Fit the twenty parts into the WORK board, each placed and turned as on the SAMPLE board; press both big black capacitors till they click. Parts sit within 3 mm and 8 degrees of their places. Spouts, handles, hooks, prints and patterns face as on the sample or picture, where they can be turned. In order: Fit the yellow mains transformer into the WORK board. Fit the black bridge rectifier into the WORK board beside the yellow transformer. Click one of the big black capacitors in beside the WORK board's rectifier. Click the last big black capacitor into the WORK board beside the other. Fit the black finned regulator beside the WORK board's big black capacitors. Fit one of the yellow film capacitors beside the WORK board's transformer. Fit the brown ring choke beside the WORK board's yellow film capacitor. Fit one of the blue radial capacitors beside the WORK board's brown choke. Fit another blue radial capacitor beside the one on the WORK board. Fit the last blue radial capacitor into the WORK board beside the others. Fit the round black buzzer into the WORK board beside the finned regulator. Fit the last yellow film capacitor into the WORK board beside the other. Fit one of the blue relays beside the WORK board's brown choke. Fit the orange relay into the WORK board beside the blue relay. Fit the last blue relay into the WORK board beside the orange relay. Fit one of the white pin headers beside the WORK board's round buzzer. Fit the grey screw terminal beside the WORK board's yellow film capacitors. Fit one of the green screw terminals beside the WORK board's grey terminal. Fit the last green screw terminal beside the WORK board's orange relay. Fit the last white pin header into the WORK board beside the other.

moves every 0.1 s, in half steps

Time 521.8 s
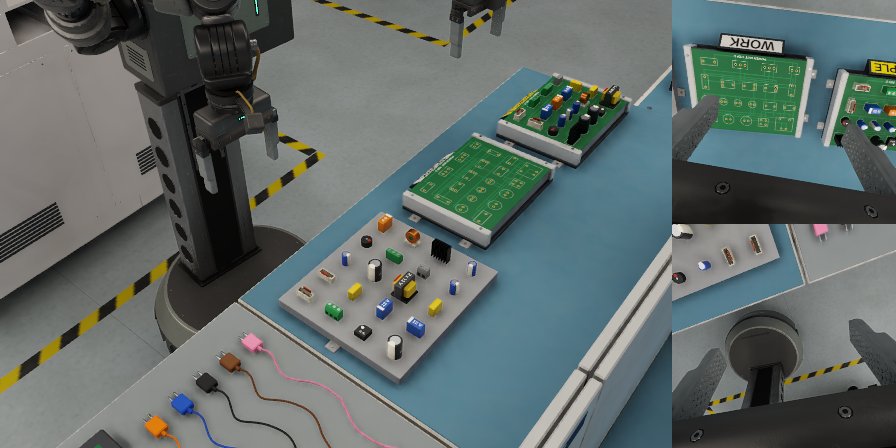C543 R456674469500600500426500433110e396594487 L562670558500600500574500567110e544593619

hold
L505498509498498499500
L515496527498494499500
L529492548497486498500
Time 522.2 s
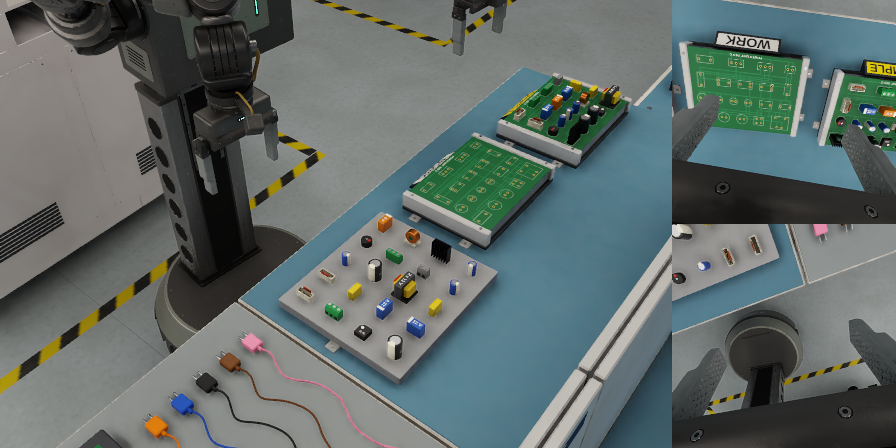C543 R456674469500600500426500433110e396594487 L563670561501600499572500569110e545593621

L541488568495482494500
L552484589493476492500
L563482608492472491500e518500610
L563482608493470492500e512502605
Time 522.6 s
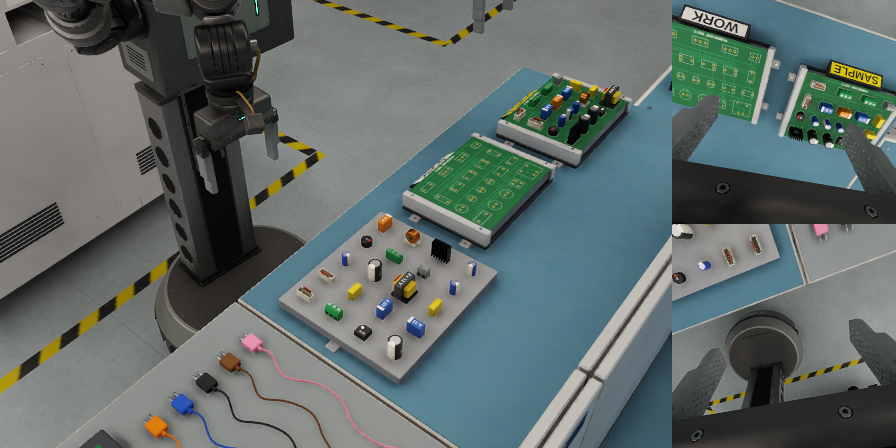C543 R456674469500600500426500433110e396594487 L575666580507600495559500581110e550594639

L556484597495474491500e507504592
L543488574496480492500e504506566
L534490554498486493500
L521494532500490497500
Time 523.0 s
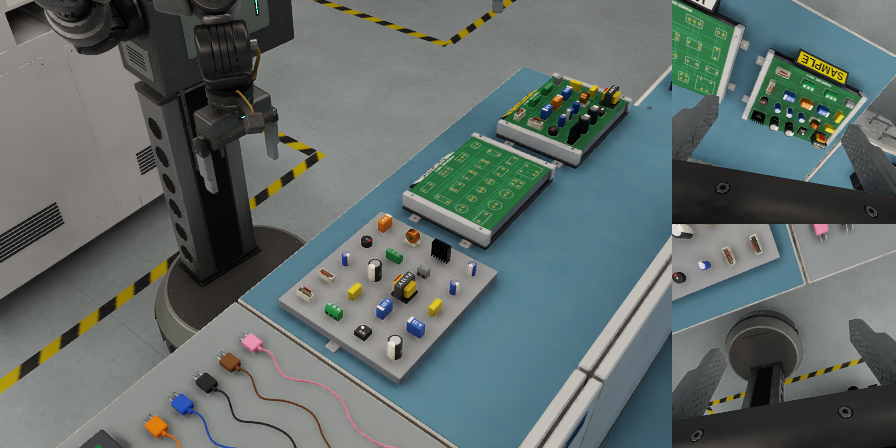C543 R456674469500600500426500433110e396594487 L583664594512599493548500588110e551595655

hold
hold
hold
hold
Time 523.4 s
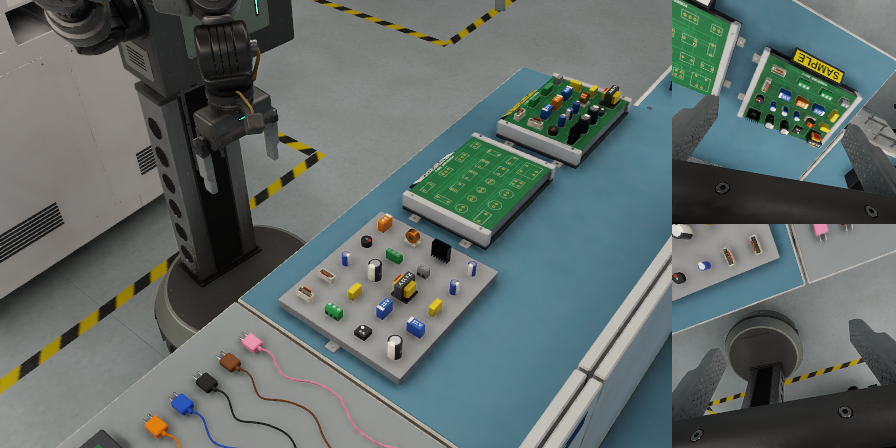C543 R456674469500600500426500433110e396594487 L584664595512599493547500588110e551595656

hold
B500500497
B500500490
B500500479
R497500498 B500500468
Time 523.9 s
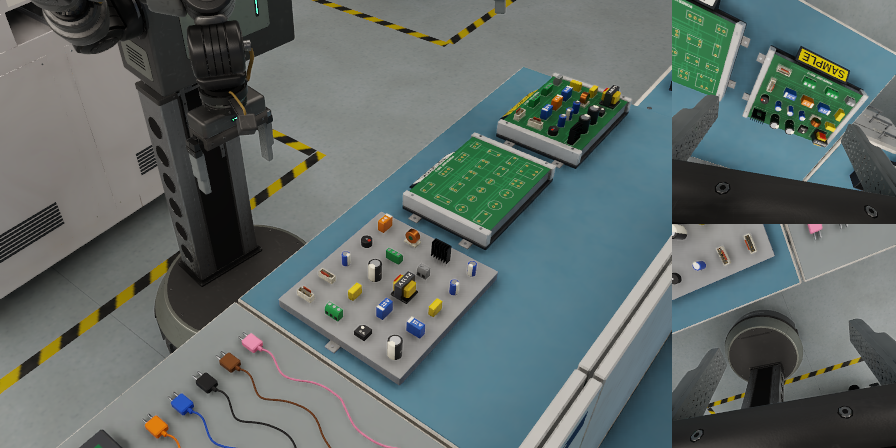C543 R453674468500600500424500435110e393594488 L583664591512599493549500587110e552595652

L497498495 B500500458
R494500498 B500500450
B500500441
B500500434
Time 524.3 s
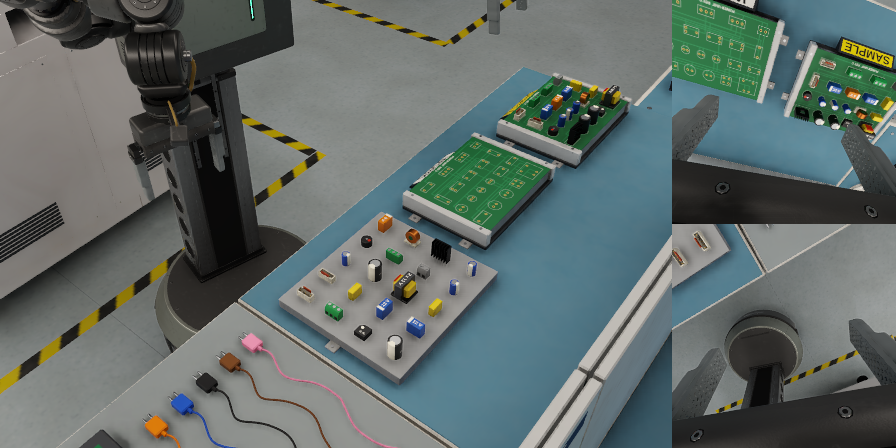C543 R430674464500600500415500447110e374594492 L578664566511599491561500579110e555595632

L498498499 B500500429
R497500500 B500500423
B500500420
B500500419
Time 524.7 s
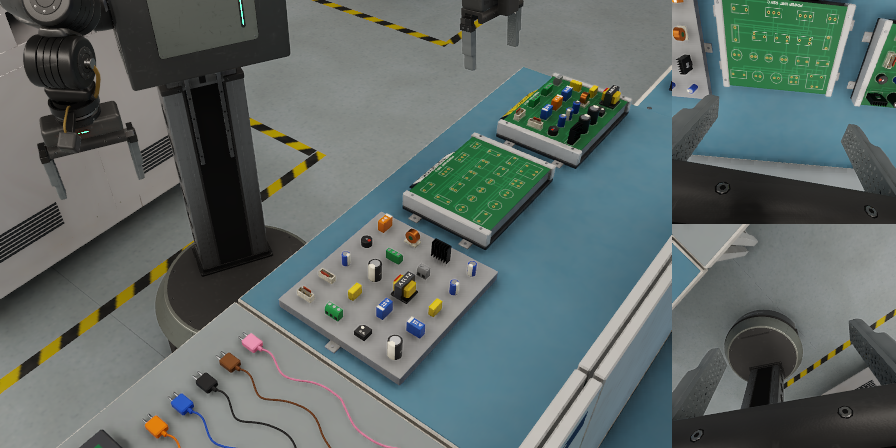C543 R396674465500600500406500467110e348594504 L563664532509599489577500564110e555595600

B500500417
B500500417
B500500421
B500500424
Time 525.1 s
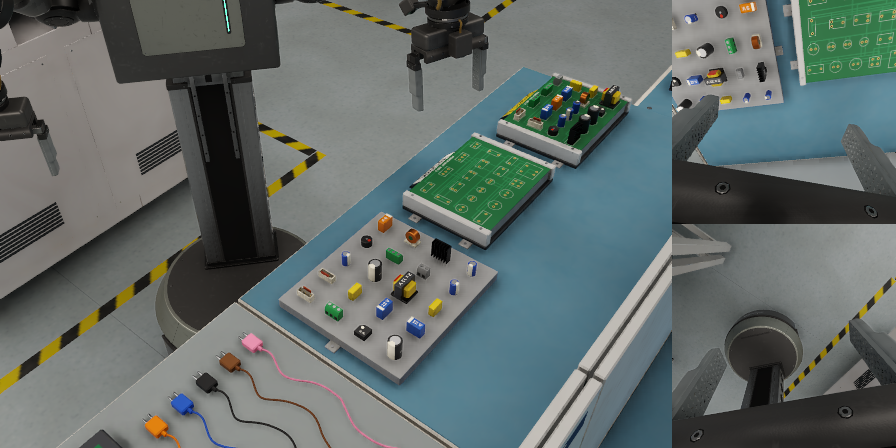C543 R360674474500600500400500490110e322594524 L538664499506599488590500543110e547595567

B500500429
B500500433
B500500441
B500500450
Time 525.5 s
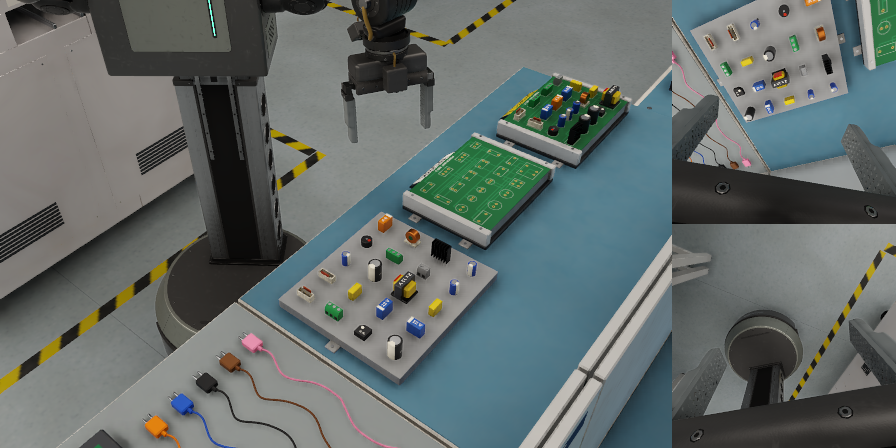C543 R333674487501600500400501510110e306594543 L512664477504599487597500525110e534595542

R503500500 L502500501 B500500460
B500500469
L504500501 B500500480
R503498500 L504500501 B500500490
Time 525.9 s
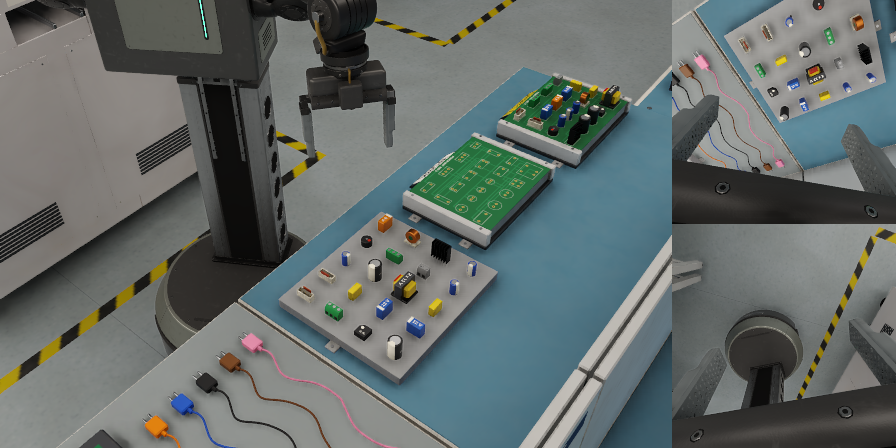C543 R321674495501600500402501519110e300594554 L498664468502599486599500516110e527595531

R504498498 L505500504 B503500497
L503500502 B510500500
B520500501
B530500500
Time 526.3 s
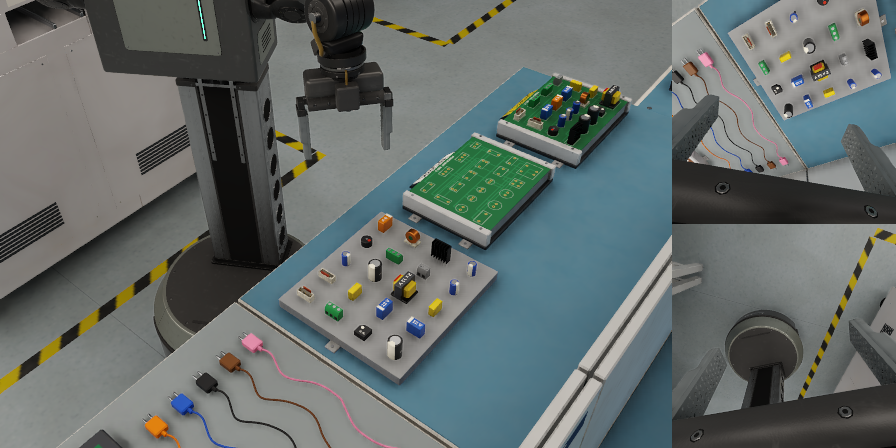C543 R321673493500600499402500520110e299594550 L498663465502599486599500515110e526595527

B539500500
L498504493 B547500500
B554500500
B560500500
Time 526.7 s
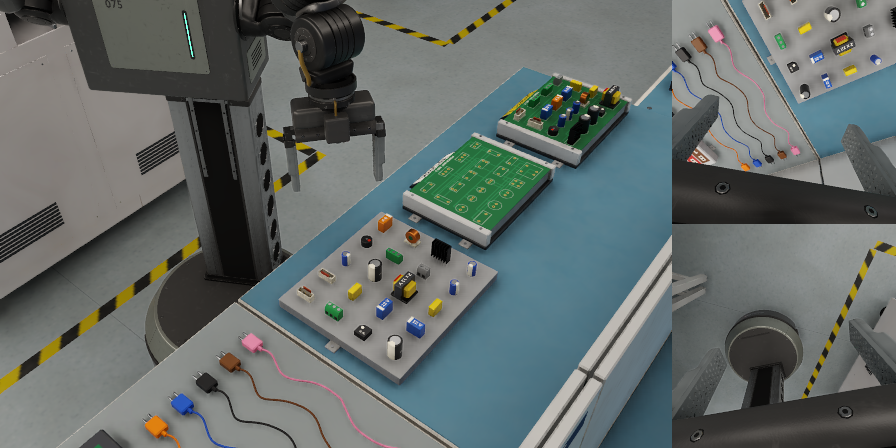C543 R316674473500600500402500520110e295594532 L493664446502599486599500515110e522595508

B565500500
B568500500
B570500500
B570500500
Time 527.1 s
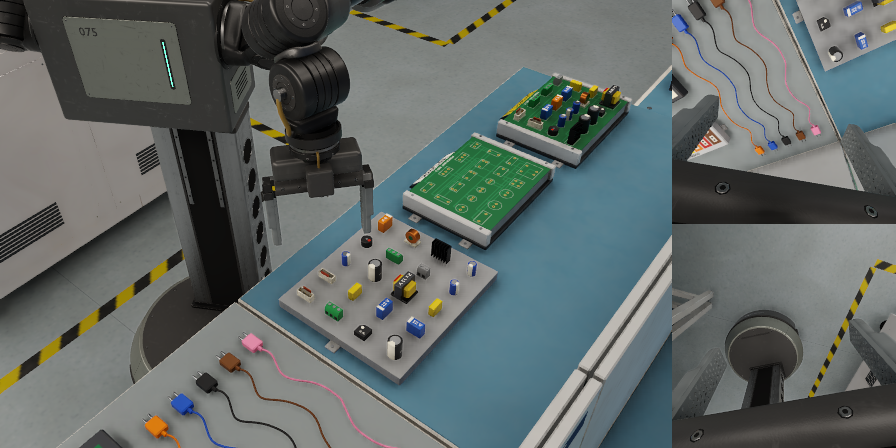C543 R311674445500600500402500520110e289594504 L488664417502599486599500515110e517595480

B570500500
B569500499
B565500499
B561500500
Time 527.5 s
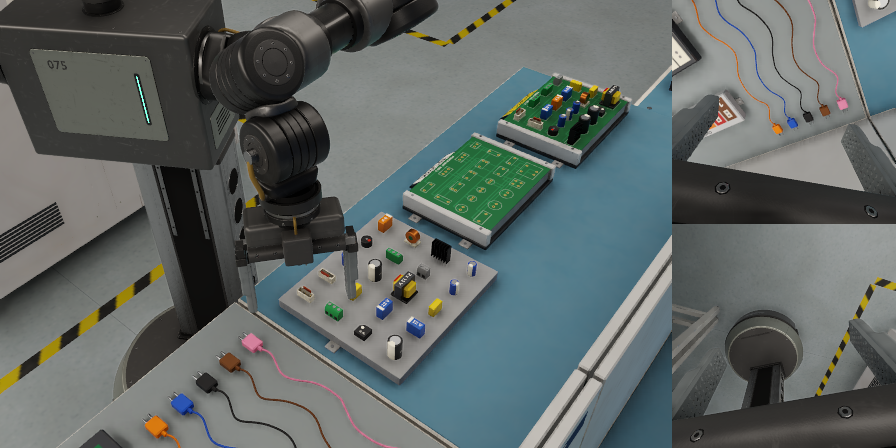C543 R305674417500600500402500520110e284594476 L482664389502599487599500515110e511595452

B556500500
B547500500
B539500500
B531500500
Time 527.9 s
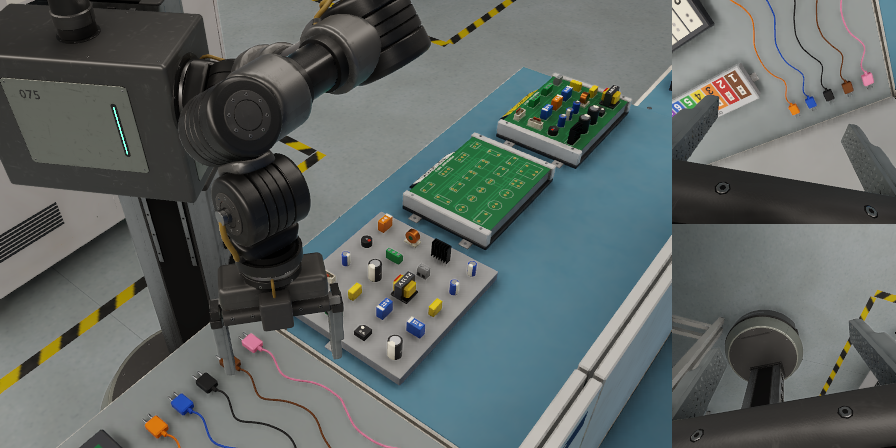C543 R301674396500600500402500520110e280594455 L478664368502599487599500515110e507595432

B522500500
B511500500
B503500502
B500500508
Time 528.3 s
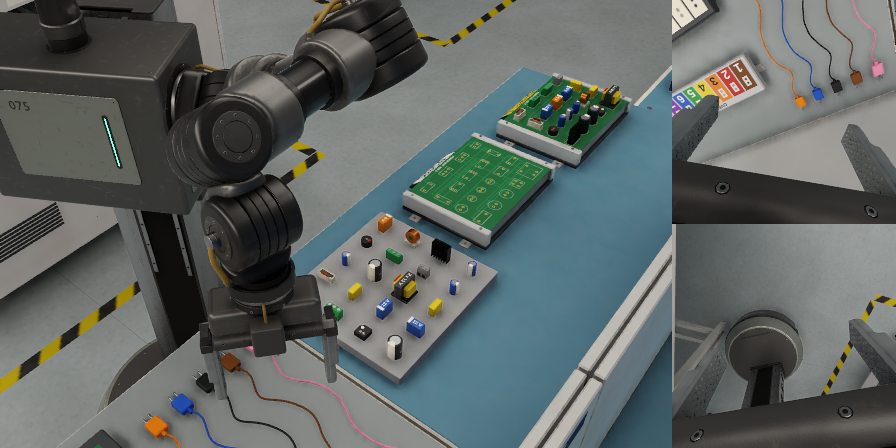C543 R300674390500600500402500520110e279594449 L477664362502599487599500515110e506595426

B500500518
B500500528
R504502495 B500500538
L504502498 B500500546
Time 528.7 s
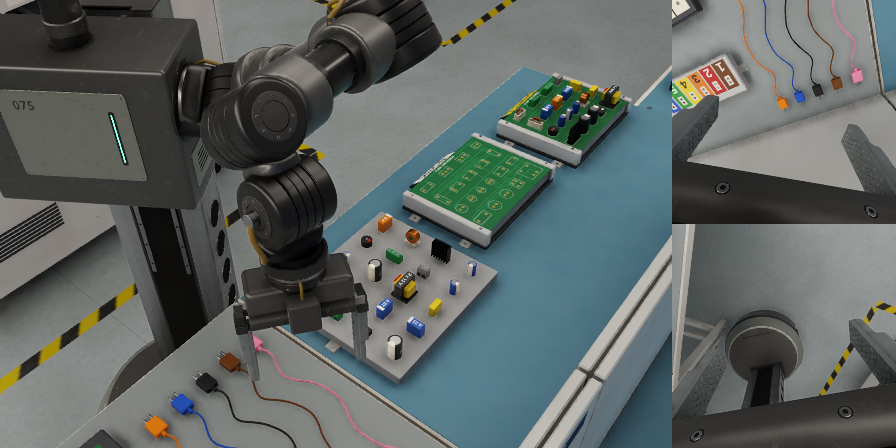C543 R309674384501600500401501513110e283594441 L487664369503599487598500522110e512595434

L505500504 B500500555
B500500561
R502498501 B500500567
L502500501 B500500572
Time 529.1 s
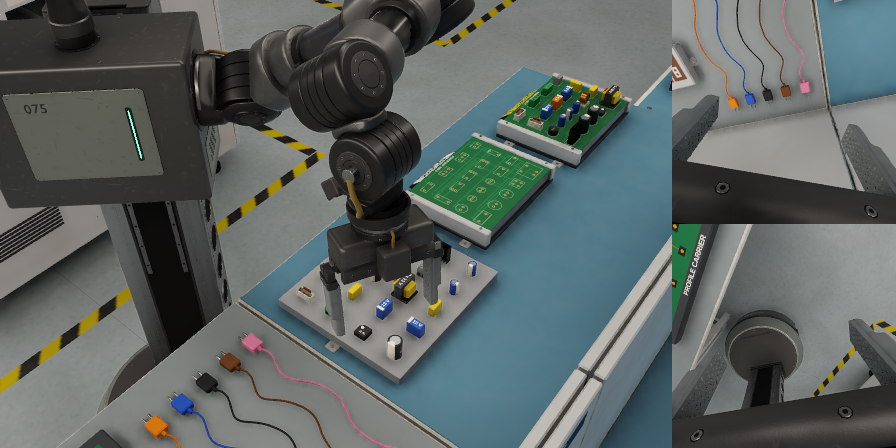C543 R333674371500600500400500495110e297594423 L511664388505599487592500539110e524595456

R501500498 B500500578
B500500580
B500500583
B500500585
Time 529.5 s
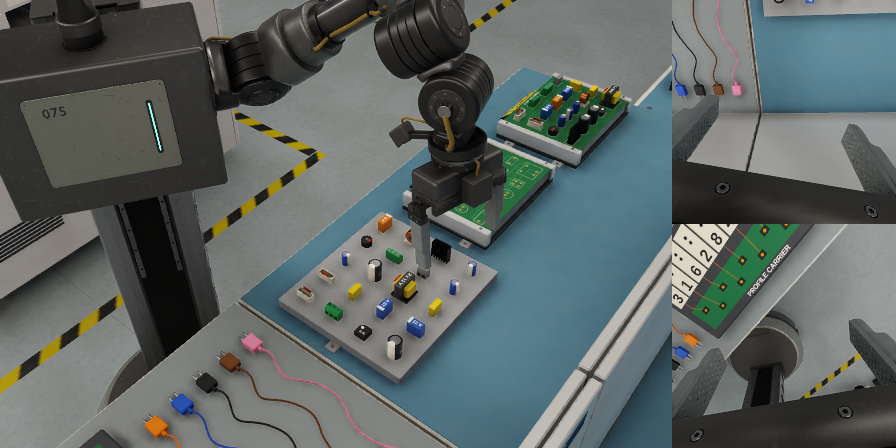C543 R367674361500600500404500472110e321594403 L537664419508599489581500559110e533595488

B500500585
R500500500 B500500583
B500500579
B500500577
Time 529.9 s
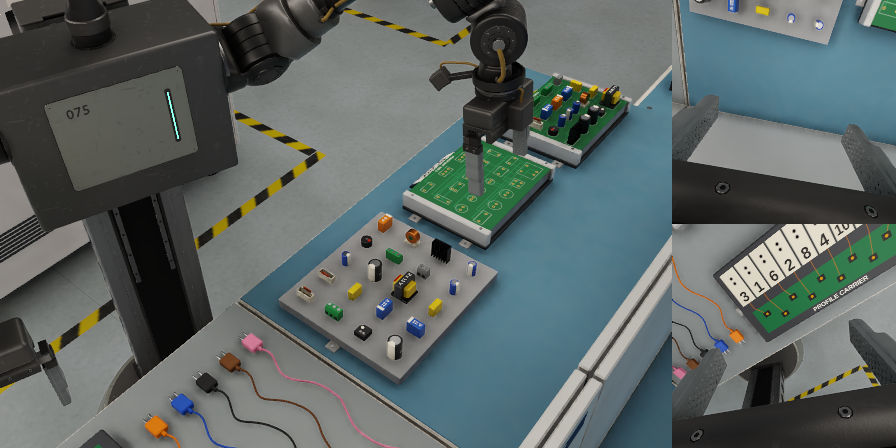C543 R405674359500600500413500450110e350594389 L555664456510599491564500577110e535595523

B500500572
B500500567
R497500500 B500500559
B500500553
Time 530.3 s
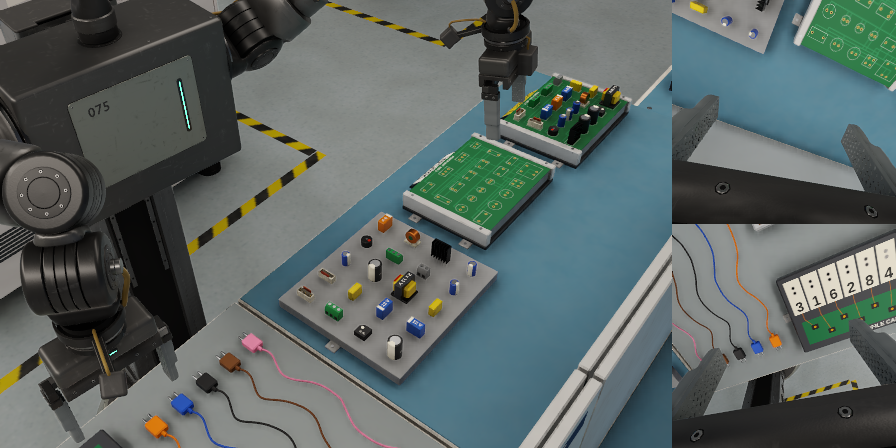C543 R435674364500600500425500434110e375594383 L563664490512599493548500588110e530595550

B500500545
L500498497 B500500535
B500500526
R497500498 L498500496 B500500517
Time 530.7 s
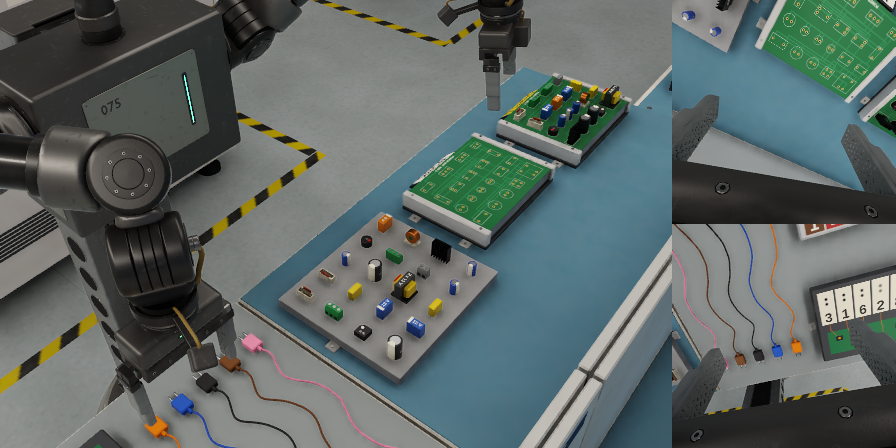C543 R451674370500600500433500426110e389594381 L564664508513599495537500593110e525595565

R494500498 L497500495
hold
hold
hold
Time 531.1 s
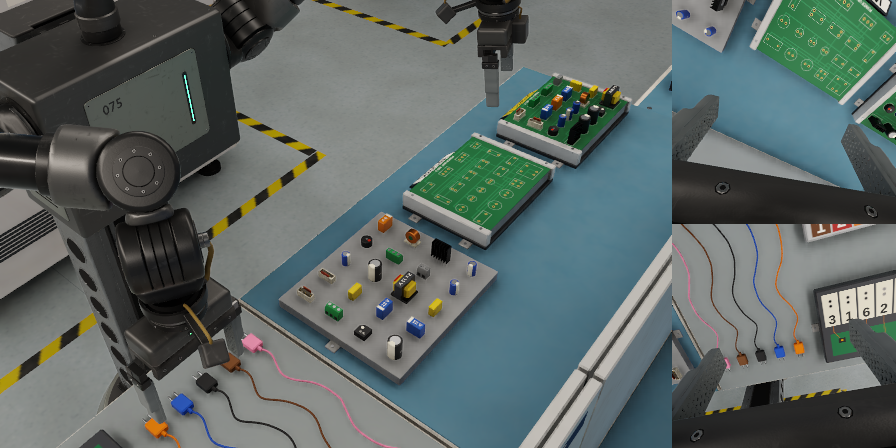C543 R452674370500600500434500425110e390594381 L564664510513599495536500593110e524595566

hold
hold
L495500494500512500460
L487500485500528500460
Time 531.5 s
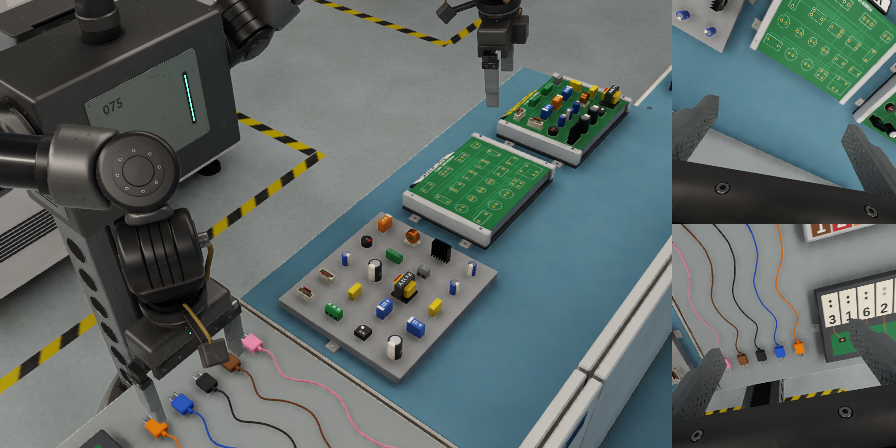C543 R452674370500600500434500425110e390594381 L564664509513599495539500592108e524595566

L477500474502546501460
L472498468503560502461
L466500459503576502500e495488481
L461502452503590502500e494486475
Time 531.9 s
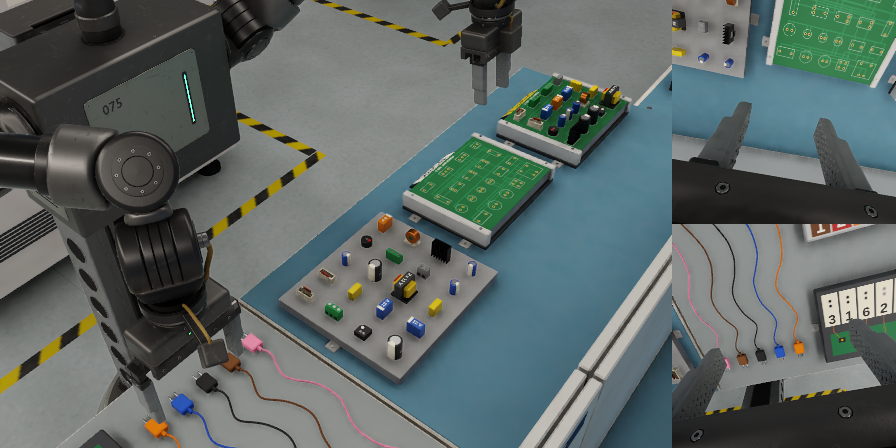C543 R452674370500600500434500425110e390594381 L559664503509599492572499569054e524594564

L455510450503598502500e495488471
L455520450503598502500e499494466
L455536450503598502500e505500461
L457550448504600501500e516514457
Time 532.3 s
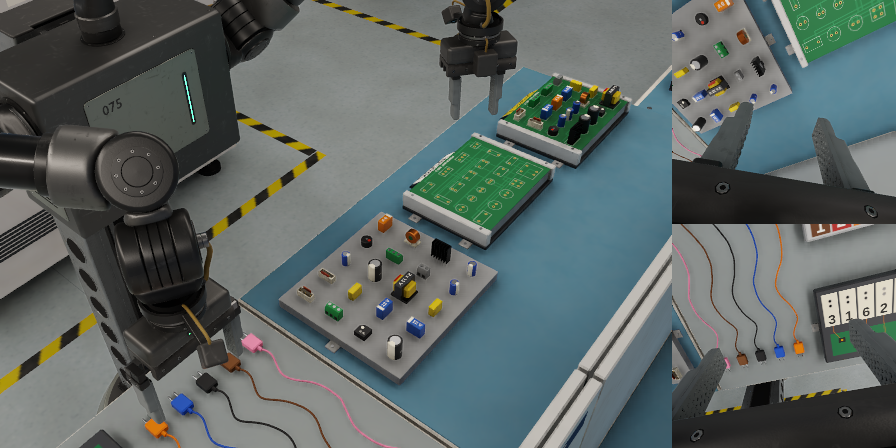C543 R452674370500600500434500425110e390594381 L549668493501600491600500507054e524592557

L460566451503598500500e526530454
L460576451503598500500e533544452
L459580452503598500500e527542445
L459580452502598497500e524542440
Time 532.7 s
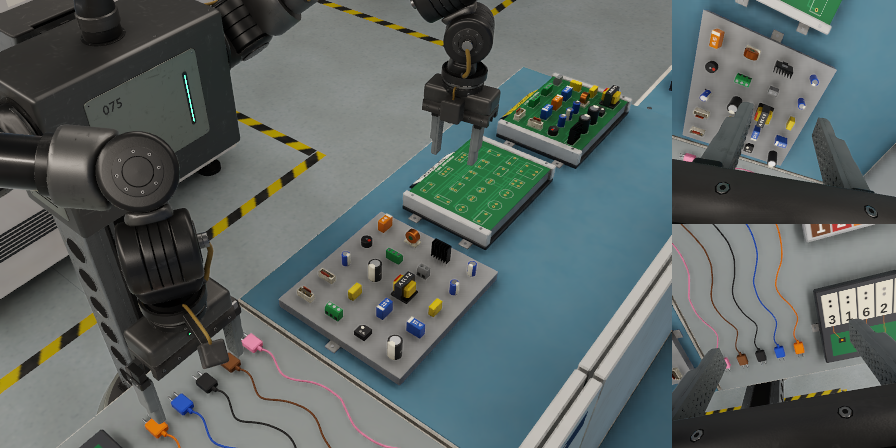C543 R452674370500600500434500425110e390594381 L541683483496600495581500441054e529599546

L459580452501598496500e519542436
L460580451501598496500
L460580451501598496500e513544429
L460580451501596496500e510548429
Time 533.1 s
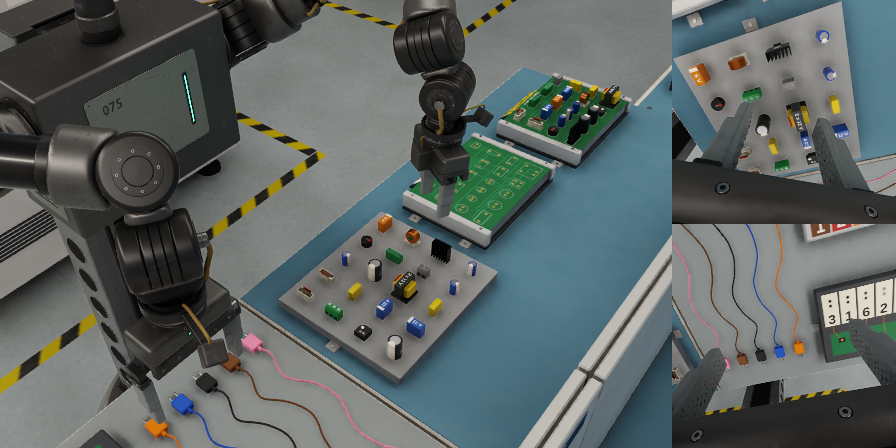C543 R452674370500600500434500425110e390594381 L533699473497600499525500403054e532608532

L460582451500598497500e502544426
L461580452500598497500
L465568457498586496500
L471556462497570498500
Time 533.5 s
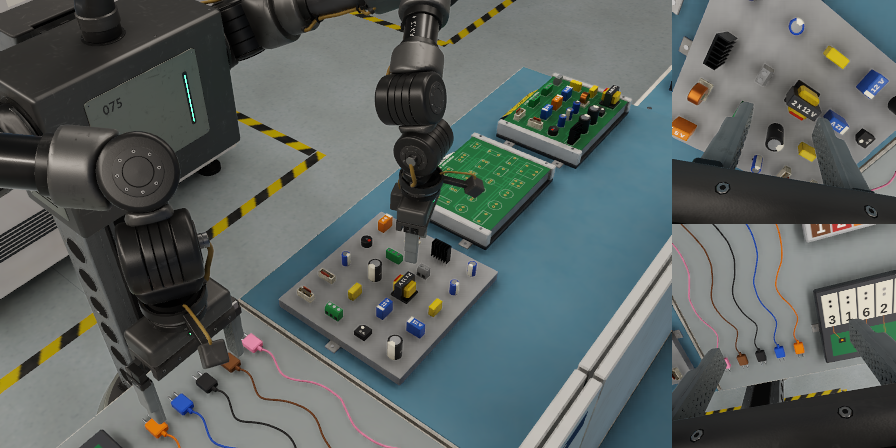C543 R452674370500600500434500425110e390594381 L525715463499600501460500409054e531616517

L480542474498554499500
L486532482498538499500e501532476
L490516490498520499500e506524492
L497506498
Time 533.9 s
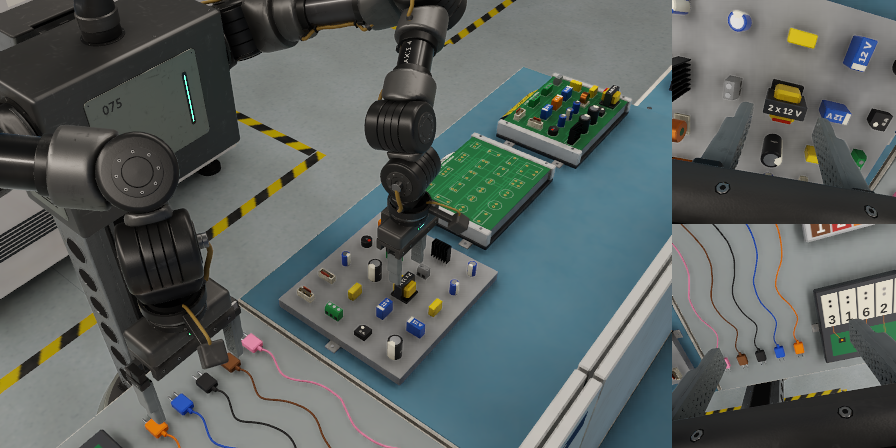C543 R452674370500600500434500425110e390594381 L522722459500600500435500424054e531622511

hold
L500500500500500500500
L500498500
hold
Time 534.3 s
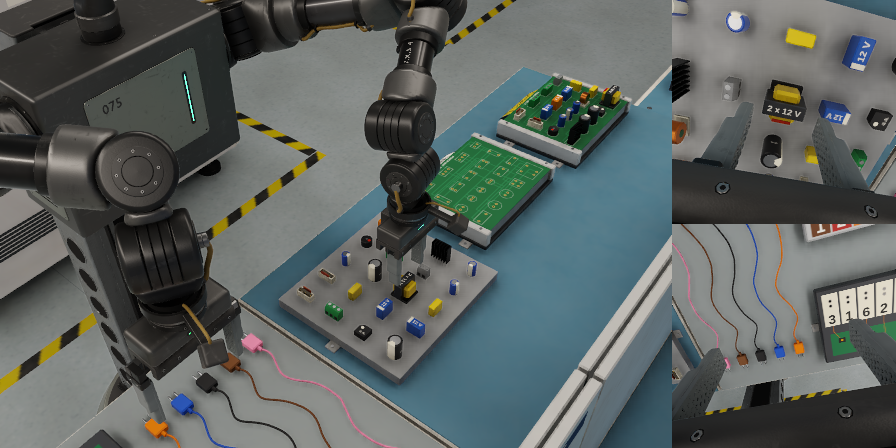C543 R452674370500600500434500425110e390594381 L521722459500600500435500424054e531622511

hold
L499508502
L499516502
L497524500
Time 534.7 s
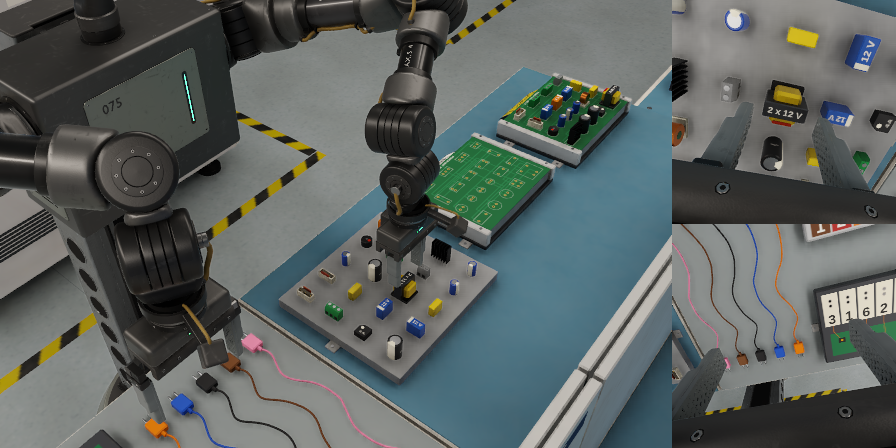C543 R452674370500600500434500425110e390594381 L521724459500600500435500424054e532623511

L498530499
L498534499
L499534502
L499528502
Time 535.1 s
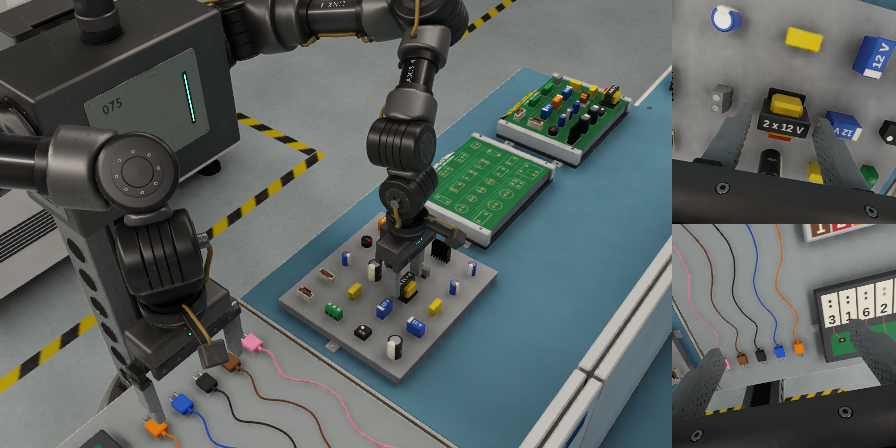C543 R452674370500600500434500425110e390594381 L521731459500600500435500424054e532627509

L499522502
hold
L500504500
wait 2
L500500500500500500460
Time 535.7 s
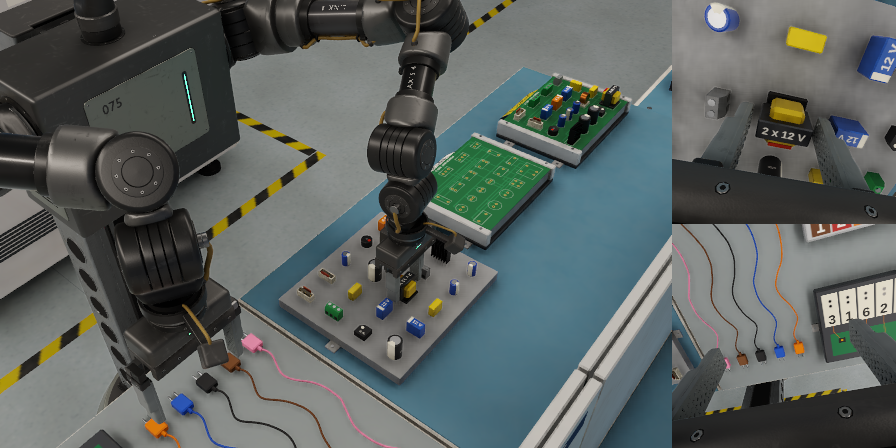C543 R452674370500600500434500425110e390594381 L521733459500600500435500424054e533630509

L500500500500500500460
L500500500500500500460
L500498500500500500460
L499498502500500500490
L500498500500500500490
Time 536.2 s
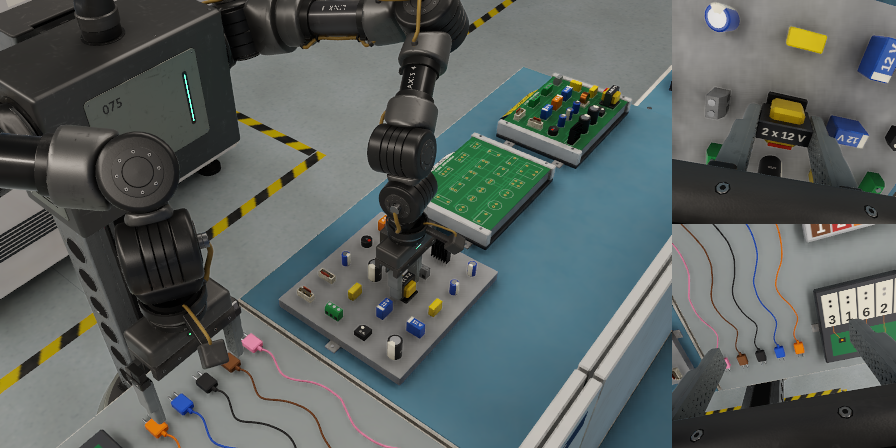C543 R452674370500600500434500425110e390594381 L521733459500600500435500424042e533630509

L500494500500500500490
L500486500
L499484502
hold
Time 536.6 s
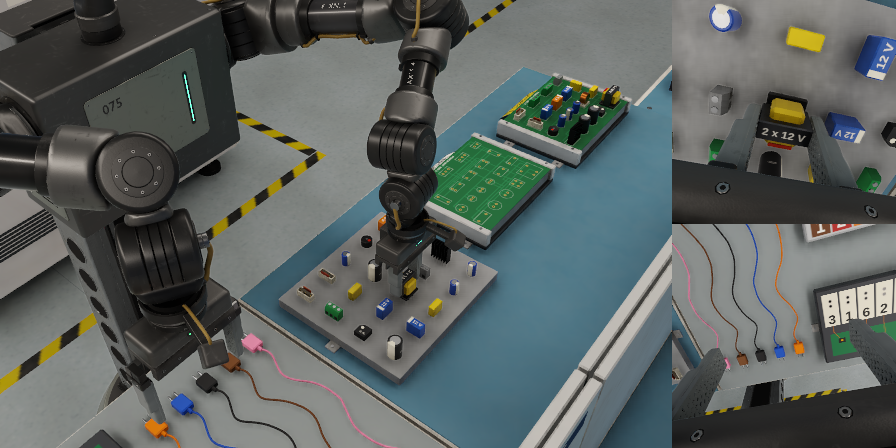C543 R452674370500600500434500425110e390594381 L521731459500600500435500424042e533628509

L500496500
hold
hold
hold
hold
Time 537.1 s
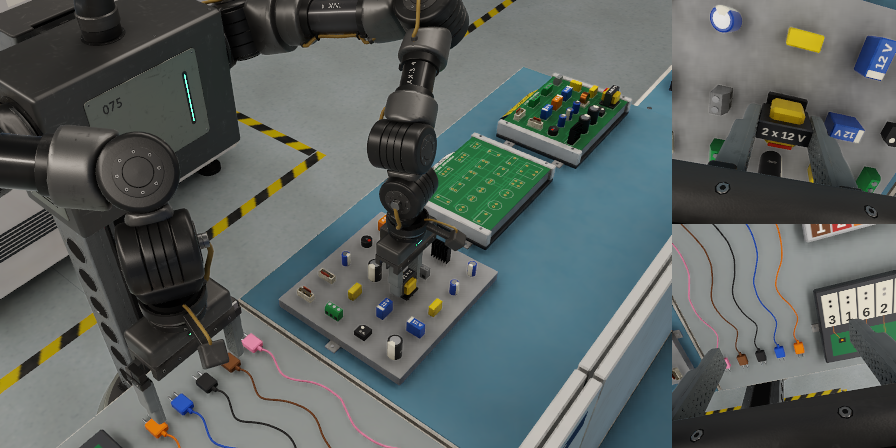C543 R452674370500600500434500425110e390594381 L521731459500600500435500424042e533628509

L499484502
L500468503
L510460513
L523462526
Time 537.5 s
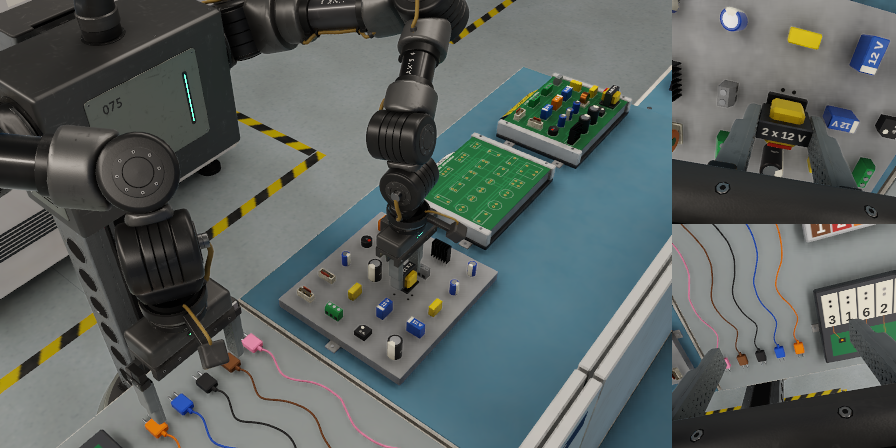C543 R452674370500600500434500425110e390594381 L522726460500600500435500424042e533625512

L541462545e511468554
L554464560e516472571
L569476577e528500591
L581490591
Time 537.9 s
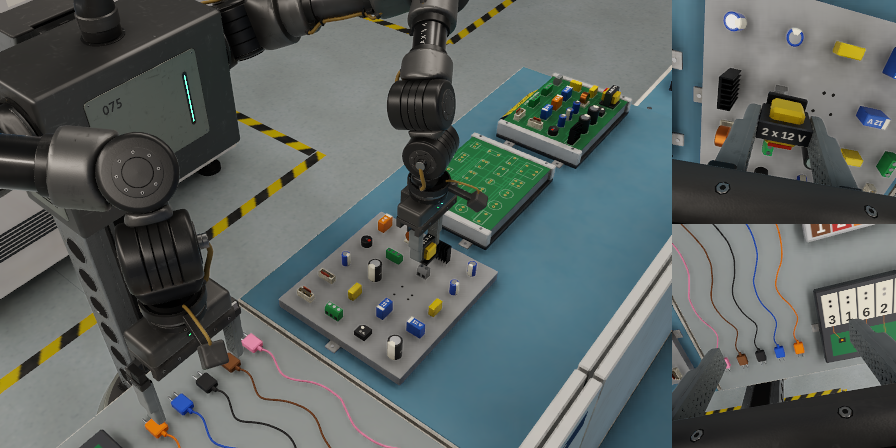C543 R452674370500600500434500425110e390594381 L532719471500600500435500424042e536621525

L586500598e528526603
L589498597e521524600
L587500596e513520594
L587498596e506512583
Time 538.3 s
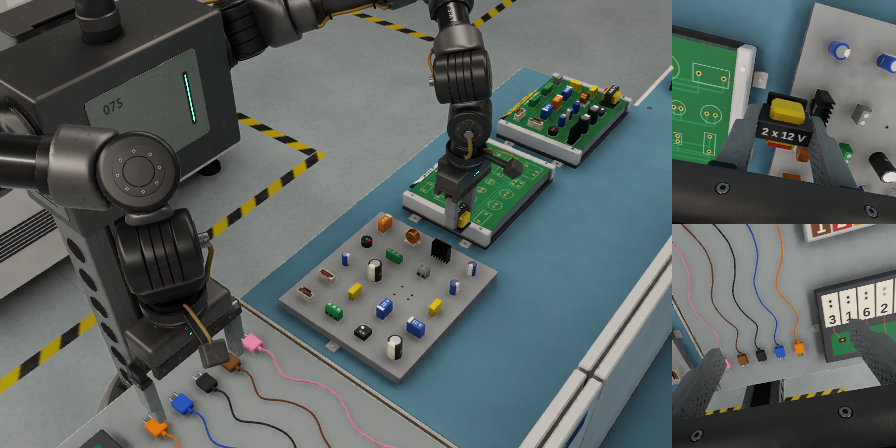C543 R452674370500600500434500425110e390594381 L550720490500600500435500424042e541626546

L586498595e501506574
L586498595e497504569
L586500595e497512559
L587500596e499524553
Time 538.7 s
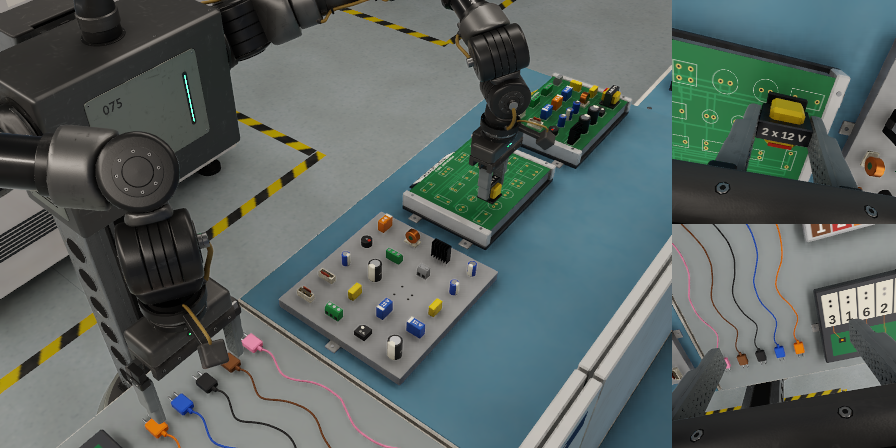C543 R452674370500600500434500425110e390594381 L568719510500600500435500424042e541627560

L587506596
L584514594
L574518583
L563520569e504528508
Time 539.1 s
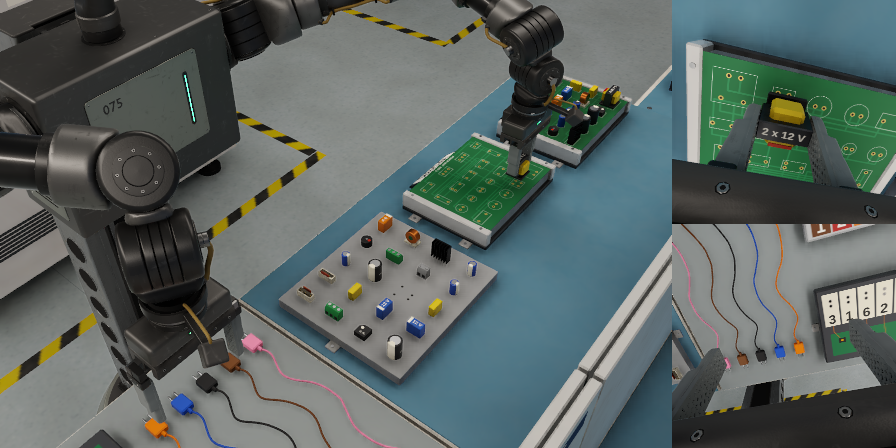C543 R452674370500600500434500425110e390594381 L585722529499600500435499424042e541632567

L547520550
L533518536
L518510519
hold
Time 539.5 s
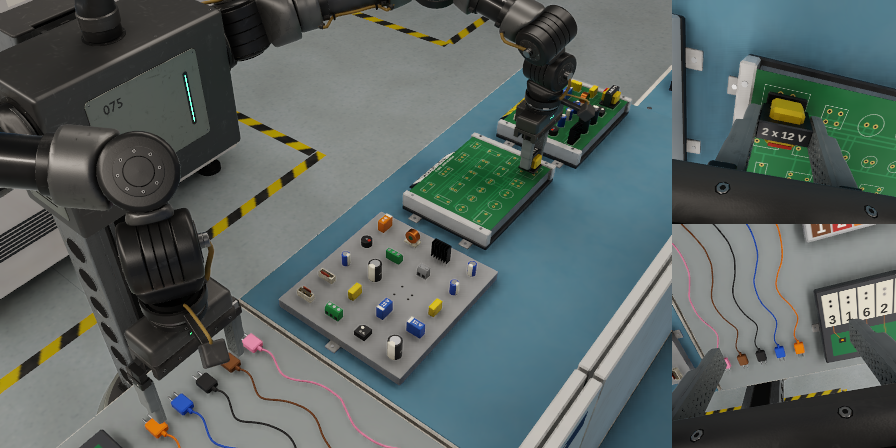C543 R452674370500600500434500425110e390594381 L592726537500600500435500424042e542637567

hold
hold
hold
L498500499
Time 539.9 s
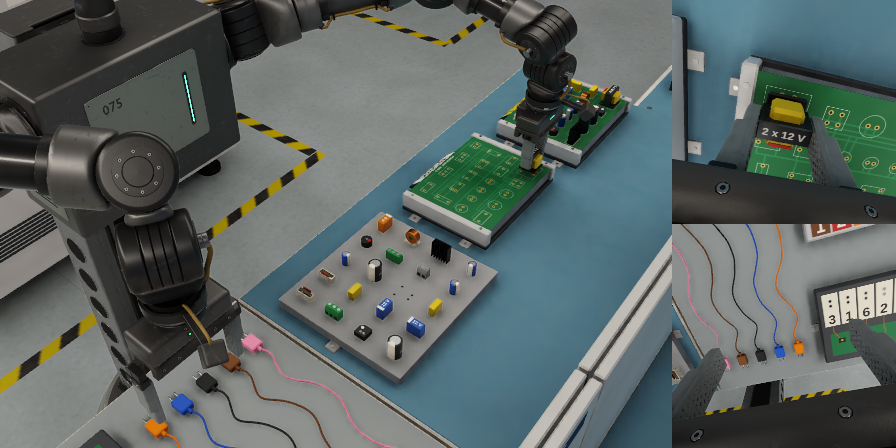C543 R452674370500600500434500425110e390594381 L592726537500600500435500424042e542637567

L500504497
L498506499
L498506499
L498506499
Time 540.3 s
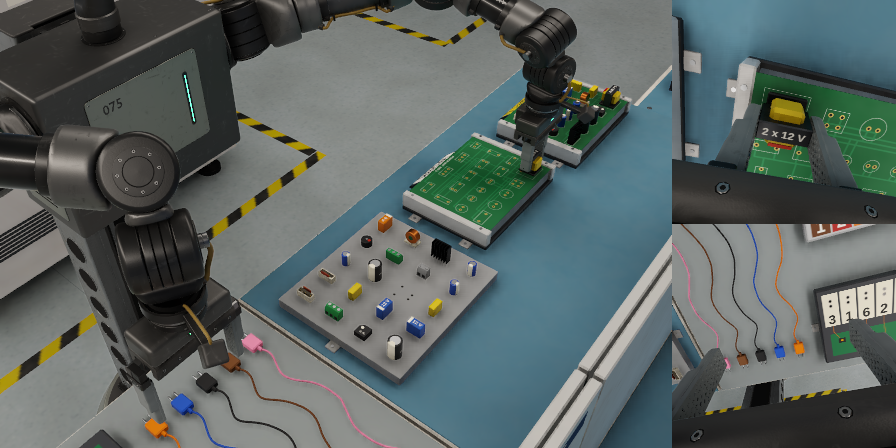C543 R452674370500600500434500425110e390594381 L592727537500600500435500424042e542637566

L500506500
L500504500
hold
hold
hold
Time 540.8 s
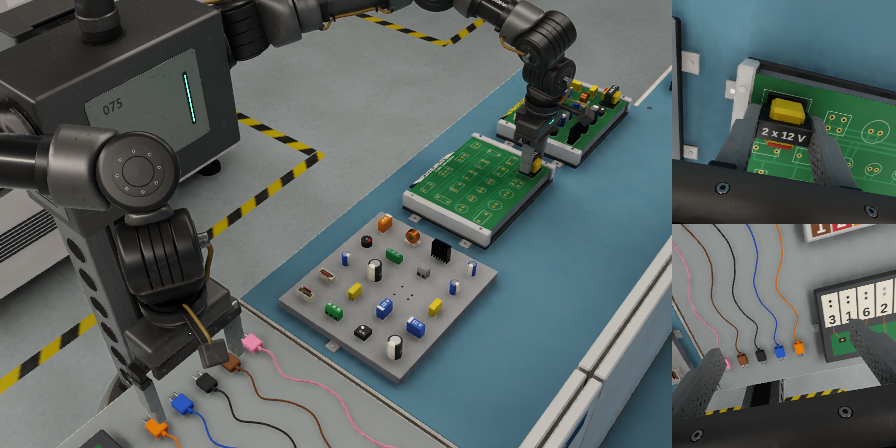C543 R452674370500600500434500425110e390594381 L592728537500600500435500424042e542638566

L500498500500500500510
L500498500500500500508
hold
hold
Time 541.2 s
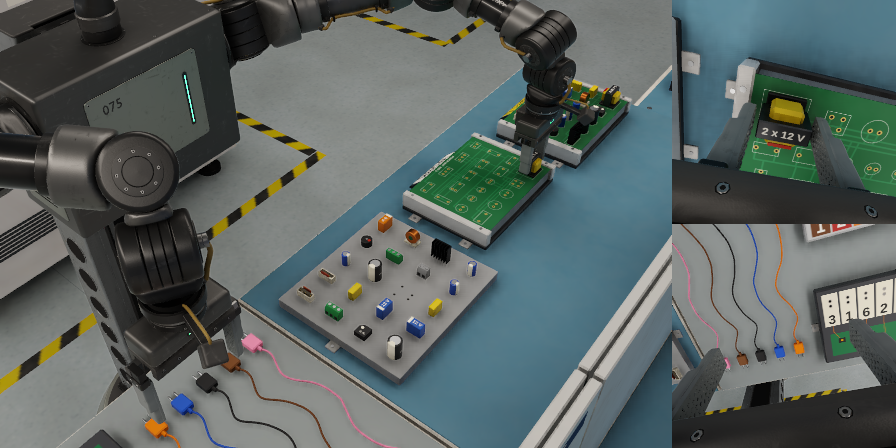C543 R452674370500600500434500425110e390594381 L592728537500600500435500424050e542638566

L498494499
L500482500
L499470502
L499466502
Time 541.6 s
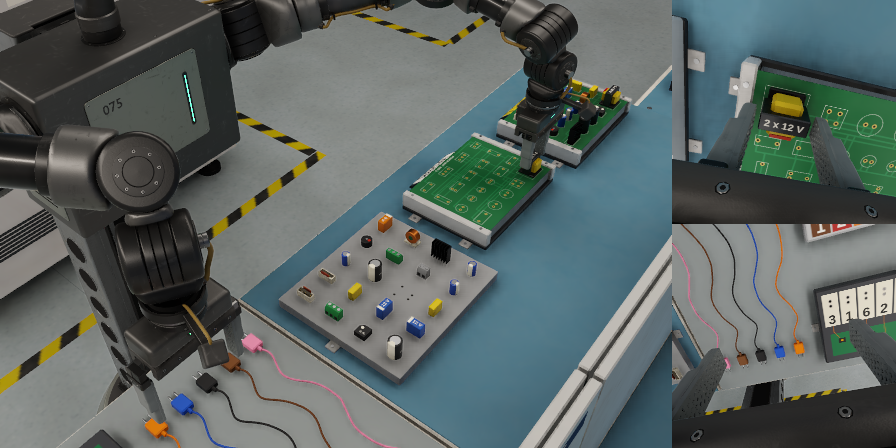C543 R452674370500600500434500425110e390594381 L592724537500600500435500424050e542636566

L493466492
L482468481
L467474461
L452486447
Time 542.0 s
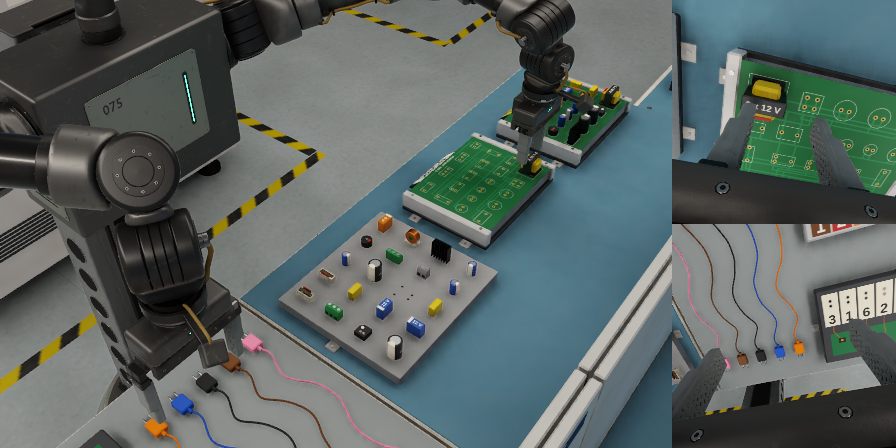C543 R452674370500600500434500425110e390594381 L588718532500600500435500424050e541633567

L437496431
L423500417
L414500405
L412498401e504488460
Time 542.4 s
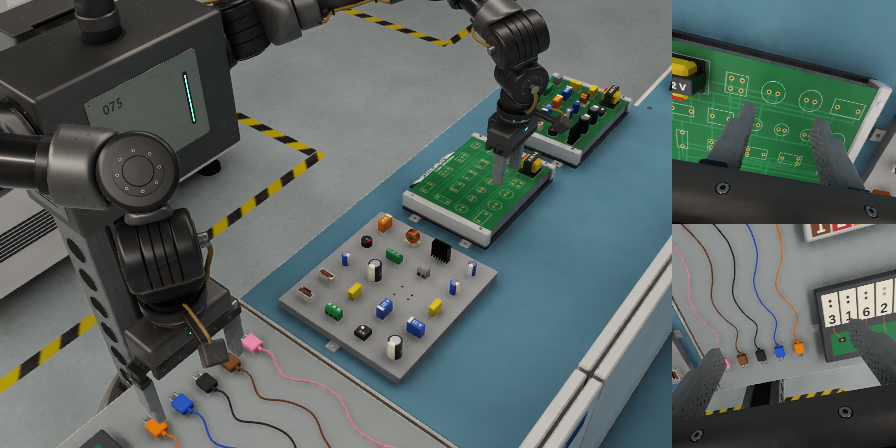C543 R452674370500600500434500425110e390594381 L572718514500600500435501424050e541632565

L411500400e504486450
L409500399
L409500401
L409500401
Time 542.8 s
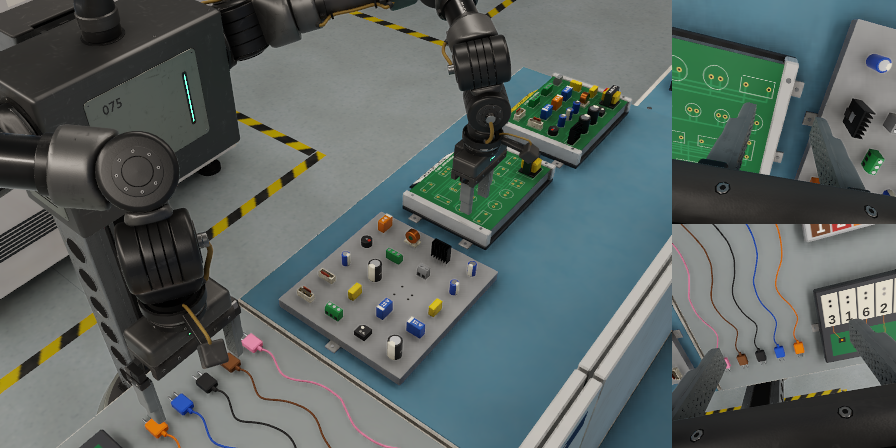C543 R452674370500600500434500425110e390594381 L554718494500600500435501424050e542630552

L411500403
L411500400e488482405
L412500401e480472398
L411498400e474476396
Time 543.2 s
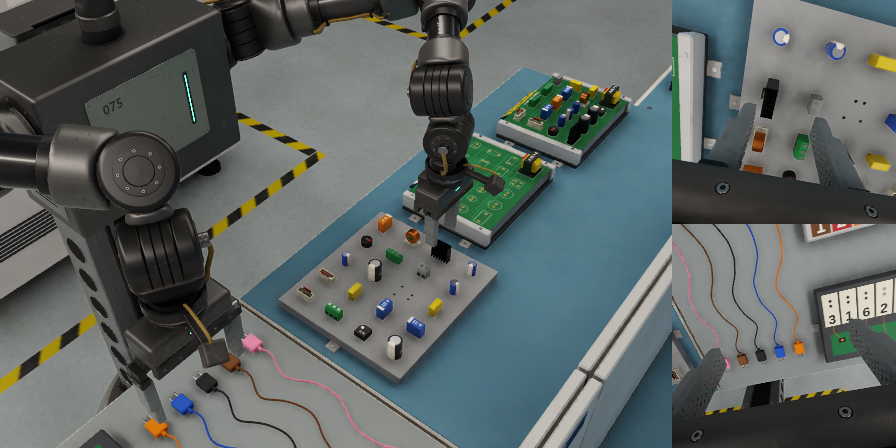C543 R452674370500600500434500425110e390594381 L536718474500600500435501424050e540627533

L410498404
L411500403
L412504401
L412514401
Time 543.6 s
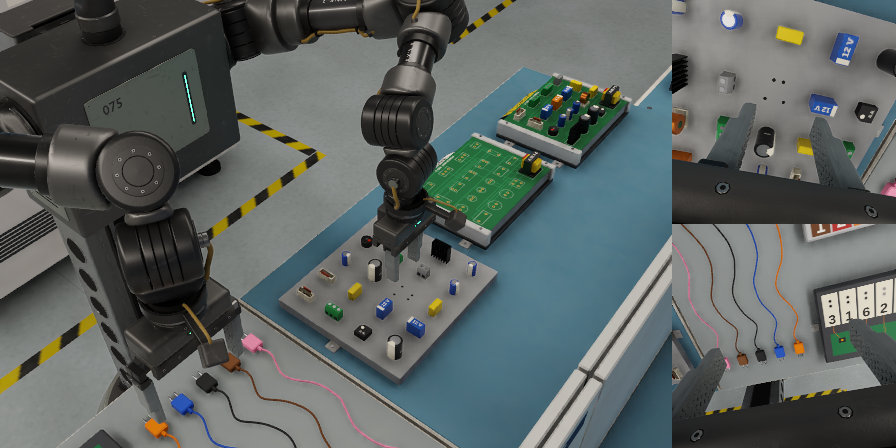C543 R452674370500600500434500425110e390594381 L518719454500600501435500424050e533626511

L418524410
L428536421e452524412
L444542439
L459546455
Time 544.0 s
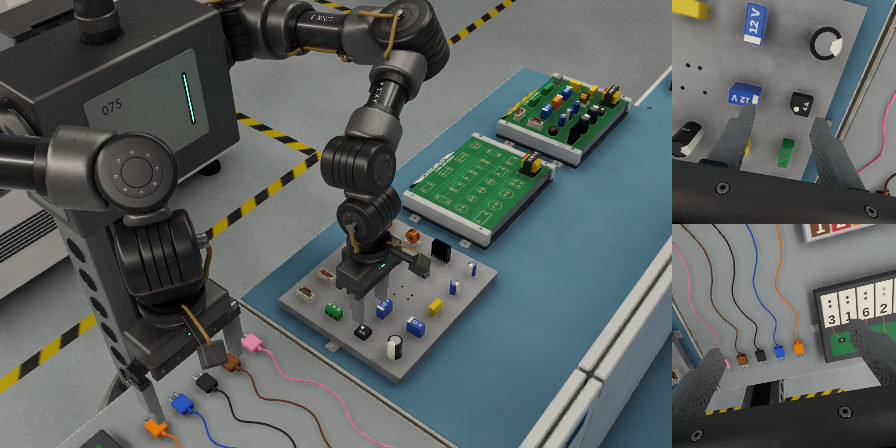C543 R452674370500600500434500425110e390594381 L504726439500600501435501424050e523631493

L474540472
L487532487
L500518497
L502510501
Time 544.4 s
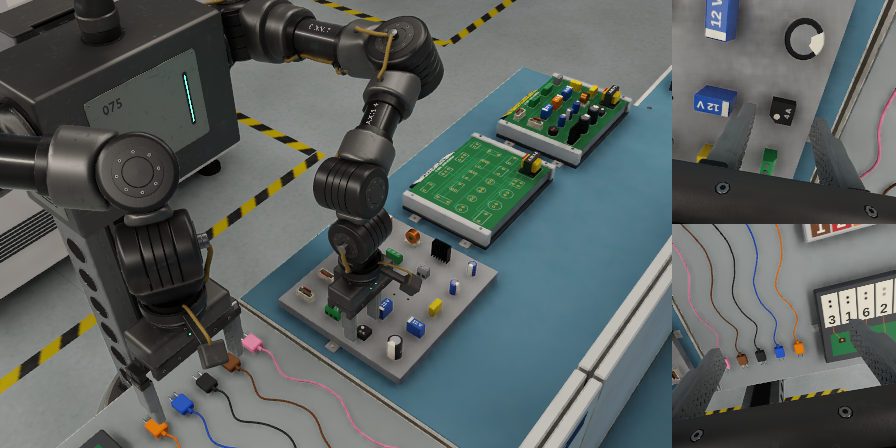C543 R452674370500600500434500425110e390594381 L502732436500600500435500424050e521637488

hold
hold
hold
L502504501500500500485
L500510503
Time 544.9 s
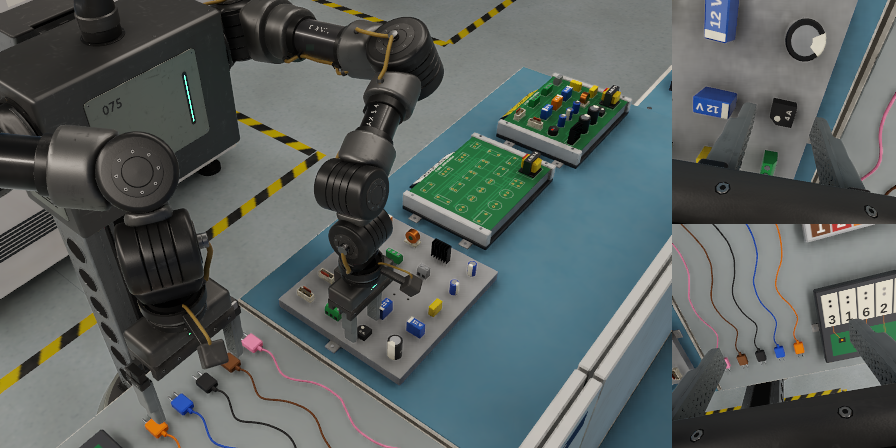C543 R452674370500600500434500425110e390594381 L502733437500600500435500424050e521637488

L500514503
L500514500
L500514500
L500514500
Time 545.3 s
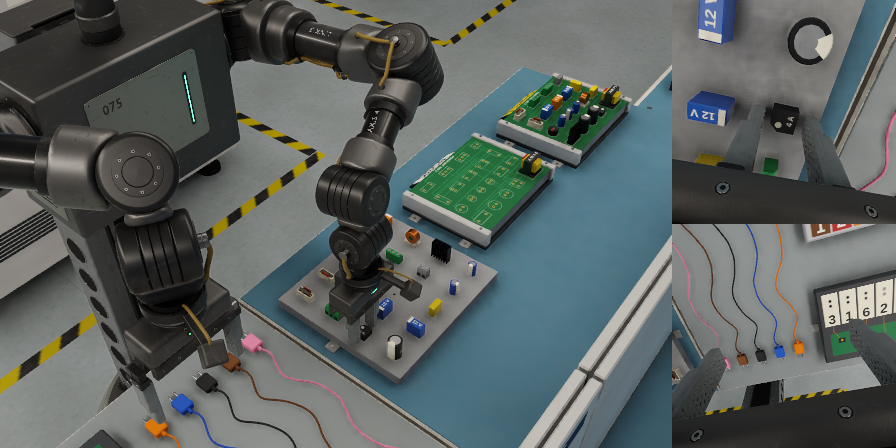C543 R452674370500600500434500425110e390594381 L502736437500600500435500424035e521639488

hold
hold
hold
L500500500500502500466
hold
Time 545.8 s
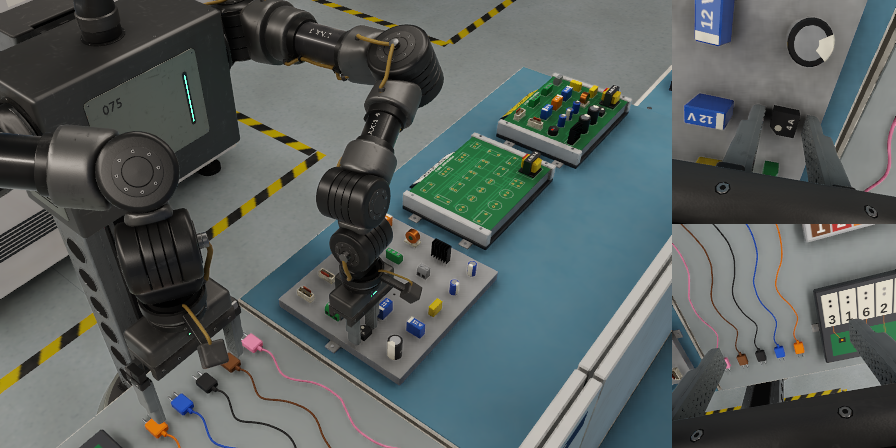C543 R452674370500600500434500425110e390594381 L502736437500600500434500425034e521640488

L500500500500500500500
hold
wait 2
L499498502
L500490500
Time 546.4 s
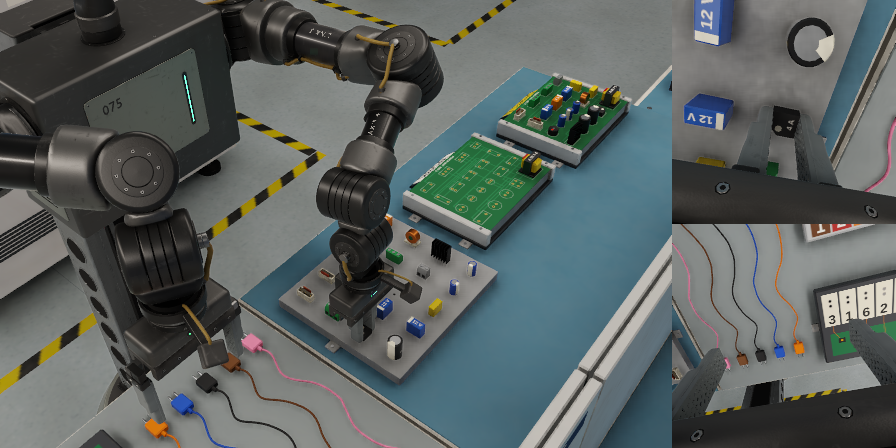C543 R452674370500600500434500425110e390594381 L502736437500600500434500424021e521640488

L500484500
L500488500
hold
hold
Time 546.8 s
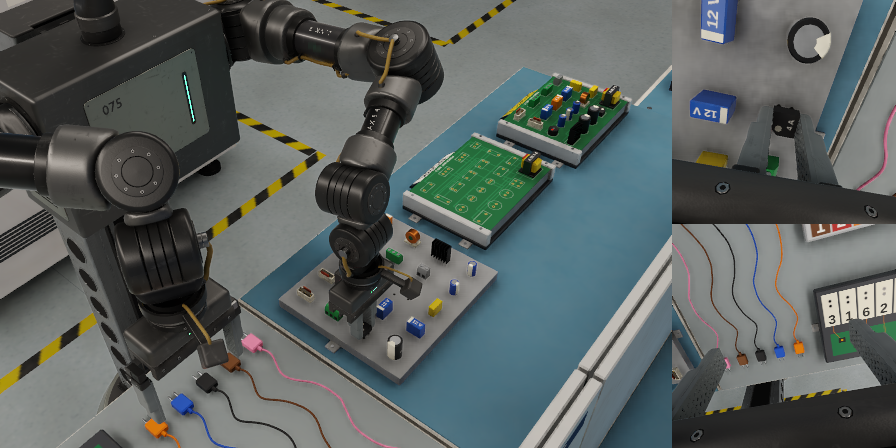C543 R452674370500600500434500425110e390594381 L502734437500600500434500424021e521639488

L500484500
L503470502
L512460514500506500500
L523462528500514500500
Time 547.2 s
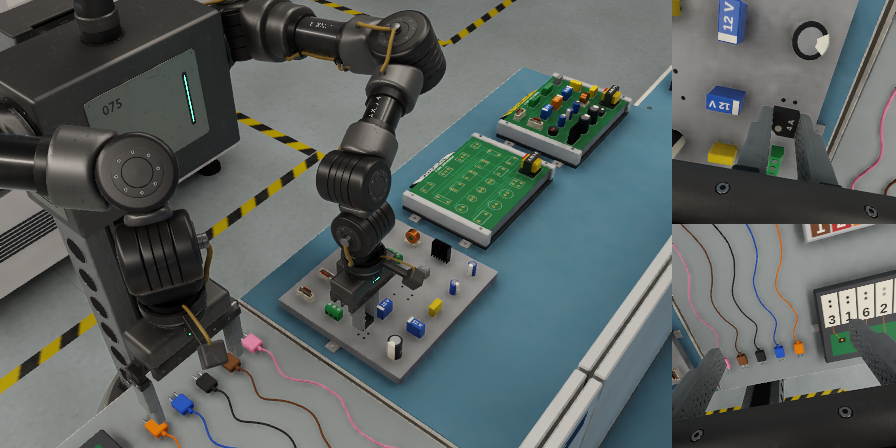C543 R452674370500600500434500425110e390594381 L503728438500600500432500426021e522635490

L540462546500522500500
L556466561500530500500
L572478579500538500500e543466584
L583490592500546500500
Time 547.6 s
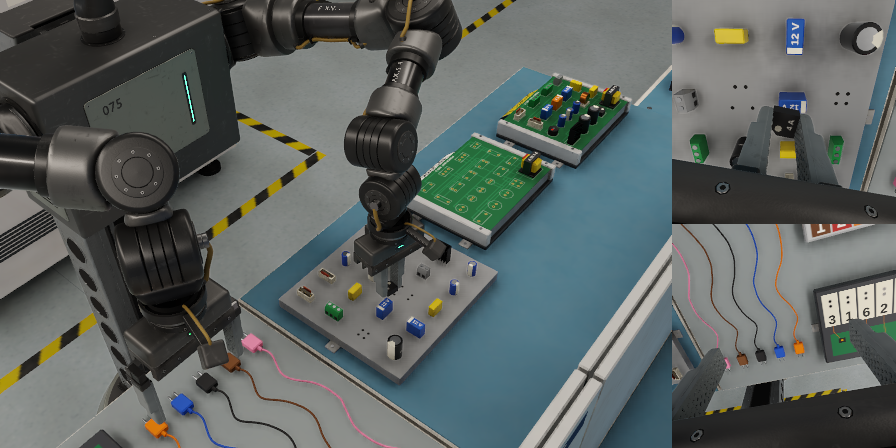C543 R452674370500600500434500425110e390594381 L516723452500600500417500444021e529628503

L588498599502548501500
L589500600502550501500
L589500600500550500500
L589500597500550500500
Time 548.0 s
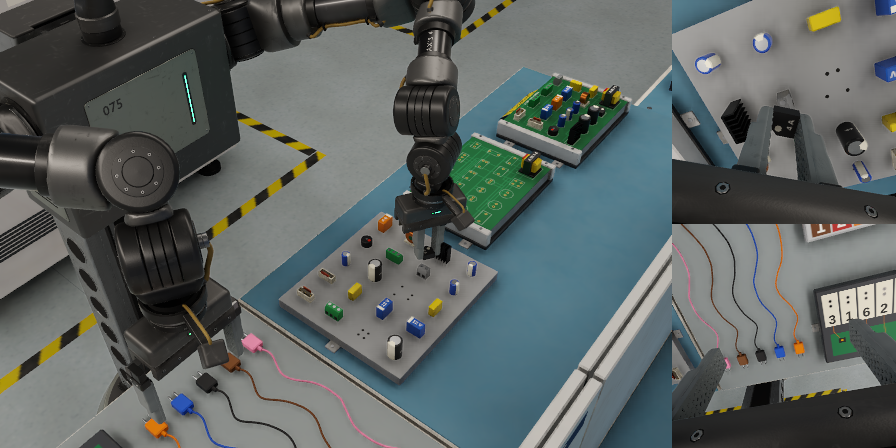C543 R452674370500600500434500425110e390594381 L534723472500600500403499476021e538626524

L588500599501550498500
L588500599501548498500e518508598
L589498597500548500500
L589500597500550500500e510522591
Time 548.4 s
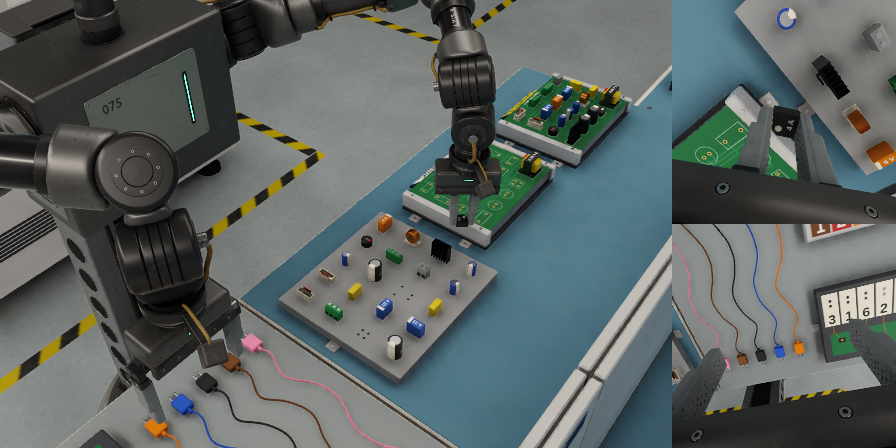C543 R452674370500600500434500425110e390594381 L552722492499600500400499510021e541627544

L591500599501552498500
L588502599501550498500
L589508597500550500500e499518560
L587516596500548500500e499526553
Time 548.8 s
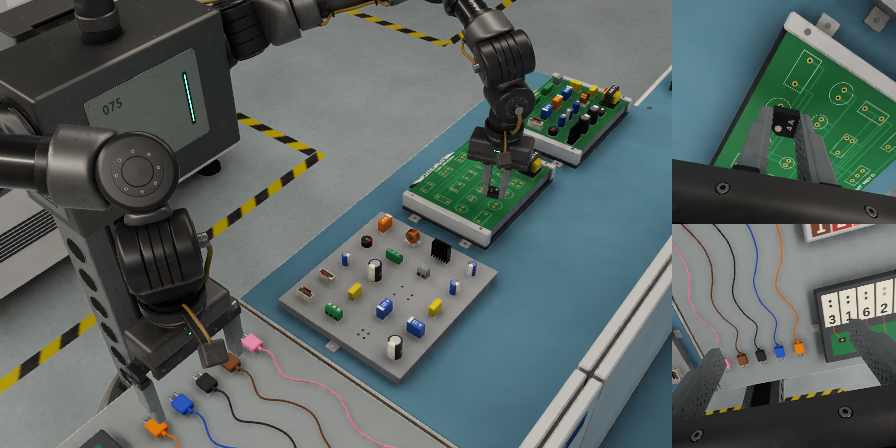C543 R452674370500600500434500425110e390594381 L570724512499600500410499543021e542631560

L576520585501544498500
L564520570501536498500
L548520553501528498500
L534518537500520497500
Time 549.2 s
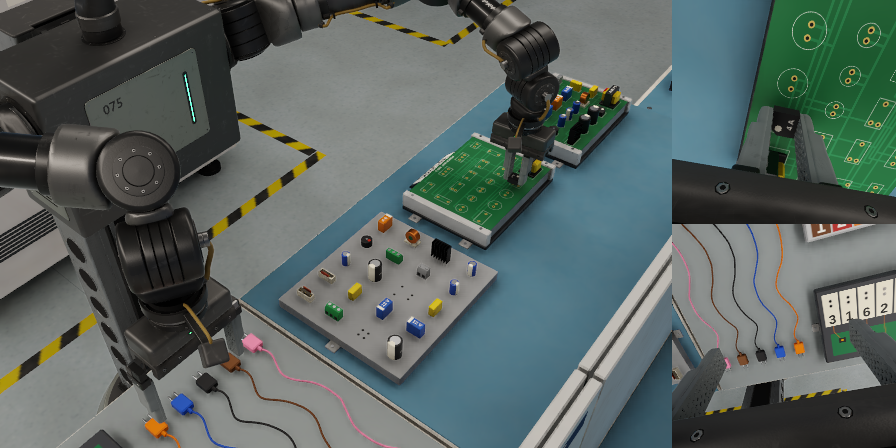C543 R452674370500600500434500425110e390594381 L582728525500600500422500563021e542635565

L520510520500512497500
L507504508500504500500
L500500500
hold
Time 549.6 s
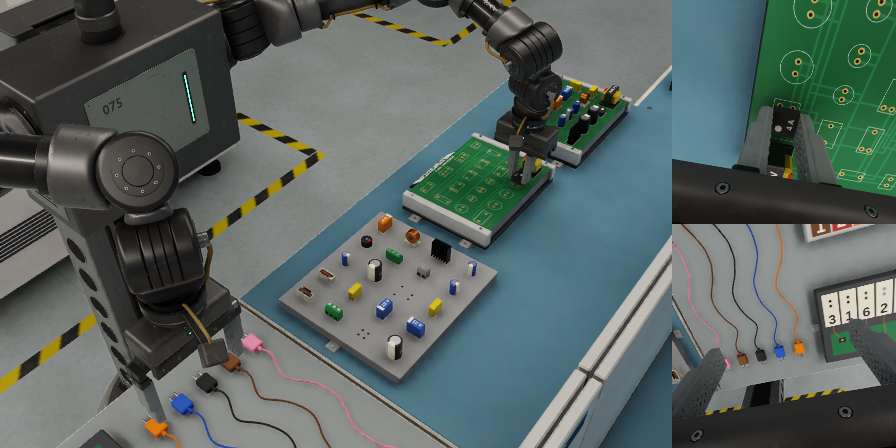C543 R452674370500600500434500425110e390594381 L584729527500600500424500566021e542635565

hold
hold
L497502500
L497506500
L497508500
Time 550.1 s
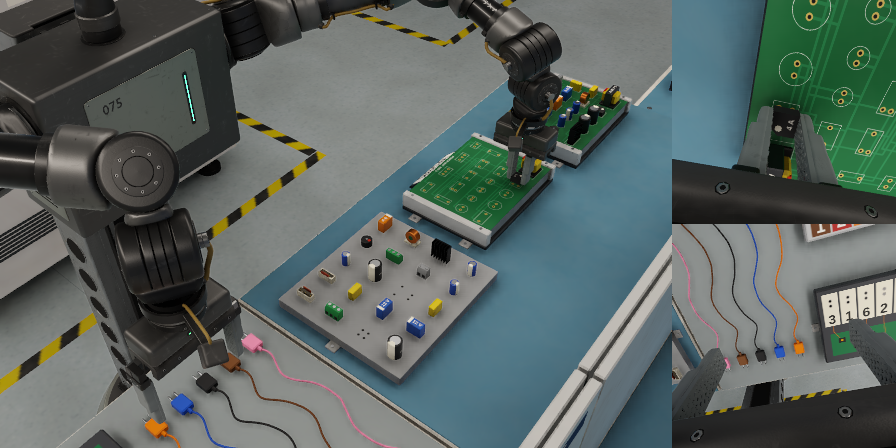C543 R452674370500600500434500425110e390594381 L584730527500600500424500566021e542636565

L498508499
L500506500
L500506500
L500504500
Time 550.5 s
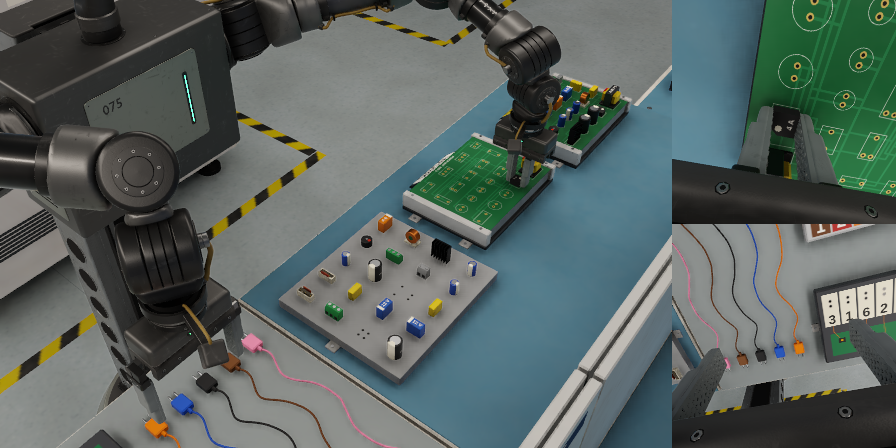C543 R452674370500600500434500425110e390594381 L584731527500600500424500566021e542637565

hold
hold
L500500500500500500516
hold
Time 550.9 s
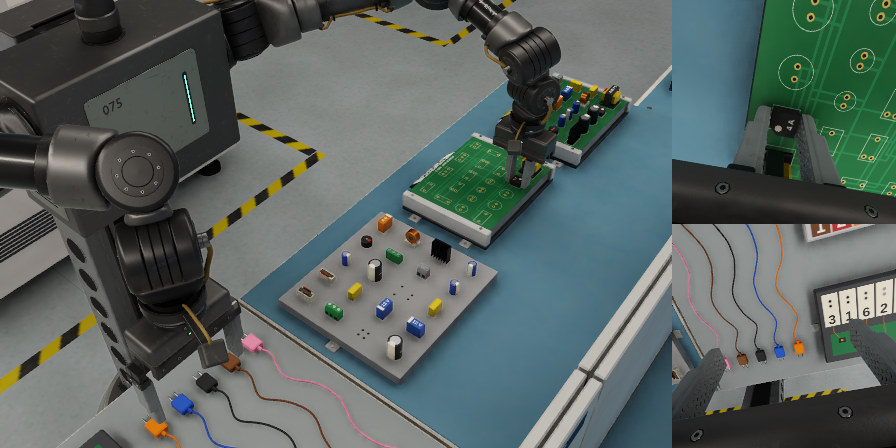C543 R452674370500600500434500425110e390594381 L584731527500600500424500565032e542637565

hold
hold
L500498500
L500488500
L497478498
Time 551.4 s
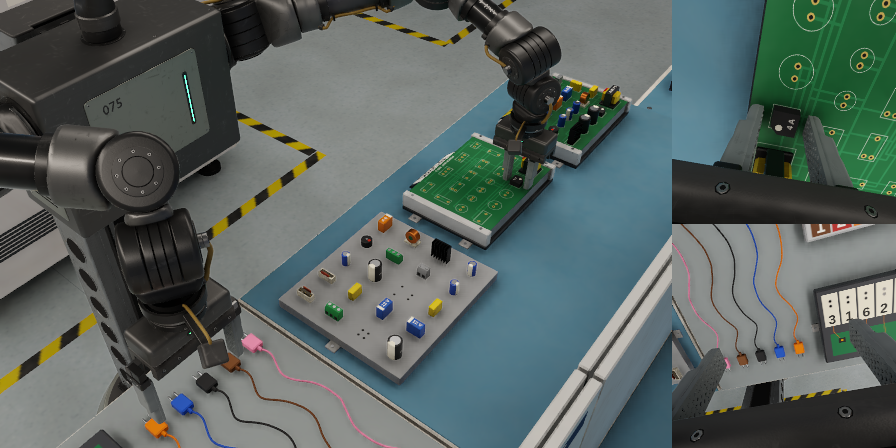C543 R452674370500600500434500425110e390594381 L584731527500600500424500565037e542636565

L485472491
L470470479
L453470463
L434472448
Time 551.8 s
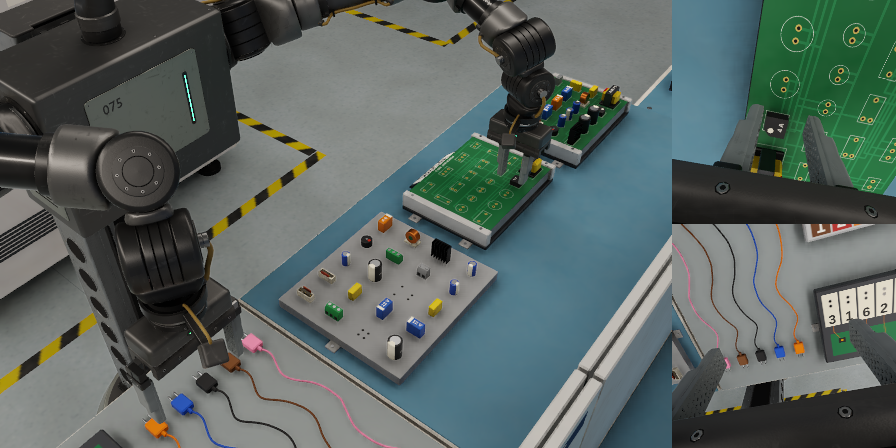C543 R452674370500600500434500425110e390594381 L578725523500600500424500565037e541633566

L416482435
L402492424
L395498420
L393500419
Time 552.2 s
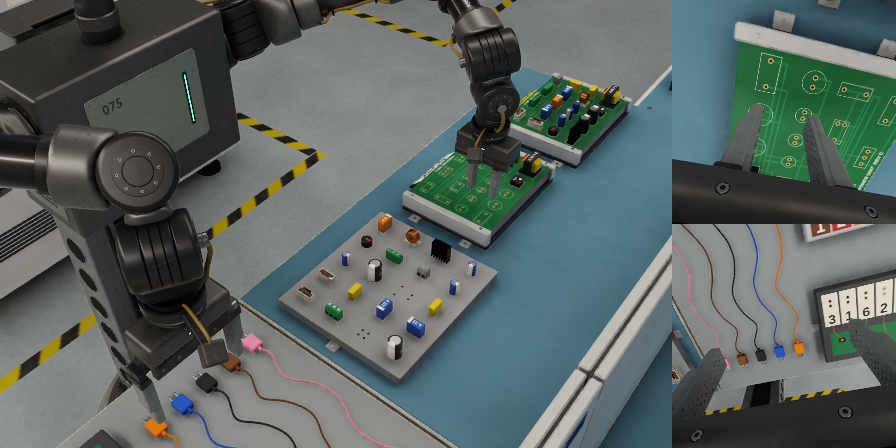C543 R452674370500600500434500425110e390594381 L560723509500600500424500566037e541631562

L393500419
L393500419
L393500419e500490419
L396502419e494486407
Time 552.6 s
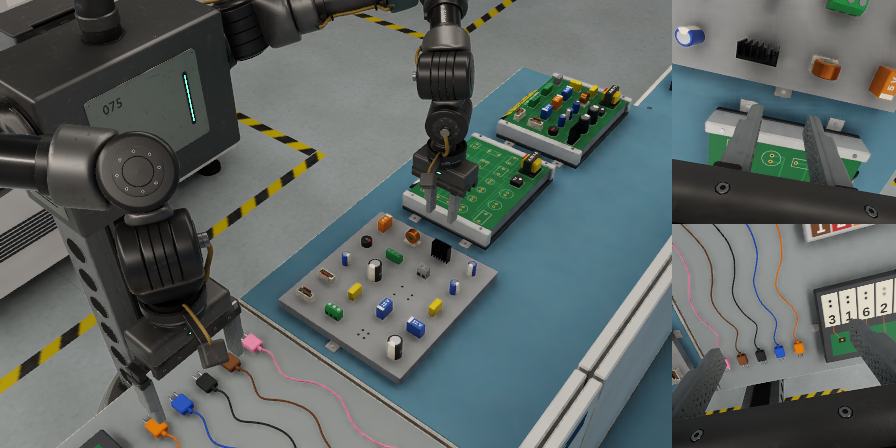C543 R452674370500600500434500425110e390594381 L538722492500600500424500565037e542630548

L394504418
L396506422
L407508430
L423510443
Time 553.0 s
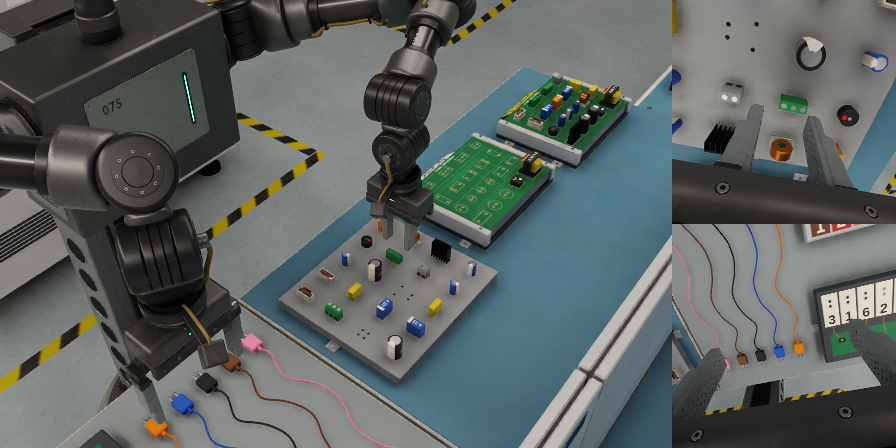C543 R452674370500600500434500425110e390594381 L517724476500600500424500566037e539629527

L442510457
L458510470
L480506484
L492502494
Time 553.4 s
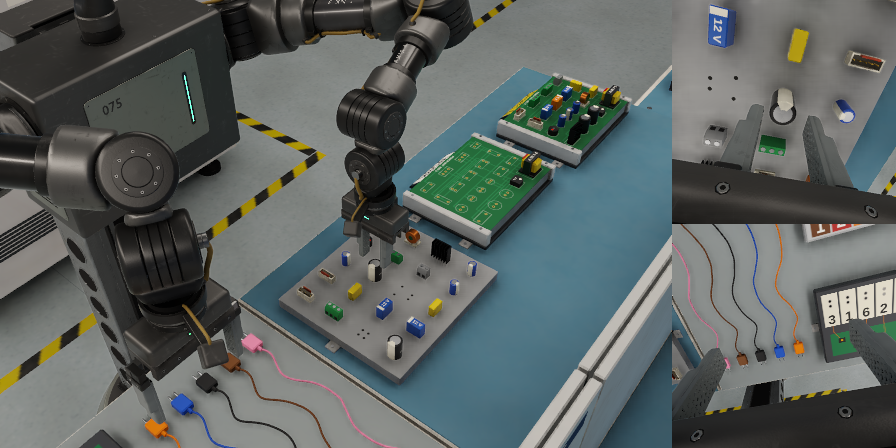C543 R452674370500600500434500425110e390594381 L508726470500600500424500566037e536631517

L500500500
hold
hold
hold
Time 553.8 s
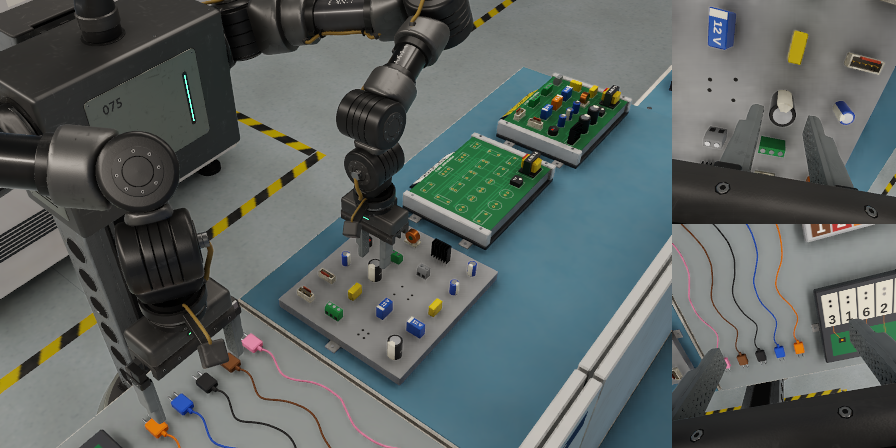C543 R452674370500600500434500425110e390594381 L508726469500600500424500565037e536631517

L500510500
L502520501
L502528501
L500528500
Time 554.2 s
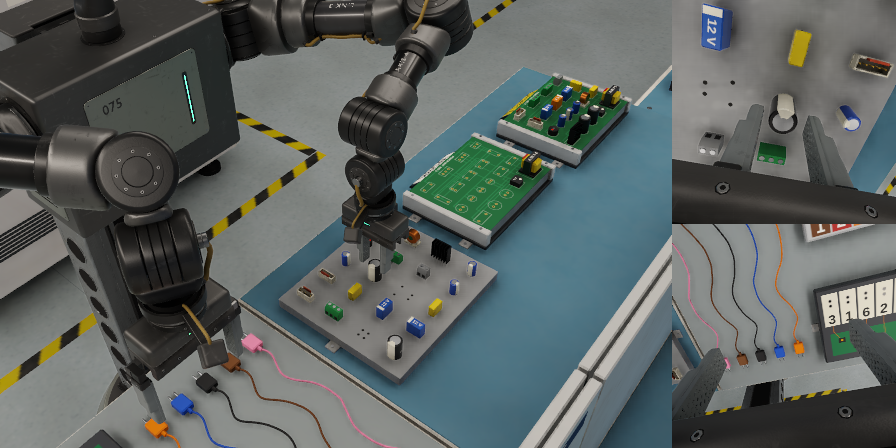C543 R452674370500600500434500425110e390594381 L508730470500600500424500565037e537633516

L500526500
L500524500
L500516500
hold
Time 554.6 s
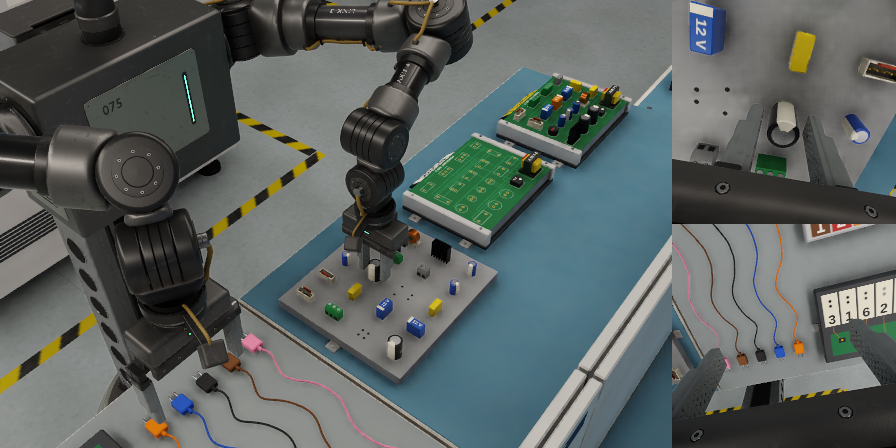C543 R452674370500600500434500425110e390594381 L508734469500600500424500566037e537637516

hold
hold
L500500500500500500463
hold
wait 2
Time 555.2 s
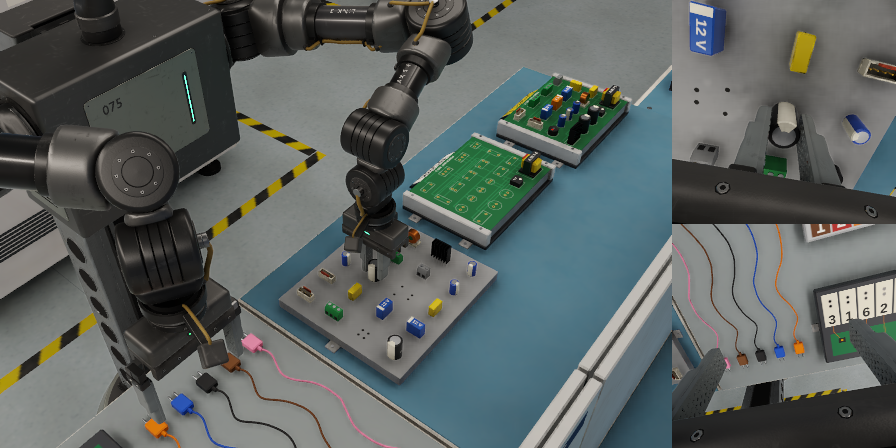C543 R452674370500600500434500425110e390594381 L508734469500600500424500566024e537637516

hold
hold
L500494500
L500486500
L500486500
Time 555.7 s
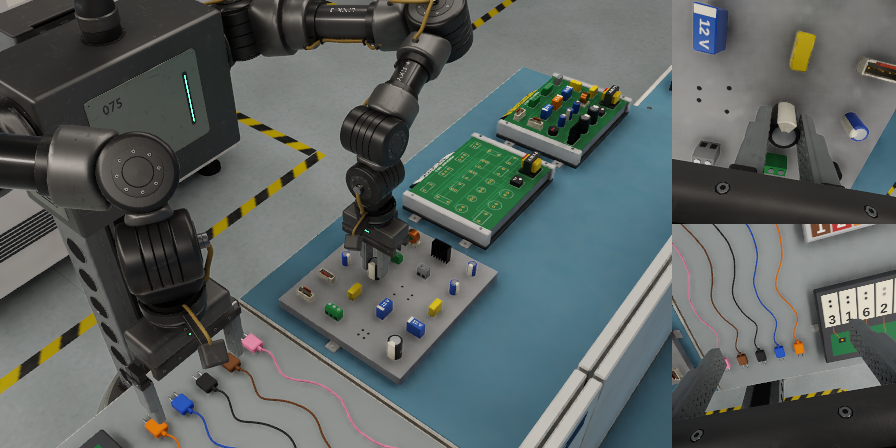C543 R452674370500600500434500425110e390594381 L509732469500600500424500566024e537636516

hold
L500496500
L500498500
hold
L499498502
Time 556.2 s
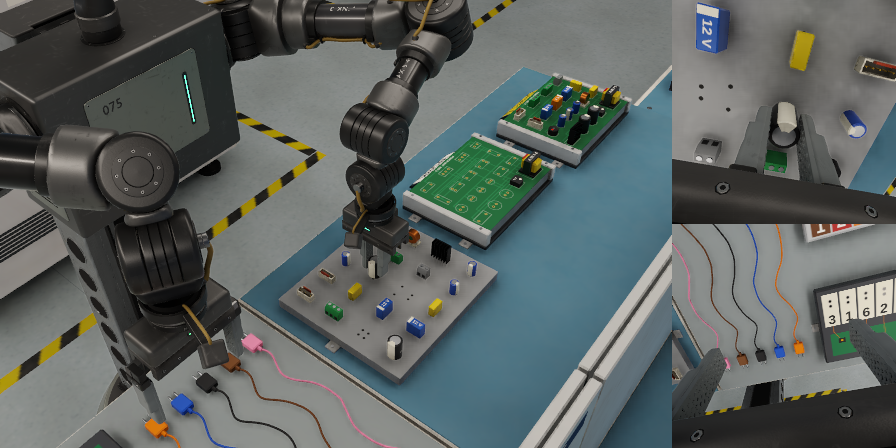C543 R452674370500600500434500425110e390594381 L509732469500600500424500566024e537636516

L500486500e497484500
L502474501500498500500e496474505
L509468507500486500500
L520468516500472500500
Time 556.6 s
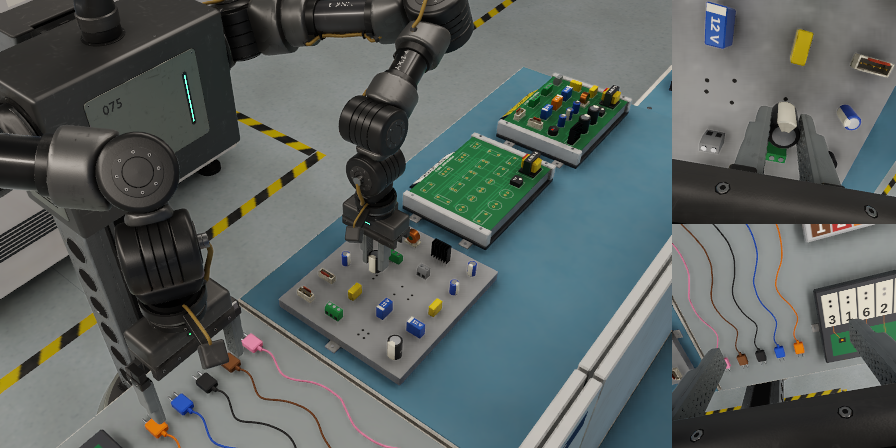C543 R452674370500600500434500425110e390594381 L509728470500600500422500563024e537632517

L534468524500456500500
L545470533500440500500
L558482543500424500500
L567494550500410500500
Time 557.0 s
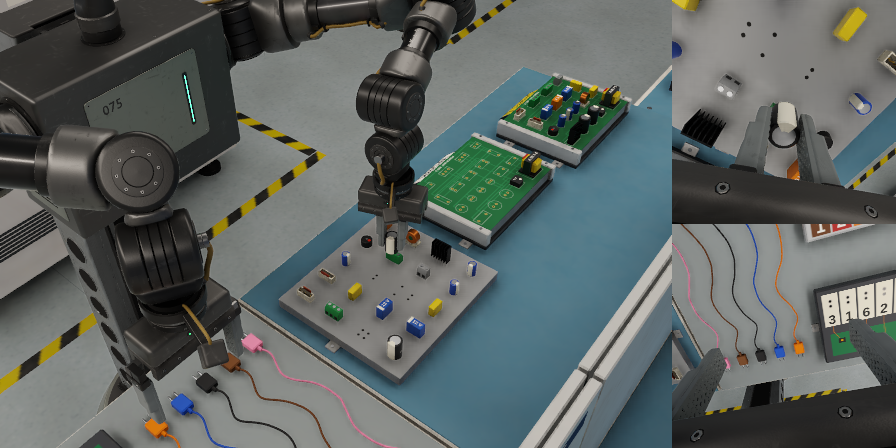C543 R452674370500600500434500425110e390594381 L518722476500600500404500527024e540630528

L574500555500402500500e515506575
L574500555500402500500e510502571
L574500555501402498500e504488564
L574500555501402498500e502494560
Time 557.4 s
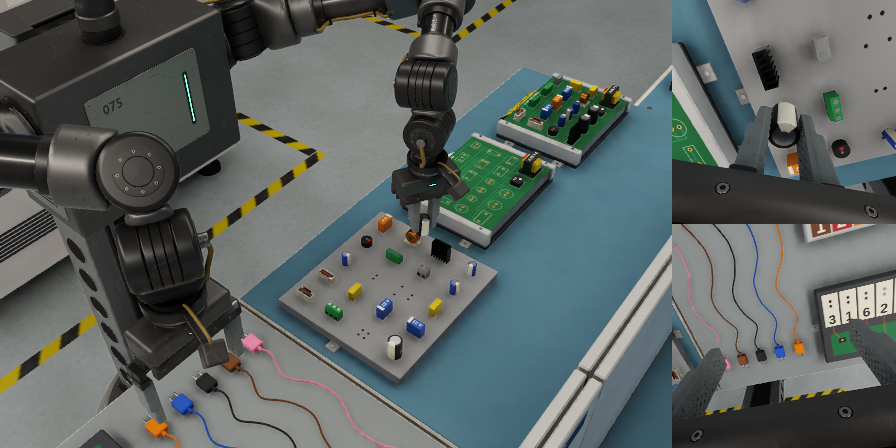C543 R452674370500600500434500425110e390594381 L533722487500600500409500459024e542630543

L573498552500402500500e502502560
L575498553500400500500
L575500556500400500500
L575502556500402500500
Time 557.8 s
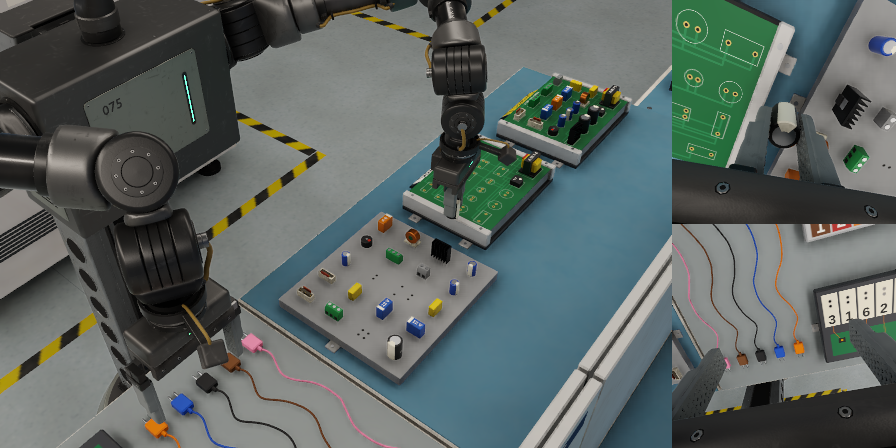C543 R452674370500600500434500425110e390594381 L548722498500600500457499410024e542632555

L574500555501402498500
L572500554501402498500
L573504552501402498500e498510529
L572510551500404500500e500514520
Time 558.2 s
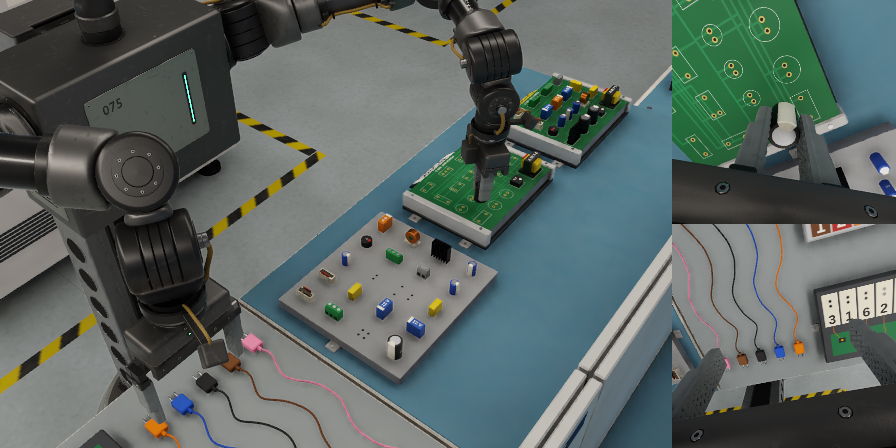C543 R452674370500600500434500425110e390594381 L563722509500600500524500403024e542635563

L566514546500414500500e499512517
L552516541500430500500
L541514529501446498500
L528512519501462498500
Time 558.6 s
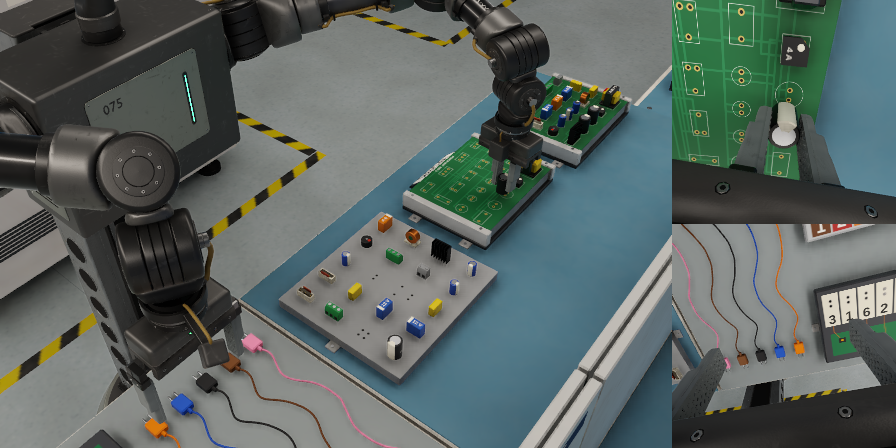C543 R452674370500600500434500425110e390594381 L575725518500600500570500429024e542638565

L514508511501480498500
hold
hold
hold
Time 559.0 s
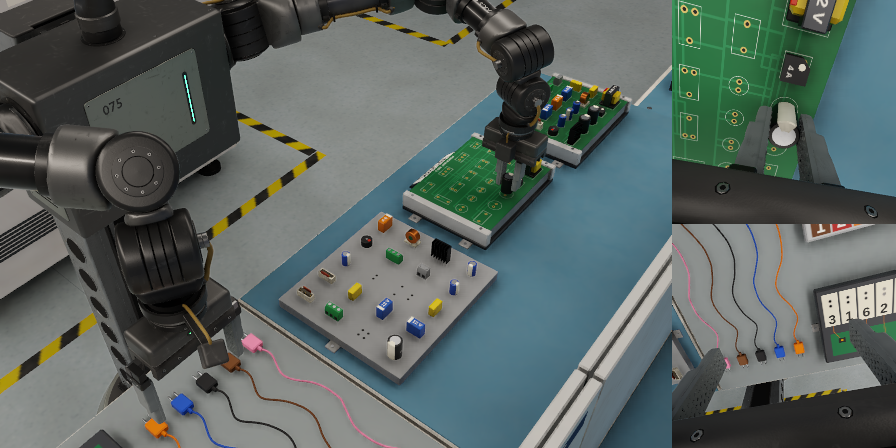C543 R452674370500600500434500425110e390594381 L577726519500600500576500435024e542639566

hold
L500502500
L501506498
L500508500
L500508500
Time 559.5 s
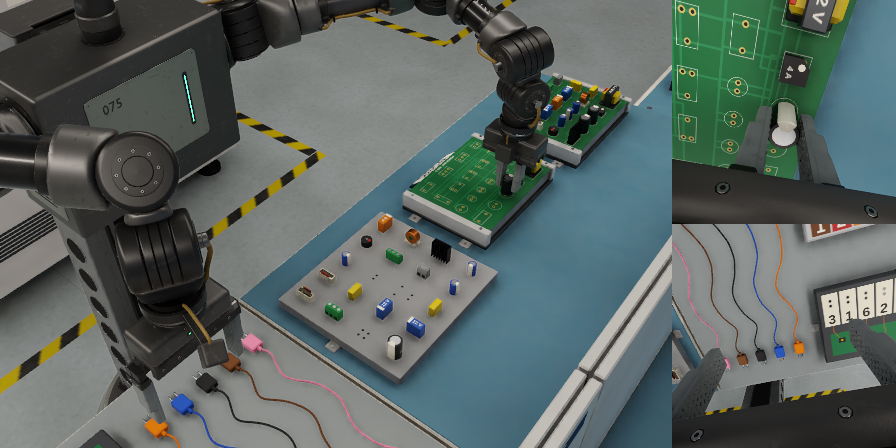C543 R452674370500600500434500425110e390594381 L577727519500600500576500435024e542639565

L500510500
L500512500
hold
L500510500499500502500
hold
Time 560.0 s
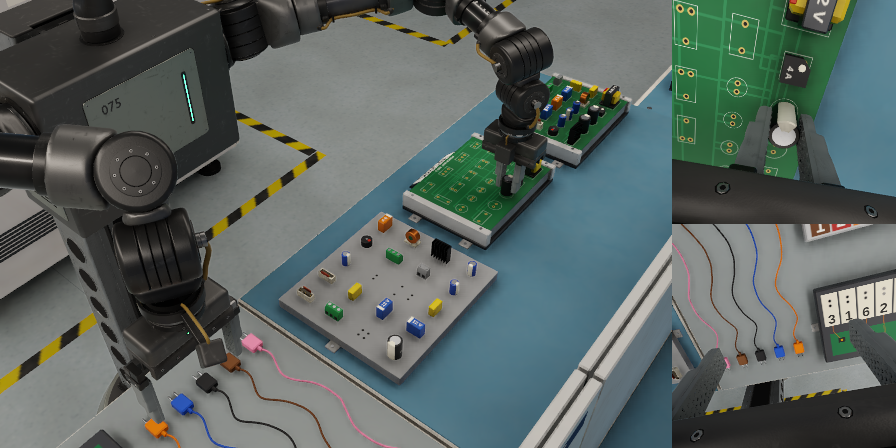C543 R452674370500600500434500425110e390594381 L577728519501600500576500435024e543640565

hold
L500514500
L500520500
L500524500
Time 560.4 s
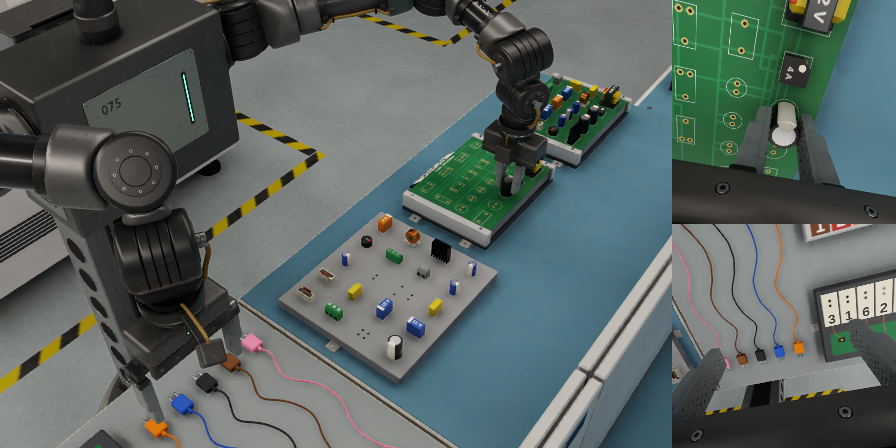C543 R451674370500600500434500425110e390594381 L577728519500600500576500435024e543640565

L500526500
L500526500
L500524500
hold
hold
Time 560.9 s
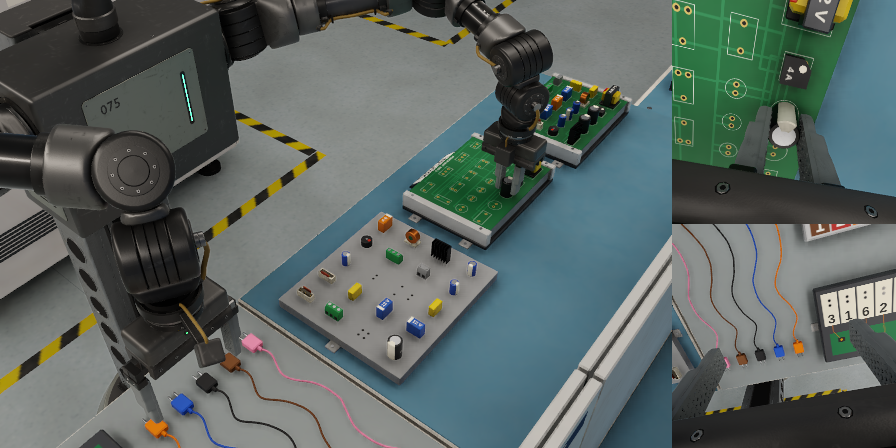C543 R451674370501600500434501425110e390594381 L577729519500600500576500435024e543641565

L500516500
L500508500
L500502500
L500498500
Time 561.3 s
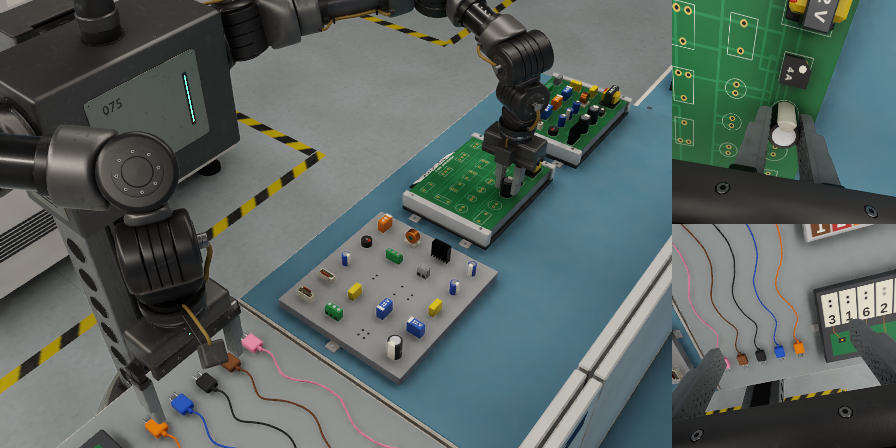C543 R452674370500600500434500425110e390594381 L577729519500600500576500435024e543641565

hold
hold
L500498500500500500514
hold
hold
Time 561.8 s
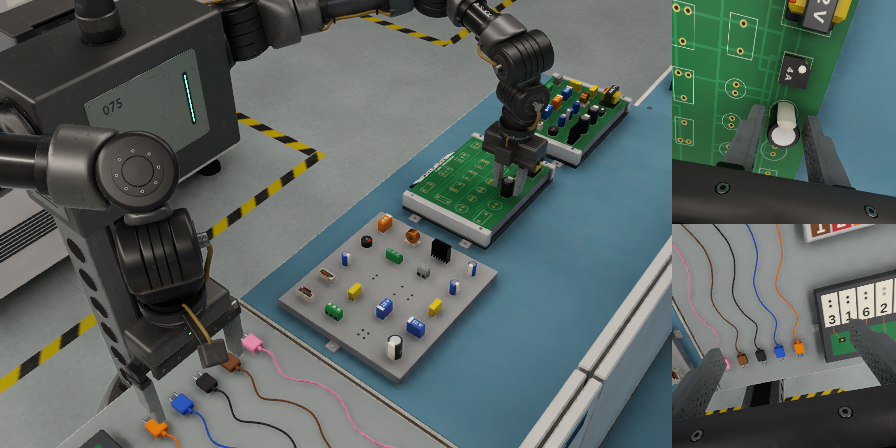C543 R452674370500600500434500425110e390594381 L577729519500600500576500435038e543640565

hold
L500496500
L500486500
L500472500
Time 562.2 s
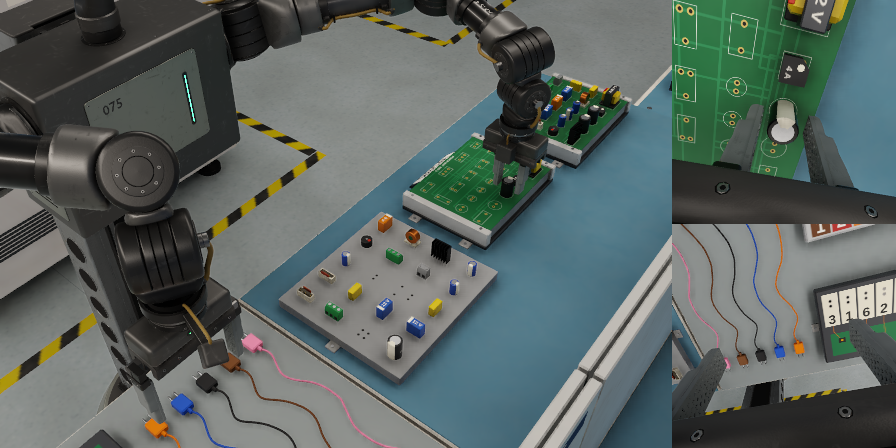C543 R452674370500600500434500425110e390594381 L577727519500600500576500435038e542640565

L497466500e496474502
L497464498e494466501
L490464484e496468492
L479466468e498476483
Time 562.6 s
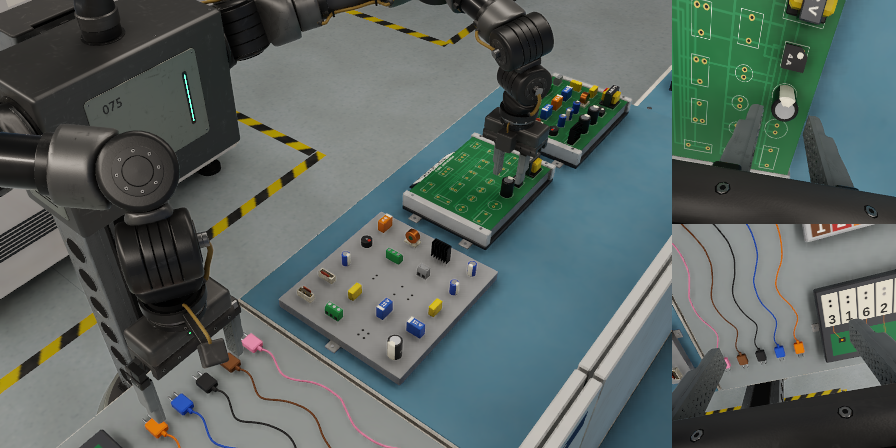C543 R452674370500600500434500425110e390594381 L576719517500600500576500435038e542634565

L465478447e501484473
L453490430e502482458
L440498408e502480438
L430500395e501482424
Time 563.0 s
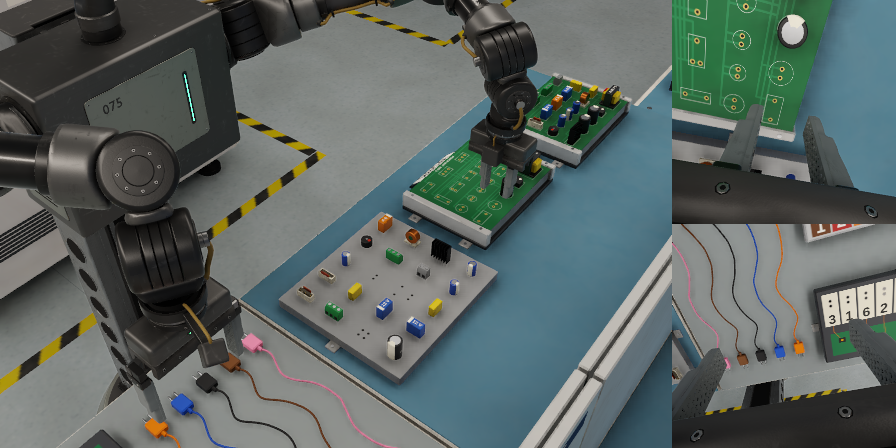C543 R452674370500600500434500425110e390594381 L565717502500600500576500435038e542630557

L423500384e499490413
L423500384e496494408
L423500384e492498403
L423500387e486500398
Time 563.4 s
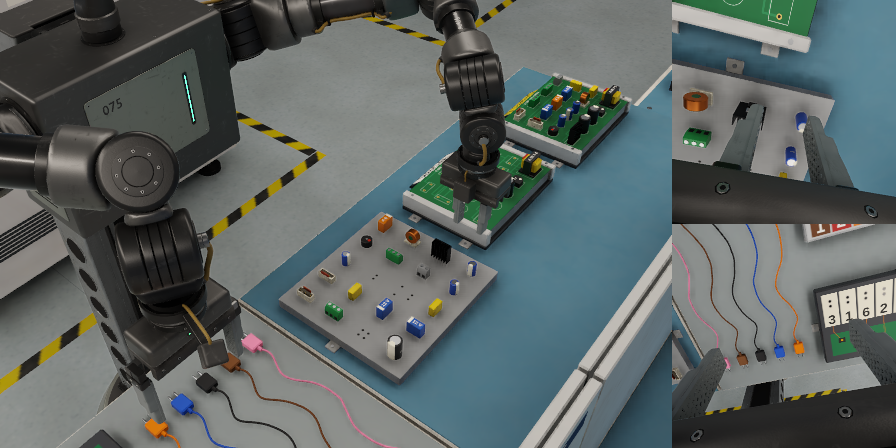C543 R452674370500600500434500425110e390594381 L550718478500600500576500435038e541629538

L423500387e480502396
L425500385e471498391
L421500383e457484386
L423500384e449486387
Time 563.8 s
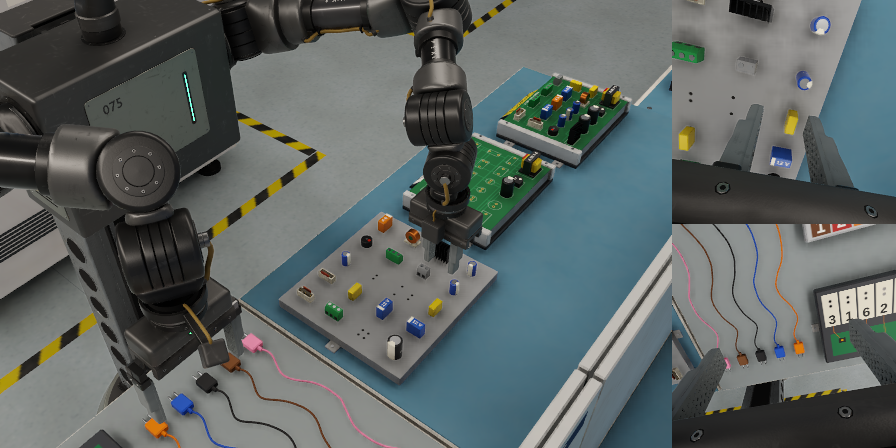C543 R452674370500600500434500425110e390594381 L534718455500600500576500435038e535628515

L425508388e447506390
L427520389e442522392
L437526402e444528406
L446526417e448528421
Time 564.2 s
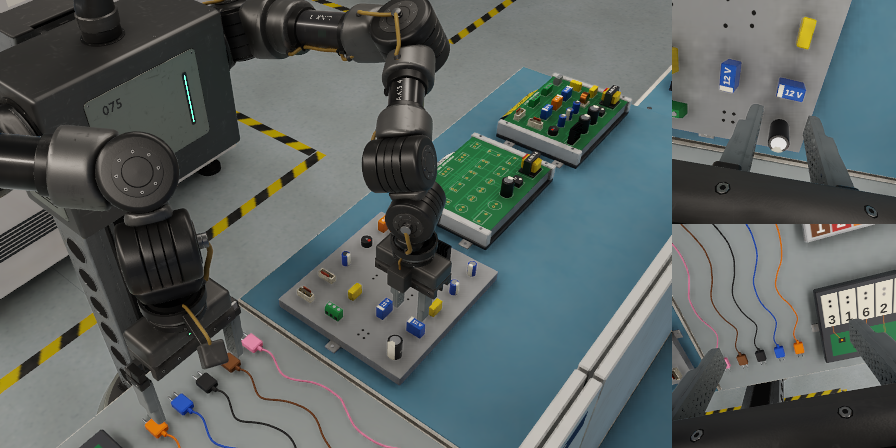C543 R452674370500600500434500425110e390594381 L520721433500600500576500435038e523630493

L458526440e459526442
L470524457e468520460
L484514478
hold
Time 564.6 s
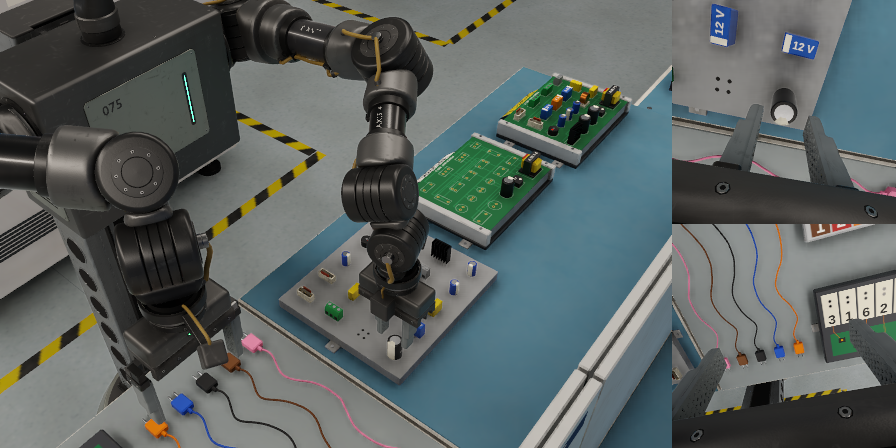C543 R452674370500600500434500425110e390594381 L514725426500600500576500435038e516635484

hold
L502500501
hold
L500506500
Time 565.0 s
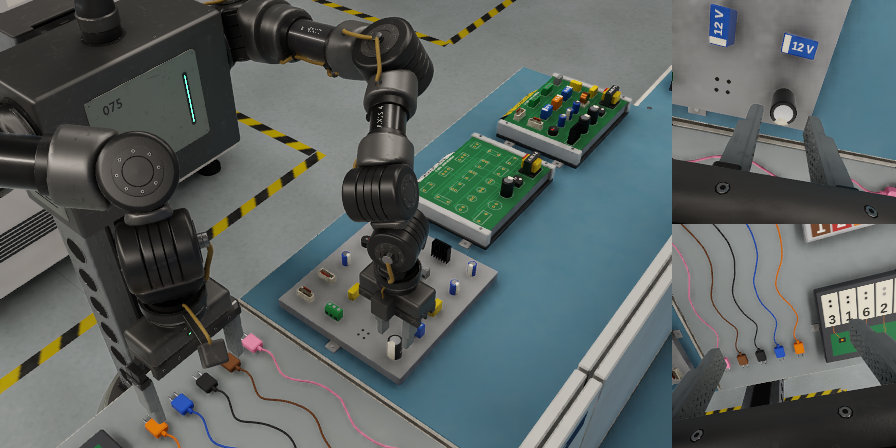C543 R452674370500600500434500425110e390594381 L515726426500600500576500435038e516635484

L500516500
L502524501
L500526503
L500528503
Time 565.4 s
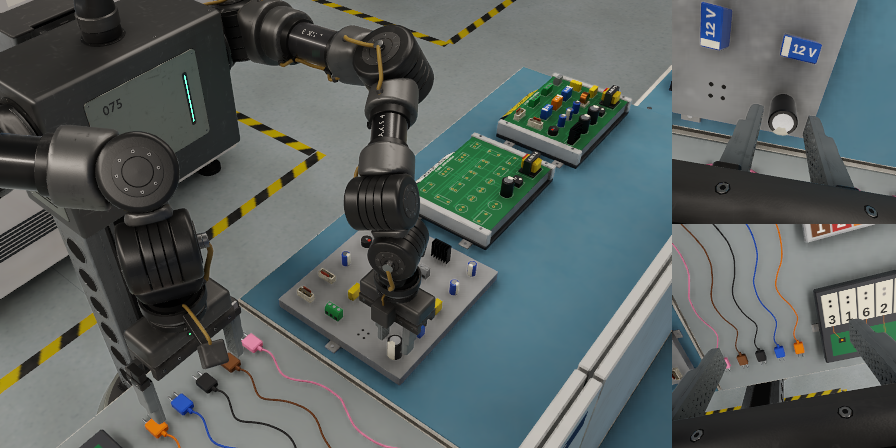C543 R452674370500600500434500425110e390594381 L515730426500600500576500435038e516637483

L499528502
L500522500
hold
hold
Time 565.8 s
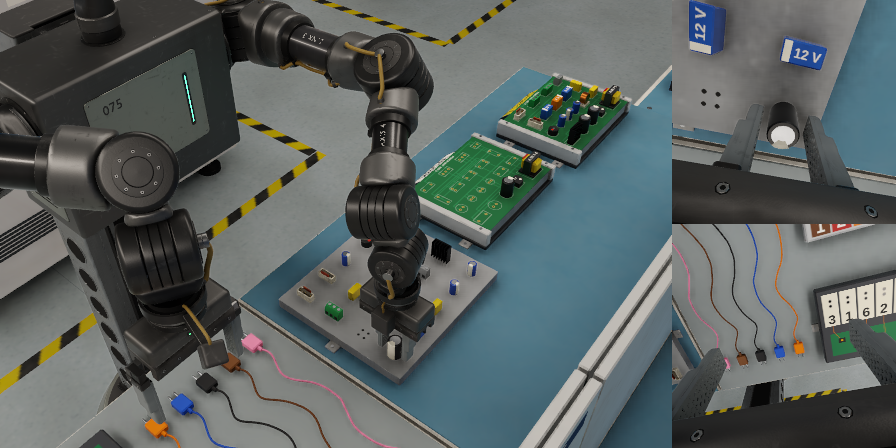C543 R452674370500600500434500425110e390594381 L515734426500600500576500435038e516640483

hold
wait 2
L500500500500500500463
hold
hold
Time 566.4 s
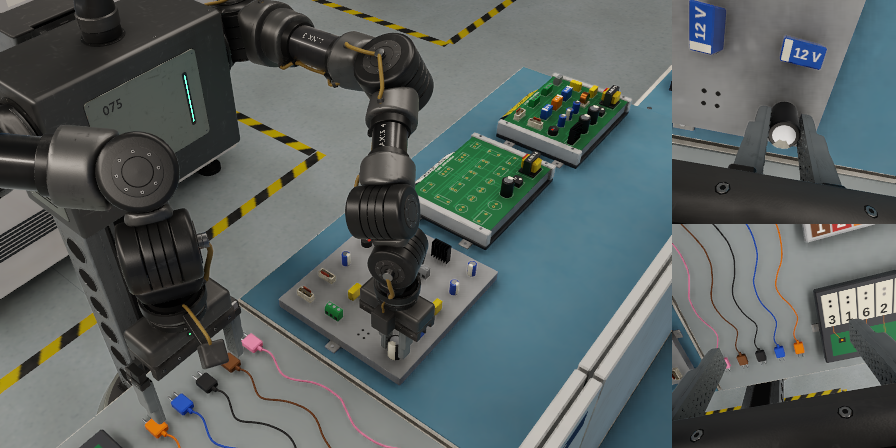C543 R452674370500600500434500425110e390594381 L515734426500600500576500435024e516640483

hold
L500496500
L500488500
L500484500
hold
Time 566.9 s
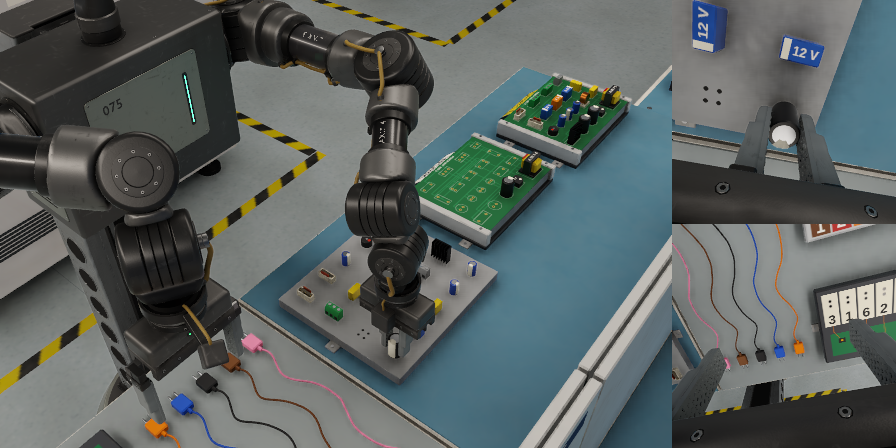C543 R452674370500600500434500425110e390594381 L515732426500600500576500435024e516639483

L499496502
hold
hold
L500486500
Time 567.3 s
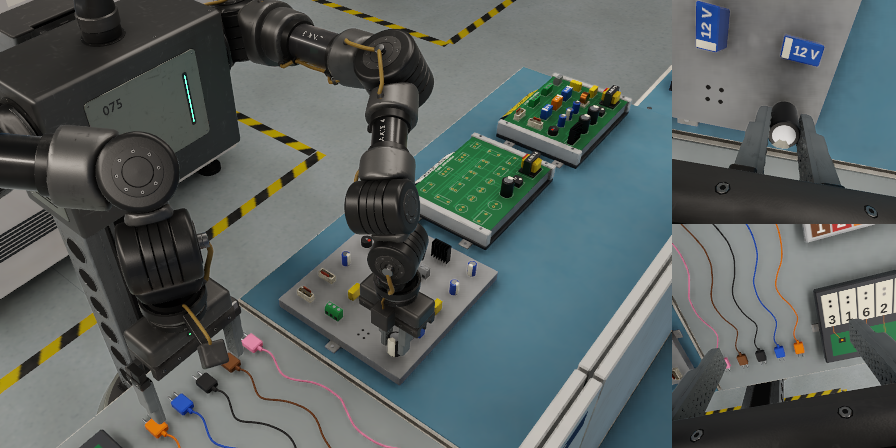C543 R452674370500600500434500425110e390594381 L515732426500600500576500435024e516639483

L500470503500502500500
L507460513500514500500
L517462526500528500500
L530462543500544500500
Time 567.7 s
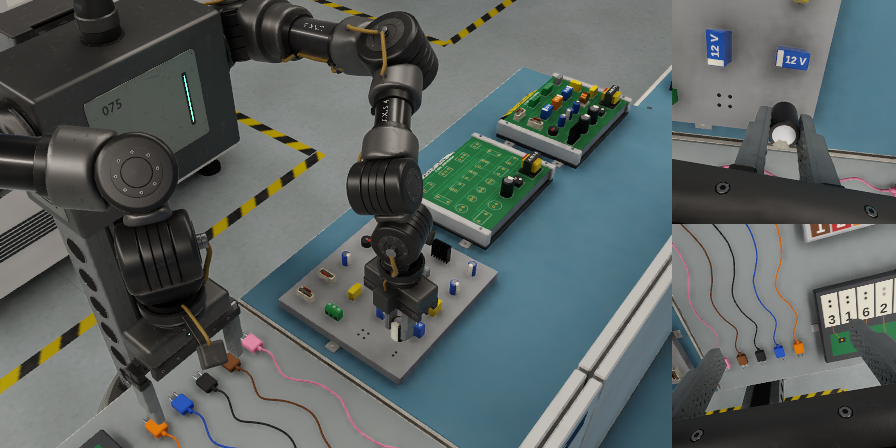C543 R452674370500600500434500425110e390594381 L517724429500600500567500425024e518634486

L537466557500558500500
L546478574500576500500e537450567
L555490586500592500500e539454576
L560498592500598500500e540466579
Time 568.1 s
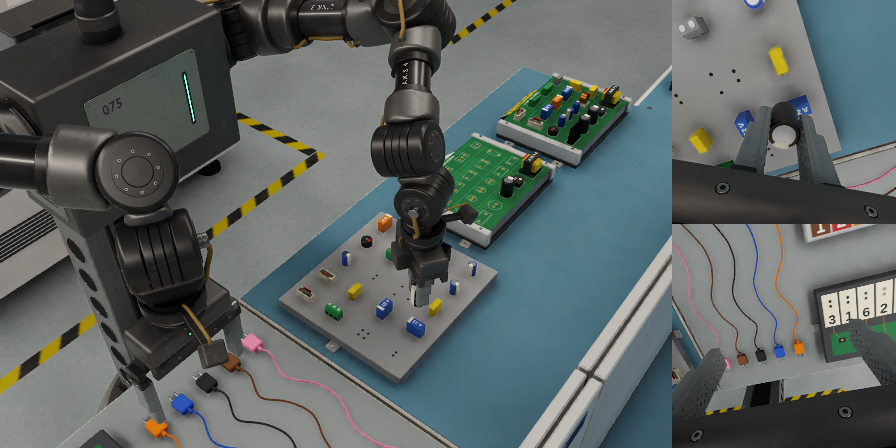C543 R452674370500600500434500425110e390594381 L527720444500600500517500401024e525624499

L560500595500600500500e545488586
L560500595502600501500e544498587
L561500594501598498500e539504589
L560500592501598498500e537512590
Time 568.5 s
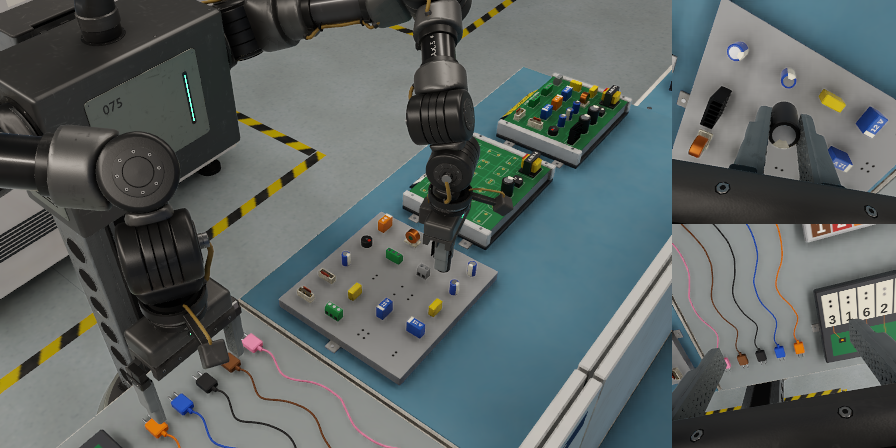C543 R452674370500600500434500425110e390594381 L539720464500600500450500414024e534623517

L558500591500598500500e533516591
L558498591500600500500e525510588
L561498594500600500500e519508589
L560500592501600498500e514508582
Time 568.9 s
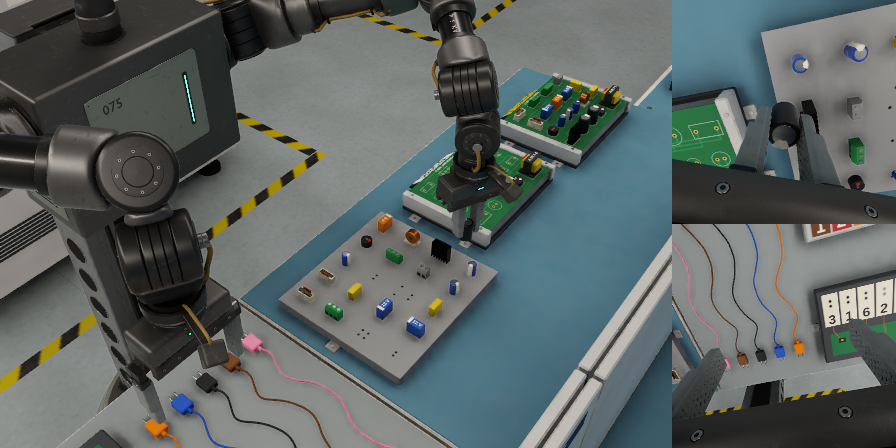C543 R452674370500600500434500425110e390594381 L551720482500600499406499465024e540625536

L559502594501600498500e512514583
L559508594501602498500e508516580
L558514588500598500500e506522573
L552520579500586500500e503522561
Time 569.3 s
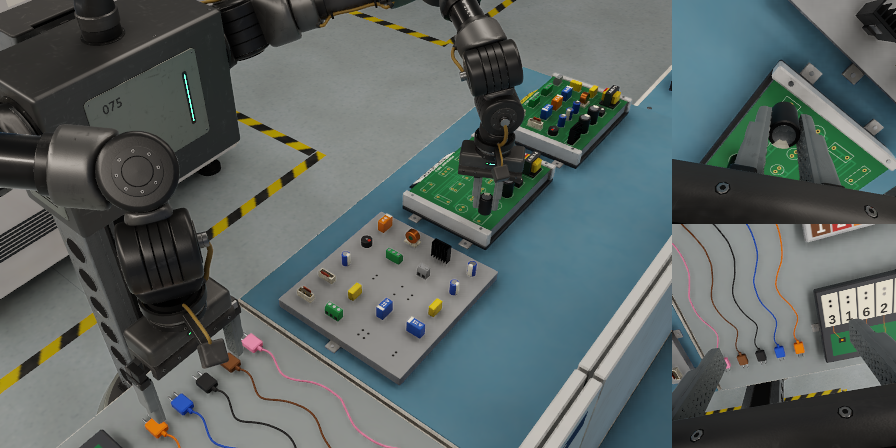C543 R452674370500600500434500425110e390594381 L563722501500600499406500533024e542629552

L544522567500572500500e501520547
L532520550501556498500e501520534
L523518536501540498500e502522527
L511512519501522498500
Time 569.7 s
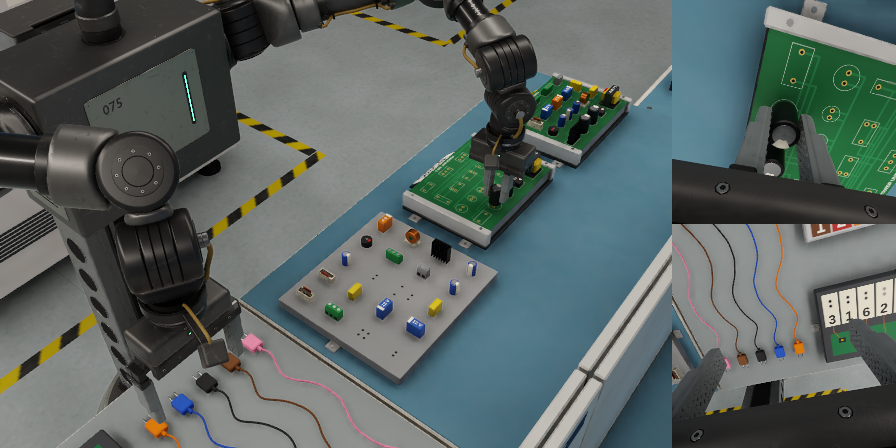C543 R452674370500600500434500425110e390594381 L570726511500600500423500564024e542633560

hold
hold
hold
L500498500
hold
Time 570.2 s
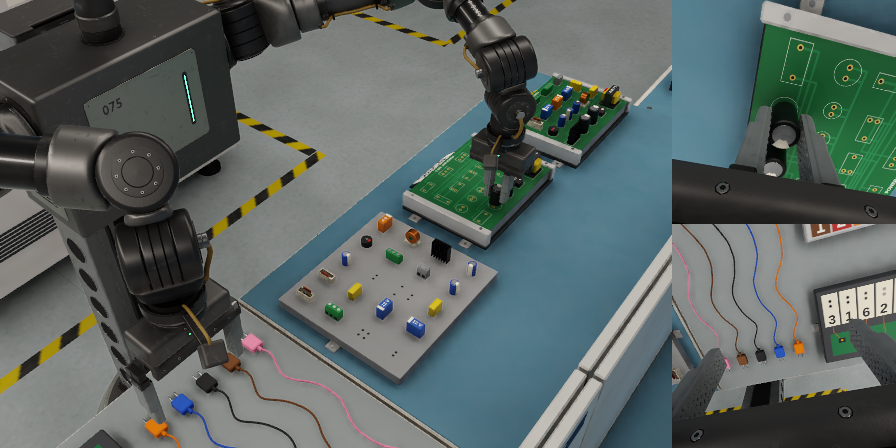C543 R452674370500600500434500425110e390594381 L570727511501600500424500565024e542634560

L500502500
L500506500
L498506499
L500506500
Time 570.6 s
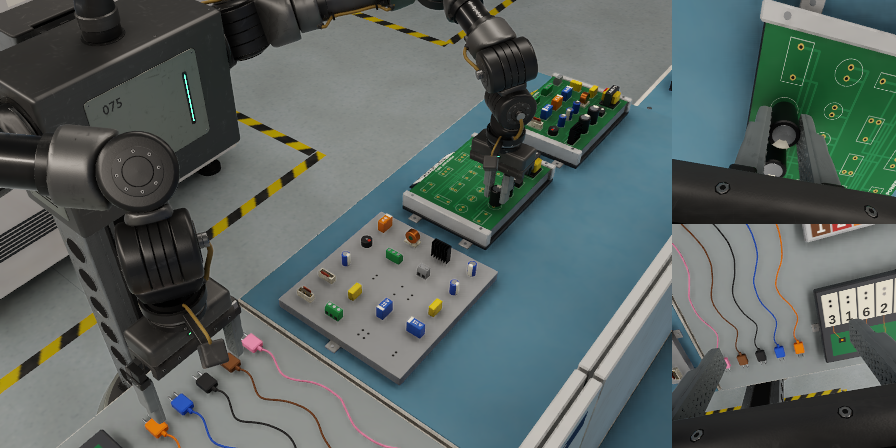C543 R452674370500600500434500425110e390594381 L570727511500600500424500565024e542634560

L500510500
L500512500
hold
hold
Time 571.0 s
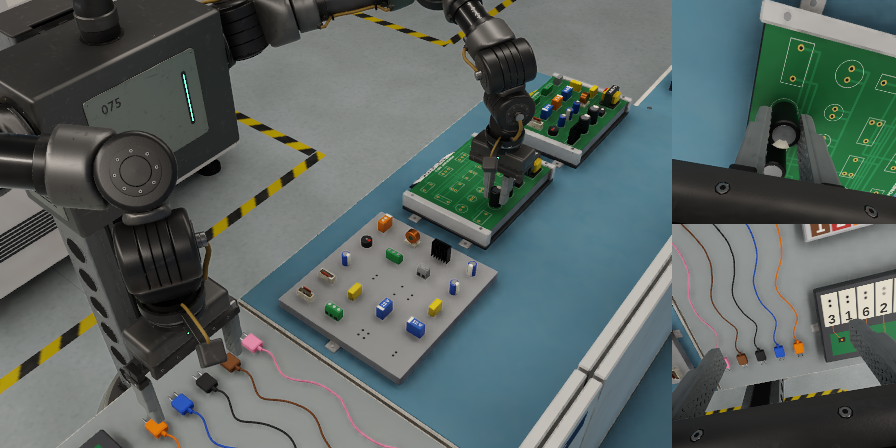C543 R452674370500600500434500425110e390594381 L570728511501600500424501565024e542634560

hold
L500514500
L500520500
L500524500
L500526500
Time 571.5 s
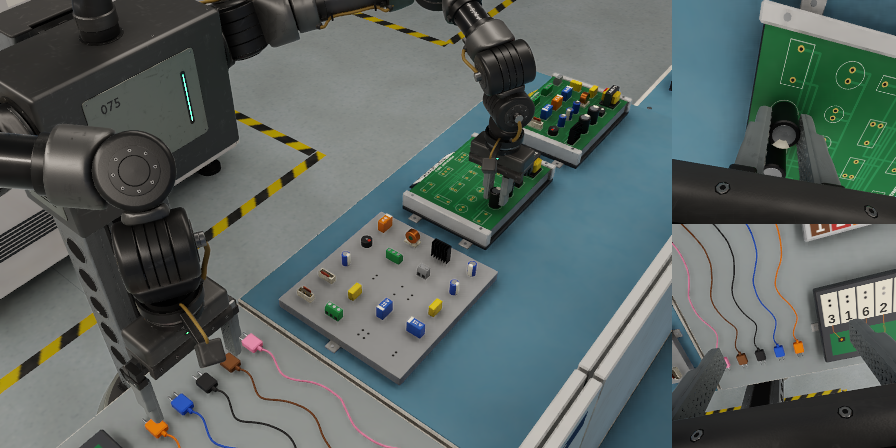C543 R451674370501600500434501425110e390594381 L570729511501600500424501565024e543635560

L502526501
L502524501
hold
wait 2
L502516501
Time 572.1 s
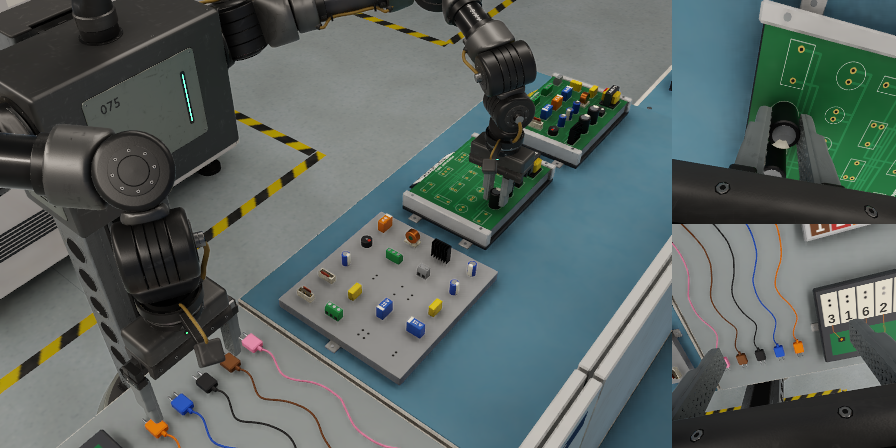C543 R451674370501600500434501425110e390594381 L570729511501600500424501565024e543635560

L500508500
L500502500
L500498500
hold
L500496500
hold
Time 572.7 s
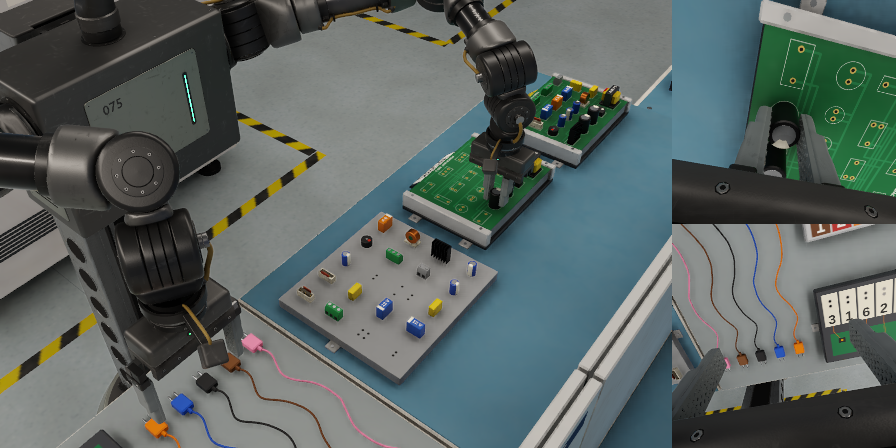C543 R452674370500600500434500425110e390594381 L570729511500600500424500565024e543635560

hold
L500500500
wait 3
L500500500500500500510
L500500500500500500507
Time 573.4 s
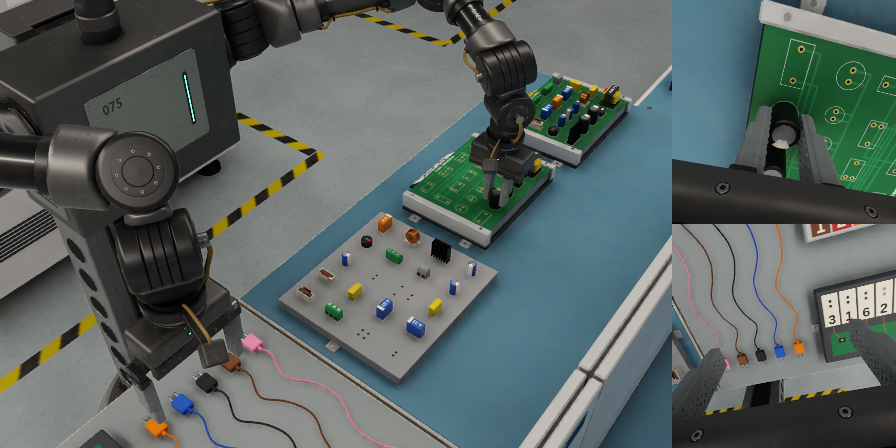C543 R452674370500600500434500425110e390594381 L570729511500600500424500565024e543635560

hold
hold
L499494502
L499478502
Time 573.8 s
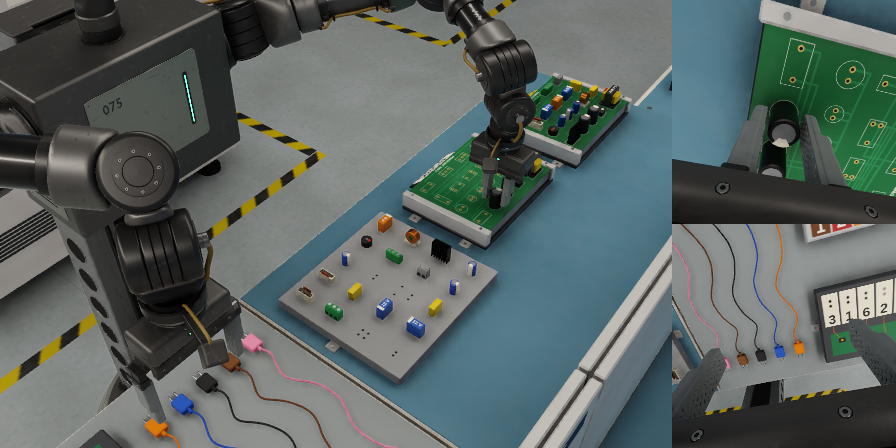C543 R452674370500600500434500425110e390594381 L570728511500600500424500565031e542635560

L499466502
L500460500
L497462498500496500500
L490462490500486500500
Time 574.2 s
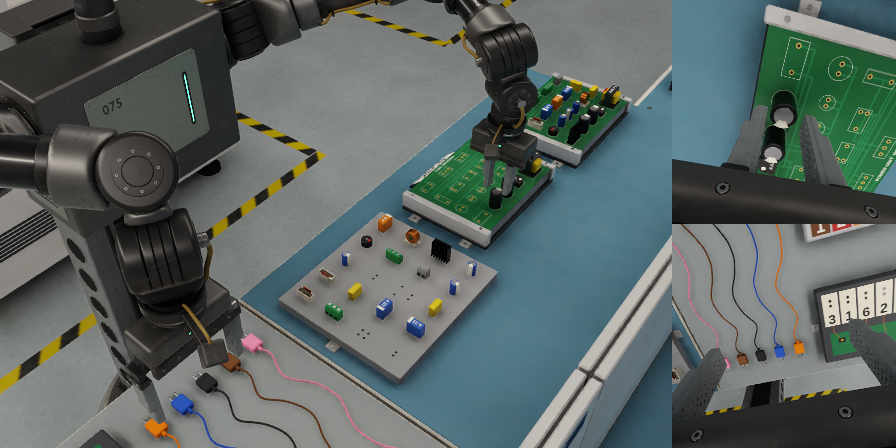C543 R452674370500600500434500425110e390594381 L569720510501600500423501563031e542631561

L481470482502472501500
L471482469500456500500
L461494459500442500500
L451500449499426502500
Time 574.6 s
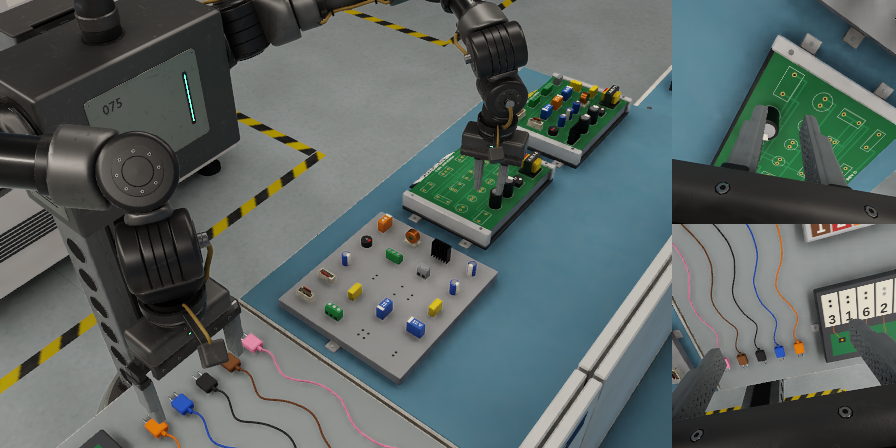C543 R452674370500600500434500425110e390594381 L563717504501600500406501534031e542630559

L445500444499416502500e500486462
L440500440500412500500e499484453
L438502439500410500500e499492449
L440514440499410502500e502508448
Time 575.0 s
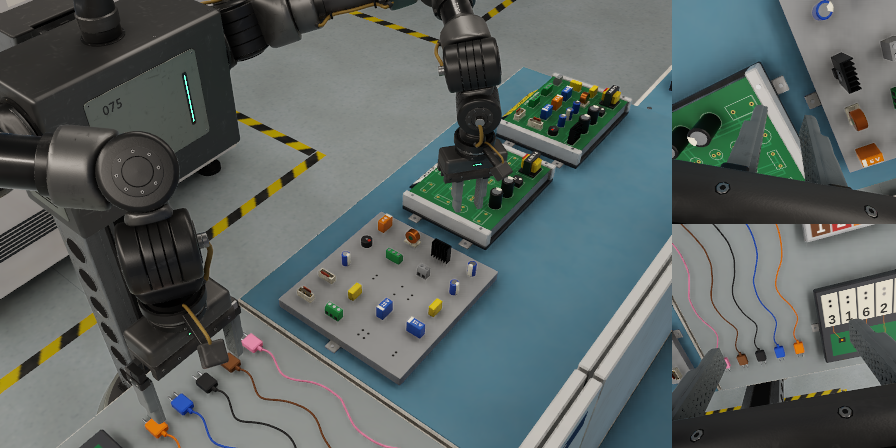C543 R452674370500600500434500425110e390594381 L551718492500600500404500474031e542628550

L445522444499414502500e499502446
L453526450500424500500e499508449
L462526460500440500500e499512456
L469526471499454502500
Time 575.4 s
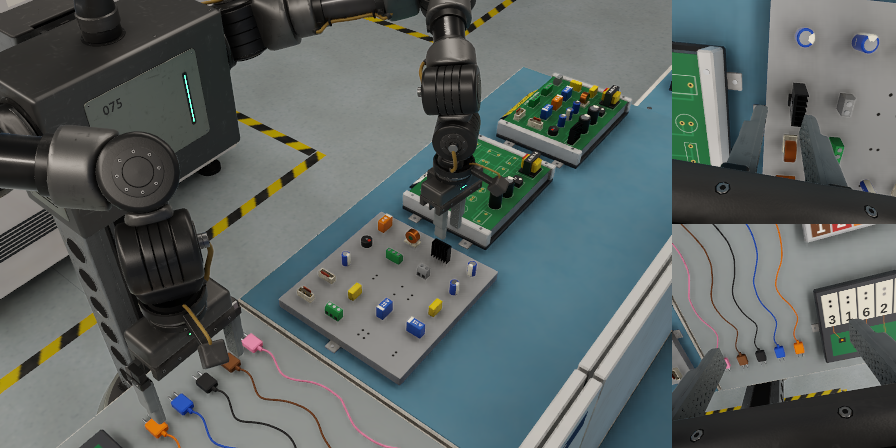C543 R452674370500600500434500425110e390594381 L542723482500600500427500431031e542630539

L479522481499470502500
L490512490500484500500
L498504496
hold
hold
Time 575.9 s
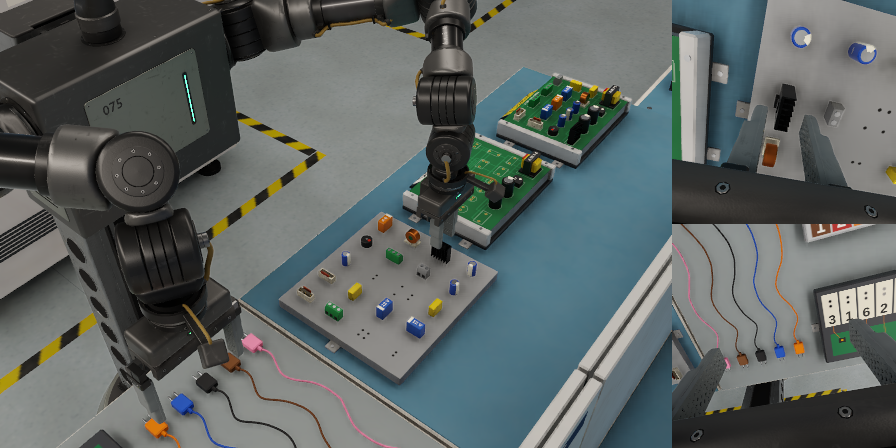C543 R452674370500600500434500425110e390594381 L540725480500600500435500424031e542632536

L499508502500502500495
L499518502
L500524500
L501524498
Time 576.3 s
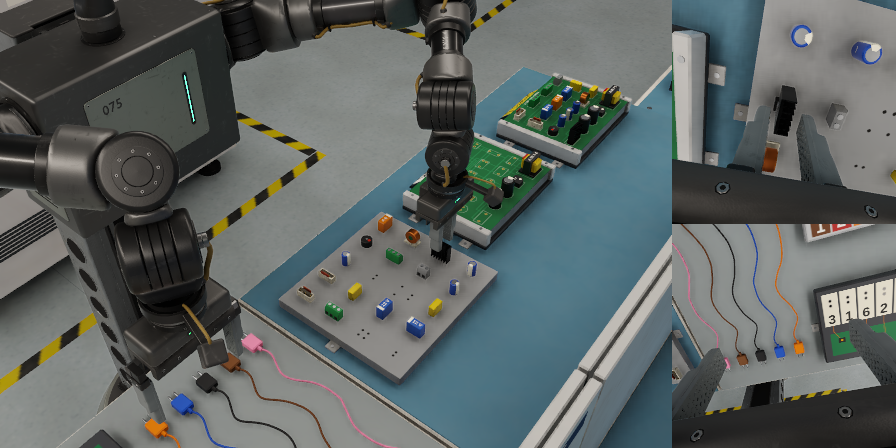C543 R452674370500600500434500425110e390594381 L540728480500600500434500424026e542634536

L500524500
L500522500
L500514500
hold
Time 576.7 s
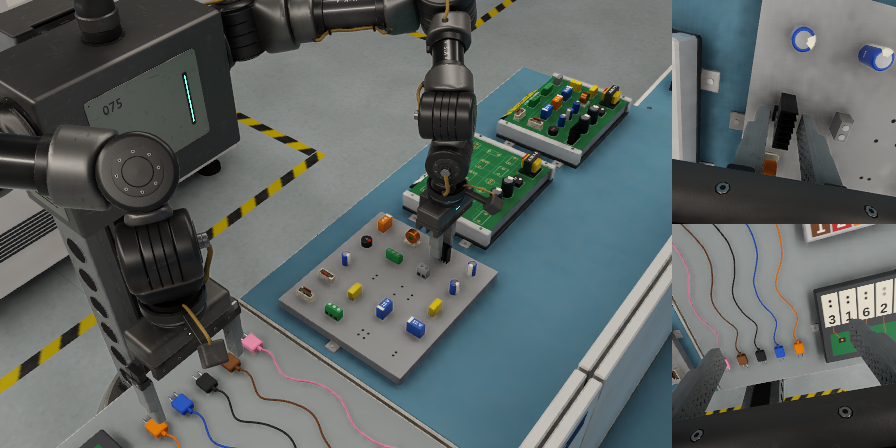C543 R452674370500600500434500425110e390594381 L540732480500600500434500425026e542637535

hold
hold
L500498500500500500475
hold
hold
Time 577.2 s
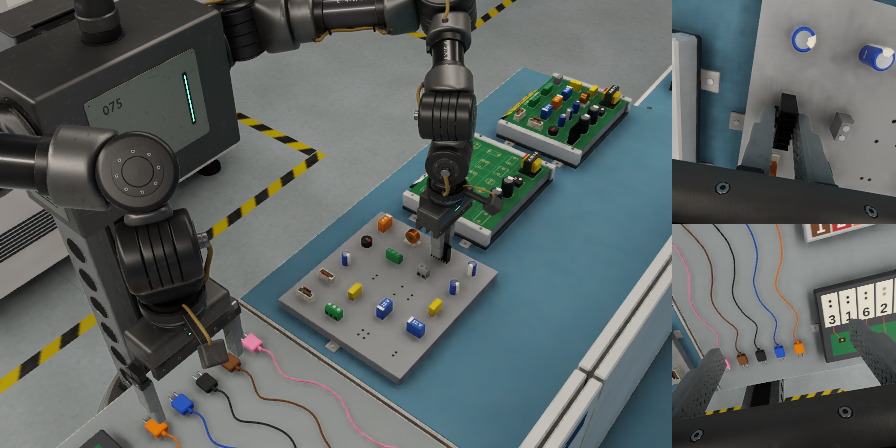C543 R452674370500600500434500425110e390594381 L540732480500600500434500425013e542637535

hold
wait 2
L500496500
L500488500
L500486500
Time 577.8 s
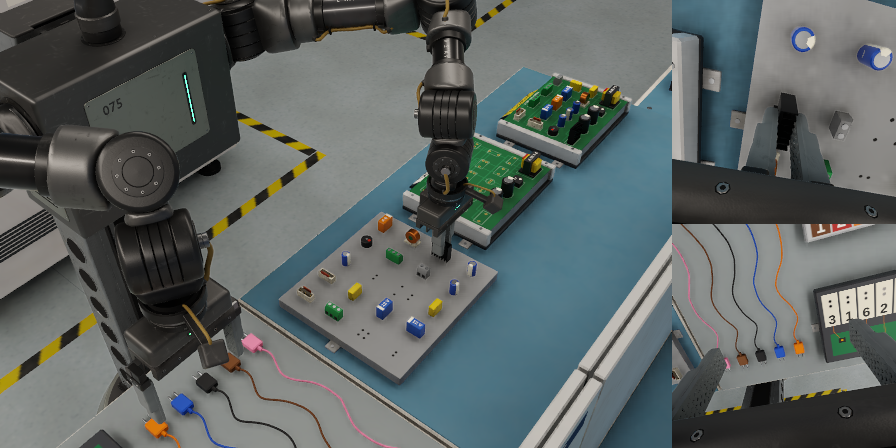C543 R452674370500600500434500425110e390594381 L540731480500600500434500425013e542636535

L500490500
hold
hold
hold
L500488500
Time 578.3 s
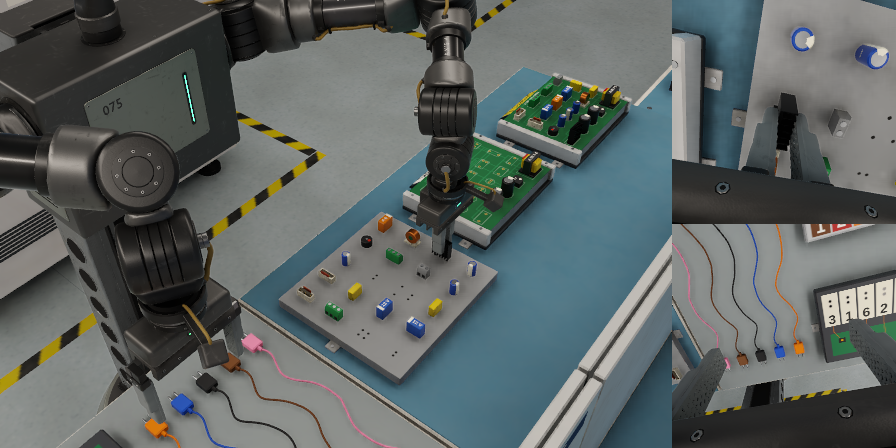C543 R452674370500600500434500425110e390594381 L540730480500600500434500425013e542636536

L499474502500498500500
L505466506500488500500
L510468513500476500500
L521468519500460500500
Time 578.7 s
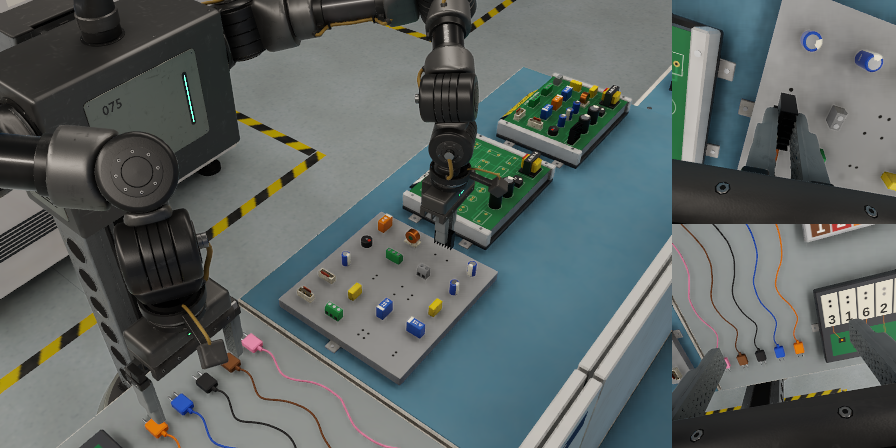C543 R452674370500600500434500425110e390594381 L541724482500600500444500417013e542633538

L527470527500446500500
L534482534500430500500e499480534
L542492540500418500500e499482534
L544498542500412500500e500494536
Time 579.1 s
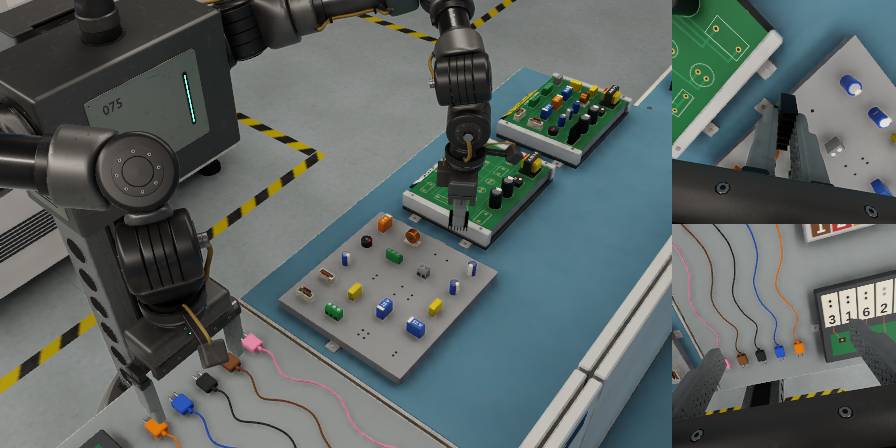C543 R452674370500600500434500425110e390594381 L549720489500600500491500400013e542630545

L544502542500412500500
L545506543500412500500
L544510542500414500500
L539514538500424500500
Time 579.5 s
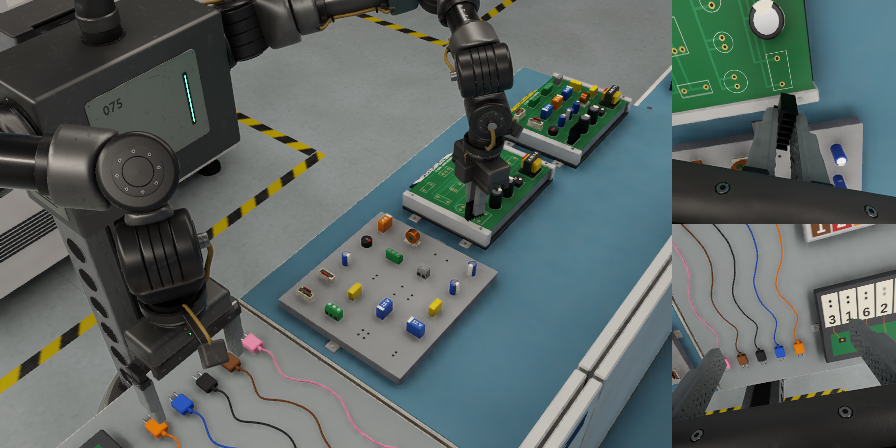C543 R452674370500600500434500425110e390594381 L558722497500600500550500413013e543633552

L532516530501434498500
L524514521501452498500
L516512515500466500500
L508508509500482500500
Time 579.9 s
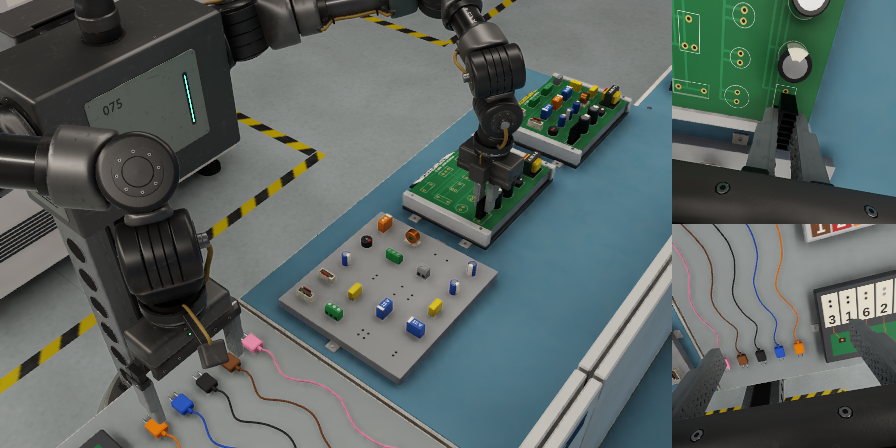C543 R452674370500600500434500425110e390594381 L562725502500600500575500434013e543636556

hold
L500500500
L500500500500500500500
hold
L500502500
L498504499
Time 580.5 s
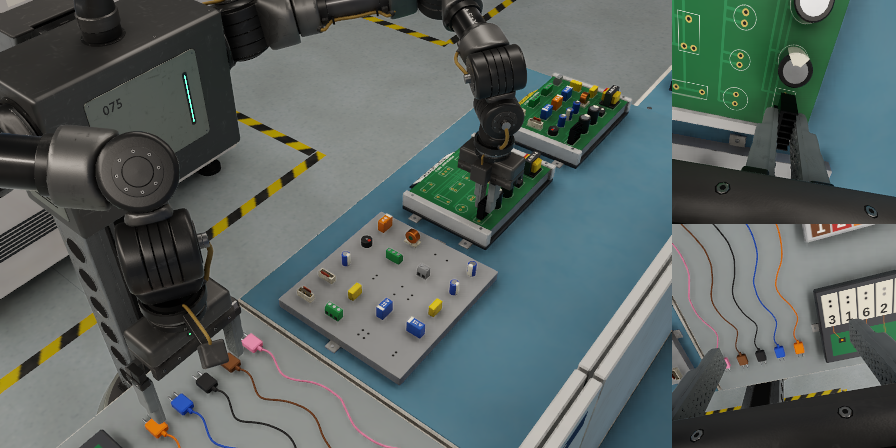C543 R452674370500600500434500425110e390594381 L563725502500600500576500435013e543637556

L498506499
L500506500
L500508500
L499508502e500496497
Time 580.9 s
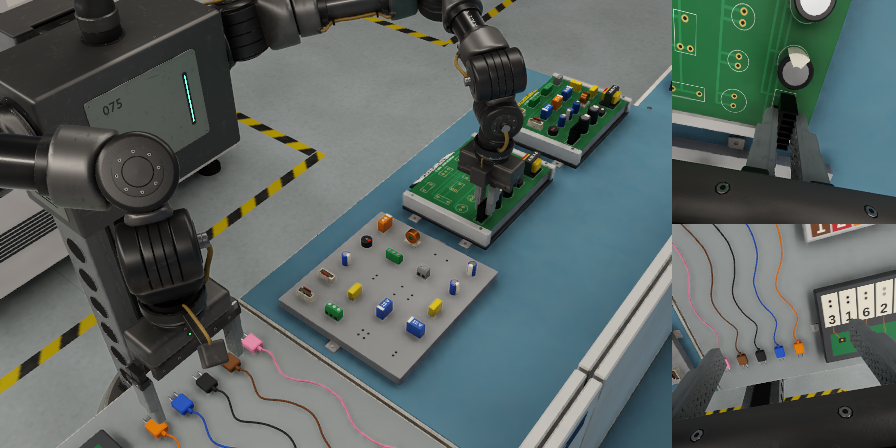C543 R452674370500600500434500425110e390594381 L563727502500600500576500435013e543638556

L499508502
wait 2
L500502500
hold
L500500500
hold
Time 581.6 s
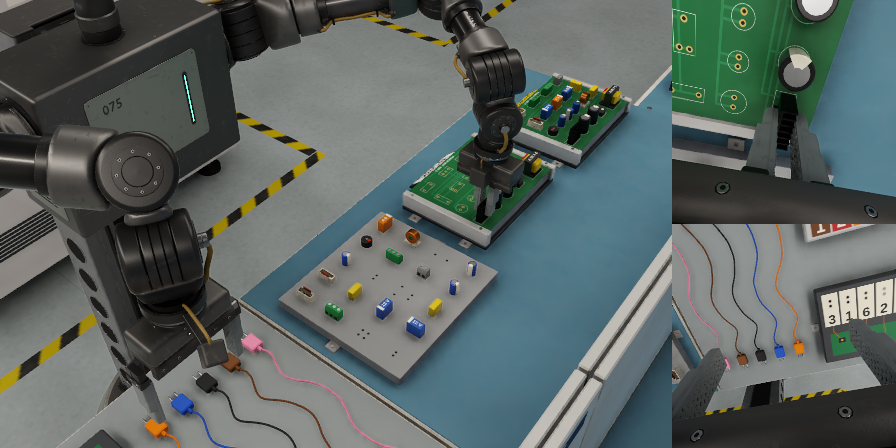C543 R452674370500600500434500425110e390594381 L563727502500600500576500435013e543637555

hold
hold
L500500500500500500512
hold
hold
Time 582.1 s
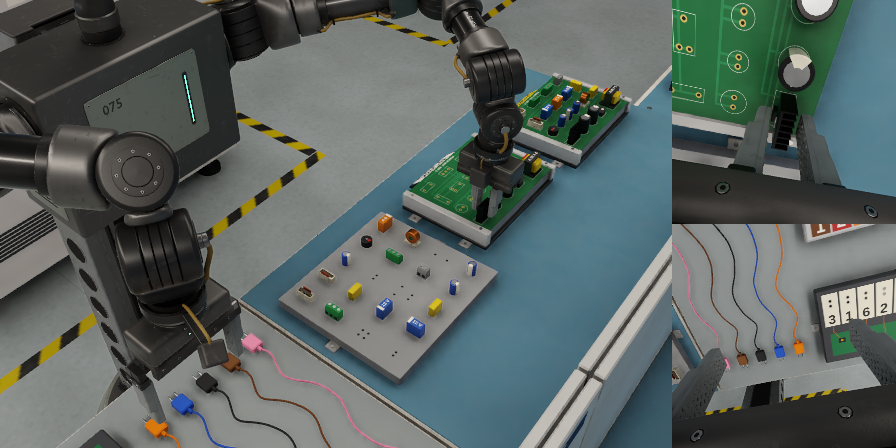C543 R452674370500600500434500425110e390594381 L563727502500600500576500435025e543637555

hold
hold
L500490500
L500478500
L498470499
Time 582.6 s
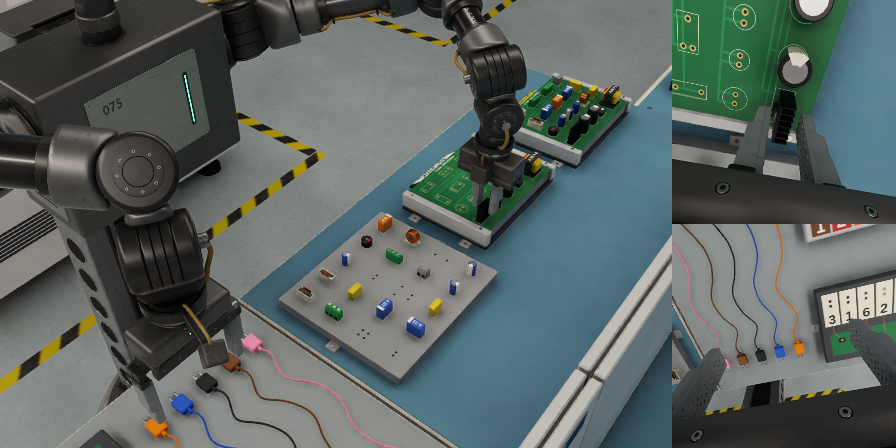C543 R452674370500600500434500425110e390594381 L563725502500600500576500434025e543636556

L498468499
L488466493e495474496
L475468483e493464489
L455478470e495470481
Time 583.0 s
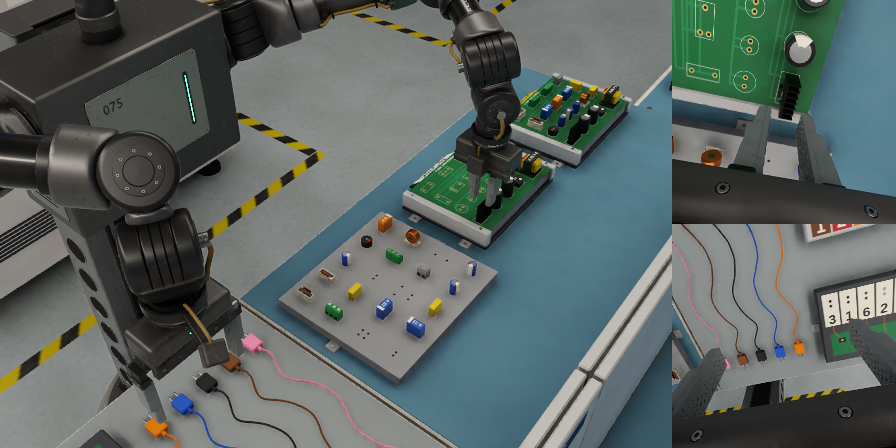C543 R452674370500600500434500425110e390594381 L559718499500600500576500435025e542631555

L439490458e498484473
L419498444e499492459
L405500436e497492445
L397500430
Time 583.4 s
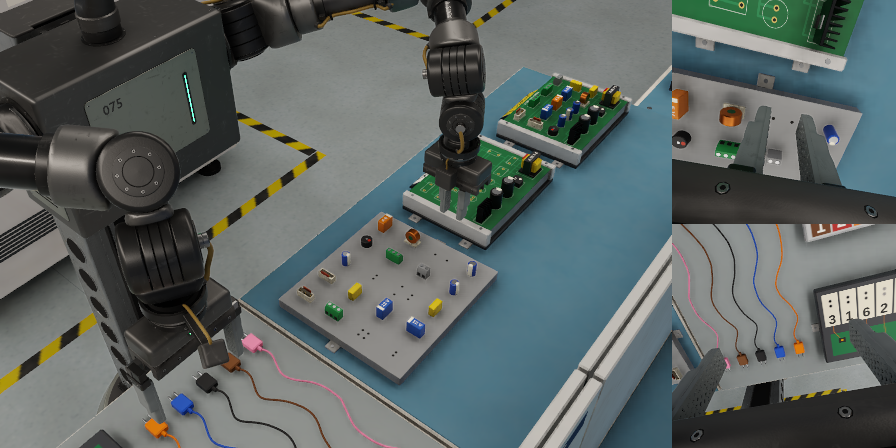C543 R452674370500600500434500425110e390594381 L543718488500600500576500435025e542628547

L394500428e489480420
L394506428e483478411
L396512429e480488406
L396524429e479508400
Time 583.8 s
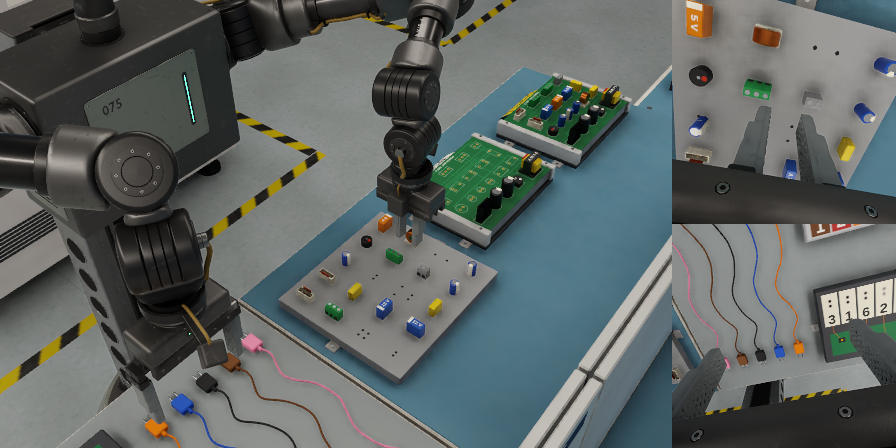C543 R452674370500600500434500425110e390594381 L521719473501600500576500435025e539625529

L396532429e474520396
L407538437e473526405
L419538447e473528418
L440532460e476524436
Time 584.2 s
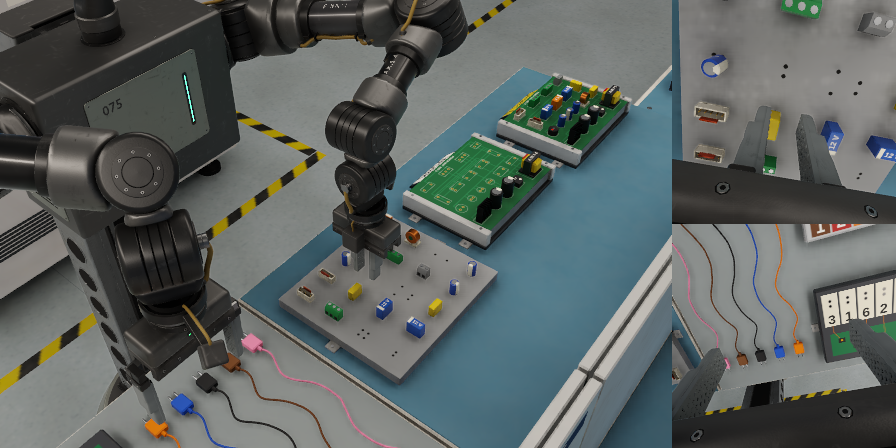C543 R452674370500600500434500425110e390594381 L503727461500600500576500435025e533630509

L457524471
L477514484
L491504493
hold
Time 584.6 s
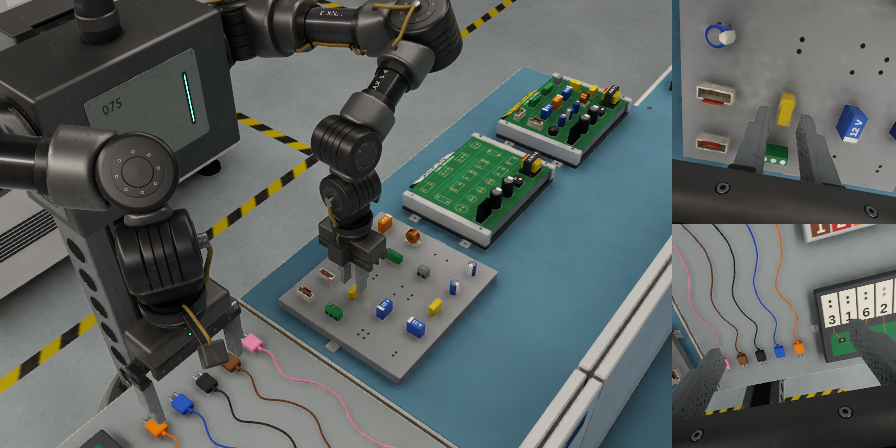C543 R452674370500600500434500425110e390594381 L499729458500600500576500435025e530632502

hold
hold
L502508501
L502518501
L502522501
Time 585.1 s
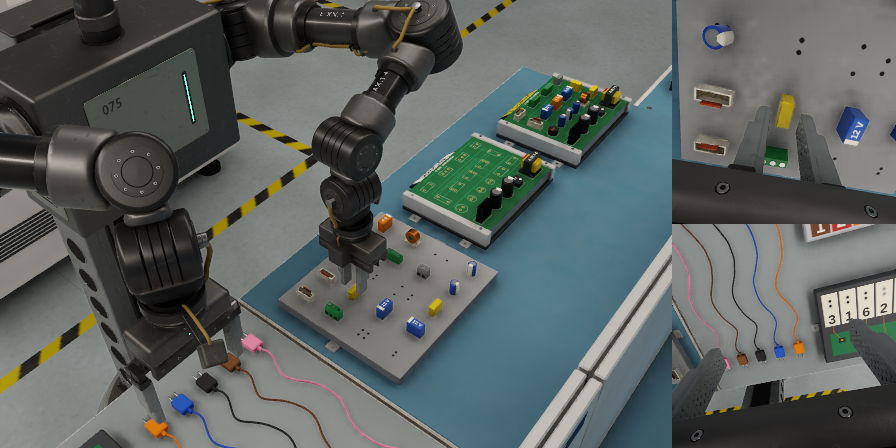C543 R452674370500600500434500425110e390594381 L499731458500600500576500435025e530634502

L502522501
L502520501
L500518500
L500512500
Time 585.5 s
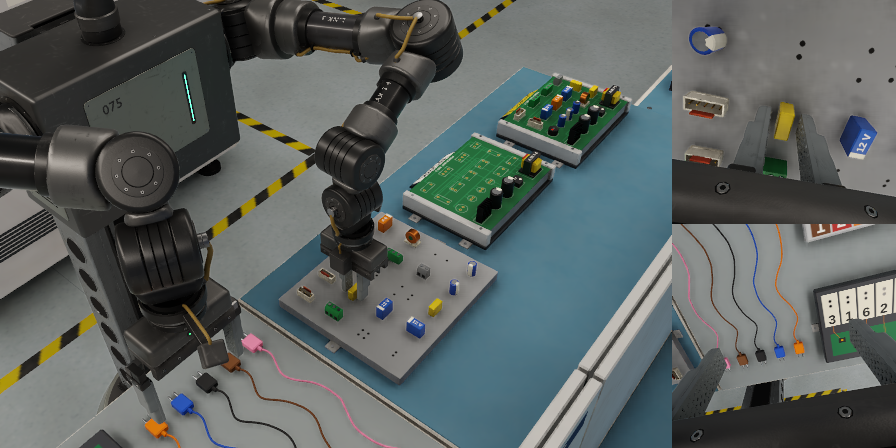C543 R452674370500600500434500425110e390594381 L499735458500600500576500434025e531637502

hold
hold
hold
L500500500500498500476
hold
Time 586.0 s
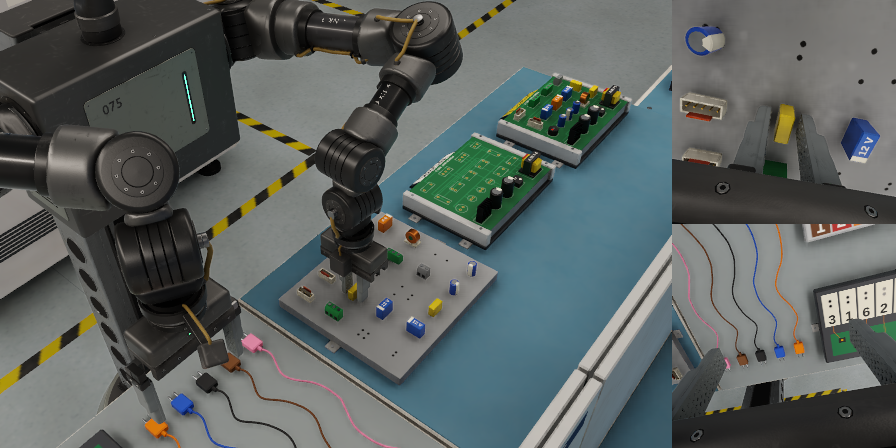C543 R452674370500600500434500425110e390594381 L499736458500600500576500435021e531638502

L500500500500500500500
hold
L500496500
L500488500
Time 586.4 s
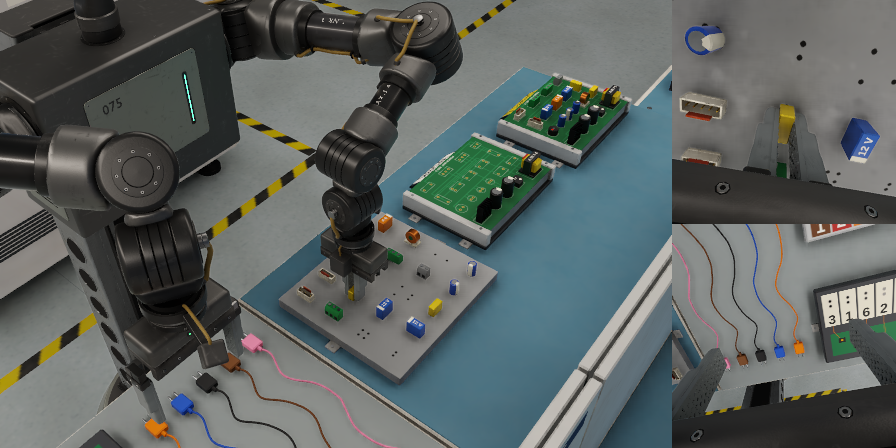C543 R452674370500600500434500425110e390594381 L499736458500600500576500435011e531638502

L500484500
hold
hold
hold
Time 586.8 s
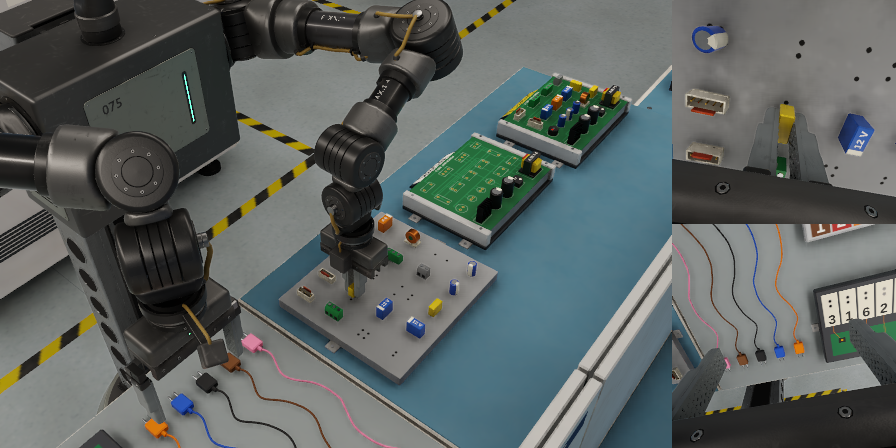C543 R452674370500600500434500425110e390594381 L499734458500600500576500435011e531636502

L500488500
L500474503
L512466514
L525468527
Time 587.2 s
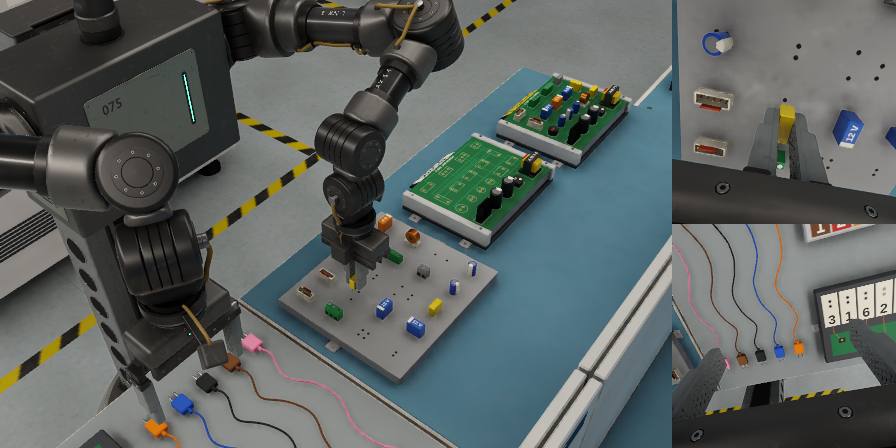C543 R452674370500600500434500425110e390594381 L501729460500600500576500435011e531633504

L544468544e523468561
L560470560
L575482576
L584494588
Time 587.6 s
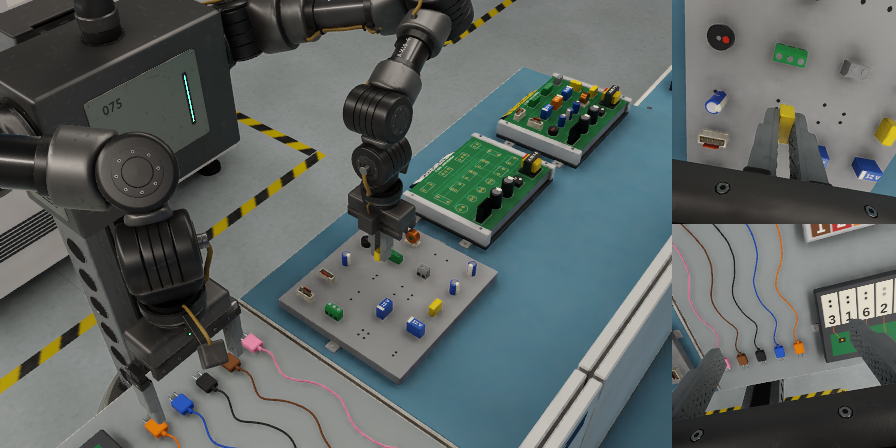C543 R452674370500600500434500425110e390594381 L513724473500600500576500435011e537628519

L593500595
L593500595e522502618
L595500597e513500617
L592500597e505502613
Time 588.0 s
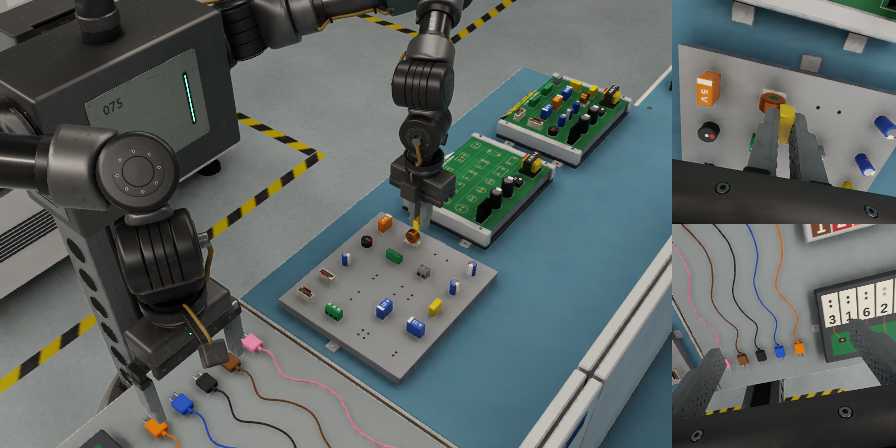C543 R452674370500600500434500425110e390594381 L533724492500600500576500435011e542629544

L591498594
L591500594
L593500595
L593500595e488510580
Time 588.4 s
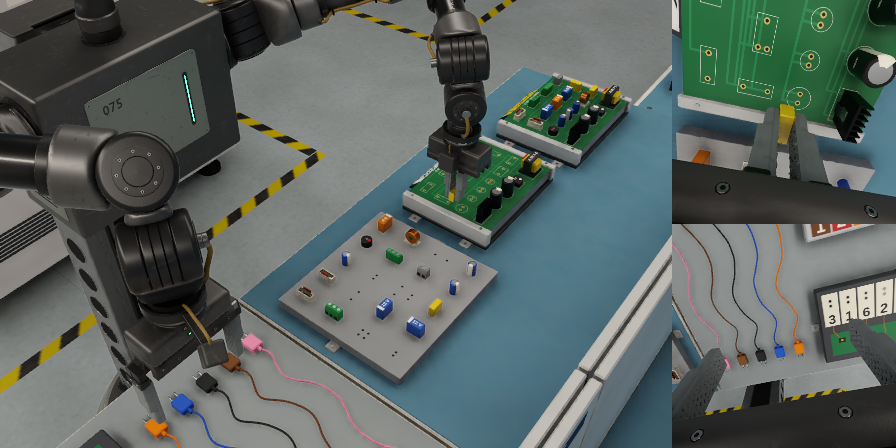C543 R452674370500600500434500425110e390594381 L551724512499600500576500435011e541632565

L593500595e487506566
L591500594
L593506595
L591510591
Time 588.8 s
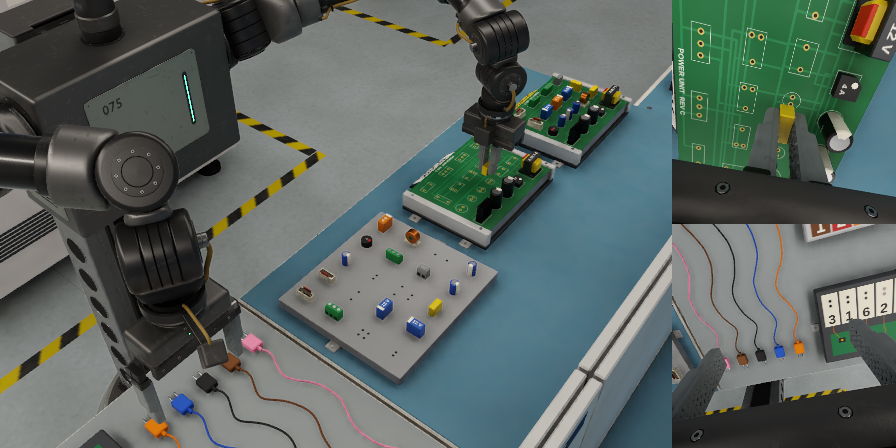C543 R452674370500600500434500425110e390594381 L570725531499600500576500435011e539634578

L581514581
L568514569
L550514549
L536512535
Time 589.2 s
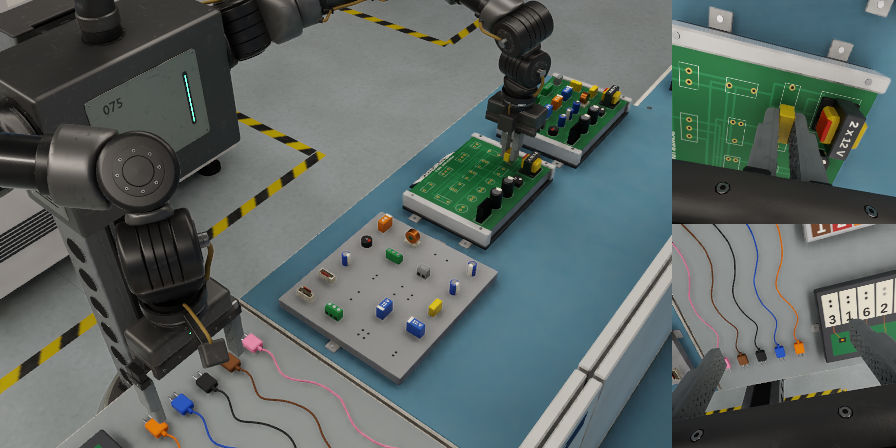C543 R452674370500600500434500425110e390594381 L583728545500600500576500435011e538637580

L519508518
hold
L501500498
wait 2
L500502500
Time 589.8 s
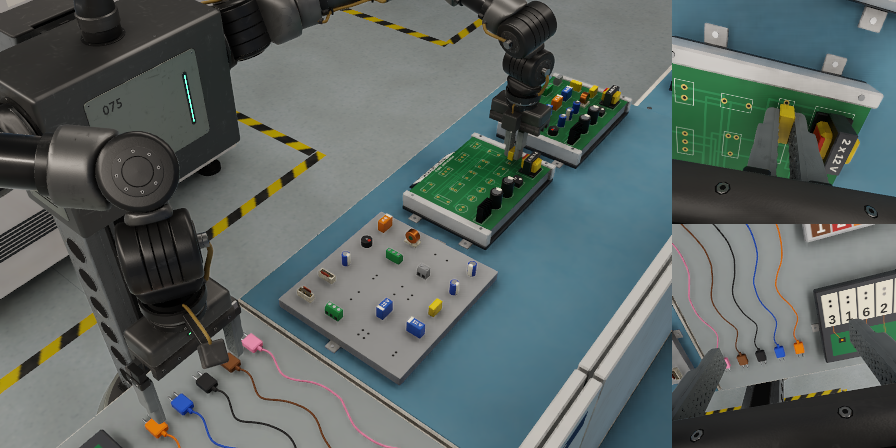C543 R452674370500600500434500425110e390594381 L585729546500600500576500435011e539638580

L500506500
L500508500
L498506499
L498506499
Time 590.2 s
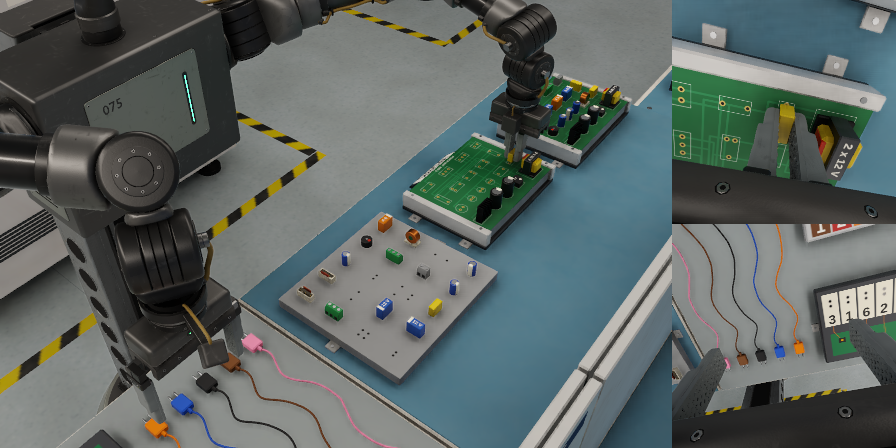C543 R452674370500600500434500425110e390594381 L585730546500600500576500435011e539639580

L500508500
hold
hold
hold
L500500500500500500510
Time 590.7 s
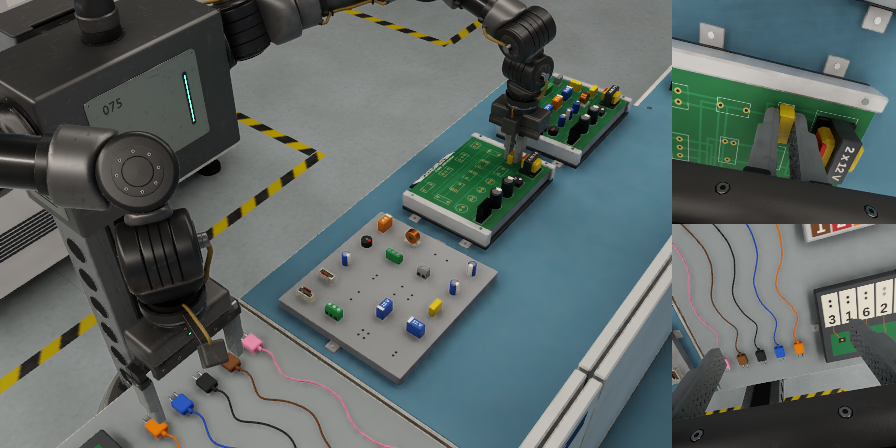C543 R452674370500600500434500425110e390594381 L585731546500600500576500435011e539639579

L500500500500500500508
hold
hold
L498498499
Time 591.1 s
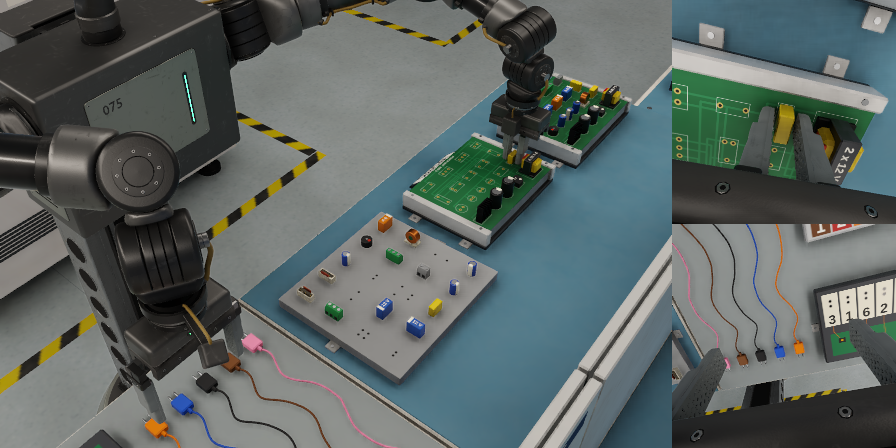C543 R452674370500600500434500425110e390594381 L585731546500600500576500435019e539639579

L498488499
L500474500
L500466500
L497466498500502500500
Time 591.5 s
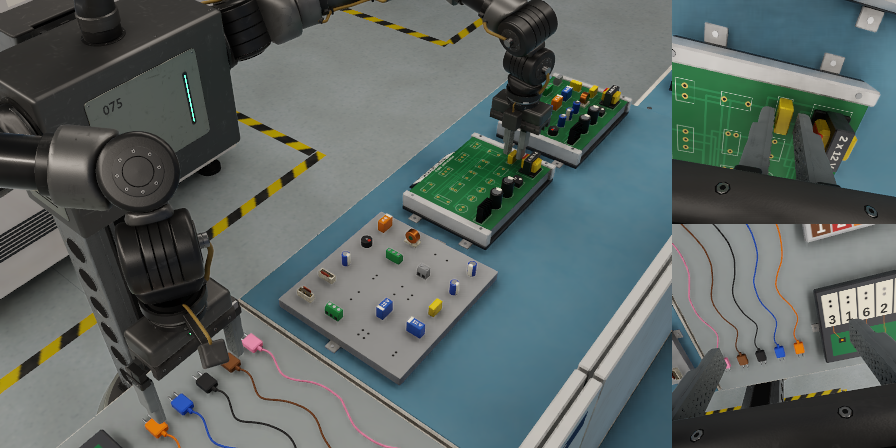C543 R452674370500600500434500425110e390594381 L585727546500600500576500435019e538637580

L486466489500510500500
L474468478500520500500
L458480460500534500500
L442492444500546500500
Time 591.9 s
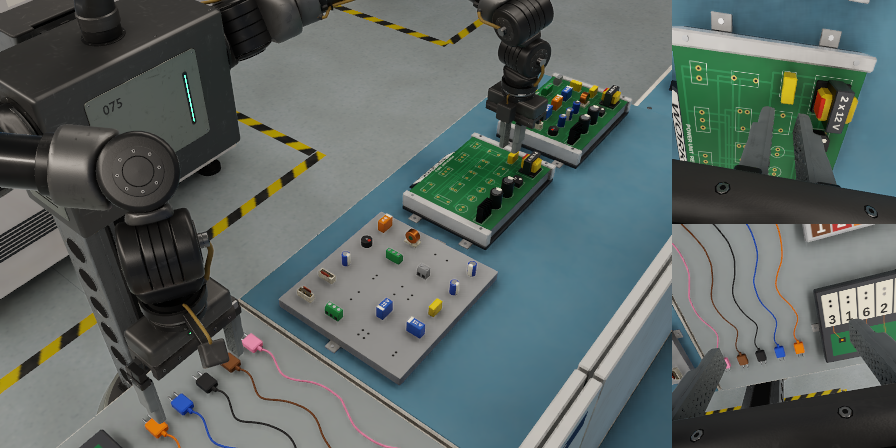C543 R452674370500600500434500425110e390594381 L580721541500600500567500425019e537634581

L424498428500558500500
L413500417500568500500
L406500412502572501500
L406500412502574501500e511480450
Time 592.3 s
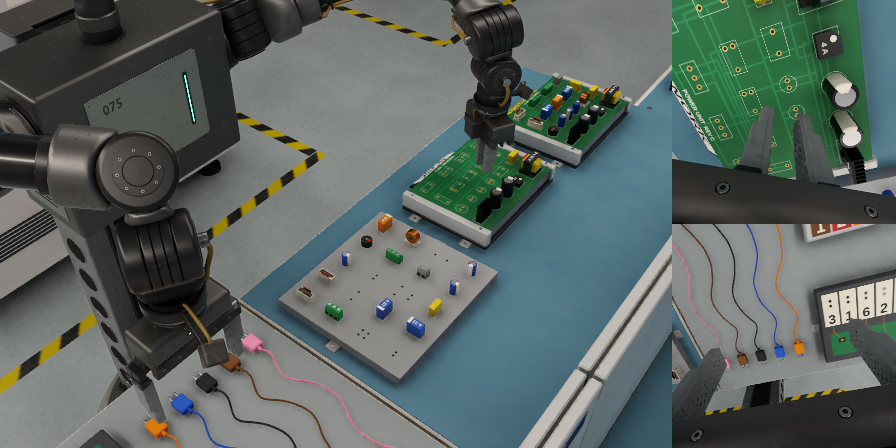C543 R452674370500600500434500425110e390594381 L563721526501600500527500404019e538633577

L405500411499574502500e510474442
L405500408499574502500e511478430
L405506411499574502500e512486420
L406516412499572502500e510492409
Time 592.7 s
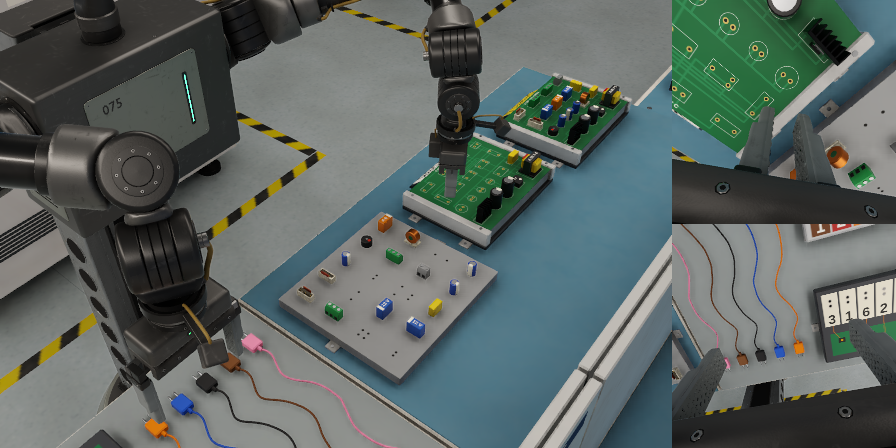C543 R452674370500600500434500425110e390594381 L544721507501600500475500403019e541628563

L418522423499564502500
L432520434499554502500
L449520452500540500500
L463520466500528500500
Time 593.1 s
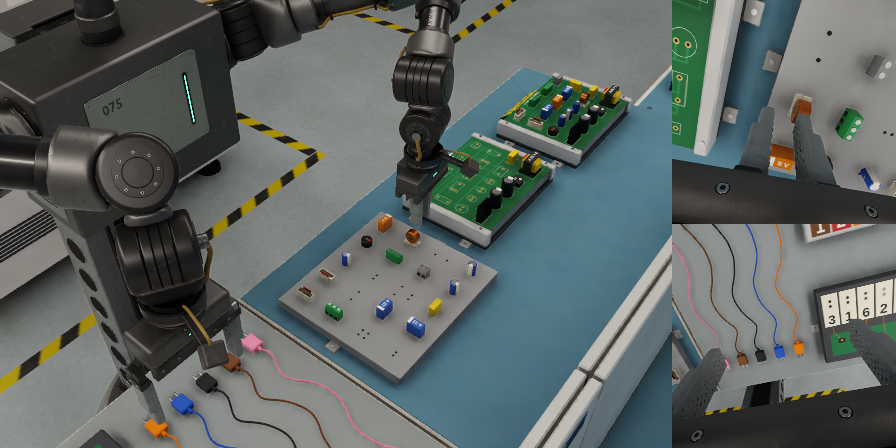C543 R452674370500600500434500425110e390594381 L530726494500600500440500420019e542628547

L479512481499516502500
hold
L500500500
hold
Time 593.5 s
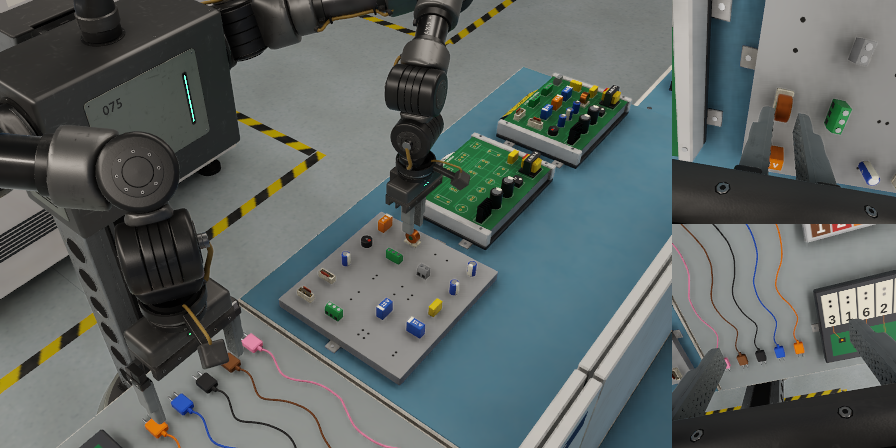C543 R452674370500600500434500425110e390594381 L527727491500600500434500425019e542629544

hold
L500510500500500500507
L502520501
L502524501
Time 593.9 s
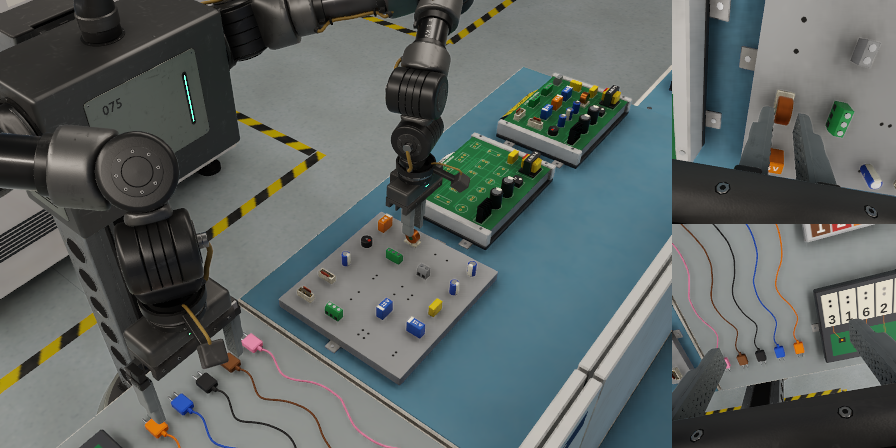C543 R452674370500600500434500425110e390594381 L527729491500600500434500425024e542631543

L502524501
L500524500500502500500
L500522500
L500514500
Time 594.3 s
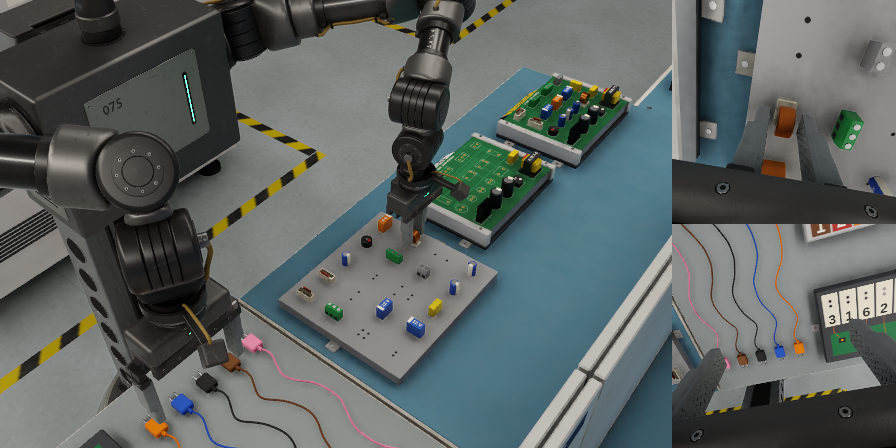C543 R452674370500600500434500425110e390594381 L528734492500600500434500425026e543634542

hold
hold
hold
L500498500500500500474
hold
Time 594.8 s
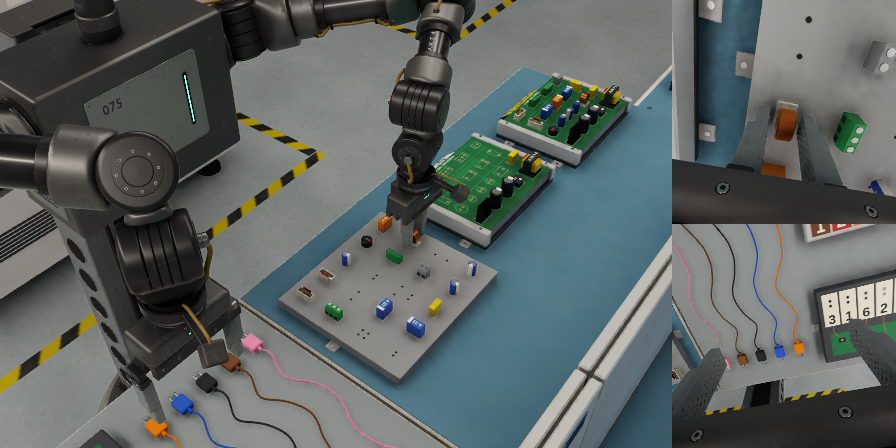C543 R452674370500600500434500425110e390594381 L528735492500600500434500425026e543635542

hold
hold
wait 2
L498496499
L498488499
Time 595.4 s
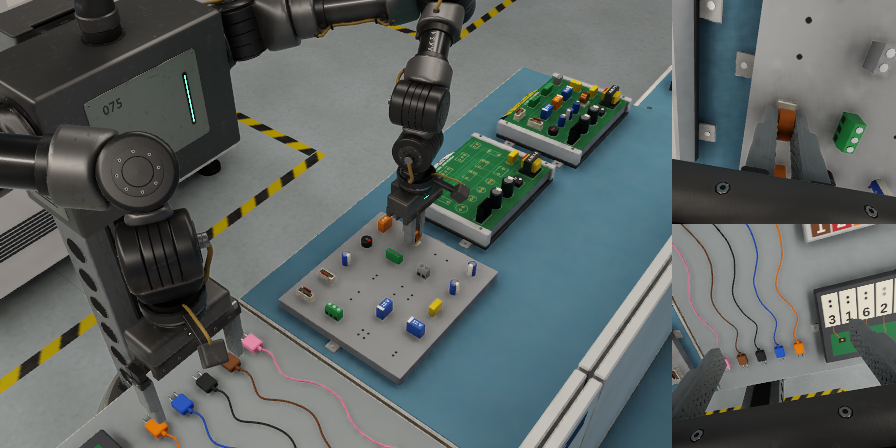C543 R452674370500600500434500425110e390594381 L528734492500600500434500425013e543635542

L500486500
L500490500
hold
hold
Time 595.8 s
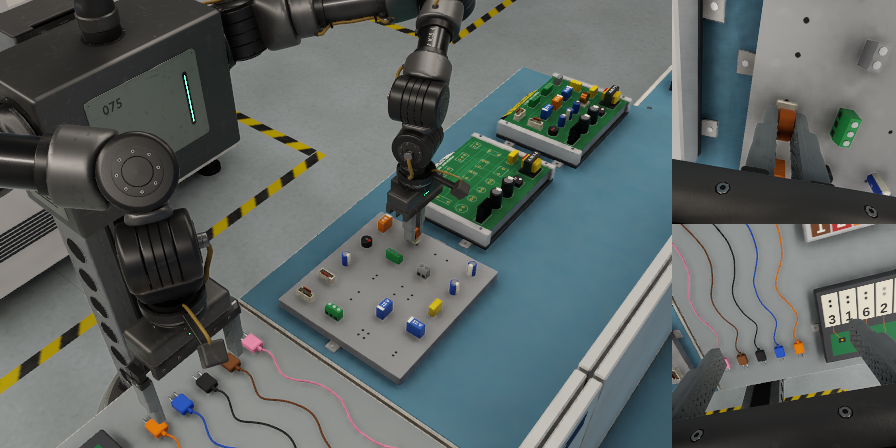C543 R452674370500600500434500425110e390594381 L528732491500600500434500425013e543633543

hold
L500486500
L500470503500498500500e495474506
L513462513500488500500
L526462525501476498500
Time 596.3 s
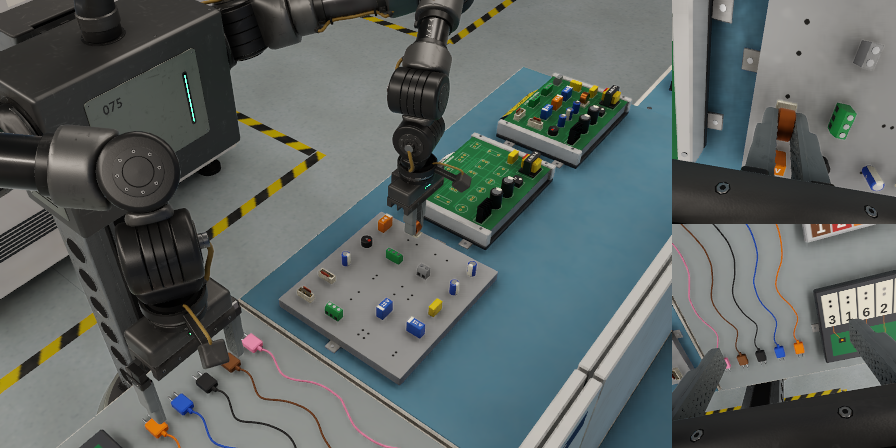C543 R452674370500600500434500425110e390594381 L528728492500600500436500423013e542630544

L544462542500460500500
L561464555500446500500
L577478573500430500500
L590490583500418500500e492512585
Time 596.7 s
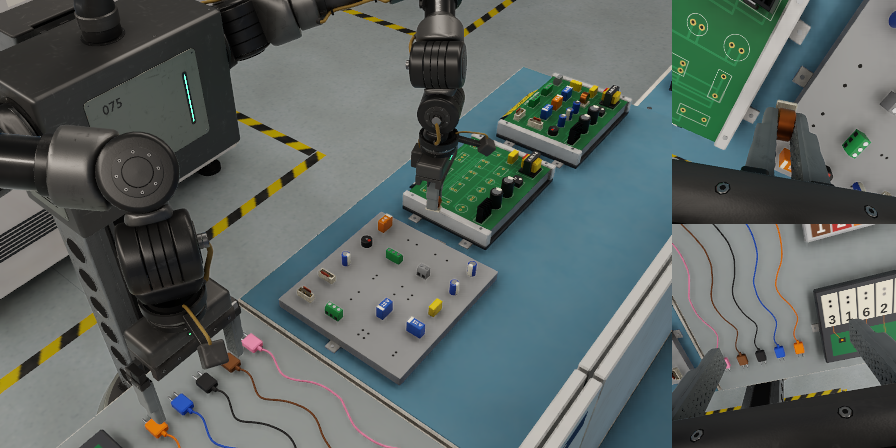C543 R452674370500600500434500425110e390594381 L540721503500600500468500405013e541628559

L595500589500412500500e489512583
L598502589501412498500
L597508591503412500500
L596514588501414498500
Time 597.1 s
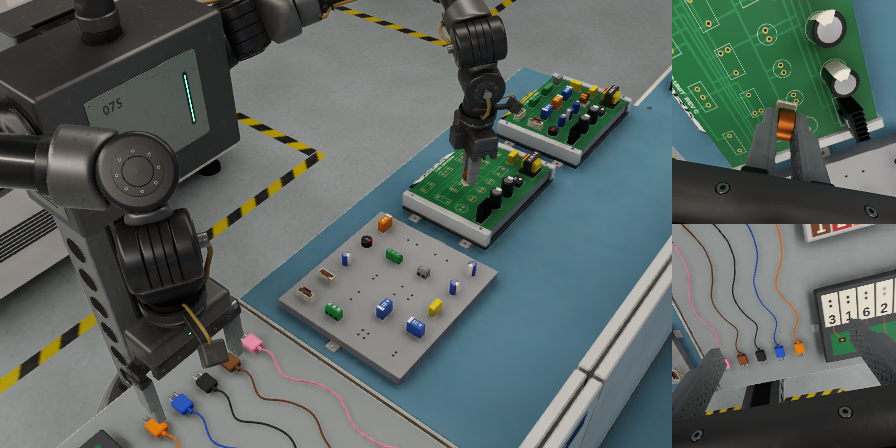C543 R452674370500600500434500425110e390594381 L560722521499600500529500404013e539632574

L585520579501422498500
L571522565501434498500
L551520548501452498500
L537518534501466498500
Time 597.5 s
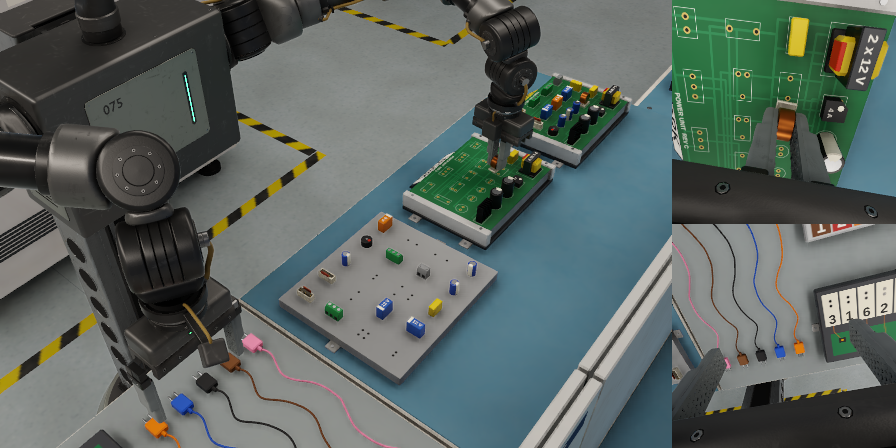C543 R452674370500600500434500425110e390594381 L575726535499600500570500428013e538637579

L522512517501480498500
hold
hold
hold
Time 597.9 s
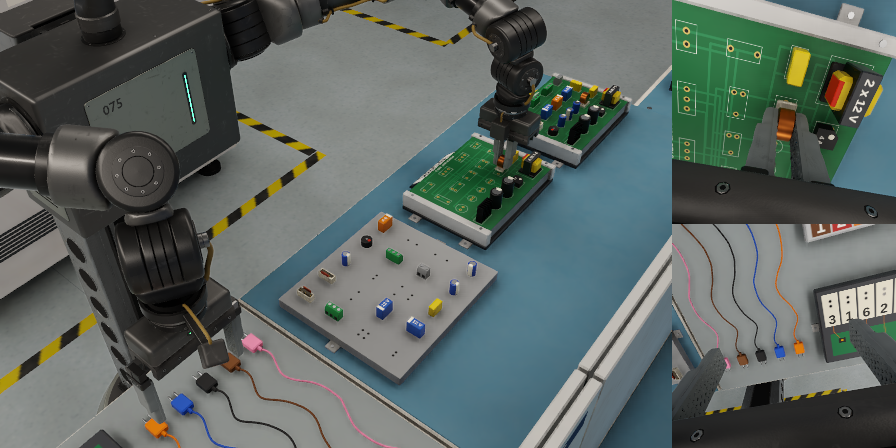C543 R452674370500600500434500425110e390594381 L578727537500600500576500435013e539638579

hold
hold
L498502499
L498506499
L497508500
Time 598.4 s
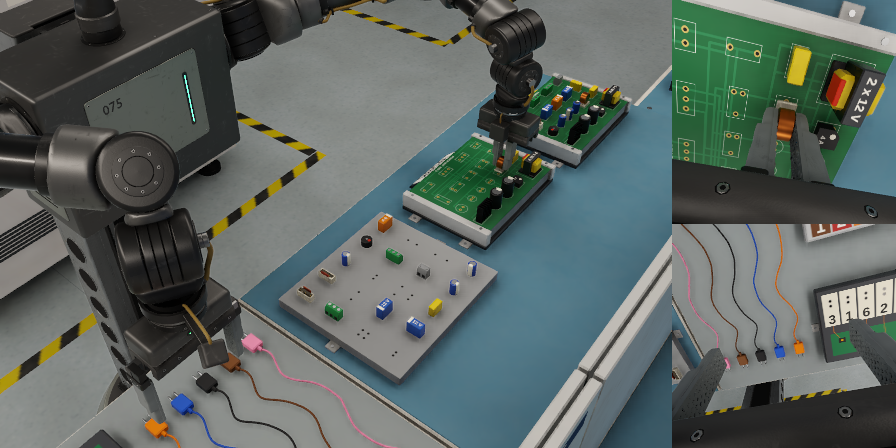C543 R452674370500600500434500425110e390594381 L577728537500600500576500435013e539638579

L500506500
L500506500
L500508500
hold
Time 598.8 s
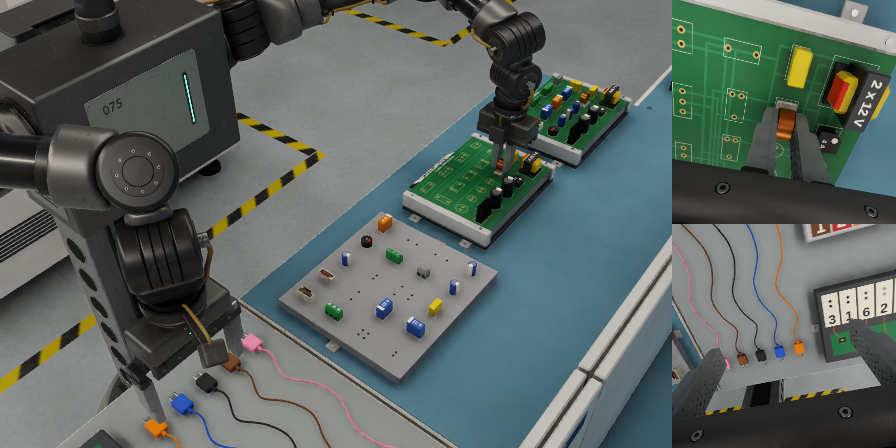C543 R452674370500600500434500425110e390594381 L577730537500600500576500435013e539639579

hold
hold
L500502500500500500515
hold
hold
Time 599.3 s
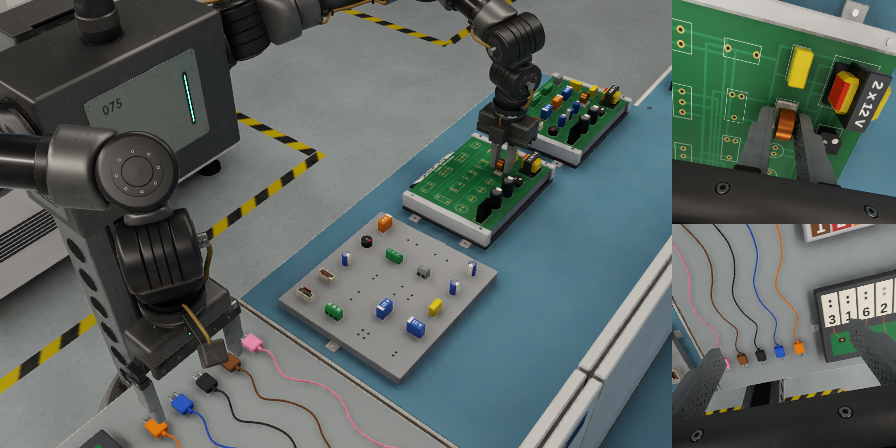C543 R452674370500600500434500425110e390594381 L577730537500600500576500435027e539639579

hold
hold
hold
L498492499e500490497
L500480500
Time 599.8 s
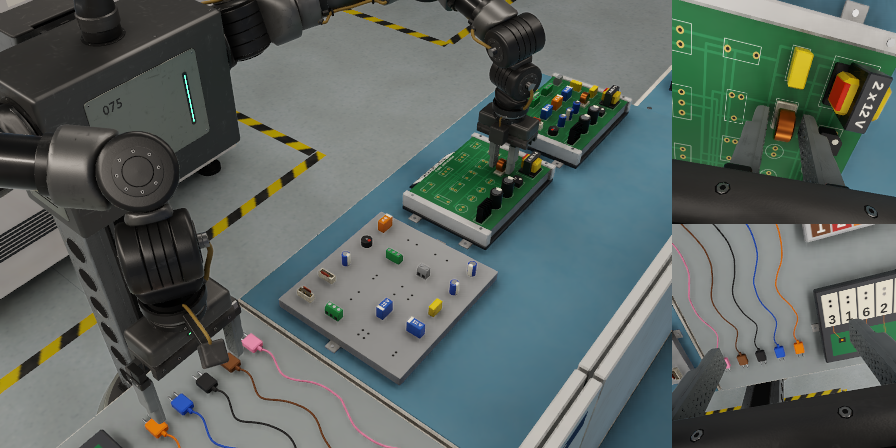C543 R452674370500600500434500425110e390594381 L577730537500600500576500435028e539639579

L500470500
L499468502
L491468495500504500500
L477468484500512500500
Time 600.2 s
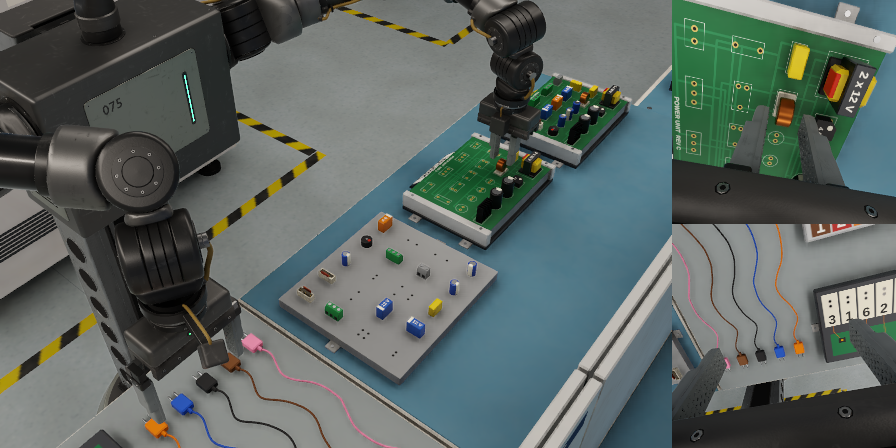C543 R452674370500600500434500425110e390594381 L577723537500600500575500434028e538636580

L458474470500524500500
L440486456500534500500
L419496442500544500500e501488488
L400500430500554500500e505486474
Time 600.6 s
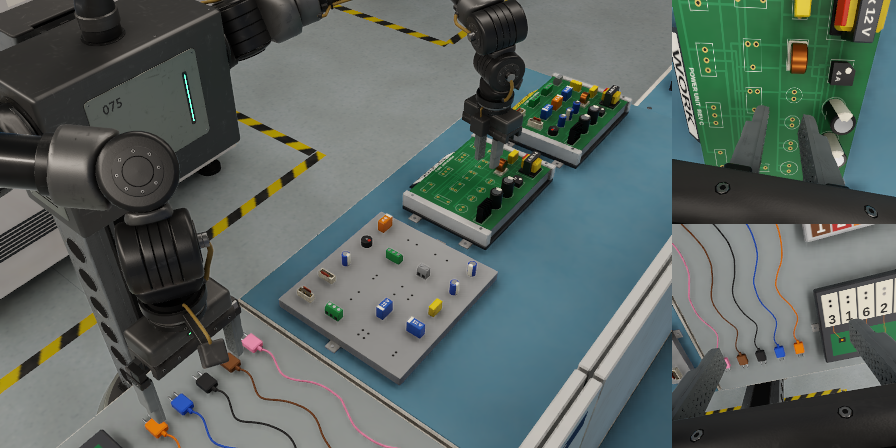C543 R452674370500600500434500425110e390594381 L565720528501600500558500419028e538633580

L389500421499560502500e508482461
L384500417500564503500e512478443
L384500417502564501500
L384500417500562500500
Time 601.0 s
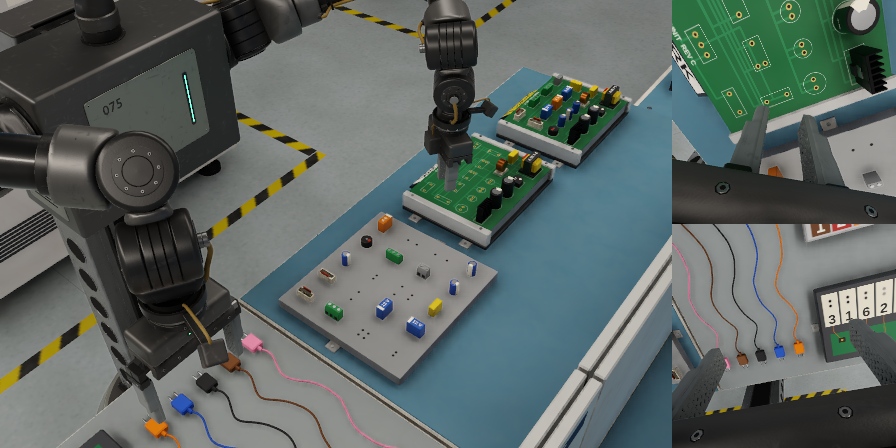C543 R452674370500600500434500425110e390594381 L543720512501600500519500402028e540629569

L383500416499564502500
L383500416499564502500e505480387
L384506417500564503500e497482371
L384516417500562503500e488492359
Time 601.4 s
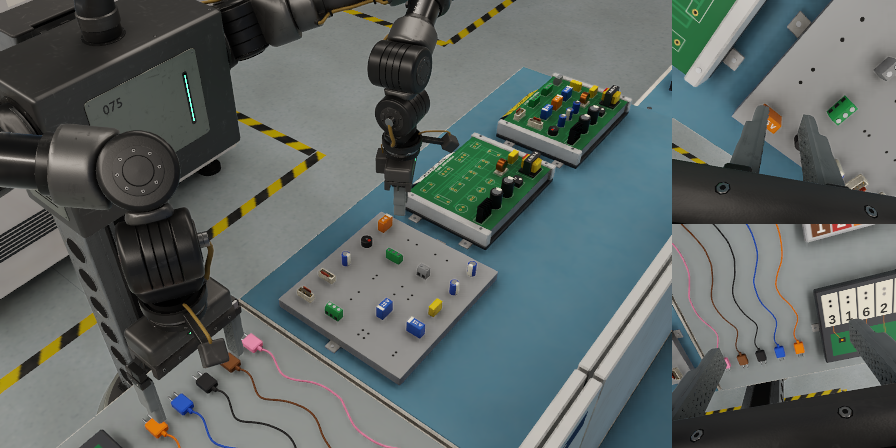C543 R452674370500600500434500425110e390594381 L519720496501600500474500403028e541625546

L391524422500560503500
L405526433499552502500
L427526448499540502500
L446526463499530502500
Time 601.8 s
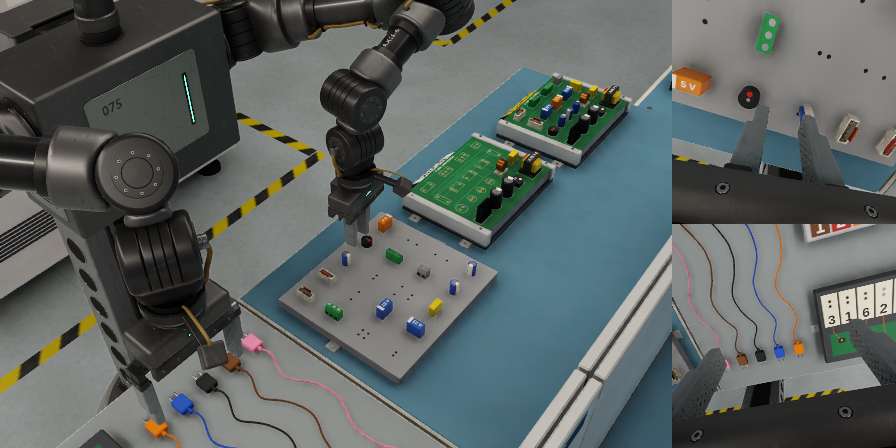C543 R452674370500600500434500425110e390594381 L500725482500600500441500419028e537627520

L467520477499518502500
L486510489
hold
hold
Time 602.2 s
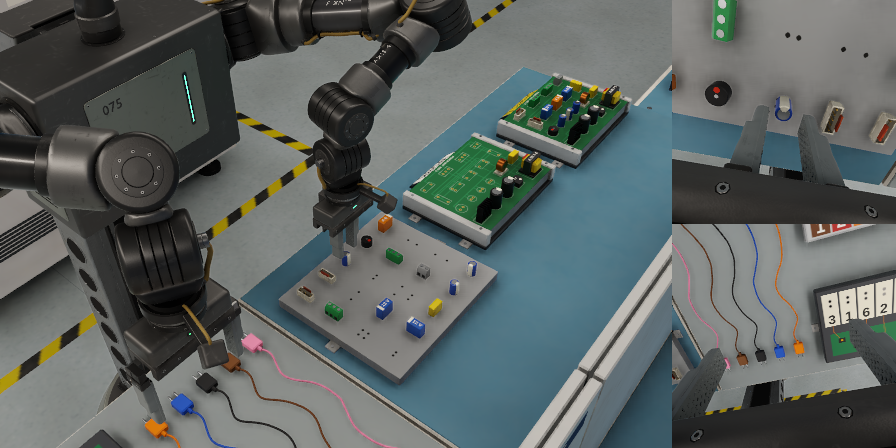C543 R452674370500600500434500425110e390594381 L495728479500600500435500424028e535630514

hold
hold
L500510500
L500520500
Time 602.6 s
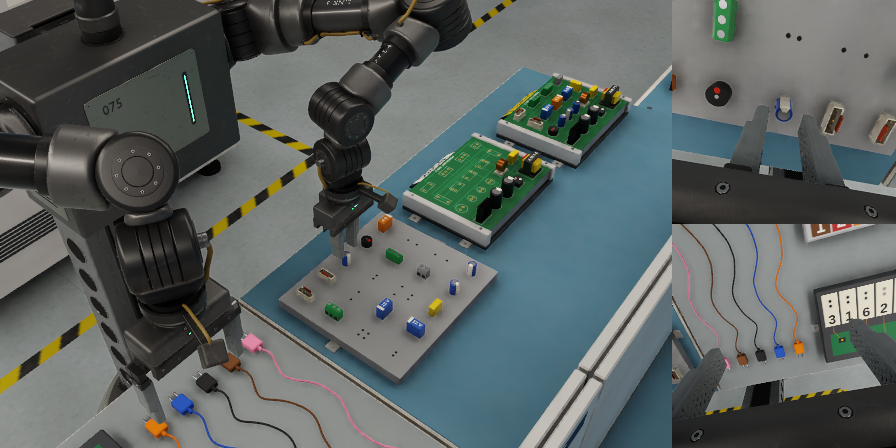C543 R452674370500600500434500425110e390594381 L495729479500600500435500424028e535630515

L500524500
L500524500
L500524500
L500522500
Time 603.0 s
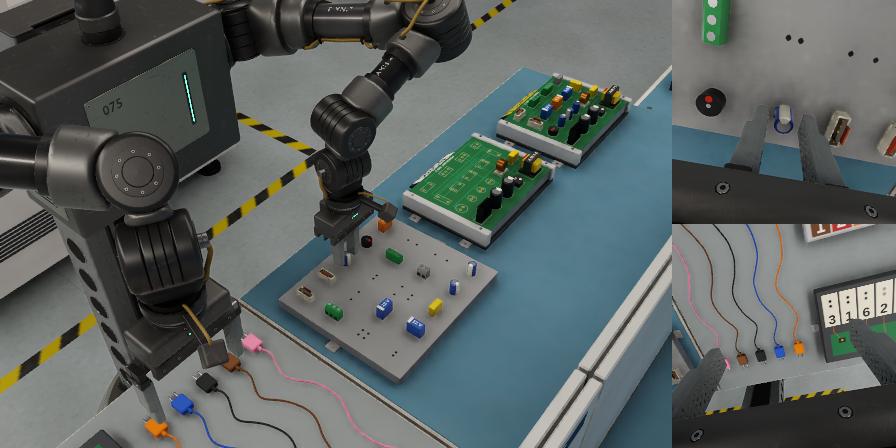C543 R452674370500600500434500425110e390594381 L495734479499600500435500424028e536635513

L499516502
hold
hold
hold
L500498500501500498472
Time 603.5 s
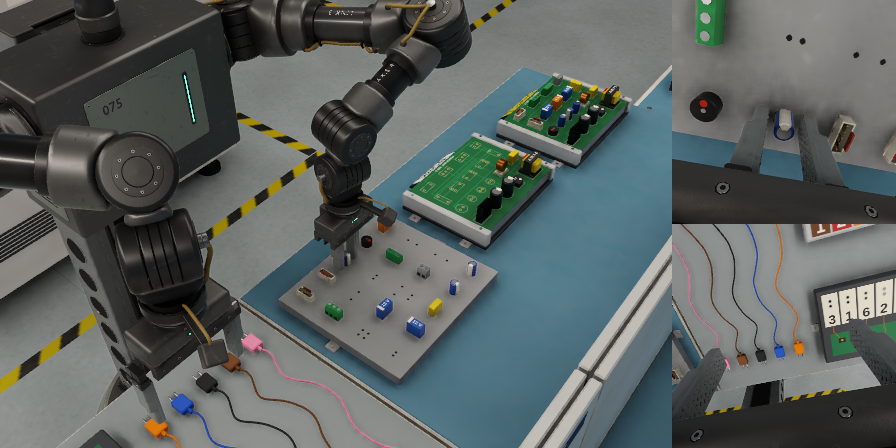C543 R452674370500600500434500425110e390594381 L495736479500600500435500424028e536637513

hold
hold
hold
L500500500
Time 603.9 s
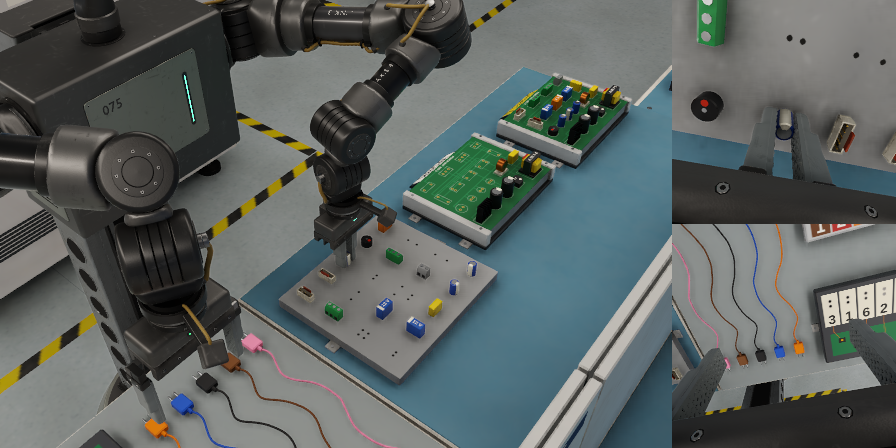C543 R452674370500600500434500425110e390594381 L495736479500600500435500424015e536636512

hold
L500496500
L500488500
L500484500
hold
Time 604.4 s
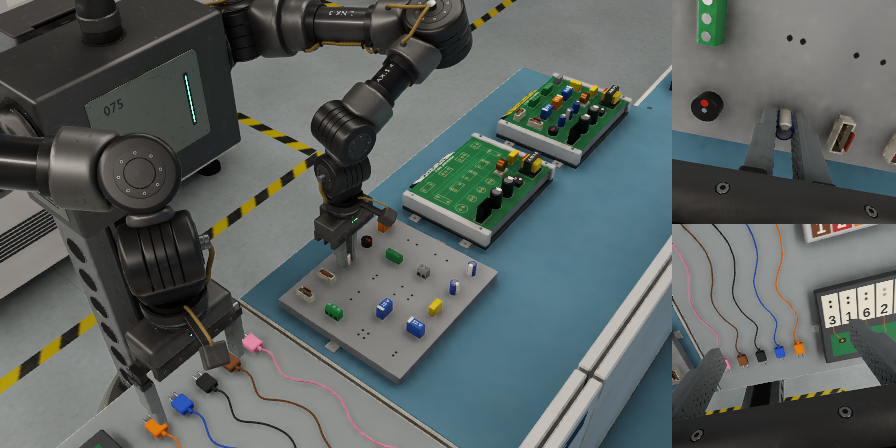C543 R452674370500600500434500425110e390594381 L495736479500600501435500424015e536636513

L500484500498502499500
Le499480504
hold
hold
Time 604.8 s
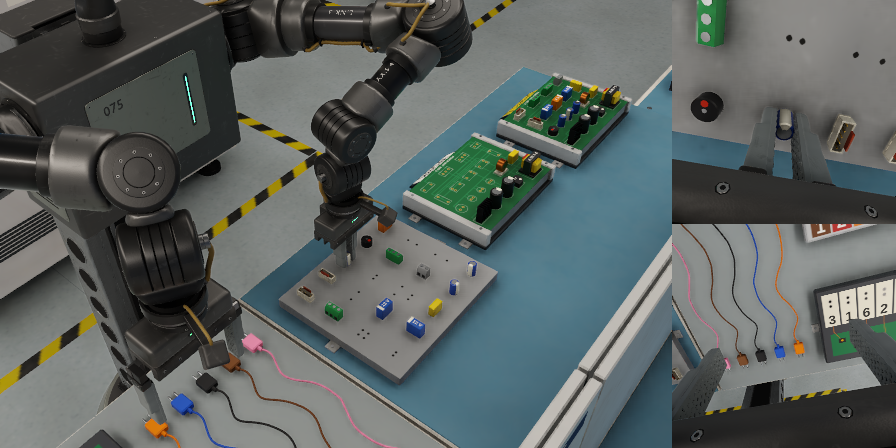C543 R452674370500600500434500425110e390594381 L495736479500600500435500424015e536636513

L503486502489500507500
L507490508481500515500
L510490510474500520500
L512490514476500522500
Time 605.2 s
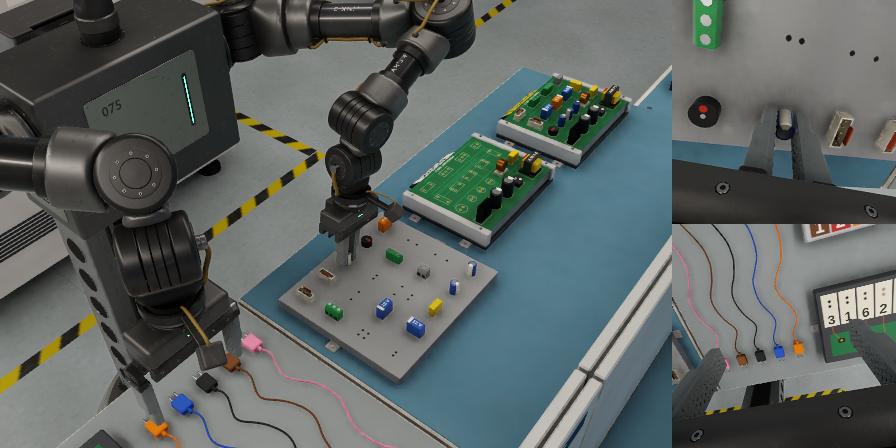C543 R452674370500600500434501425110e390594381 L495735479489599488435484426015e540639525

L516490518474498523500
L518490522474500523500
L523492526474498520500
R505496509 L525492530477498520500
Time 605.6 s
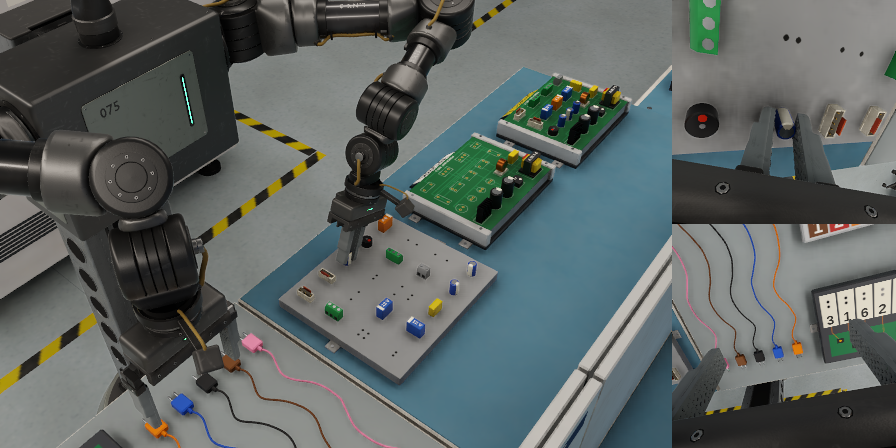C543 R451674369501600501434501425110e390594381 L495735479475592471439461431018e544647546

L527494531486498512500
hold
R508498509 L526500528501498498500
L526500528
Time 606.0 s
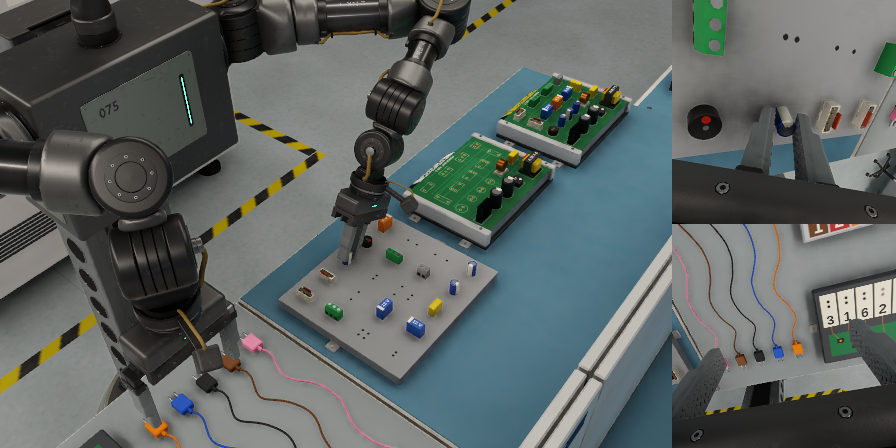C543 R451674369501600501434501425110e390594381 L496734479470589466441455433018e544650555

R508496509
hold
L525502527501498498500
R504496508 L523502526
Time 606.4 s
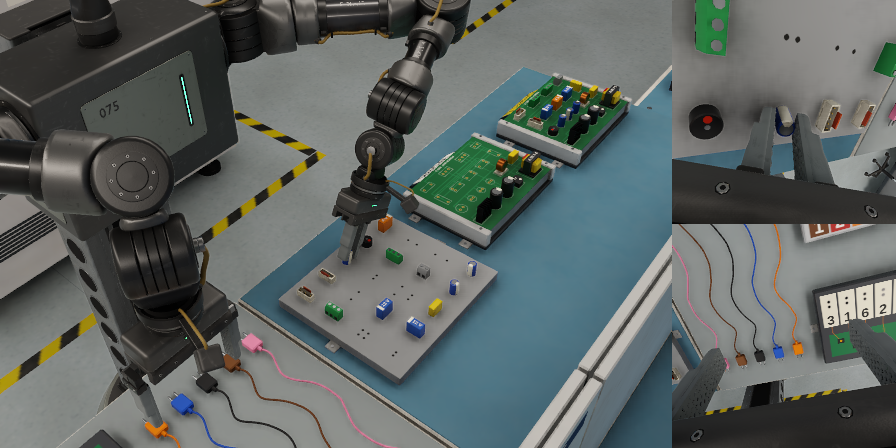C543 R451674369501600501434501425110e390594381 L496734479470589465441454433017e544650556

L523502526500498500500
hold
L523502526500498500500
hold
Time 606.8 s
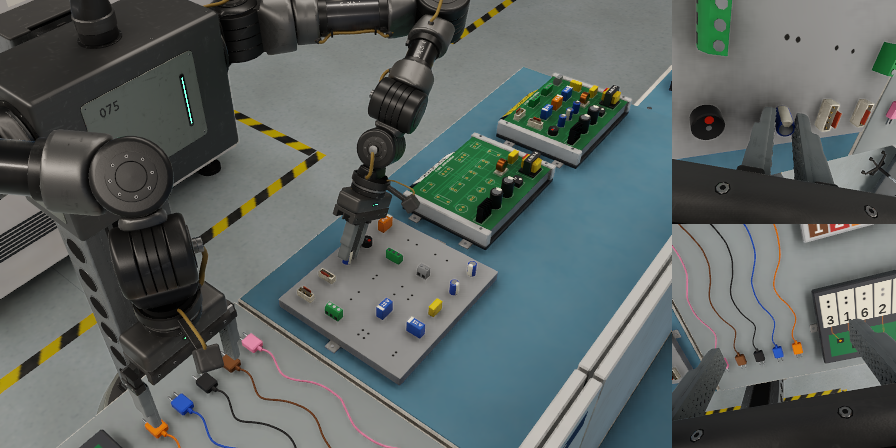C543 R451674369501600501434501425110e390594381 L496734480469588464442452434017e544651557

L522502524500500500500
hold
L522502524503498500500
hold
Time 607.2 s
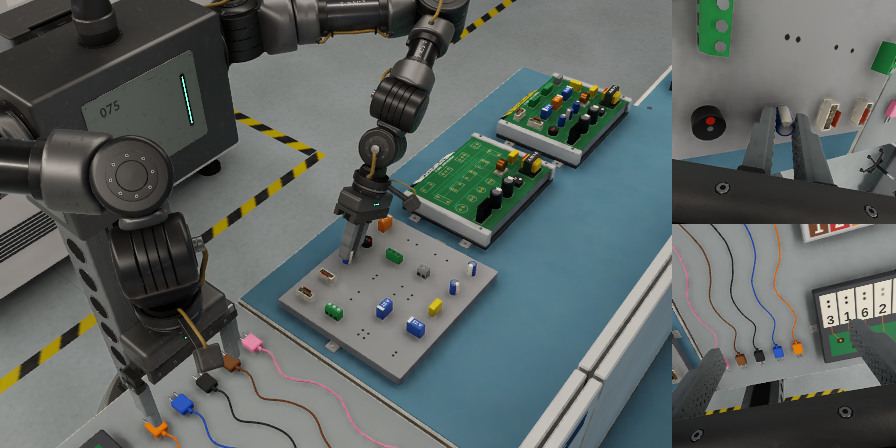C543 R451674369501600501434501425110e390594381 L496734480468587463442451434016e544651558

hold
L522502524501498498500
L522504524500498500500
L523504526
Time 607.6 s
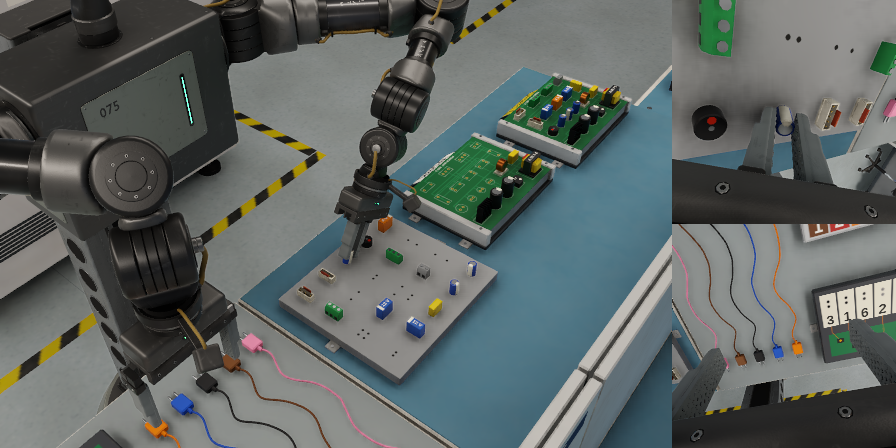C543 R451674369501600501434501425110e390594381 L496734480467587462443450435016e544651559

L523504526500498500500
hold
L523504526502498501500
L523504526502498501500
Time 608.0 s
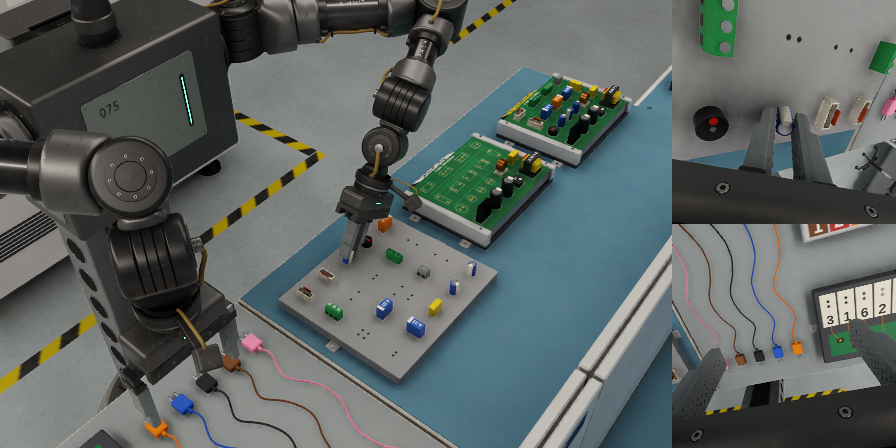C543 R451674369501600501434501425110e390594381 L496734480466586461444448436015e544652561

L522504524500498500500
hold
hold
L522504524503500500500
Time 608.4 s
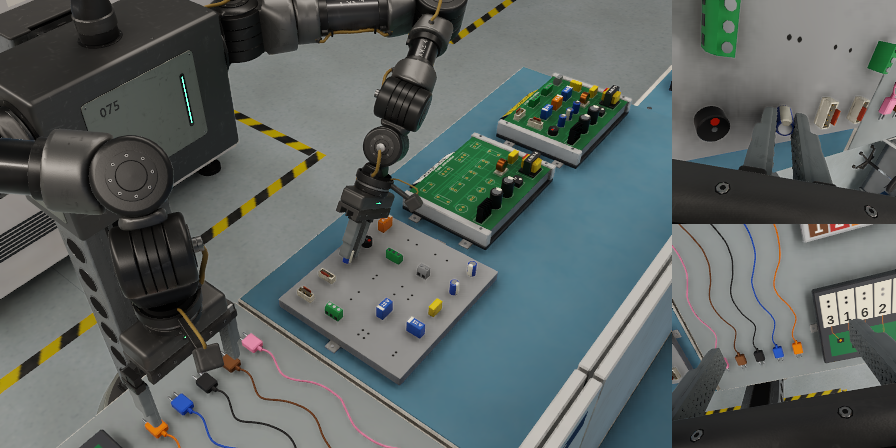C543 R451674369501600501434501425110e390594381 L496734480466585460444447436015e544653562

L523504526
L523504526502498501500e498492522
L523504526500498500500
R507498508
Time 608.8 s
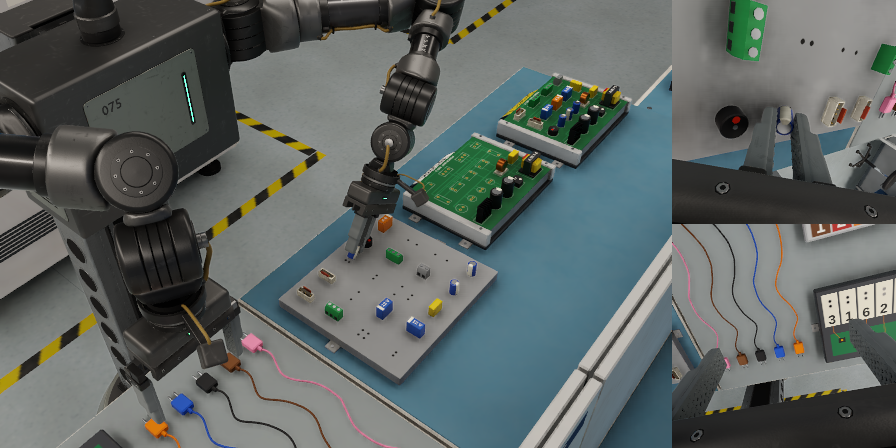C543 R452674371500600500434500425110e390594381 L499733483465584458445445437015e543652566

L505508506500500500500
R497502495 L500506500
L498506499502500501500
hold
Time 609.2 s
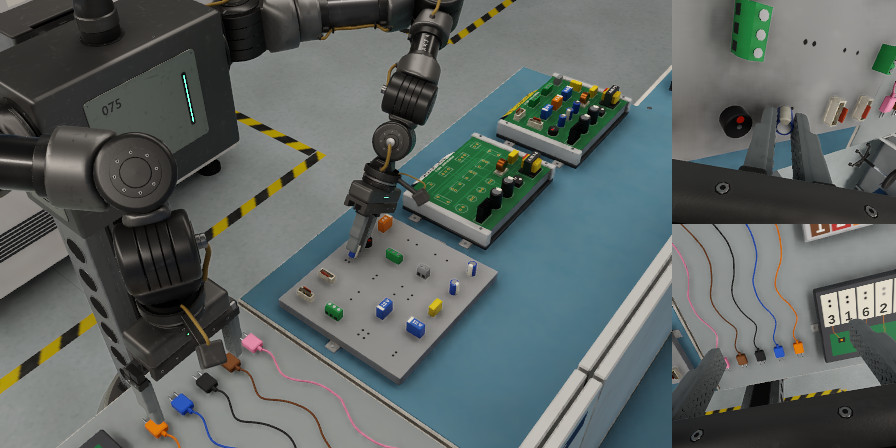C543 R451674370500600500434500425110e390594381 L499733483464583458445445437015e543652567

hold
hold
L500506500
R501500498
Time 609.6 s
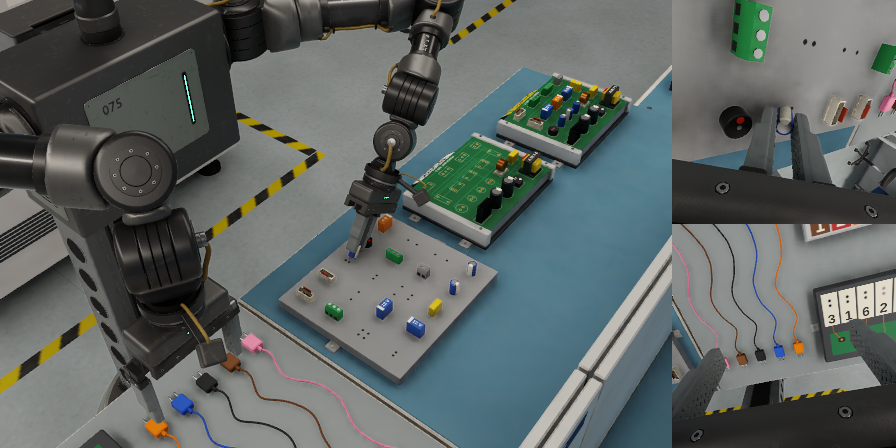C543 R451674370500600500434500425110e390594381 L499733483464583458445444437015e543652567

R503500500 L499502502
L499496502
L499484502
L500468500
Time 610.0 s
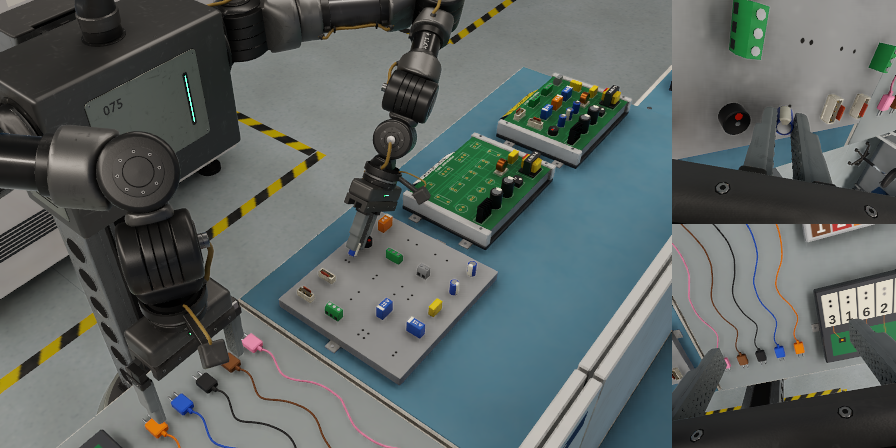C543 R452674370500600500434500425110e390594381 L500731483464583458445445437015e543651568

L509460505501494498500
L523460513505486497500
R500500500 L543466526509474495500
L564474538512464491500
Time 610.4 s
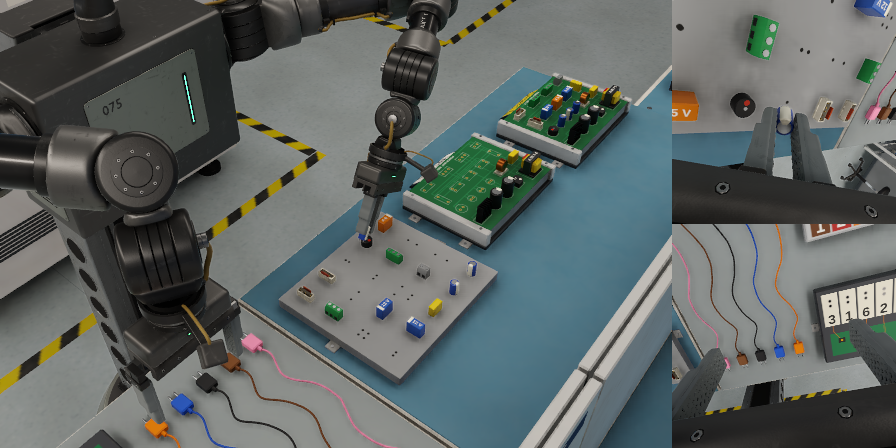C543 R452674370500600500434500425110e390594381 L506724487472586458453449428015e542646572

L585486551516452492500e482478549
L606496562522440492500e482476549
L617502571526432493500
L619502575528430494500
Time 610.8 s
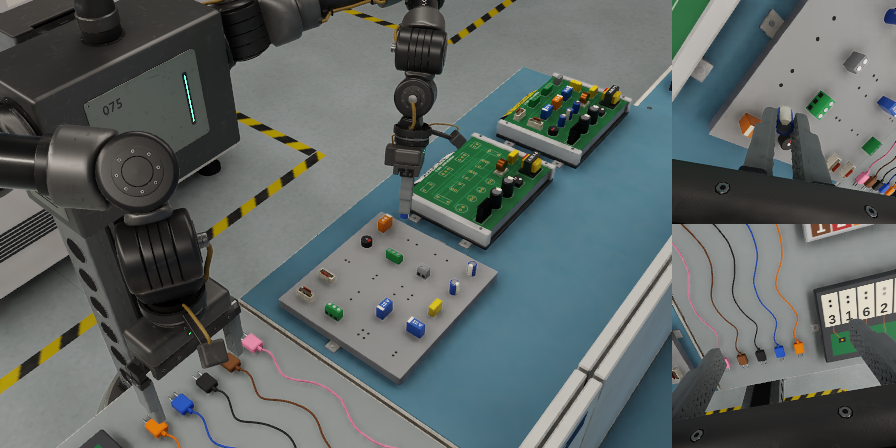C543 R452674370500600500434500425110e390594381 L527723500493593464486463408015e538642583

L619502575528428497500
L618504577530428501500
L615504577530430503500e502484494
L614508579529430508500e506482479
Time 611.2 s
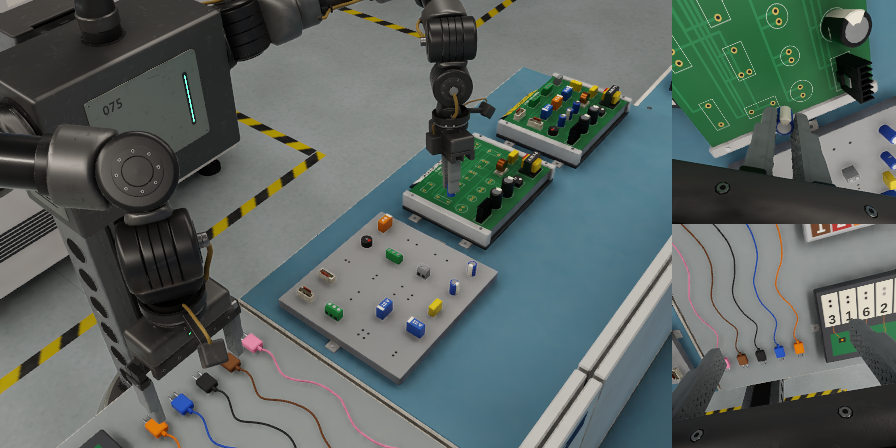C543 R452674370500600500434500425110e390594381 L551723515505598483533482407015e537640585

L604510571525434510500
L589512562520442510500
L570510550517454508500
L551510535512468507500
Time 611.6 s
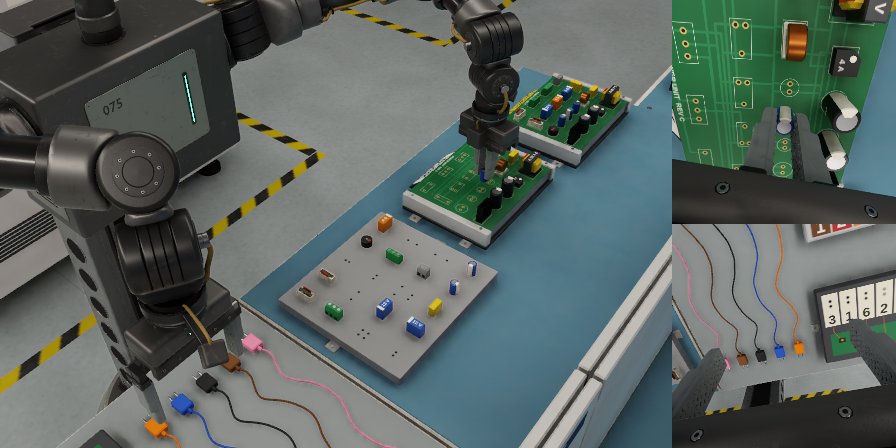C543 R452674370500600500434500425110e390594381 L567725527502600498566497425015e538639581

L531508522508480503500
L515504509503490502500
hold
hold
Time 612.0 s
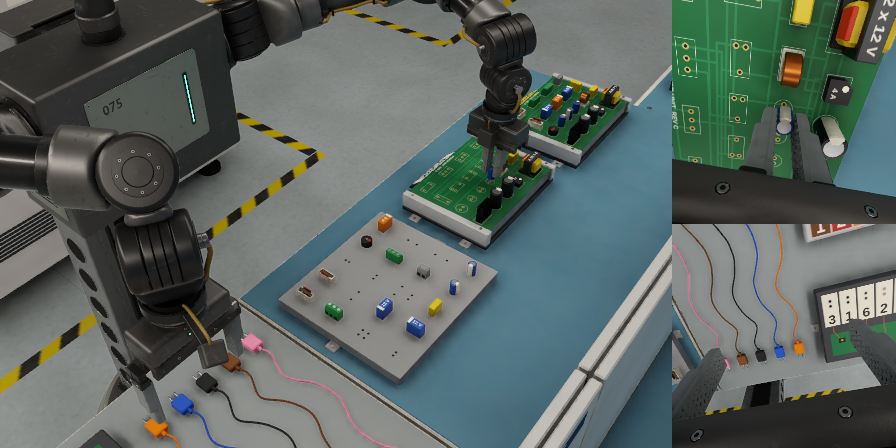C543 R452674370500600500434500425110e390594381 L571726529500600500571500429015e539639578

hold
L497504500500498500500
L497508500500494500500
L500510500
L500508500
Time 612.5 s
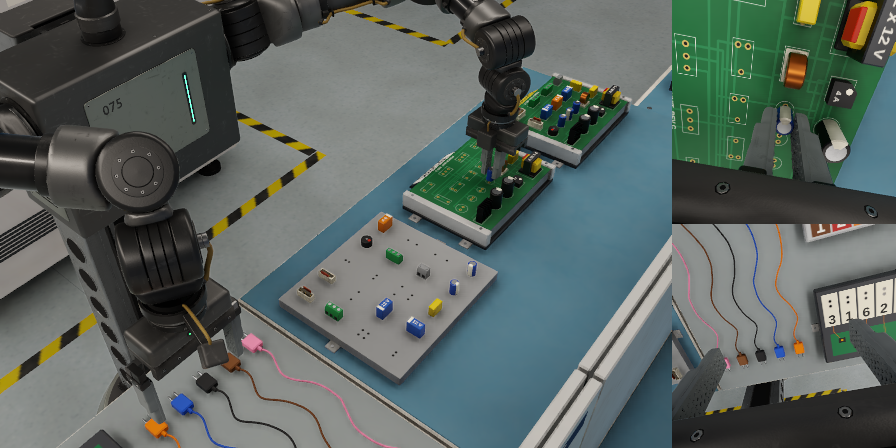C543 R452674370500600500434500425110e390594381 L570727529500600500573500431015e539640578

L500508500
L500508500
hold
hold
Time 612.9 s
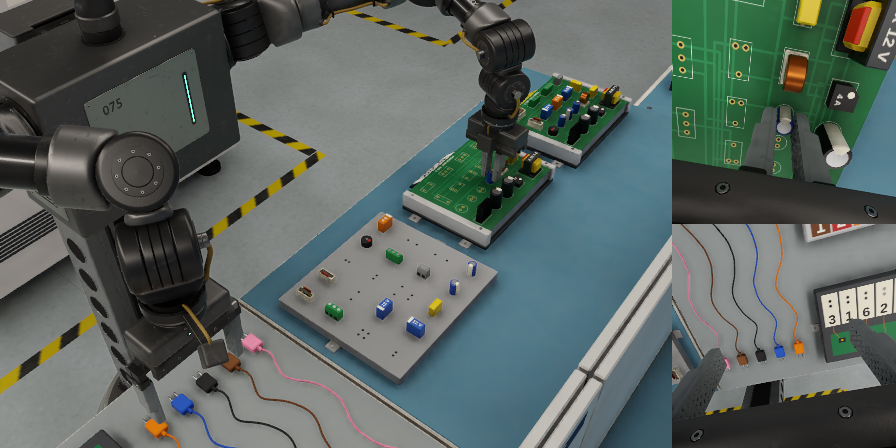C543 R452674370500600500434500425110e390594381 L570729529500600500573500431015e540641578

hold
L500502500500500500514
hold
hold
L500500500
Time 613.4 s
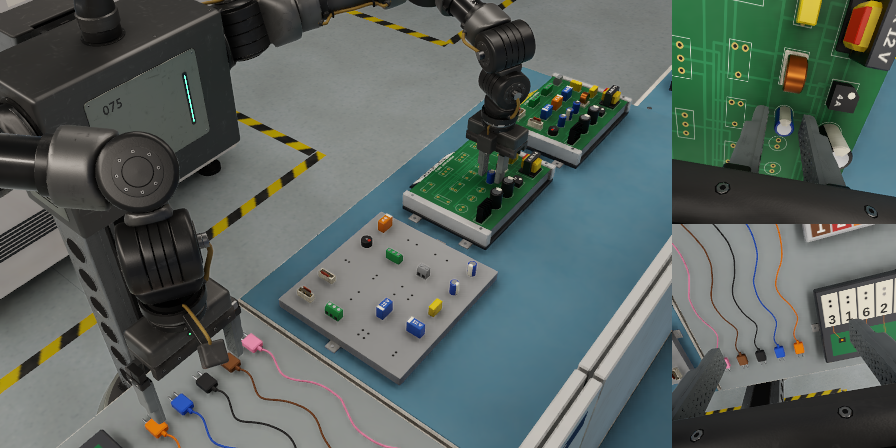C543 R452674370500600500434500425110e390594381 L570729529500600500573500431029e540641578

L498492499
L498478499
L500466500e497480500
L499464502e496468499
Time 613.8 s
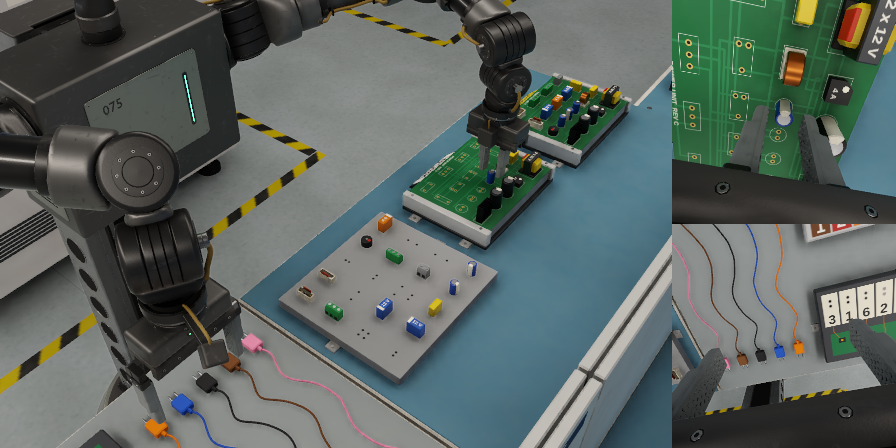C543 R452674370500600500434500425110e390594381 L570724529500600500573500431029e539639578

L496464492e497466495
L492464478
L488470457
L481484437500498500500
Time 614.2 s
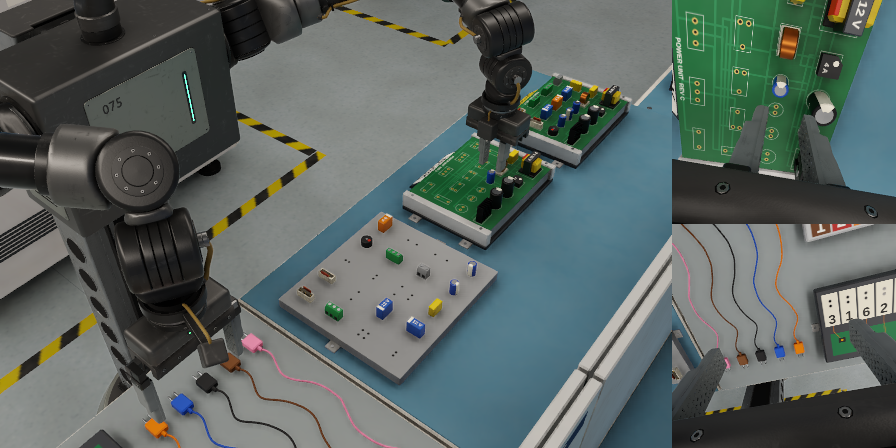C543 R452674370500600500434500425110e390594381 L569718523500600500573500431029e539633575

L474496416
L470502398500498500500
L467504386500498500500
L465510382500496500500e509494398
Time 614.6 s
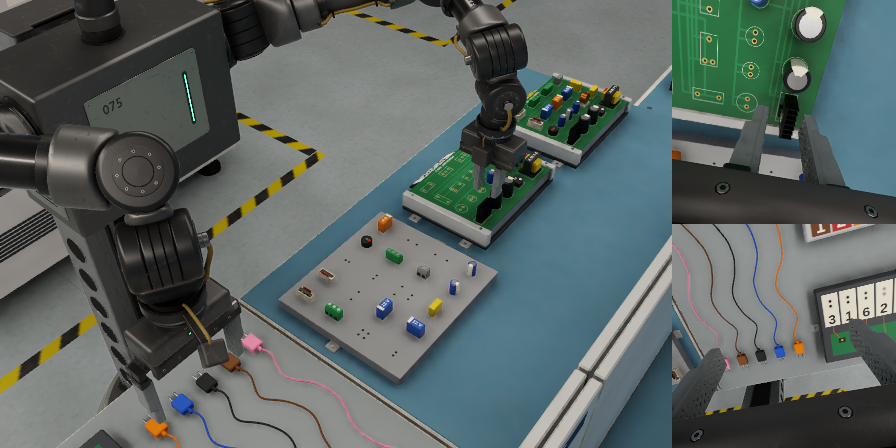C543 R452674370500600500434500425110e390594381 L562719502500600500574500433029e542632560

L464516383
L466524385
L467530393500498500500
L471532407
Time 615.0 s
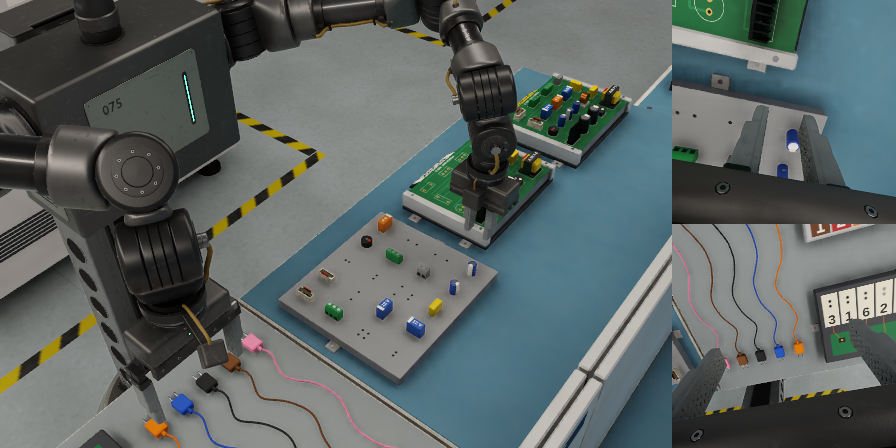C543 R452674370500600500434500425110e390594381 L556724480500600501575500434029e542634538

L479530426
L483522446497498500500
L490514467
hold
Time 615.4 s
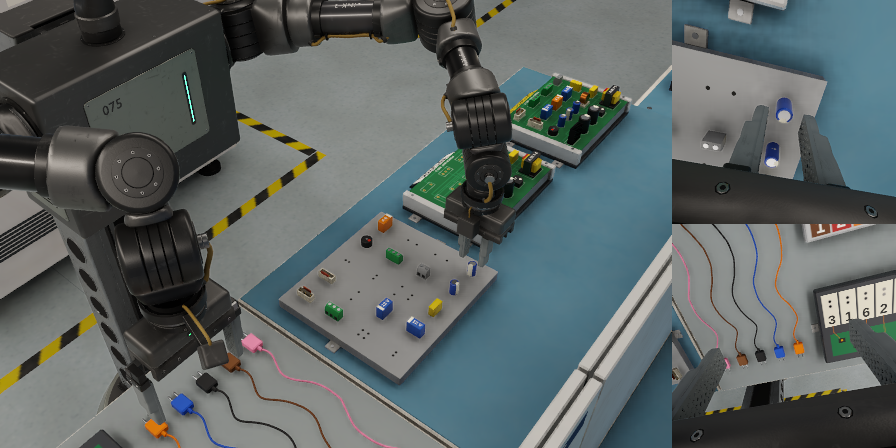C543 R452674370500600500434500425110e390594381 L553728470500600500576500435029e541638526

L500502497
hold
hold
L500508500
L499518502
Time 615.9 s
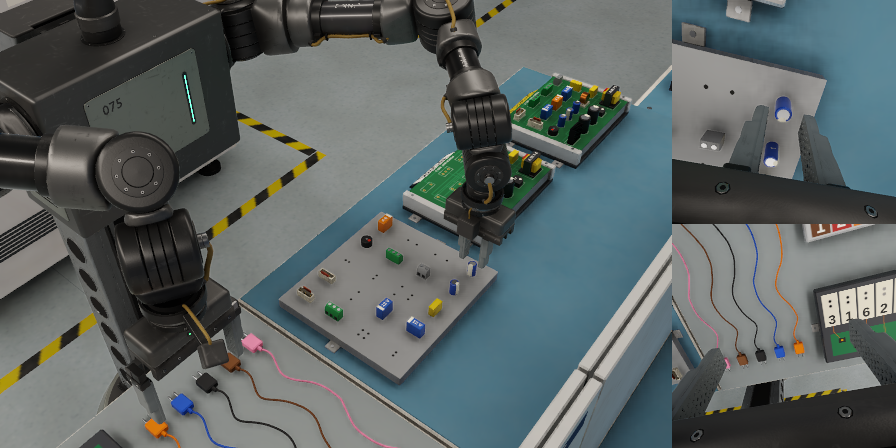C543 R452674370500600500434500425110e390594381 L553728470500600499576500435029e541638526

L499526502
L500526500
L500524500e499510492
L500522500e499506494
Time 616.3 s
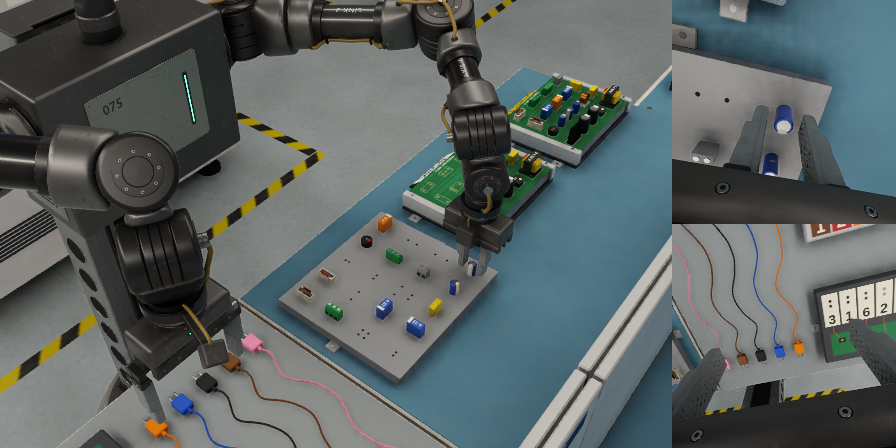C543 R452674370500600500434500425110e390594381 L553734470500600500576500435029e541641525

L500514500
hold
hold
hold
L500498500500500500472
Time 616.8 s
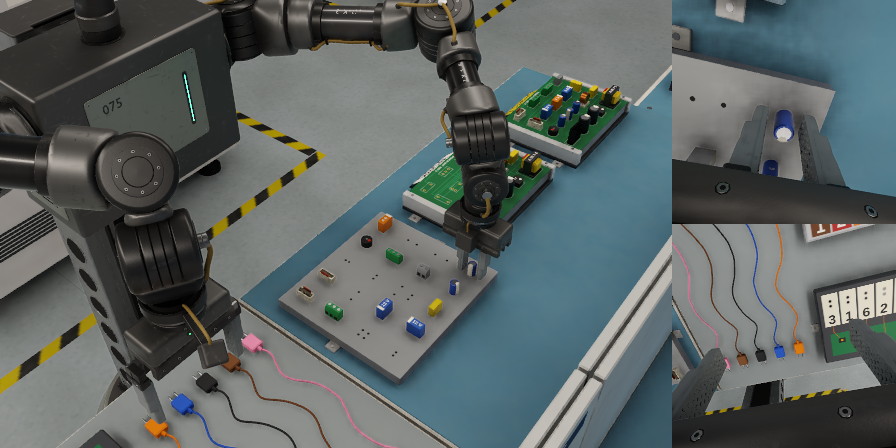C543 R452674370500600500434500425110e390594381 L553736470500600500576500435029e541642525

hold
hold
hold
hold
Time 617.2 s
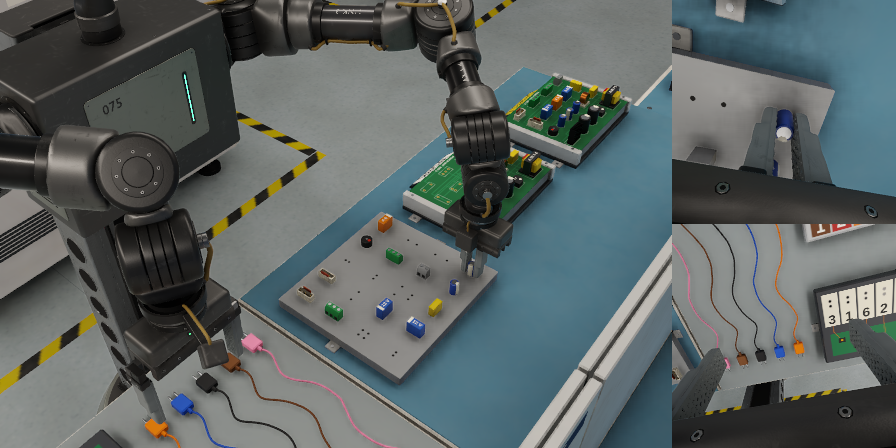C543 R452674370500600500434500425110e390594381 L553736470500600500576500435015e541642525

L500492500
L500484500
hold
L497494500
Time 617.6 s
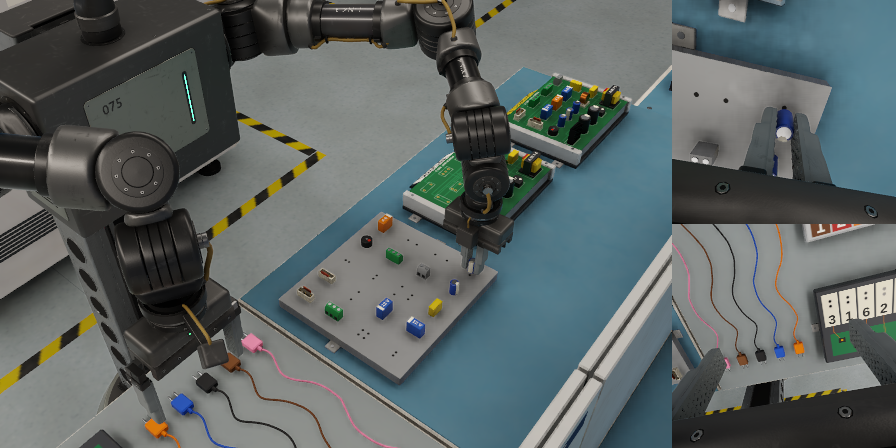C543 R452674370500600500434500425110e390594381 L553733470500600500576500435015e541641525

hold
L500500500
hold
L499492502
L499478502
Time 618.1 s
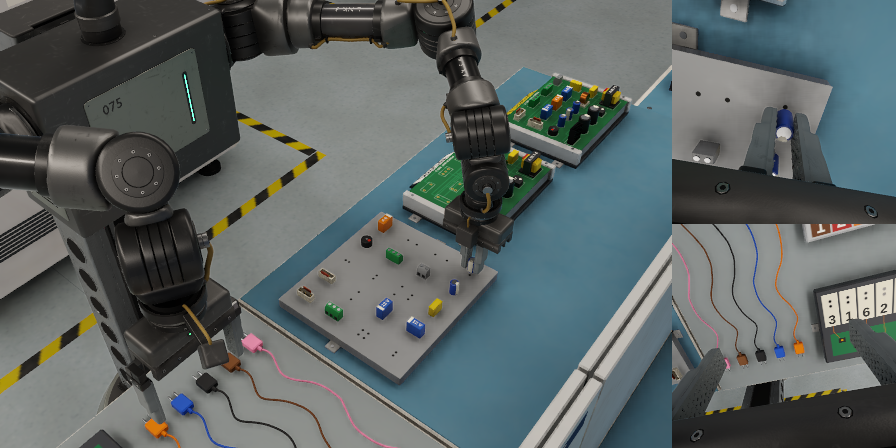C543 R452674370500600500434500425110e390594381 L552732470500600500576500435015e541640525

L503460510
L506444525
L511432547e500446548
L516428571e498436567
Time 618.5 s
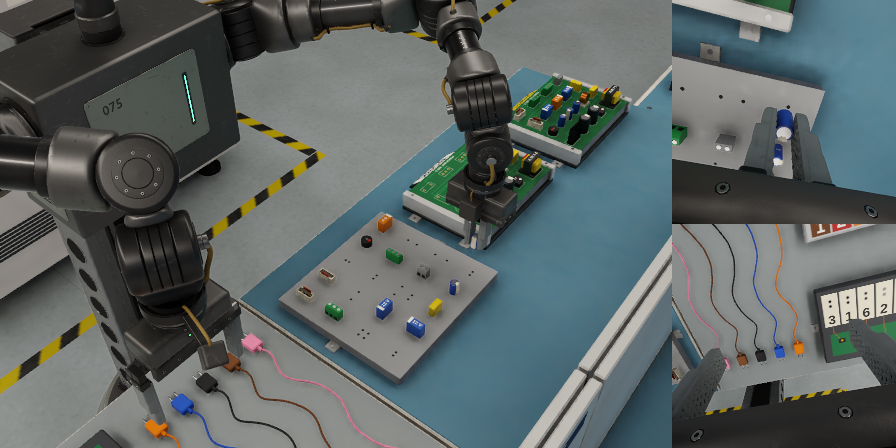C543 R452674370500600500434500425110e390594381 L554721476500600499576499435015e541633531

L521436593e499448588
L525450614e500466607
L530476627
L531502633
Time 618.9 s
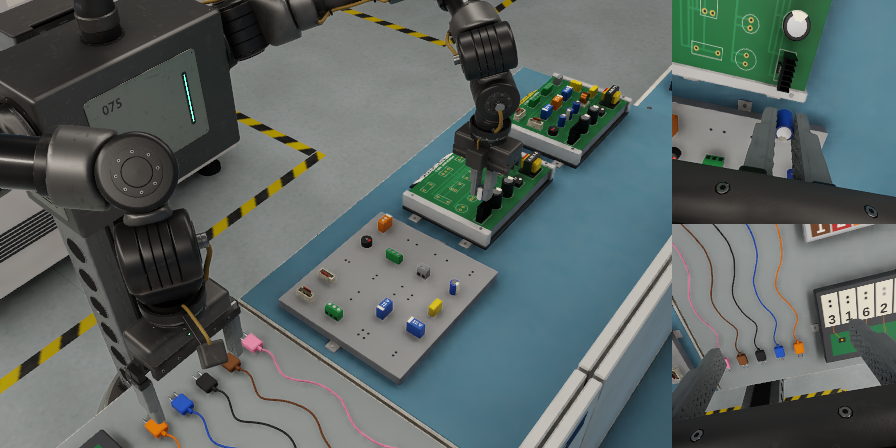C543 R452674370500600500434500425110e390594381 L559713499500600499576500435015e541626552

L528526623
L524542605
L519552583
L513554561
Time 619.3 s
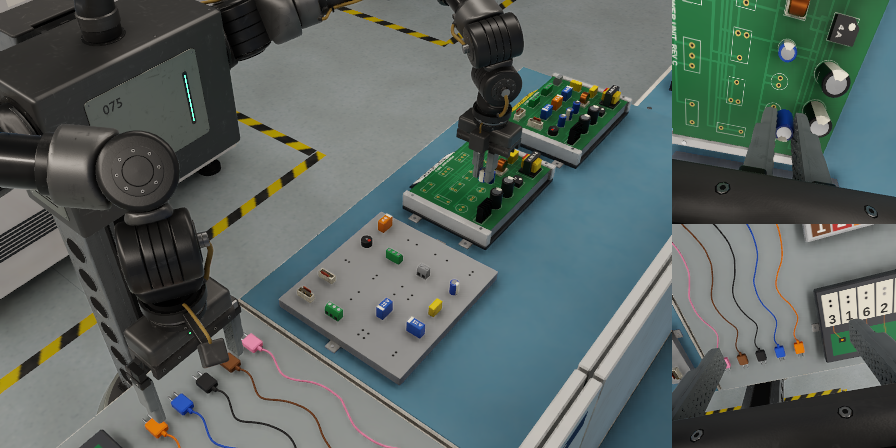C543 R452674370500600500434500425110e390594381 L564721520500600499576500435015e540632571

L509548537501500498500
L505538516
L502524504
hold
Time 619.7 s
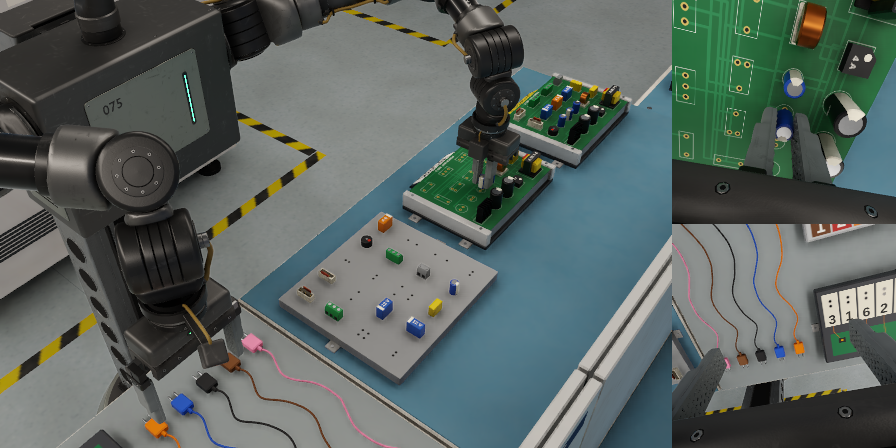C543 R452674370500600500434500425110e390594381 L565728523500600500576500435015e540636574

hold
hold
hold
L500502500
L500506500
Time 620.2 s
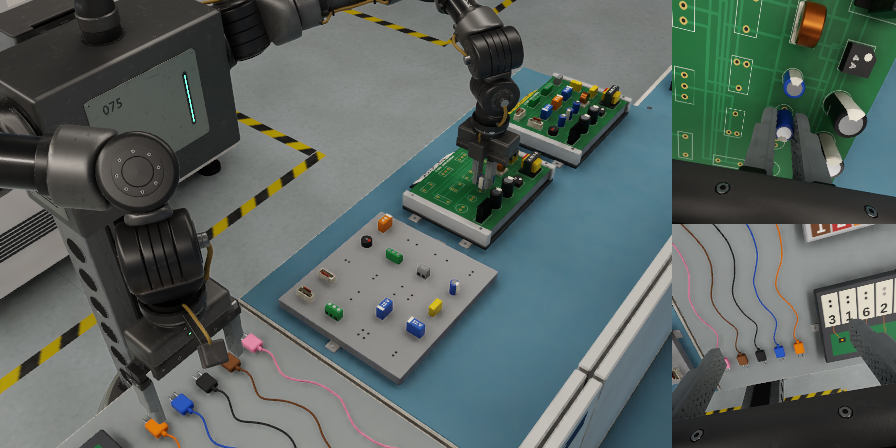C543 R452674370500600500434500425110e390594381 L565729523500600500576500435015e540637574

L500508500
L499508502
L499508502
L498508499
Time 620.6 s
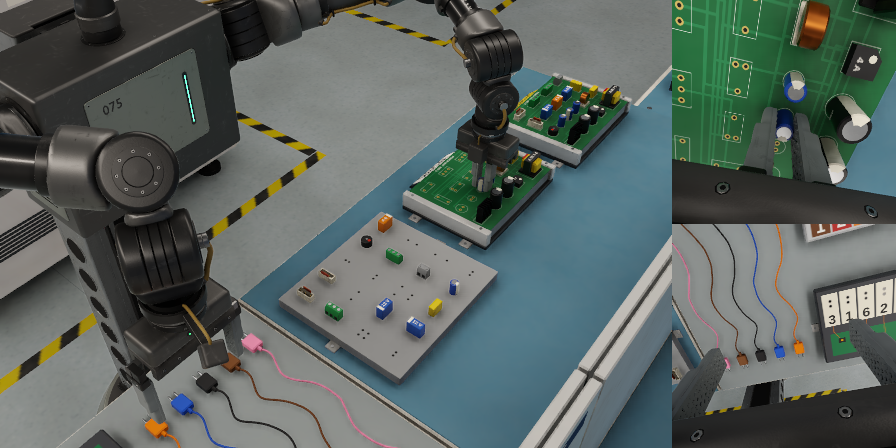C543 R452674370500600500434500425110e390594381 L565730523500600500576500435015e540637574

hold
hold
L500502500
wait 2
L500502500500500500514
hold
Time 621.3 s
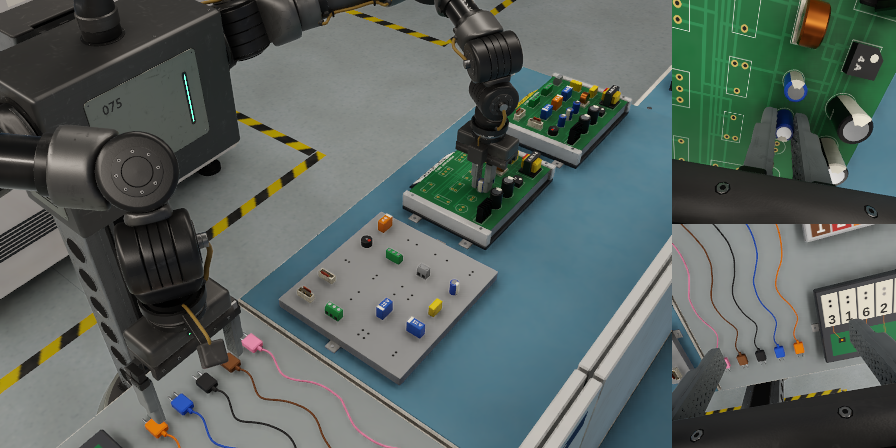C543 R452674370500600500434500425110e390594381 L565731523500600500576500435015e540638573

hold
hold
hold
hold
L500494500
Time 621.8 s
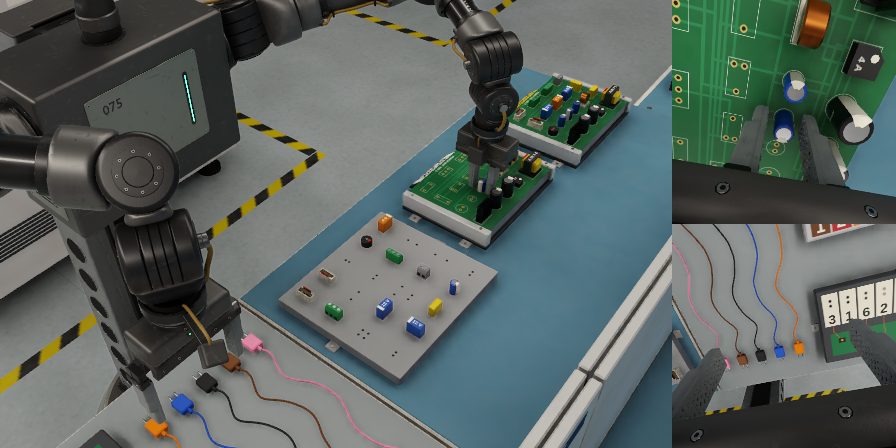C543 R452674370500600500434500425110e390594381 L565731523500600500576500435029e540638573

L500486500
L500476500
L499466502
L496460492500506500500
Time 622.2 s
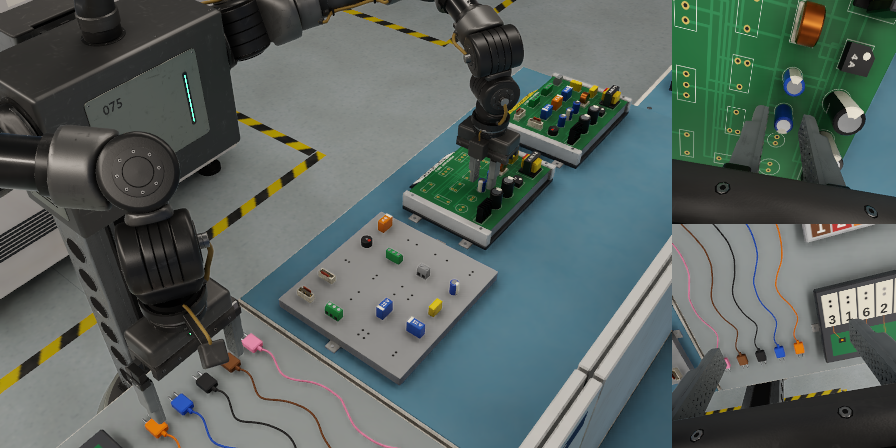C543 R452674370500600500434500425110e390594381 L565727523500600500576500435029e540636574

L491458475500518500500
L483464454502532501500
L477470432500546500500
L471482411500562500500
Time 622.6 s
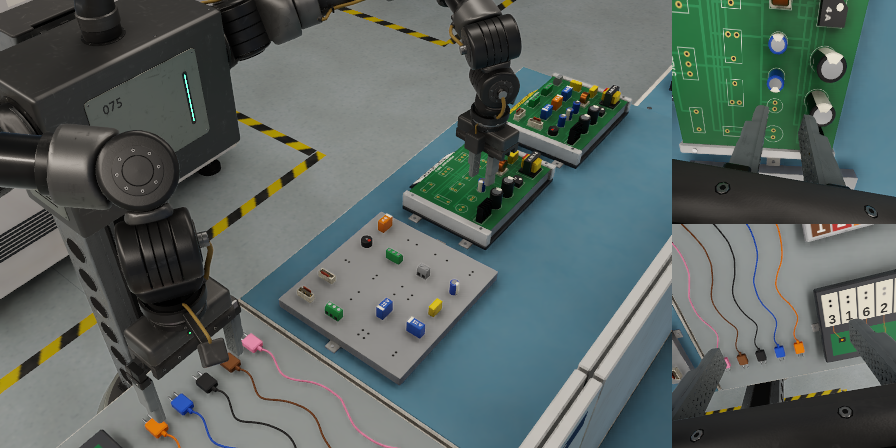C543 R452674370500600500434500425110e390594381 L562719515500600500561500421029e541632568

L464492390500578500500e508474402
L458502378500586500500e504476384
L457508373500588500500
L456518374500588500500
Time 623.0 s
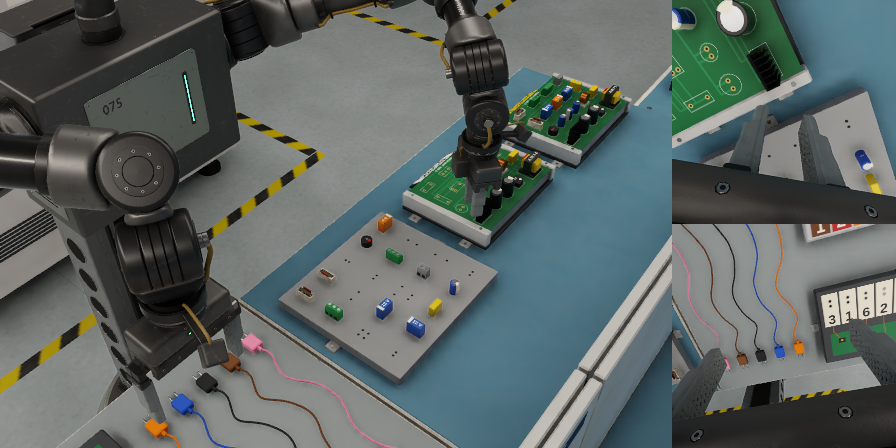C543 R452674370500600500434500425110e390594381 L554719491500600500508500400029e541627546

L456526374500588500500
L460530382500582500500
L465532399498572499500
L473528421498556499500
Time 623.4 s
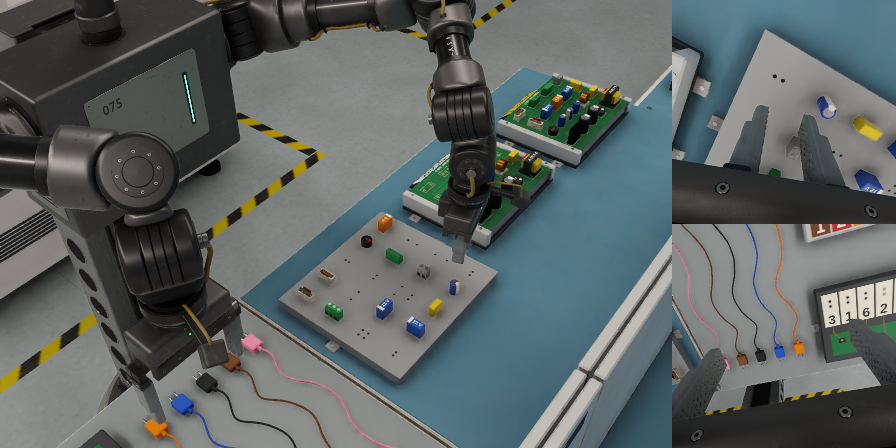C543 R452674370500600500434500425110e390594381 L546725467500600501452501412029e538629522

L482522442497542500500
L489514466499526502500
L495508486500512500500
hold
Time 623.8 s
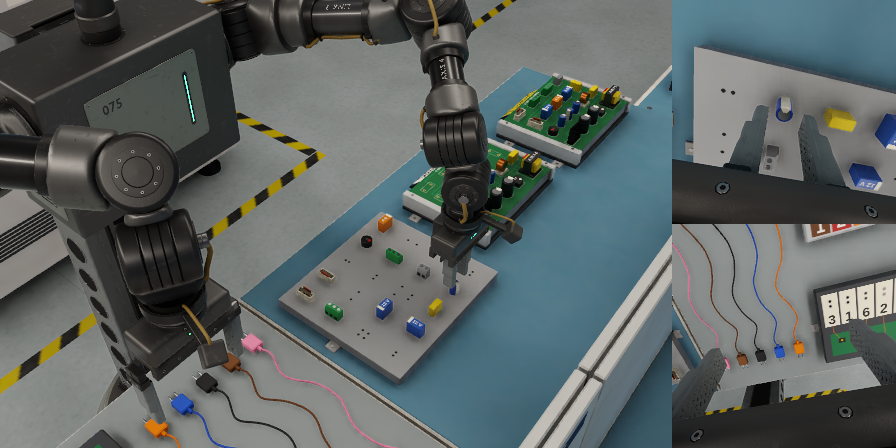C543 R452674370500600500434500425110e390594381 L543728459500600500434500424029e535631514

hold
L499498502
L500500500
L500508500e498500496
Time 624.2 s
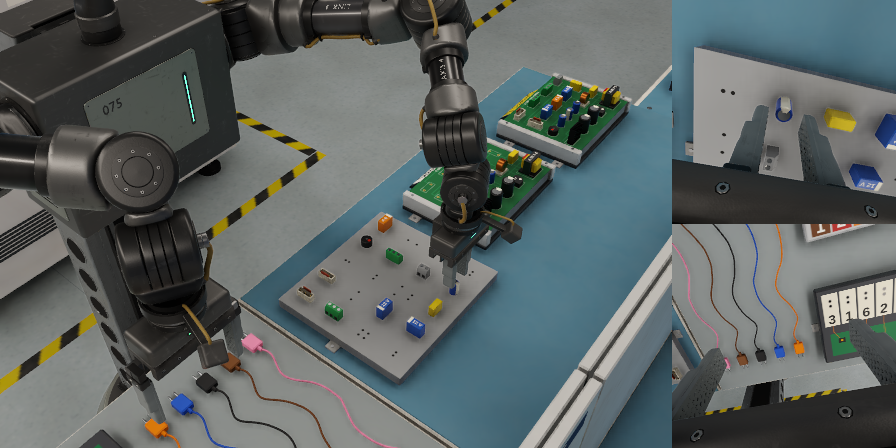C543 R452674370500600500434500425110e390594381 L543728459500600500435500424029e535631514

L500518500e500506497
L499524502e501512496
L499526502
L500524500
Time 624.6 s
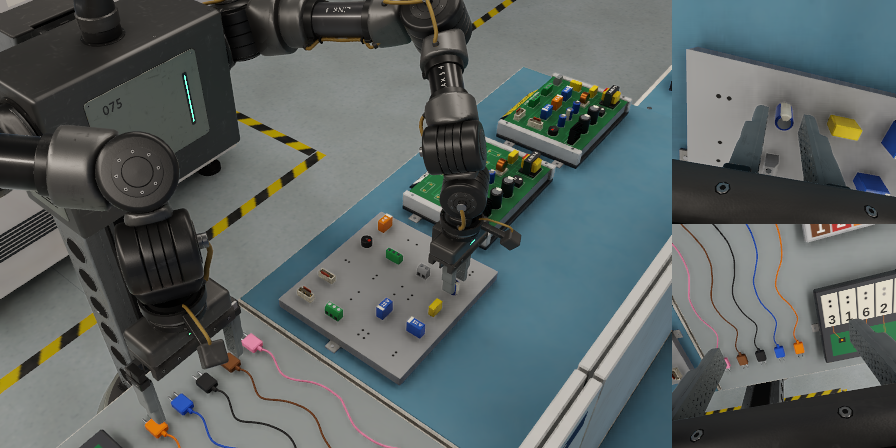C543 R452674370500600500434500425110e390594381 L543732459500600500435500424029e535633513

L500522500
L500514500
hold
hold
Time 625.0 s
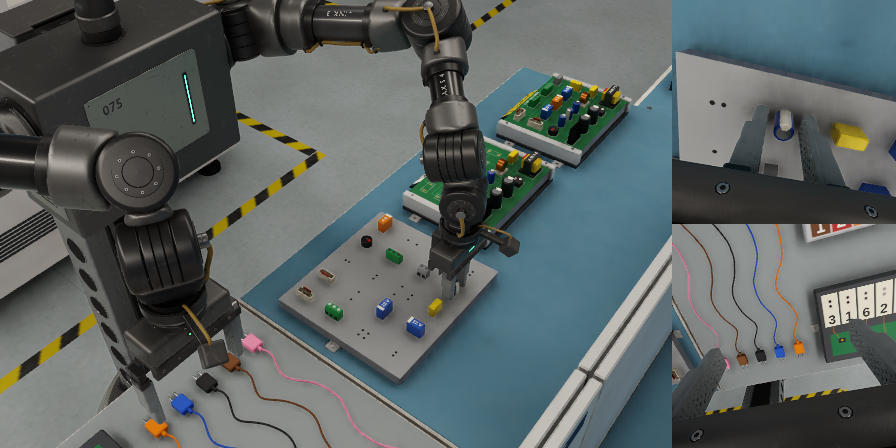C543 R452674370500600500434500425110e390594381 L543736459500600500435500424029e536636512

hold
L500500500500500500472
hold
hold
hold
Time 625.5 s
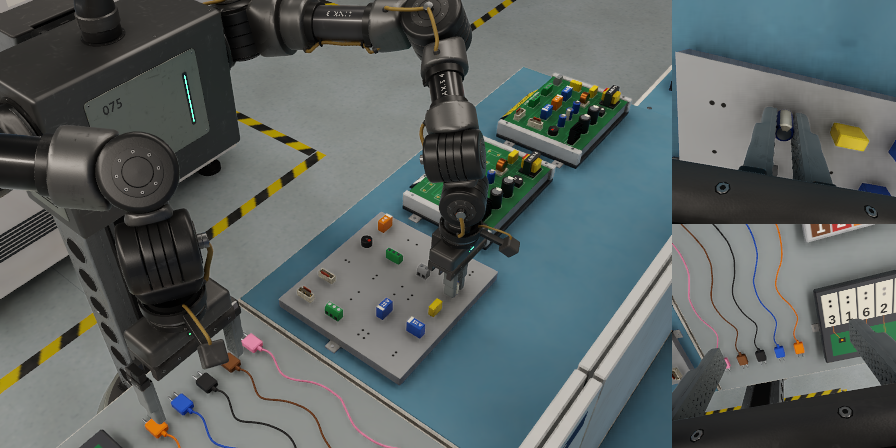C543 R452674370500600500434500425110e390594381 L543736459500600500435500424015e536636512

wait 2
L500494500
L500486500
L500486500
L499492502
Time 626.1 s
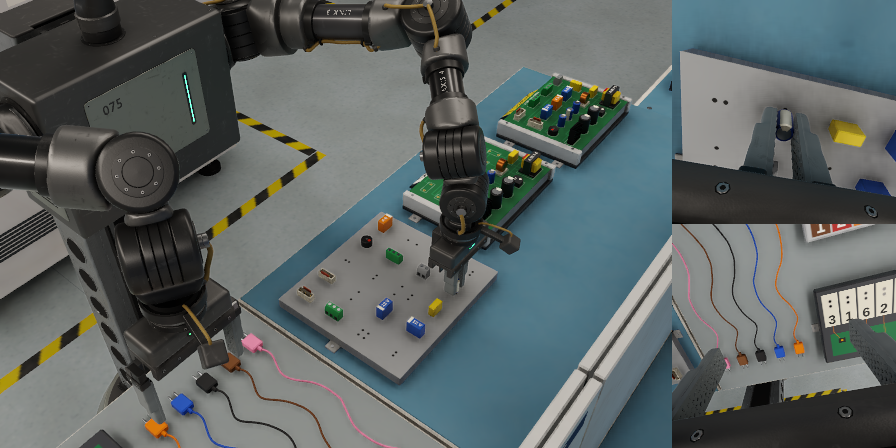C543 R452674370500600500434500425110e390594381 L543734459500600500435500424015e535634513

hold
L500498500
hold
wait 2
L500488500
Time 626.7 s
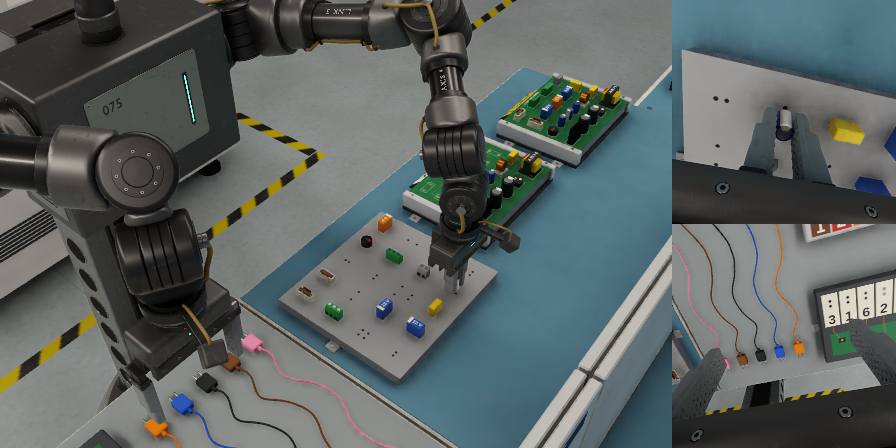C543 R452674370500600500434500425110e390594381 L543733459500600500435500424015e535634513

L500476503500498500500
L503458515500488500500
L508448532500476500500
L515442552500460500500
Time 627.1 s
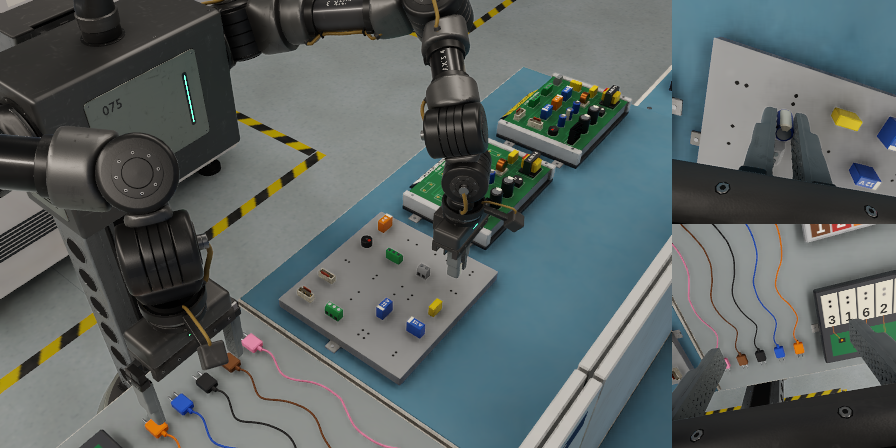C543 R452674370500600500434500425110e390594381 L544725463501600500444500417015e536630517

L520444572499444502500
L525452591499428502500
L529466606502418501500e517486605
L531482613502412501500e513496607
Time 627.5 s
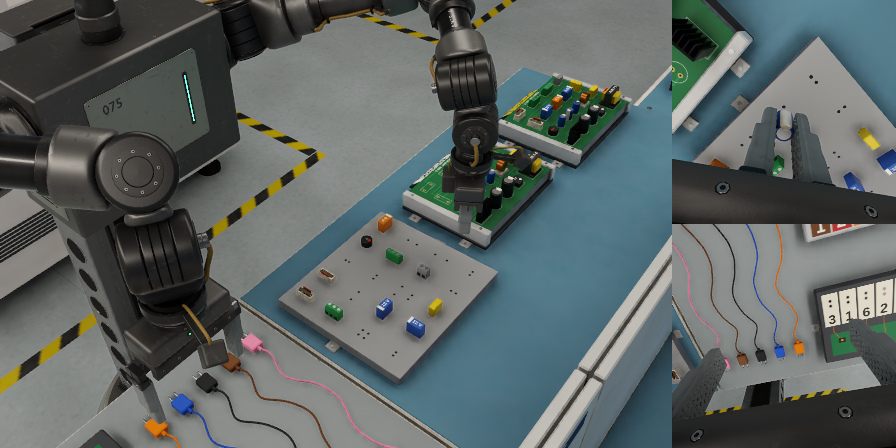C543 R452674370500600500434500425110e390594381 L550716482500600500492500400015e540625536

L531496613502410501500e509506609
L531508613500408500500
L531516610500410500500
L528528598500420500500
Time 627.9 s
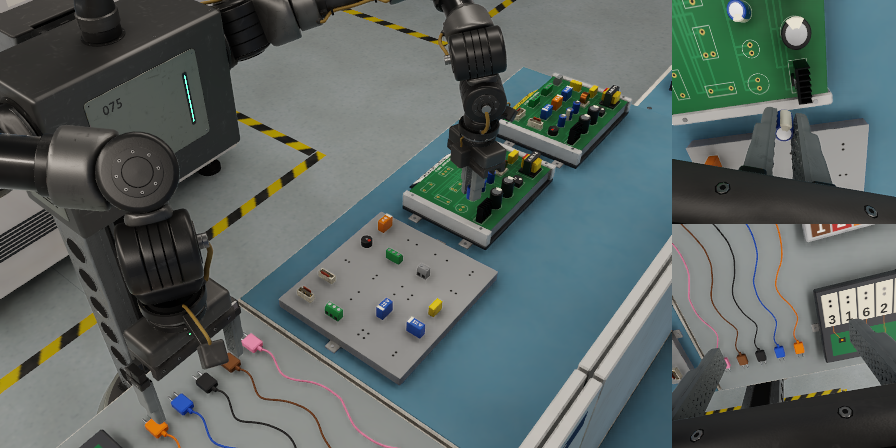C543 R452674370500600500434500425110e390594381 L556718504500600499552499415015e541629558

L523538584502434501500
L518542562502450501500
L512540543501464498500
L506532522501480498500
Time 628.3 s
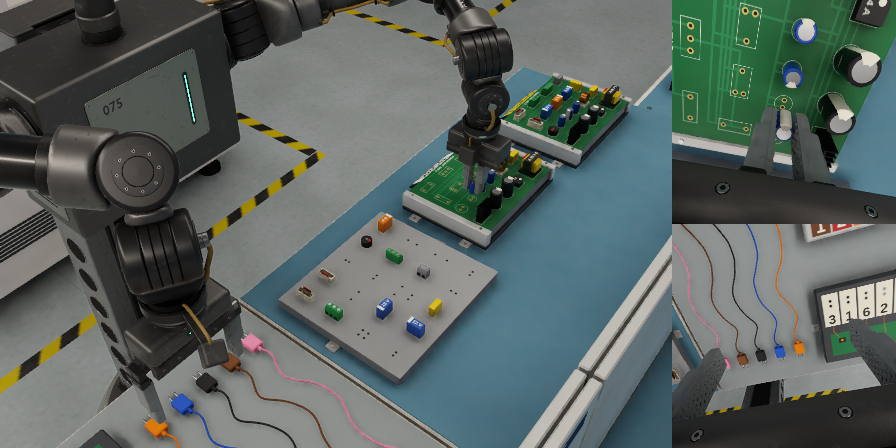C543 R452674370500600500434500425110e390594381 L559726516500600500577500437015e541635570

L502522507
L500512500
hold
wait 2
L500502500
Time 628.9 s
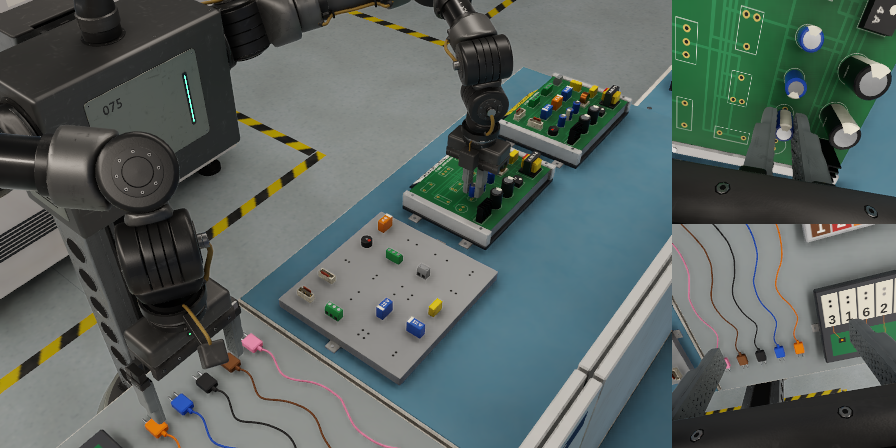C543 R452674370500600500434500425110e390594381 L559728516500600500578500437015e541637570

L500506500
L500508500
L500508500
L500508500
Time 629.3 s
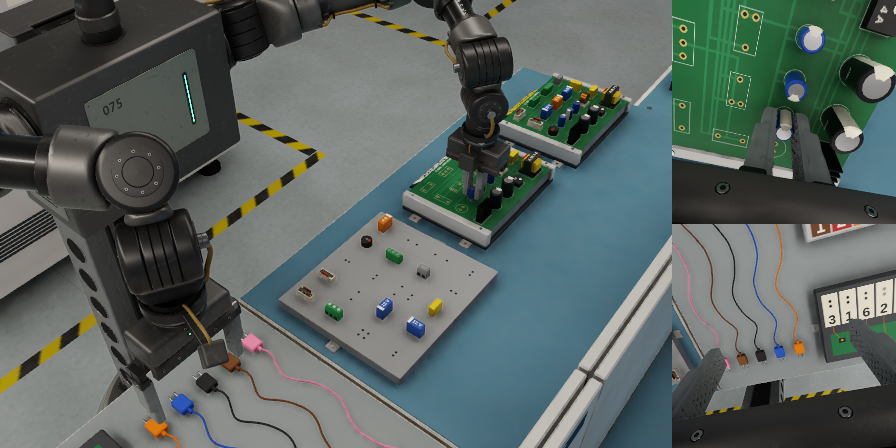C543 R452674370500600500434500425110e390594381 L559730516500600500578500437015e541638570

L500506500
L500504500
hold
hold
L500500500500500500517
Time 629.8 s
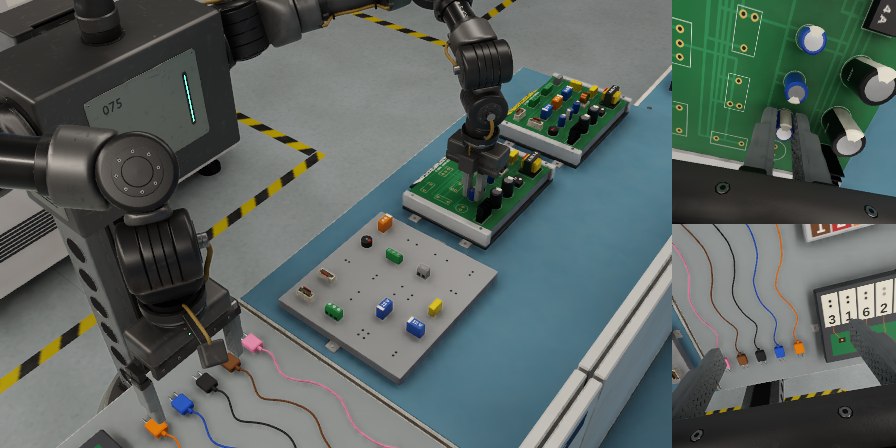C543 R452674370500600500434500425110e390594381 L559731516500600500578500437015e541638569

hold
hold
hold
L500494500e499490502
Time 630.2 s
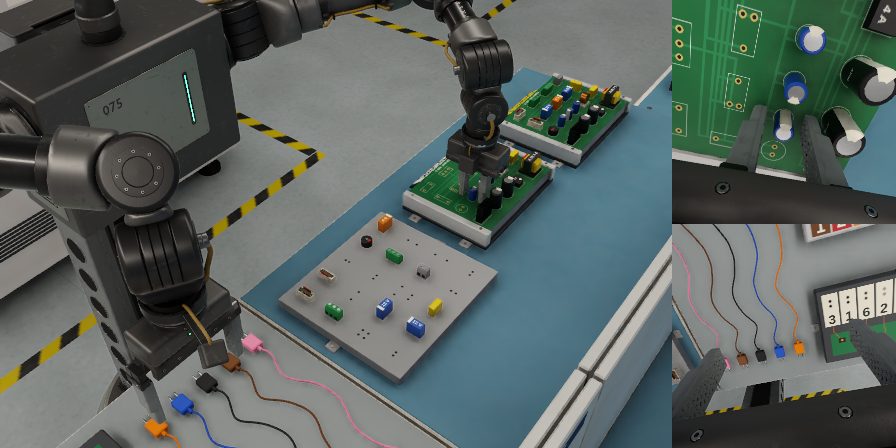C543 R452674370500600500434500425110e390594381 L559731516500600500578500437032e541638569

L499484502
L500476500
L498474499
L498474499
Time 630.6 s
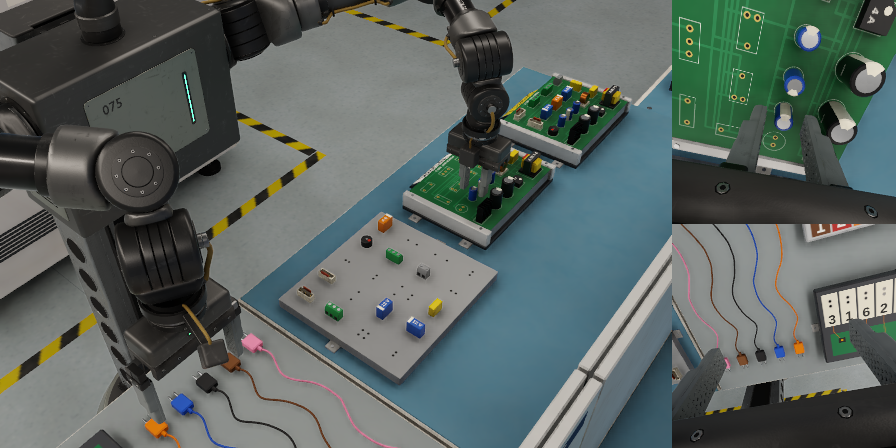C543 R452674370500600500434500425110e390594381 L559726516500600500578500437032e541636570

L499474502
L491480498500508500500
L480488490500518500500
L462496480500534500500
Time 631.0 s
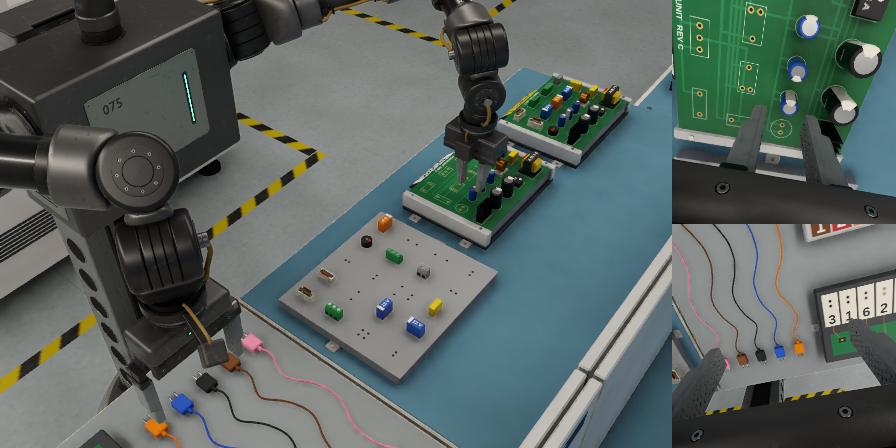C543 R452674370500600500434500425110e390594381 L557723515500600500572500431032e541634570

L444500474500548500500
L426500465500562500500e503486474
L408500456500578500500e504482460
L397498450500588500500e505482448
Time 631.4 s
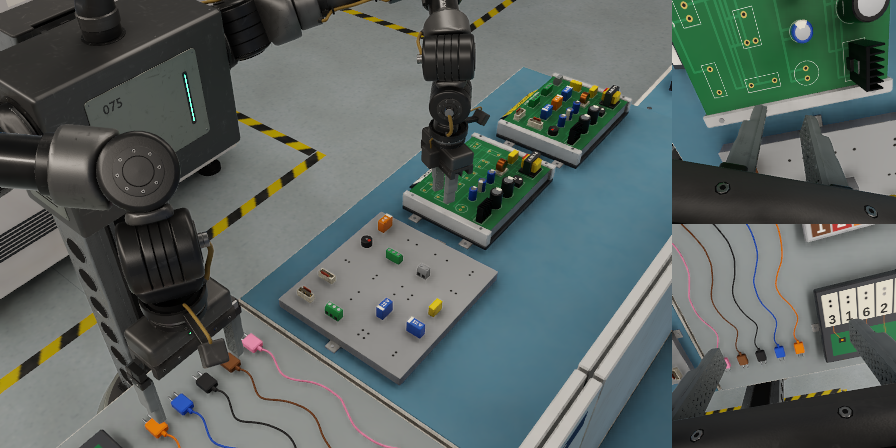C543 R452674370500600500434500425110e390594381 L541723508501600500533500405032e541632565

L394500450502590501500e507486439
L393506449502590501500e506488424
L396516452502588501500e505496412
L400524455499584502500e500504409
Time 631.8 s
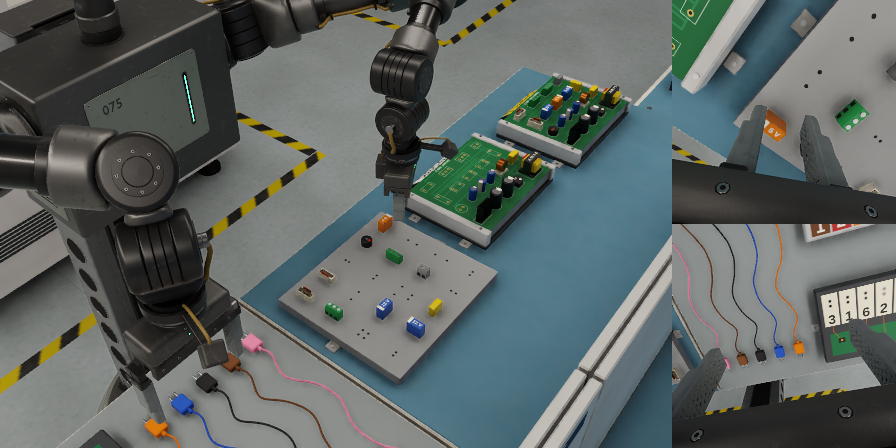C543 R452674370500600500434500425110e390594381 L519725498501600500470501405032e542629550

L415528459499574502500
L433528468499558502500
L450526476500542500500
L469520488500526500500
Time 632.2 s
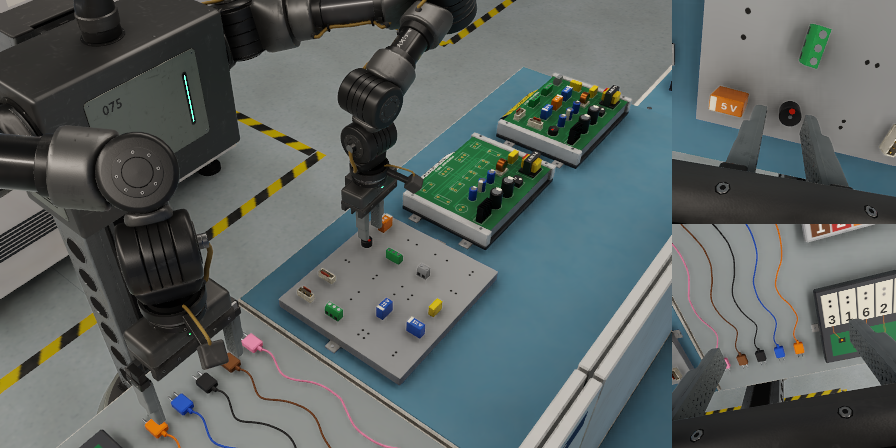C543 R452674370500600500434500425110e390594381 L506730492501600500436500423032e541632534

L487512495
hold
L500500500
hold
L500500500
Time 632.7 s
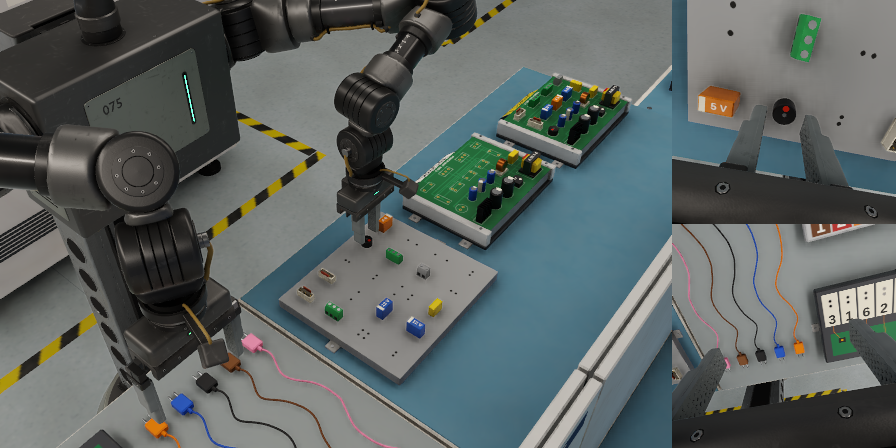C543 R452674370500600500434500425110e390594381 L505731491500600500435500424032e541634531

L500506500
L500512500
L500516500
L500516500
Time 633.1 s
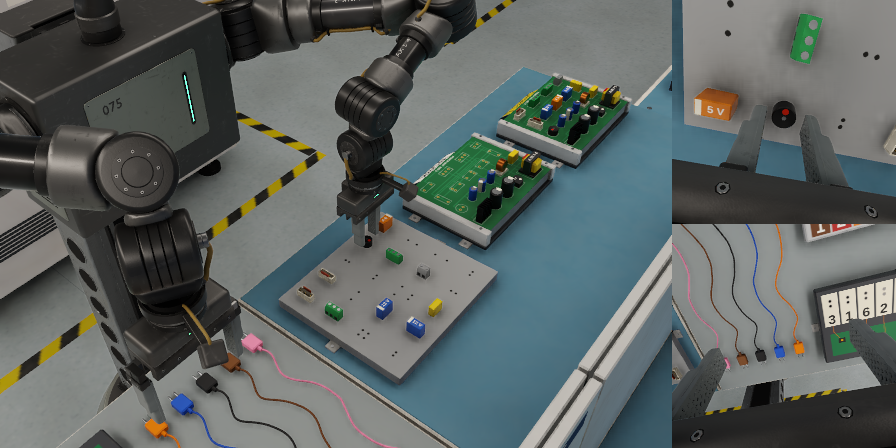C543 R452674370500600500434500425110e390594381 L506733491500600500435500424032e541635531

L500516500
L500516500
hold
hold
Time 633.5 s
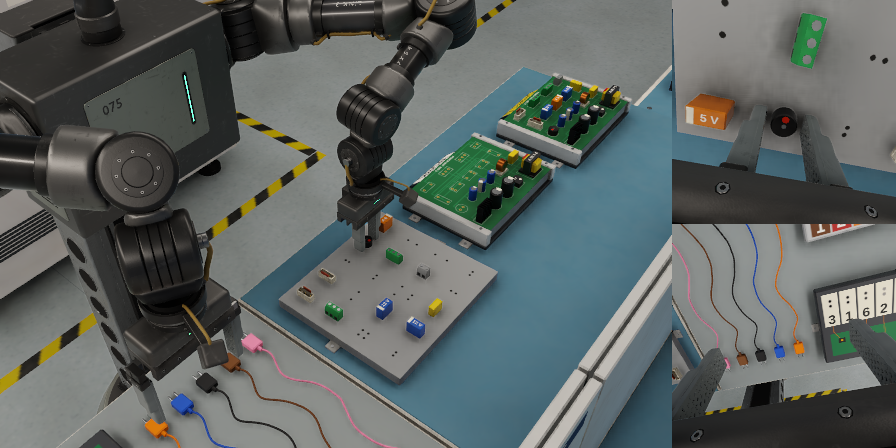C543 R452674370500600500434500425110e390594381 L506736491500600500435500424032e542638530

L500500500
hold
hold
L499500502500500500469
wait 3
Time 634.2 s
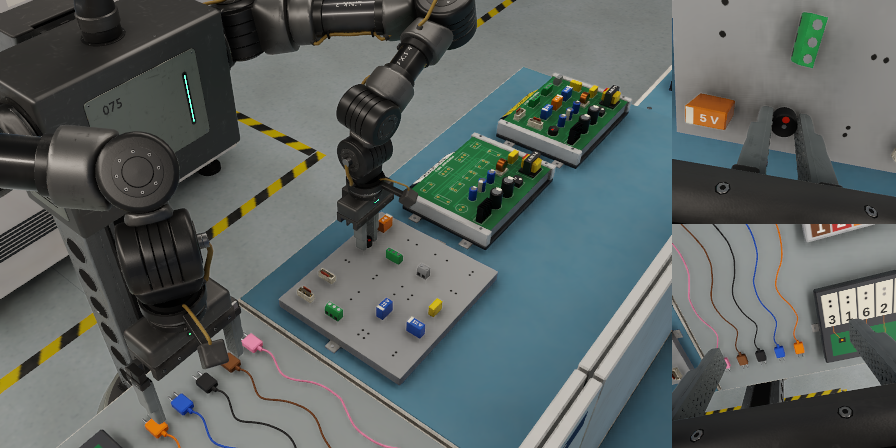C543 R452674370500600500434500425110e390594381 L505736491500600500435500424021e542638530

hold
hold
L500494500
L500488500
L500486500
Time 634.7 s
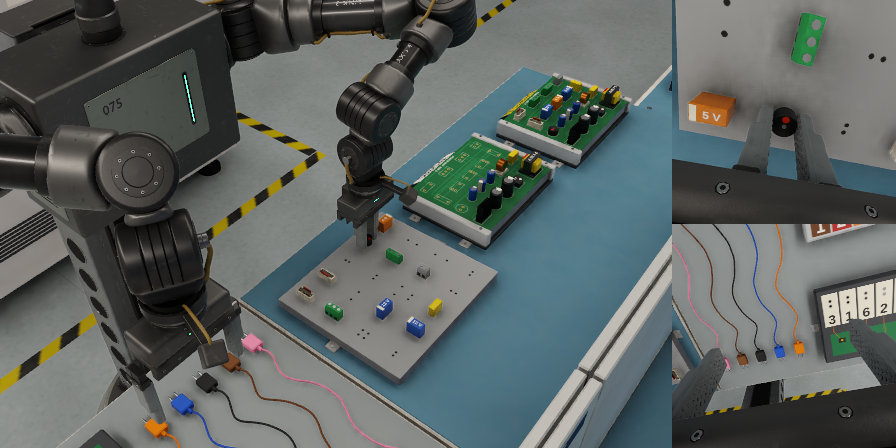C543 R452674370500600500434500425110e390594381 L505735491500600500435500424021e542637531

hold
L500496500
hold
hold
L500492500
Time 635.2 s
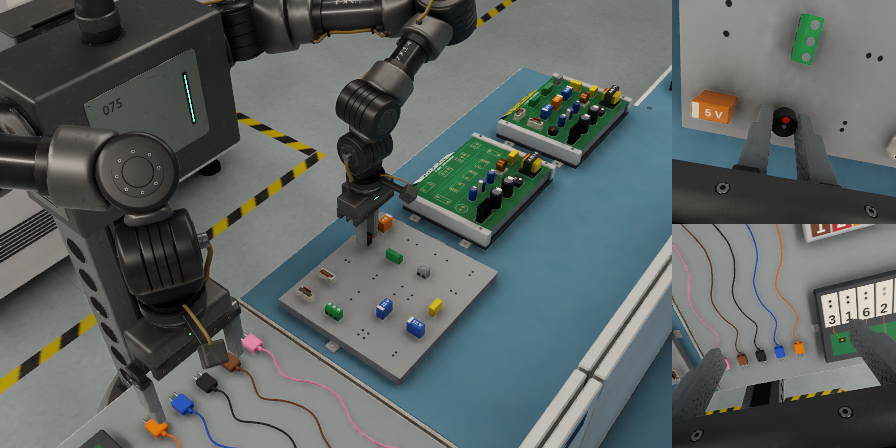C543 R452674370500600500434500425110e390594381 L506734491500600500435500424021e541636531

L502484501500502500500
L512474504500512500500
L525466510500524500500
L543462516500540500500e501468551
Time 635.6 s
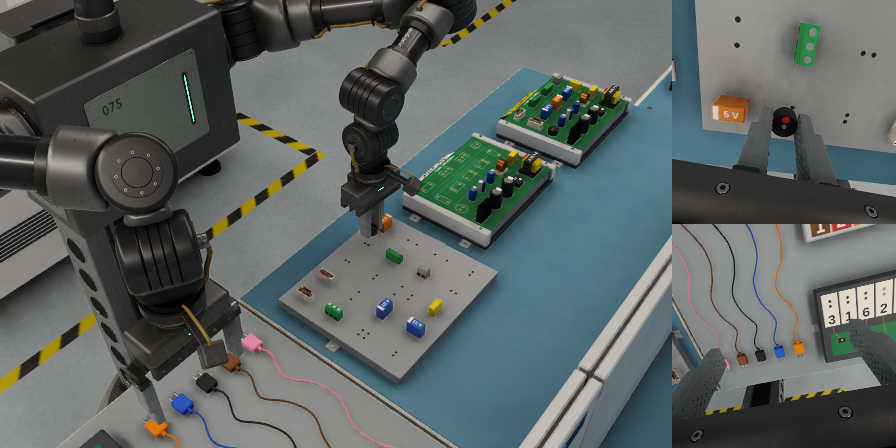C543 R452674370500600500434500425110e390594381 L509728493500600500426500432021e542633534

L557462522500554500500e501470564
L572470528502568501500e502478575
L585478534502580501500
L591490536500586500500
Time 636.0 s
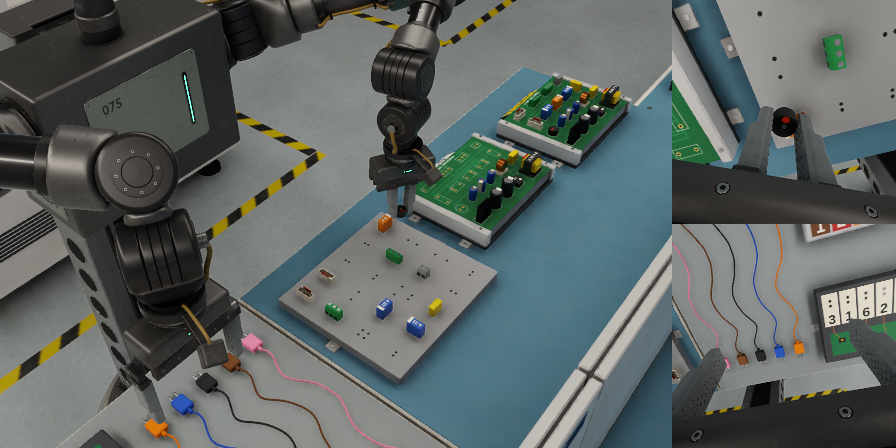C543 R452674370500600500434500425110e390594381 L524723498499600500403499475021e542628549

L596498537498590499500
L594508535500590497500
L591514536501588498500e497504536
L581520530501580498500
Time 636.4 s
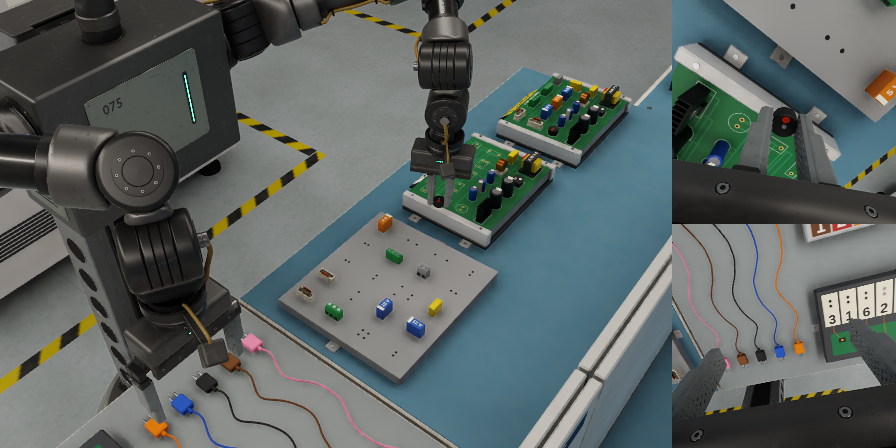C543 R452674370500600500434500425110e390594381 L543725506499600500406499535021e542630560

L567520525500566500500
L551520519500550500500
L536518516498536499500
L519512508500520497500
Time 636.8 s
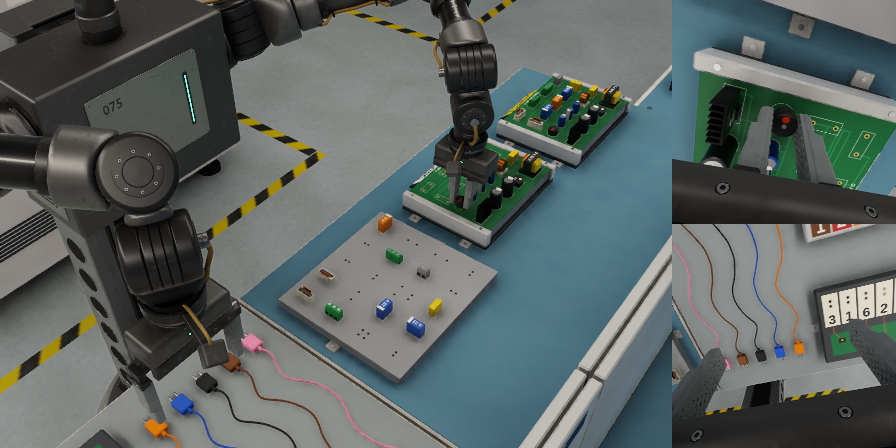C543 R452674370500600500434500425110e390594381 L553729509500600500423500563021e542632563

hold
hold
L498500499500500500500
hold
hold
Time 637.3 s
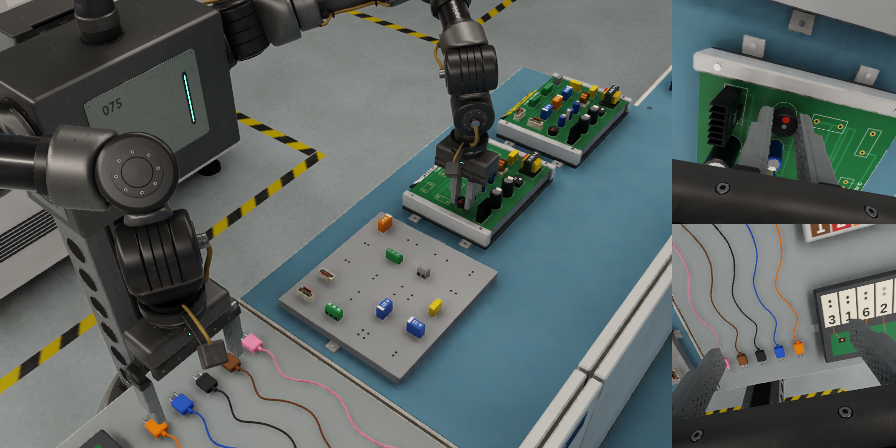C543 R452674370500600500434500425110e390594381 L553729509500600500424500564021e542633563

L500504500500502500500
L498506499
L498508499
L500508500e502514504
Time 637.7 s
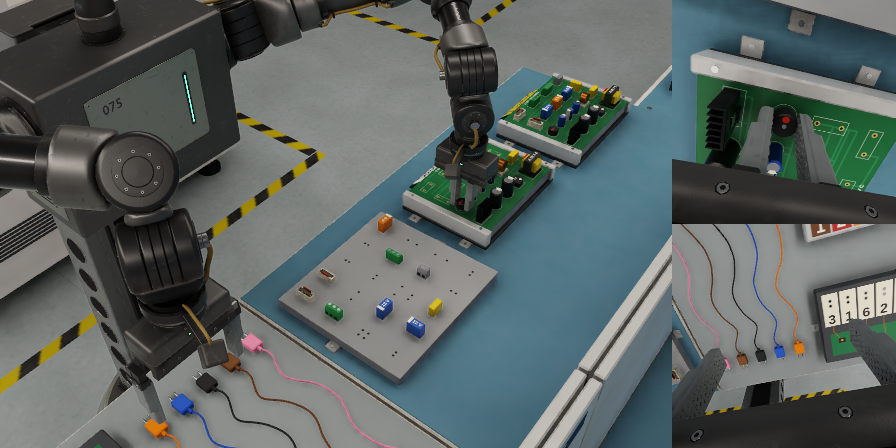C543 R452674370500600500434500425110e390594381 L553730509500600500424500565021e542633563

L500508500e503522505
L500510500
hold
hold
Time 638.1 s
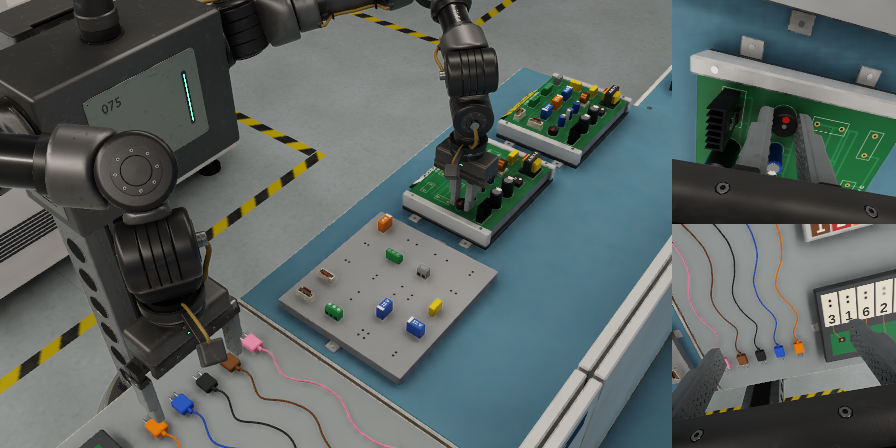C543 R452674370500600500434500425110e390594381 L553730509501600500424501565021e542636563

hold
L502504501
L502498501
hold
L499502502
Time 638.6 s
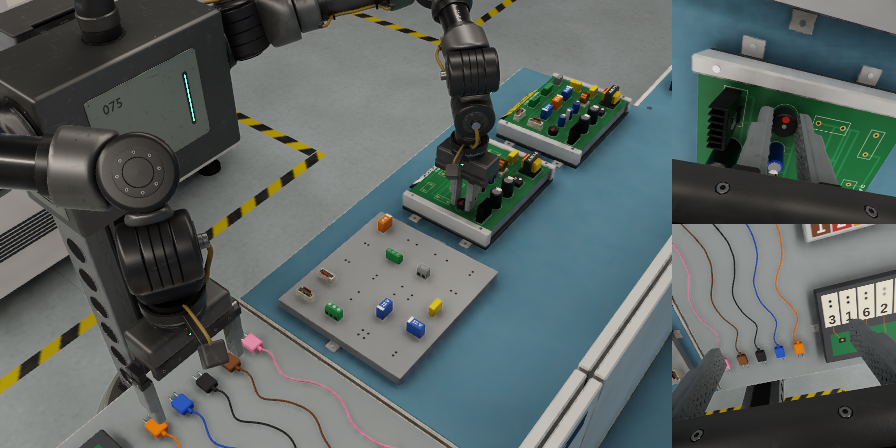C543 R452674370500600500434500425110e390594381 L553730509500600500424500565021e542636564

L499506502
L499508502
L500506500
hold
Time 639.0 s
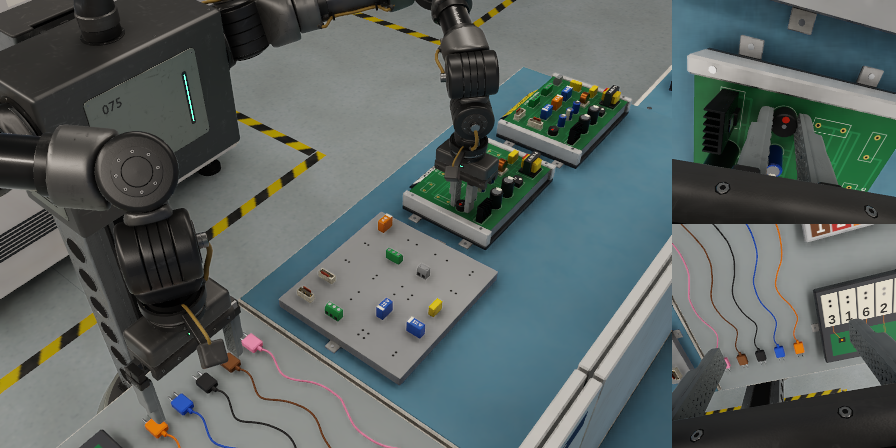C543 R452674370500600500434500425110e390594381 L553731509500600500424500565021e542636563

hold
hold
L500500500500500500510
L500500500500500500508
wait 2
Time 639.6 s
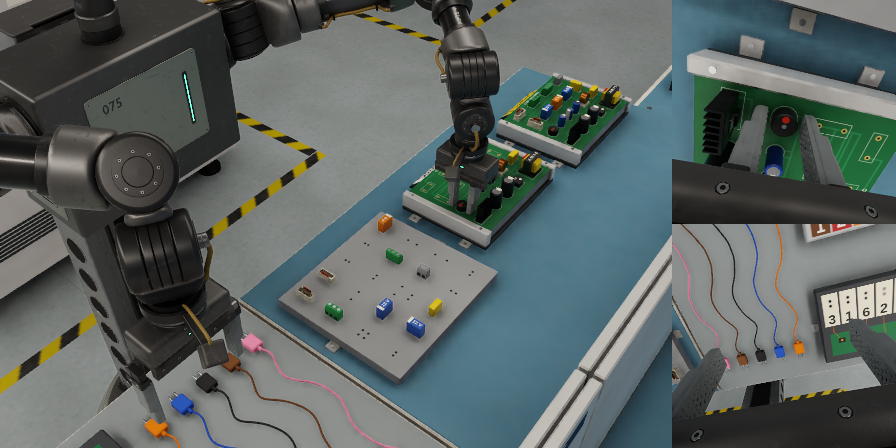C543 R452674370500600500434500425110e390594381 L553731509500600500424500565029e542636563

L500494500
L498486499
L497474500
L499462502
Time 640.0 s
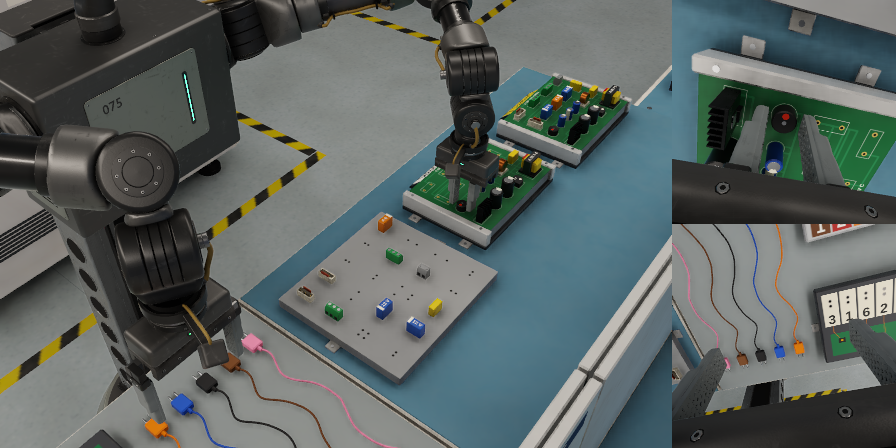C543 R452674370500600500434500425110e390594381 L553729509500600500424500565029e542635564

L498454493
L493452477
L484458455
L480466434
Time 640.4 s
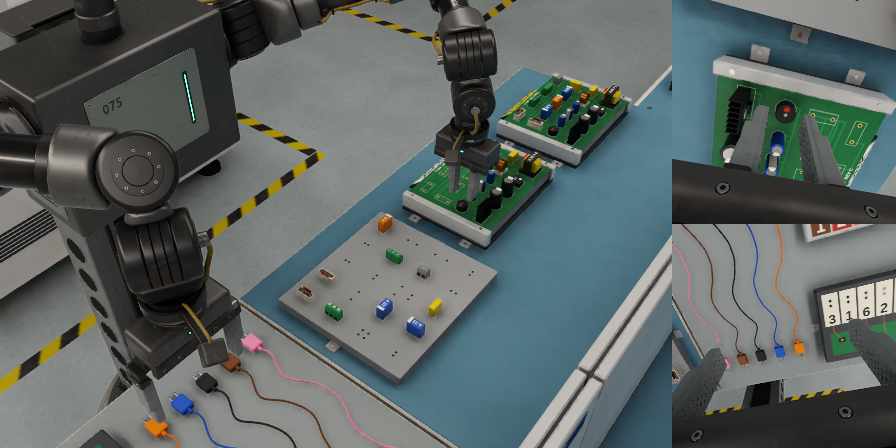C543 R452674370500600500434500425110e390594381 L552720505500600500424500565029e541630561

L474478413
L466490395e499486400
L461504384e493490385
L461512378
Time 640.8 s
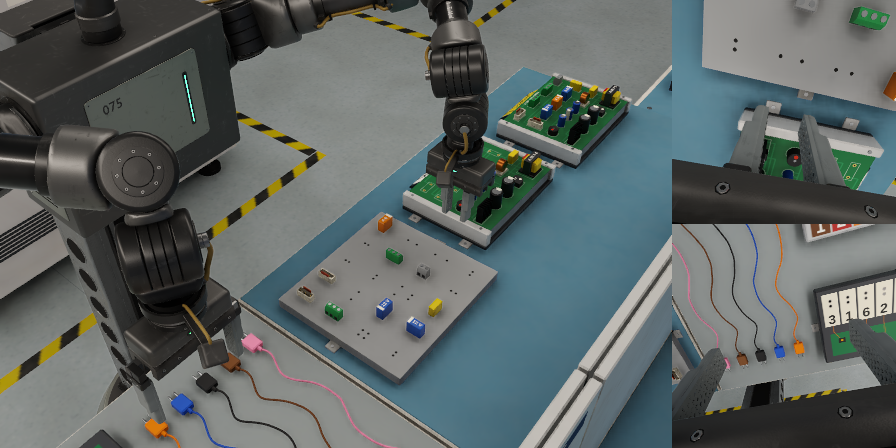C543 R452674370500600500434500425110e390594381 L545717485500600500424500565029e541627542

L461522378
L461532381
L465540389
L471540404
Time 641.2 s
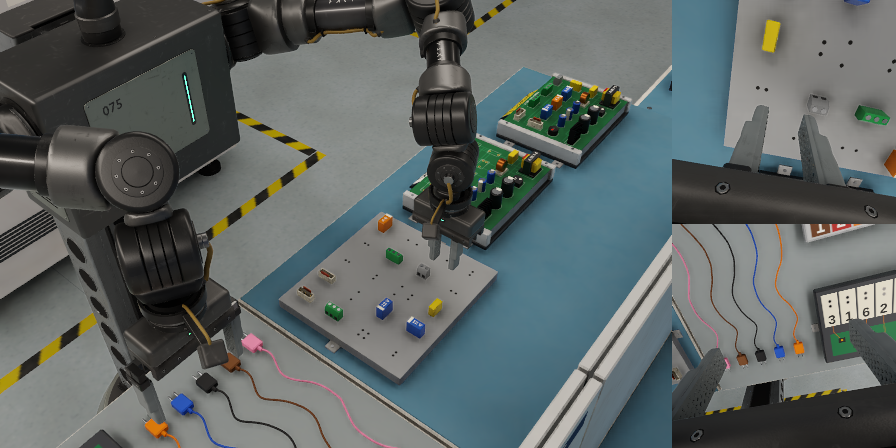C543 R452674370500600500434500425110e390594381 L537723461500600501424500565029e537631517

L475536425
L482528445
L489518466
hold
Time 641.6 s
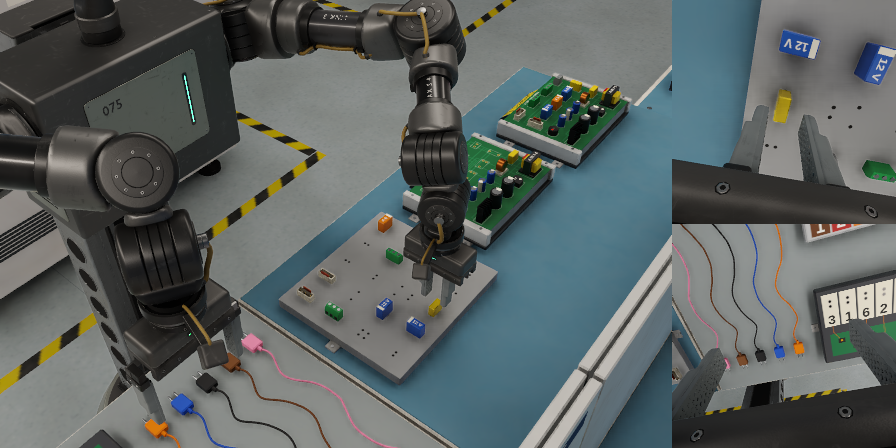C543 R452674370500600500434500425110e390594381 L533729448500600500424500565029e532636505

L500502497
hold
hold
L500508500500500500496
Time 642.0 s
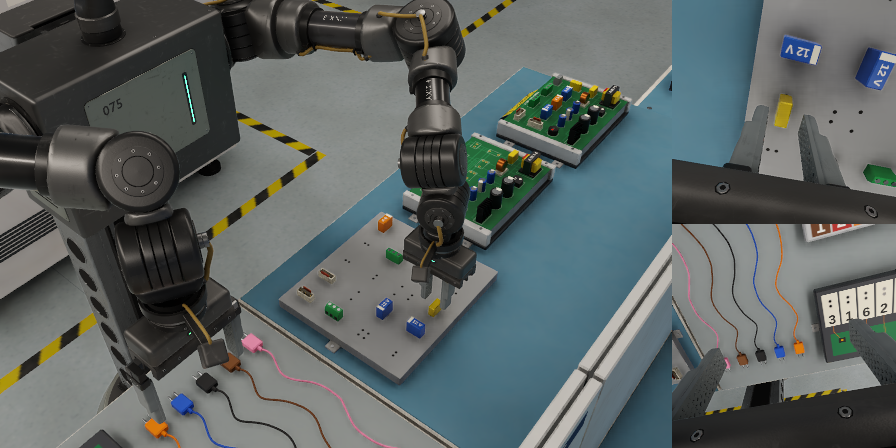C543 R452674370500600500434500425110e390594381 L533729448500600500424500565029e532637504

L500516500
L500520500
L502520501
L502520501
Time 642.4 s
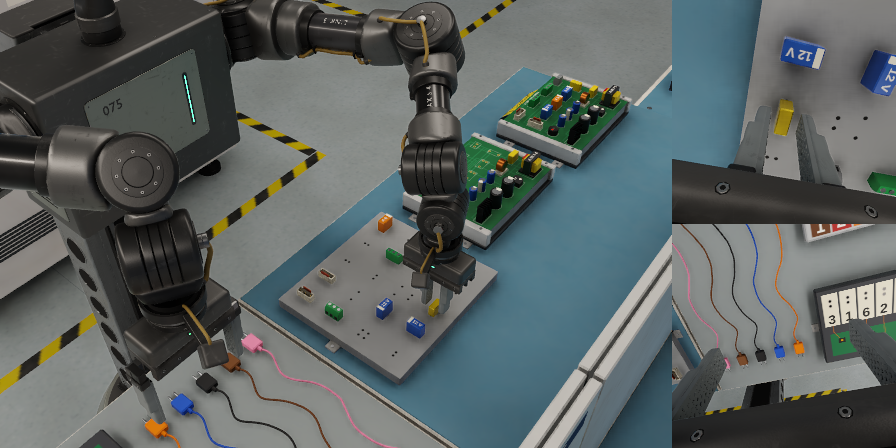C543 R452674370500600500434500425110e390594381 L533733448500600500424500565025e532639504

L499520502
L499514502
hold
hold
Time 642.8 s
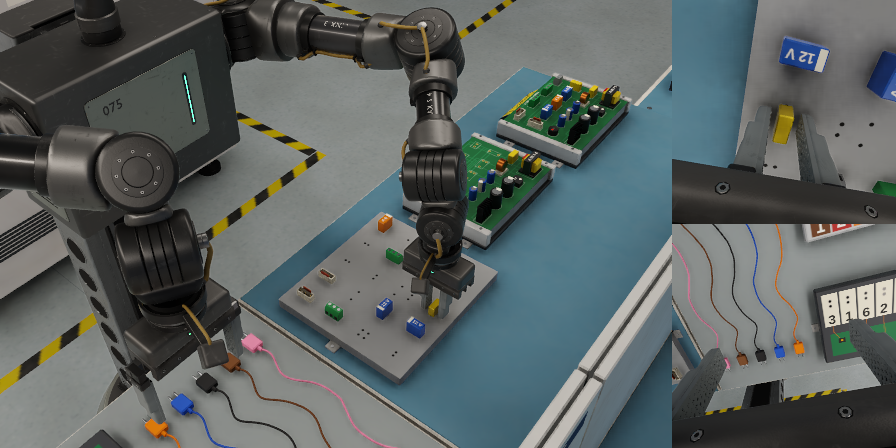C543 R452674370500600500434500425110e390594381 L533736448500600500424500565025e532641504

L500498500
hold
hold
L500500500500502500476
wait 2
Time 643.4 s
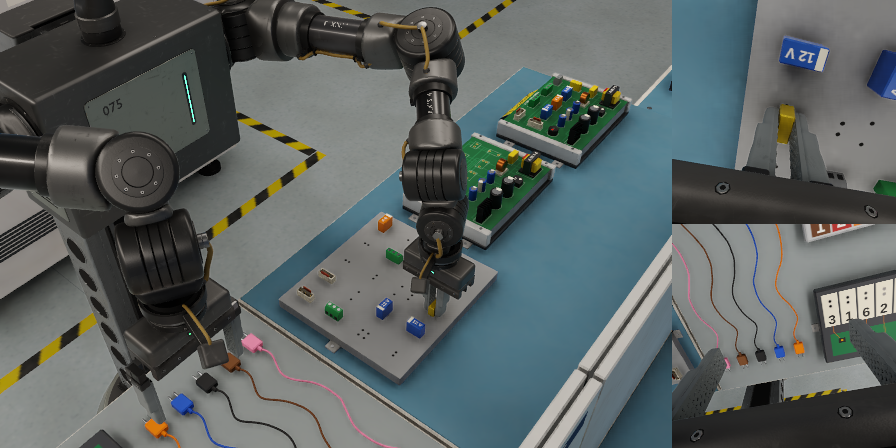C543 R452674370500600500434500425110e390594381 L534736448500600500425500566012e532641504

hold
L500498500
L500490500
L500484500
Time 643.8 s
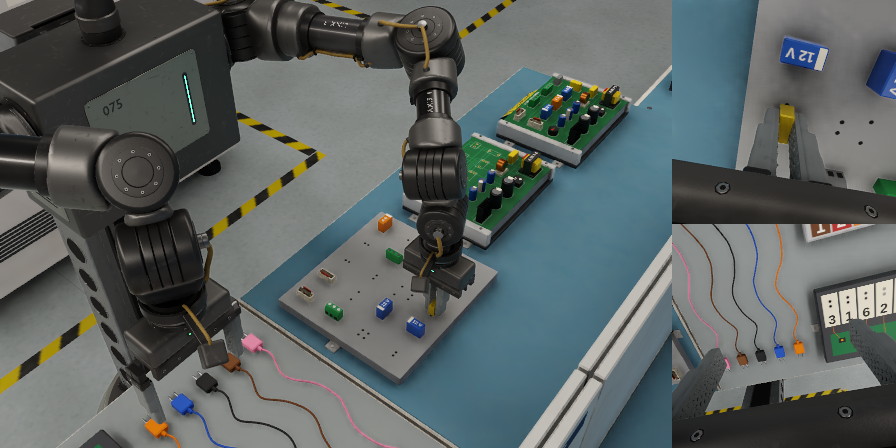C543 R452674370500600500434500425110e390594381 L534735448500600500425500566011e532641504

hold
L499496502
hold
hold
L500488500
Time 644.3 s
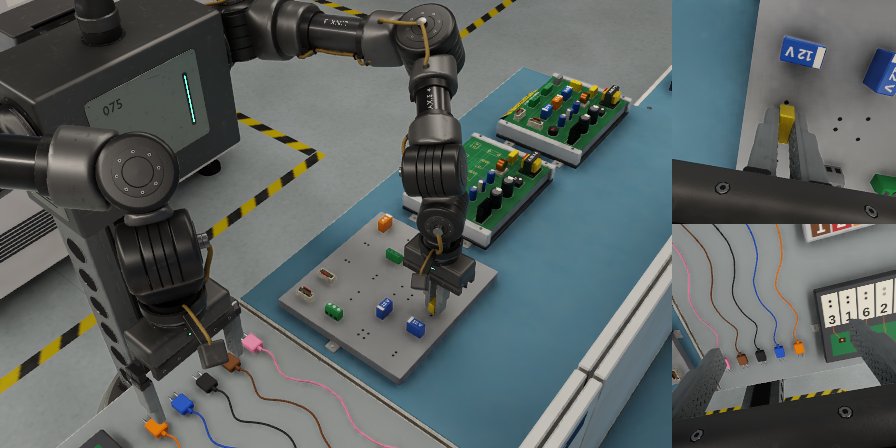C543 R452674370500600500434500425110e390594381 L534734448500600500425500566011e532640504

L500474503500498500500
L506458518500492500500
L513448535500484500500
L524442560499474502500
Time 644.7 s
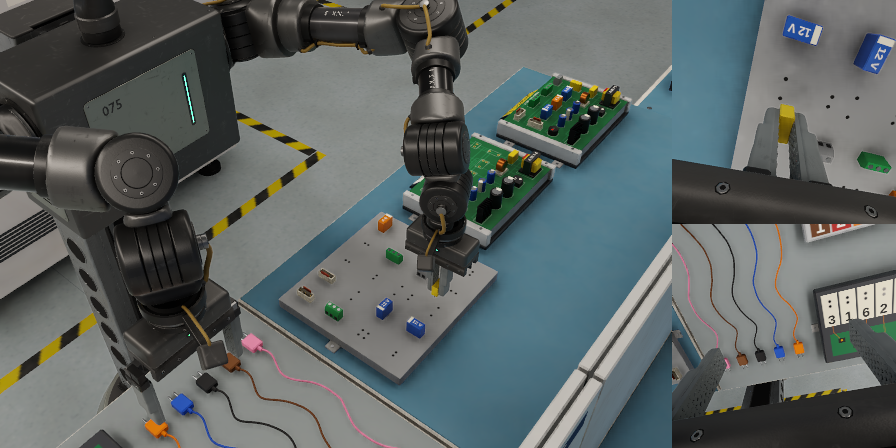C543 R452674370500600500434500425110e390594381 L535725452500600500420500560011e534635508

L534442580499466502500e526458584
L543454604500456500500e524452600
L548466621502450501500e523462614
L550482628502446501500
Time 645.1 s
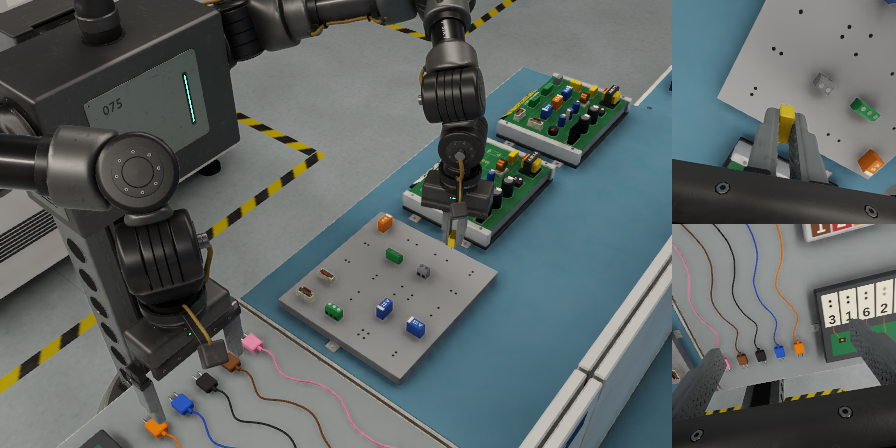C543 R452674370500600500434500425110e390594381 L544716474500600500405500532011e539626528

L553492630500444500500
L553500630500444500500
L554502629502446501500
L553500630502446501500
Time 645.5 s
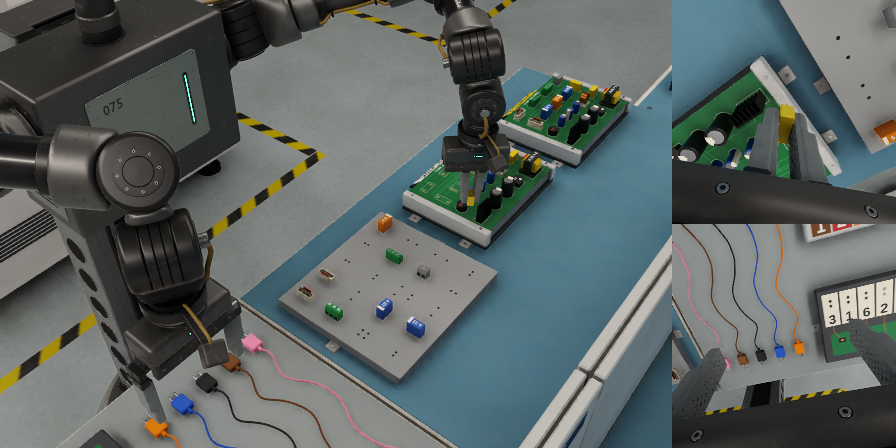C543 R452674370500600500434500425110e390594381 L555716500499600500400499493011e542629554

L552500629501444498500e489512608
L552500629501444498500e483512606
L552502629501446498500e479514595
L553508630500446500500
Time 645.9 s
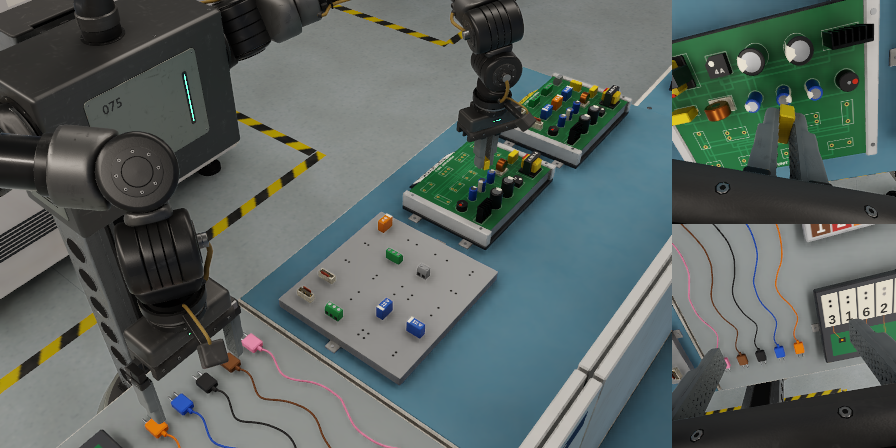C543 R452674370500600500434500425110e390594381 L566716527500600499410500455011e539632576

L551516626500446500500
L545528611502452501500
L539536594503460500500
L529540571503470500500
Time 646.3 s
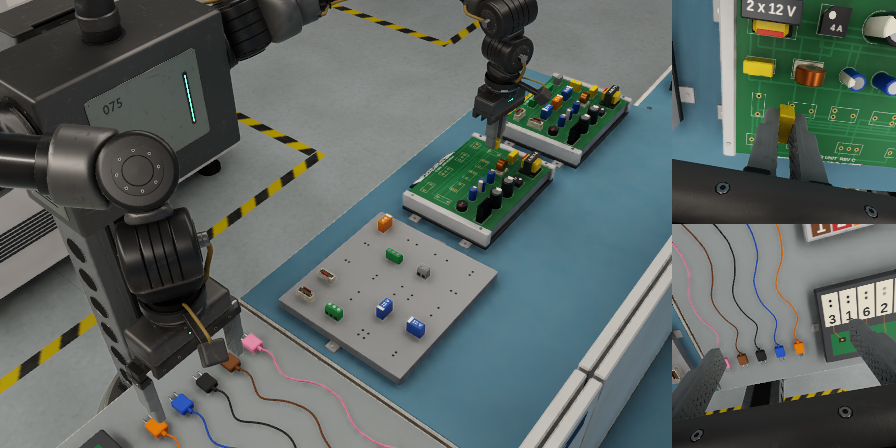C543 R452674370500600500434500425110e390594381 L575722548499600500429499430011e535638590

L520538549501478498500
L510532526
L504524508
L500512500
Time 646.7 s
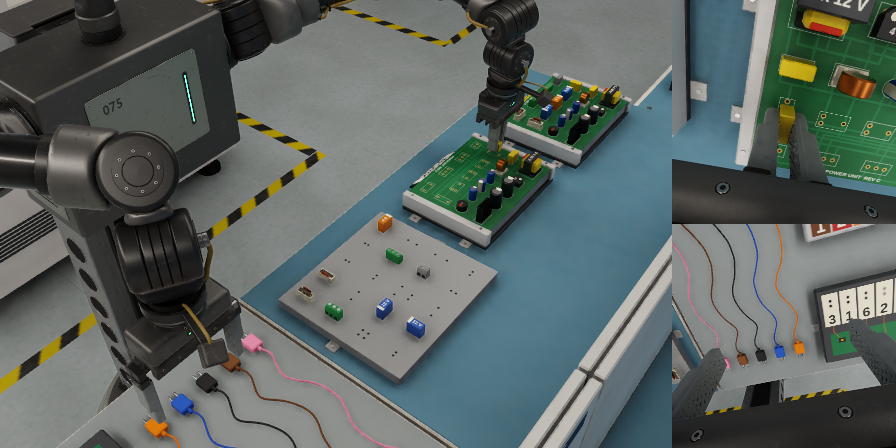C543 R452674370500600500434500425110e390594381 L577728553500600500434500425011e534641592

hold
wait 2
L500500500
L500502500
L498504499
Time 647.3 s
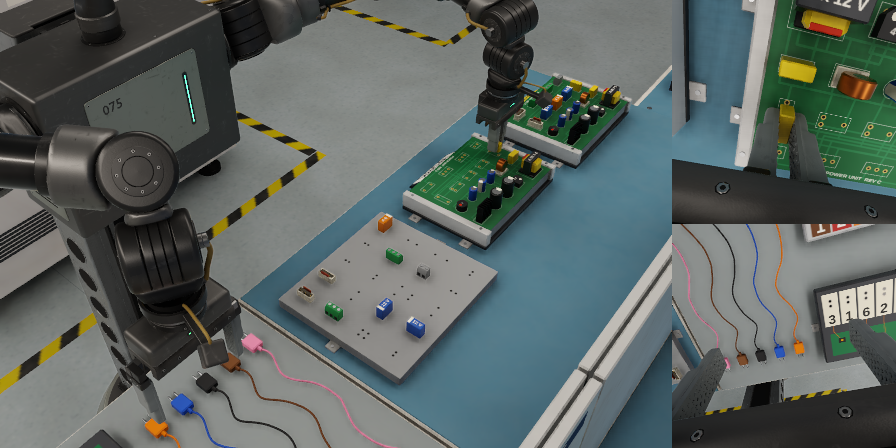C543 R452674370500600500434500425110e390594381 L577729553500600500434500425011e534642592

L498506499
L500508500
L500508500
L500508500
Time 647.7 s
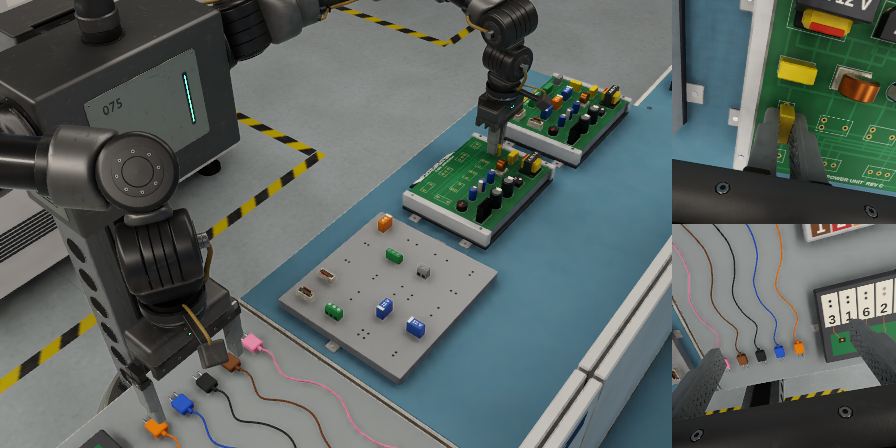C543 R452674370500600500434500425110e390594381 L576730553500600500434500425011e534642592

L500506500
L500504500
hold
hold
L499502502500498500516
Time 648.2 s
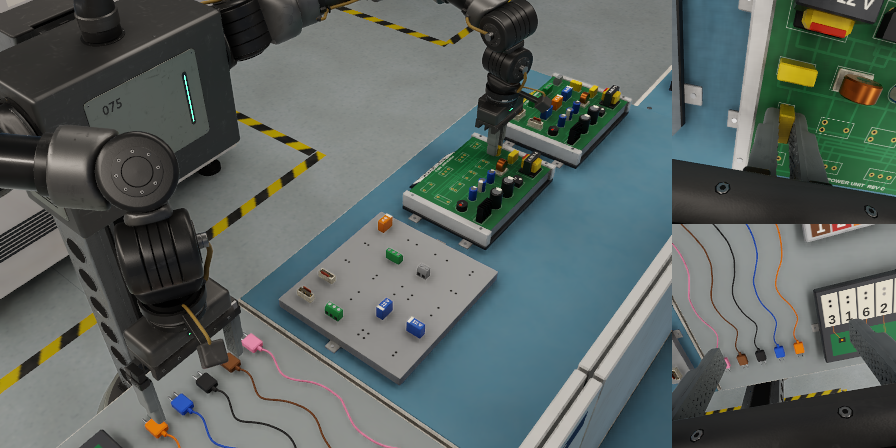C543 R452674370500600500434500425110e390594381 L576731553500600500434500425011e534642592

hold
hold
hold
hold
hold
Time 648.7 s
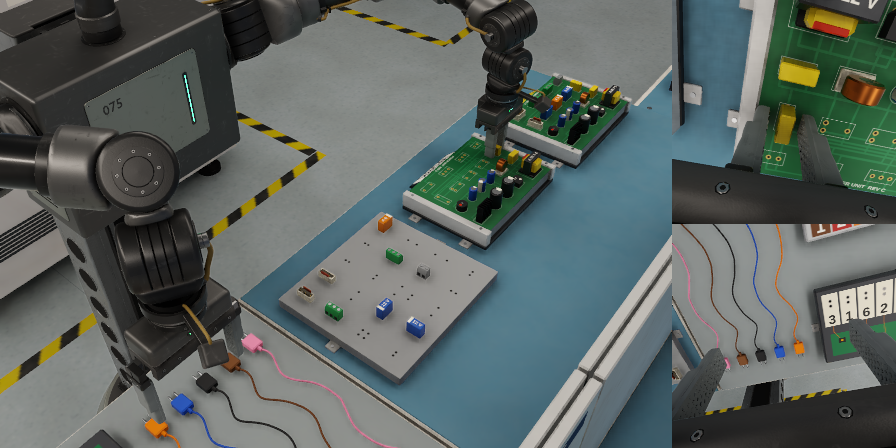C543 R452674370500600500434500425110e390594381 L576731553500600500435500424027e534643592

L500494500
L500486500
L500476500
L498466499
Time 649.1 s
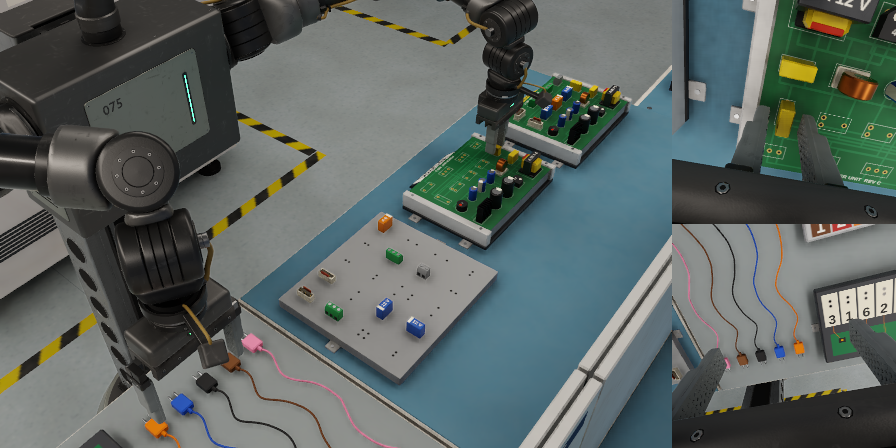C543 R452674370500600500434500425110e390594381 L576728553500600500435500424027e534642592

L496460489
L490458474
L479464453e505478484
L469470433e511474470
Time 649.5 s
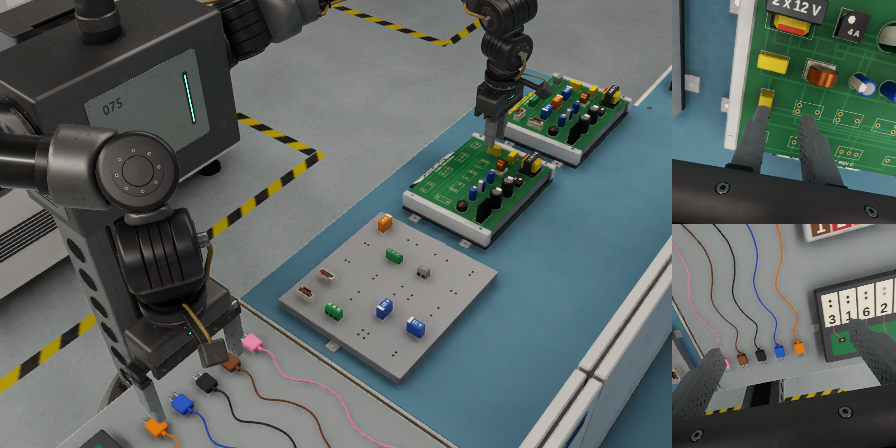C543 R452674370500600500434500425110e390594381 L574720547500600500435500424027e534639591

L460480408e516476457
L451490388e522480439
L445498376e525478423
L443500372e523468409
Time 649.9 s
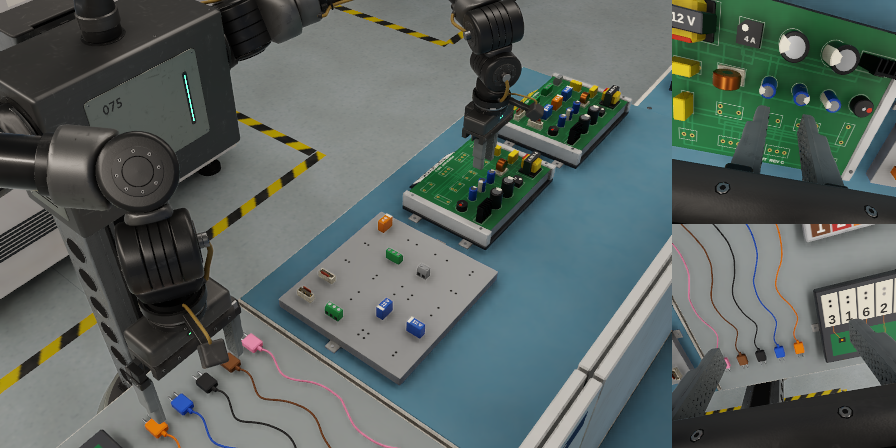C543 R452674370500600500434500425110e390594381 L564718524500600500435500424027e538634579

L440500372e520472399
L443498374e516478398
L443500372e512486390
L443500374e506490388
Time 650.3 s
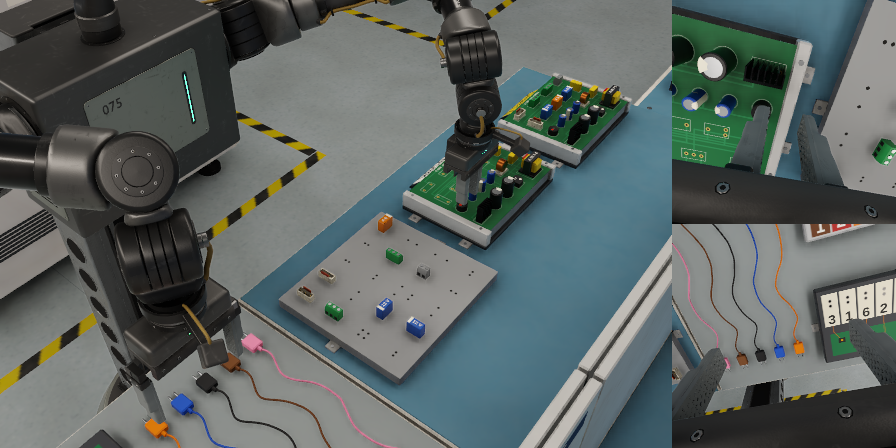C543 R452674370500600500434500425110e390594381 L552718498500600501435500424027e542629557

L443500372e500494383
L443500372e492496380
L443502372e484498378
L442508373
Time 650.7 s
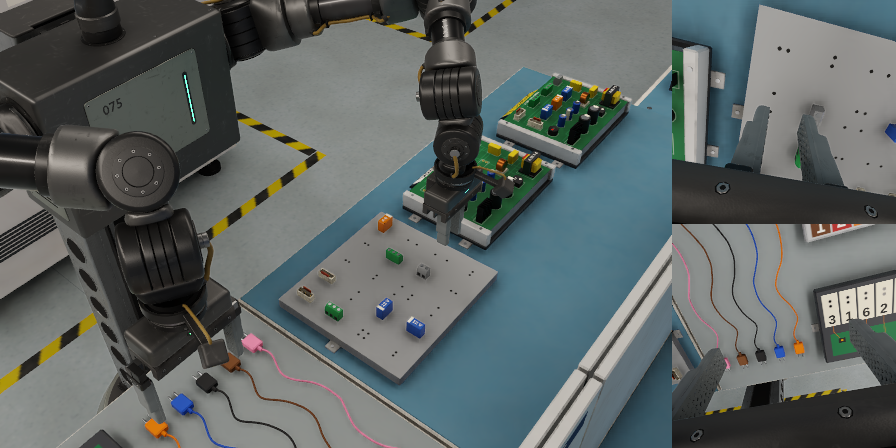C543 R452674370500600500434500425110e390594381 L540719472500600500435500424027e540628532

L443516374
L443526374
L447532383
L455532399
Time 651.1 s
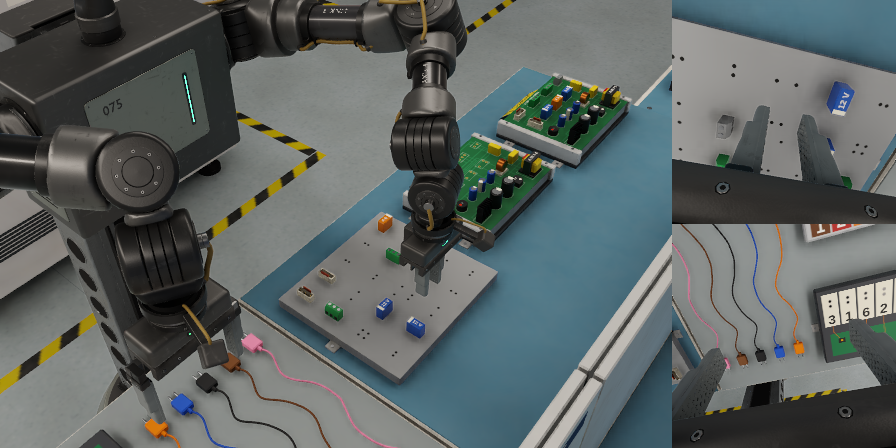C543 R452674370500600500434500425110e390594381 L529724448500600501435500424027e533633507

L464528419
L473522441
L484514465
L494506485
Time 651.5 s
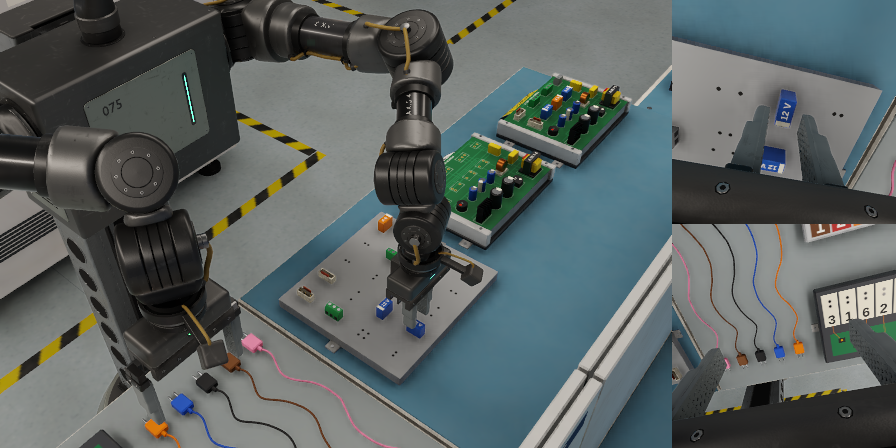C543 R452674370500600500434500425110e390594381 L524728437500600501435500424027e526637494

hold
hold
hold
L500508500
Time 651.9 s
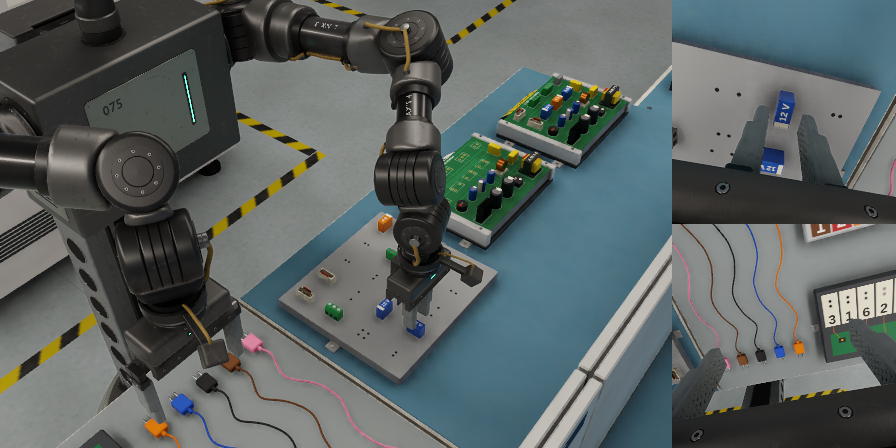C543 R452674370500600500434500425110e390594381 L524728437500600500435500424027e525637494

L500518500
L500524500
L500524500
L499524502
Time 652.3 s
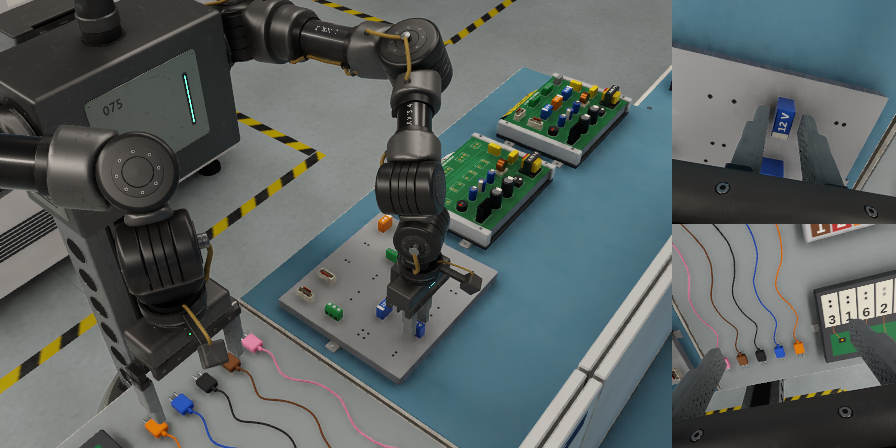C543 R452674370500600500434500425110e390594381 L524733437500600500435500424027e525640493

L499522502
L499514502
L500506500
hold
hold
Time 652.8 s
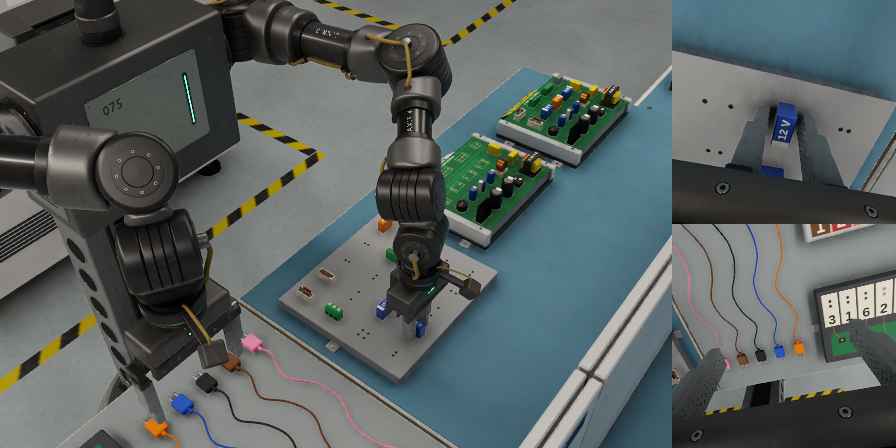C543 R452674370500600500434500425110e390594381 L524736437500600500435500424027e526642493

hold
L500500500500498500473
hold
hold
hold
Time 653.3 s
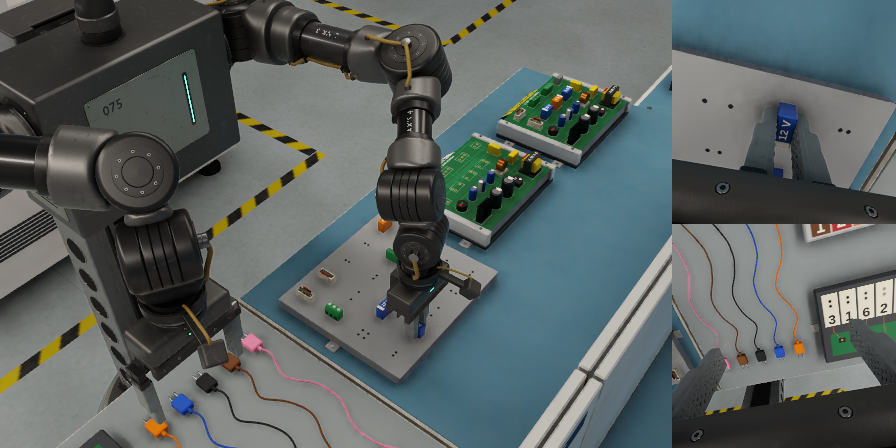C543 R452674370500600500434500425110e390594381 L524736437500600500435500424014e526642493

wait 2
L499494502
L499486502
L502484501e499482502
hold
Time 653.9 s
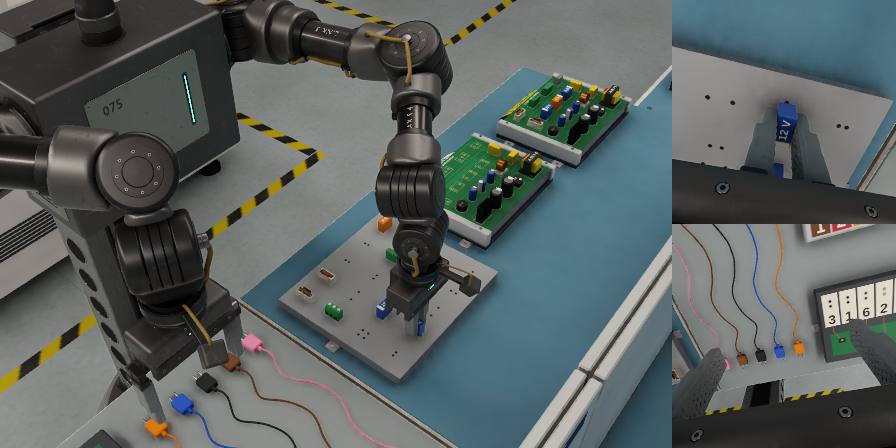C543 R452674370500600500434500425110e390594381 L524734437500600500435500424014e526641493

hold
hold
L500492500
L500482503500502500500
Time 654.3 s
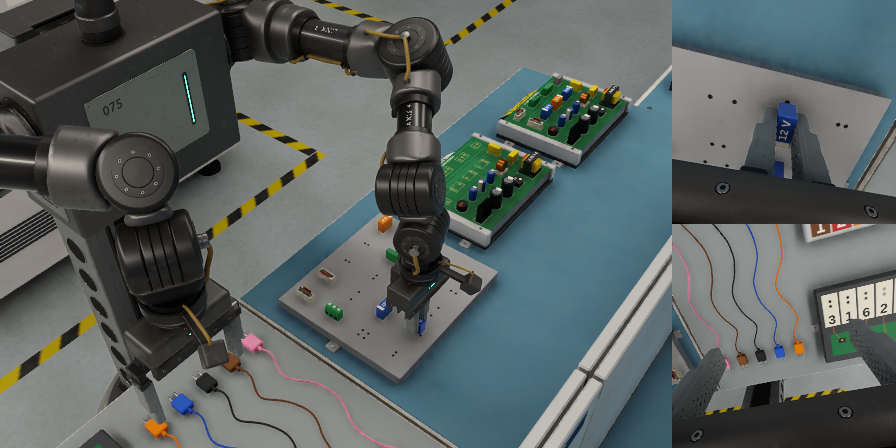C543 R452674370500600500434500425110e390594381 L524733437500600500435500424014e525640493

L505468516500508500500
L513460533500514500500
L522456553500522500500
L530458572500530500500
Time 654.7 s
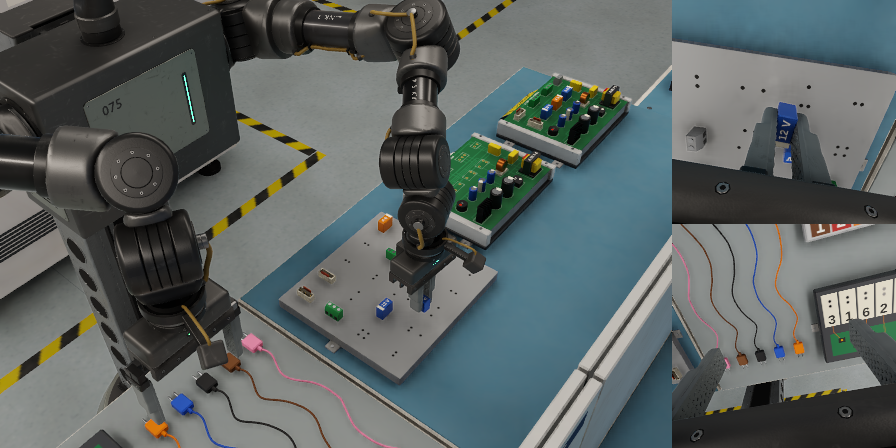C543 R452674370500600500434500425110e390594381 L527725445500600500427500432014e529634500

L540464595500538500500
L545474608500544500500
L547486615502548501500
L546496617502550501500
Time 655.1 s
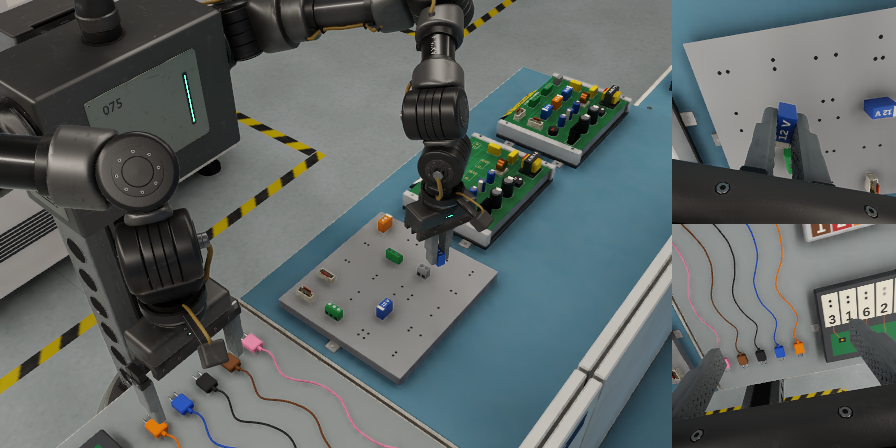C543 R452674370500600500434500425110e390594381 L536720467500600500409500458014e537628520

L547500618502550501500e523486610
L549502617500550500500e516486609
L549500617500548500500
L547500615500548500500
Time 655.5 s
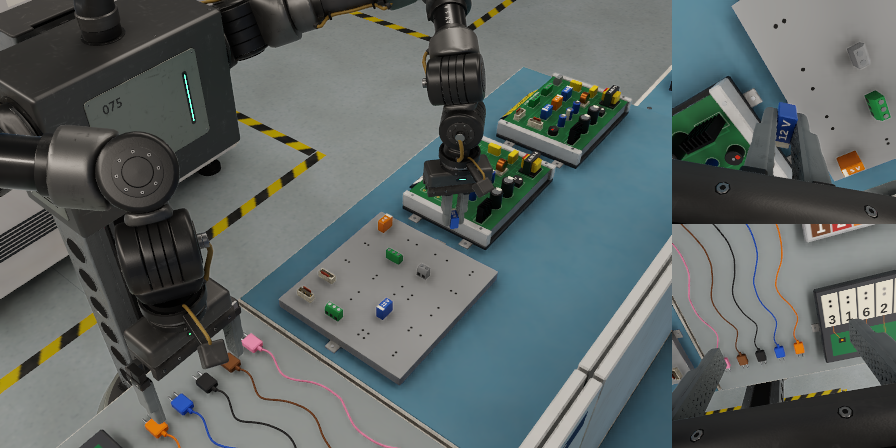C543 R452674370500600500434500425110e390594381 L546720490500600499400500492014e541625543

L547500618500550500500
L547500618501550498500e497520612
L550498618501550498500
L550500618503550500500
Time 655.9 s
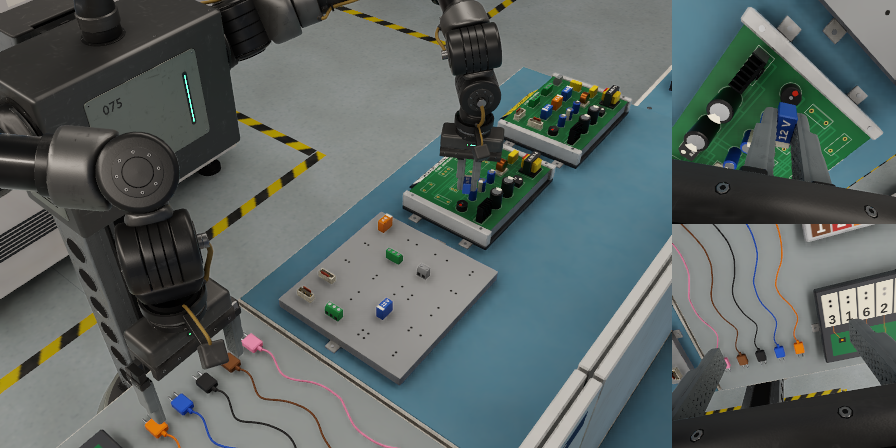C543 R452674370500600500434500425110e390594381 L556720514500600499404500527014e540628566

L549500617502550501500
L545502614500550500500
L541510600501544498500
L535520585501536498500
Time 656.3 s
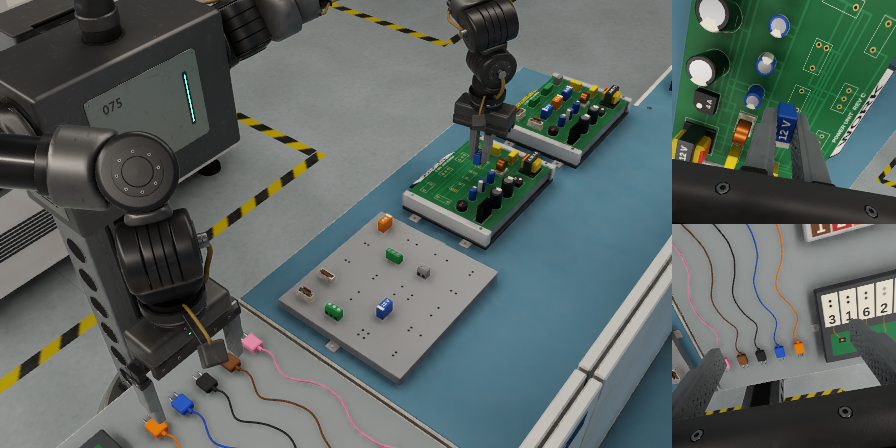C543 R452674370500600500434500425110e390594381 L565722536500600499417500556014e536632584

L525526562501528498500
L520526543500520500500
L510524523501512498500
L504522508
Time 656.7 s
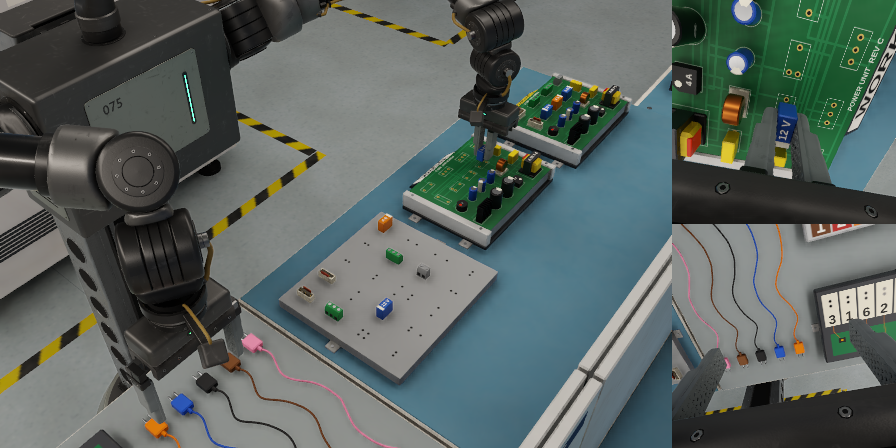C543 R452674370500600500434500425110e390594381 L569727544500600500425500566014e534636590

L500516500
hold
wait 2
L500500500
L500504500
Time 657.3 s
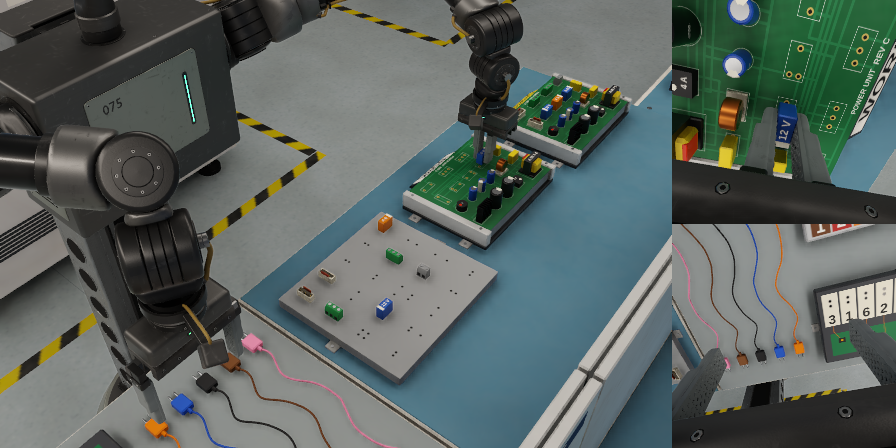C543 R452674370500600500434500425110e390594381 L569729544500600500425501566014e534637589

L500506500
L500508500
L500508500
L500508500
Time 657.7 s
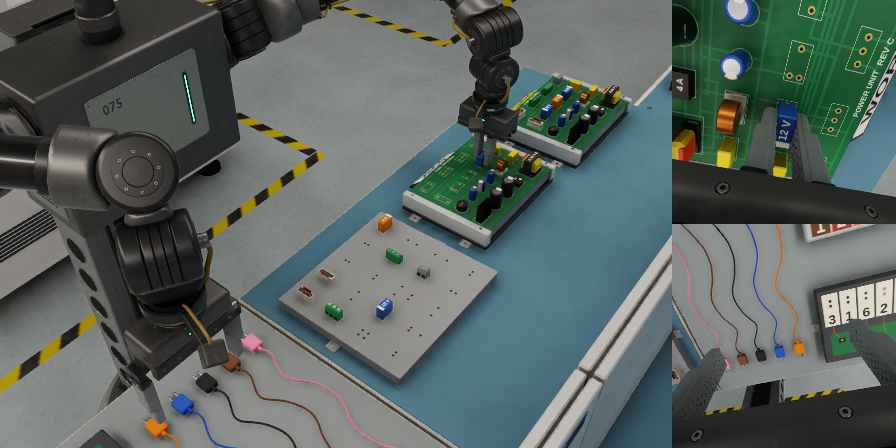C543 R452674370500600500434500425110e390594381 L569730544500600500424500566014e535637589

hold
hold
L498500499500500500513
hold
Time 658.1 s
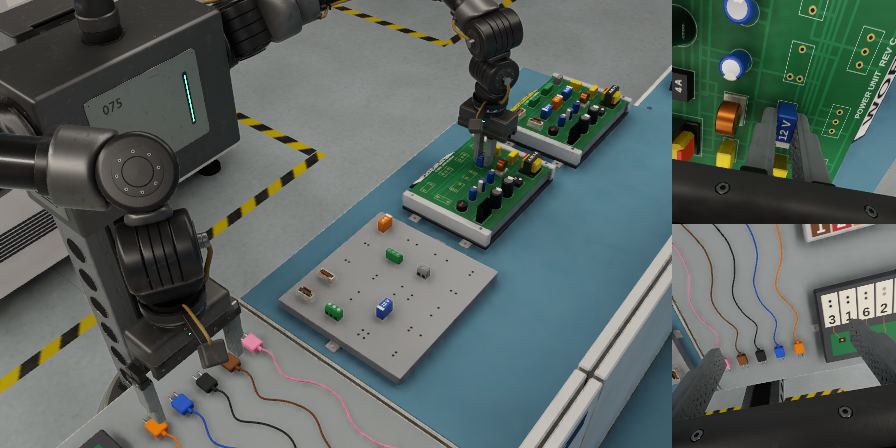C543 R452674370500600500434500425110e390594381 L569731544500600500425500566019e535638589

hold
hold
hold
L500490500
L500478500
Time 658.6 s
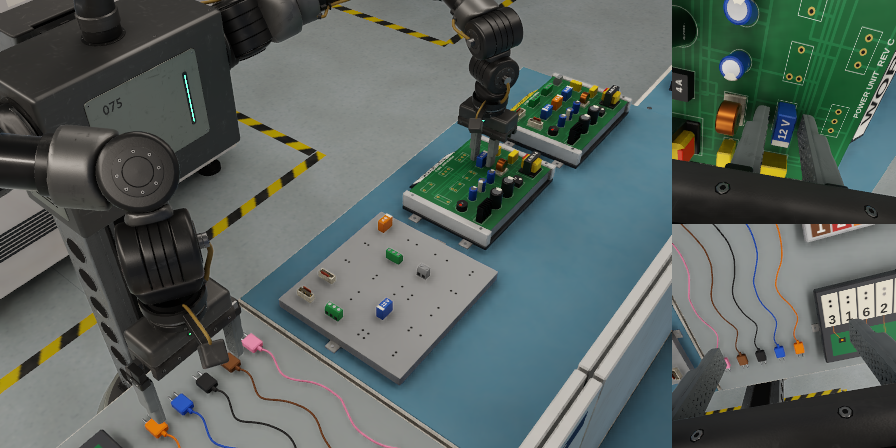C543 R452674370500600500434500425110e390594381 L569730544500600500425500566027e535637589

L500470500
L496470499
L485472491
L472474478
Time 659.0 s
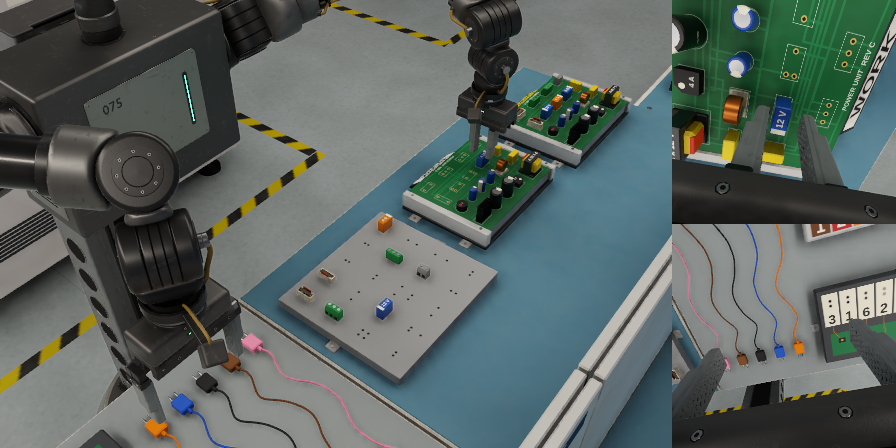C543 R452674370500600500434500425110e390594381 L567724543500600500425501566027e534635590

L454482462
L435492450
L416498435
L401500422
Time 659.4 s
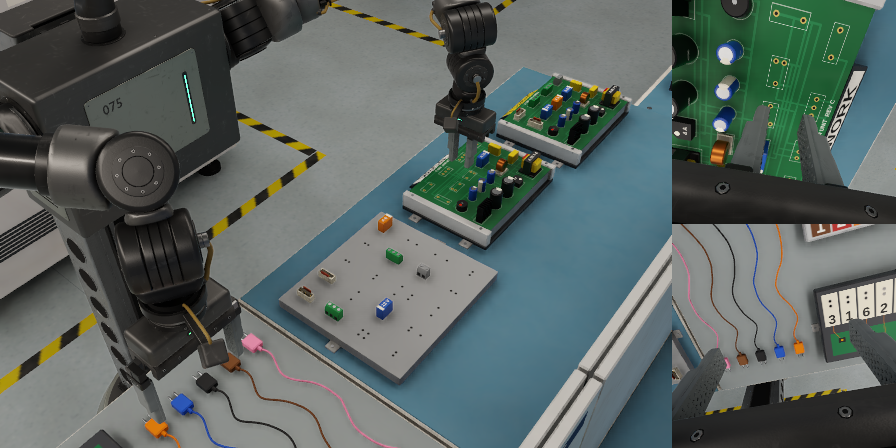C543 R452674370500600500434500425110e390594381 L553722531501600500425501566027e535634587

L396500419
L394502418e522480423
L394508418e523480409
L394516418e522482393
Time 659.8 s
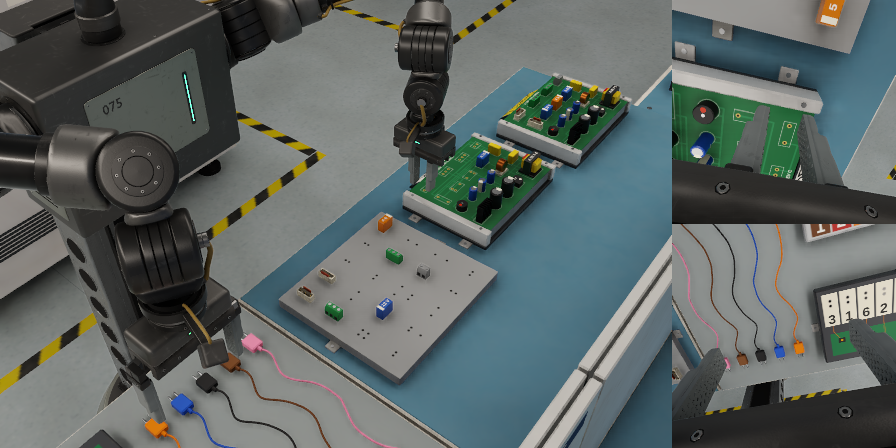C543 R452674370500600500434500425110e390594381 L531723515501600500425501566027e539630572

L407520427e517492394
L423520440e513500406
L443520456e506506424
L456520468e506506444
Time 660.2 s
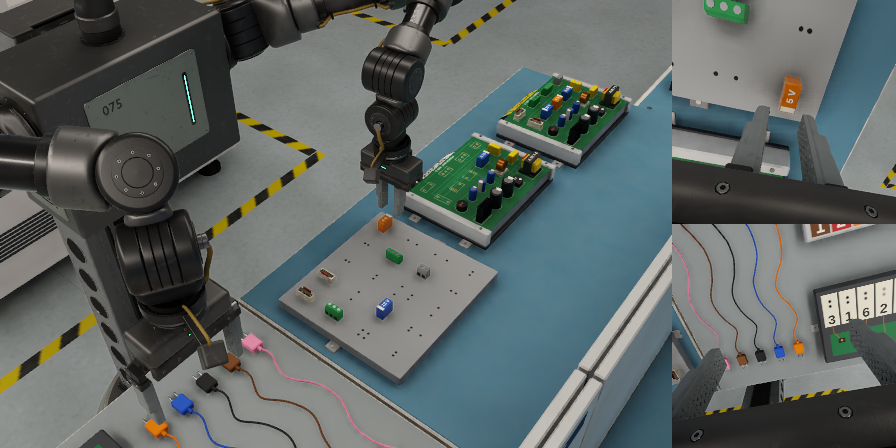C543 R452674370500600500434500425110e390594381 L517727504501600500424500566027e542629552

L477514484
L492504494499500502500
hold
hold
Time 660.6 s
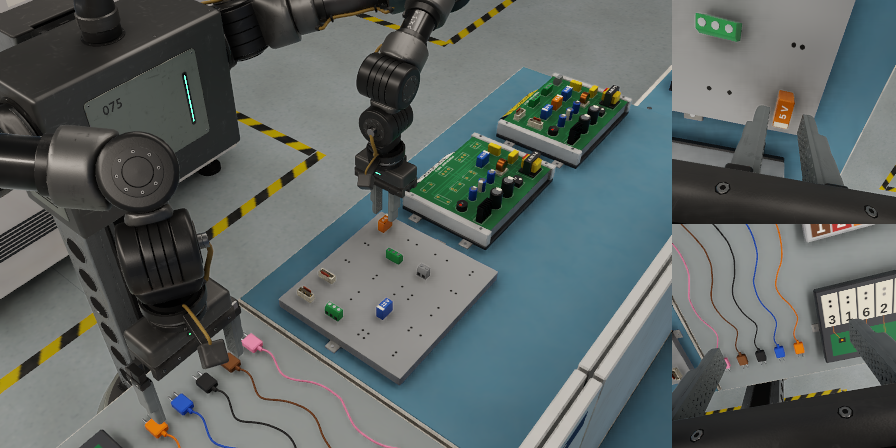C543 R452674370500600500434500425110e390594381 L515728502500600500424500566027e542630548

hold
L500510500
L500518500
L500524500500498500500
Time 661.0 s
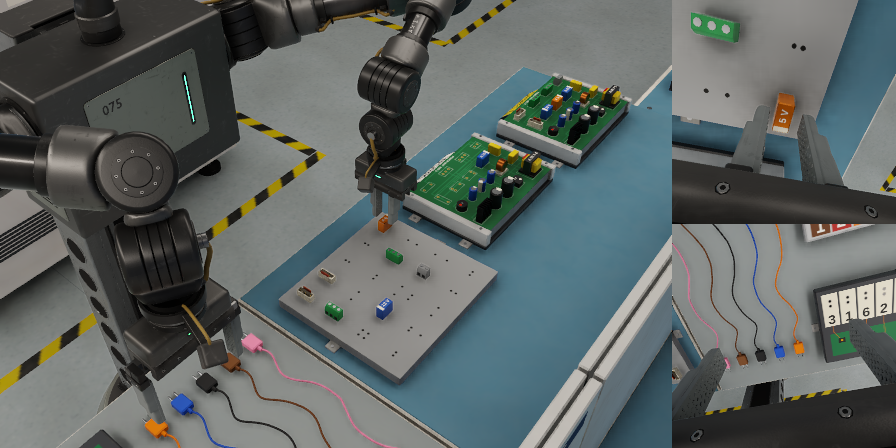C543 R452674370500600500434500425110e390594381 L515731502500600500424500565027e542632548

L500524500
L500524500
L500522500
L500514500
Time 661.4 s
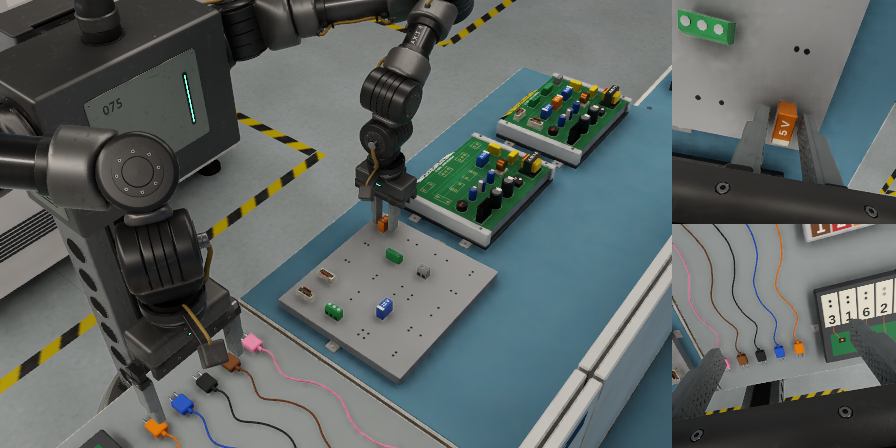C543 R452674370500600500434500425110e390594381 L515735502500600500424500565027e543635547

hold
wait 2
L500498500500500500473
hold
L500500500
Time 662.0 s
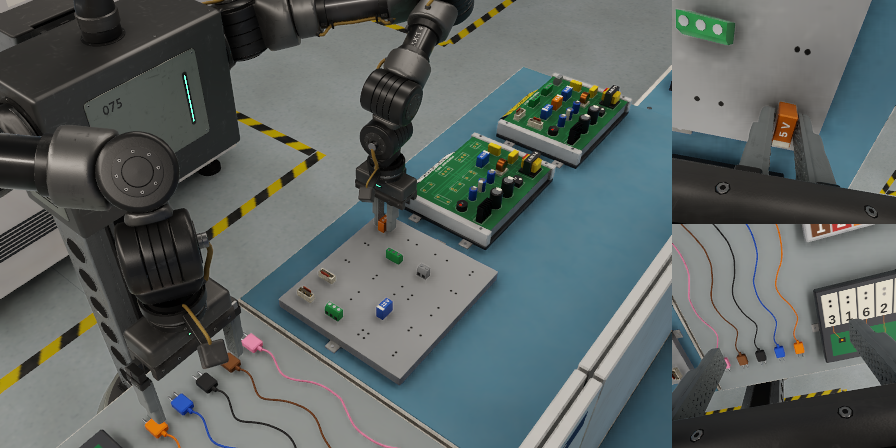C543 R452674370500600500434500425110e390594381 L515736502500600500424500565015e543636547

hold
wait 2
L499496502
L499488502
L500486500
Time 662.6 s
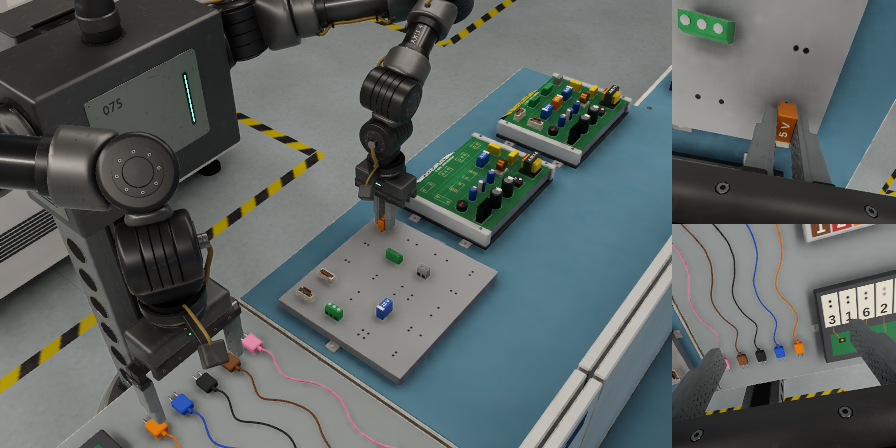C543 R452674370500600500434500425110e390594381 L515734502500600500424500565014e543635547

hold
L500496500
hold
L500500500
L500498500
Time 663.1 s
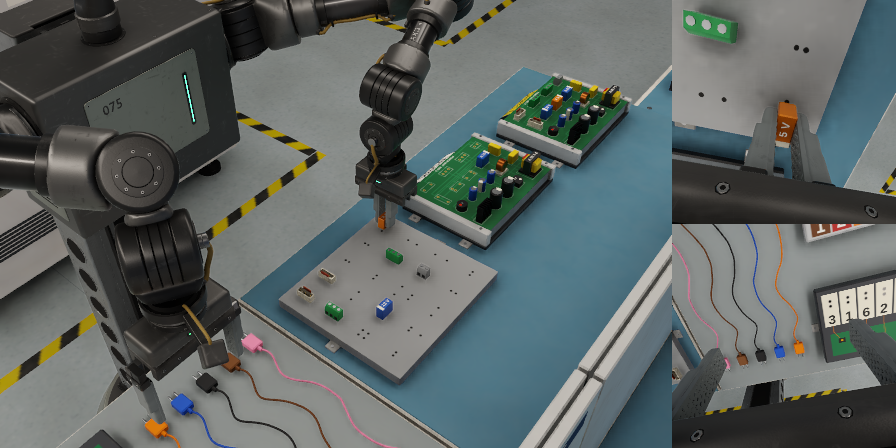C543 R452674370500600500434500425110e390594381 L515733502500600500424500565014e543634547

L500488500
L502476501
L514468511
L531466522
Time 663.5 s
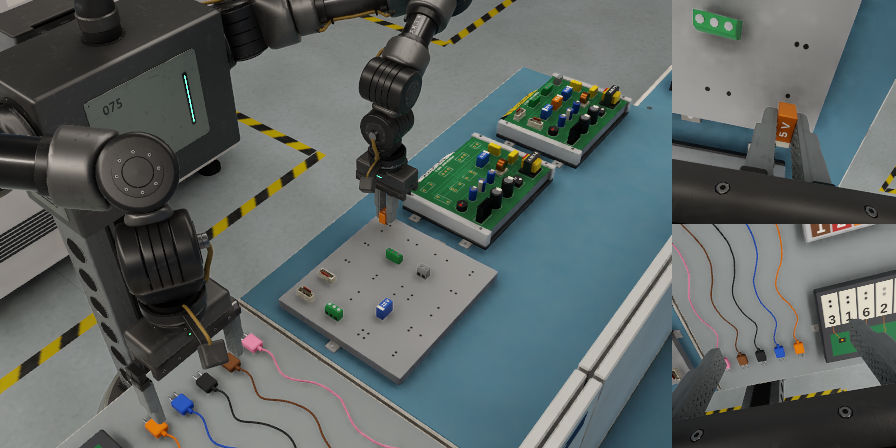C543 R452674370500600500434500425110e390594381 L516730503500600500424500565014e543632550

L552468538e492478572
L569470551
L588480563
L602494574
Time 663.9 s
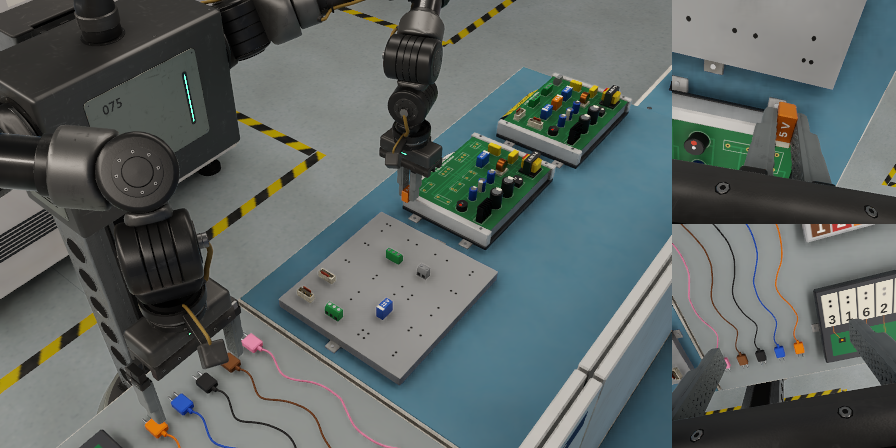C543 R452674370500600500434500425110e390594381 L529724512500600499424500565014e540630567

L612506580
L608512579e481518569
L598514569501502498500
L583514557
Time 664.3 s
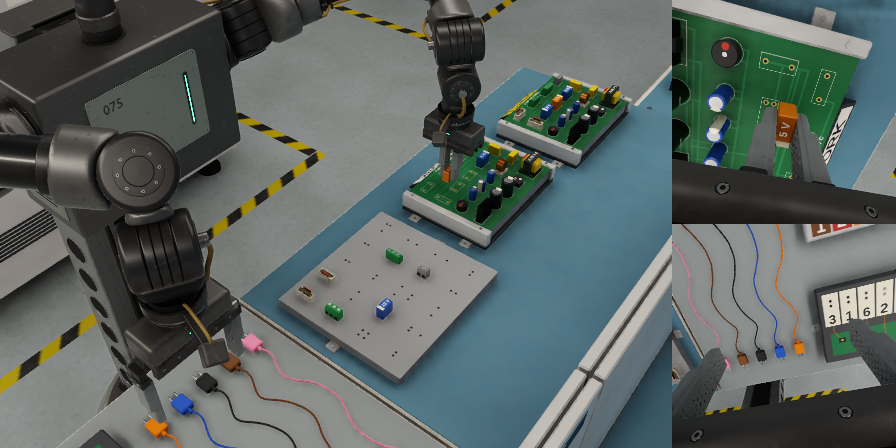C543 R452674370500600500434500425110e390594381 L551726528499600499424500565014e537634583

L562516544
L544514532
L523510516
hold
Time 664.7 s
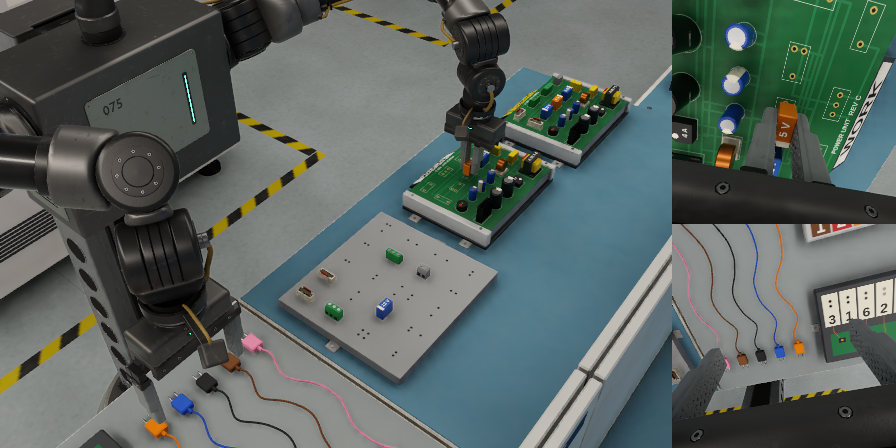C543 R452674370500600500434500425110e390594381 L561728535500600500424500566014e536636586

L500500500
hold
L500498500
hold
hold
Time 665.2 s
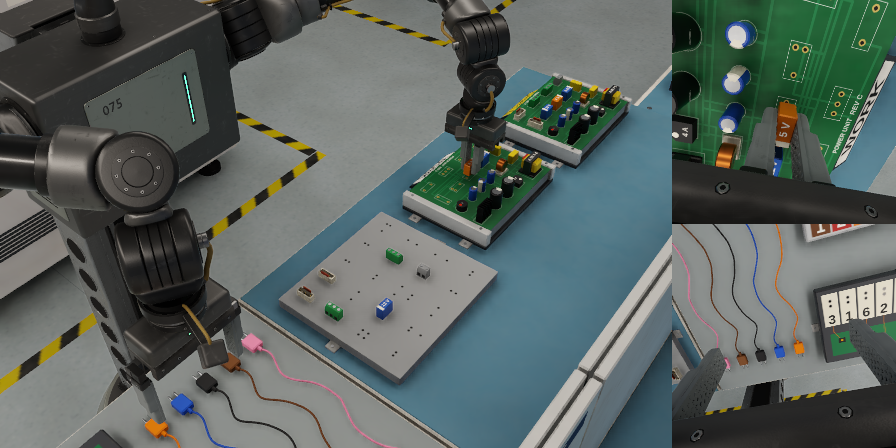C543 R452674370500600500434500425110e390594381 L561728535500600500424500566014e536636586

L500502500
L500506500
L500508500
L500508500
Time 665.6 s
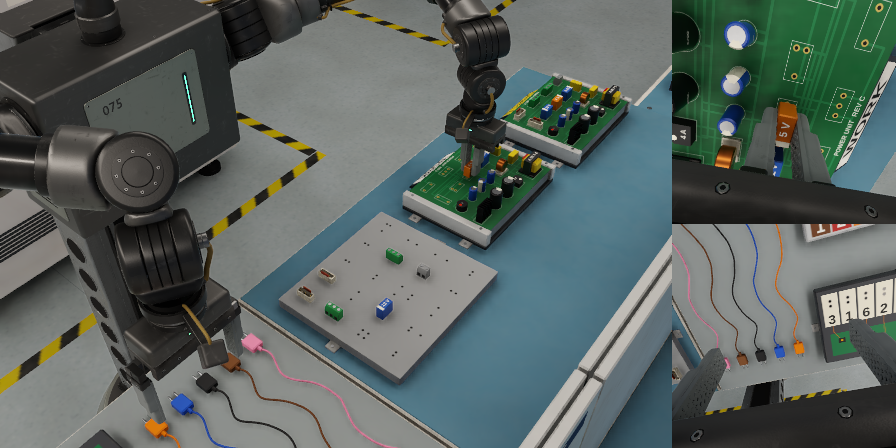C543 R452674370500600500434500425110e390594381 L561729535500600500424500566014e536637585

L500508500
L500508500
hold
hold
L498502499500500500513
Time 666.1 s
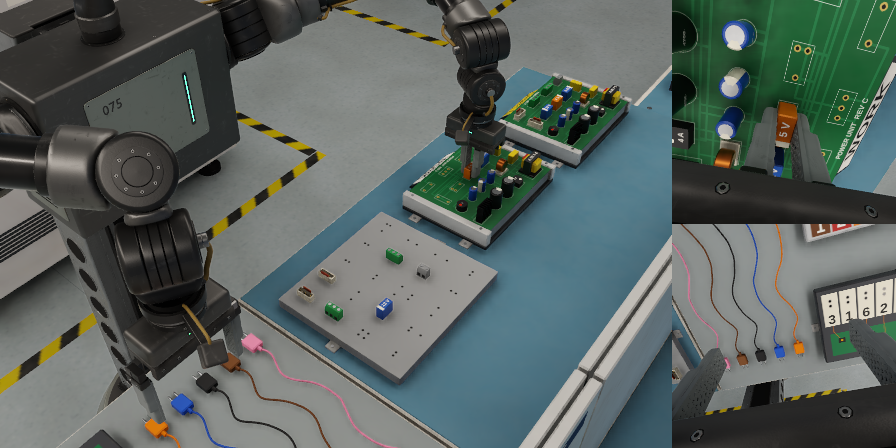C543 R452674370500600500434500425110e390594381 L561731535500600500424500566014e536637585

hold
hold
L500500500
L499496502
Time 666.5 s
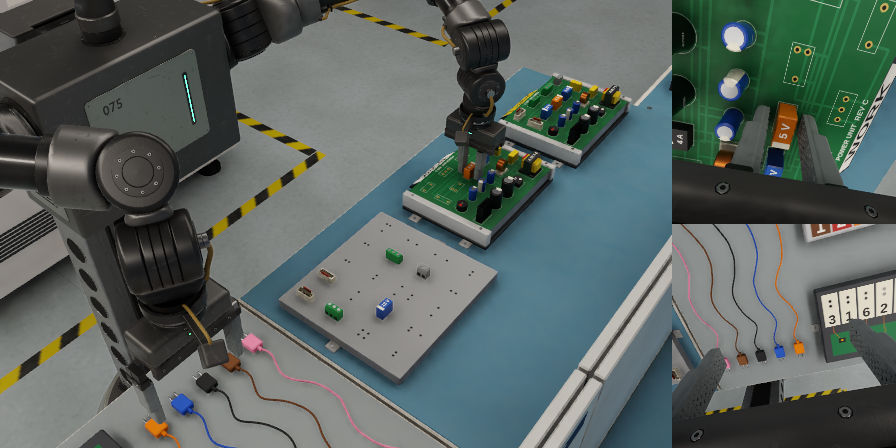C543 R452674370500600500434500425110e390594381 L561731535500600500424500566027e537638585

L499488502
L500478500
L500472500
L500470497
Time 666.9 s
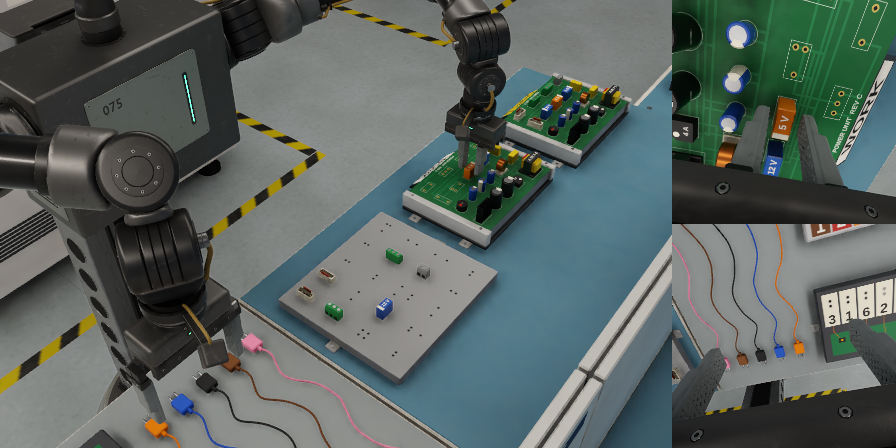C543 R452674370500600500434500425110e390594381 L561727535500600500424500566027e536636586

L491470483
L480472467
L467482444
L458494424e517480442
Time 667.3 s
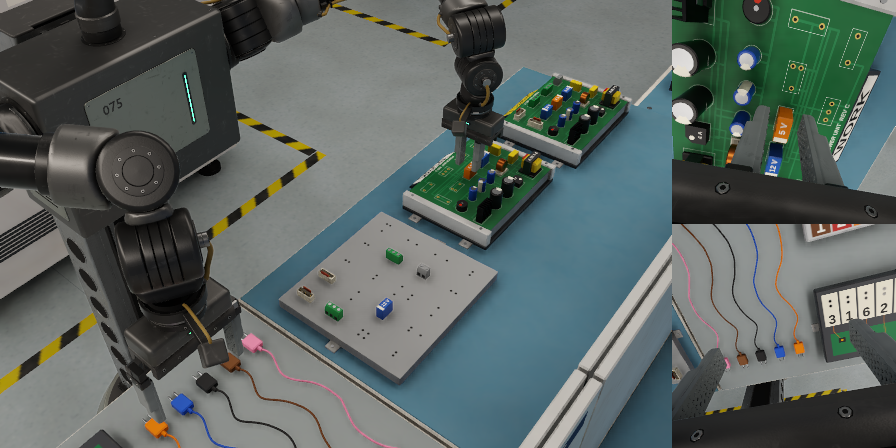C543 R452674370500600500434500425110e390594381 L557722529500600500424500565027e537633582

L445500401e521476418
L436500387e520474399
L431500377
L429498376
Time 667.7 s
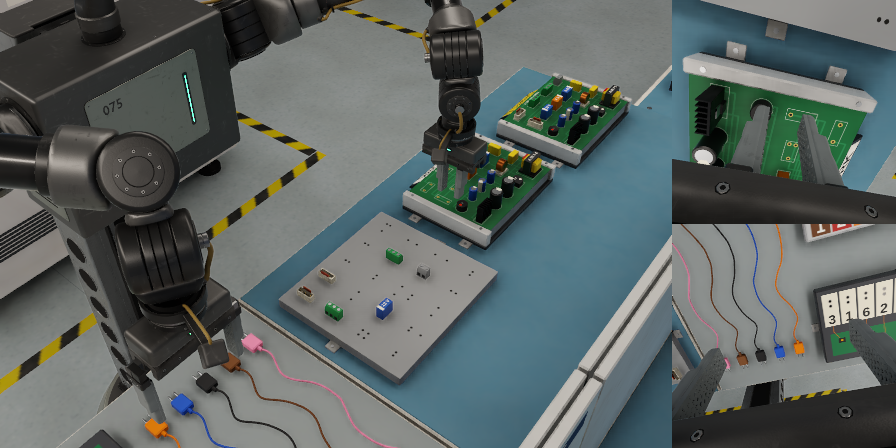C543 R452674370500600500434500425110e390594381 L545722507500600500424500565027e541629563

L429500376
L432500379
L431500377
L429500376e478494369
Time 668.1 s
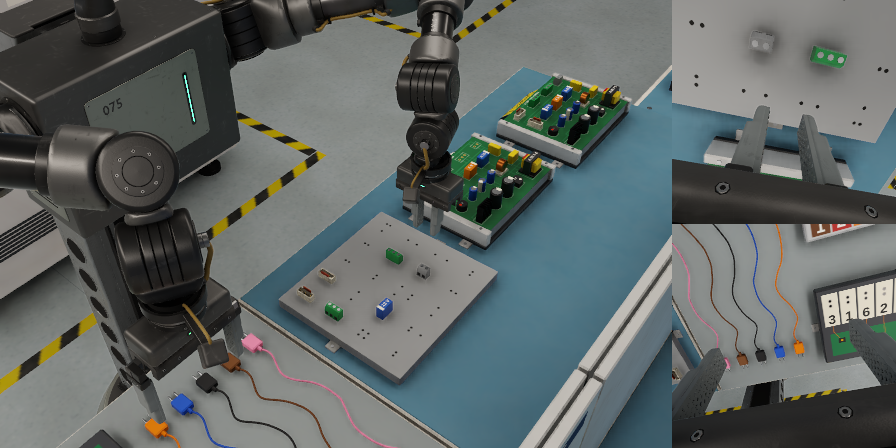C543 R452674370500600500434500425110e390594381 L531722482500600500424500565027e541628537

L431506377e470498370
L433514381
L440520395
L449520412
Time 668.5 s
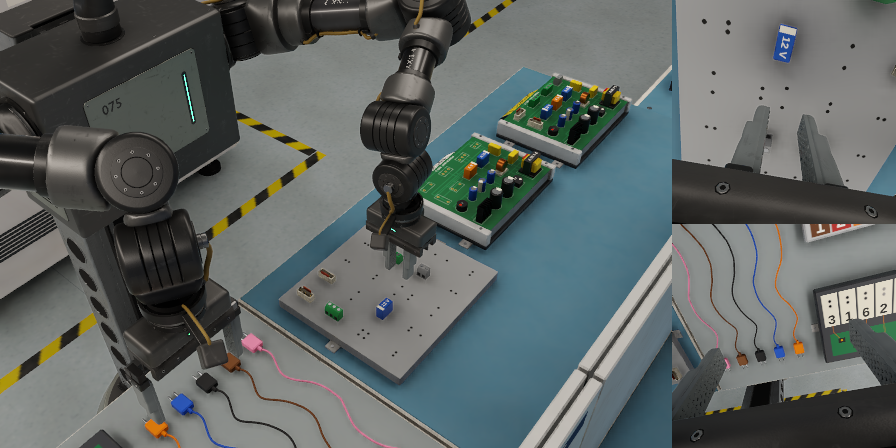C543 R452674370500600500434500425110e390594381 L517725458500600500424500565027e534629511

L463520433
L474518455
L486512476
hold
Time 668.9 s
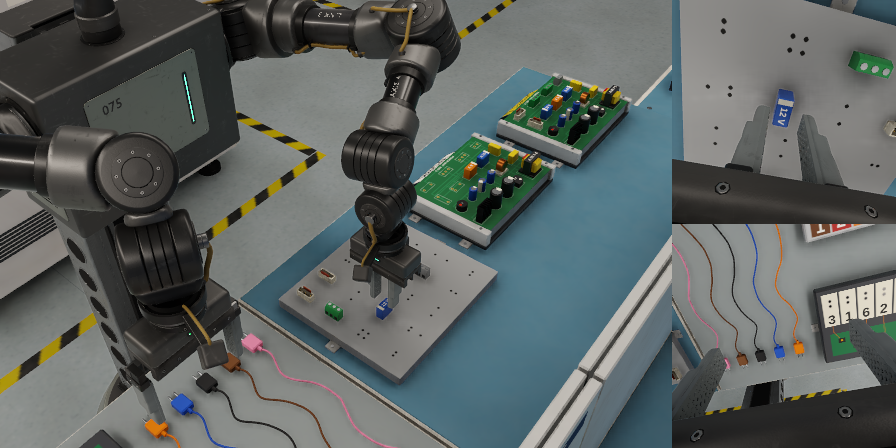C543 R452674370500600500434500425110e390594381 L511728448500600500424500565027e529633500

hold
hold
hold
L500510500
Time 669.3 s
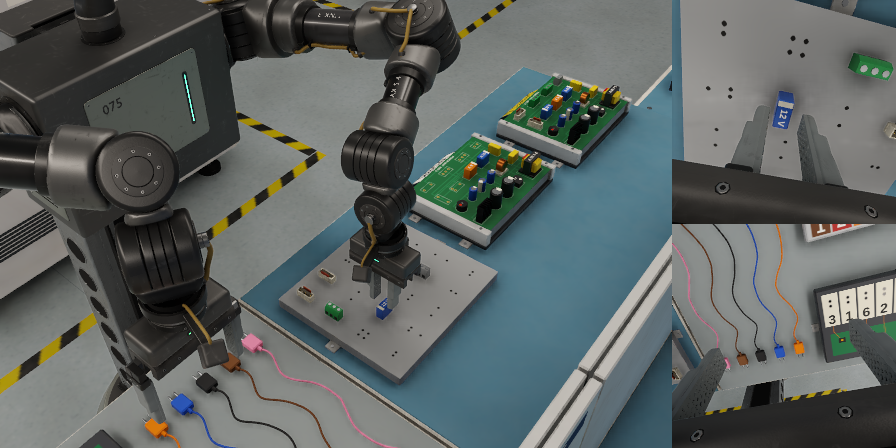C543 R452674370500600500434500425110e390594381 L511728448500600500424500565027e529633500

L500518500
L502524501
L503524500
L502524501
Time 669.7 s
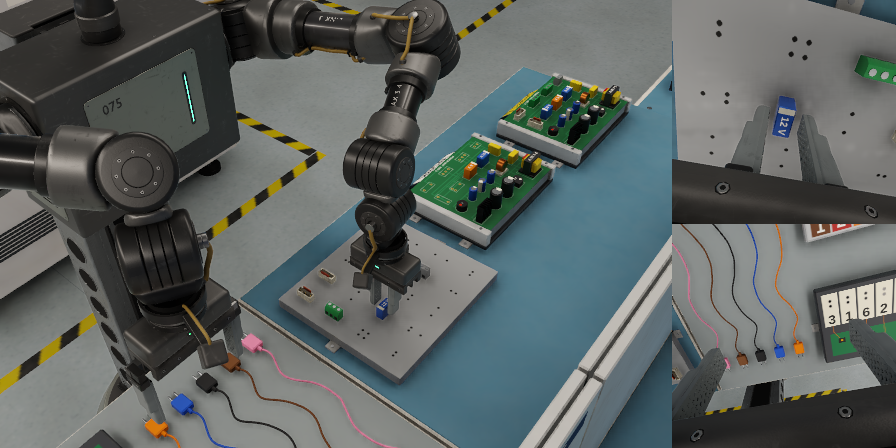C543 R452674370500600500434500425110e390594381 L512733448500600500424500566027e529636500

L500522500
L500514500
hold
hold
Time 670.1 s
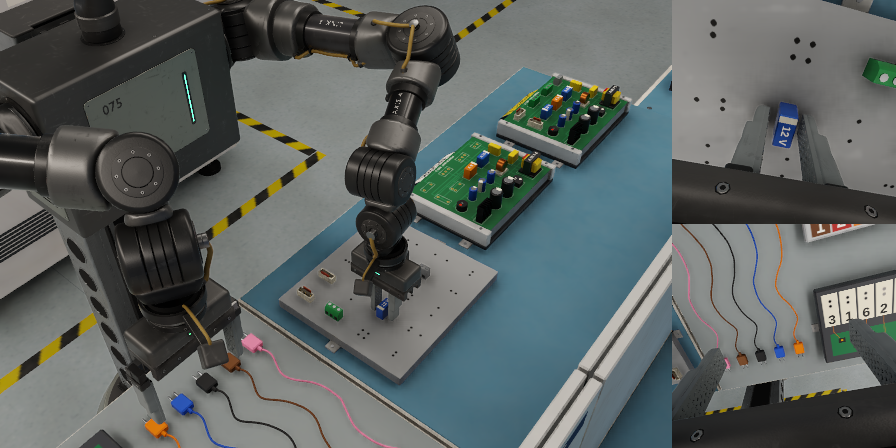C543 R452674370500600500434500425110e390594381 L512736448500600500424500566027e529638499

hold
L499500502500500500473
hold
hold
hold
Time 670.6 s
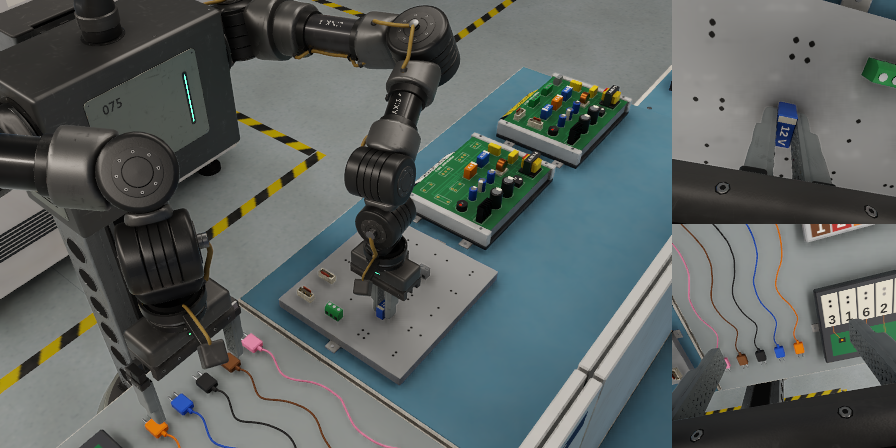C543 R452674370500600500434500425110e390594381 L512736448500600500424500566014e529638499

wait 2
L500494500
L500486500
L500484500
hold
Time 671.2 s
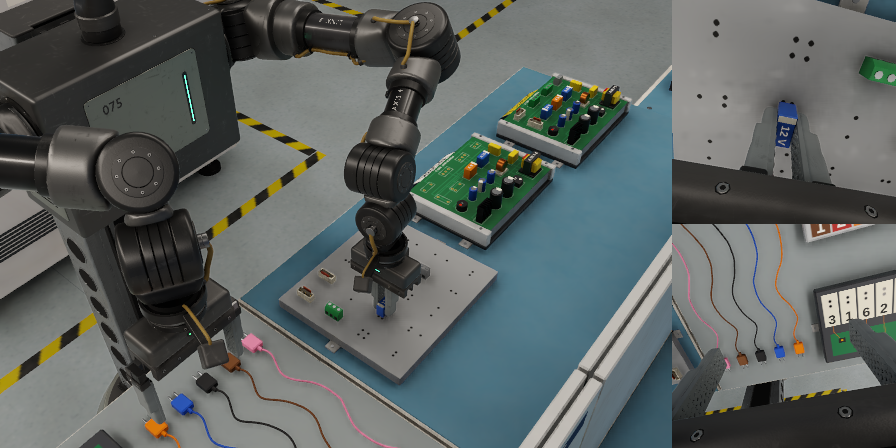C543 R452674370500600500434500425110e390594381 L512734448500600500424500566014e529637499

hold
hold
L500488500
L500474503
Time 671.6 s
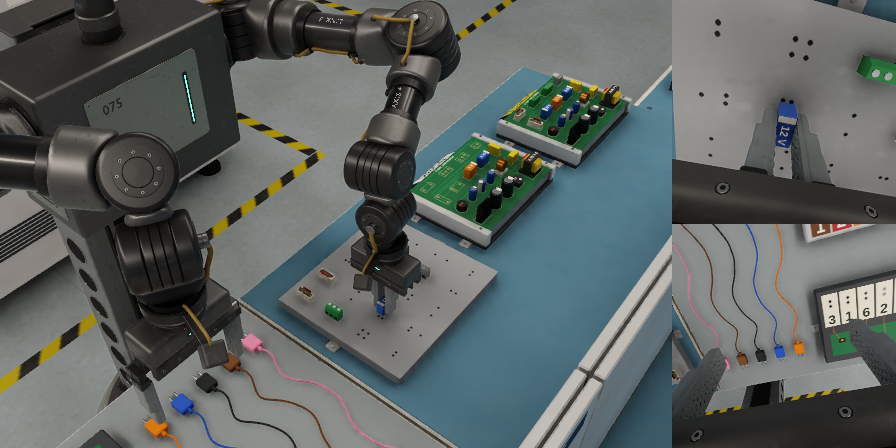C543 R452674370500600500434500425110e390594381 L512732448500600500424500566014e529636500

L507466513
L517466531
L526468551
L535470568e527470569
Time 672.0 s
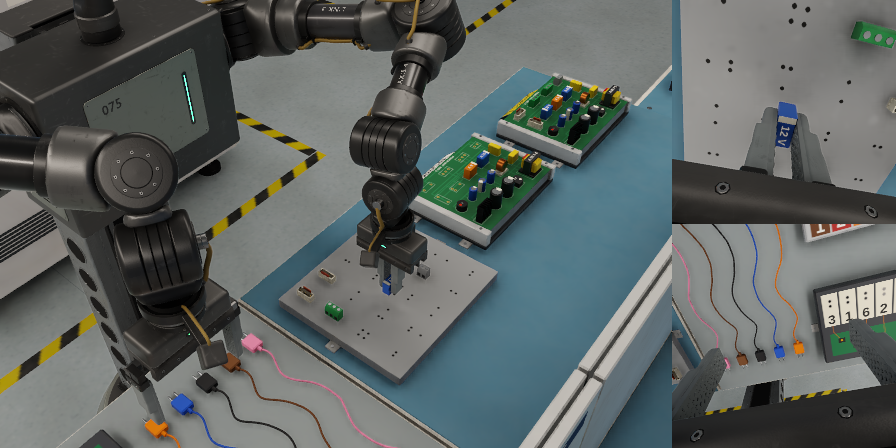C543 R452674370500600500434500425110e390594381 L515725455500600500424500566014e532631506

L548482588e534476590
L554492603
L556500610
L556500610
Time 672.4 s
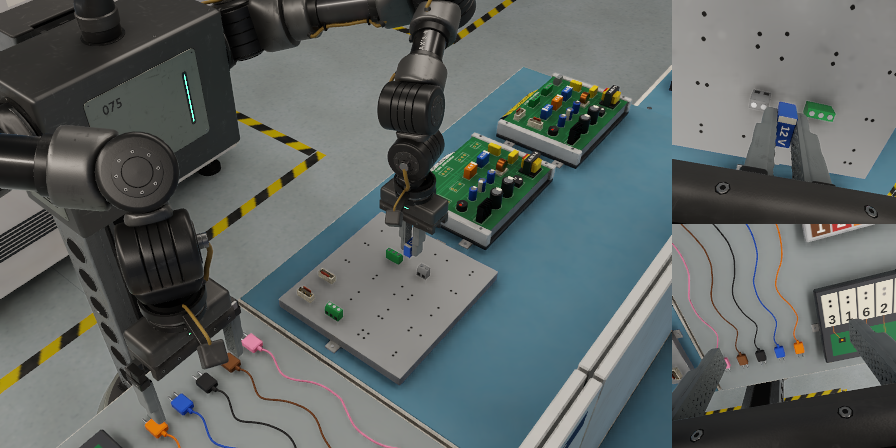C543 R452674370500600500434500425110e390594381 L526724476500600500424500566014e539628527

L558500608
L559500610
L558500611e504502615
L556502610e498504613
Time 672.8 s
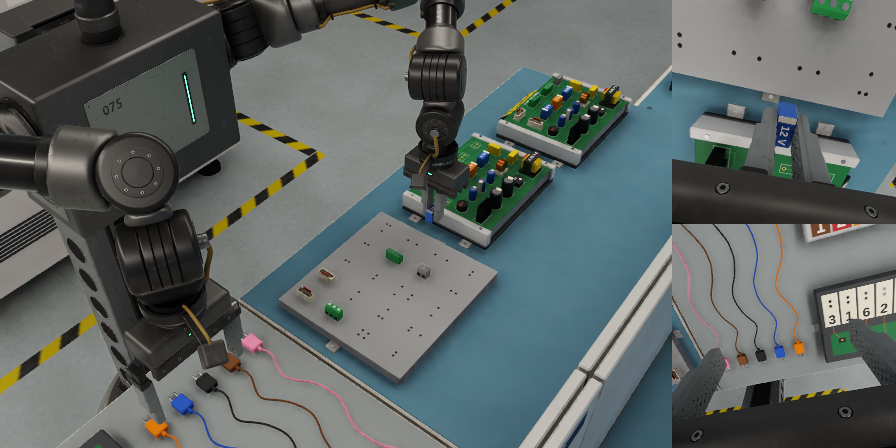C543 R452674370500600500434500425110e390594381 L538724498500600500425500566014e542629551

L556504607e493512609
L556510607e488518603
L550514595e486518586
L541516580
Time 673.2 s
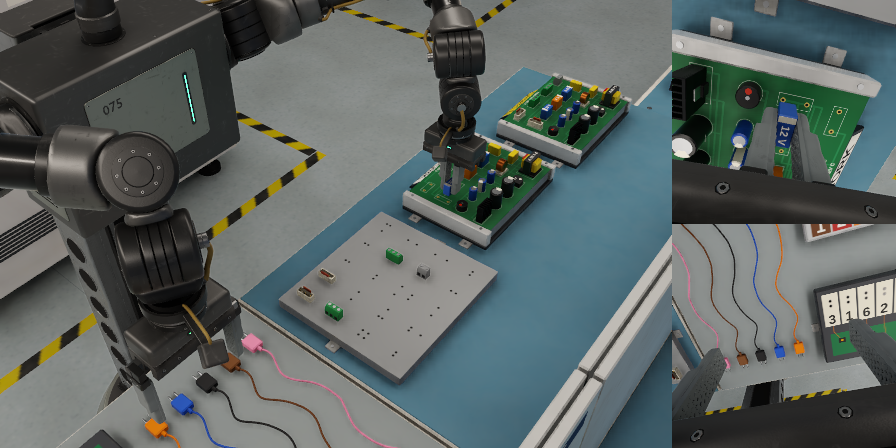C543 R452674370500600500434500425110e390594381 L549726518500600500424500566014e540632572

L531514557
L521514542
L511508521
L504502508
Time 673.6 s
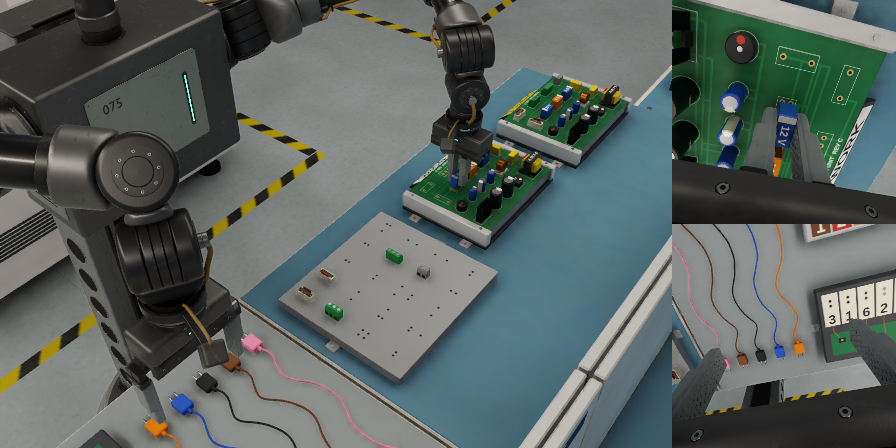C543 R452674370500600500434500425110e390594381 L553728526500600500424500566014e538635580

hold
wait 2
L500502500
L500506500
L500508500
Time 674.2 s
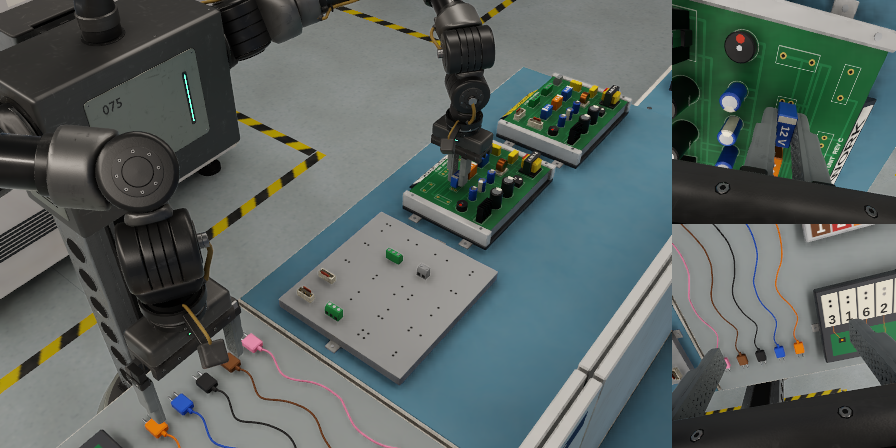C543 R452674370500600500434500425110e390594381 L553729526500600500424500566014e538635580

L500508497
L498508499
L500508500
hold
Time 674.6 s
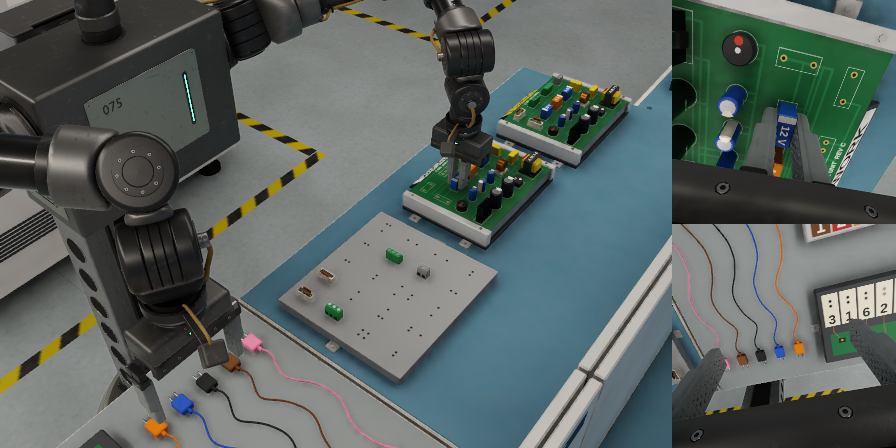C543 R452674370500600500434500425110e390594381 L553731526500600500424500566014e538636579

L500502500
hold
hold
L500500500500500500510
hold
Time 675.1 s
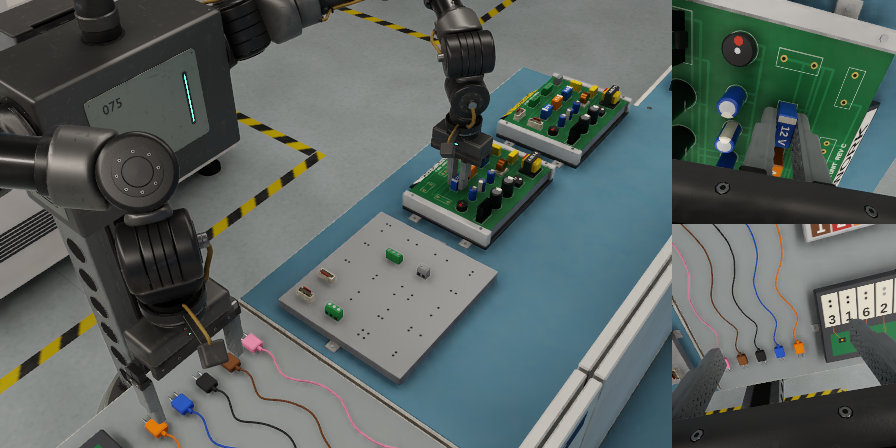C543 R452674370500600500434500425110e390594381 L553731526500600500424500566022e539636579

hold
hold
L499494502
L499482502
L500474500
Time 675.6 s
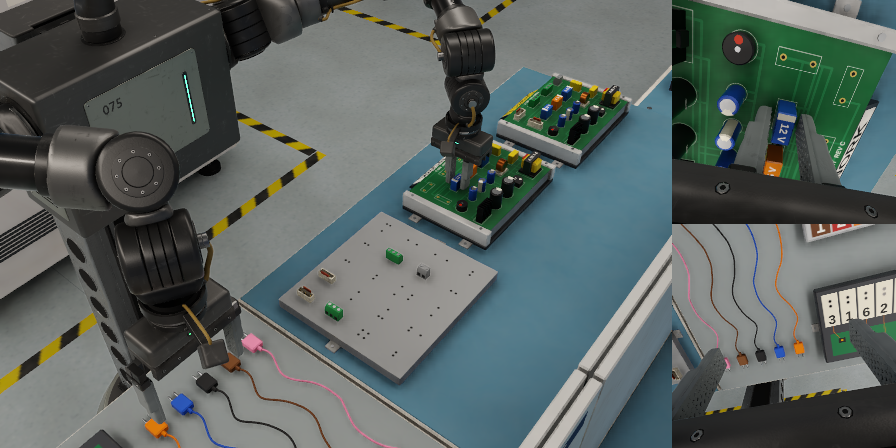C543 R452674370500600500434500425110e390594381 L553729526500600500424500566024e538636580

L498470499
L492470494500496500500
L481470482500488500500
L466476469500480500500
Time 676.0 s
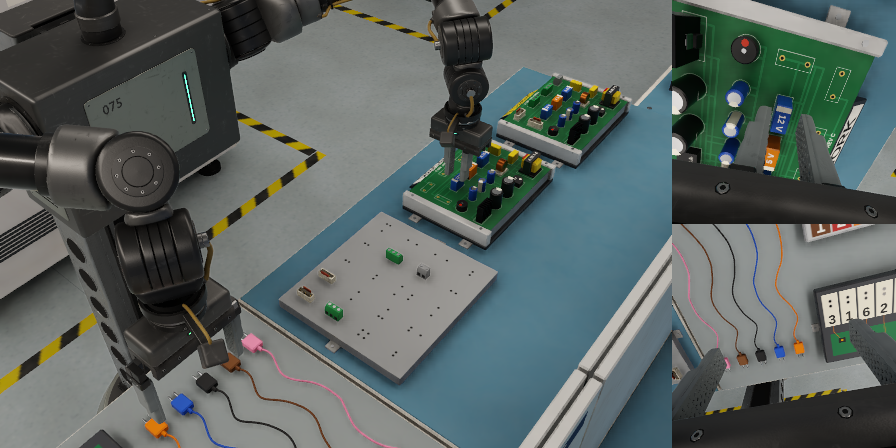C543 R452674370500600500434500425110e390594381 L551723525500600500422500563024e538633580

L452486455500472500500e507480465
L434496441500462500500e512482446
L420500427500452500500e515484425
L410500420500446500500e515486410
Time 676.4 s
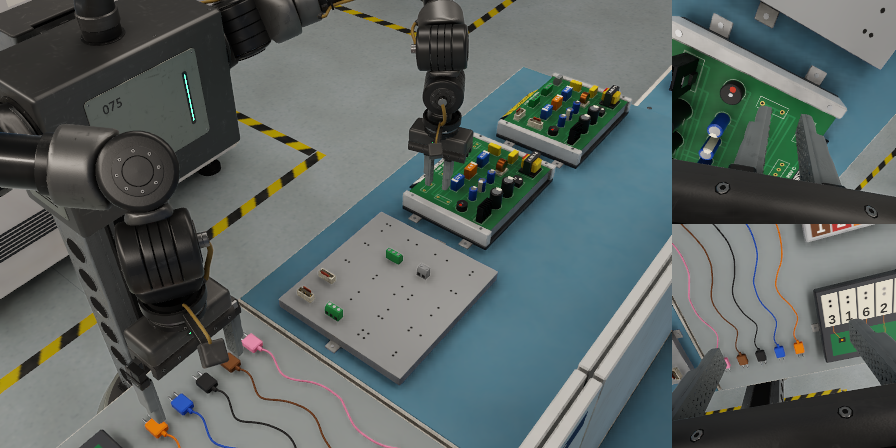C543 R452674370500600500434500425110e390594381 L539722513501600500409501541024e540630569

L406500416499444502500e510484396
L407500417499444502500
L404500415499442502500
L407500417499444502500
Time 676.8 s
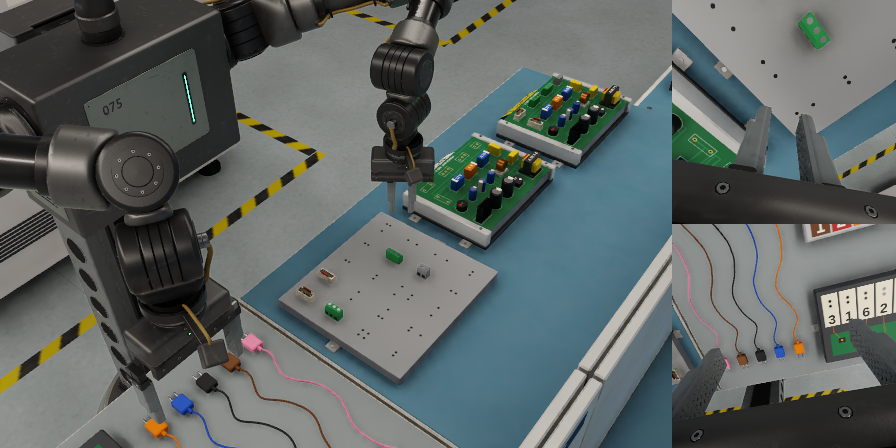C543 R452674370500600500434500425110e390594381 L520722496501600500400501503024e541627547

L406498416499444502500e481490371
L407498417500444500500e473488369
L406500419500442500500e463492369
L406506416499442502500e456500374
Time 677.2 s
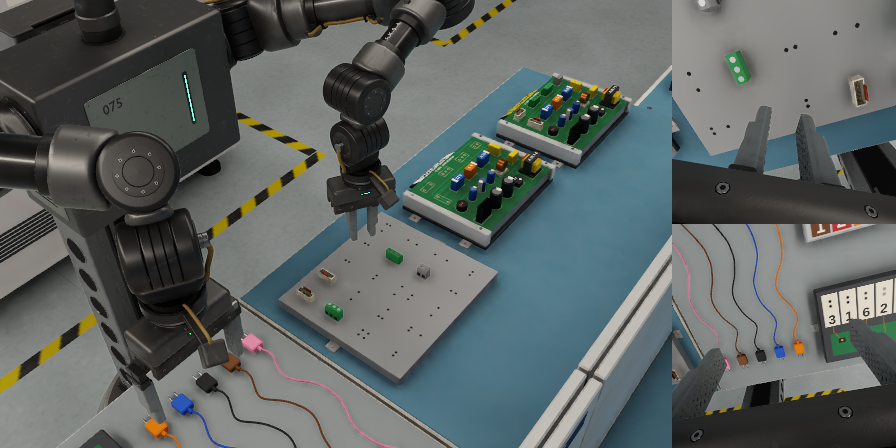C543 R452674370500600500434500425110e390594381 L501722479501600500406501465024e536625520

L407516417499444502500
L413522422499448502500
L425526434500454500500
L441526449500464500500
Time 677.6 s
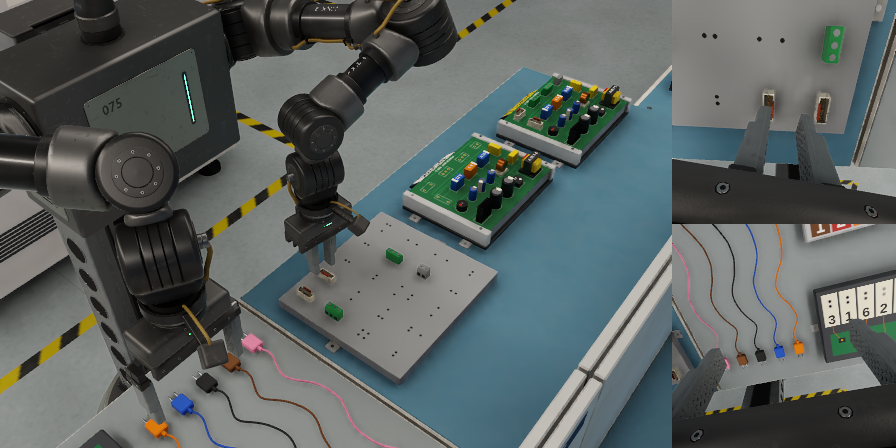C543 R452674370500600500434500425110e390594381 L483726464500600500425500434024e526628497

L456526463499474502500
L474520478499484502500
L490510490
hold
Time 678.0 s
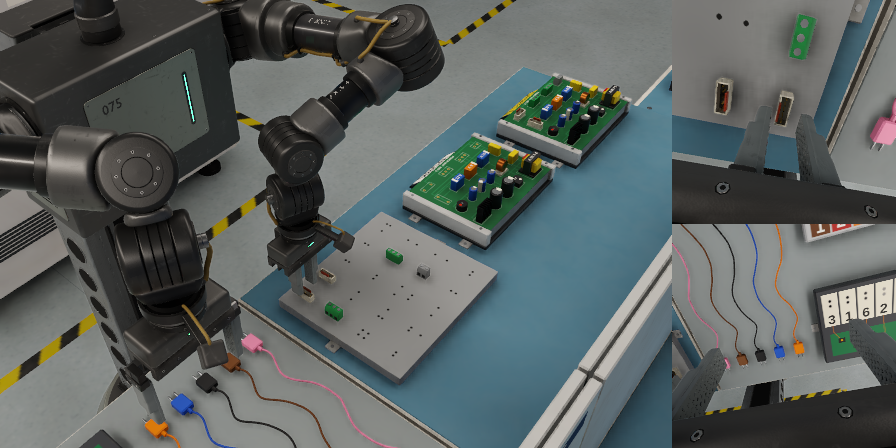C543 R452674370500600500434500425110e390594381 L477730458500600500434500424024e521633490

hold
hold
L500508500
L500516500
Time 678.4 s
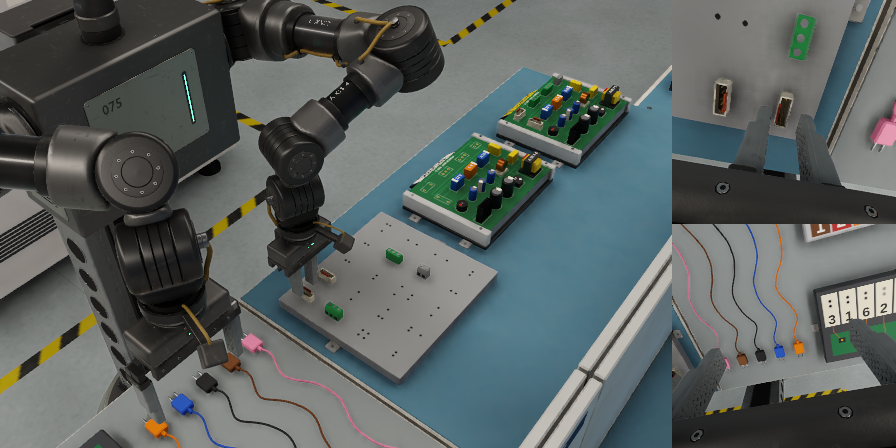C543 R452674370500600500434500425110e390594381 L477731458500600500434500425024e521633490

L500520500
L502520501
L502520501
L499520502e495510494
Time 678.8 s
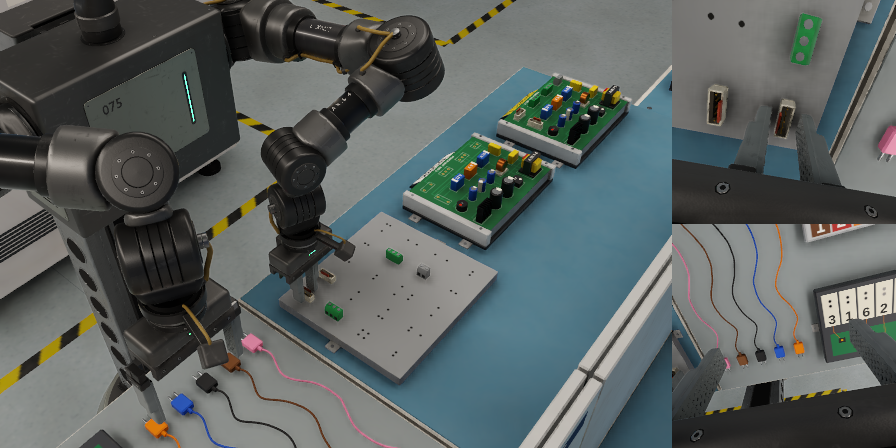C543 R452674370500600500434500425110e390594381 L477735458500600500434500425024e521637489

L499512502
L500504500
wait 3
L500500500500500500476
hold
hold
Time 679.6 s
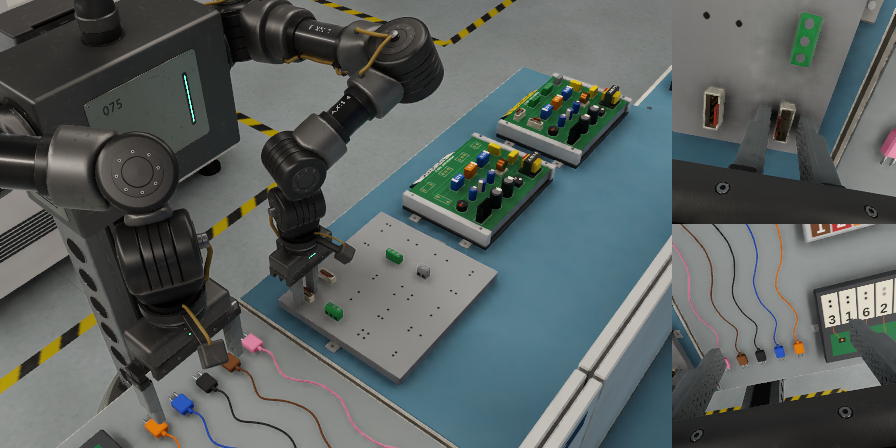C543 R452674370500600500434500425110e390594381 L477736458500600500434500425024e521637489

hold
hold
hold
hold
hold
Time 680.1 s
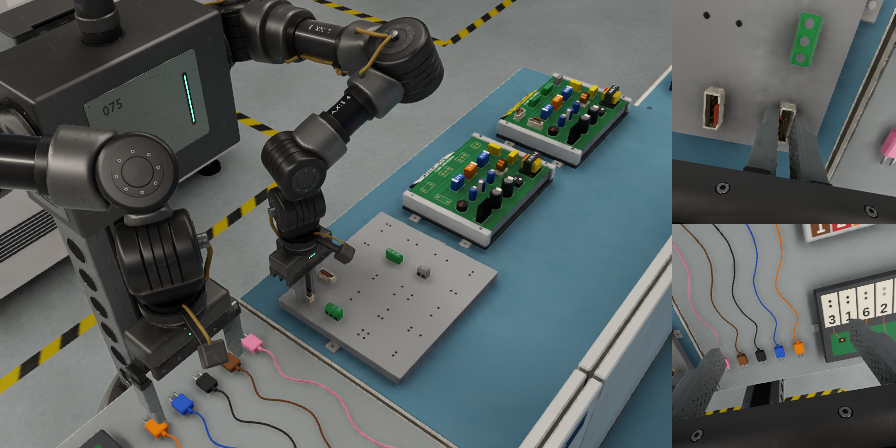C543 R452674370500600500434500425110e390594381 L477736458500600500434500425011e521637488

L500494500
L500486500
L500486500
L499492502
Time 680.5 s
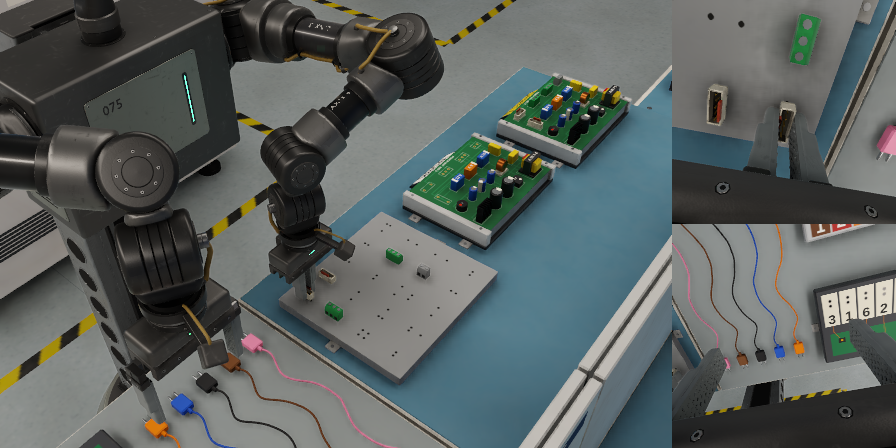C543 R452674370500600500434500425110e390594381 L477734458500600500434500425011e521636489

hold
hold
hold
L500492500
L503484502
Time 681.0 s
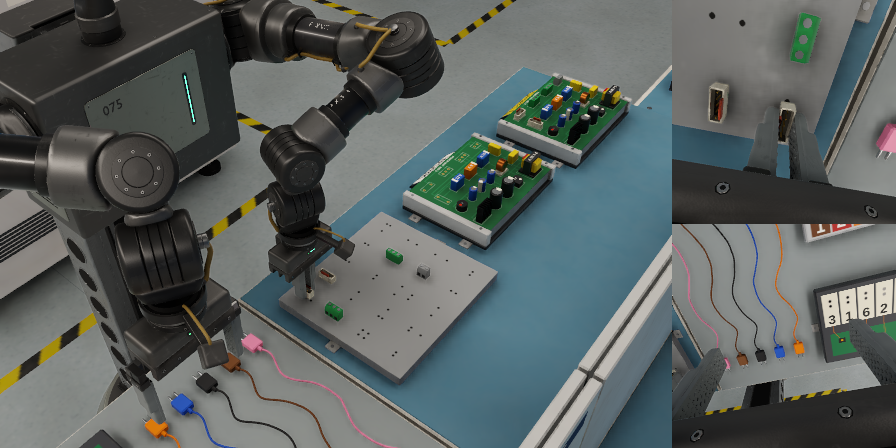C543 R452674370500600500434500425110e390594381 L477733458500600500434500425011e521635489

L511472511
L526466522
L544464537
L559464551
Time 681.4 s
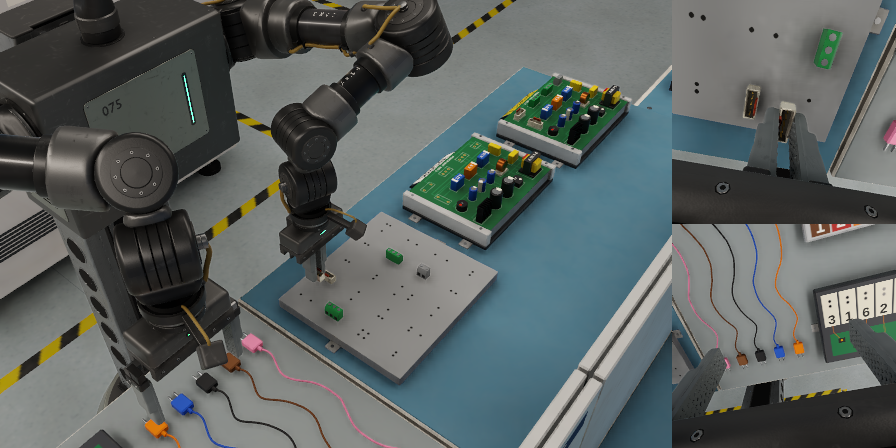C543 R452674370500600500434500425110e390594381 L484726464500600500434500425011e525630496

L574470565
L588478576e551478611
L594488581
L596494582
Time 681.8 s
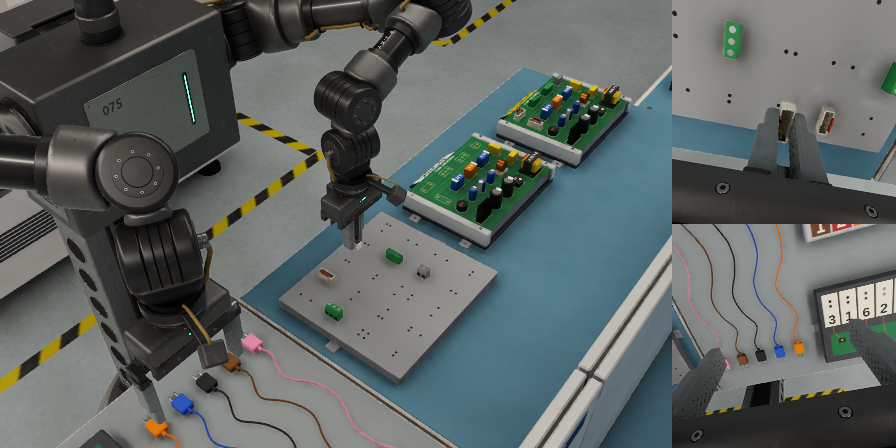C543 R452674370500600500434500425110e390594381 L501722479499600500434499425011e535626518

L594500584
L596500582
L594500581e515504621
L594502581
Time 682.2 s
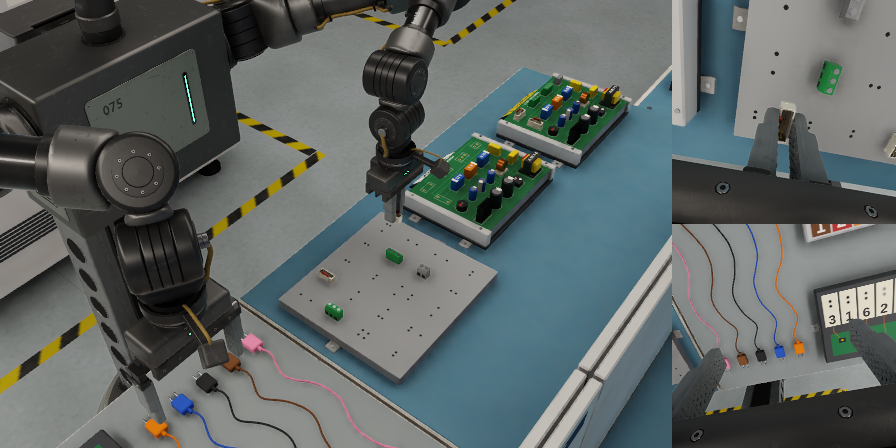C543 R452674370500600500434500425110e390594381 L521722496499600500434499425011e541628544

L594508581
L592516580
L581520571
L568520559
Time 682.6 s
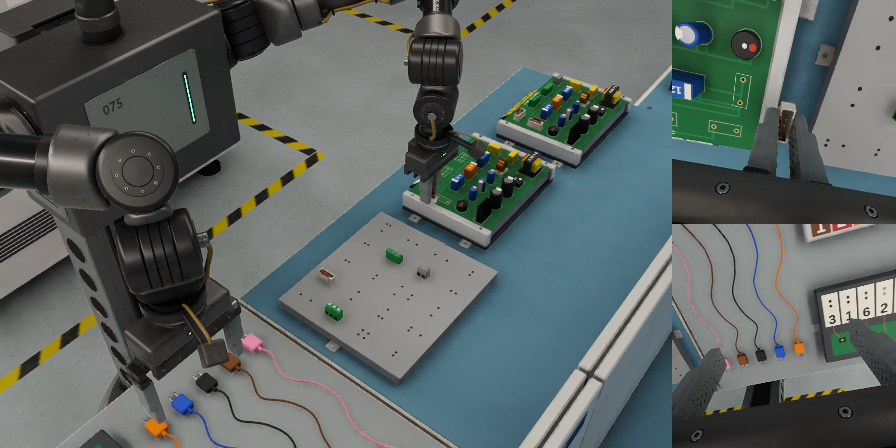C543 R452674370500600500434500425110e390594381 L538725511499600500434499425011e541632565

L551520545
L537518531e496510528
L519512515e499504512
L506504505e499498504
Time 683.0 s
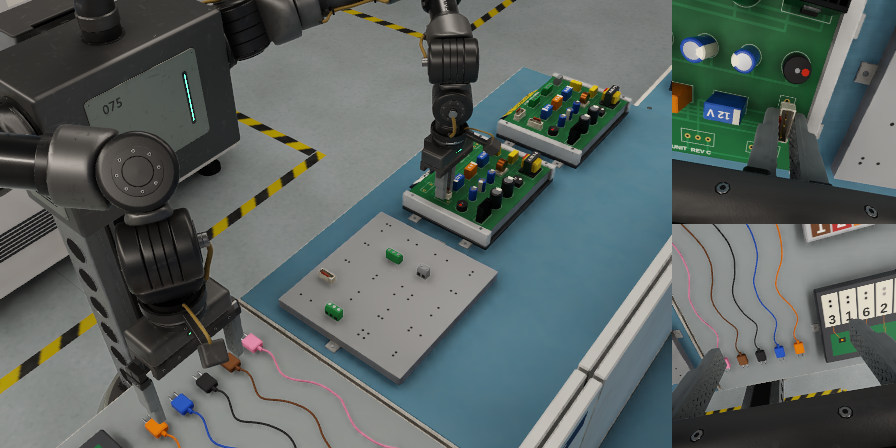C543 R452674370500600500434500425110e390594381 L545729517500600500434500425011e540635572

L500500500
hold
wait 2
L500502500
L498506499
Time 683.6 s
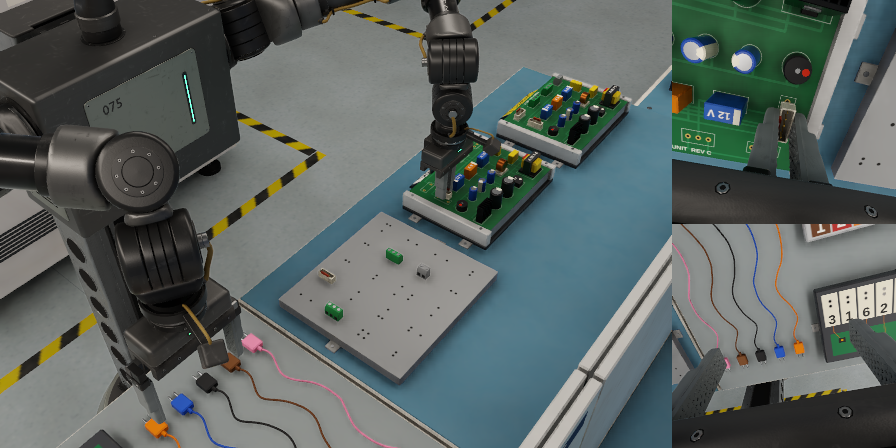C543 R452674370500600500434500425110e390594381 L545729516500600500434500425011e540635572

L498508499
L500508500
L500508500
L500508500
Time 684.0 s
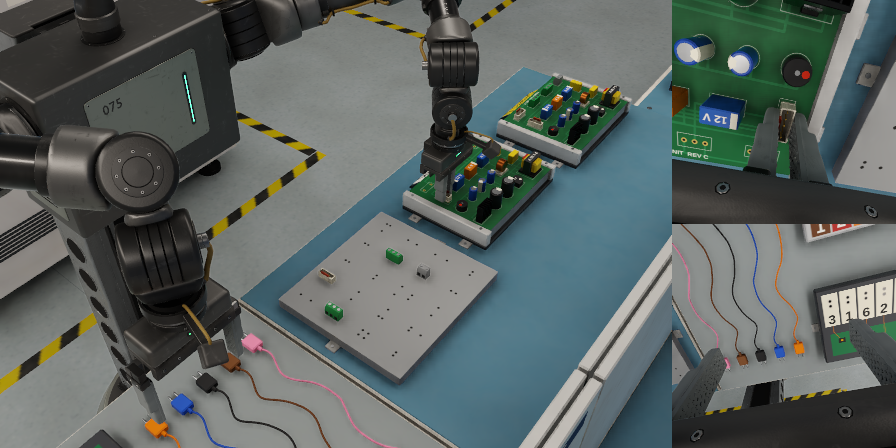C543 R452674370500600500434500425110e390594381 L545730516500600500434500425011e541636571

hold
hold
hold
L500500500500498500521
hold
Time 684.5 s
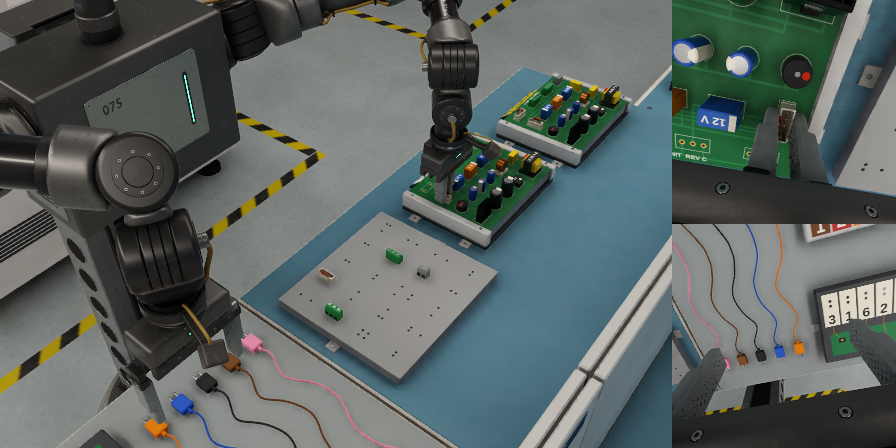C543 R452674370500600500434500425110e390594381 L545731516500600500435500424011e541636571

hold
hold
hold
hold
L499494502
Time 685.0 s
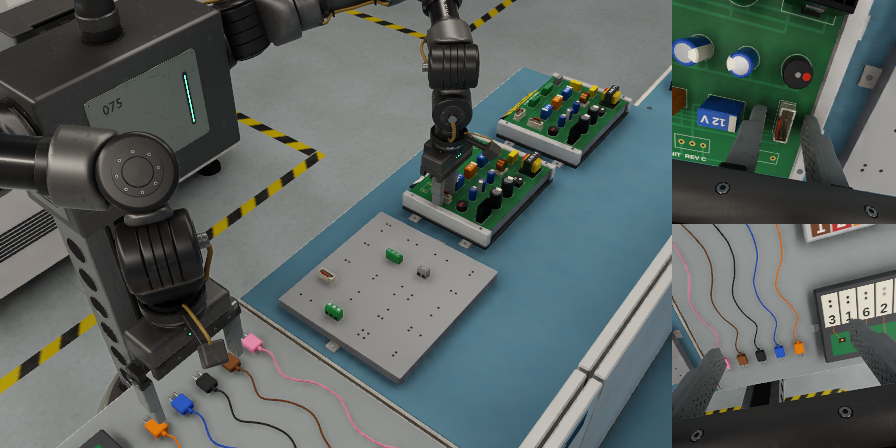C543 R452674370500600500434500425110e390594381 L545731516500600500435500424032e541636571

L499484502
L500476500
L500474500
L498474493500494500500
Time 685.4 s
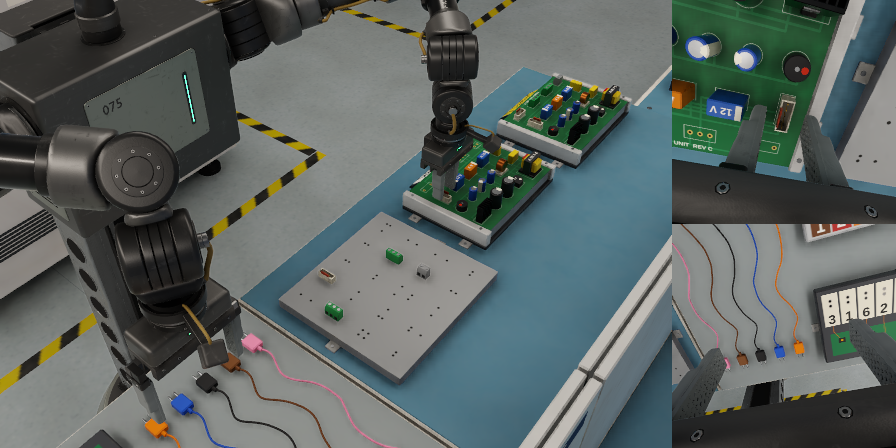C543 R452674370500600500434500425110e390594381 L545727516500600500435500424032e540634572

L494476482500484500500
L490480464500468500500
L485490451500454500500
L480498434500438500500
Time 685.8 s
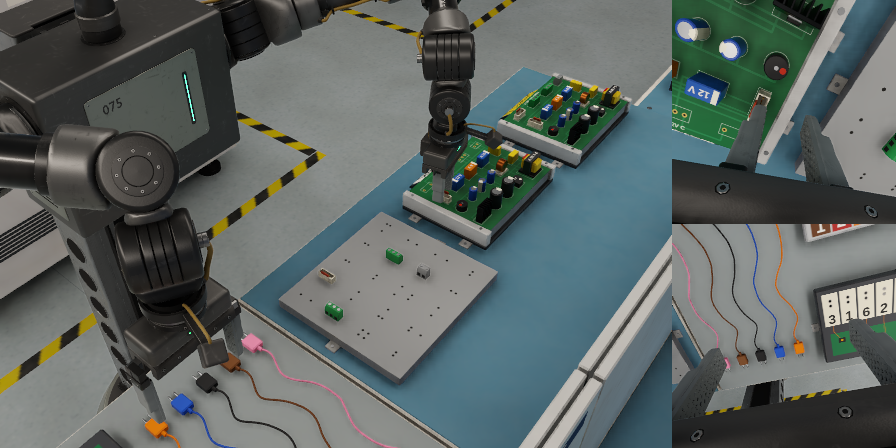C543 R452674370500600500434500425110e390594381 L543723509500600500456500410032e541632567

L476500420500424500500e508490418
L473500411500414500500
L471498407500410500500
L470504408500410500500
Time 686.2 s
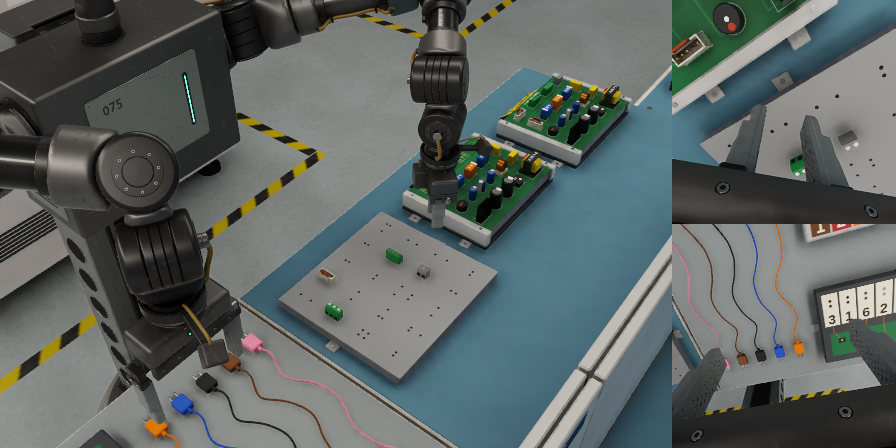C543 R452674370500600500434500425110e390594381 L537723491500600500514500401032e542631549

L472512409500412500500
L474518416500416500500
L477520426498426499500e492516425
L483520441498442499500e492512443
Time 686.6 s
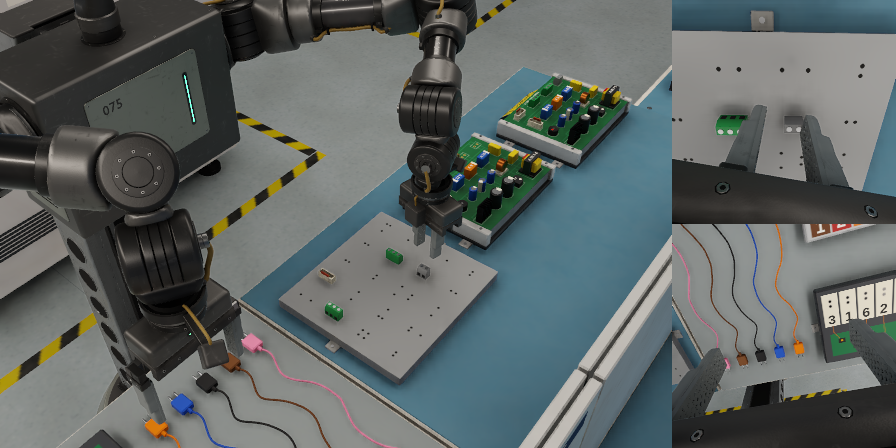C543 R452674370500600500434500425110e390594381 L532727474500600500564500423032e541635531

L488520457497458500500
L493516474499474502500
L496508489500488500500
hold
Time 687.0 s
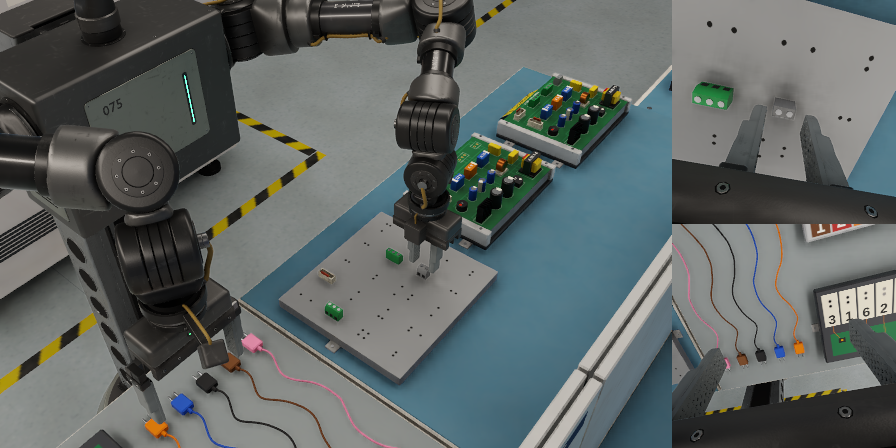C543 R452674370500600500434500425110e390594381 L531730469500600500576500435032e540637525

hold
hold
hold
L502508501
L502516501
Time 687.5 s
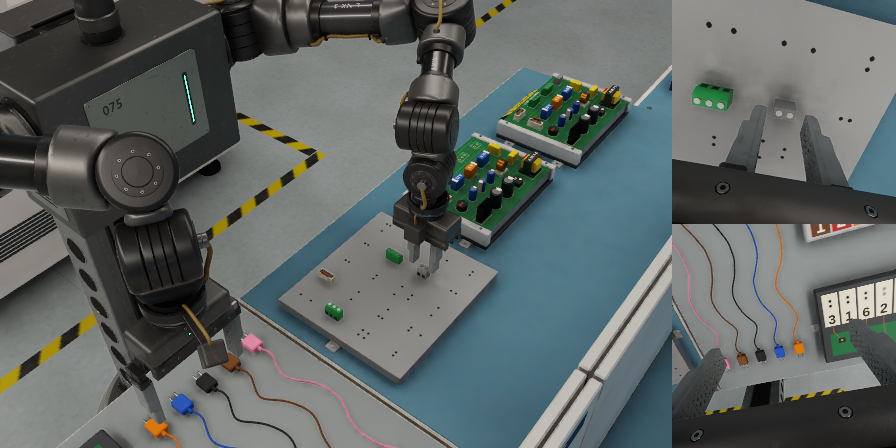C543 R452674370500600500434500425110e390594381 L531731470500600500576500434032e540638525

L500522500500498500500
L500522500
L500520500
L500518500
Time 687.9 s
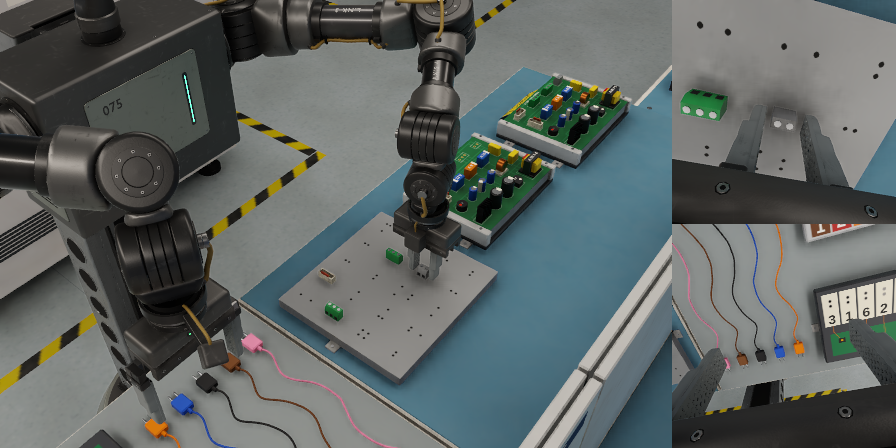C543 R452674370500600500434500425110e390594381 L531735470500600500576500435032e540641524

L500512500
L499506502
hold
hold
hold
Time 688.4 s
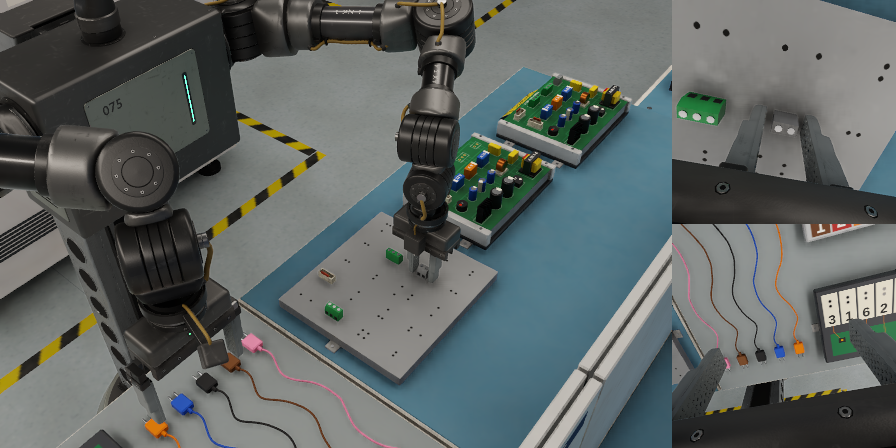C543 R452674370500600500434500425110e390594381 L531736470500600500576500435032e541642524

L500500500500500500468
hold
hold
hold
hold
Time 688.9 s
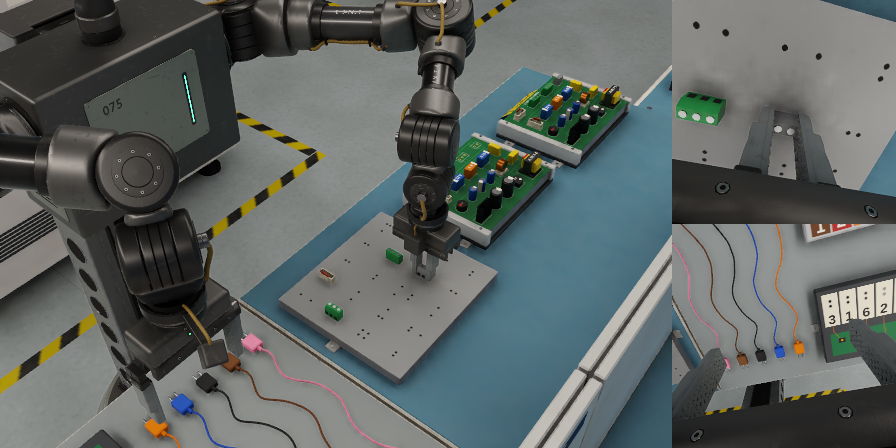C543 R452674370500600500434500425110e390594381 L531736470500600500576500435019e541642524

hold
L500494500
L500486500
L500484500
hold
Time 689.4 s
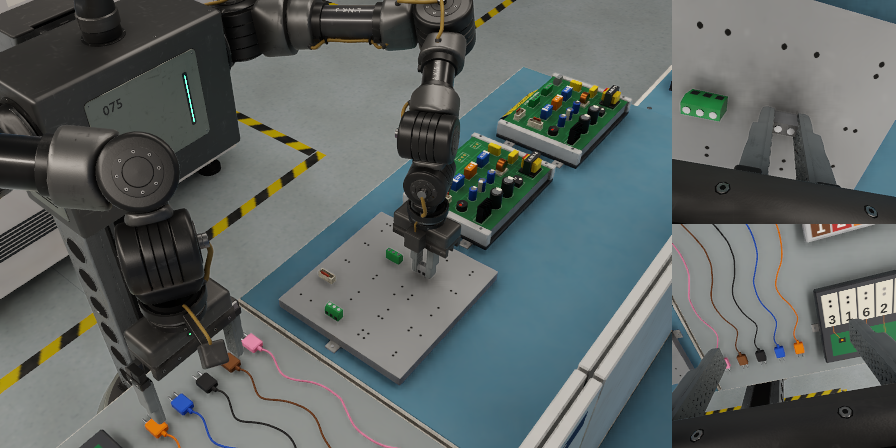C543 R452674370500600500434500425110e390594381 L531734470500600500576500435019e541641524

hold
hold
L500490500
L500478503
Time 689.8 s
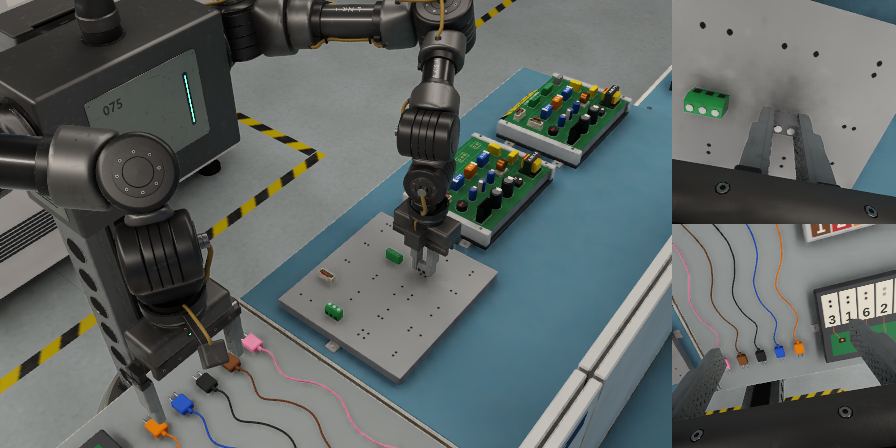C543 R452674370500600500434500425110e390594381 L531733470500600500576500435019e541640525

L506464518500508500500
L513456535500518500500
L523450558500530500500e503448561
L532452579500538500500e501440580
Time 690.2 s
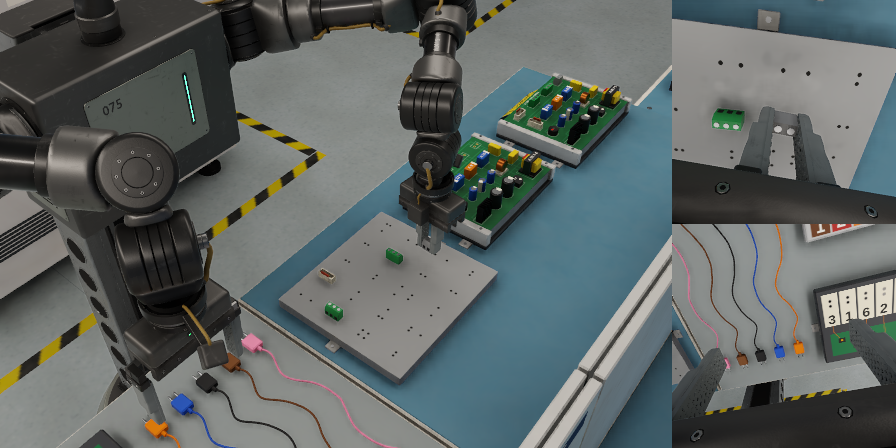C543 R452674370500600500434500425110e390594381 L534724478500600500566499425019e541634532

L542458602500550500500e502452605
L549470619502558501500e501476622
L552484629502564501500e497496627
L553496627500564500500e490502627
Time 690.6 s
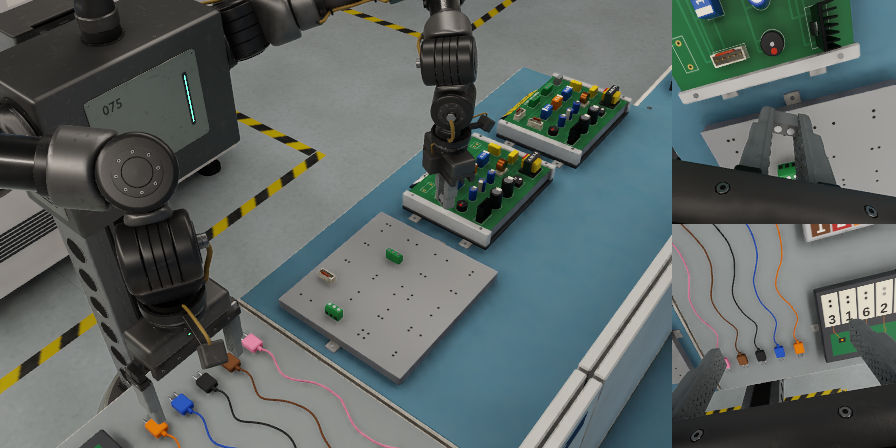C543 R452674370500600500434500425110e390594381 L544719502500600499530500405019e541627556

L551500626501564498500
L551500626501564498500
L551506626501564498500
L552514629501564498500
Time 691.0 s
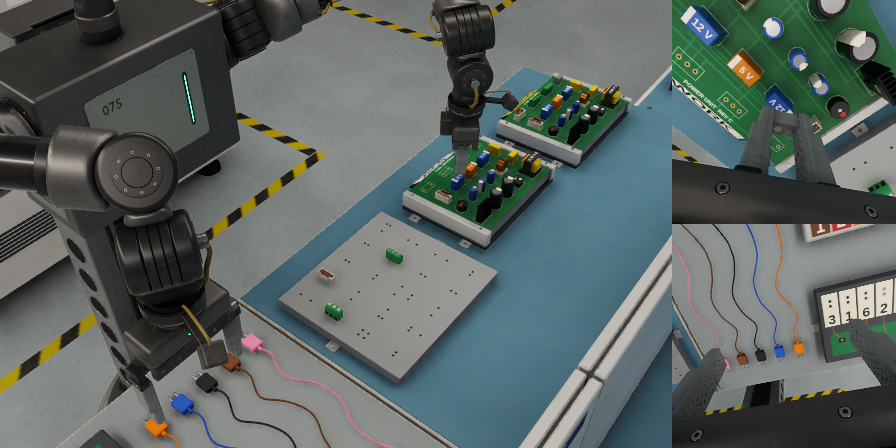C543 R452674370500600500434500425110e390594381 L554720528500600499486499401019e537631580

L552524629501564498500
L552528625501564498500
L546532610503556500500
L540532592503548500500
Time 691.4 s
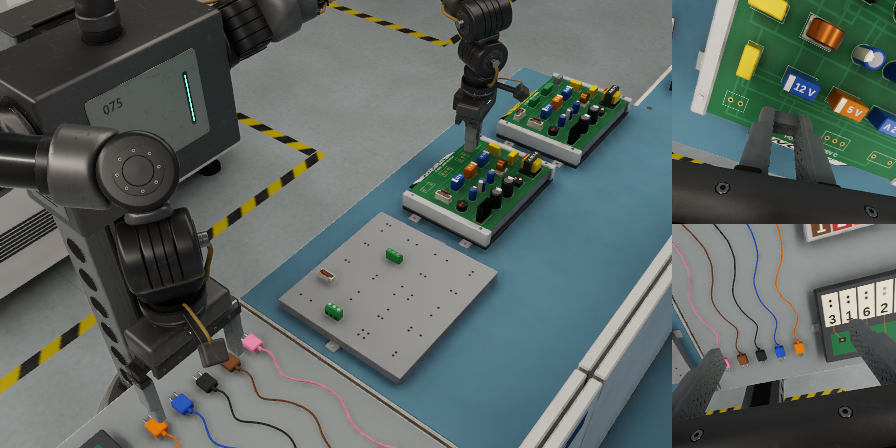C543 R452674370500600500434500425110e390594381 L564726552500600500448500415019e531639597

L529526571501536498500
L520518549501526498500
L510508526500514500500
hold
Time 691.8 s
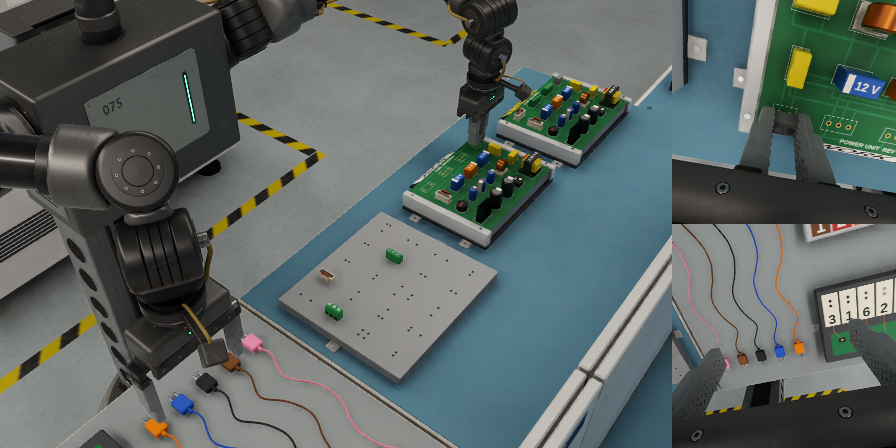C543 R452674370500600500434500425110e390594381 L568729561500600500435500424019e528643602

hold
hold
hold
L500504500
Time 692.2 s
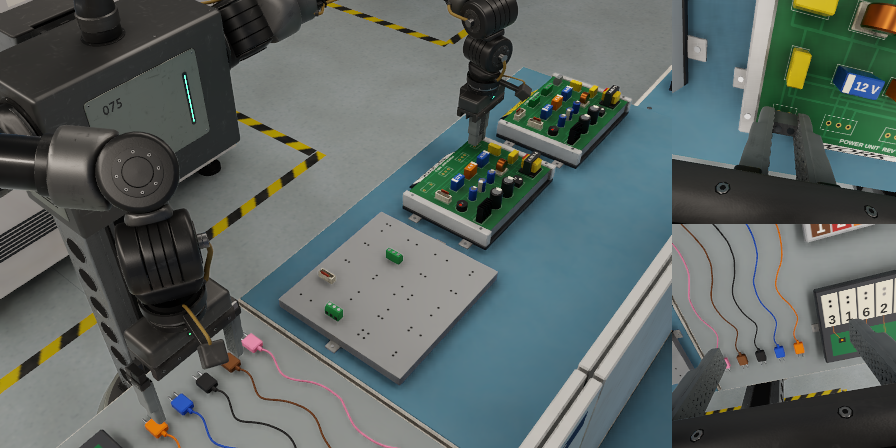C543 R452674370500600500434500425110e390594381 L568729561500600500435500424019e528643602

L501506498
L501508498
L500506500
L499508502
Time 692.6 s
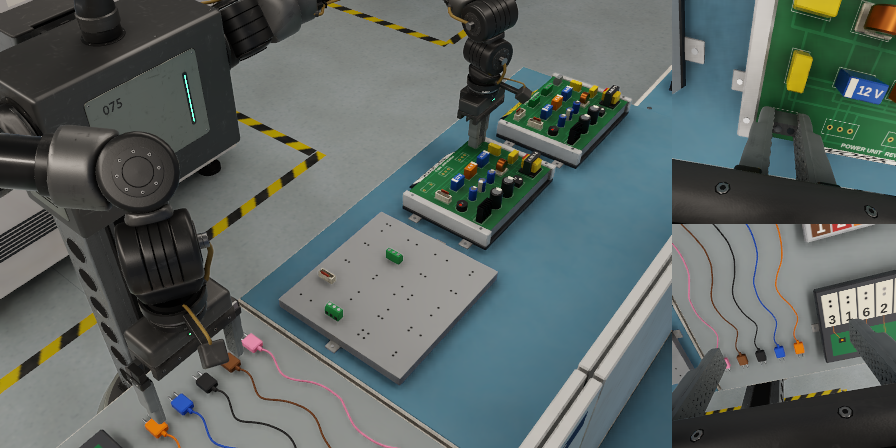C543 R452674370500600500434500425110e390594381 L568730560500600500435500424019e528643602

L498508499
L500506500
hold
L500500500
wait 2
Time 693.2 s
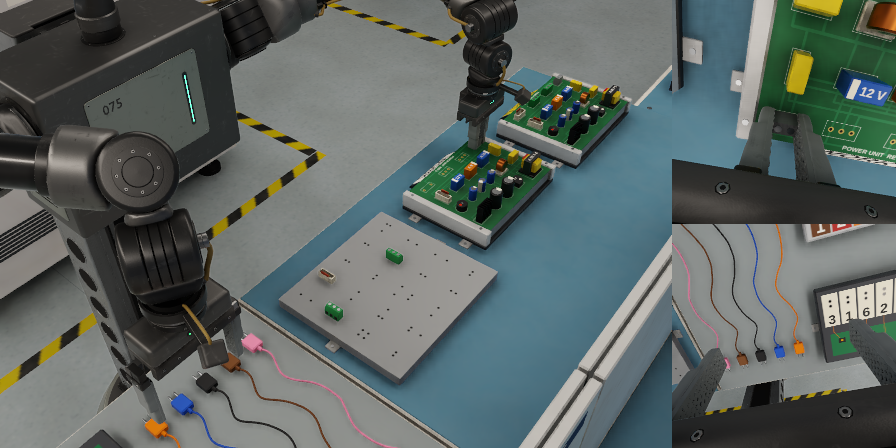C543 R452674370500600500434500425110e390594381 L568731560500600500435500424019e528643602

L500500500500500500510
L500500500500500500508
hold
hold
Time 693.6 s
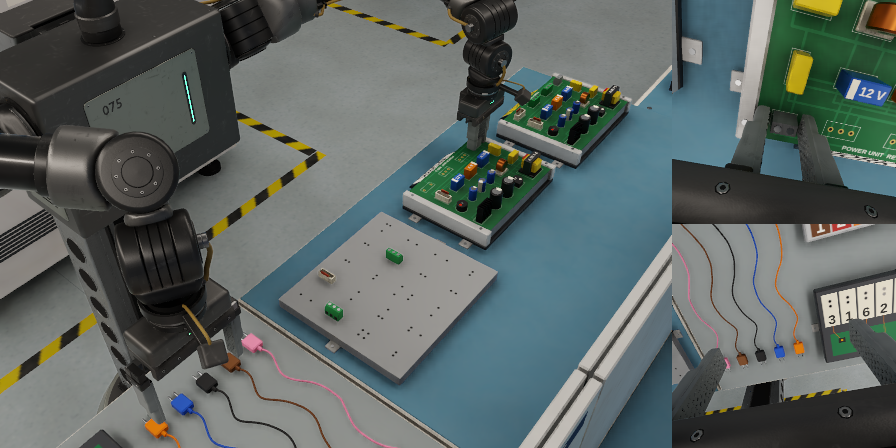C543 R452674370500600500434500425110e390594381 L568731560500600500435500424027e528643602

L500494500
L500484500
L498476499
L497474500
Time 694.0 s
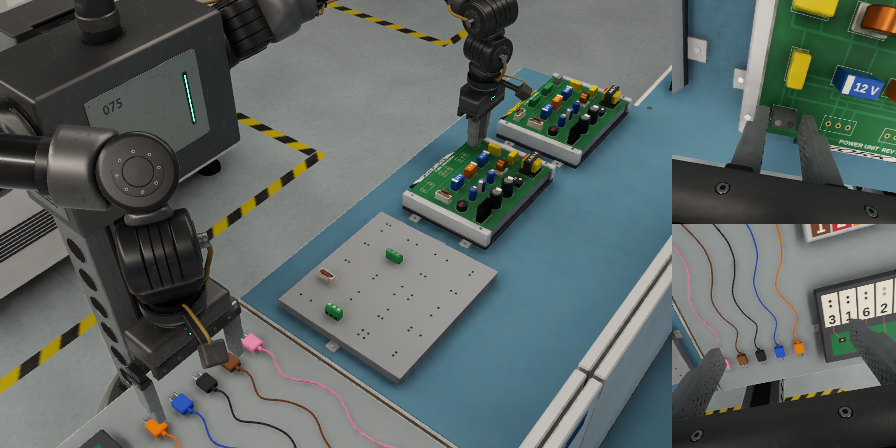C543 R452674370500600500434500425110e390594381 L568728560500600500435500424027e528643602

L493474492
L487474477
L475480458
L463488440
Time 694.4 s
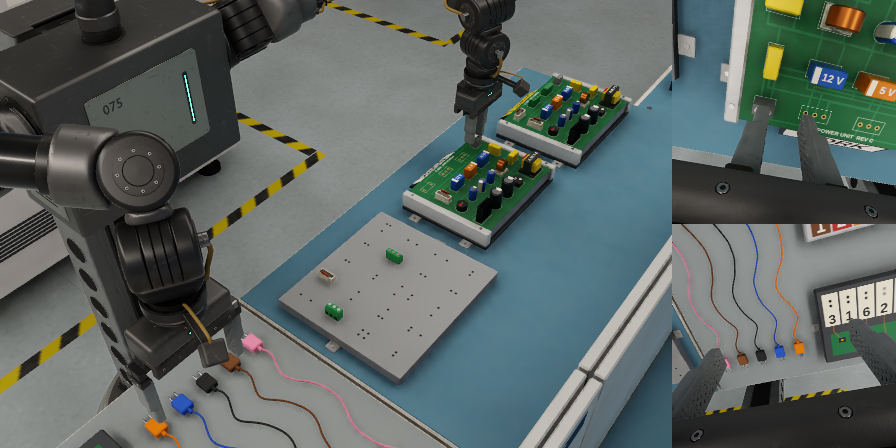C543 R452674370500600500434500425110e390594381 L564724555500600500435500424027e528641601

L450496421
L439500402500500500500
L432500391
L431500387
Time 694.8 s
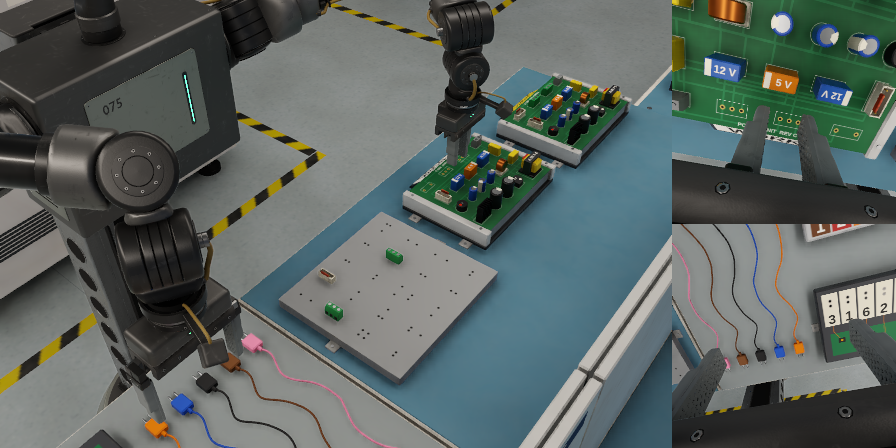C543 R452674370500600500434500425110e390594381 L552723535500600500435500424027e534638591

L431500387e533470412
L429500386e532470398
L429498386e527474387
L429498386e522480380
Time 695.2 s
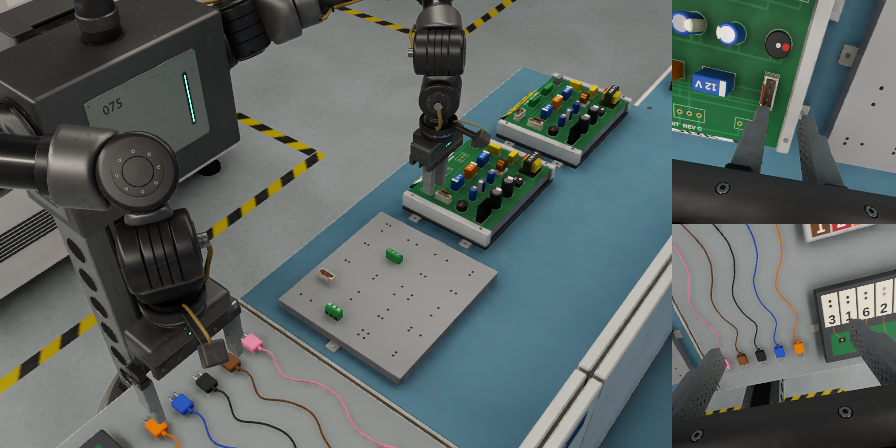C543 R452674370500600500434500425110e390594381 L538723512500600500435501424027e540632571

L429504386e516486373
L429512386e509494368
L436518394e502502374
L445520409
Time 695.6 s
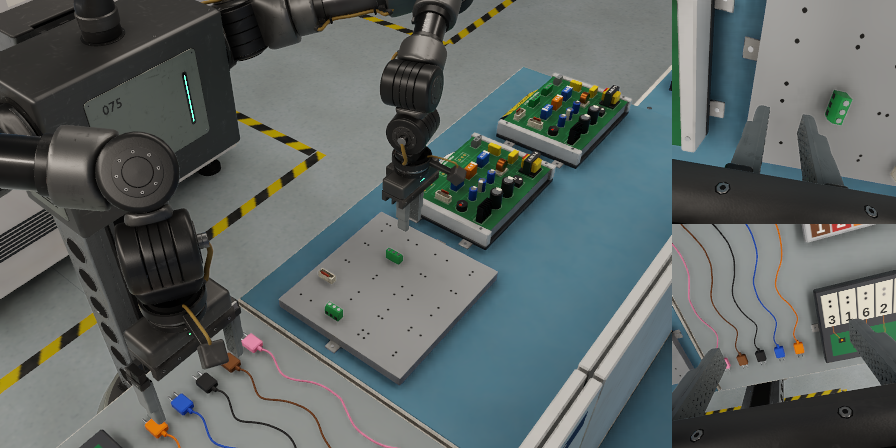C543 R452674370500600500434500425110e390594381 L524726490500600500435500424027e542630545

L454520429
L467520449
L480514467
L491508485
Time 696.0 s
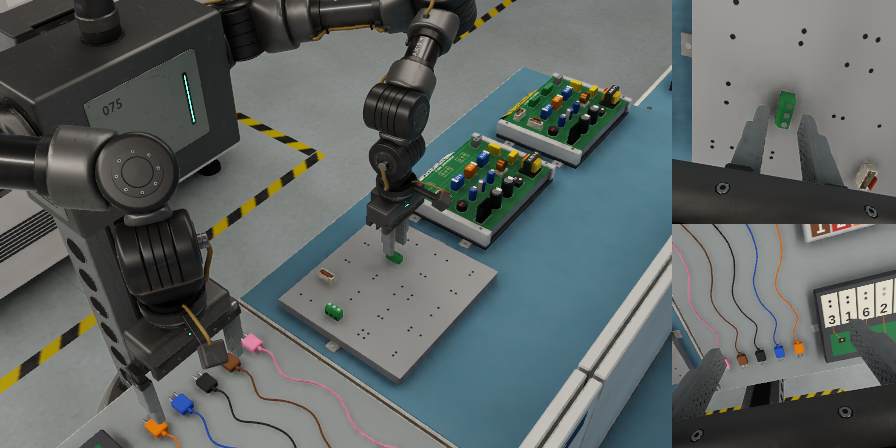C543 R452674370500600500434500425110e390594381 L518729480500600500435500424027e541633530

hold
hold
hold
hold
L502508501
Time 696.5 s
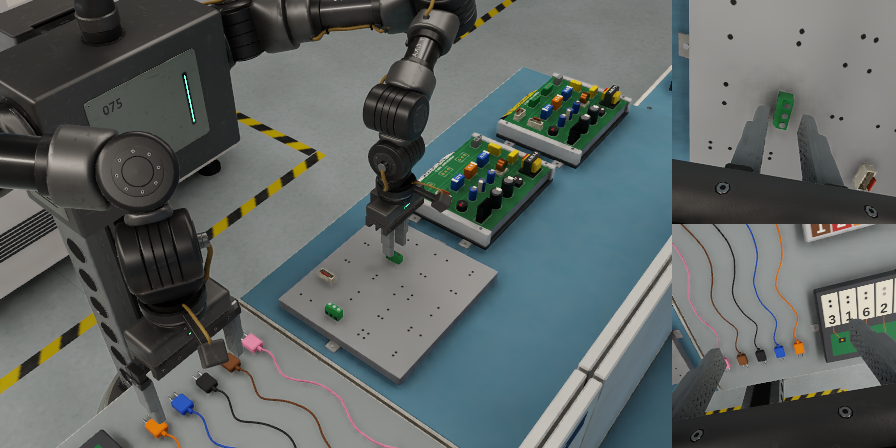C543 R452674370500600500434500425110e390594381 L518730480500600500435500424027e541633530

L502516501
L500522503
L500522500
L500520500500502500500
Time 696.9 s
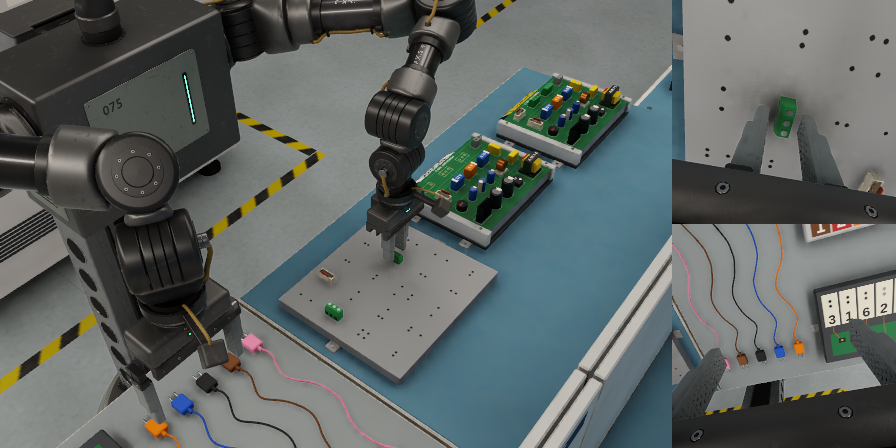C543 R452674370500600500434500425110e390594381 L518733480500600500435500424027e541636529

L500518500
L499512502
hold
L500500500
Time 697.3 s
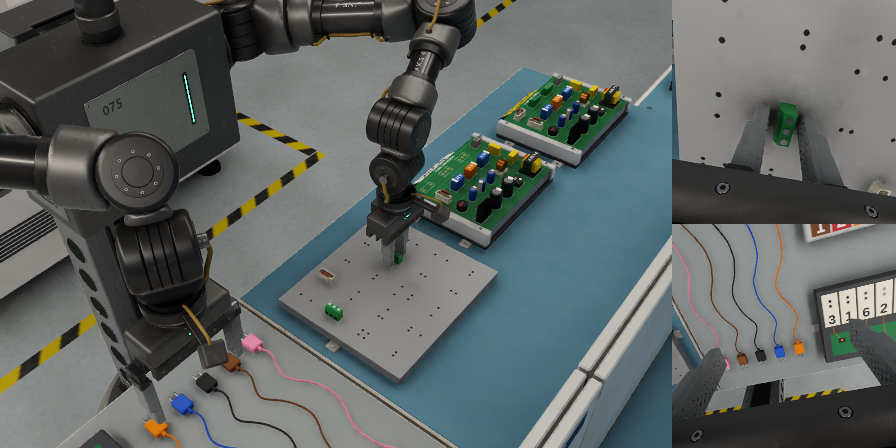C543 R452674370500600500434500425110e390594381 L518736481500600500434500425027e541638529

hold
hold
L500500500500500500473
hold
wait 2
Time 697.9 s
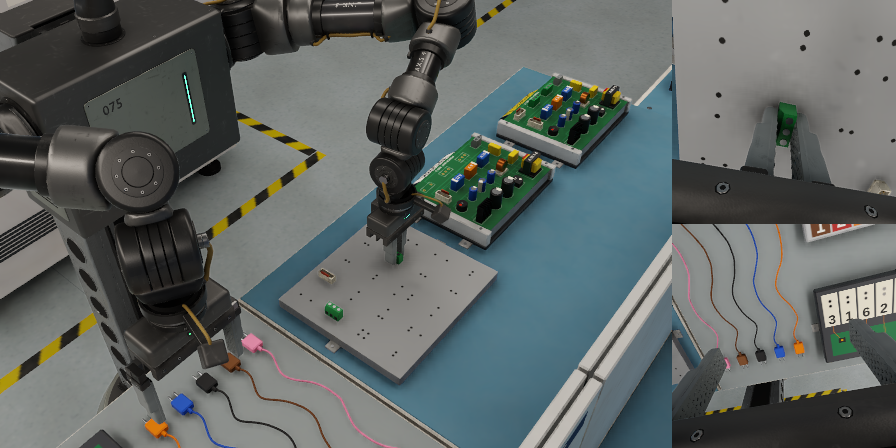C543 R452674370500600500434500425110e390594381 L518736480500600500434500425013e541638529

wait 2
L500496500
L500488500
L500484500
hold
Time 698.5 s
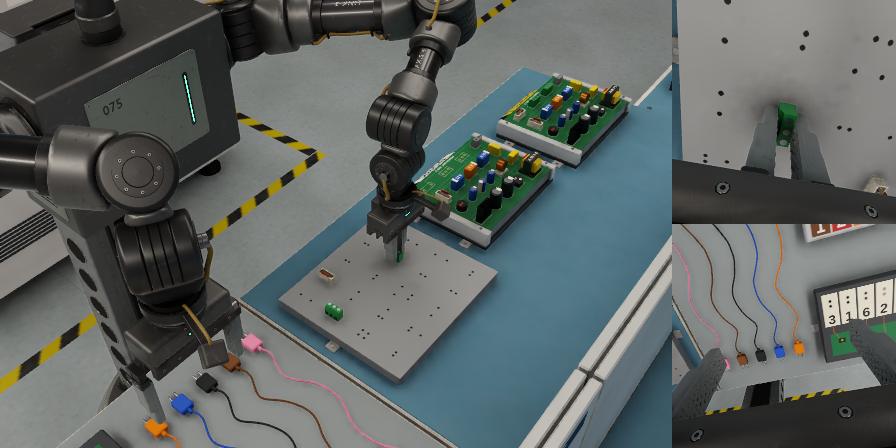C543 R452674370500600500434500425110e390594381 L518734480500600500434500425013e541637529

hold
hold
L500492500
L500482503500498500500
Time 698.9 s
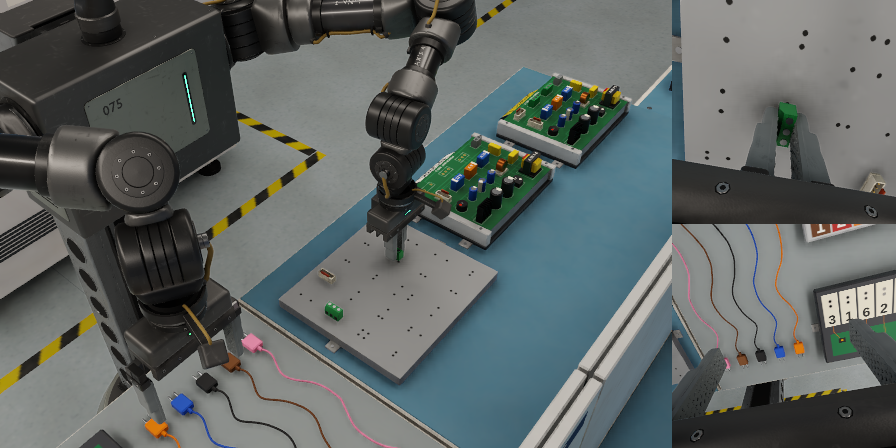C543 R452674370500600500434500425110e390594381 L518733480500600500434500425013e541636529

L508468516500490500500e500474523
L518460532500480500500e501468541
L531456552500466500500
L541458570500456500500
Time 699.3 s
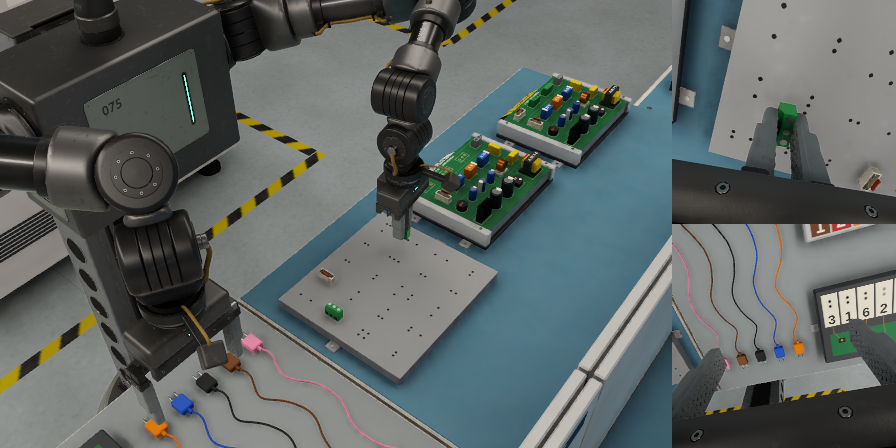C543 R452674370500600500434500425110e390594381 L523725488500600500448500414013e542631538

L553466592500442500500
L560474608500432500500
L564486613500428500500e489506631
L567496616500426500500e482514628
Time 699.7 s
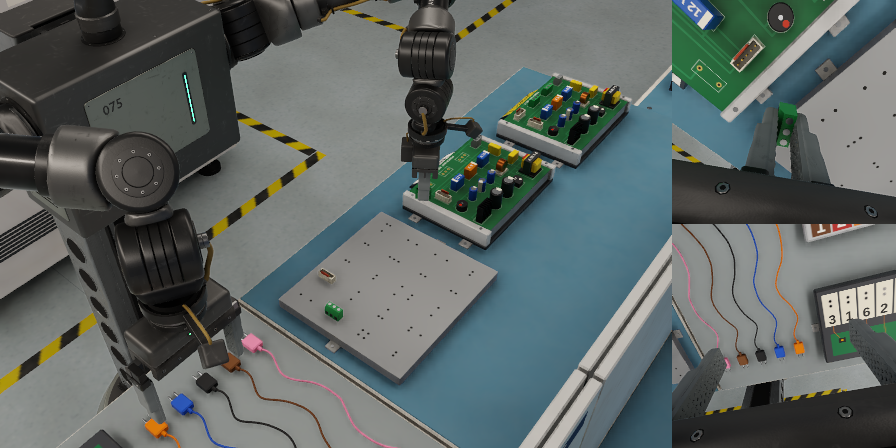C543 R452674370500600500434500425110e390594381 L535721510500600499493499400013e541630563

L565500614503426500500e477522617
L565502614503426500500e472528610
L567510613501428498500e467532604
L567520613500428500500e465536590
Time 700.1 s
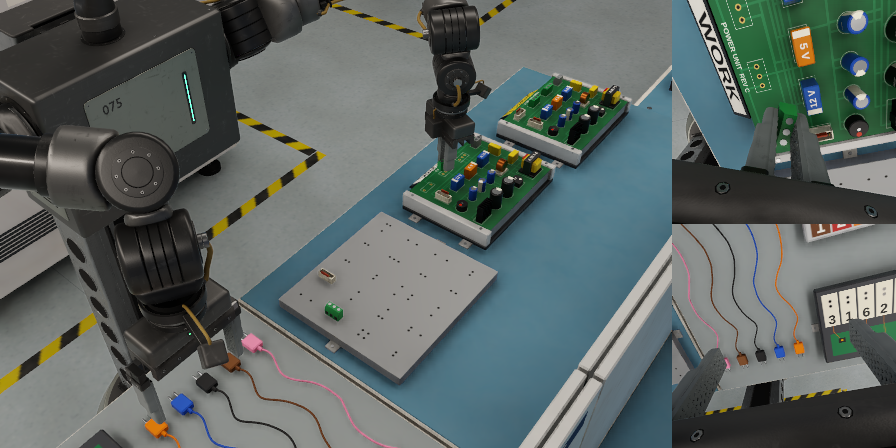C543 R452674370500600500434500425110e390594381 L549722533500600499544500410013e536636587

L559526600500434500500
L547526583501446498500
L538526562501460498500
L527524544501472498500
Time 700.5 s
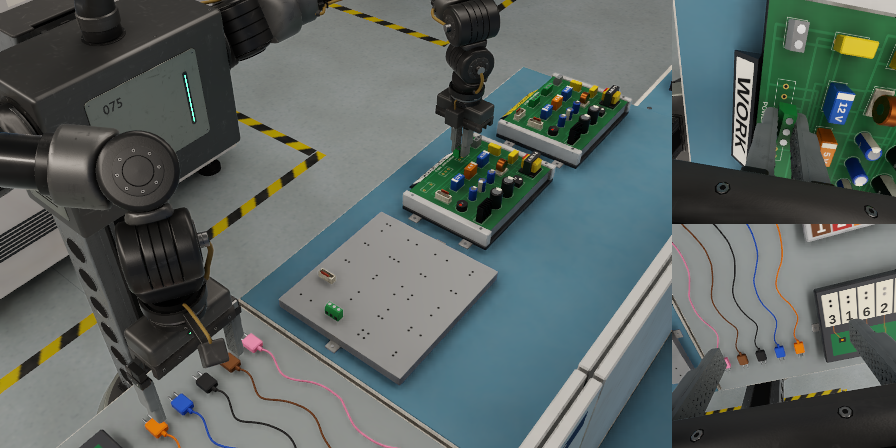C543 R452674370500600500434500425110e390594381 L558727549500600499572500431013e530642599

L516516522501484498500
hold
L500500500
hold
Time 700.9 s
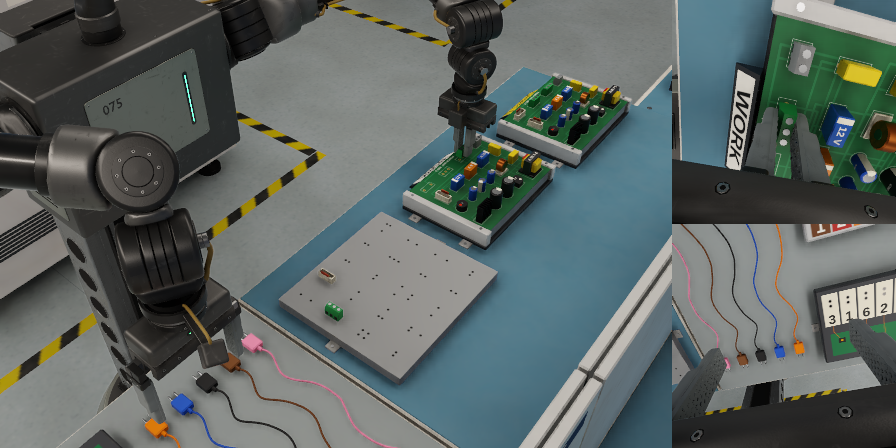C543 R452674370500600500434500425110e390594381 L559729551500600500576500435013e529644600

hold
L500502500
L500504500
L498506499
L498508499
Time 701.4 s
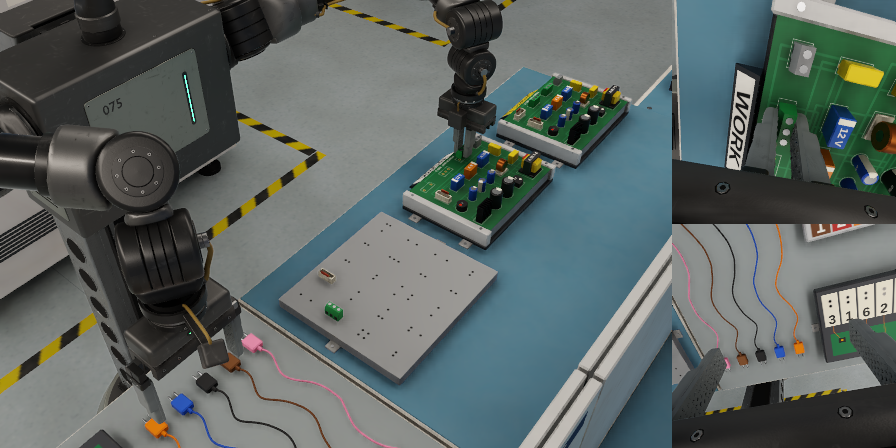C543 R452674370500600500434500425110e390594381 L559730550500600500576499435013e529644600

L500508500
L500508500
hold
hold
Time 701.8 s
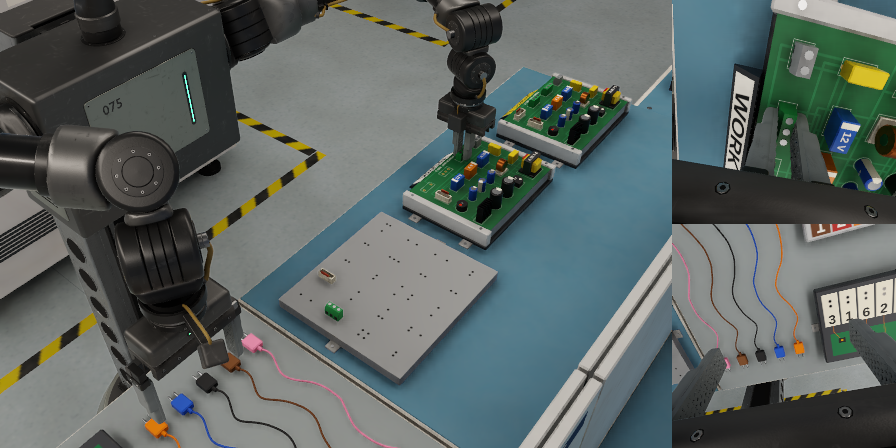C543 R452674370500600500434500425110e390594381 L559731550500600500576500435013e530644600

hold
L500500500500500500513
hold
hold
hold
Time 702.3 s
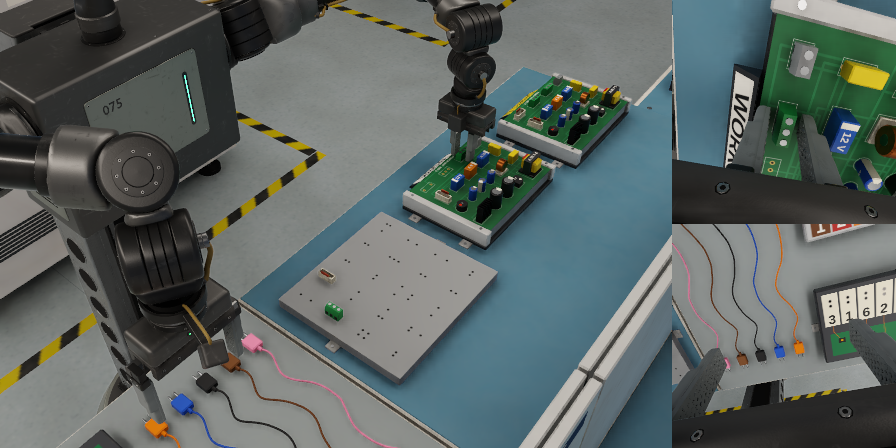C543 R452674370500600500434500425110e390594381 L559731550500600500576500435026e530644600

L500494500
L500484500
L500476500
L500474500
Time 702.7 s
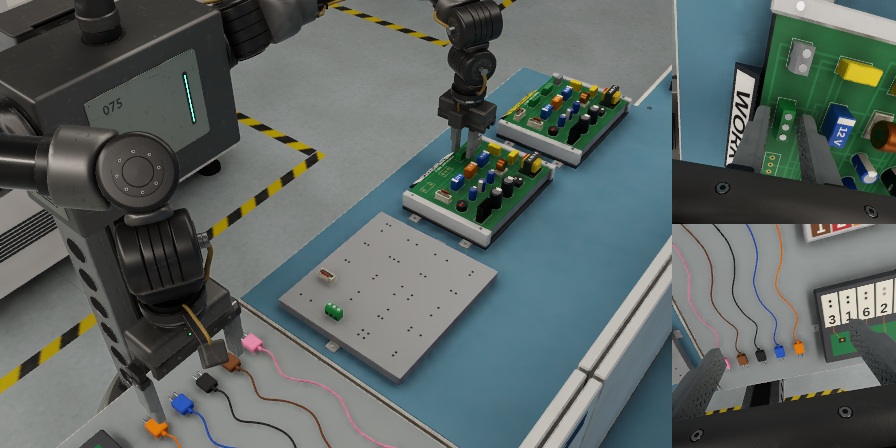C543 R452674370500600500434500425110e390594381 L559729550500600500576499435026e529644600

L493474492500504500500
L484474478502510501500
L472480458500518500500
L460490441500526500500e517476465
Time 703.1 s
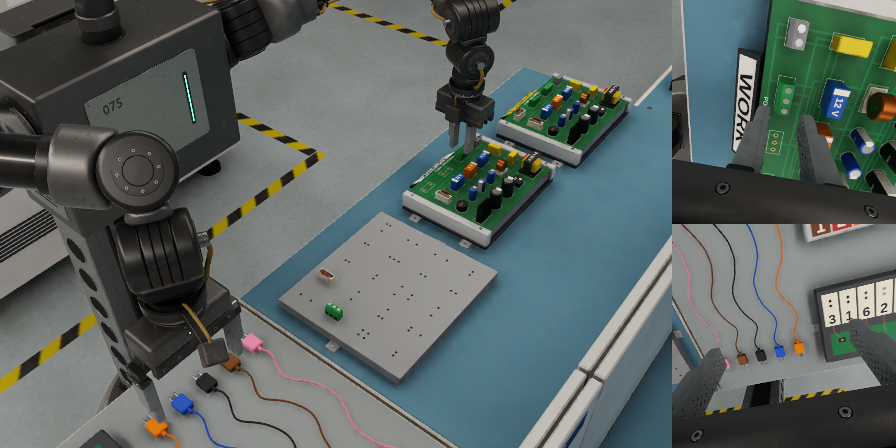C543 R452674370500600500434500425110e390594381 L556724546500600500571500430026e530642598

L446498420500534500500
L434498400500542500500
L427500392500546500500
L423500387500550503500
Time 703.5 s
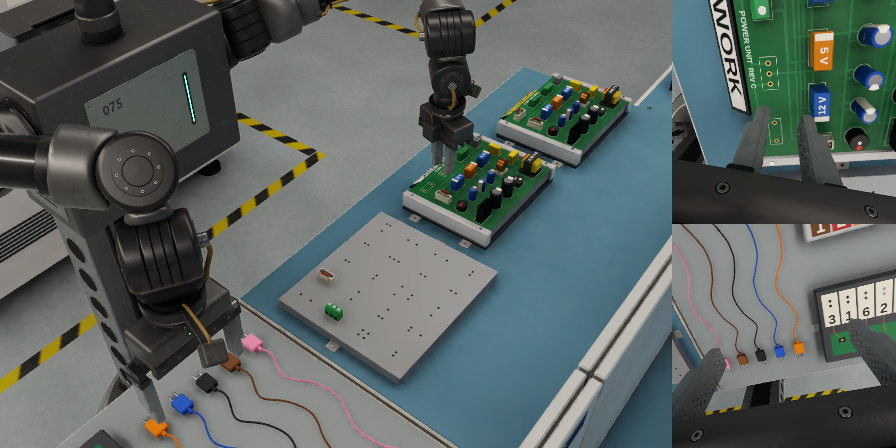C543 R452674370500600500434500425110e390594381 L544723528501600500549500413026e536636585

L423500384500550503500e534470379
L423500384499550502500e525470370
L423500387500550500500
L422500388500548500500
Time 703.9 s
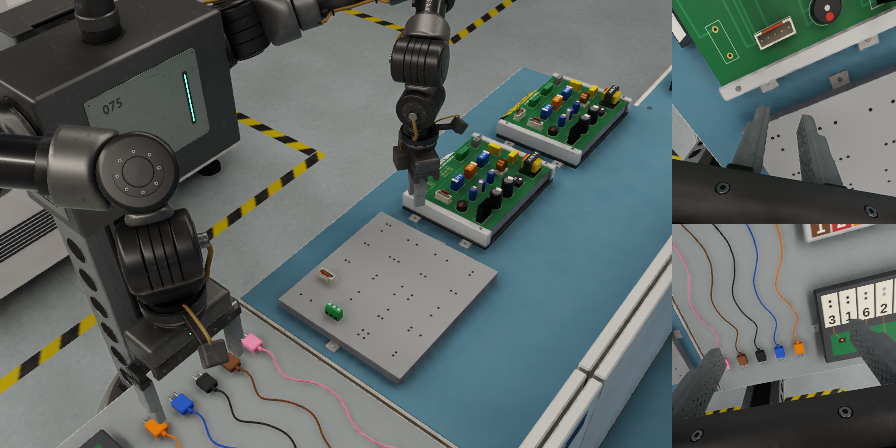C543 R452674370500600500434500425110e390594381 L528723505501600501516501401026e542631559

L422498386499550502500
L423500387499550502500e487486363
L425500388499548502500
L425500385499548502500
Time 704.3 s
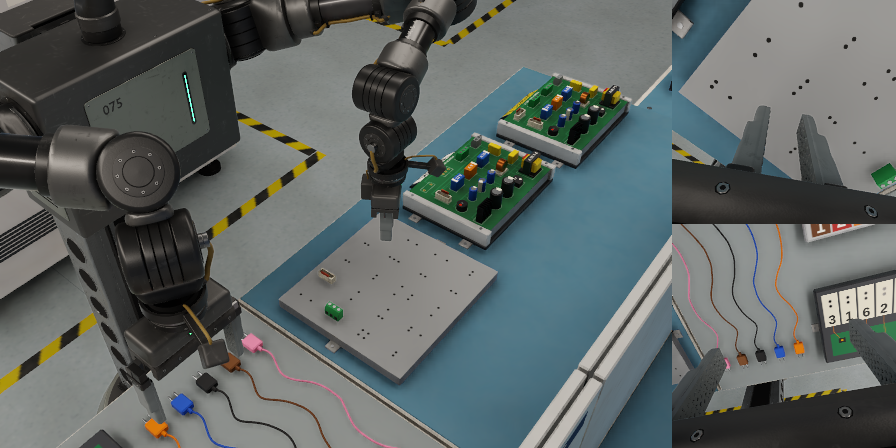C543 R452674370500600500434500425110e390594381 L513723482500600500481500402026e539628529

L425504388500548500500
L425510388498550499500
L429518396497546500500e445506386
L441520410499538502500e447508405
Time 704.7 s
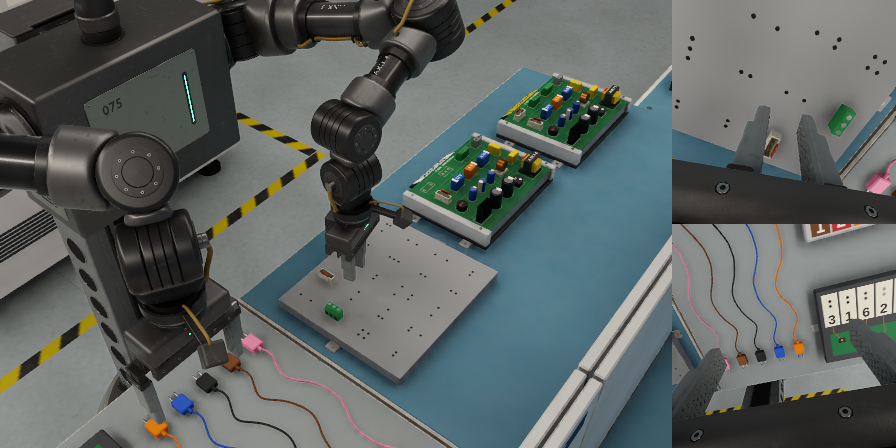C543 R452674370500600500434500425110e390594381 L497725459500600500449500414026e530630503

L453520430500530500500
L464518449498522499500
L477516467497514500500
hold
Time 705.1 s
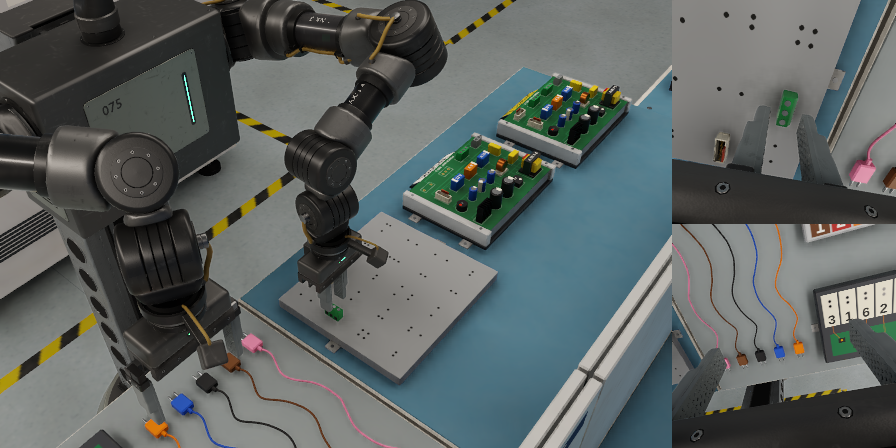C543 R452674370500600500434500425110e390594381 L489729448500600500435500424026e522632491

L500502497500502500500
hold
hold
L502508501
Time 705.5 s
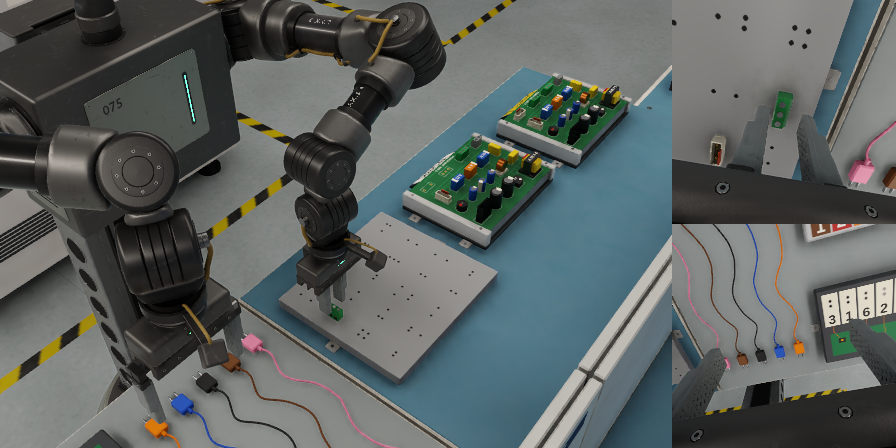C543 R452674370500600500434500425110e390594381 L489730447500600500435500424026e522632491

L502516501
L502522501
L502522501
L500522503
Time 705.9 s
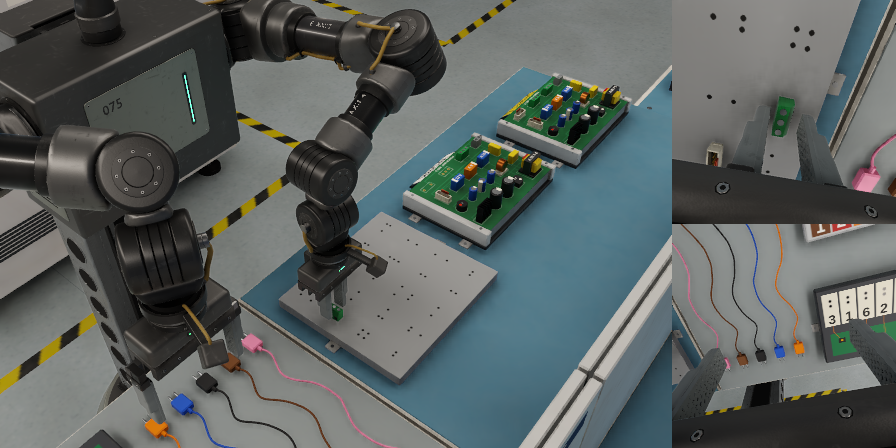C543 R452674370500600500434500425110e390594381 L490733447500600500435500424026e522635490

L500518503
L500512500
hold
hold
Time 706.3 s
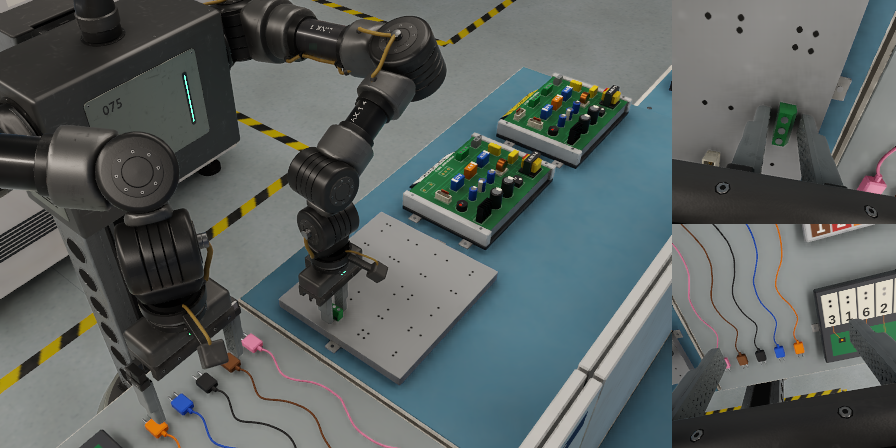C543 R452674370500600500434500425110e390594381 L490736447500600500435500424026e522637490

hold
L499498502500502500474
hold
L500500500
hold
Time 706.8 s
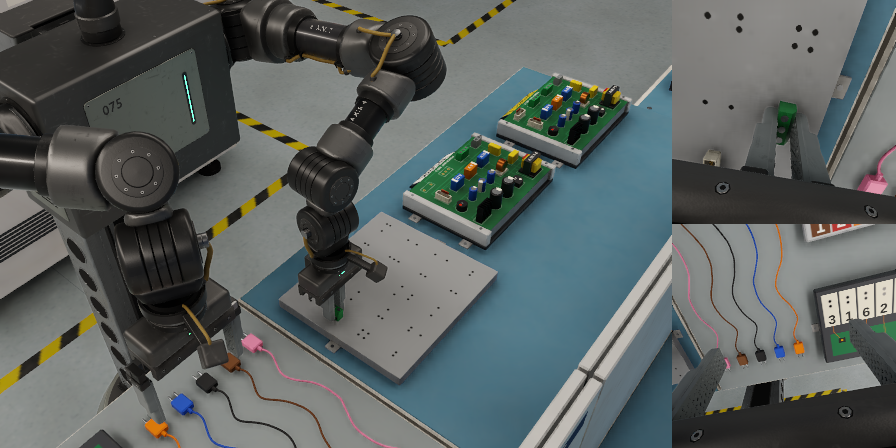C543 R452674370500600500434500425110e390594381 L490736448500600500434500425013e522637490

L500496500
L500488500
L500486500
L500490500
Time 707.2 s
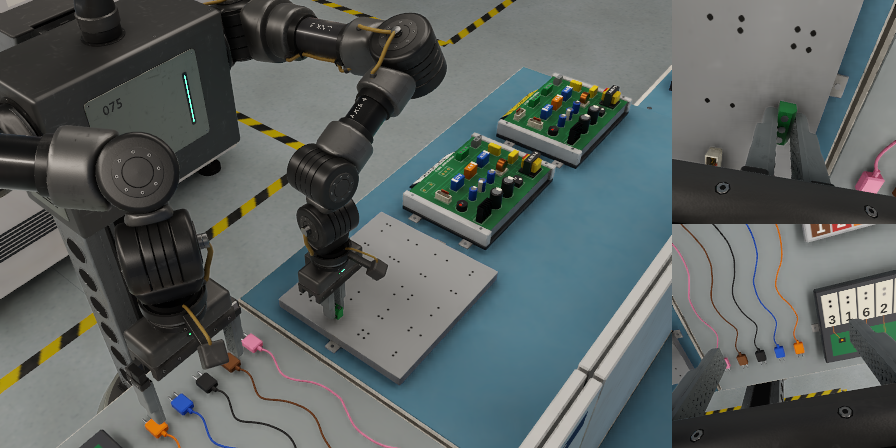C543 R452674370500600500434500425110e390594381 L490734447500600500434500425013e522636490

hold
hold
hold
L500492500
L502484504
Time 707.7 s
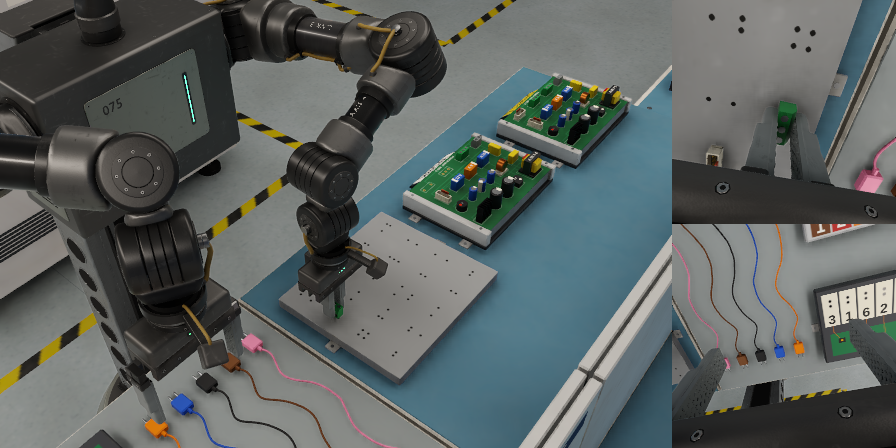C543 R452674370500600500434500425110e390594381 L490733447500600500434500425013e522635490

L510474516500506500500
L520466533500514500500
L533462551500526500500
L543464569500534500500
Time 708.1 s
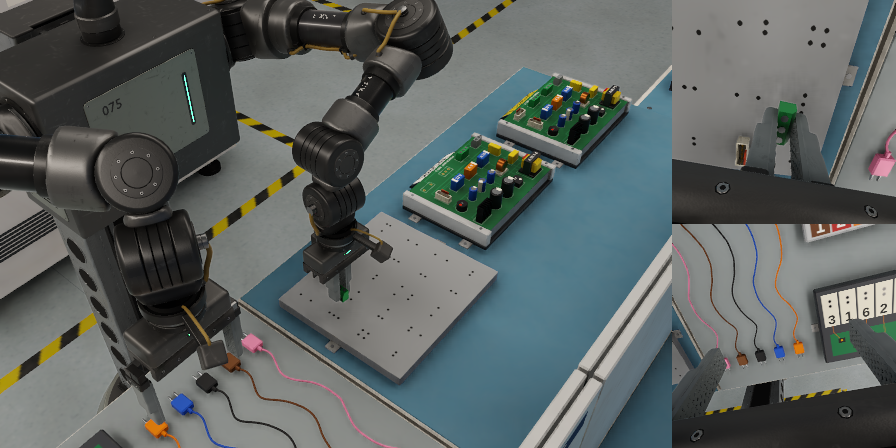C543 R452674370500600500434500425110e390594381 L493727453500600500427500431013e526630497

L557470590500544500500e546462597
L568478604500550500500
L572488612502554501500
L573496615502556501500
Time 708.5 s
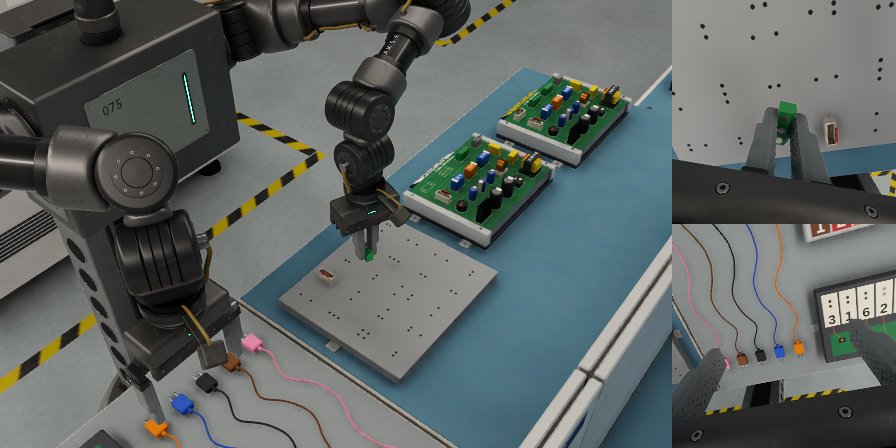C543 R452674370500600500434500425110e390594381 L506722473500600499409500459013e536625519

L572500612500556500500
L571500611501556498500e523500632
L572500612501556498500e512500634
L572498612501556498500
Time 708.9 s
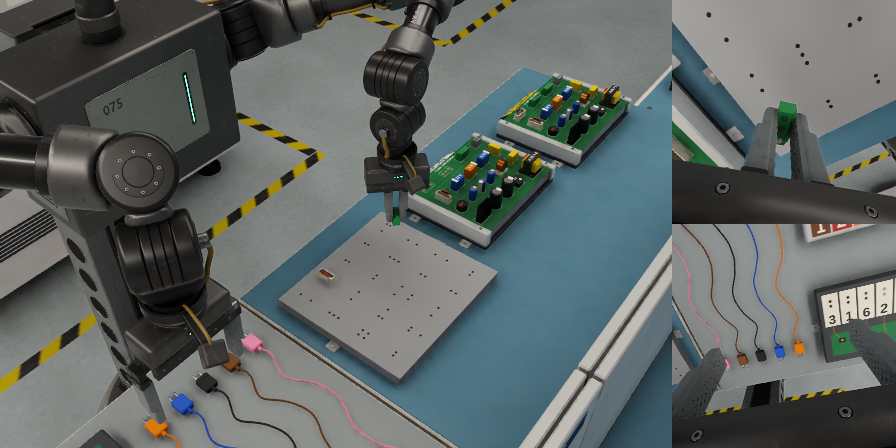C543 R452674370500600500434500425110e390594381 L521722496500600499400500497013e541625546

L574500613500556500500
L574502613500556500500
L574508613503556500500e480526626
L570514608501556498500e473524606
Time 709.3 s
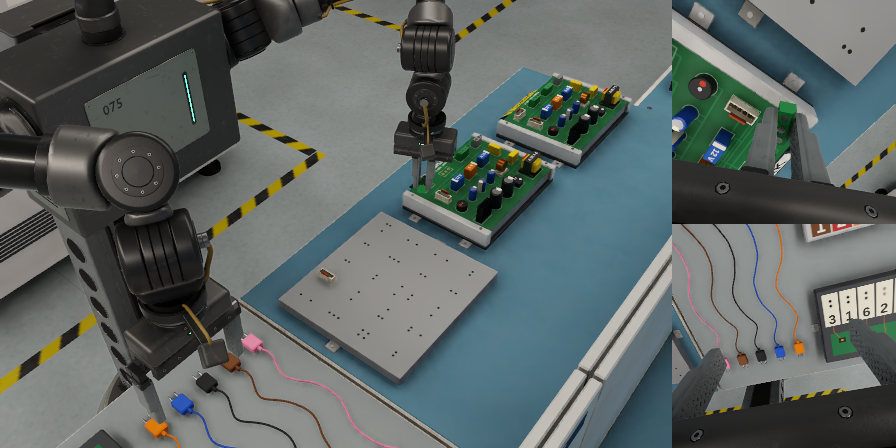C543 R452674370500600500434500425110e390594381 L536723519499600499406500535013e539630575

L563520595501550498500e474528589
L551520581501542498500
L539520561501530498500
L528518542501522498500
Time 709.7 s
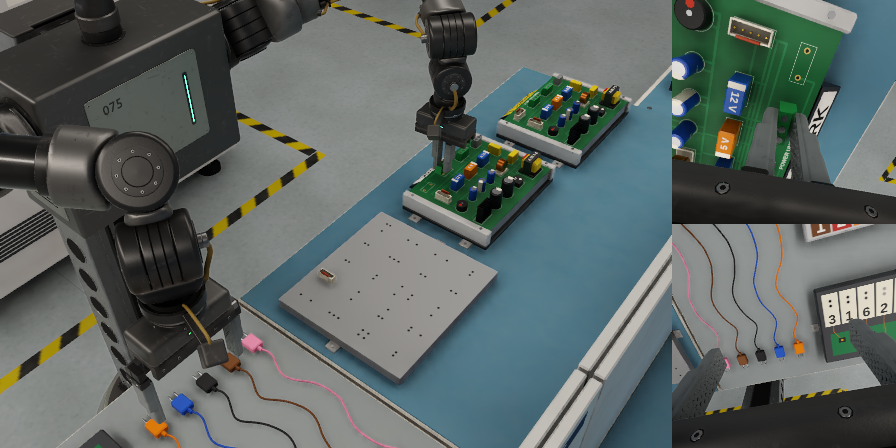C543 R452674370500600500434500425110e390594381 L547727536500600499421500561013e534636591

L516512522501512498500
hold
hold
hold
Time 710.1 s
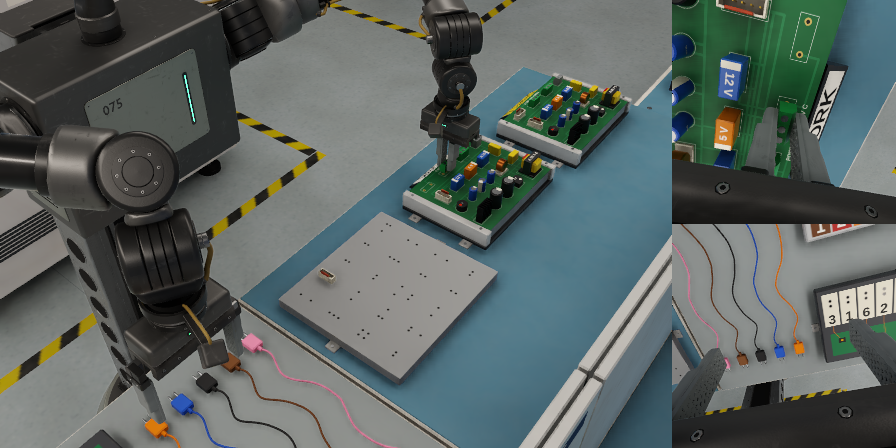C543 R452674370500600500434500425110e390594381 L549729539500600500424500565013e533637593

hold
L500502500
L500506500
L500508500
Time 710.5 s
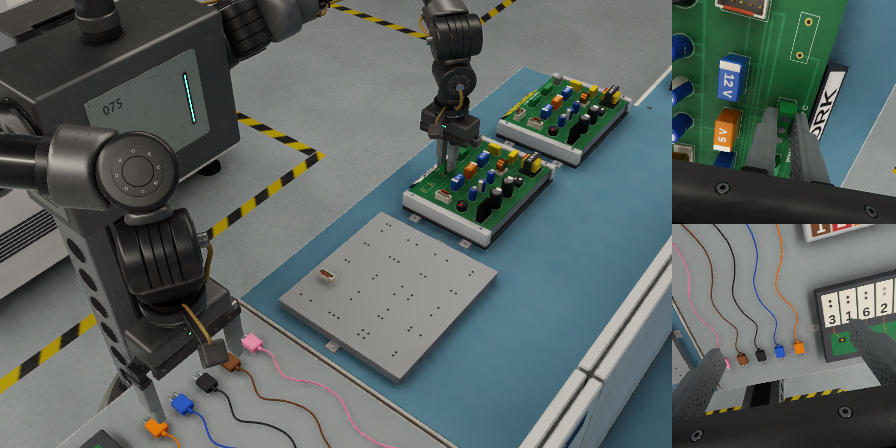C543 R452674370500600500434500425110e390594381 L549730539500600500424500565013e533638593

L500508500
L500508500e502510501
L500508500e502516501
hold
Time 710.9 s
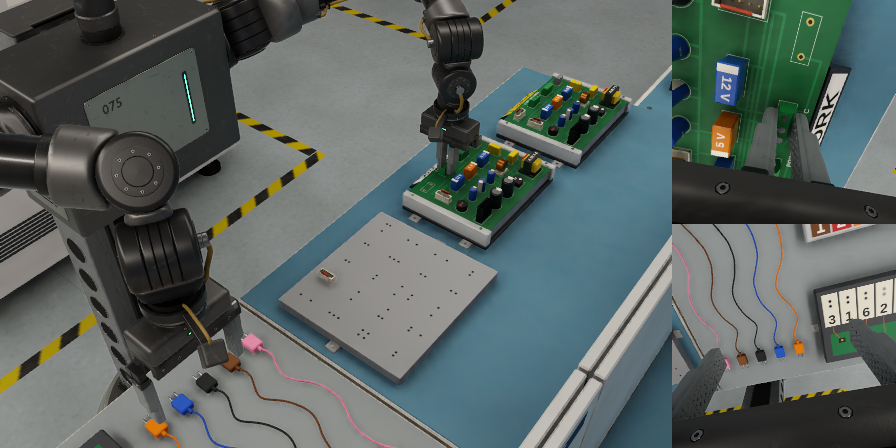C543 R452674370500600500434500425110e390594381 L549731539500600500424500565013e533639593

hold
hold
L500502500500500500511
hold
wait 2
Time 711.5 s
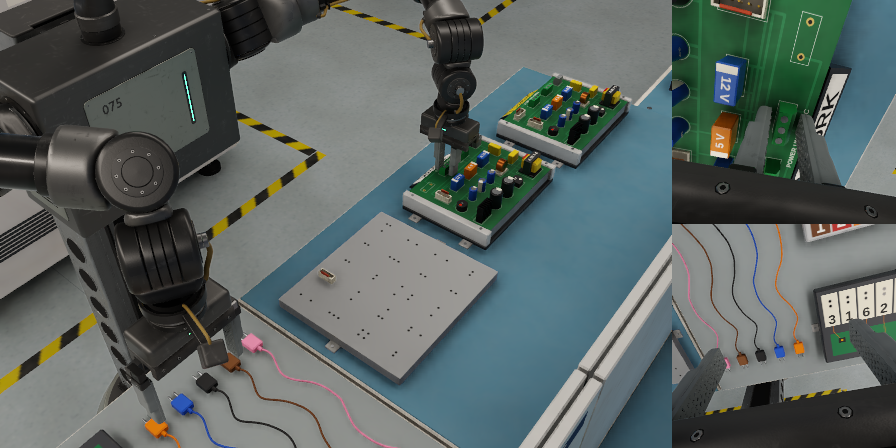C543 R452674370500600500434500425110e390594381 L549731539500600500424500565024e533640593

L500498500
L500488500
L500478500
L500474500
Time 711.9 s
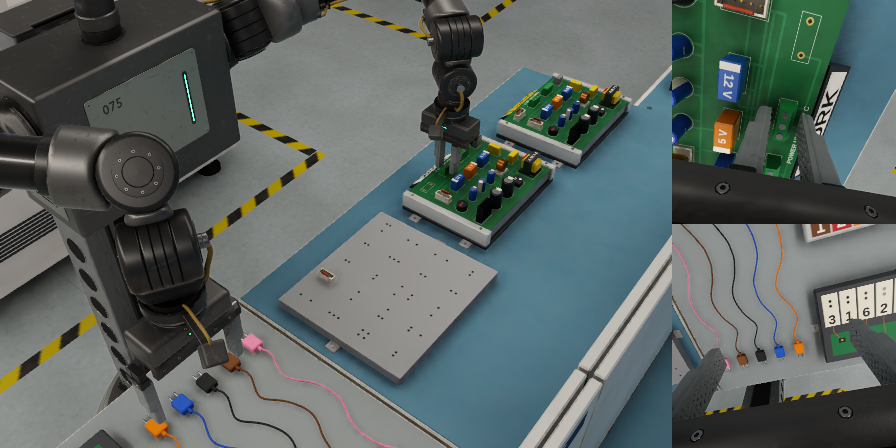C543 R452674370500600500434500425110e390594381 L549729539500600500424500565024e533639593

L497474498
L487474487500492500500
L475476473500482500500
L460484456502472501500
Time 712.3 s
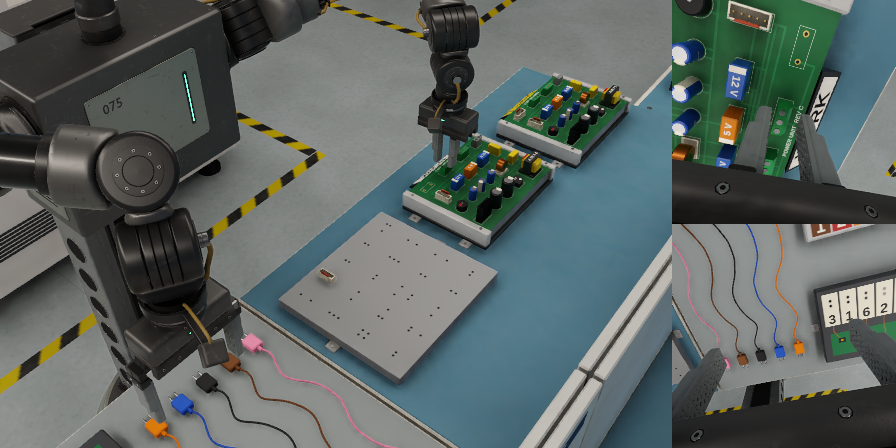C543 R452674370500600500434500425110e390594381 L547724536500600500421501561024e533637592

L446494440502462501500
L430498420500450500500e528472423
L421500410500442500500e529470404
L414500402499436502500e527470384
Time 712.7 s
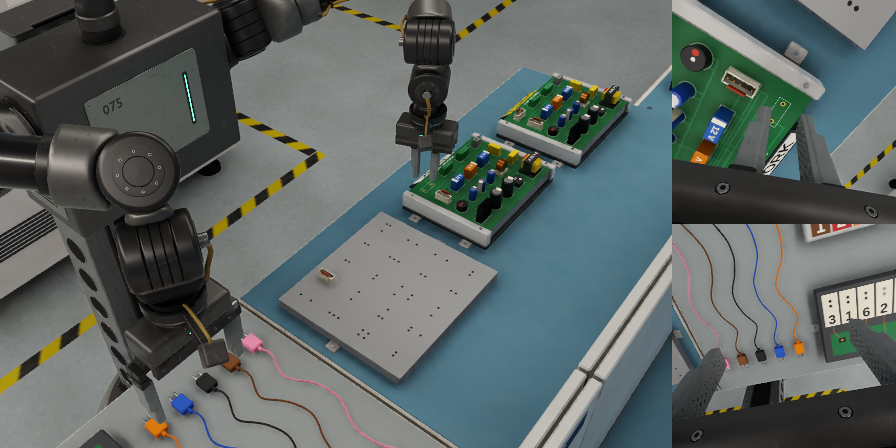C543 R452674370500600500434500425110e390594381 L534723522501600500405500532024e538632577

L411500400499436502500e523476373
L411500400499436502500e514478361
L409500401500436500500e506482352
L413500404500434500500e493484353
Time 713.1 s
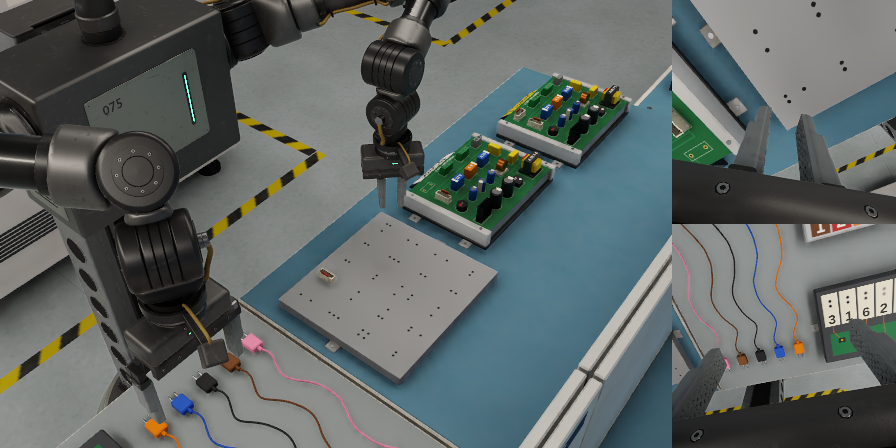C543 R452674370500600500434500425110e390594381 L516723502500600501401500489024e542628549

L411500403497434500500e482486357
L412506401497436500500e471494355
L414514405499438502500e463506359
L424520415500444500500e460514375
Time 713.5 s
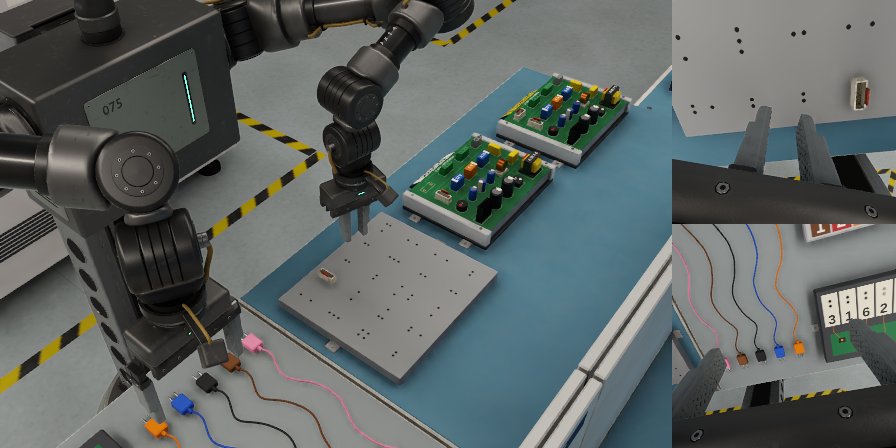C543 R452674370500600500434500425110e390594381 L498725482500600500415500447024e536626519

L439520429500452500500e462514402
L454520449499464502500
L467518464499474502500
L482512481
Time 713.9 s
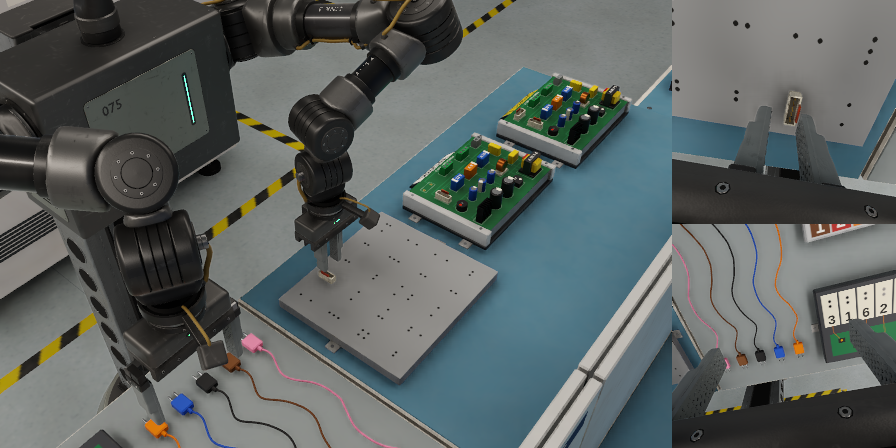C543 R452674370500600500434500425110e390594381 L487729470500600500433500426024e529630503

L493504492498496499500
hold
L500500503500500500500
L502500501
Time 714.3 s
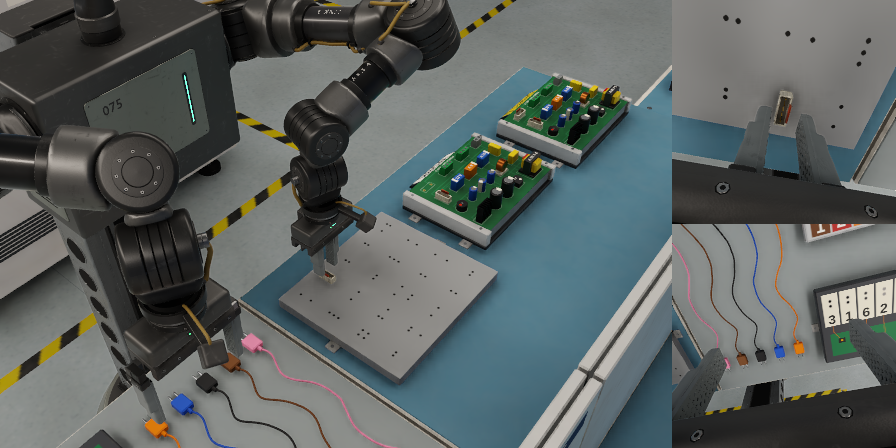C543 R452674370500600500434500425110e390594381 L486729469500600500434500425024e529630501

hold
L500504500
L500512500
L500518500
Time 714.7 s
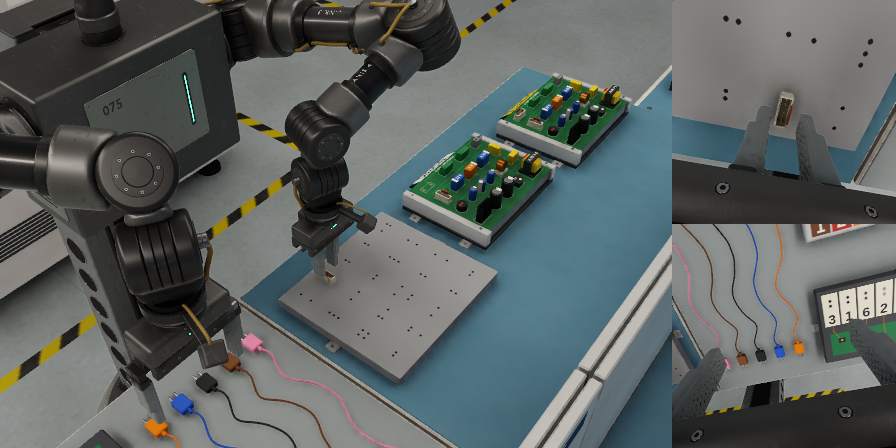C543 R452674370500600500434500425110e390594381 L487731469500600500434500425024e529631501

L502520501
L502522501
L500522503
L499516502
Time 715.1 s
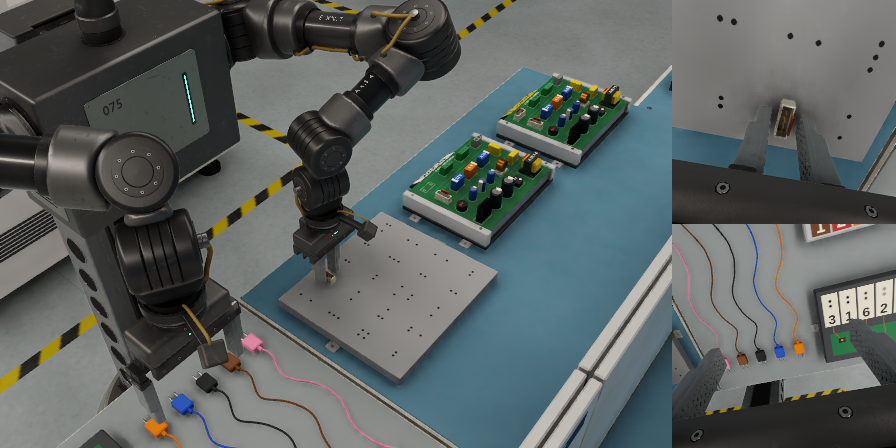C543 R452674370500600500434500425110e390594381 L487735469500600500434500425024e529635500

L500506500
L500502500
hold
hold
L500500500500500500476
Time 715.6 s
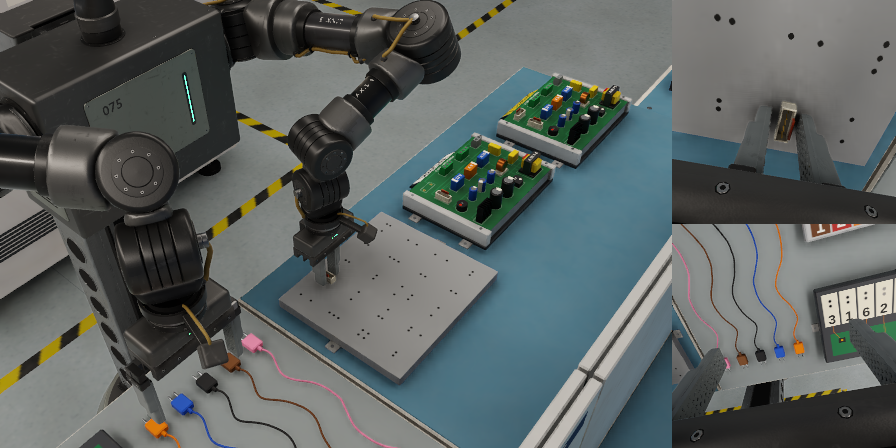C543 R452674370500600500434500425110e390594381 L487736469500600500434500425024e529636500

hold
hold
hold
L500498500
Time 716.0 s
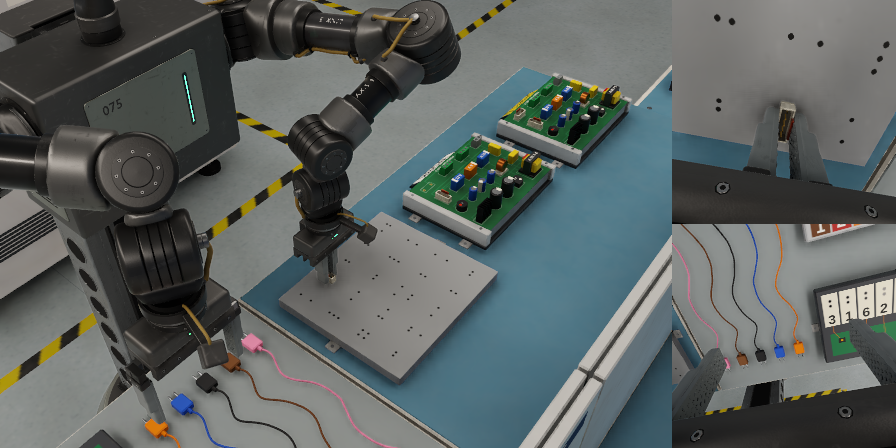C543 R452674370500600500434500425110e390594381 L487736469500600500434500425011e529636500

L500490500
L500484500
L500488500
hold
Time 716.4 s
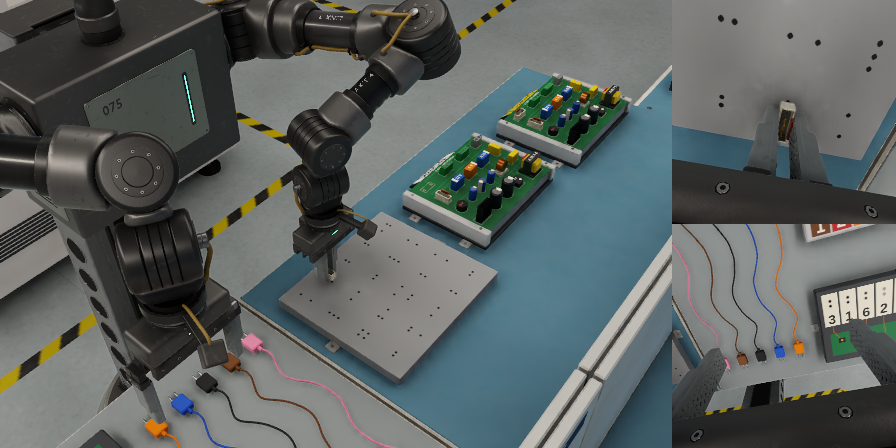C543 R452674370500600500434500425110e390594381 L487734469500600500434500425011e529634501

hold
L500492500
L500482503500502500500
L510468513500510500500
L522460527500520500500
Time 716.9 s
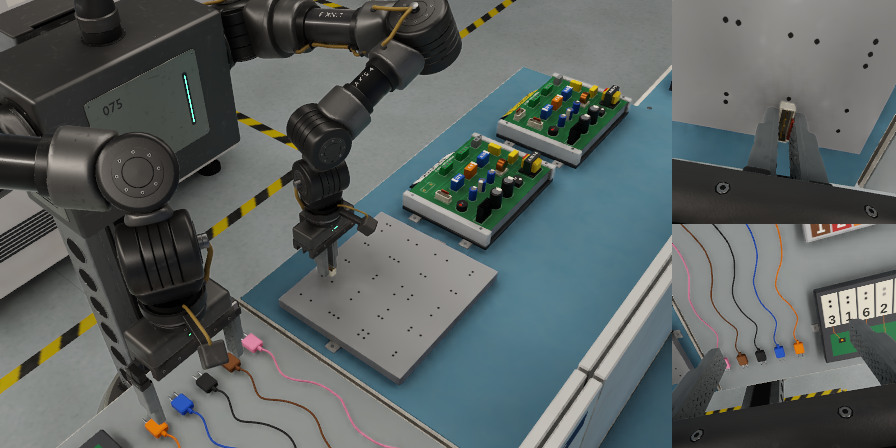C543 R452674370500600500434500425110e390594381 L487731470500600500433500426011e530632502

L540456544500534500500
L553458559500544500500e529460586
L569466574500558500500e535468611
L578474586500568500500e536482630
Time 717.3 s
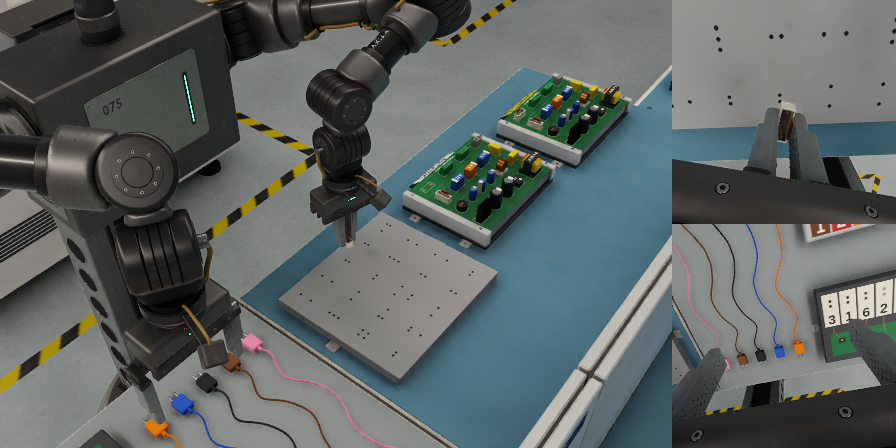C543 R452674370500600500434500425110e390594381 L498722481500600499414500450011e536624520

L583488592502572501500e533500640
L583494592500574500500
L583500592501574498500
L584502594501574498500
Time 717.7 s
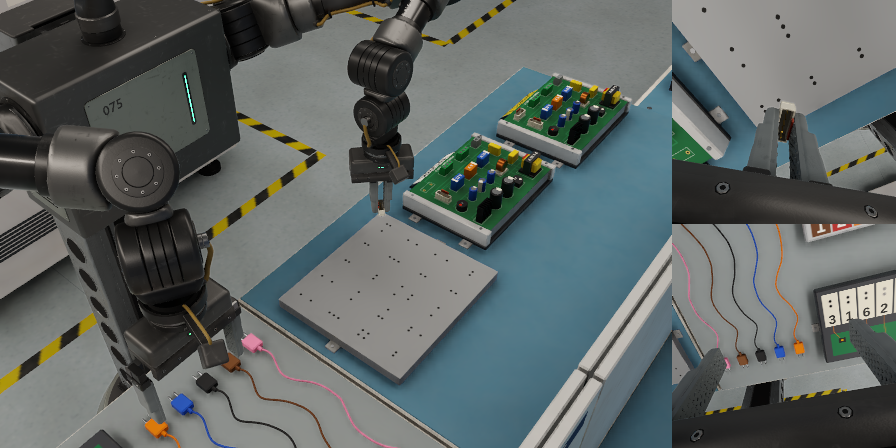C543 R452674370500600500434500425110e390594381 L515720500500600499400500499011e541626549

L583510592501574498500e496526629
L581520591501574498500e489530621
L572526579501566498500e486528599
L561528568500556500500
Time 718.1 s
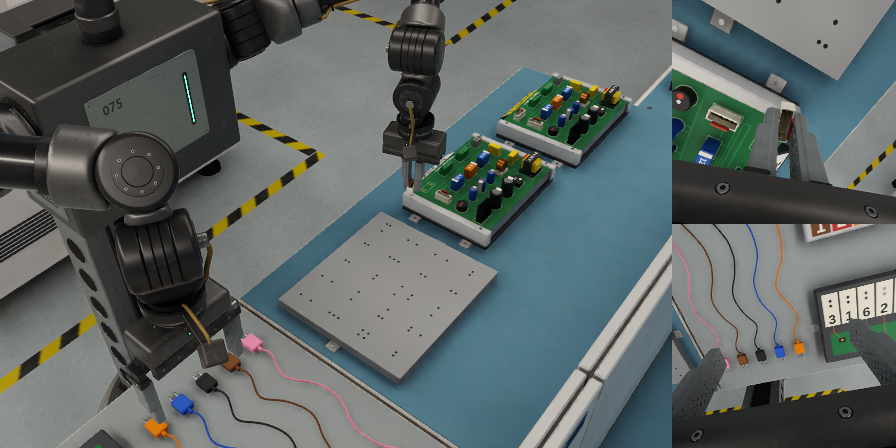C543 R452674370500600500434500425110e390594381 L531724518500600500411500546011e539632574

L547526550500542500500
L533524536501530498500
L516514518501516498500
hold
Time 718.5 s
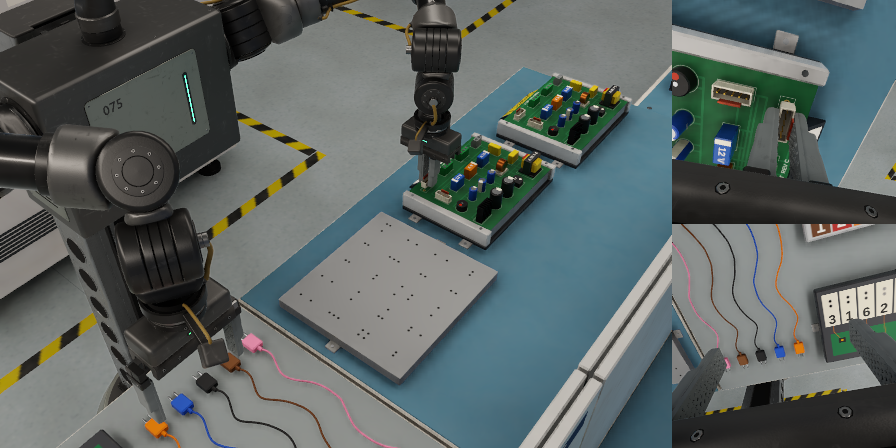C543 R452674370500600500434500425110e390594381 L538729526500600500424500565011e537636582

hold
hold
L500500500
hold
L500502500
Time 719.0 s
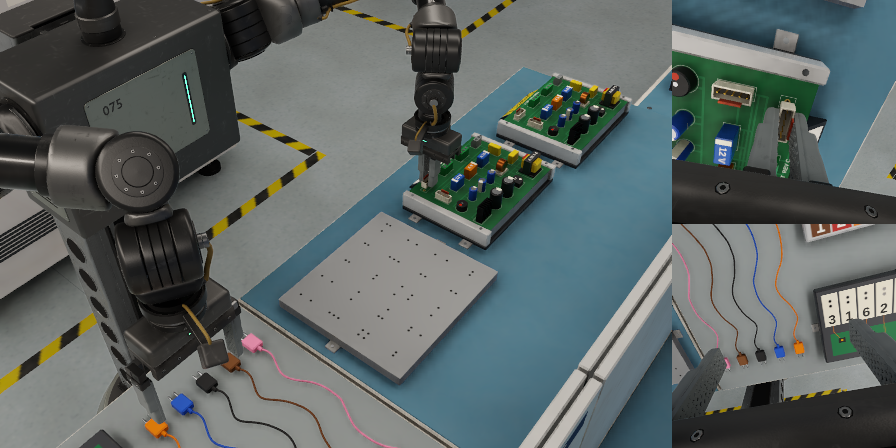C543 R452674370500600500434500425110e390594381 L538729526500600500424500565011e537636582

L500506500
L498508499
L498508499
L500508500
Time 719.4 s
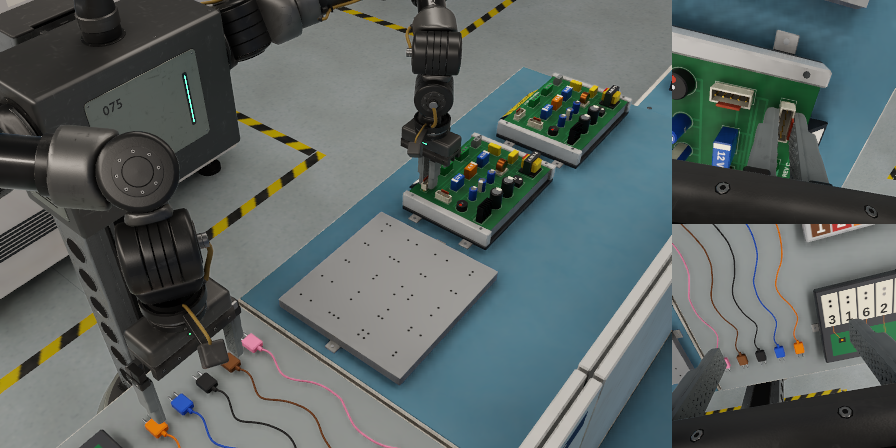C543 R452674370500600500434500425110e390594381 L538730526500600500424500565011e538637581

L499508502
hold
L500502500
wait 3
L500500500500502500510
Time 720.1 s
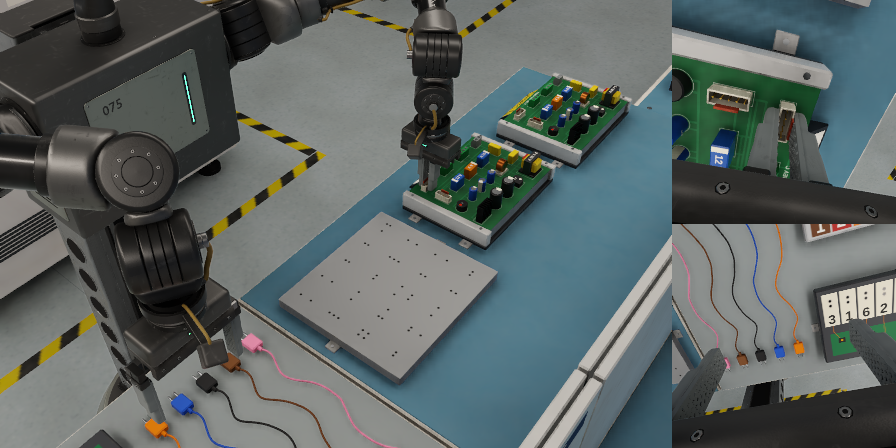C543 R452674370500600500434500425110e390594381 L538731526500600500424500565011e538638581

L500500500500502500508
hold
hold
L500494500
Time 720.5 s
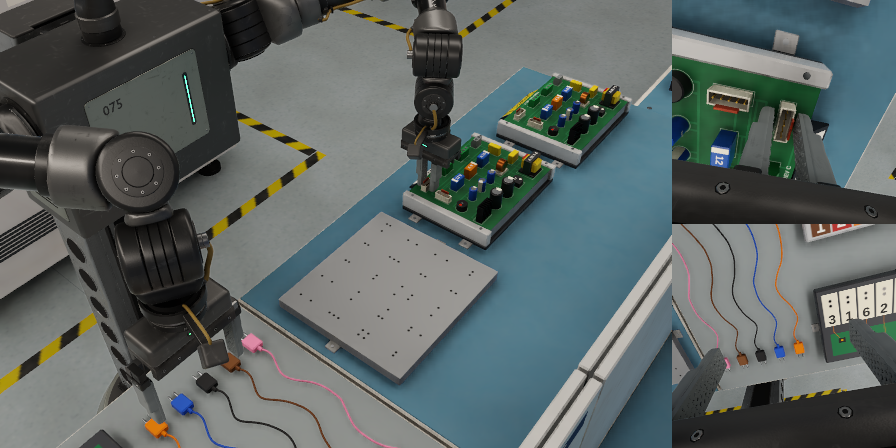C543 R452674370500600500434500425110e390594381 L538731526500600500425500566019e538638581

L500480500
L500470500
L500466500
L500466500
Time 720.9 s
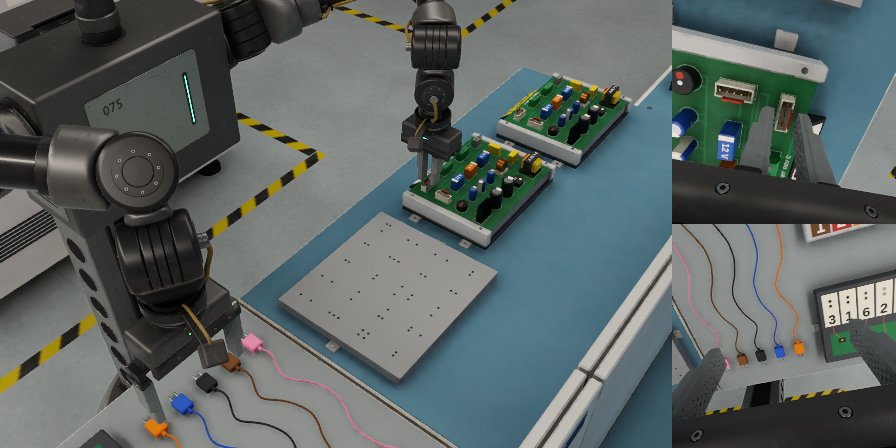C543 R452674370500600500434500425110e390594381 L538726526500600500425500566019e537636583

L497468500
L500474500
hold
L500496500
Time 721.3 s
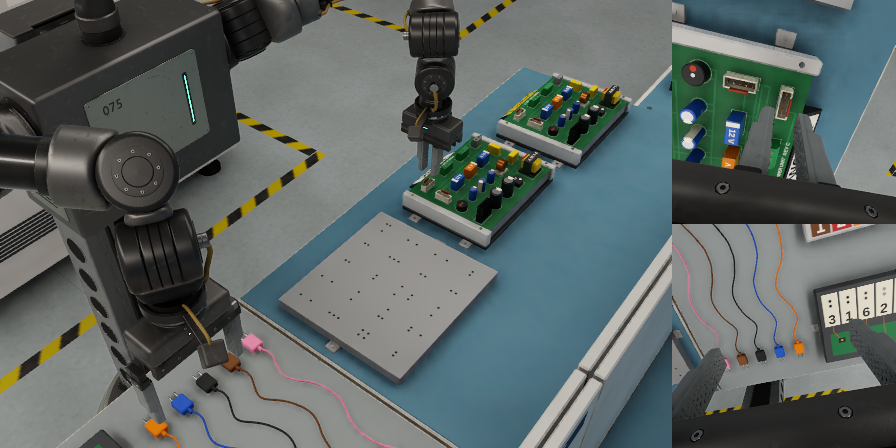C543 R452674370500600500434500425110e390594381 L538721526500600500425500566019e536634583

hold
hold
L507488498499500502540
L515472497496500502540
L525454494495498503540e491478508
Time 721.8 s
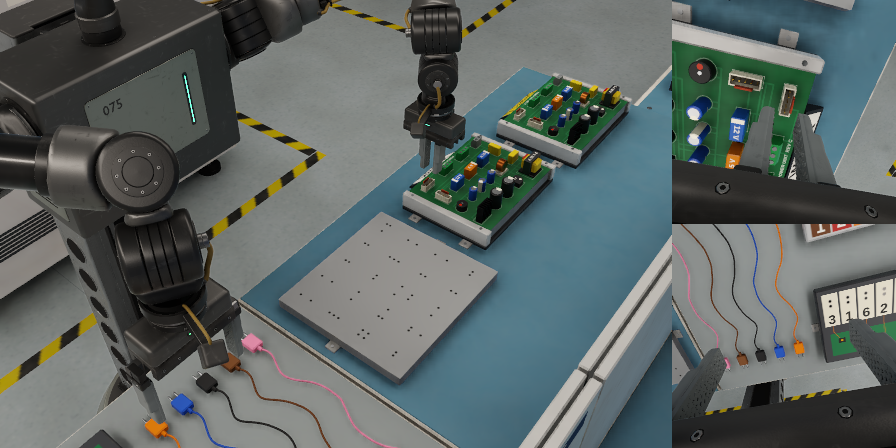C543 R452674370500600500434500425110e390594381 L540719526499600499425500566025e536633584

L532442492495500503540
L541424486494500505540e490460500
L549412485492500507540e488452496
L552406485491500508540e486440489
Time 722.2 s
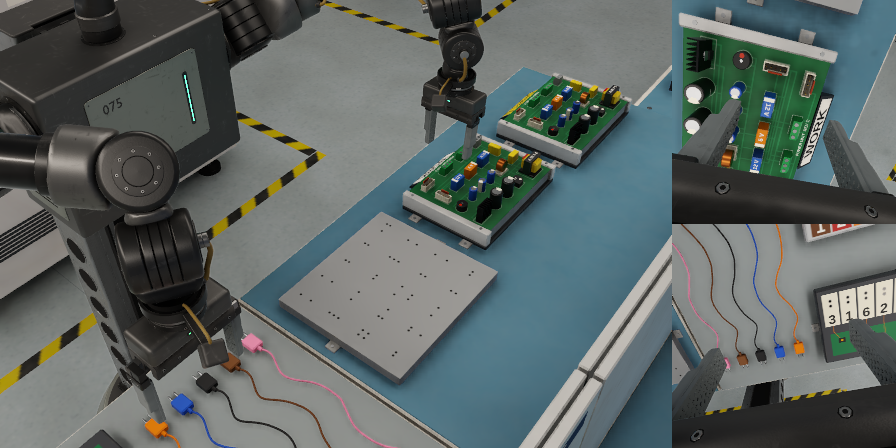C543 R452674370500600500434500425110e390594381 L548704524495600494424500566082e534625585

L551406487491500508528e485440483
L545416487492500507500e487444477
L539430490494500505500e487448475
L529448492496500505500e490460477
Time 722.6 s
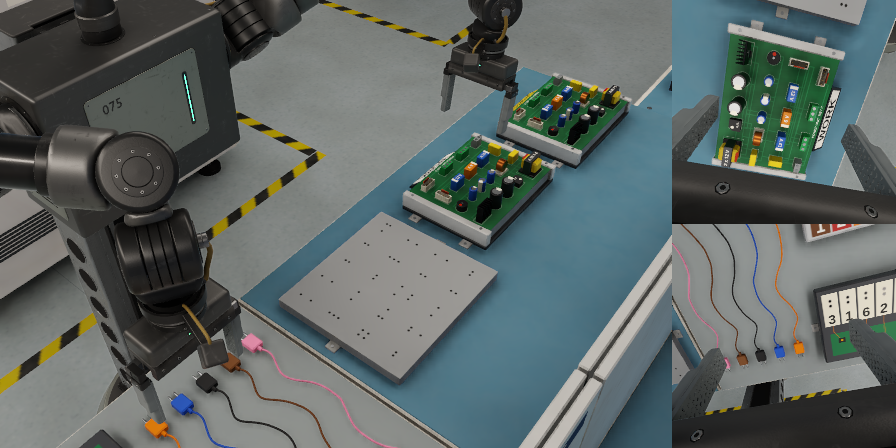C543 R452674370500600500434500425110e390594381 L557687521490599488424500566110e531614581

L522462494498500503500e494474482
L511482499
hold
L500500500
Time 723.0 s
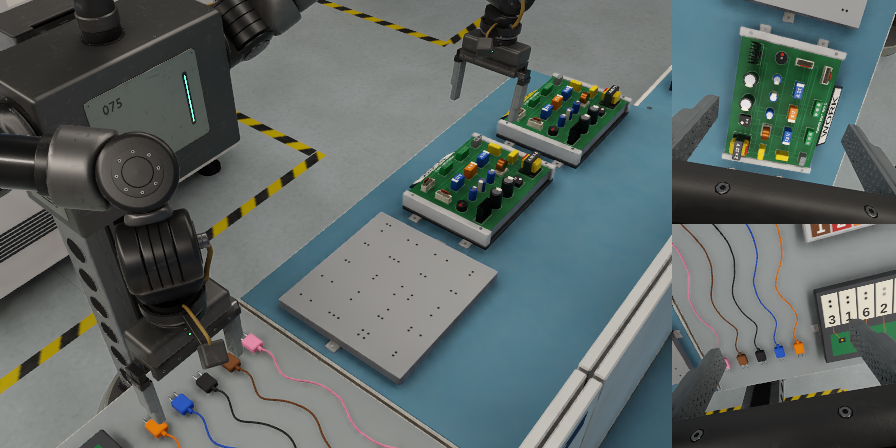C543 R452674370500600500434500425110e390594381 L560682520488598487425500566110e530610578

hold
hold
hold
hold
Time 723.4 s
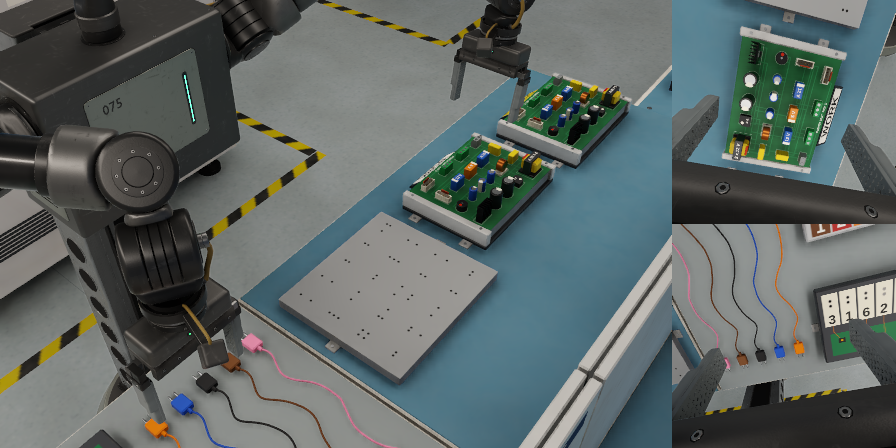C543 R452674370500600500434500425110e390594381 L560682520489599487424500566110e530610578

hold
hold
hold
hold
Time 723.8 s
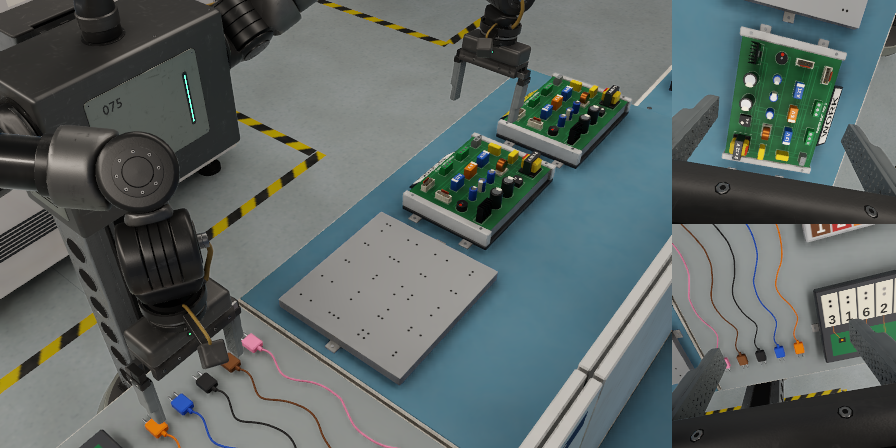C543 R452674370500600500434500425110e390594381 L560682520489599487424500566110e530610578

done
